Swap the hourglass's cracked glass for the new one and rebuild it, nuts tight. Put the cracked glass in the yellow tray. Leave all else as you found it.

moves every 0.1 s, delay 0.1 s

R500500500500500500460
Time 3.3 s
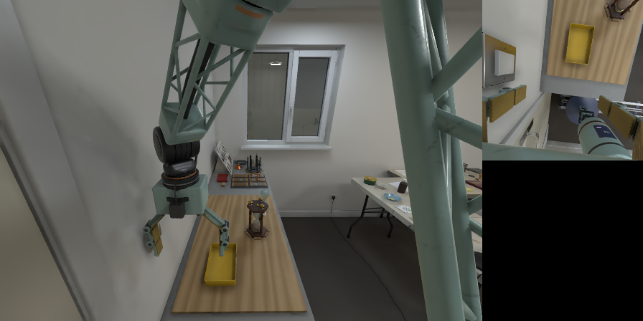C520 R462611352500600500600500500176e521456278

R502500504500502500460
R504501509500506500460
R508502518500509500460
R512502526500509500460
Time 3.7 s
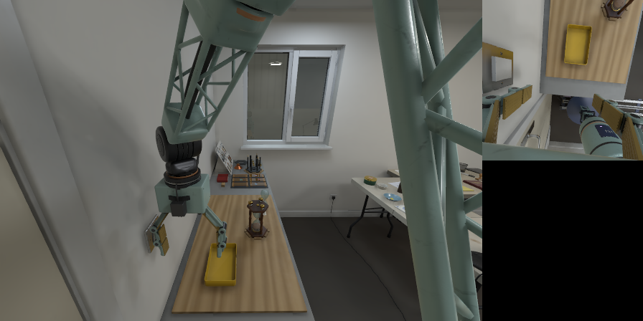C520 R464611355500600500600500494148e521456278

R517503535500509500470
R521504542500509500500
R523505546501510500500
R523505548501510499500
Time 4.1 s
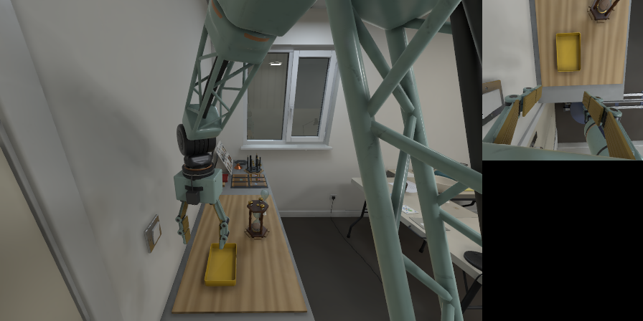C520 R470612367499600499598500483110e521459287

R523505548502509499500
R523505549502509499500
R524504548502509499500
R523505549502509499500
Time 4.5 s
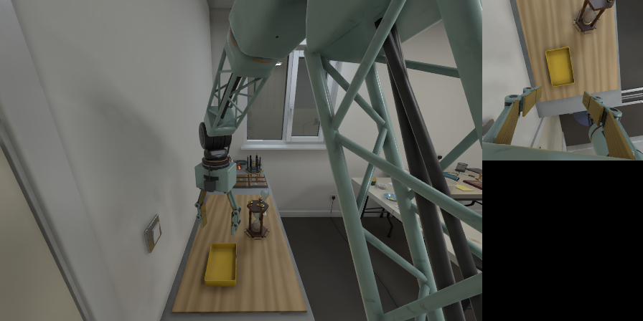C520 R480614389499600498595500468110e522463300

R523505549502509499500
R523504548502510499500
R523505548502510499500
R523505548502509499500
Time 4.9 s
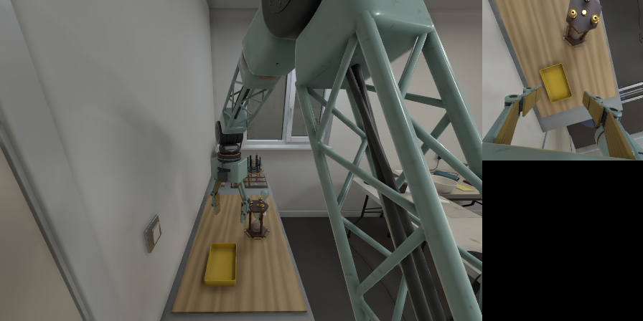C520 R490616409499600498589500455110e524469314

R523505549502509499500
R523505549502509499500
R523505549502509499500
R523505548502509499500
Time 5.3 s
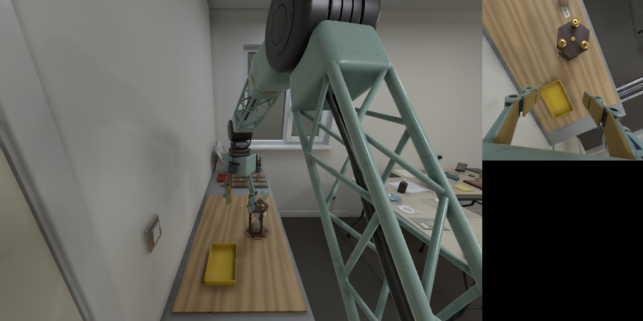C520 R500618429499600498583499444110e527477328

R523505548503510499500
R522505547503510499500
R520504544502509499500
R517503537502509499500
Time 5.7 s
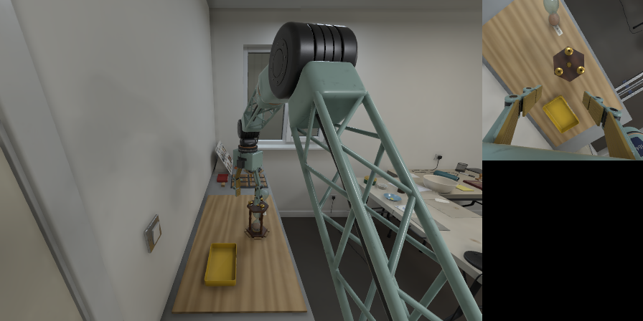C520 R508620445500600498575499434110e531487341

R512503528502509499500
R508502518502509500500
R504501511502507500500
hold
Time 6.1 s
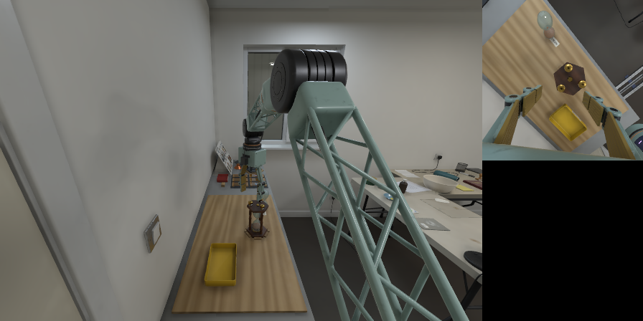C520 R514621458499600498565499424110e533494350

hold
hold
R500500500501503500460
R499500500500517500460
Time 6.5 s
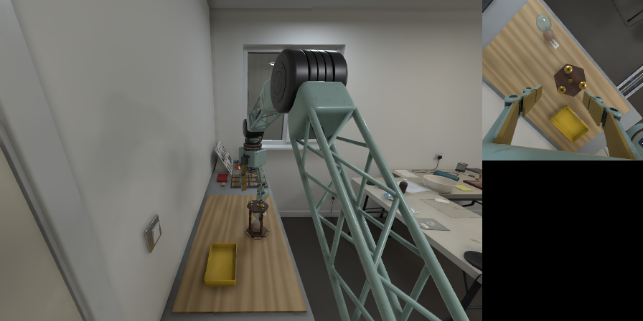C520 R514621459500600500563500423110e533495350

R499500500500532500460
R499501500500541500500
R500500500500542500460
R500500500500542500460
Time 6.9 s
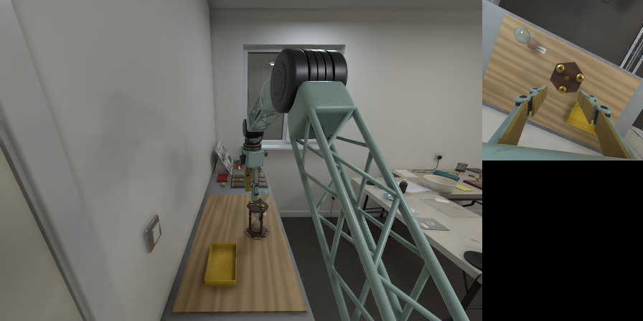C520 R514621459500600500530500405085e533494350

R499500500500541500467
R499500500500541500500
R499500500500542500500
R500500500500542500500
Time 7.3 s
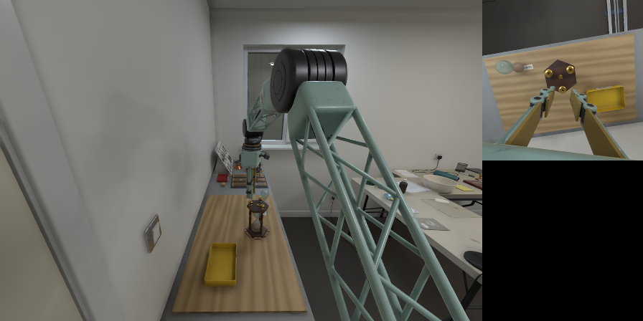C520 R514621459500600500464500407038e533494350

R500500500500542500500
R500500500500542500500
R499500500500542500500
R499500500500533500500
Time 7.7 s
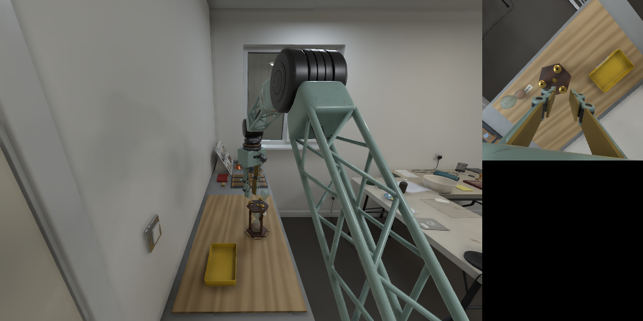C520 R514621459500600500417500445038e533494350

R499500500500517500500
R500500500
hold
hold
R500505500
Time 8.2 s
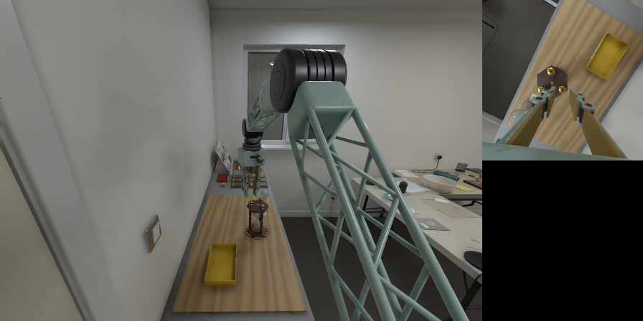C520 R514621459500600500406500465038e533494350

R500512500
R500520501
R500523501
R500521500
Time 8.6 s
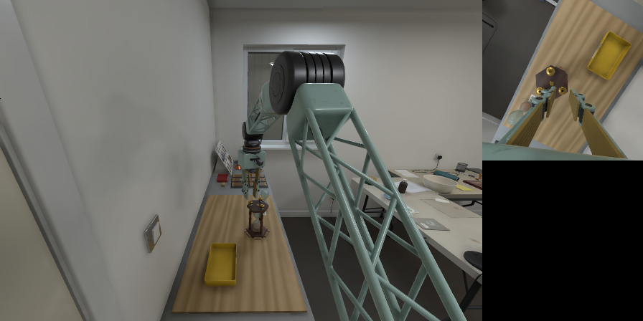C520 R514624459500600500407500464038e533496351

R500516500
R500511499
R500508500
R500504500
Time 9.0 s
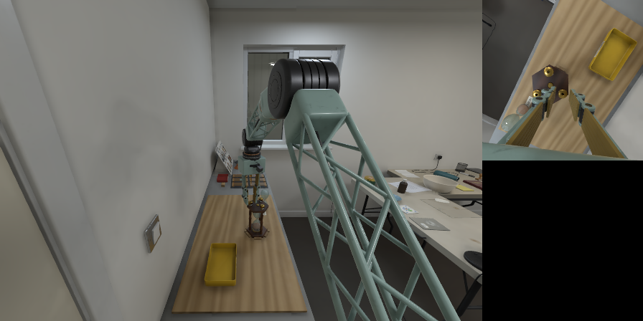C520 R514632459500600500407500464038e532498353

hold
hold
R500500500500500500462
hold
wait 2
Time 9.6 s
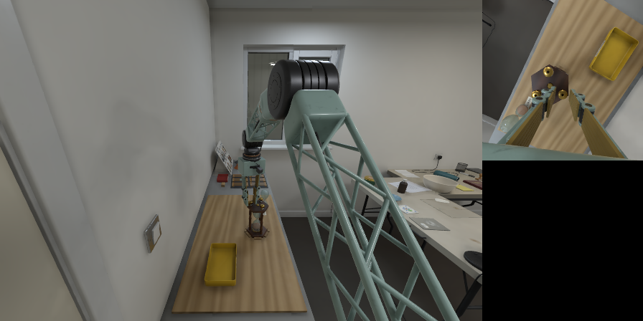C520 R514634459500600500407500464037e532498354

hold
hold
hold
hold
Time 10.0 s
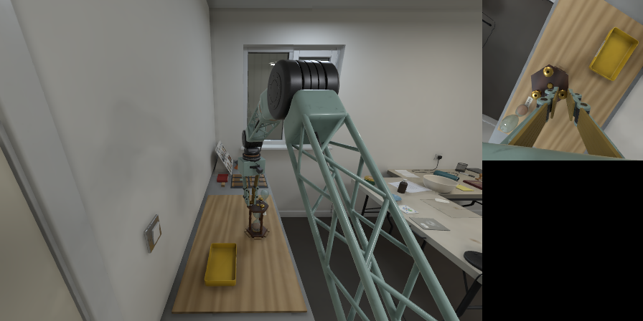C520 R514634459500600500407500464022e532498354

R500500500500483500500
R500499500500466500500
R500499500500458500500
R500499500500458500500
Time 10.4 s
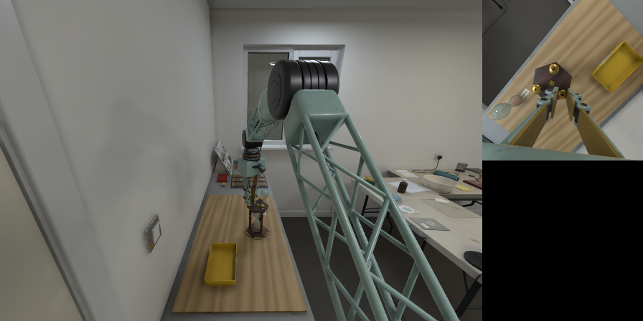C520 R514634459500600500422500438022e532498354

R500499500500458500500
R500499500500458500500
R500499500500457500500
R500499500500457500500
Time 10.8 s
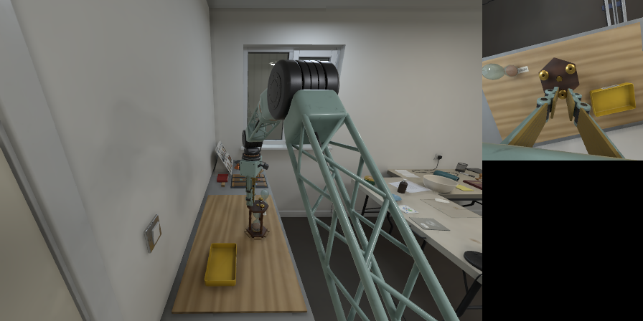C520 R514634459500600500471500404022e532498354

R500499500500457500500
R500499500500458500500
R500499500500458500500
R500499500500458500500
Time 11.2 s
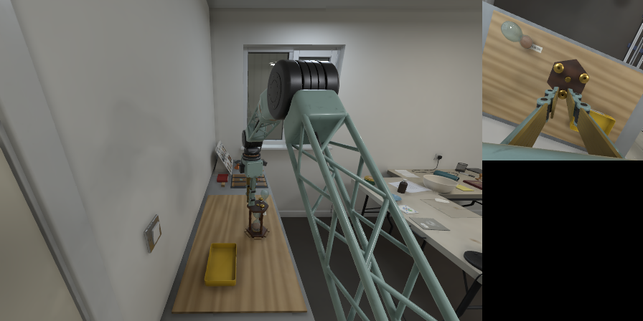C520 R514634459500600500532500405022e532498354

R500499500500458500500
R500499500500458500500
R500499500500457500500
R500499500500457500500
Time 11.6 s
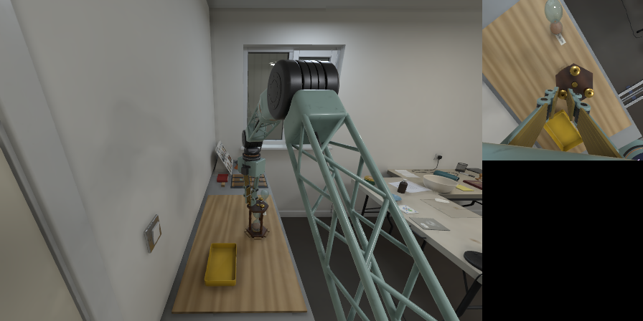C520 R514634459500600500580500440022e532498354

R500499500500458500500
R500499500500458500500
R500499500500458500500
R500499500500458500500
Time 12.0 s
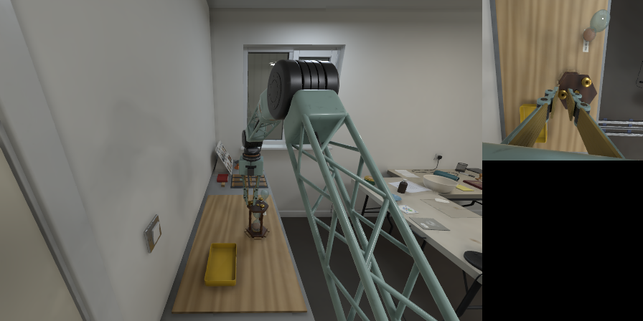C520 R514633459500600500600500498022e532498354

R500499500500458500500
R500499500500458500500
R500499500500457500500
R500499500500457500500
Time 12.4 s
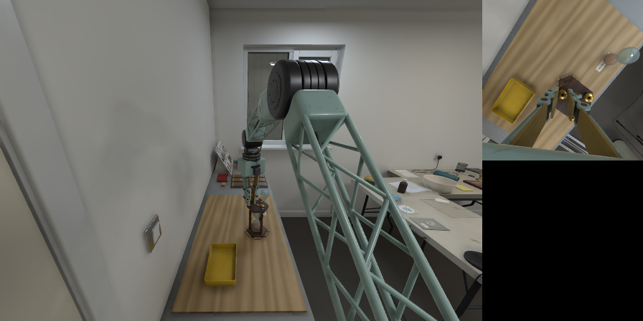C520 R514633459500600500584500555022e532498354

R500499500500457500500
R500499500500458500500
R500499500500458500500
R500499500500458500500
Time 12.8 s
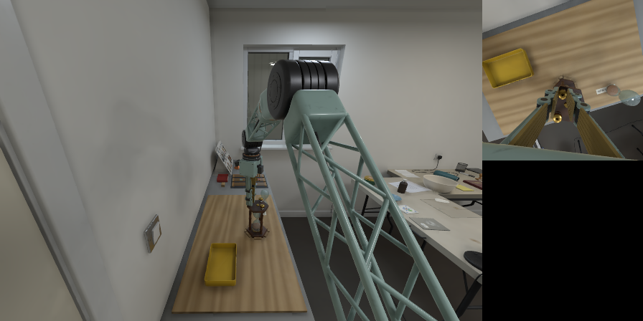C520 R514633459500600500543500590022e532498354

R500499500500458500500
R500499500500458500500
R500499500500457500500
R500499500500457500500
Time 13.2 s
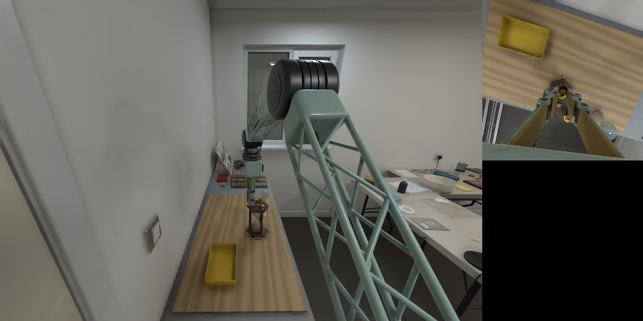C520 R514633459500600500477500597022e532498354

R500499500500458500500
R500499500500458500500
R500499500500458500500
R500499500500458500500
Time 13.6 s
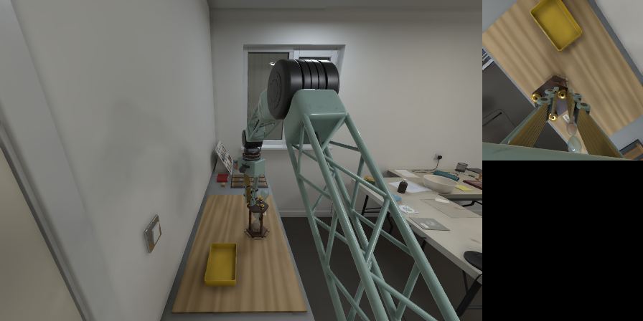C520 R514633459500600500425500566022e532498353

R500499500500458500500
R500499500500457500500
R500500500500466500510
R500500500500483500500
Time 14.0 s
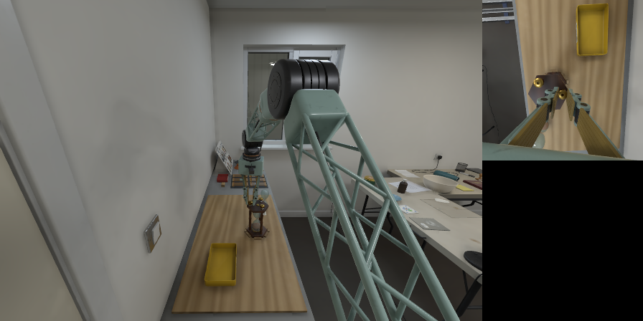C520 R514633459500600500401500511022e532498353

R500500500500496500500
hold
hold
hold
R500500500500517500500
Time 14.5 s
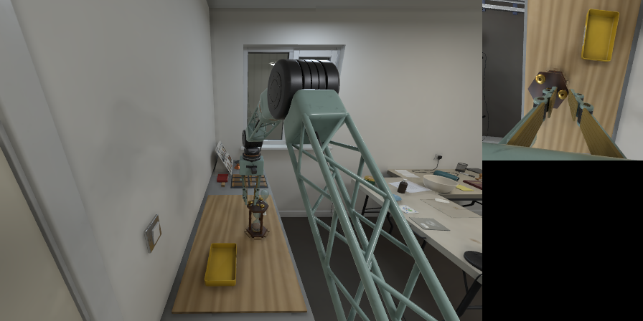C520 R514633459500600500400500503033e532498354

R500500500500535500500
R500500500500543500500
R500500500500543500500
R500500500500542500500
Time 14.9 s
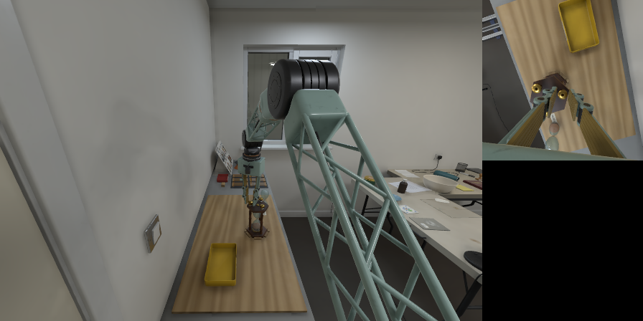C520 R514633459500600500412500548032e532498354

R500500500500542500500
R500500500500542500500
R500500500500542500500
R500500500500542500500
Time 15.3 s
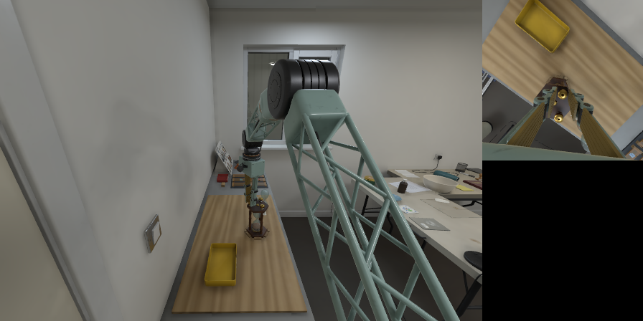C520 R514633459500600500449500586032e532498353

R500500500500543500500
R500500500500543500500
R500500500500542500500
R500500500500542500500
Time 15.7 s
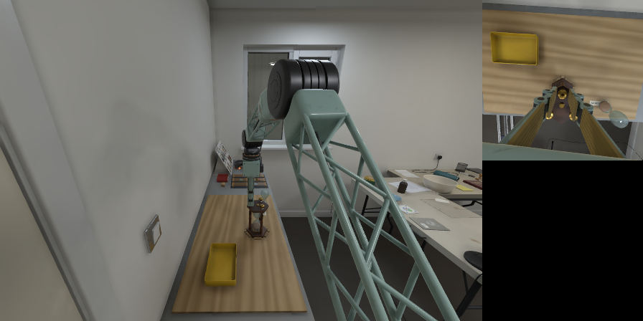C520 R514633459500600500515500599032e532498353

R500500500500542500500
R500500500500542500500
R500500500500542500500
R500500500500542500500
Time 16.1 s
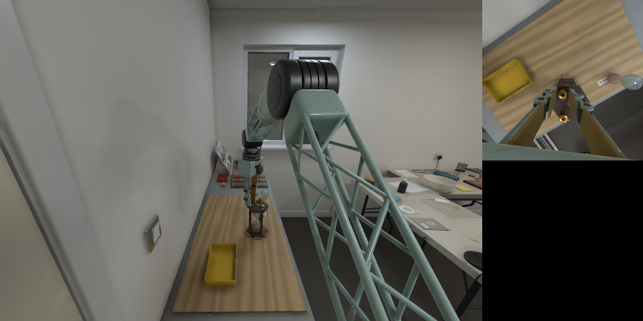C520 R514633459500600500569500572032e532498354

R500500500500543500500
R500500500500543501500
R500500500500542501500
R500500500500542500500
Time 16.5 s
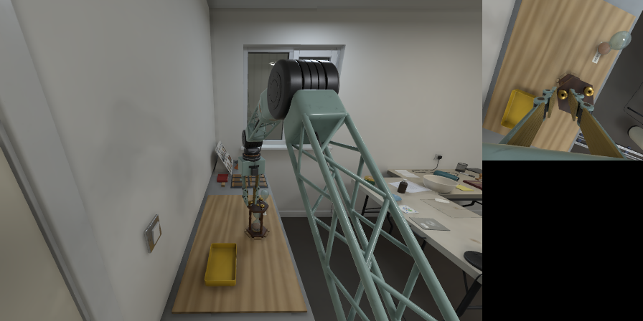C520 R514633459500600500598500519032e532498354

R500500500500542500500
R500500500500542500500
R500499500500542500500
R500500500500543500500
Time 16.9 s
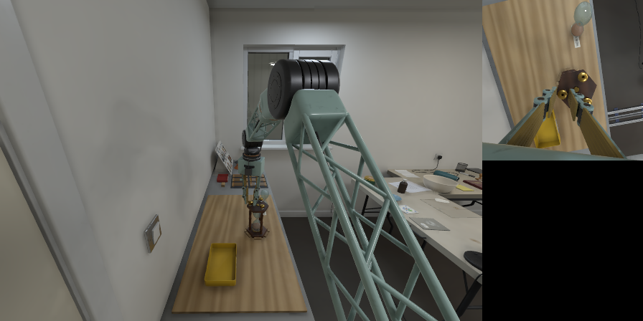C520 R514633459500600500592500460032e532498354

R500500500500543500500
R500500500500542500500
R500500500500542500500
R500500500500542500500
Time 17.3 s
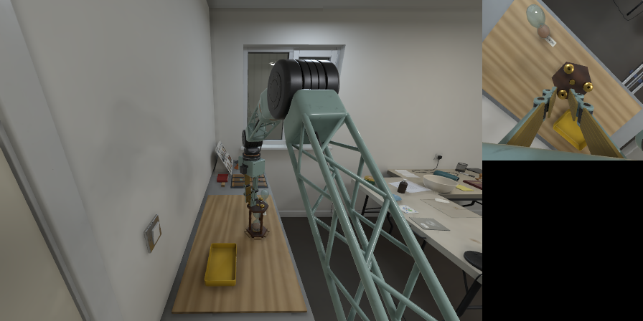C520 R514633459500600500552500415032e532498354

R500500500500542500500
R500500500500542500500
R500500500500542500500
R500500500500542500500
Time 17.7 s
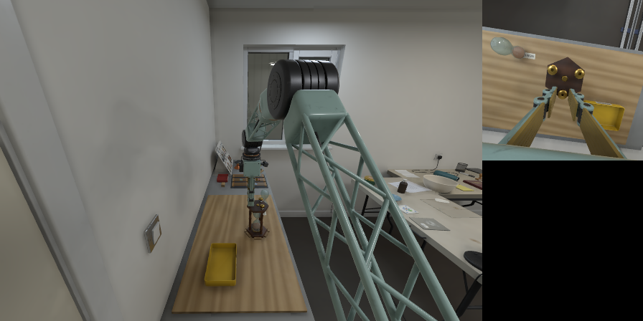C520 R514633459500600500493500400032e532498354

R500500500500543500500
R500500500500542500500
R500500500500542500500
R500500500500542500500
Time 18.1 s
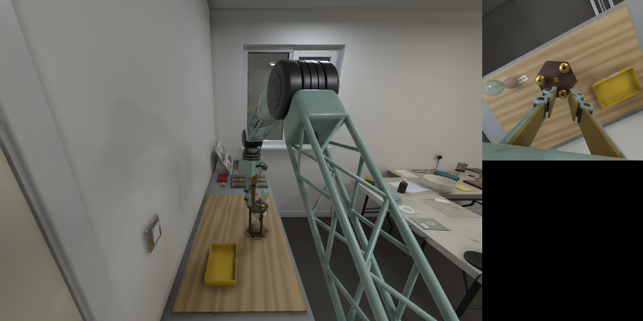C520 R514633459500600500437500422032e532498354

R500500500500542500500
R500500500500532500500
R500500500500516500500
hold
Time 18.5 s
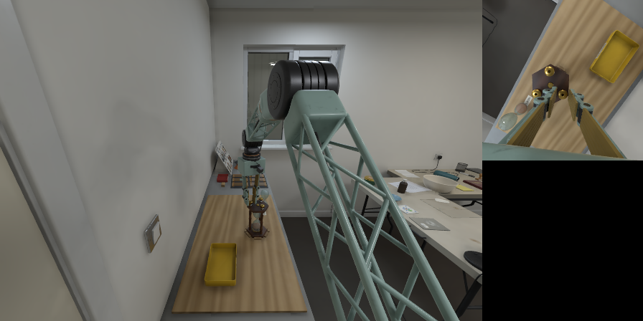C520 R514633459500600500407500463032e532498354

hold
R500500500501500500487
hold
R500500500500500500500
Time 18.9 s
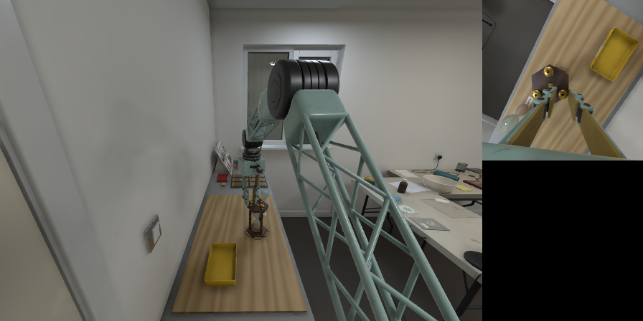C520 R514633459500600500407500464030e532498354

hold
hold
R500500500500500500493
R500500500500500500504
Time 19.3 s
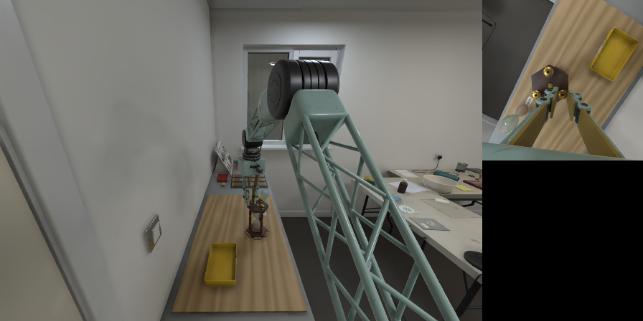C520 R514633459500600500407500464024e532498354

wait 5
R500500500500483500500
R500500500500466500500
R500500500500458500500
R500500500500459500500
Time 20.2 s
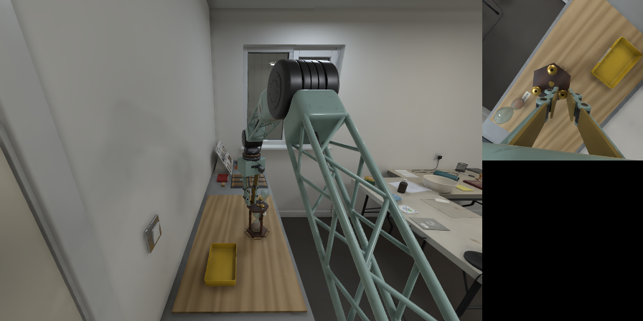C520 R514633459500600500417500444024e532498354

R500500500500458500500
R500500500500458500500
R500500500500457500500
R500500500500457500500
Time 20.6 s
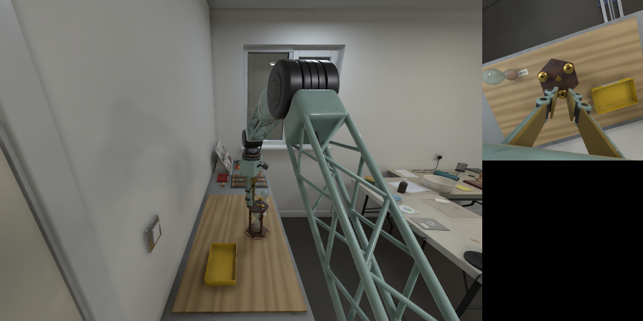C520 R514633459500600500464500407024e532498354

R500500500500457500500
R500500500500458500500
R500500500500458500500
R500500500500459500500
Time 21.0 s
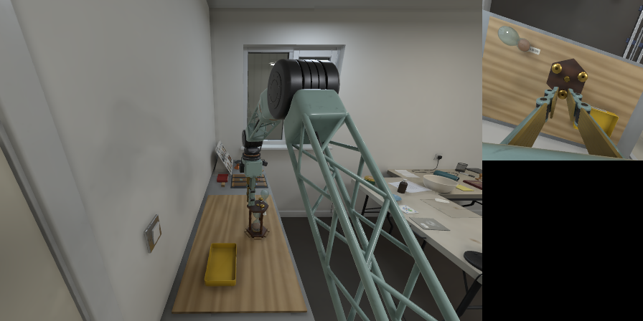C520 R514633459500600500525500403024e532498353

R500500500500458500500
R500500500500458500500
R500500500500457500500
R500500500500457500500
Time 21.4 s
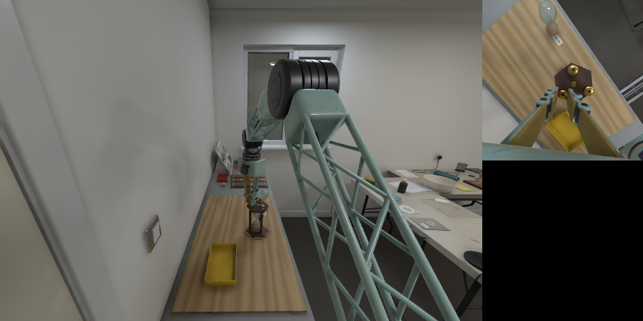C520 R514633459500600500575500434024e532498354

R500500500500457500500
R500500500500458500500
R500500500500458500500
R500500500500458500500
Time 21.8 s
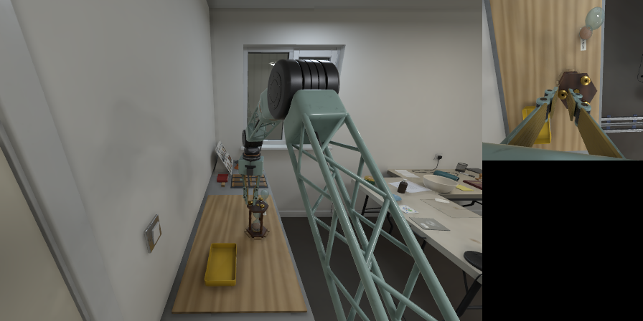C520 R514633459500600500598500483024e532498354

R500500500500458500500
R500500500500458500500
R500500500500457500500
R500500500500457500500
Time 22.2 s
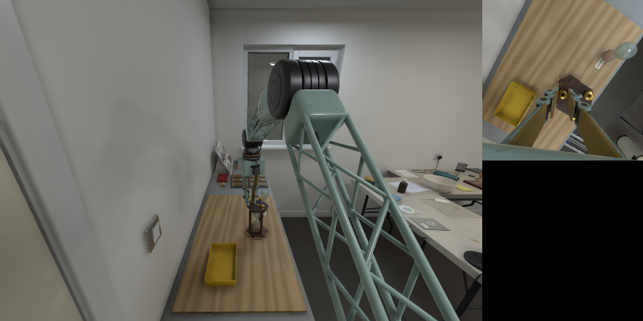C520 R514633459500600500591500542024e532498354

R500500500500458500500
R500500500500458500500
R500500500500458500500
R500500500500458500500
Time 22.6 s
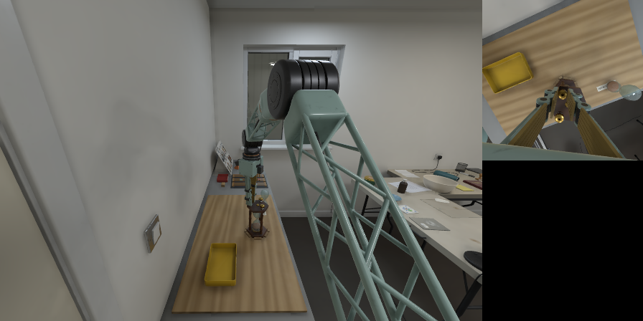C520 R514633459500600500544500590024e532498354

R500500500500458500500
R500500500500457500500
R500500500500457500500
R500500500500457500500
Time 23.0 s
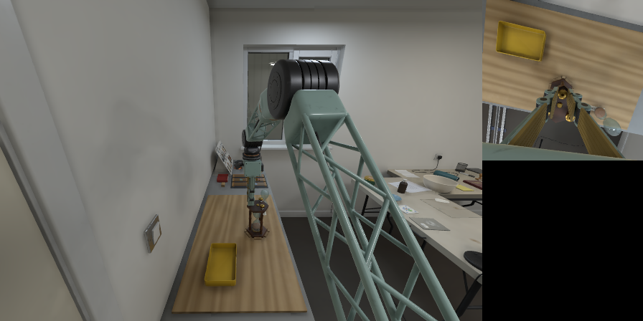C520 R514633459500600500484500599024e532498354

R500500500500458500500
R500500500500459500500
R500500500500459500500
R500500500500458500500
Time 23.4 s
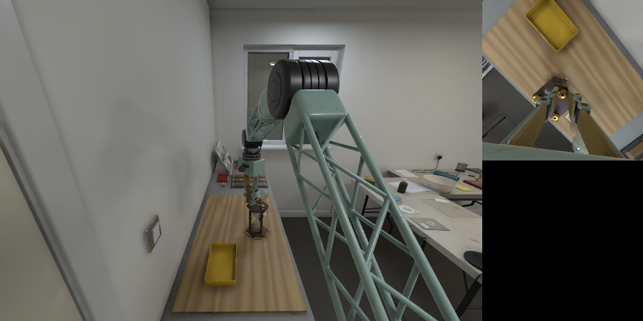C520 R514633459500600500430500572024e532498354

R500500500500457500500
R500500500500457500500
R500500500500466500510
R500500500500483500507
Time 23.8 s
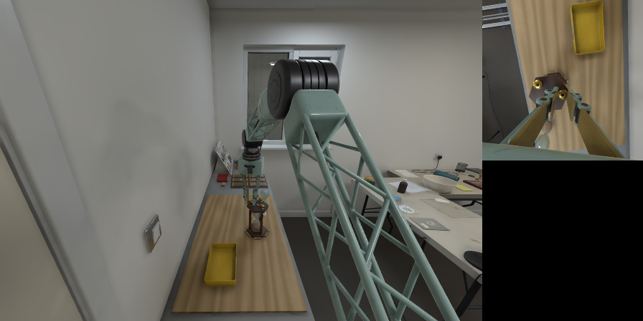C520 R514633459500600500402500519024e532498354

R500500500500495500500
hold
hold
hold
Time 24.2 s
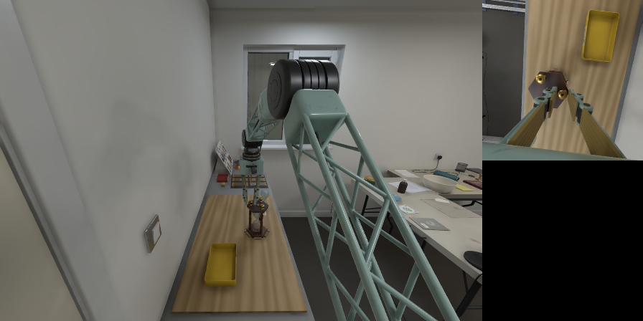C520 R514633459500600500400500503032e532498354

hold
hold
R500500500500518500500
R500500500500535500500
R500500500500543500500
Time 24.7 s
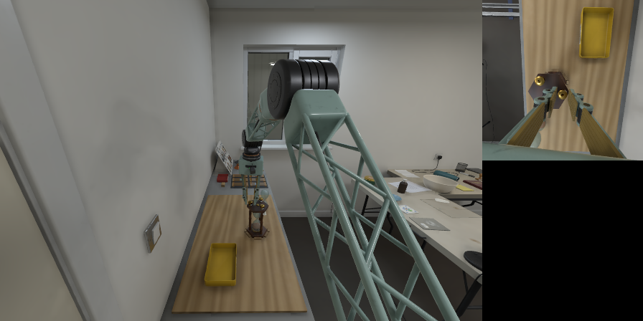C520 R514633459500600500402500519031e532498354

R500500500500543500500
R500500500500542500500
R500500500500542500500
R500500500500542500500
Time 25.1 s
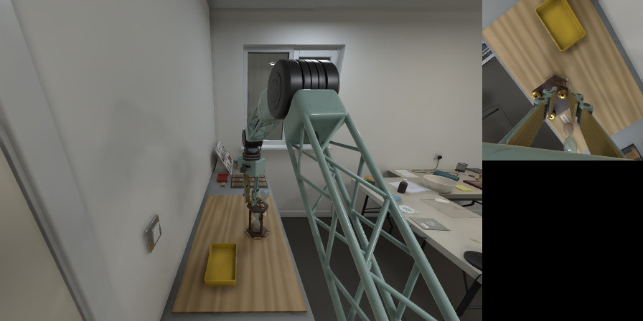C520 R514633459500600500431500572031e532498354

R500500500500542500500
R500500500500542500500
R500500500500543500500
R500500500500543500500
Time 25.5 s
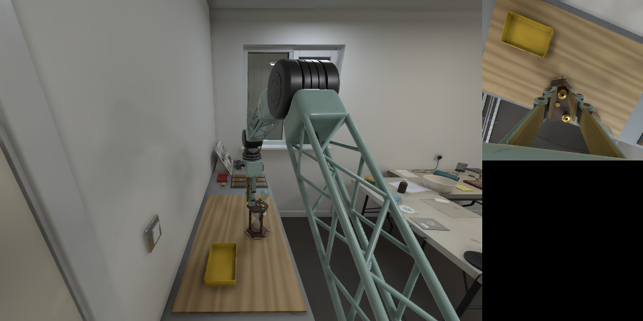C520 R514633459500600500484500599031e532498353

R500500500500542500500
R500500500500542500500
R500500500500542500500
R500500500500541500500
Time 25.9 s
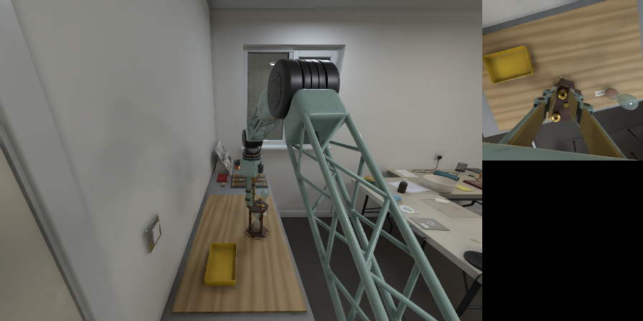C520 R514633459500600500544500590031e532498353

R500500500500542500500
R500500500500543500500
R500500500500543500500
R500500500500542500500
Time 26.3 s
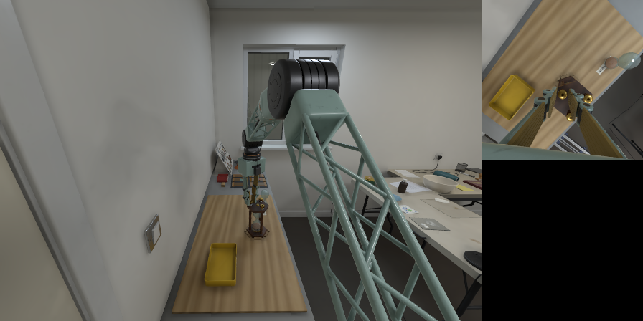C520 R514633459500600500588500548031e532498353

R500500500500542500500
R500500500500542500500
R500500500500542500500
R500500500500542500500
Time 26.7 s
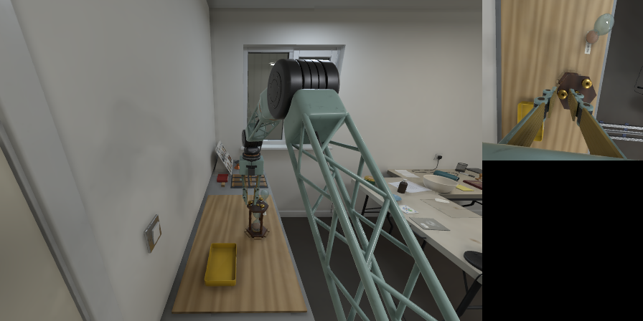C520 R514633459500600500599500489031e532498353

R500500500500542500500
R500500500500542500500
R500500500500543500500
R500500500500543500500
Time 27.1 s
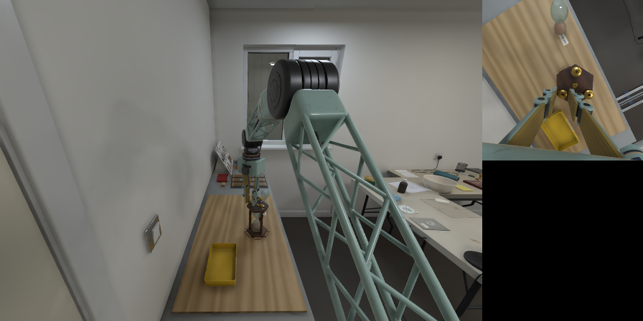C520 R514633459500600500575500434031e532498353

R500500500500542500500
R500500500500541500500
R500500500500541500500
R500500500500542500500
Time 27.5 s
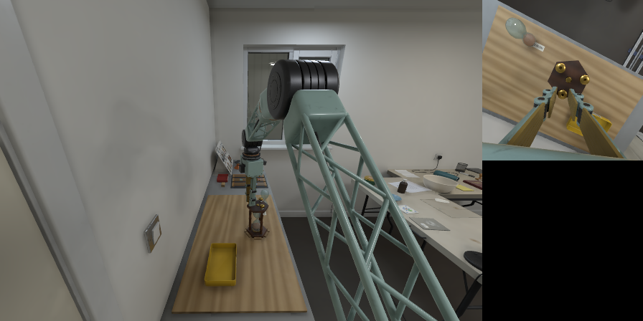C520 R514633459500600500531500405031e532498354

R500500500500543500500
R500500500501543500500
R500500500501543500500
R500500500500542500500
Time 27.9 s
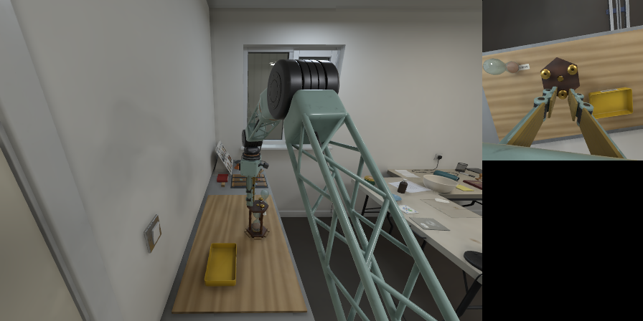C520 R514633459500600500464500407031e532498354

R500500501500542500500
R500501500500542500500
R500500499500542500500
R500500500500532500500
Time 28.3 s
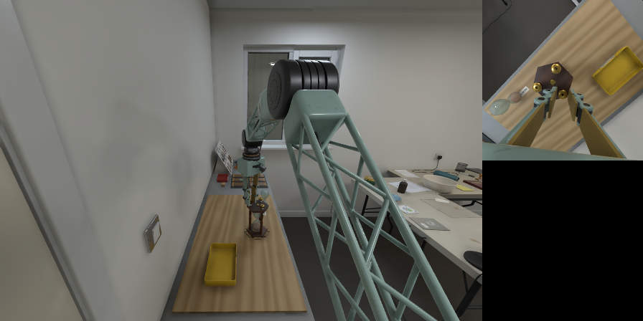C520 R514633459500600500417500444031e532498354

R500500501500516500500
hold
R500500500
R500500499500500500488
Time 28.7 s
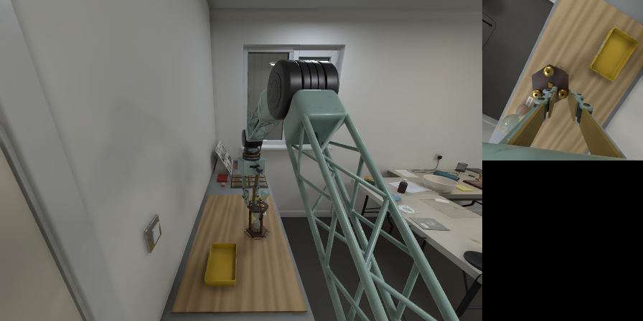C520 R514633459500600500407500464032e532498354

hold
R500500500
hold
hold
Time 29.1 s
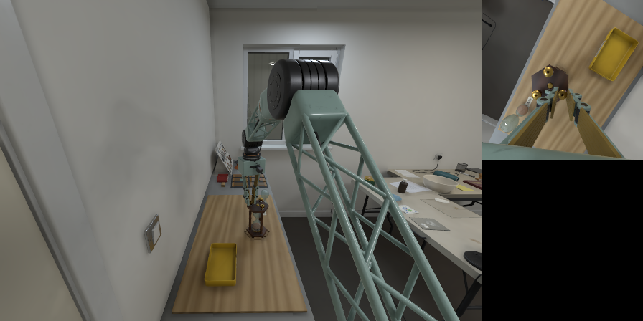C520 R514633459500600500407500464023e532498354

R500500501500500500495
hold
hold
R500500500500483500500
R500500500500466500500
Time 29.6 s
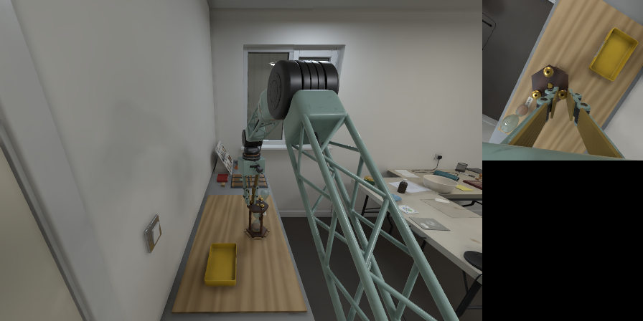C520 R514633459500600500407500463023e532498354

R500500500500458500500
R500500500500458500500
R500500500500458500500
R500500500500458500500
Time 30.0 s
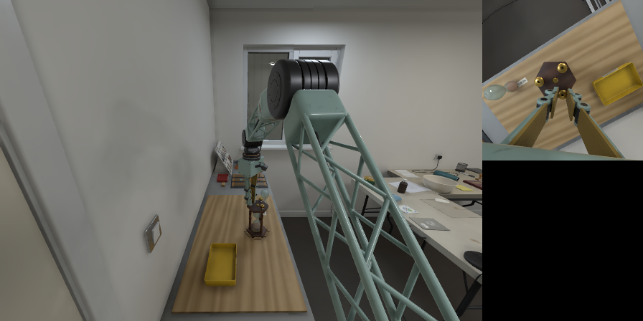C520 R514633459500600500444500417023e532498354

R500500500500457500500
R500500500500457500500
R500500500500458500500
R500500500500458500500
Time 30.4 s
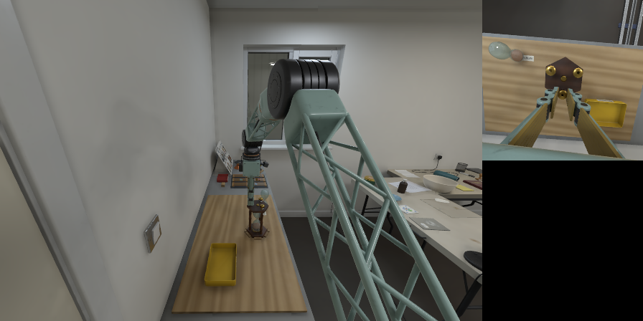C520 R514633459500600500502500400023e532498353

R500500500500458500500
R500500500500458500500
R500500500500458500500
R500500500500458500500
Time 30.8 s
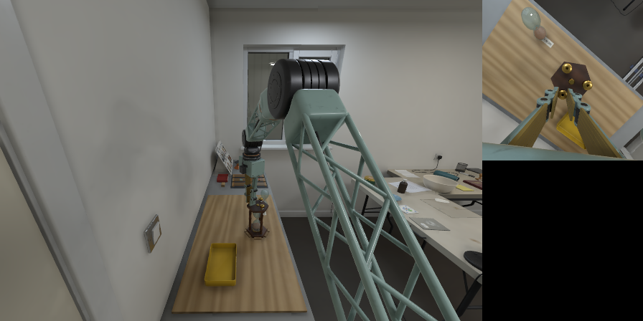C520 R514633459500600500559500419023e532498353

R500500500500457500500
R500500500500457500500
R500500500500457500500
R500500500500458500500
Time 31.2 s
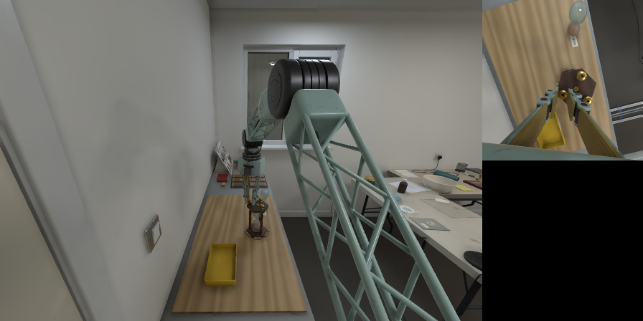C520 R514633459500600500595500468023e532498353

R500500500500458500500
R500500500500458500500
R500500500500458500500
R500500500500458500500
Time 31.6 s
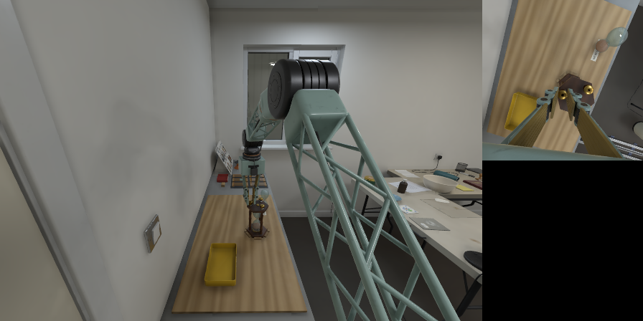C520 R514633459500600500596500528023e532498353

R500500500500457500500
R500500500500457500500
R500500500500458500500
R500500500500458500500
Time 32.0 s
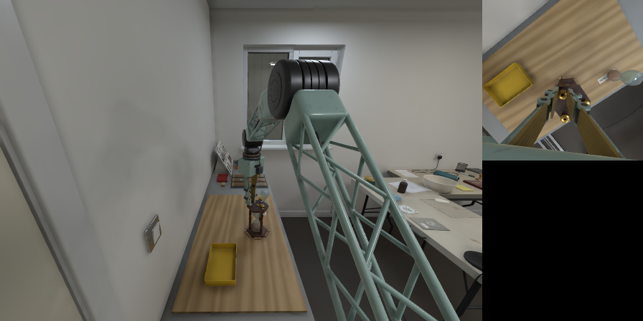C520 R514633459500600500563500578023e532498354

R501500500500458500500
R501500500500458500500
R501500500500458500500
R500500500501457500500
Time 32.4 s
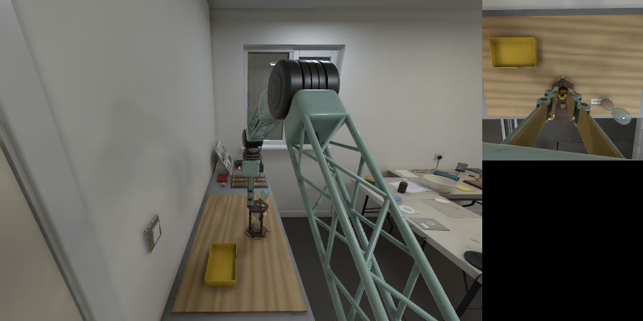C520 R514633459500600500507500600023e532498354

R500500500501457500500
R500500500500457500500
R501500500500458500500
R501500500500459500500
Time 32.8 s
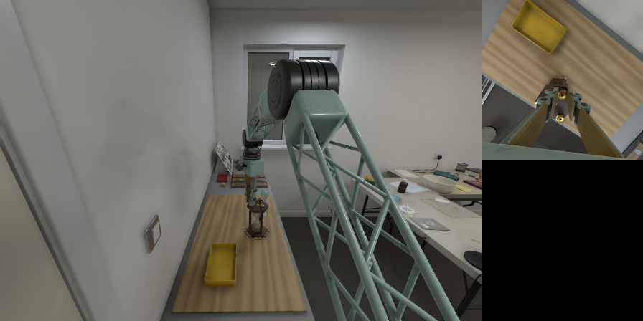C520 R514633459500600500448500585023e532498354

R500500500501459500500
R500500501500458500500
R500500500500457500500
R500500501500457500500
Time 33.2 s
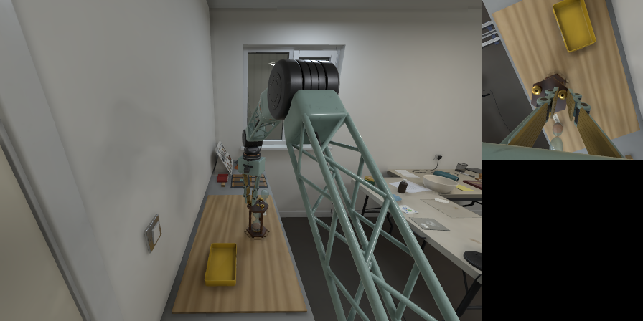C520 R514633459500600499409500541023e532498354

R500500500501466500510
R500500500501483500509
hold
R500500500500500500500
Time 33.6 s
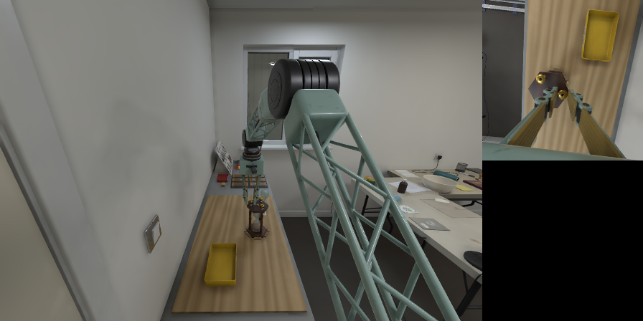C520 R514633459500600500400500503033e532498353

hold
hold
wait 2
R500500500500517500500
R500500500500535500500
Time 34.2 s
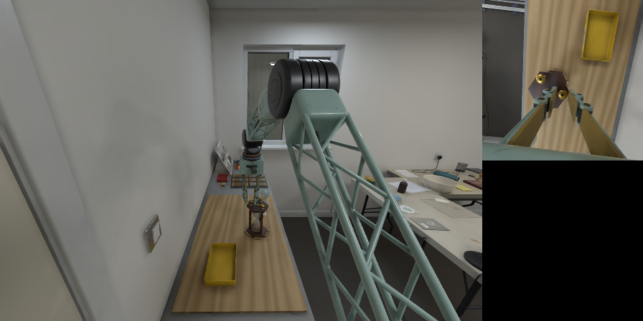C520 R514633459500600500400500505032e532498353

R500500500500543500500
R500500500500543500500
R500500500500542500500
R500500500500542500500
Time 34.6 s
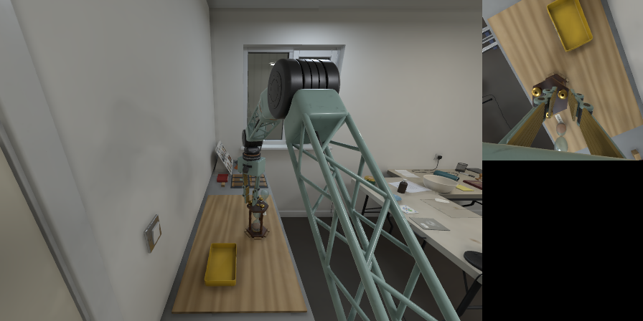C520 R514633459500600500421500561032e532498353

R500500500500542500500
R500500500500542500500
R500500500500543500500
R500500500500543500500
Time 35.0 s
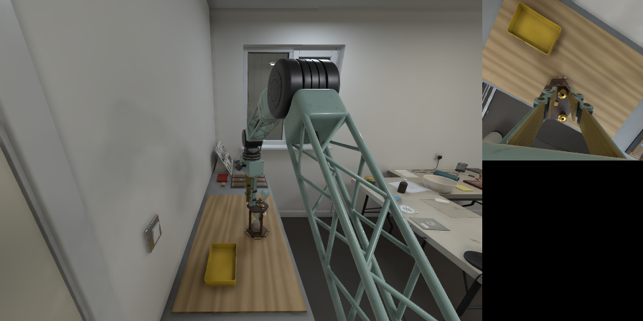C520 R514633459500600500462500593032e532498353

R500500500500543500500
R500500500500542500500
R500500500500542500500
R500500500500542500500
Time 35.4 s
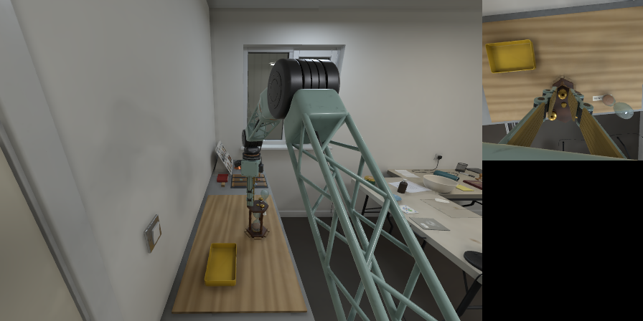C520 R514633459500600500530500595032e532498353

R500500500500542500500
R500500500500542500500
R500500500500542500500
R500500500500543500500
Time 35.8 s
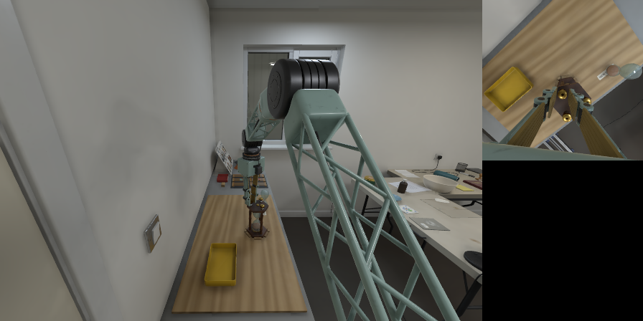C520 R514633459500600500579500561032e532498353

R500500500500543501500
R500500500500542501500
R500500500500542500500
R500500500500541500500
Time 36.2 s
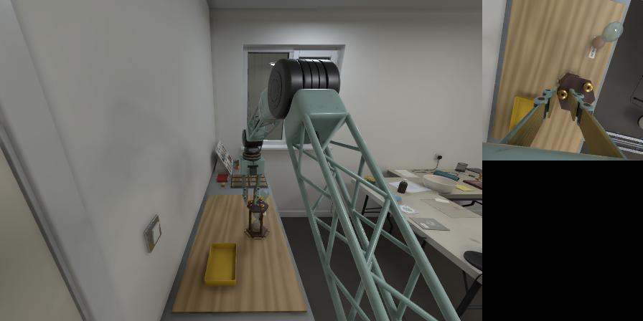C520 R514633459500600500600500504032e532498353

R500500500500542500500
R500500500500542500500
R499500500500543500500
R500500500500543500500
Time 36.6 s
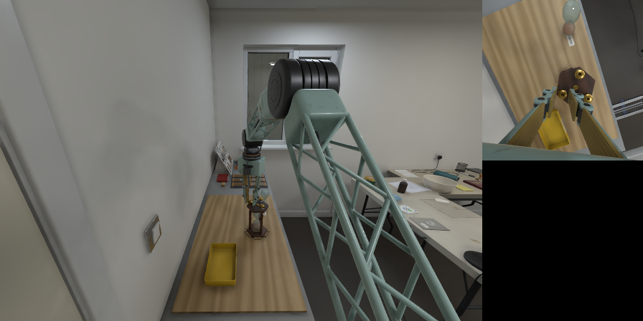C520 R514633459500600500585500447032e532498353

R500500500500543500500
R500500500500542500500
R500500500500541500500
R500500500500542500500
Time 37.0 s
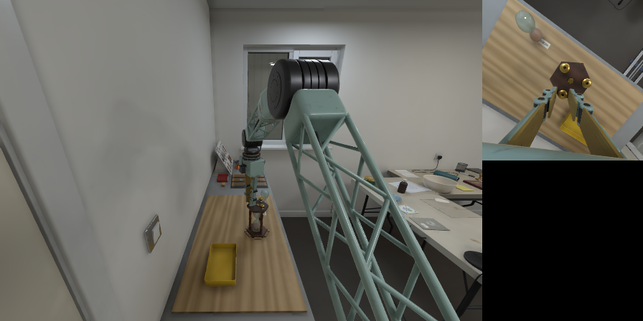C520 R514633459500600500538500408032e532498353

R500500500500542500500
R500500500500542500500
R500500500500543500500
R500500500500543500500
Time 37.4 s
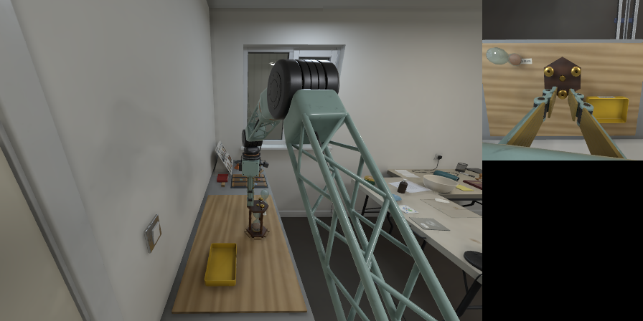C520 R514633459500600500479500402032e532498354

R500500500500542500500
R500500500500542500500
R500500500500542500500
R500500500500542500500
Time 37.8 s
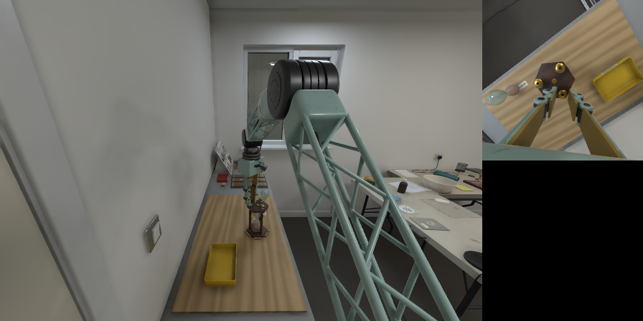C520 R514633459500600500426500432032e532498354

R500500500500533500500
R500500500501517500500
hold
hold
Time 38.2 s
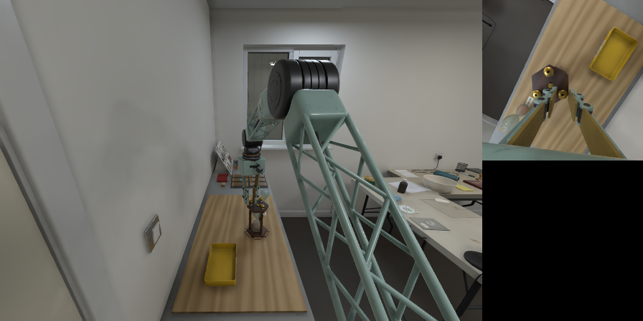C520 R514633459500600500406500465032e532498353

R500500500500499500488
R500500500
hold
hold
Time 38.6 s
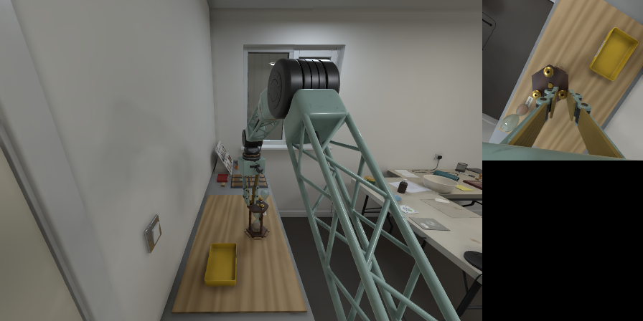C520 R514633459500600500407500464025e532498353

hold
R500500500500500500493
R500500500500500500504
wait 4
R500499500500483500500
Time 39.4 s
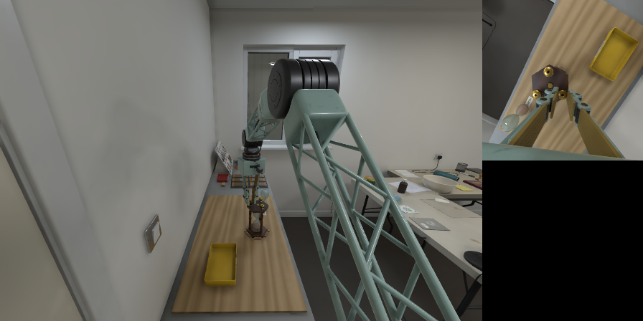C520 R514633459500600500407500464024e532498353

R500499500500466500500
R500499500500458500500
R500499500500459500500
R500499500500459500500
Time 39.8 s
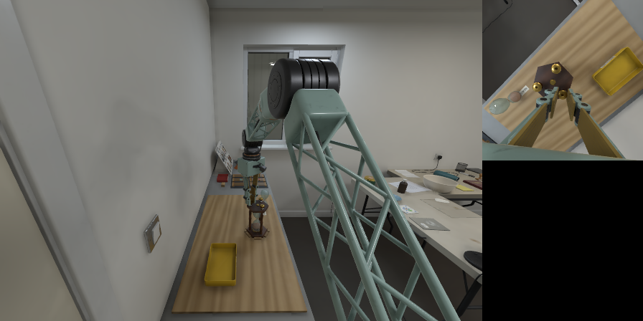C520 R514633459500600500427500432024e532498353

R500499500500458500500
R500499500500457500500
R500499500500457500500
R500499500500457500500
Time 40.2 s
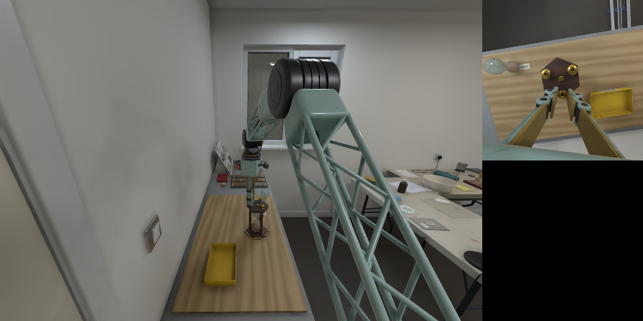C520 R514633459500600500479500402024e532498353

R500499500500458500500
R500499500500458500500
R500499500500458500500
R500499500500458500500
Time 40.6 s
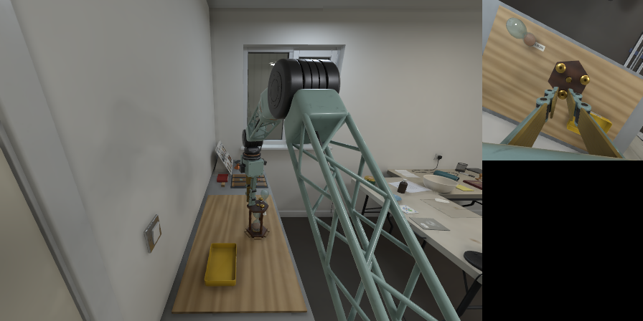C520 R514633459500600500539500408024e532498353

R500499500500458500500
R500499500500457500500
R500499500500457500500
R500499500500457500500
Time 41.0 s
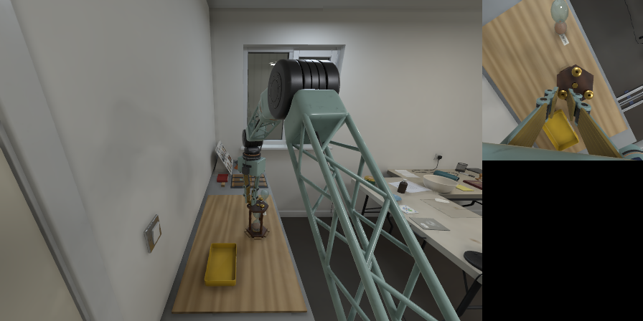C520 R514633459500600500585500447024e532498354

R500500500500458500500
R500500500500458500500
R500499500500458500500
R500499500500458500500
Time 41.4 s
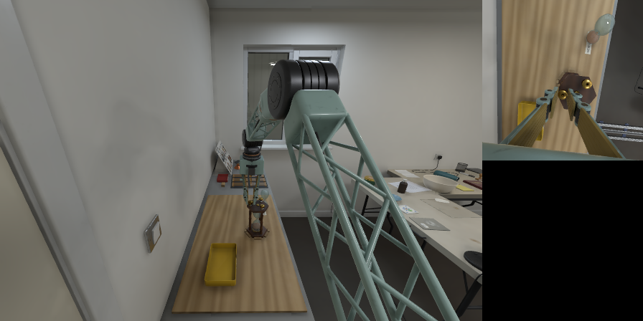C520 R514633459500600500600500505024e532498354

R500499500500458500500
R500499500500457500500
R500499500500457500500
R500500500501458500500
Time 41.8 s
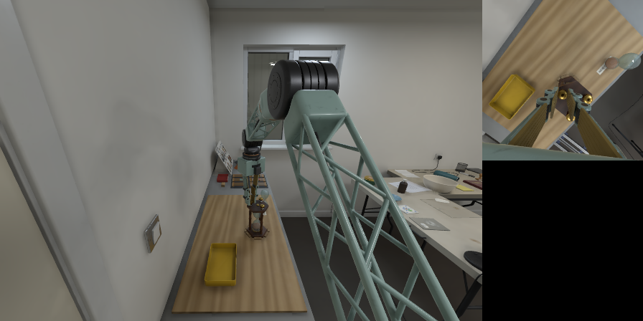C520 R514633459500600500579500561024e532498354

R500500500500458500500
R500499500500458500500
R501499500500458500500
R501499500500458500500
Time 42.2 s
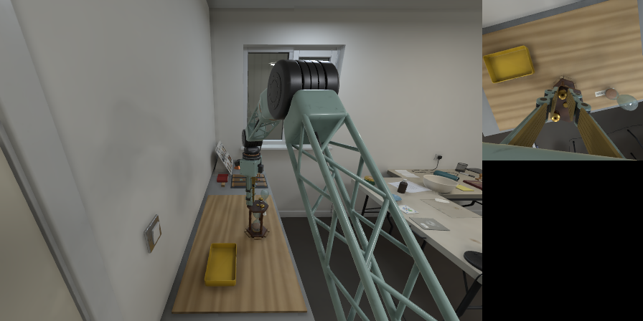C520 R514633459500600500530500596024e532498353

R500500500500457500500
R500500500500457500500
R500500500501457500500
R501499500500458500500
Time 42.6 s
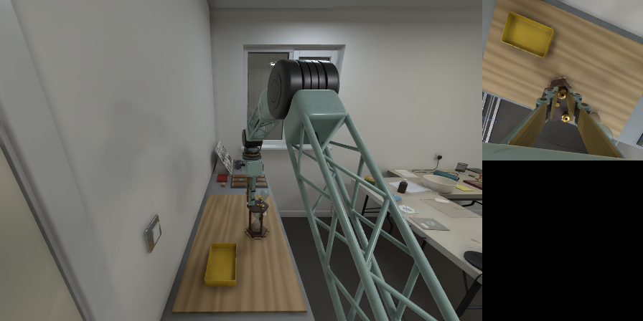C520 R514633459500600500469500595024e532498354

R500499500500458500500
R500499500500458500500
R500500500500458500500
R500499500500458500500
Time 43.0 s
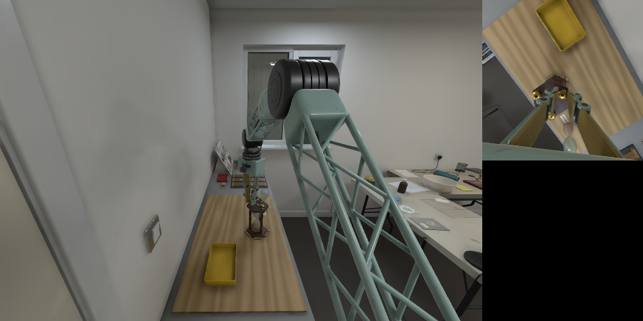C520 R514633459500600500420500560024e532498354

R500499500500457500500
R500499500500466500510
R500499500500483500508
hold
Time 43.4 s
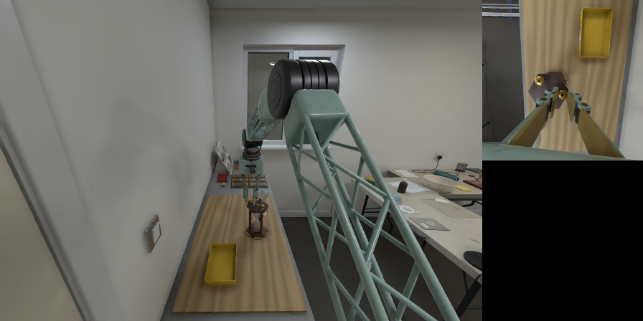C520 R514633459500600500401500512024e532498354

hold
R500501500500500500500
hold
hold
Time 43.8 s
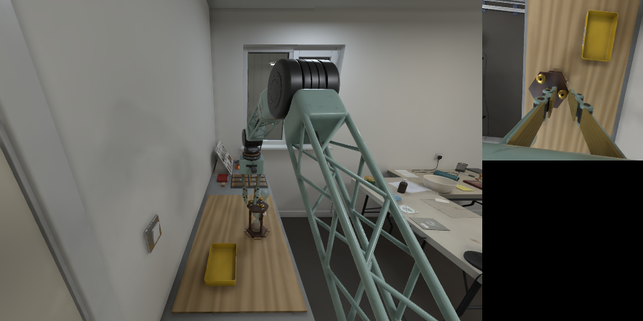C520 R514632459500600500400500503032e532498353

hold
R500500500500518500500
R500500500500535500500
R500500500500543500500
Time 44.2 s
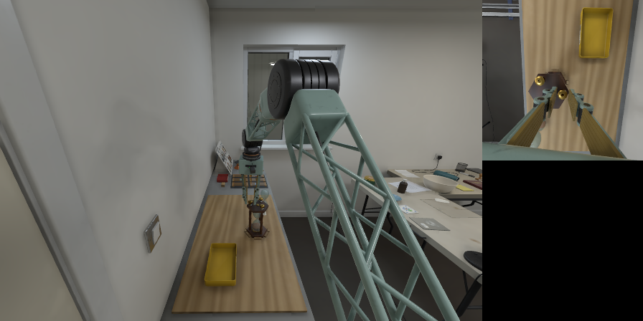C520 R514633459500600500402500519032e532498353

R500500500500542500500
R500500500500542500500
R500500500500542500500
R500500500500542500500
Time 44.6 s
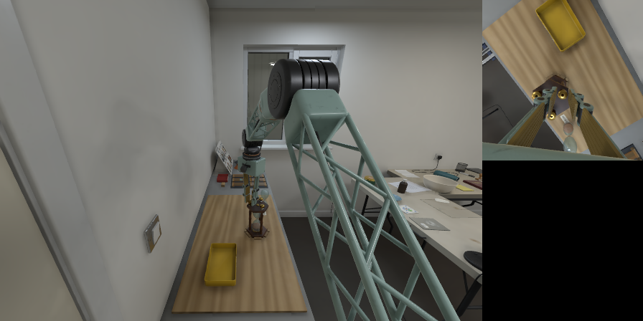C520 R514633459500600500431500572032e532498353

R500500500500542500500
R500500500500543500500
R500500500500543500500
R500500500500542500500
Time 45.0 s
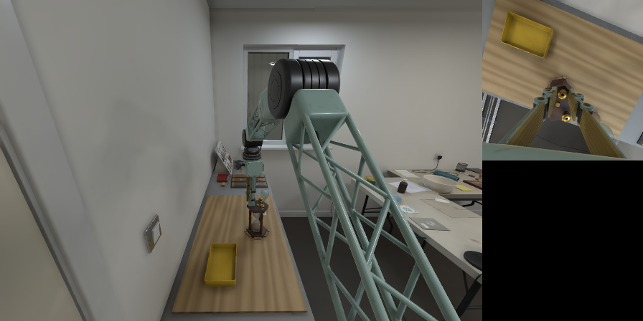C520 R514633459500600500485500599032e532498353

R500500500500542500500
R500500500500542500500
R500500500500542500500
R500500500500542500500
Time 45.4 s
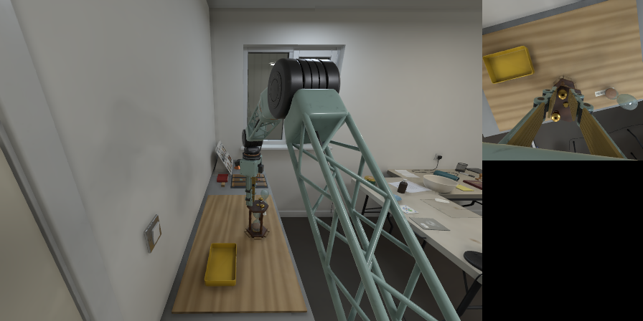C520 R514633459500600500537500593032e532498353

R500500500500542500500
R500500500500543500500
R500500500500543500500
R500500500500542500500
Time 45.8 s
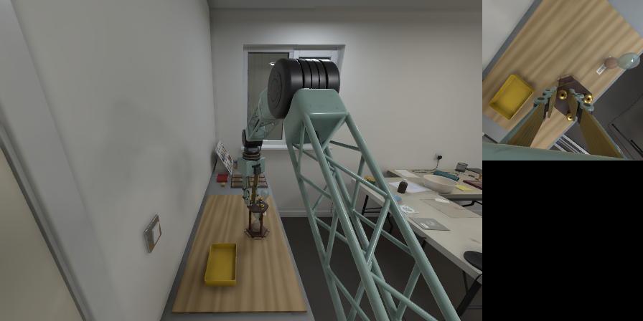C520 R514633459500600500584500555032e532498353

R500500500500542500500
R500500500500542500500
R500500500500542500500
R500500500500541500500
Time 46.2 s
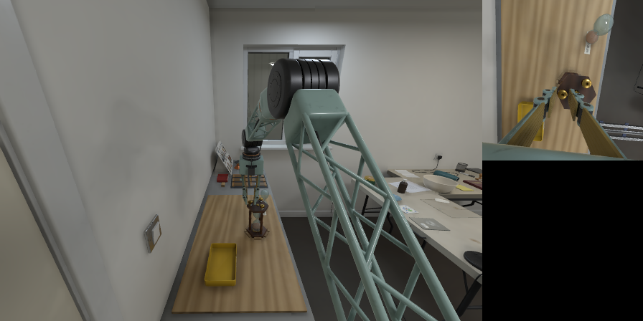C520 R514633459500600500600500497032e532498353

R500500500500542501500
R500500500500543501500
R500500500500543500500
R499500501500542500500
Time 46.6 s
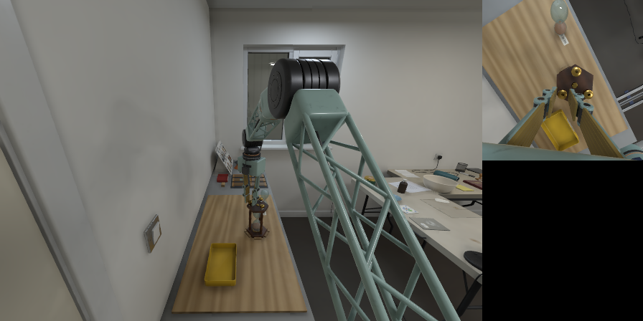C520 R514633459500600500575500434032e532498353

R499500500500542500500
R500500500500542500500
R500500500500542500500
R500500500500542500500
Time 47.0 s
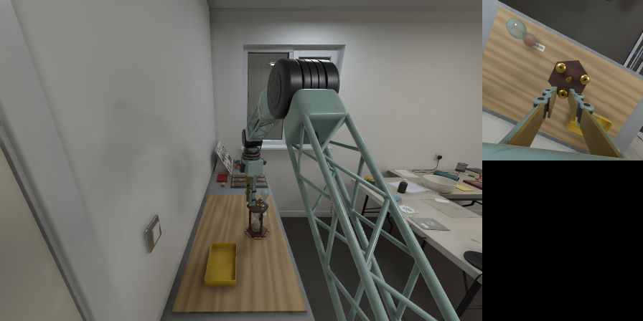C520 R513633459500600500531500405032e532498353

R500500500500542500500
R500500500500543500500
R500500500500543500500
R500500500500542500500
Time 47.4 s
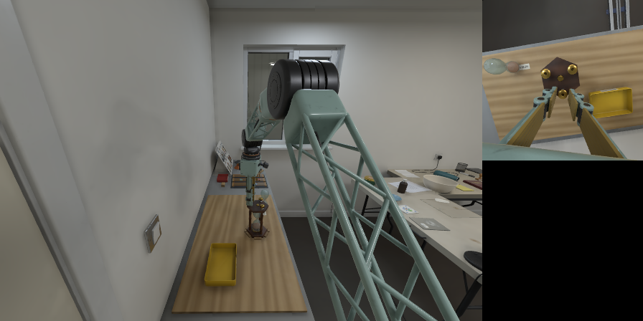C520 R513633459500600500463500407032e532498353

R500500500500542500500
R500500500500542500500
R500500500500542500500
R500500500500533500500
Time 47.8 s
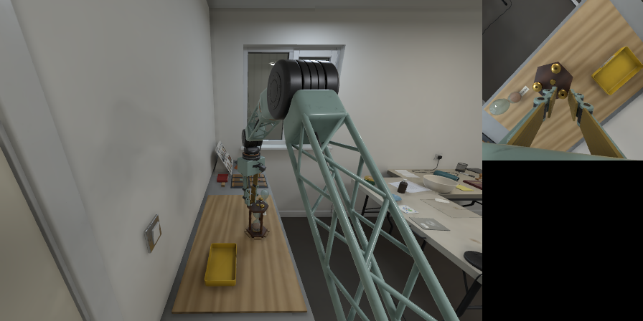C520 R513633459500600500417500445032e532498354

R500500500500516500500
R500500500500504500500
hold
R500500500500499500487
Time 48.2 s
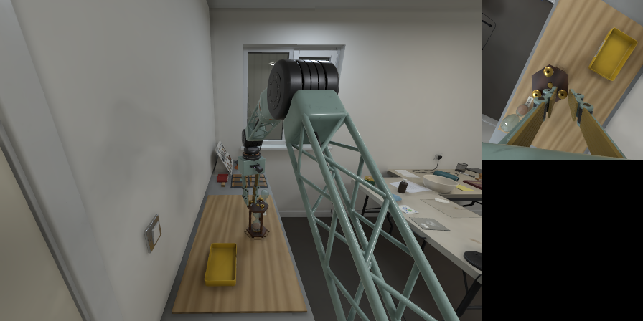C520 R513633459500600500406500465032e532498354

hold
hold
hold
hold
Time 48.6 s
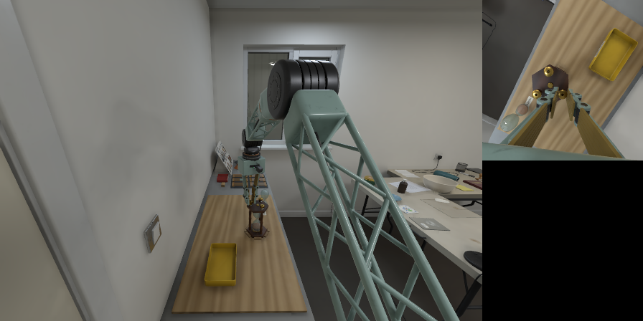C520 R514633459500600500407500464023e532498354

R500500500500500500495
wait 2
R500500500500484500500
R500500500500467500500
R500500500500458500500
R500500500500458500500
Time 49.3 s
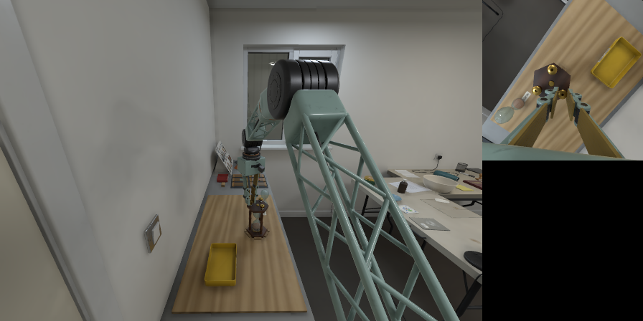C520 R514633459500600500417500444023e532498354

R500500500500458500500
R500500500500458500500
R500500500500458500500
R500500500500458500500
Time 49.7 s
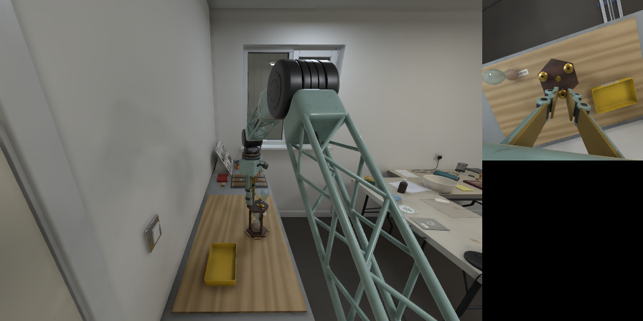C520 R514632459500600500464500407023e532498353

R500500500500458500500
R500500500500458500500
R500500500500458500500
R500500500500458500500
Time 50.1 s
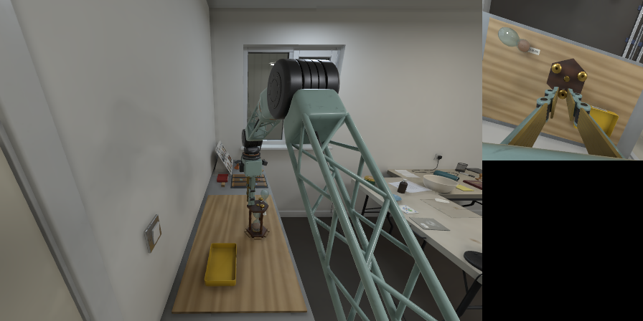C520 R514632459500600500516500401023e532498353

R500500500500458500500
R500500500500459500500
R500500501500459500500
R500500500500458500500
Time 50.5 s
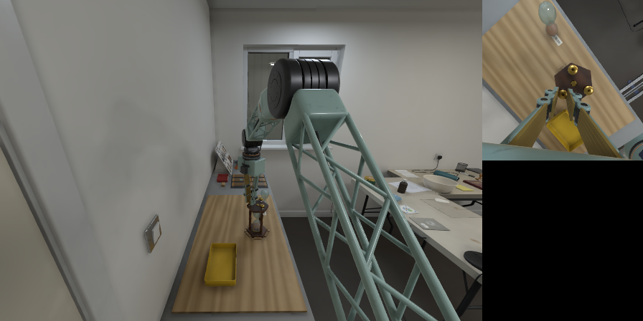C520 R514632459500600500575500433023e532498353

R500500500500458500500
R500500500500458500500
R500500500500458500500
R500500500500458500500
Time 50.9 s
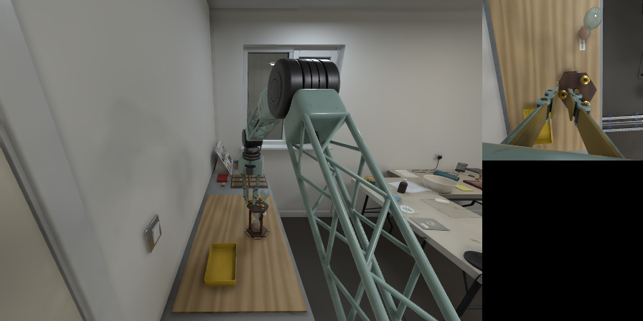C520 R514632459500600500599500488023e532498353

R500500500500458500500
R500500500500459500500
R500499500500468500500
R500498500500483500500
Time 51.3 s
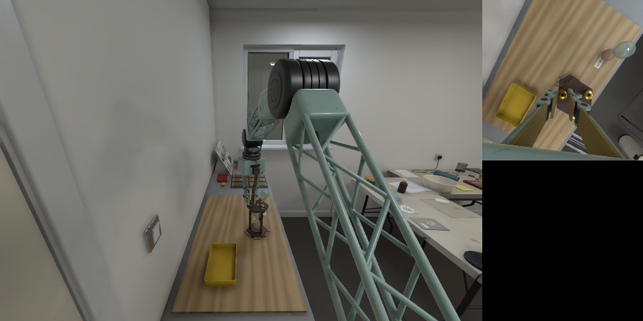C520 R514632459500600500589500546023e532498353

R500497500
R500497500
hold
R500499500
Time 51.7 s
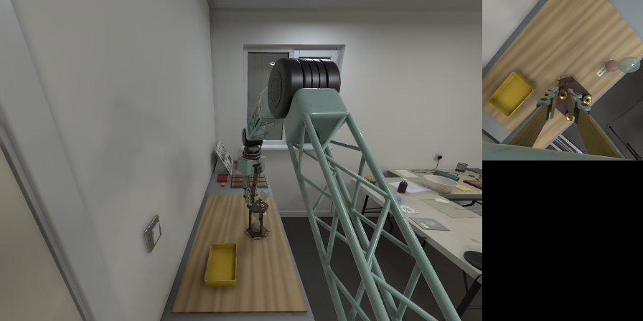C520 R514632459500600500581500559023e532498353

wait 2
R500494500
R500489499500502500500
R502485492500509500500
R504486484500515500500
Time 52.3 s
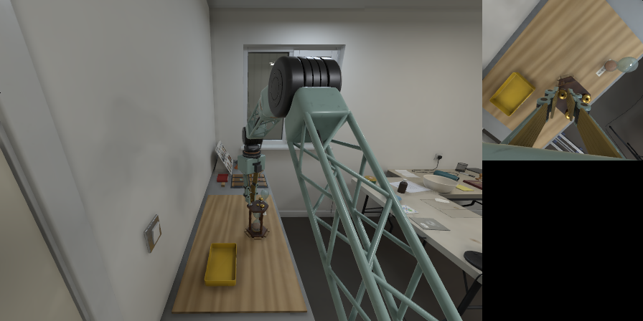C520 R514629459500600500581500558023e532497352

R506488475500518500500
R507492469499519500500
R508496466499520500500
R508497466498519500500
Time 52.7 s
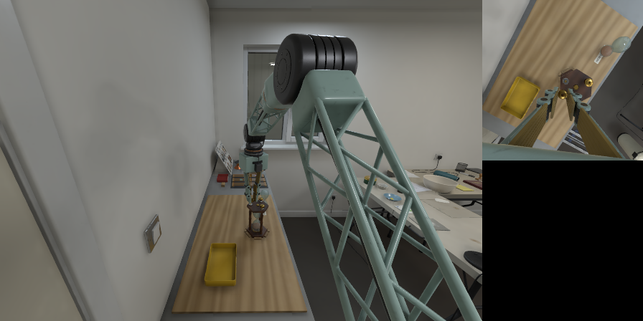C520 R515625452500600501591500540023e534489344

R508498466498519500500
R508501466498519500500
R508507467499519499500
R508512468499519499500
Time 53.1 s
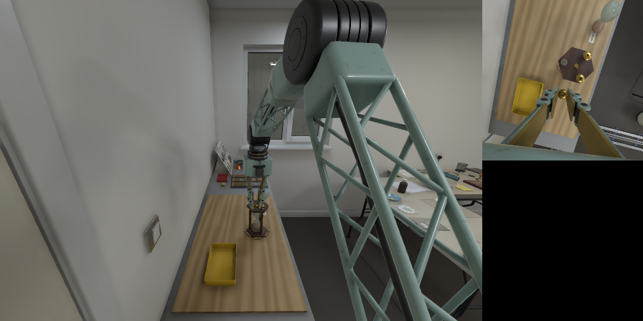C520 R519624436499600501600500510023e536480334

R506519473498519500500
R505524476498519500500
R504529481499519500500
R504530484499519500500
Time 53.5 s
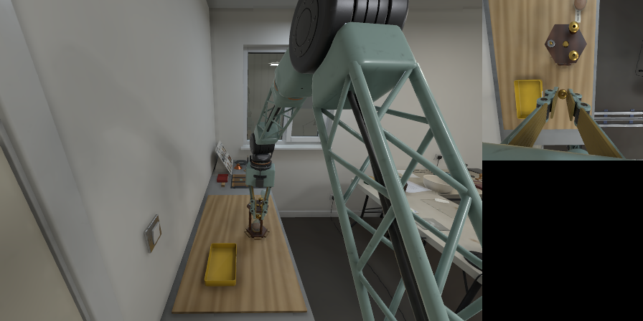C520 R521630425500600501599500486023e537477330

R503531488500519500500
R503533490499519500500
R502534491500518500500
R502534494500518500500
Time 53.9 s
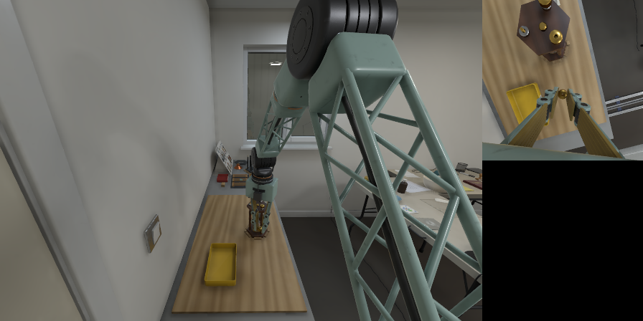C520 R523645418500600500590500456023e537480333

R501534495500519500500
R501535496500519500500
R501535496500519500500
R500534498501519500500
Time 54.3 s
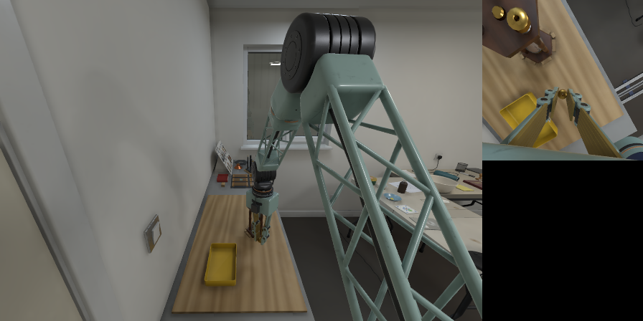C520 R523659416500600499574499433023e536485340

R500533499501519500500
R500532499501518500500
R500527499501513500500
R500520499500508500500
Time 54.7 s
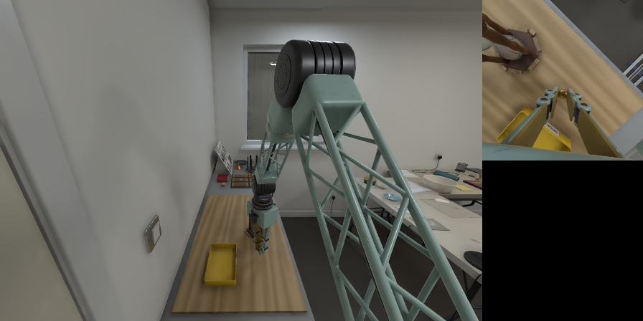C520 R523672415500600499556499417023e534492348

R500513500
R500509500500501500515
R500504500
hold
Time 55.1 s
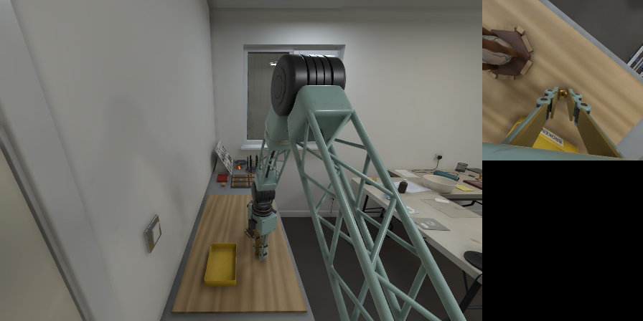C520 R523680415500600499547499412023e534496352

hold
hold
hold
hold
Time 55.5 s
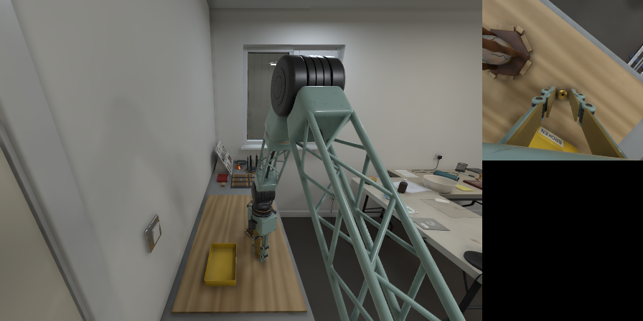C520 R523680415500600500547500412038e534496352

hold
R500494500
R500487500500501500500
R500477500500506500500
R500473500500512500500
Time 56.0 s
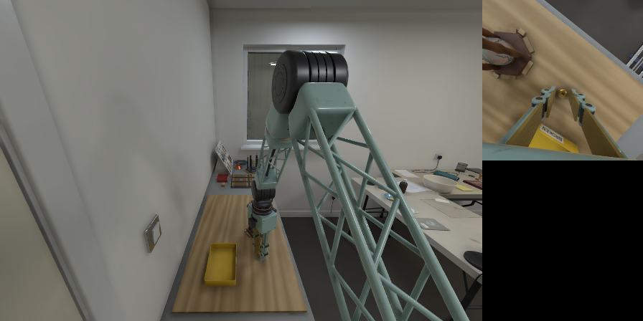C520 R523678415500600500547500412038e534495351

R500470501500517500500
R500469501500519500500
R500470501500520500500
R501470501499519500500
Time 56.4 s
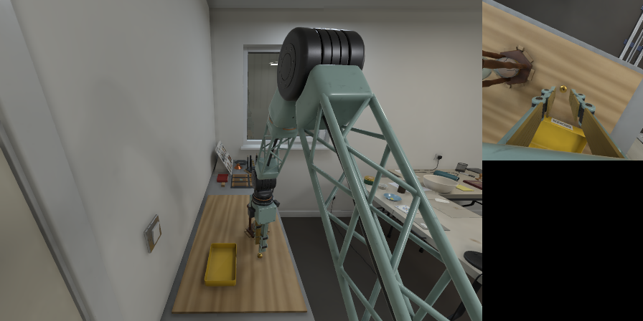C520 R523664415500600501524501403038e535488343

R501470503499519500500
R501469504499519500500
R500469504500520500500
R500470504500520500500
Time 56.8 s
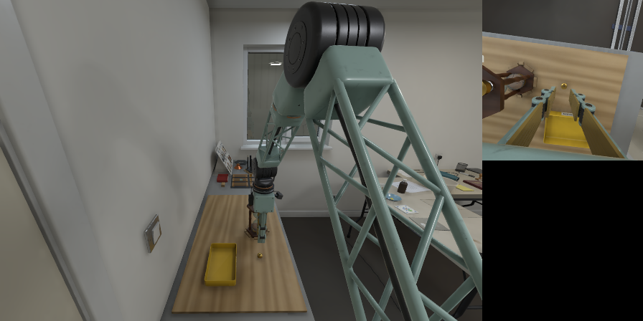C520 R524651417500600500496500400038e537482336

R500471505499519500500
R501471507499519500500
R501471509499519500500
R501472510500519500500
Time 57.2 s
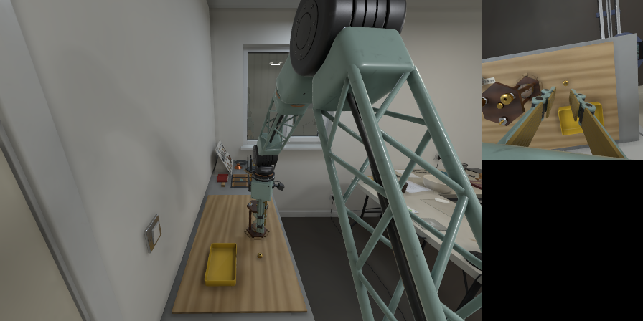C520 R524639419500600500468500405038e538478331

R502473513500519500500
R502474516500519500500
R503478520500519500500
R503484523500519500500
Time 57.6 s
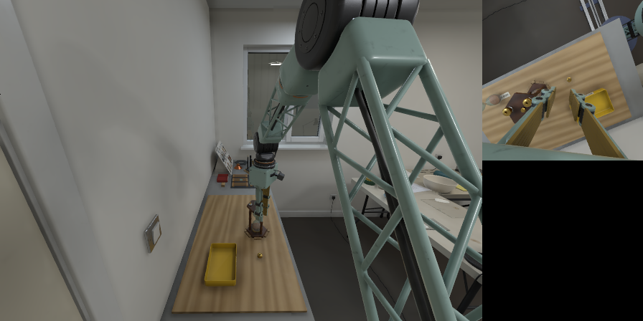C520 R525628425500600500443500418038e539476328

R504490527500520500500
R504496530500520500500
R504501531500519500500
R504503531500519500500
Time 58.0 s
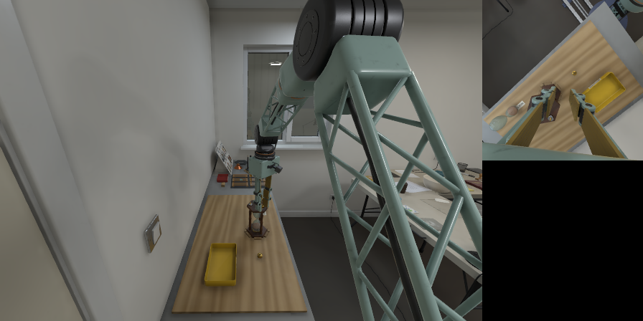C520 R526624436500600499422499438038e540480333

R505503530501519499500
R504504529501519499500
R503506521501516500500
R502507515502513500500
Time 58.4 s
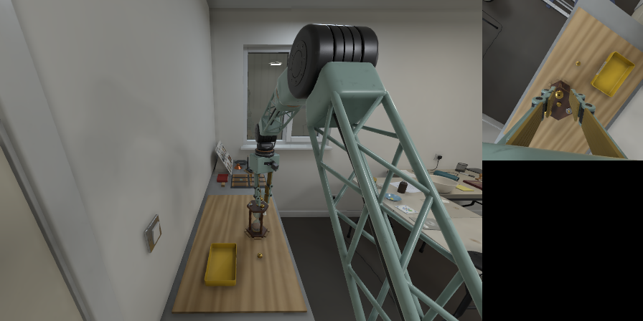C520 R528625448500600499408500461038e540487343

R501505506502507500500
hold
R500500500501500500500
hold
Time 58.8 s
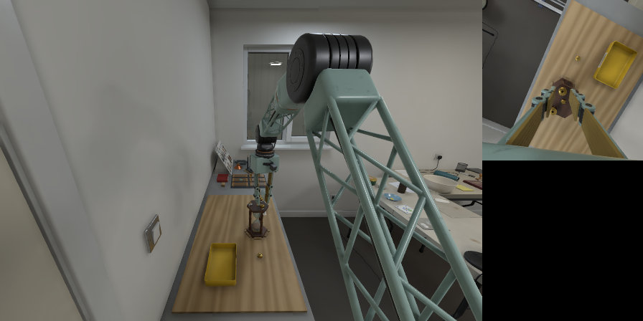C520 R529626450500600499405500470038e540489346

R500501500
R500505500
R500510500
R500514500
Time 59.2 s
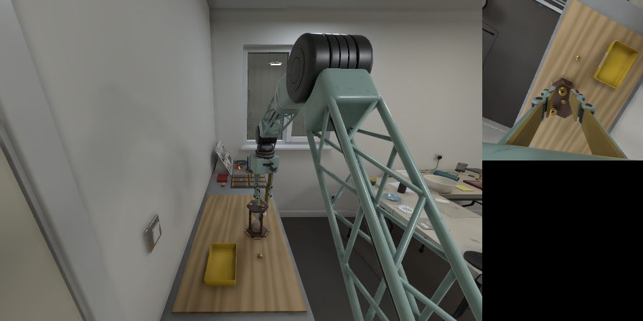C520 R529628450500600500405500470038e540489346

R500514499
R500511500
R500508500
R500504500
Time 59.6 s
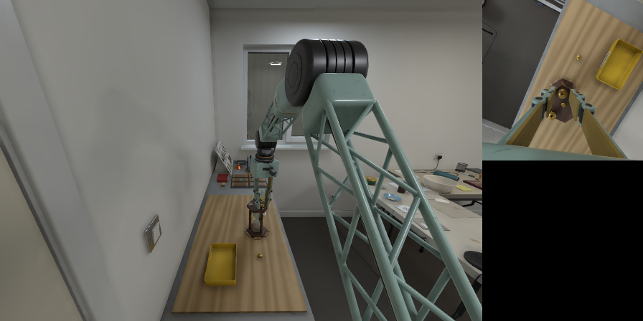C520 R529633450500600500405500469038e540491347

hold
R500500500
R500500500500500500462
hold
hold
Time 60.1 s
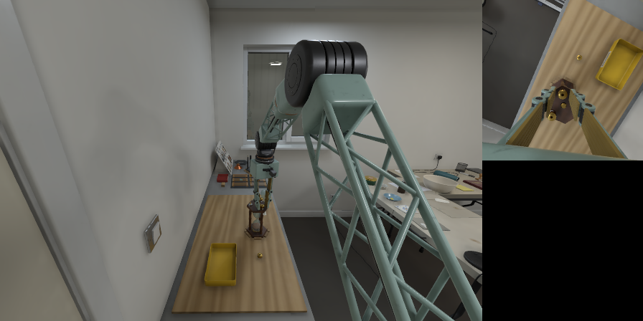C520 R529633450500600500405500469037e540491348

hold
hold
hold
hold
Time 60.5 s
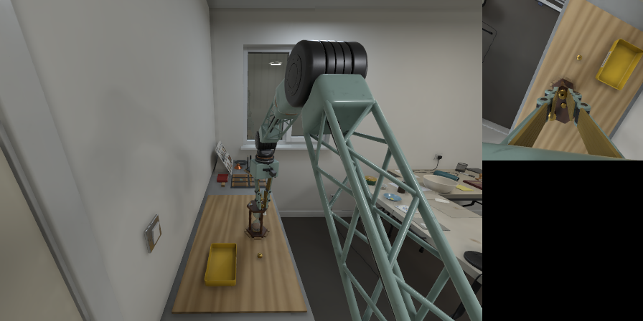C520 R529633450500600500405500469023e540491348

hold
R500500500500484500500
R500500500500467500500
R500500500500458500500
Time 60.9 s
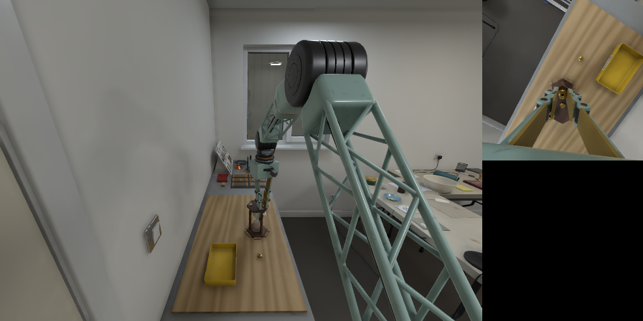C520 R529633450500600500410500456022e540491348

R500500500500457500500
R500500500500457500500
R500500500500457500500
R500500500500458500500
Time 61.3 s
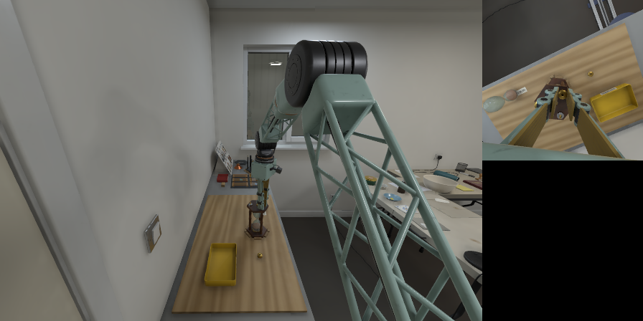C520 R529633450500600500446500416022e540491348

R500500500500458500500
R500500500500458500500
R500500500500458500500
R500500500500458500500
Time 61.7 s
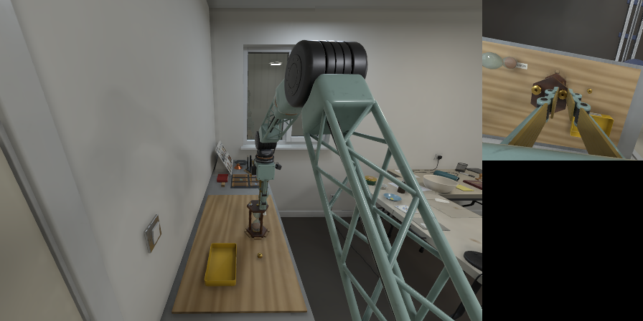C520 R529633450500600500511500401022e540491348

R500500500500457500500
R500500500500457500500
R500500500500457500500
R500500500500458500500
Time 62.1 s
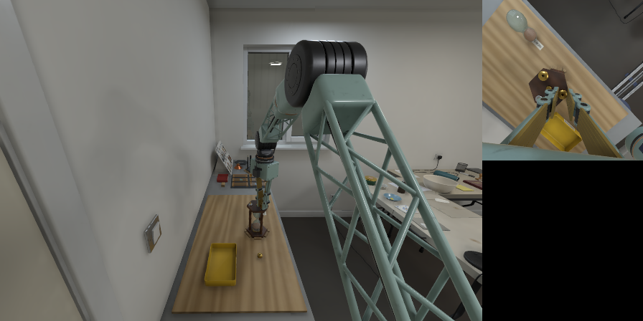C520 R529633450500600500567500425022e540491348

R500500500500458500500
R500500500500458500500
R500500500500458500500
R500500500500458500500
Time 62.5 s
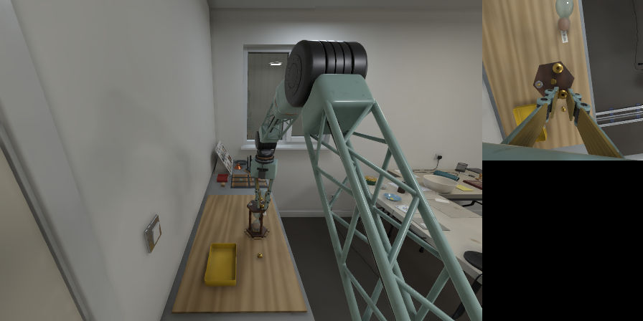C520 R529633450500600500597500477022e540491348

R500500500500457500500
R500500500500457500500
R500500500500458500500
R500500500500458500500
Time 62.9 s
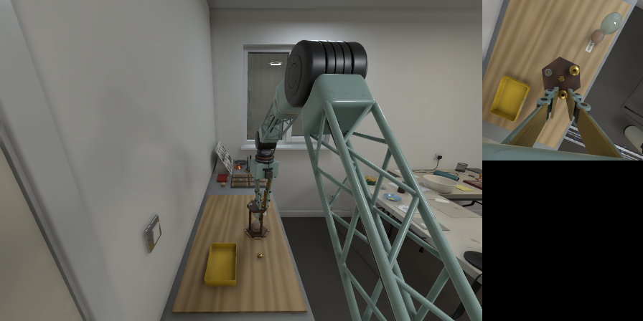C520 R529633450500600500595500530022e540491348

R500500500500458500500
R500500500500458500500
R500500500500458500500
R500500500500458500500
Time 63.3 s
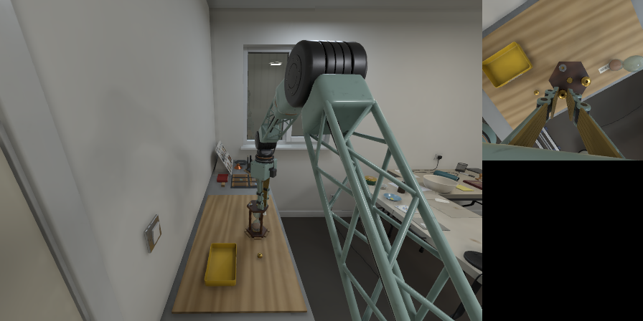C520 R529633450500600500561500579022e540491348

R500500500500457500500
R500500500500457500500
R500500500500457500500
R500500500500458500500
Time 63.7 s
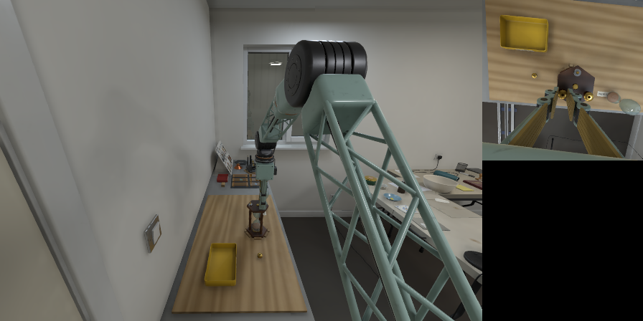C520 R529633450500600500497500600022e540491348

R500500500500458500500
R500500500500458500500
R500500500500458500500
R500500500500457500500
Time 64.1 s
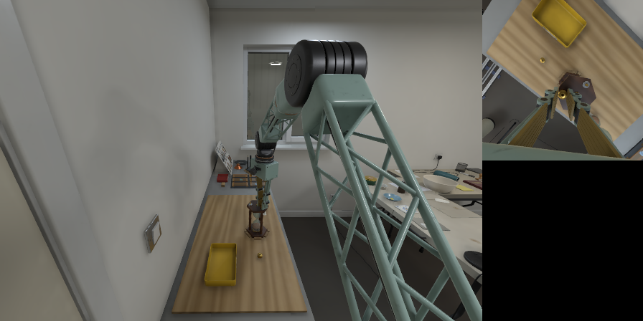C520 R529633450500600500440500580022e540491348

R500500500500457500500
R500500500500457500500
R500500500500458500500
R500500500500467500510
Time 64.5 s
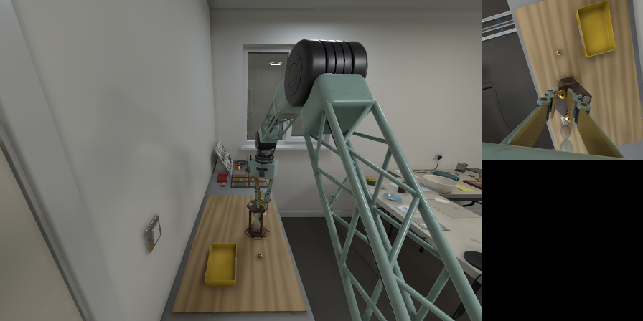C520 R529633450500600500405500531022e540491348

R500500500500483500500
hold
hold
hold
hold
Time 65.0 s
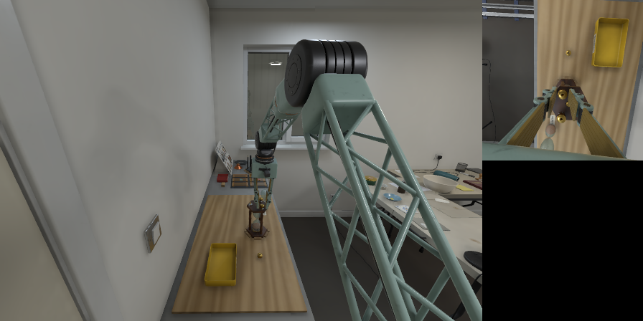C520 R529633450500600500400500509033e540491348

R500500500500517500500
R500500500500534500500
R500500500500542500500
R500500500500543500500
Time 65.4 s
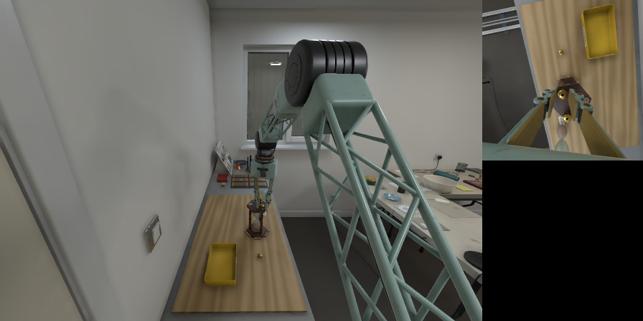C520 R529633450500600500405500531033e540491348

R500500500500543500500
R500500500500543500500
R500500500500542500500
R500500500500542500500
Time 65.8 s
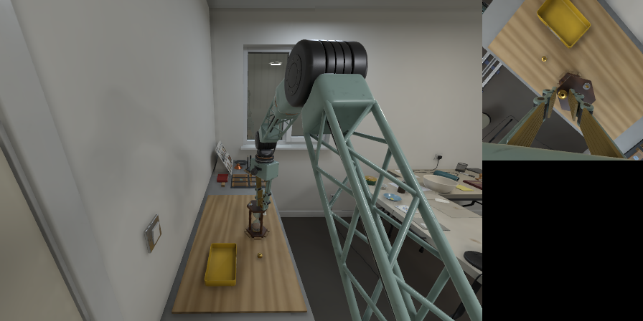C520 R529633450500600500447500585033e540491348

R500500500500542500500
R500500500500542500500
R500500500500542500500
R500500500500543500500
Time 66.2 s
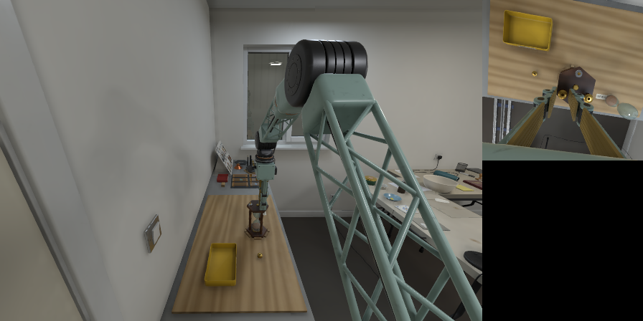C520 R529633450500600500505500600033e540491348

R500500500500543500500
R500500500500542500500
R500500500500542500500
R500500500500542500500
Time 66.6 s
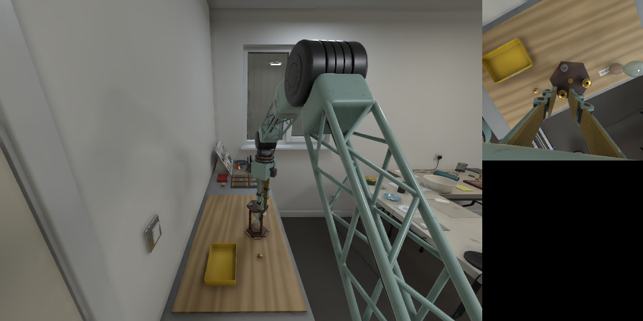C520 R529633450500600500562500579033e540491348

R500500500500542500500
R500500500500542500500
R500500500500542500500
R500500500500543500500
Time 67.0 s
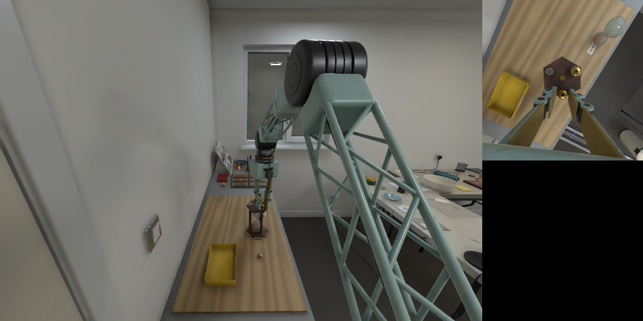C520 R529633450500600500596500529033e540491348

R500500500500543500500
R500500500500542500500
R500500500500542500500
R500500500500542500500
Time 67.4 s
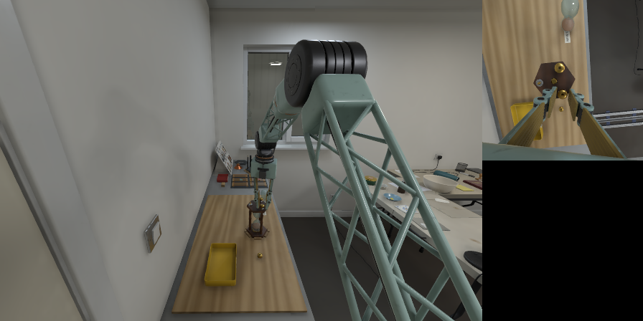C520 R529633450500600500595500469033e540491348

R500500500500542500500
R500500500500542500500
R500500500500543500500
R500500500500543500500
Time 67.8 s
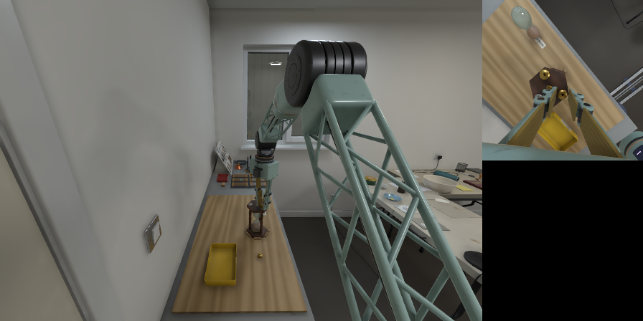C520 R529633450500600500560500420033e540491348

R500500500501542500500
R500500500501542500500
R500500500500542500500
R500500500500542501500
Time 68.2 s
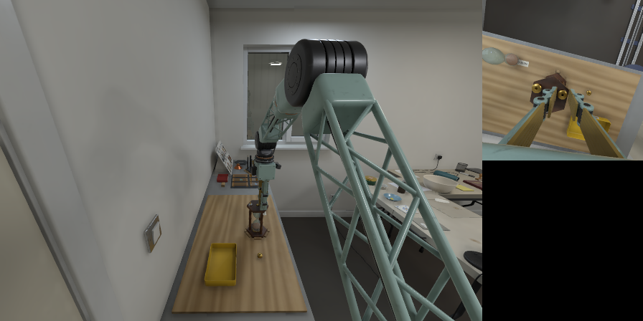C520 R529633450500600500503500400033e540491348

R500500500500541501500
R500499499500542500500
R500500501500543500500
R500501500500543500500
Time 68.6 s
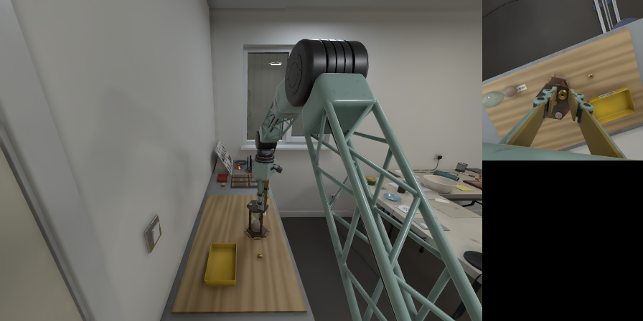C520 R529633450500600500445500416033e540491347

R500500500500542500500
R500500500500542500500
R500500500500533500500
R500500500500517500500
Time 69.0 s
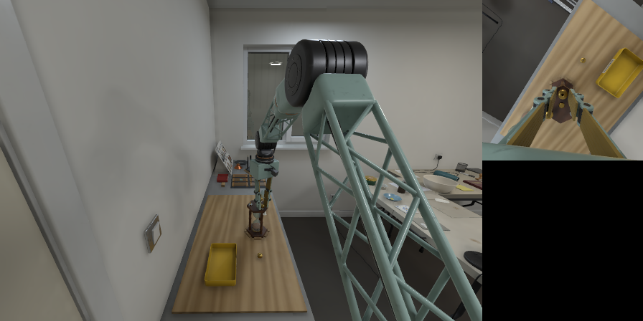C520 R529633450500600500408500462033e540491347

hold
hold
R500500500500499500487
hold
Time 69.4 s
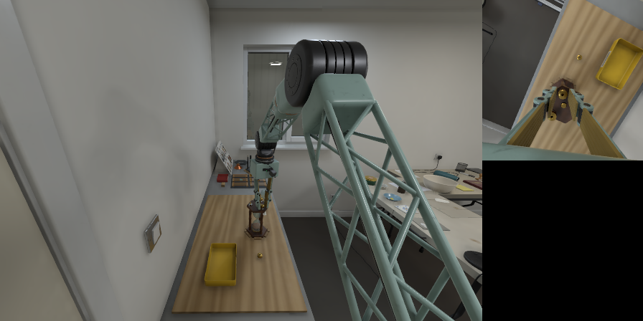C520 R529633450500600500405500470033e540491348

hold
hold
hold
R500500500500500500493
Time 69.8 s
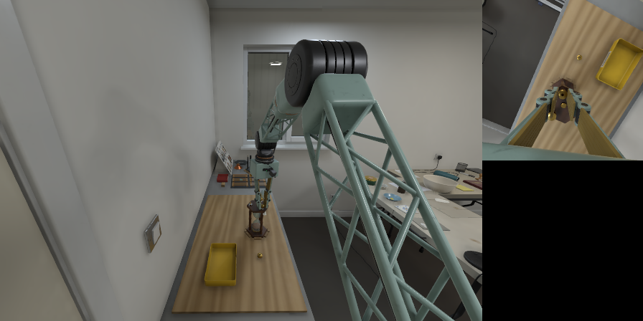C520 R529633450500600500405500469024e540491348

R500500500500500500504
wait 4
R500500500500484500500
R500500500500467500500
R500500500500458500500
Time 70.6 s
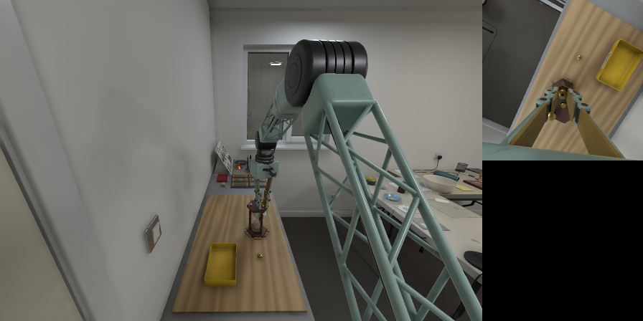C520 R529633450500600500407500462024e540491348

R500500500500457500500
R500500500500457500500
R500500500500457500500
R500500500500458500500
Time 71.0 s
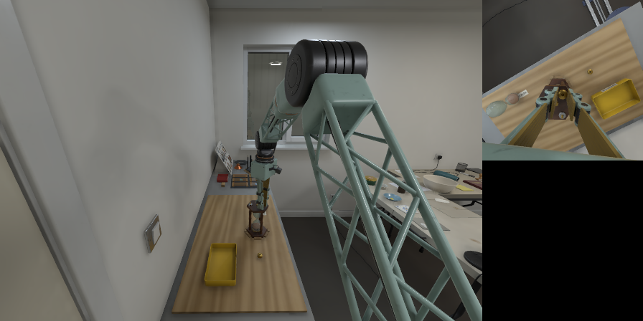C520 R529633450500600500446500416024e540491348

R500500500500458500500
R500500500500458500500
R500500500500458500500
R500500500500458500500
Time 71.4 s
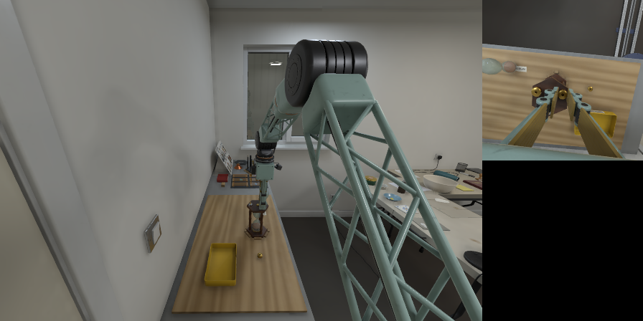C520 R529633450500600500504500400024e540491348

R500500500500457500500
R500500500500457500500
R500500500500457500500
R500500500500458500500
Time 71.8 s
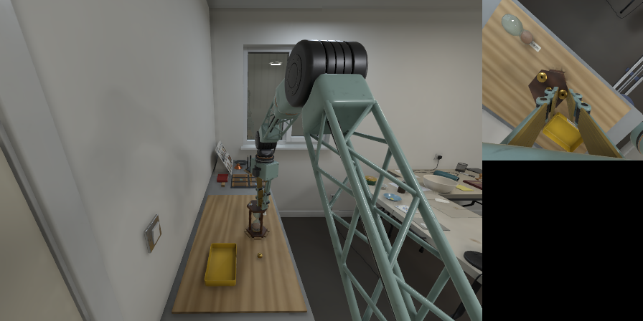C520 R529633450500600500561500421024e540491348

R500500500500458500500
R500500500500458500500
R500500500501458500500
R500500500501458500500
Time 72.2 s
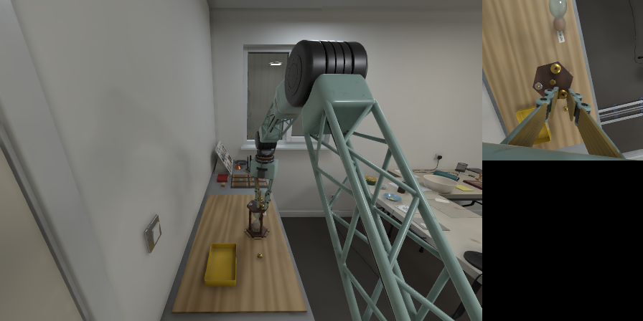C520 R529633450500600500595500469024e540491348

R500500500500457500500
R500500500500457500500
R500500500500458500500
R500500500500458500500
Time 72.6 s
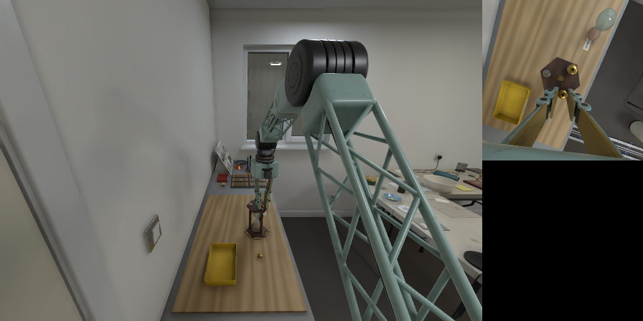C520 R529633450500600500597500523024e540491347

R500500500500458499500
R500500500500458499500
R500500500500458500500
R500500500500457500500
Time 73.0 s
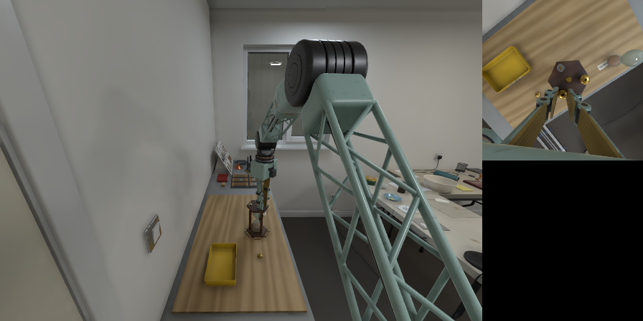C520 R529633450500600500561500579024e540491348

R500500500500457500500
R500500500500457500500
R500500500500458500500
R500500500500458500500
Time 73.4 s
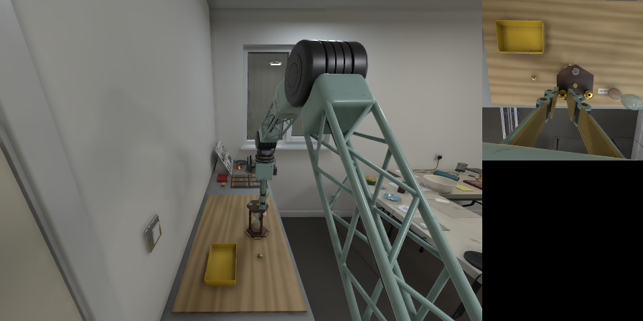C520 R529633450500600500504500600024e540491348

R500500500500458500500
R500500500500458500500
R500500500500458500500
R500500500500457500500
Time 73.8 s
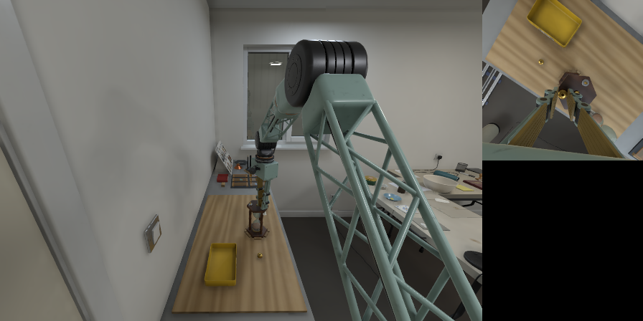C520 R529633450500600500447500585024e540491348

R500500500500457500500
R500500500500457500500
R500500500500458500500
R500500500500467500510
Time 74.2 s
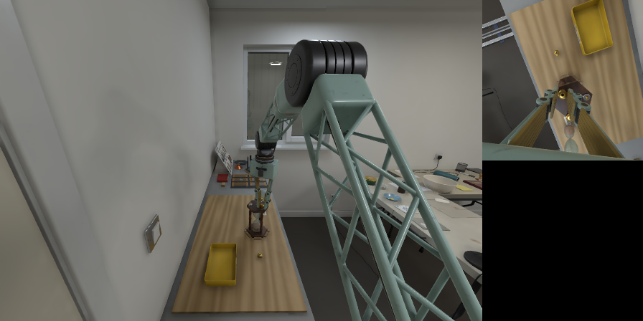C520 R529633450500600500407500538024e540491348

R500500500500484500508
R500500500500496500500
hold
hold
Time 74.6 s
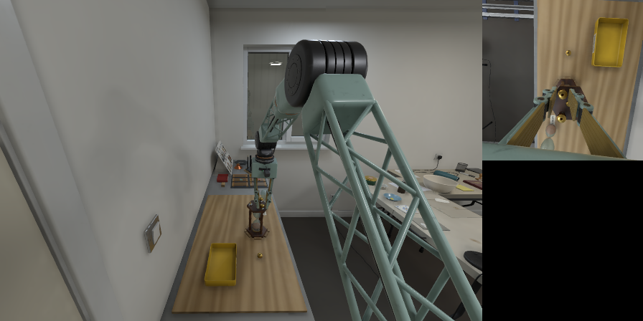C520 R529633450500600500400500509032e540491348

hold
R500500500500517500500
R500500500500534500500
R500500500500542500500
R500500500500543500500
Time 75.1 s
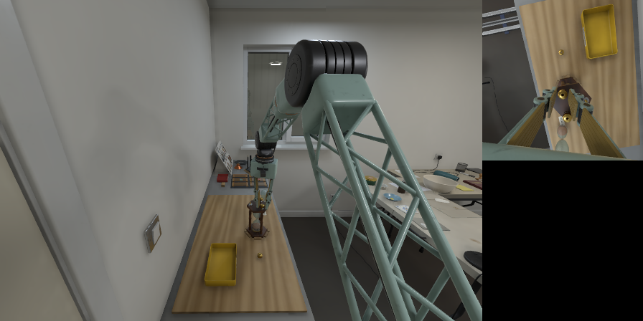C520 R529633450500600500408500539032e540491348

R500500500500543500500
R500500500500543500500
R500500500500542500500
R500500500500542500500
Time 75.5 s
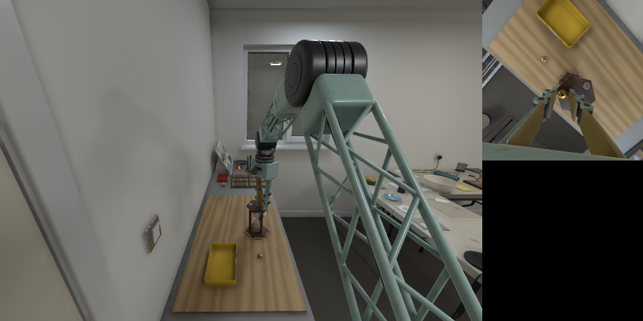C520 R529633450500600500447500585032e540491348

R500500500500542500500
R500500500500542500500
R500500500500542500500
R500500500500542500500
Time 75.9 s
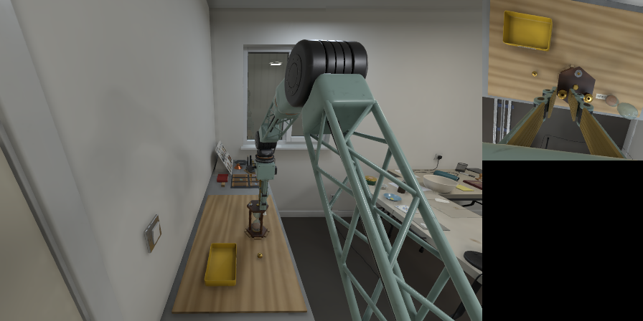C520 R529633450500600500498500600032e540491348

R500500500500543500500
R500500500500543500500
R500500500500542500500
R500500500500542500500
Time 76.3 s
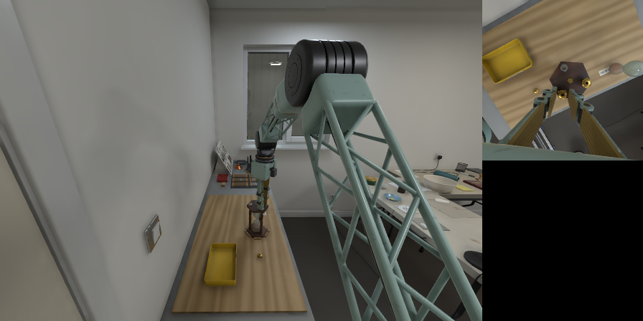C520 R529633450500600500562500579032e540491348

R500500500500542500500
R500500500500542500500
R500500500500542500500
R500500500500543500500
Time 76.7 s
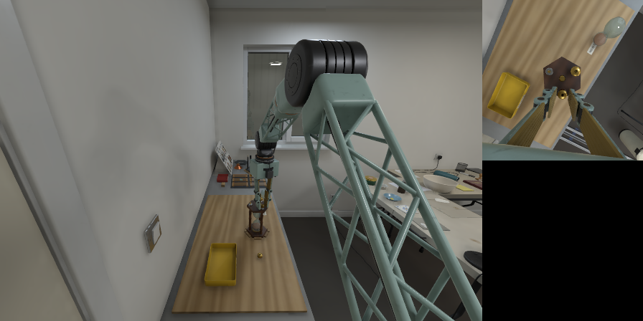C520 R529633450500600500596500529032e540491348

R500500500500543500500
R500500500500542500500
R500500500500541500500
R500500500500542500500
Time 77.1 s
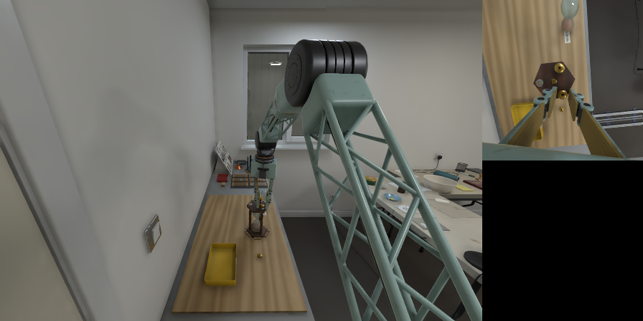C520 R529633450500600500597500476032e540491348

R500500500500542500500
R500500500500542500500
R500500500500542500500
R500500500500543500500
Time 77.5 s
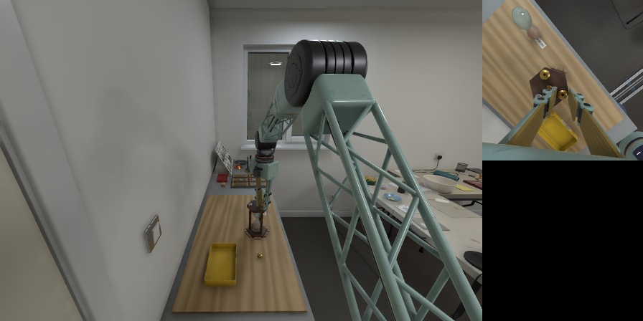C520 R529633450500600500566500425032e540491348

R500500500500543500500
R500500500500542500500
R500500500501542500500
R500500500501542500500
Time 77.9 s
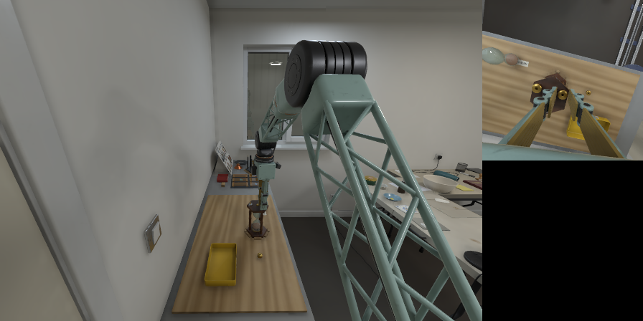C520 R529633450500600500503500400032e540491348

R500500499500542501500
R500500500500542501500
R500500500500542500500
R500499500500543500500
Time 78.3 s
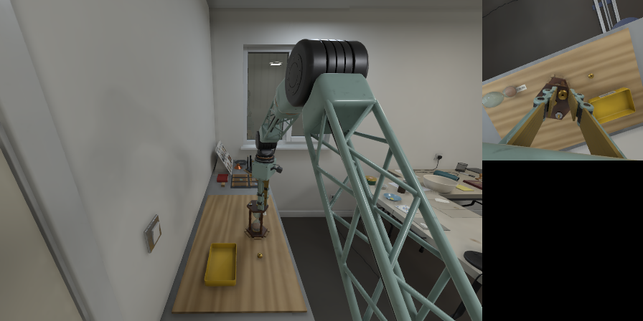C520 R529633450500600500452500412032e540491347

R500500500500543500500
R500500500500542500500
R499500500500532500500
R500500500500516500500
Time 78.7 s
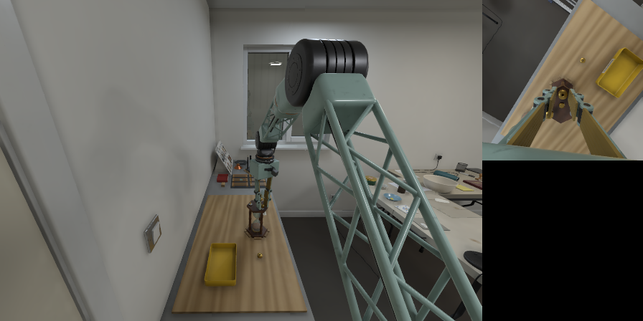C520 R529633450500600500407500462032e540491347

hold
R500500500500500500500
R500500500500500500487
hold
hold
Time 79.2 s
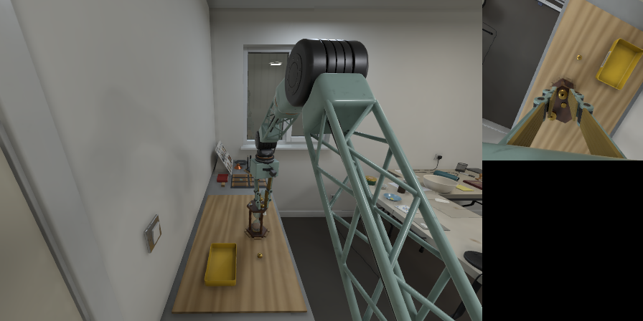C520 R529633450500600500405500470032e540491347

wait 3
R500500500500500500495
hold
hold
R500500500500483500500
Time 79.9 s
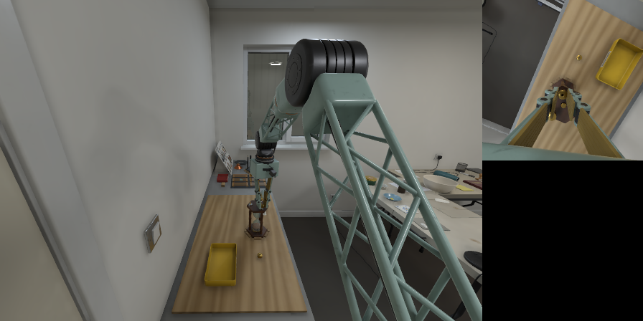C520 R529633450500600500405500470023e540491347

R500500500500466500500
R500500500500458500500
R500500500500458500500
R500500500500457500500
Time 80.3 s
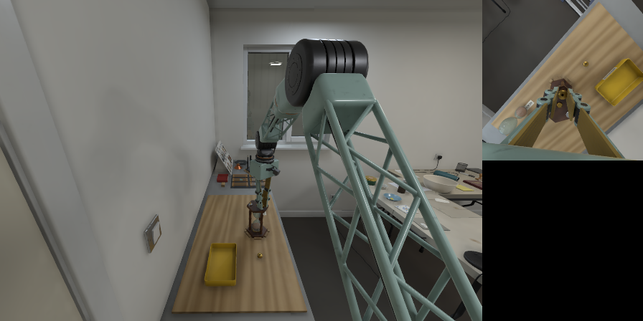C520 R529633450500600500423500436023e540491347

R500500500500457500500
R500500500500458500500
R500500500500458500500
R500500500500458500500
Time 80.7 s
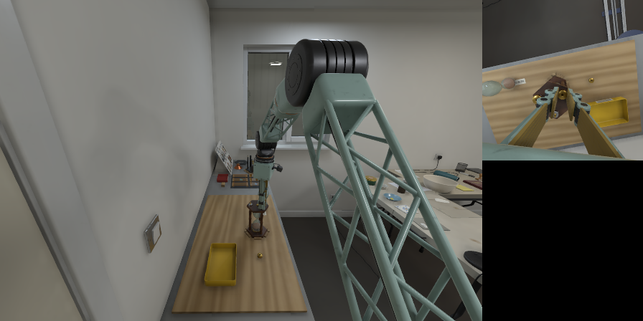C520 R529633450500600500466500406023e540491347

R500500500500458500500
R500500500500458500500
R500500500500457500500
R500500500500457500500
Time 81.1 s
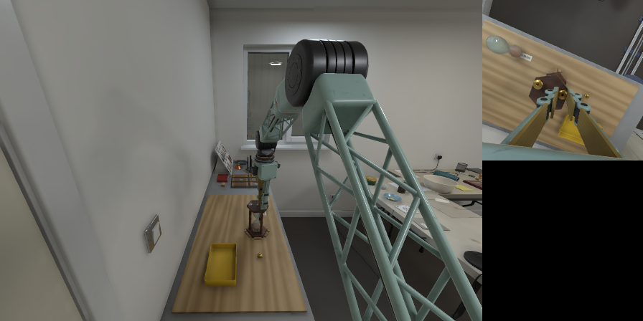C520 R529633450500600500533500406023e540491348

R500500500500457500500
R500500500500458500500
R500500500500458500500
R500500500500458500500
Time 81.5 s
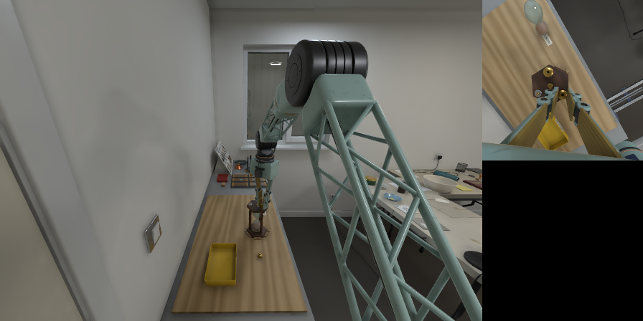C520 R529633450500600500582500442023e540491348

R500500500501458500500
R500500500501458500500
R500500500500457500500
R500500500500457500500
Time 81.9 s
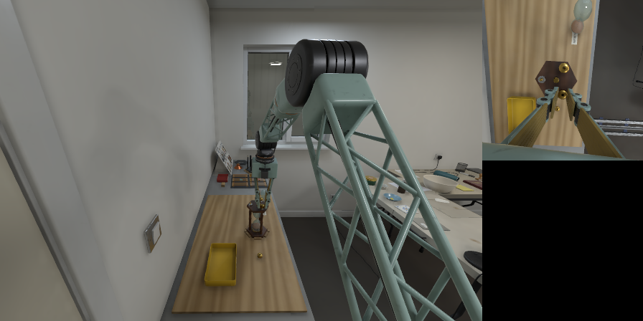C520 R529633450500600500600500492023e540491347

R500500500500458500500
R500500500500458500500
R500500500500458499500
R500500500500458499500
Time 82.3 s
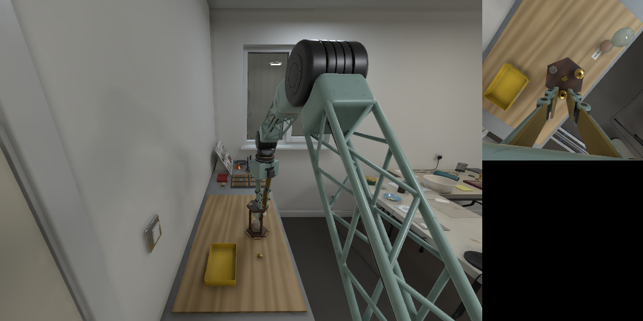C520 R529633450500600500582500557023e540491348

R500500500500458500500
R501500500500457500500
R501500500501457500500
R500500500500457500500
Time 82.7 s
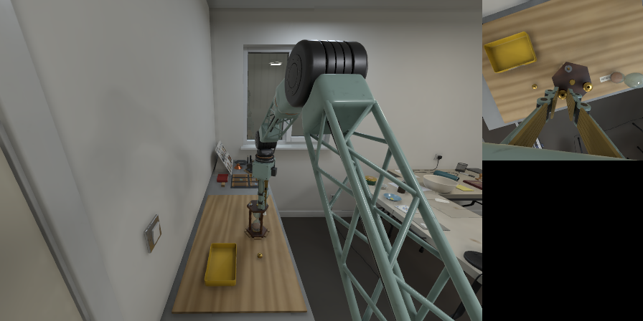C520 R529633450500600500535500594023e540491348

R500500500500458500500
R500500500500458500500
R500500500501459500500
R500500500500458500500
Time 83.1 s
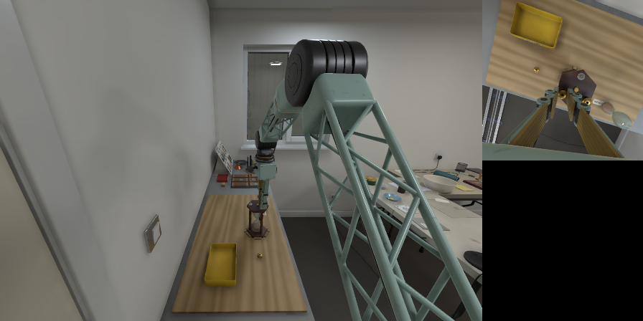C520 R529633450500600500474500597023e540491348

R500500500500458500500
R500500500500457500500
R500500500501457500500
R500500500500457500500
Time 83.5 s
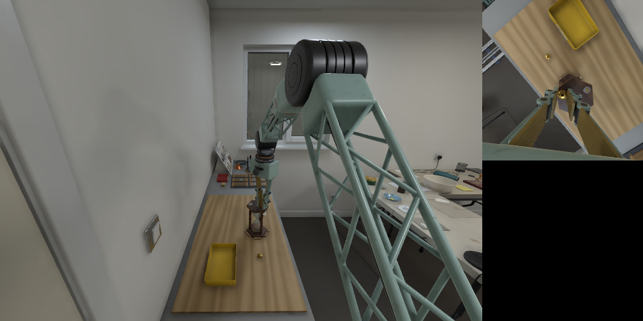C520 R529633450500600500424500565023e540491348

R500500500500458500500
R500500500500467500510
R500500500500483500509
hold
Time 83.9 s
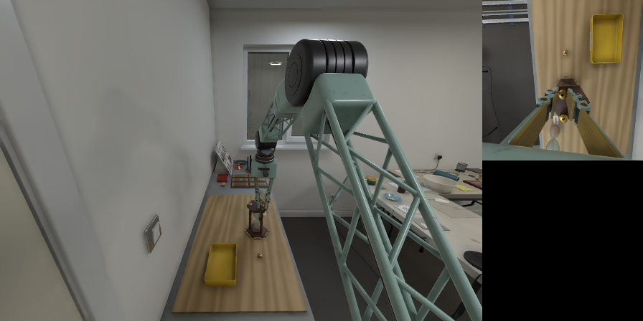C520 R529633450500600500401500513023e540491347

hold
hold
hold
R500500500500517500500
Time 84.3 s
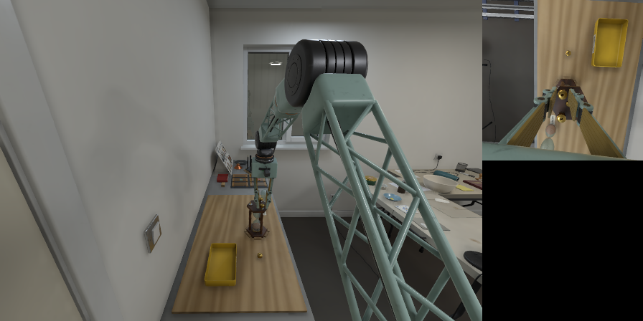C520 R529633450500600500400500509032e540491348

R500500500500534500500
R500500500500542500500
R500500500500543500500
R500500500500543500500
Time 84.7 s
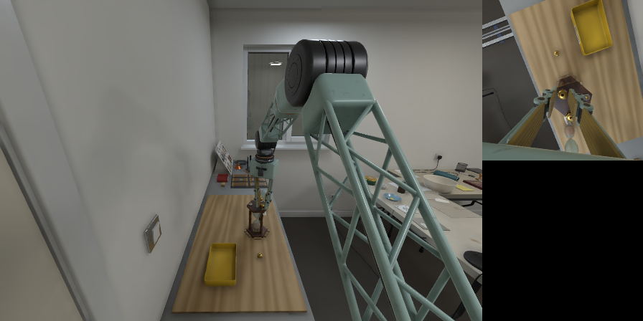C520 R529633450500600500415500552032e540491348

R500500500500543500500
R500500500500543500500
R500500500500542500500
R500500500500541500500
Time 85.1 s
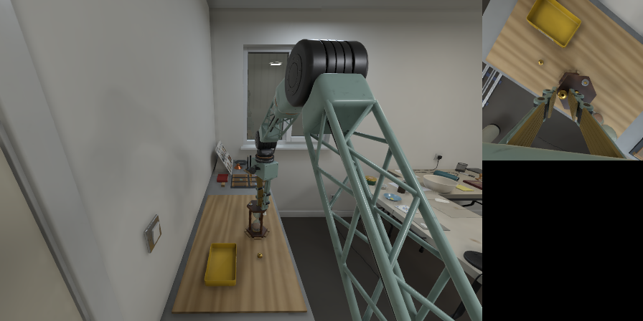C520 R529633450500600500461500592032e540491347

R500500500500542500500
R500500500500542500500
R500500500500543500500
R500500500500543500500
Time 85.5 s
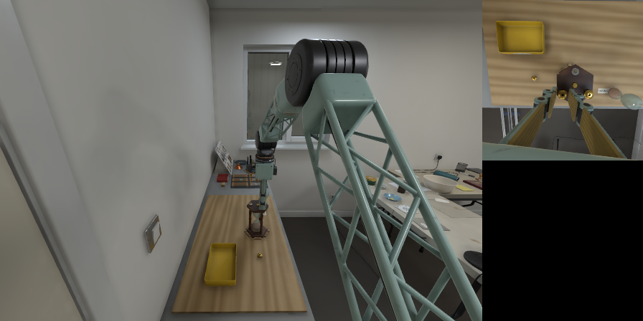C520 R529633450500600500520500598032e540491347

R500500500500543500500
R500500500500542500500
R500500500500541500500
R500500500500541500500
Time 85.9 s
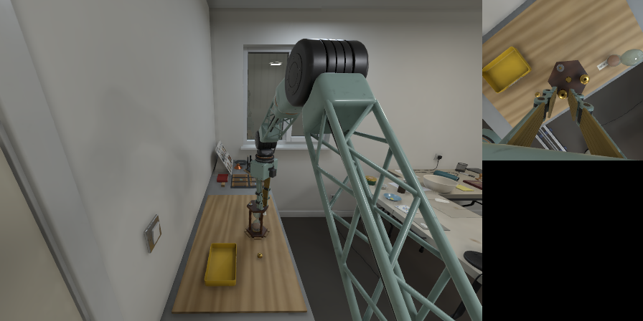C520 R529633450500600500573500568032e540491347

R500500500500542500500
R500500500500543500500
R500500500500543500500
R500500500500543500500
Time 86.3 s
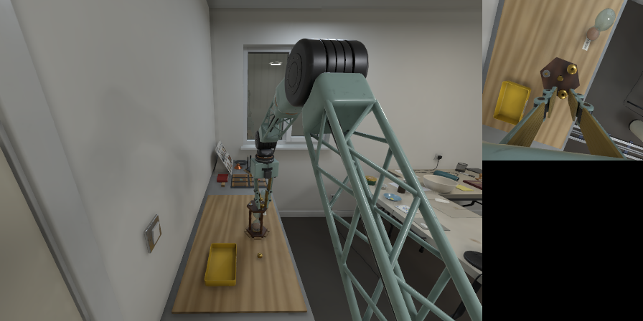C520 R529633450500600500599500514032e540491347

R500500500500542500500
R500500500500542500500
R500500500500542501500
R500500500500542501500
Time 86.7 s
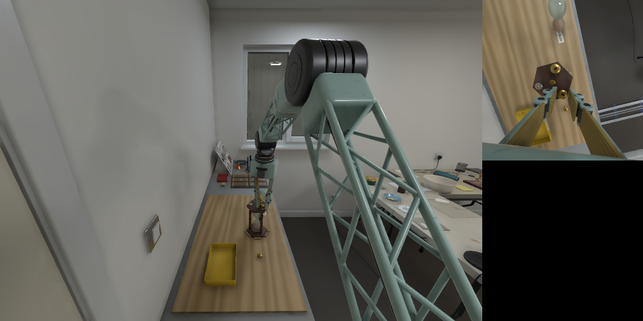C520 R529633450500600500589500455032e540491347

R500500500500542500500
R500500500500542500500
R500500500500543500500
R500500500500543500500
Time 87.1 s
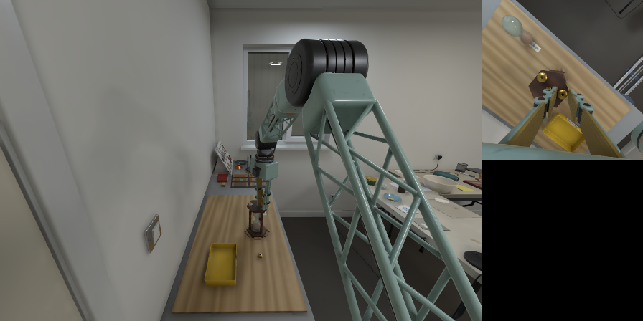C520 R529633450500600500547500412032e540491347

R500500500500542500500
R500500500500541500500
R500500500500541500500
R500500500500542500500
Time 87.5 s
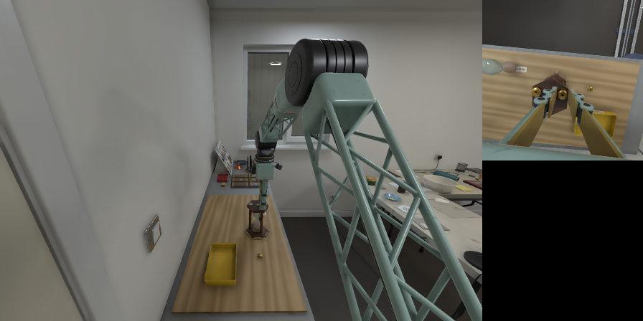C520 R529633450500600500496500400032e540491347

R500500500500542500500
R500500500500543500500
R500500500500543500500
R500500500500543500500
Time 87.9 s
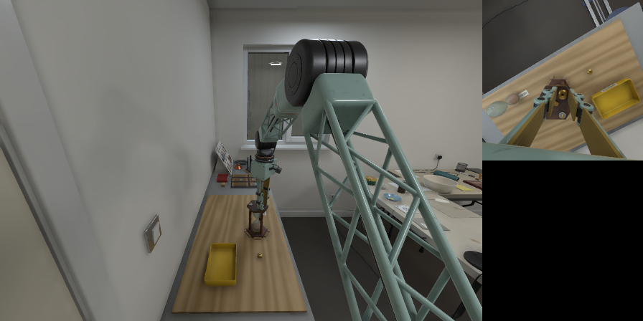C520 R529633450500600500433500426032e540491347

R500500500500542500500
R500500500500533500500
R500500500500517500500
hold
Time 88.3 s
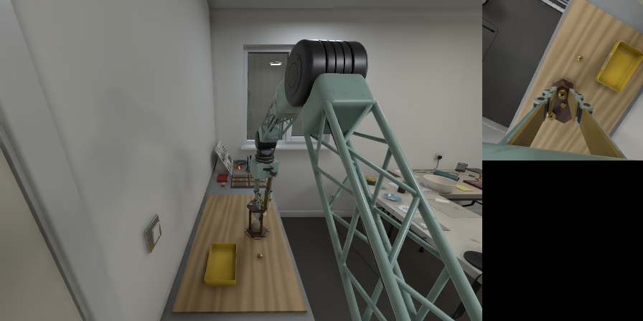C520 R529633450500600500405500469032e540491347

R500500500
R500501500500499500488
hold
hold
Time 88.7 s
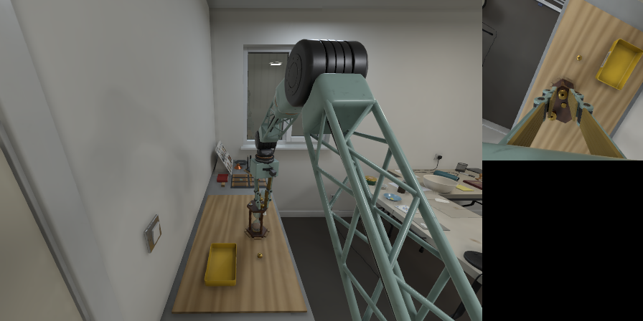C520 R529633450500600500405500470030e540491347

hold
hold
R500500500500500500493
R500500500500500500504
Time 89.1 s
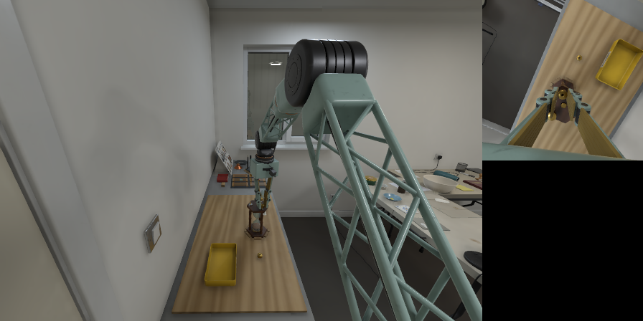C520 R529633450500600500405500470024e540491347

hold
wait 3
R500500500500483500500
R500500500500466500500
R500500500500458500500
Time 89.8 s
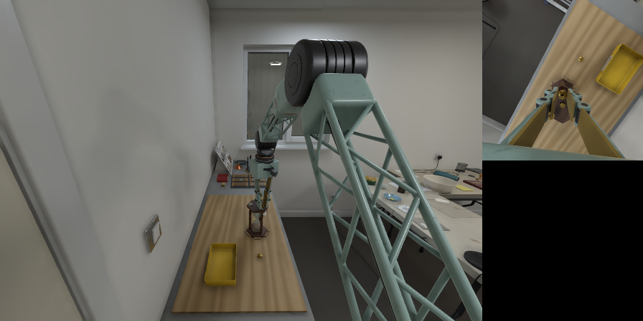C520 R529633450500600500411500455024e540491347

R500500500500458500500
R500500500500457500500
R500500500500457500500
R500500500500458500500
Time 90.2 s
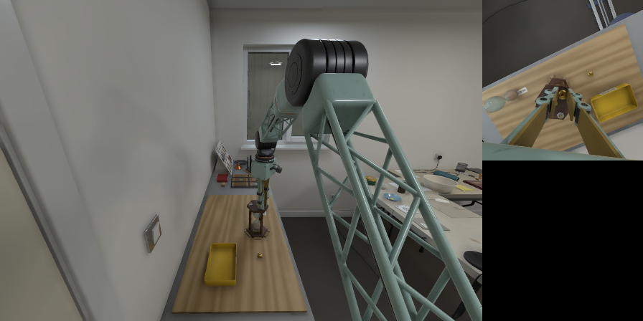C520 R529633450500600500453500412024e540491347

R500500500500458500500
R500500500500458500500
R500500500500458500500
R500500500500458500500
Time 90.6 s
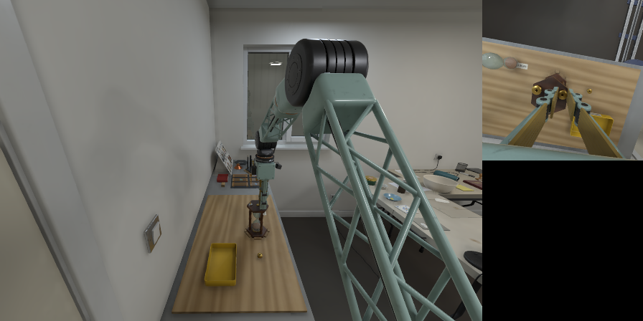C520 R529633450500600500511500401024e540491347

R500500500500457500500
R500500500500457500500
R500500500500457500500
R500500500500458500500
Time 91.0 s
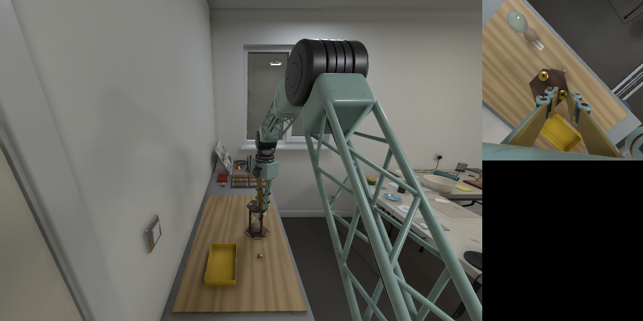C520 R529633450500600500567500425024e540491347

R500500499500458500500
R500500499500458500500
R500500499500458500500
R500500500500458500500
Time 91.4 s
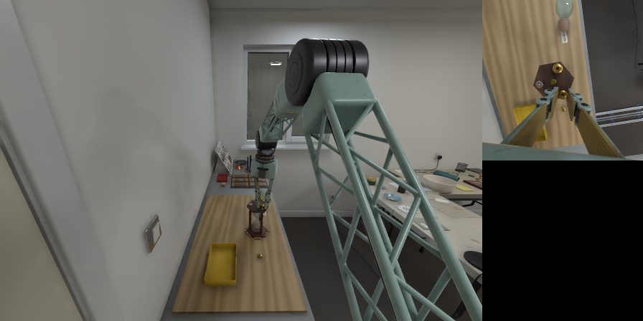C520 R529633450500600500597500477024e540491347

R500500500500457500500
R500500500500457500500
R500500499500458500500
R500500499500458500500
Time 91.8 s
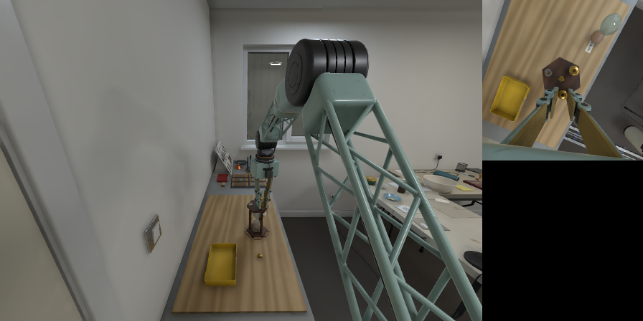C520 R529633450500600500593500537024e540491347

R500500500500458500500
R500500500500458500500
R500500500500458499500
R500500499500458499500
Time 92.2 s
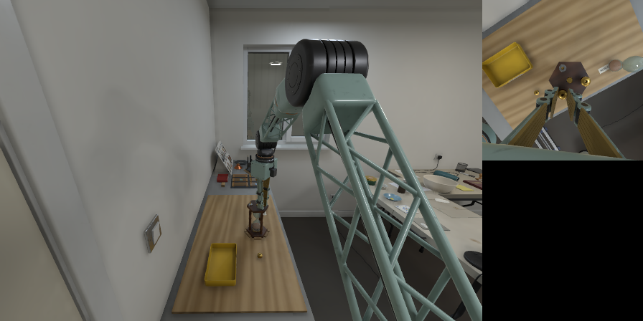C520 R529633450500600500555500584024e540491347

R500500500500457500500
R501500500500457500500
R501500500500458500500
R500500500500458500500
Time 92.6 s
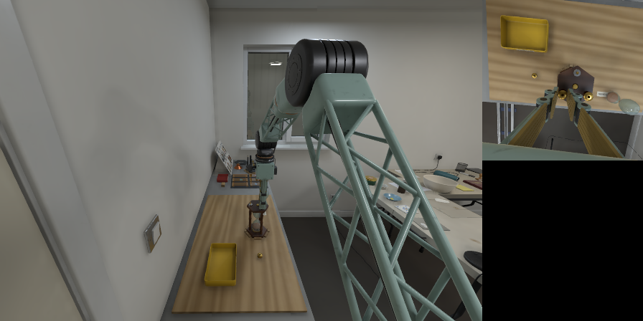C520 R529633450500600500497500600024e540491347

R500500500500458500500
R500500500500458500500
R500500500500458500500
R500500500500457500500
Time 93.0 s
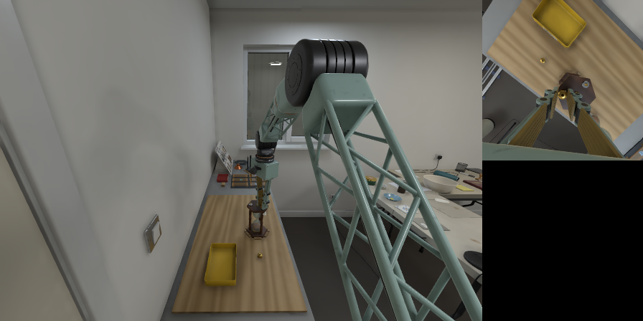C520 R529633450500600500440500580024e540491347

R500500500501457500500
R500500500500458500500
R500500500500458500500
R500500500500467500510
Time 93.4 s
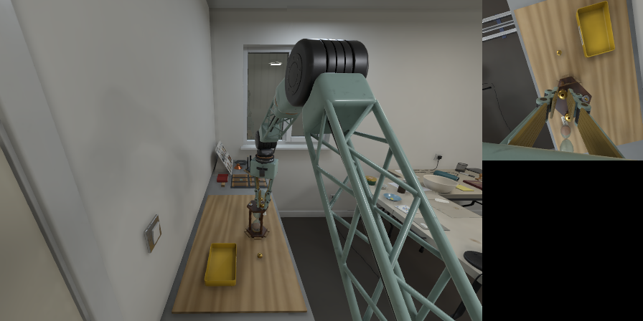C520 R529633450500600500405500531024e540491347

R500500500501483500508
hold
hold
hold
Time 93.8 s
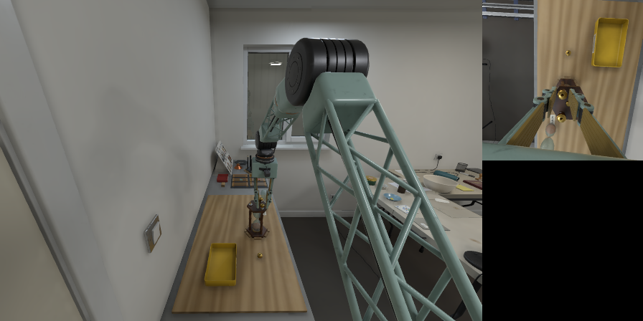C520 R529633450500600501400500509032e540491347

hold
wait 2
R500500500499517500500
R500500500499534500500
R500500501500542500500
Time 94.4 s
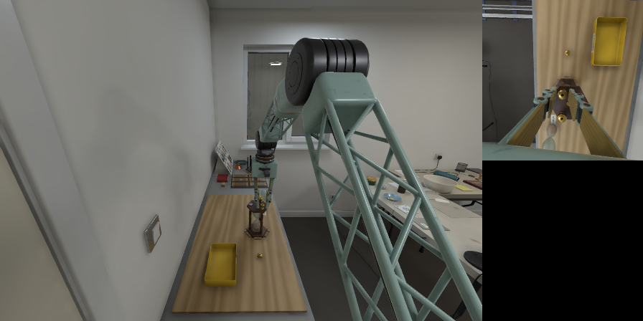C520 R529633450500600501401500511032e540491347

R500500500500543500500
R500500500500543500500
R500500500500543500500
R500500500500542500500
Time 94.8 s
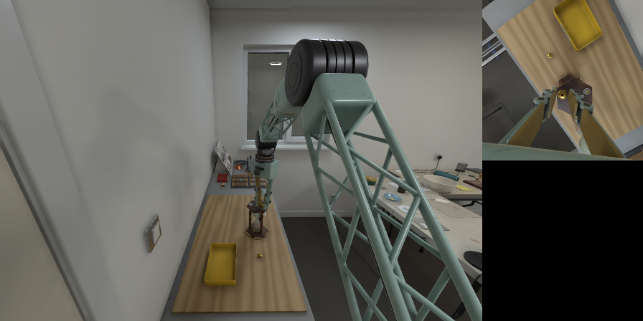C520 R529633450500600500429500571032e540491347

R500499500500541500500
R500500500500542500500
R500500500500542500500
R500500500500542500500
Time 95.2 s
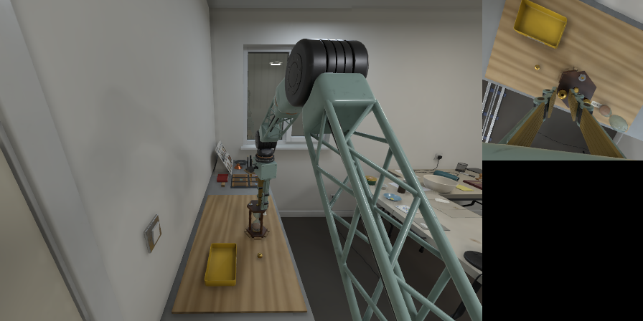C520 R529633450500600500482500598032e540491347

R500501500500543500500
R500500499500543500500
R500500500500543500500
R500500500500542500500
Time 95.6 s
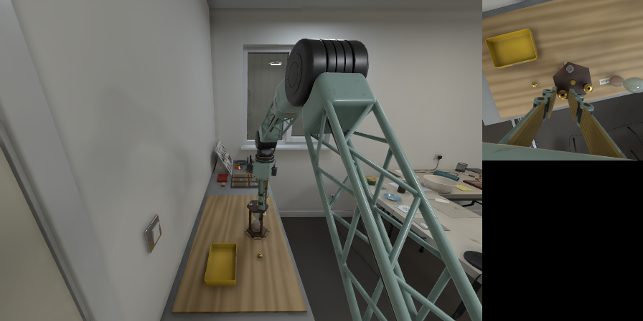C520 R529633450500600500542500591032e540491347

R500500500500541500500
R500500500500541500500
R500500500500542500500
R500500500500543500500
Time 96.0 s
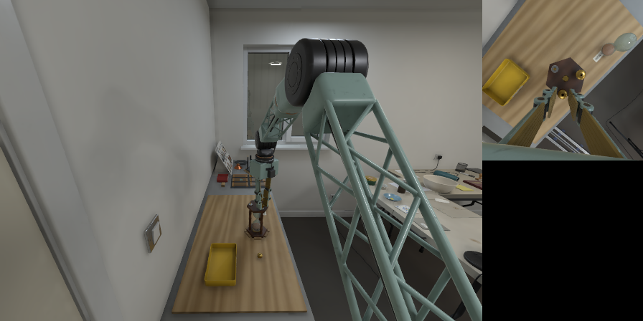C520 R529633450500600500582500557032e540491347

R500500500500543500500
R500500500500543500500
R500500500500542501500
R500500500500542501500
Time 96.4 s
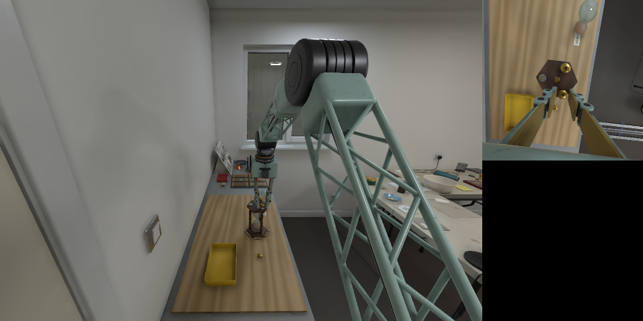C520 R529633450500600500600500491032e540491347

R500500500500542500500
R500500500500542500500
R500500500500542500500
R500500500500542500500
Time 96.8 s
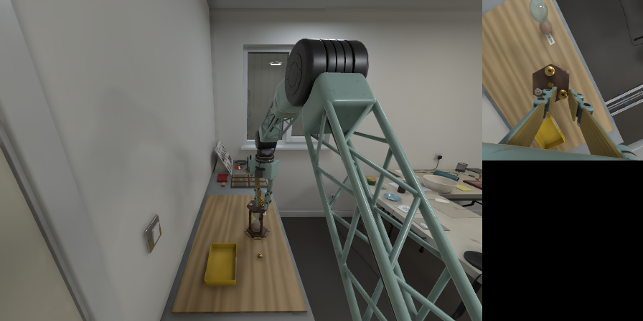C520 R529633450500600500577500436032e540491347

R500500500500543500500
R500500500500543500500
R500500500500542500500
R500500500500541500500
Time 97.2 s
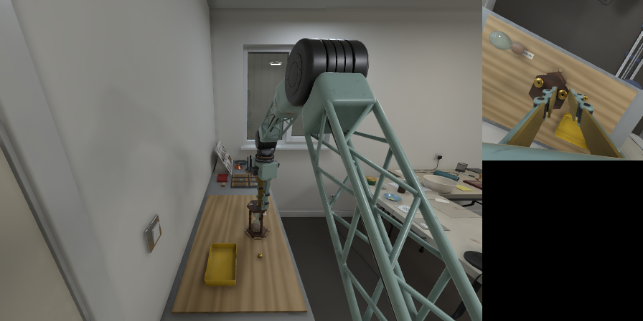C520 R529633450500600500525500403032e540491347

R500500500500542500500
R500499500500542500500
R500500500500542500500
R500500500500542500500
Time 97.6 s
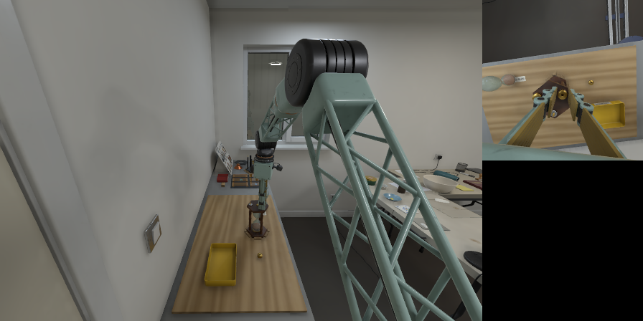C520 R529632450500600500466500406032e540491347

R500500500500543500500
R500500500500543500500
R500500500500542500500
R500500500500533500500
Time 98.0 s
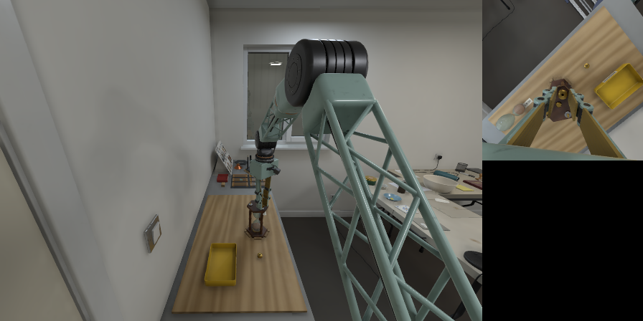C520 R529633450500600500422500437032e540491347

R500500500500517500500
hold
R500500500
R500500500501499500487
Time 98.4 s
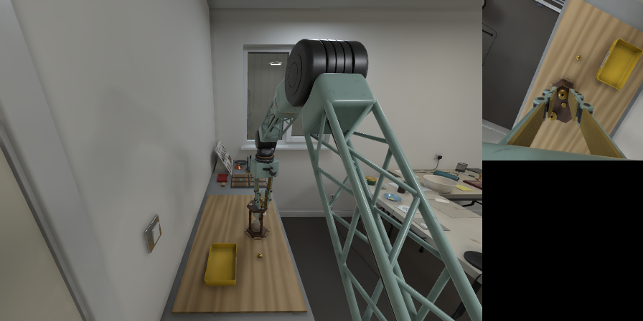C520 R529632450500600500404500470032e540491347

hold
R500500500
hold
hold
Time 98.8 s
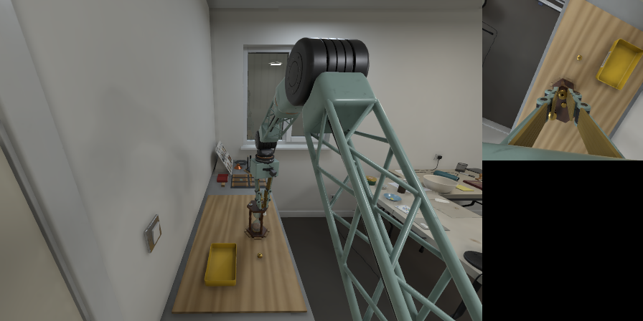C520 R529633450500600500405500470023e540491347

R500500501500500500495
hold
hold
hold
R500500500500483500500
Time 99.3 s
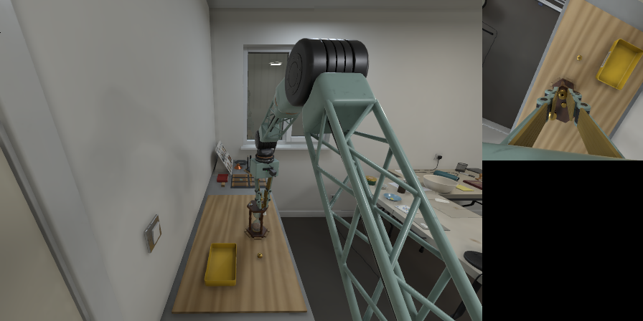C520 R529633450500600500405500470023e540491347

R500500500500466500500
R500500500500458500500
R500500500500459500500
R499500500500458500500
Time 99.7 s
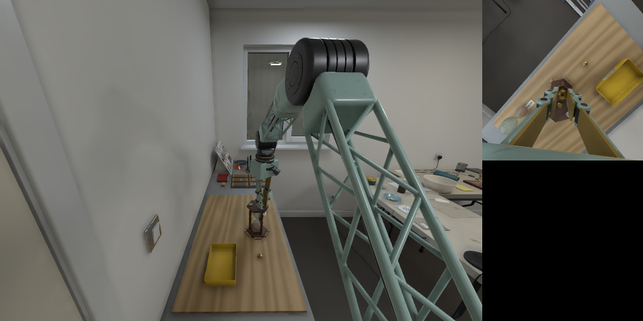C520 R529633450500600500418500442023e540491347

R499500500500458500500
R499500500500458500500
R500500500500458500500
R500500500500458500500
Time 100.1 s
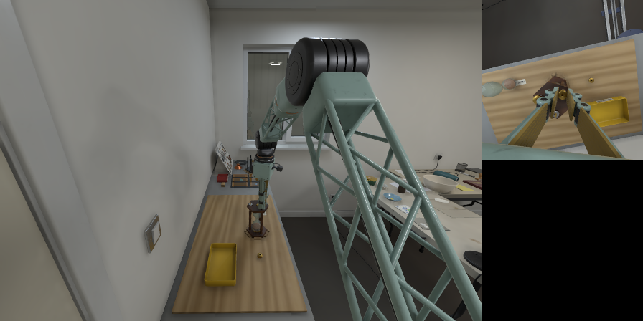C520 R529632450500600501473500404023e540491347

R500500500500458500500
R499500500500458499500
R499500500500458499500
R499500500500458500500
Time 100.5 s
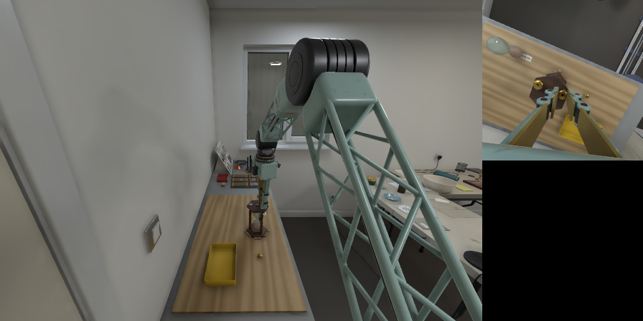C520 R529632450500600500532501405023e540491347

R500500500500458500500
R500500500500458500500
R500500500500458500500
R500500500500458500500
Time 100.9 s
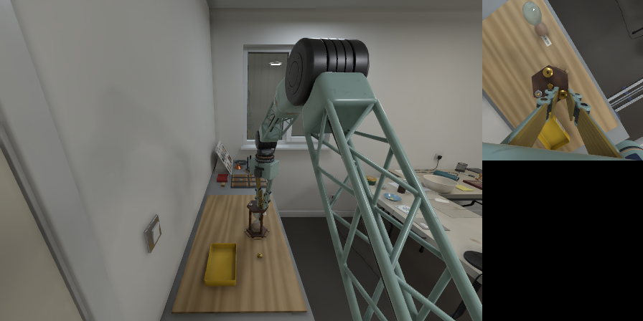C520 R529632450500600501581500441023e540491347

R500500500500458500500
R500500500500459500500
R500500500500459500500
R500500500500458499500
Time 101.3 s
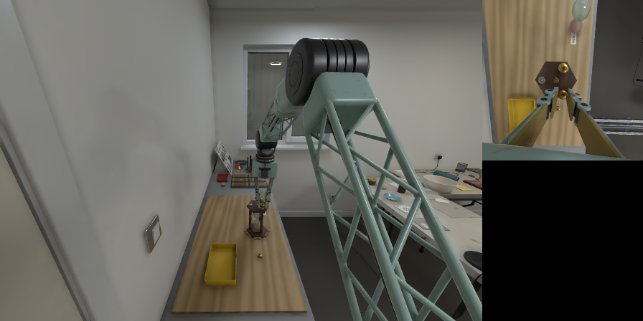C520 R529632450500600500600500497023e540491347

R500500500500458499500
R500499500500467500500
R500498500500483500500
R500497500
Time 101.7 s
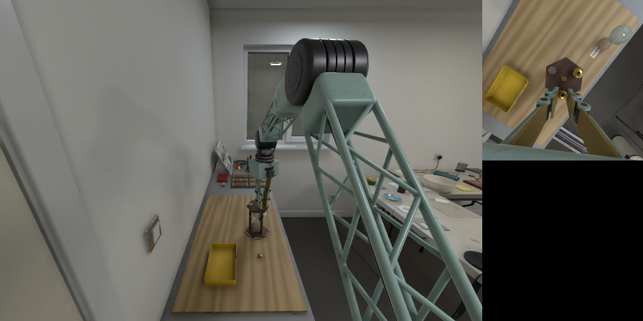C520 R529632450500600500588500547023e540491347

R500497500
R500498500
hold
hold
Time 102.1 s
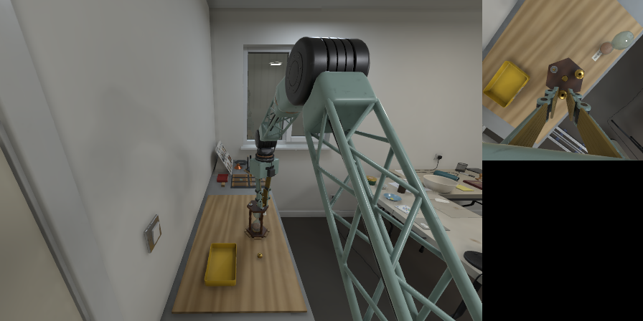C520 R529631450500600500584500554023e540490347

R500494500
R501488499500502500500
R502484492500509500500
R504486485500516500500
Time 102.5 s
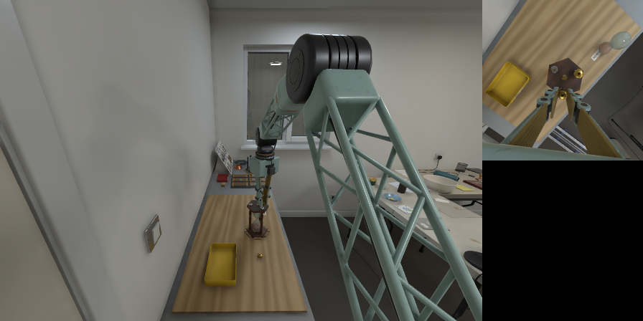C520 R529629450500600500585500553023e540490346

R507489477500519500500
R509492473499519500500
R509496471499519500500
R509498470499519500500
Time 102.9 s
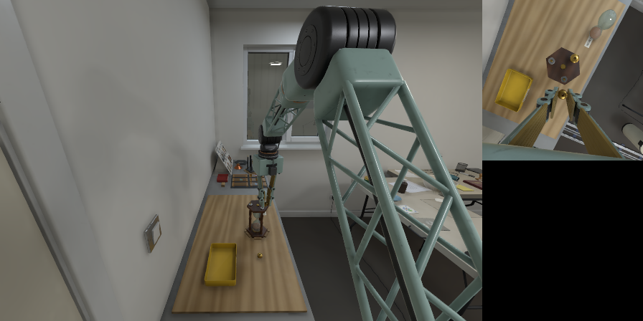C520 R532624440500600501596500527023e542483338

R509503470499519500500
R509507472498519500500
R508515476498519500500
R506521480498519500500
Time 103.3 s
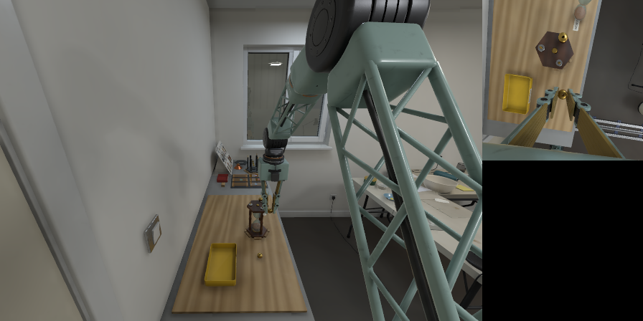C520 R535626430500600501600500503023e544477330

R505526483499519500500
R504527487500519500500
R503528490500519500500
R502529492500519500500
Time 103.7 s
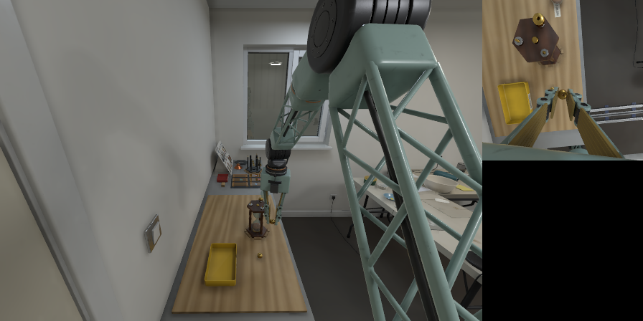C520 R537635422500600500597500476023e545477330

R502530493500519500500
R502531494500519500500
R501530496500519500500
R501531497500519500500
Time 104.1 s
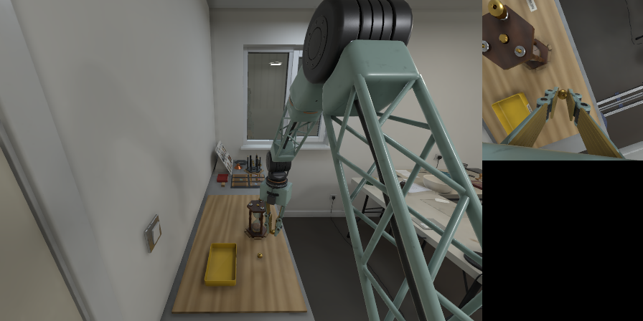C520 R538650419500600500585500447023e545481335

R501531497500519500500
R501531497500519500500
R500531498501519500500
R500531499501519500500
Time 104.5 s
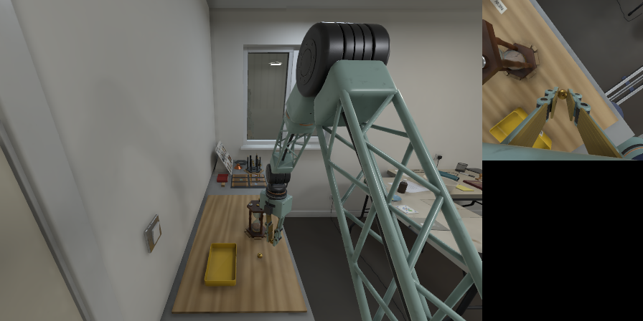C520 R538663418500600499567500426023e544486342

R500530499500519500500
R501529499500518500500
R501525499500513500500
R500519499501508500500
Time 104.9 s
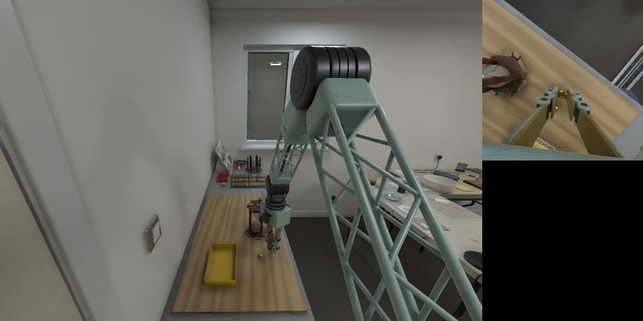C520 R538674418500600499547499412023e544493350

R500513500
R500509500501501500515
hold
hold
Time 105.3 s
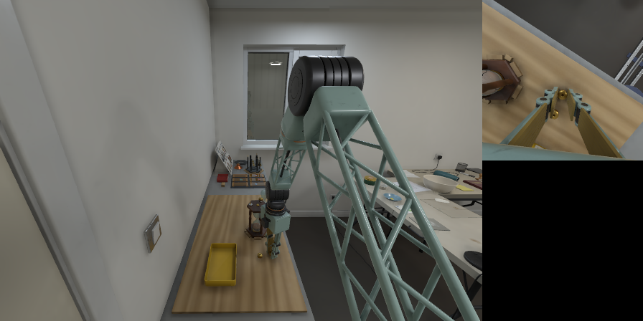C520 R539680418500600500541500409025e543497353

hold
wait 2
R500494500
R500486500500501500500
R500476500500506500500
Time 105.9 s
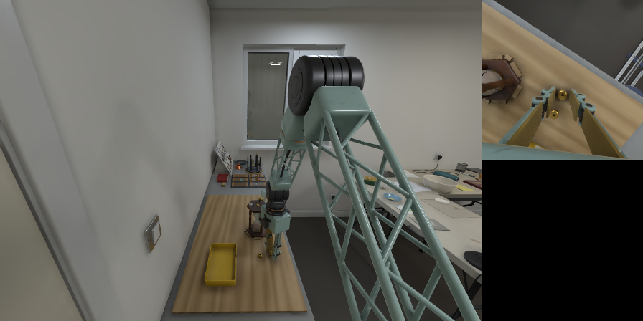C520 R539680417500600500541500409038e544496353

R500470501500512500500
R499466501499516500500
R499464502499518500500
R499465503499519500500
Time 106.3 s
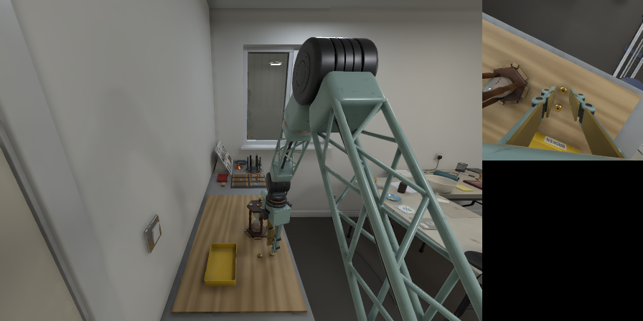C520 R538668418500600501527501404038e544489346

R500465503499519500500
R499464505500518500500
R499464506500519500500
R498465507499519500500
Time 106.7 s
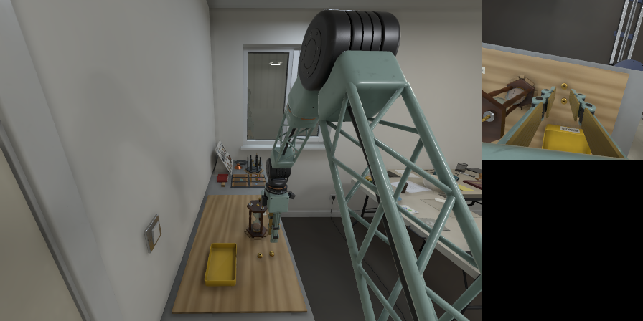C520 R538655419500600500504500400038e544483338

R498466510499519500500
R497468513499518500500
R497468515500518500500
R496471519500519500500
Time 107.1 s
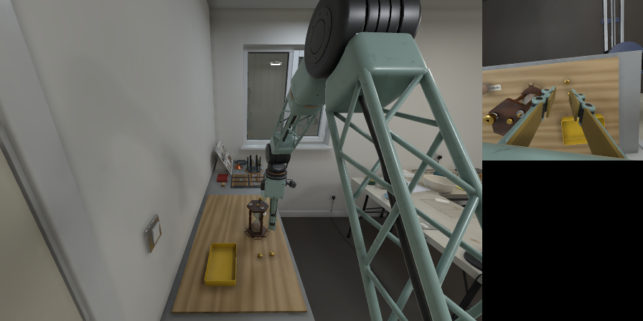C520 R537639423500600500473500404038e545479333

R495473522500519500500
R494478527500519500500
R494483530500518500500
R493490533500518500500
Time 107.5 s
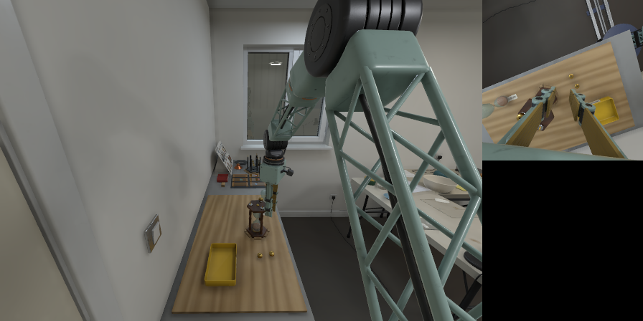C520 R536627432500600500448500414038e544479333

R493495535500518500500
R493500536501519500500
R493502537501519500500
R492502536501519500500
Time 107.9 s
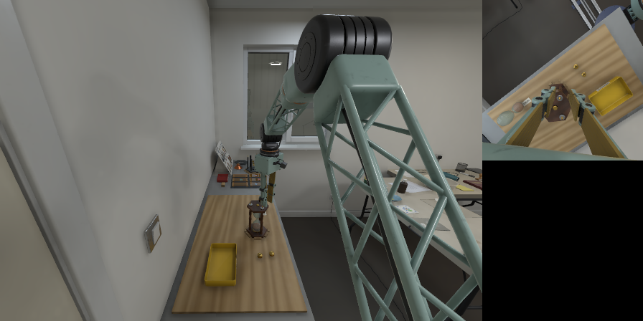C520 R533624446500600499427500431038e543486341

R492503536501518500500
R493504535502518500500
R494505532502518500500
R496507524502516501500
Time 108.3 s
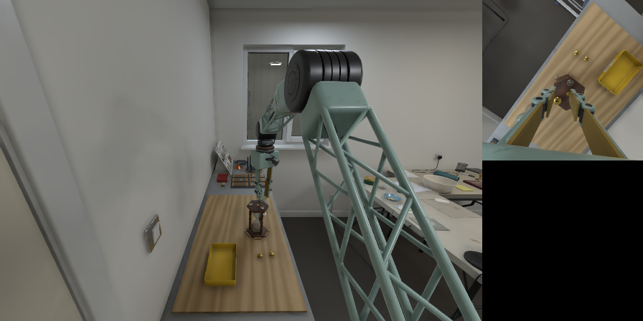C520 R530624460501600498412500453038e541496352

R497507515502513501500
R499505507502507500500
hold
hold
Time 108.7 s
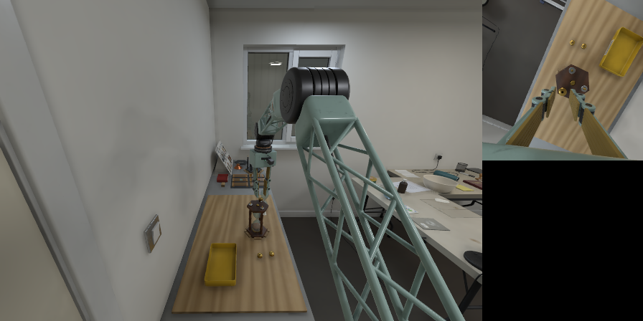C520 R529626467500600499404500470038e540501358

hold
R500505500
R500510500
R501514500
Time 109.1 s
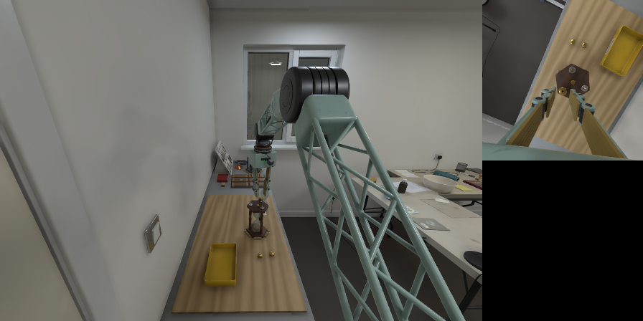C520 R529627467500600500405500470038e540501357

R501513500
R500511500
R499508500
R500504500
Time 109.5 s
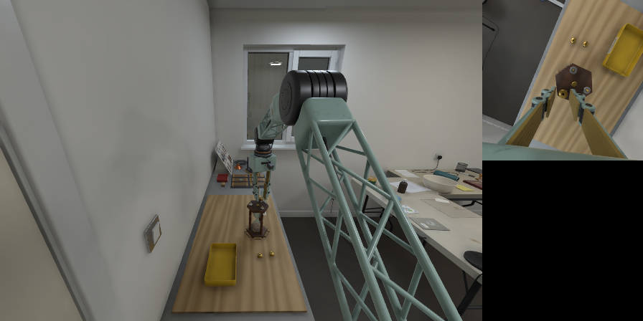C520 R529632467500600500405500470038e540503359

hold
R500500500
R500500500500500500462
hold
R500500500
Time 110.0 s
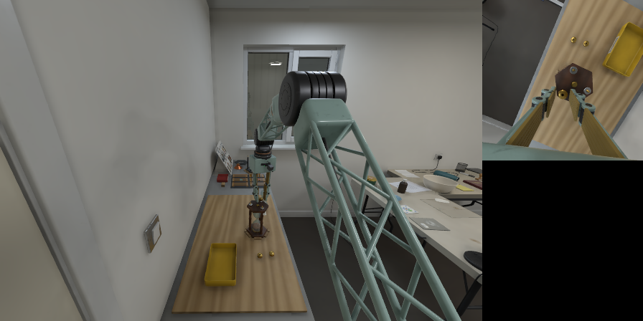C520 R529633467500600500405500470038e540503359

hold
hold
hold
hold
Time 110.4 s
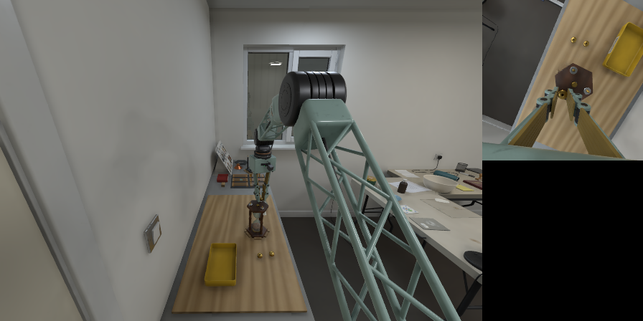C520 R529634467500600500405500470023e540503359

hold
R500500500500484500500
R500500500500467500500
R500500500500458500500
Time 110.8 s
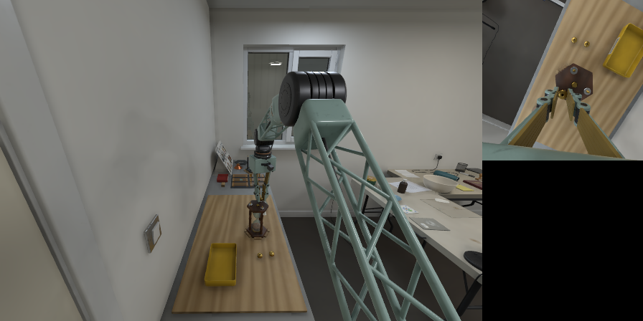C520 R529634467500600500407500463022e540503359

R500500500500458500500
R500500500500458500500
R500500500500458500500
R500500500500457500500
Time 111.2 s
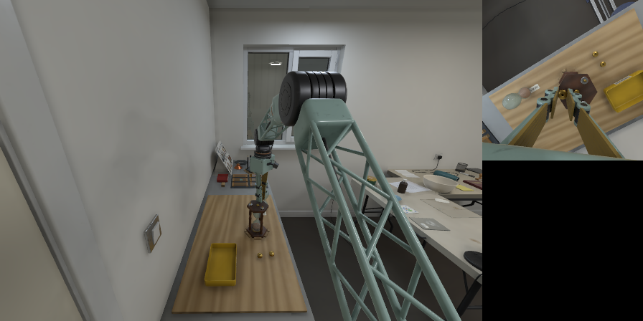C520 R529634467500600500445500417022e540503359

R500500500500457500500
R500500500500457500500
R500500500500458500500
R500500500500458500500
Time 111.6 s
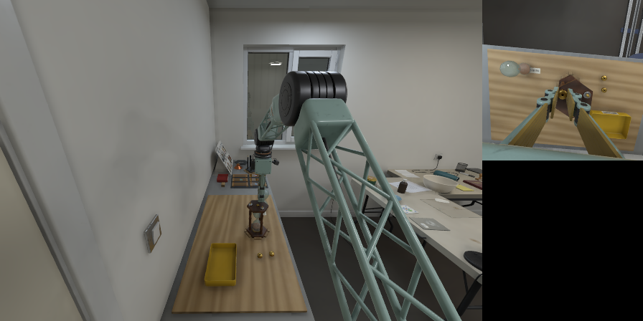C520 R529634467500600500503500400022e540503359

R500500500500459500500
R500500500500458500500
R500500500500457500500
R500500500500457500500
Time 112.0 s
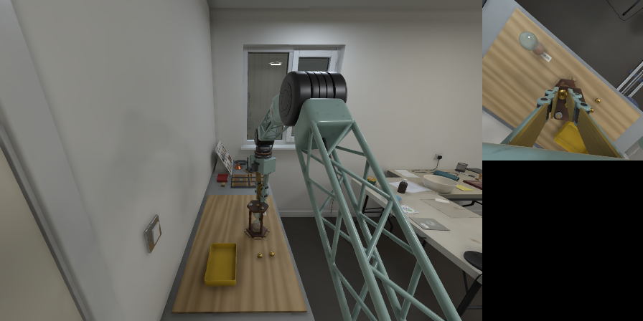C520 R529633467500600500559500419022e540503359

R500500500500457500500
R500500500500458500500
R500500500500458500500
R500500500500458500500
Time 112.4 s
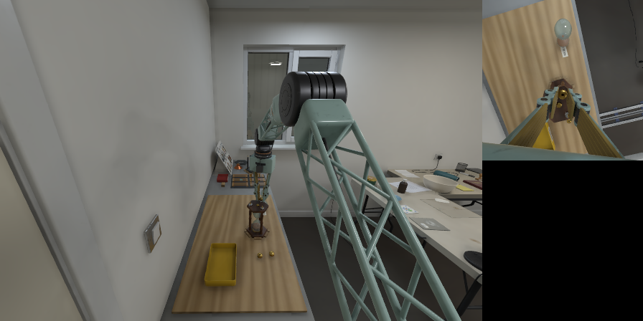C520 R529633467500600500595500469022e540503359

R500500500500458500500
R500500500500458500500
R500500500501458500500
R500500500501457500500
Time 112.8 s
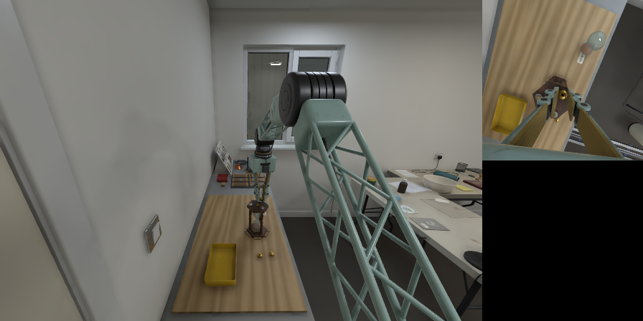C520 R529633467500600500598500521022e540503359

R500500500500457500500
R500500500500458499500
R500500500500458499500
R500500500500458500500
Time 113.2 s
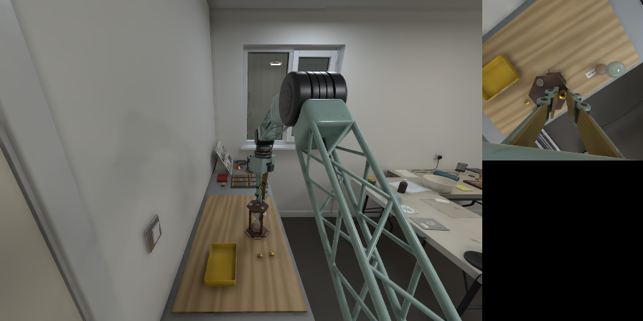C520 R529633467500600500562500579022e540503359

R500500500500458500500
R500499500500458500500
R500499500500457500500
R500499500500457500500
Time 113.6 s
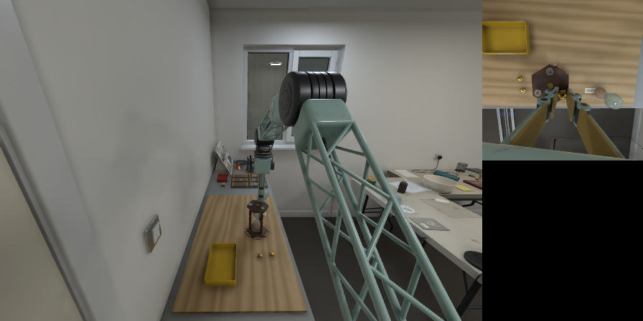C520 R529633467500600500506500600022e540503359

R500499500500458500500
R500500500500458500500
R500500500500458500500
R500500500500458500500
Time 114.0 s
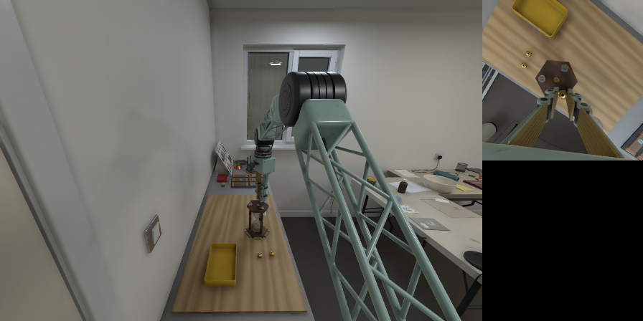C520 R529633467500600500454500589022e540503359

R500499500500458500500
R500500500500458500500
R500500500500457500500
R500500500500466500510
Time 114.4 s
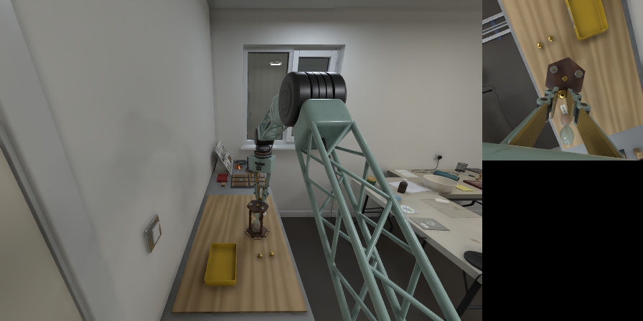C520 R529633467500600500408500540022e540503359

R500500500500483500500
hold
R500500500500500500500
hold
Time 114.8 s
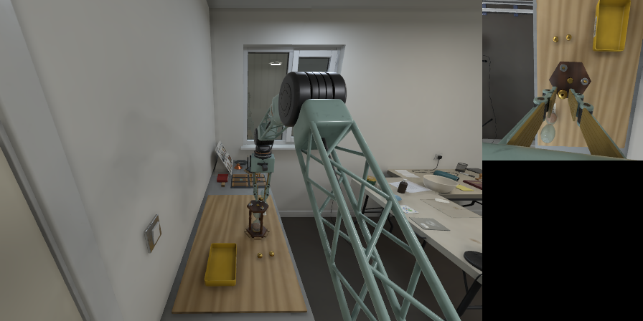C520 R529633467500600500400500510033e540503359

hold
R500500500500518500500
R500500500500535500500
R500500500500543500500
R500500500500542500500
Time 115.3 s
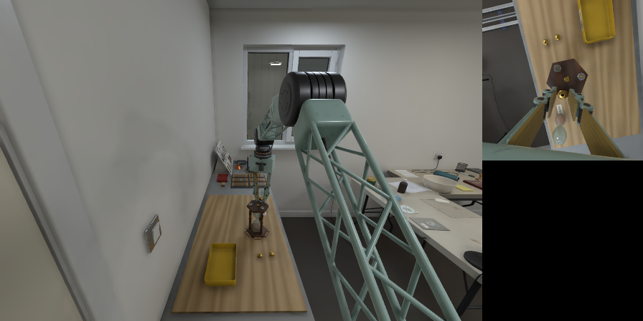C520 R529633467500600500406500533032e540503359

R500500500500542500500
R500500500500542500500
R500500500500542500500
R500500500500542500500
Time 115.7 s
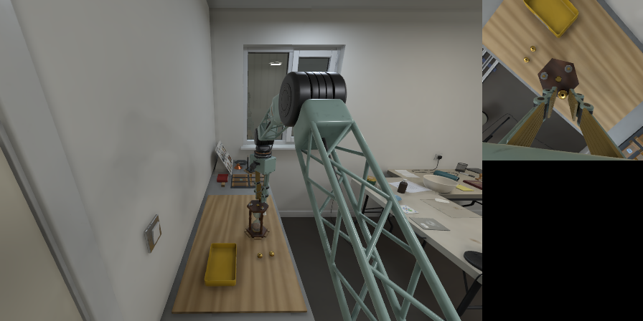C520 R529633467500600500448500585032e540503359

R500500500500543500500
R500500500500543500500
R500500500500543500500
R500500500500542500500
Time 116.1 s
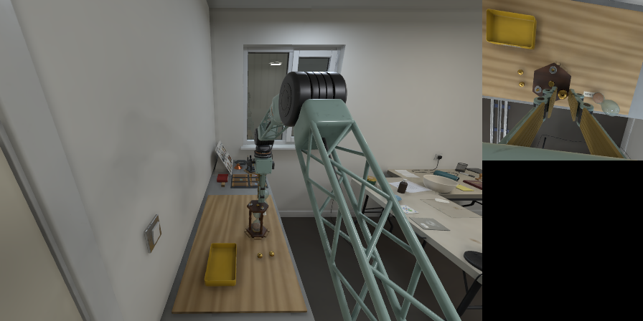C520 R529633467500600500507500600032e540503359

R500500500500542500500
R500500500500542500500
R500500500500542500500
R500500500500542500500
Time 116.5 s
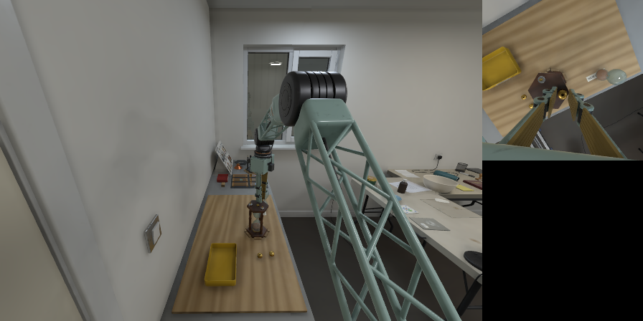C520 R529633467500600500563500578032e540503359

R500500500500542500500
R500500500500543500500
R500500500500543500500
R500500500500542500500
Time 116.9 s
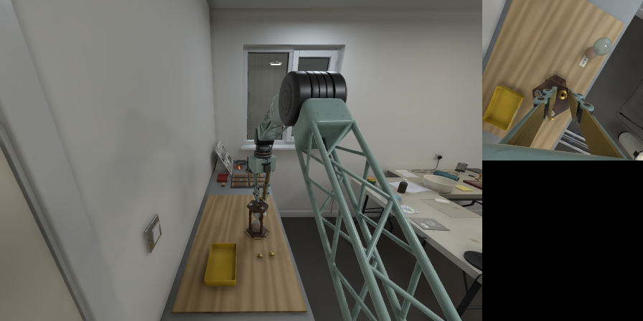C520 R529633467500600500594500535032e540503359

R500500500500541500500
R500500500500542500500
R500500500500542500500
R500500500500542500500
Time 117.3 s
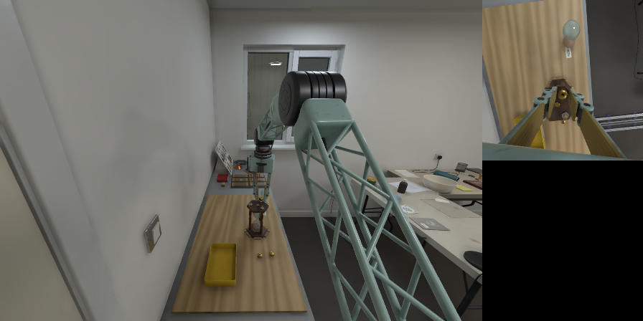C520 R529633467500600500595500468032e540503359

R500500500500543501500
R500500500500543501500
R501500500500542500500
R500500500500542500500
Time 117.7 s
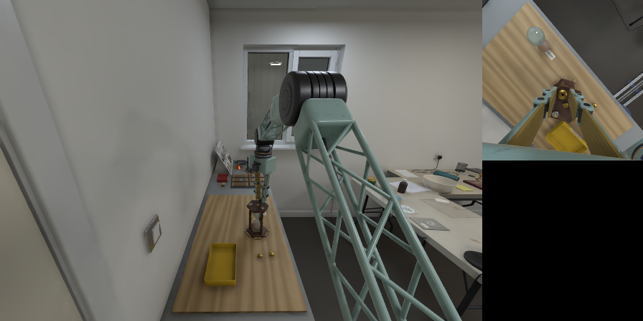C520 R529633467500600500559500419032e540503359

R500500500500542500500
R500499500500542500500
R500500500500542500500
R500500500500542500500
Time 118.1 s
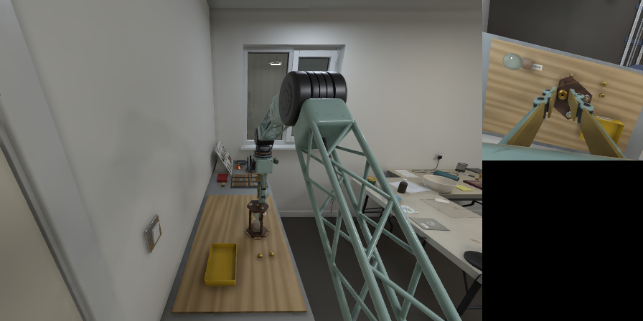C520 R529633467500600500510500400032e540503359

R500500500500543500500
R500500500500543500500
R500500500500542500500
R500500500500542500500
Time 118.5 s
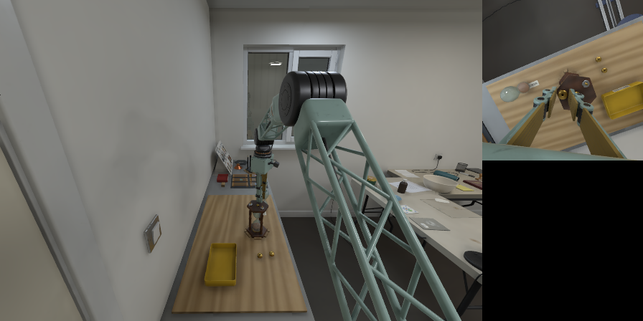C520 R529633467500600500444500417032e540503359

R500500500500542500500
R500500500500542500500
R500500500500532500500
R500500500500516500500
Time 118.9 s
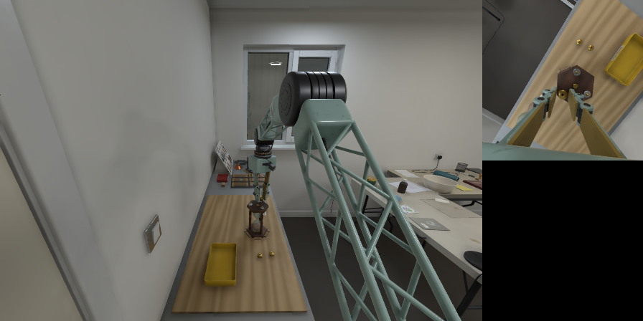C520 R529633467500600500407500463032e540503359

hold
hold
R500500500500500500487
hold
hold
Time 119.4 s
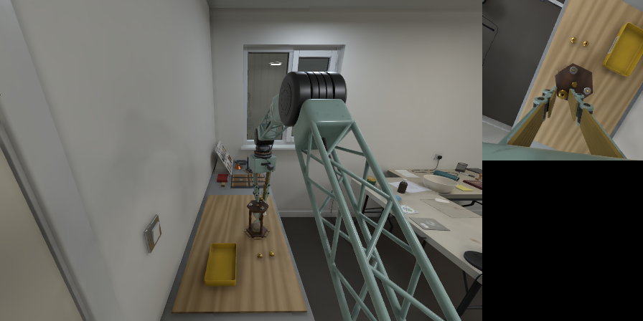C520 R529633467500600500404500471032e540503359

hold
hold
hold
R500500500500500500493
R500500500500500500504
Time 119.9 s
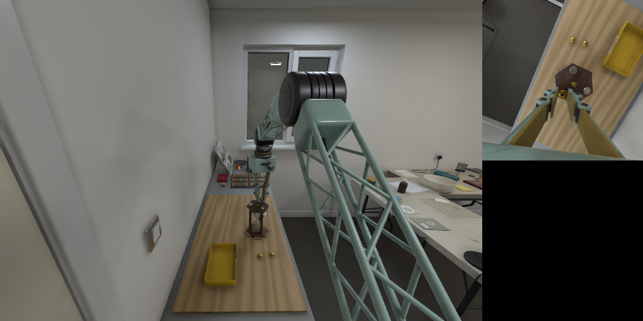C520 R529633467500600500404500471024e540503359

hold
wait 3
R500500500500483500500
R500500500500466500500
R500500500500458500500
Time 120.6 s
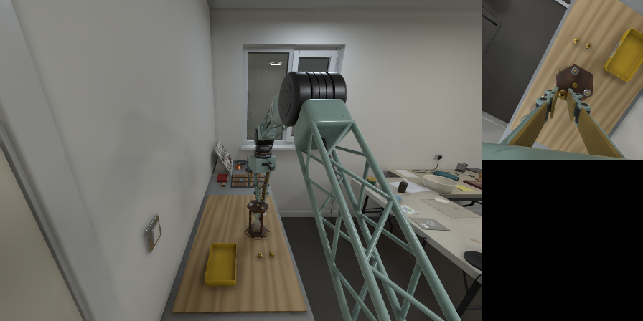C520 R529633467500600500410500456024e540503359

R500500500500458500500
R500500500500458500500
R500500500500458500500
R500500500500458500500
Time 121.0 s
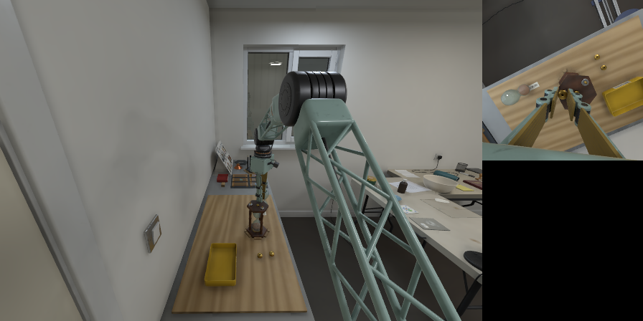C520 R529633467500600500445500417024e540503359

R500500500500457500500
R500500500500457500500
R500500500500458500500
R500500500500458500500
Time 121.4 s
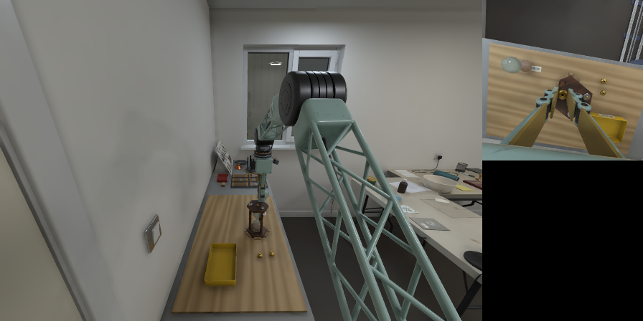C520 R529633467500600500510500401024e540503359

R500500500500458500500
R500500500500458500500
R500500500500458500500
R500500500500457500500
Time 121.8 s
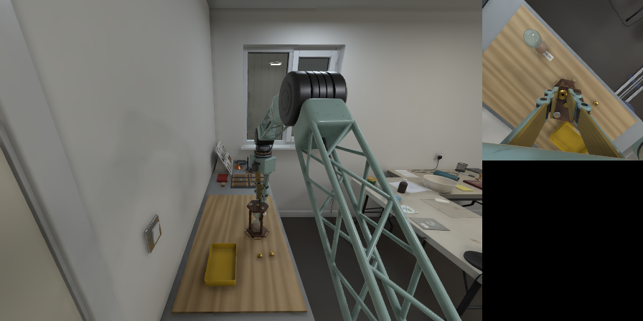C520 R529633467500600500565500424024e540503359

R500500500500457500500
R500500500500457500500
R500500500500458500500
R500500500500458500500
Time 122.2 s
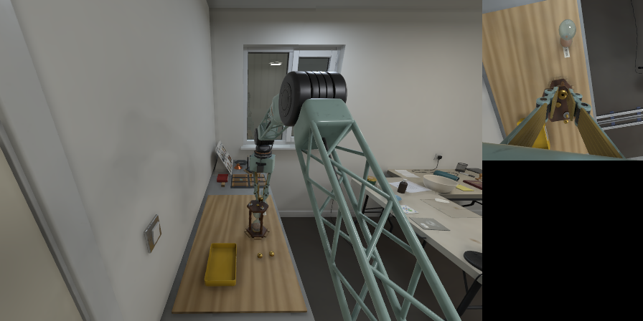C520 R529633467500600500597500476024e540503359

R500500500500458500500
R500500499500458500500
R500500499500458500500
R500500500500457500500
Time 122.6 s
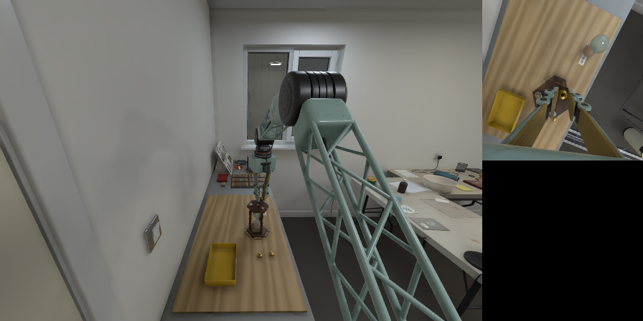C520 R529633467500600500596500528024e540503359

R500500500500457500500
R500500500500458500500
R500500500500458500500
R500500500500458500500
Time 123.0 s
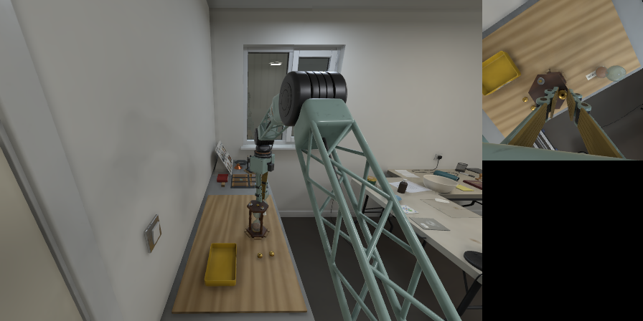C520 R529633467500600500556500583024e540503359

R500500500500458500500
R500500500500458500500
R501500500500457500500
R501500500500457500500
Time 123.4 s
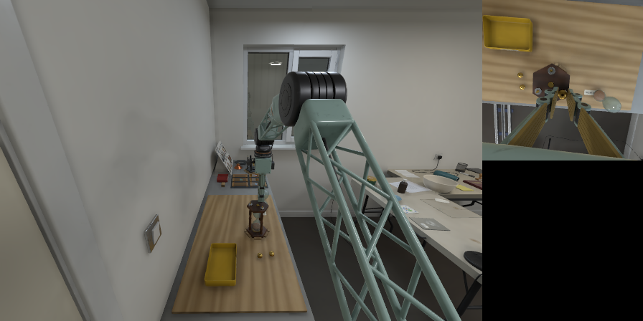C520 R529633467500600500498500600024e540503359

R500500500500458500500
R500500500501458500500
R500500500501458500500
R500500500500458500500
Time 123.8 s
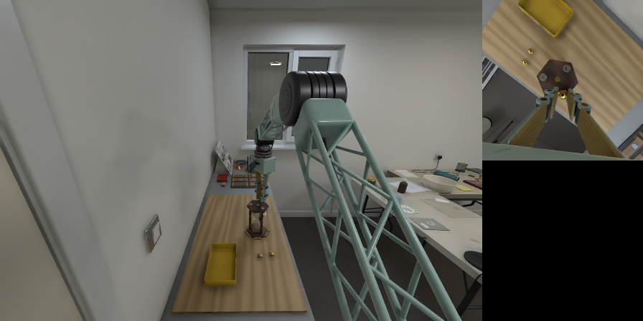C520 R529633467500600500448500585024e540503359

R500500500500458500500
R500500500500458500500
R500500500500457500500
R500500500500466500510
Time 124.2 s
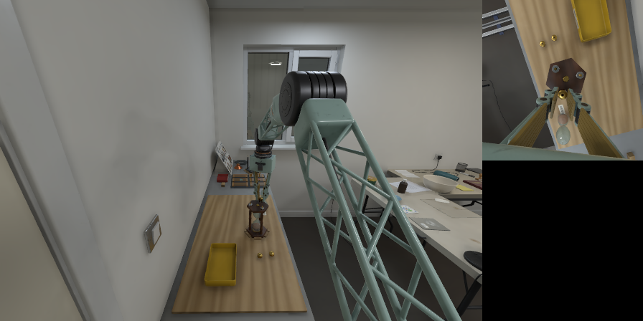C520 R529633467500600500406500533024e540503359

R500500500500482500507
hold
hold
hold
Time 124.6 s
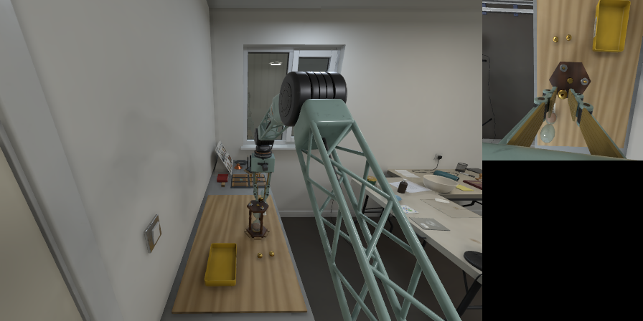C520 R529633467500600500400500510031e540503359

hold
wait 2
R500500500500518500500
R500500500500535500500
R500500500500543500500
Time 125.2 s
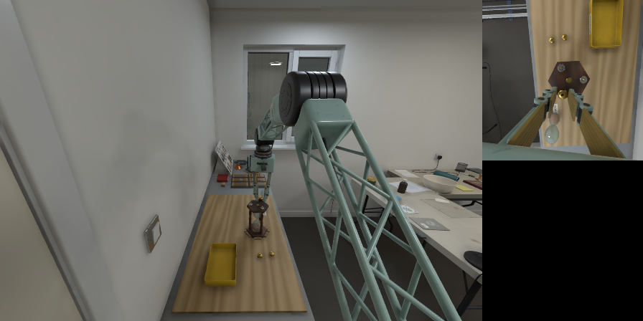C520 R529633467500600500403500526031e540503359

R500500500500542500500
R500500500500542500500
R500500500500542500500
R500500500500542500500
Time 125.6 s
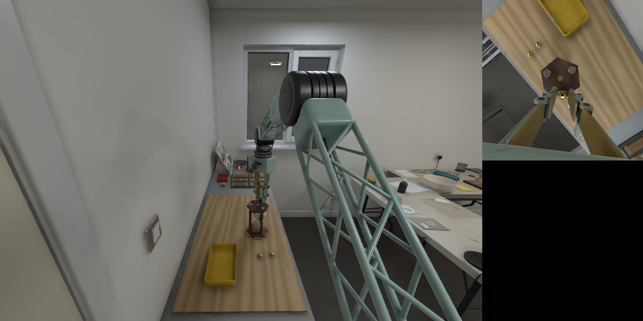C520 R529633467500600500430500571031e540503359

R500500500500542500500
R500500500500543500500
R500500500500543500500
R500500500500542500500
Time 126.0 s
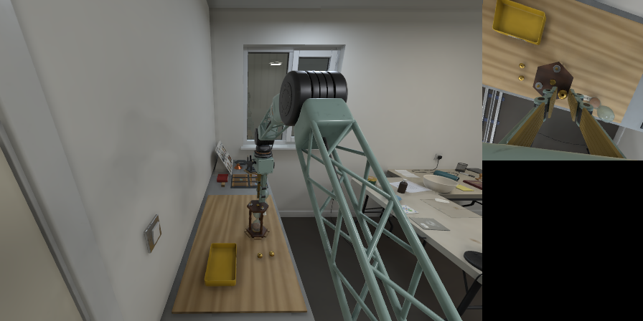C520 R529633467500600500492500600031e540503359

R500500500500542500500
R500500500500542500500
R500500500500542500500
R500500500500542500500
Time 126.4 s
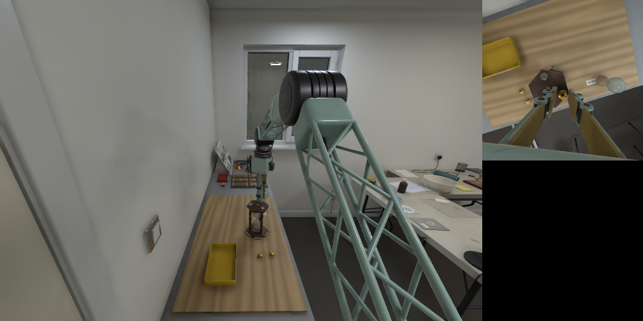C520 R529633467500600501543500590031e540503359

R500500500500542500500
R500500500500543500500
R500500500500543500500
R500500500500543501500
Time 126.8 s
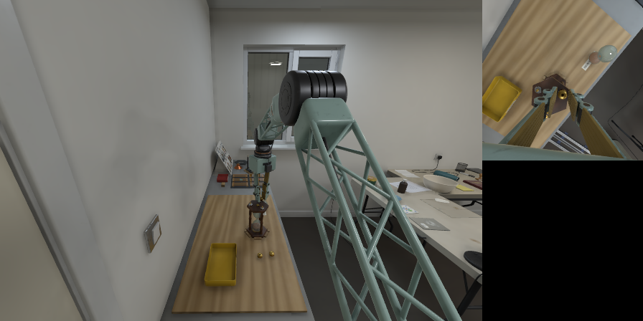C520 R529633467500600501591499542031e540503359

R500500500500542501500
R501500500500542500500
R500500500500542500500
R500500500500541500500
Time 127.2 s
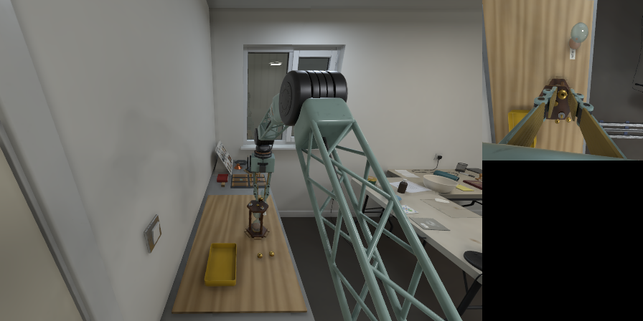C520 R529633467500600501599500490031e540503359

R500500500500542500500
R500500500500543500500
R500500500500543501500
R500500500500542501500
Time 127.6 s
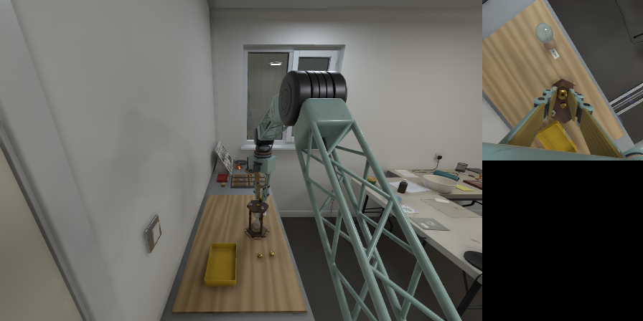C520 R529633467500600500570500429031e540503359

R500500500500542500500
R500501500500542500500
R500500500500542500500
R500500500500542500500
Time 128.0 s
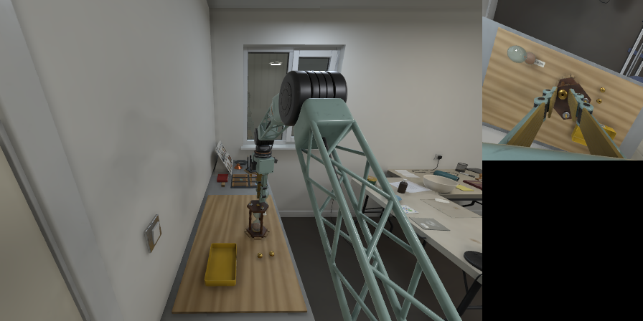C520 R529633467500600500517500401031e540503359

R499500500500542500500
R500500500500543500500
R501500500500543500500
R500500500500542500500
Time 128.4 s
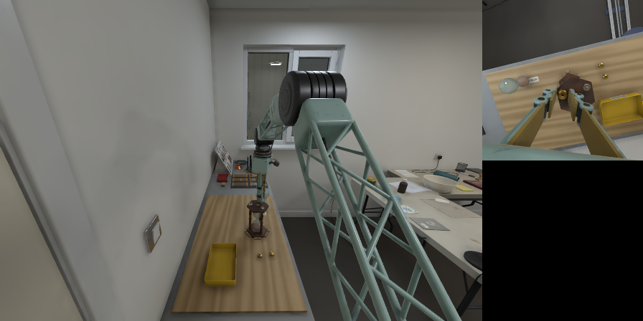C520 R529633467500600500457500410031e540503359

R500500500500542501500
R500500500500542501500
R500500500500541500500
R499500500500532500500
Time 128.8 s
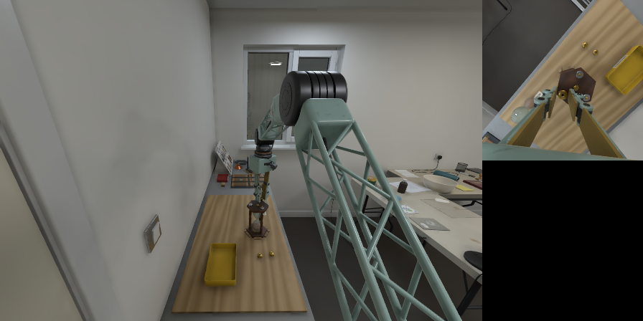C520 R529633467500600500413500450031e540503359

R500500500500517500500
hold
hold
R499500500500499500488
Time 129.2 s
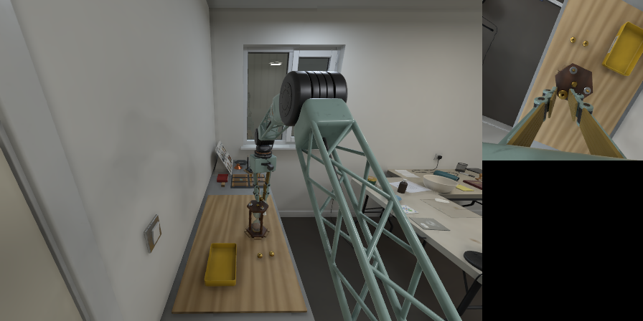C520 R529633467500600500404500471031e540503359

hold
R500500500
hold
hold
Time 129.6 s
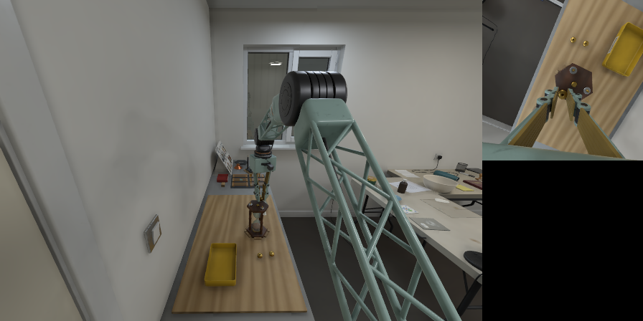C520 R529633467500600500405500470023e540503359

hold
R500500500500500500495
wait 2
R500500500500483500500
R500499500500467500500
R500499500500459500500
R500500500500458500500
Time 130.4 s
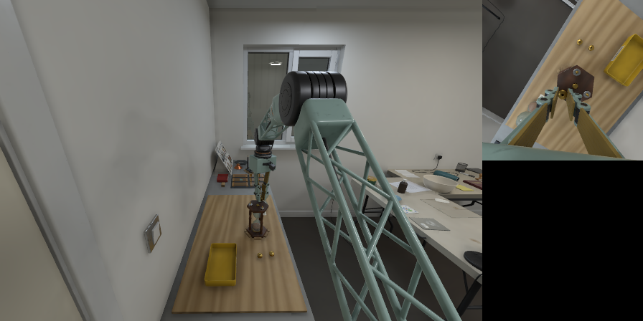C520 R529633467500600500414500449023e540503359

R500500500500458500500
R500500500500458500500
R500500500500457500500
R500499500500457500500
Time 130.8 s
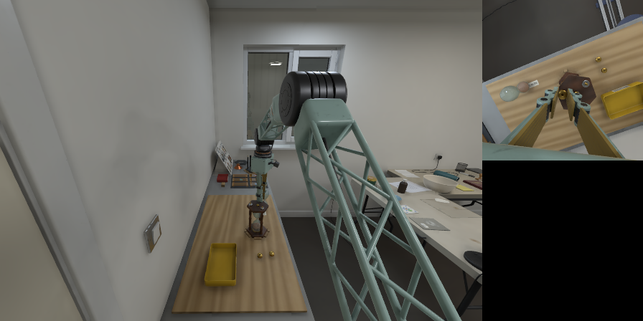C520 R529633467500600500458500409023e540503359

R500499500500458500500
R500499500500458500500
R500499500500458500500
R500500500501458500500
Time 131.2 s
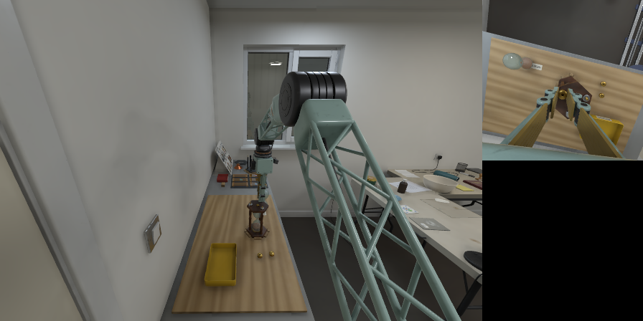C520 R529633467500600500518500402023e540503359

R500500500501458500500
R500499500500457500500
R500499500500457500500
R500499500500457500500
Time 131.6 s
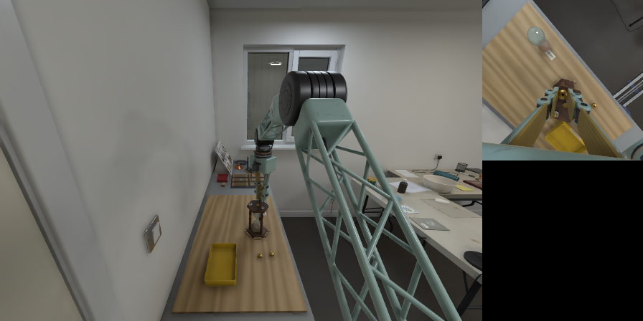C520 R529633467500600500571500429023e540503359

R500499500500458500500
R500500500500458500500
R500499500500458500500
R500499500500458500500
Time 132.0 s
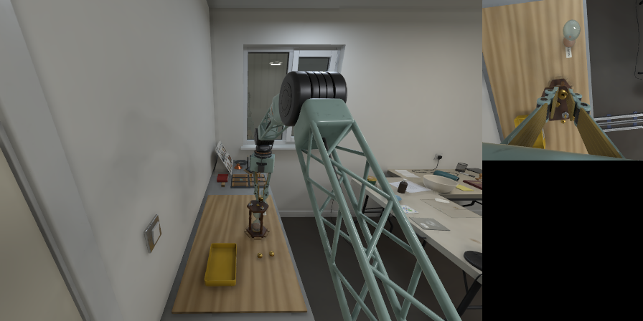C520 R529633467500600500599500483023e540503359

R500499500500458500500
R500499500500457500500
R500499500500457500500
R500499500500457500500
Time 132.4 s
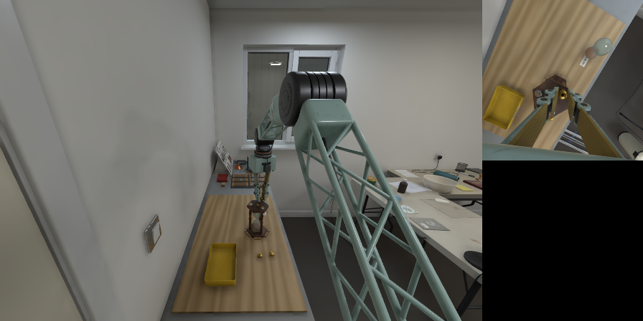C520 R529633467500600500590500543023e540503359

R500499500500458500500
R500499500500458500500
R500499500500458500500
R500499500501458500500
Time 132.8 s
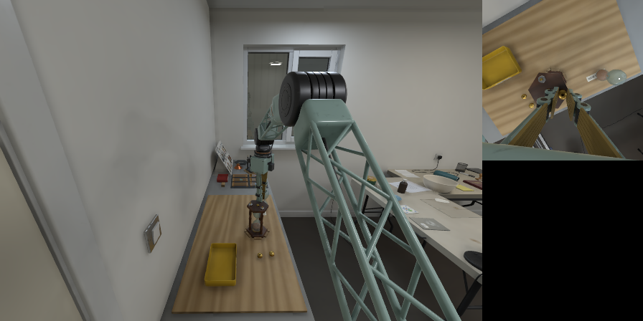C520 R529633467500600500549500587023e540503359

R500499500501458500500
R500499500500458500500
R500500500500457500500
R500499500500457500500
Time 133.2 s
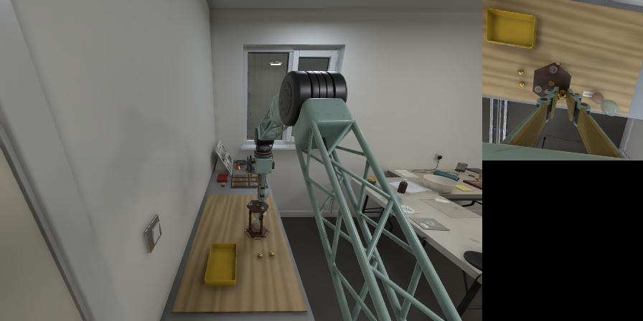C520 R529633467500600500491500600023e540503359

R500499500500458500500
R500500500500458500500
R500499500500458500500
R500499500500458500500
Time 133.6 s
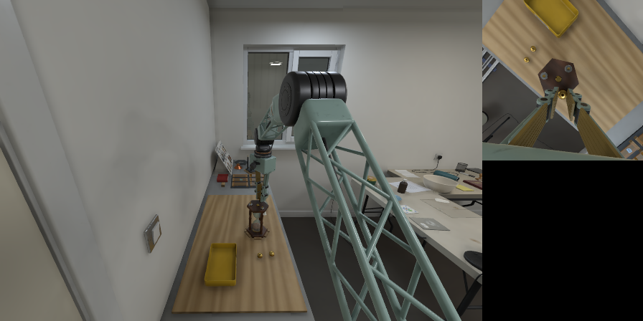C520 R529633467500600500435500576023e540503359

R500499500500458500500
R500500500500457500500
R500500500500466500510
R500500500500483500509
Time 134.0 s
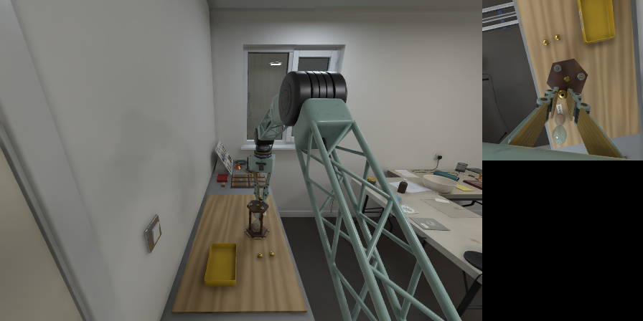C520 R529633467500600500406500533023e540503359

hold
R500500500500500500500
hold
hold
hold
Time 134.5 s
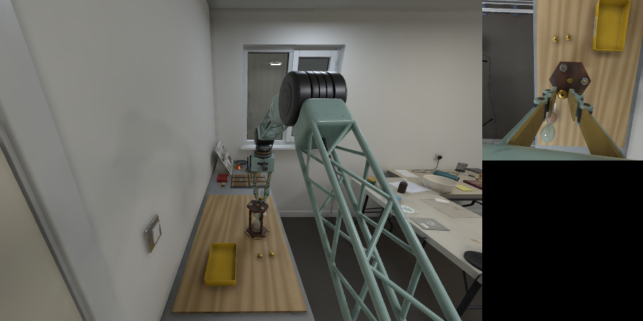C520 R529633467500600500401500510032e540503359

hold
R500500500500517500500
R500500500500535500500
R500500500500543500500
R500500500500543500500
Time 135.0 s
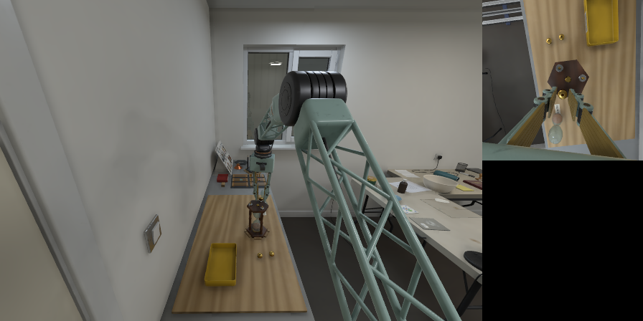C520 R529633467500600500406500533032e540503359

R500500500500542500500
R500500500500542500500
R500500500500542500500
R500500500500542500500
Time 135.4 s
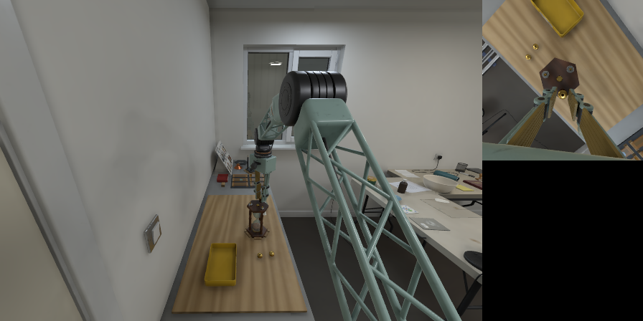C520 R529633467500600500442500581032e540503359

R500500500500542500500
R500500500500543500500
R500500500500543500500
R500500500500542500500
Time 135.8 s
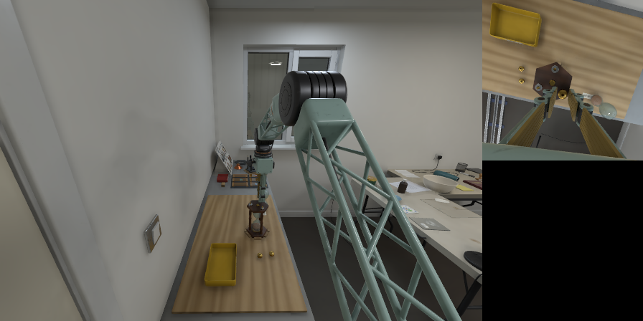C520 R529633467500600500499500600032e540503359

R500500500500542500500
R500500500500542500500
R500500500500542500500
R500500500500542500500
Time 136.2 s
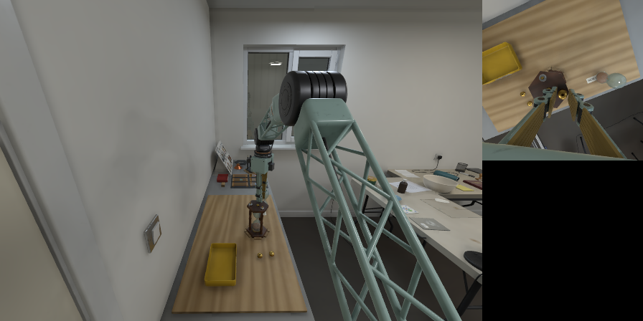C520 R529633467500600500557500582032e540503359

R500500500500542500500
R500500500500543500500
R500500500500543500500
R500500500500542500500
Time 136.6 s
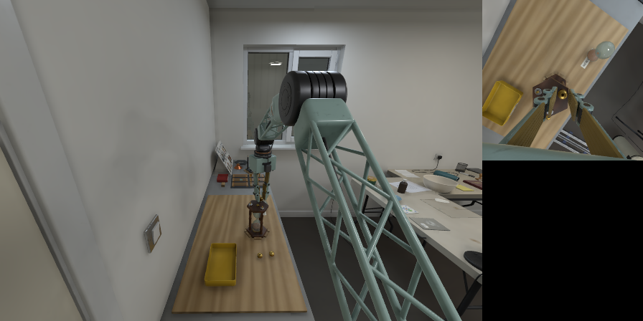C520 R529633467500600500594500535032e540503359

R500500500500541500500
R500500500500541500500
R500500500500542500500
R500500500500543501500
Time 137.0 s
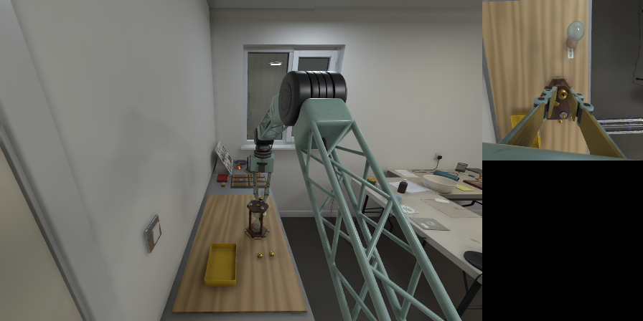C520 R529633467500600500597500475032e540503359

R500500500500543501500
R500500500500543500500
R500500500500542500500
R500500500500542500500
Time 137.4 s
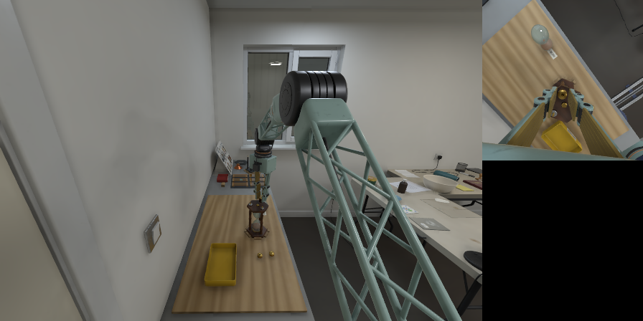C520 R529633467500600500565500424032e540503359

R501500500500542500500
R500500500500542500500
R500500500500542500500
R500500500500542500500
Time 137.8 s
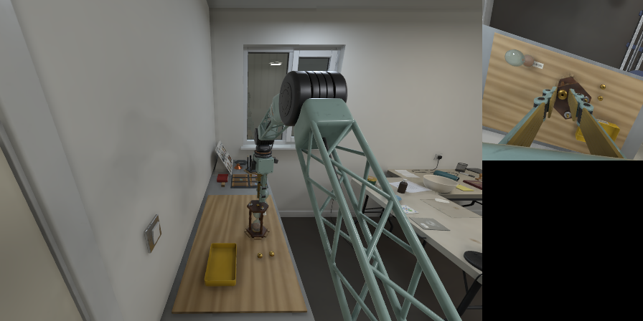C520 R529633467500600500510500400032e540503359

R500500500500543500500
R500500500500543500500
R500500500500542500500
R500500500500542500500
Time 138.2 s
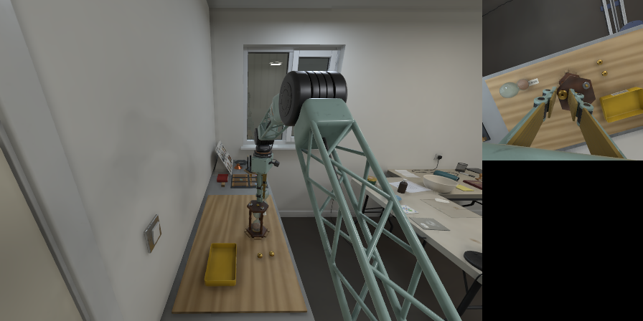C520 R529633467500600500450500413032e540503359

R500500500500542500500
R500500500500542500500
R500500500500532500500
R500500500500516500500
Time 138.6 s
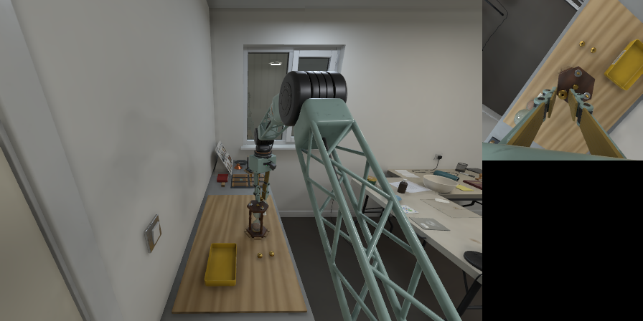C520 R529633467500600500413500450032e540503359

hold
hold
R500500500500500500488
hold
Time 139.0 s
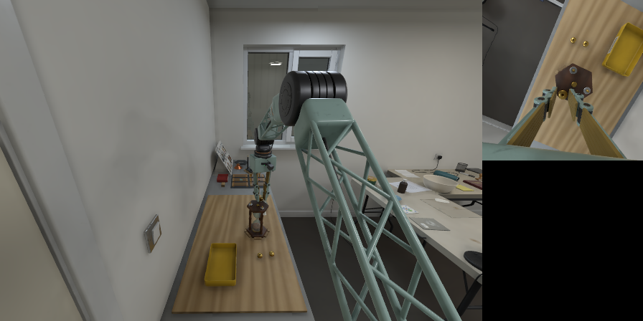C520 R529633467500600500404500470032e540503359

hold
hold
hold
R500500500500500500493
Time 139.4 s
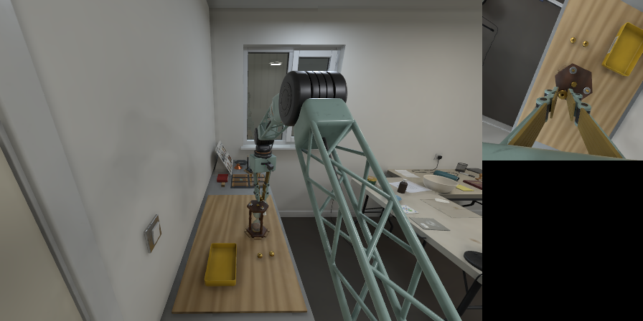C520 R529633467500600500404500471024e540503359

R500500500500500500504
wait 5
R500500500500483500500
R500500500500466500500
R500500500500458500500
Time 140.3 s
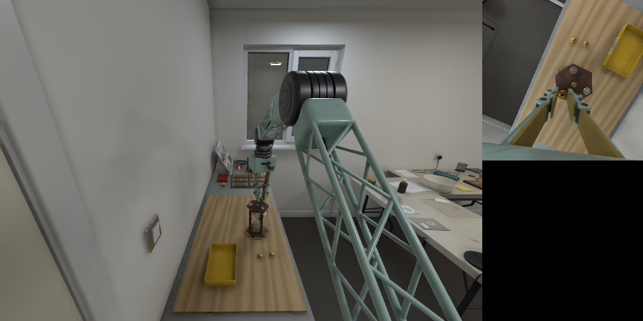C520 R529633467500600500407500463024e540503359

R500500500500458500500
R500500500500458500500
R500500500500458500500
R500500500500457500500
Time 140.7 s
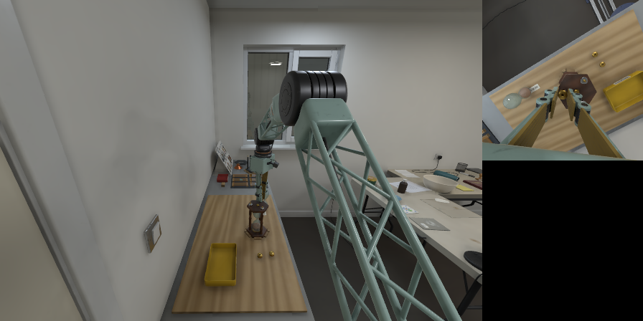C520 R529633467500600500438500421024e540503359

R500500500500457500500
R500500500500458500500
R500500500500458500500
R500500500500458500500
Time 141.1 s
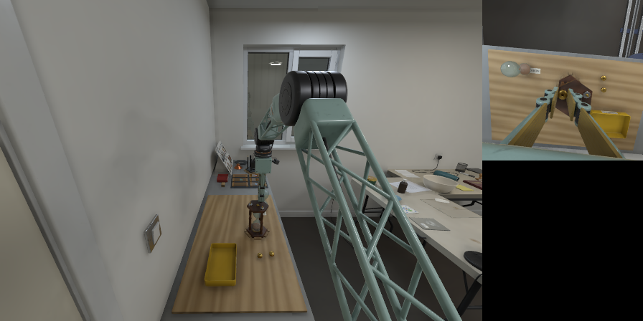C520 R529633467500600500503500400024e540503359

R500500500500458500500
R500500500500458500500
R500500500500457500500
R500500500500457500500
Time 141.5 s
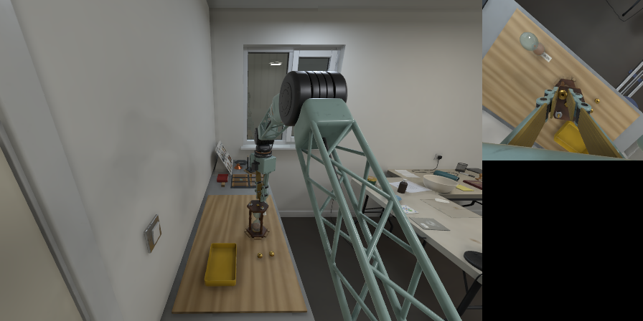C520 R529633467500600500553500415024e540503359

R500500500500457500500
R500500499500458500500
R500500499500458500500
R500500499500458500500
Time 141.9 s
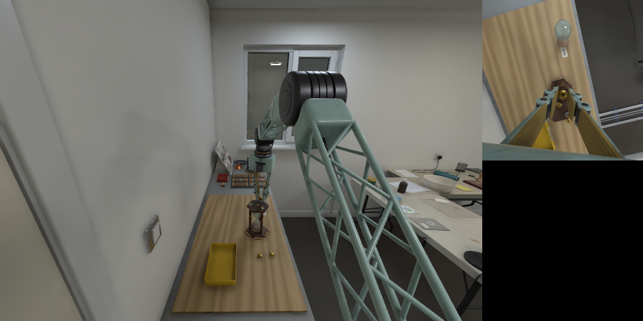C520 R529633468500600500595500469024e540503359

R500500500500458500500
R500500500500458500500
R500500500500458500500
R500500500500457500500
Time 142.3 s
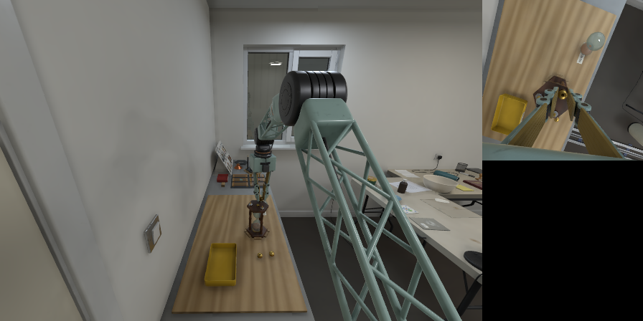C520 R529633468500600500596500528024e540503359

R500500500500457500500
R500500500500458500500
R500500500500458500500
R500500500500458500500
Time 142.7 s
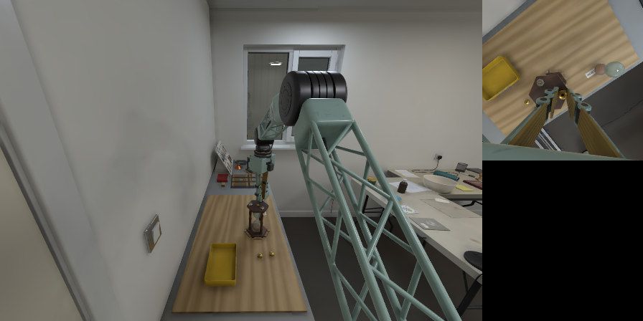C520 R529633468500600500562500578024e540503359

R501500500500458500500
R501500500500458500500
R500500500500457500500
R500500500500457500500
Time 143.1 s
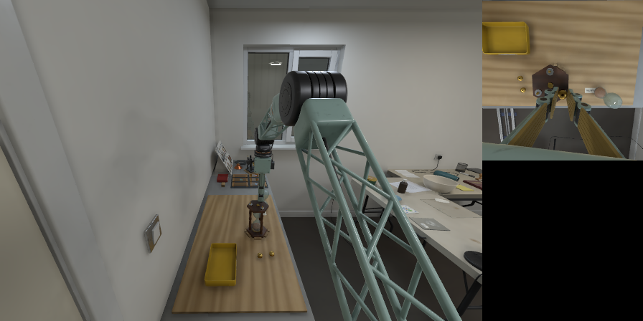C520 R529633467500600500514500599024e540503359

R500500500500458500500
R501500500500458500500
R501500500500458500500
R500500500500458500500
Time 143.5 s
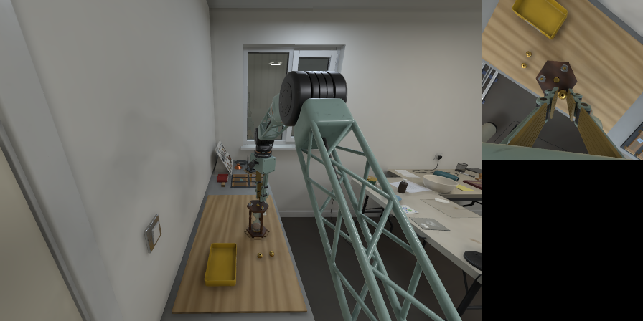C520 R529632467500600500448500585024e540503359

R500500500501458500500
R500500500501457500500
R500500500500457500500
R500500501500466500510
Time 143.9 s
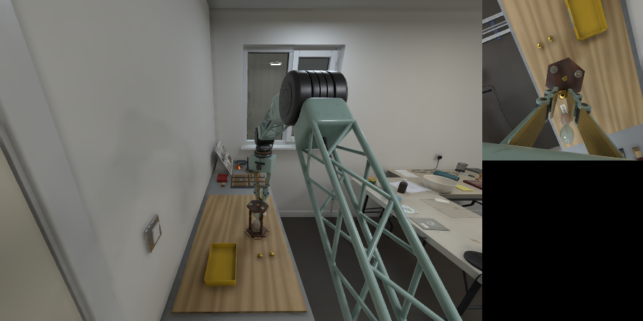C520 R529632467500600500408500540024e540502359

R500500500500483500507
hold
hold
hold
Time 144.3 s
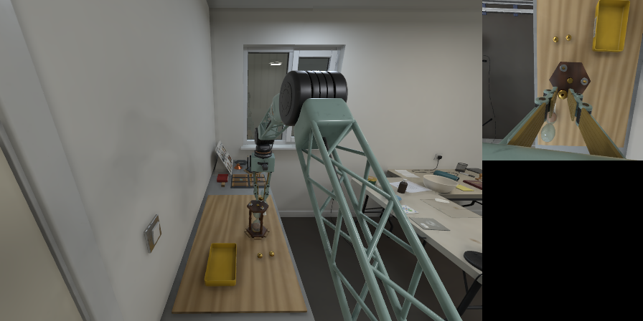C520 R529632467500600500400500510032e540503359

hold
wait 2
R500500500500517500500
R500500500500535500500
R500500500500543500500
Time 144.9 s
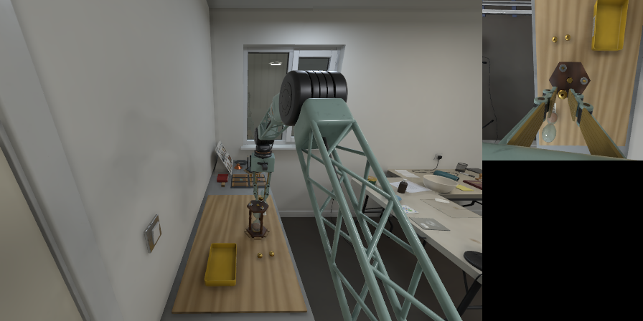C520 R529632467500600500401500512032e540503359

R500500500500542500500
R500500500500542500500
R500500500500542500500
R500500500500542500500
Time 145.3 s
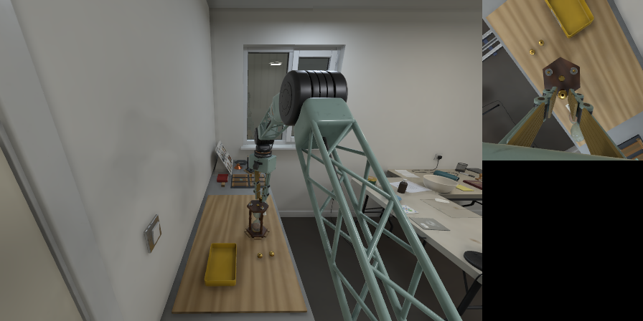C520 R529632467500600500430500571031e540502359

R500500500500542500500
R500500500500542500500
R500501500500543500500
R500501500500543500500
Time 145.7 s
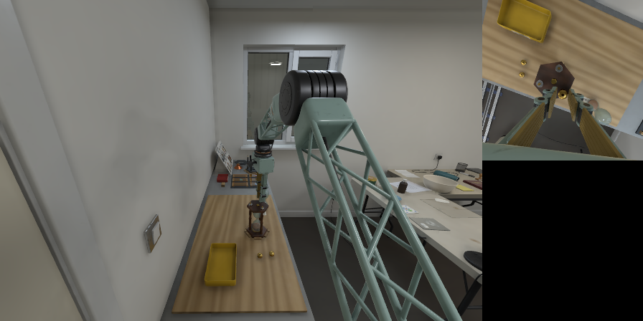C520 R529632467500600500483500599031e540502359

R500500500500542500500
R500499500500542500500
R500500500500542500500
R500500500500542500500
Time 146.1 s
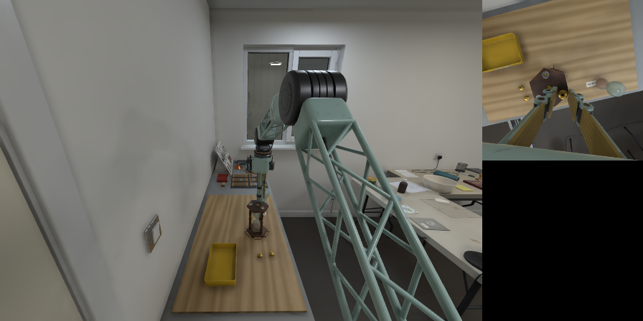C520 R529632467500600500543500590031e540502359

R500500500500542500500
R500500500500543500500
R500500500500543501500
R500500500500542501500
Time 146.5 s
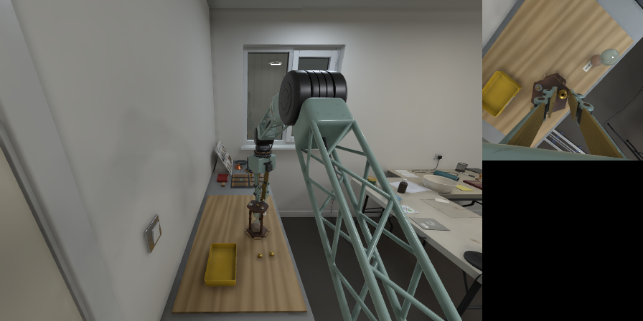C520 R529632467500600500587500549031e540503359

R501500500500542500500
R500500500500542500500
R500501500500542500500
R500499500500541500500
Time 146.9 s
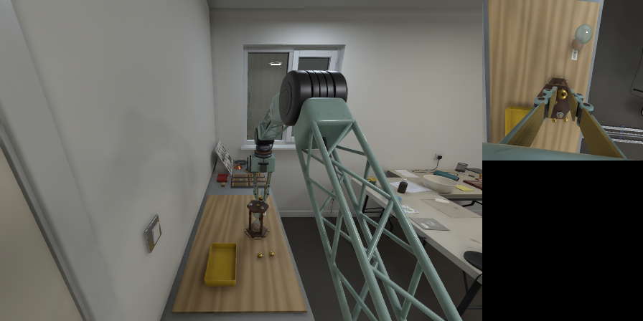C520 R529633467500600500599500490032e540502359

R500500501500542500500
R500500500500543500500
R500500500500543500500
R500500500500542500500
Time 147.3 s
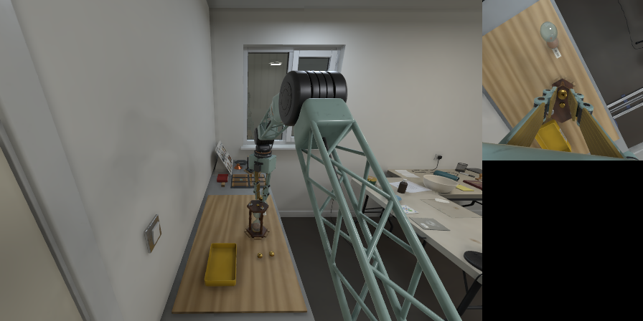C520 R529633467500600500580500441031e540503359

R500500500500542500500
R500500500500542500500
R500500500500542501500
R500500500500542501500
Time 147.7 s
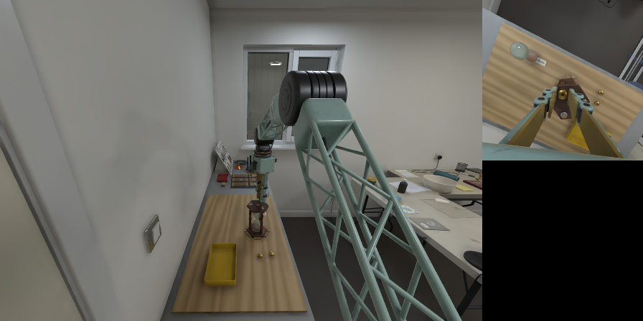C520 R529632467500600500524500403031e540503359

R500500500500542500500
R500500500500543500500
R500500500500543500500
R500500500500542500500
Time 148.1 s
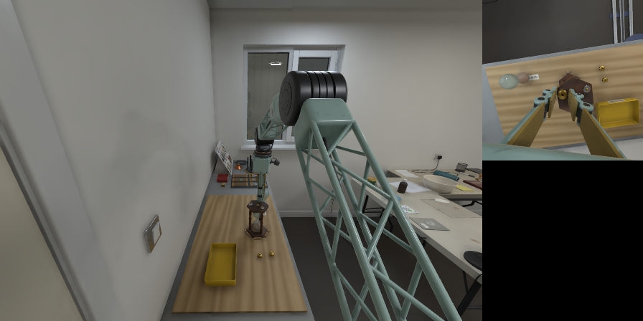C520 R529632467500600500472500404031e540503359

R500500500500541500500
R500500500500542500500
R500500500500542500500
R500499500500533500500
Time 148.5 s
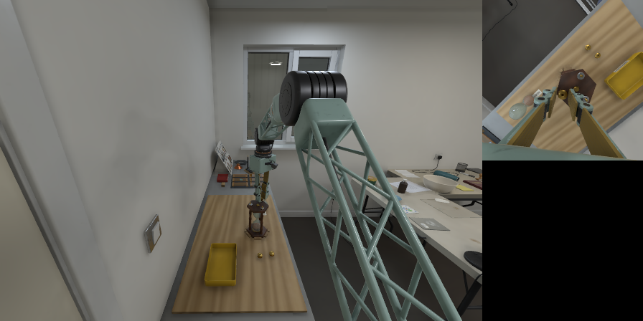C520 R529633467500600500417500444031e540503359

R500500500500516500500
R500500500500504500500
hold
R500501500500500500488
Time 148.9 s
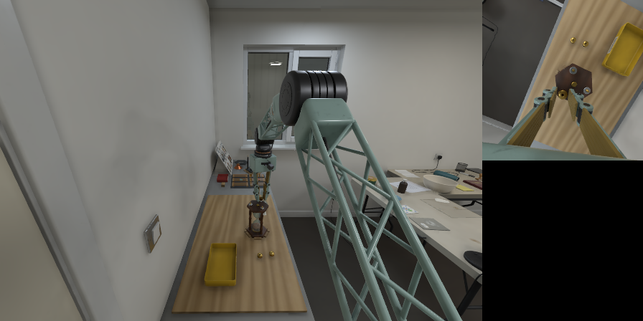C520 R529632467500600500404500471032e540503359

hold
R500500500
hold
hold
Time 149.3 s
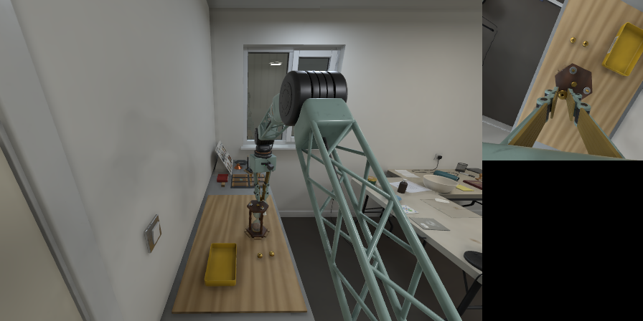C520 R529633467500600500404500471023e540503359

R500499500500500500495
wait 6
R500498500500483500500
R500498500500466500500
R500498500500458500500
R500498500500458500500
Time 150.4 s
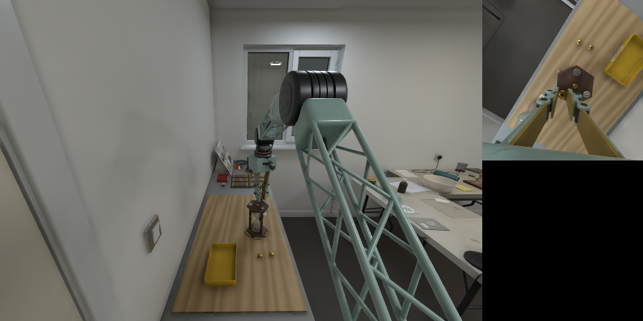C520 R529633467500600500410500456023e540503359

R500498500500458500500
R500498500500458500500
R500499500500458500500
R500499500500458500500
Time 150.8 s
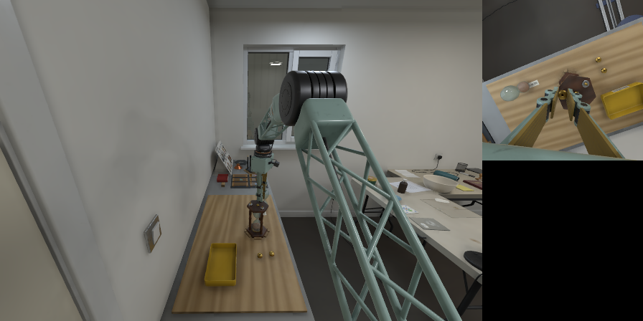C520 R529633467500600500458500409023e540503359

R500499500500458500500
R500498500500458500500
R500498500500458500500
R500499500500458500500
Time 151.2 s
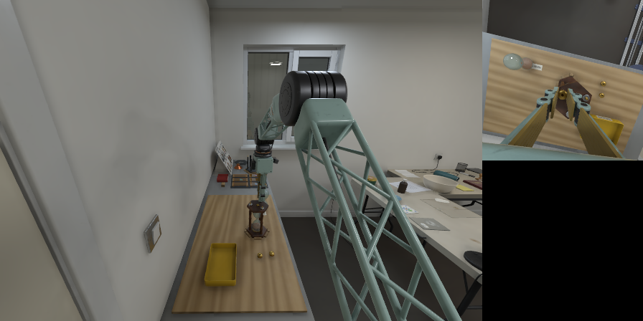C520 R529633467500600500517500401023e540503359

R500499500500458500500
R500500500500459500500
R500500499500459500500
R500500499500458500500
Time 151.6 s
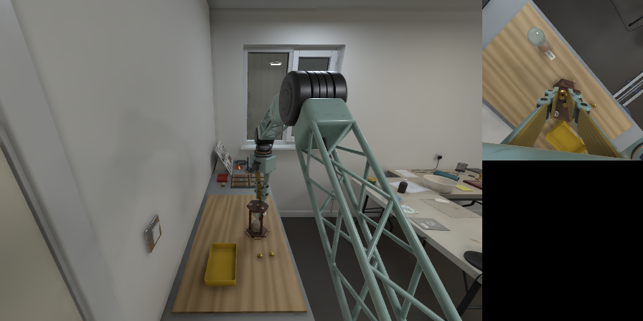C520 R529632468500600500570500429023e540503359

R500500500500458500500
R500500500500458500500
R500500500500458500500
R500499499500458500500
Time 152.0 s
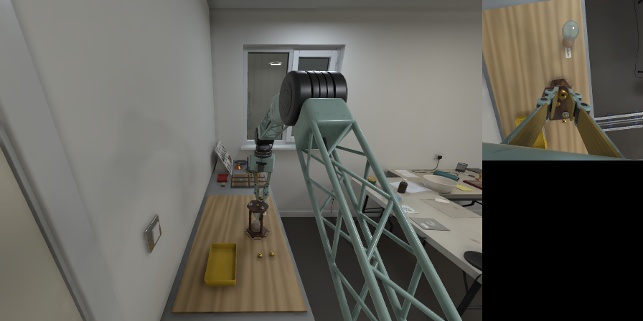C520 R529632467500600500598500481023e540503359

R500500500500458500500
R500500500500459500500
R501499500500468500500
R501498499500483500500
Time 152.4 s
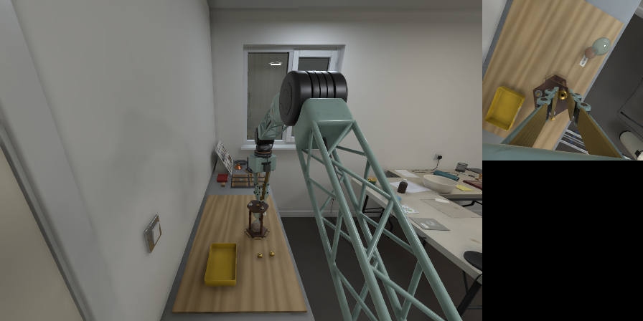C520 R529632468500600500592500540023e540503359

R500497499
R500497500
R500497500
hold
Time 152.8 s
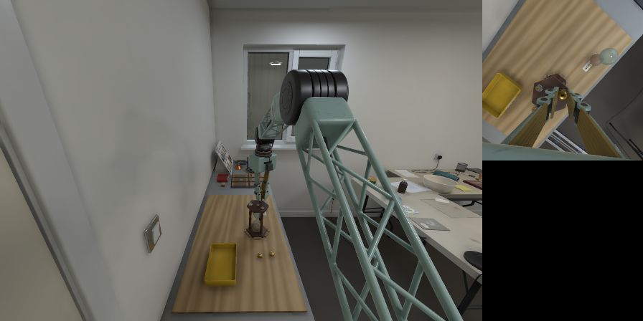C520 R529631467500600500585500553023e540502358

hold
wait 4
R500501500
hold
hold
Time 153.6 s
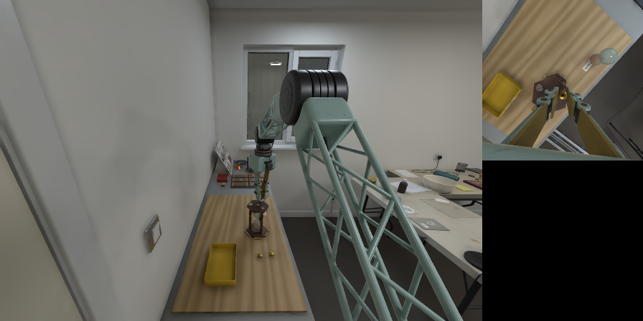C520 R529631467500600500585500553023e540502358

hold
R500493500
R499488498500501500500
R497485490500502500500
R493487480500504499500
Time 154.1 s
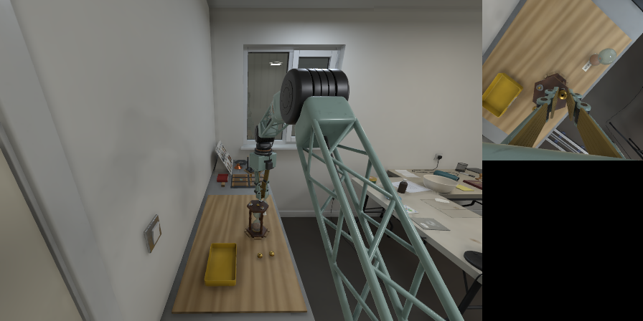C520 R529629467499600500585500553023e540501358

R489489467500504499500
R485491457500504500500
R483495451499504500500
R483497449498504500500
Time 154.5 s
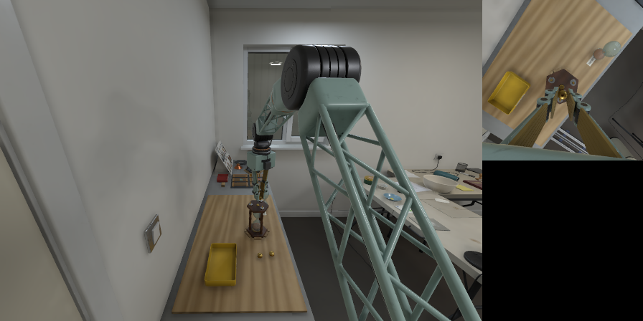C520 R525625458500600501587499549023e538491347

R484500451498504500500
R485503455498505501500
R487508460498505501500
R488515464497504500500
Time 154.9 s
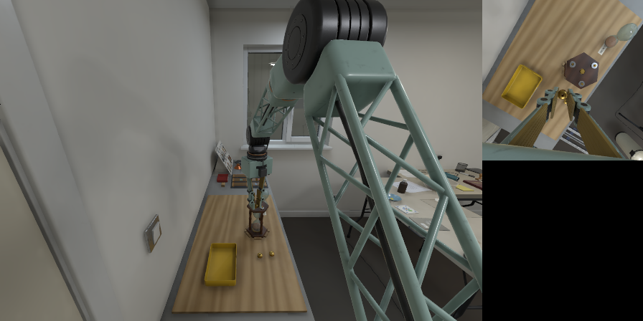C520 R518625435500600503591499542023e535480333

R489522468497504500500
R490528472498504500500
R492534476499504501500
R492540478499504501500
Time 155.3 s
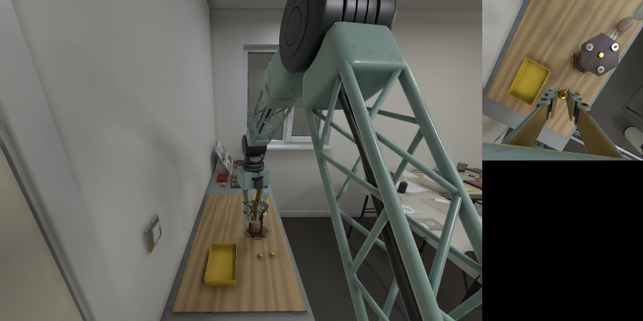C520 R513633422501600501593499537023e533477329

R494547482499505500500
R495551485499505500500
R497553489500504500500
R498553493501504501500
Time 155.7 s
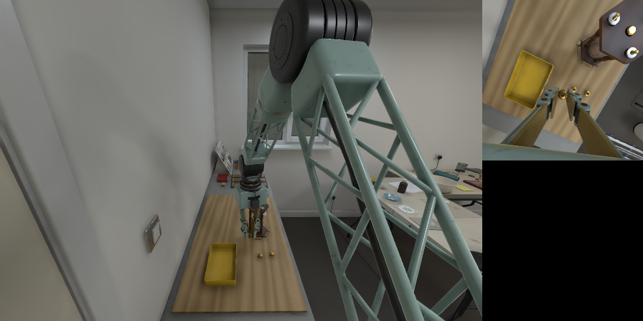C520 R510652414501600500595500530023e529482335

R498550496501504501500
R499543497501504501500
R500533498501503500500
R500523499500502500500
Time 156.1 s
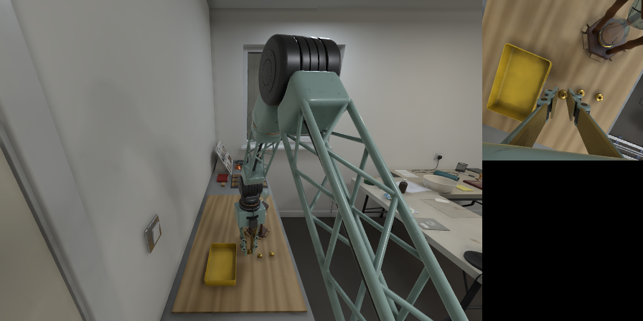C520 R510672412500600500597500525023e526491345

R500514500500501500500
R500510500500500500515
R500505500
hold
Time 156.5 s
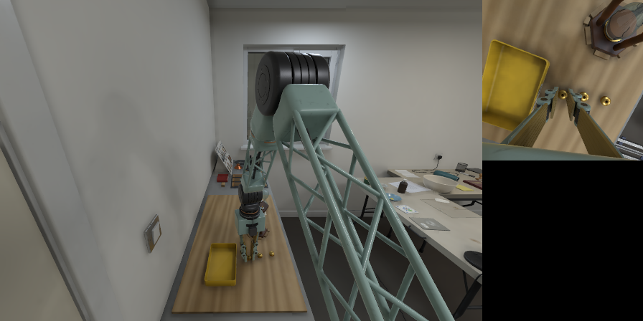C520 R510680411500600500597500523023e525496350

hold
hold
hold
R500493500
R500486500500500500540
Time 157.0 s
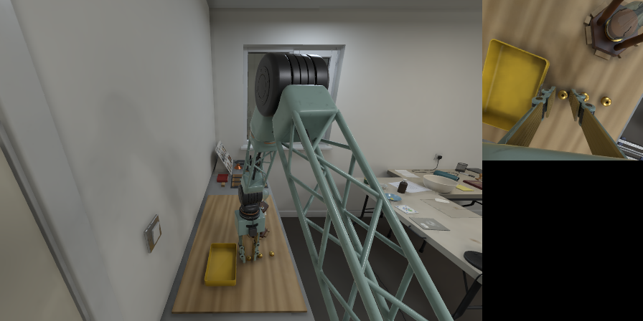C520 R510680412500600500597500523038e525496350

R500474500500499500540
R500466501500498500540
R501456502500497500540
R501449503500496500540
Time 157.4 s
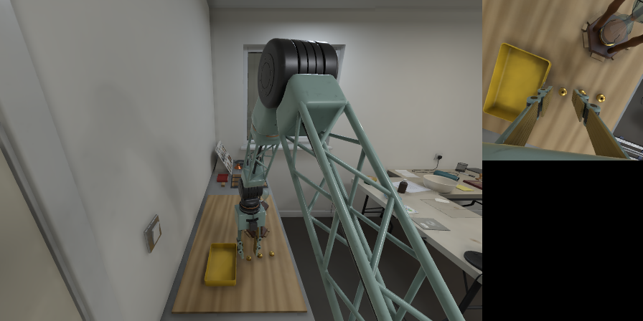C520 R510671411500600500597500525061e526490344

R501447506499495500540
R502446508499495500540
R504448513499496500532
R505450516499496500500
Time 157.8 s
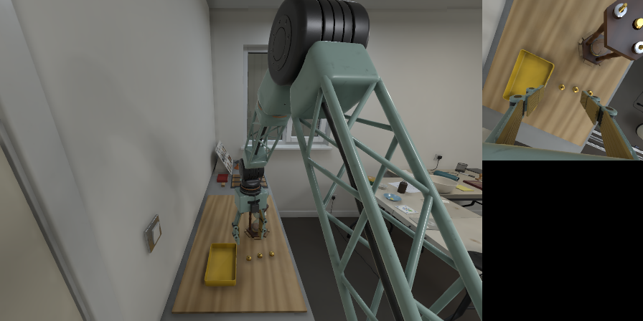C520 R510649414500600501595500531106e530480333

R506455522499496500500
R508462525499496499500
R509470531500496499500
R510478534500496500500
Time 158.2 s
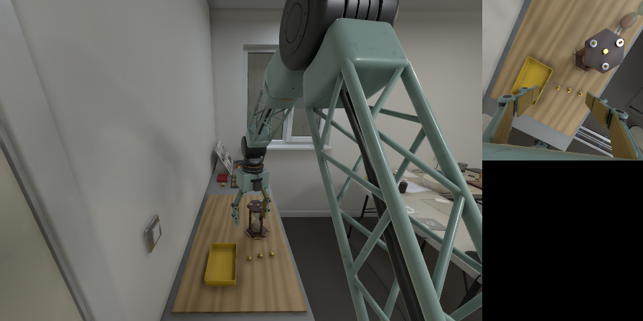C520 R513630422500600500593500536124e533477328

R512489540500496500500
R514496545500496500500
R514501549501495500500
R514504550501495499500
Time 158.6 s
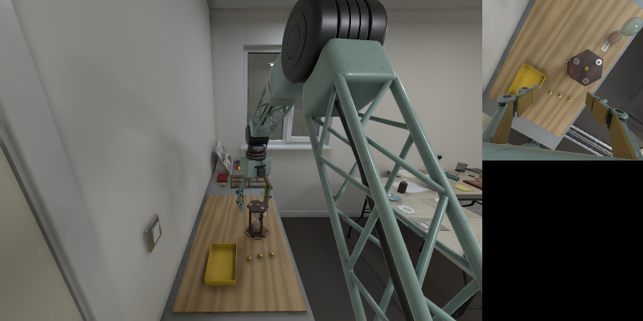C520 R517624437500600499591501542124e535482336

R514506545501496499500
R511510538501496500500
R508510525502496500500
R505510515
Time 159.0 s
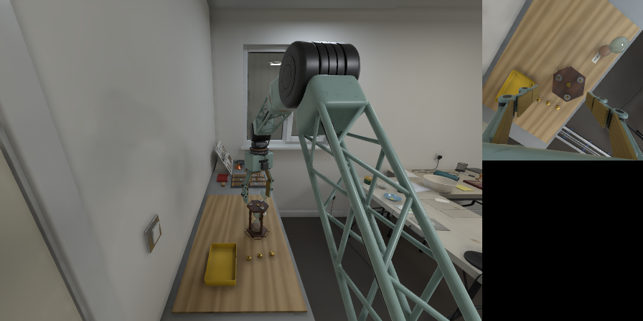C520 R522625455500600498588501548124e537493349

R502507507
hold
hold
R500500499501499500500
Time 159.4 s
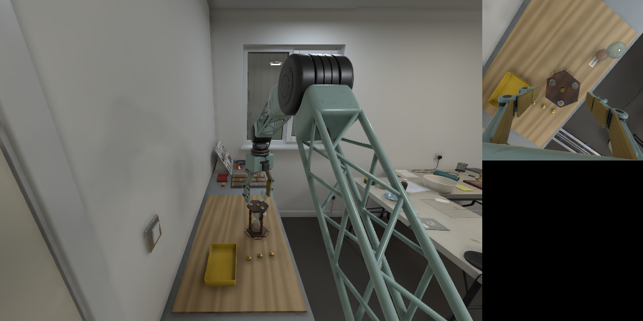C520 R524628459500600499587500550124e538496352

hold
R500500500
R500501501
R500505501
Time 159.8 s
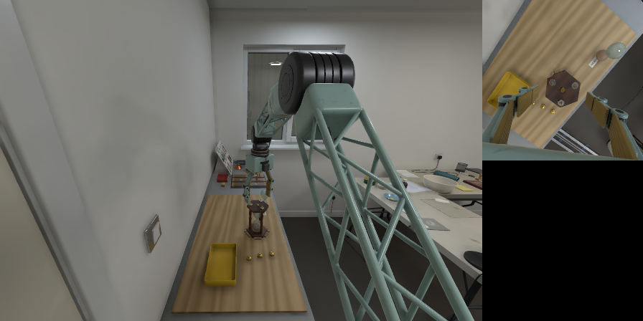C520 R524628459500600500586500550124e538495351

R500510500
R500516500
R500520500
R500519500
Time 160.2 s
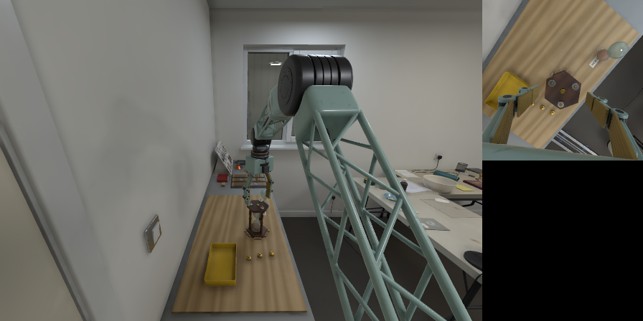C520 R524632459500600500586500550124e537497353

R500515500
R500510500
R500508500
hold
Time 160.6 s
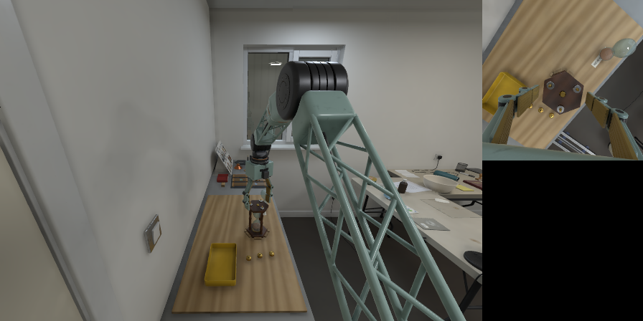C520 R524638459500600500586500550124e537499355

hold
hold
R500500500500500500476
hold
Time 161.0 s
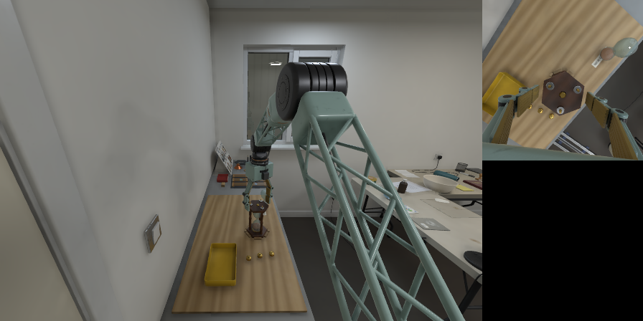C520 R524639459500600500586500550124e537499355

hold
hold
hold
hold
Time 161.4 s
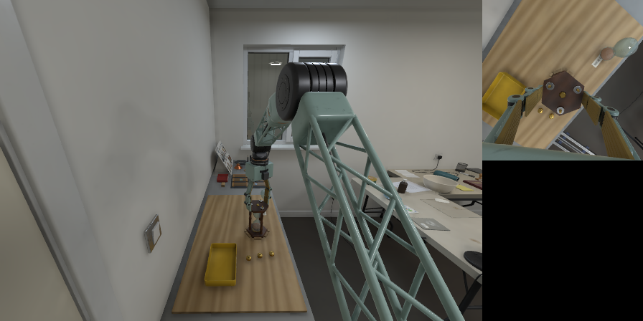C520 R524639459500600500586500550103e537499355

R500498500500500500495
R500495500
R500490500
R500486500
R500484500
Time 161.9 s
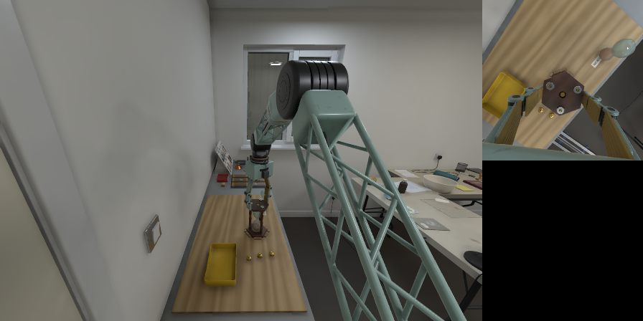C520 R524637459500600500586500550103e537498355

R500484500
R500486500
R500488500
R500492500
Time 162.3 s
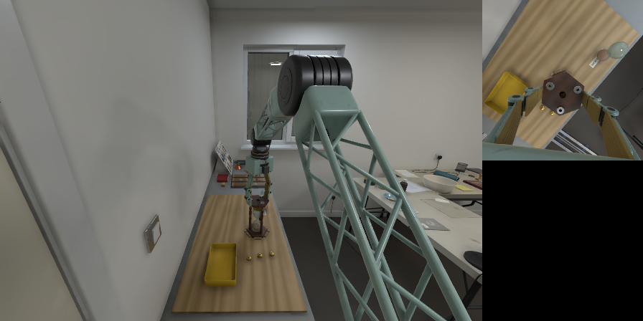C520 R524631459500600500586500550103e537496353

hold
hold
hold
R498496500
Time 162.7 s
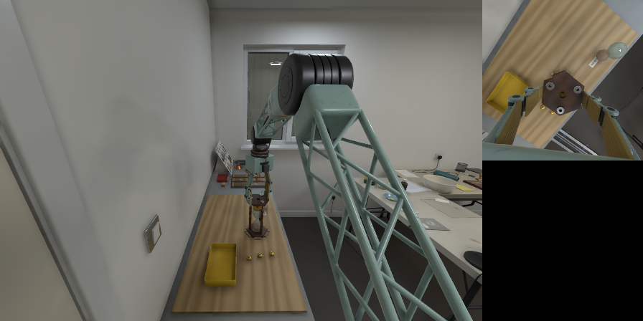C520 R524629459500600500586500550103e538496352

R495492499
R488489498
R481490498
R473492497
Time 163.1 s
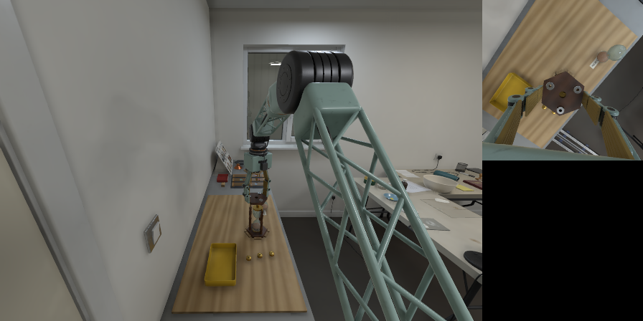C520 R520626458500600500586500550103e536495351

R466494496
R462496496
R461498496
R463500497
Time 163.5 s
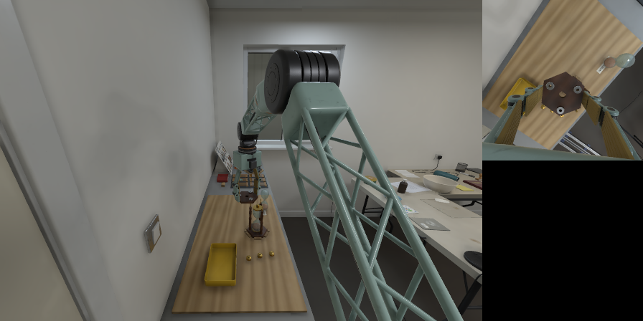C520 R509624457500600500586499550103e530495350

R465502497
R469506497
R472511496
R475516497
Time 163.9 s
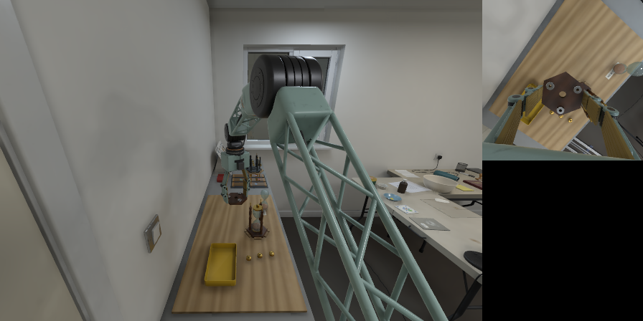C520 R493626456501600500586499550103e522497350

R477521497
R479527498
R482531498
R485535499
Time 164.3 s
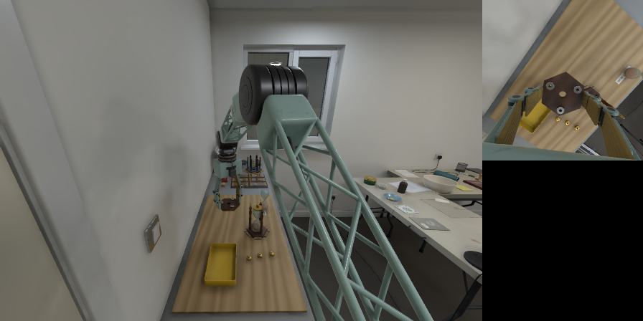C520 R483635455501600500586500550103e516501352

R487537499
R490538499
R492538499
R494540500
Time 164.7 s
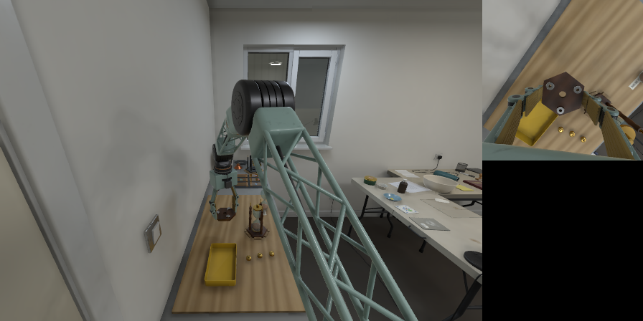C520 R478651454500600499586500550103e512507357

R495539499
R496539499
R497537500
R499534500
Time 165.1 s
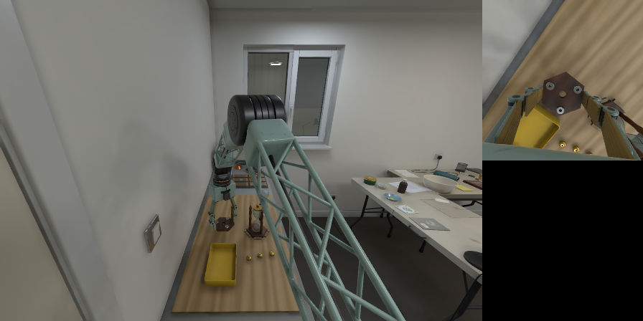C520 R477665454500600499586500550103e509515362

R500527499
R500520499
R500515500
R500510501
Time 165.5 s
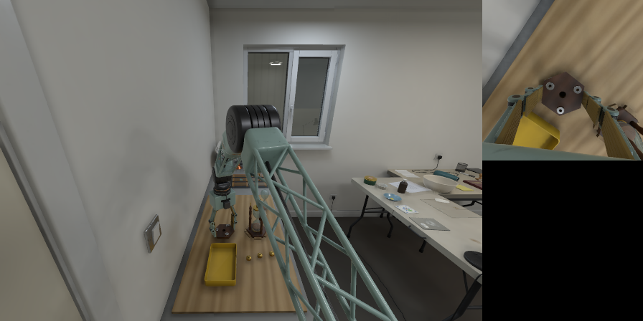C520 R476678454500600500586500550103e507521366

R500508500500500500521
R500505500
hold
hold
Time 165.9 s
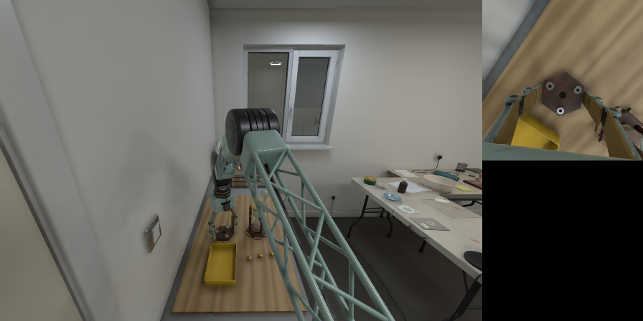C520 R476681454500600500586500550109e507523367

hold
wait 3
R500493500
R500485500500500500460
R500474500500502500460
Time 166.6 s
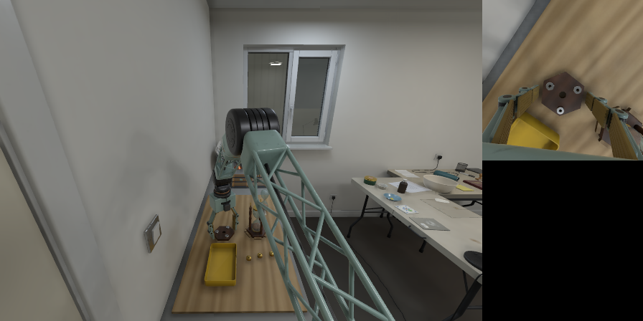C520 R476680454500600500586500550124e507522367

R500466500500505500460
R502456500500507500500
R503448500500507500500
R506446501499507500460
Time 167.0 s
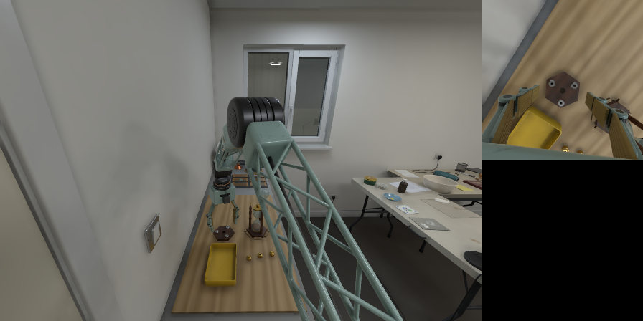C520 R477667454500600501589500545122e509515362

R508446500499508500460
R512448501499508500460
R516449501499508499460
R521455503499508499460
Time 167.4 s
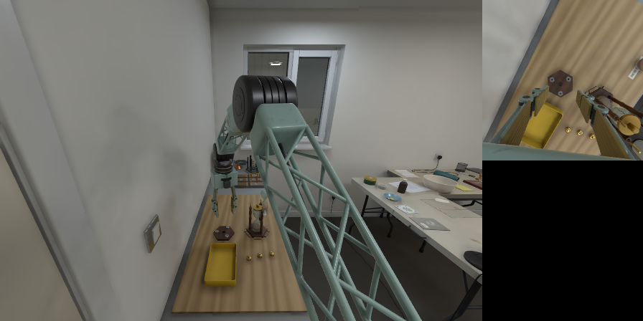C520 R480645454499600501594500535069e513504355

R525461503499508500473
R529469503499507500500
R533477504499507500500
R538487504499508499500
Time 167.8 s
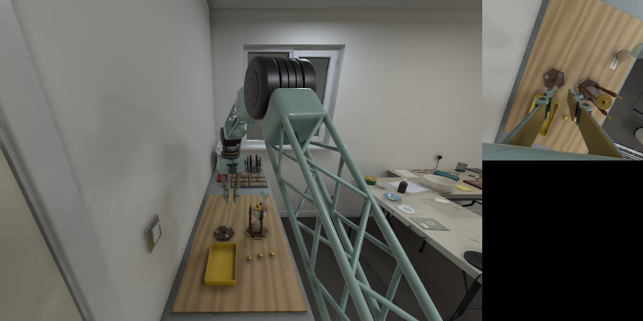C520 R489628455499600501597500524028e520497350

R543494505499508499500
R548499505499508500500
R551502506499507500500
R546505505500507499500
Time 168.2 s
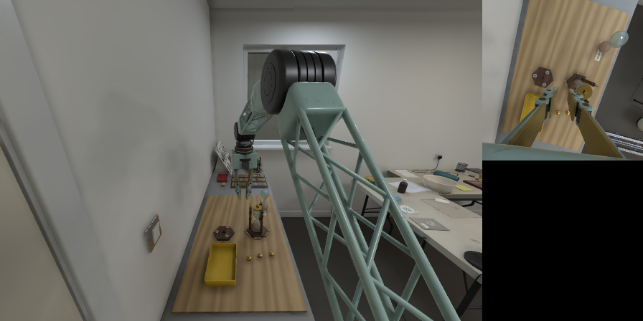C520 R507624457499600500599501513028e529495350

R537507504500507499500
R524509502500507499500
R514510501500505499500
R505506500500503498500
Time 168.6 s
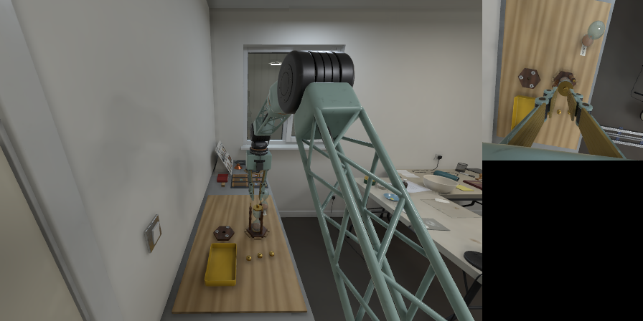C520 R522627459499600500600501503028e537495351

R502502500
hold
hold
R499504500
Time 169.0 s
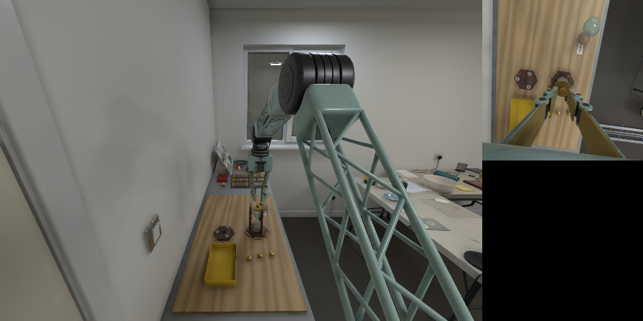C520 R524628459500600500600500501028e538495352

R499509500
R500516500
R500519500
R500517500
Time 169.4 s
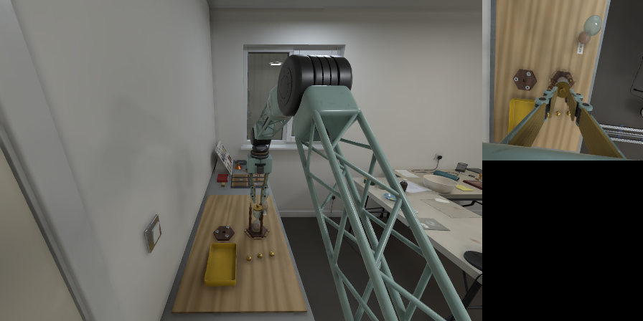C520 R524632459500600500600500501028e537497353

R500514500
R500510500
R500507500
R500503500
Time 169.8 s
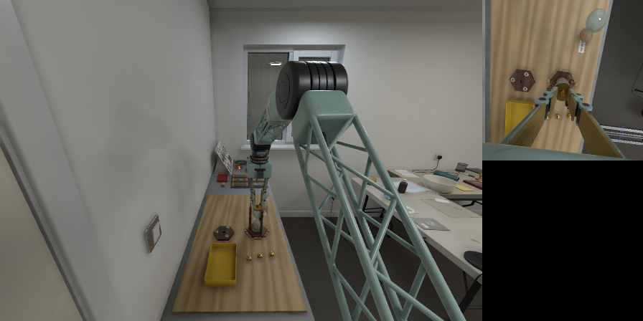C520 R524637459500600500600500501028e537499355

hold
R500500500500500500484
hold
hold
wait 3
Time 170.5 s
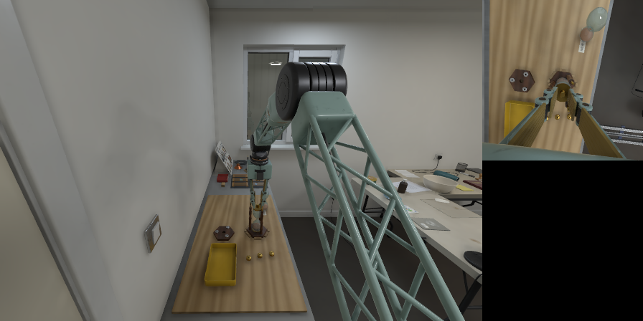C520 R524639459500600500600500501028e537499355

hold
hold
hold
R500497500500500500495
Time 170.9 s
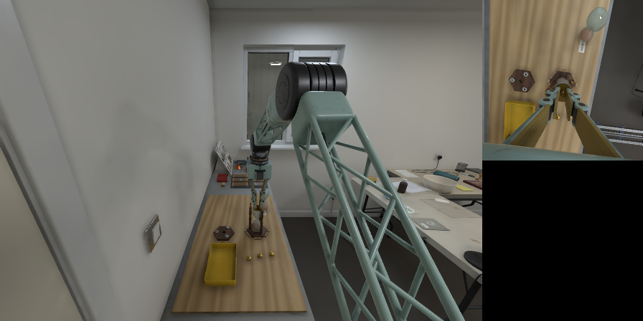C520 R524639459500600500600500501015e537499355

R500493500
R500487500
R500483500
R500480500
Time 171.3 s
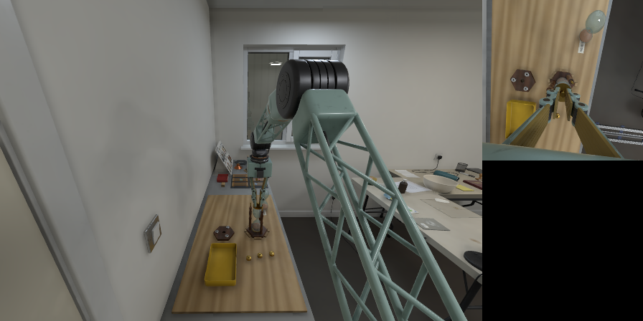C520 R524635459500600500600500501015e537498354

R500479500
R500482500
R500488500
R500495500
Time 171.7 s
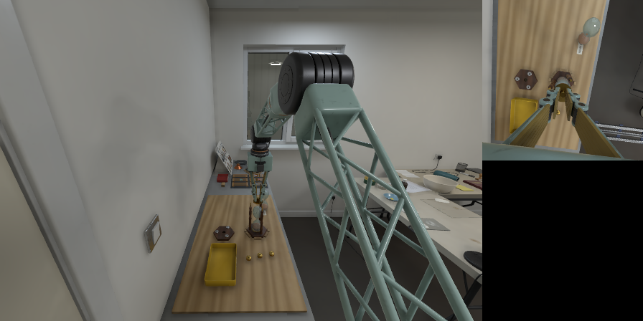C520 R524627459500600500600500501015e537495352

hold
hold
R496496504
R491493509
R482493517500500500500
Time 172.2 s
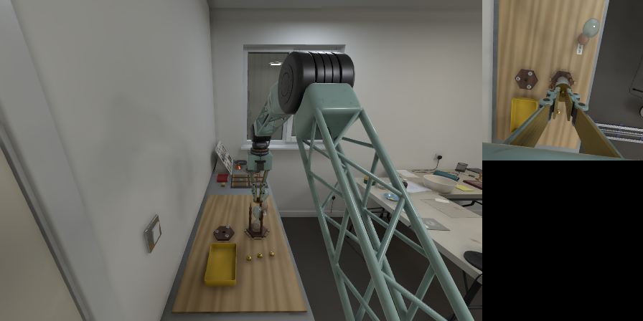C520 R523626459500600500600500501015e537495352

R474496525
R467498532
R463500535
R465504534
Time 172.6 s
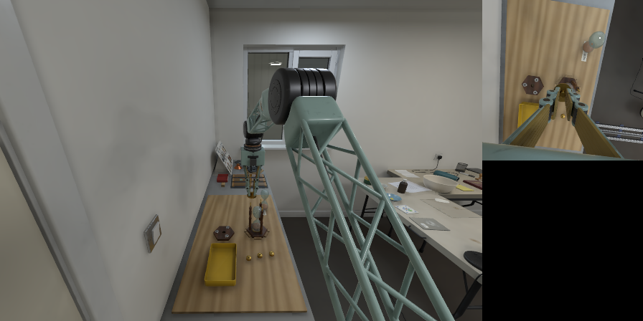C520 R514624468500600499600500501015e532503358

R468509530
R473518526
R477526523
R481536519
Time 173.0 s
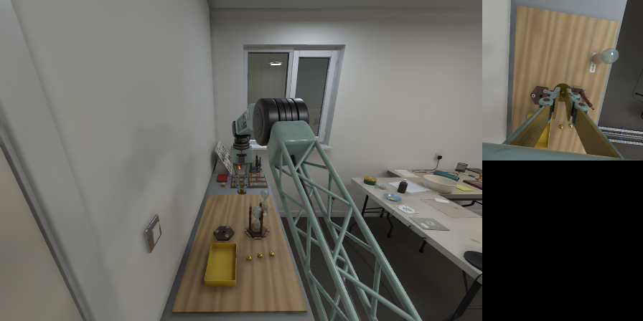C520 R502626480501600498600499501015e524519369

R483543516
R487550513
R490554511
R493557507
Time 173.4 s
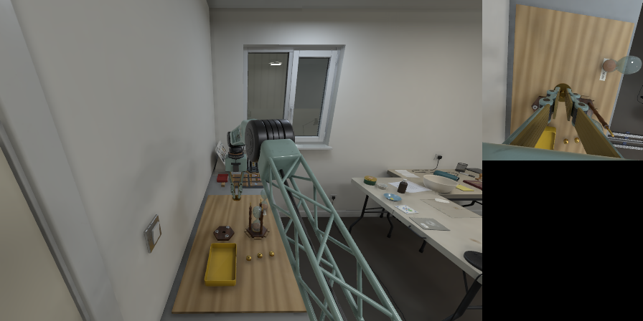C520 R494644488501600499600499501015e519533377

R495556505
R497552503
R499545501
R500533500
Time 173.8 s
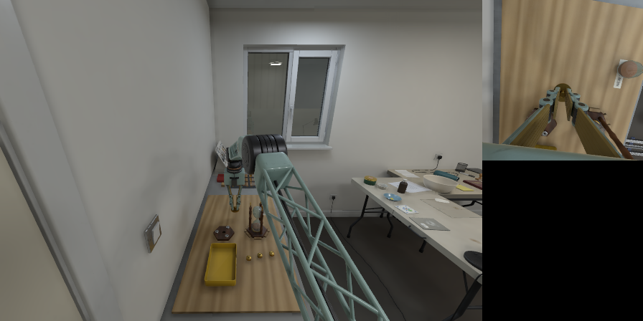C520 R491664490501600499600499501015e517544382

R500523500
R500514500
R500510500501500500513
hold
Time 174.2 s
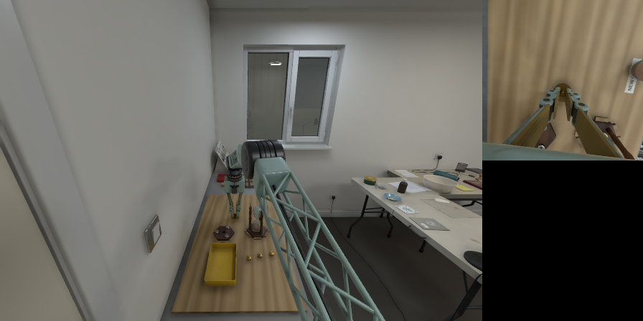C520 R491677490500600500600500501015e517549384

hold
R500500500
hold
hold
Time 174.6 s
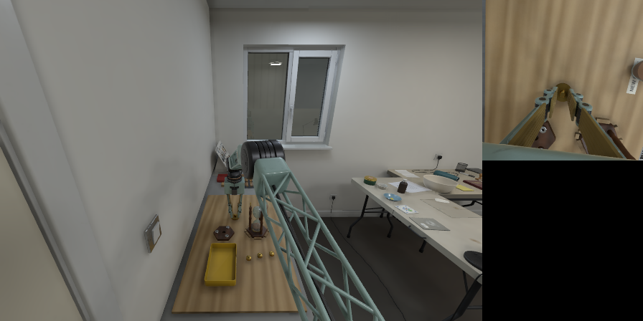C520 R491678490500600500600500501028e517549384

hold
R500494500
R500486500500500500540
R500475500500498500540
R500466499500495500540
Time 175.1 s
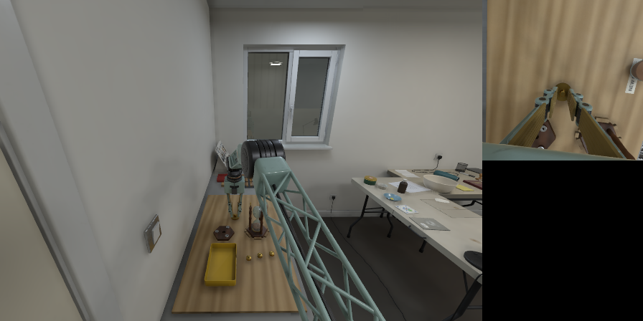C520 R491676490500600501600500501028e517547383

R501456498499493500540
R502450497499493500531
R504448497499492500500
R506447494499492500500
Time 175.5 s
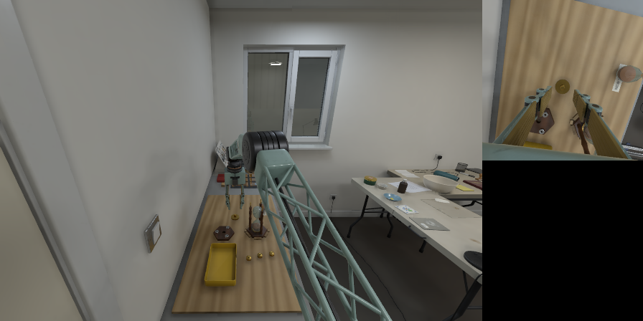C520 R491662490500600501600500508059e518539380

R509448492499492500500
R512451488499493500500
R516456485499493500500
R518462483499493500500
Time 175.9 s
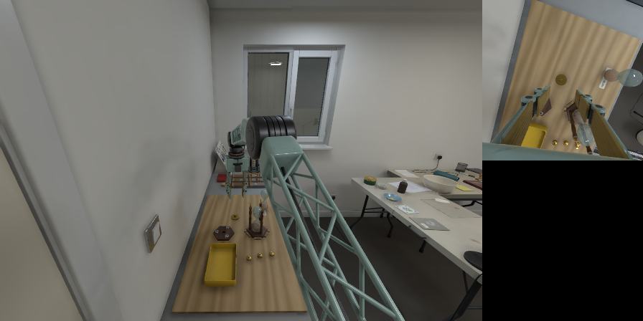C520 R495638486500600501598500520069e521527374

R521471480499492500500
R524480477499492499500
R527488473499492499500
R530494470499493499500
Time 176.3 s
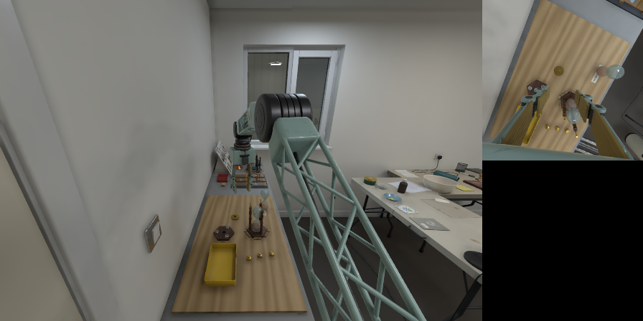C520 R503625478500600501595500531069e526512365

R534499467499493500500
R535502466499492500500
R532504469499492500500
R526506475498493499500
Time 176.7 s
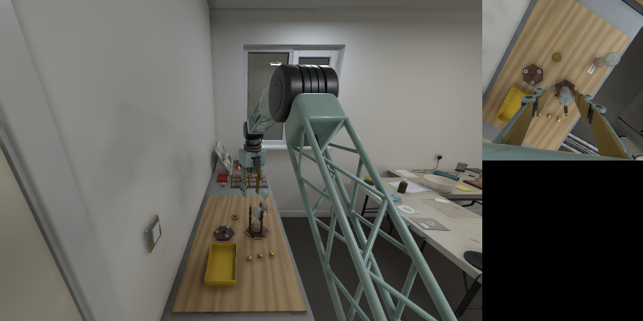C520 R517625465499600502591500542069e534499354

R517508483498494499500
R510510491498495499500
R504506497499497499500
hold
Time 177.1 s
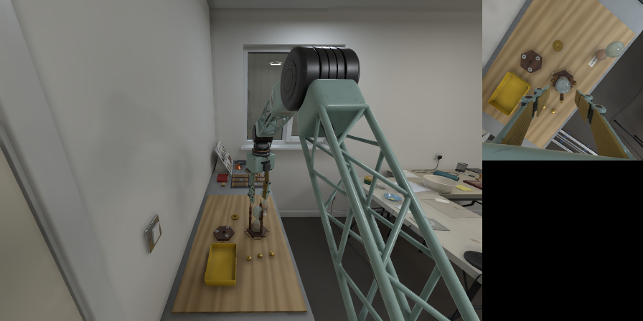C520 R525628457499600501587500550069e538494350

R499500500
hold
hold
hold
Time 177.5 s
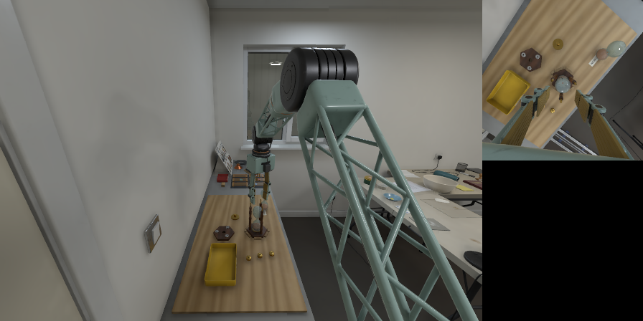C520 R525628457500600501586500551069e538494350

R500505500
R500512500
R500520500
R500525500
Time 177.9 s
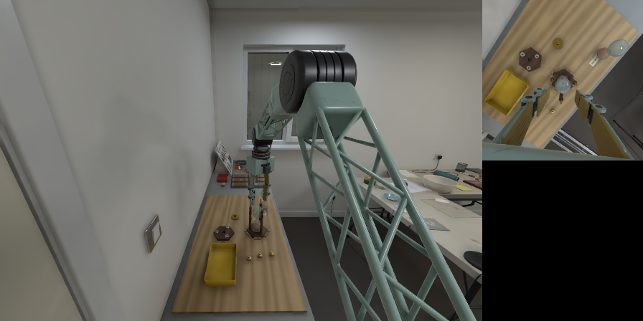C520 R525631457500600500586500551069e538495351

R500527500
R500527500500500500500
R500523500
R500519500
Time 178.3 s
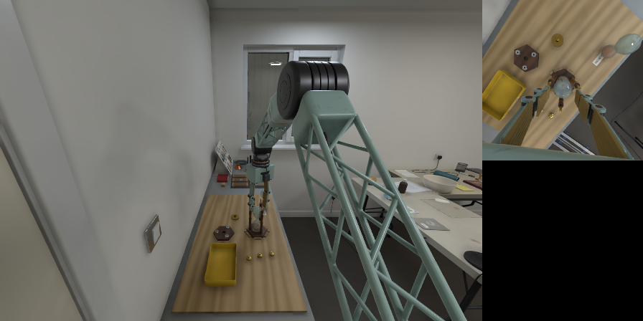C520 R525642457500600500586500551069e538499355

R500513500
R500509500
hold
hold
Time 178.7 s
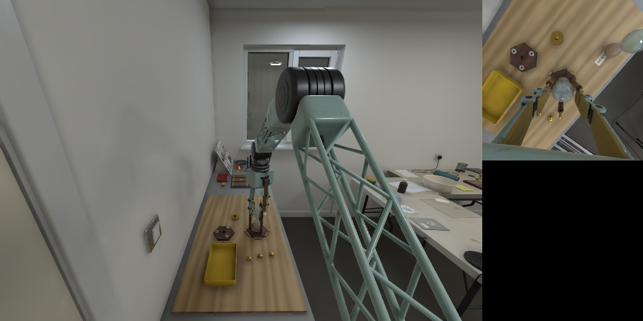C520 R525648457500600500586500551069e537501357

R500500500500500500483
R500500500
hold
hold
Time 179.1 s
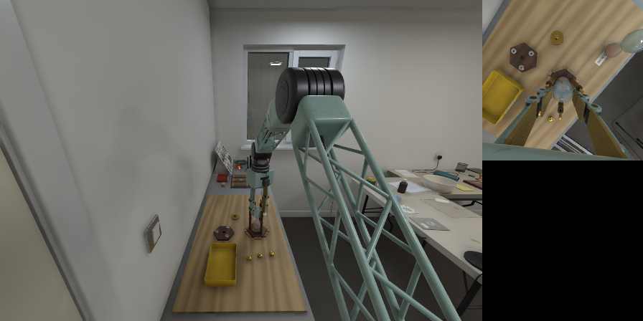C520 R525648457500600500586500551055e537501357

hold
hold
R500500500500500500496
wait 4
R500493500
R500486500
R500474500
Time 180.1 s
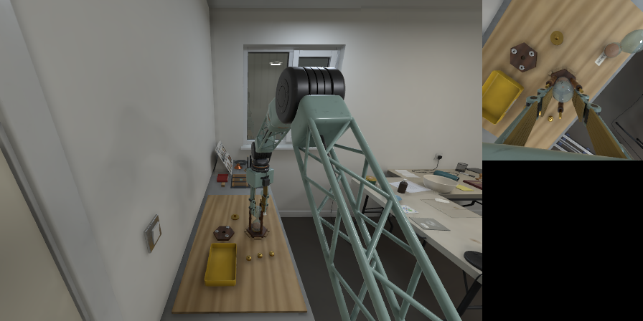C520 R525646457500600500586500551055e537501357

R500464500
R500453500
R500447500
R500445500
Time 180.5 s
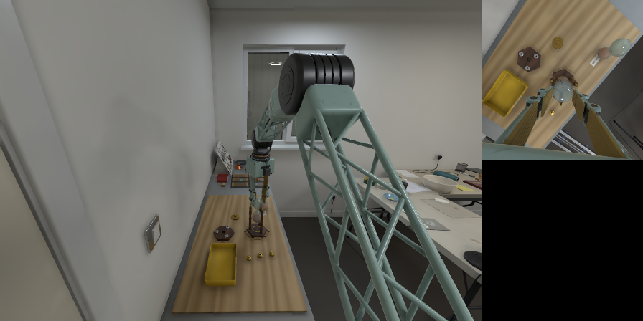C520 R525633457500600501586500551055e538496352

R500445500
R500448500
R500452499
R499461499
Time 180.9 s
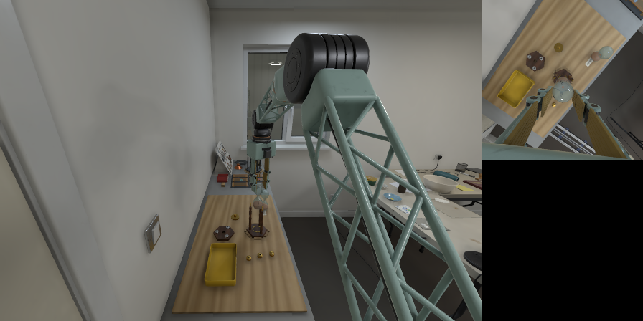C520 R525609457500600500586500551055e539489345

R497470497
R490480489
R483485479
R474488468
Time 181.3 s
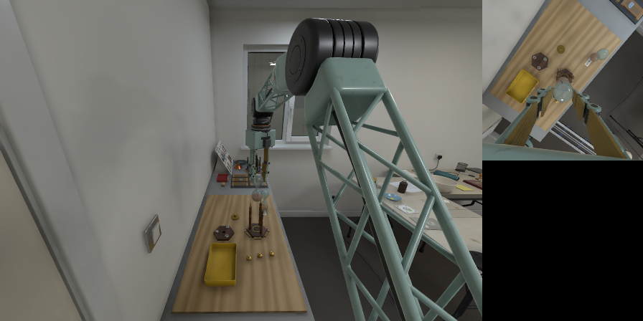C520 R522597454500600500586500550055e538486341

R469492461
R465495457
R465496457
R466498458
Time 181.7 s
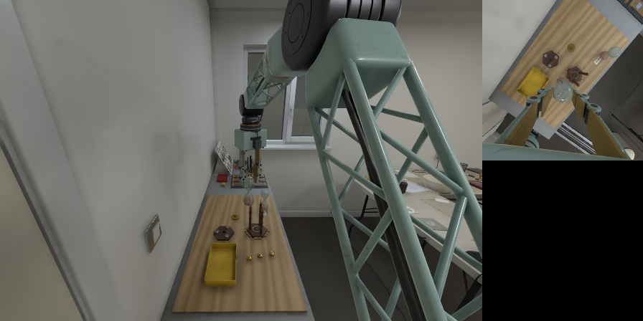C520 R509594438501600502586499550055e534477328

R467500458
R468504460
R470508462
R473514466
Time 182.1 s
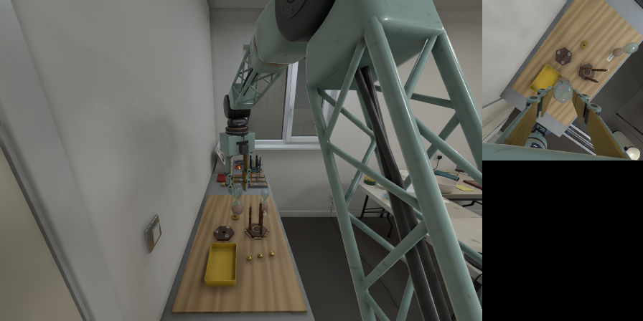C520 R496595421501600502586499550055e529470316

R475519470
R478526475
R482531478
R485537481
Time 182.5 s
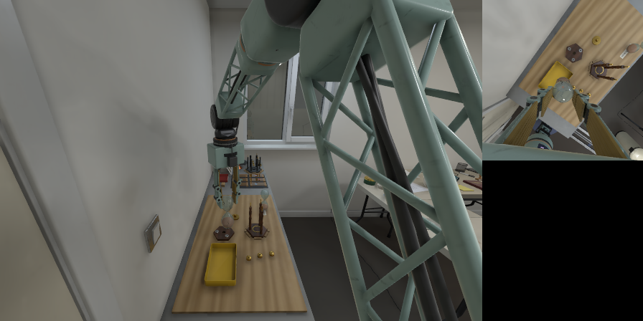C520 R486604409501600501586499550055e525467310

R488542484
R491548488
R493550492
R496546495
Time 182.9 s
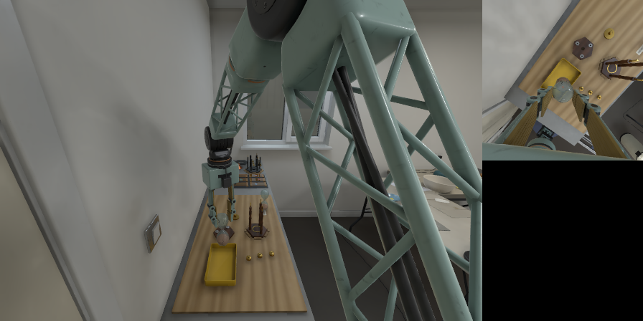C520 R481622403500600500586500550055e520470313

R498538498
R500527498
R500517500
R500507500
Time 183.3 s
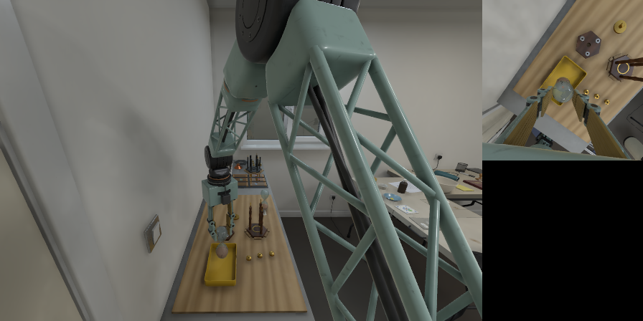C520 R480637402500600500586500551055e516475320

R500502500
hold
hold
R500505500
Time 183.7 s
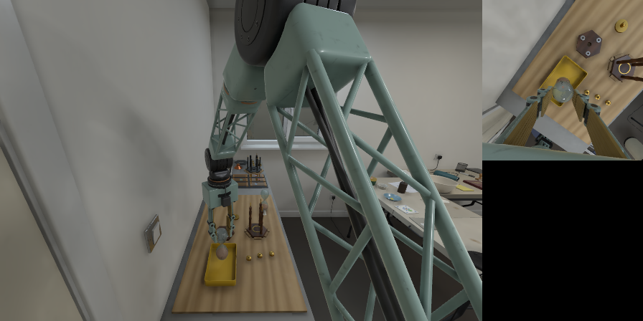C520 R480638402500600500586500551055e516476321

R500512500
R500520500
R500523500
R500520501
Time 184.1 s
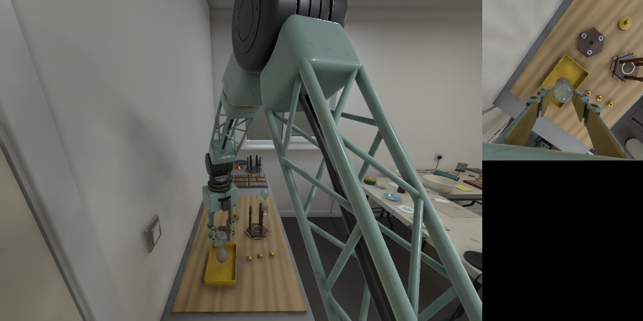C520 R480643402500600500586500551055e515478324

R500515500
R500510500
R500508500
hold
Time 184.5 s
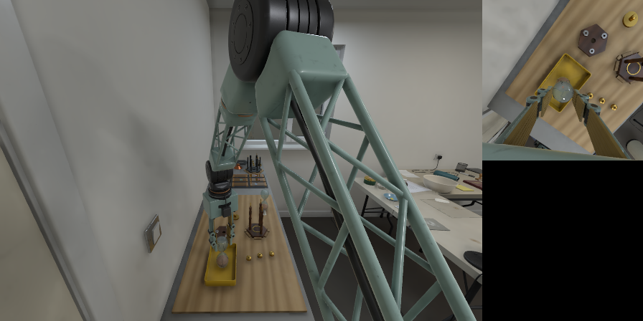C520 R480651402500600500586500551055e513481327

R500501499500500500505
hold
R500501500
hold
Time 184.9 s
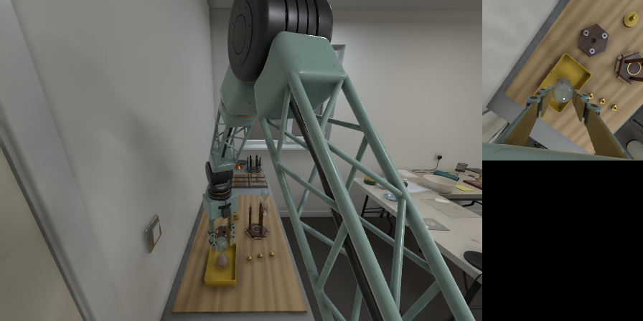C520 R480651402500600500586500551055e513481327

hold
hold
R500501500500500500520
hold
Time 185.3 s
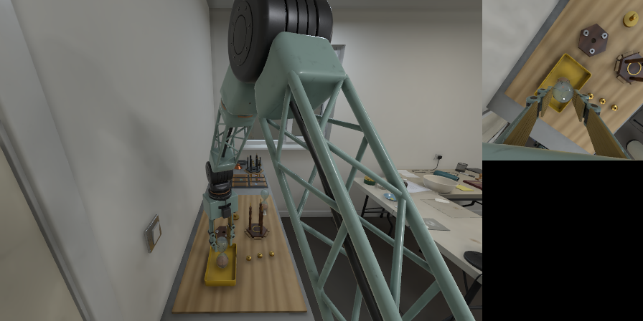C520 R480651402500600500586500550055e513481328

hold
hold
hold
hold
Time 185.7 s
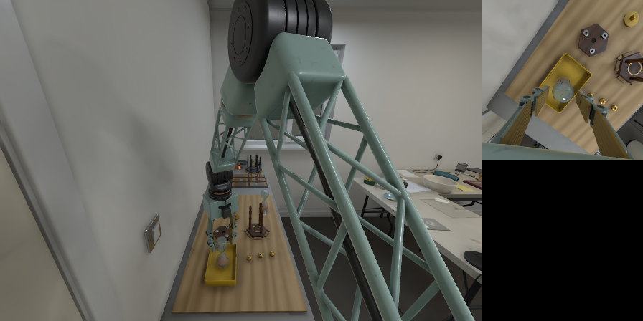C520 R480651402500600500586500550075e513481328

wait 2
R500494500
R500486500500500500506
R500475500
R501467501500501500500
R503463504500503500500
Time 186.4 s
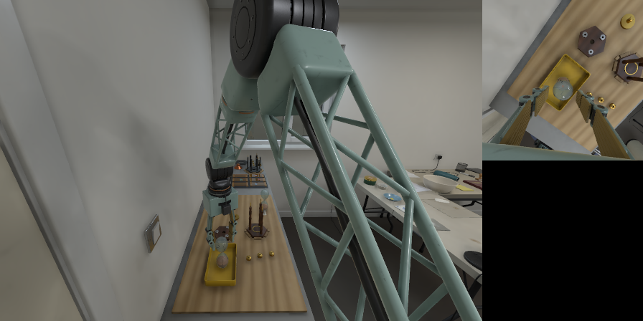C520 R480646402500600500586500550080e514479325

R506464510500504500500
R510469520501505500500
R515474527501505500500
R520480536500505501500
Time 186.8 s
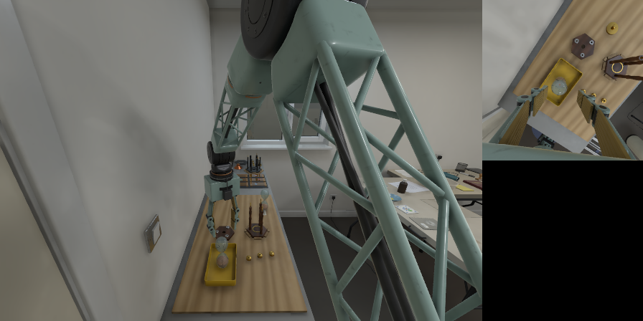C520 R483631407499600502589500546081e519474319

R523485543500505501500
R525491547501505500500
R526496548502505500500
R528499549502505500500
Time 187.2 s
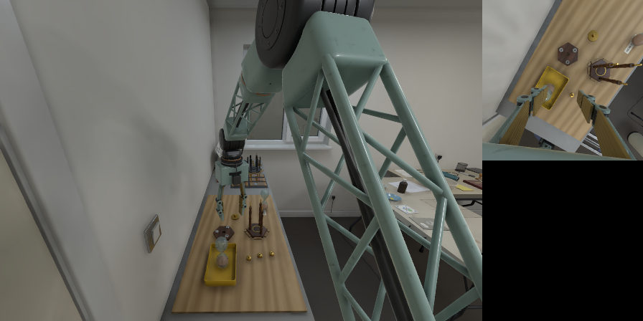C520 R491624422498600501592501540081e524477326

R528501549502505500500
R527501549503505499500
R527501549503505499500
R527502549503505500500
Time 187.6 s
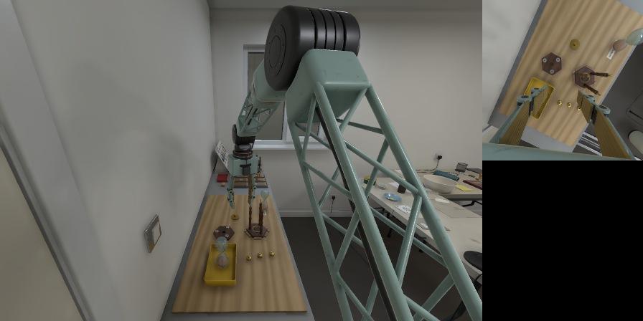C520 R502623442498600502594501533081e528485338

R527501550503505500500
R527501549503505500500
R527501549503505499500
R528502550503505499500
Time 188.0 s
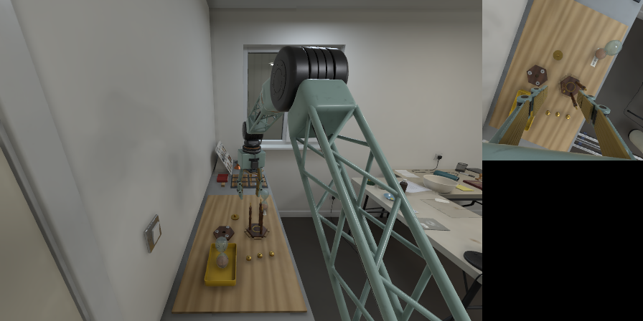C520 R512623459498600504596501527081e533495351

R527502550503505500500
R527502549503505500500
R527503549503505500500
R526505549504505500500
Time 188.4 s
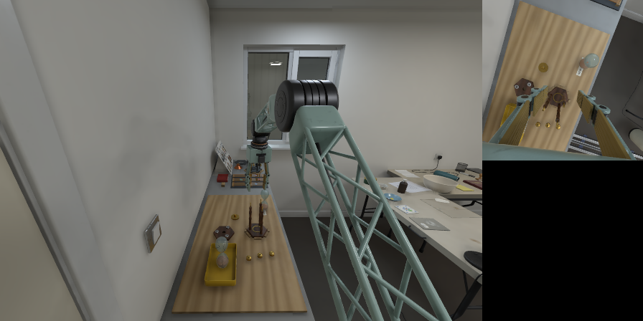C520 R523623479498600505598501520081e539509364

R527509549504505499500
R525513546503505499500
R522517542503505500500
R518524533503505500500
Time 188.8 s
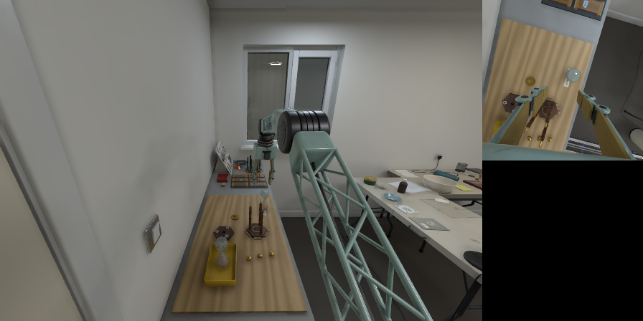C520 R535626501499600507599501513081e544528378

R512526522503505499500
R505523512503505499500
R502518505
R501507501503502500500
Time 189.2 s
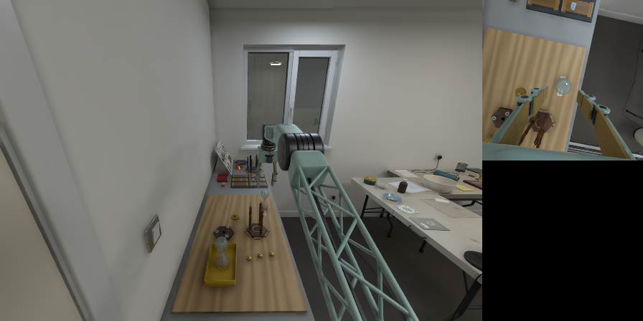C520 R541635510499600508600500506081e546543385

R500503501
hold
hold
hold
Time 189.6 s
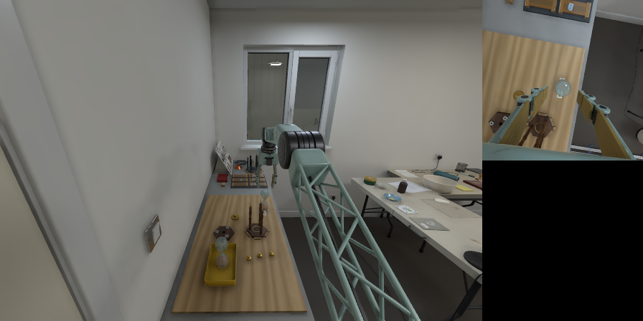C520 R541637511499599511600500504081e546541385

hold
R500506500
R500513499
R500522500
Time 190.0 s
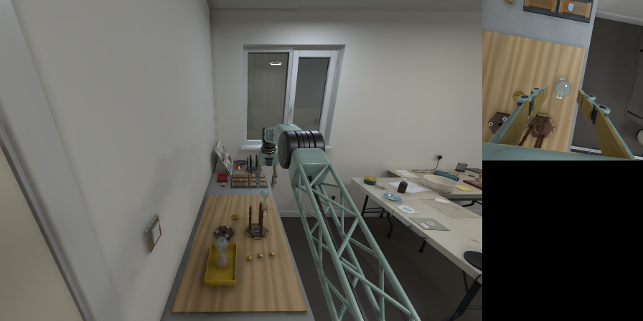C520 R541639511499599511600500504081e546541385

R500526500
R500525500
R500520500
R500513500
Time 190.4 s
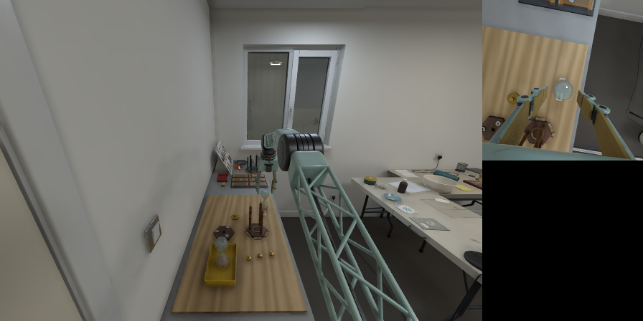C520 R541649511499599510600500504081e546543386

R500509500
R500504500
hold
hold
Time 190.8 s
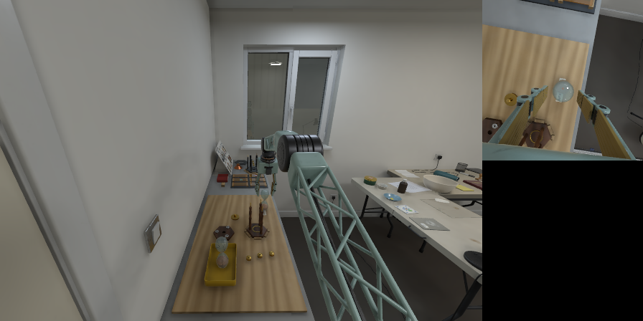C520 R541652511499599511600500504081e546544386

R500500500500500500471
hold
hold
hold
hold
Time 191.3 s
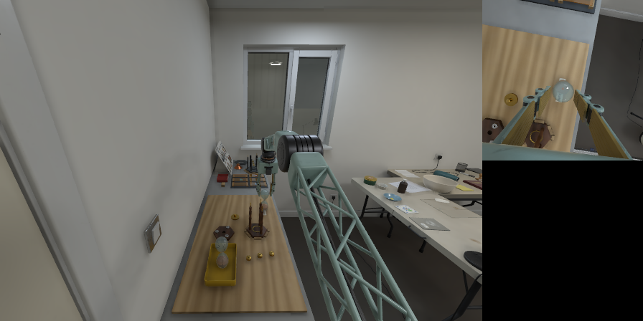C520 R541652511499599511600500504064e546544386

hold
hold
R500500500500500500496
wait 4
R500494500
R500486499500499500500
R500473499500497500500
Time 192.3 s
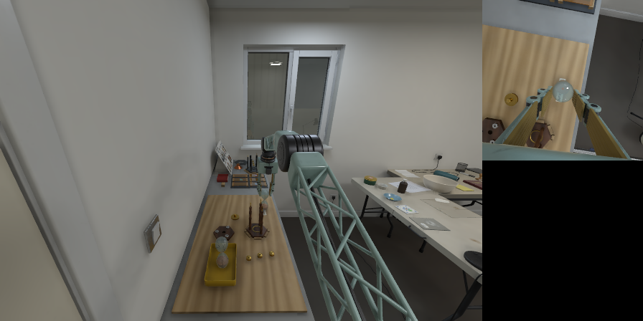C520 R541651511499599511600500504055e546544386

R500462499500495500500
R499452498499494500500
R499447496499494500500
R498447493500494500500
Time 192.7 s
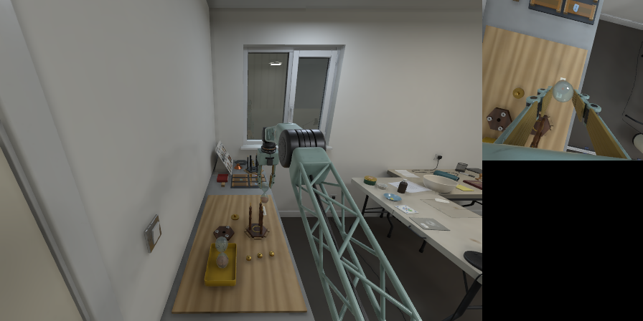C520 R541634510498599511599500511055e547540384

R498446490500494500500
R496447487500493500500
R495451484499493500500
R494457480499494500500
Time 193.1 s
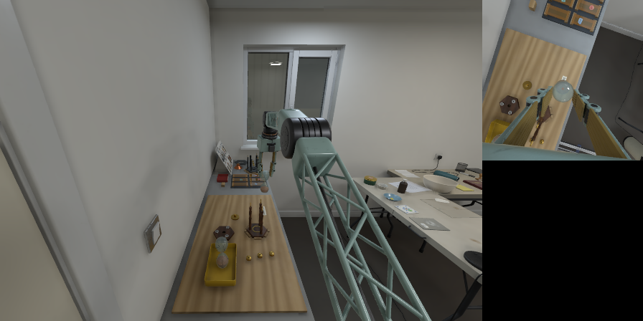C520 R539613506497599511598500521055e546530379

R494462477499494500500
R492470473499494500500
R491475470499494500500
R490481466499494500500
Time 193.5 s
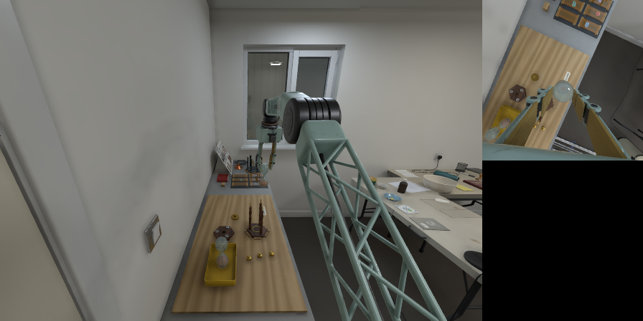C520 R537599496497599511596500529055e546517370

R489487464499493500500
R488494458499493500500
R487498453499494500500
R486500449499494500500
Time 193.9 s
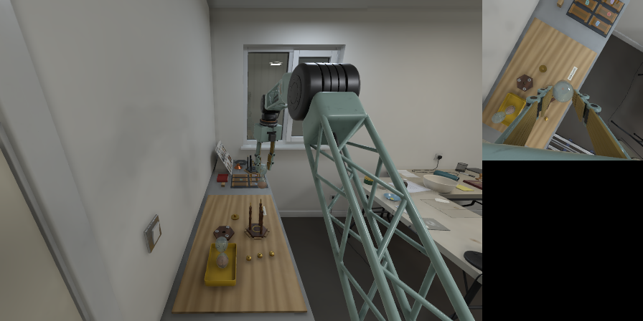C520 R532595480496599511593499538055e544499356

R485502450498494500500
R487504456497493500500
R490507465497494500500
R494509479497495500500
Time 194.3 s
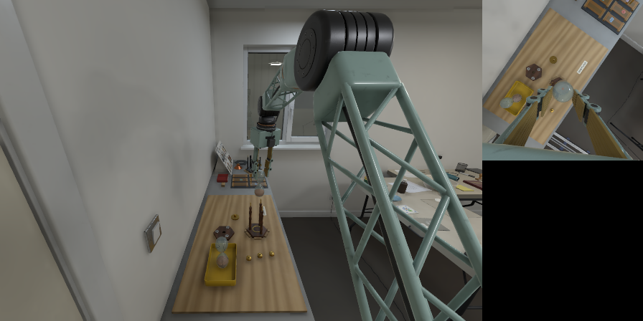C520 R527596463495599512589499545055e542484339

R497509490498496500500
R499507497
hold
R500499500500499500500
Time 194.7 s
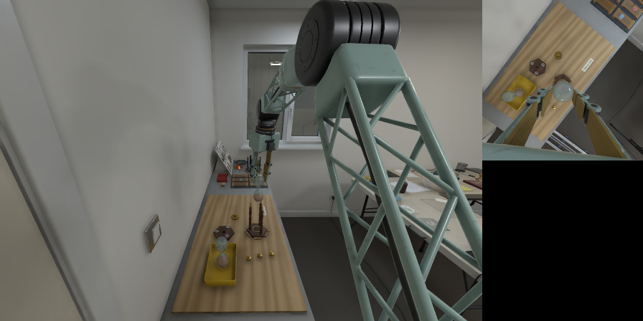C520 R525599457495599509587500550055e541482336

hold
hold
R500506500
R500513500
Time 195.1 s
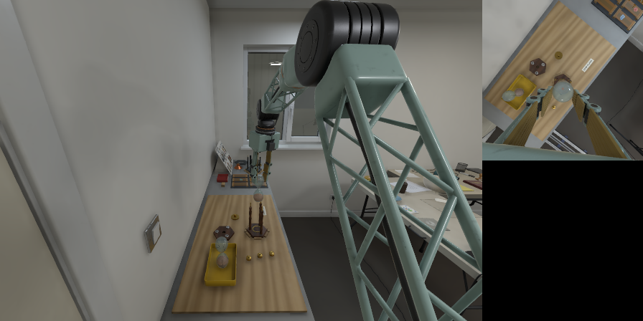C520 R525599457495599509586500551055e541482336

R500523501
R500528501
R500532500
R500532500
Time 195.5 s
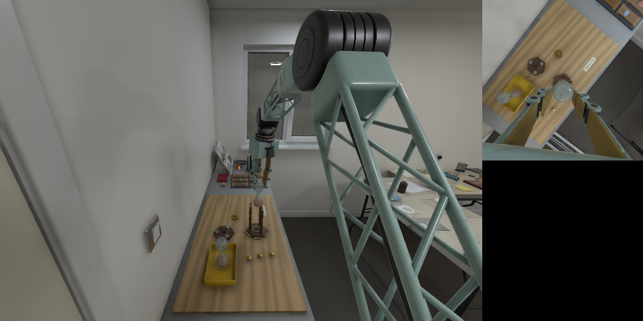C520 R525609457495599509586500551055e541484339

R500533499
R500534500
R500533500
R500533500
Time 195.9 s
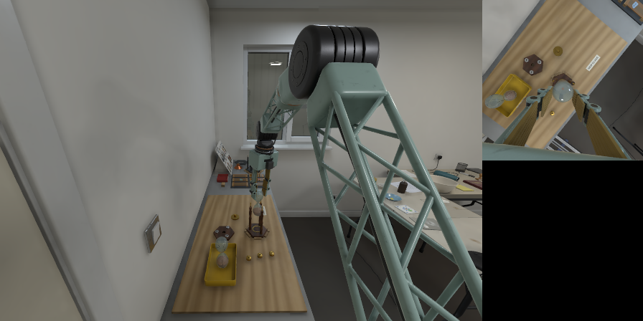C520 R525623457495599509586500551055e541487343

R500533500
R500533499
R500531500
R500531500
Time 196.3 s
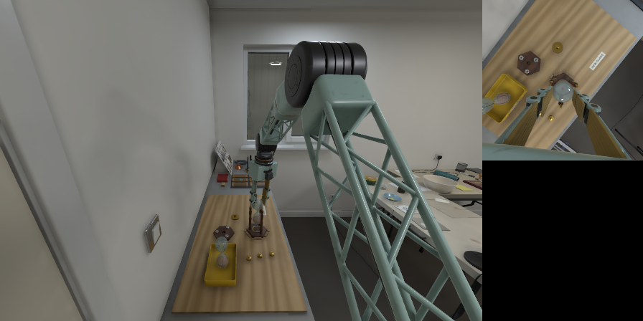C520 R525637457495599509586500551055e540492348

R500524500
R500517499
R500511499
R500507500
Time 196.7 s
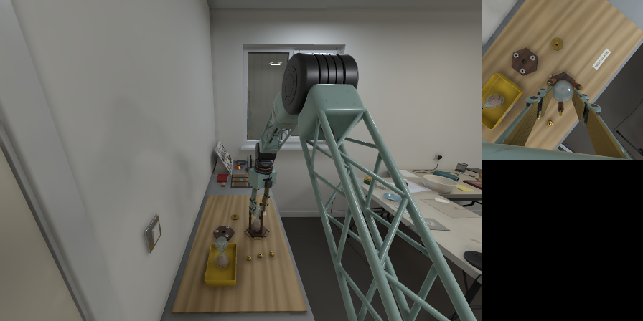C520 R525647457495599509586500551055e540496352

R500503500
R500501500
hold
hold
R500501500500500500514
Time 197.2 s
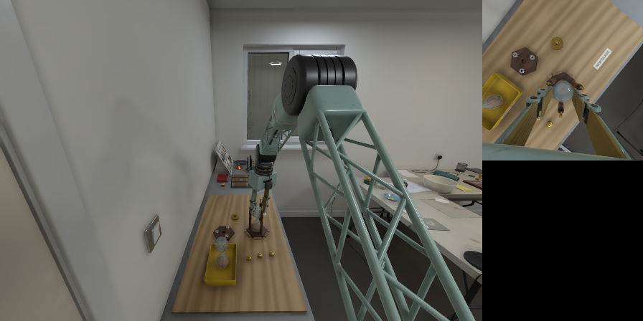C520 R525648457495599509586500551055e540496353

hold
hold
hold
hold
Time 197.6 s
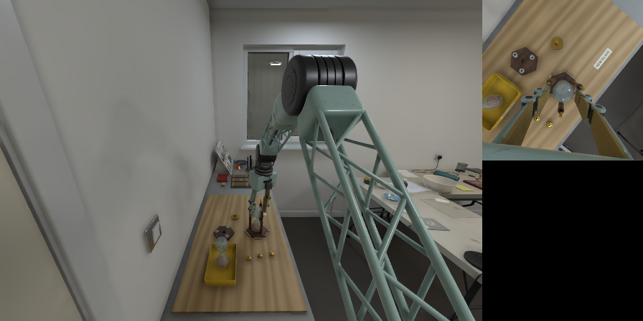C520 R525648457495599509586500551069e540496353

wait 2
R500494500
R500486500
R500475500
R500467500
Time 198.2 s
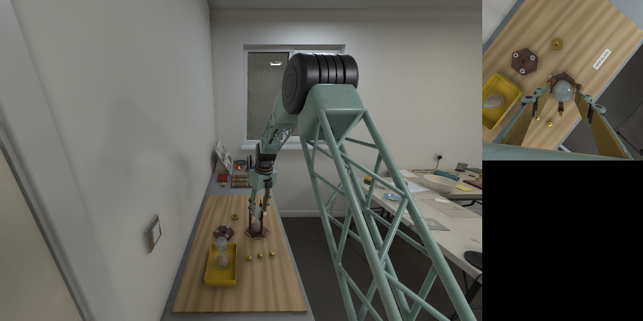C520 R525646457495599509586500551069e540495352

R500464500
R499465501499501500471
R495472504499503500500
R490481510499506499500
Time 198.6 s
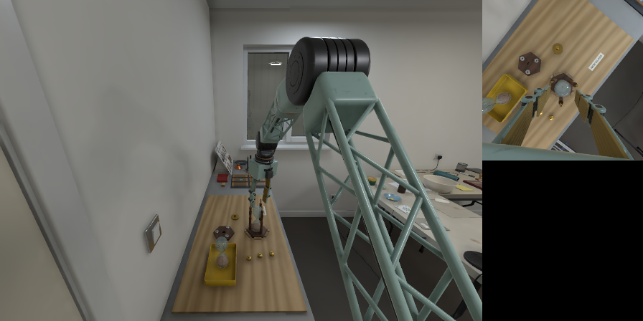C520 R525631457495599510586500550069e540490346

R481486519498507499500
R472491528498507499500
R466496534498507499500
R463499536499508499500
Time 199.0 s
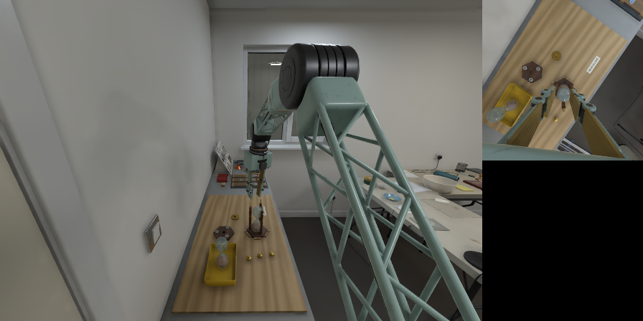C520 R519625462496600508590500544040e536494350

R465503535500508500500
R469508532500508500500
R473514527500507500500
R475521525500508500500
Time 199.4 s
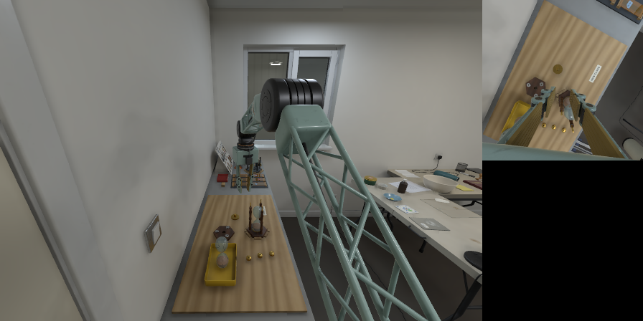C520 R504624478498600505595500532040e527508362

R479529521500508500500
R482535518500507501500
R486543515500507501500
R489548512500508500500
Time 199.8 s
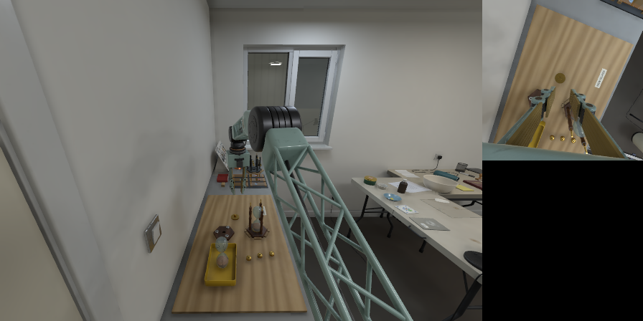C520 R496633486500600503597500523040e521524372

R492552508500508500500
R494552505500507500500
R497546503500507501500
R498538501500507501500
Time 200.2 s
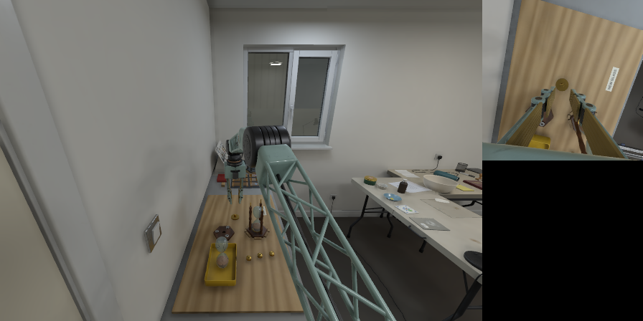C520 R492655490500600501599500511040e518537379

R500527501500507501500
R500518500500505500500
R500508500
R500502500500501500500
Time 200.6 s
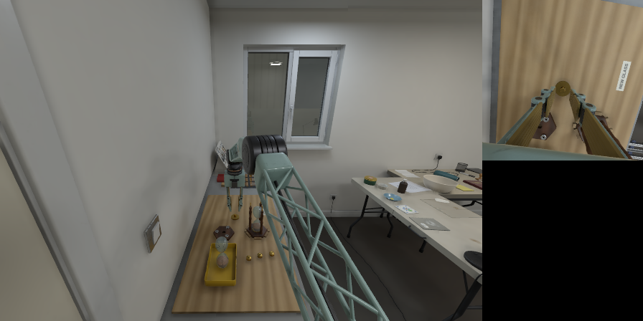C520 R491667490500600500600500501040e517544382

R500500500
hold
R500501500500500500488
R500504500
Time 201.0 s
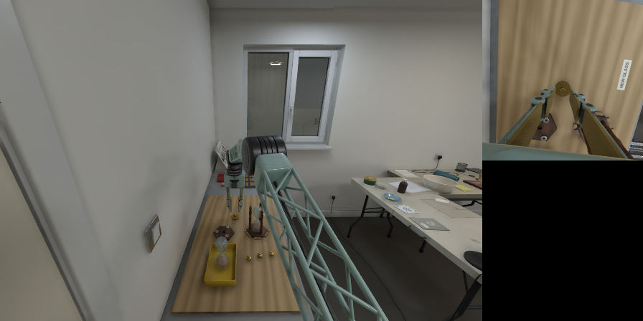C520 R491668490500600500600500500040e517544382

R500510500
R500516500
R500519500
R500517500
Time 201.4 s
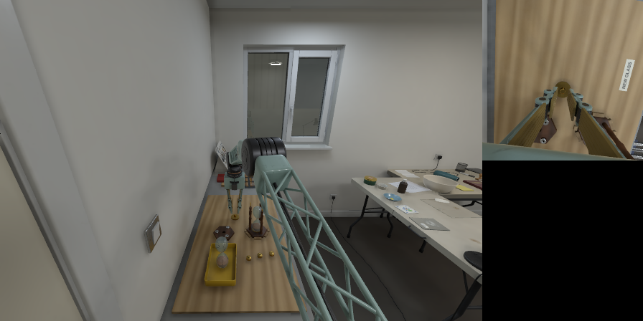C520 R491671491500600500600500500028e517546383

R500513500
R500509500
R500507500
R500504500
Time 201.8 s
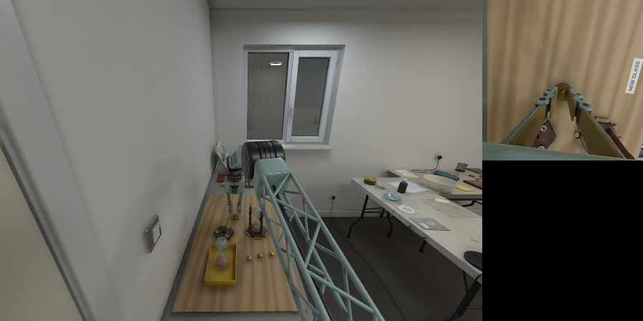C520 R491677490500600500600500500028e517549384

hold
hold
R500499500501500500484
hold
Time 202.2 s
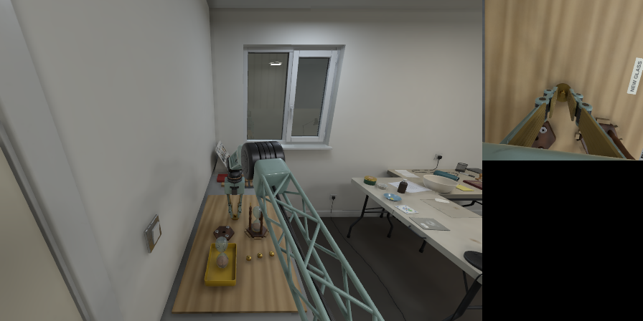C520 R491678490500600500600500500028e517549384

R500500500500500500500
hold
R500501500
hold
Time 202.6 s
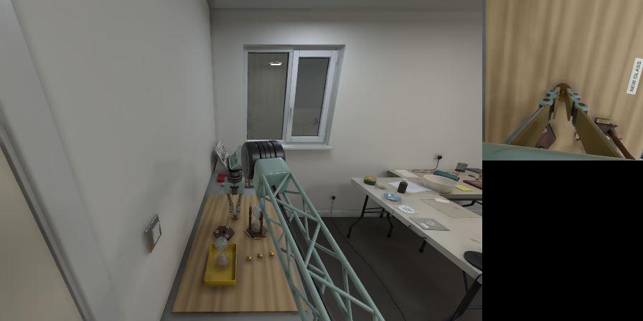C520 R491678490500600500600500500015e517549384

R500501500500500500495
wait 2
R500495500
R500488500
R500476500
R500467499
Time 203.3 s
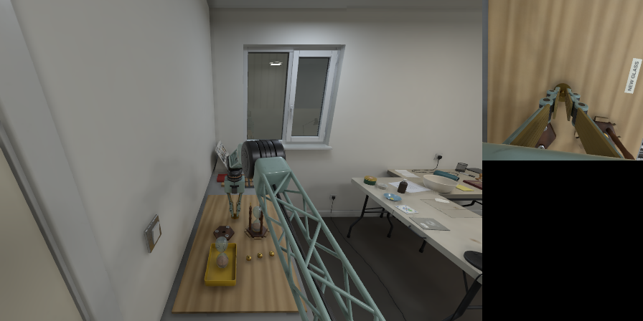C520 R491675490500600500600500500015e517548384

R501456499
R502449498
R504446496
R506446494
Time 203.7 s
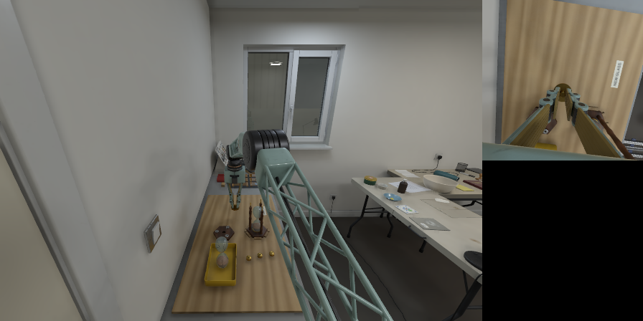C520 R492657490500600501600500500015e518539380

R509448492
R512451489
R515456486
R517462484
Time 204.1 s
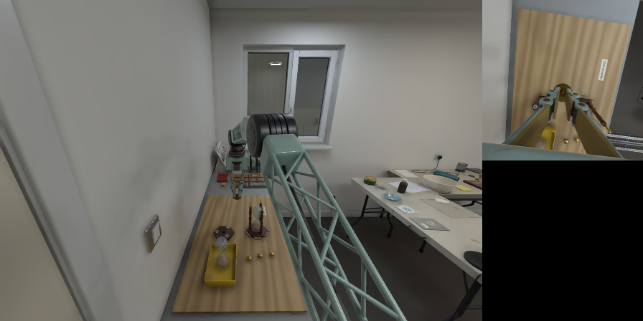C520 R495638487500600501600500501015e521527374

R521471480
R523478477
R527487474
R530493471
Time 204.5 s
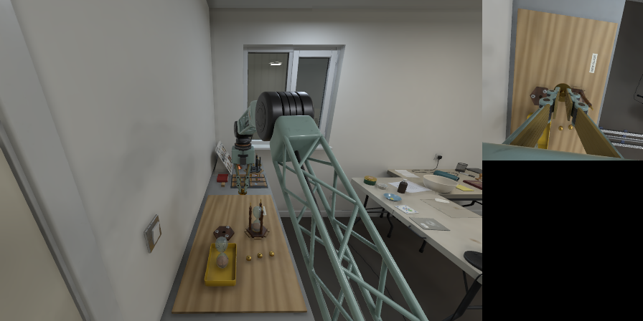C520 R504625478499600501600501500015e526513365

R534499469
R534501467
R531503470
R525504476
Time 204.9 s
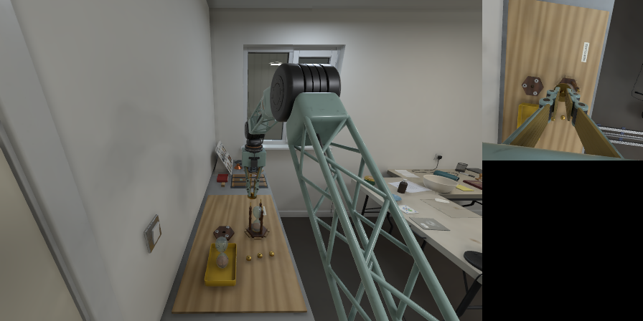C520 R518625465499600501600501501015e534500355

R516506485
R508507493
R503505497
hold
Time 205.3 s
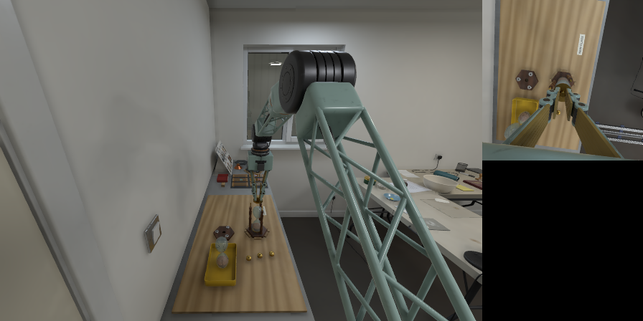C520 R524627459500600500600500500015e538495351

hold
hold
R500506500
R500511500
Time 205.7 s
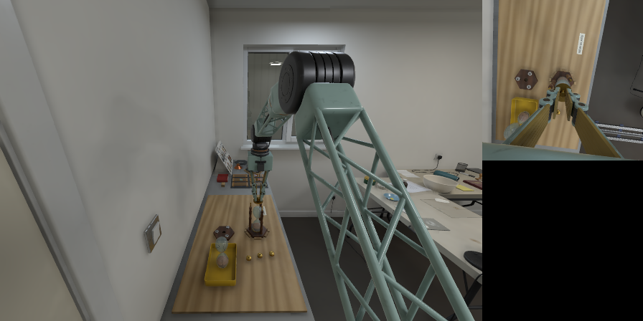C520 R524627459500600500600500500015e538495351

R499517501
R499517501
R500517500
R500515499
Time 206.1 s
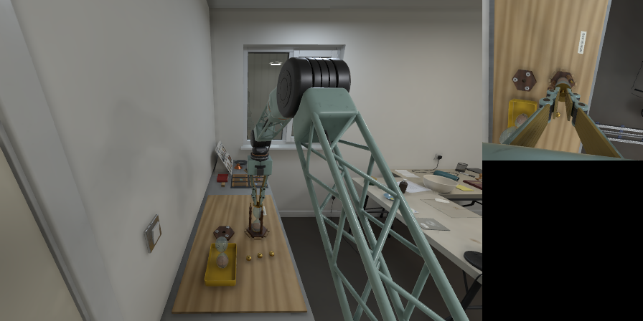C520 R524633459500600500600500500015e537497354

R500511499
R500508500
hold
hold
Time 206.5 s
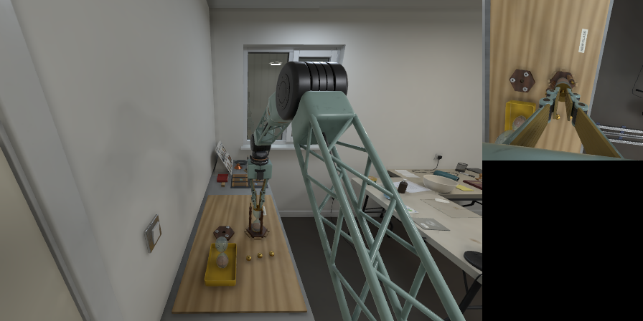C520 R524638459500600500600500500015e537499355

hold
R500501500500500500513
hold
hold
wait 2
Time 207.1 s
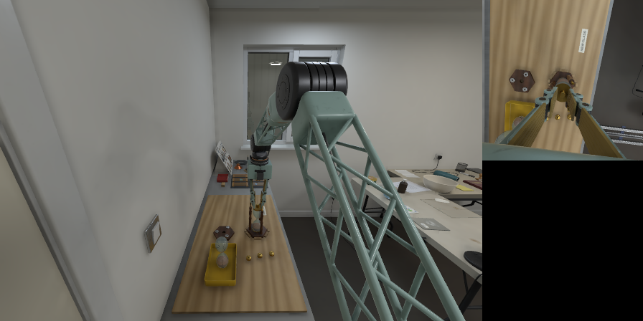C520 R524639459500600500600500500028e537499355

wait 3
R500494500
R500487500500500500540
R500478500500500500540
R499475500500499500540
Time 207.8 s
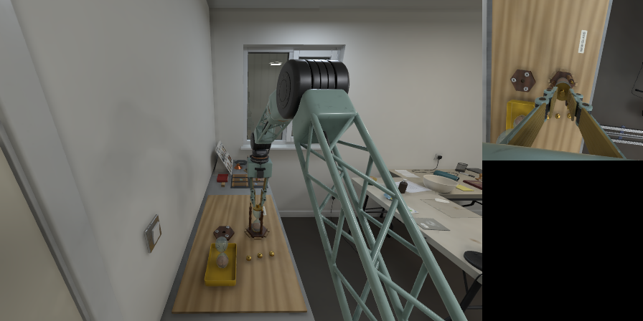C520 R524636459500600500600500500028e537498354

R493476499500497500540
R485481498500494500540
R471487497500492500540
R461491497499492500540
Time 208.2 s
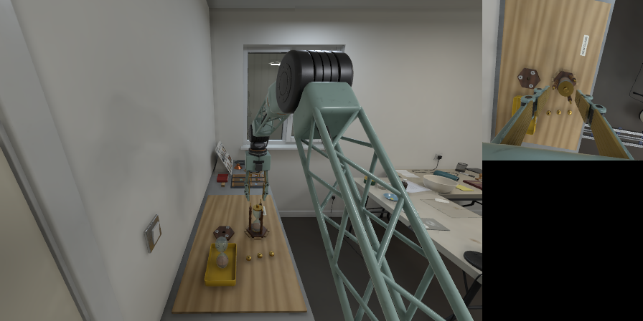C520 R520626458500600501600500506076e536495351

R452494495499493500540
R450498495500493500528
R452503495500492500500
R456507496500492500500
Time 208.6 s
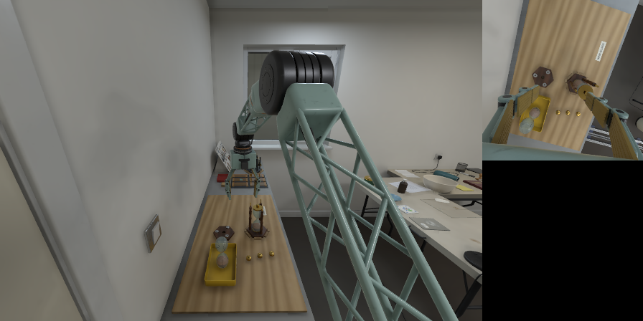C520 R500624456500600500599500517124e527495350

R462515496500493501500
R467522496500493501500
R472531497500492501500
R476539498500492501500
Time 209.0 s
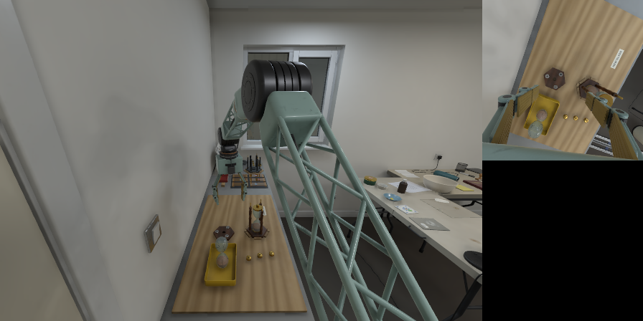C520 R485631455501600500596499528124e518499351

R481544498500493501500
R486549499501493501500
R490551500501493501500
R493549499501492501500
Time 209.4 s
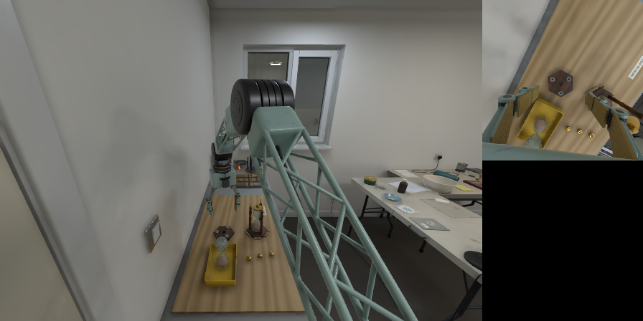C520 R478647454501600500593499537124e511507356

R496543499501492501500
R499536499500493501500
R500524500500494501500
R500516500501495501500
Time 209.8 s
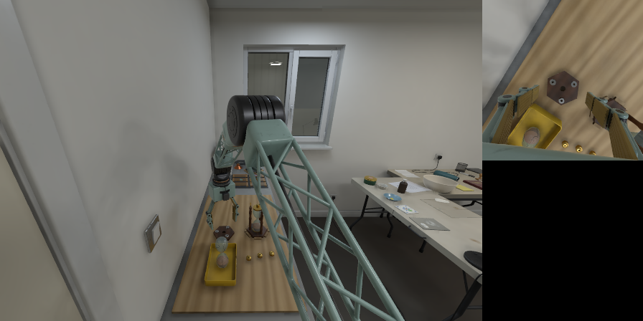C520 R476667454501600499588500548124e508515362

R500507500
R500502499
hold
hold
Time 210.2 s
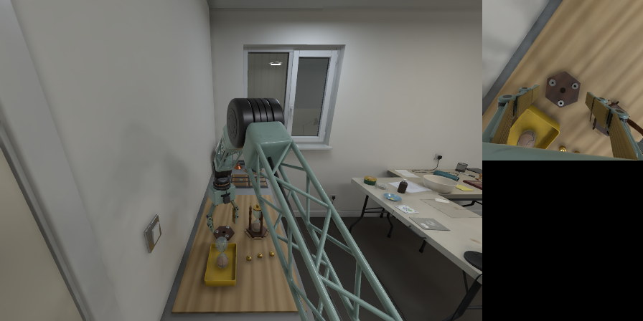C520 R476670454500600500586500551124e508517363

R500504500
R500510500
R500517500
R500521500
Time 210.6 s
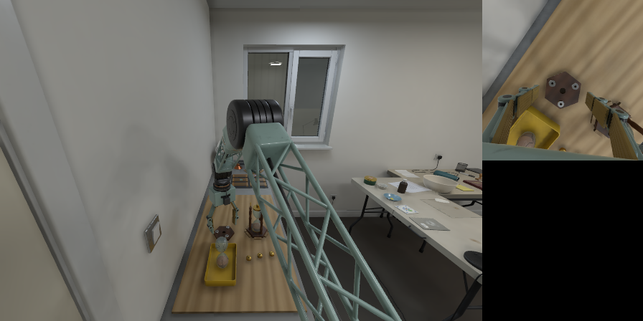C520 R476672454500600500586500551124e508518364

R500519500
R500515501
R500509500
R500508500
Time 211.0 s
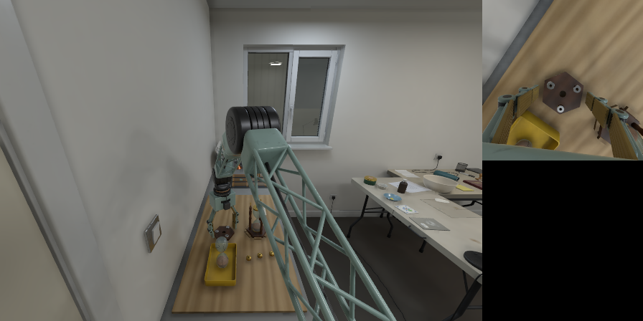C520 R476679454500600500586500550125e507522366

hold
hold
hold
R500500500500500500475
hold
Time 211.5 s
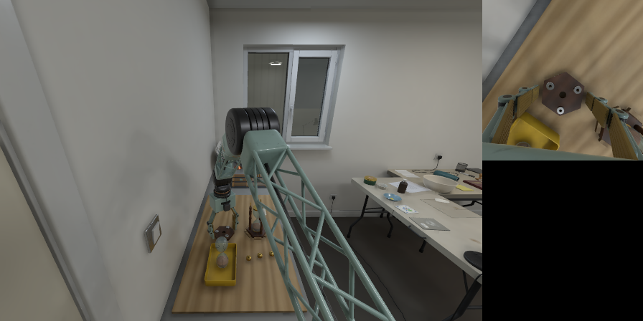C520 R476681454500600500586500550124e507523367

hold
hold
hold
hold
R500500500500500500495
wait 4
R500496500
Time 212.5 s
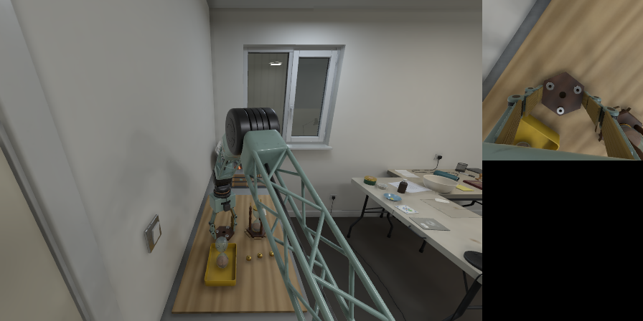C520 R476681454500600500586500550103e507523367

R500491500
R500484500
R500479500
R501472500
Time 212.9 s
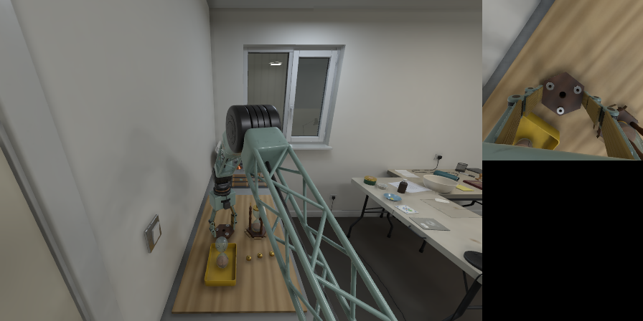C520 R476678454500600500586500550103e507521366

R501466500
R502462500
R503461500
R504460501
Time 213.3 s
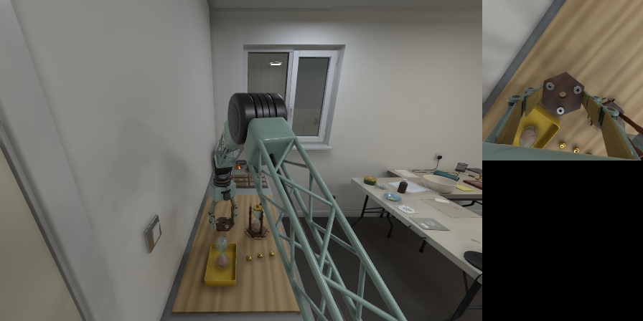C520 R477663454500600501586500550103e509514361

R505461501
R507461500
R509461501
R511461502
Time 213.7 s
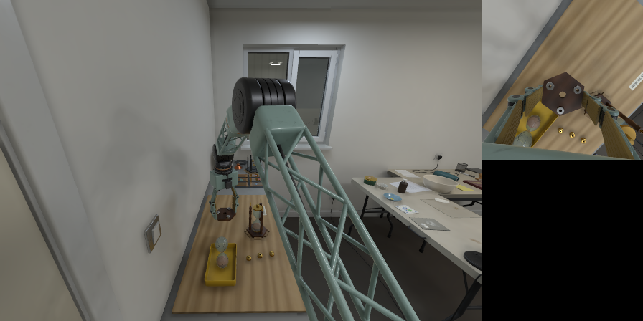C520 R479647454500600501586500551103e512506356

R514464502
R517467501
R519471502
R521477503
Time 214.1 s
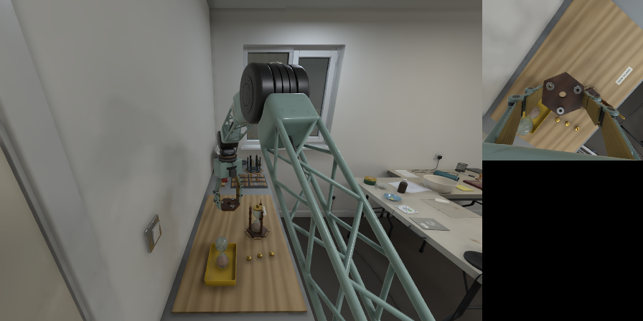C520 R485632455499600501586500551103e517500352

R524480503
R526486503
R528490503
R531496503
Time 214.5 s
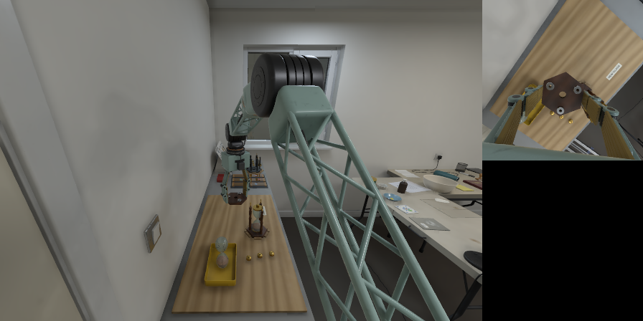C520 R495625456499600500586500551103e522496350

R535499503
R537500504
R539501504
R536503504
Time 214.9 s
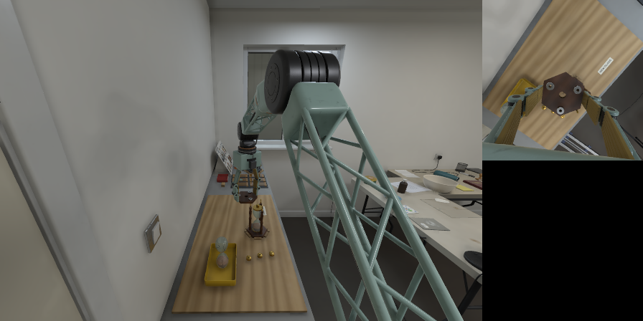C520 R510624457499600500586501551103e530495350

R532505503
R525506503
R518507502
R510508501
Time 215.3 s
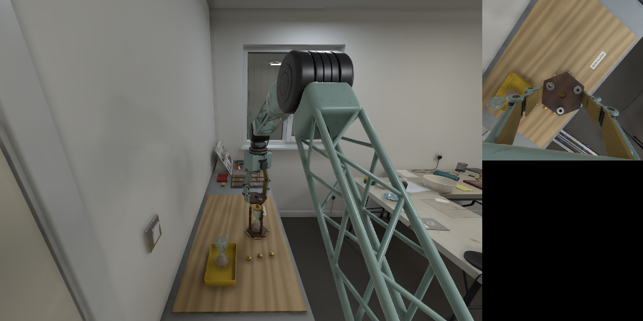C520 R522626459499600500586501550103e537495351

R505507500
R501504500
hold
hold
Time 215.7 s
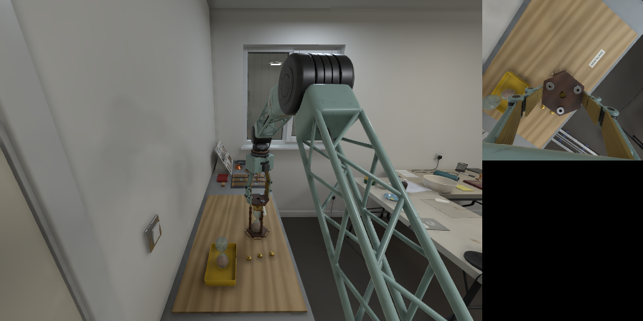C520 R524629459500600500586500550103e538496352

hold
R500502500
R500505500
R500507500
R500506500
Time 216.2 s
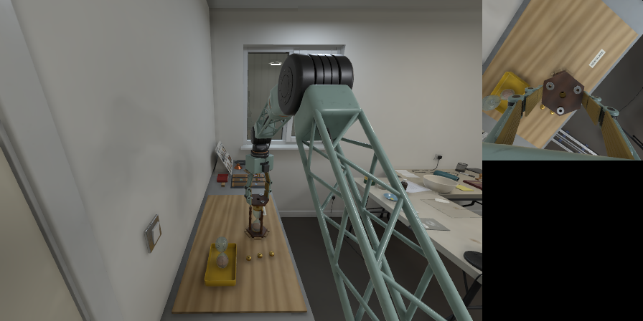C520 R524630459500600500586500550103e538496352

R500505500
R500505500
R500505500
R500504500
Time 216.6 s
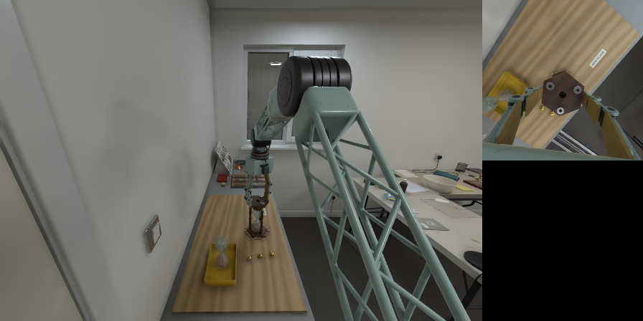C520 R524632459500600500586500550103e537497353

hold
R500501500
hold
hold
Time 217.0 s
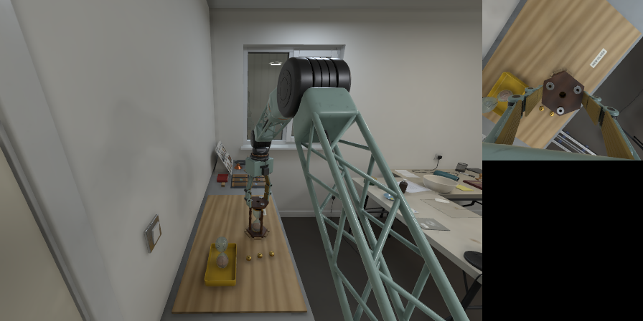C520 R524633459500600500586500550103e537497354

R500502500
R500506500
R500508500
R500508500
R500508499
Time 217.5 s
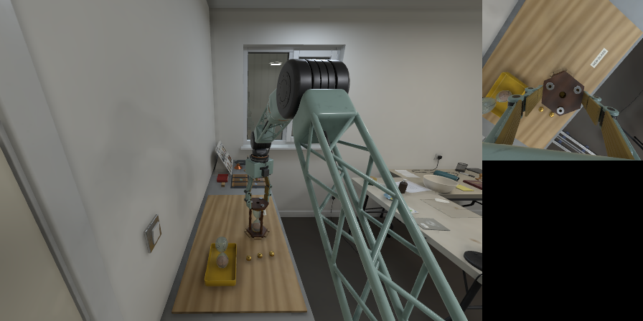C520 R524636459500600500586500550103e537498354

R500508500
R500506500
R500504500
hold
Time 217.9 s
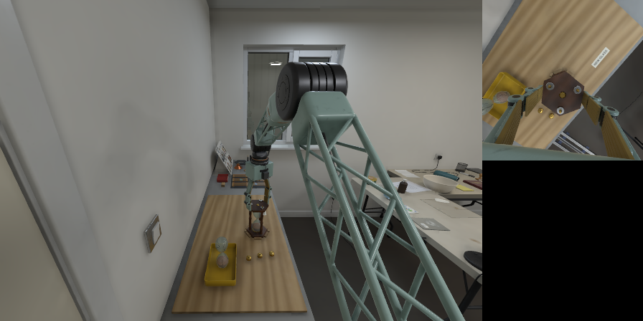C520 R524639459500600500586500550103e537499355

R500501500
hold
hold
R500501500500500500521
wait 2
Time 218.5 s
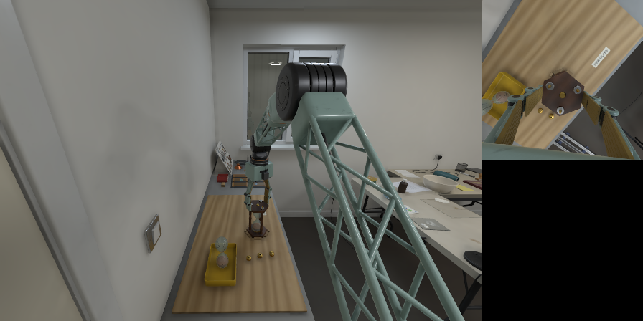C520 R524639459500600500586500550103e537499355

hold
hold
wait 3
R500493500
R500486500500500500460
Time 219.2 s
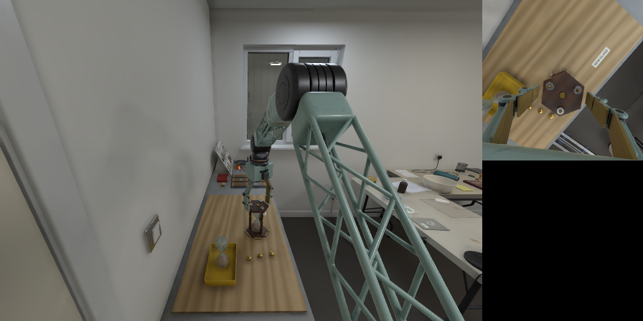C520 R524640459500600500586500550124e537499355

R500476499500498500460
R500473497500495500460
R500474489500489500500
R500478477500484500460
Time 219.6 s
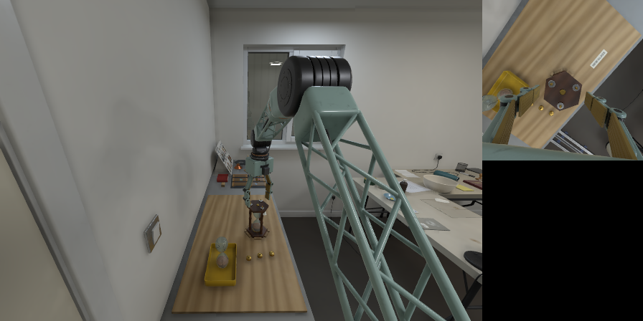C520 R524631458500600500585500553114e537496352

R500485463499481500460
R500490452499480500460
R500496449499480500467
R500501451499480499500
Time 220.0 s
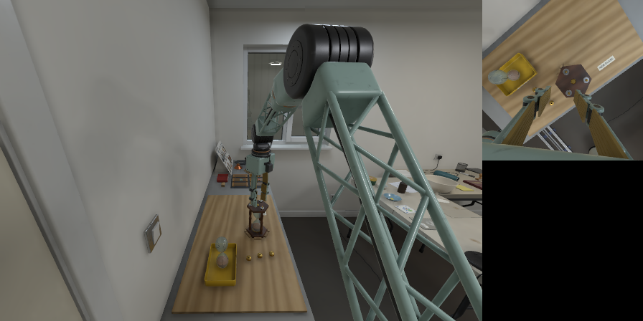C520 R524625445500600501568500573057e538485340

R500509457499480499500
R499517462498480500500
R500527468498481500500
R500537474498481500500
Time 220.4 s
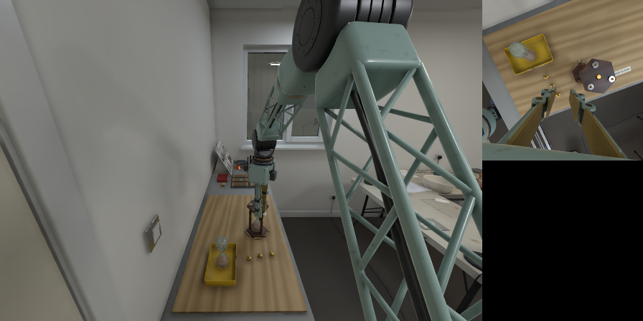C520 R524627429500600502548498588038e538476329

R500546478498481500500
R500551483499480500500
R500553489499480500500
R500553493499481500500
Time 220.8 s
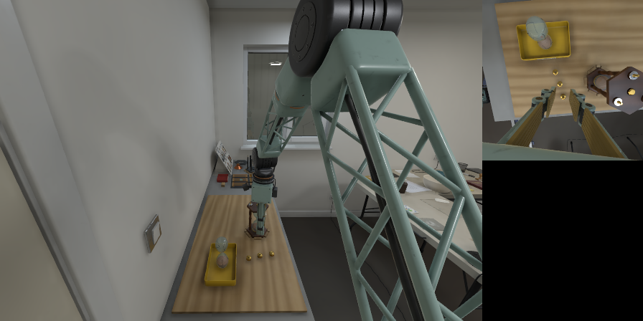C520 R523646417500600501518499598038e537479332

R500548496500481500500
R500540498500481500500
R500527499501483500500
R500518500501487500500
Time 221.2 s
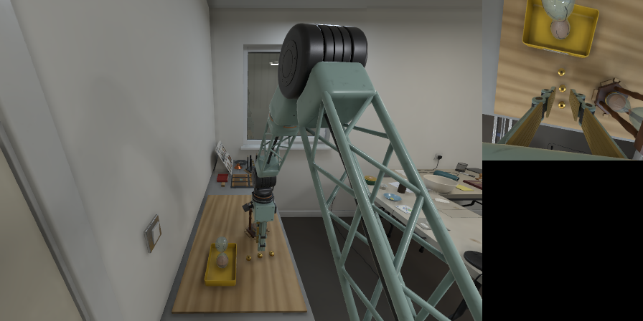C520 R523665415500600500490500599038e535488343

R500507499501493500500
hold
R500500501500500500500
R500500500
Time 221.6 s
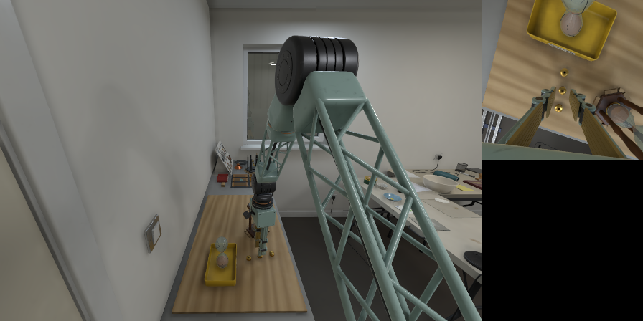C520 R523670415500600500478500597038e535490346

R500501500
R500504500
R500509500
R501515500
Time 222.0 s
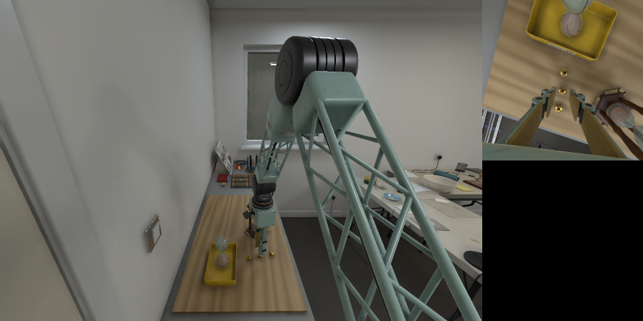C520 R523671415500600500478500597038e535491346

R501518500
R500516500
R500513500
R500509499
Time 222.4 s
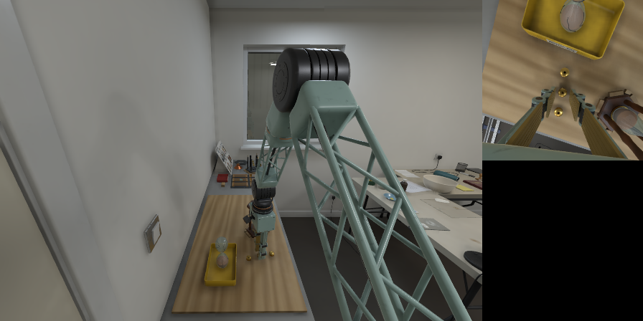C520 R524677415500600500478500597038e534494350

R500507500
hold
hold
hold
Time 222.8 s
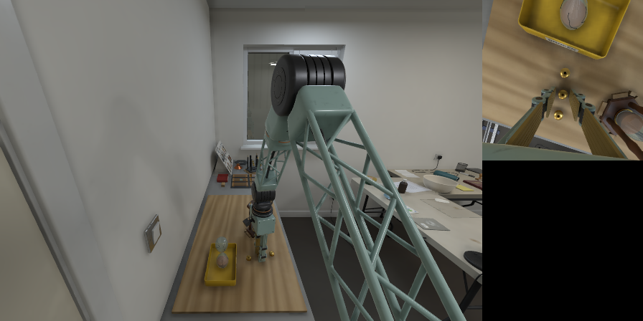C520 R524680415500600500478500597038e534496352

R500500500500500500482
hold
hold
hold
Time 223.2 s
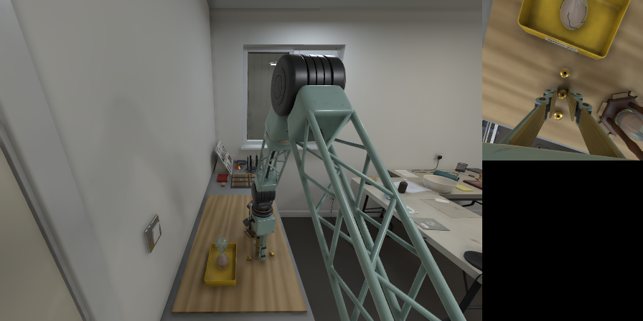C520 R524680415500600500478500597025e534496352

hold
hold
R500500500500500500494
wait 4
R500494500
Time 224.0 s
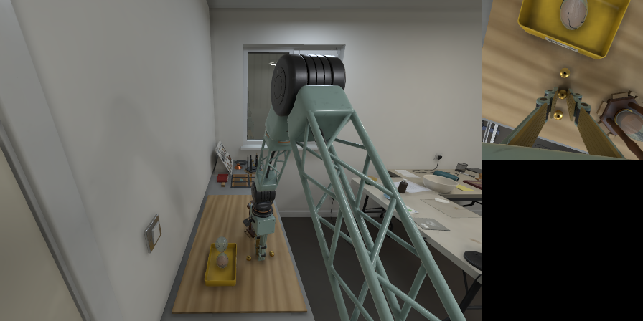C520 R524680415500600500478500597024e534496352

R500487500500499500500
R500476500500494500500
R500468501500489500500
R500458501499484500500
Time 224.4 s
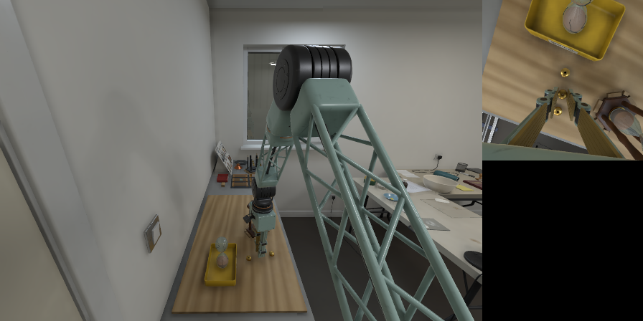C520 R524674415500600501472499596024e534493349

R500451503499482500500
R499448505499481500500
R498447507499481500500
R497447510499480500500
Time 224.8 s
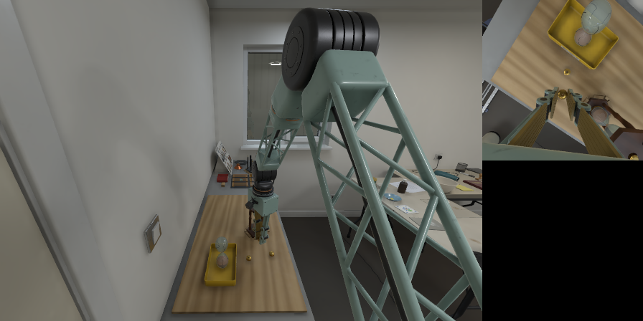C520 R523656416500600501452499588024e536484338

R497449514499480500500
R496454519500481500500
R495460522500481500500
R494469527500481500500
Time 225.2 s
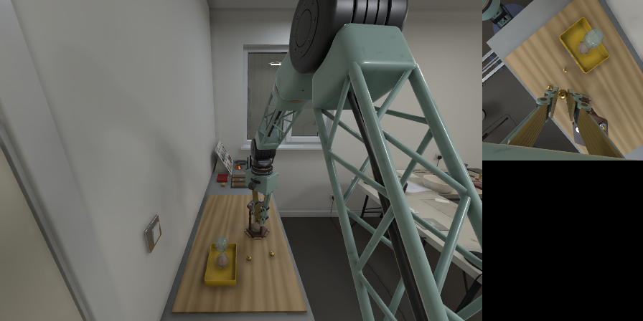C520 R522633423500600500427500568024e537477330

R493477531500480500500
R492487535500480500500
R491494539501481500500
R490500545501481500500
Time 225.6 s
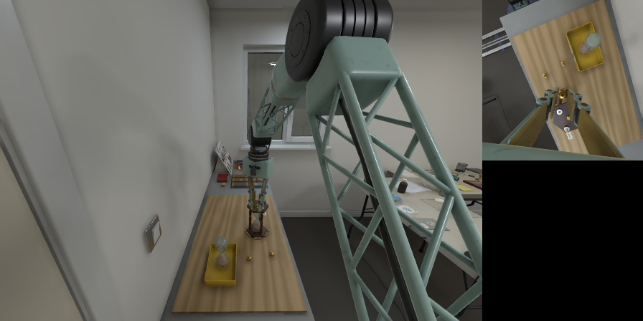C520 R519624435500600499411500545024e536480333

R489503548501481500500
R489506546501480500500
R491508537502481500500
R494509525502483501500
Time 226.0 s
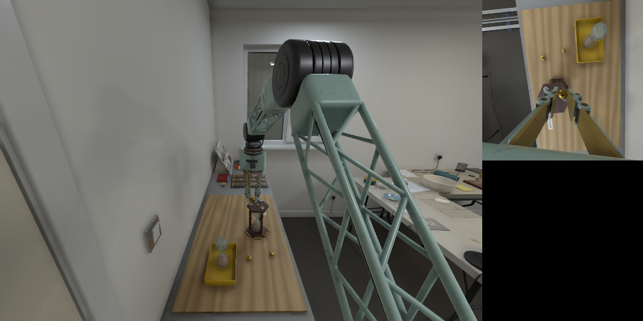C520 R515625453501600498402501519024e533491347

R497509514502487501500
R499506506502493501500
R499502502
R500500501501500500500
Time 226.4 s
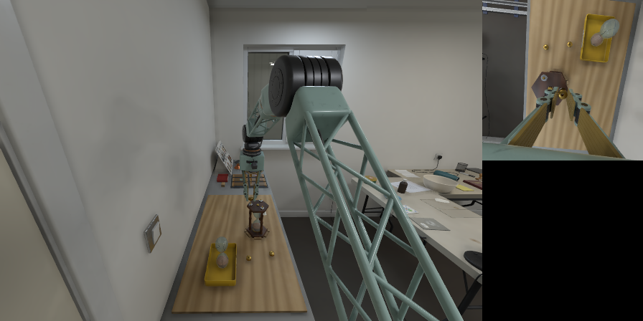C520 R514627459500600500400500504024e533497352

hold
R500501500
R499503499
R499506499
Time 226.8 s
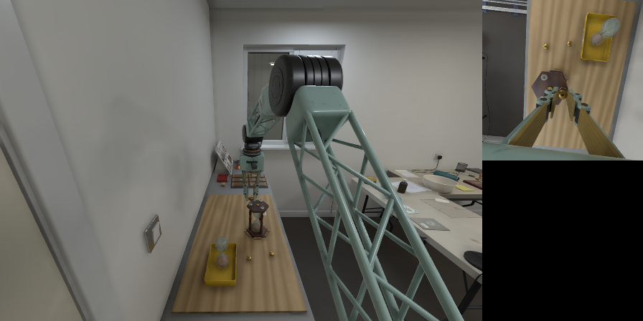C520 R514628459500600500400500504024e532496352

R500508500
R500508500
R500507500
R500506500
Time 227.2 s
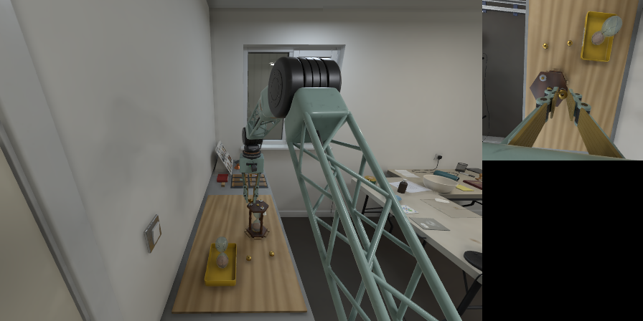C520 R514631459500600500400500504024e532497353

R500505500
R500504500
R500503500
hold
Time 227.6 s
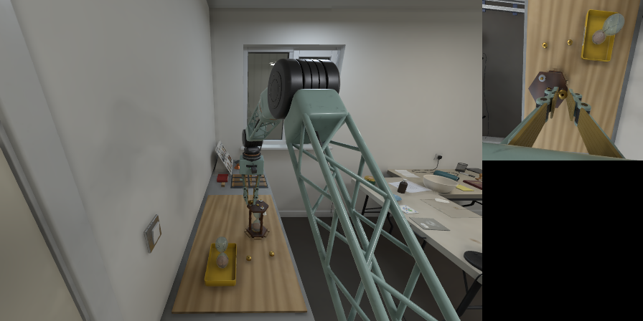C520 R514633459500600500400500504024e532498353

hold
R500501500500516500500
R500501500500533500500
R500501500500542500500
R500501500500543500500
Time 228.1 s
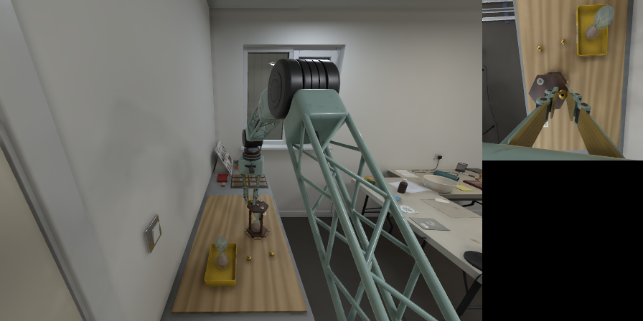C520 R514633459500600500402500518024e532498353

R500501500500544500500
R500501500500543500500
R500501500500542500500
R500501500500542500500
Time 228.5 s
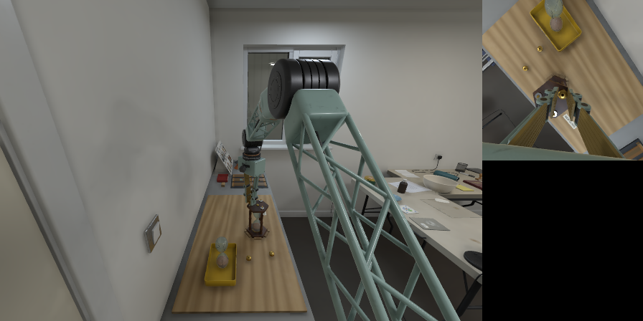C520 R514633459500600500431500572024e532498353

R500501500500542500500
R500501500500542500500
R500501500500542500500
R500501500500543500500
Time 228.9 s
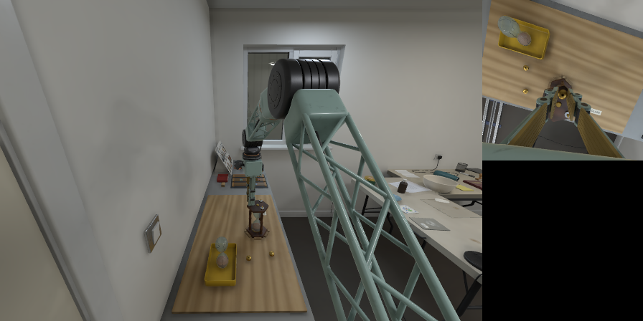C520 R514633459500600500491500600024e532498353

R500501500500543500500
R500501500500542500500
R500501500500542500500
R500501500500542500500
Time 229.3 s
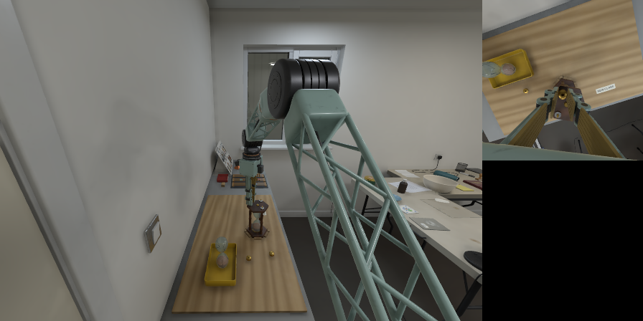C520 R514633459500600500551500586024e532498353

R500501500500542500500
R500501500500542500500
R500501500500542500500
R500501500500543500500
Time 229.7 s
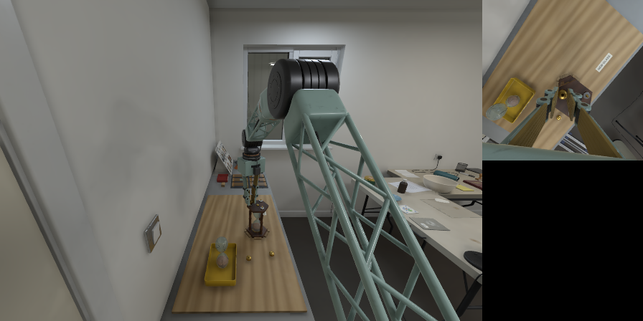C520 R514633459500600500591500542024e532498353

R500501500500543500500
R500501500500543500500
R500501500500542500500
R500501500500542500500
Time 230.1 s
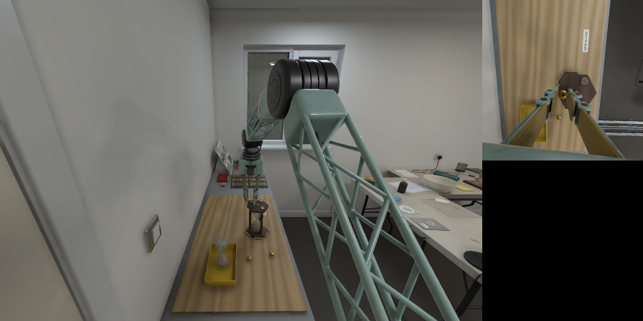C520 R514633459500600500598500482024e532498354

R500501500500542500500
R500501500500542500500
R501501500501542500500
R501501500501543500500
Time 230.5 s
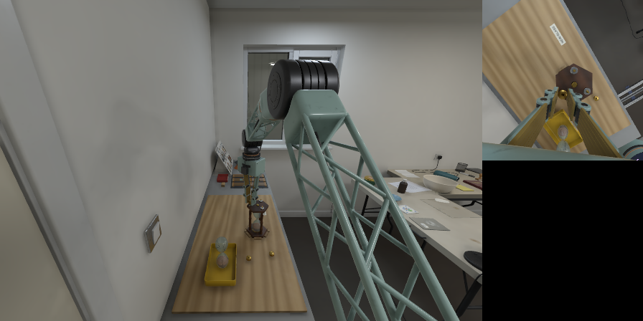C520 R514633459500600500570500429024e532498354

R500501500500543500500
R500501500500542500500
R500501500500542500500
R500501500500542500500
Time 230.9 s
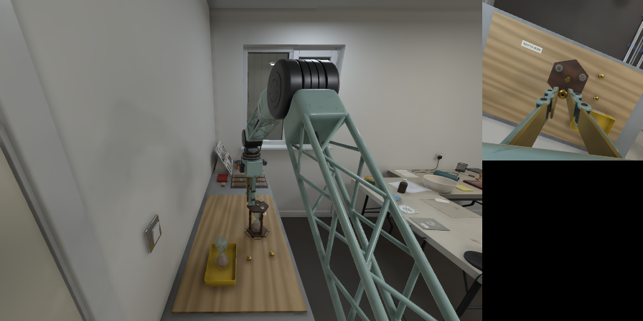C520 R514633459500600500517500401024e532498353

R500501500500542501500
R500501500500542500500
R501501500500543500500
R500501500500543500500
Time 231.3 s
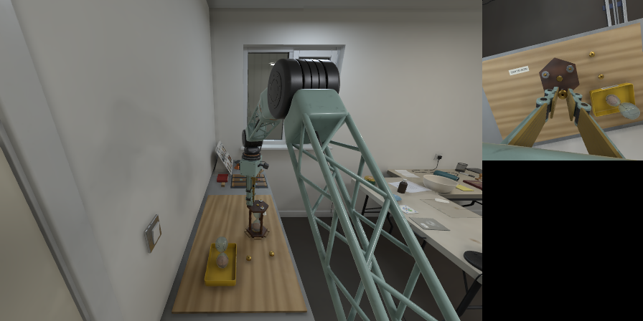C520 R514633459500600500457500410024e532498354

R500501500500542500500
R500501500500542500500
R500501500500533500510
R500501500500517500508
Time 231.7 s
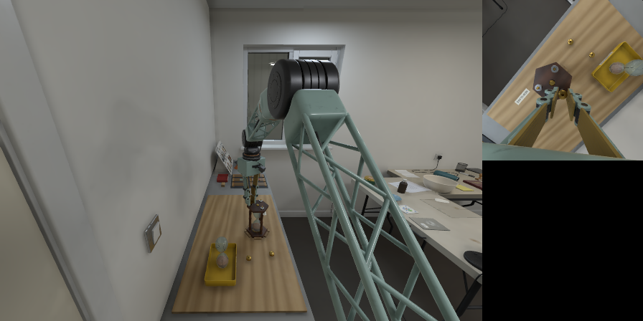C520 R514633459500600500413500450024e532498353

hold
hold
hold
hold
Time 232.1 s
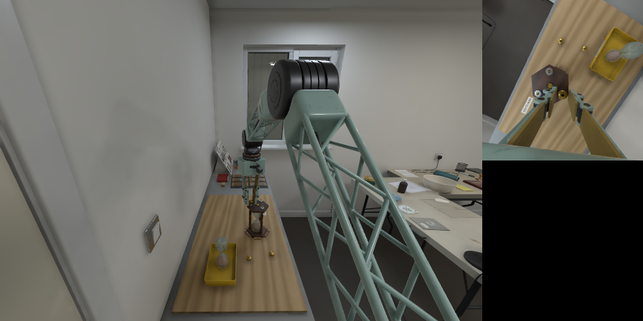C520 R514633459500600500407500464032e532498354

hold
hold
R500500500500483500500
R500500500500467500500
R500499500500458500500
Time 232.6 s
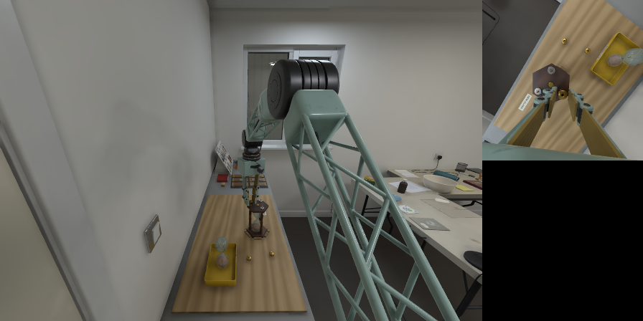C520 R514633459500600500410500457032e532498354

R500499500500457500500
R500500500500457500500
R500501500500457500500
R500500500500458500500
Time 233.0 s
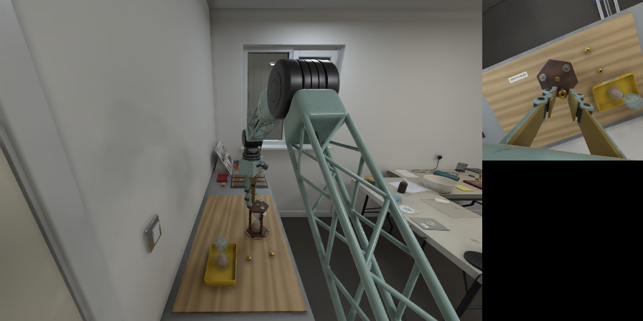C520 R514633459500600500451500413032e532498353

R500500500500458500500
R500500500500458500500
R500500500500458500500
R500500500500458500500
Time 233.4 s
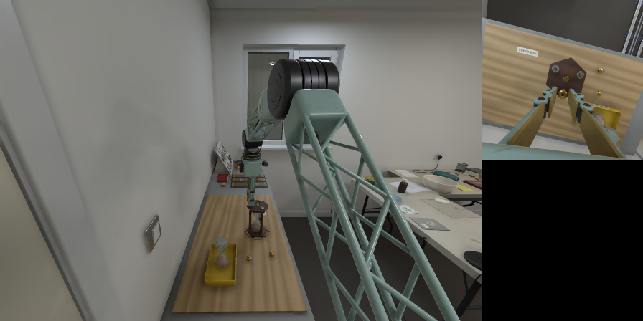C520 R514633459500600500518500402032e532498353

R500499500500458500500
R500500500500457500500
R500500500500457500500
R500500500500458500500
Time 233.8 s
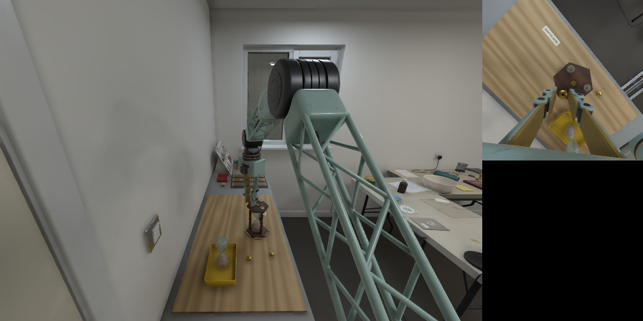C520 R514633459500600500571500430032e532498353

R500500500500459500500
R500500500500458500500
R500500500500458500500
R500500500500458499500
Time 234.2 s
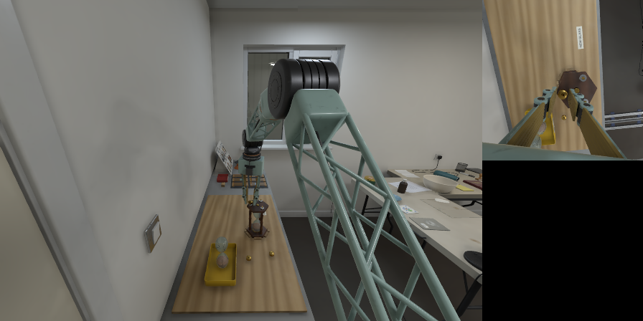C520 R514633459500600500599500483032e532498353

R500500500500457499500
R500500500500457500500
R500500500500458500500
R500500500500458500500
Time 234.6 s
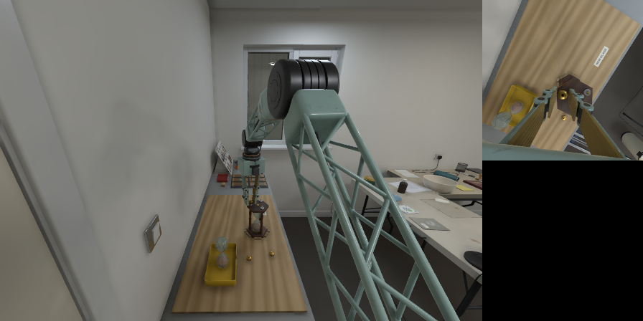C520 R514633459500600500593500536032e532498353

R500500500500458500500
R500500501500458500500
R500500500500458500500
R500500500500458500500
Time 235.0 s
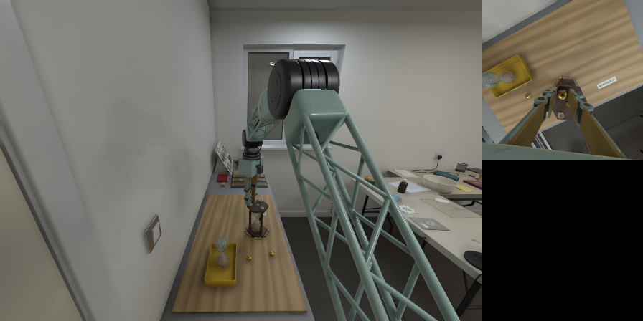C520 R514633459500600500550500587032e532498354

R500500500500457500500
R500500500500457500500
R500500500500458500500
R500500500500458500500
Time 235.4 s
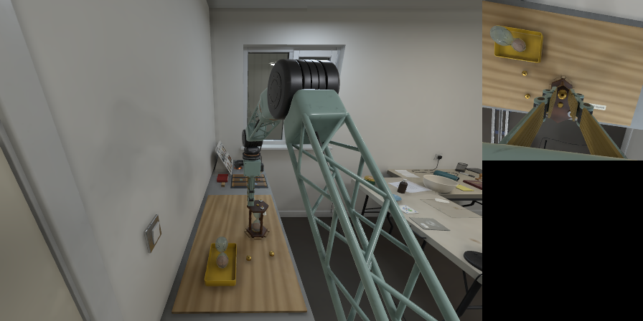C520 R514633459500600500490500600032e532498354

R500500500500459500500
R500499500500459500500
R500500500500458500500
R500500500500457500500
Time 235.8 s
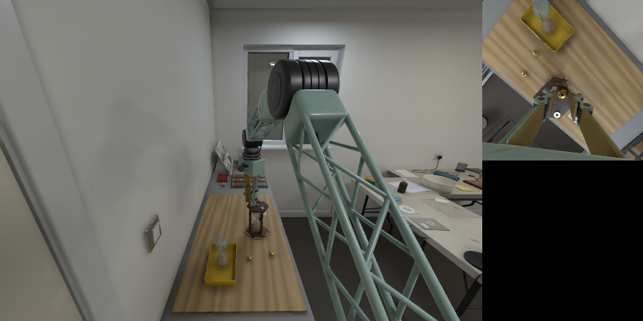C520 R514633459500600500436500577032e532498354

R500500500500457500500
R500500500500457500500
R500500500500458500500
R500500500500467500500
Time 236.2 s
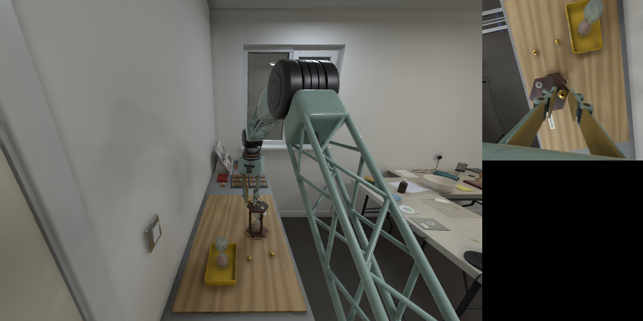C520 R514633459500600500403500525032e532498354

R500500500500483500500
hold
hold
R500500500500501500488
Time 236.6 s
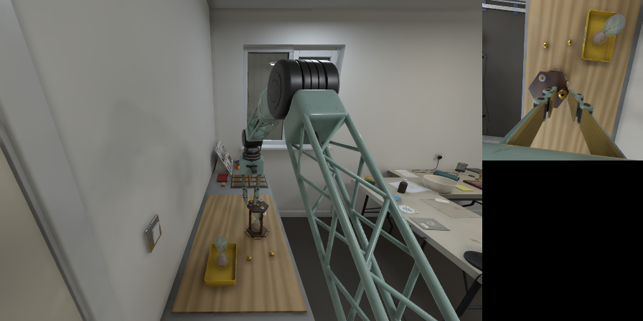C520 R514633459500600500400500503032e532498354

hold
hold
hold
hold
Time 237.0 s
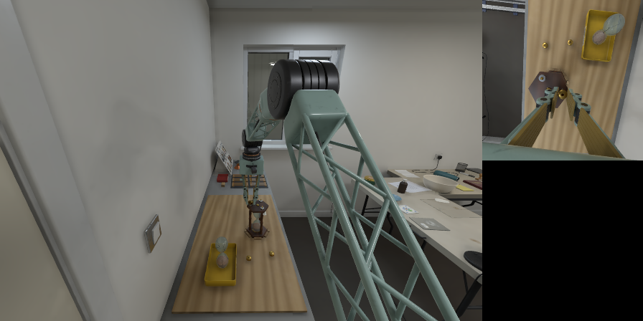C520 R514633459500600500400500503023e532498354

hold
R500500500500500500495
hold
hold
R500500500500517500500
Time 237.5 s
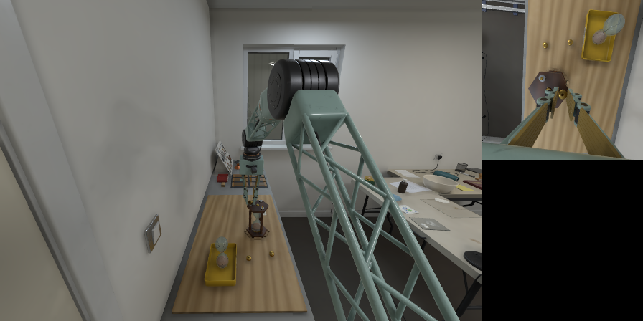C520 R514633459500600500400500503023e532498354

R500500500500534500500
R500500500500542500500
R500500500500542500500
R500500500500543500500
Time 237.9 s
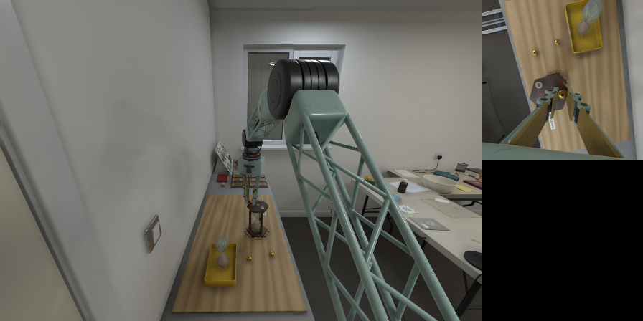C520 R514633459500600500409500541023e532498354

R500500500500543500500
R500500500500542500500
R500500500500542500500
R500500500500542500500
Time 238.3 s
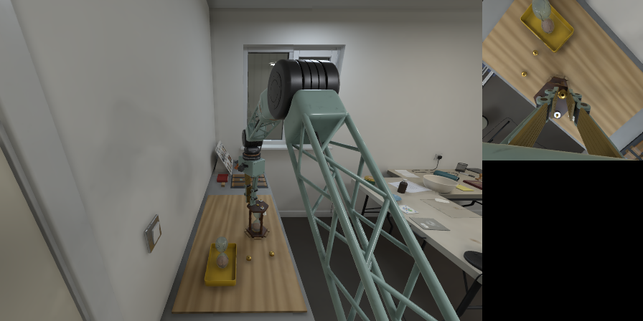C520 R514633459500600500448500586023e532498354

R500500500500542500500
R499500500500542500500
R499500500500543500500
R500500501500543500500
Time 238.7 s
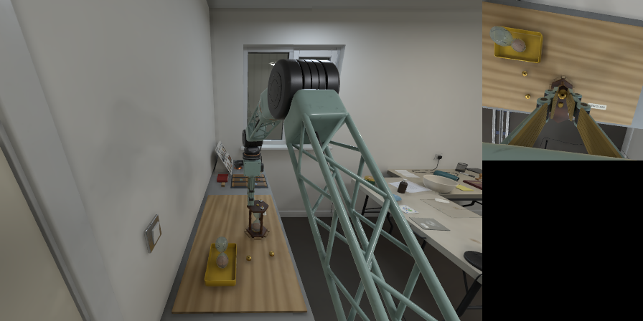C520 R514633459500600500507500600023e532498354

R500500501500542500500
R500500500500542500500
R500500500500542500500
R500500500500542500500
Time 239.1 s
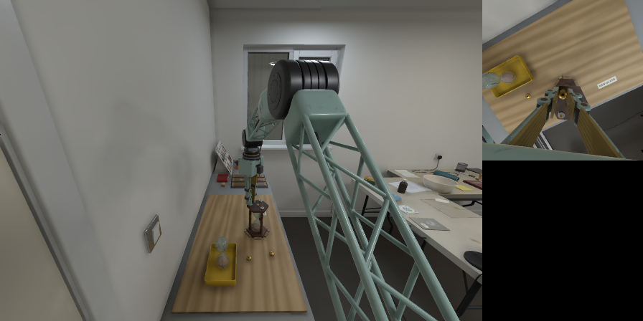C520 R514633459500600500563500578023e532498354

R500500501500542500500
R500500501500543500500
R500500500500543500500
R500500500500543500500
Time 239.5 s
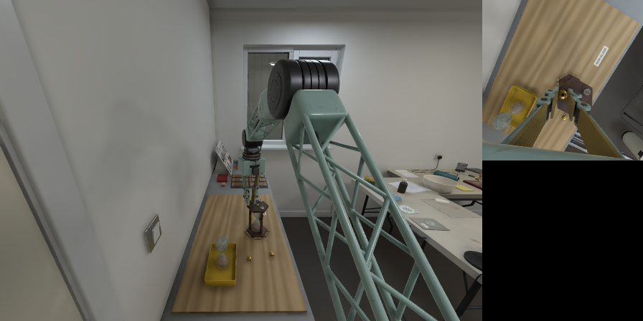C520 R514633459500600500596500528023e532498354

R500500500500542500500
R500500500500542500500
R500500500500542500500
R500500500500542500500
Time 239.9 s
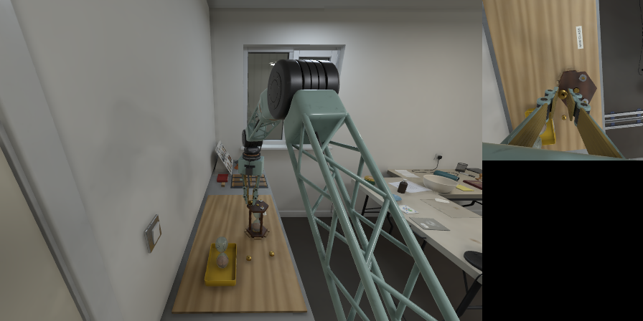C520 R514633459500600500597500475023e532498354

R500500500500542500500
R500500500500542500500
R500500500500543500500
R500500500500543500500
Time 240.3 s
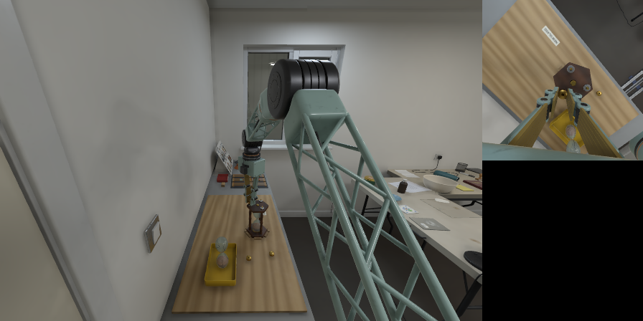C520 R514633459500600500559500419023e532498354

R500500500500542500500
R500500500500542500500
R500500500500542500500
R500500500500542500500
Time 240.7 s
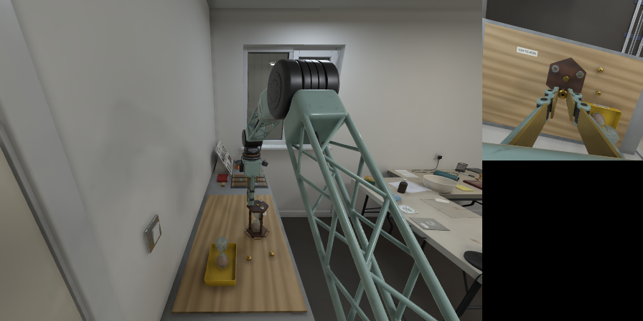C520 R513633459500600500509500400023e532498354

R500500500500542500500
R500500500500543500500
R500500500500543500500
R500500500500542500500
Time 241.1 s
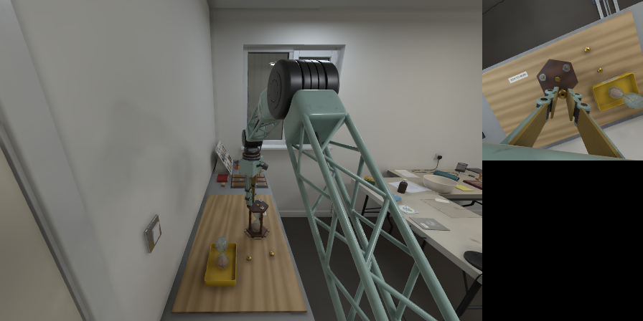C520 R513633459500600500444500417023e532498354

R500500500500542500500
R500500500500533500510
R500500500500517500509
hold
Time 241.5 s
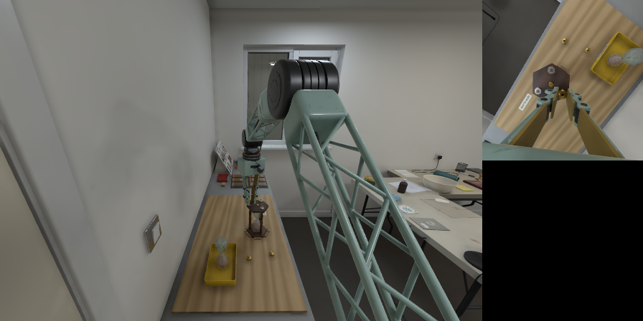C520 R513633459500600500408500460023e532498354

hold
hold
hold
hold
hold
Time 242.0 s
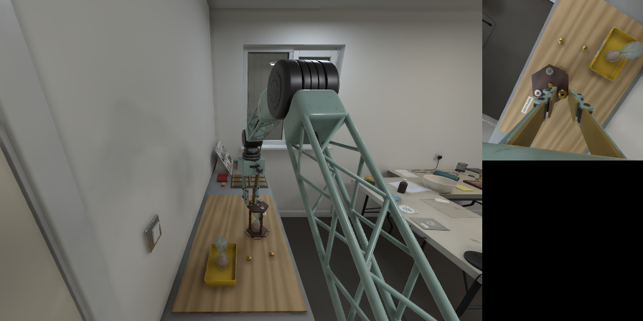C520 R513633459500600500407500464032e532498354

R500500500500483500500
R500500500500466500500
R500500500500458500500
R500500500500457500500
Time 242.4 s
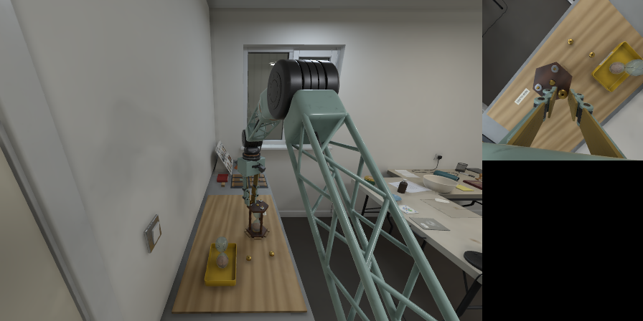C520 R513633459500600500422500437032e532498354

R500500500500457500500
R500500500500457500500
R500500500500458500500
R500500500500458500500
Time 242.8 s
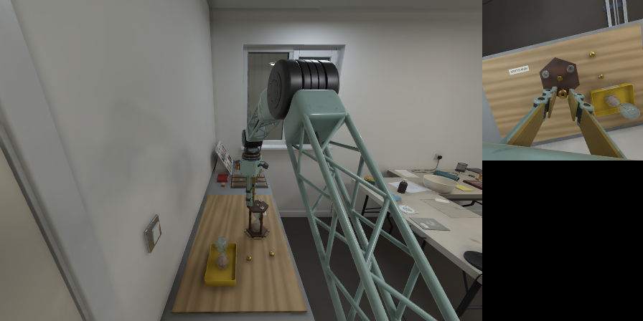C520 R513633459500600500473500404032e532498354

R500500500500458500500
R500500500500458500500
R500500500500458500500
R500500500500458500500
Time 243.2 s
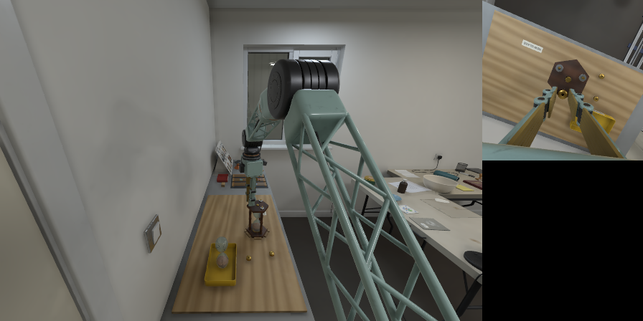C520 R513633459500600500532500405032e532498354

R500500500500457500500
R500500500500457500500
R500500500500458500500
R500500500500459500500
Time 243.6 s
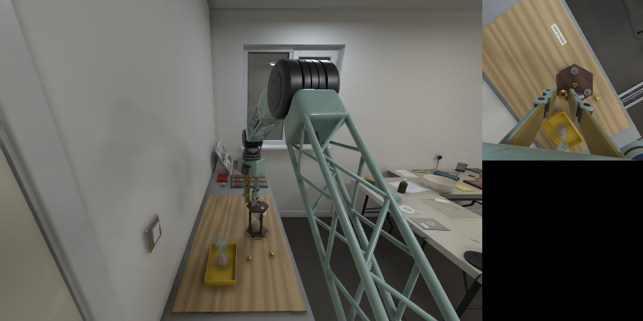C520 R513633459500600500581500441032e532498354

R500500500500458500500
R500500500500458500500
R500500500500458500500
R500500500500457500500
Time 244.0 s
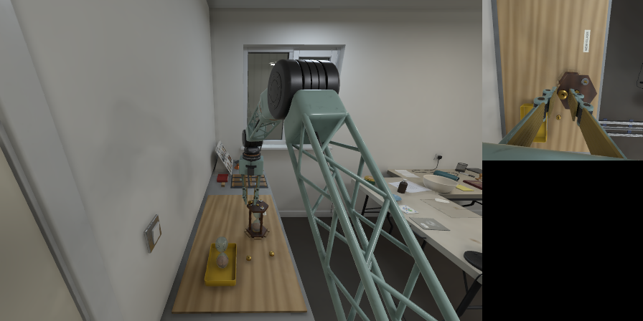C520 R513633459500600500600500498032e532498354

R500500500500457500500
R500500500500458500500
R500500500501458500500
R500500500501458500500
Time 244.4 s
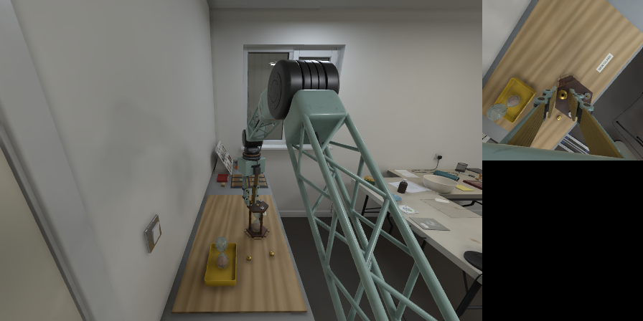C520 R513633459500600500583500556032e532498354

R500500500500458499500
R500500500500458499500
R500500500500457500500
R500499500500457500500
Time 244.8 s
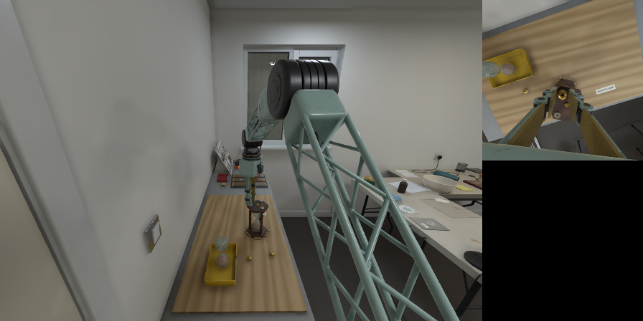C520 R513633459500600500536500593032e532498353

R500500501500458500500
R500501500500458500500
R501500499500458500500
R500500500500458500500
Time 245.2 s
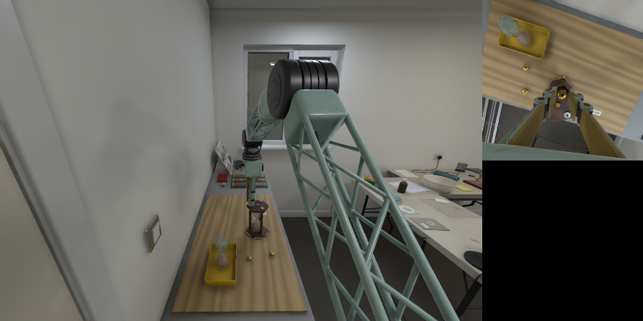C520 R514633459500600500476500597032e532498354

R499500500500459500500
R500500500500458500500
R500500500500457500500
R500500500500457500500
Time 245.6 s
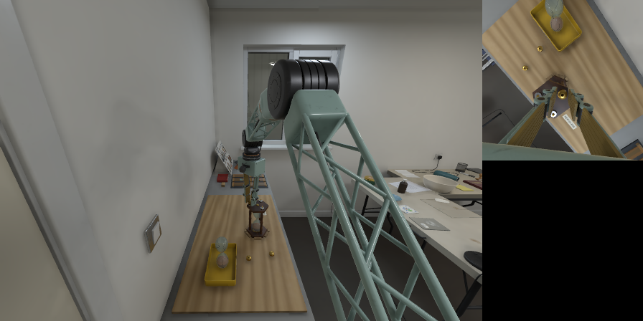C520 R514633459500600500425500566032e532498354

R500500500500458500500
R500500500500458500500
R500500500500467500500
R500500500500483500500
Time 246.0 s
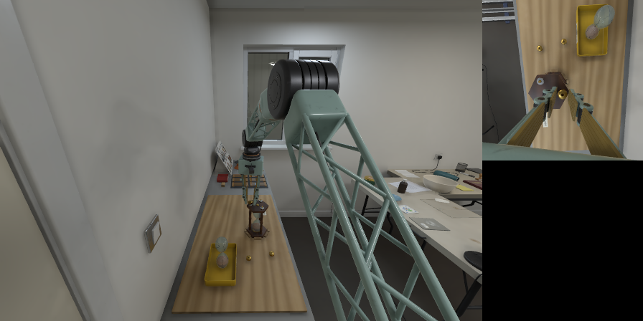C520 R513633459500600500401500511032e532498354

R500500500
hold
R500500500500501500488
R500500500
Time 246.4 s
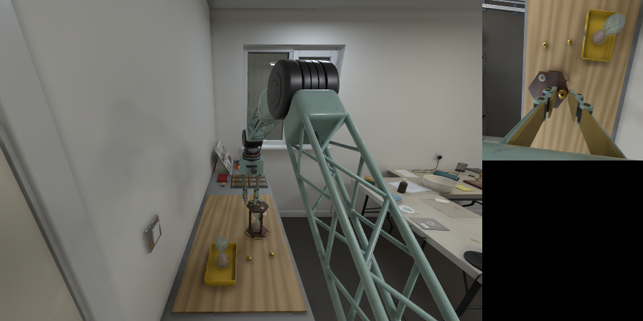C520 R513633459500600500400500503032e532498354

hold
hold
hold
hold
R500500500500500500493
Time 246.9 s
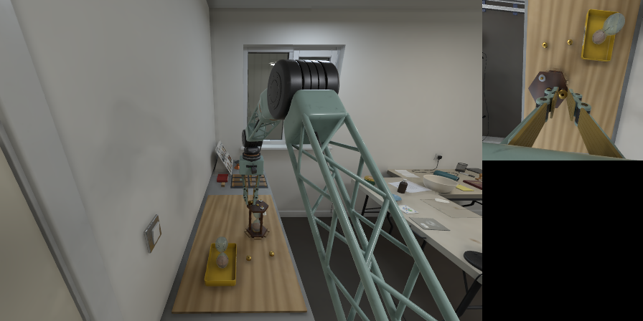C520 R514633459500600500400500503024e532498354

R500500500500500500504
hold
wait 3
R500500500500517500500
R500500500500533500500
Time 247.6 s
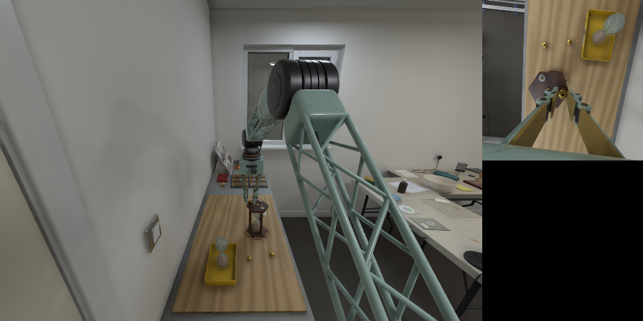C520 R514633459500600500400500505024e532498354

R500500500500542500500
R500500500500542500500
R500500500500543500500
R500500500500543500500
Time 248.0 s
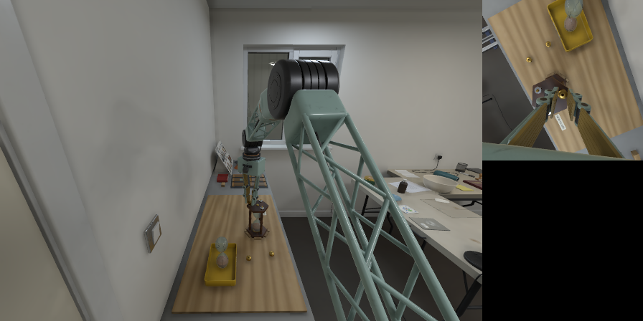C520 R514633459500600500420500560024e532498354

R500500500500542500500
R500500500500542500500
R499500500500542500500
R499500500500542500500
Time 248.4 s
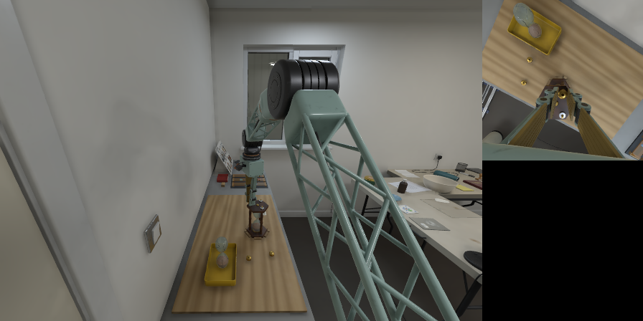C520 R514633459500600500462500592024e532498354

R500500500500542500500
R500500500500543500500
R500500500500543500500
R499500501500542500500
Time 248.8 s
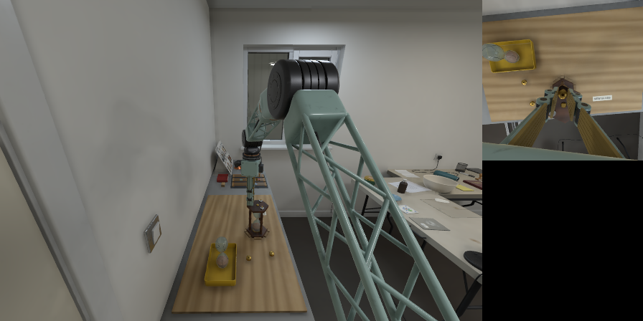C520 R514633459500600500530500595024e532498354

R500500501500542500500
R500500501500542500500
R500500500501542500500
R500500500501542500500
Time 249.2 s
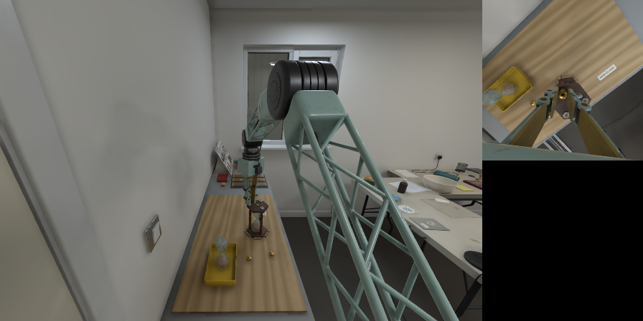C520 R514633459500600500579500562024e532499354

R500500500500542500500
R500500501500543500500
R500500501500543500500
R500500500500543500500
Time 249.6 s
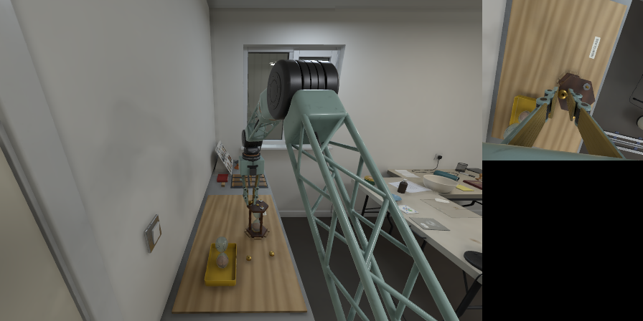C520 R513633459500600500600500505024e532498354

R500500500500542500500
R500500500500542500500
R500500500501542500500
R501500500501542500500
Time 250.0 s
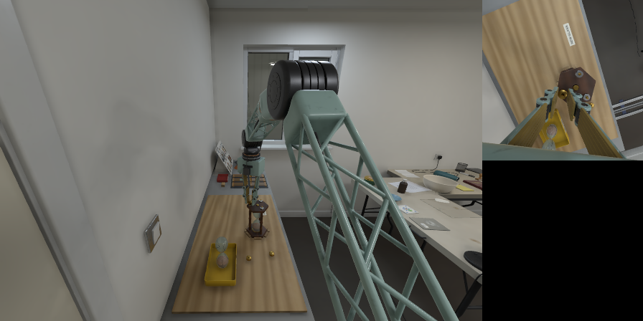C520 R513633459500600500585500447024e532498354

R501500500500543500500
R500500501500543501500
R500500500500543500500
R500500500500542500500
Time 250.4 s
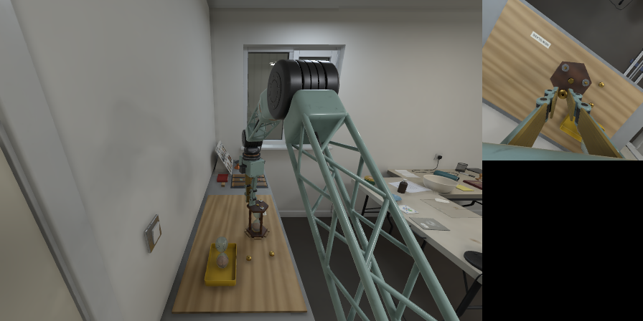C520 R513633459500600500546500411024e532498354

R501500500500542500500
R501500500500542500500
R501500500500542500500
R500500500500542500500
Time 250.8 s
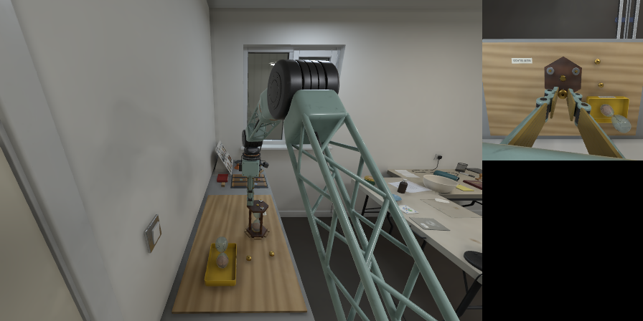C520 R513633459500600500479500402024e532498354

R500500500500542500500
R500500500500543500500
R501500500500543500500
R501500500500542500500
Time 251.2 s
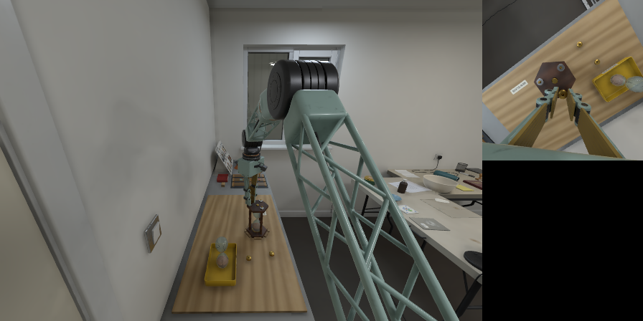C520 R513633459500600500426500432024e532498354

R500500500500533500510
R500500500500517500508
hold
hold
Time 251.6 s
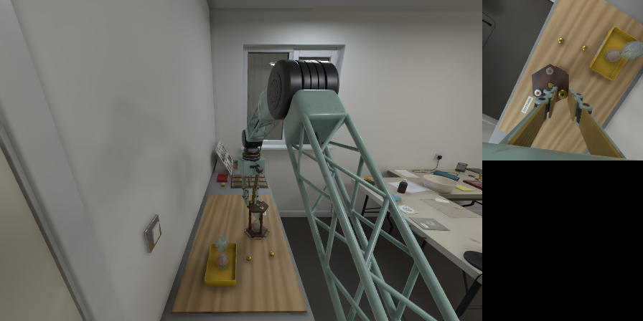C520 R513633459500600500406500465033e532498354

hold
hold
R500500500500483500500
R500500500500466500500
R500500500500458500500
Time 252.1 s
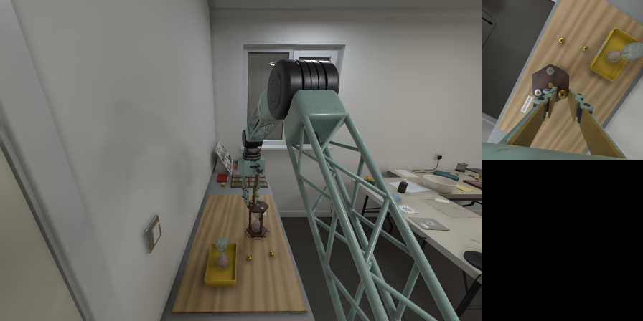C520 R513633459500600500410500457032e532498354

R500500500500457500500
R500500500500457500500
R500500500500457500500
R500500500500458500500
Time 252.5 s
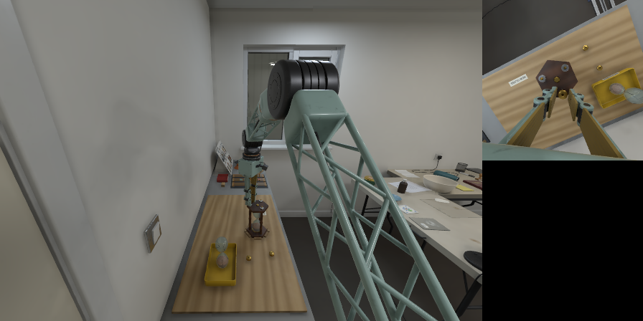C520 R513633459500600500451500413032e532498354

R500500500500458500500
R500500500500458500500
R500500500500458500500
R500500500500458500500
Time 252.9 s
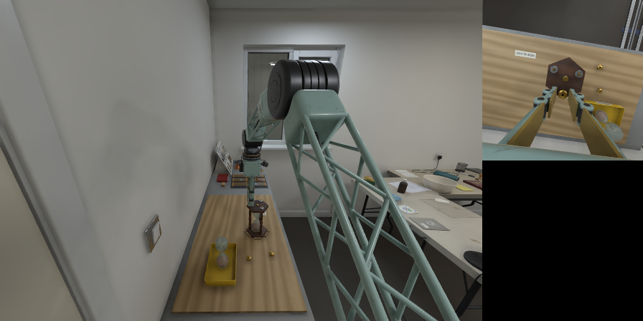C520 R513633459500600500510500400032e532498354

R500500500500457500500
R500500500500457500500
R500500500500458500500
R500500500500458500500
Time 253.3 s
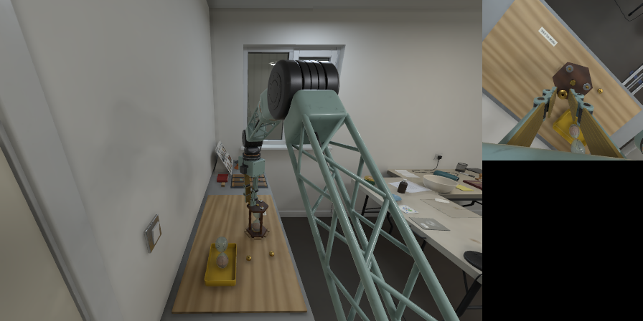C520 R513633459500600500566500424032e532498354

R500500500500458500500
R500500500500458500500
R500500500500458500500
R500500500500458500500
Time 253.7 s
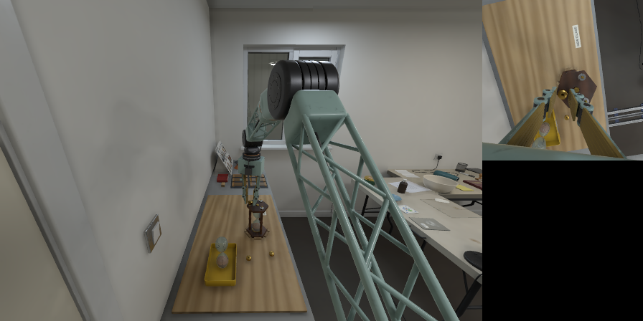C520 R513633459500600500597500475032e532498354

R500500500501457500500
R500500500501457500500
R500500499500458500500
R500500500500458499500
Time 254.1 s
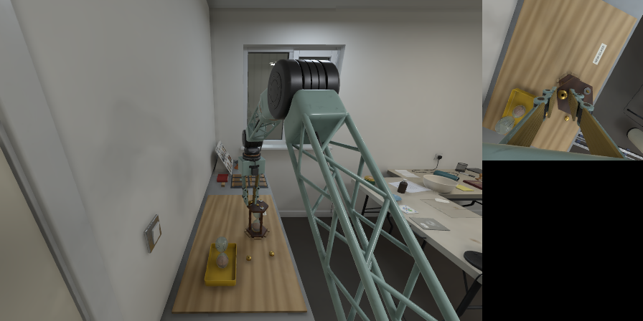C520 R513633459500600500593500536032e532498354

R500501500500458499500
R500500500500458500500
R500500500500458500500
R500500500500458500500
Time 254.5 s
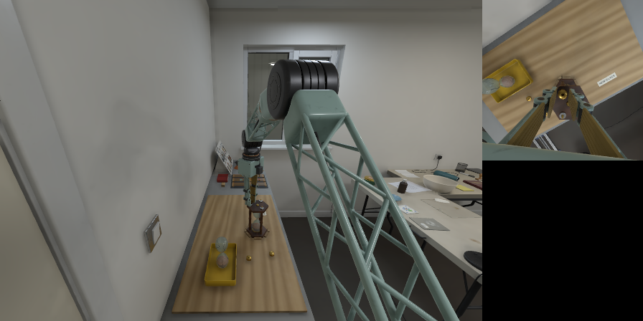C520 R513633459500600500556500583032e532498354

R499500500500457500500
R500500501500457500500
R500500500500458500500
R500499500500458500500
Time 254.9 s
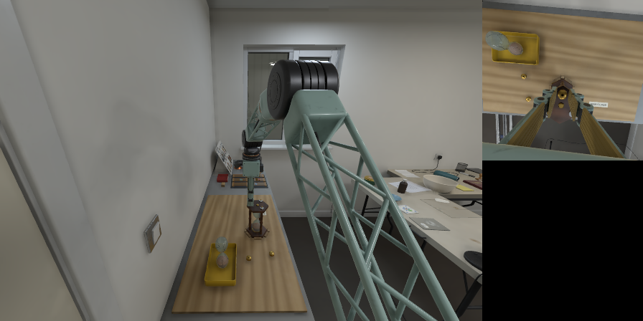C520 R513633459500600500498500600032e532498354

R500500500500458500500
R500500500500458500500
R500500500500458500500
R500500500500458500500
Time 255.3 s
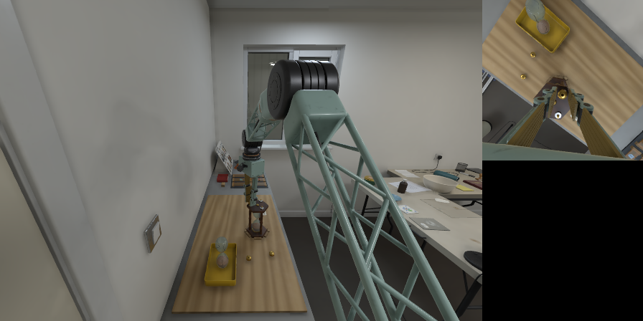C520 R513633459500600500441500581032e532498354

R500501500500457500500
R500500500500457500500
R500500500500458500500
R500500500500468500500
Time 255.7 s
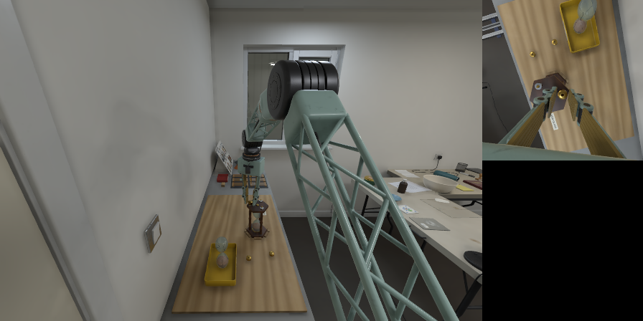C520 R513633459500600500405500532032e532498354

R500500500500484500500
R500500500
R500500500500500500500
R500500500500500500487
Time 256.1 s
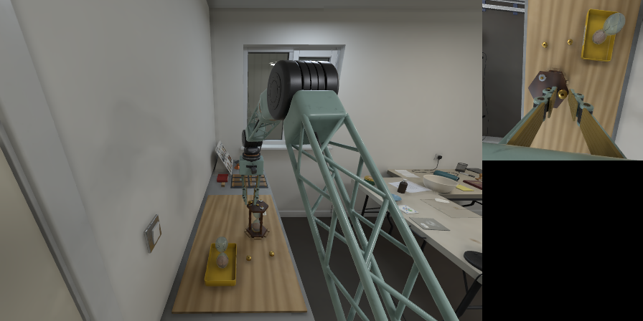C520 R513633459500600500400500503032e532499354

hold
hold
hold
hold
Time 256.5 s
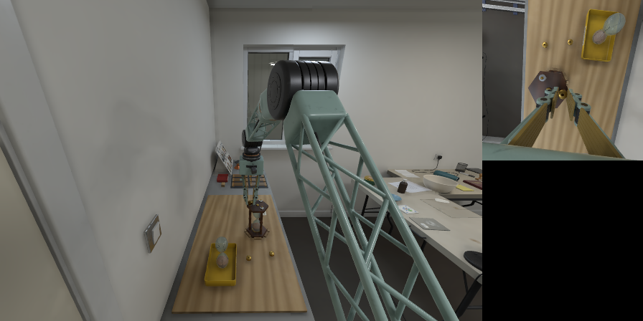C520 R513633459500600500400500503023e532499354

hold
R500500500500500500495
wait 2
R500500500500517500500
R500500500500534500500
R500500500500542500500
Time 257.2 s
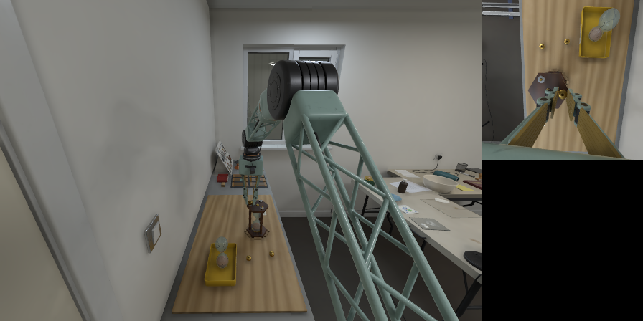C520 R513633459500600500402500519023e532499354

R500500500500542500500
R500500500500543500500
R500500500500543500500
R500500500500542500500
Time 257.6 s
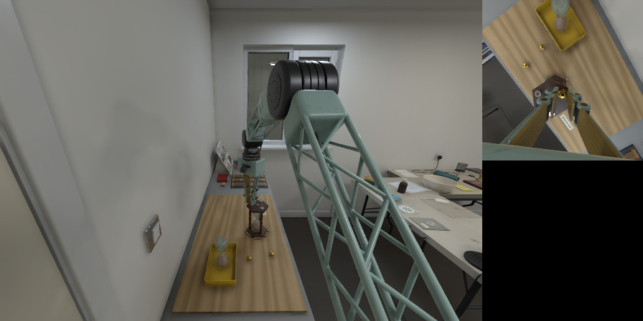C520 R513633459500600500430500572023e532498354

R500500500500542500500
R499500500500542500500
R499500500500542500500
R500500500500542500500
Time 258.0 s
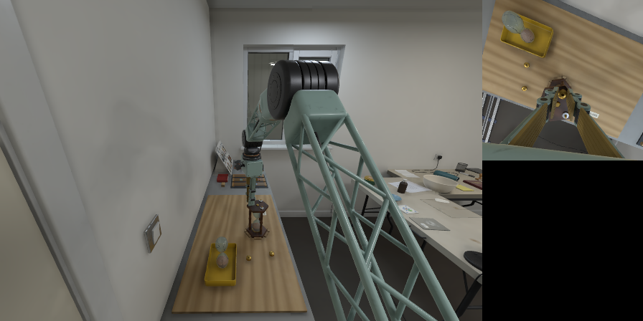C520 R513633459500600500484500599023e532498354

R500500500500543500500
R500500500500543500500
R499500500500543500500
R500500500500542500500
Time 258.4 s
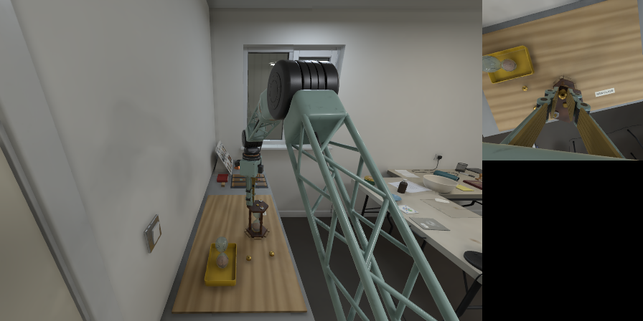C520 R513633459500600500537500593023e532498354

R500500500500542500500
R500500500500542500500
R499500500500542500500
R500500501500542500500
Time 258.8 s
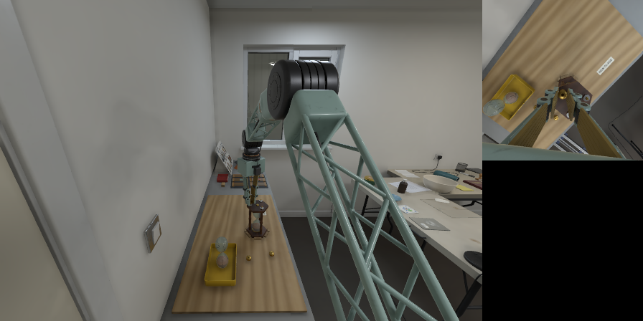C520 R513633459500600500583500555023e532498354

R500500501500543500500
R500500500500543500500
R500500500500543500500
R500500500500542500500
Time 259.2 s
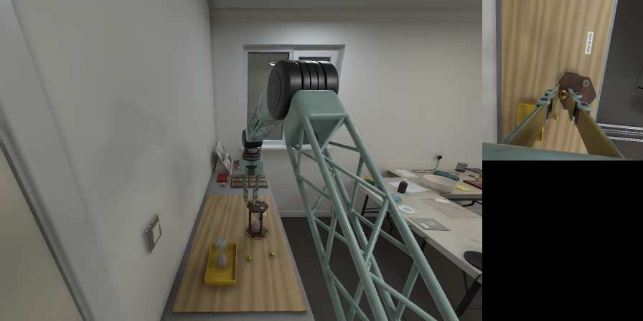C520 R513633459500600500599500490023e532498354

R500500501500542500500
R500500500500542500500
R500500500500542500500
R500500500500542500500
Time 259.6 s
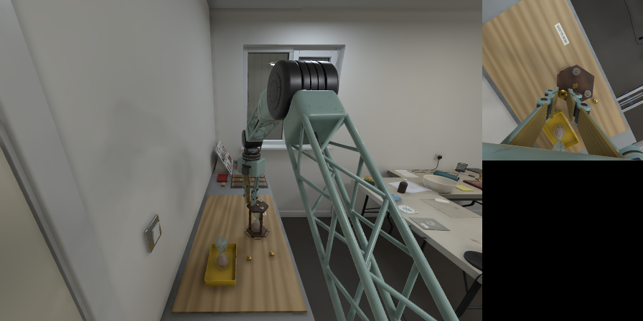C520 R513633459500600500576500435023e532498354

R500500500500543500500
R500500500500543500500
R500500500500543500500
R500500500500542500500
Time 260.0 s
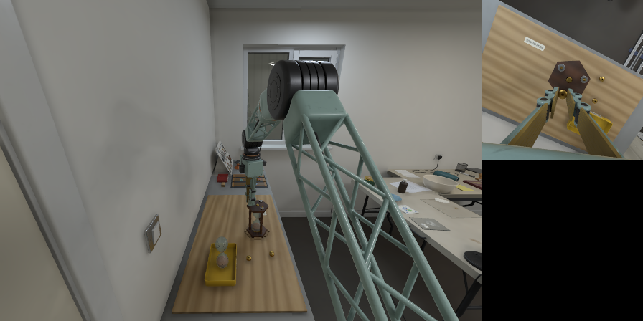C520 R513633459500600500531500405023e532498354

R500500500500542500500
R500500500500541500500
R500500500500542500500
R500500500500543500500
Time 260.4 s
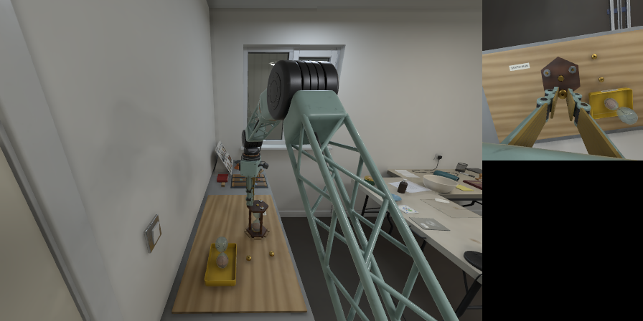C520 R513633459500600500465500406023e532499354

R500500500500543500500
R500500500500543500500
R500500500500542500500
R500500500500533500510
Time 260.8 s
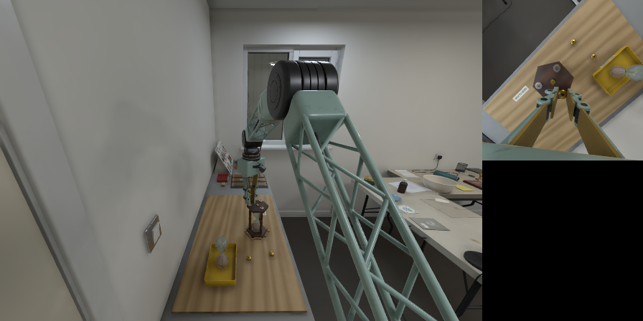C520 R513633459500600500417500444023e532499354

R500500500500517500509
hold
hold
hold
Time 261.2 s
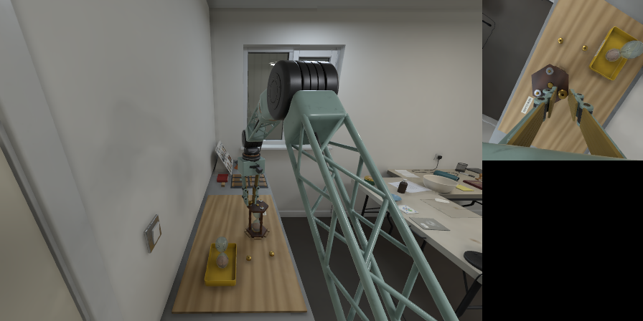C520 R513633459500600500406500465032e532499354

hold
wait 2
R500500500500483500500
R500500500500466500500
R500500500500458500500
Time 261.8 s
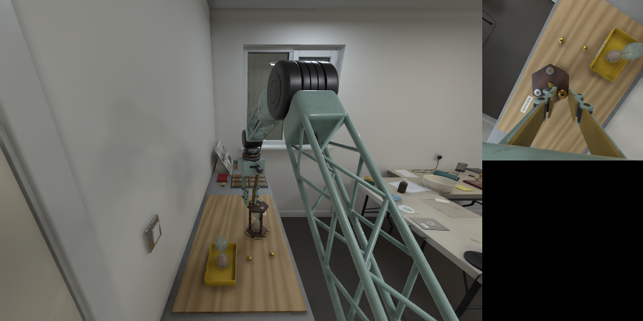C520 R513633459500600500407500463032e532499354

R500500500500457500500
R500500500500457500500
R500500500500457500500
R500500500500458500500
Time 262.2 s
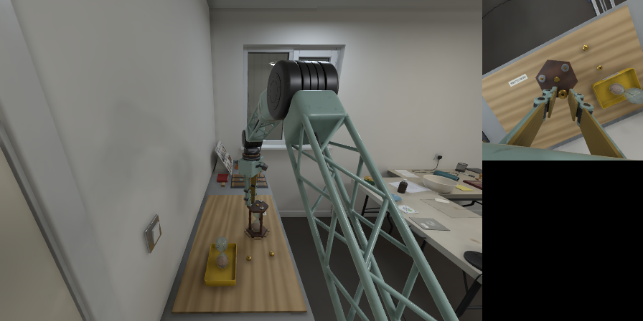C520 R513633459500600500445500417032e532499354

R500500500500458500500
R500500500500458500500
R500500500500458500500
R500500500500458500500
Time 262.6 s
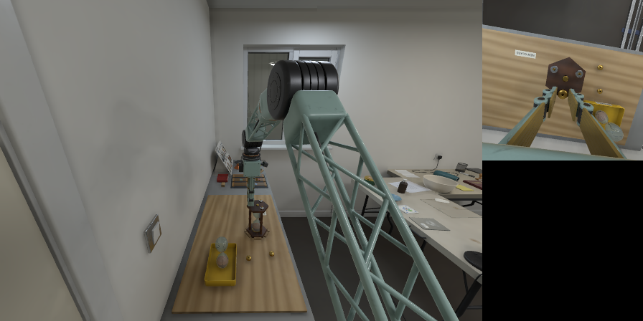C520 R513633459500600500510500401032e532498354

R500500500500458500500
R500500500500457500500
R500500500500457500500
R500500500500458500500
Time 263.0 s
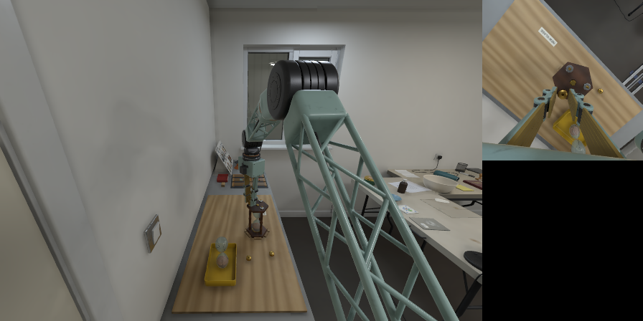C520 R513633459500600500565500424032e532498354

R500500500500459500500
R500500500500459500500
R500500500500458500500
R500500500500457500500
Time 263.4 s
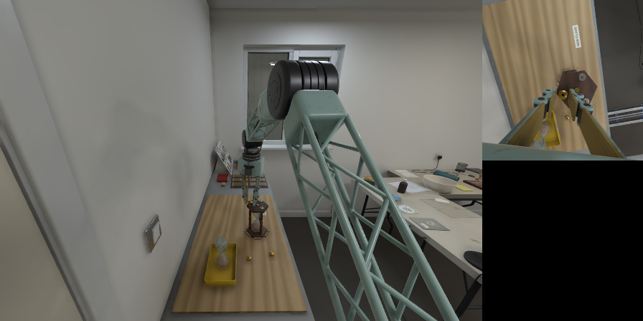C520 R513633459500600500597500475032e532498354

R500500500500457500500
R500500500500457500500
R500500500500458500500
R500500500500458500500
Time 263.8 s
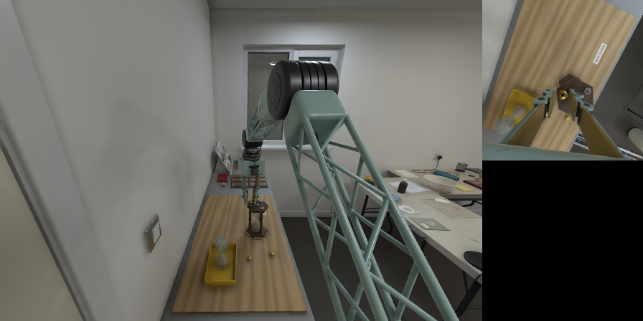C520 R513633459500600500593500536032e532499354

R500500500500458500500
R500500500501458500500
R500500500501458500500
R500500500500458500500
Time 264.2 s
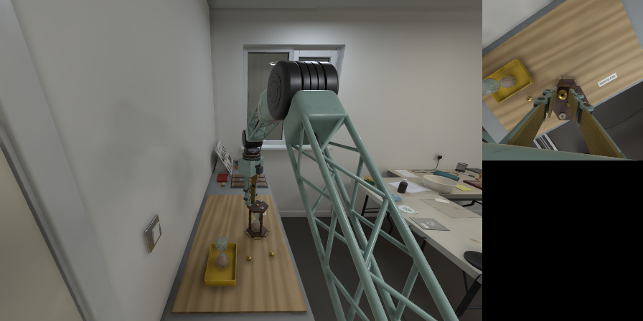C520 R513633459500600500562500578032e532499354

R500500500500457499500
R500501500500457499500
R500500500500458500500
R500500501500458500500
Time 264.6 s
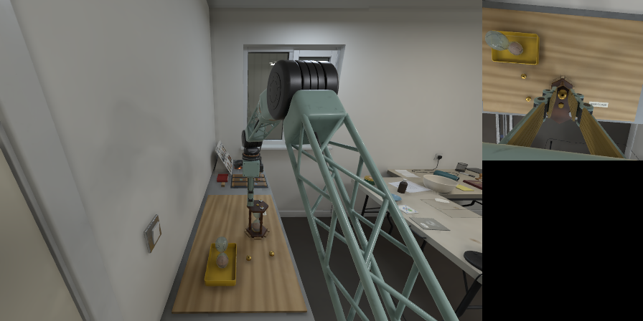C520 R513633459500600500498500600032e532498354

R500500500500458500500
R500499499500458500500
R500500500500458500500
R500500500500457500500
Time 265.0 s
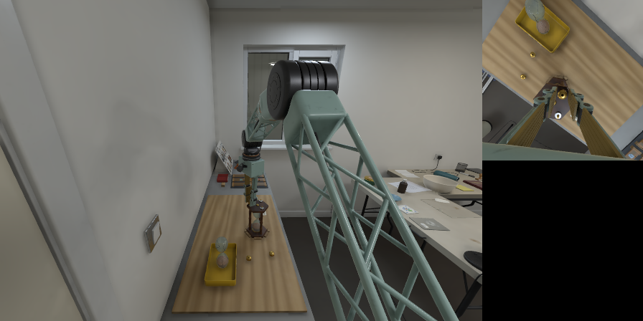C520 R513633459500600500442500581032e532498354

R500500500500457500500
R500500500500458500500
R500500500500458500500
R500500500500467500500
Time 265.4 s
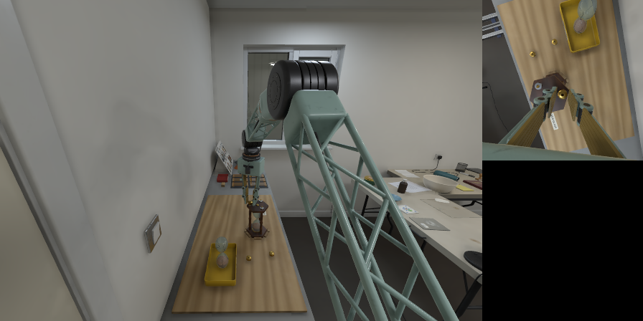C520 R513633459500600500405500533032e532498354

R500500500500483500500
hold
hold
R500500500500501500468
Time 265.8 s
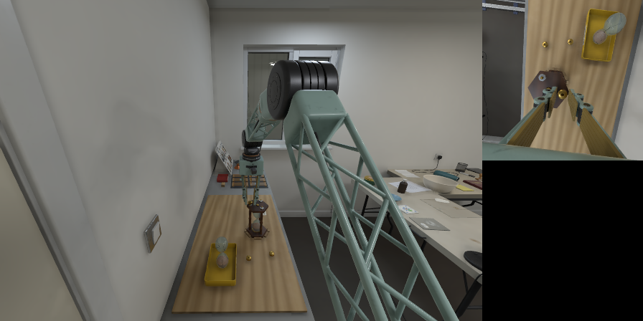C520 R513633459500600500400500502032e532498354

hold
hold
hold
hold
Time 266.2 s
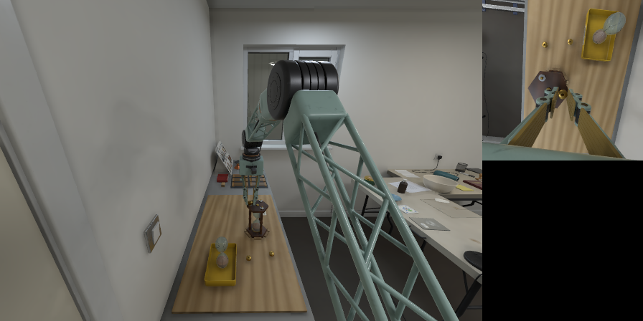C520 R513634459500600500400500503024e532498354

hold
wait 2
R500500500500517500500
R500500500500535500500
R500500500500543500500
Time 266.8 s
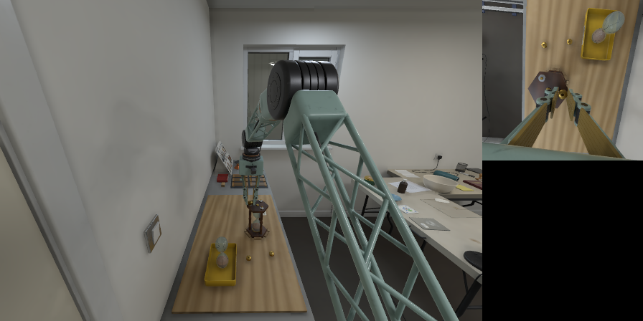C520 R513634459500600500401500511024e532498354

R500500500500543500500
R500500500500543500500
R500500500500543500500
R500500500500542500500
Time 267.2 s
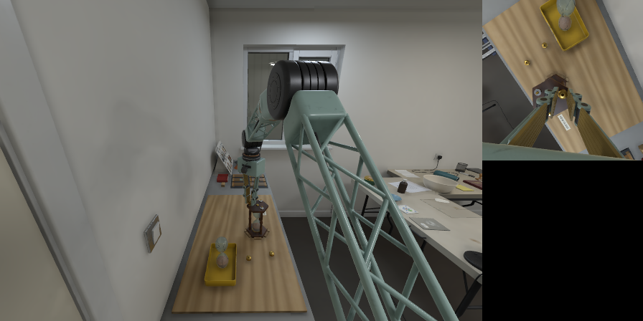C520 R513634459500600500426500567024e532499354

R500500500500542500500
R499500500500543500500
R499500500500543500500
R500500501500543500500
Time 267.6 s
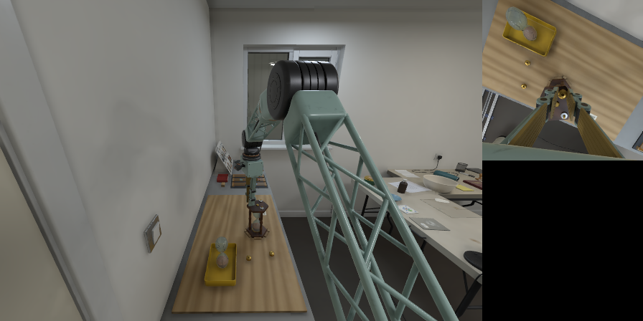C520 R513634459500600500478500598024e532499354

R500500501500543500500
R500500501500544500500
R499500500501544500500
R500500500501543500500
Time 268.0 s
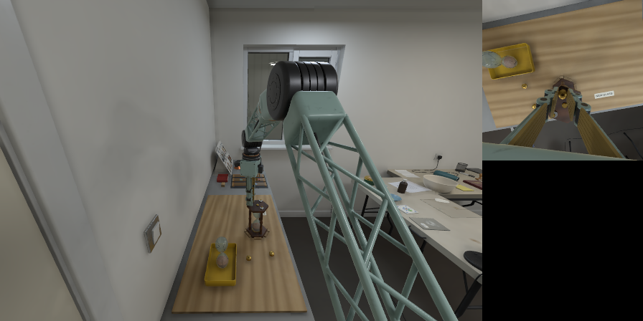C520 R513634459500600500539500592024e532499354

R500499500500542500500
R500499500500543501500
R500499500500544501500
R500499499500536500500
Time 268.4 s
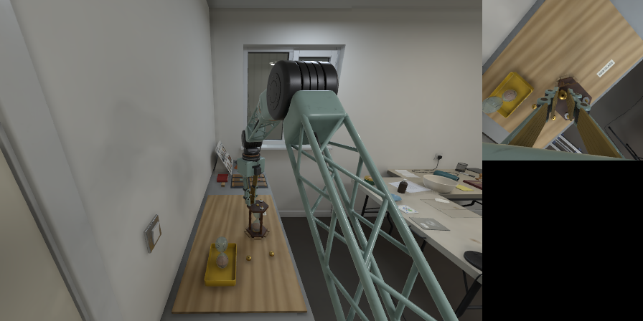C520 R513634459500600500585500553022e532499354

R500500500499521500500
hold
hold
R499499500501516500500
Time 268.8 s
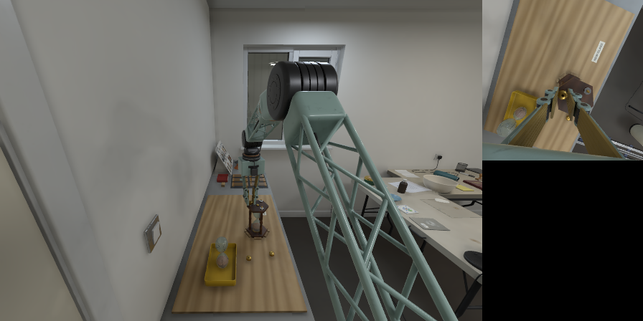C520 R514634459500600499597500524023e532499354

R499499500501528500500
R500499499500523500500
R500500499500510501500
hold
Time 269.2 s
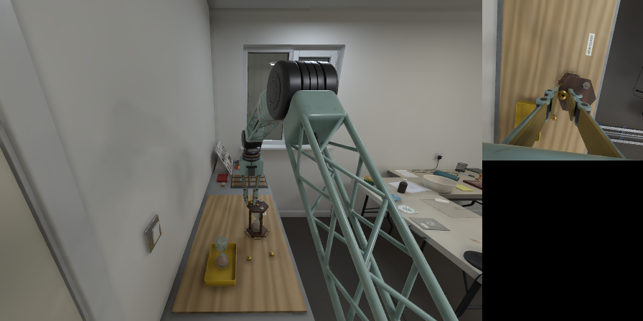C520 R513634459500600500600500499024e532499354

hold
R499499500499501500514
hold
hold
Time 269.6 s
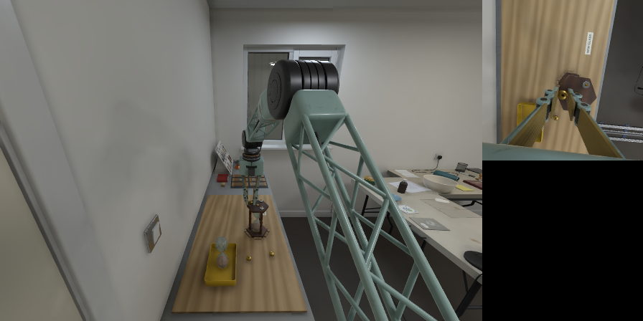C520 R514634459500600500600500497024e532499354

hold
hold
hold
hold
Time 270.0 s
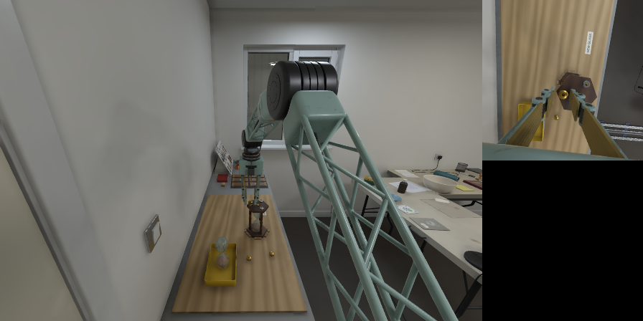C520 R513633459500600500600500496038e532499354

hold
R500494500
R501488499500499500500
R502483496501494500500
R505483492500489500500
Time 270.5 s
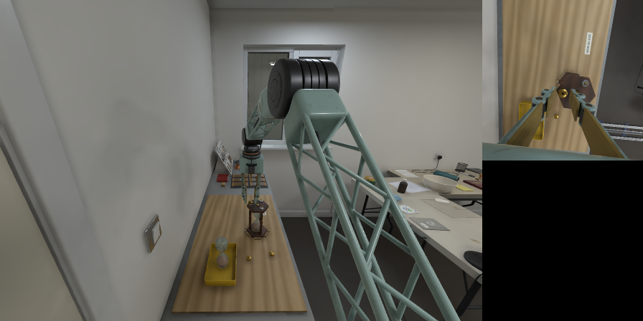C520 R514630459500600500600500498038e532498353

R510485483500484500500
R516488475500482500500
R519493468500481500500
R520495467499481500500
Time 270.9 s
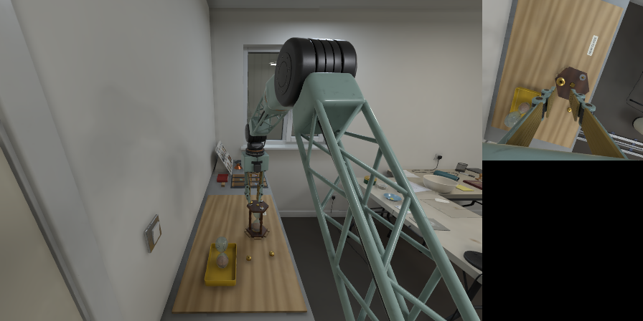C520 R518625451500600501598500521038e535491347

R520498467499481500500
R520499467499482499500
R520503467499482499500
R519507469498481499500
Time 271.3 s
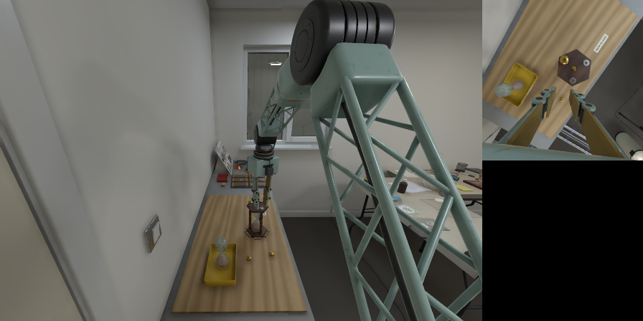C520 R526624437500600502589499546038e539481336

R518514471498481499500
R516520473498481499500
R514526476499481499500
R512530481499482500500
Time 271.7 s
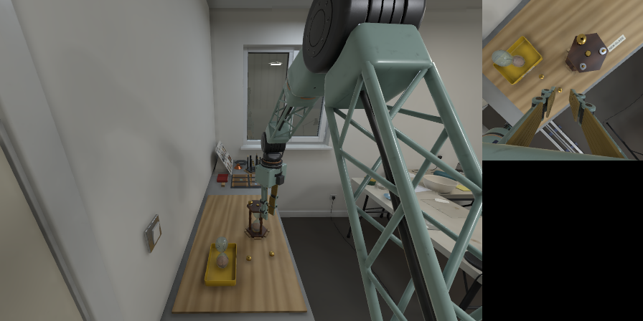C520 R533629427500600501575499566038e543477330

R509533485499482500500
R507536489499482499500
R505537491499481499500
R504537493500481500500
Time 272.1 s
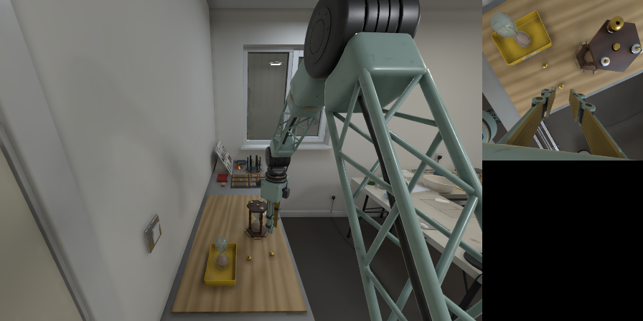C520 R537645420500600500552500585038e544479333

R503538495500481500500
R502538496500482500500
R501536498500482500500
R501533499501482500500
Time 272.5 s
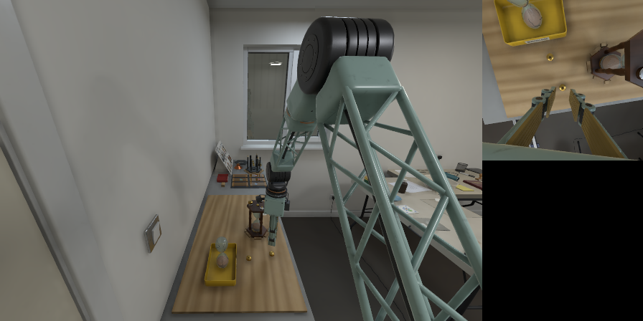C520 R538661418500600499527501596038e544485341

R501524500501484500500
R500517500501487500500
R500507500
R500502499500498500500
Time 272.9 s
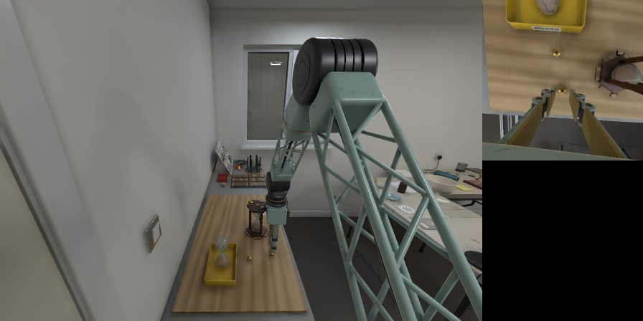C520 R538670418500600500506500600038e544491347

hold
hold
R500504500
R500509500
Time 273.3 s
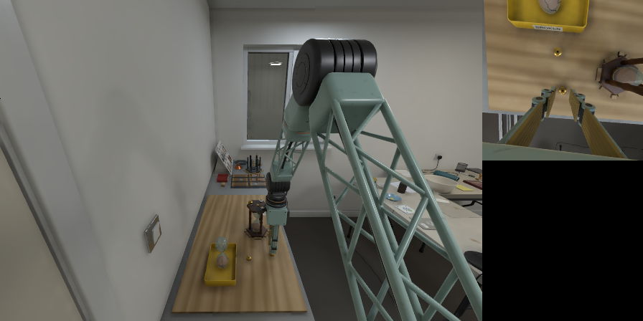C520 R538670417500600500505500600038e544491347

R500516501
R501518500
R501516500
R500512500
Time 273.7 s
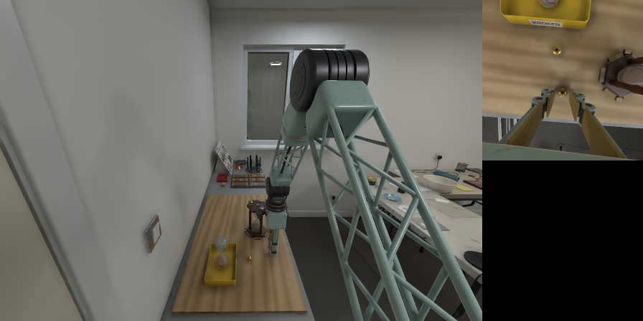C520 R539677417500600499505501600038e544494351

R500509500
R500507500
hold
hold
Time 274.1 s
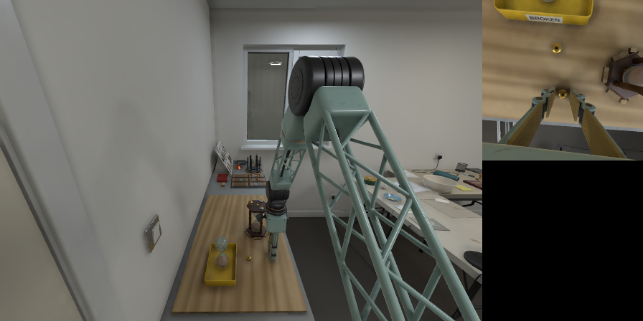C520 R539680417500600500506501600038e544497353

hold
R500500500501500500482
hold
hold
hold
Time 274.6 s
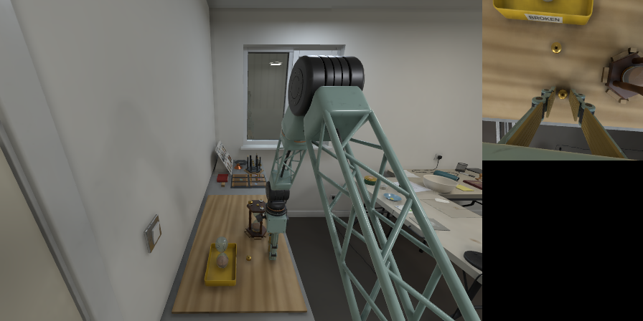C520 R539680418500600500506500600034e544496353

hold
hold
R500500500500500500493
R500500500500500500504
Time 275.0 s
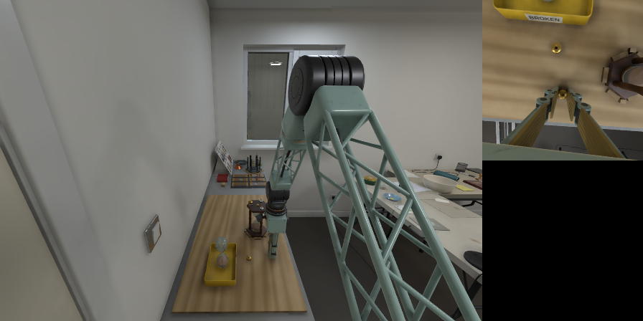C520 R539680417500600501506499600024e544496353

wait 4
R500494500
R500488500500499500500
R500478500499494500500
R500472501499489500500
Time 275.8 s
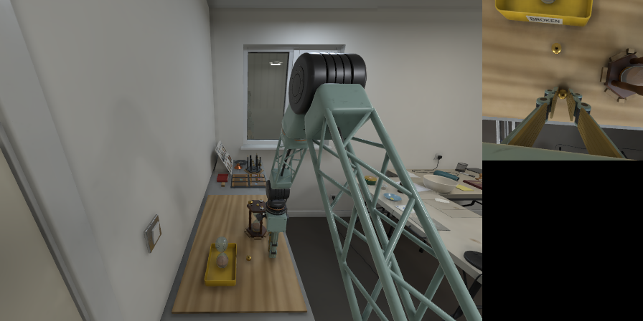C520 R539678417500600501505499600024e544495352

R500467500499485499500
R500466501500483500500
R499467501500482500500
R499467502499481500500
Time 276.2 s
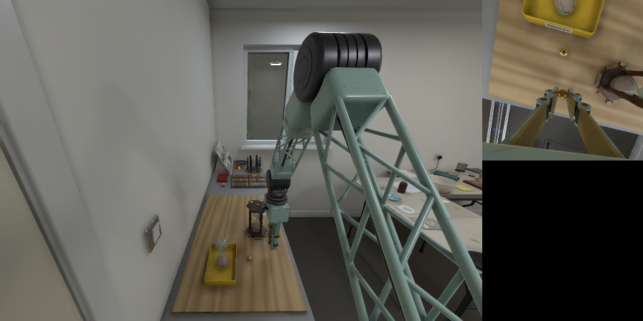C520 R539665418500600501485499599024e544488344

R499466503499481500500
R499466504500482500500
R499467504500482500500
R498467505500481500500
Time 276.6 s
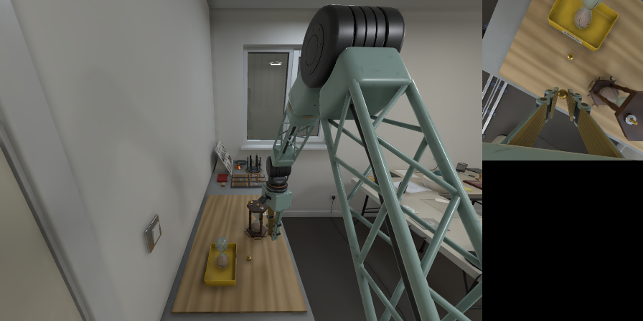C520 R538651419500600500459500591024e545482337

R498468507499481500500
R497468509499482500500
R496469511500482500500
R495470513500481500500
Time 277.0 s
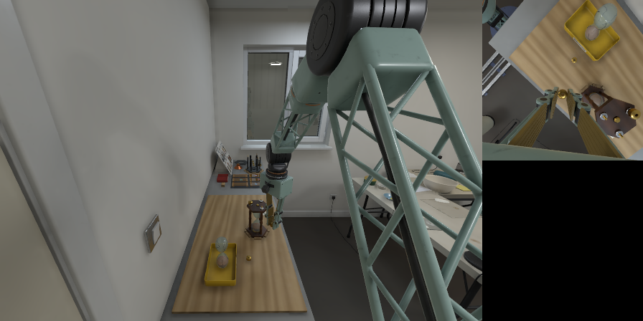C520 R537638421500600500436500577024e545477331

R494472518500481500500
R493477523500482500500
R492486527500482500500
R490493530500481500500
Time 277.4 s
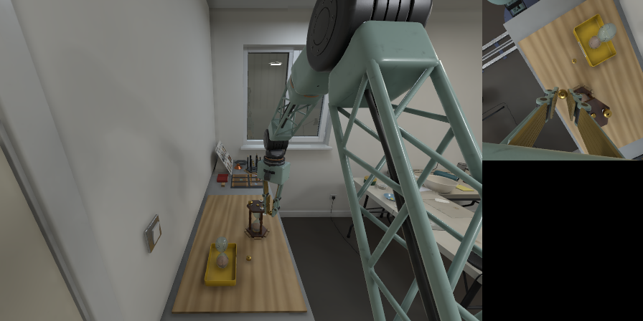C520 R535627427500600500420500560024e544477330

R490499532501481500500
R490502532501482500500
R490504531501482500500
R491507529501482501500
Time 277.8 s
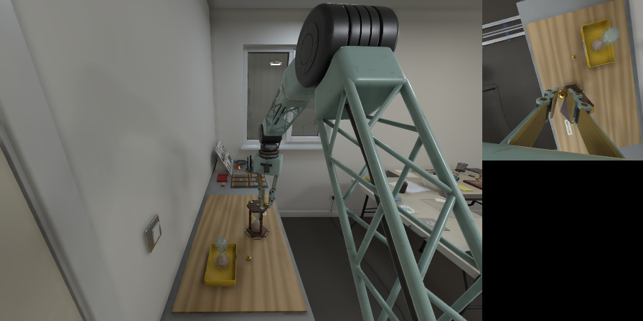C520 R531624441500600499406501533024e542483339

R493509521501484501500
R496509512502488501500
R498506505502493500500
hold
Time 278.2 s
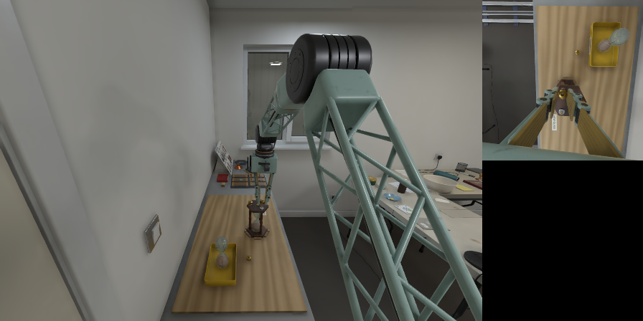C520 R528627449500600498401500513024e540490346

R500499500501500500500
hold
hold
R500504500
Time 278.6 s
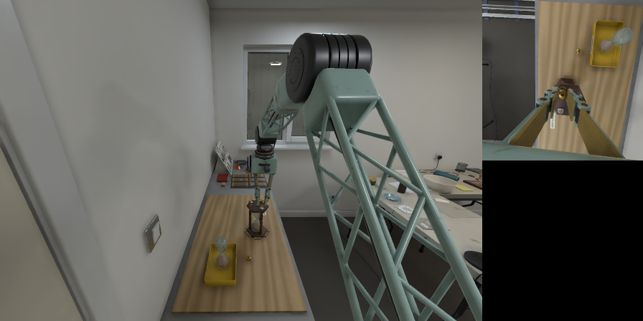C520 R528627450500600500400500509024e540489345

R500507499
R500508499
R500507499
R500506500
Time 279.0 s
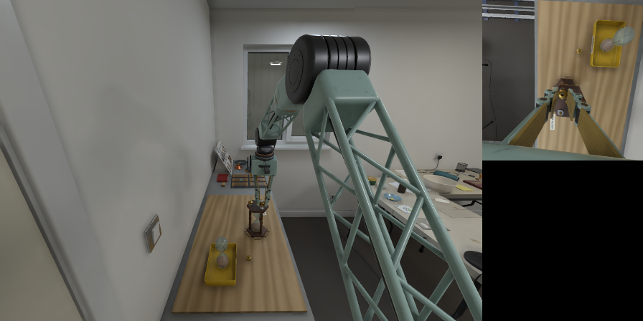C520 R528630450500600500400500509024e540490346

R500506501
R500505500
R500505500
hold
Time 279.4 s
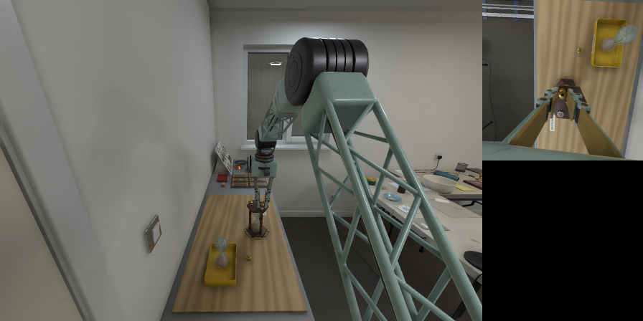C520 R528632450500600500400500509024e540491347

hold
hold
R500501500500517500500
R500501500500534500500
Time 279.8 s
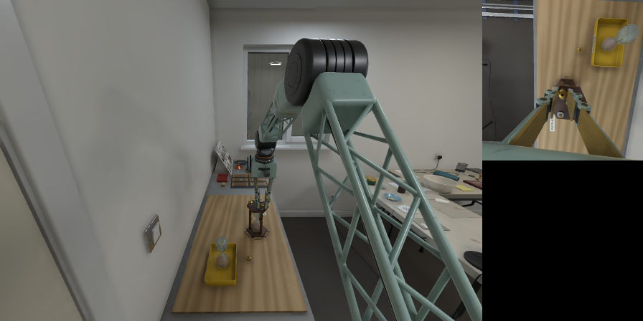C520 R528633450500600500401500511024e540491347

R500501500500541500500
R500501500500541500500
R500501500500542500500
R500501500500543500500
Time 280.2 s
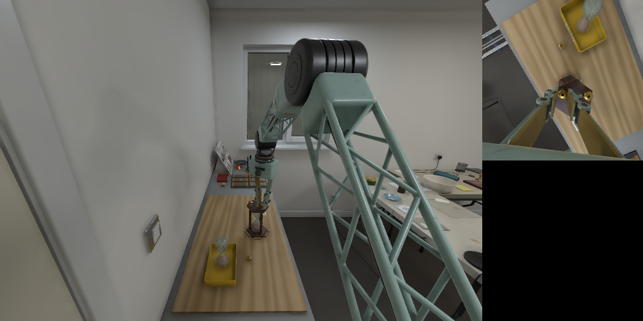C520 R528633450500600500423500564024e540491347

R500501500500543500500
R500501500500543500500
R500501500500542500500
R500501500500542500500
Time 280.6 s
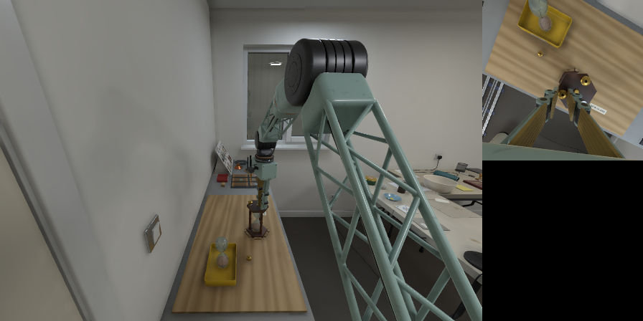C520 R528633450500600500475500597024e540491347

R499501500500542500500
R499501500500542500500
R500501500500542500500
R500501500500542501500
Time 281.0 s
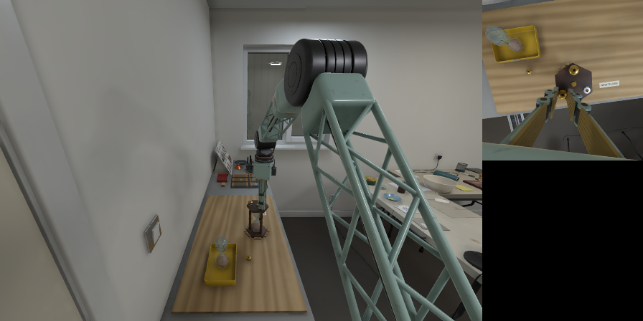C520 R528633450500600500534500594024e540491347

R500501500500543501500
R500501500500543500500
R500501500500543500500
R500501500500542500500
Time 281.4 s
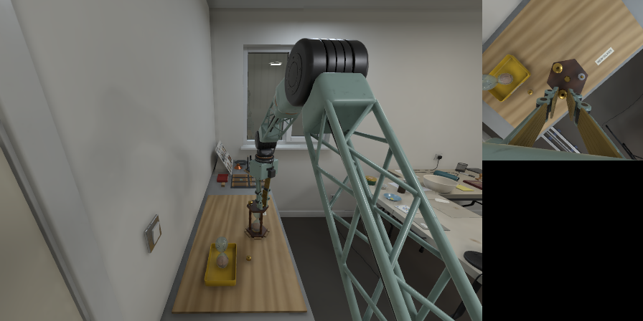C520 R528633450500600500582500557024e540491347

R500501500500542500500
R500501500500542500500
R500501500500542500500
R500501500500542500500
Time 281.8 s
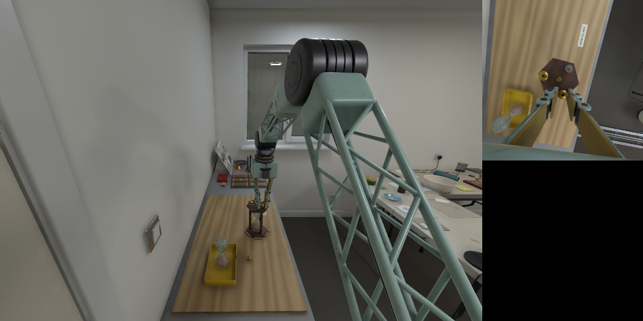C520 R528633450500600500600500500024e540491347

R500501500500543500500
R500501500500543500500
R500501500500542500500
R500501500500542500500
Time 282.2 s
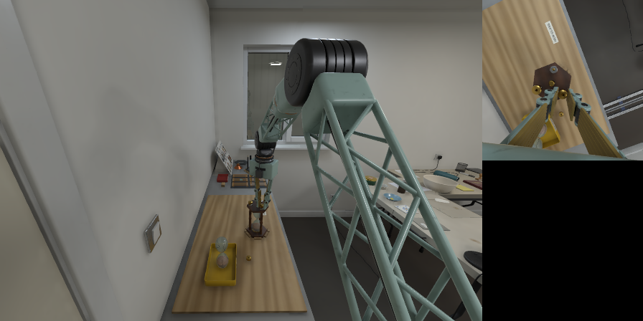C520 R528633450500600500586500449024e540491347

R500501500500543500500
R500501500500543500500
R500501500500543500500
R500501500500542500500
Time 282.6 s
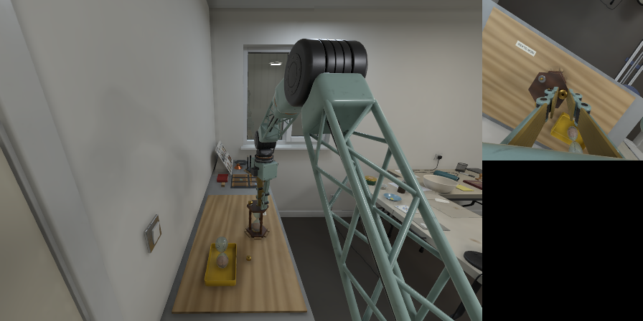C520 R528633450500600500533500406024e540491347

R500501500500542500500
R500501500500542500500
R500501500500542500500
R500501500500542500500
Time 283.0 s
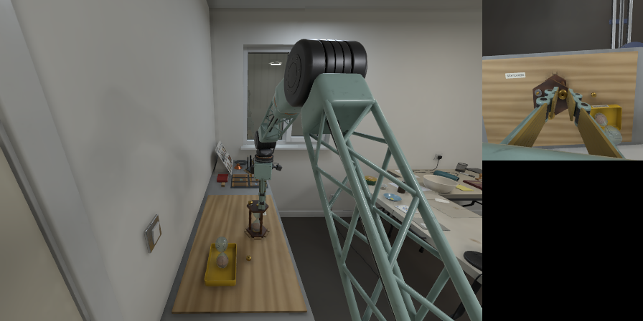C520 R528633450500600500474500404024e540491347

R500501500500543500500
R500501500501543500500
R500501500500543500500
R500501500500542500500
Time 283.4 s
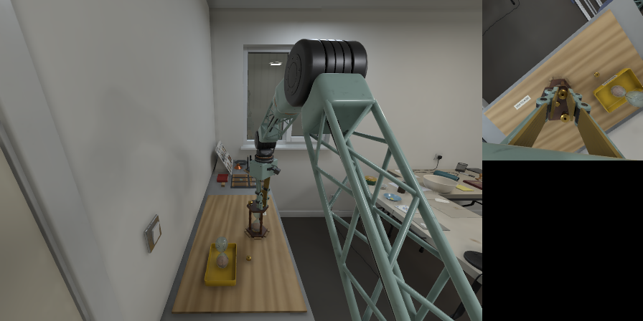C520 R528633450500600500423500437024e540491347

R500501500500533500510
R500501500500516500508
R500501500500504500500
hold
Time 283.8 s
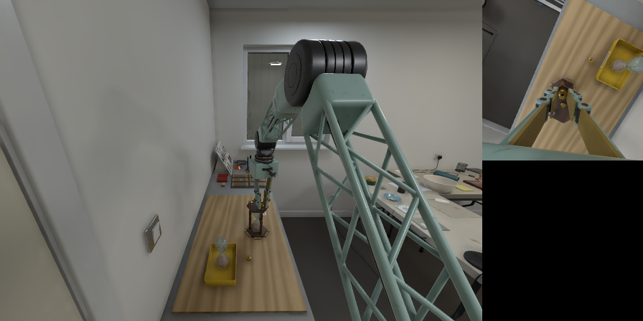C520 R528633450500600500405500470031e540491347

hold
R500499500
hold
hold
R500500500500483500500
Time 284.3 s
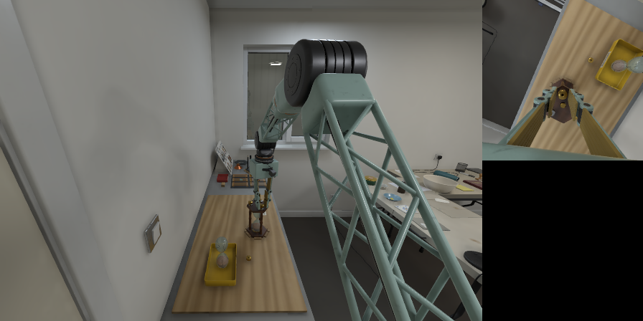C520 R528633450500600500405500469032e540491347

R500500500500467500500
R500500500500458500500
R500500500500457500500
R500500500500457500500
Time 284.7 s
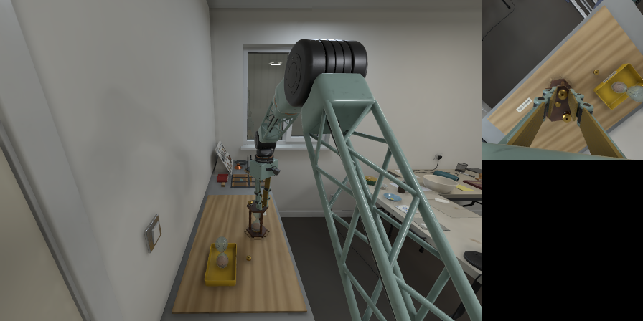C520 R528633450500600500428500430032e540491347

R500500500500457500500
R500500500500458500500
R500500500500458500500
R500500500500458500500
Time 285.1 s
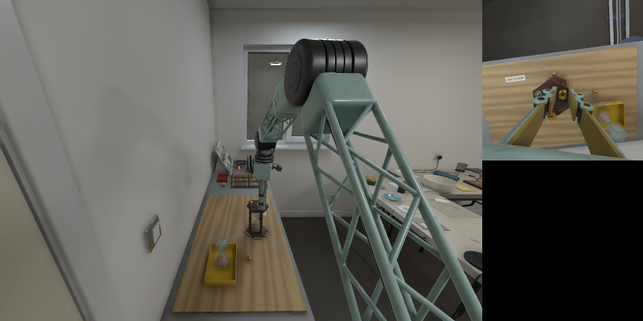C520 R528633450500600500481500402032e540491347

R500500500500458500500
R500500500500458500500
R500500500500458500500
R500500500500457500500
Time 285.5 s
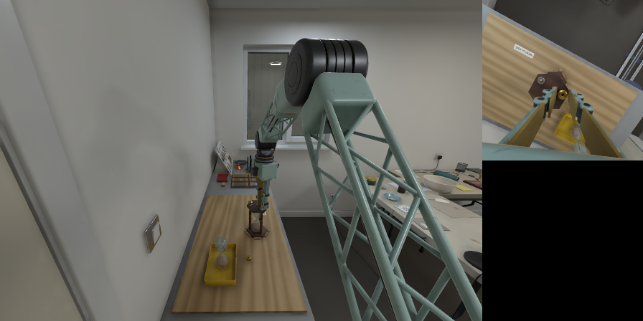C520 R528633450500600500541500409032e540491347

R500500500500457500500
R500500500500458500500
R500500500500459500500
R500500500500459500500
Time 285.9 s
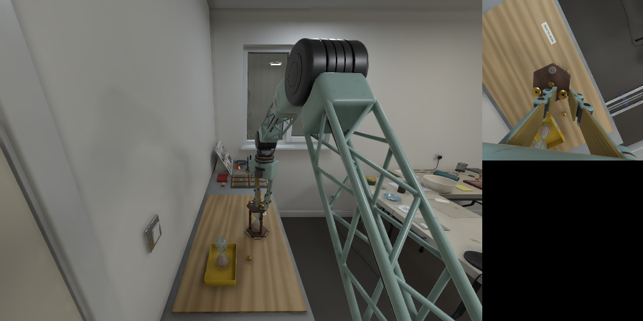C520 R528633450500600500586500449032e540491347

R500500500500458499500
R500500500500457499500
R500500500500457500500
R501500500500457500500
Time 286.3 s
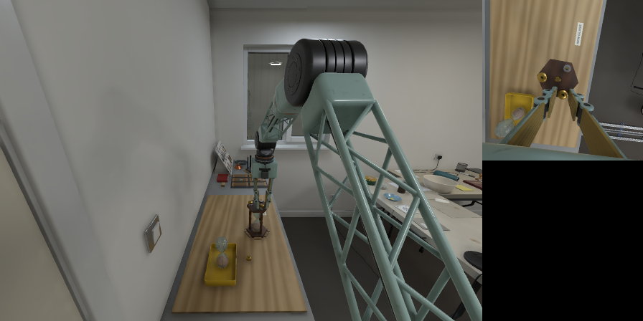C520 R528633450500600500600500500032e540491347

R500500500500458500500
R499500500500458500500
R500500500500458500500
R501500500500458500500
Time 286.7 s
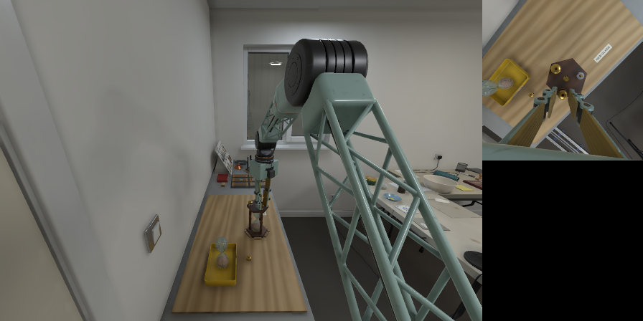C520 R528633450500600500577500563032e540491347

R500500500500458500500
R500500500500458500500
R500499500500457500500
R500499500500457500500
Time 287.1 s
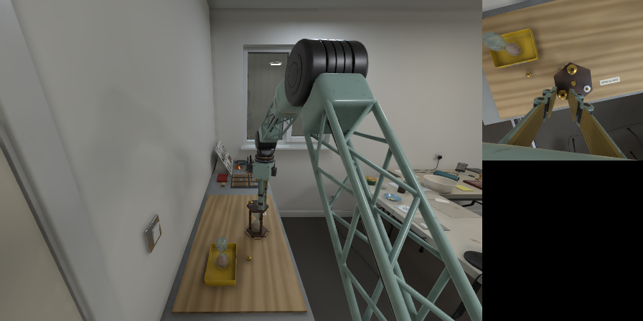C520 R528633450500600500527500596032e540491347

R500500500500458500500
R500501500500459500500
R500500500500458500500
R500500500500458500500
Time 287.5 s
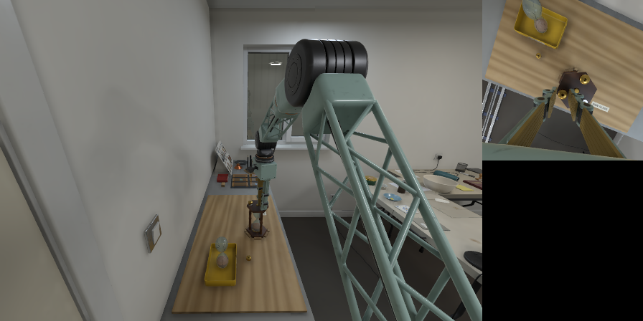C520 R528633450500600500467500594032e540491347

R500500500500458500500
R500500500500457500500
R500500500501457500500
R500499500501458500500
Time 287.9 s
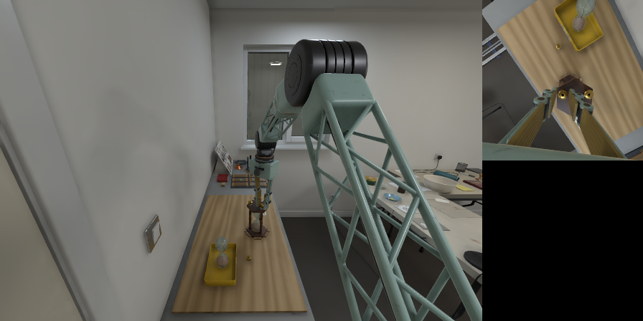C520 R528633450500600500418500558032e540491347

R500500500500458500500
R500500500500467500500
R500500500500483500500
hold
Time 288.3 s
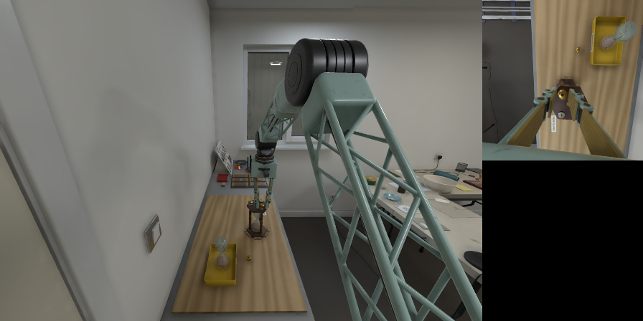C520 R528633450500600500400500510032e540491347

hold
R500501500500501500488
hold
hold
hold
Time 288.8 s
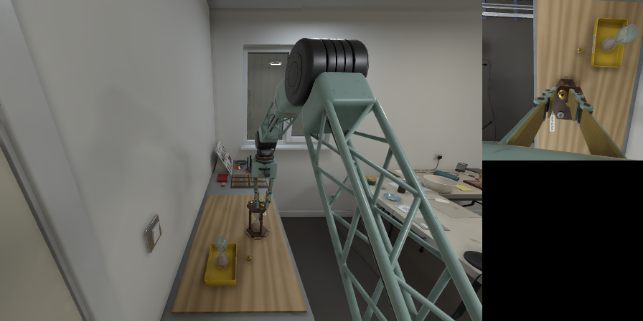C520 R528633450500600500400500509032e540491347

hold
hold
hold
hold
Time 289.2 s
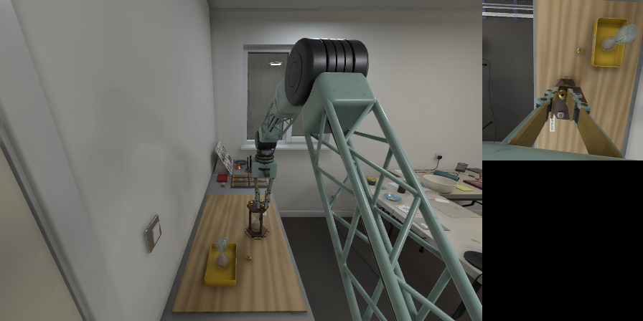C520 R528633450500600500400500509023e540491347

hold
R500500500500500500495
hold
hold
R500500500500517500500
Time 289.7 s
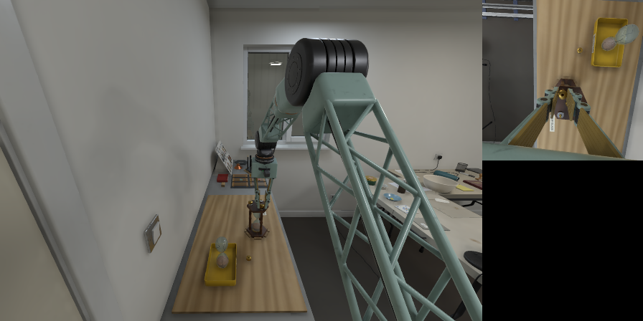C520 R528633450500600500400500509023e540491347

R500500500500533500500
R500500500500542500500
R500500500500543500500
R500500500500543500500
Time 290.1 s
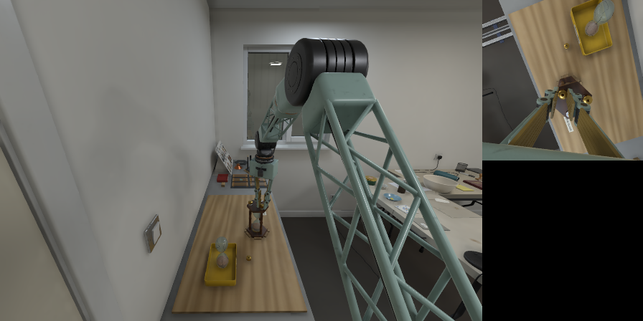C520 R528633450500600500415500552023e540491347

R500500500500542500500
R500500500500542500500
R500500500500542500500
R500500500500542500500
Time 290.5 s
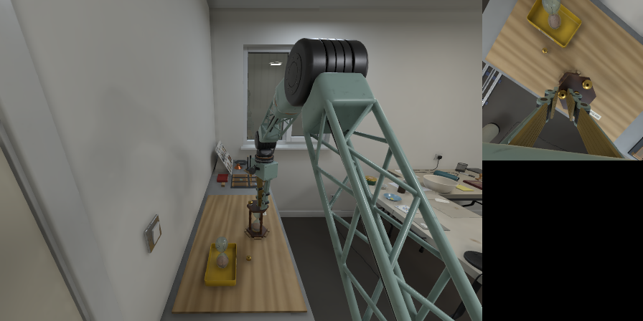C520 R528633450500600500460500592023e540491347

R500500500500542500500
R500500500500543500500
R500500500500543500500
R500500500500543501500
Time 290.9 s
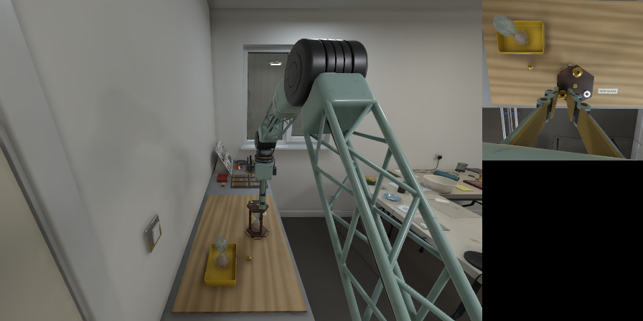C520 R528633450500600500512500599023e540491347

R500500500500542501500
R500500500500542500500
R500500500500542500500
R500500500500542500500
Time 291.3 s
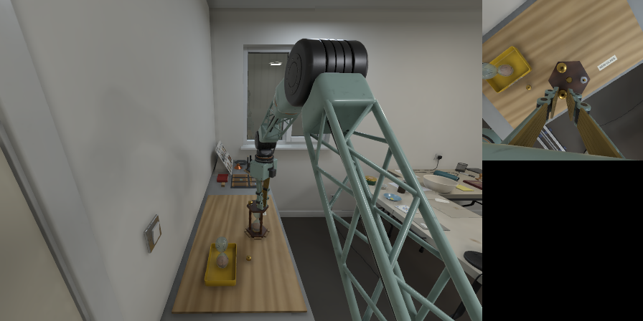C520 R528633450500600500573500569023e540491347

R500500500500542500500
R500500500500543500500
R500500500500543500500
R500500500500543500500
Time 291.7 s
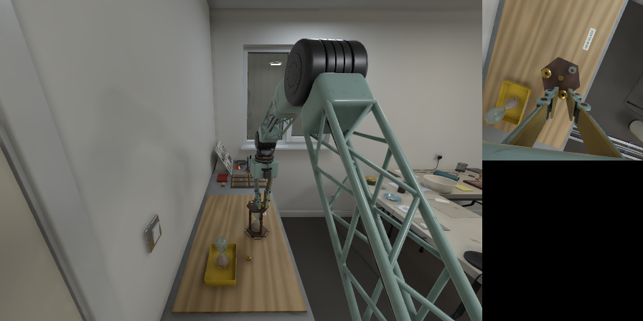C520 R528633450500600500599500514023e540491347

R500500500500542500500
R500500500500542500500
R500500500500542500500
R500500500500542500500
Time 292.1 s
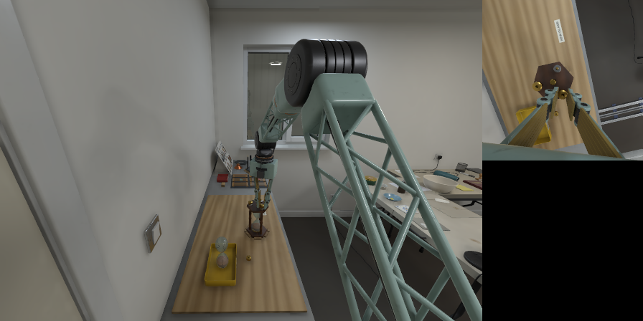C520 R528633450500600500593500462023e540491347

R500500500500542500500
R500500500500542500500
R500500500500543500500
R500500500500543500500
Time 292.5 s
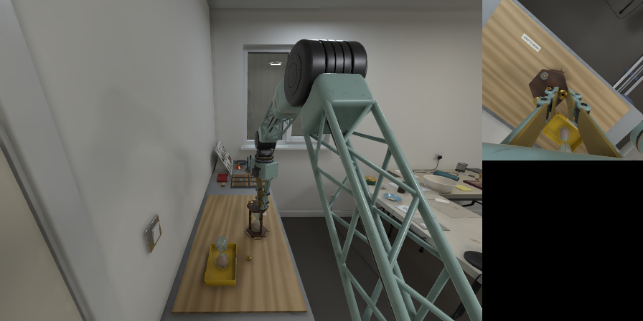C520 R528633450500600500548500412023e540491347

R500500500501543500500
R500500500500542500500
R500500500500542500500
R500500500500542500500
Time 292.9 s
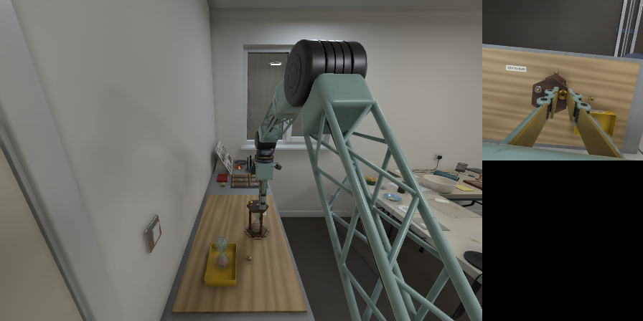C520 R528633450500600500488500401023e540491348

R500500500501542500500
R500500500500542500500
R500500500500543500500
R500500500500543500500
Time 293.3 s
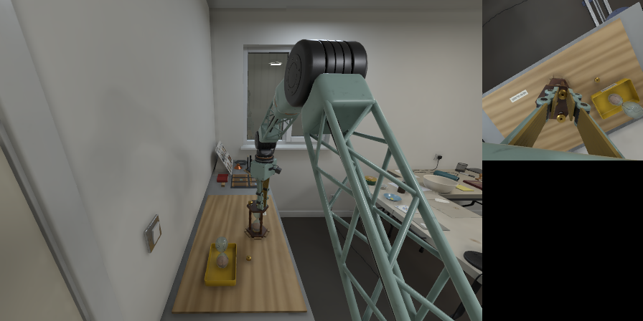C520 R528633450500600500433500425023e540491348

R500500500500542500500
R500500500500533500510
R500500500500517500509
hold
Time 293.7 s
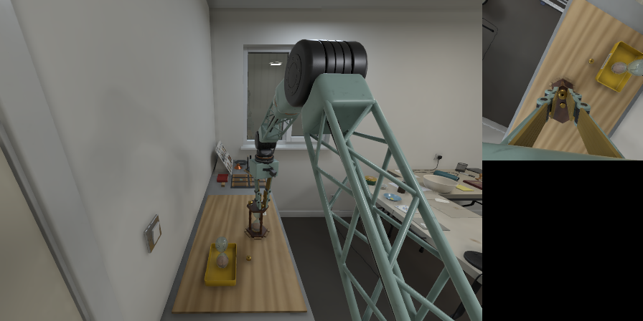C520 R528633450500600500405500469023e540491348

hold
hold
hold
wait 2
R500500500500483500500
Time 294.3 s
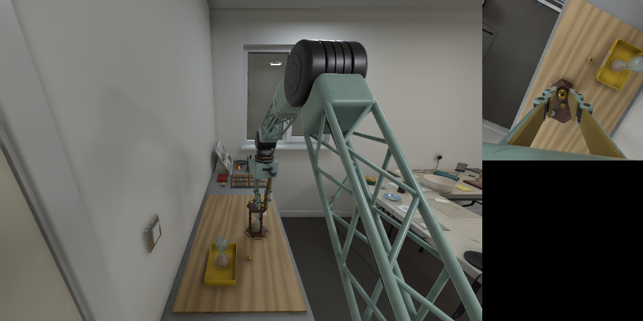C520 R528633450500600500405500470032e540491348

R500500500500466500500
R500500500500458500500
R500500500500457500500
R500500500500457500500
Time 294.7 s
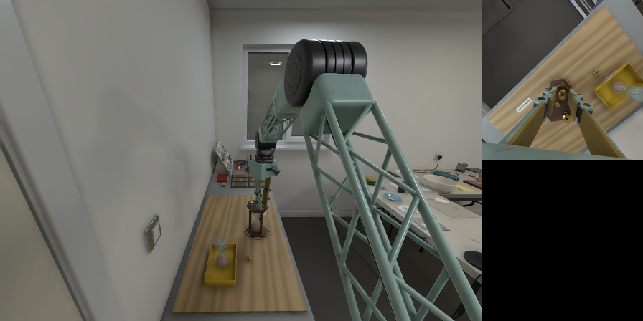C520 R528633450500600500423500436032e540491348

R500500500500457500500
R500500500500458500500
R500500500500458500500
R500500500500458500500
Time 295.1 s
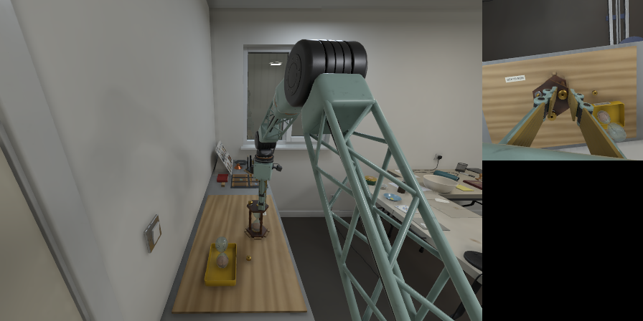C520 R528633450500600500482500402032e540491347

R500500500500458500500
R500500500500458500500
R500500500500458500500
R500500500500457500500
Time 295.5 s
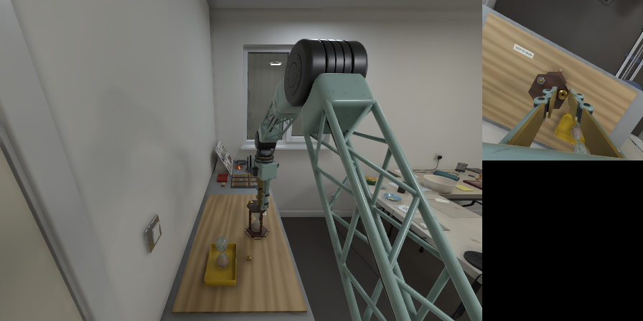C520 R528633450500600500541500409032e540491347

R500500500500457500500
R500500500500458500500
R500500500500458500500
R500500500500459500500
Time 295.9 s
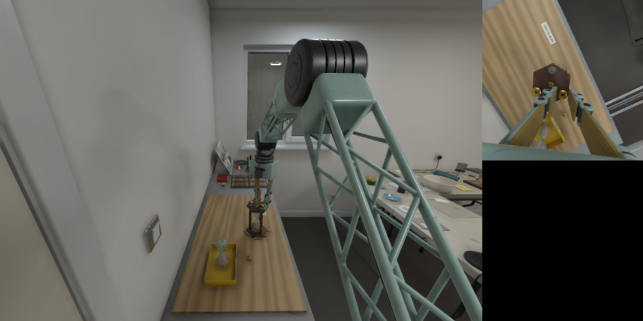C520 R528633450500600500586500449032e540491347

R500500500500458500500
R500500500500458500500
R500500500500457500500
R500500500500457500500
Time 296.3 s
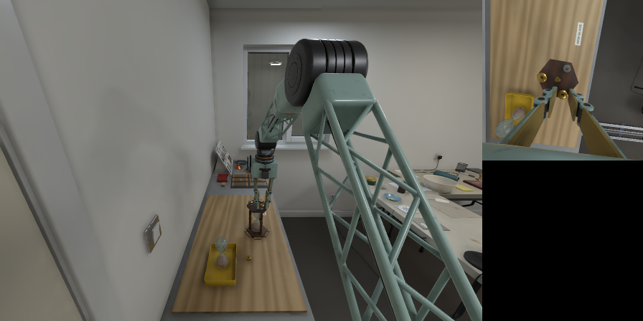C520 R528633450500600500600500500032e540491347

R500500500500457500500
R500500500500458500500
R500500500500459500500
R500500500500459500500
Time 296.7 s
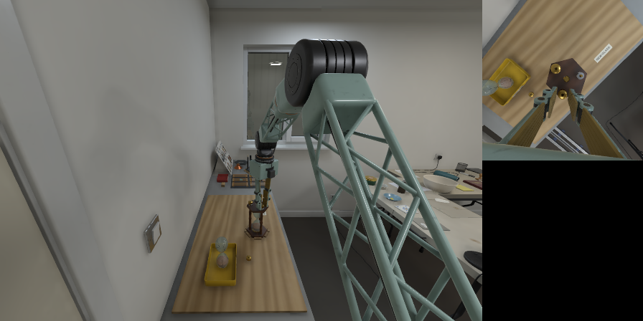C520 R528633450500600500577500564032e540491347

R500500500500458500500
R500500500500457500500
R500500500500457500500
R500500500501457500500
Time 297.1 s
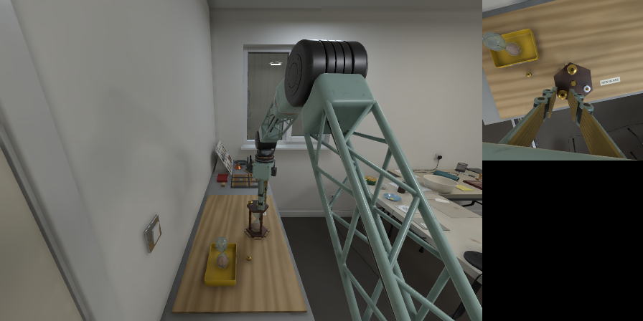C520 R528633450500600500534500594032e540491348

R500500500501458500500
R500499500500458500500
R500500500500458499500
R500500500500459500500
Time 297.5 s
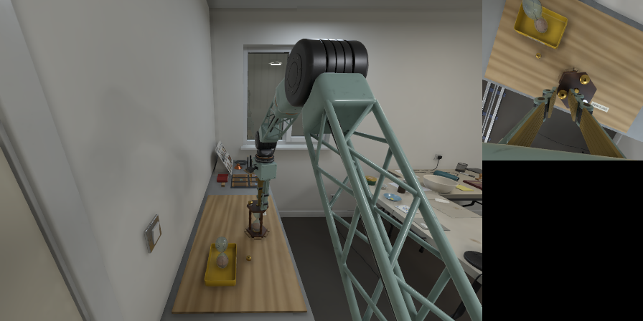C520 R528633450500600500466500594032e540491347

R500500499500458500500
R501500500500457500500
R500500500500457500500
R500500500500458500500
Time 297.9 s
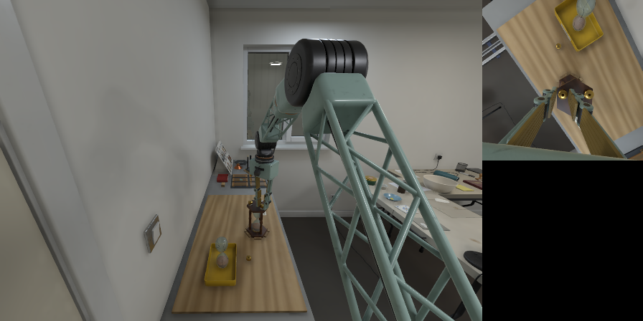C520 R528633450500600500419500558032e540491347

R500500500500458500500
R500500500500467500500
R500500500500483500500
hold
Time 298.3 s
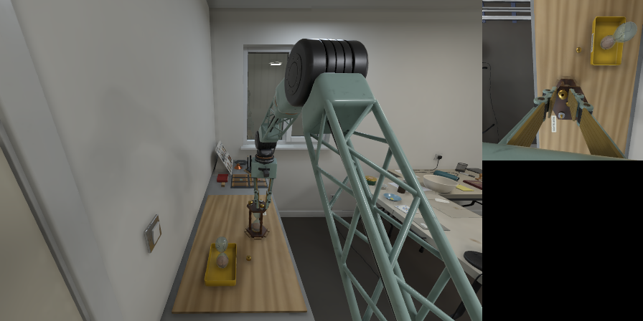C520 R528633450500600500401500513032e540491347

hold
R500500500500501500488
hold
hold
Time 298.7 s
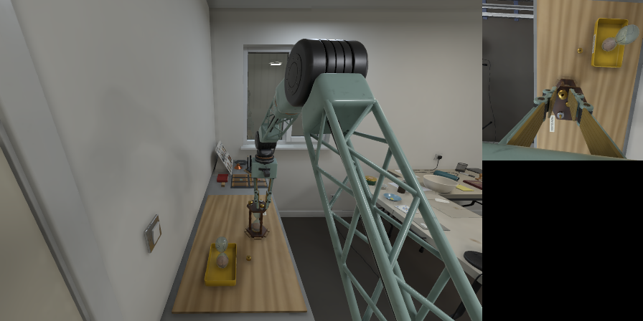C520 R528633450500600500400500509031e540491347

hold
hold
hold
R500500500500500500493
R500500500500500500504
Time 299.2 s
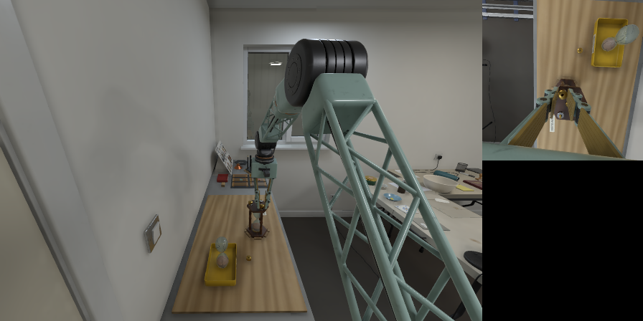C520 R528633450500600500400500509024e540491347

hold
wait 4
R500500500500517500500
R500500500500534500500
R500500500500542500500
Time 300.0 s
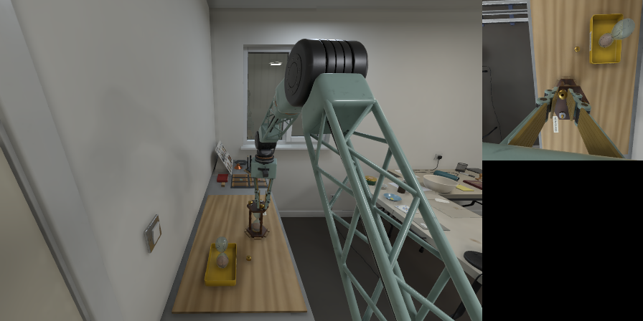C520 R528633450500600500403500524024e540491347

R500500500500542500500
R500500500500543500500
R500500500500543500500
R500500500500542500500
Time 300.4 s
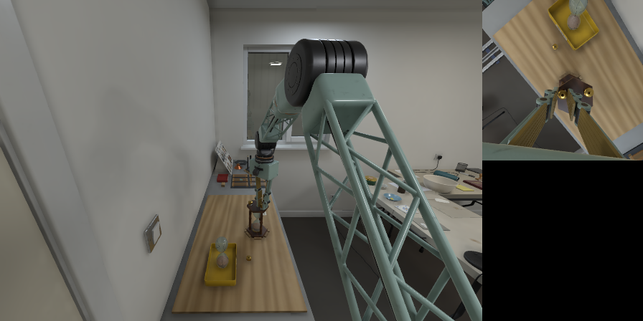C520 R528633450500600500435500576024e540491347

R501500500500542500500
R501500500500542500500
R500500500500542500500
R500500500500542500500
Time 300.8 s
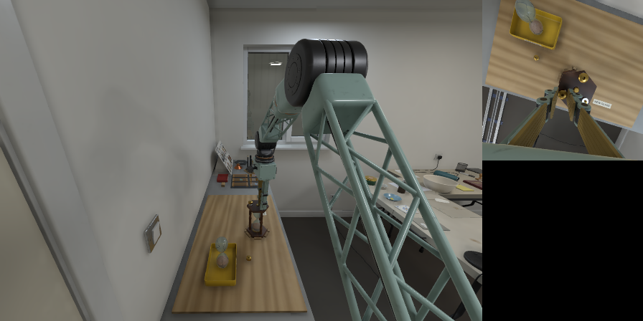C520 R528633450500600500490500599024e540491347

R500500500500543500500
R501500500500543500500
R501500500500542500500
R500500500500542500500
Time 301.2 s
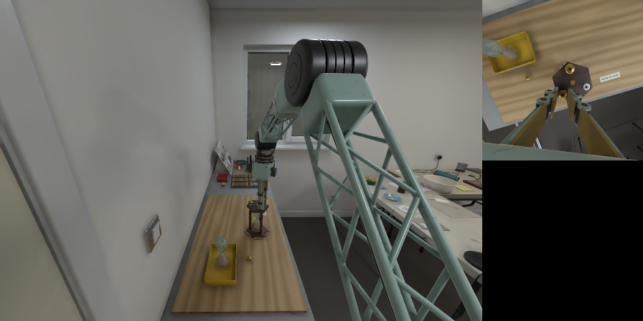C520 R528633450500600500549500587024e540491347

R500500500500542500500
R500500500500542500500
R501500500500542500500
R500500500500543500500
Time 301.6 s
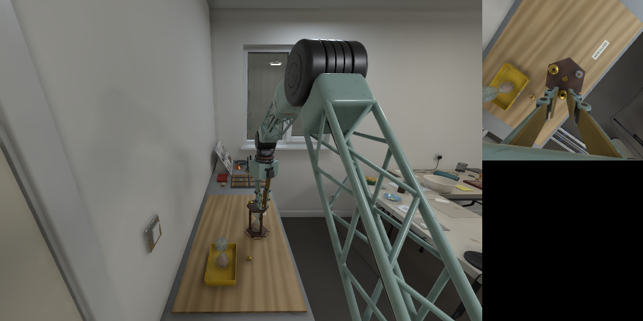C520 R528633450500600500586500551024e540491347

R500500500500543500500
R500500500500543500500
R500500500500542500500
R500500500500542500500
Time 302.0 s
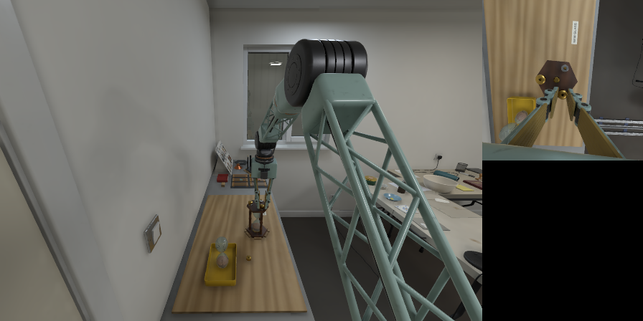C520 R528633450500600500599500484024e540491347

R500500500500542500500
R500500500500542500500
R500500500500542500500
R500500500500542500500
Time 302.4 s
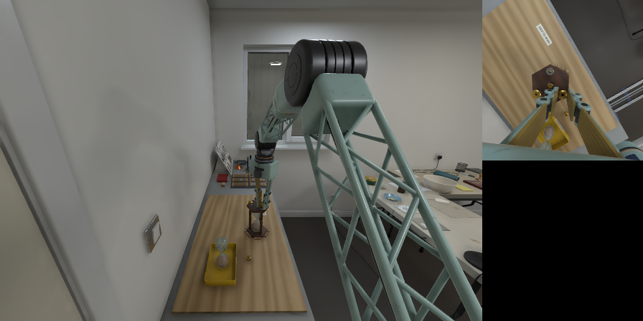C520 R528633450500600500572500430024e540491347

R500500500500543500500
R500500500500543500500
R500500500500542500500
R500500500500542500500
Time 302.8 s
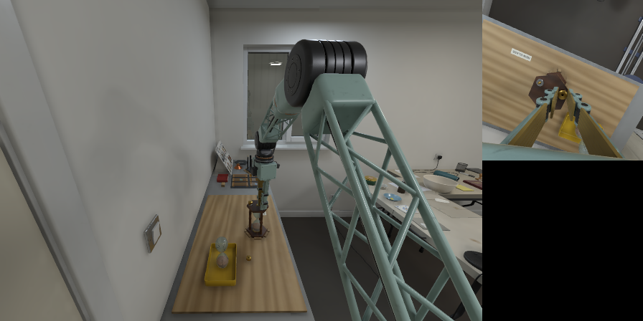C520 R528633450500600500519500402024e540491348

R500500500500542500500
R500500500500542500500
R500500500500542500500
R500500500500543500500
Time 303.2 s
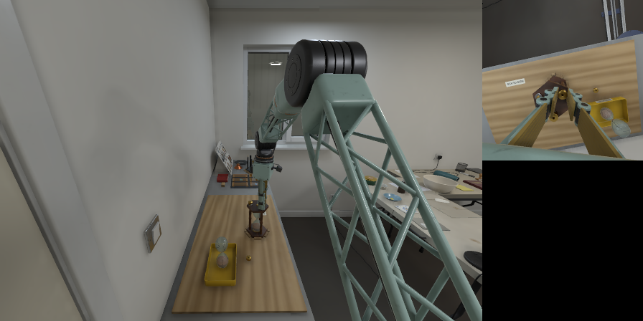C520 R528633450500600500466500406024e540491348

R500500500500543500500
R500500500500543500500
R500500500500542500500
R500500500500533500510
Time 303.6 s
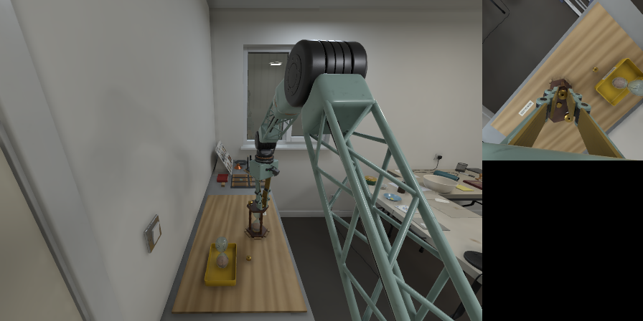C520 R528633450500600500414500449024e540491348

R500500500500517500508
hold
hold
hold
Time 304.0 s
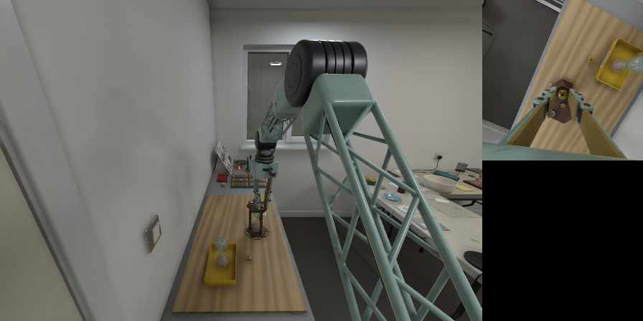C520 R528633450500600500405500470032e540491348

hold
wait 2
R500500500500483500500
R500500500500466500500
R500500500500458500500
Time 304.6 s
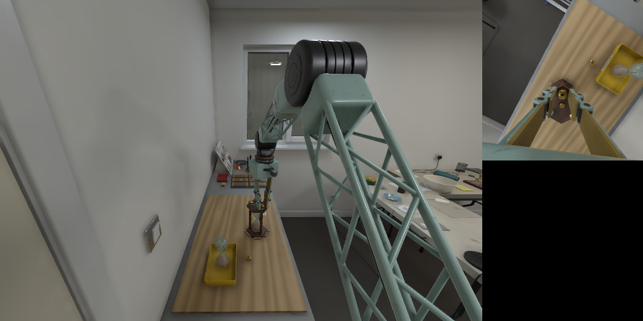C520 R528633450500600500411500455032e540491348

R500500500500457500500
R500500500500457500500
R500500500500457500500
R500500500500458500500
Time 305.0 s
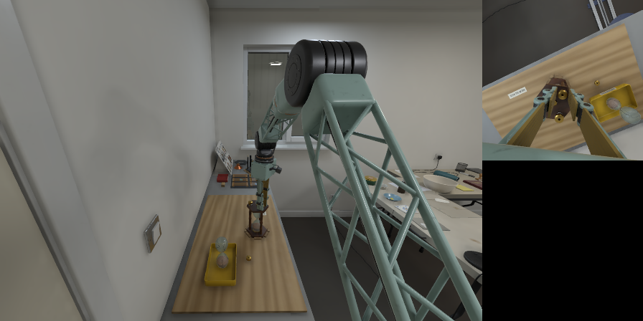C520 R528633450500600500453500412032e540491348

R500500500500458500500
R500500500500458500500
R500500500500458500500
R500500500500458500500
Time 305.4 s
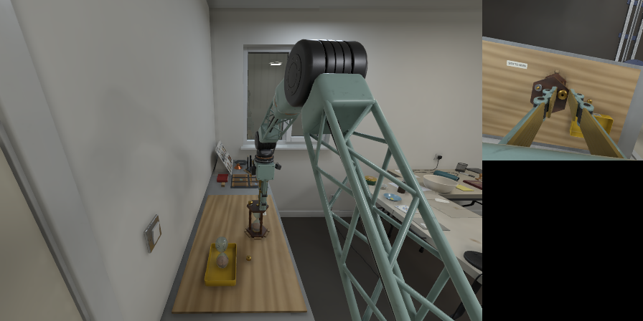C520 R528633450500600500512500401032e540491347

R500500500500457500500
R500500500500457500500
R500500500500458500500
R500500500500458500500
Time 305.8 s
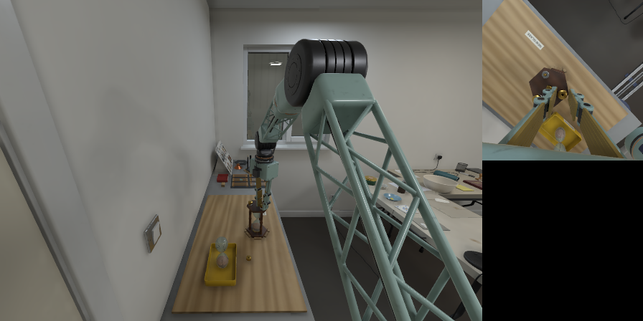C520 R528633450500600500561500421032e540491347

R500500500500458500500
R500500500500458500500
R500500500500458500500
R500500500500458500500
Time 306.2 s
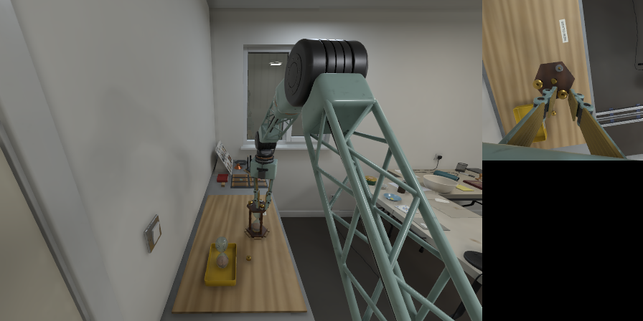C520 R528633450500600500597500477032e540491347

R500500500500457500500
R500500500500457500500
R500500500500458500500
R500500500500459500500
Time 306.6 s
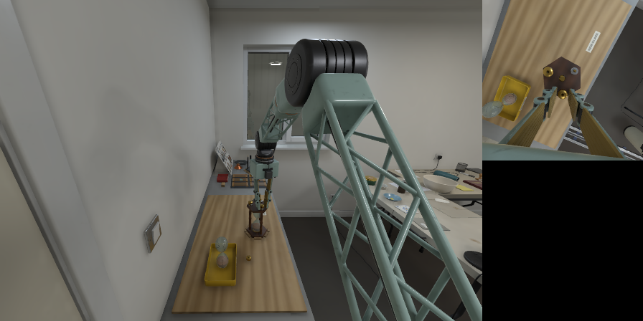C520 R528633450500600500593500538032e540491347

R500500500500458500500
R500500500500458500500
R500500500500458500500
R500500500500458500500
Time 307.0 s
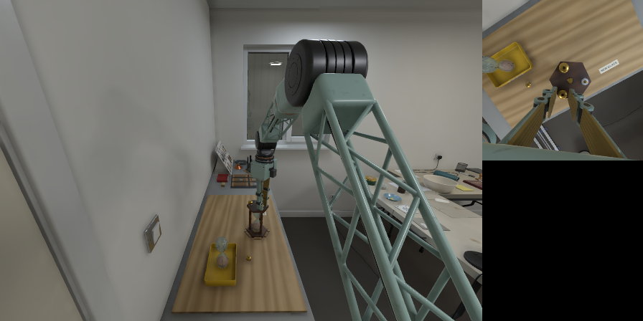C520 R528633450500600500561500579032e540491347

R500500500500457500500
R500500500500457500500
R500500500501458500500
R500500500501458500500
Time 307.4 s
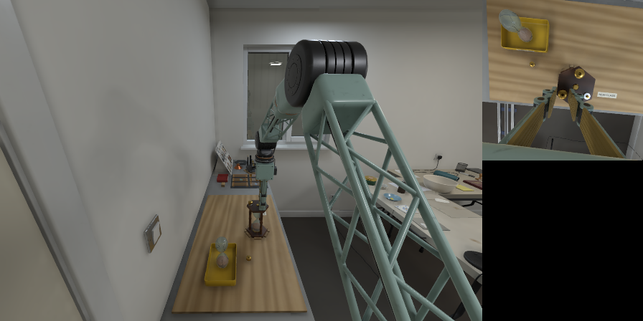C520 R528633450500600500497500600032e540491348

R500500500500458500500
R500500500500458500500
R500500500500458500500
R500499500500457500500
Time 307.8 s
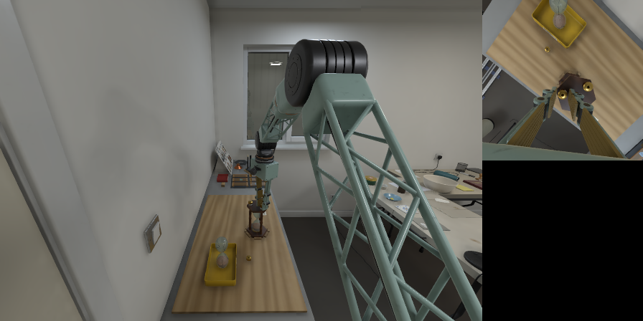C520 R528633450500600500440500580032e540491347

R500500500500457500500
R500501500500458500500
R500500500500458500500
R500500500500467500500
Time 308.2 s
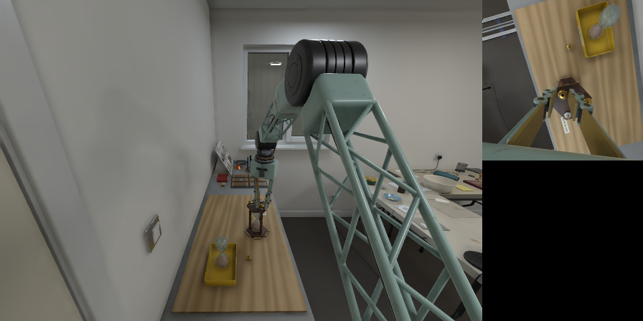C520 R528633450500600500405500531032e540491348

R500500500500483500500
hold
hold
R500500500500501500487
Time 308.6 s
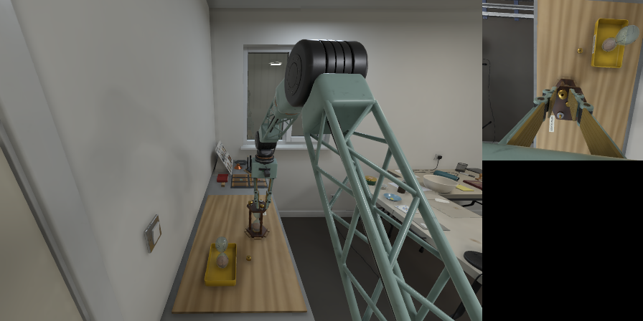C520 R528633450500600500400500508032e540491347

R500500500
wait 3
R500500500500500500495
hold
hold
R500500500500517500500
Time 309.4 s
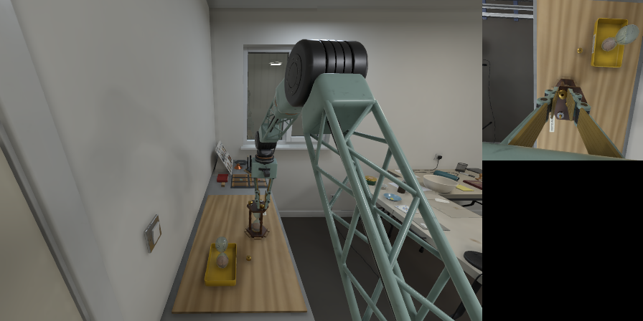C520 R528633450500600500400500509023e540491347

R500501500500534500500
R500501500500542500500
R500500500500542500500
R500500500500543500500
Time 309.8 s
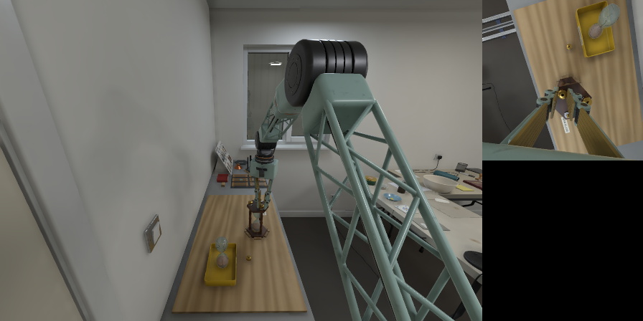C520 R528633450500600500411500546023e540491347

R500500500500543500500
R500500500500542500500
R500501500500542500500
R500501500500542500500
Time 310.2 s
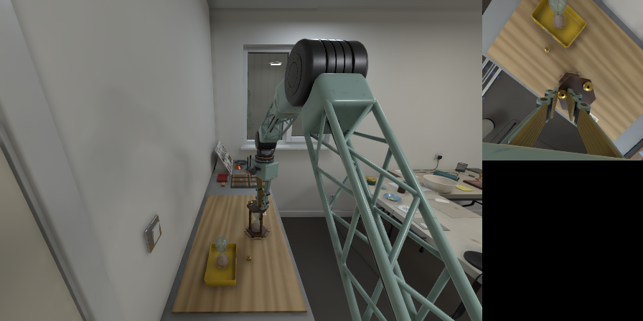C520 R528633450500600500453500588023e540491347

R500501500500542500500
R500501500500542500500
R500500500500543500500
R500500500500543500500
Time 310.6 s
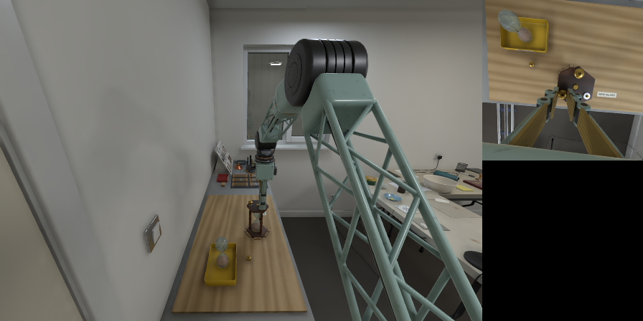C520 R528633450500600500512500599023e540491347

R500500500500543500500
R500501500500542500500
R500500500500542500500
R500500500500542500500
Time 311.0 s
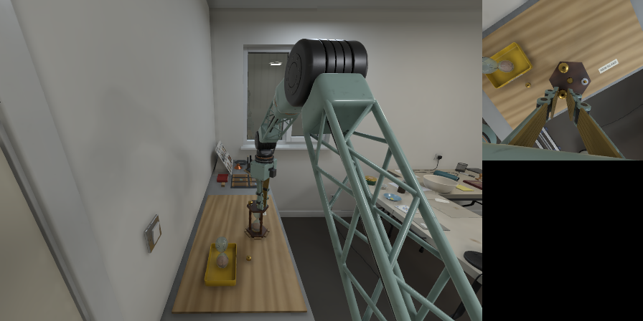C520 R528633450500600500567500574023e540491347

R500500500500542500500
R500500500500542500500
R500500500500543500500
R500500500500543500500
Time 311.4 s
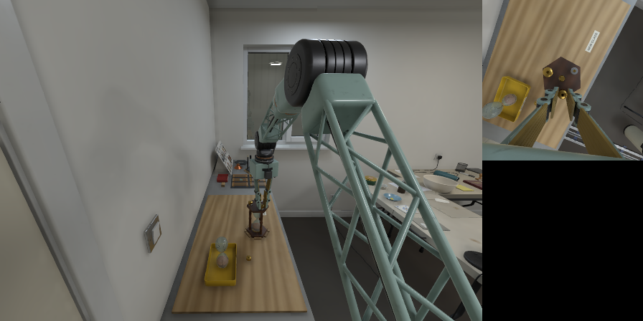C520 R528633450500600500597500522023e540491347

R500501500500542500500
R500501500500542500500
R500500500500542500500
R500500500500542500500
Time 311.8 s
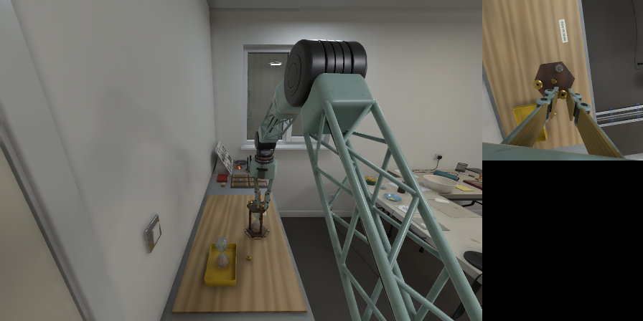C520 R528633450500600500595500469023e540491348

R500500500500542500500
R500500500500543500500
R500500500500543500500
R500501500500543500500
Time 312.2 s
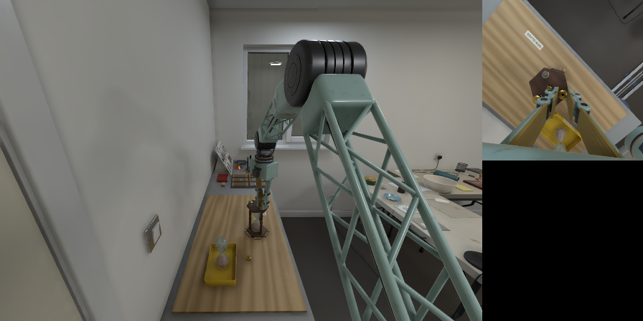C520 R528633450500600500554500416023e540491348

R500501500501542500500
R500501500501542500500
R500500500500542500500
R500500500500542500500
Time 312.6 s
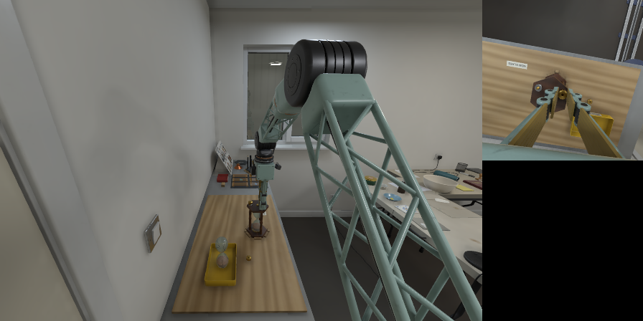C520 R528633450500600500496500400023e540491348

R500500500500542500500
R500500500500543500500
R500500500500543500500
R500500500501543500500
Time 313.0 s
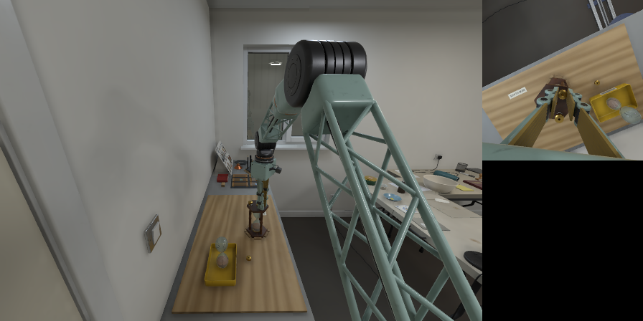C520 R528633450500600500446500416023e540491348

R500500500500542500500
R500500500500533500510
R500500500500517500509
hold
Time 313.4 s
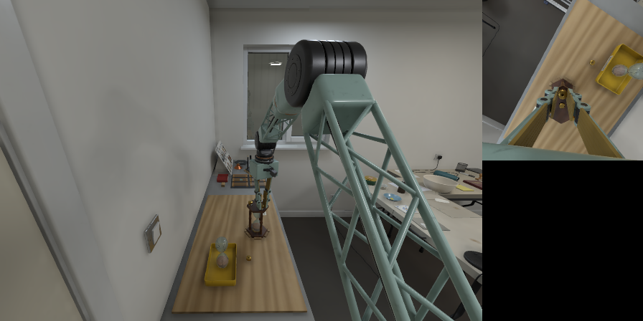C520 R528633450500600500406500466023e540491348

hold
hold
hold
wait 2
R500500500500483500500
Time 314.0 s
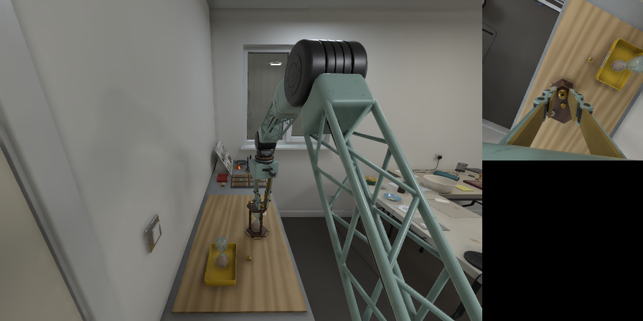C520 R528633450500600500405500470032e540491347

R500500500500466500500
R500500500500458500500
R500500500500457500500
R500500500500457500500
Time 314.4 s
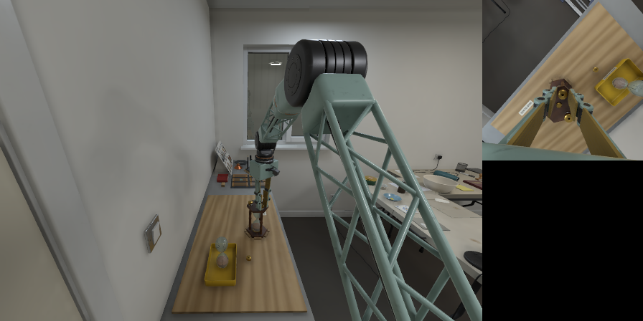C520 R528633450500600500423500436032e540491347

R500500500500457500500
R500500500500458500500
R500500500500458500500
R500500500500458500500
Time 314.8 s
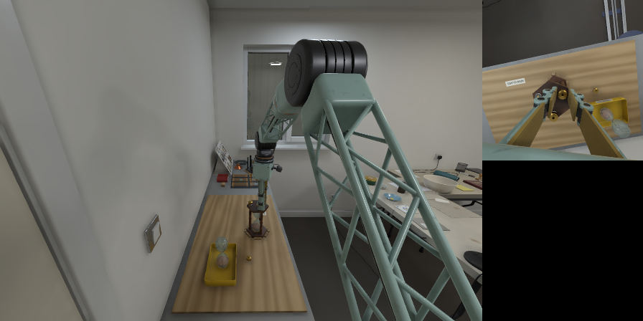C520 R528633450500600500474500403032e540491347

R500500500500458500500
R500500500500458500500
R500500500500458500500
R500500500500457500500
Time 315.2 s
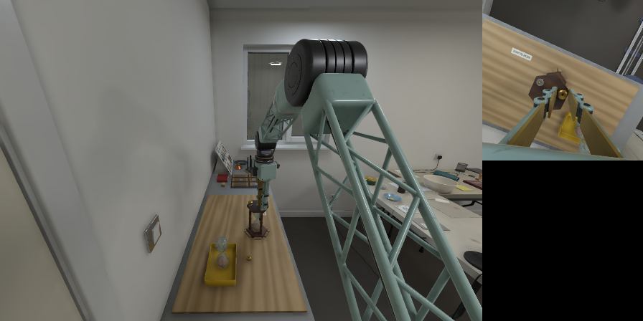C520 R528633450500600500534500406032e540491347

R500500500500457500500
R500500500500458500500
R500500500500458500500
R500500500500458500500
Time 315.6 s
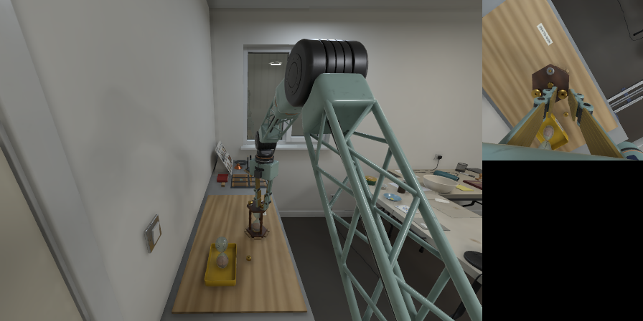C520 R528633450500600500578500437032e540491347

R500501500500458500500
R500500500500458500500
R500500500500457500500
R500500500500457499500
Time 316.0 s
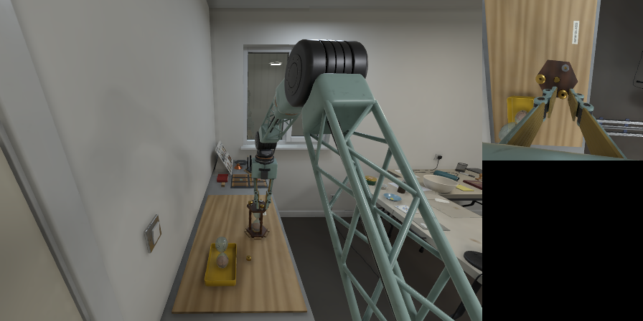C520 R528634450500600500600500492032e540491348

R500500500500458499500
R500500500500458500500
R501500500500458500500
R500500500500458500500
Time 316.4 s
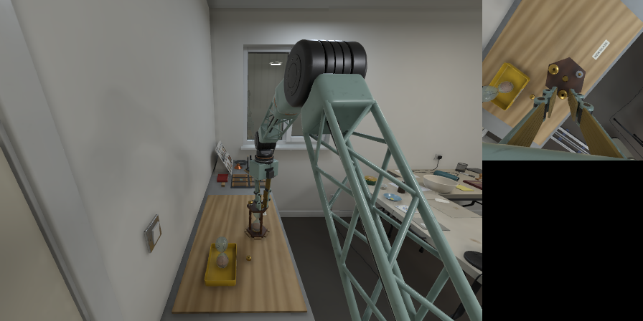C520 R528633450500600500586500551032e540491348

R499500500500458500500
R500500500500458500500
R501500500500457500500
R500500500500457500500
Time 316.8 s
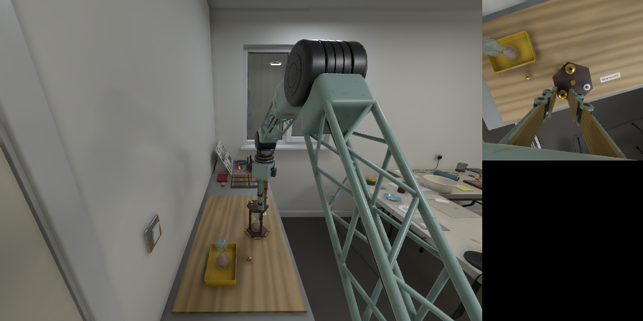C520 R528633450500600500534500594032e540491348

R500500500500458500500
R500500500500459500500
R500500500500458500500
R500500500500458500500
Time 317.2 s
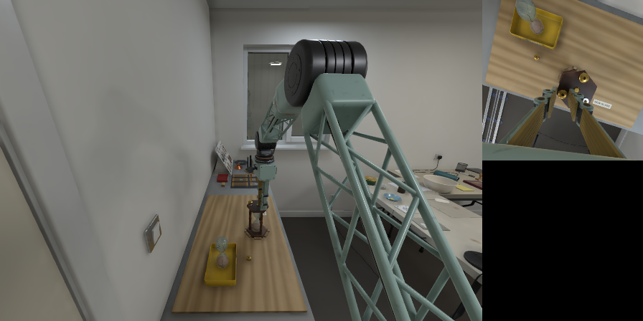C520 R528633450500600500474500597032e540491348

R500500500500458500500
R500500500500458500500
R500500500500457500500
R500500500500457500500
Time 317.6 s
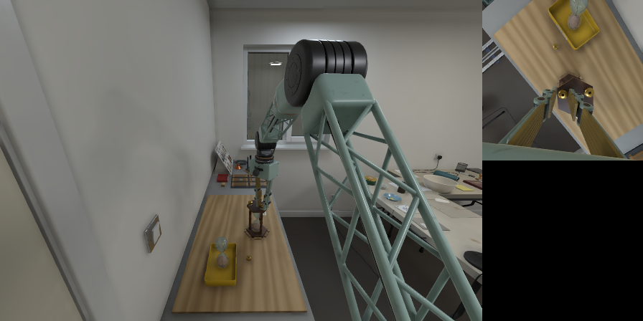C520 R528633450500600500429500570032e540491347

R500500500500458500500
R500500500500467500500
R500500500500483500500
hold
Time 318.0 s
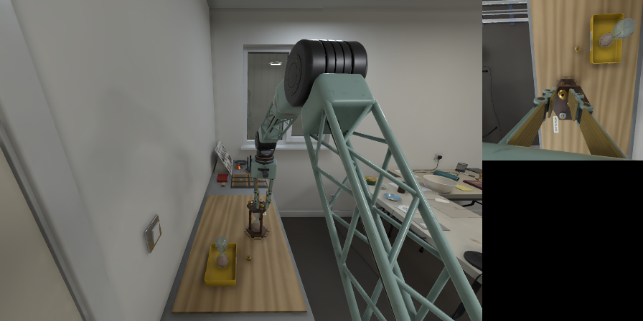C520 R528633450500600500401500513032e540491347

hold
R500500500500501500468
hold
hold
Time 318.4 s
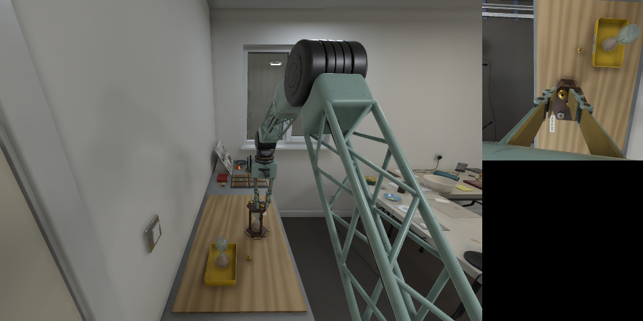C520 R528633450500600500400500509032e540491347

hold
hold
hold
hold
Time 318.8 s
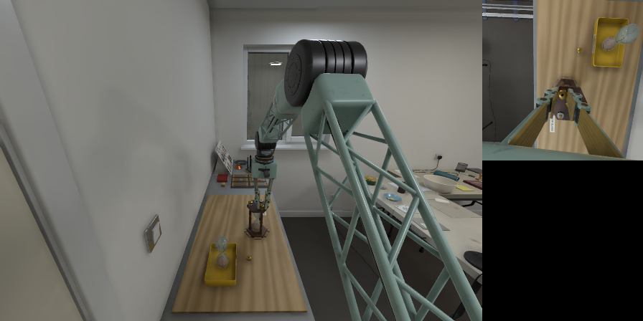C520 R528634450500600500400500509024e540491347

hold
R500500500500517500500
R500500500500534500500
R500500500500543500500
R500500500500542500500
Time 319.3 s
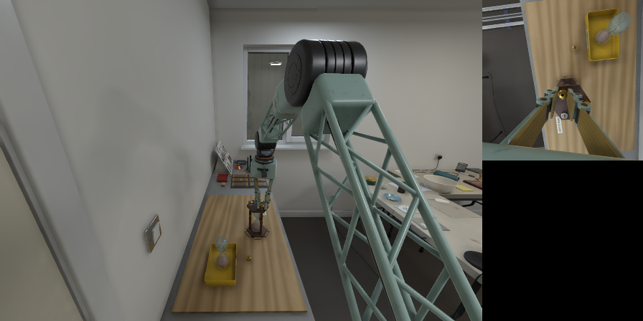C520 R528634450500600500403500525024e540491348

R500500500500542500500
R500500500500542500500
R500500500500543500500
R500500500500543500500
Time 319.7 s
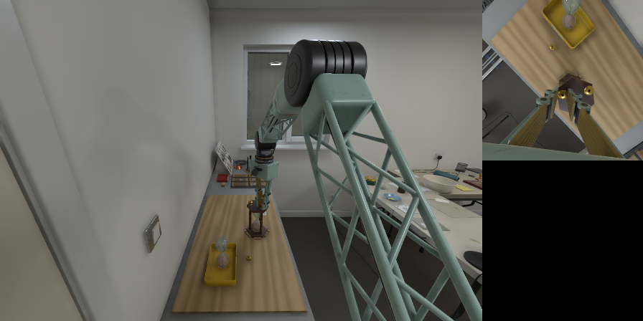C520 R528634450500600500441500581024e540491348

R500500500500543500500
R500500500500543500500
R500500500500544500500
R500500500500544500500
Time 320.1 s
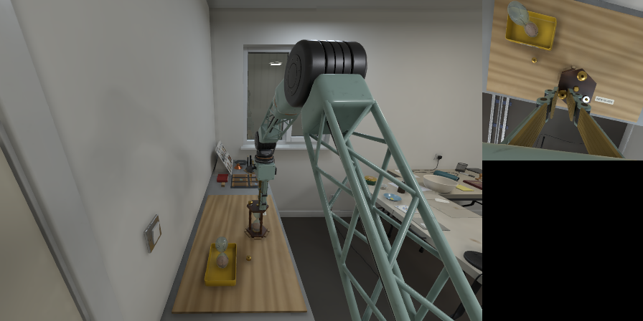C520 R528634450500600500491500600024e540491348

R500500500500543500500
R500499500500542500500
R500499500500542500500
R500499500500543500500
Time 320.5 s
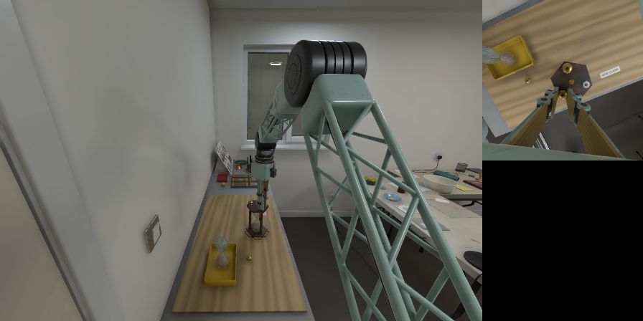C520 R528634450500600500557500582022e540491348

R500499500500544500500
R500499500500544500500
R500499500500537500500
R501499500500521500500
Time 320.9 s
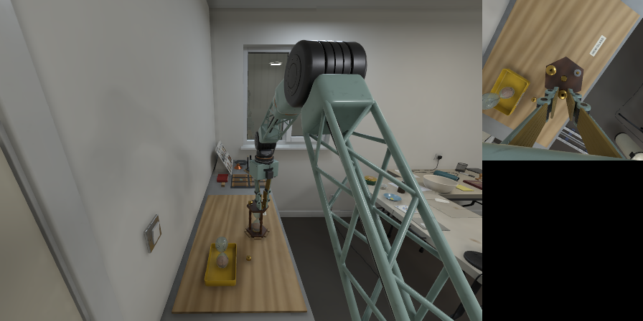C520 R528634450500600500594500535023e540491348

hold
R500499500500502500500
hold
hold
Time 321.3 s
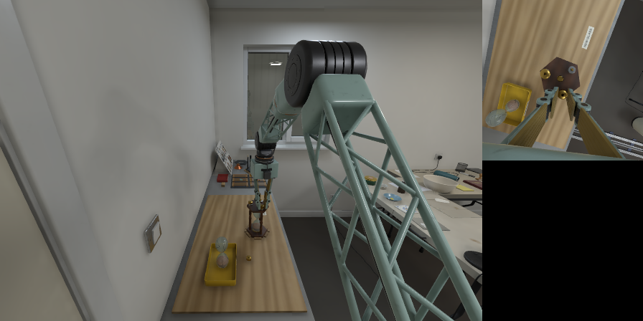C520 R528634450500600500598500518024e540491348

hold
hold
R501499500
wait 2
R500498500500515500500
R500498500500528500500
R501498500500523500500
hold
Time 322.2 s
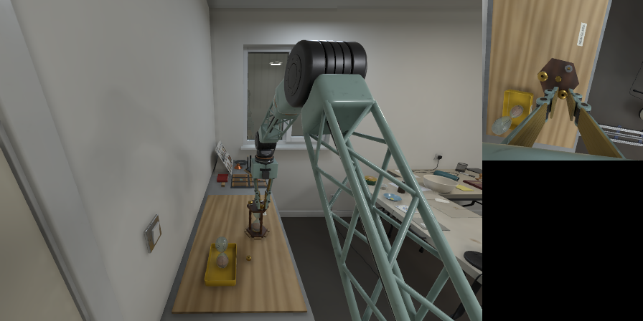C520 R528634450500600500600500499024e540491348

hold
R500499500
R500499500501503500500
R500499500501515500500
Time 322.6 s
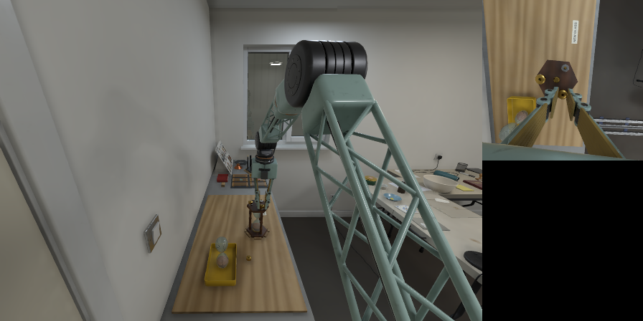C520 R528634450500600500600500491023e540491348

R500499500500525500500
R500499500499520500500
hold
R500499500500503500500
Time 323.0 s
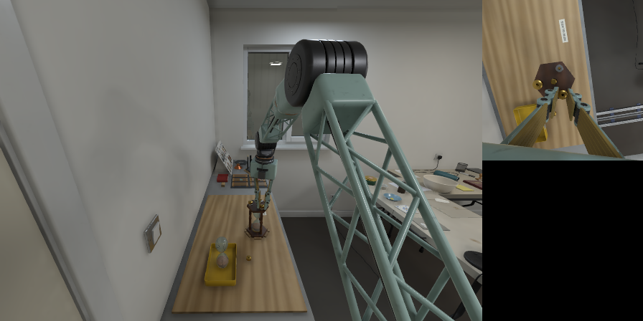C520 R528634450500600500595500468022e540491348

hold
hold
R501498500500516500500
R501498500500528500500
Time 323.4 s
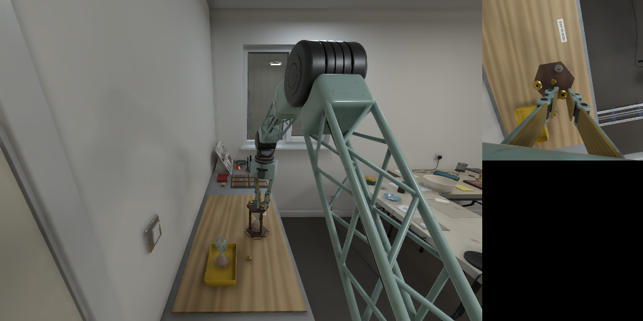C520 R528634450500600500594500466022e540491348

R500498500500524500500
hold
hold
hold
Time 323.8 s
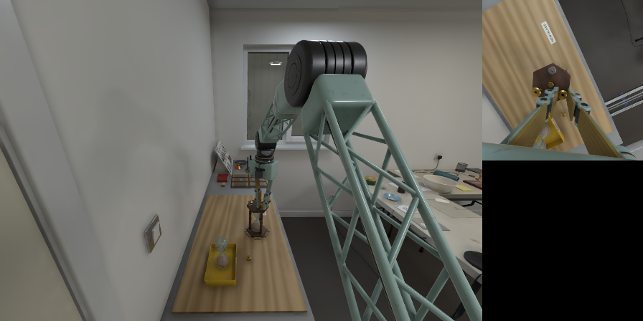C520 R528634450500600500582500443024e540491348

hold
hold
hold
hold
R500498499500501500514
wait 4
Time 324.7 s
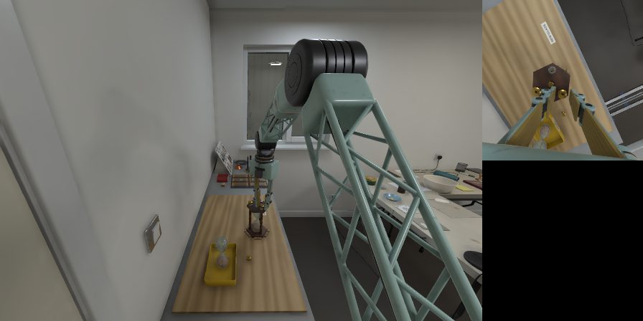C520 R528633450500600500582500443038e540491347

hold
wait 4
R500501500
R500502500
hold
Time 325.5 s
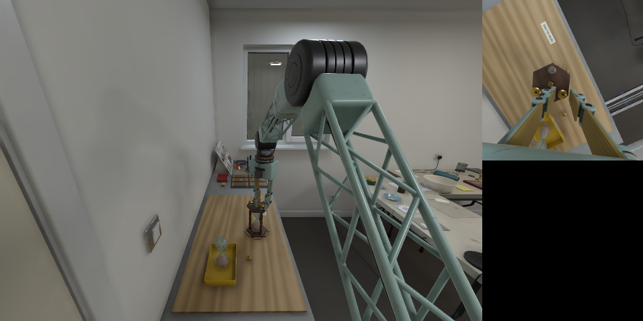C520 R528633450500600500582500442038e540491347

hold
hold
R500493500
R500487500500499500500
R499481496500494500500
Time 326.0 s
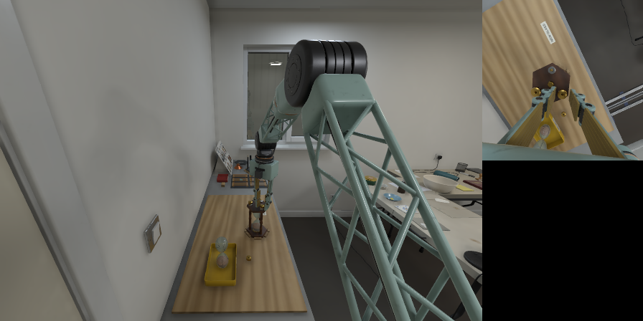C520 R528634450500600500582500442038e540491347

R496482492500489500500
R492485484500484500500
R489490477500482500500
R488495474500481500500
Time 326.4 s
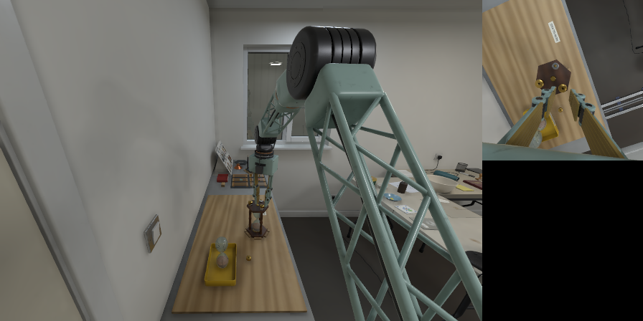C520 R527626447500600500589500454038e540487342

R488496474500481500500
R488497473499481500500
R487499473499481500500
R487501473499481500500
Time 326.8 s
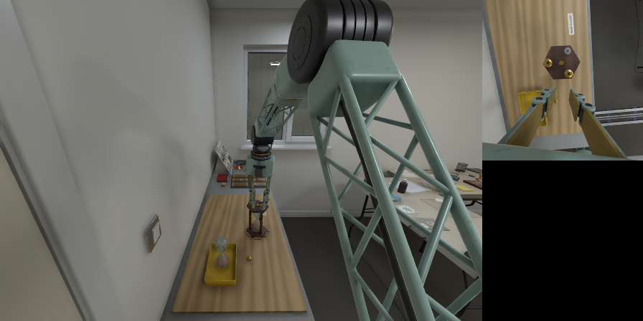C520 R522624436500600501598500480038e537480334

R488503474499481500500
R488507474499481500500
R488511476499481500500
R490516479499482500500
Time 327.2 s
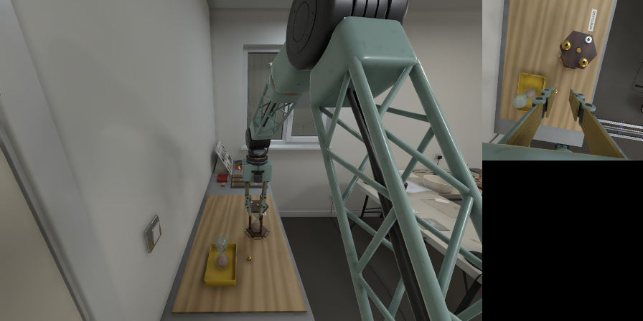C520 R516626425500600501600500508038e535476327

R492520482499482500500
R493524485498481500500
R493525487499481500500
R495527490499481500500
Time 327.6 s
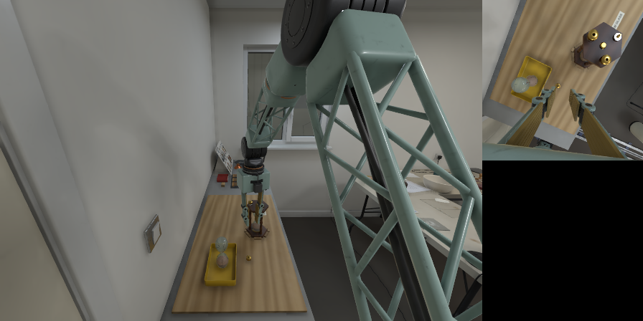C520 R513633417500600501594499535038e533475326

R496528490499481500500
R497528493500481501500
R497529494500481501500
R498528496500482500500
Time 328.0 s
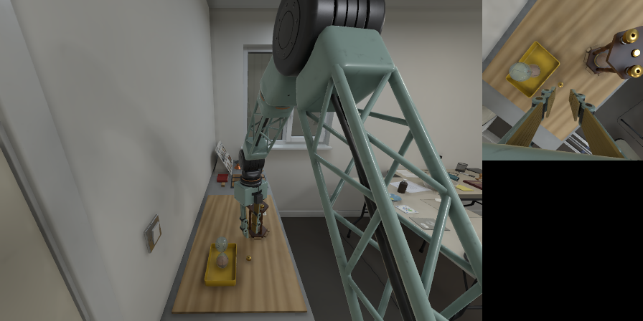C520 R511643413501600500583500556038e530479330

R498529497500482500500
R499529497500481500500
R500529498500481500500
R499529499501481500500
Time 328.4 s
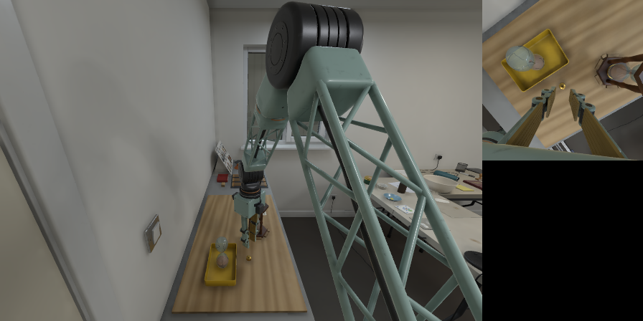C520 R510657412500600500562500578038e528484336

R499528499501482501500
R500522499500484501500
R501515500500488500500
R500508501501493500500
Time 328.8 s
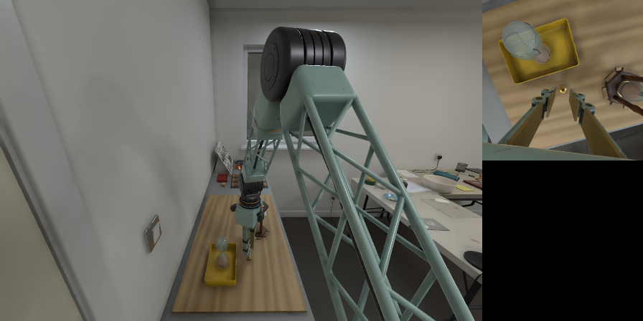C520 R510668411500600500540500592038e527489343

hold
hold
hold
R500504499
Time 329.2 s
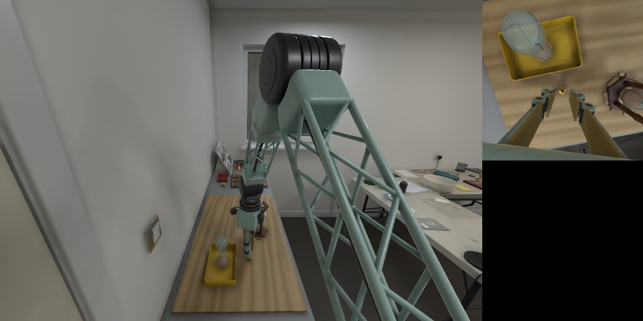C520 R510670411500600500534500594038e526490344

R500509500
R500515500
R500518500
R500516500
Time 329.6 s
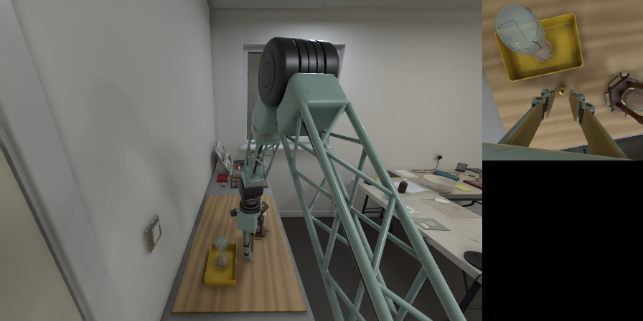C520 R510674411500600500534500594038e526492346

R500512500
R500509500500500500500
R500507500
R500504500
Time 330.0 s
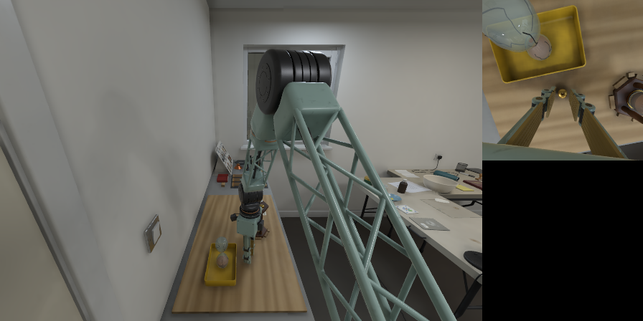C520 R510679411500600500534500594038e525495349

hold
R500500500500500500482
hold
hold
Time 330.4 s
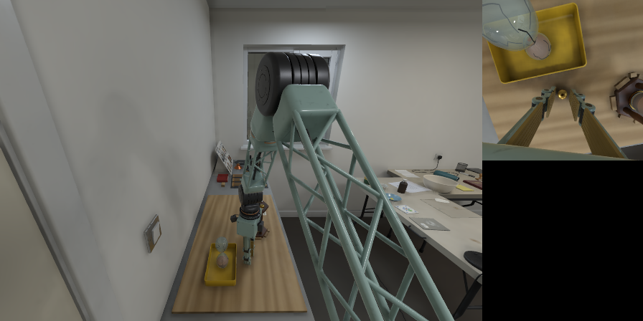C520 R510680411500600500534500594038e525496350

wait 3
R500500500500500500494
hold
hold
R500494500
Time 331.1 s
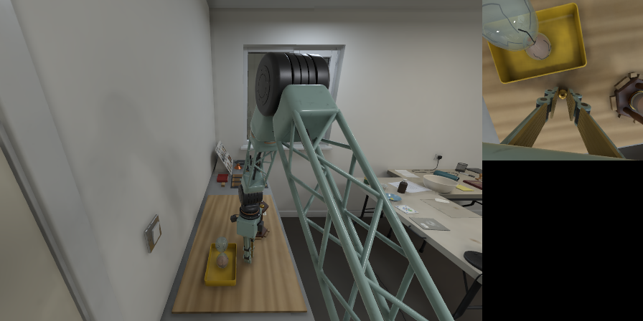C520 R510680411500600500534500594024e525496350

R500486500500499500500
R500476500500494500500
R500470500500488500500
R500465501500484500500
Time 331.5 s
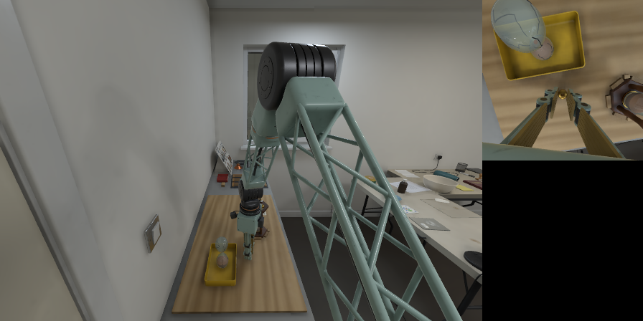C520 R510674411500600501529500596024e526493347

R501464502499482500500
R501464503499482500500
R501465504499482500500
R502464505500481499500
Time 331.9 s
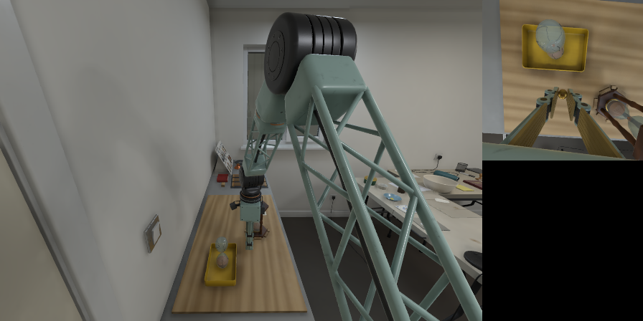C520 R510659412500600500504500600024e528485338

R503466507500481499500
R503466510499481500500
R504467511499482500500
R505467514500482500500
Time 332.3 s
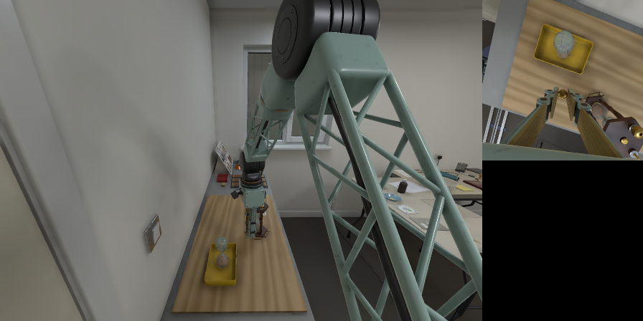C520 R511644415500600500476500597024e530479331

R505468516500482500500
R506471520500481500500
R507475523500481500500
R509479526500482500500
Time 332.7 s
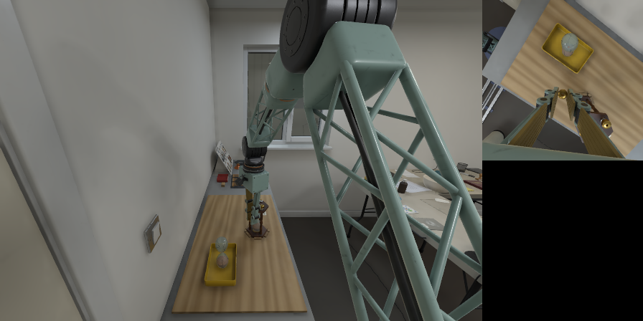C520 R514631422500600500451500587024e533477329

R510483530501482500500
R511489533501481500500
R511493533501481499500
R511497534501482499500
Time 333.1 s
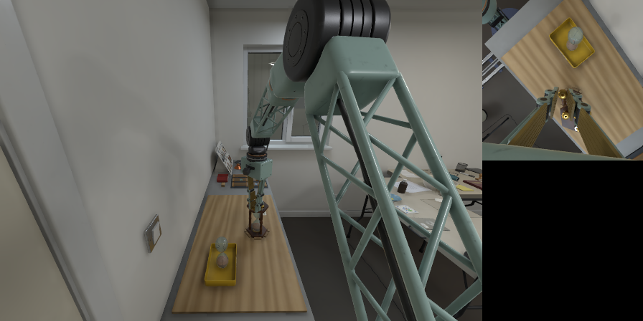C520 R518624434499600499429500571024e535480333

R511500534501482500500
R512501535501482500500
R512502535502482500500
R511502534502481500500
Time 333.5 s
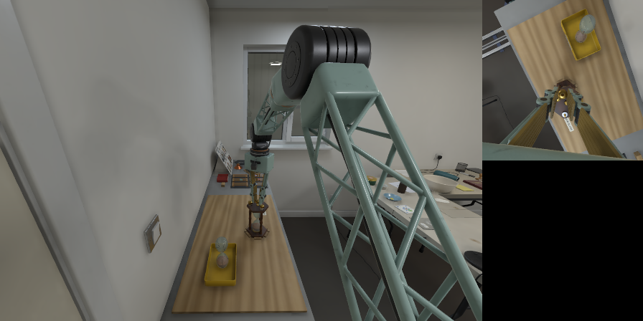C520 R523624448500600498413501550024e537487343

R511503534502481500500
R511505533501482500500
R510506530501482500500
R508508522502484500500
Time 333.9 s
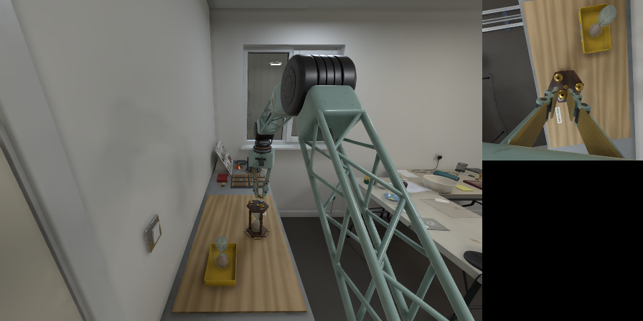C520 R527625461500600499404500528024e539496353

R505507513502488500500
R502504506502494499500
R500502502501498499500
hold
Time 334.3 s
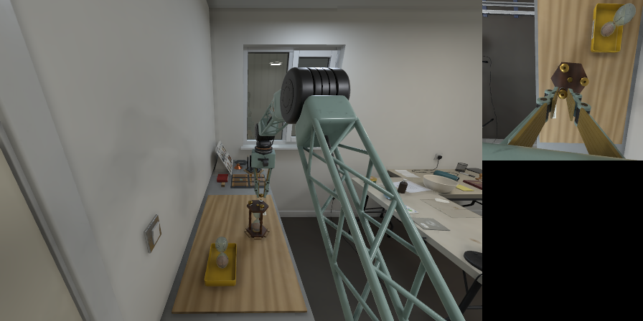C520 R529628467500600500401500510024e540501357

hold
R501503500
R501506500
R500508500
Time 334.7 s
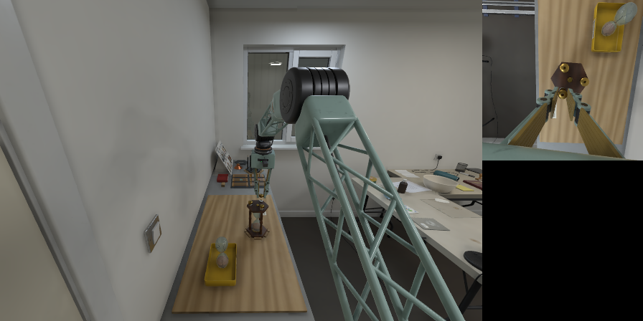C520 R529628467500600500401500510024e540501357

R500507500
R500506500
R500506500
R500505500
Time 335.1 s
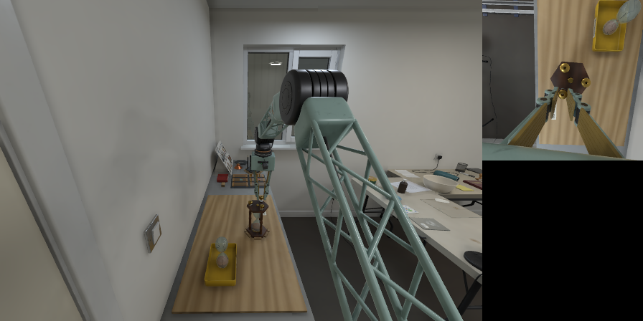C520 R529631467500600500401500510024e540502358

R500504500
R500503500
R500501500
hold
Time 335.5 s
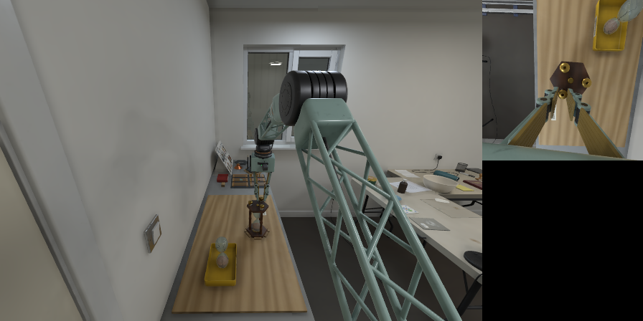C520 R529633467500600500401500511024e540503359

hold
R500501499500517500500
R500501499500534500500
R500500500500543500500
R500500500500542500500
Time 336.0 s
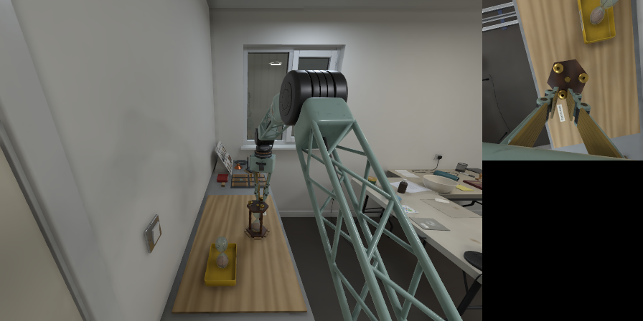C520 R529633467500600500406500533023e540502359

R500500500500542500500
R500500500500542500500
R501500500500543500500
R501500500500544500500
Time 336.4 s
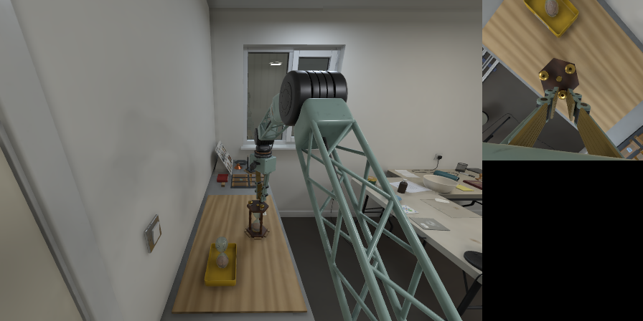C520 R529633467500600500448500586023e540503359

R501500500500544500500
R500500500500543500500
R500500500500543500500
R500500500500542500500
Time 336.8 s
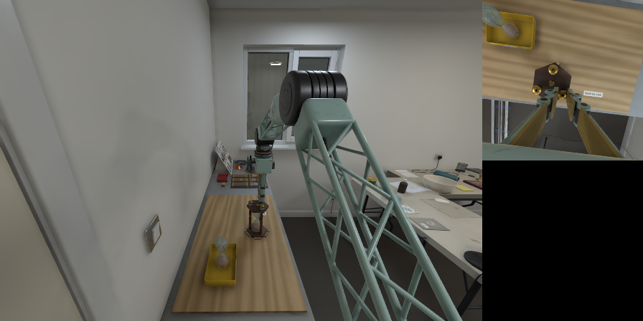C520 R529633467500600500508500600023e540503359

R501500500500542500500
R501500500500542500500
R501500500500542500500
R500500500500542500500
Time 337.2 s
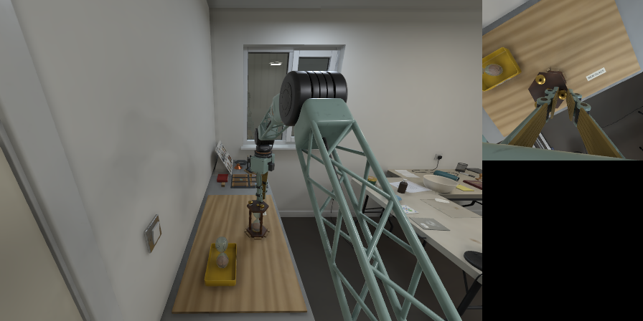C520 R529633467500600500564500577023e540503359

R500500500500543500500
R500500500500543500500
R501500499500543500500
R500500499500542500500
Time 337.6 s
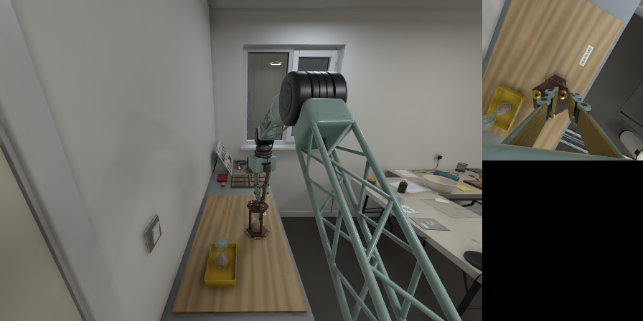C520 R529633467500600500597500526023e540503359

R500500500500542500500
R500500500500542500500
R500500500500542500500
R500500499500542500500
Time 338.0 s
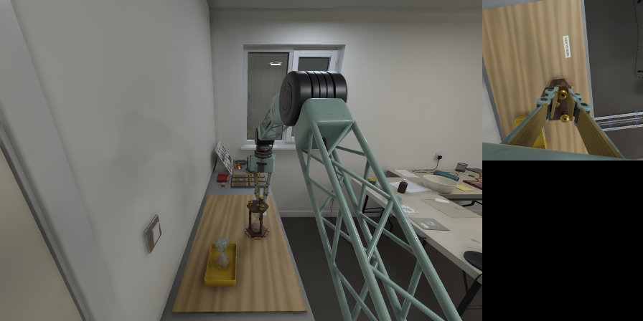C520 R529633467500600500594500466023e540503359

R500500500500542500500
R500500500500543500500
R500500500500543500500
R500500500500542500500
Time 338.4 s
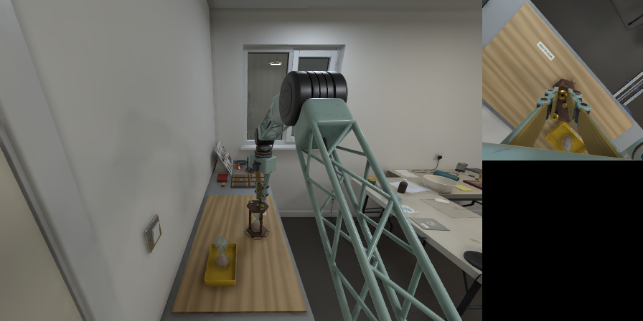C520 R529633467500600500557500418023e540503359

R500500500500541500500
R500500500500541500500
R500500500500542500500
R500500500500543500500
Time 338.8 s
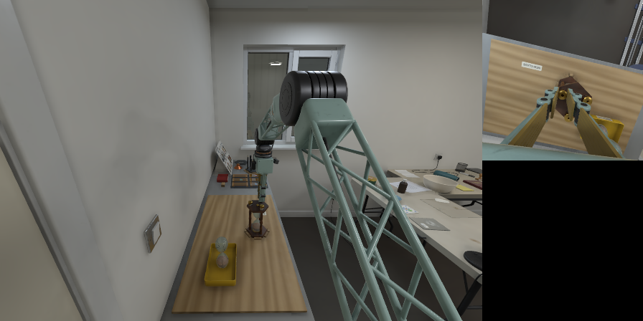C520 R529633467500600500501500400023e540503359

R500500500500543500500
R500500500500543500500
R500500500500542500500
R500500500500542500500
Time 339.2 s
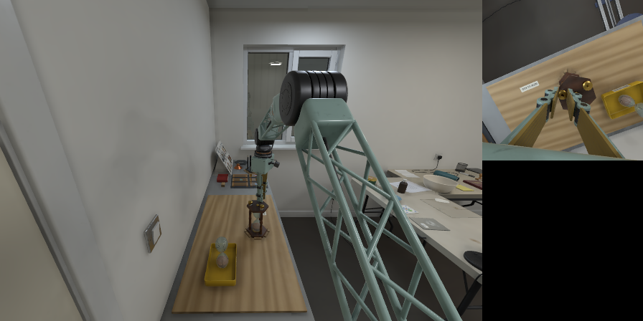C520 R529633467500600500443500418023e540503359

R500500500500542500500
R500500500500541500510
R500500500500532500509
R500500500500516500500
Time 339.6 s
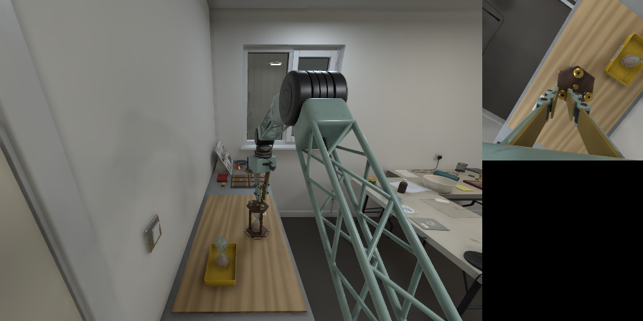C520 R529633467500600500407500463023e540503359

hold
hold
hold
R500500500500483500500
R500500500500466500500
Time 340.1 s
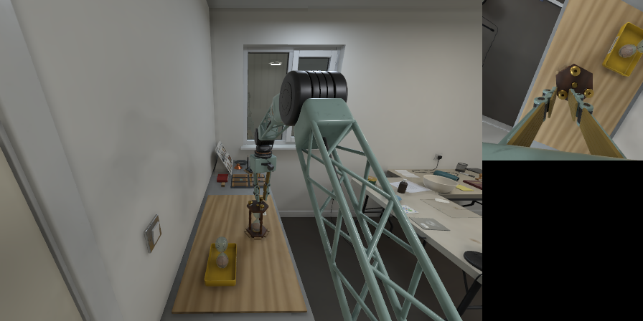C520 R529633467500600500404500471032e540503359

R500500500500458500500
R500500500500458500500
R500500500500458500500
R500500500500457500500
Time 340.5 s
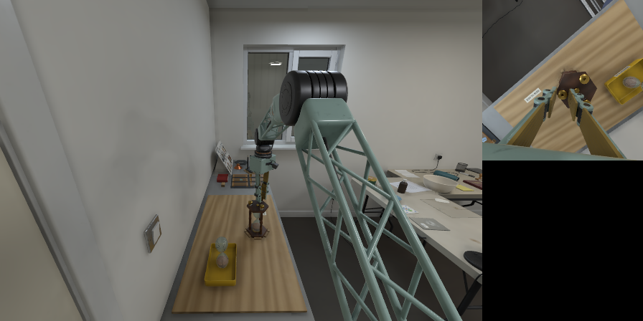C520 R529633467500600500432500426032e540503359

R500500500500457500500
R500500500500457500500
R500500500500458500500
R500500500500458500500
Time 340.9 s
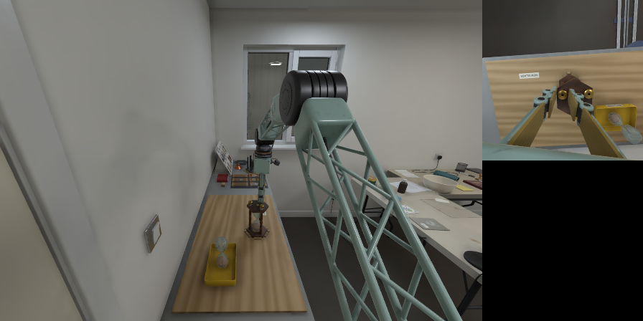C520 R529633467500600500488500401032e540503359

R500500500500458500500
R500500500500458500500
R500500500500458500500
R500500500500458500500
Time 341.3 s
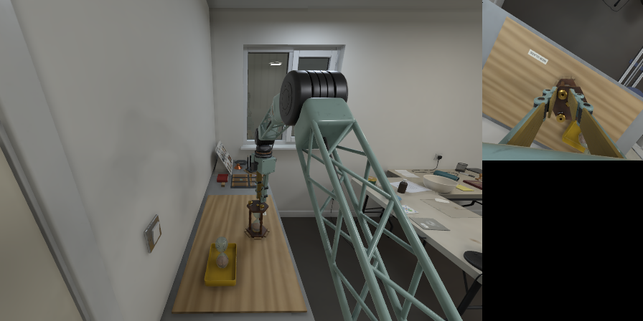C520 R529633467500600500540500408032e540502359

R500500500500457500500
R500500500500457500500
R500500500500458500500
R500500500500459500500
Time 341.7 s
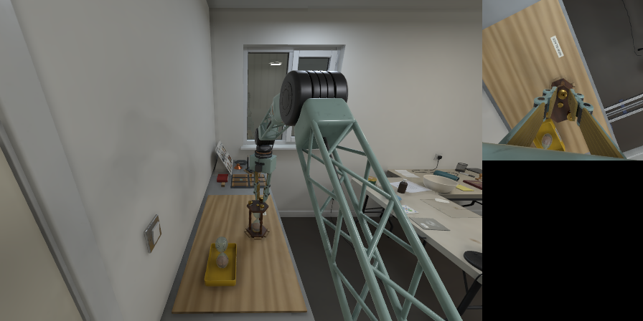C520 R529633467500600500589500455032e540503359

R500500500500458500500
R500500500500458500500
R500500500500458500500
R500500500500458500500
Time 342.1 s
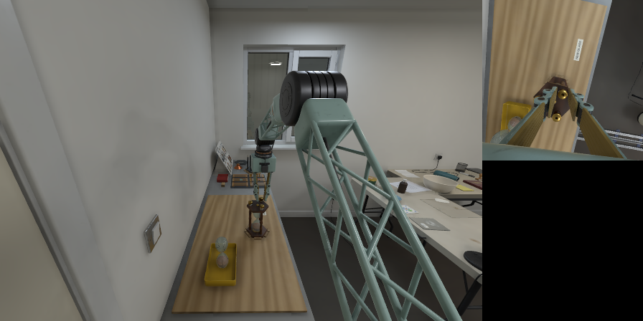C520 R529633467499600500599501513032e540503359

R501500500501457500500
R500500500501457500500
R500499500500458500500
R500500500500458499500
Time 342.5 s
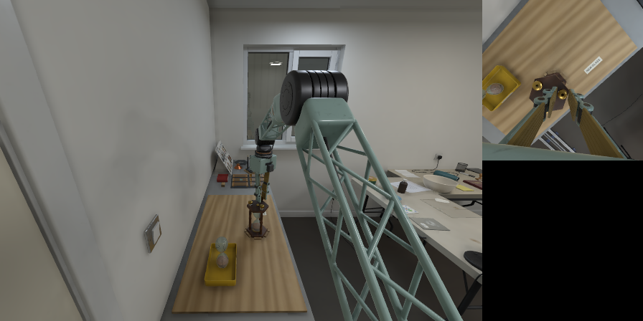C520 R529633467500600500578500562032e540502359

R500501500500458500500
R500500500500458500500
R500500501500458500500
R500500500500458500500
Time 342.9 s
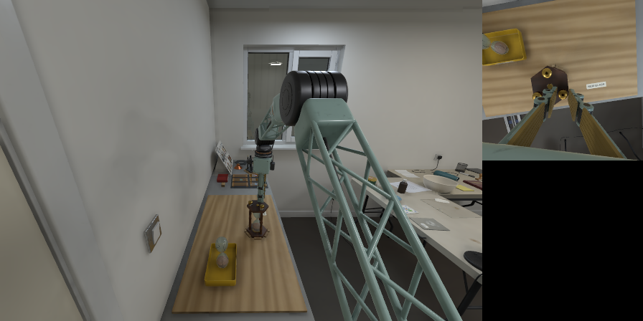C520 R529633467500600500521500598032e540503359

R500499500500457500500
R500499500500457500500
R500500500500458500500
R500500500500459500500
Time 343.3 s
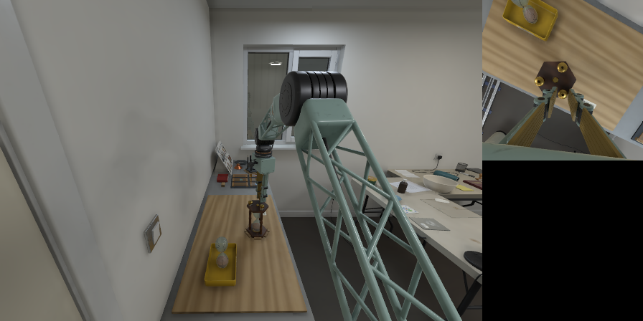C520 R529633467500600500461500592032e540503359

R500500500500459500500
R500500500500458500500
R500500500501457500500
R500500500500457500500
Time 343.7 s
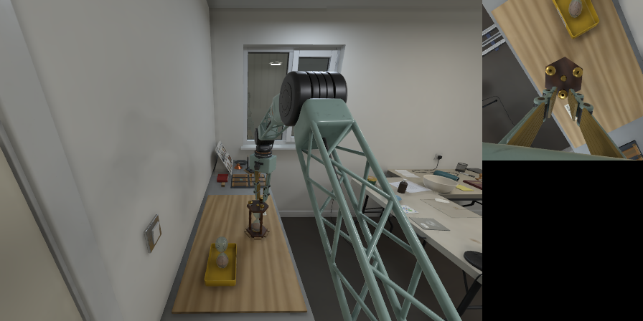C520 R529633467500600500416500554032e540503359

R500500500500467500500
R500500500500483500500
hold
hold
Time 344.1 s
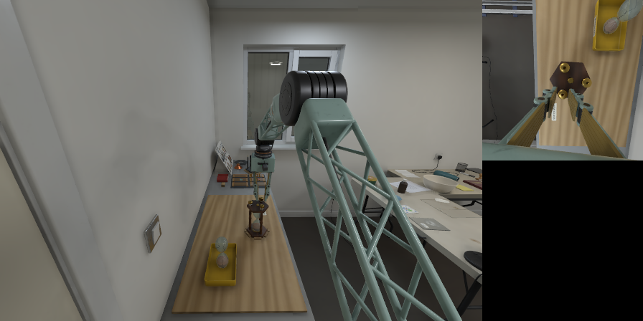C520 R529633467500600500401500510032e540503359

R500501500500500500488
hold
hold
hold
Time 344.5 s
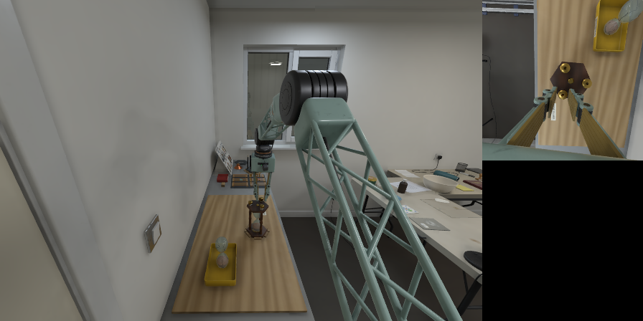C520 R529633467500600500400500510031e540502359

hold
hold
R501500500500500500493
R501500500500500500504
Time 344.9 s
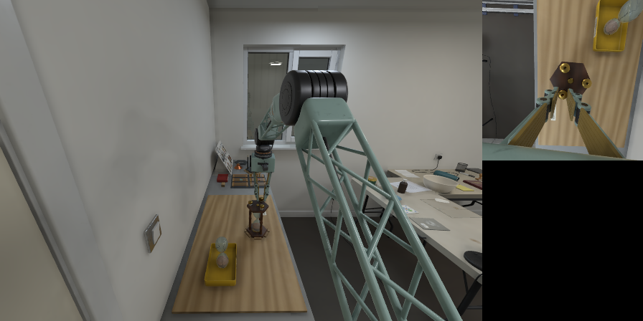C520 R529633467500600500400500510024e540502359

hold
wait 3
R500500500500518500500
R500500500500535500500
R500500500500543500500
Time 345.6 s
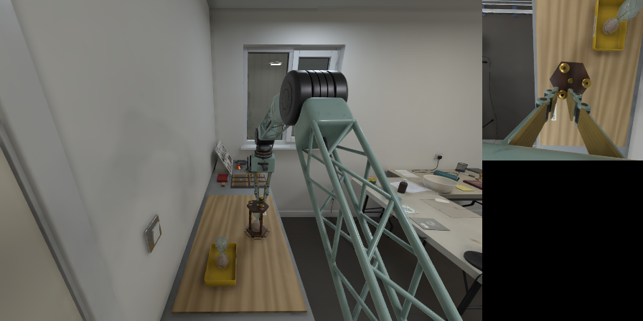C520 R529633467500600500401500511024e540502359

R501500500500543500500
R501500500500542500500
R501500500500542500500
R501500500500542500500
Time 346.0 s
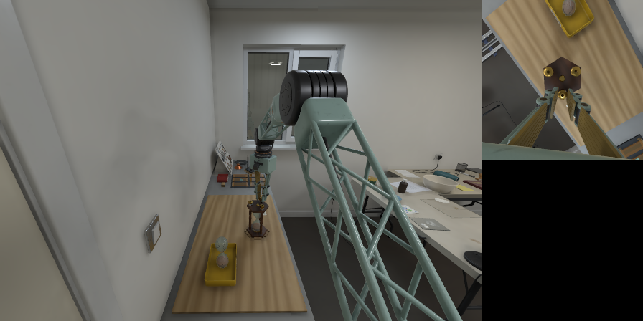C520 R529633467500600500430500572024e540502359

R501500500500542500500
R501500500500542500500
R500500500500543500500
R500500500500543500500
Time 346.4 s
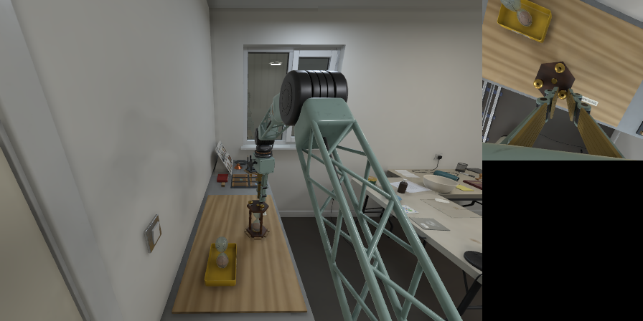C520 R529633467500600500483500599024e540502359

R501500500500542500500
R501500500500542500500
R501500500500542500500
R500500500500542500500
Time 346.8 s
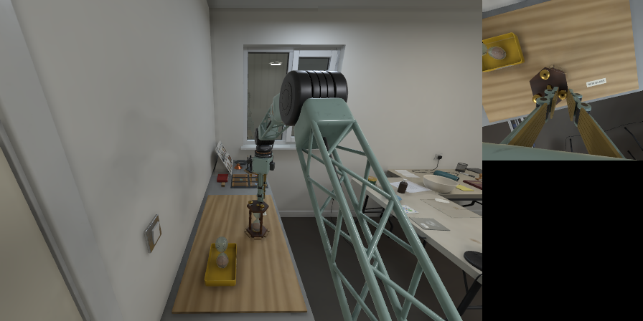C520 R529633467500600500543500590024e540503359

R500500500500542500500
R500500500500543500500
R501500500500543500500
R501500500500543500500
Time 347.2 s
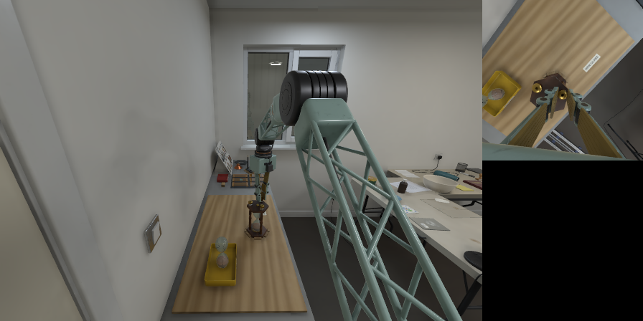C520 R529633467500600500587500549024e540503359

R501500500500542500500
R500500500500542500500
R500500499500542500500
R500500499500542500500
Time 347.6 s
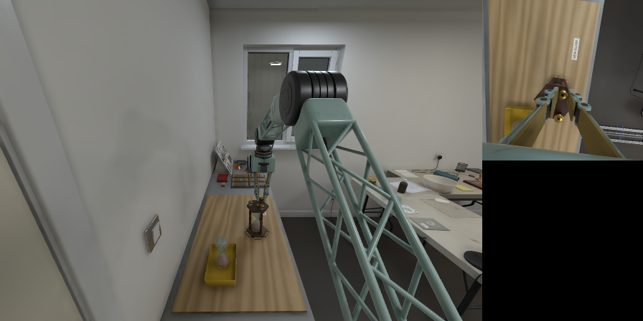C520 R529633467500600500600500498024e540503359

R501500500500542500500
R501500500500543500500
R500500500500543500500
R500500500500543500500
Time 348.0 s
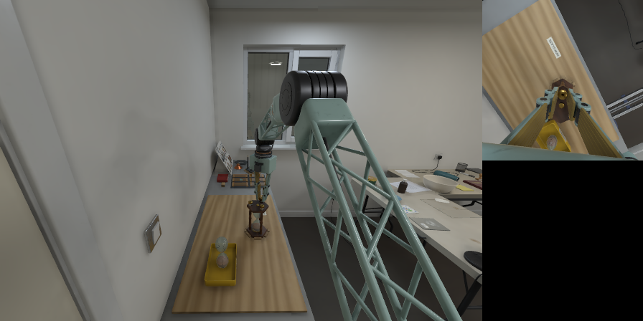C520 R529633467500600500581500441024e540503359

R500500500500542500500
R500500500500542501500
R500500500500542500500
R500500500500542500500
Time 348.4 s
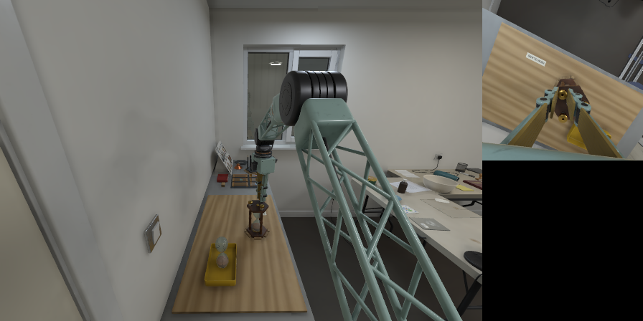C520 R529633467500600500525500403024e540503359

R500500500500542500500
R500500500500543500500
R500500500500543500500
R500500500500542500500
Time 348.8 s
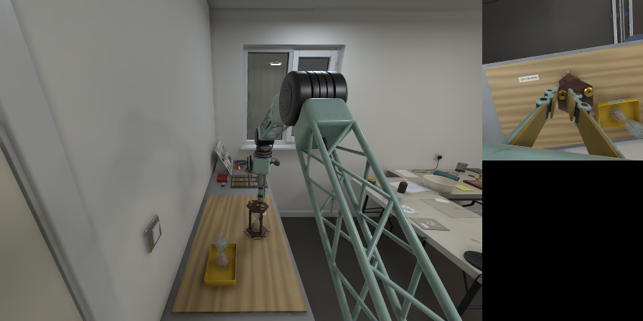C520 R529633467500600500464500407024e540503359

R500500500500542500500
R500500500500542500500
R500500500500542500500
R500500500500533500510
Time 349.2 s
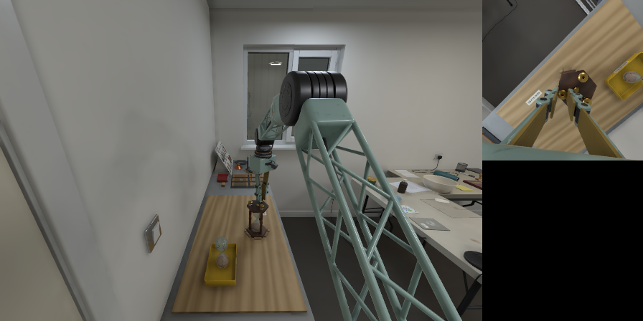C520 R529633467500600500417500444024e540503359

R500500500500517500508
hold
hold
hold
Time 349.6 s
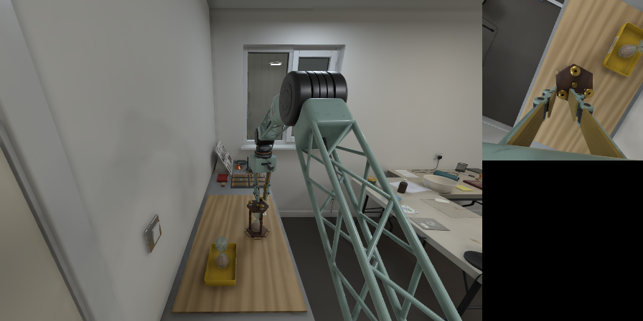C520 R529633467500600500404500471034e540503359

hold
hold
hold
R500500500500483500500
R500500500500467500500
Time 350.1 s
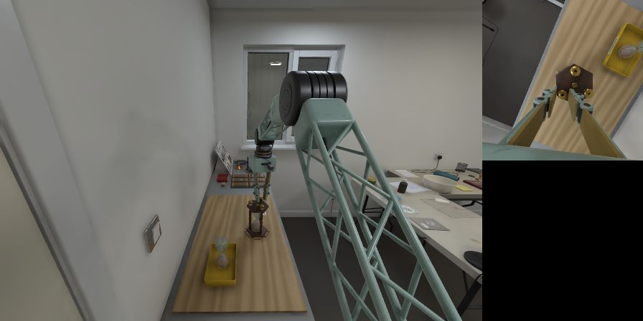C520 R529633467500600500405500469032e540503359

R500500500500458500500
R500500500500458500500
R500500500500458500500
R500500500500458500500
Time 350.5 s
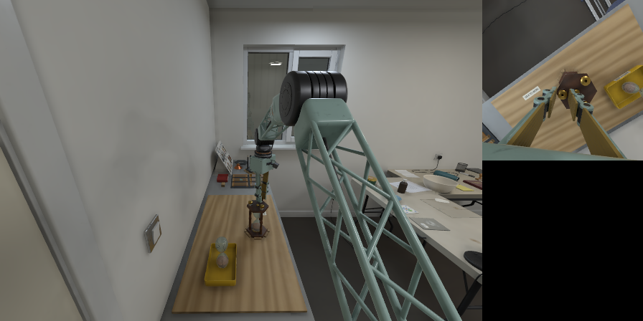C520 R529633467500600500438500421032e540503359

R500500500500457500500
R500500500500457500500
R500500500500457500500
R500500500500458500500
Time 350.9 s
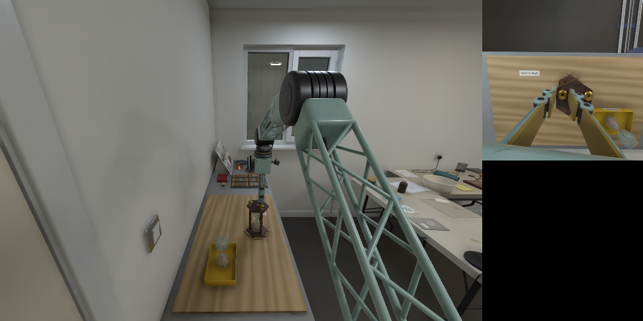C520 R529633467500600500495500400032e540503359

R500500500500458500500
R500500500500458500500
R500500500500458500500
R501500500500458500500
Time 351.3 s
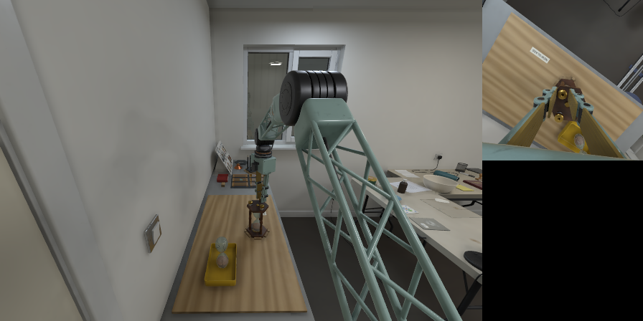C520 R529633467500600500553500415032e540503359

R501500500500457500500
R500500500500457500500
R499500500500458500500
R500500500500459500500
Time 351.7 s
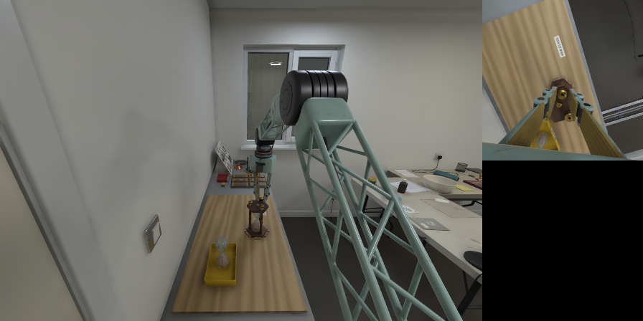C520 R529633467500600500592500462032e540503359

R500500500500458500500
R500500500500458500500
R500500500500458500500
R500500500500458500500
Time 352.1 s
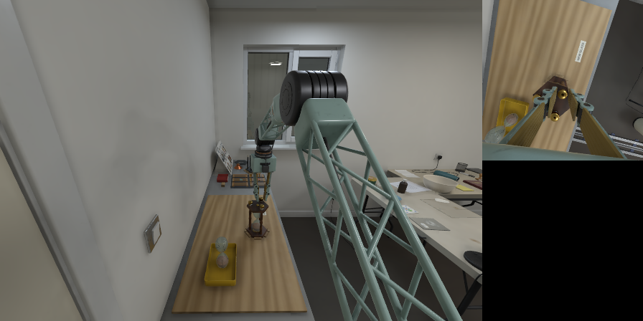C520 R529633467500600500598500521032e540503359

R500500500500457500500
R500500500500457500500
R500500500500458500500
R500500500500458500500
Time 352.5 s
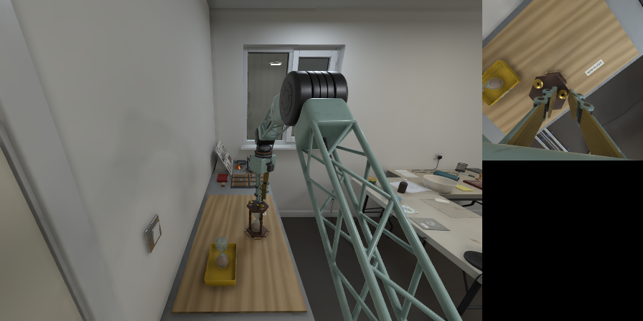C520 R529633467500600500568500574032e540503359

R500500500501458500500
R500500500501458500500
R500500500500458500500
R500500500500458500500
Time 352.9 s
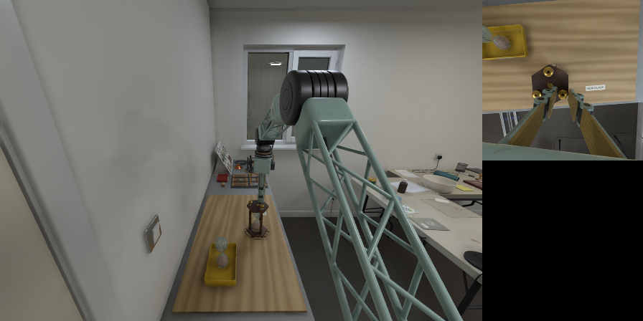C520 R529633467500600500514500599032e540502359

R500501500500457500500
R500499500500457500500
R500500500500458500500
R500500500500459500500
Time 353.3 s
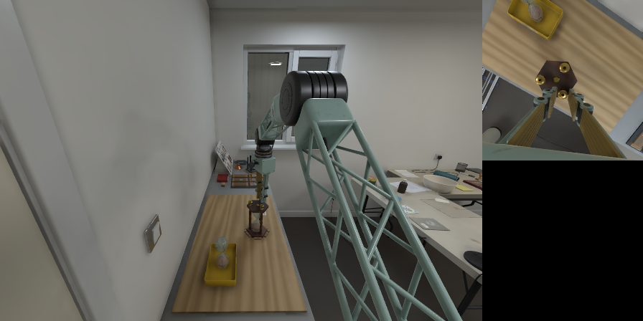C520 R529633467500600500454500589032e540503359

R500499500501458500500
R500500501501458500500
R500501500500458500500
R500500499500457500500
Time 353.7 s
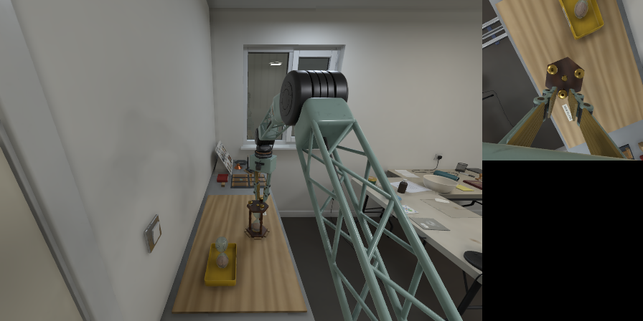C520 R529633467500600500415499553032e540503359

R500500500500466500500
R500499500500483500500
hold
R500501500
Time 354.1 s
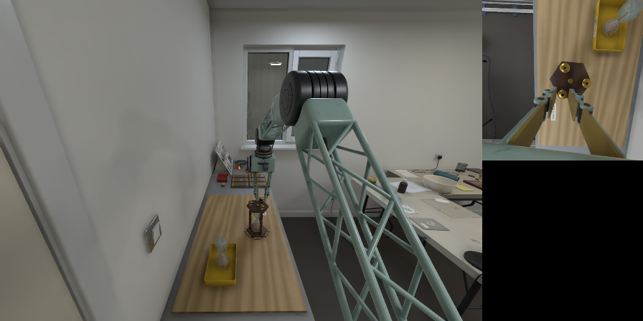C520 R529633467500600500400500510032e540503359

R500500500500500500487
R500500500
hold
hold
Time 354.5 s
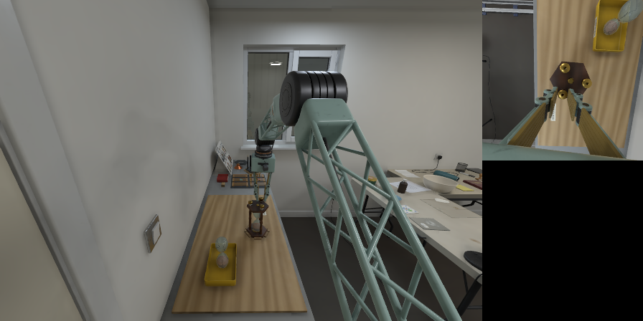C520 R529633467500600500400500510024e540503359

hold
hold
R500500500500500500496
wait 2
R500500500500518500500
R500500500500535500500
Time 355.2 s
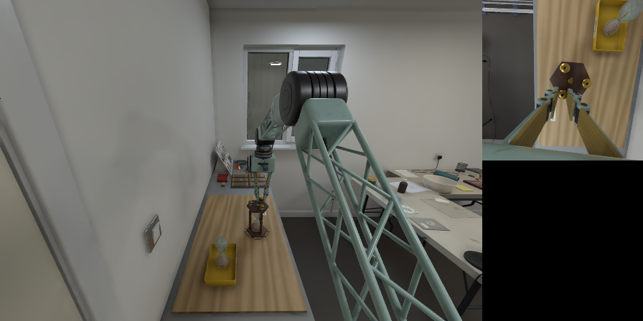C520 R529633467500600500401500511023e540503359

R500500500500543500500
R500500500500542500500
R500500500500542500500
R501500500500542500500
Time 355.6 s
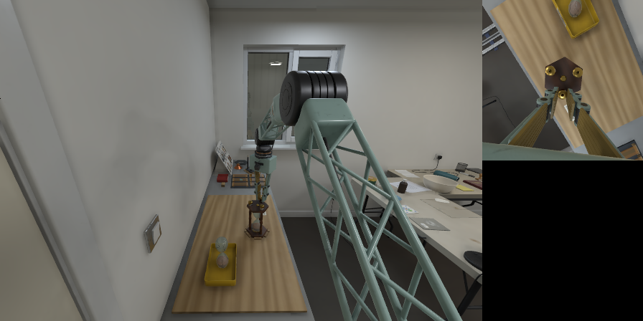C520 R529633467500600500425500566023e540503359

R501500500500542500500
R500500500500542500500
R500500500500543500500
R500500500500543500500
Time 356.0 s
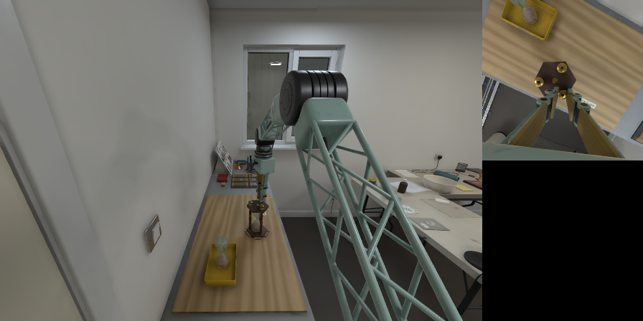C520 R529633467500600500476500597023e540503359

R501500500500543500500
R501500500500542500500
R501500500500542500500
R500500500499542500500
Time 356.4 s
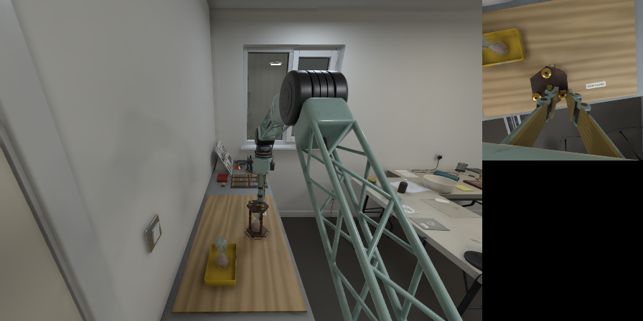C520 R529633467500600500536500593023e540502359

R500500500499542500500
R500500500500542500500
R501500499500543500500
R501500499500543500500
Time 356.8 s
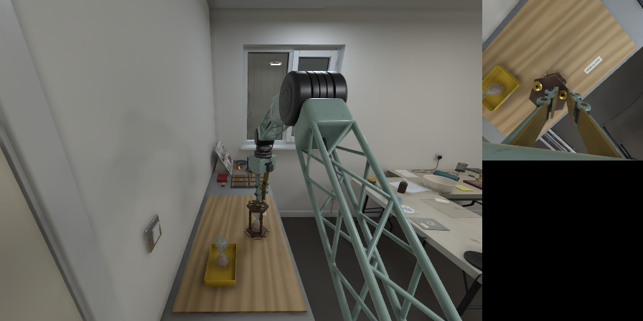C520 R529633467500600500583500556023e540503359

R501500500500543500500
R500500500500542500500
R500500500500542500500
R500500499500542500500
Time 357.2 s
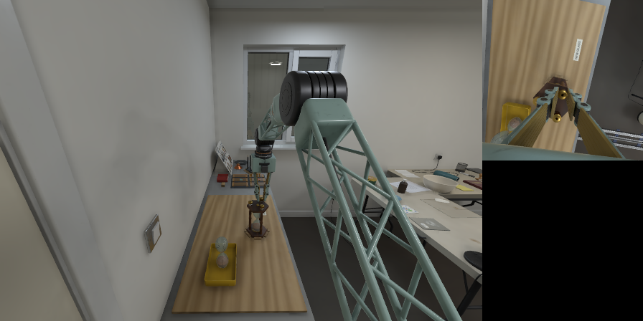C520 R529633467500600500600500498023e540503359

R500500499500542500500
R500500500500542500500
R500500500500543500500
R500500500500543500500
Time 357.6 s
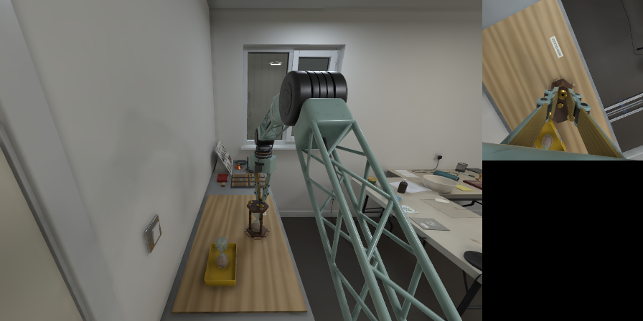C520 R529633467500600500581500441023e540503359

R500500499500542500500
R500500500500542500500
R500500500500542500500
R500500500500542500500
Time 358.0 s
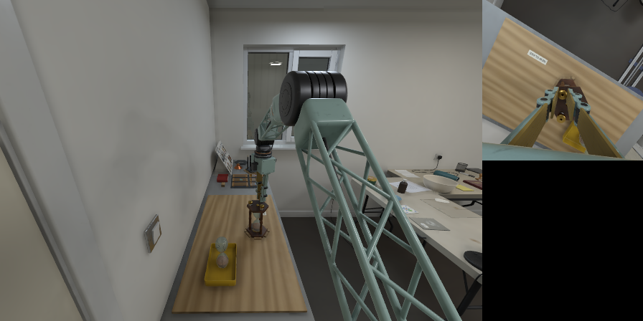C520 R529633467500600500532500405023e540503359

R500500500500542500500
R500500500500543500500
R500500500500543500500
R500500500500543500500
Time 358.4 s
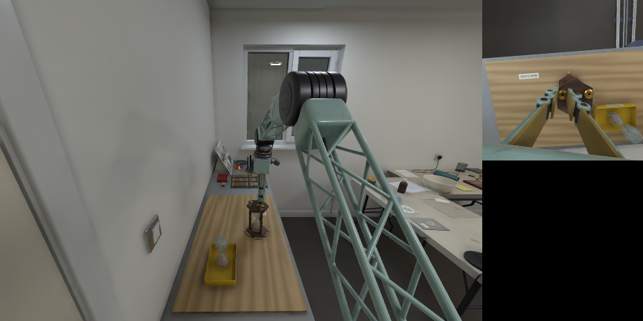C520 R529633467500600500479500402023e540503359

R500500500500542500500
R500500500500542500500
R500500500500542500500
R500500500500542500500
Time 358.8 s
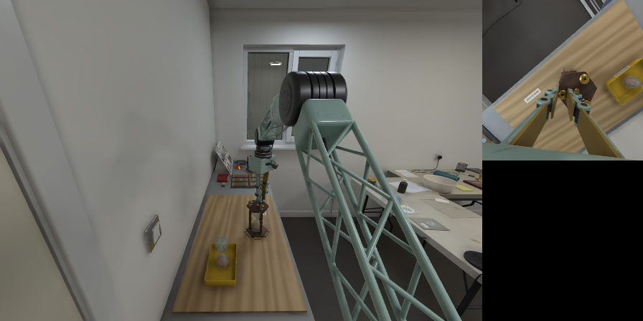C520 R529633467500600500422500438023e540503359

R500500500500533500510
R500500500500517500509
hold
hold
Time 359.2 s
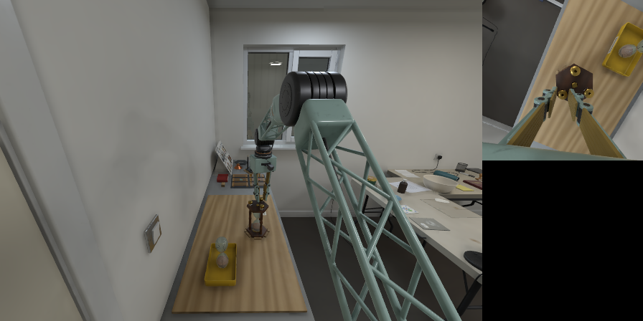C520 R529633467500600500404500471032e540503359

hold
hold
R500500500500483500500
R500500500500466500500
R500500500500458500500
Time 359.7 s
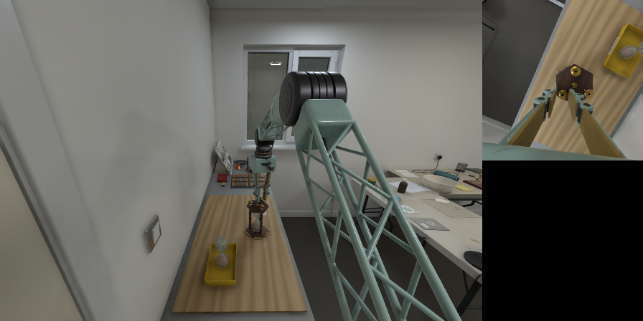C520 R529633467500600500407500463032e540503359

R500500500500458500500
R500500500500458500500
R500500500500457500500
R500500500500457500500
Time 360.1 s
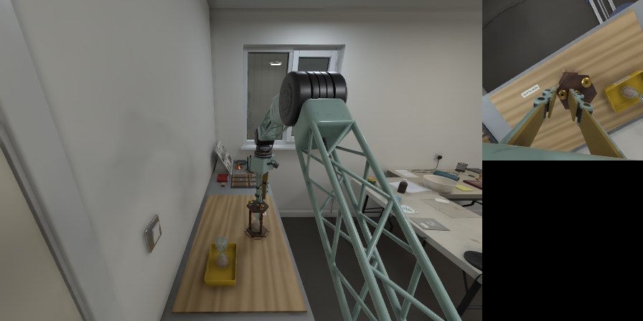C520 R529633467500600500444500417032e540503359

R500500500500457500500
R500500500500458500500
R500500500500458500500
R500500500500458500500
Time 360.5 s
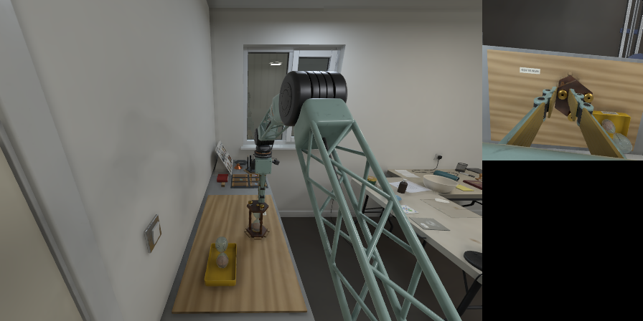C520 R529633467500600500495500400032e540503359

R500500500500458500500
R500500500500458500500
R500500500500458500500
R500500500500457500500
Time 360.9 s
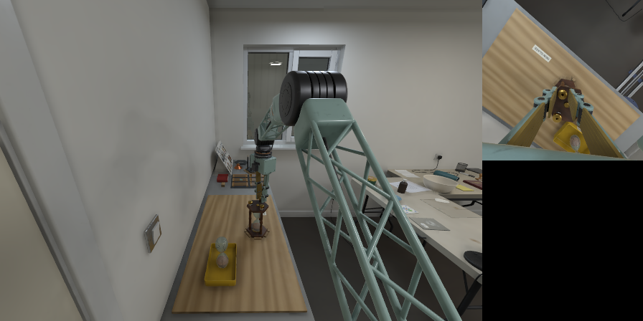C520 R529633467500600500559500420032e540503359

R500500500500457500500
R501500500500458500500
R501500500500459500500
R500500500500458500500
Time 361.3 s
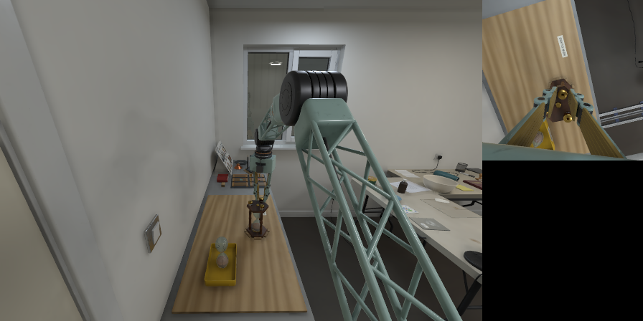C520 R529633467500600500595500468032e540503359

R499500500500458500500
R500500500500458500500
R500500500500457500500
R500500500500457500500
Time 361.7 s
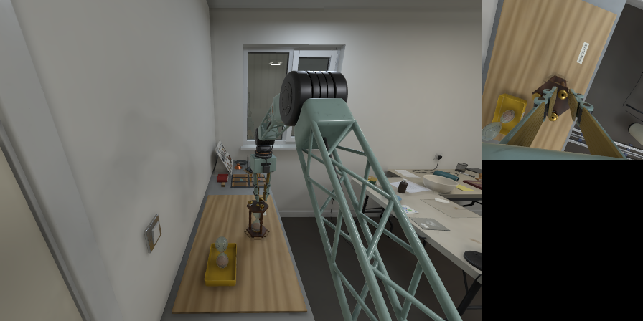C520 R529633467500600500596500528032e540503359

R500500500500457500500
R500500500500458500500
R500500500500458500500
R500500500500459500500
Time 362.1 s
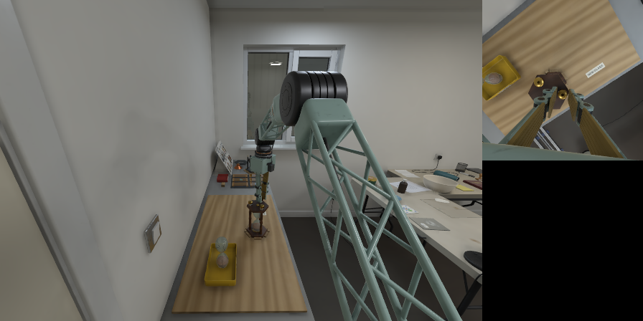C520 R529633467500600500562500579032e540503359

R500500500500458500500
R500500500501458500500
R500500500501457500500
R500500500500457500500
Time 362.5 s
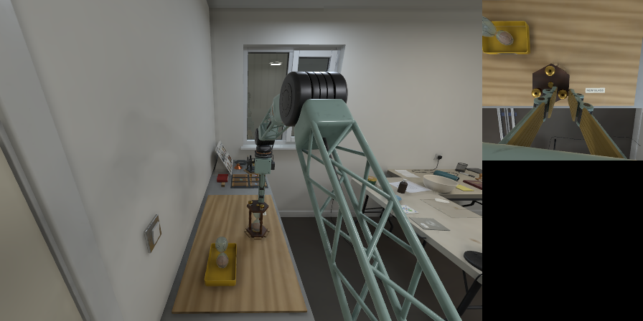C520 R529633467500600500506500600032e540503359

R500500500500458500500
R500500500500458500500
R500499500500458500500
R500500500500458500500
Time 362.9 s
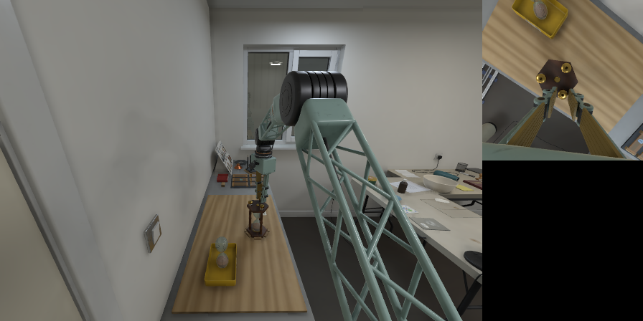C520 R529633467500600500448500585032e540503359

R500501500500458500500
R500500500501458500500
R500500500501457500500
R500500500500466500500
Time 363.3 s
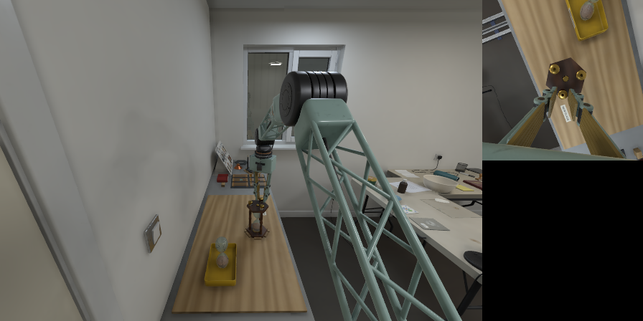C520 R529633467500600500408500540032e540503359

R500500500500483500500
hold
hold
R500499500500500500488
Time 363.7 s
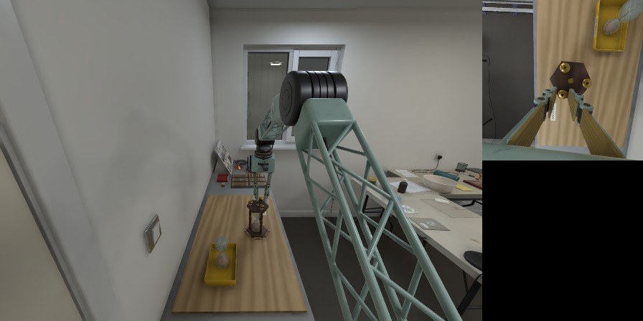C520 R529633467500600500400500510032e540503359

hold
hold
hold
hold
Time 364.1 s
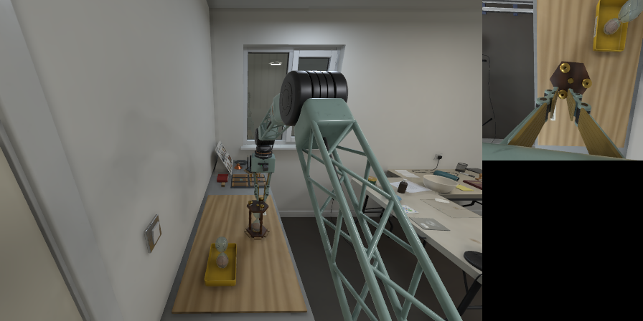C520 R529633467500600500400500510025e540503359

R500500500500501500493
R500500500500501500504
hold
hold
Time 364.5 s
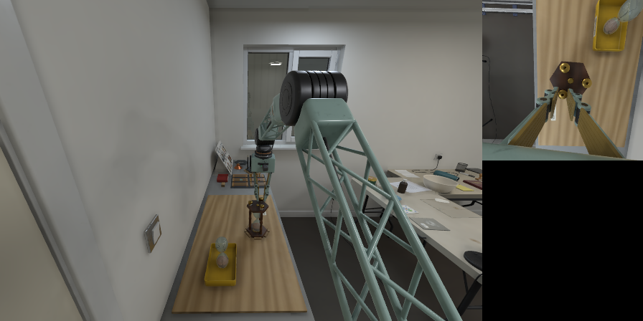C520 R529633467500600500401500511024e540503359

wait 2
R500500500500517500500
R500500500500534500500
R500500500500543500500
R500500500500543500500
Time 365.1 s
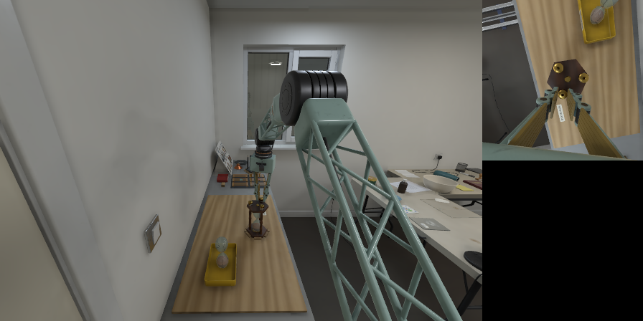C520 R529633467500600500408500540024e540503359

R500500500500542500500
R500500500500542500500
R500500500500542500500
R500500500500542500500
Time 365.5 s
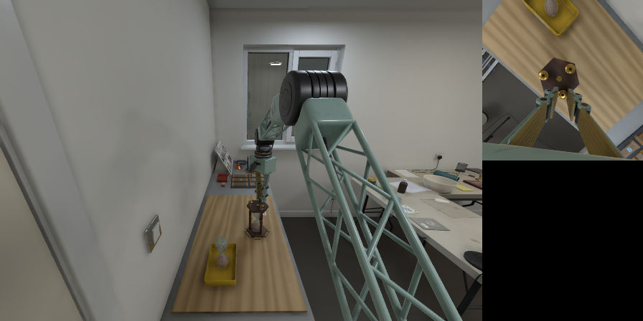C520 R529633467500600500442500581024e540503359

R500500500500542500500
R500500500500543500500
R500500500500543501500
R500500500500542501500
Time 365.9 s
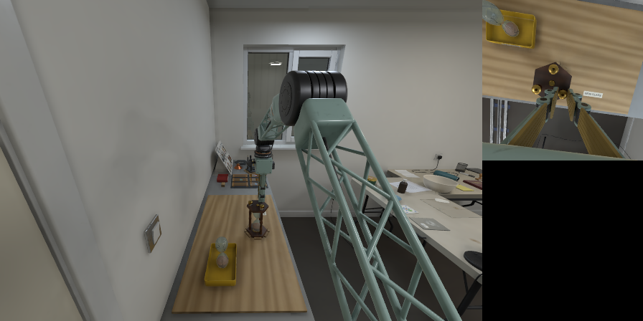C520 R529633467500600500507500600024e540503359

R500500500500542500500
R500500500499542500500
R500500500499542500500
R500500500500542500500
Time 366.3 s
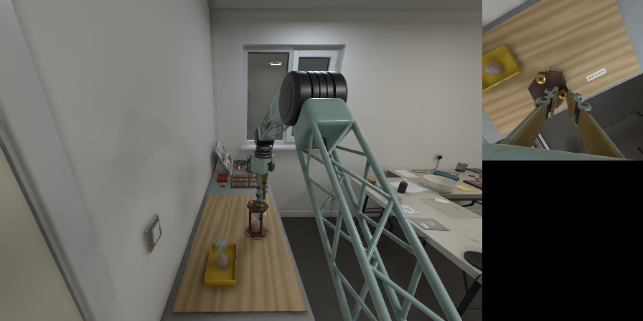C520 R529633467500600500562500578024e540503359

R500500500500543500500
R500500500500543500500
R500500500500543500500
R500500500500542500500
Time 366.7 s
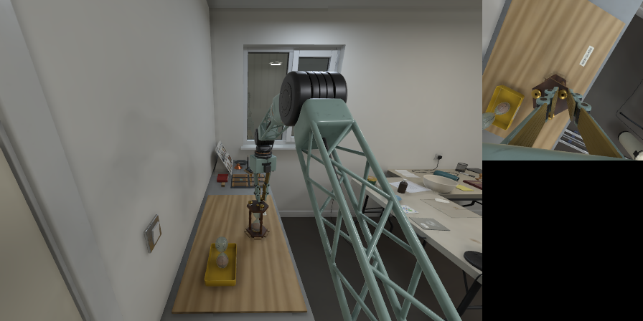C520 R529633467500600500596500528024e540503359

R500500500500542500500
R500500500500542500500
R500500500500542500500
R500500500500542500500
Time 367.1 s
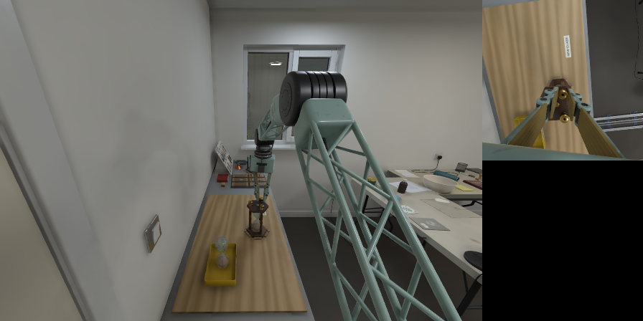C520 R529633467500600500595500468024e540503359

R500500500500542500500
R500500500500543500500
R501500500500543500500
R501500500500542500500
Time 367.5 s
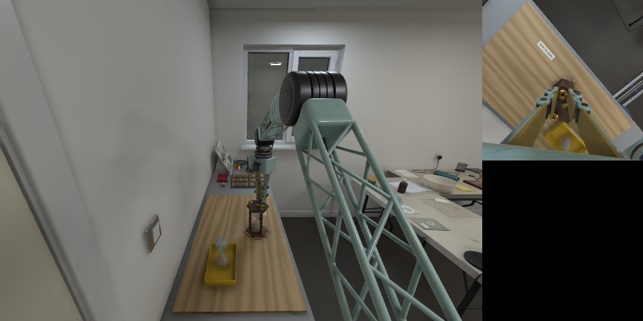C520 R529633467500600500559500419024e540503359

R500500500500542500500
R500500500500542500500
R500500500500542500500
R501500500500542500500
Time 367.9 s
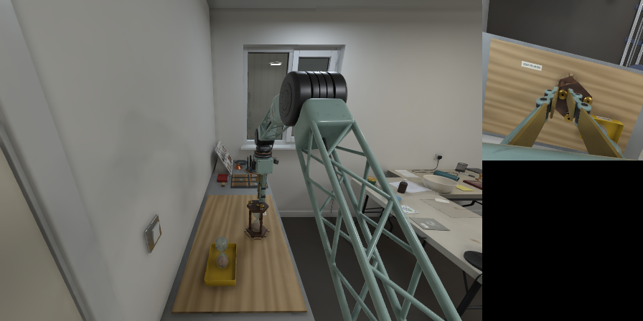C520 R529633467500600500502500400024e540503359

R500500500500543500500
R500500500500543500500
R500500500500542500500
R501500500500542500500
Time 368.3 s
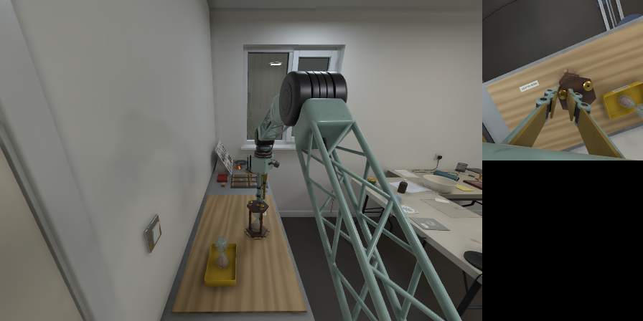C520 R529633467500600500444500417024e540503359

R501500500500542500500
R500500500500542500500
R500500500500533500510
R500500500500517500507
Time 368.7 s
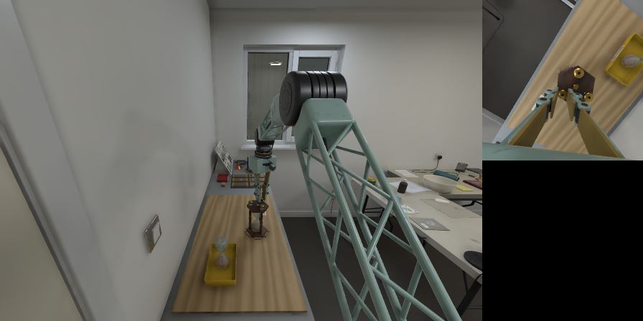C520 R529633467500600500407500463024e540503359

hold
hold
hold
hold
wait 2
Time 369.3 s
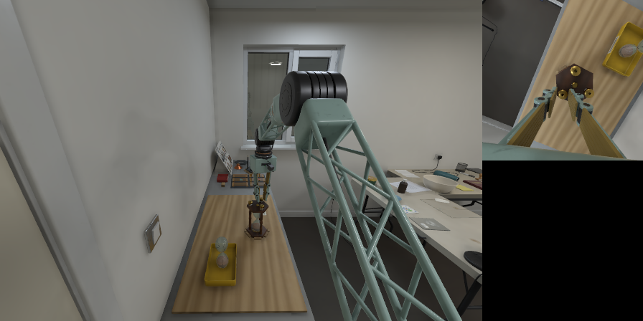C520 R529633467500600500404500471031e540503359

R500500500500483500500
R500500500500466500500
R500500500500458500500
R500500500500458500500
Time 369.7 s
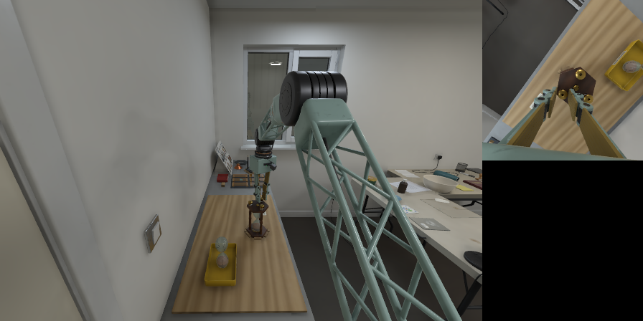C520 R529633467500600500414500450031e540503359

R500500500500458500500
R500500500500458500500
R500500500500457500500
R500500500500457500500
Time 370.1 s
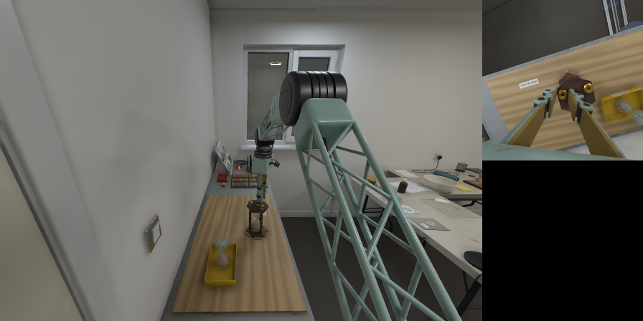C520 R529633467500600500465500406031e540503359

R500500500500457500500
R500500500500458500500
R500500500500458500500
R500500500500458500500
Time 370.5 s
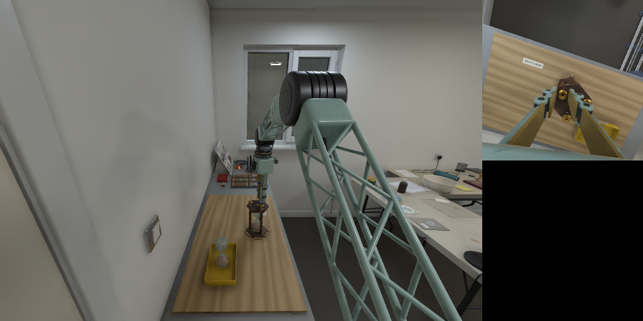C520 R529633467500600500518500402031e540503359

R500500500500458500500
R500500500500458500500
R500500500500458500500
R500500500500457500500
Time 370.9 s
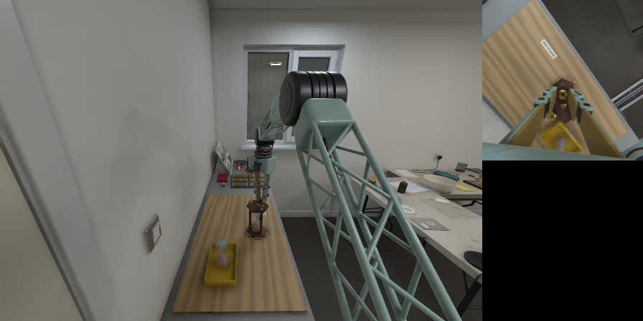C520 R529633467500600500576500435031e540503359

R500500500500458500500
R500500500500458500500
R500500500500458500500
R500500500500458500500
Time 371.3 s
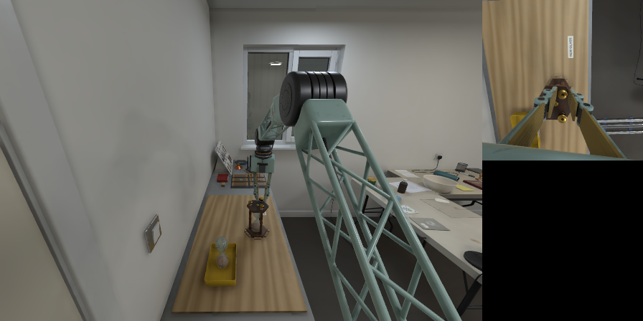C520 R529633467500600500600500491031e540503359

R500500500500458500500
R500500500500458500500
R500500500500457500500
R500500500501457500500
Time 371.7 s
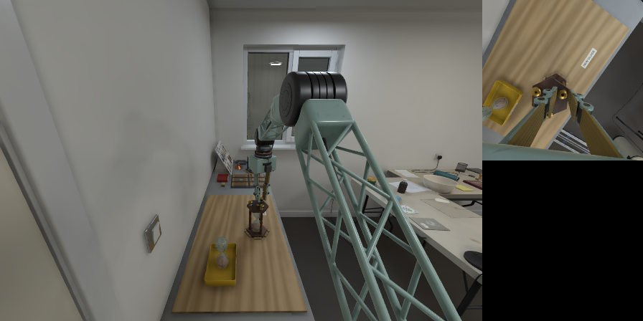C520 R529633467500600500587500549031e540503359

R500500500501458500500
R500500500500458500500
R500500500500458500500
R500501500500458500500
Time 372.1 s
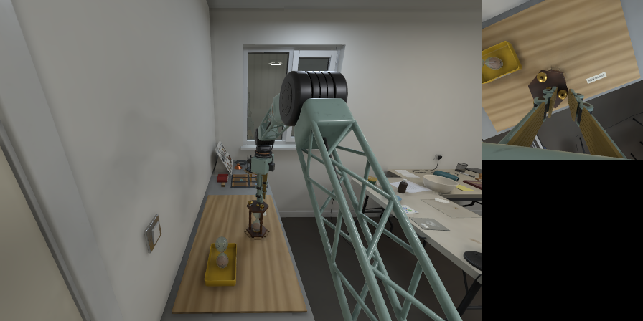C520 R529633467500600500543500591031e540503359

R501499499500458500500
R500500500500458500500
R500500500500457500500
R500500500500458500500
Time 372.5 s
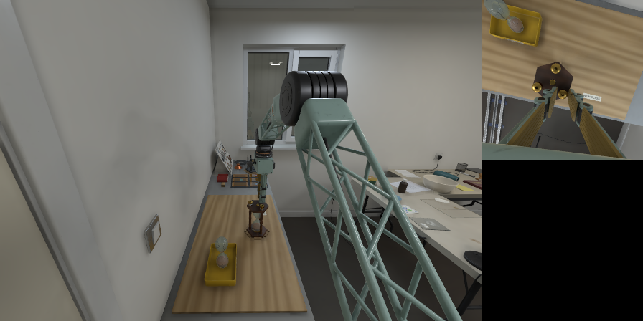C520 R529633467500600500483500599031e540503359

R500501500500458500500
R500500500500458500500
R500500500500458500500
R500500500500458500500
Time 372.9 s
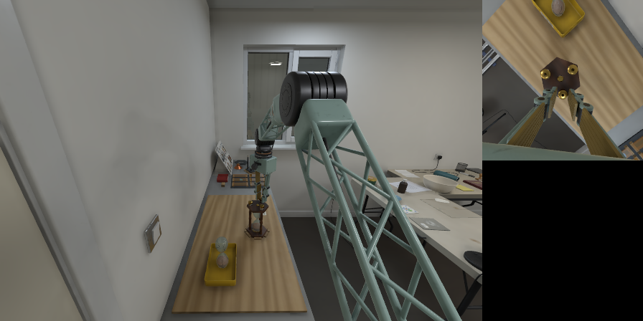C520 R529633467500600500430500571031e540503359

R500500500500458500500
R500500500501457500500
R500500500501466500500
R500500500500483500500
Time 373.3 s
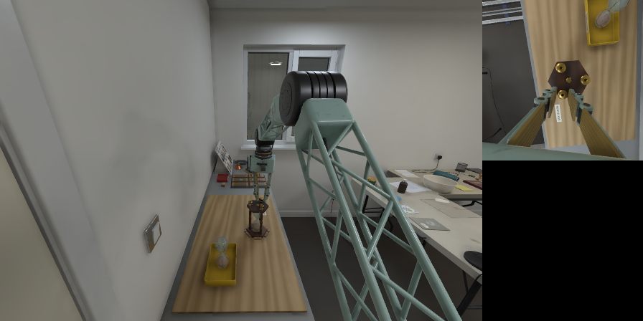C520 R529634467500600500402500518031e540503359

hold
hold
R500500500500501500468
hold
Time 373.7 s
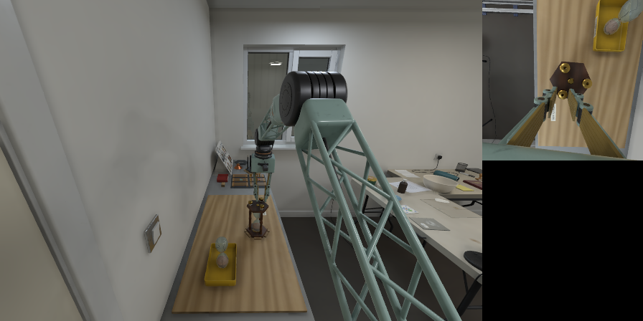C520 R529634467500600500400500510031e540503359

R500500500500500500500
hold
hold
hold
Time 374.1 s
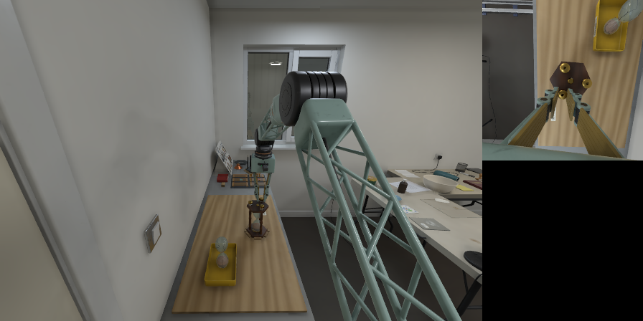C520 R529634467500600500401500510022e540503359

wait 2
R500500500500517500500
R500500500500535500500
R500500500500543500500
R500500500500543500500
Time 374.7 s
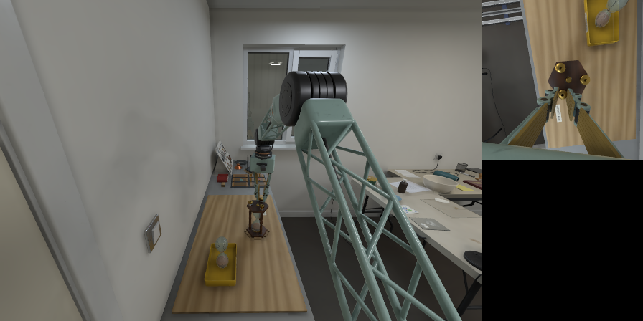C520 R529634467500600500406500533022e540503359

R500500500500543500500
R500500500500543500500
R500500500500542500500
R500500500500542500500
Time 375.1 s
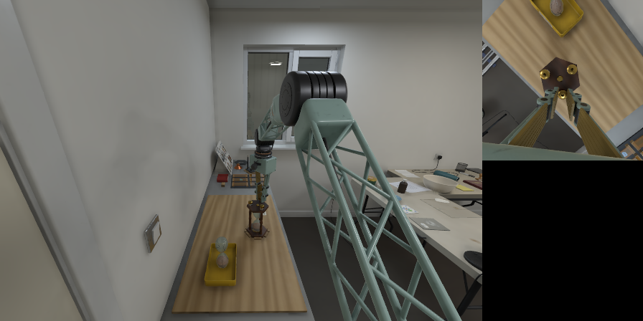C520 R529634467500600500443500582022e540503359

R500500500500543500500
R500500500500543500500
R500500500500543500500
R501500500500543500500
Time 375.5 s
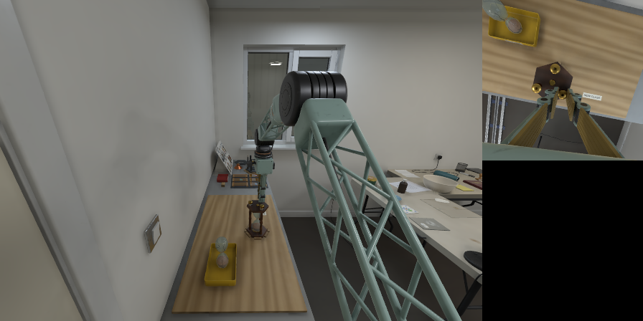C520 R529634467500600500493500600022e540503359

R501500500500544500500
R500500500500544500500
R500500500500543500500
R500500500500543500500
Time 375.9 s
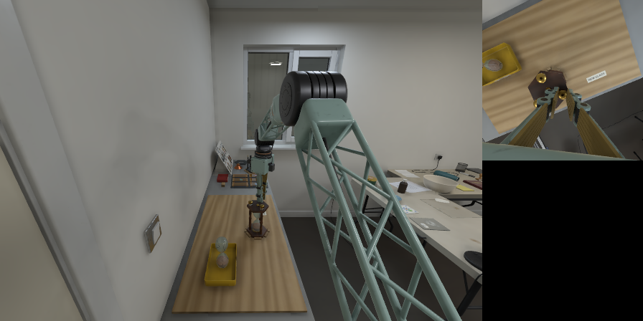C520 R529634467500600500559500581022e540503359

R500500500500543500500
R500500500500544500500
R500500500500538500500
R500499500500522500500
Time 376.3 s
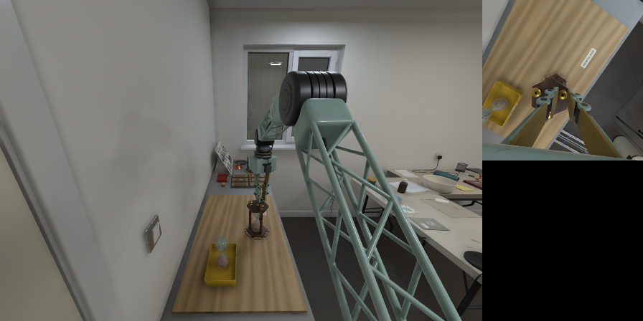C520 R529634467500600500594500534024e540503359

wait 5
R500498500
hold
hold
R500498500500515500500
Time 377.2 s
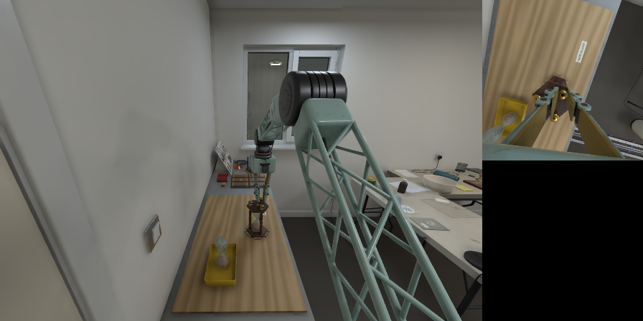C520 R529634467500600500599500516024e540503359

R500498500500527500500
R500498500500522500500
hold
R500498500500501500500
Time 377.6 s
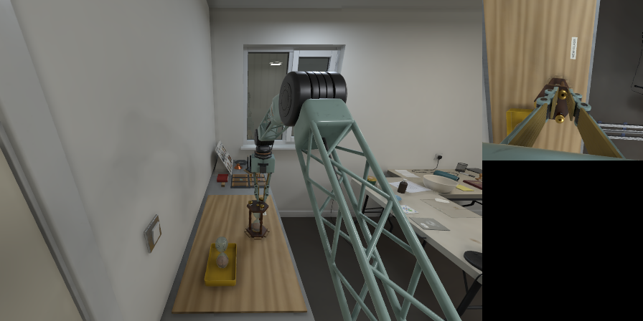C520 R529634467500600500600500491023e540503359

hold
R500498500500502500500
R500498500500514500500
R500498500500525500500
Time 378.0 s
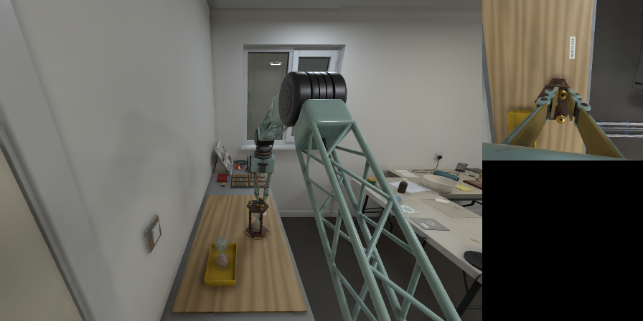C520 R529634467500600500599500487023e540503359

R500498500500521500500
hold
hold
hold
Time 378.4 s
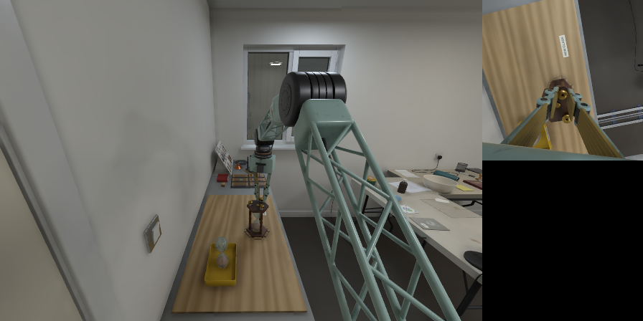C520 R529634467500600500594500466023e540503359

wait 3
R500497499
hold
hold
R500497500500516501500
R500498500500528501500
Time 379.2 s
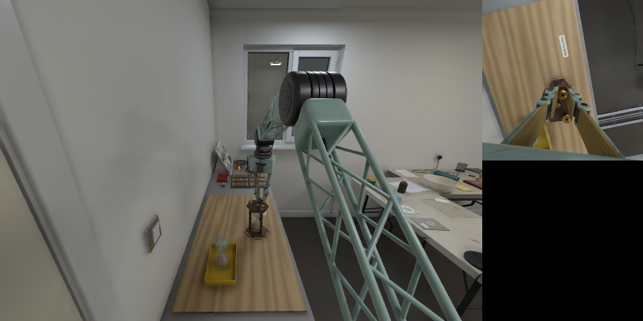C520 R529634467500600500593500464023e540503359

R500498500500523500500
R500498499500510500500
hold
R500498500500501500500
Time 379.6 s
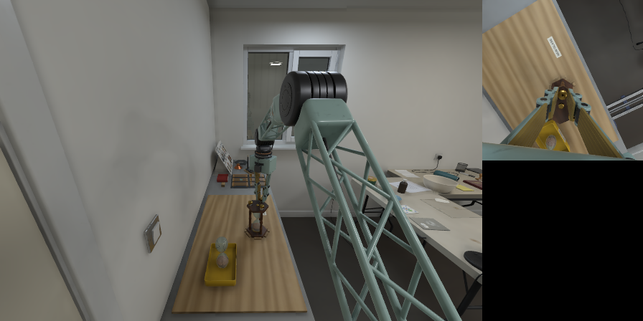C520 R529634467500600500581500442024e540503359

R500498500
R500498500500501500514
hold
hold
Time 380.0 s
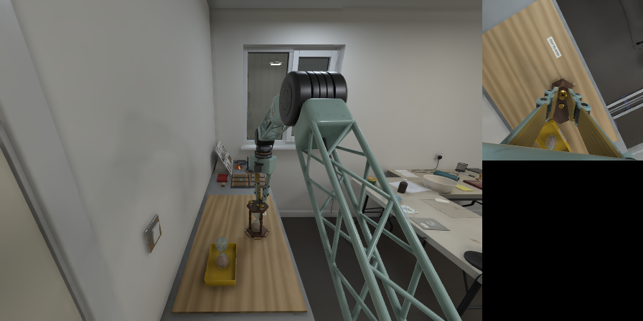C520 R529634467500600500581500442024e540503359

R500498500500500500500
hold
R500501500
hold
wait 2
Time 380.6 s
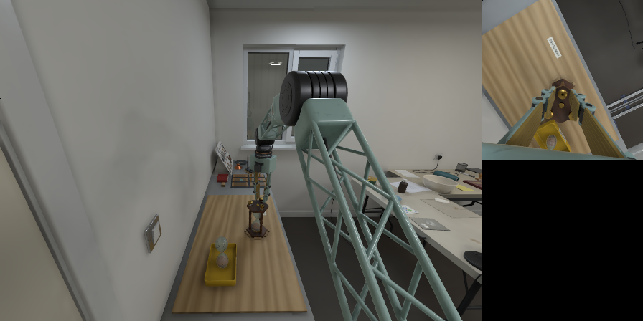C520 R529633467500600500581500442038e540503359

hold
R500502500
hold
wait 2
R500494500
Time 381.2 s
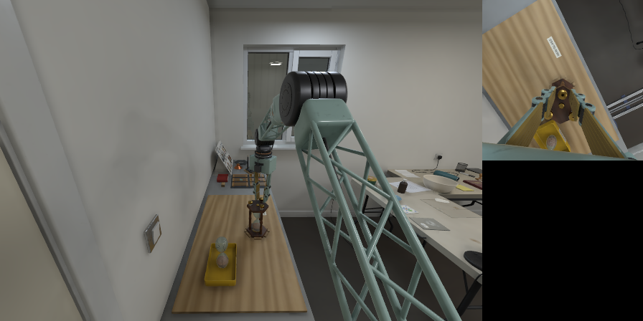C520 R529634467500600500581500442038e540503359

R500488500500499500540
R500477498500495500540
R501471497500491500540
R501466491500486500540
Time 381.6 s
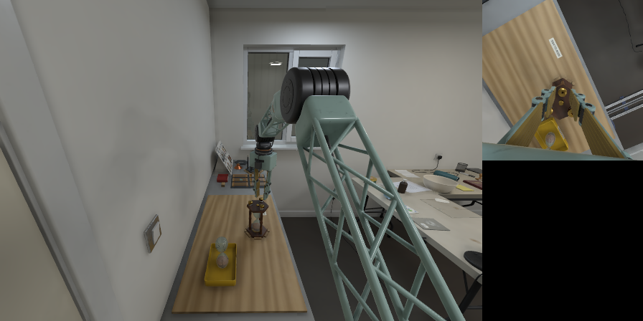C520 R529627467500600500584500445038e540501357

R502466485500482500540
R502469475499481500540
R503474468499481500540
R504482460499481500540
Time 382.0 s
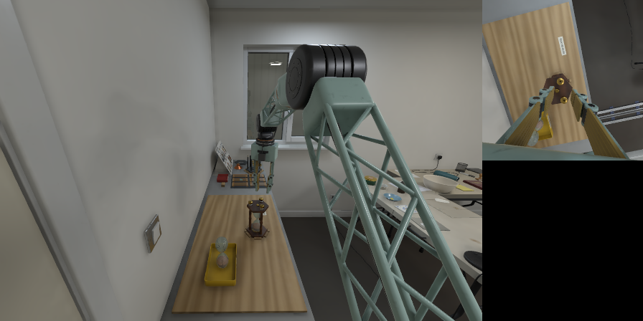C520 R530614459500600501595501468054e541493349

R505487457499481500540
R505492460499481500540
R504496467498482499530
R502498476498484499500
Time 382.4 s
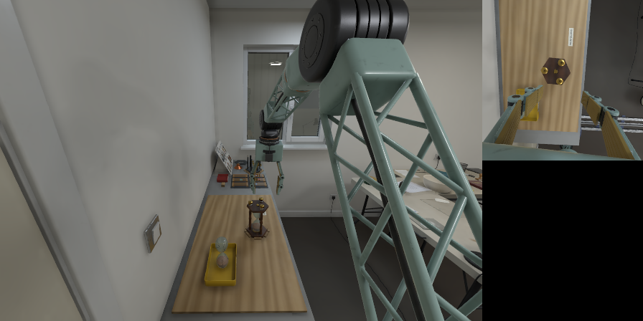C520 R531609445499600502600501491104e543480335

R501500485498487500500
R501500493
R501500498499498500500
hold
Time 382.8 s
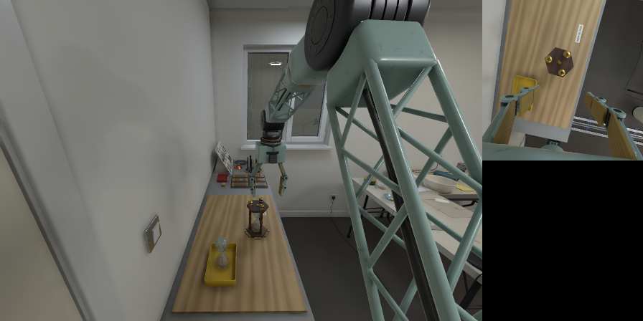C520 R532609437500600501600500510120e543476329

hold
hold
hold
hold
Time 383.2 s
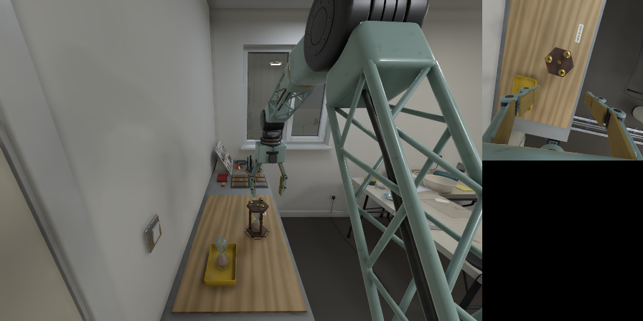C520 R532609437500600500600500510120e543477329

hold
hold
hold
hold
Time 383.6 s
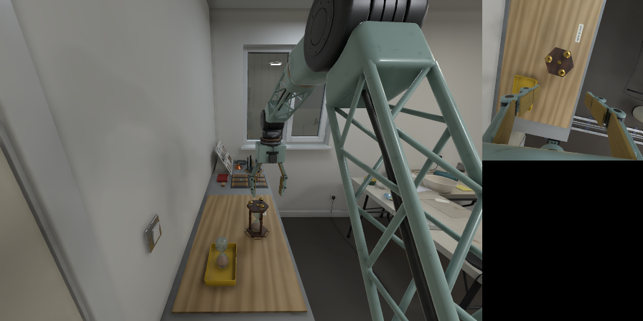C520 R532609437500600500600500510119e543477330

hold
hold
hold
hold
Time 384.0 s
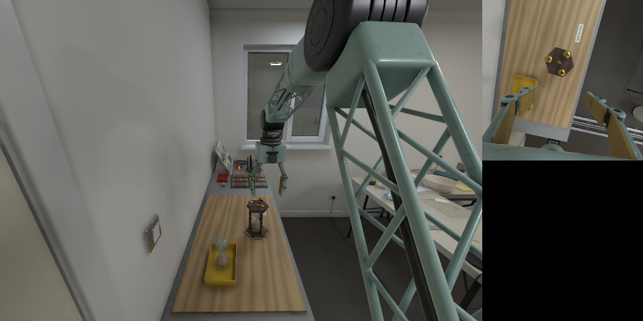C520 R532609437500600500600500510119e543477330

done
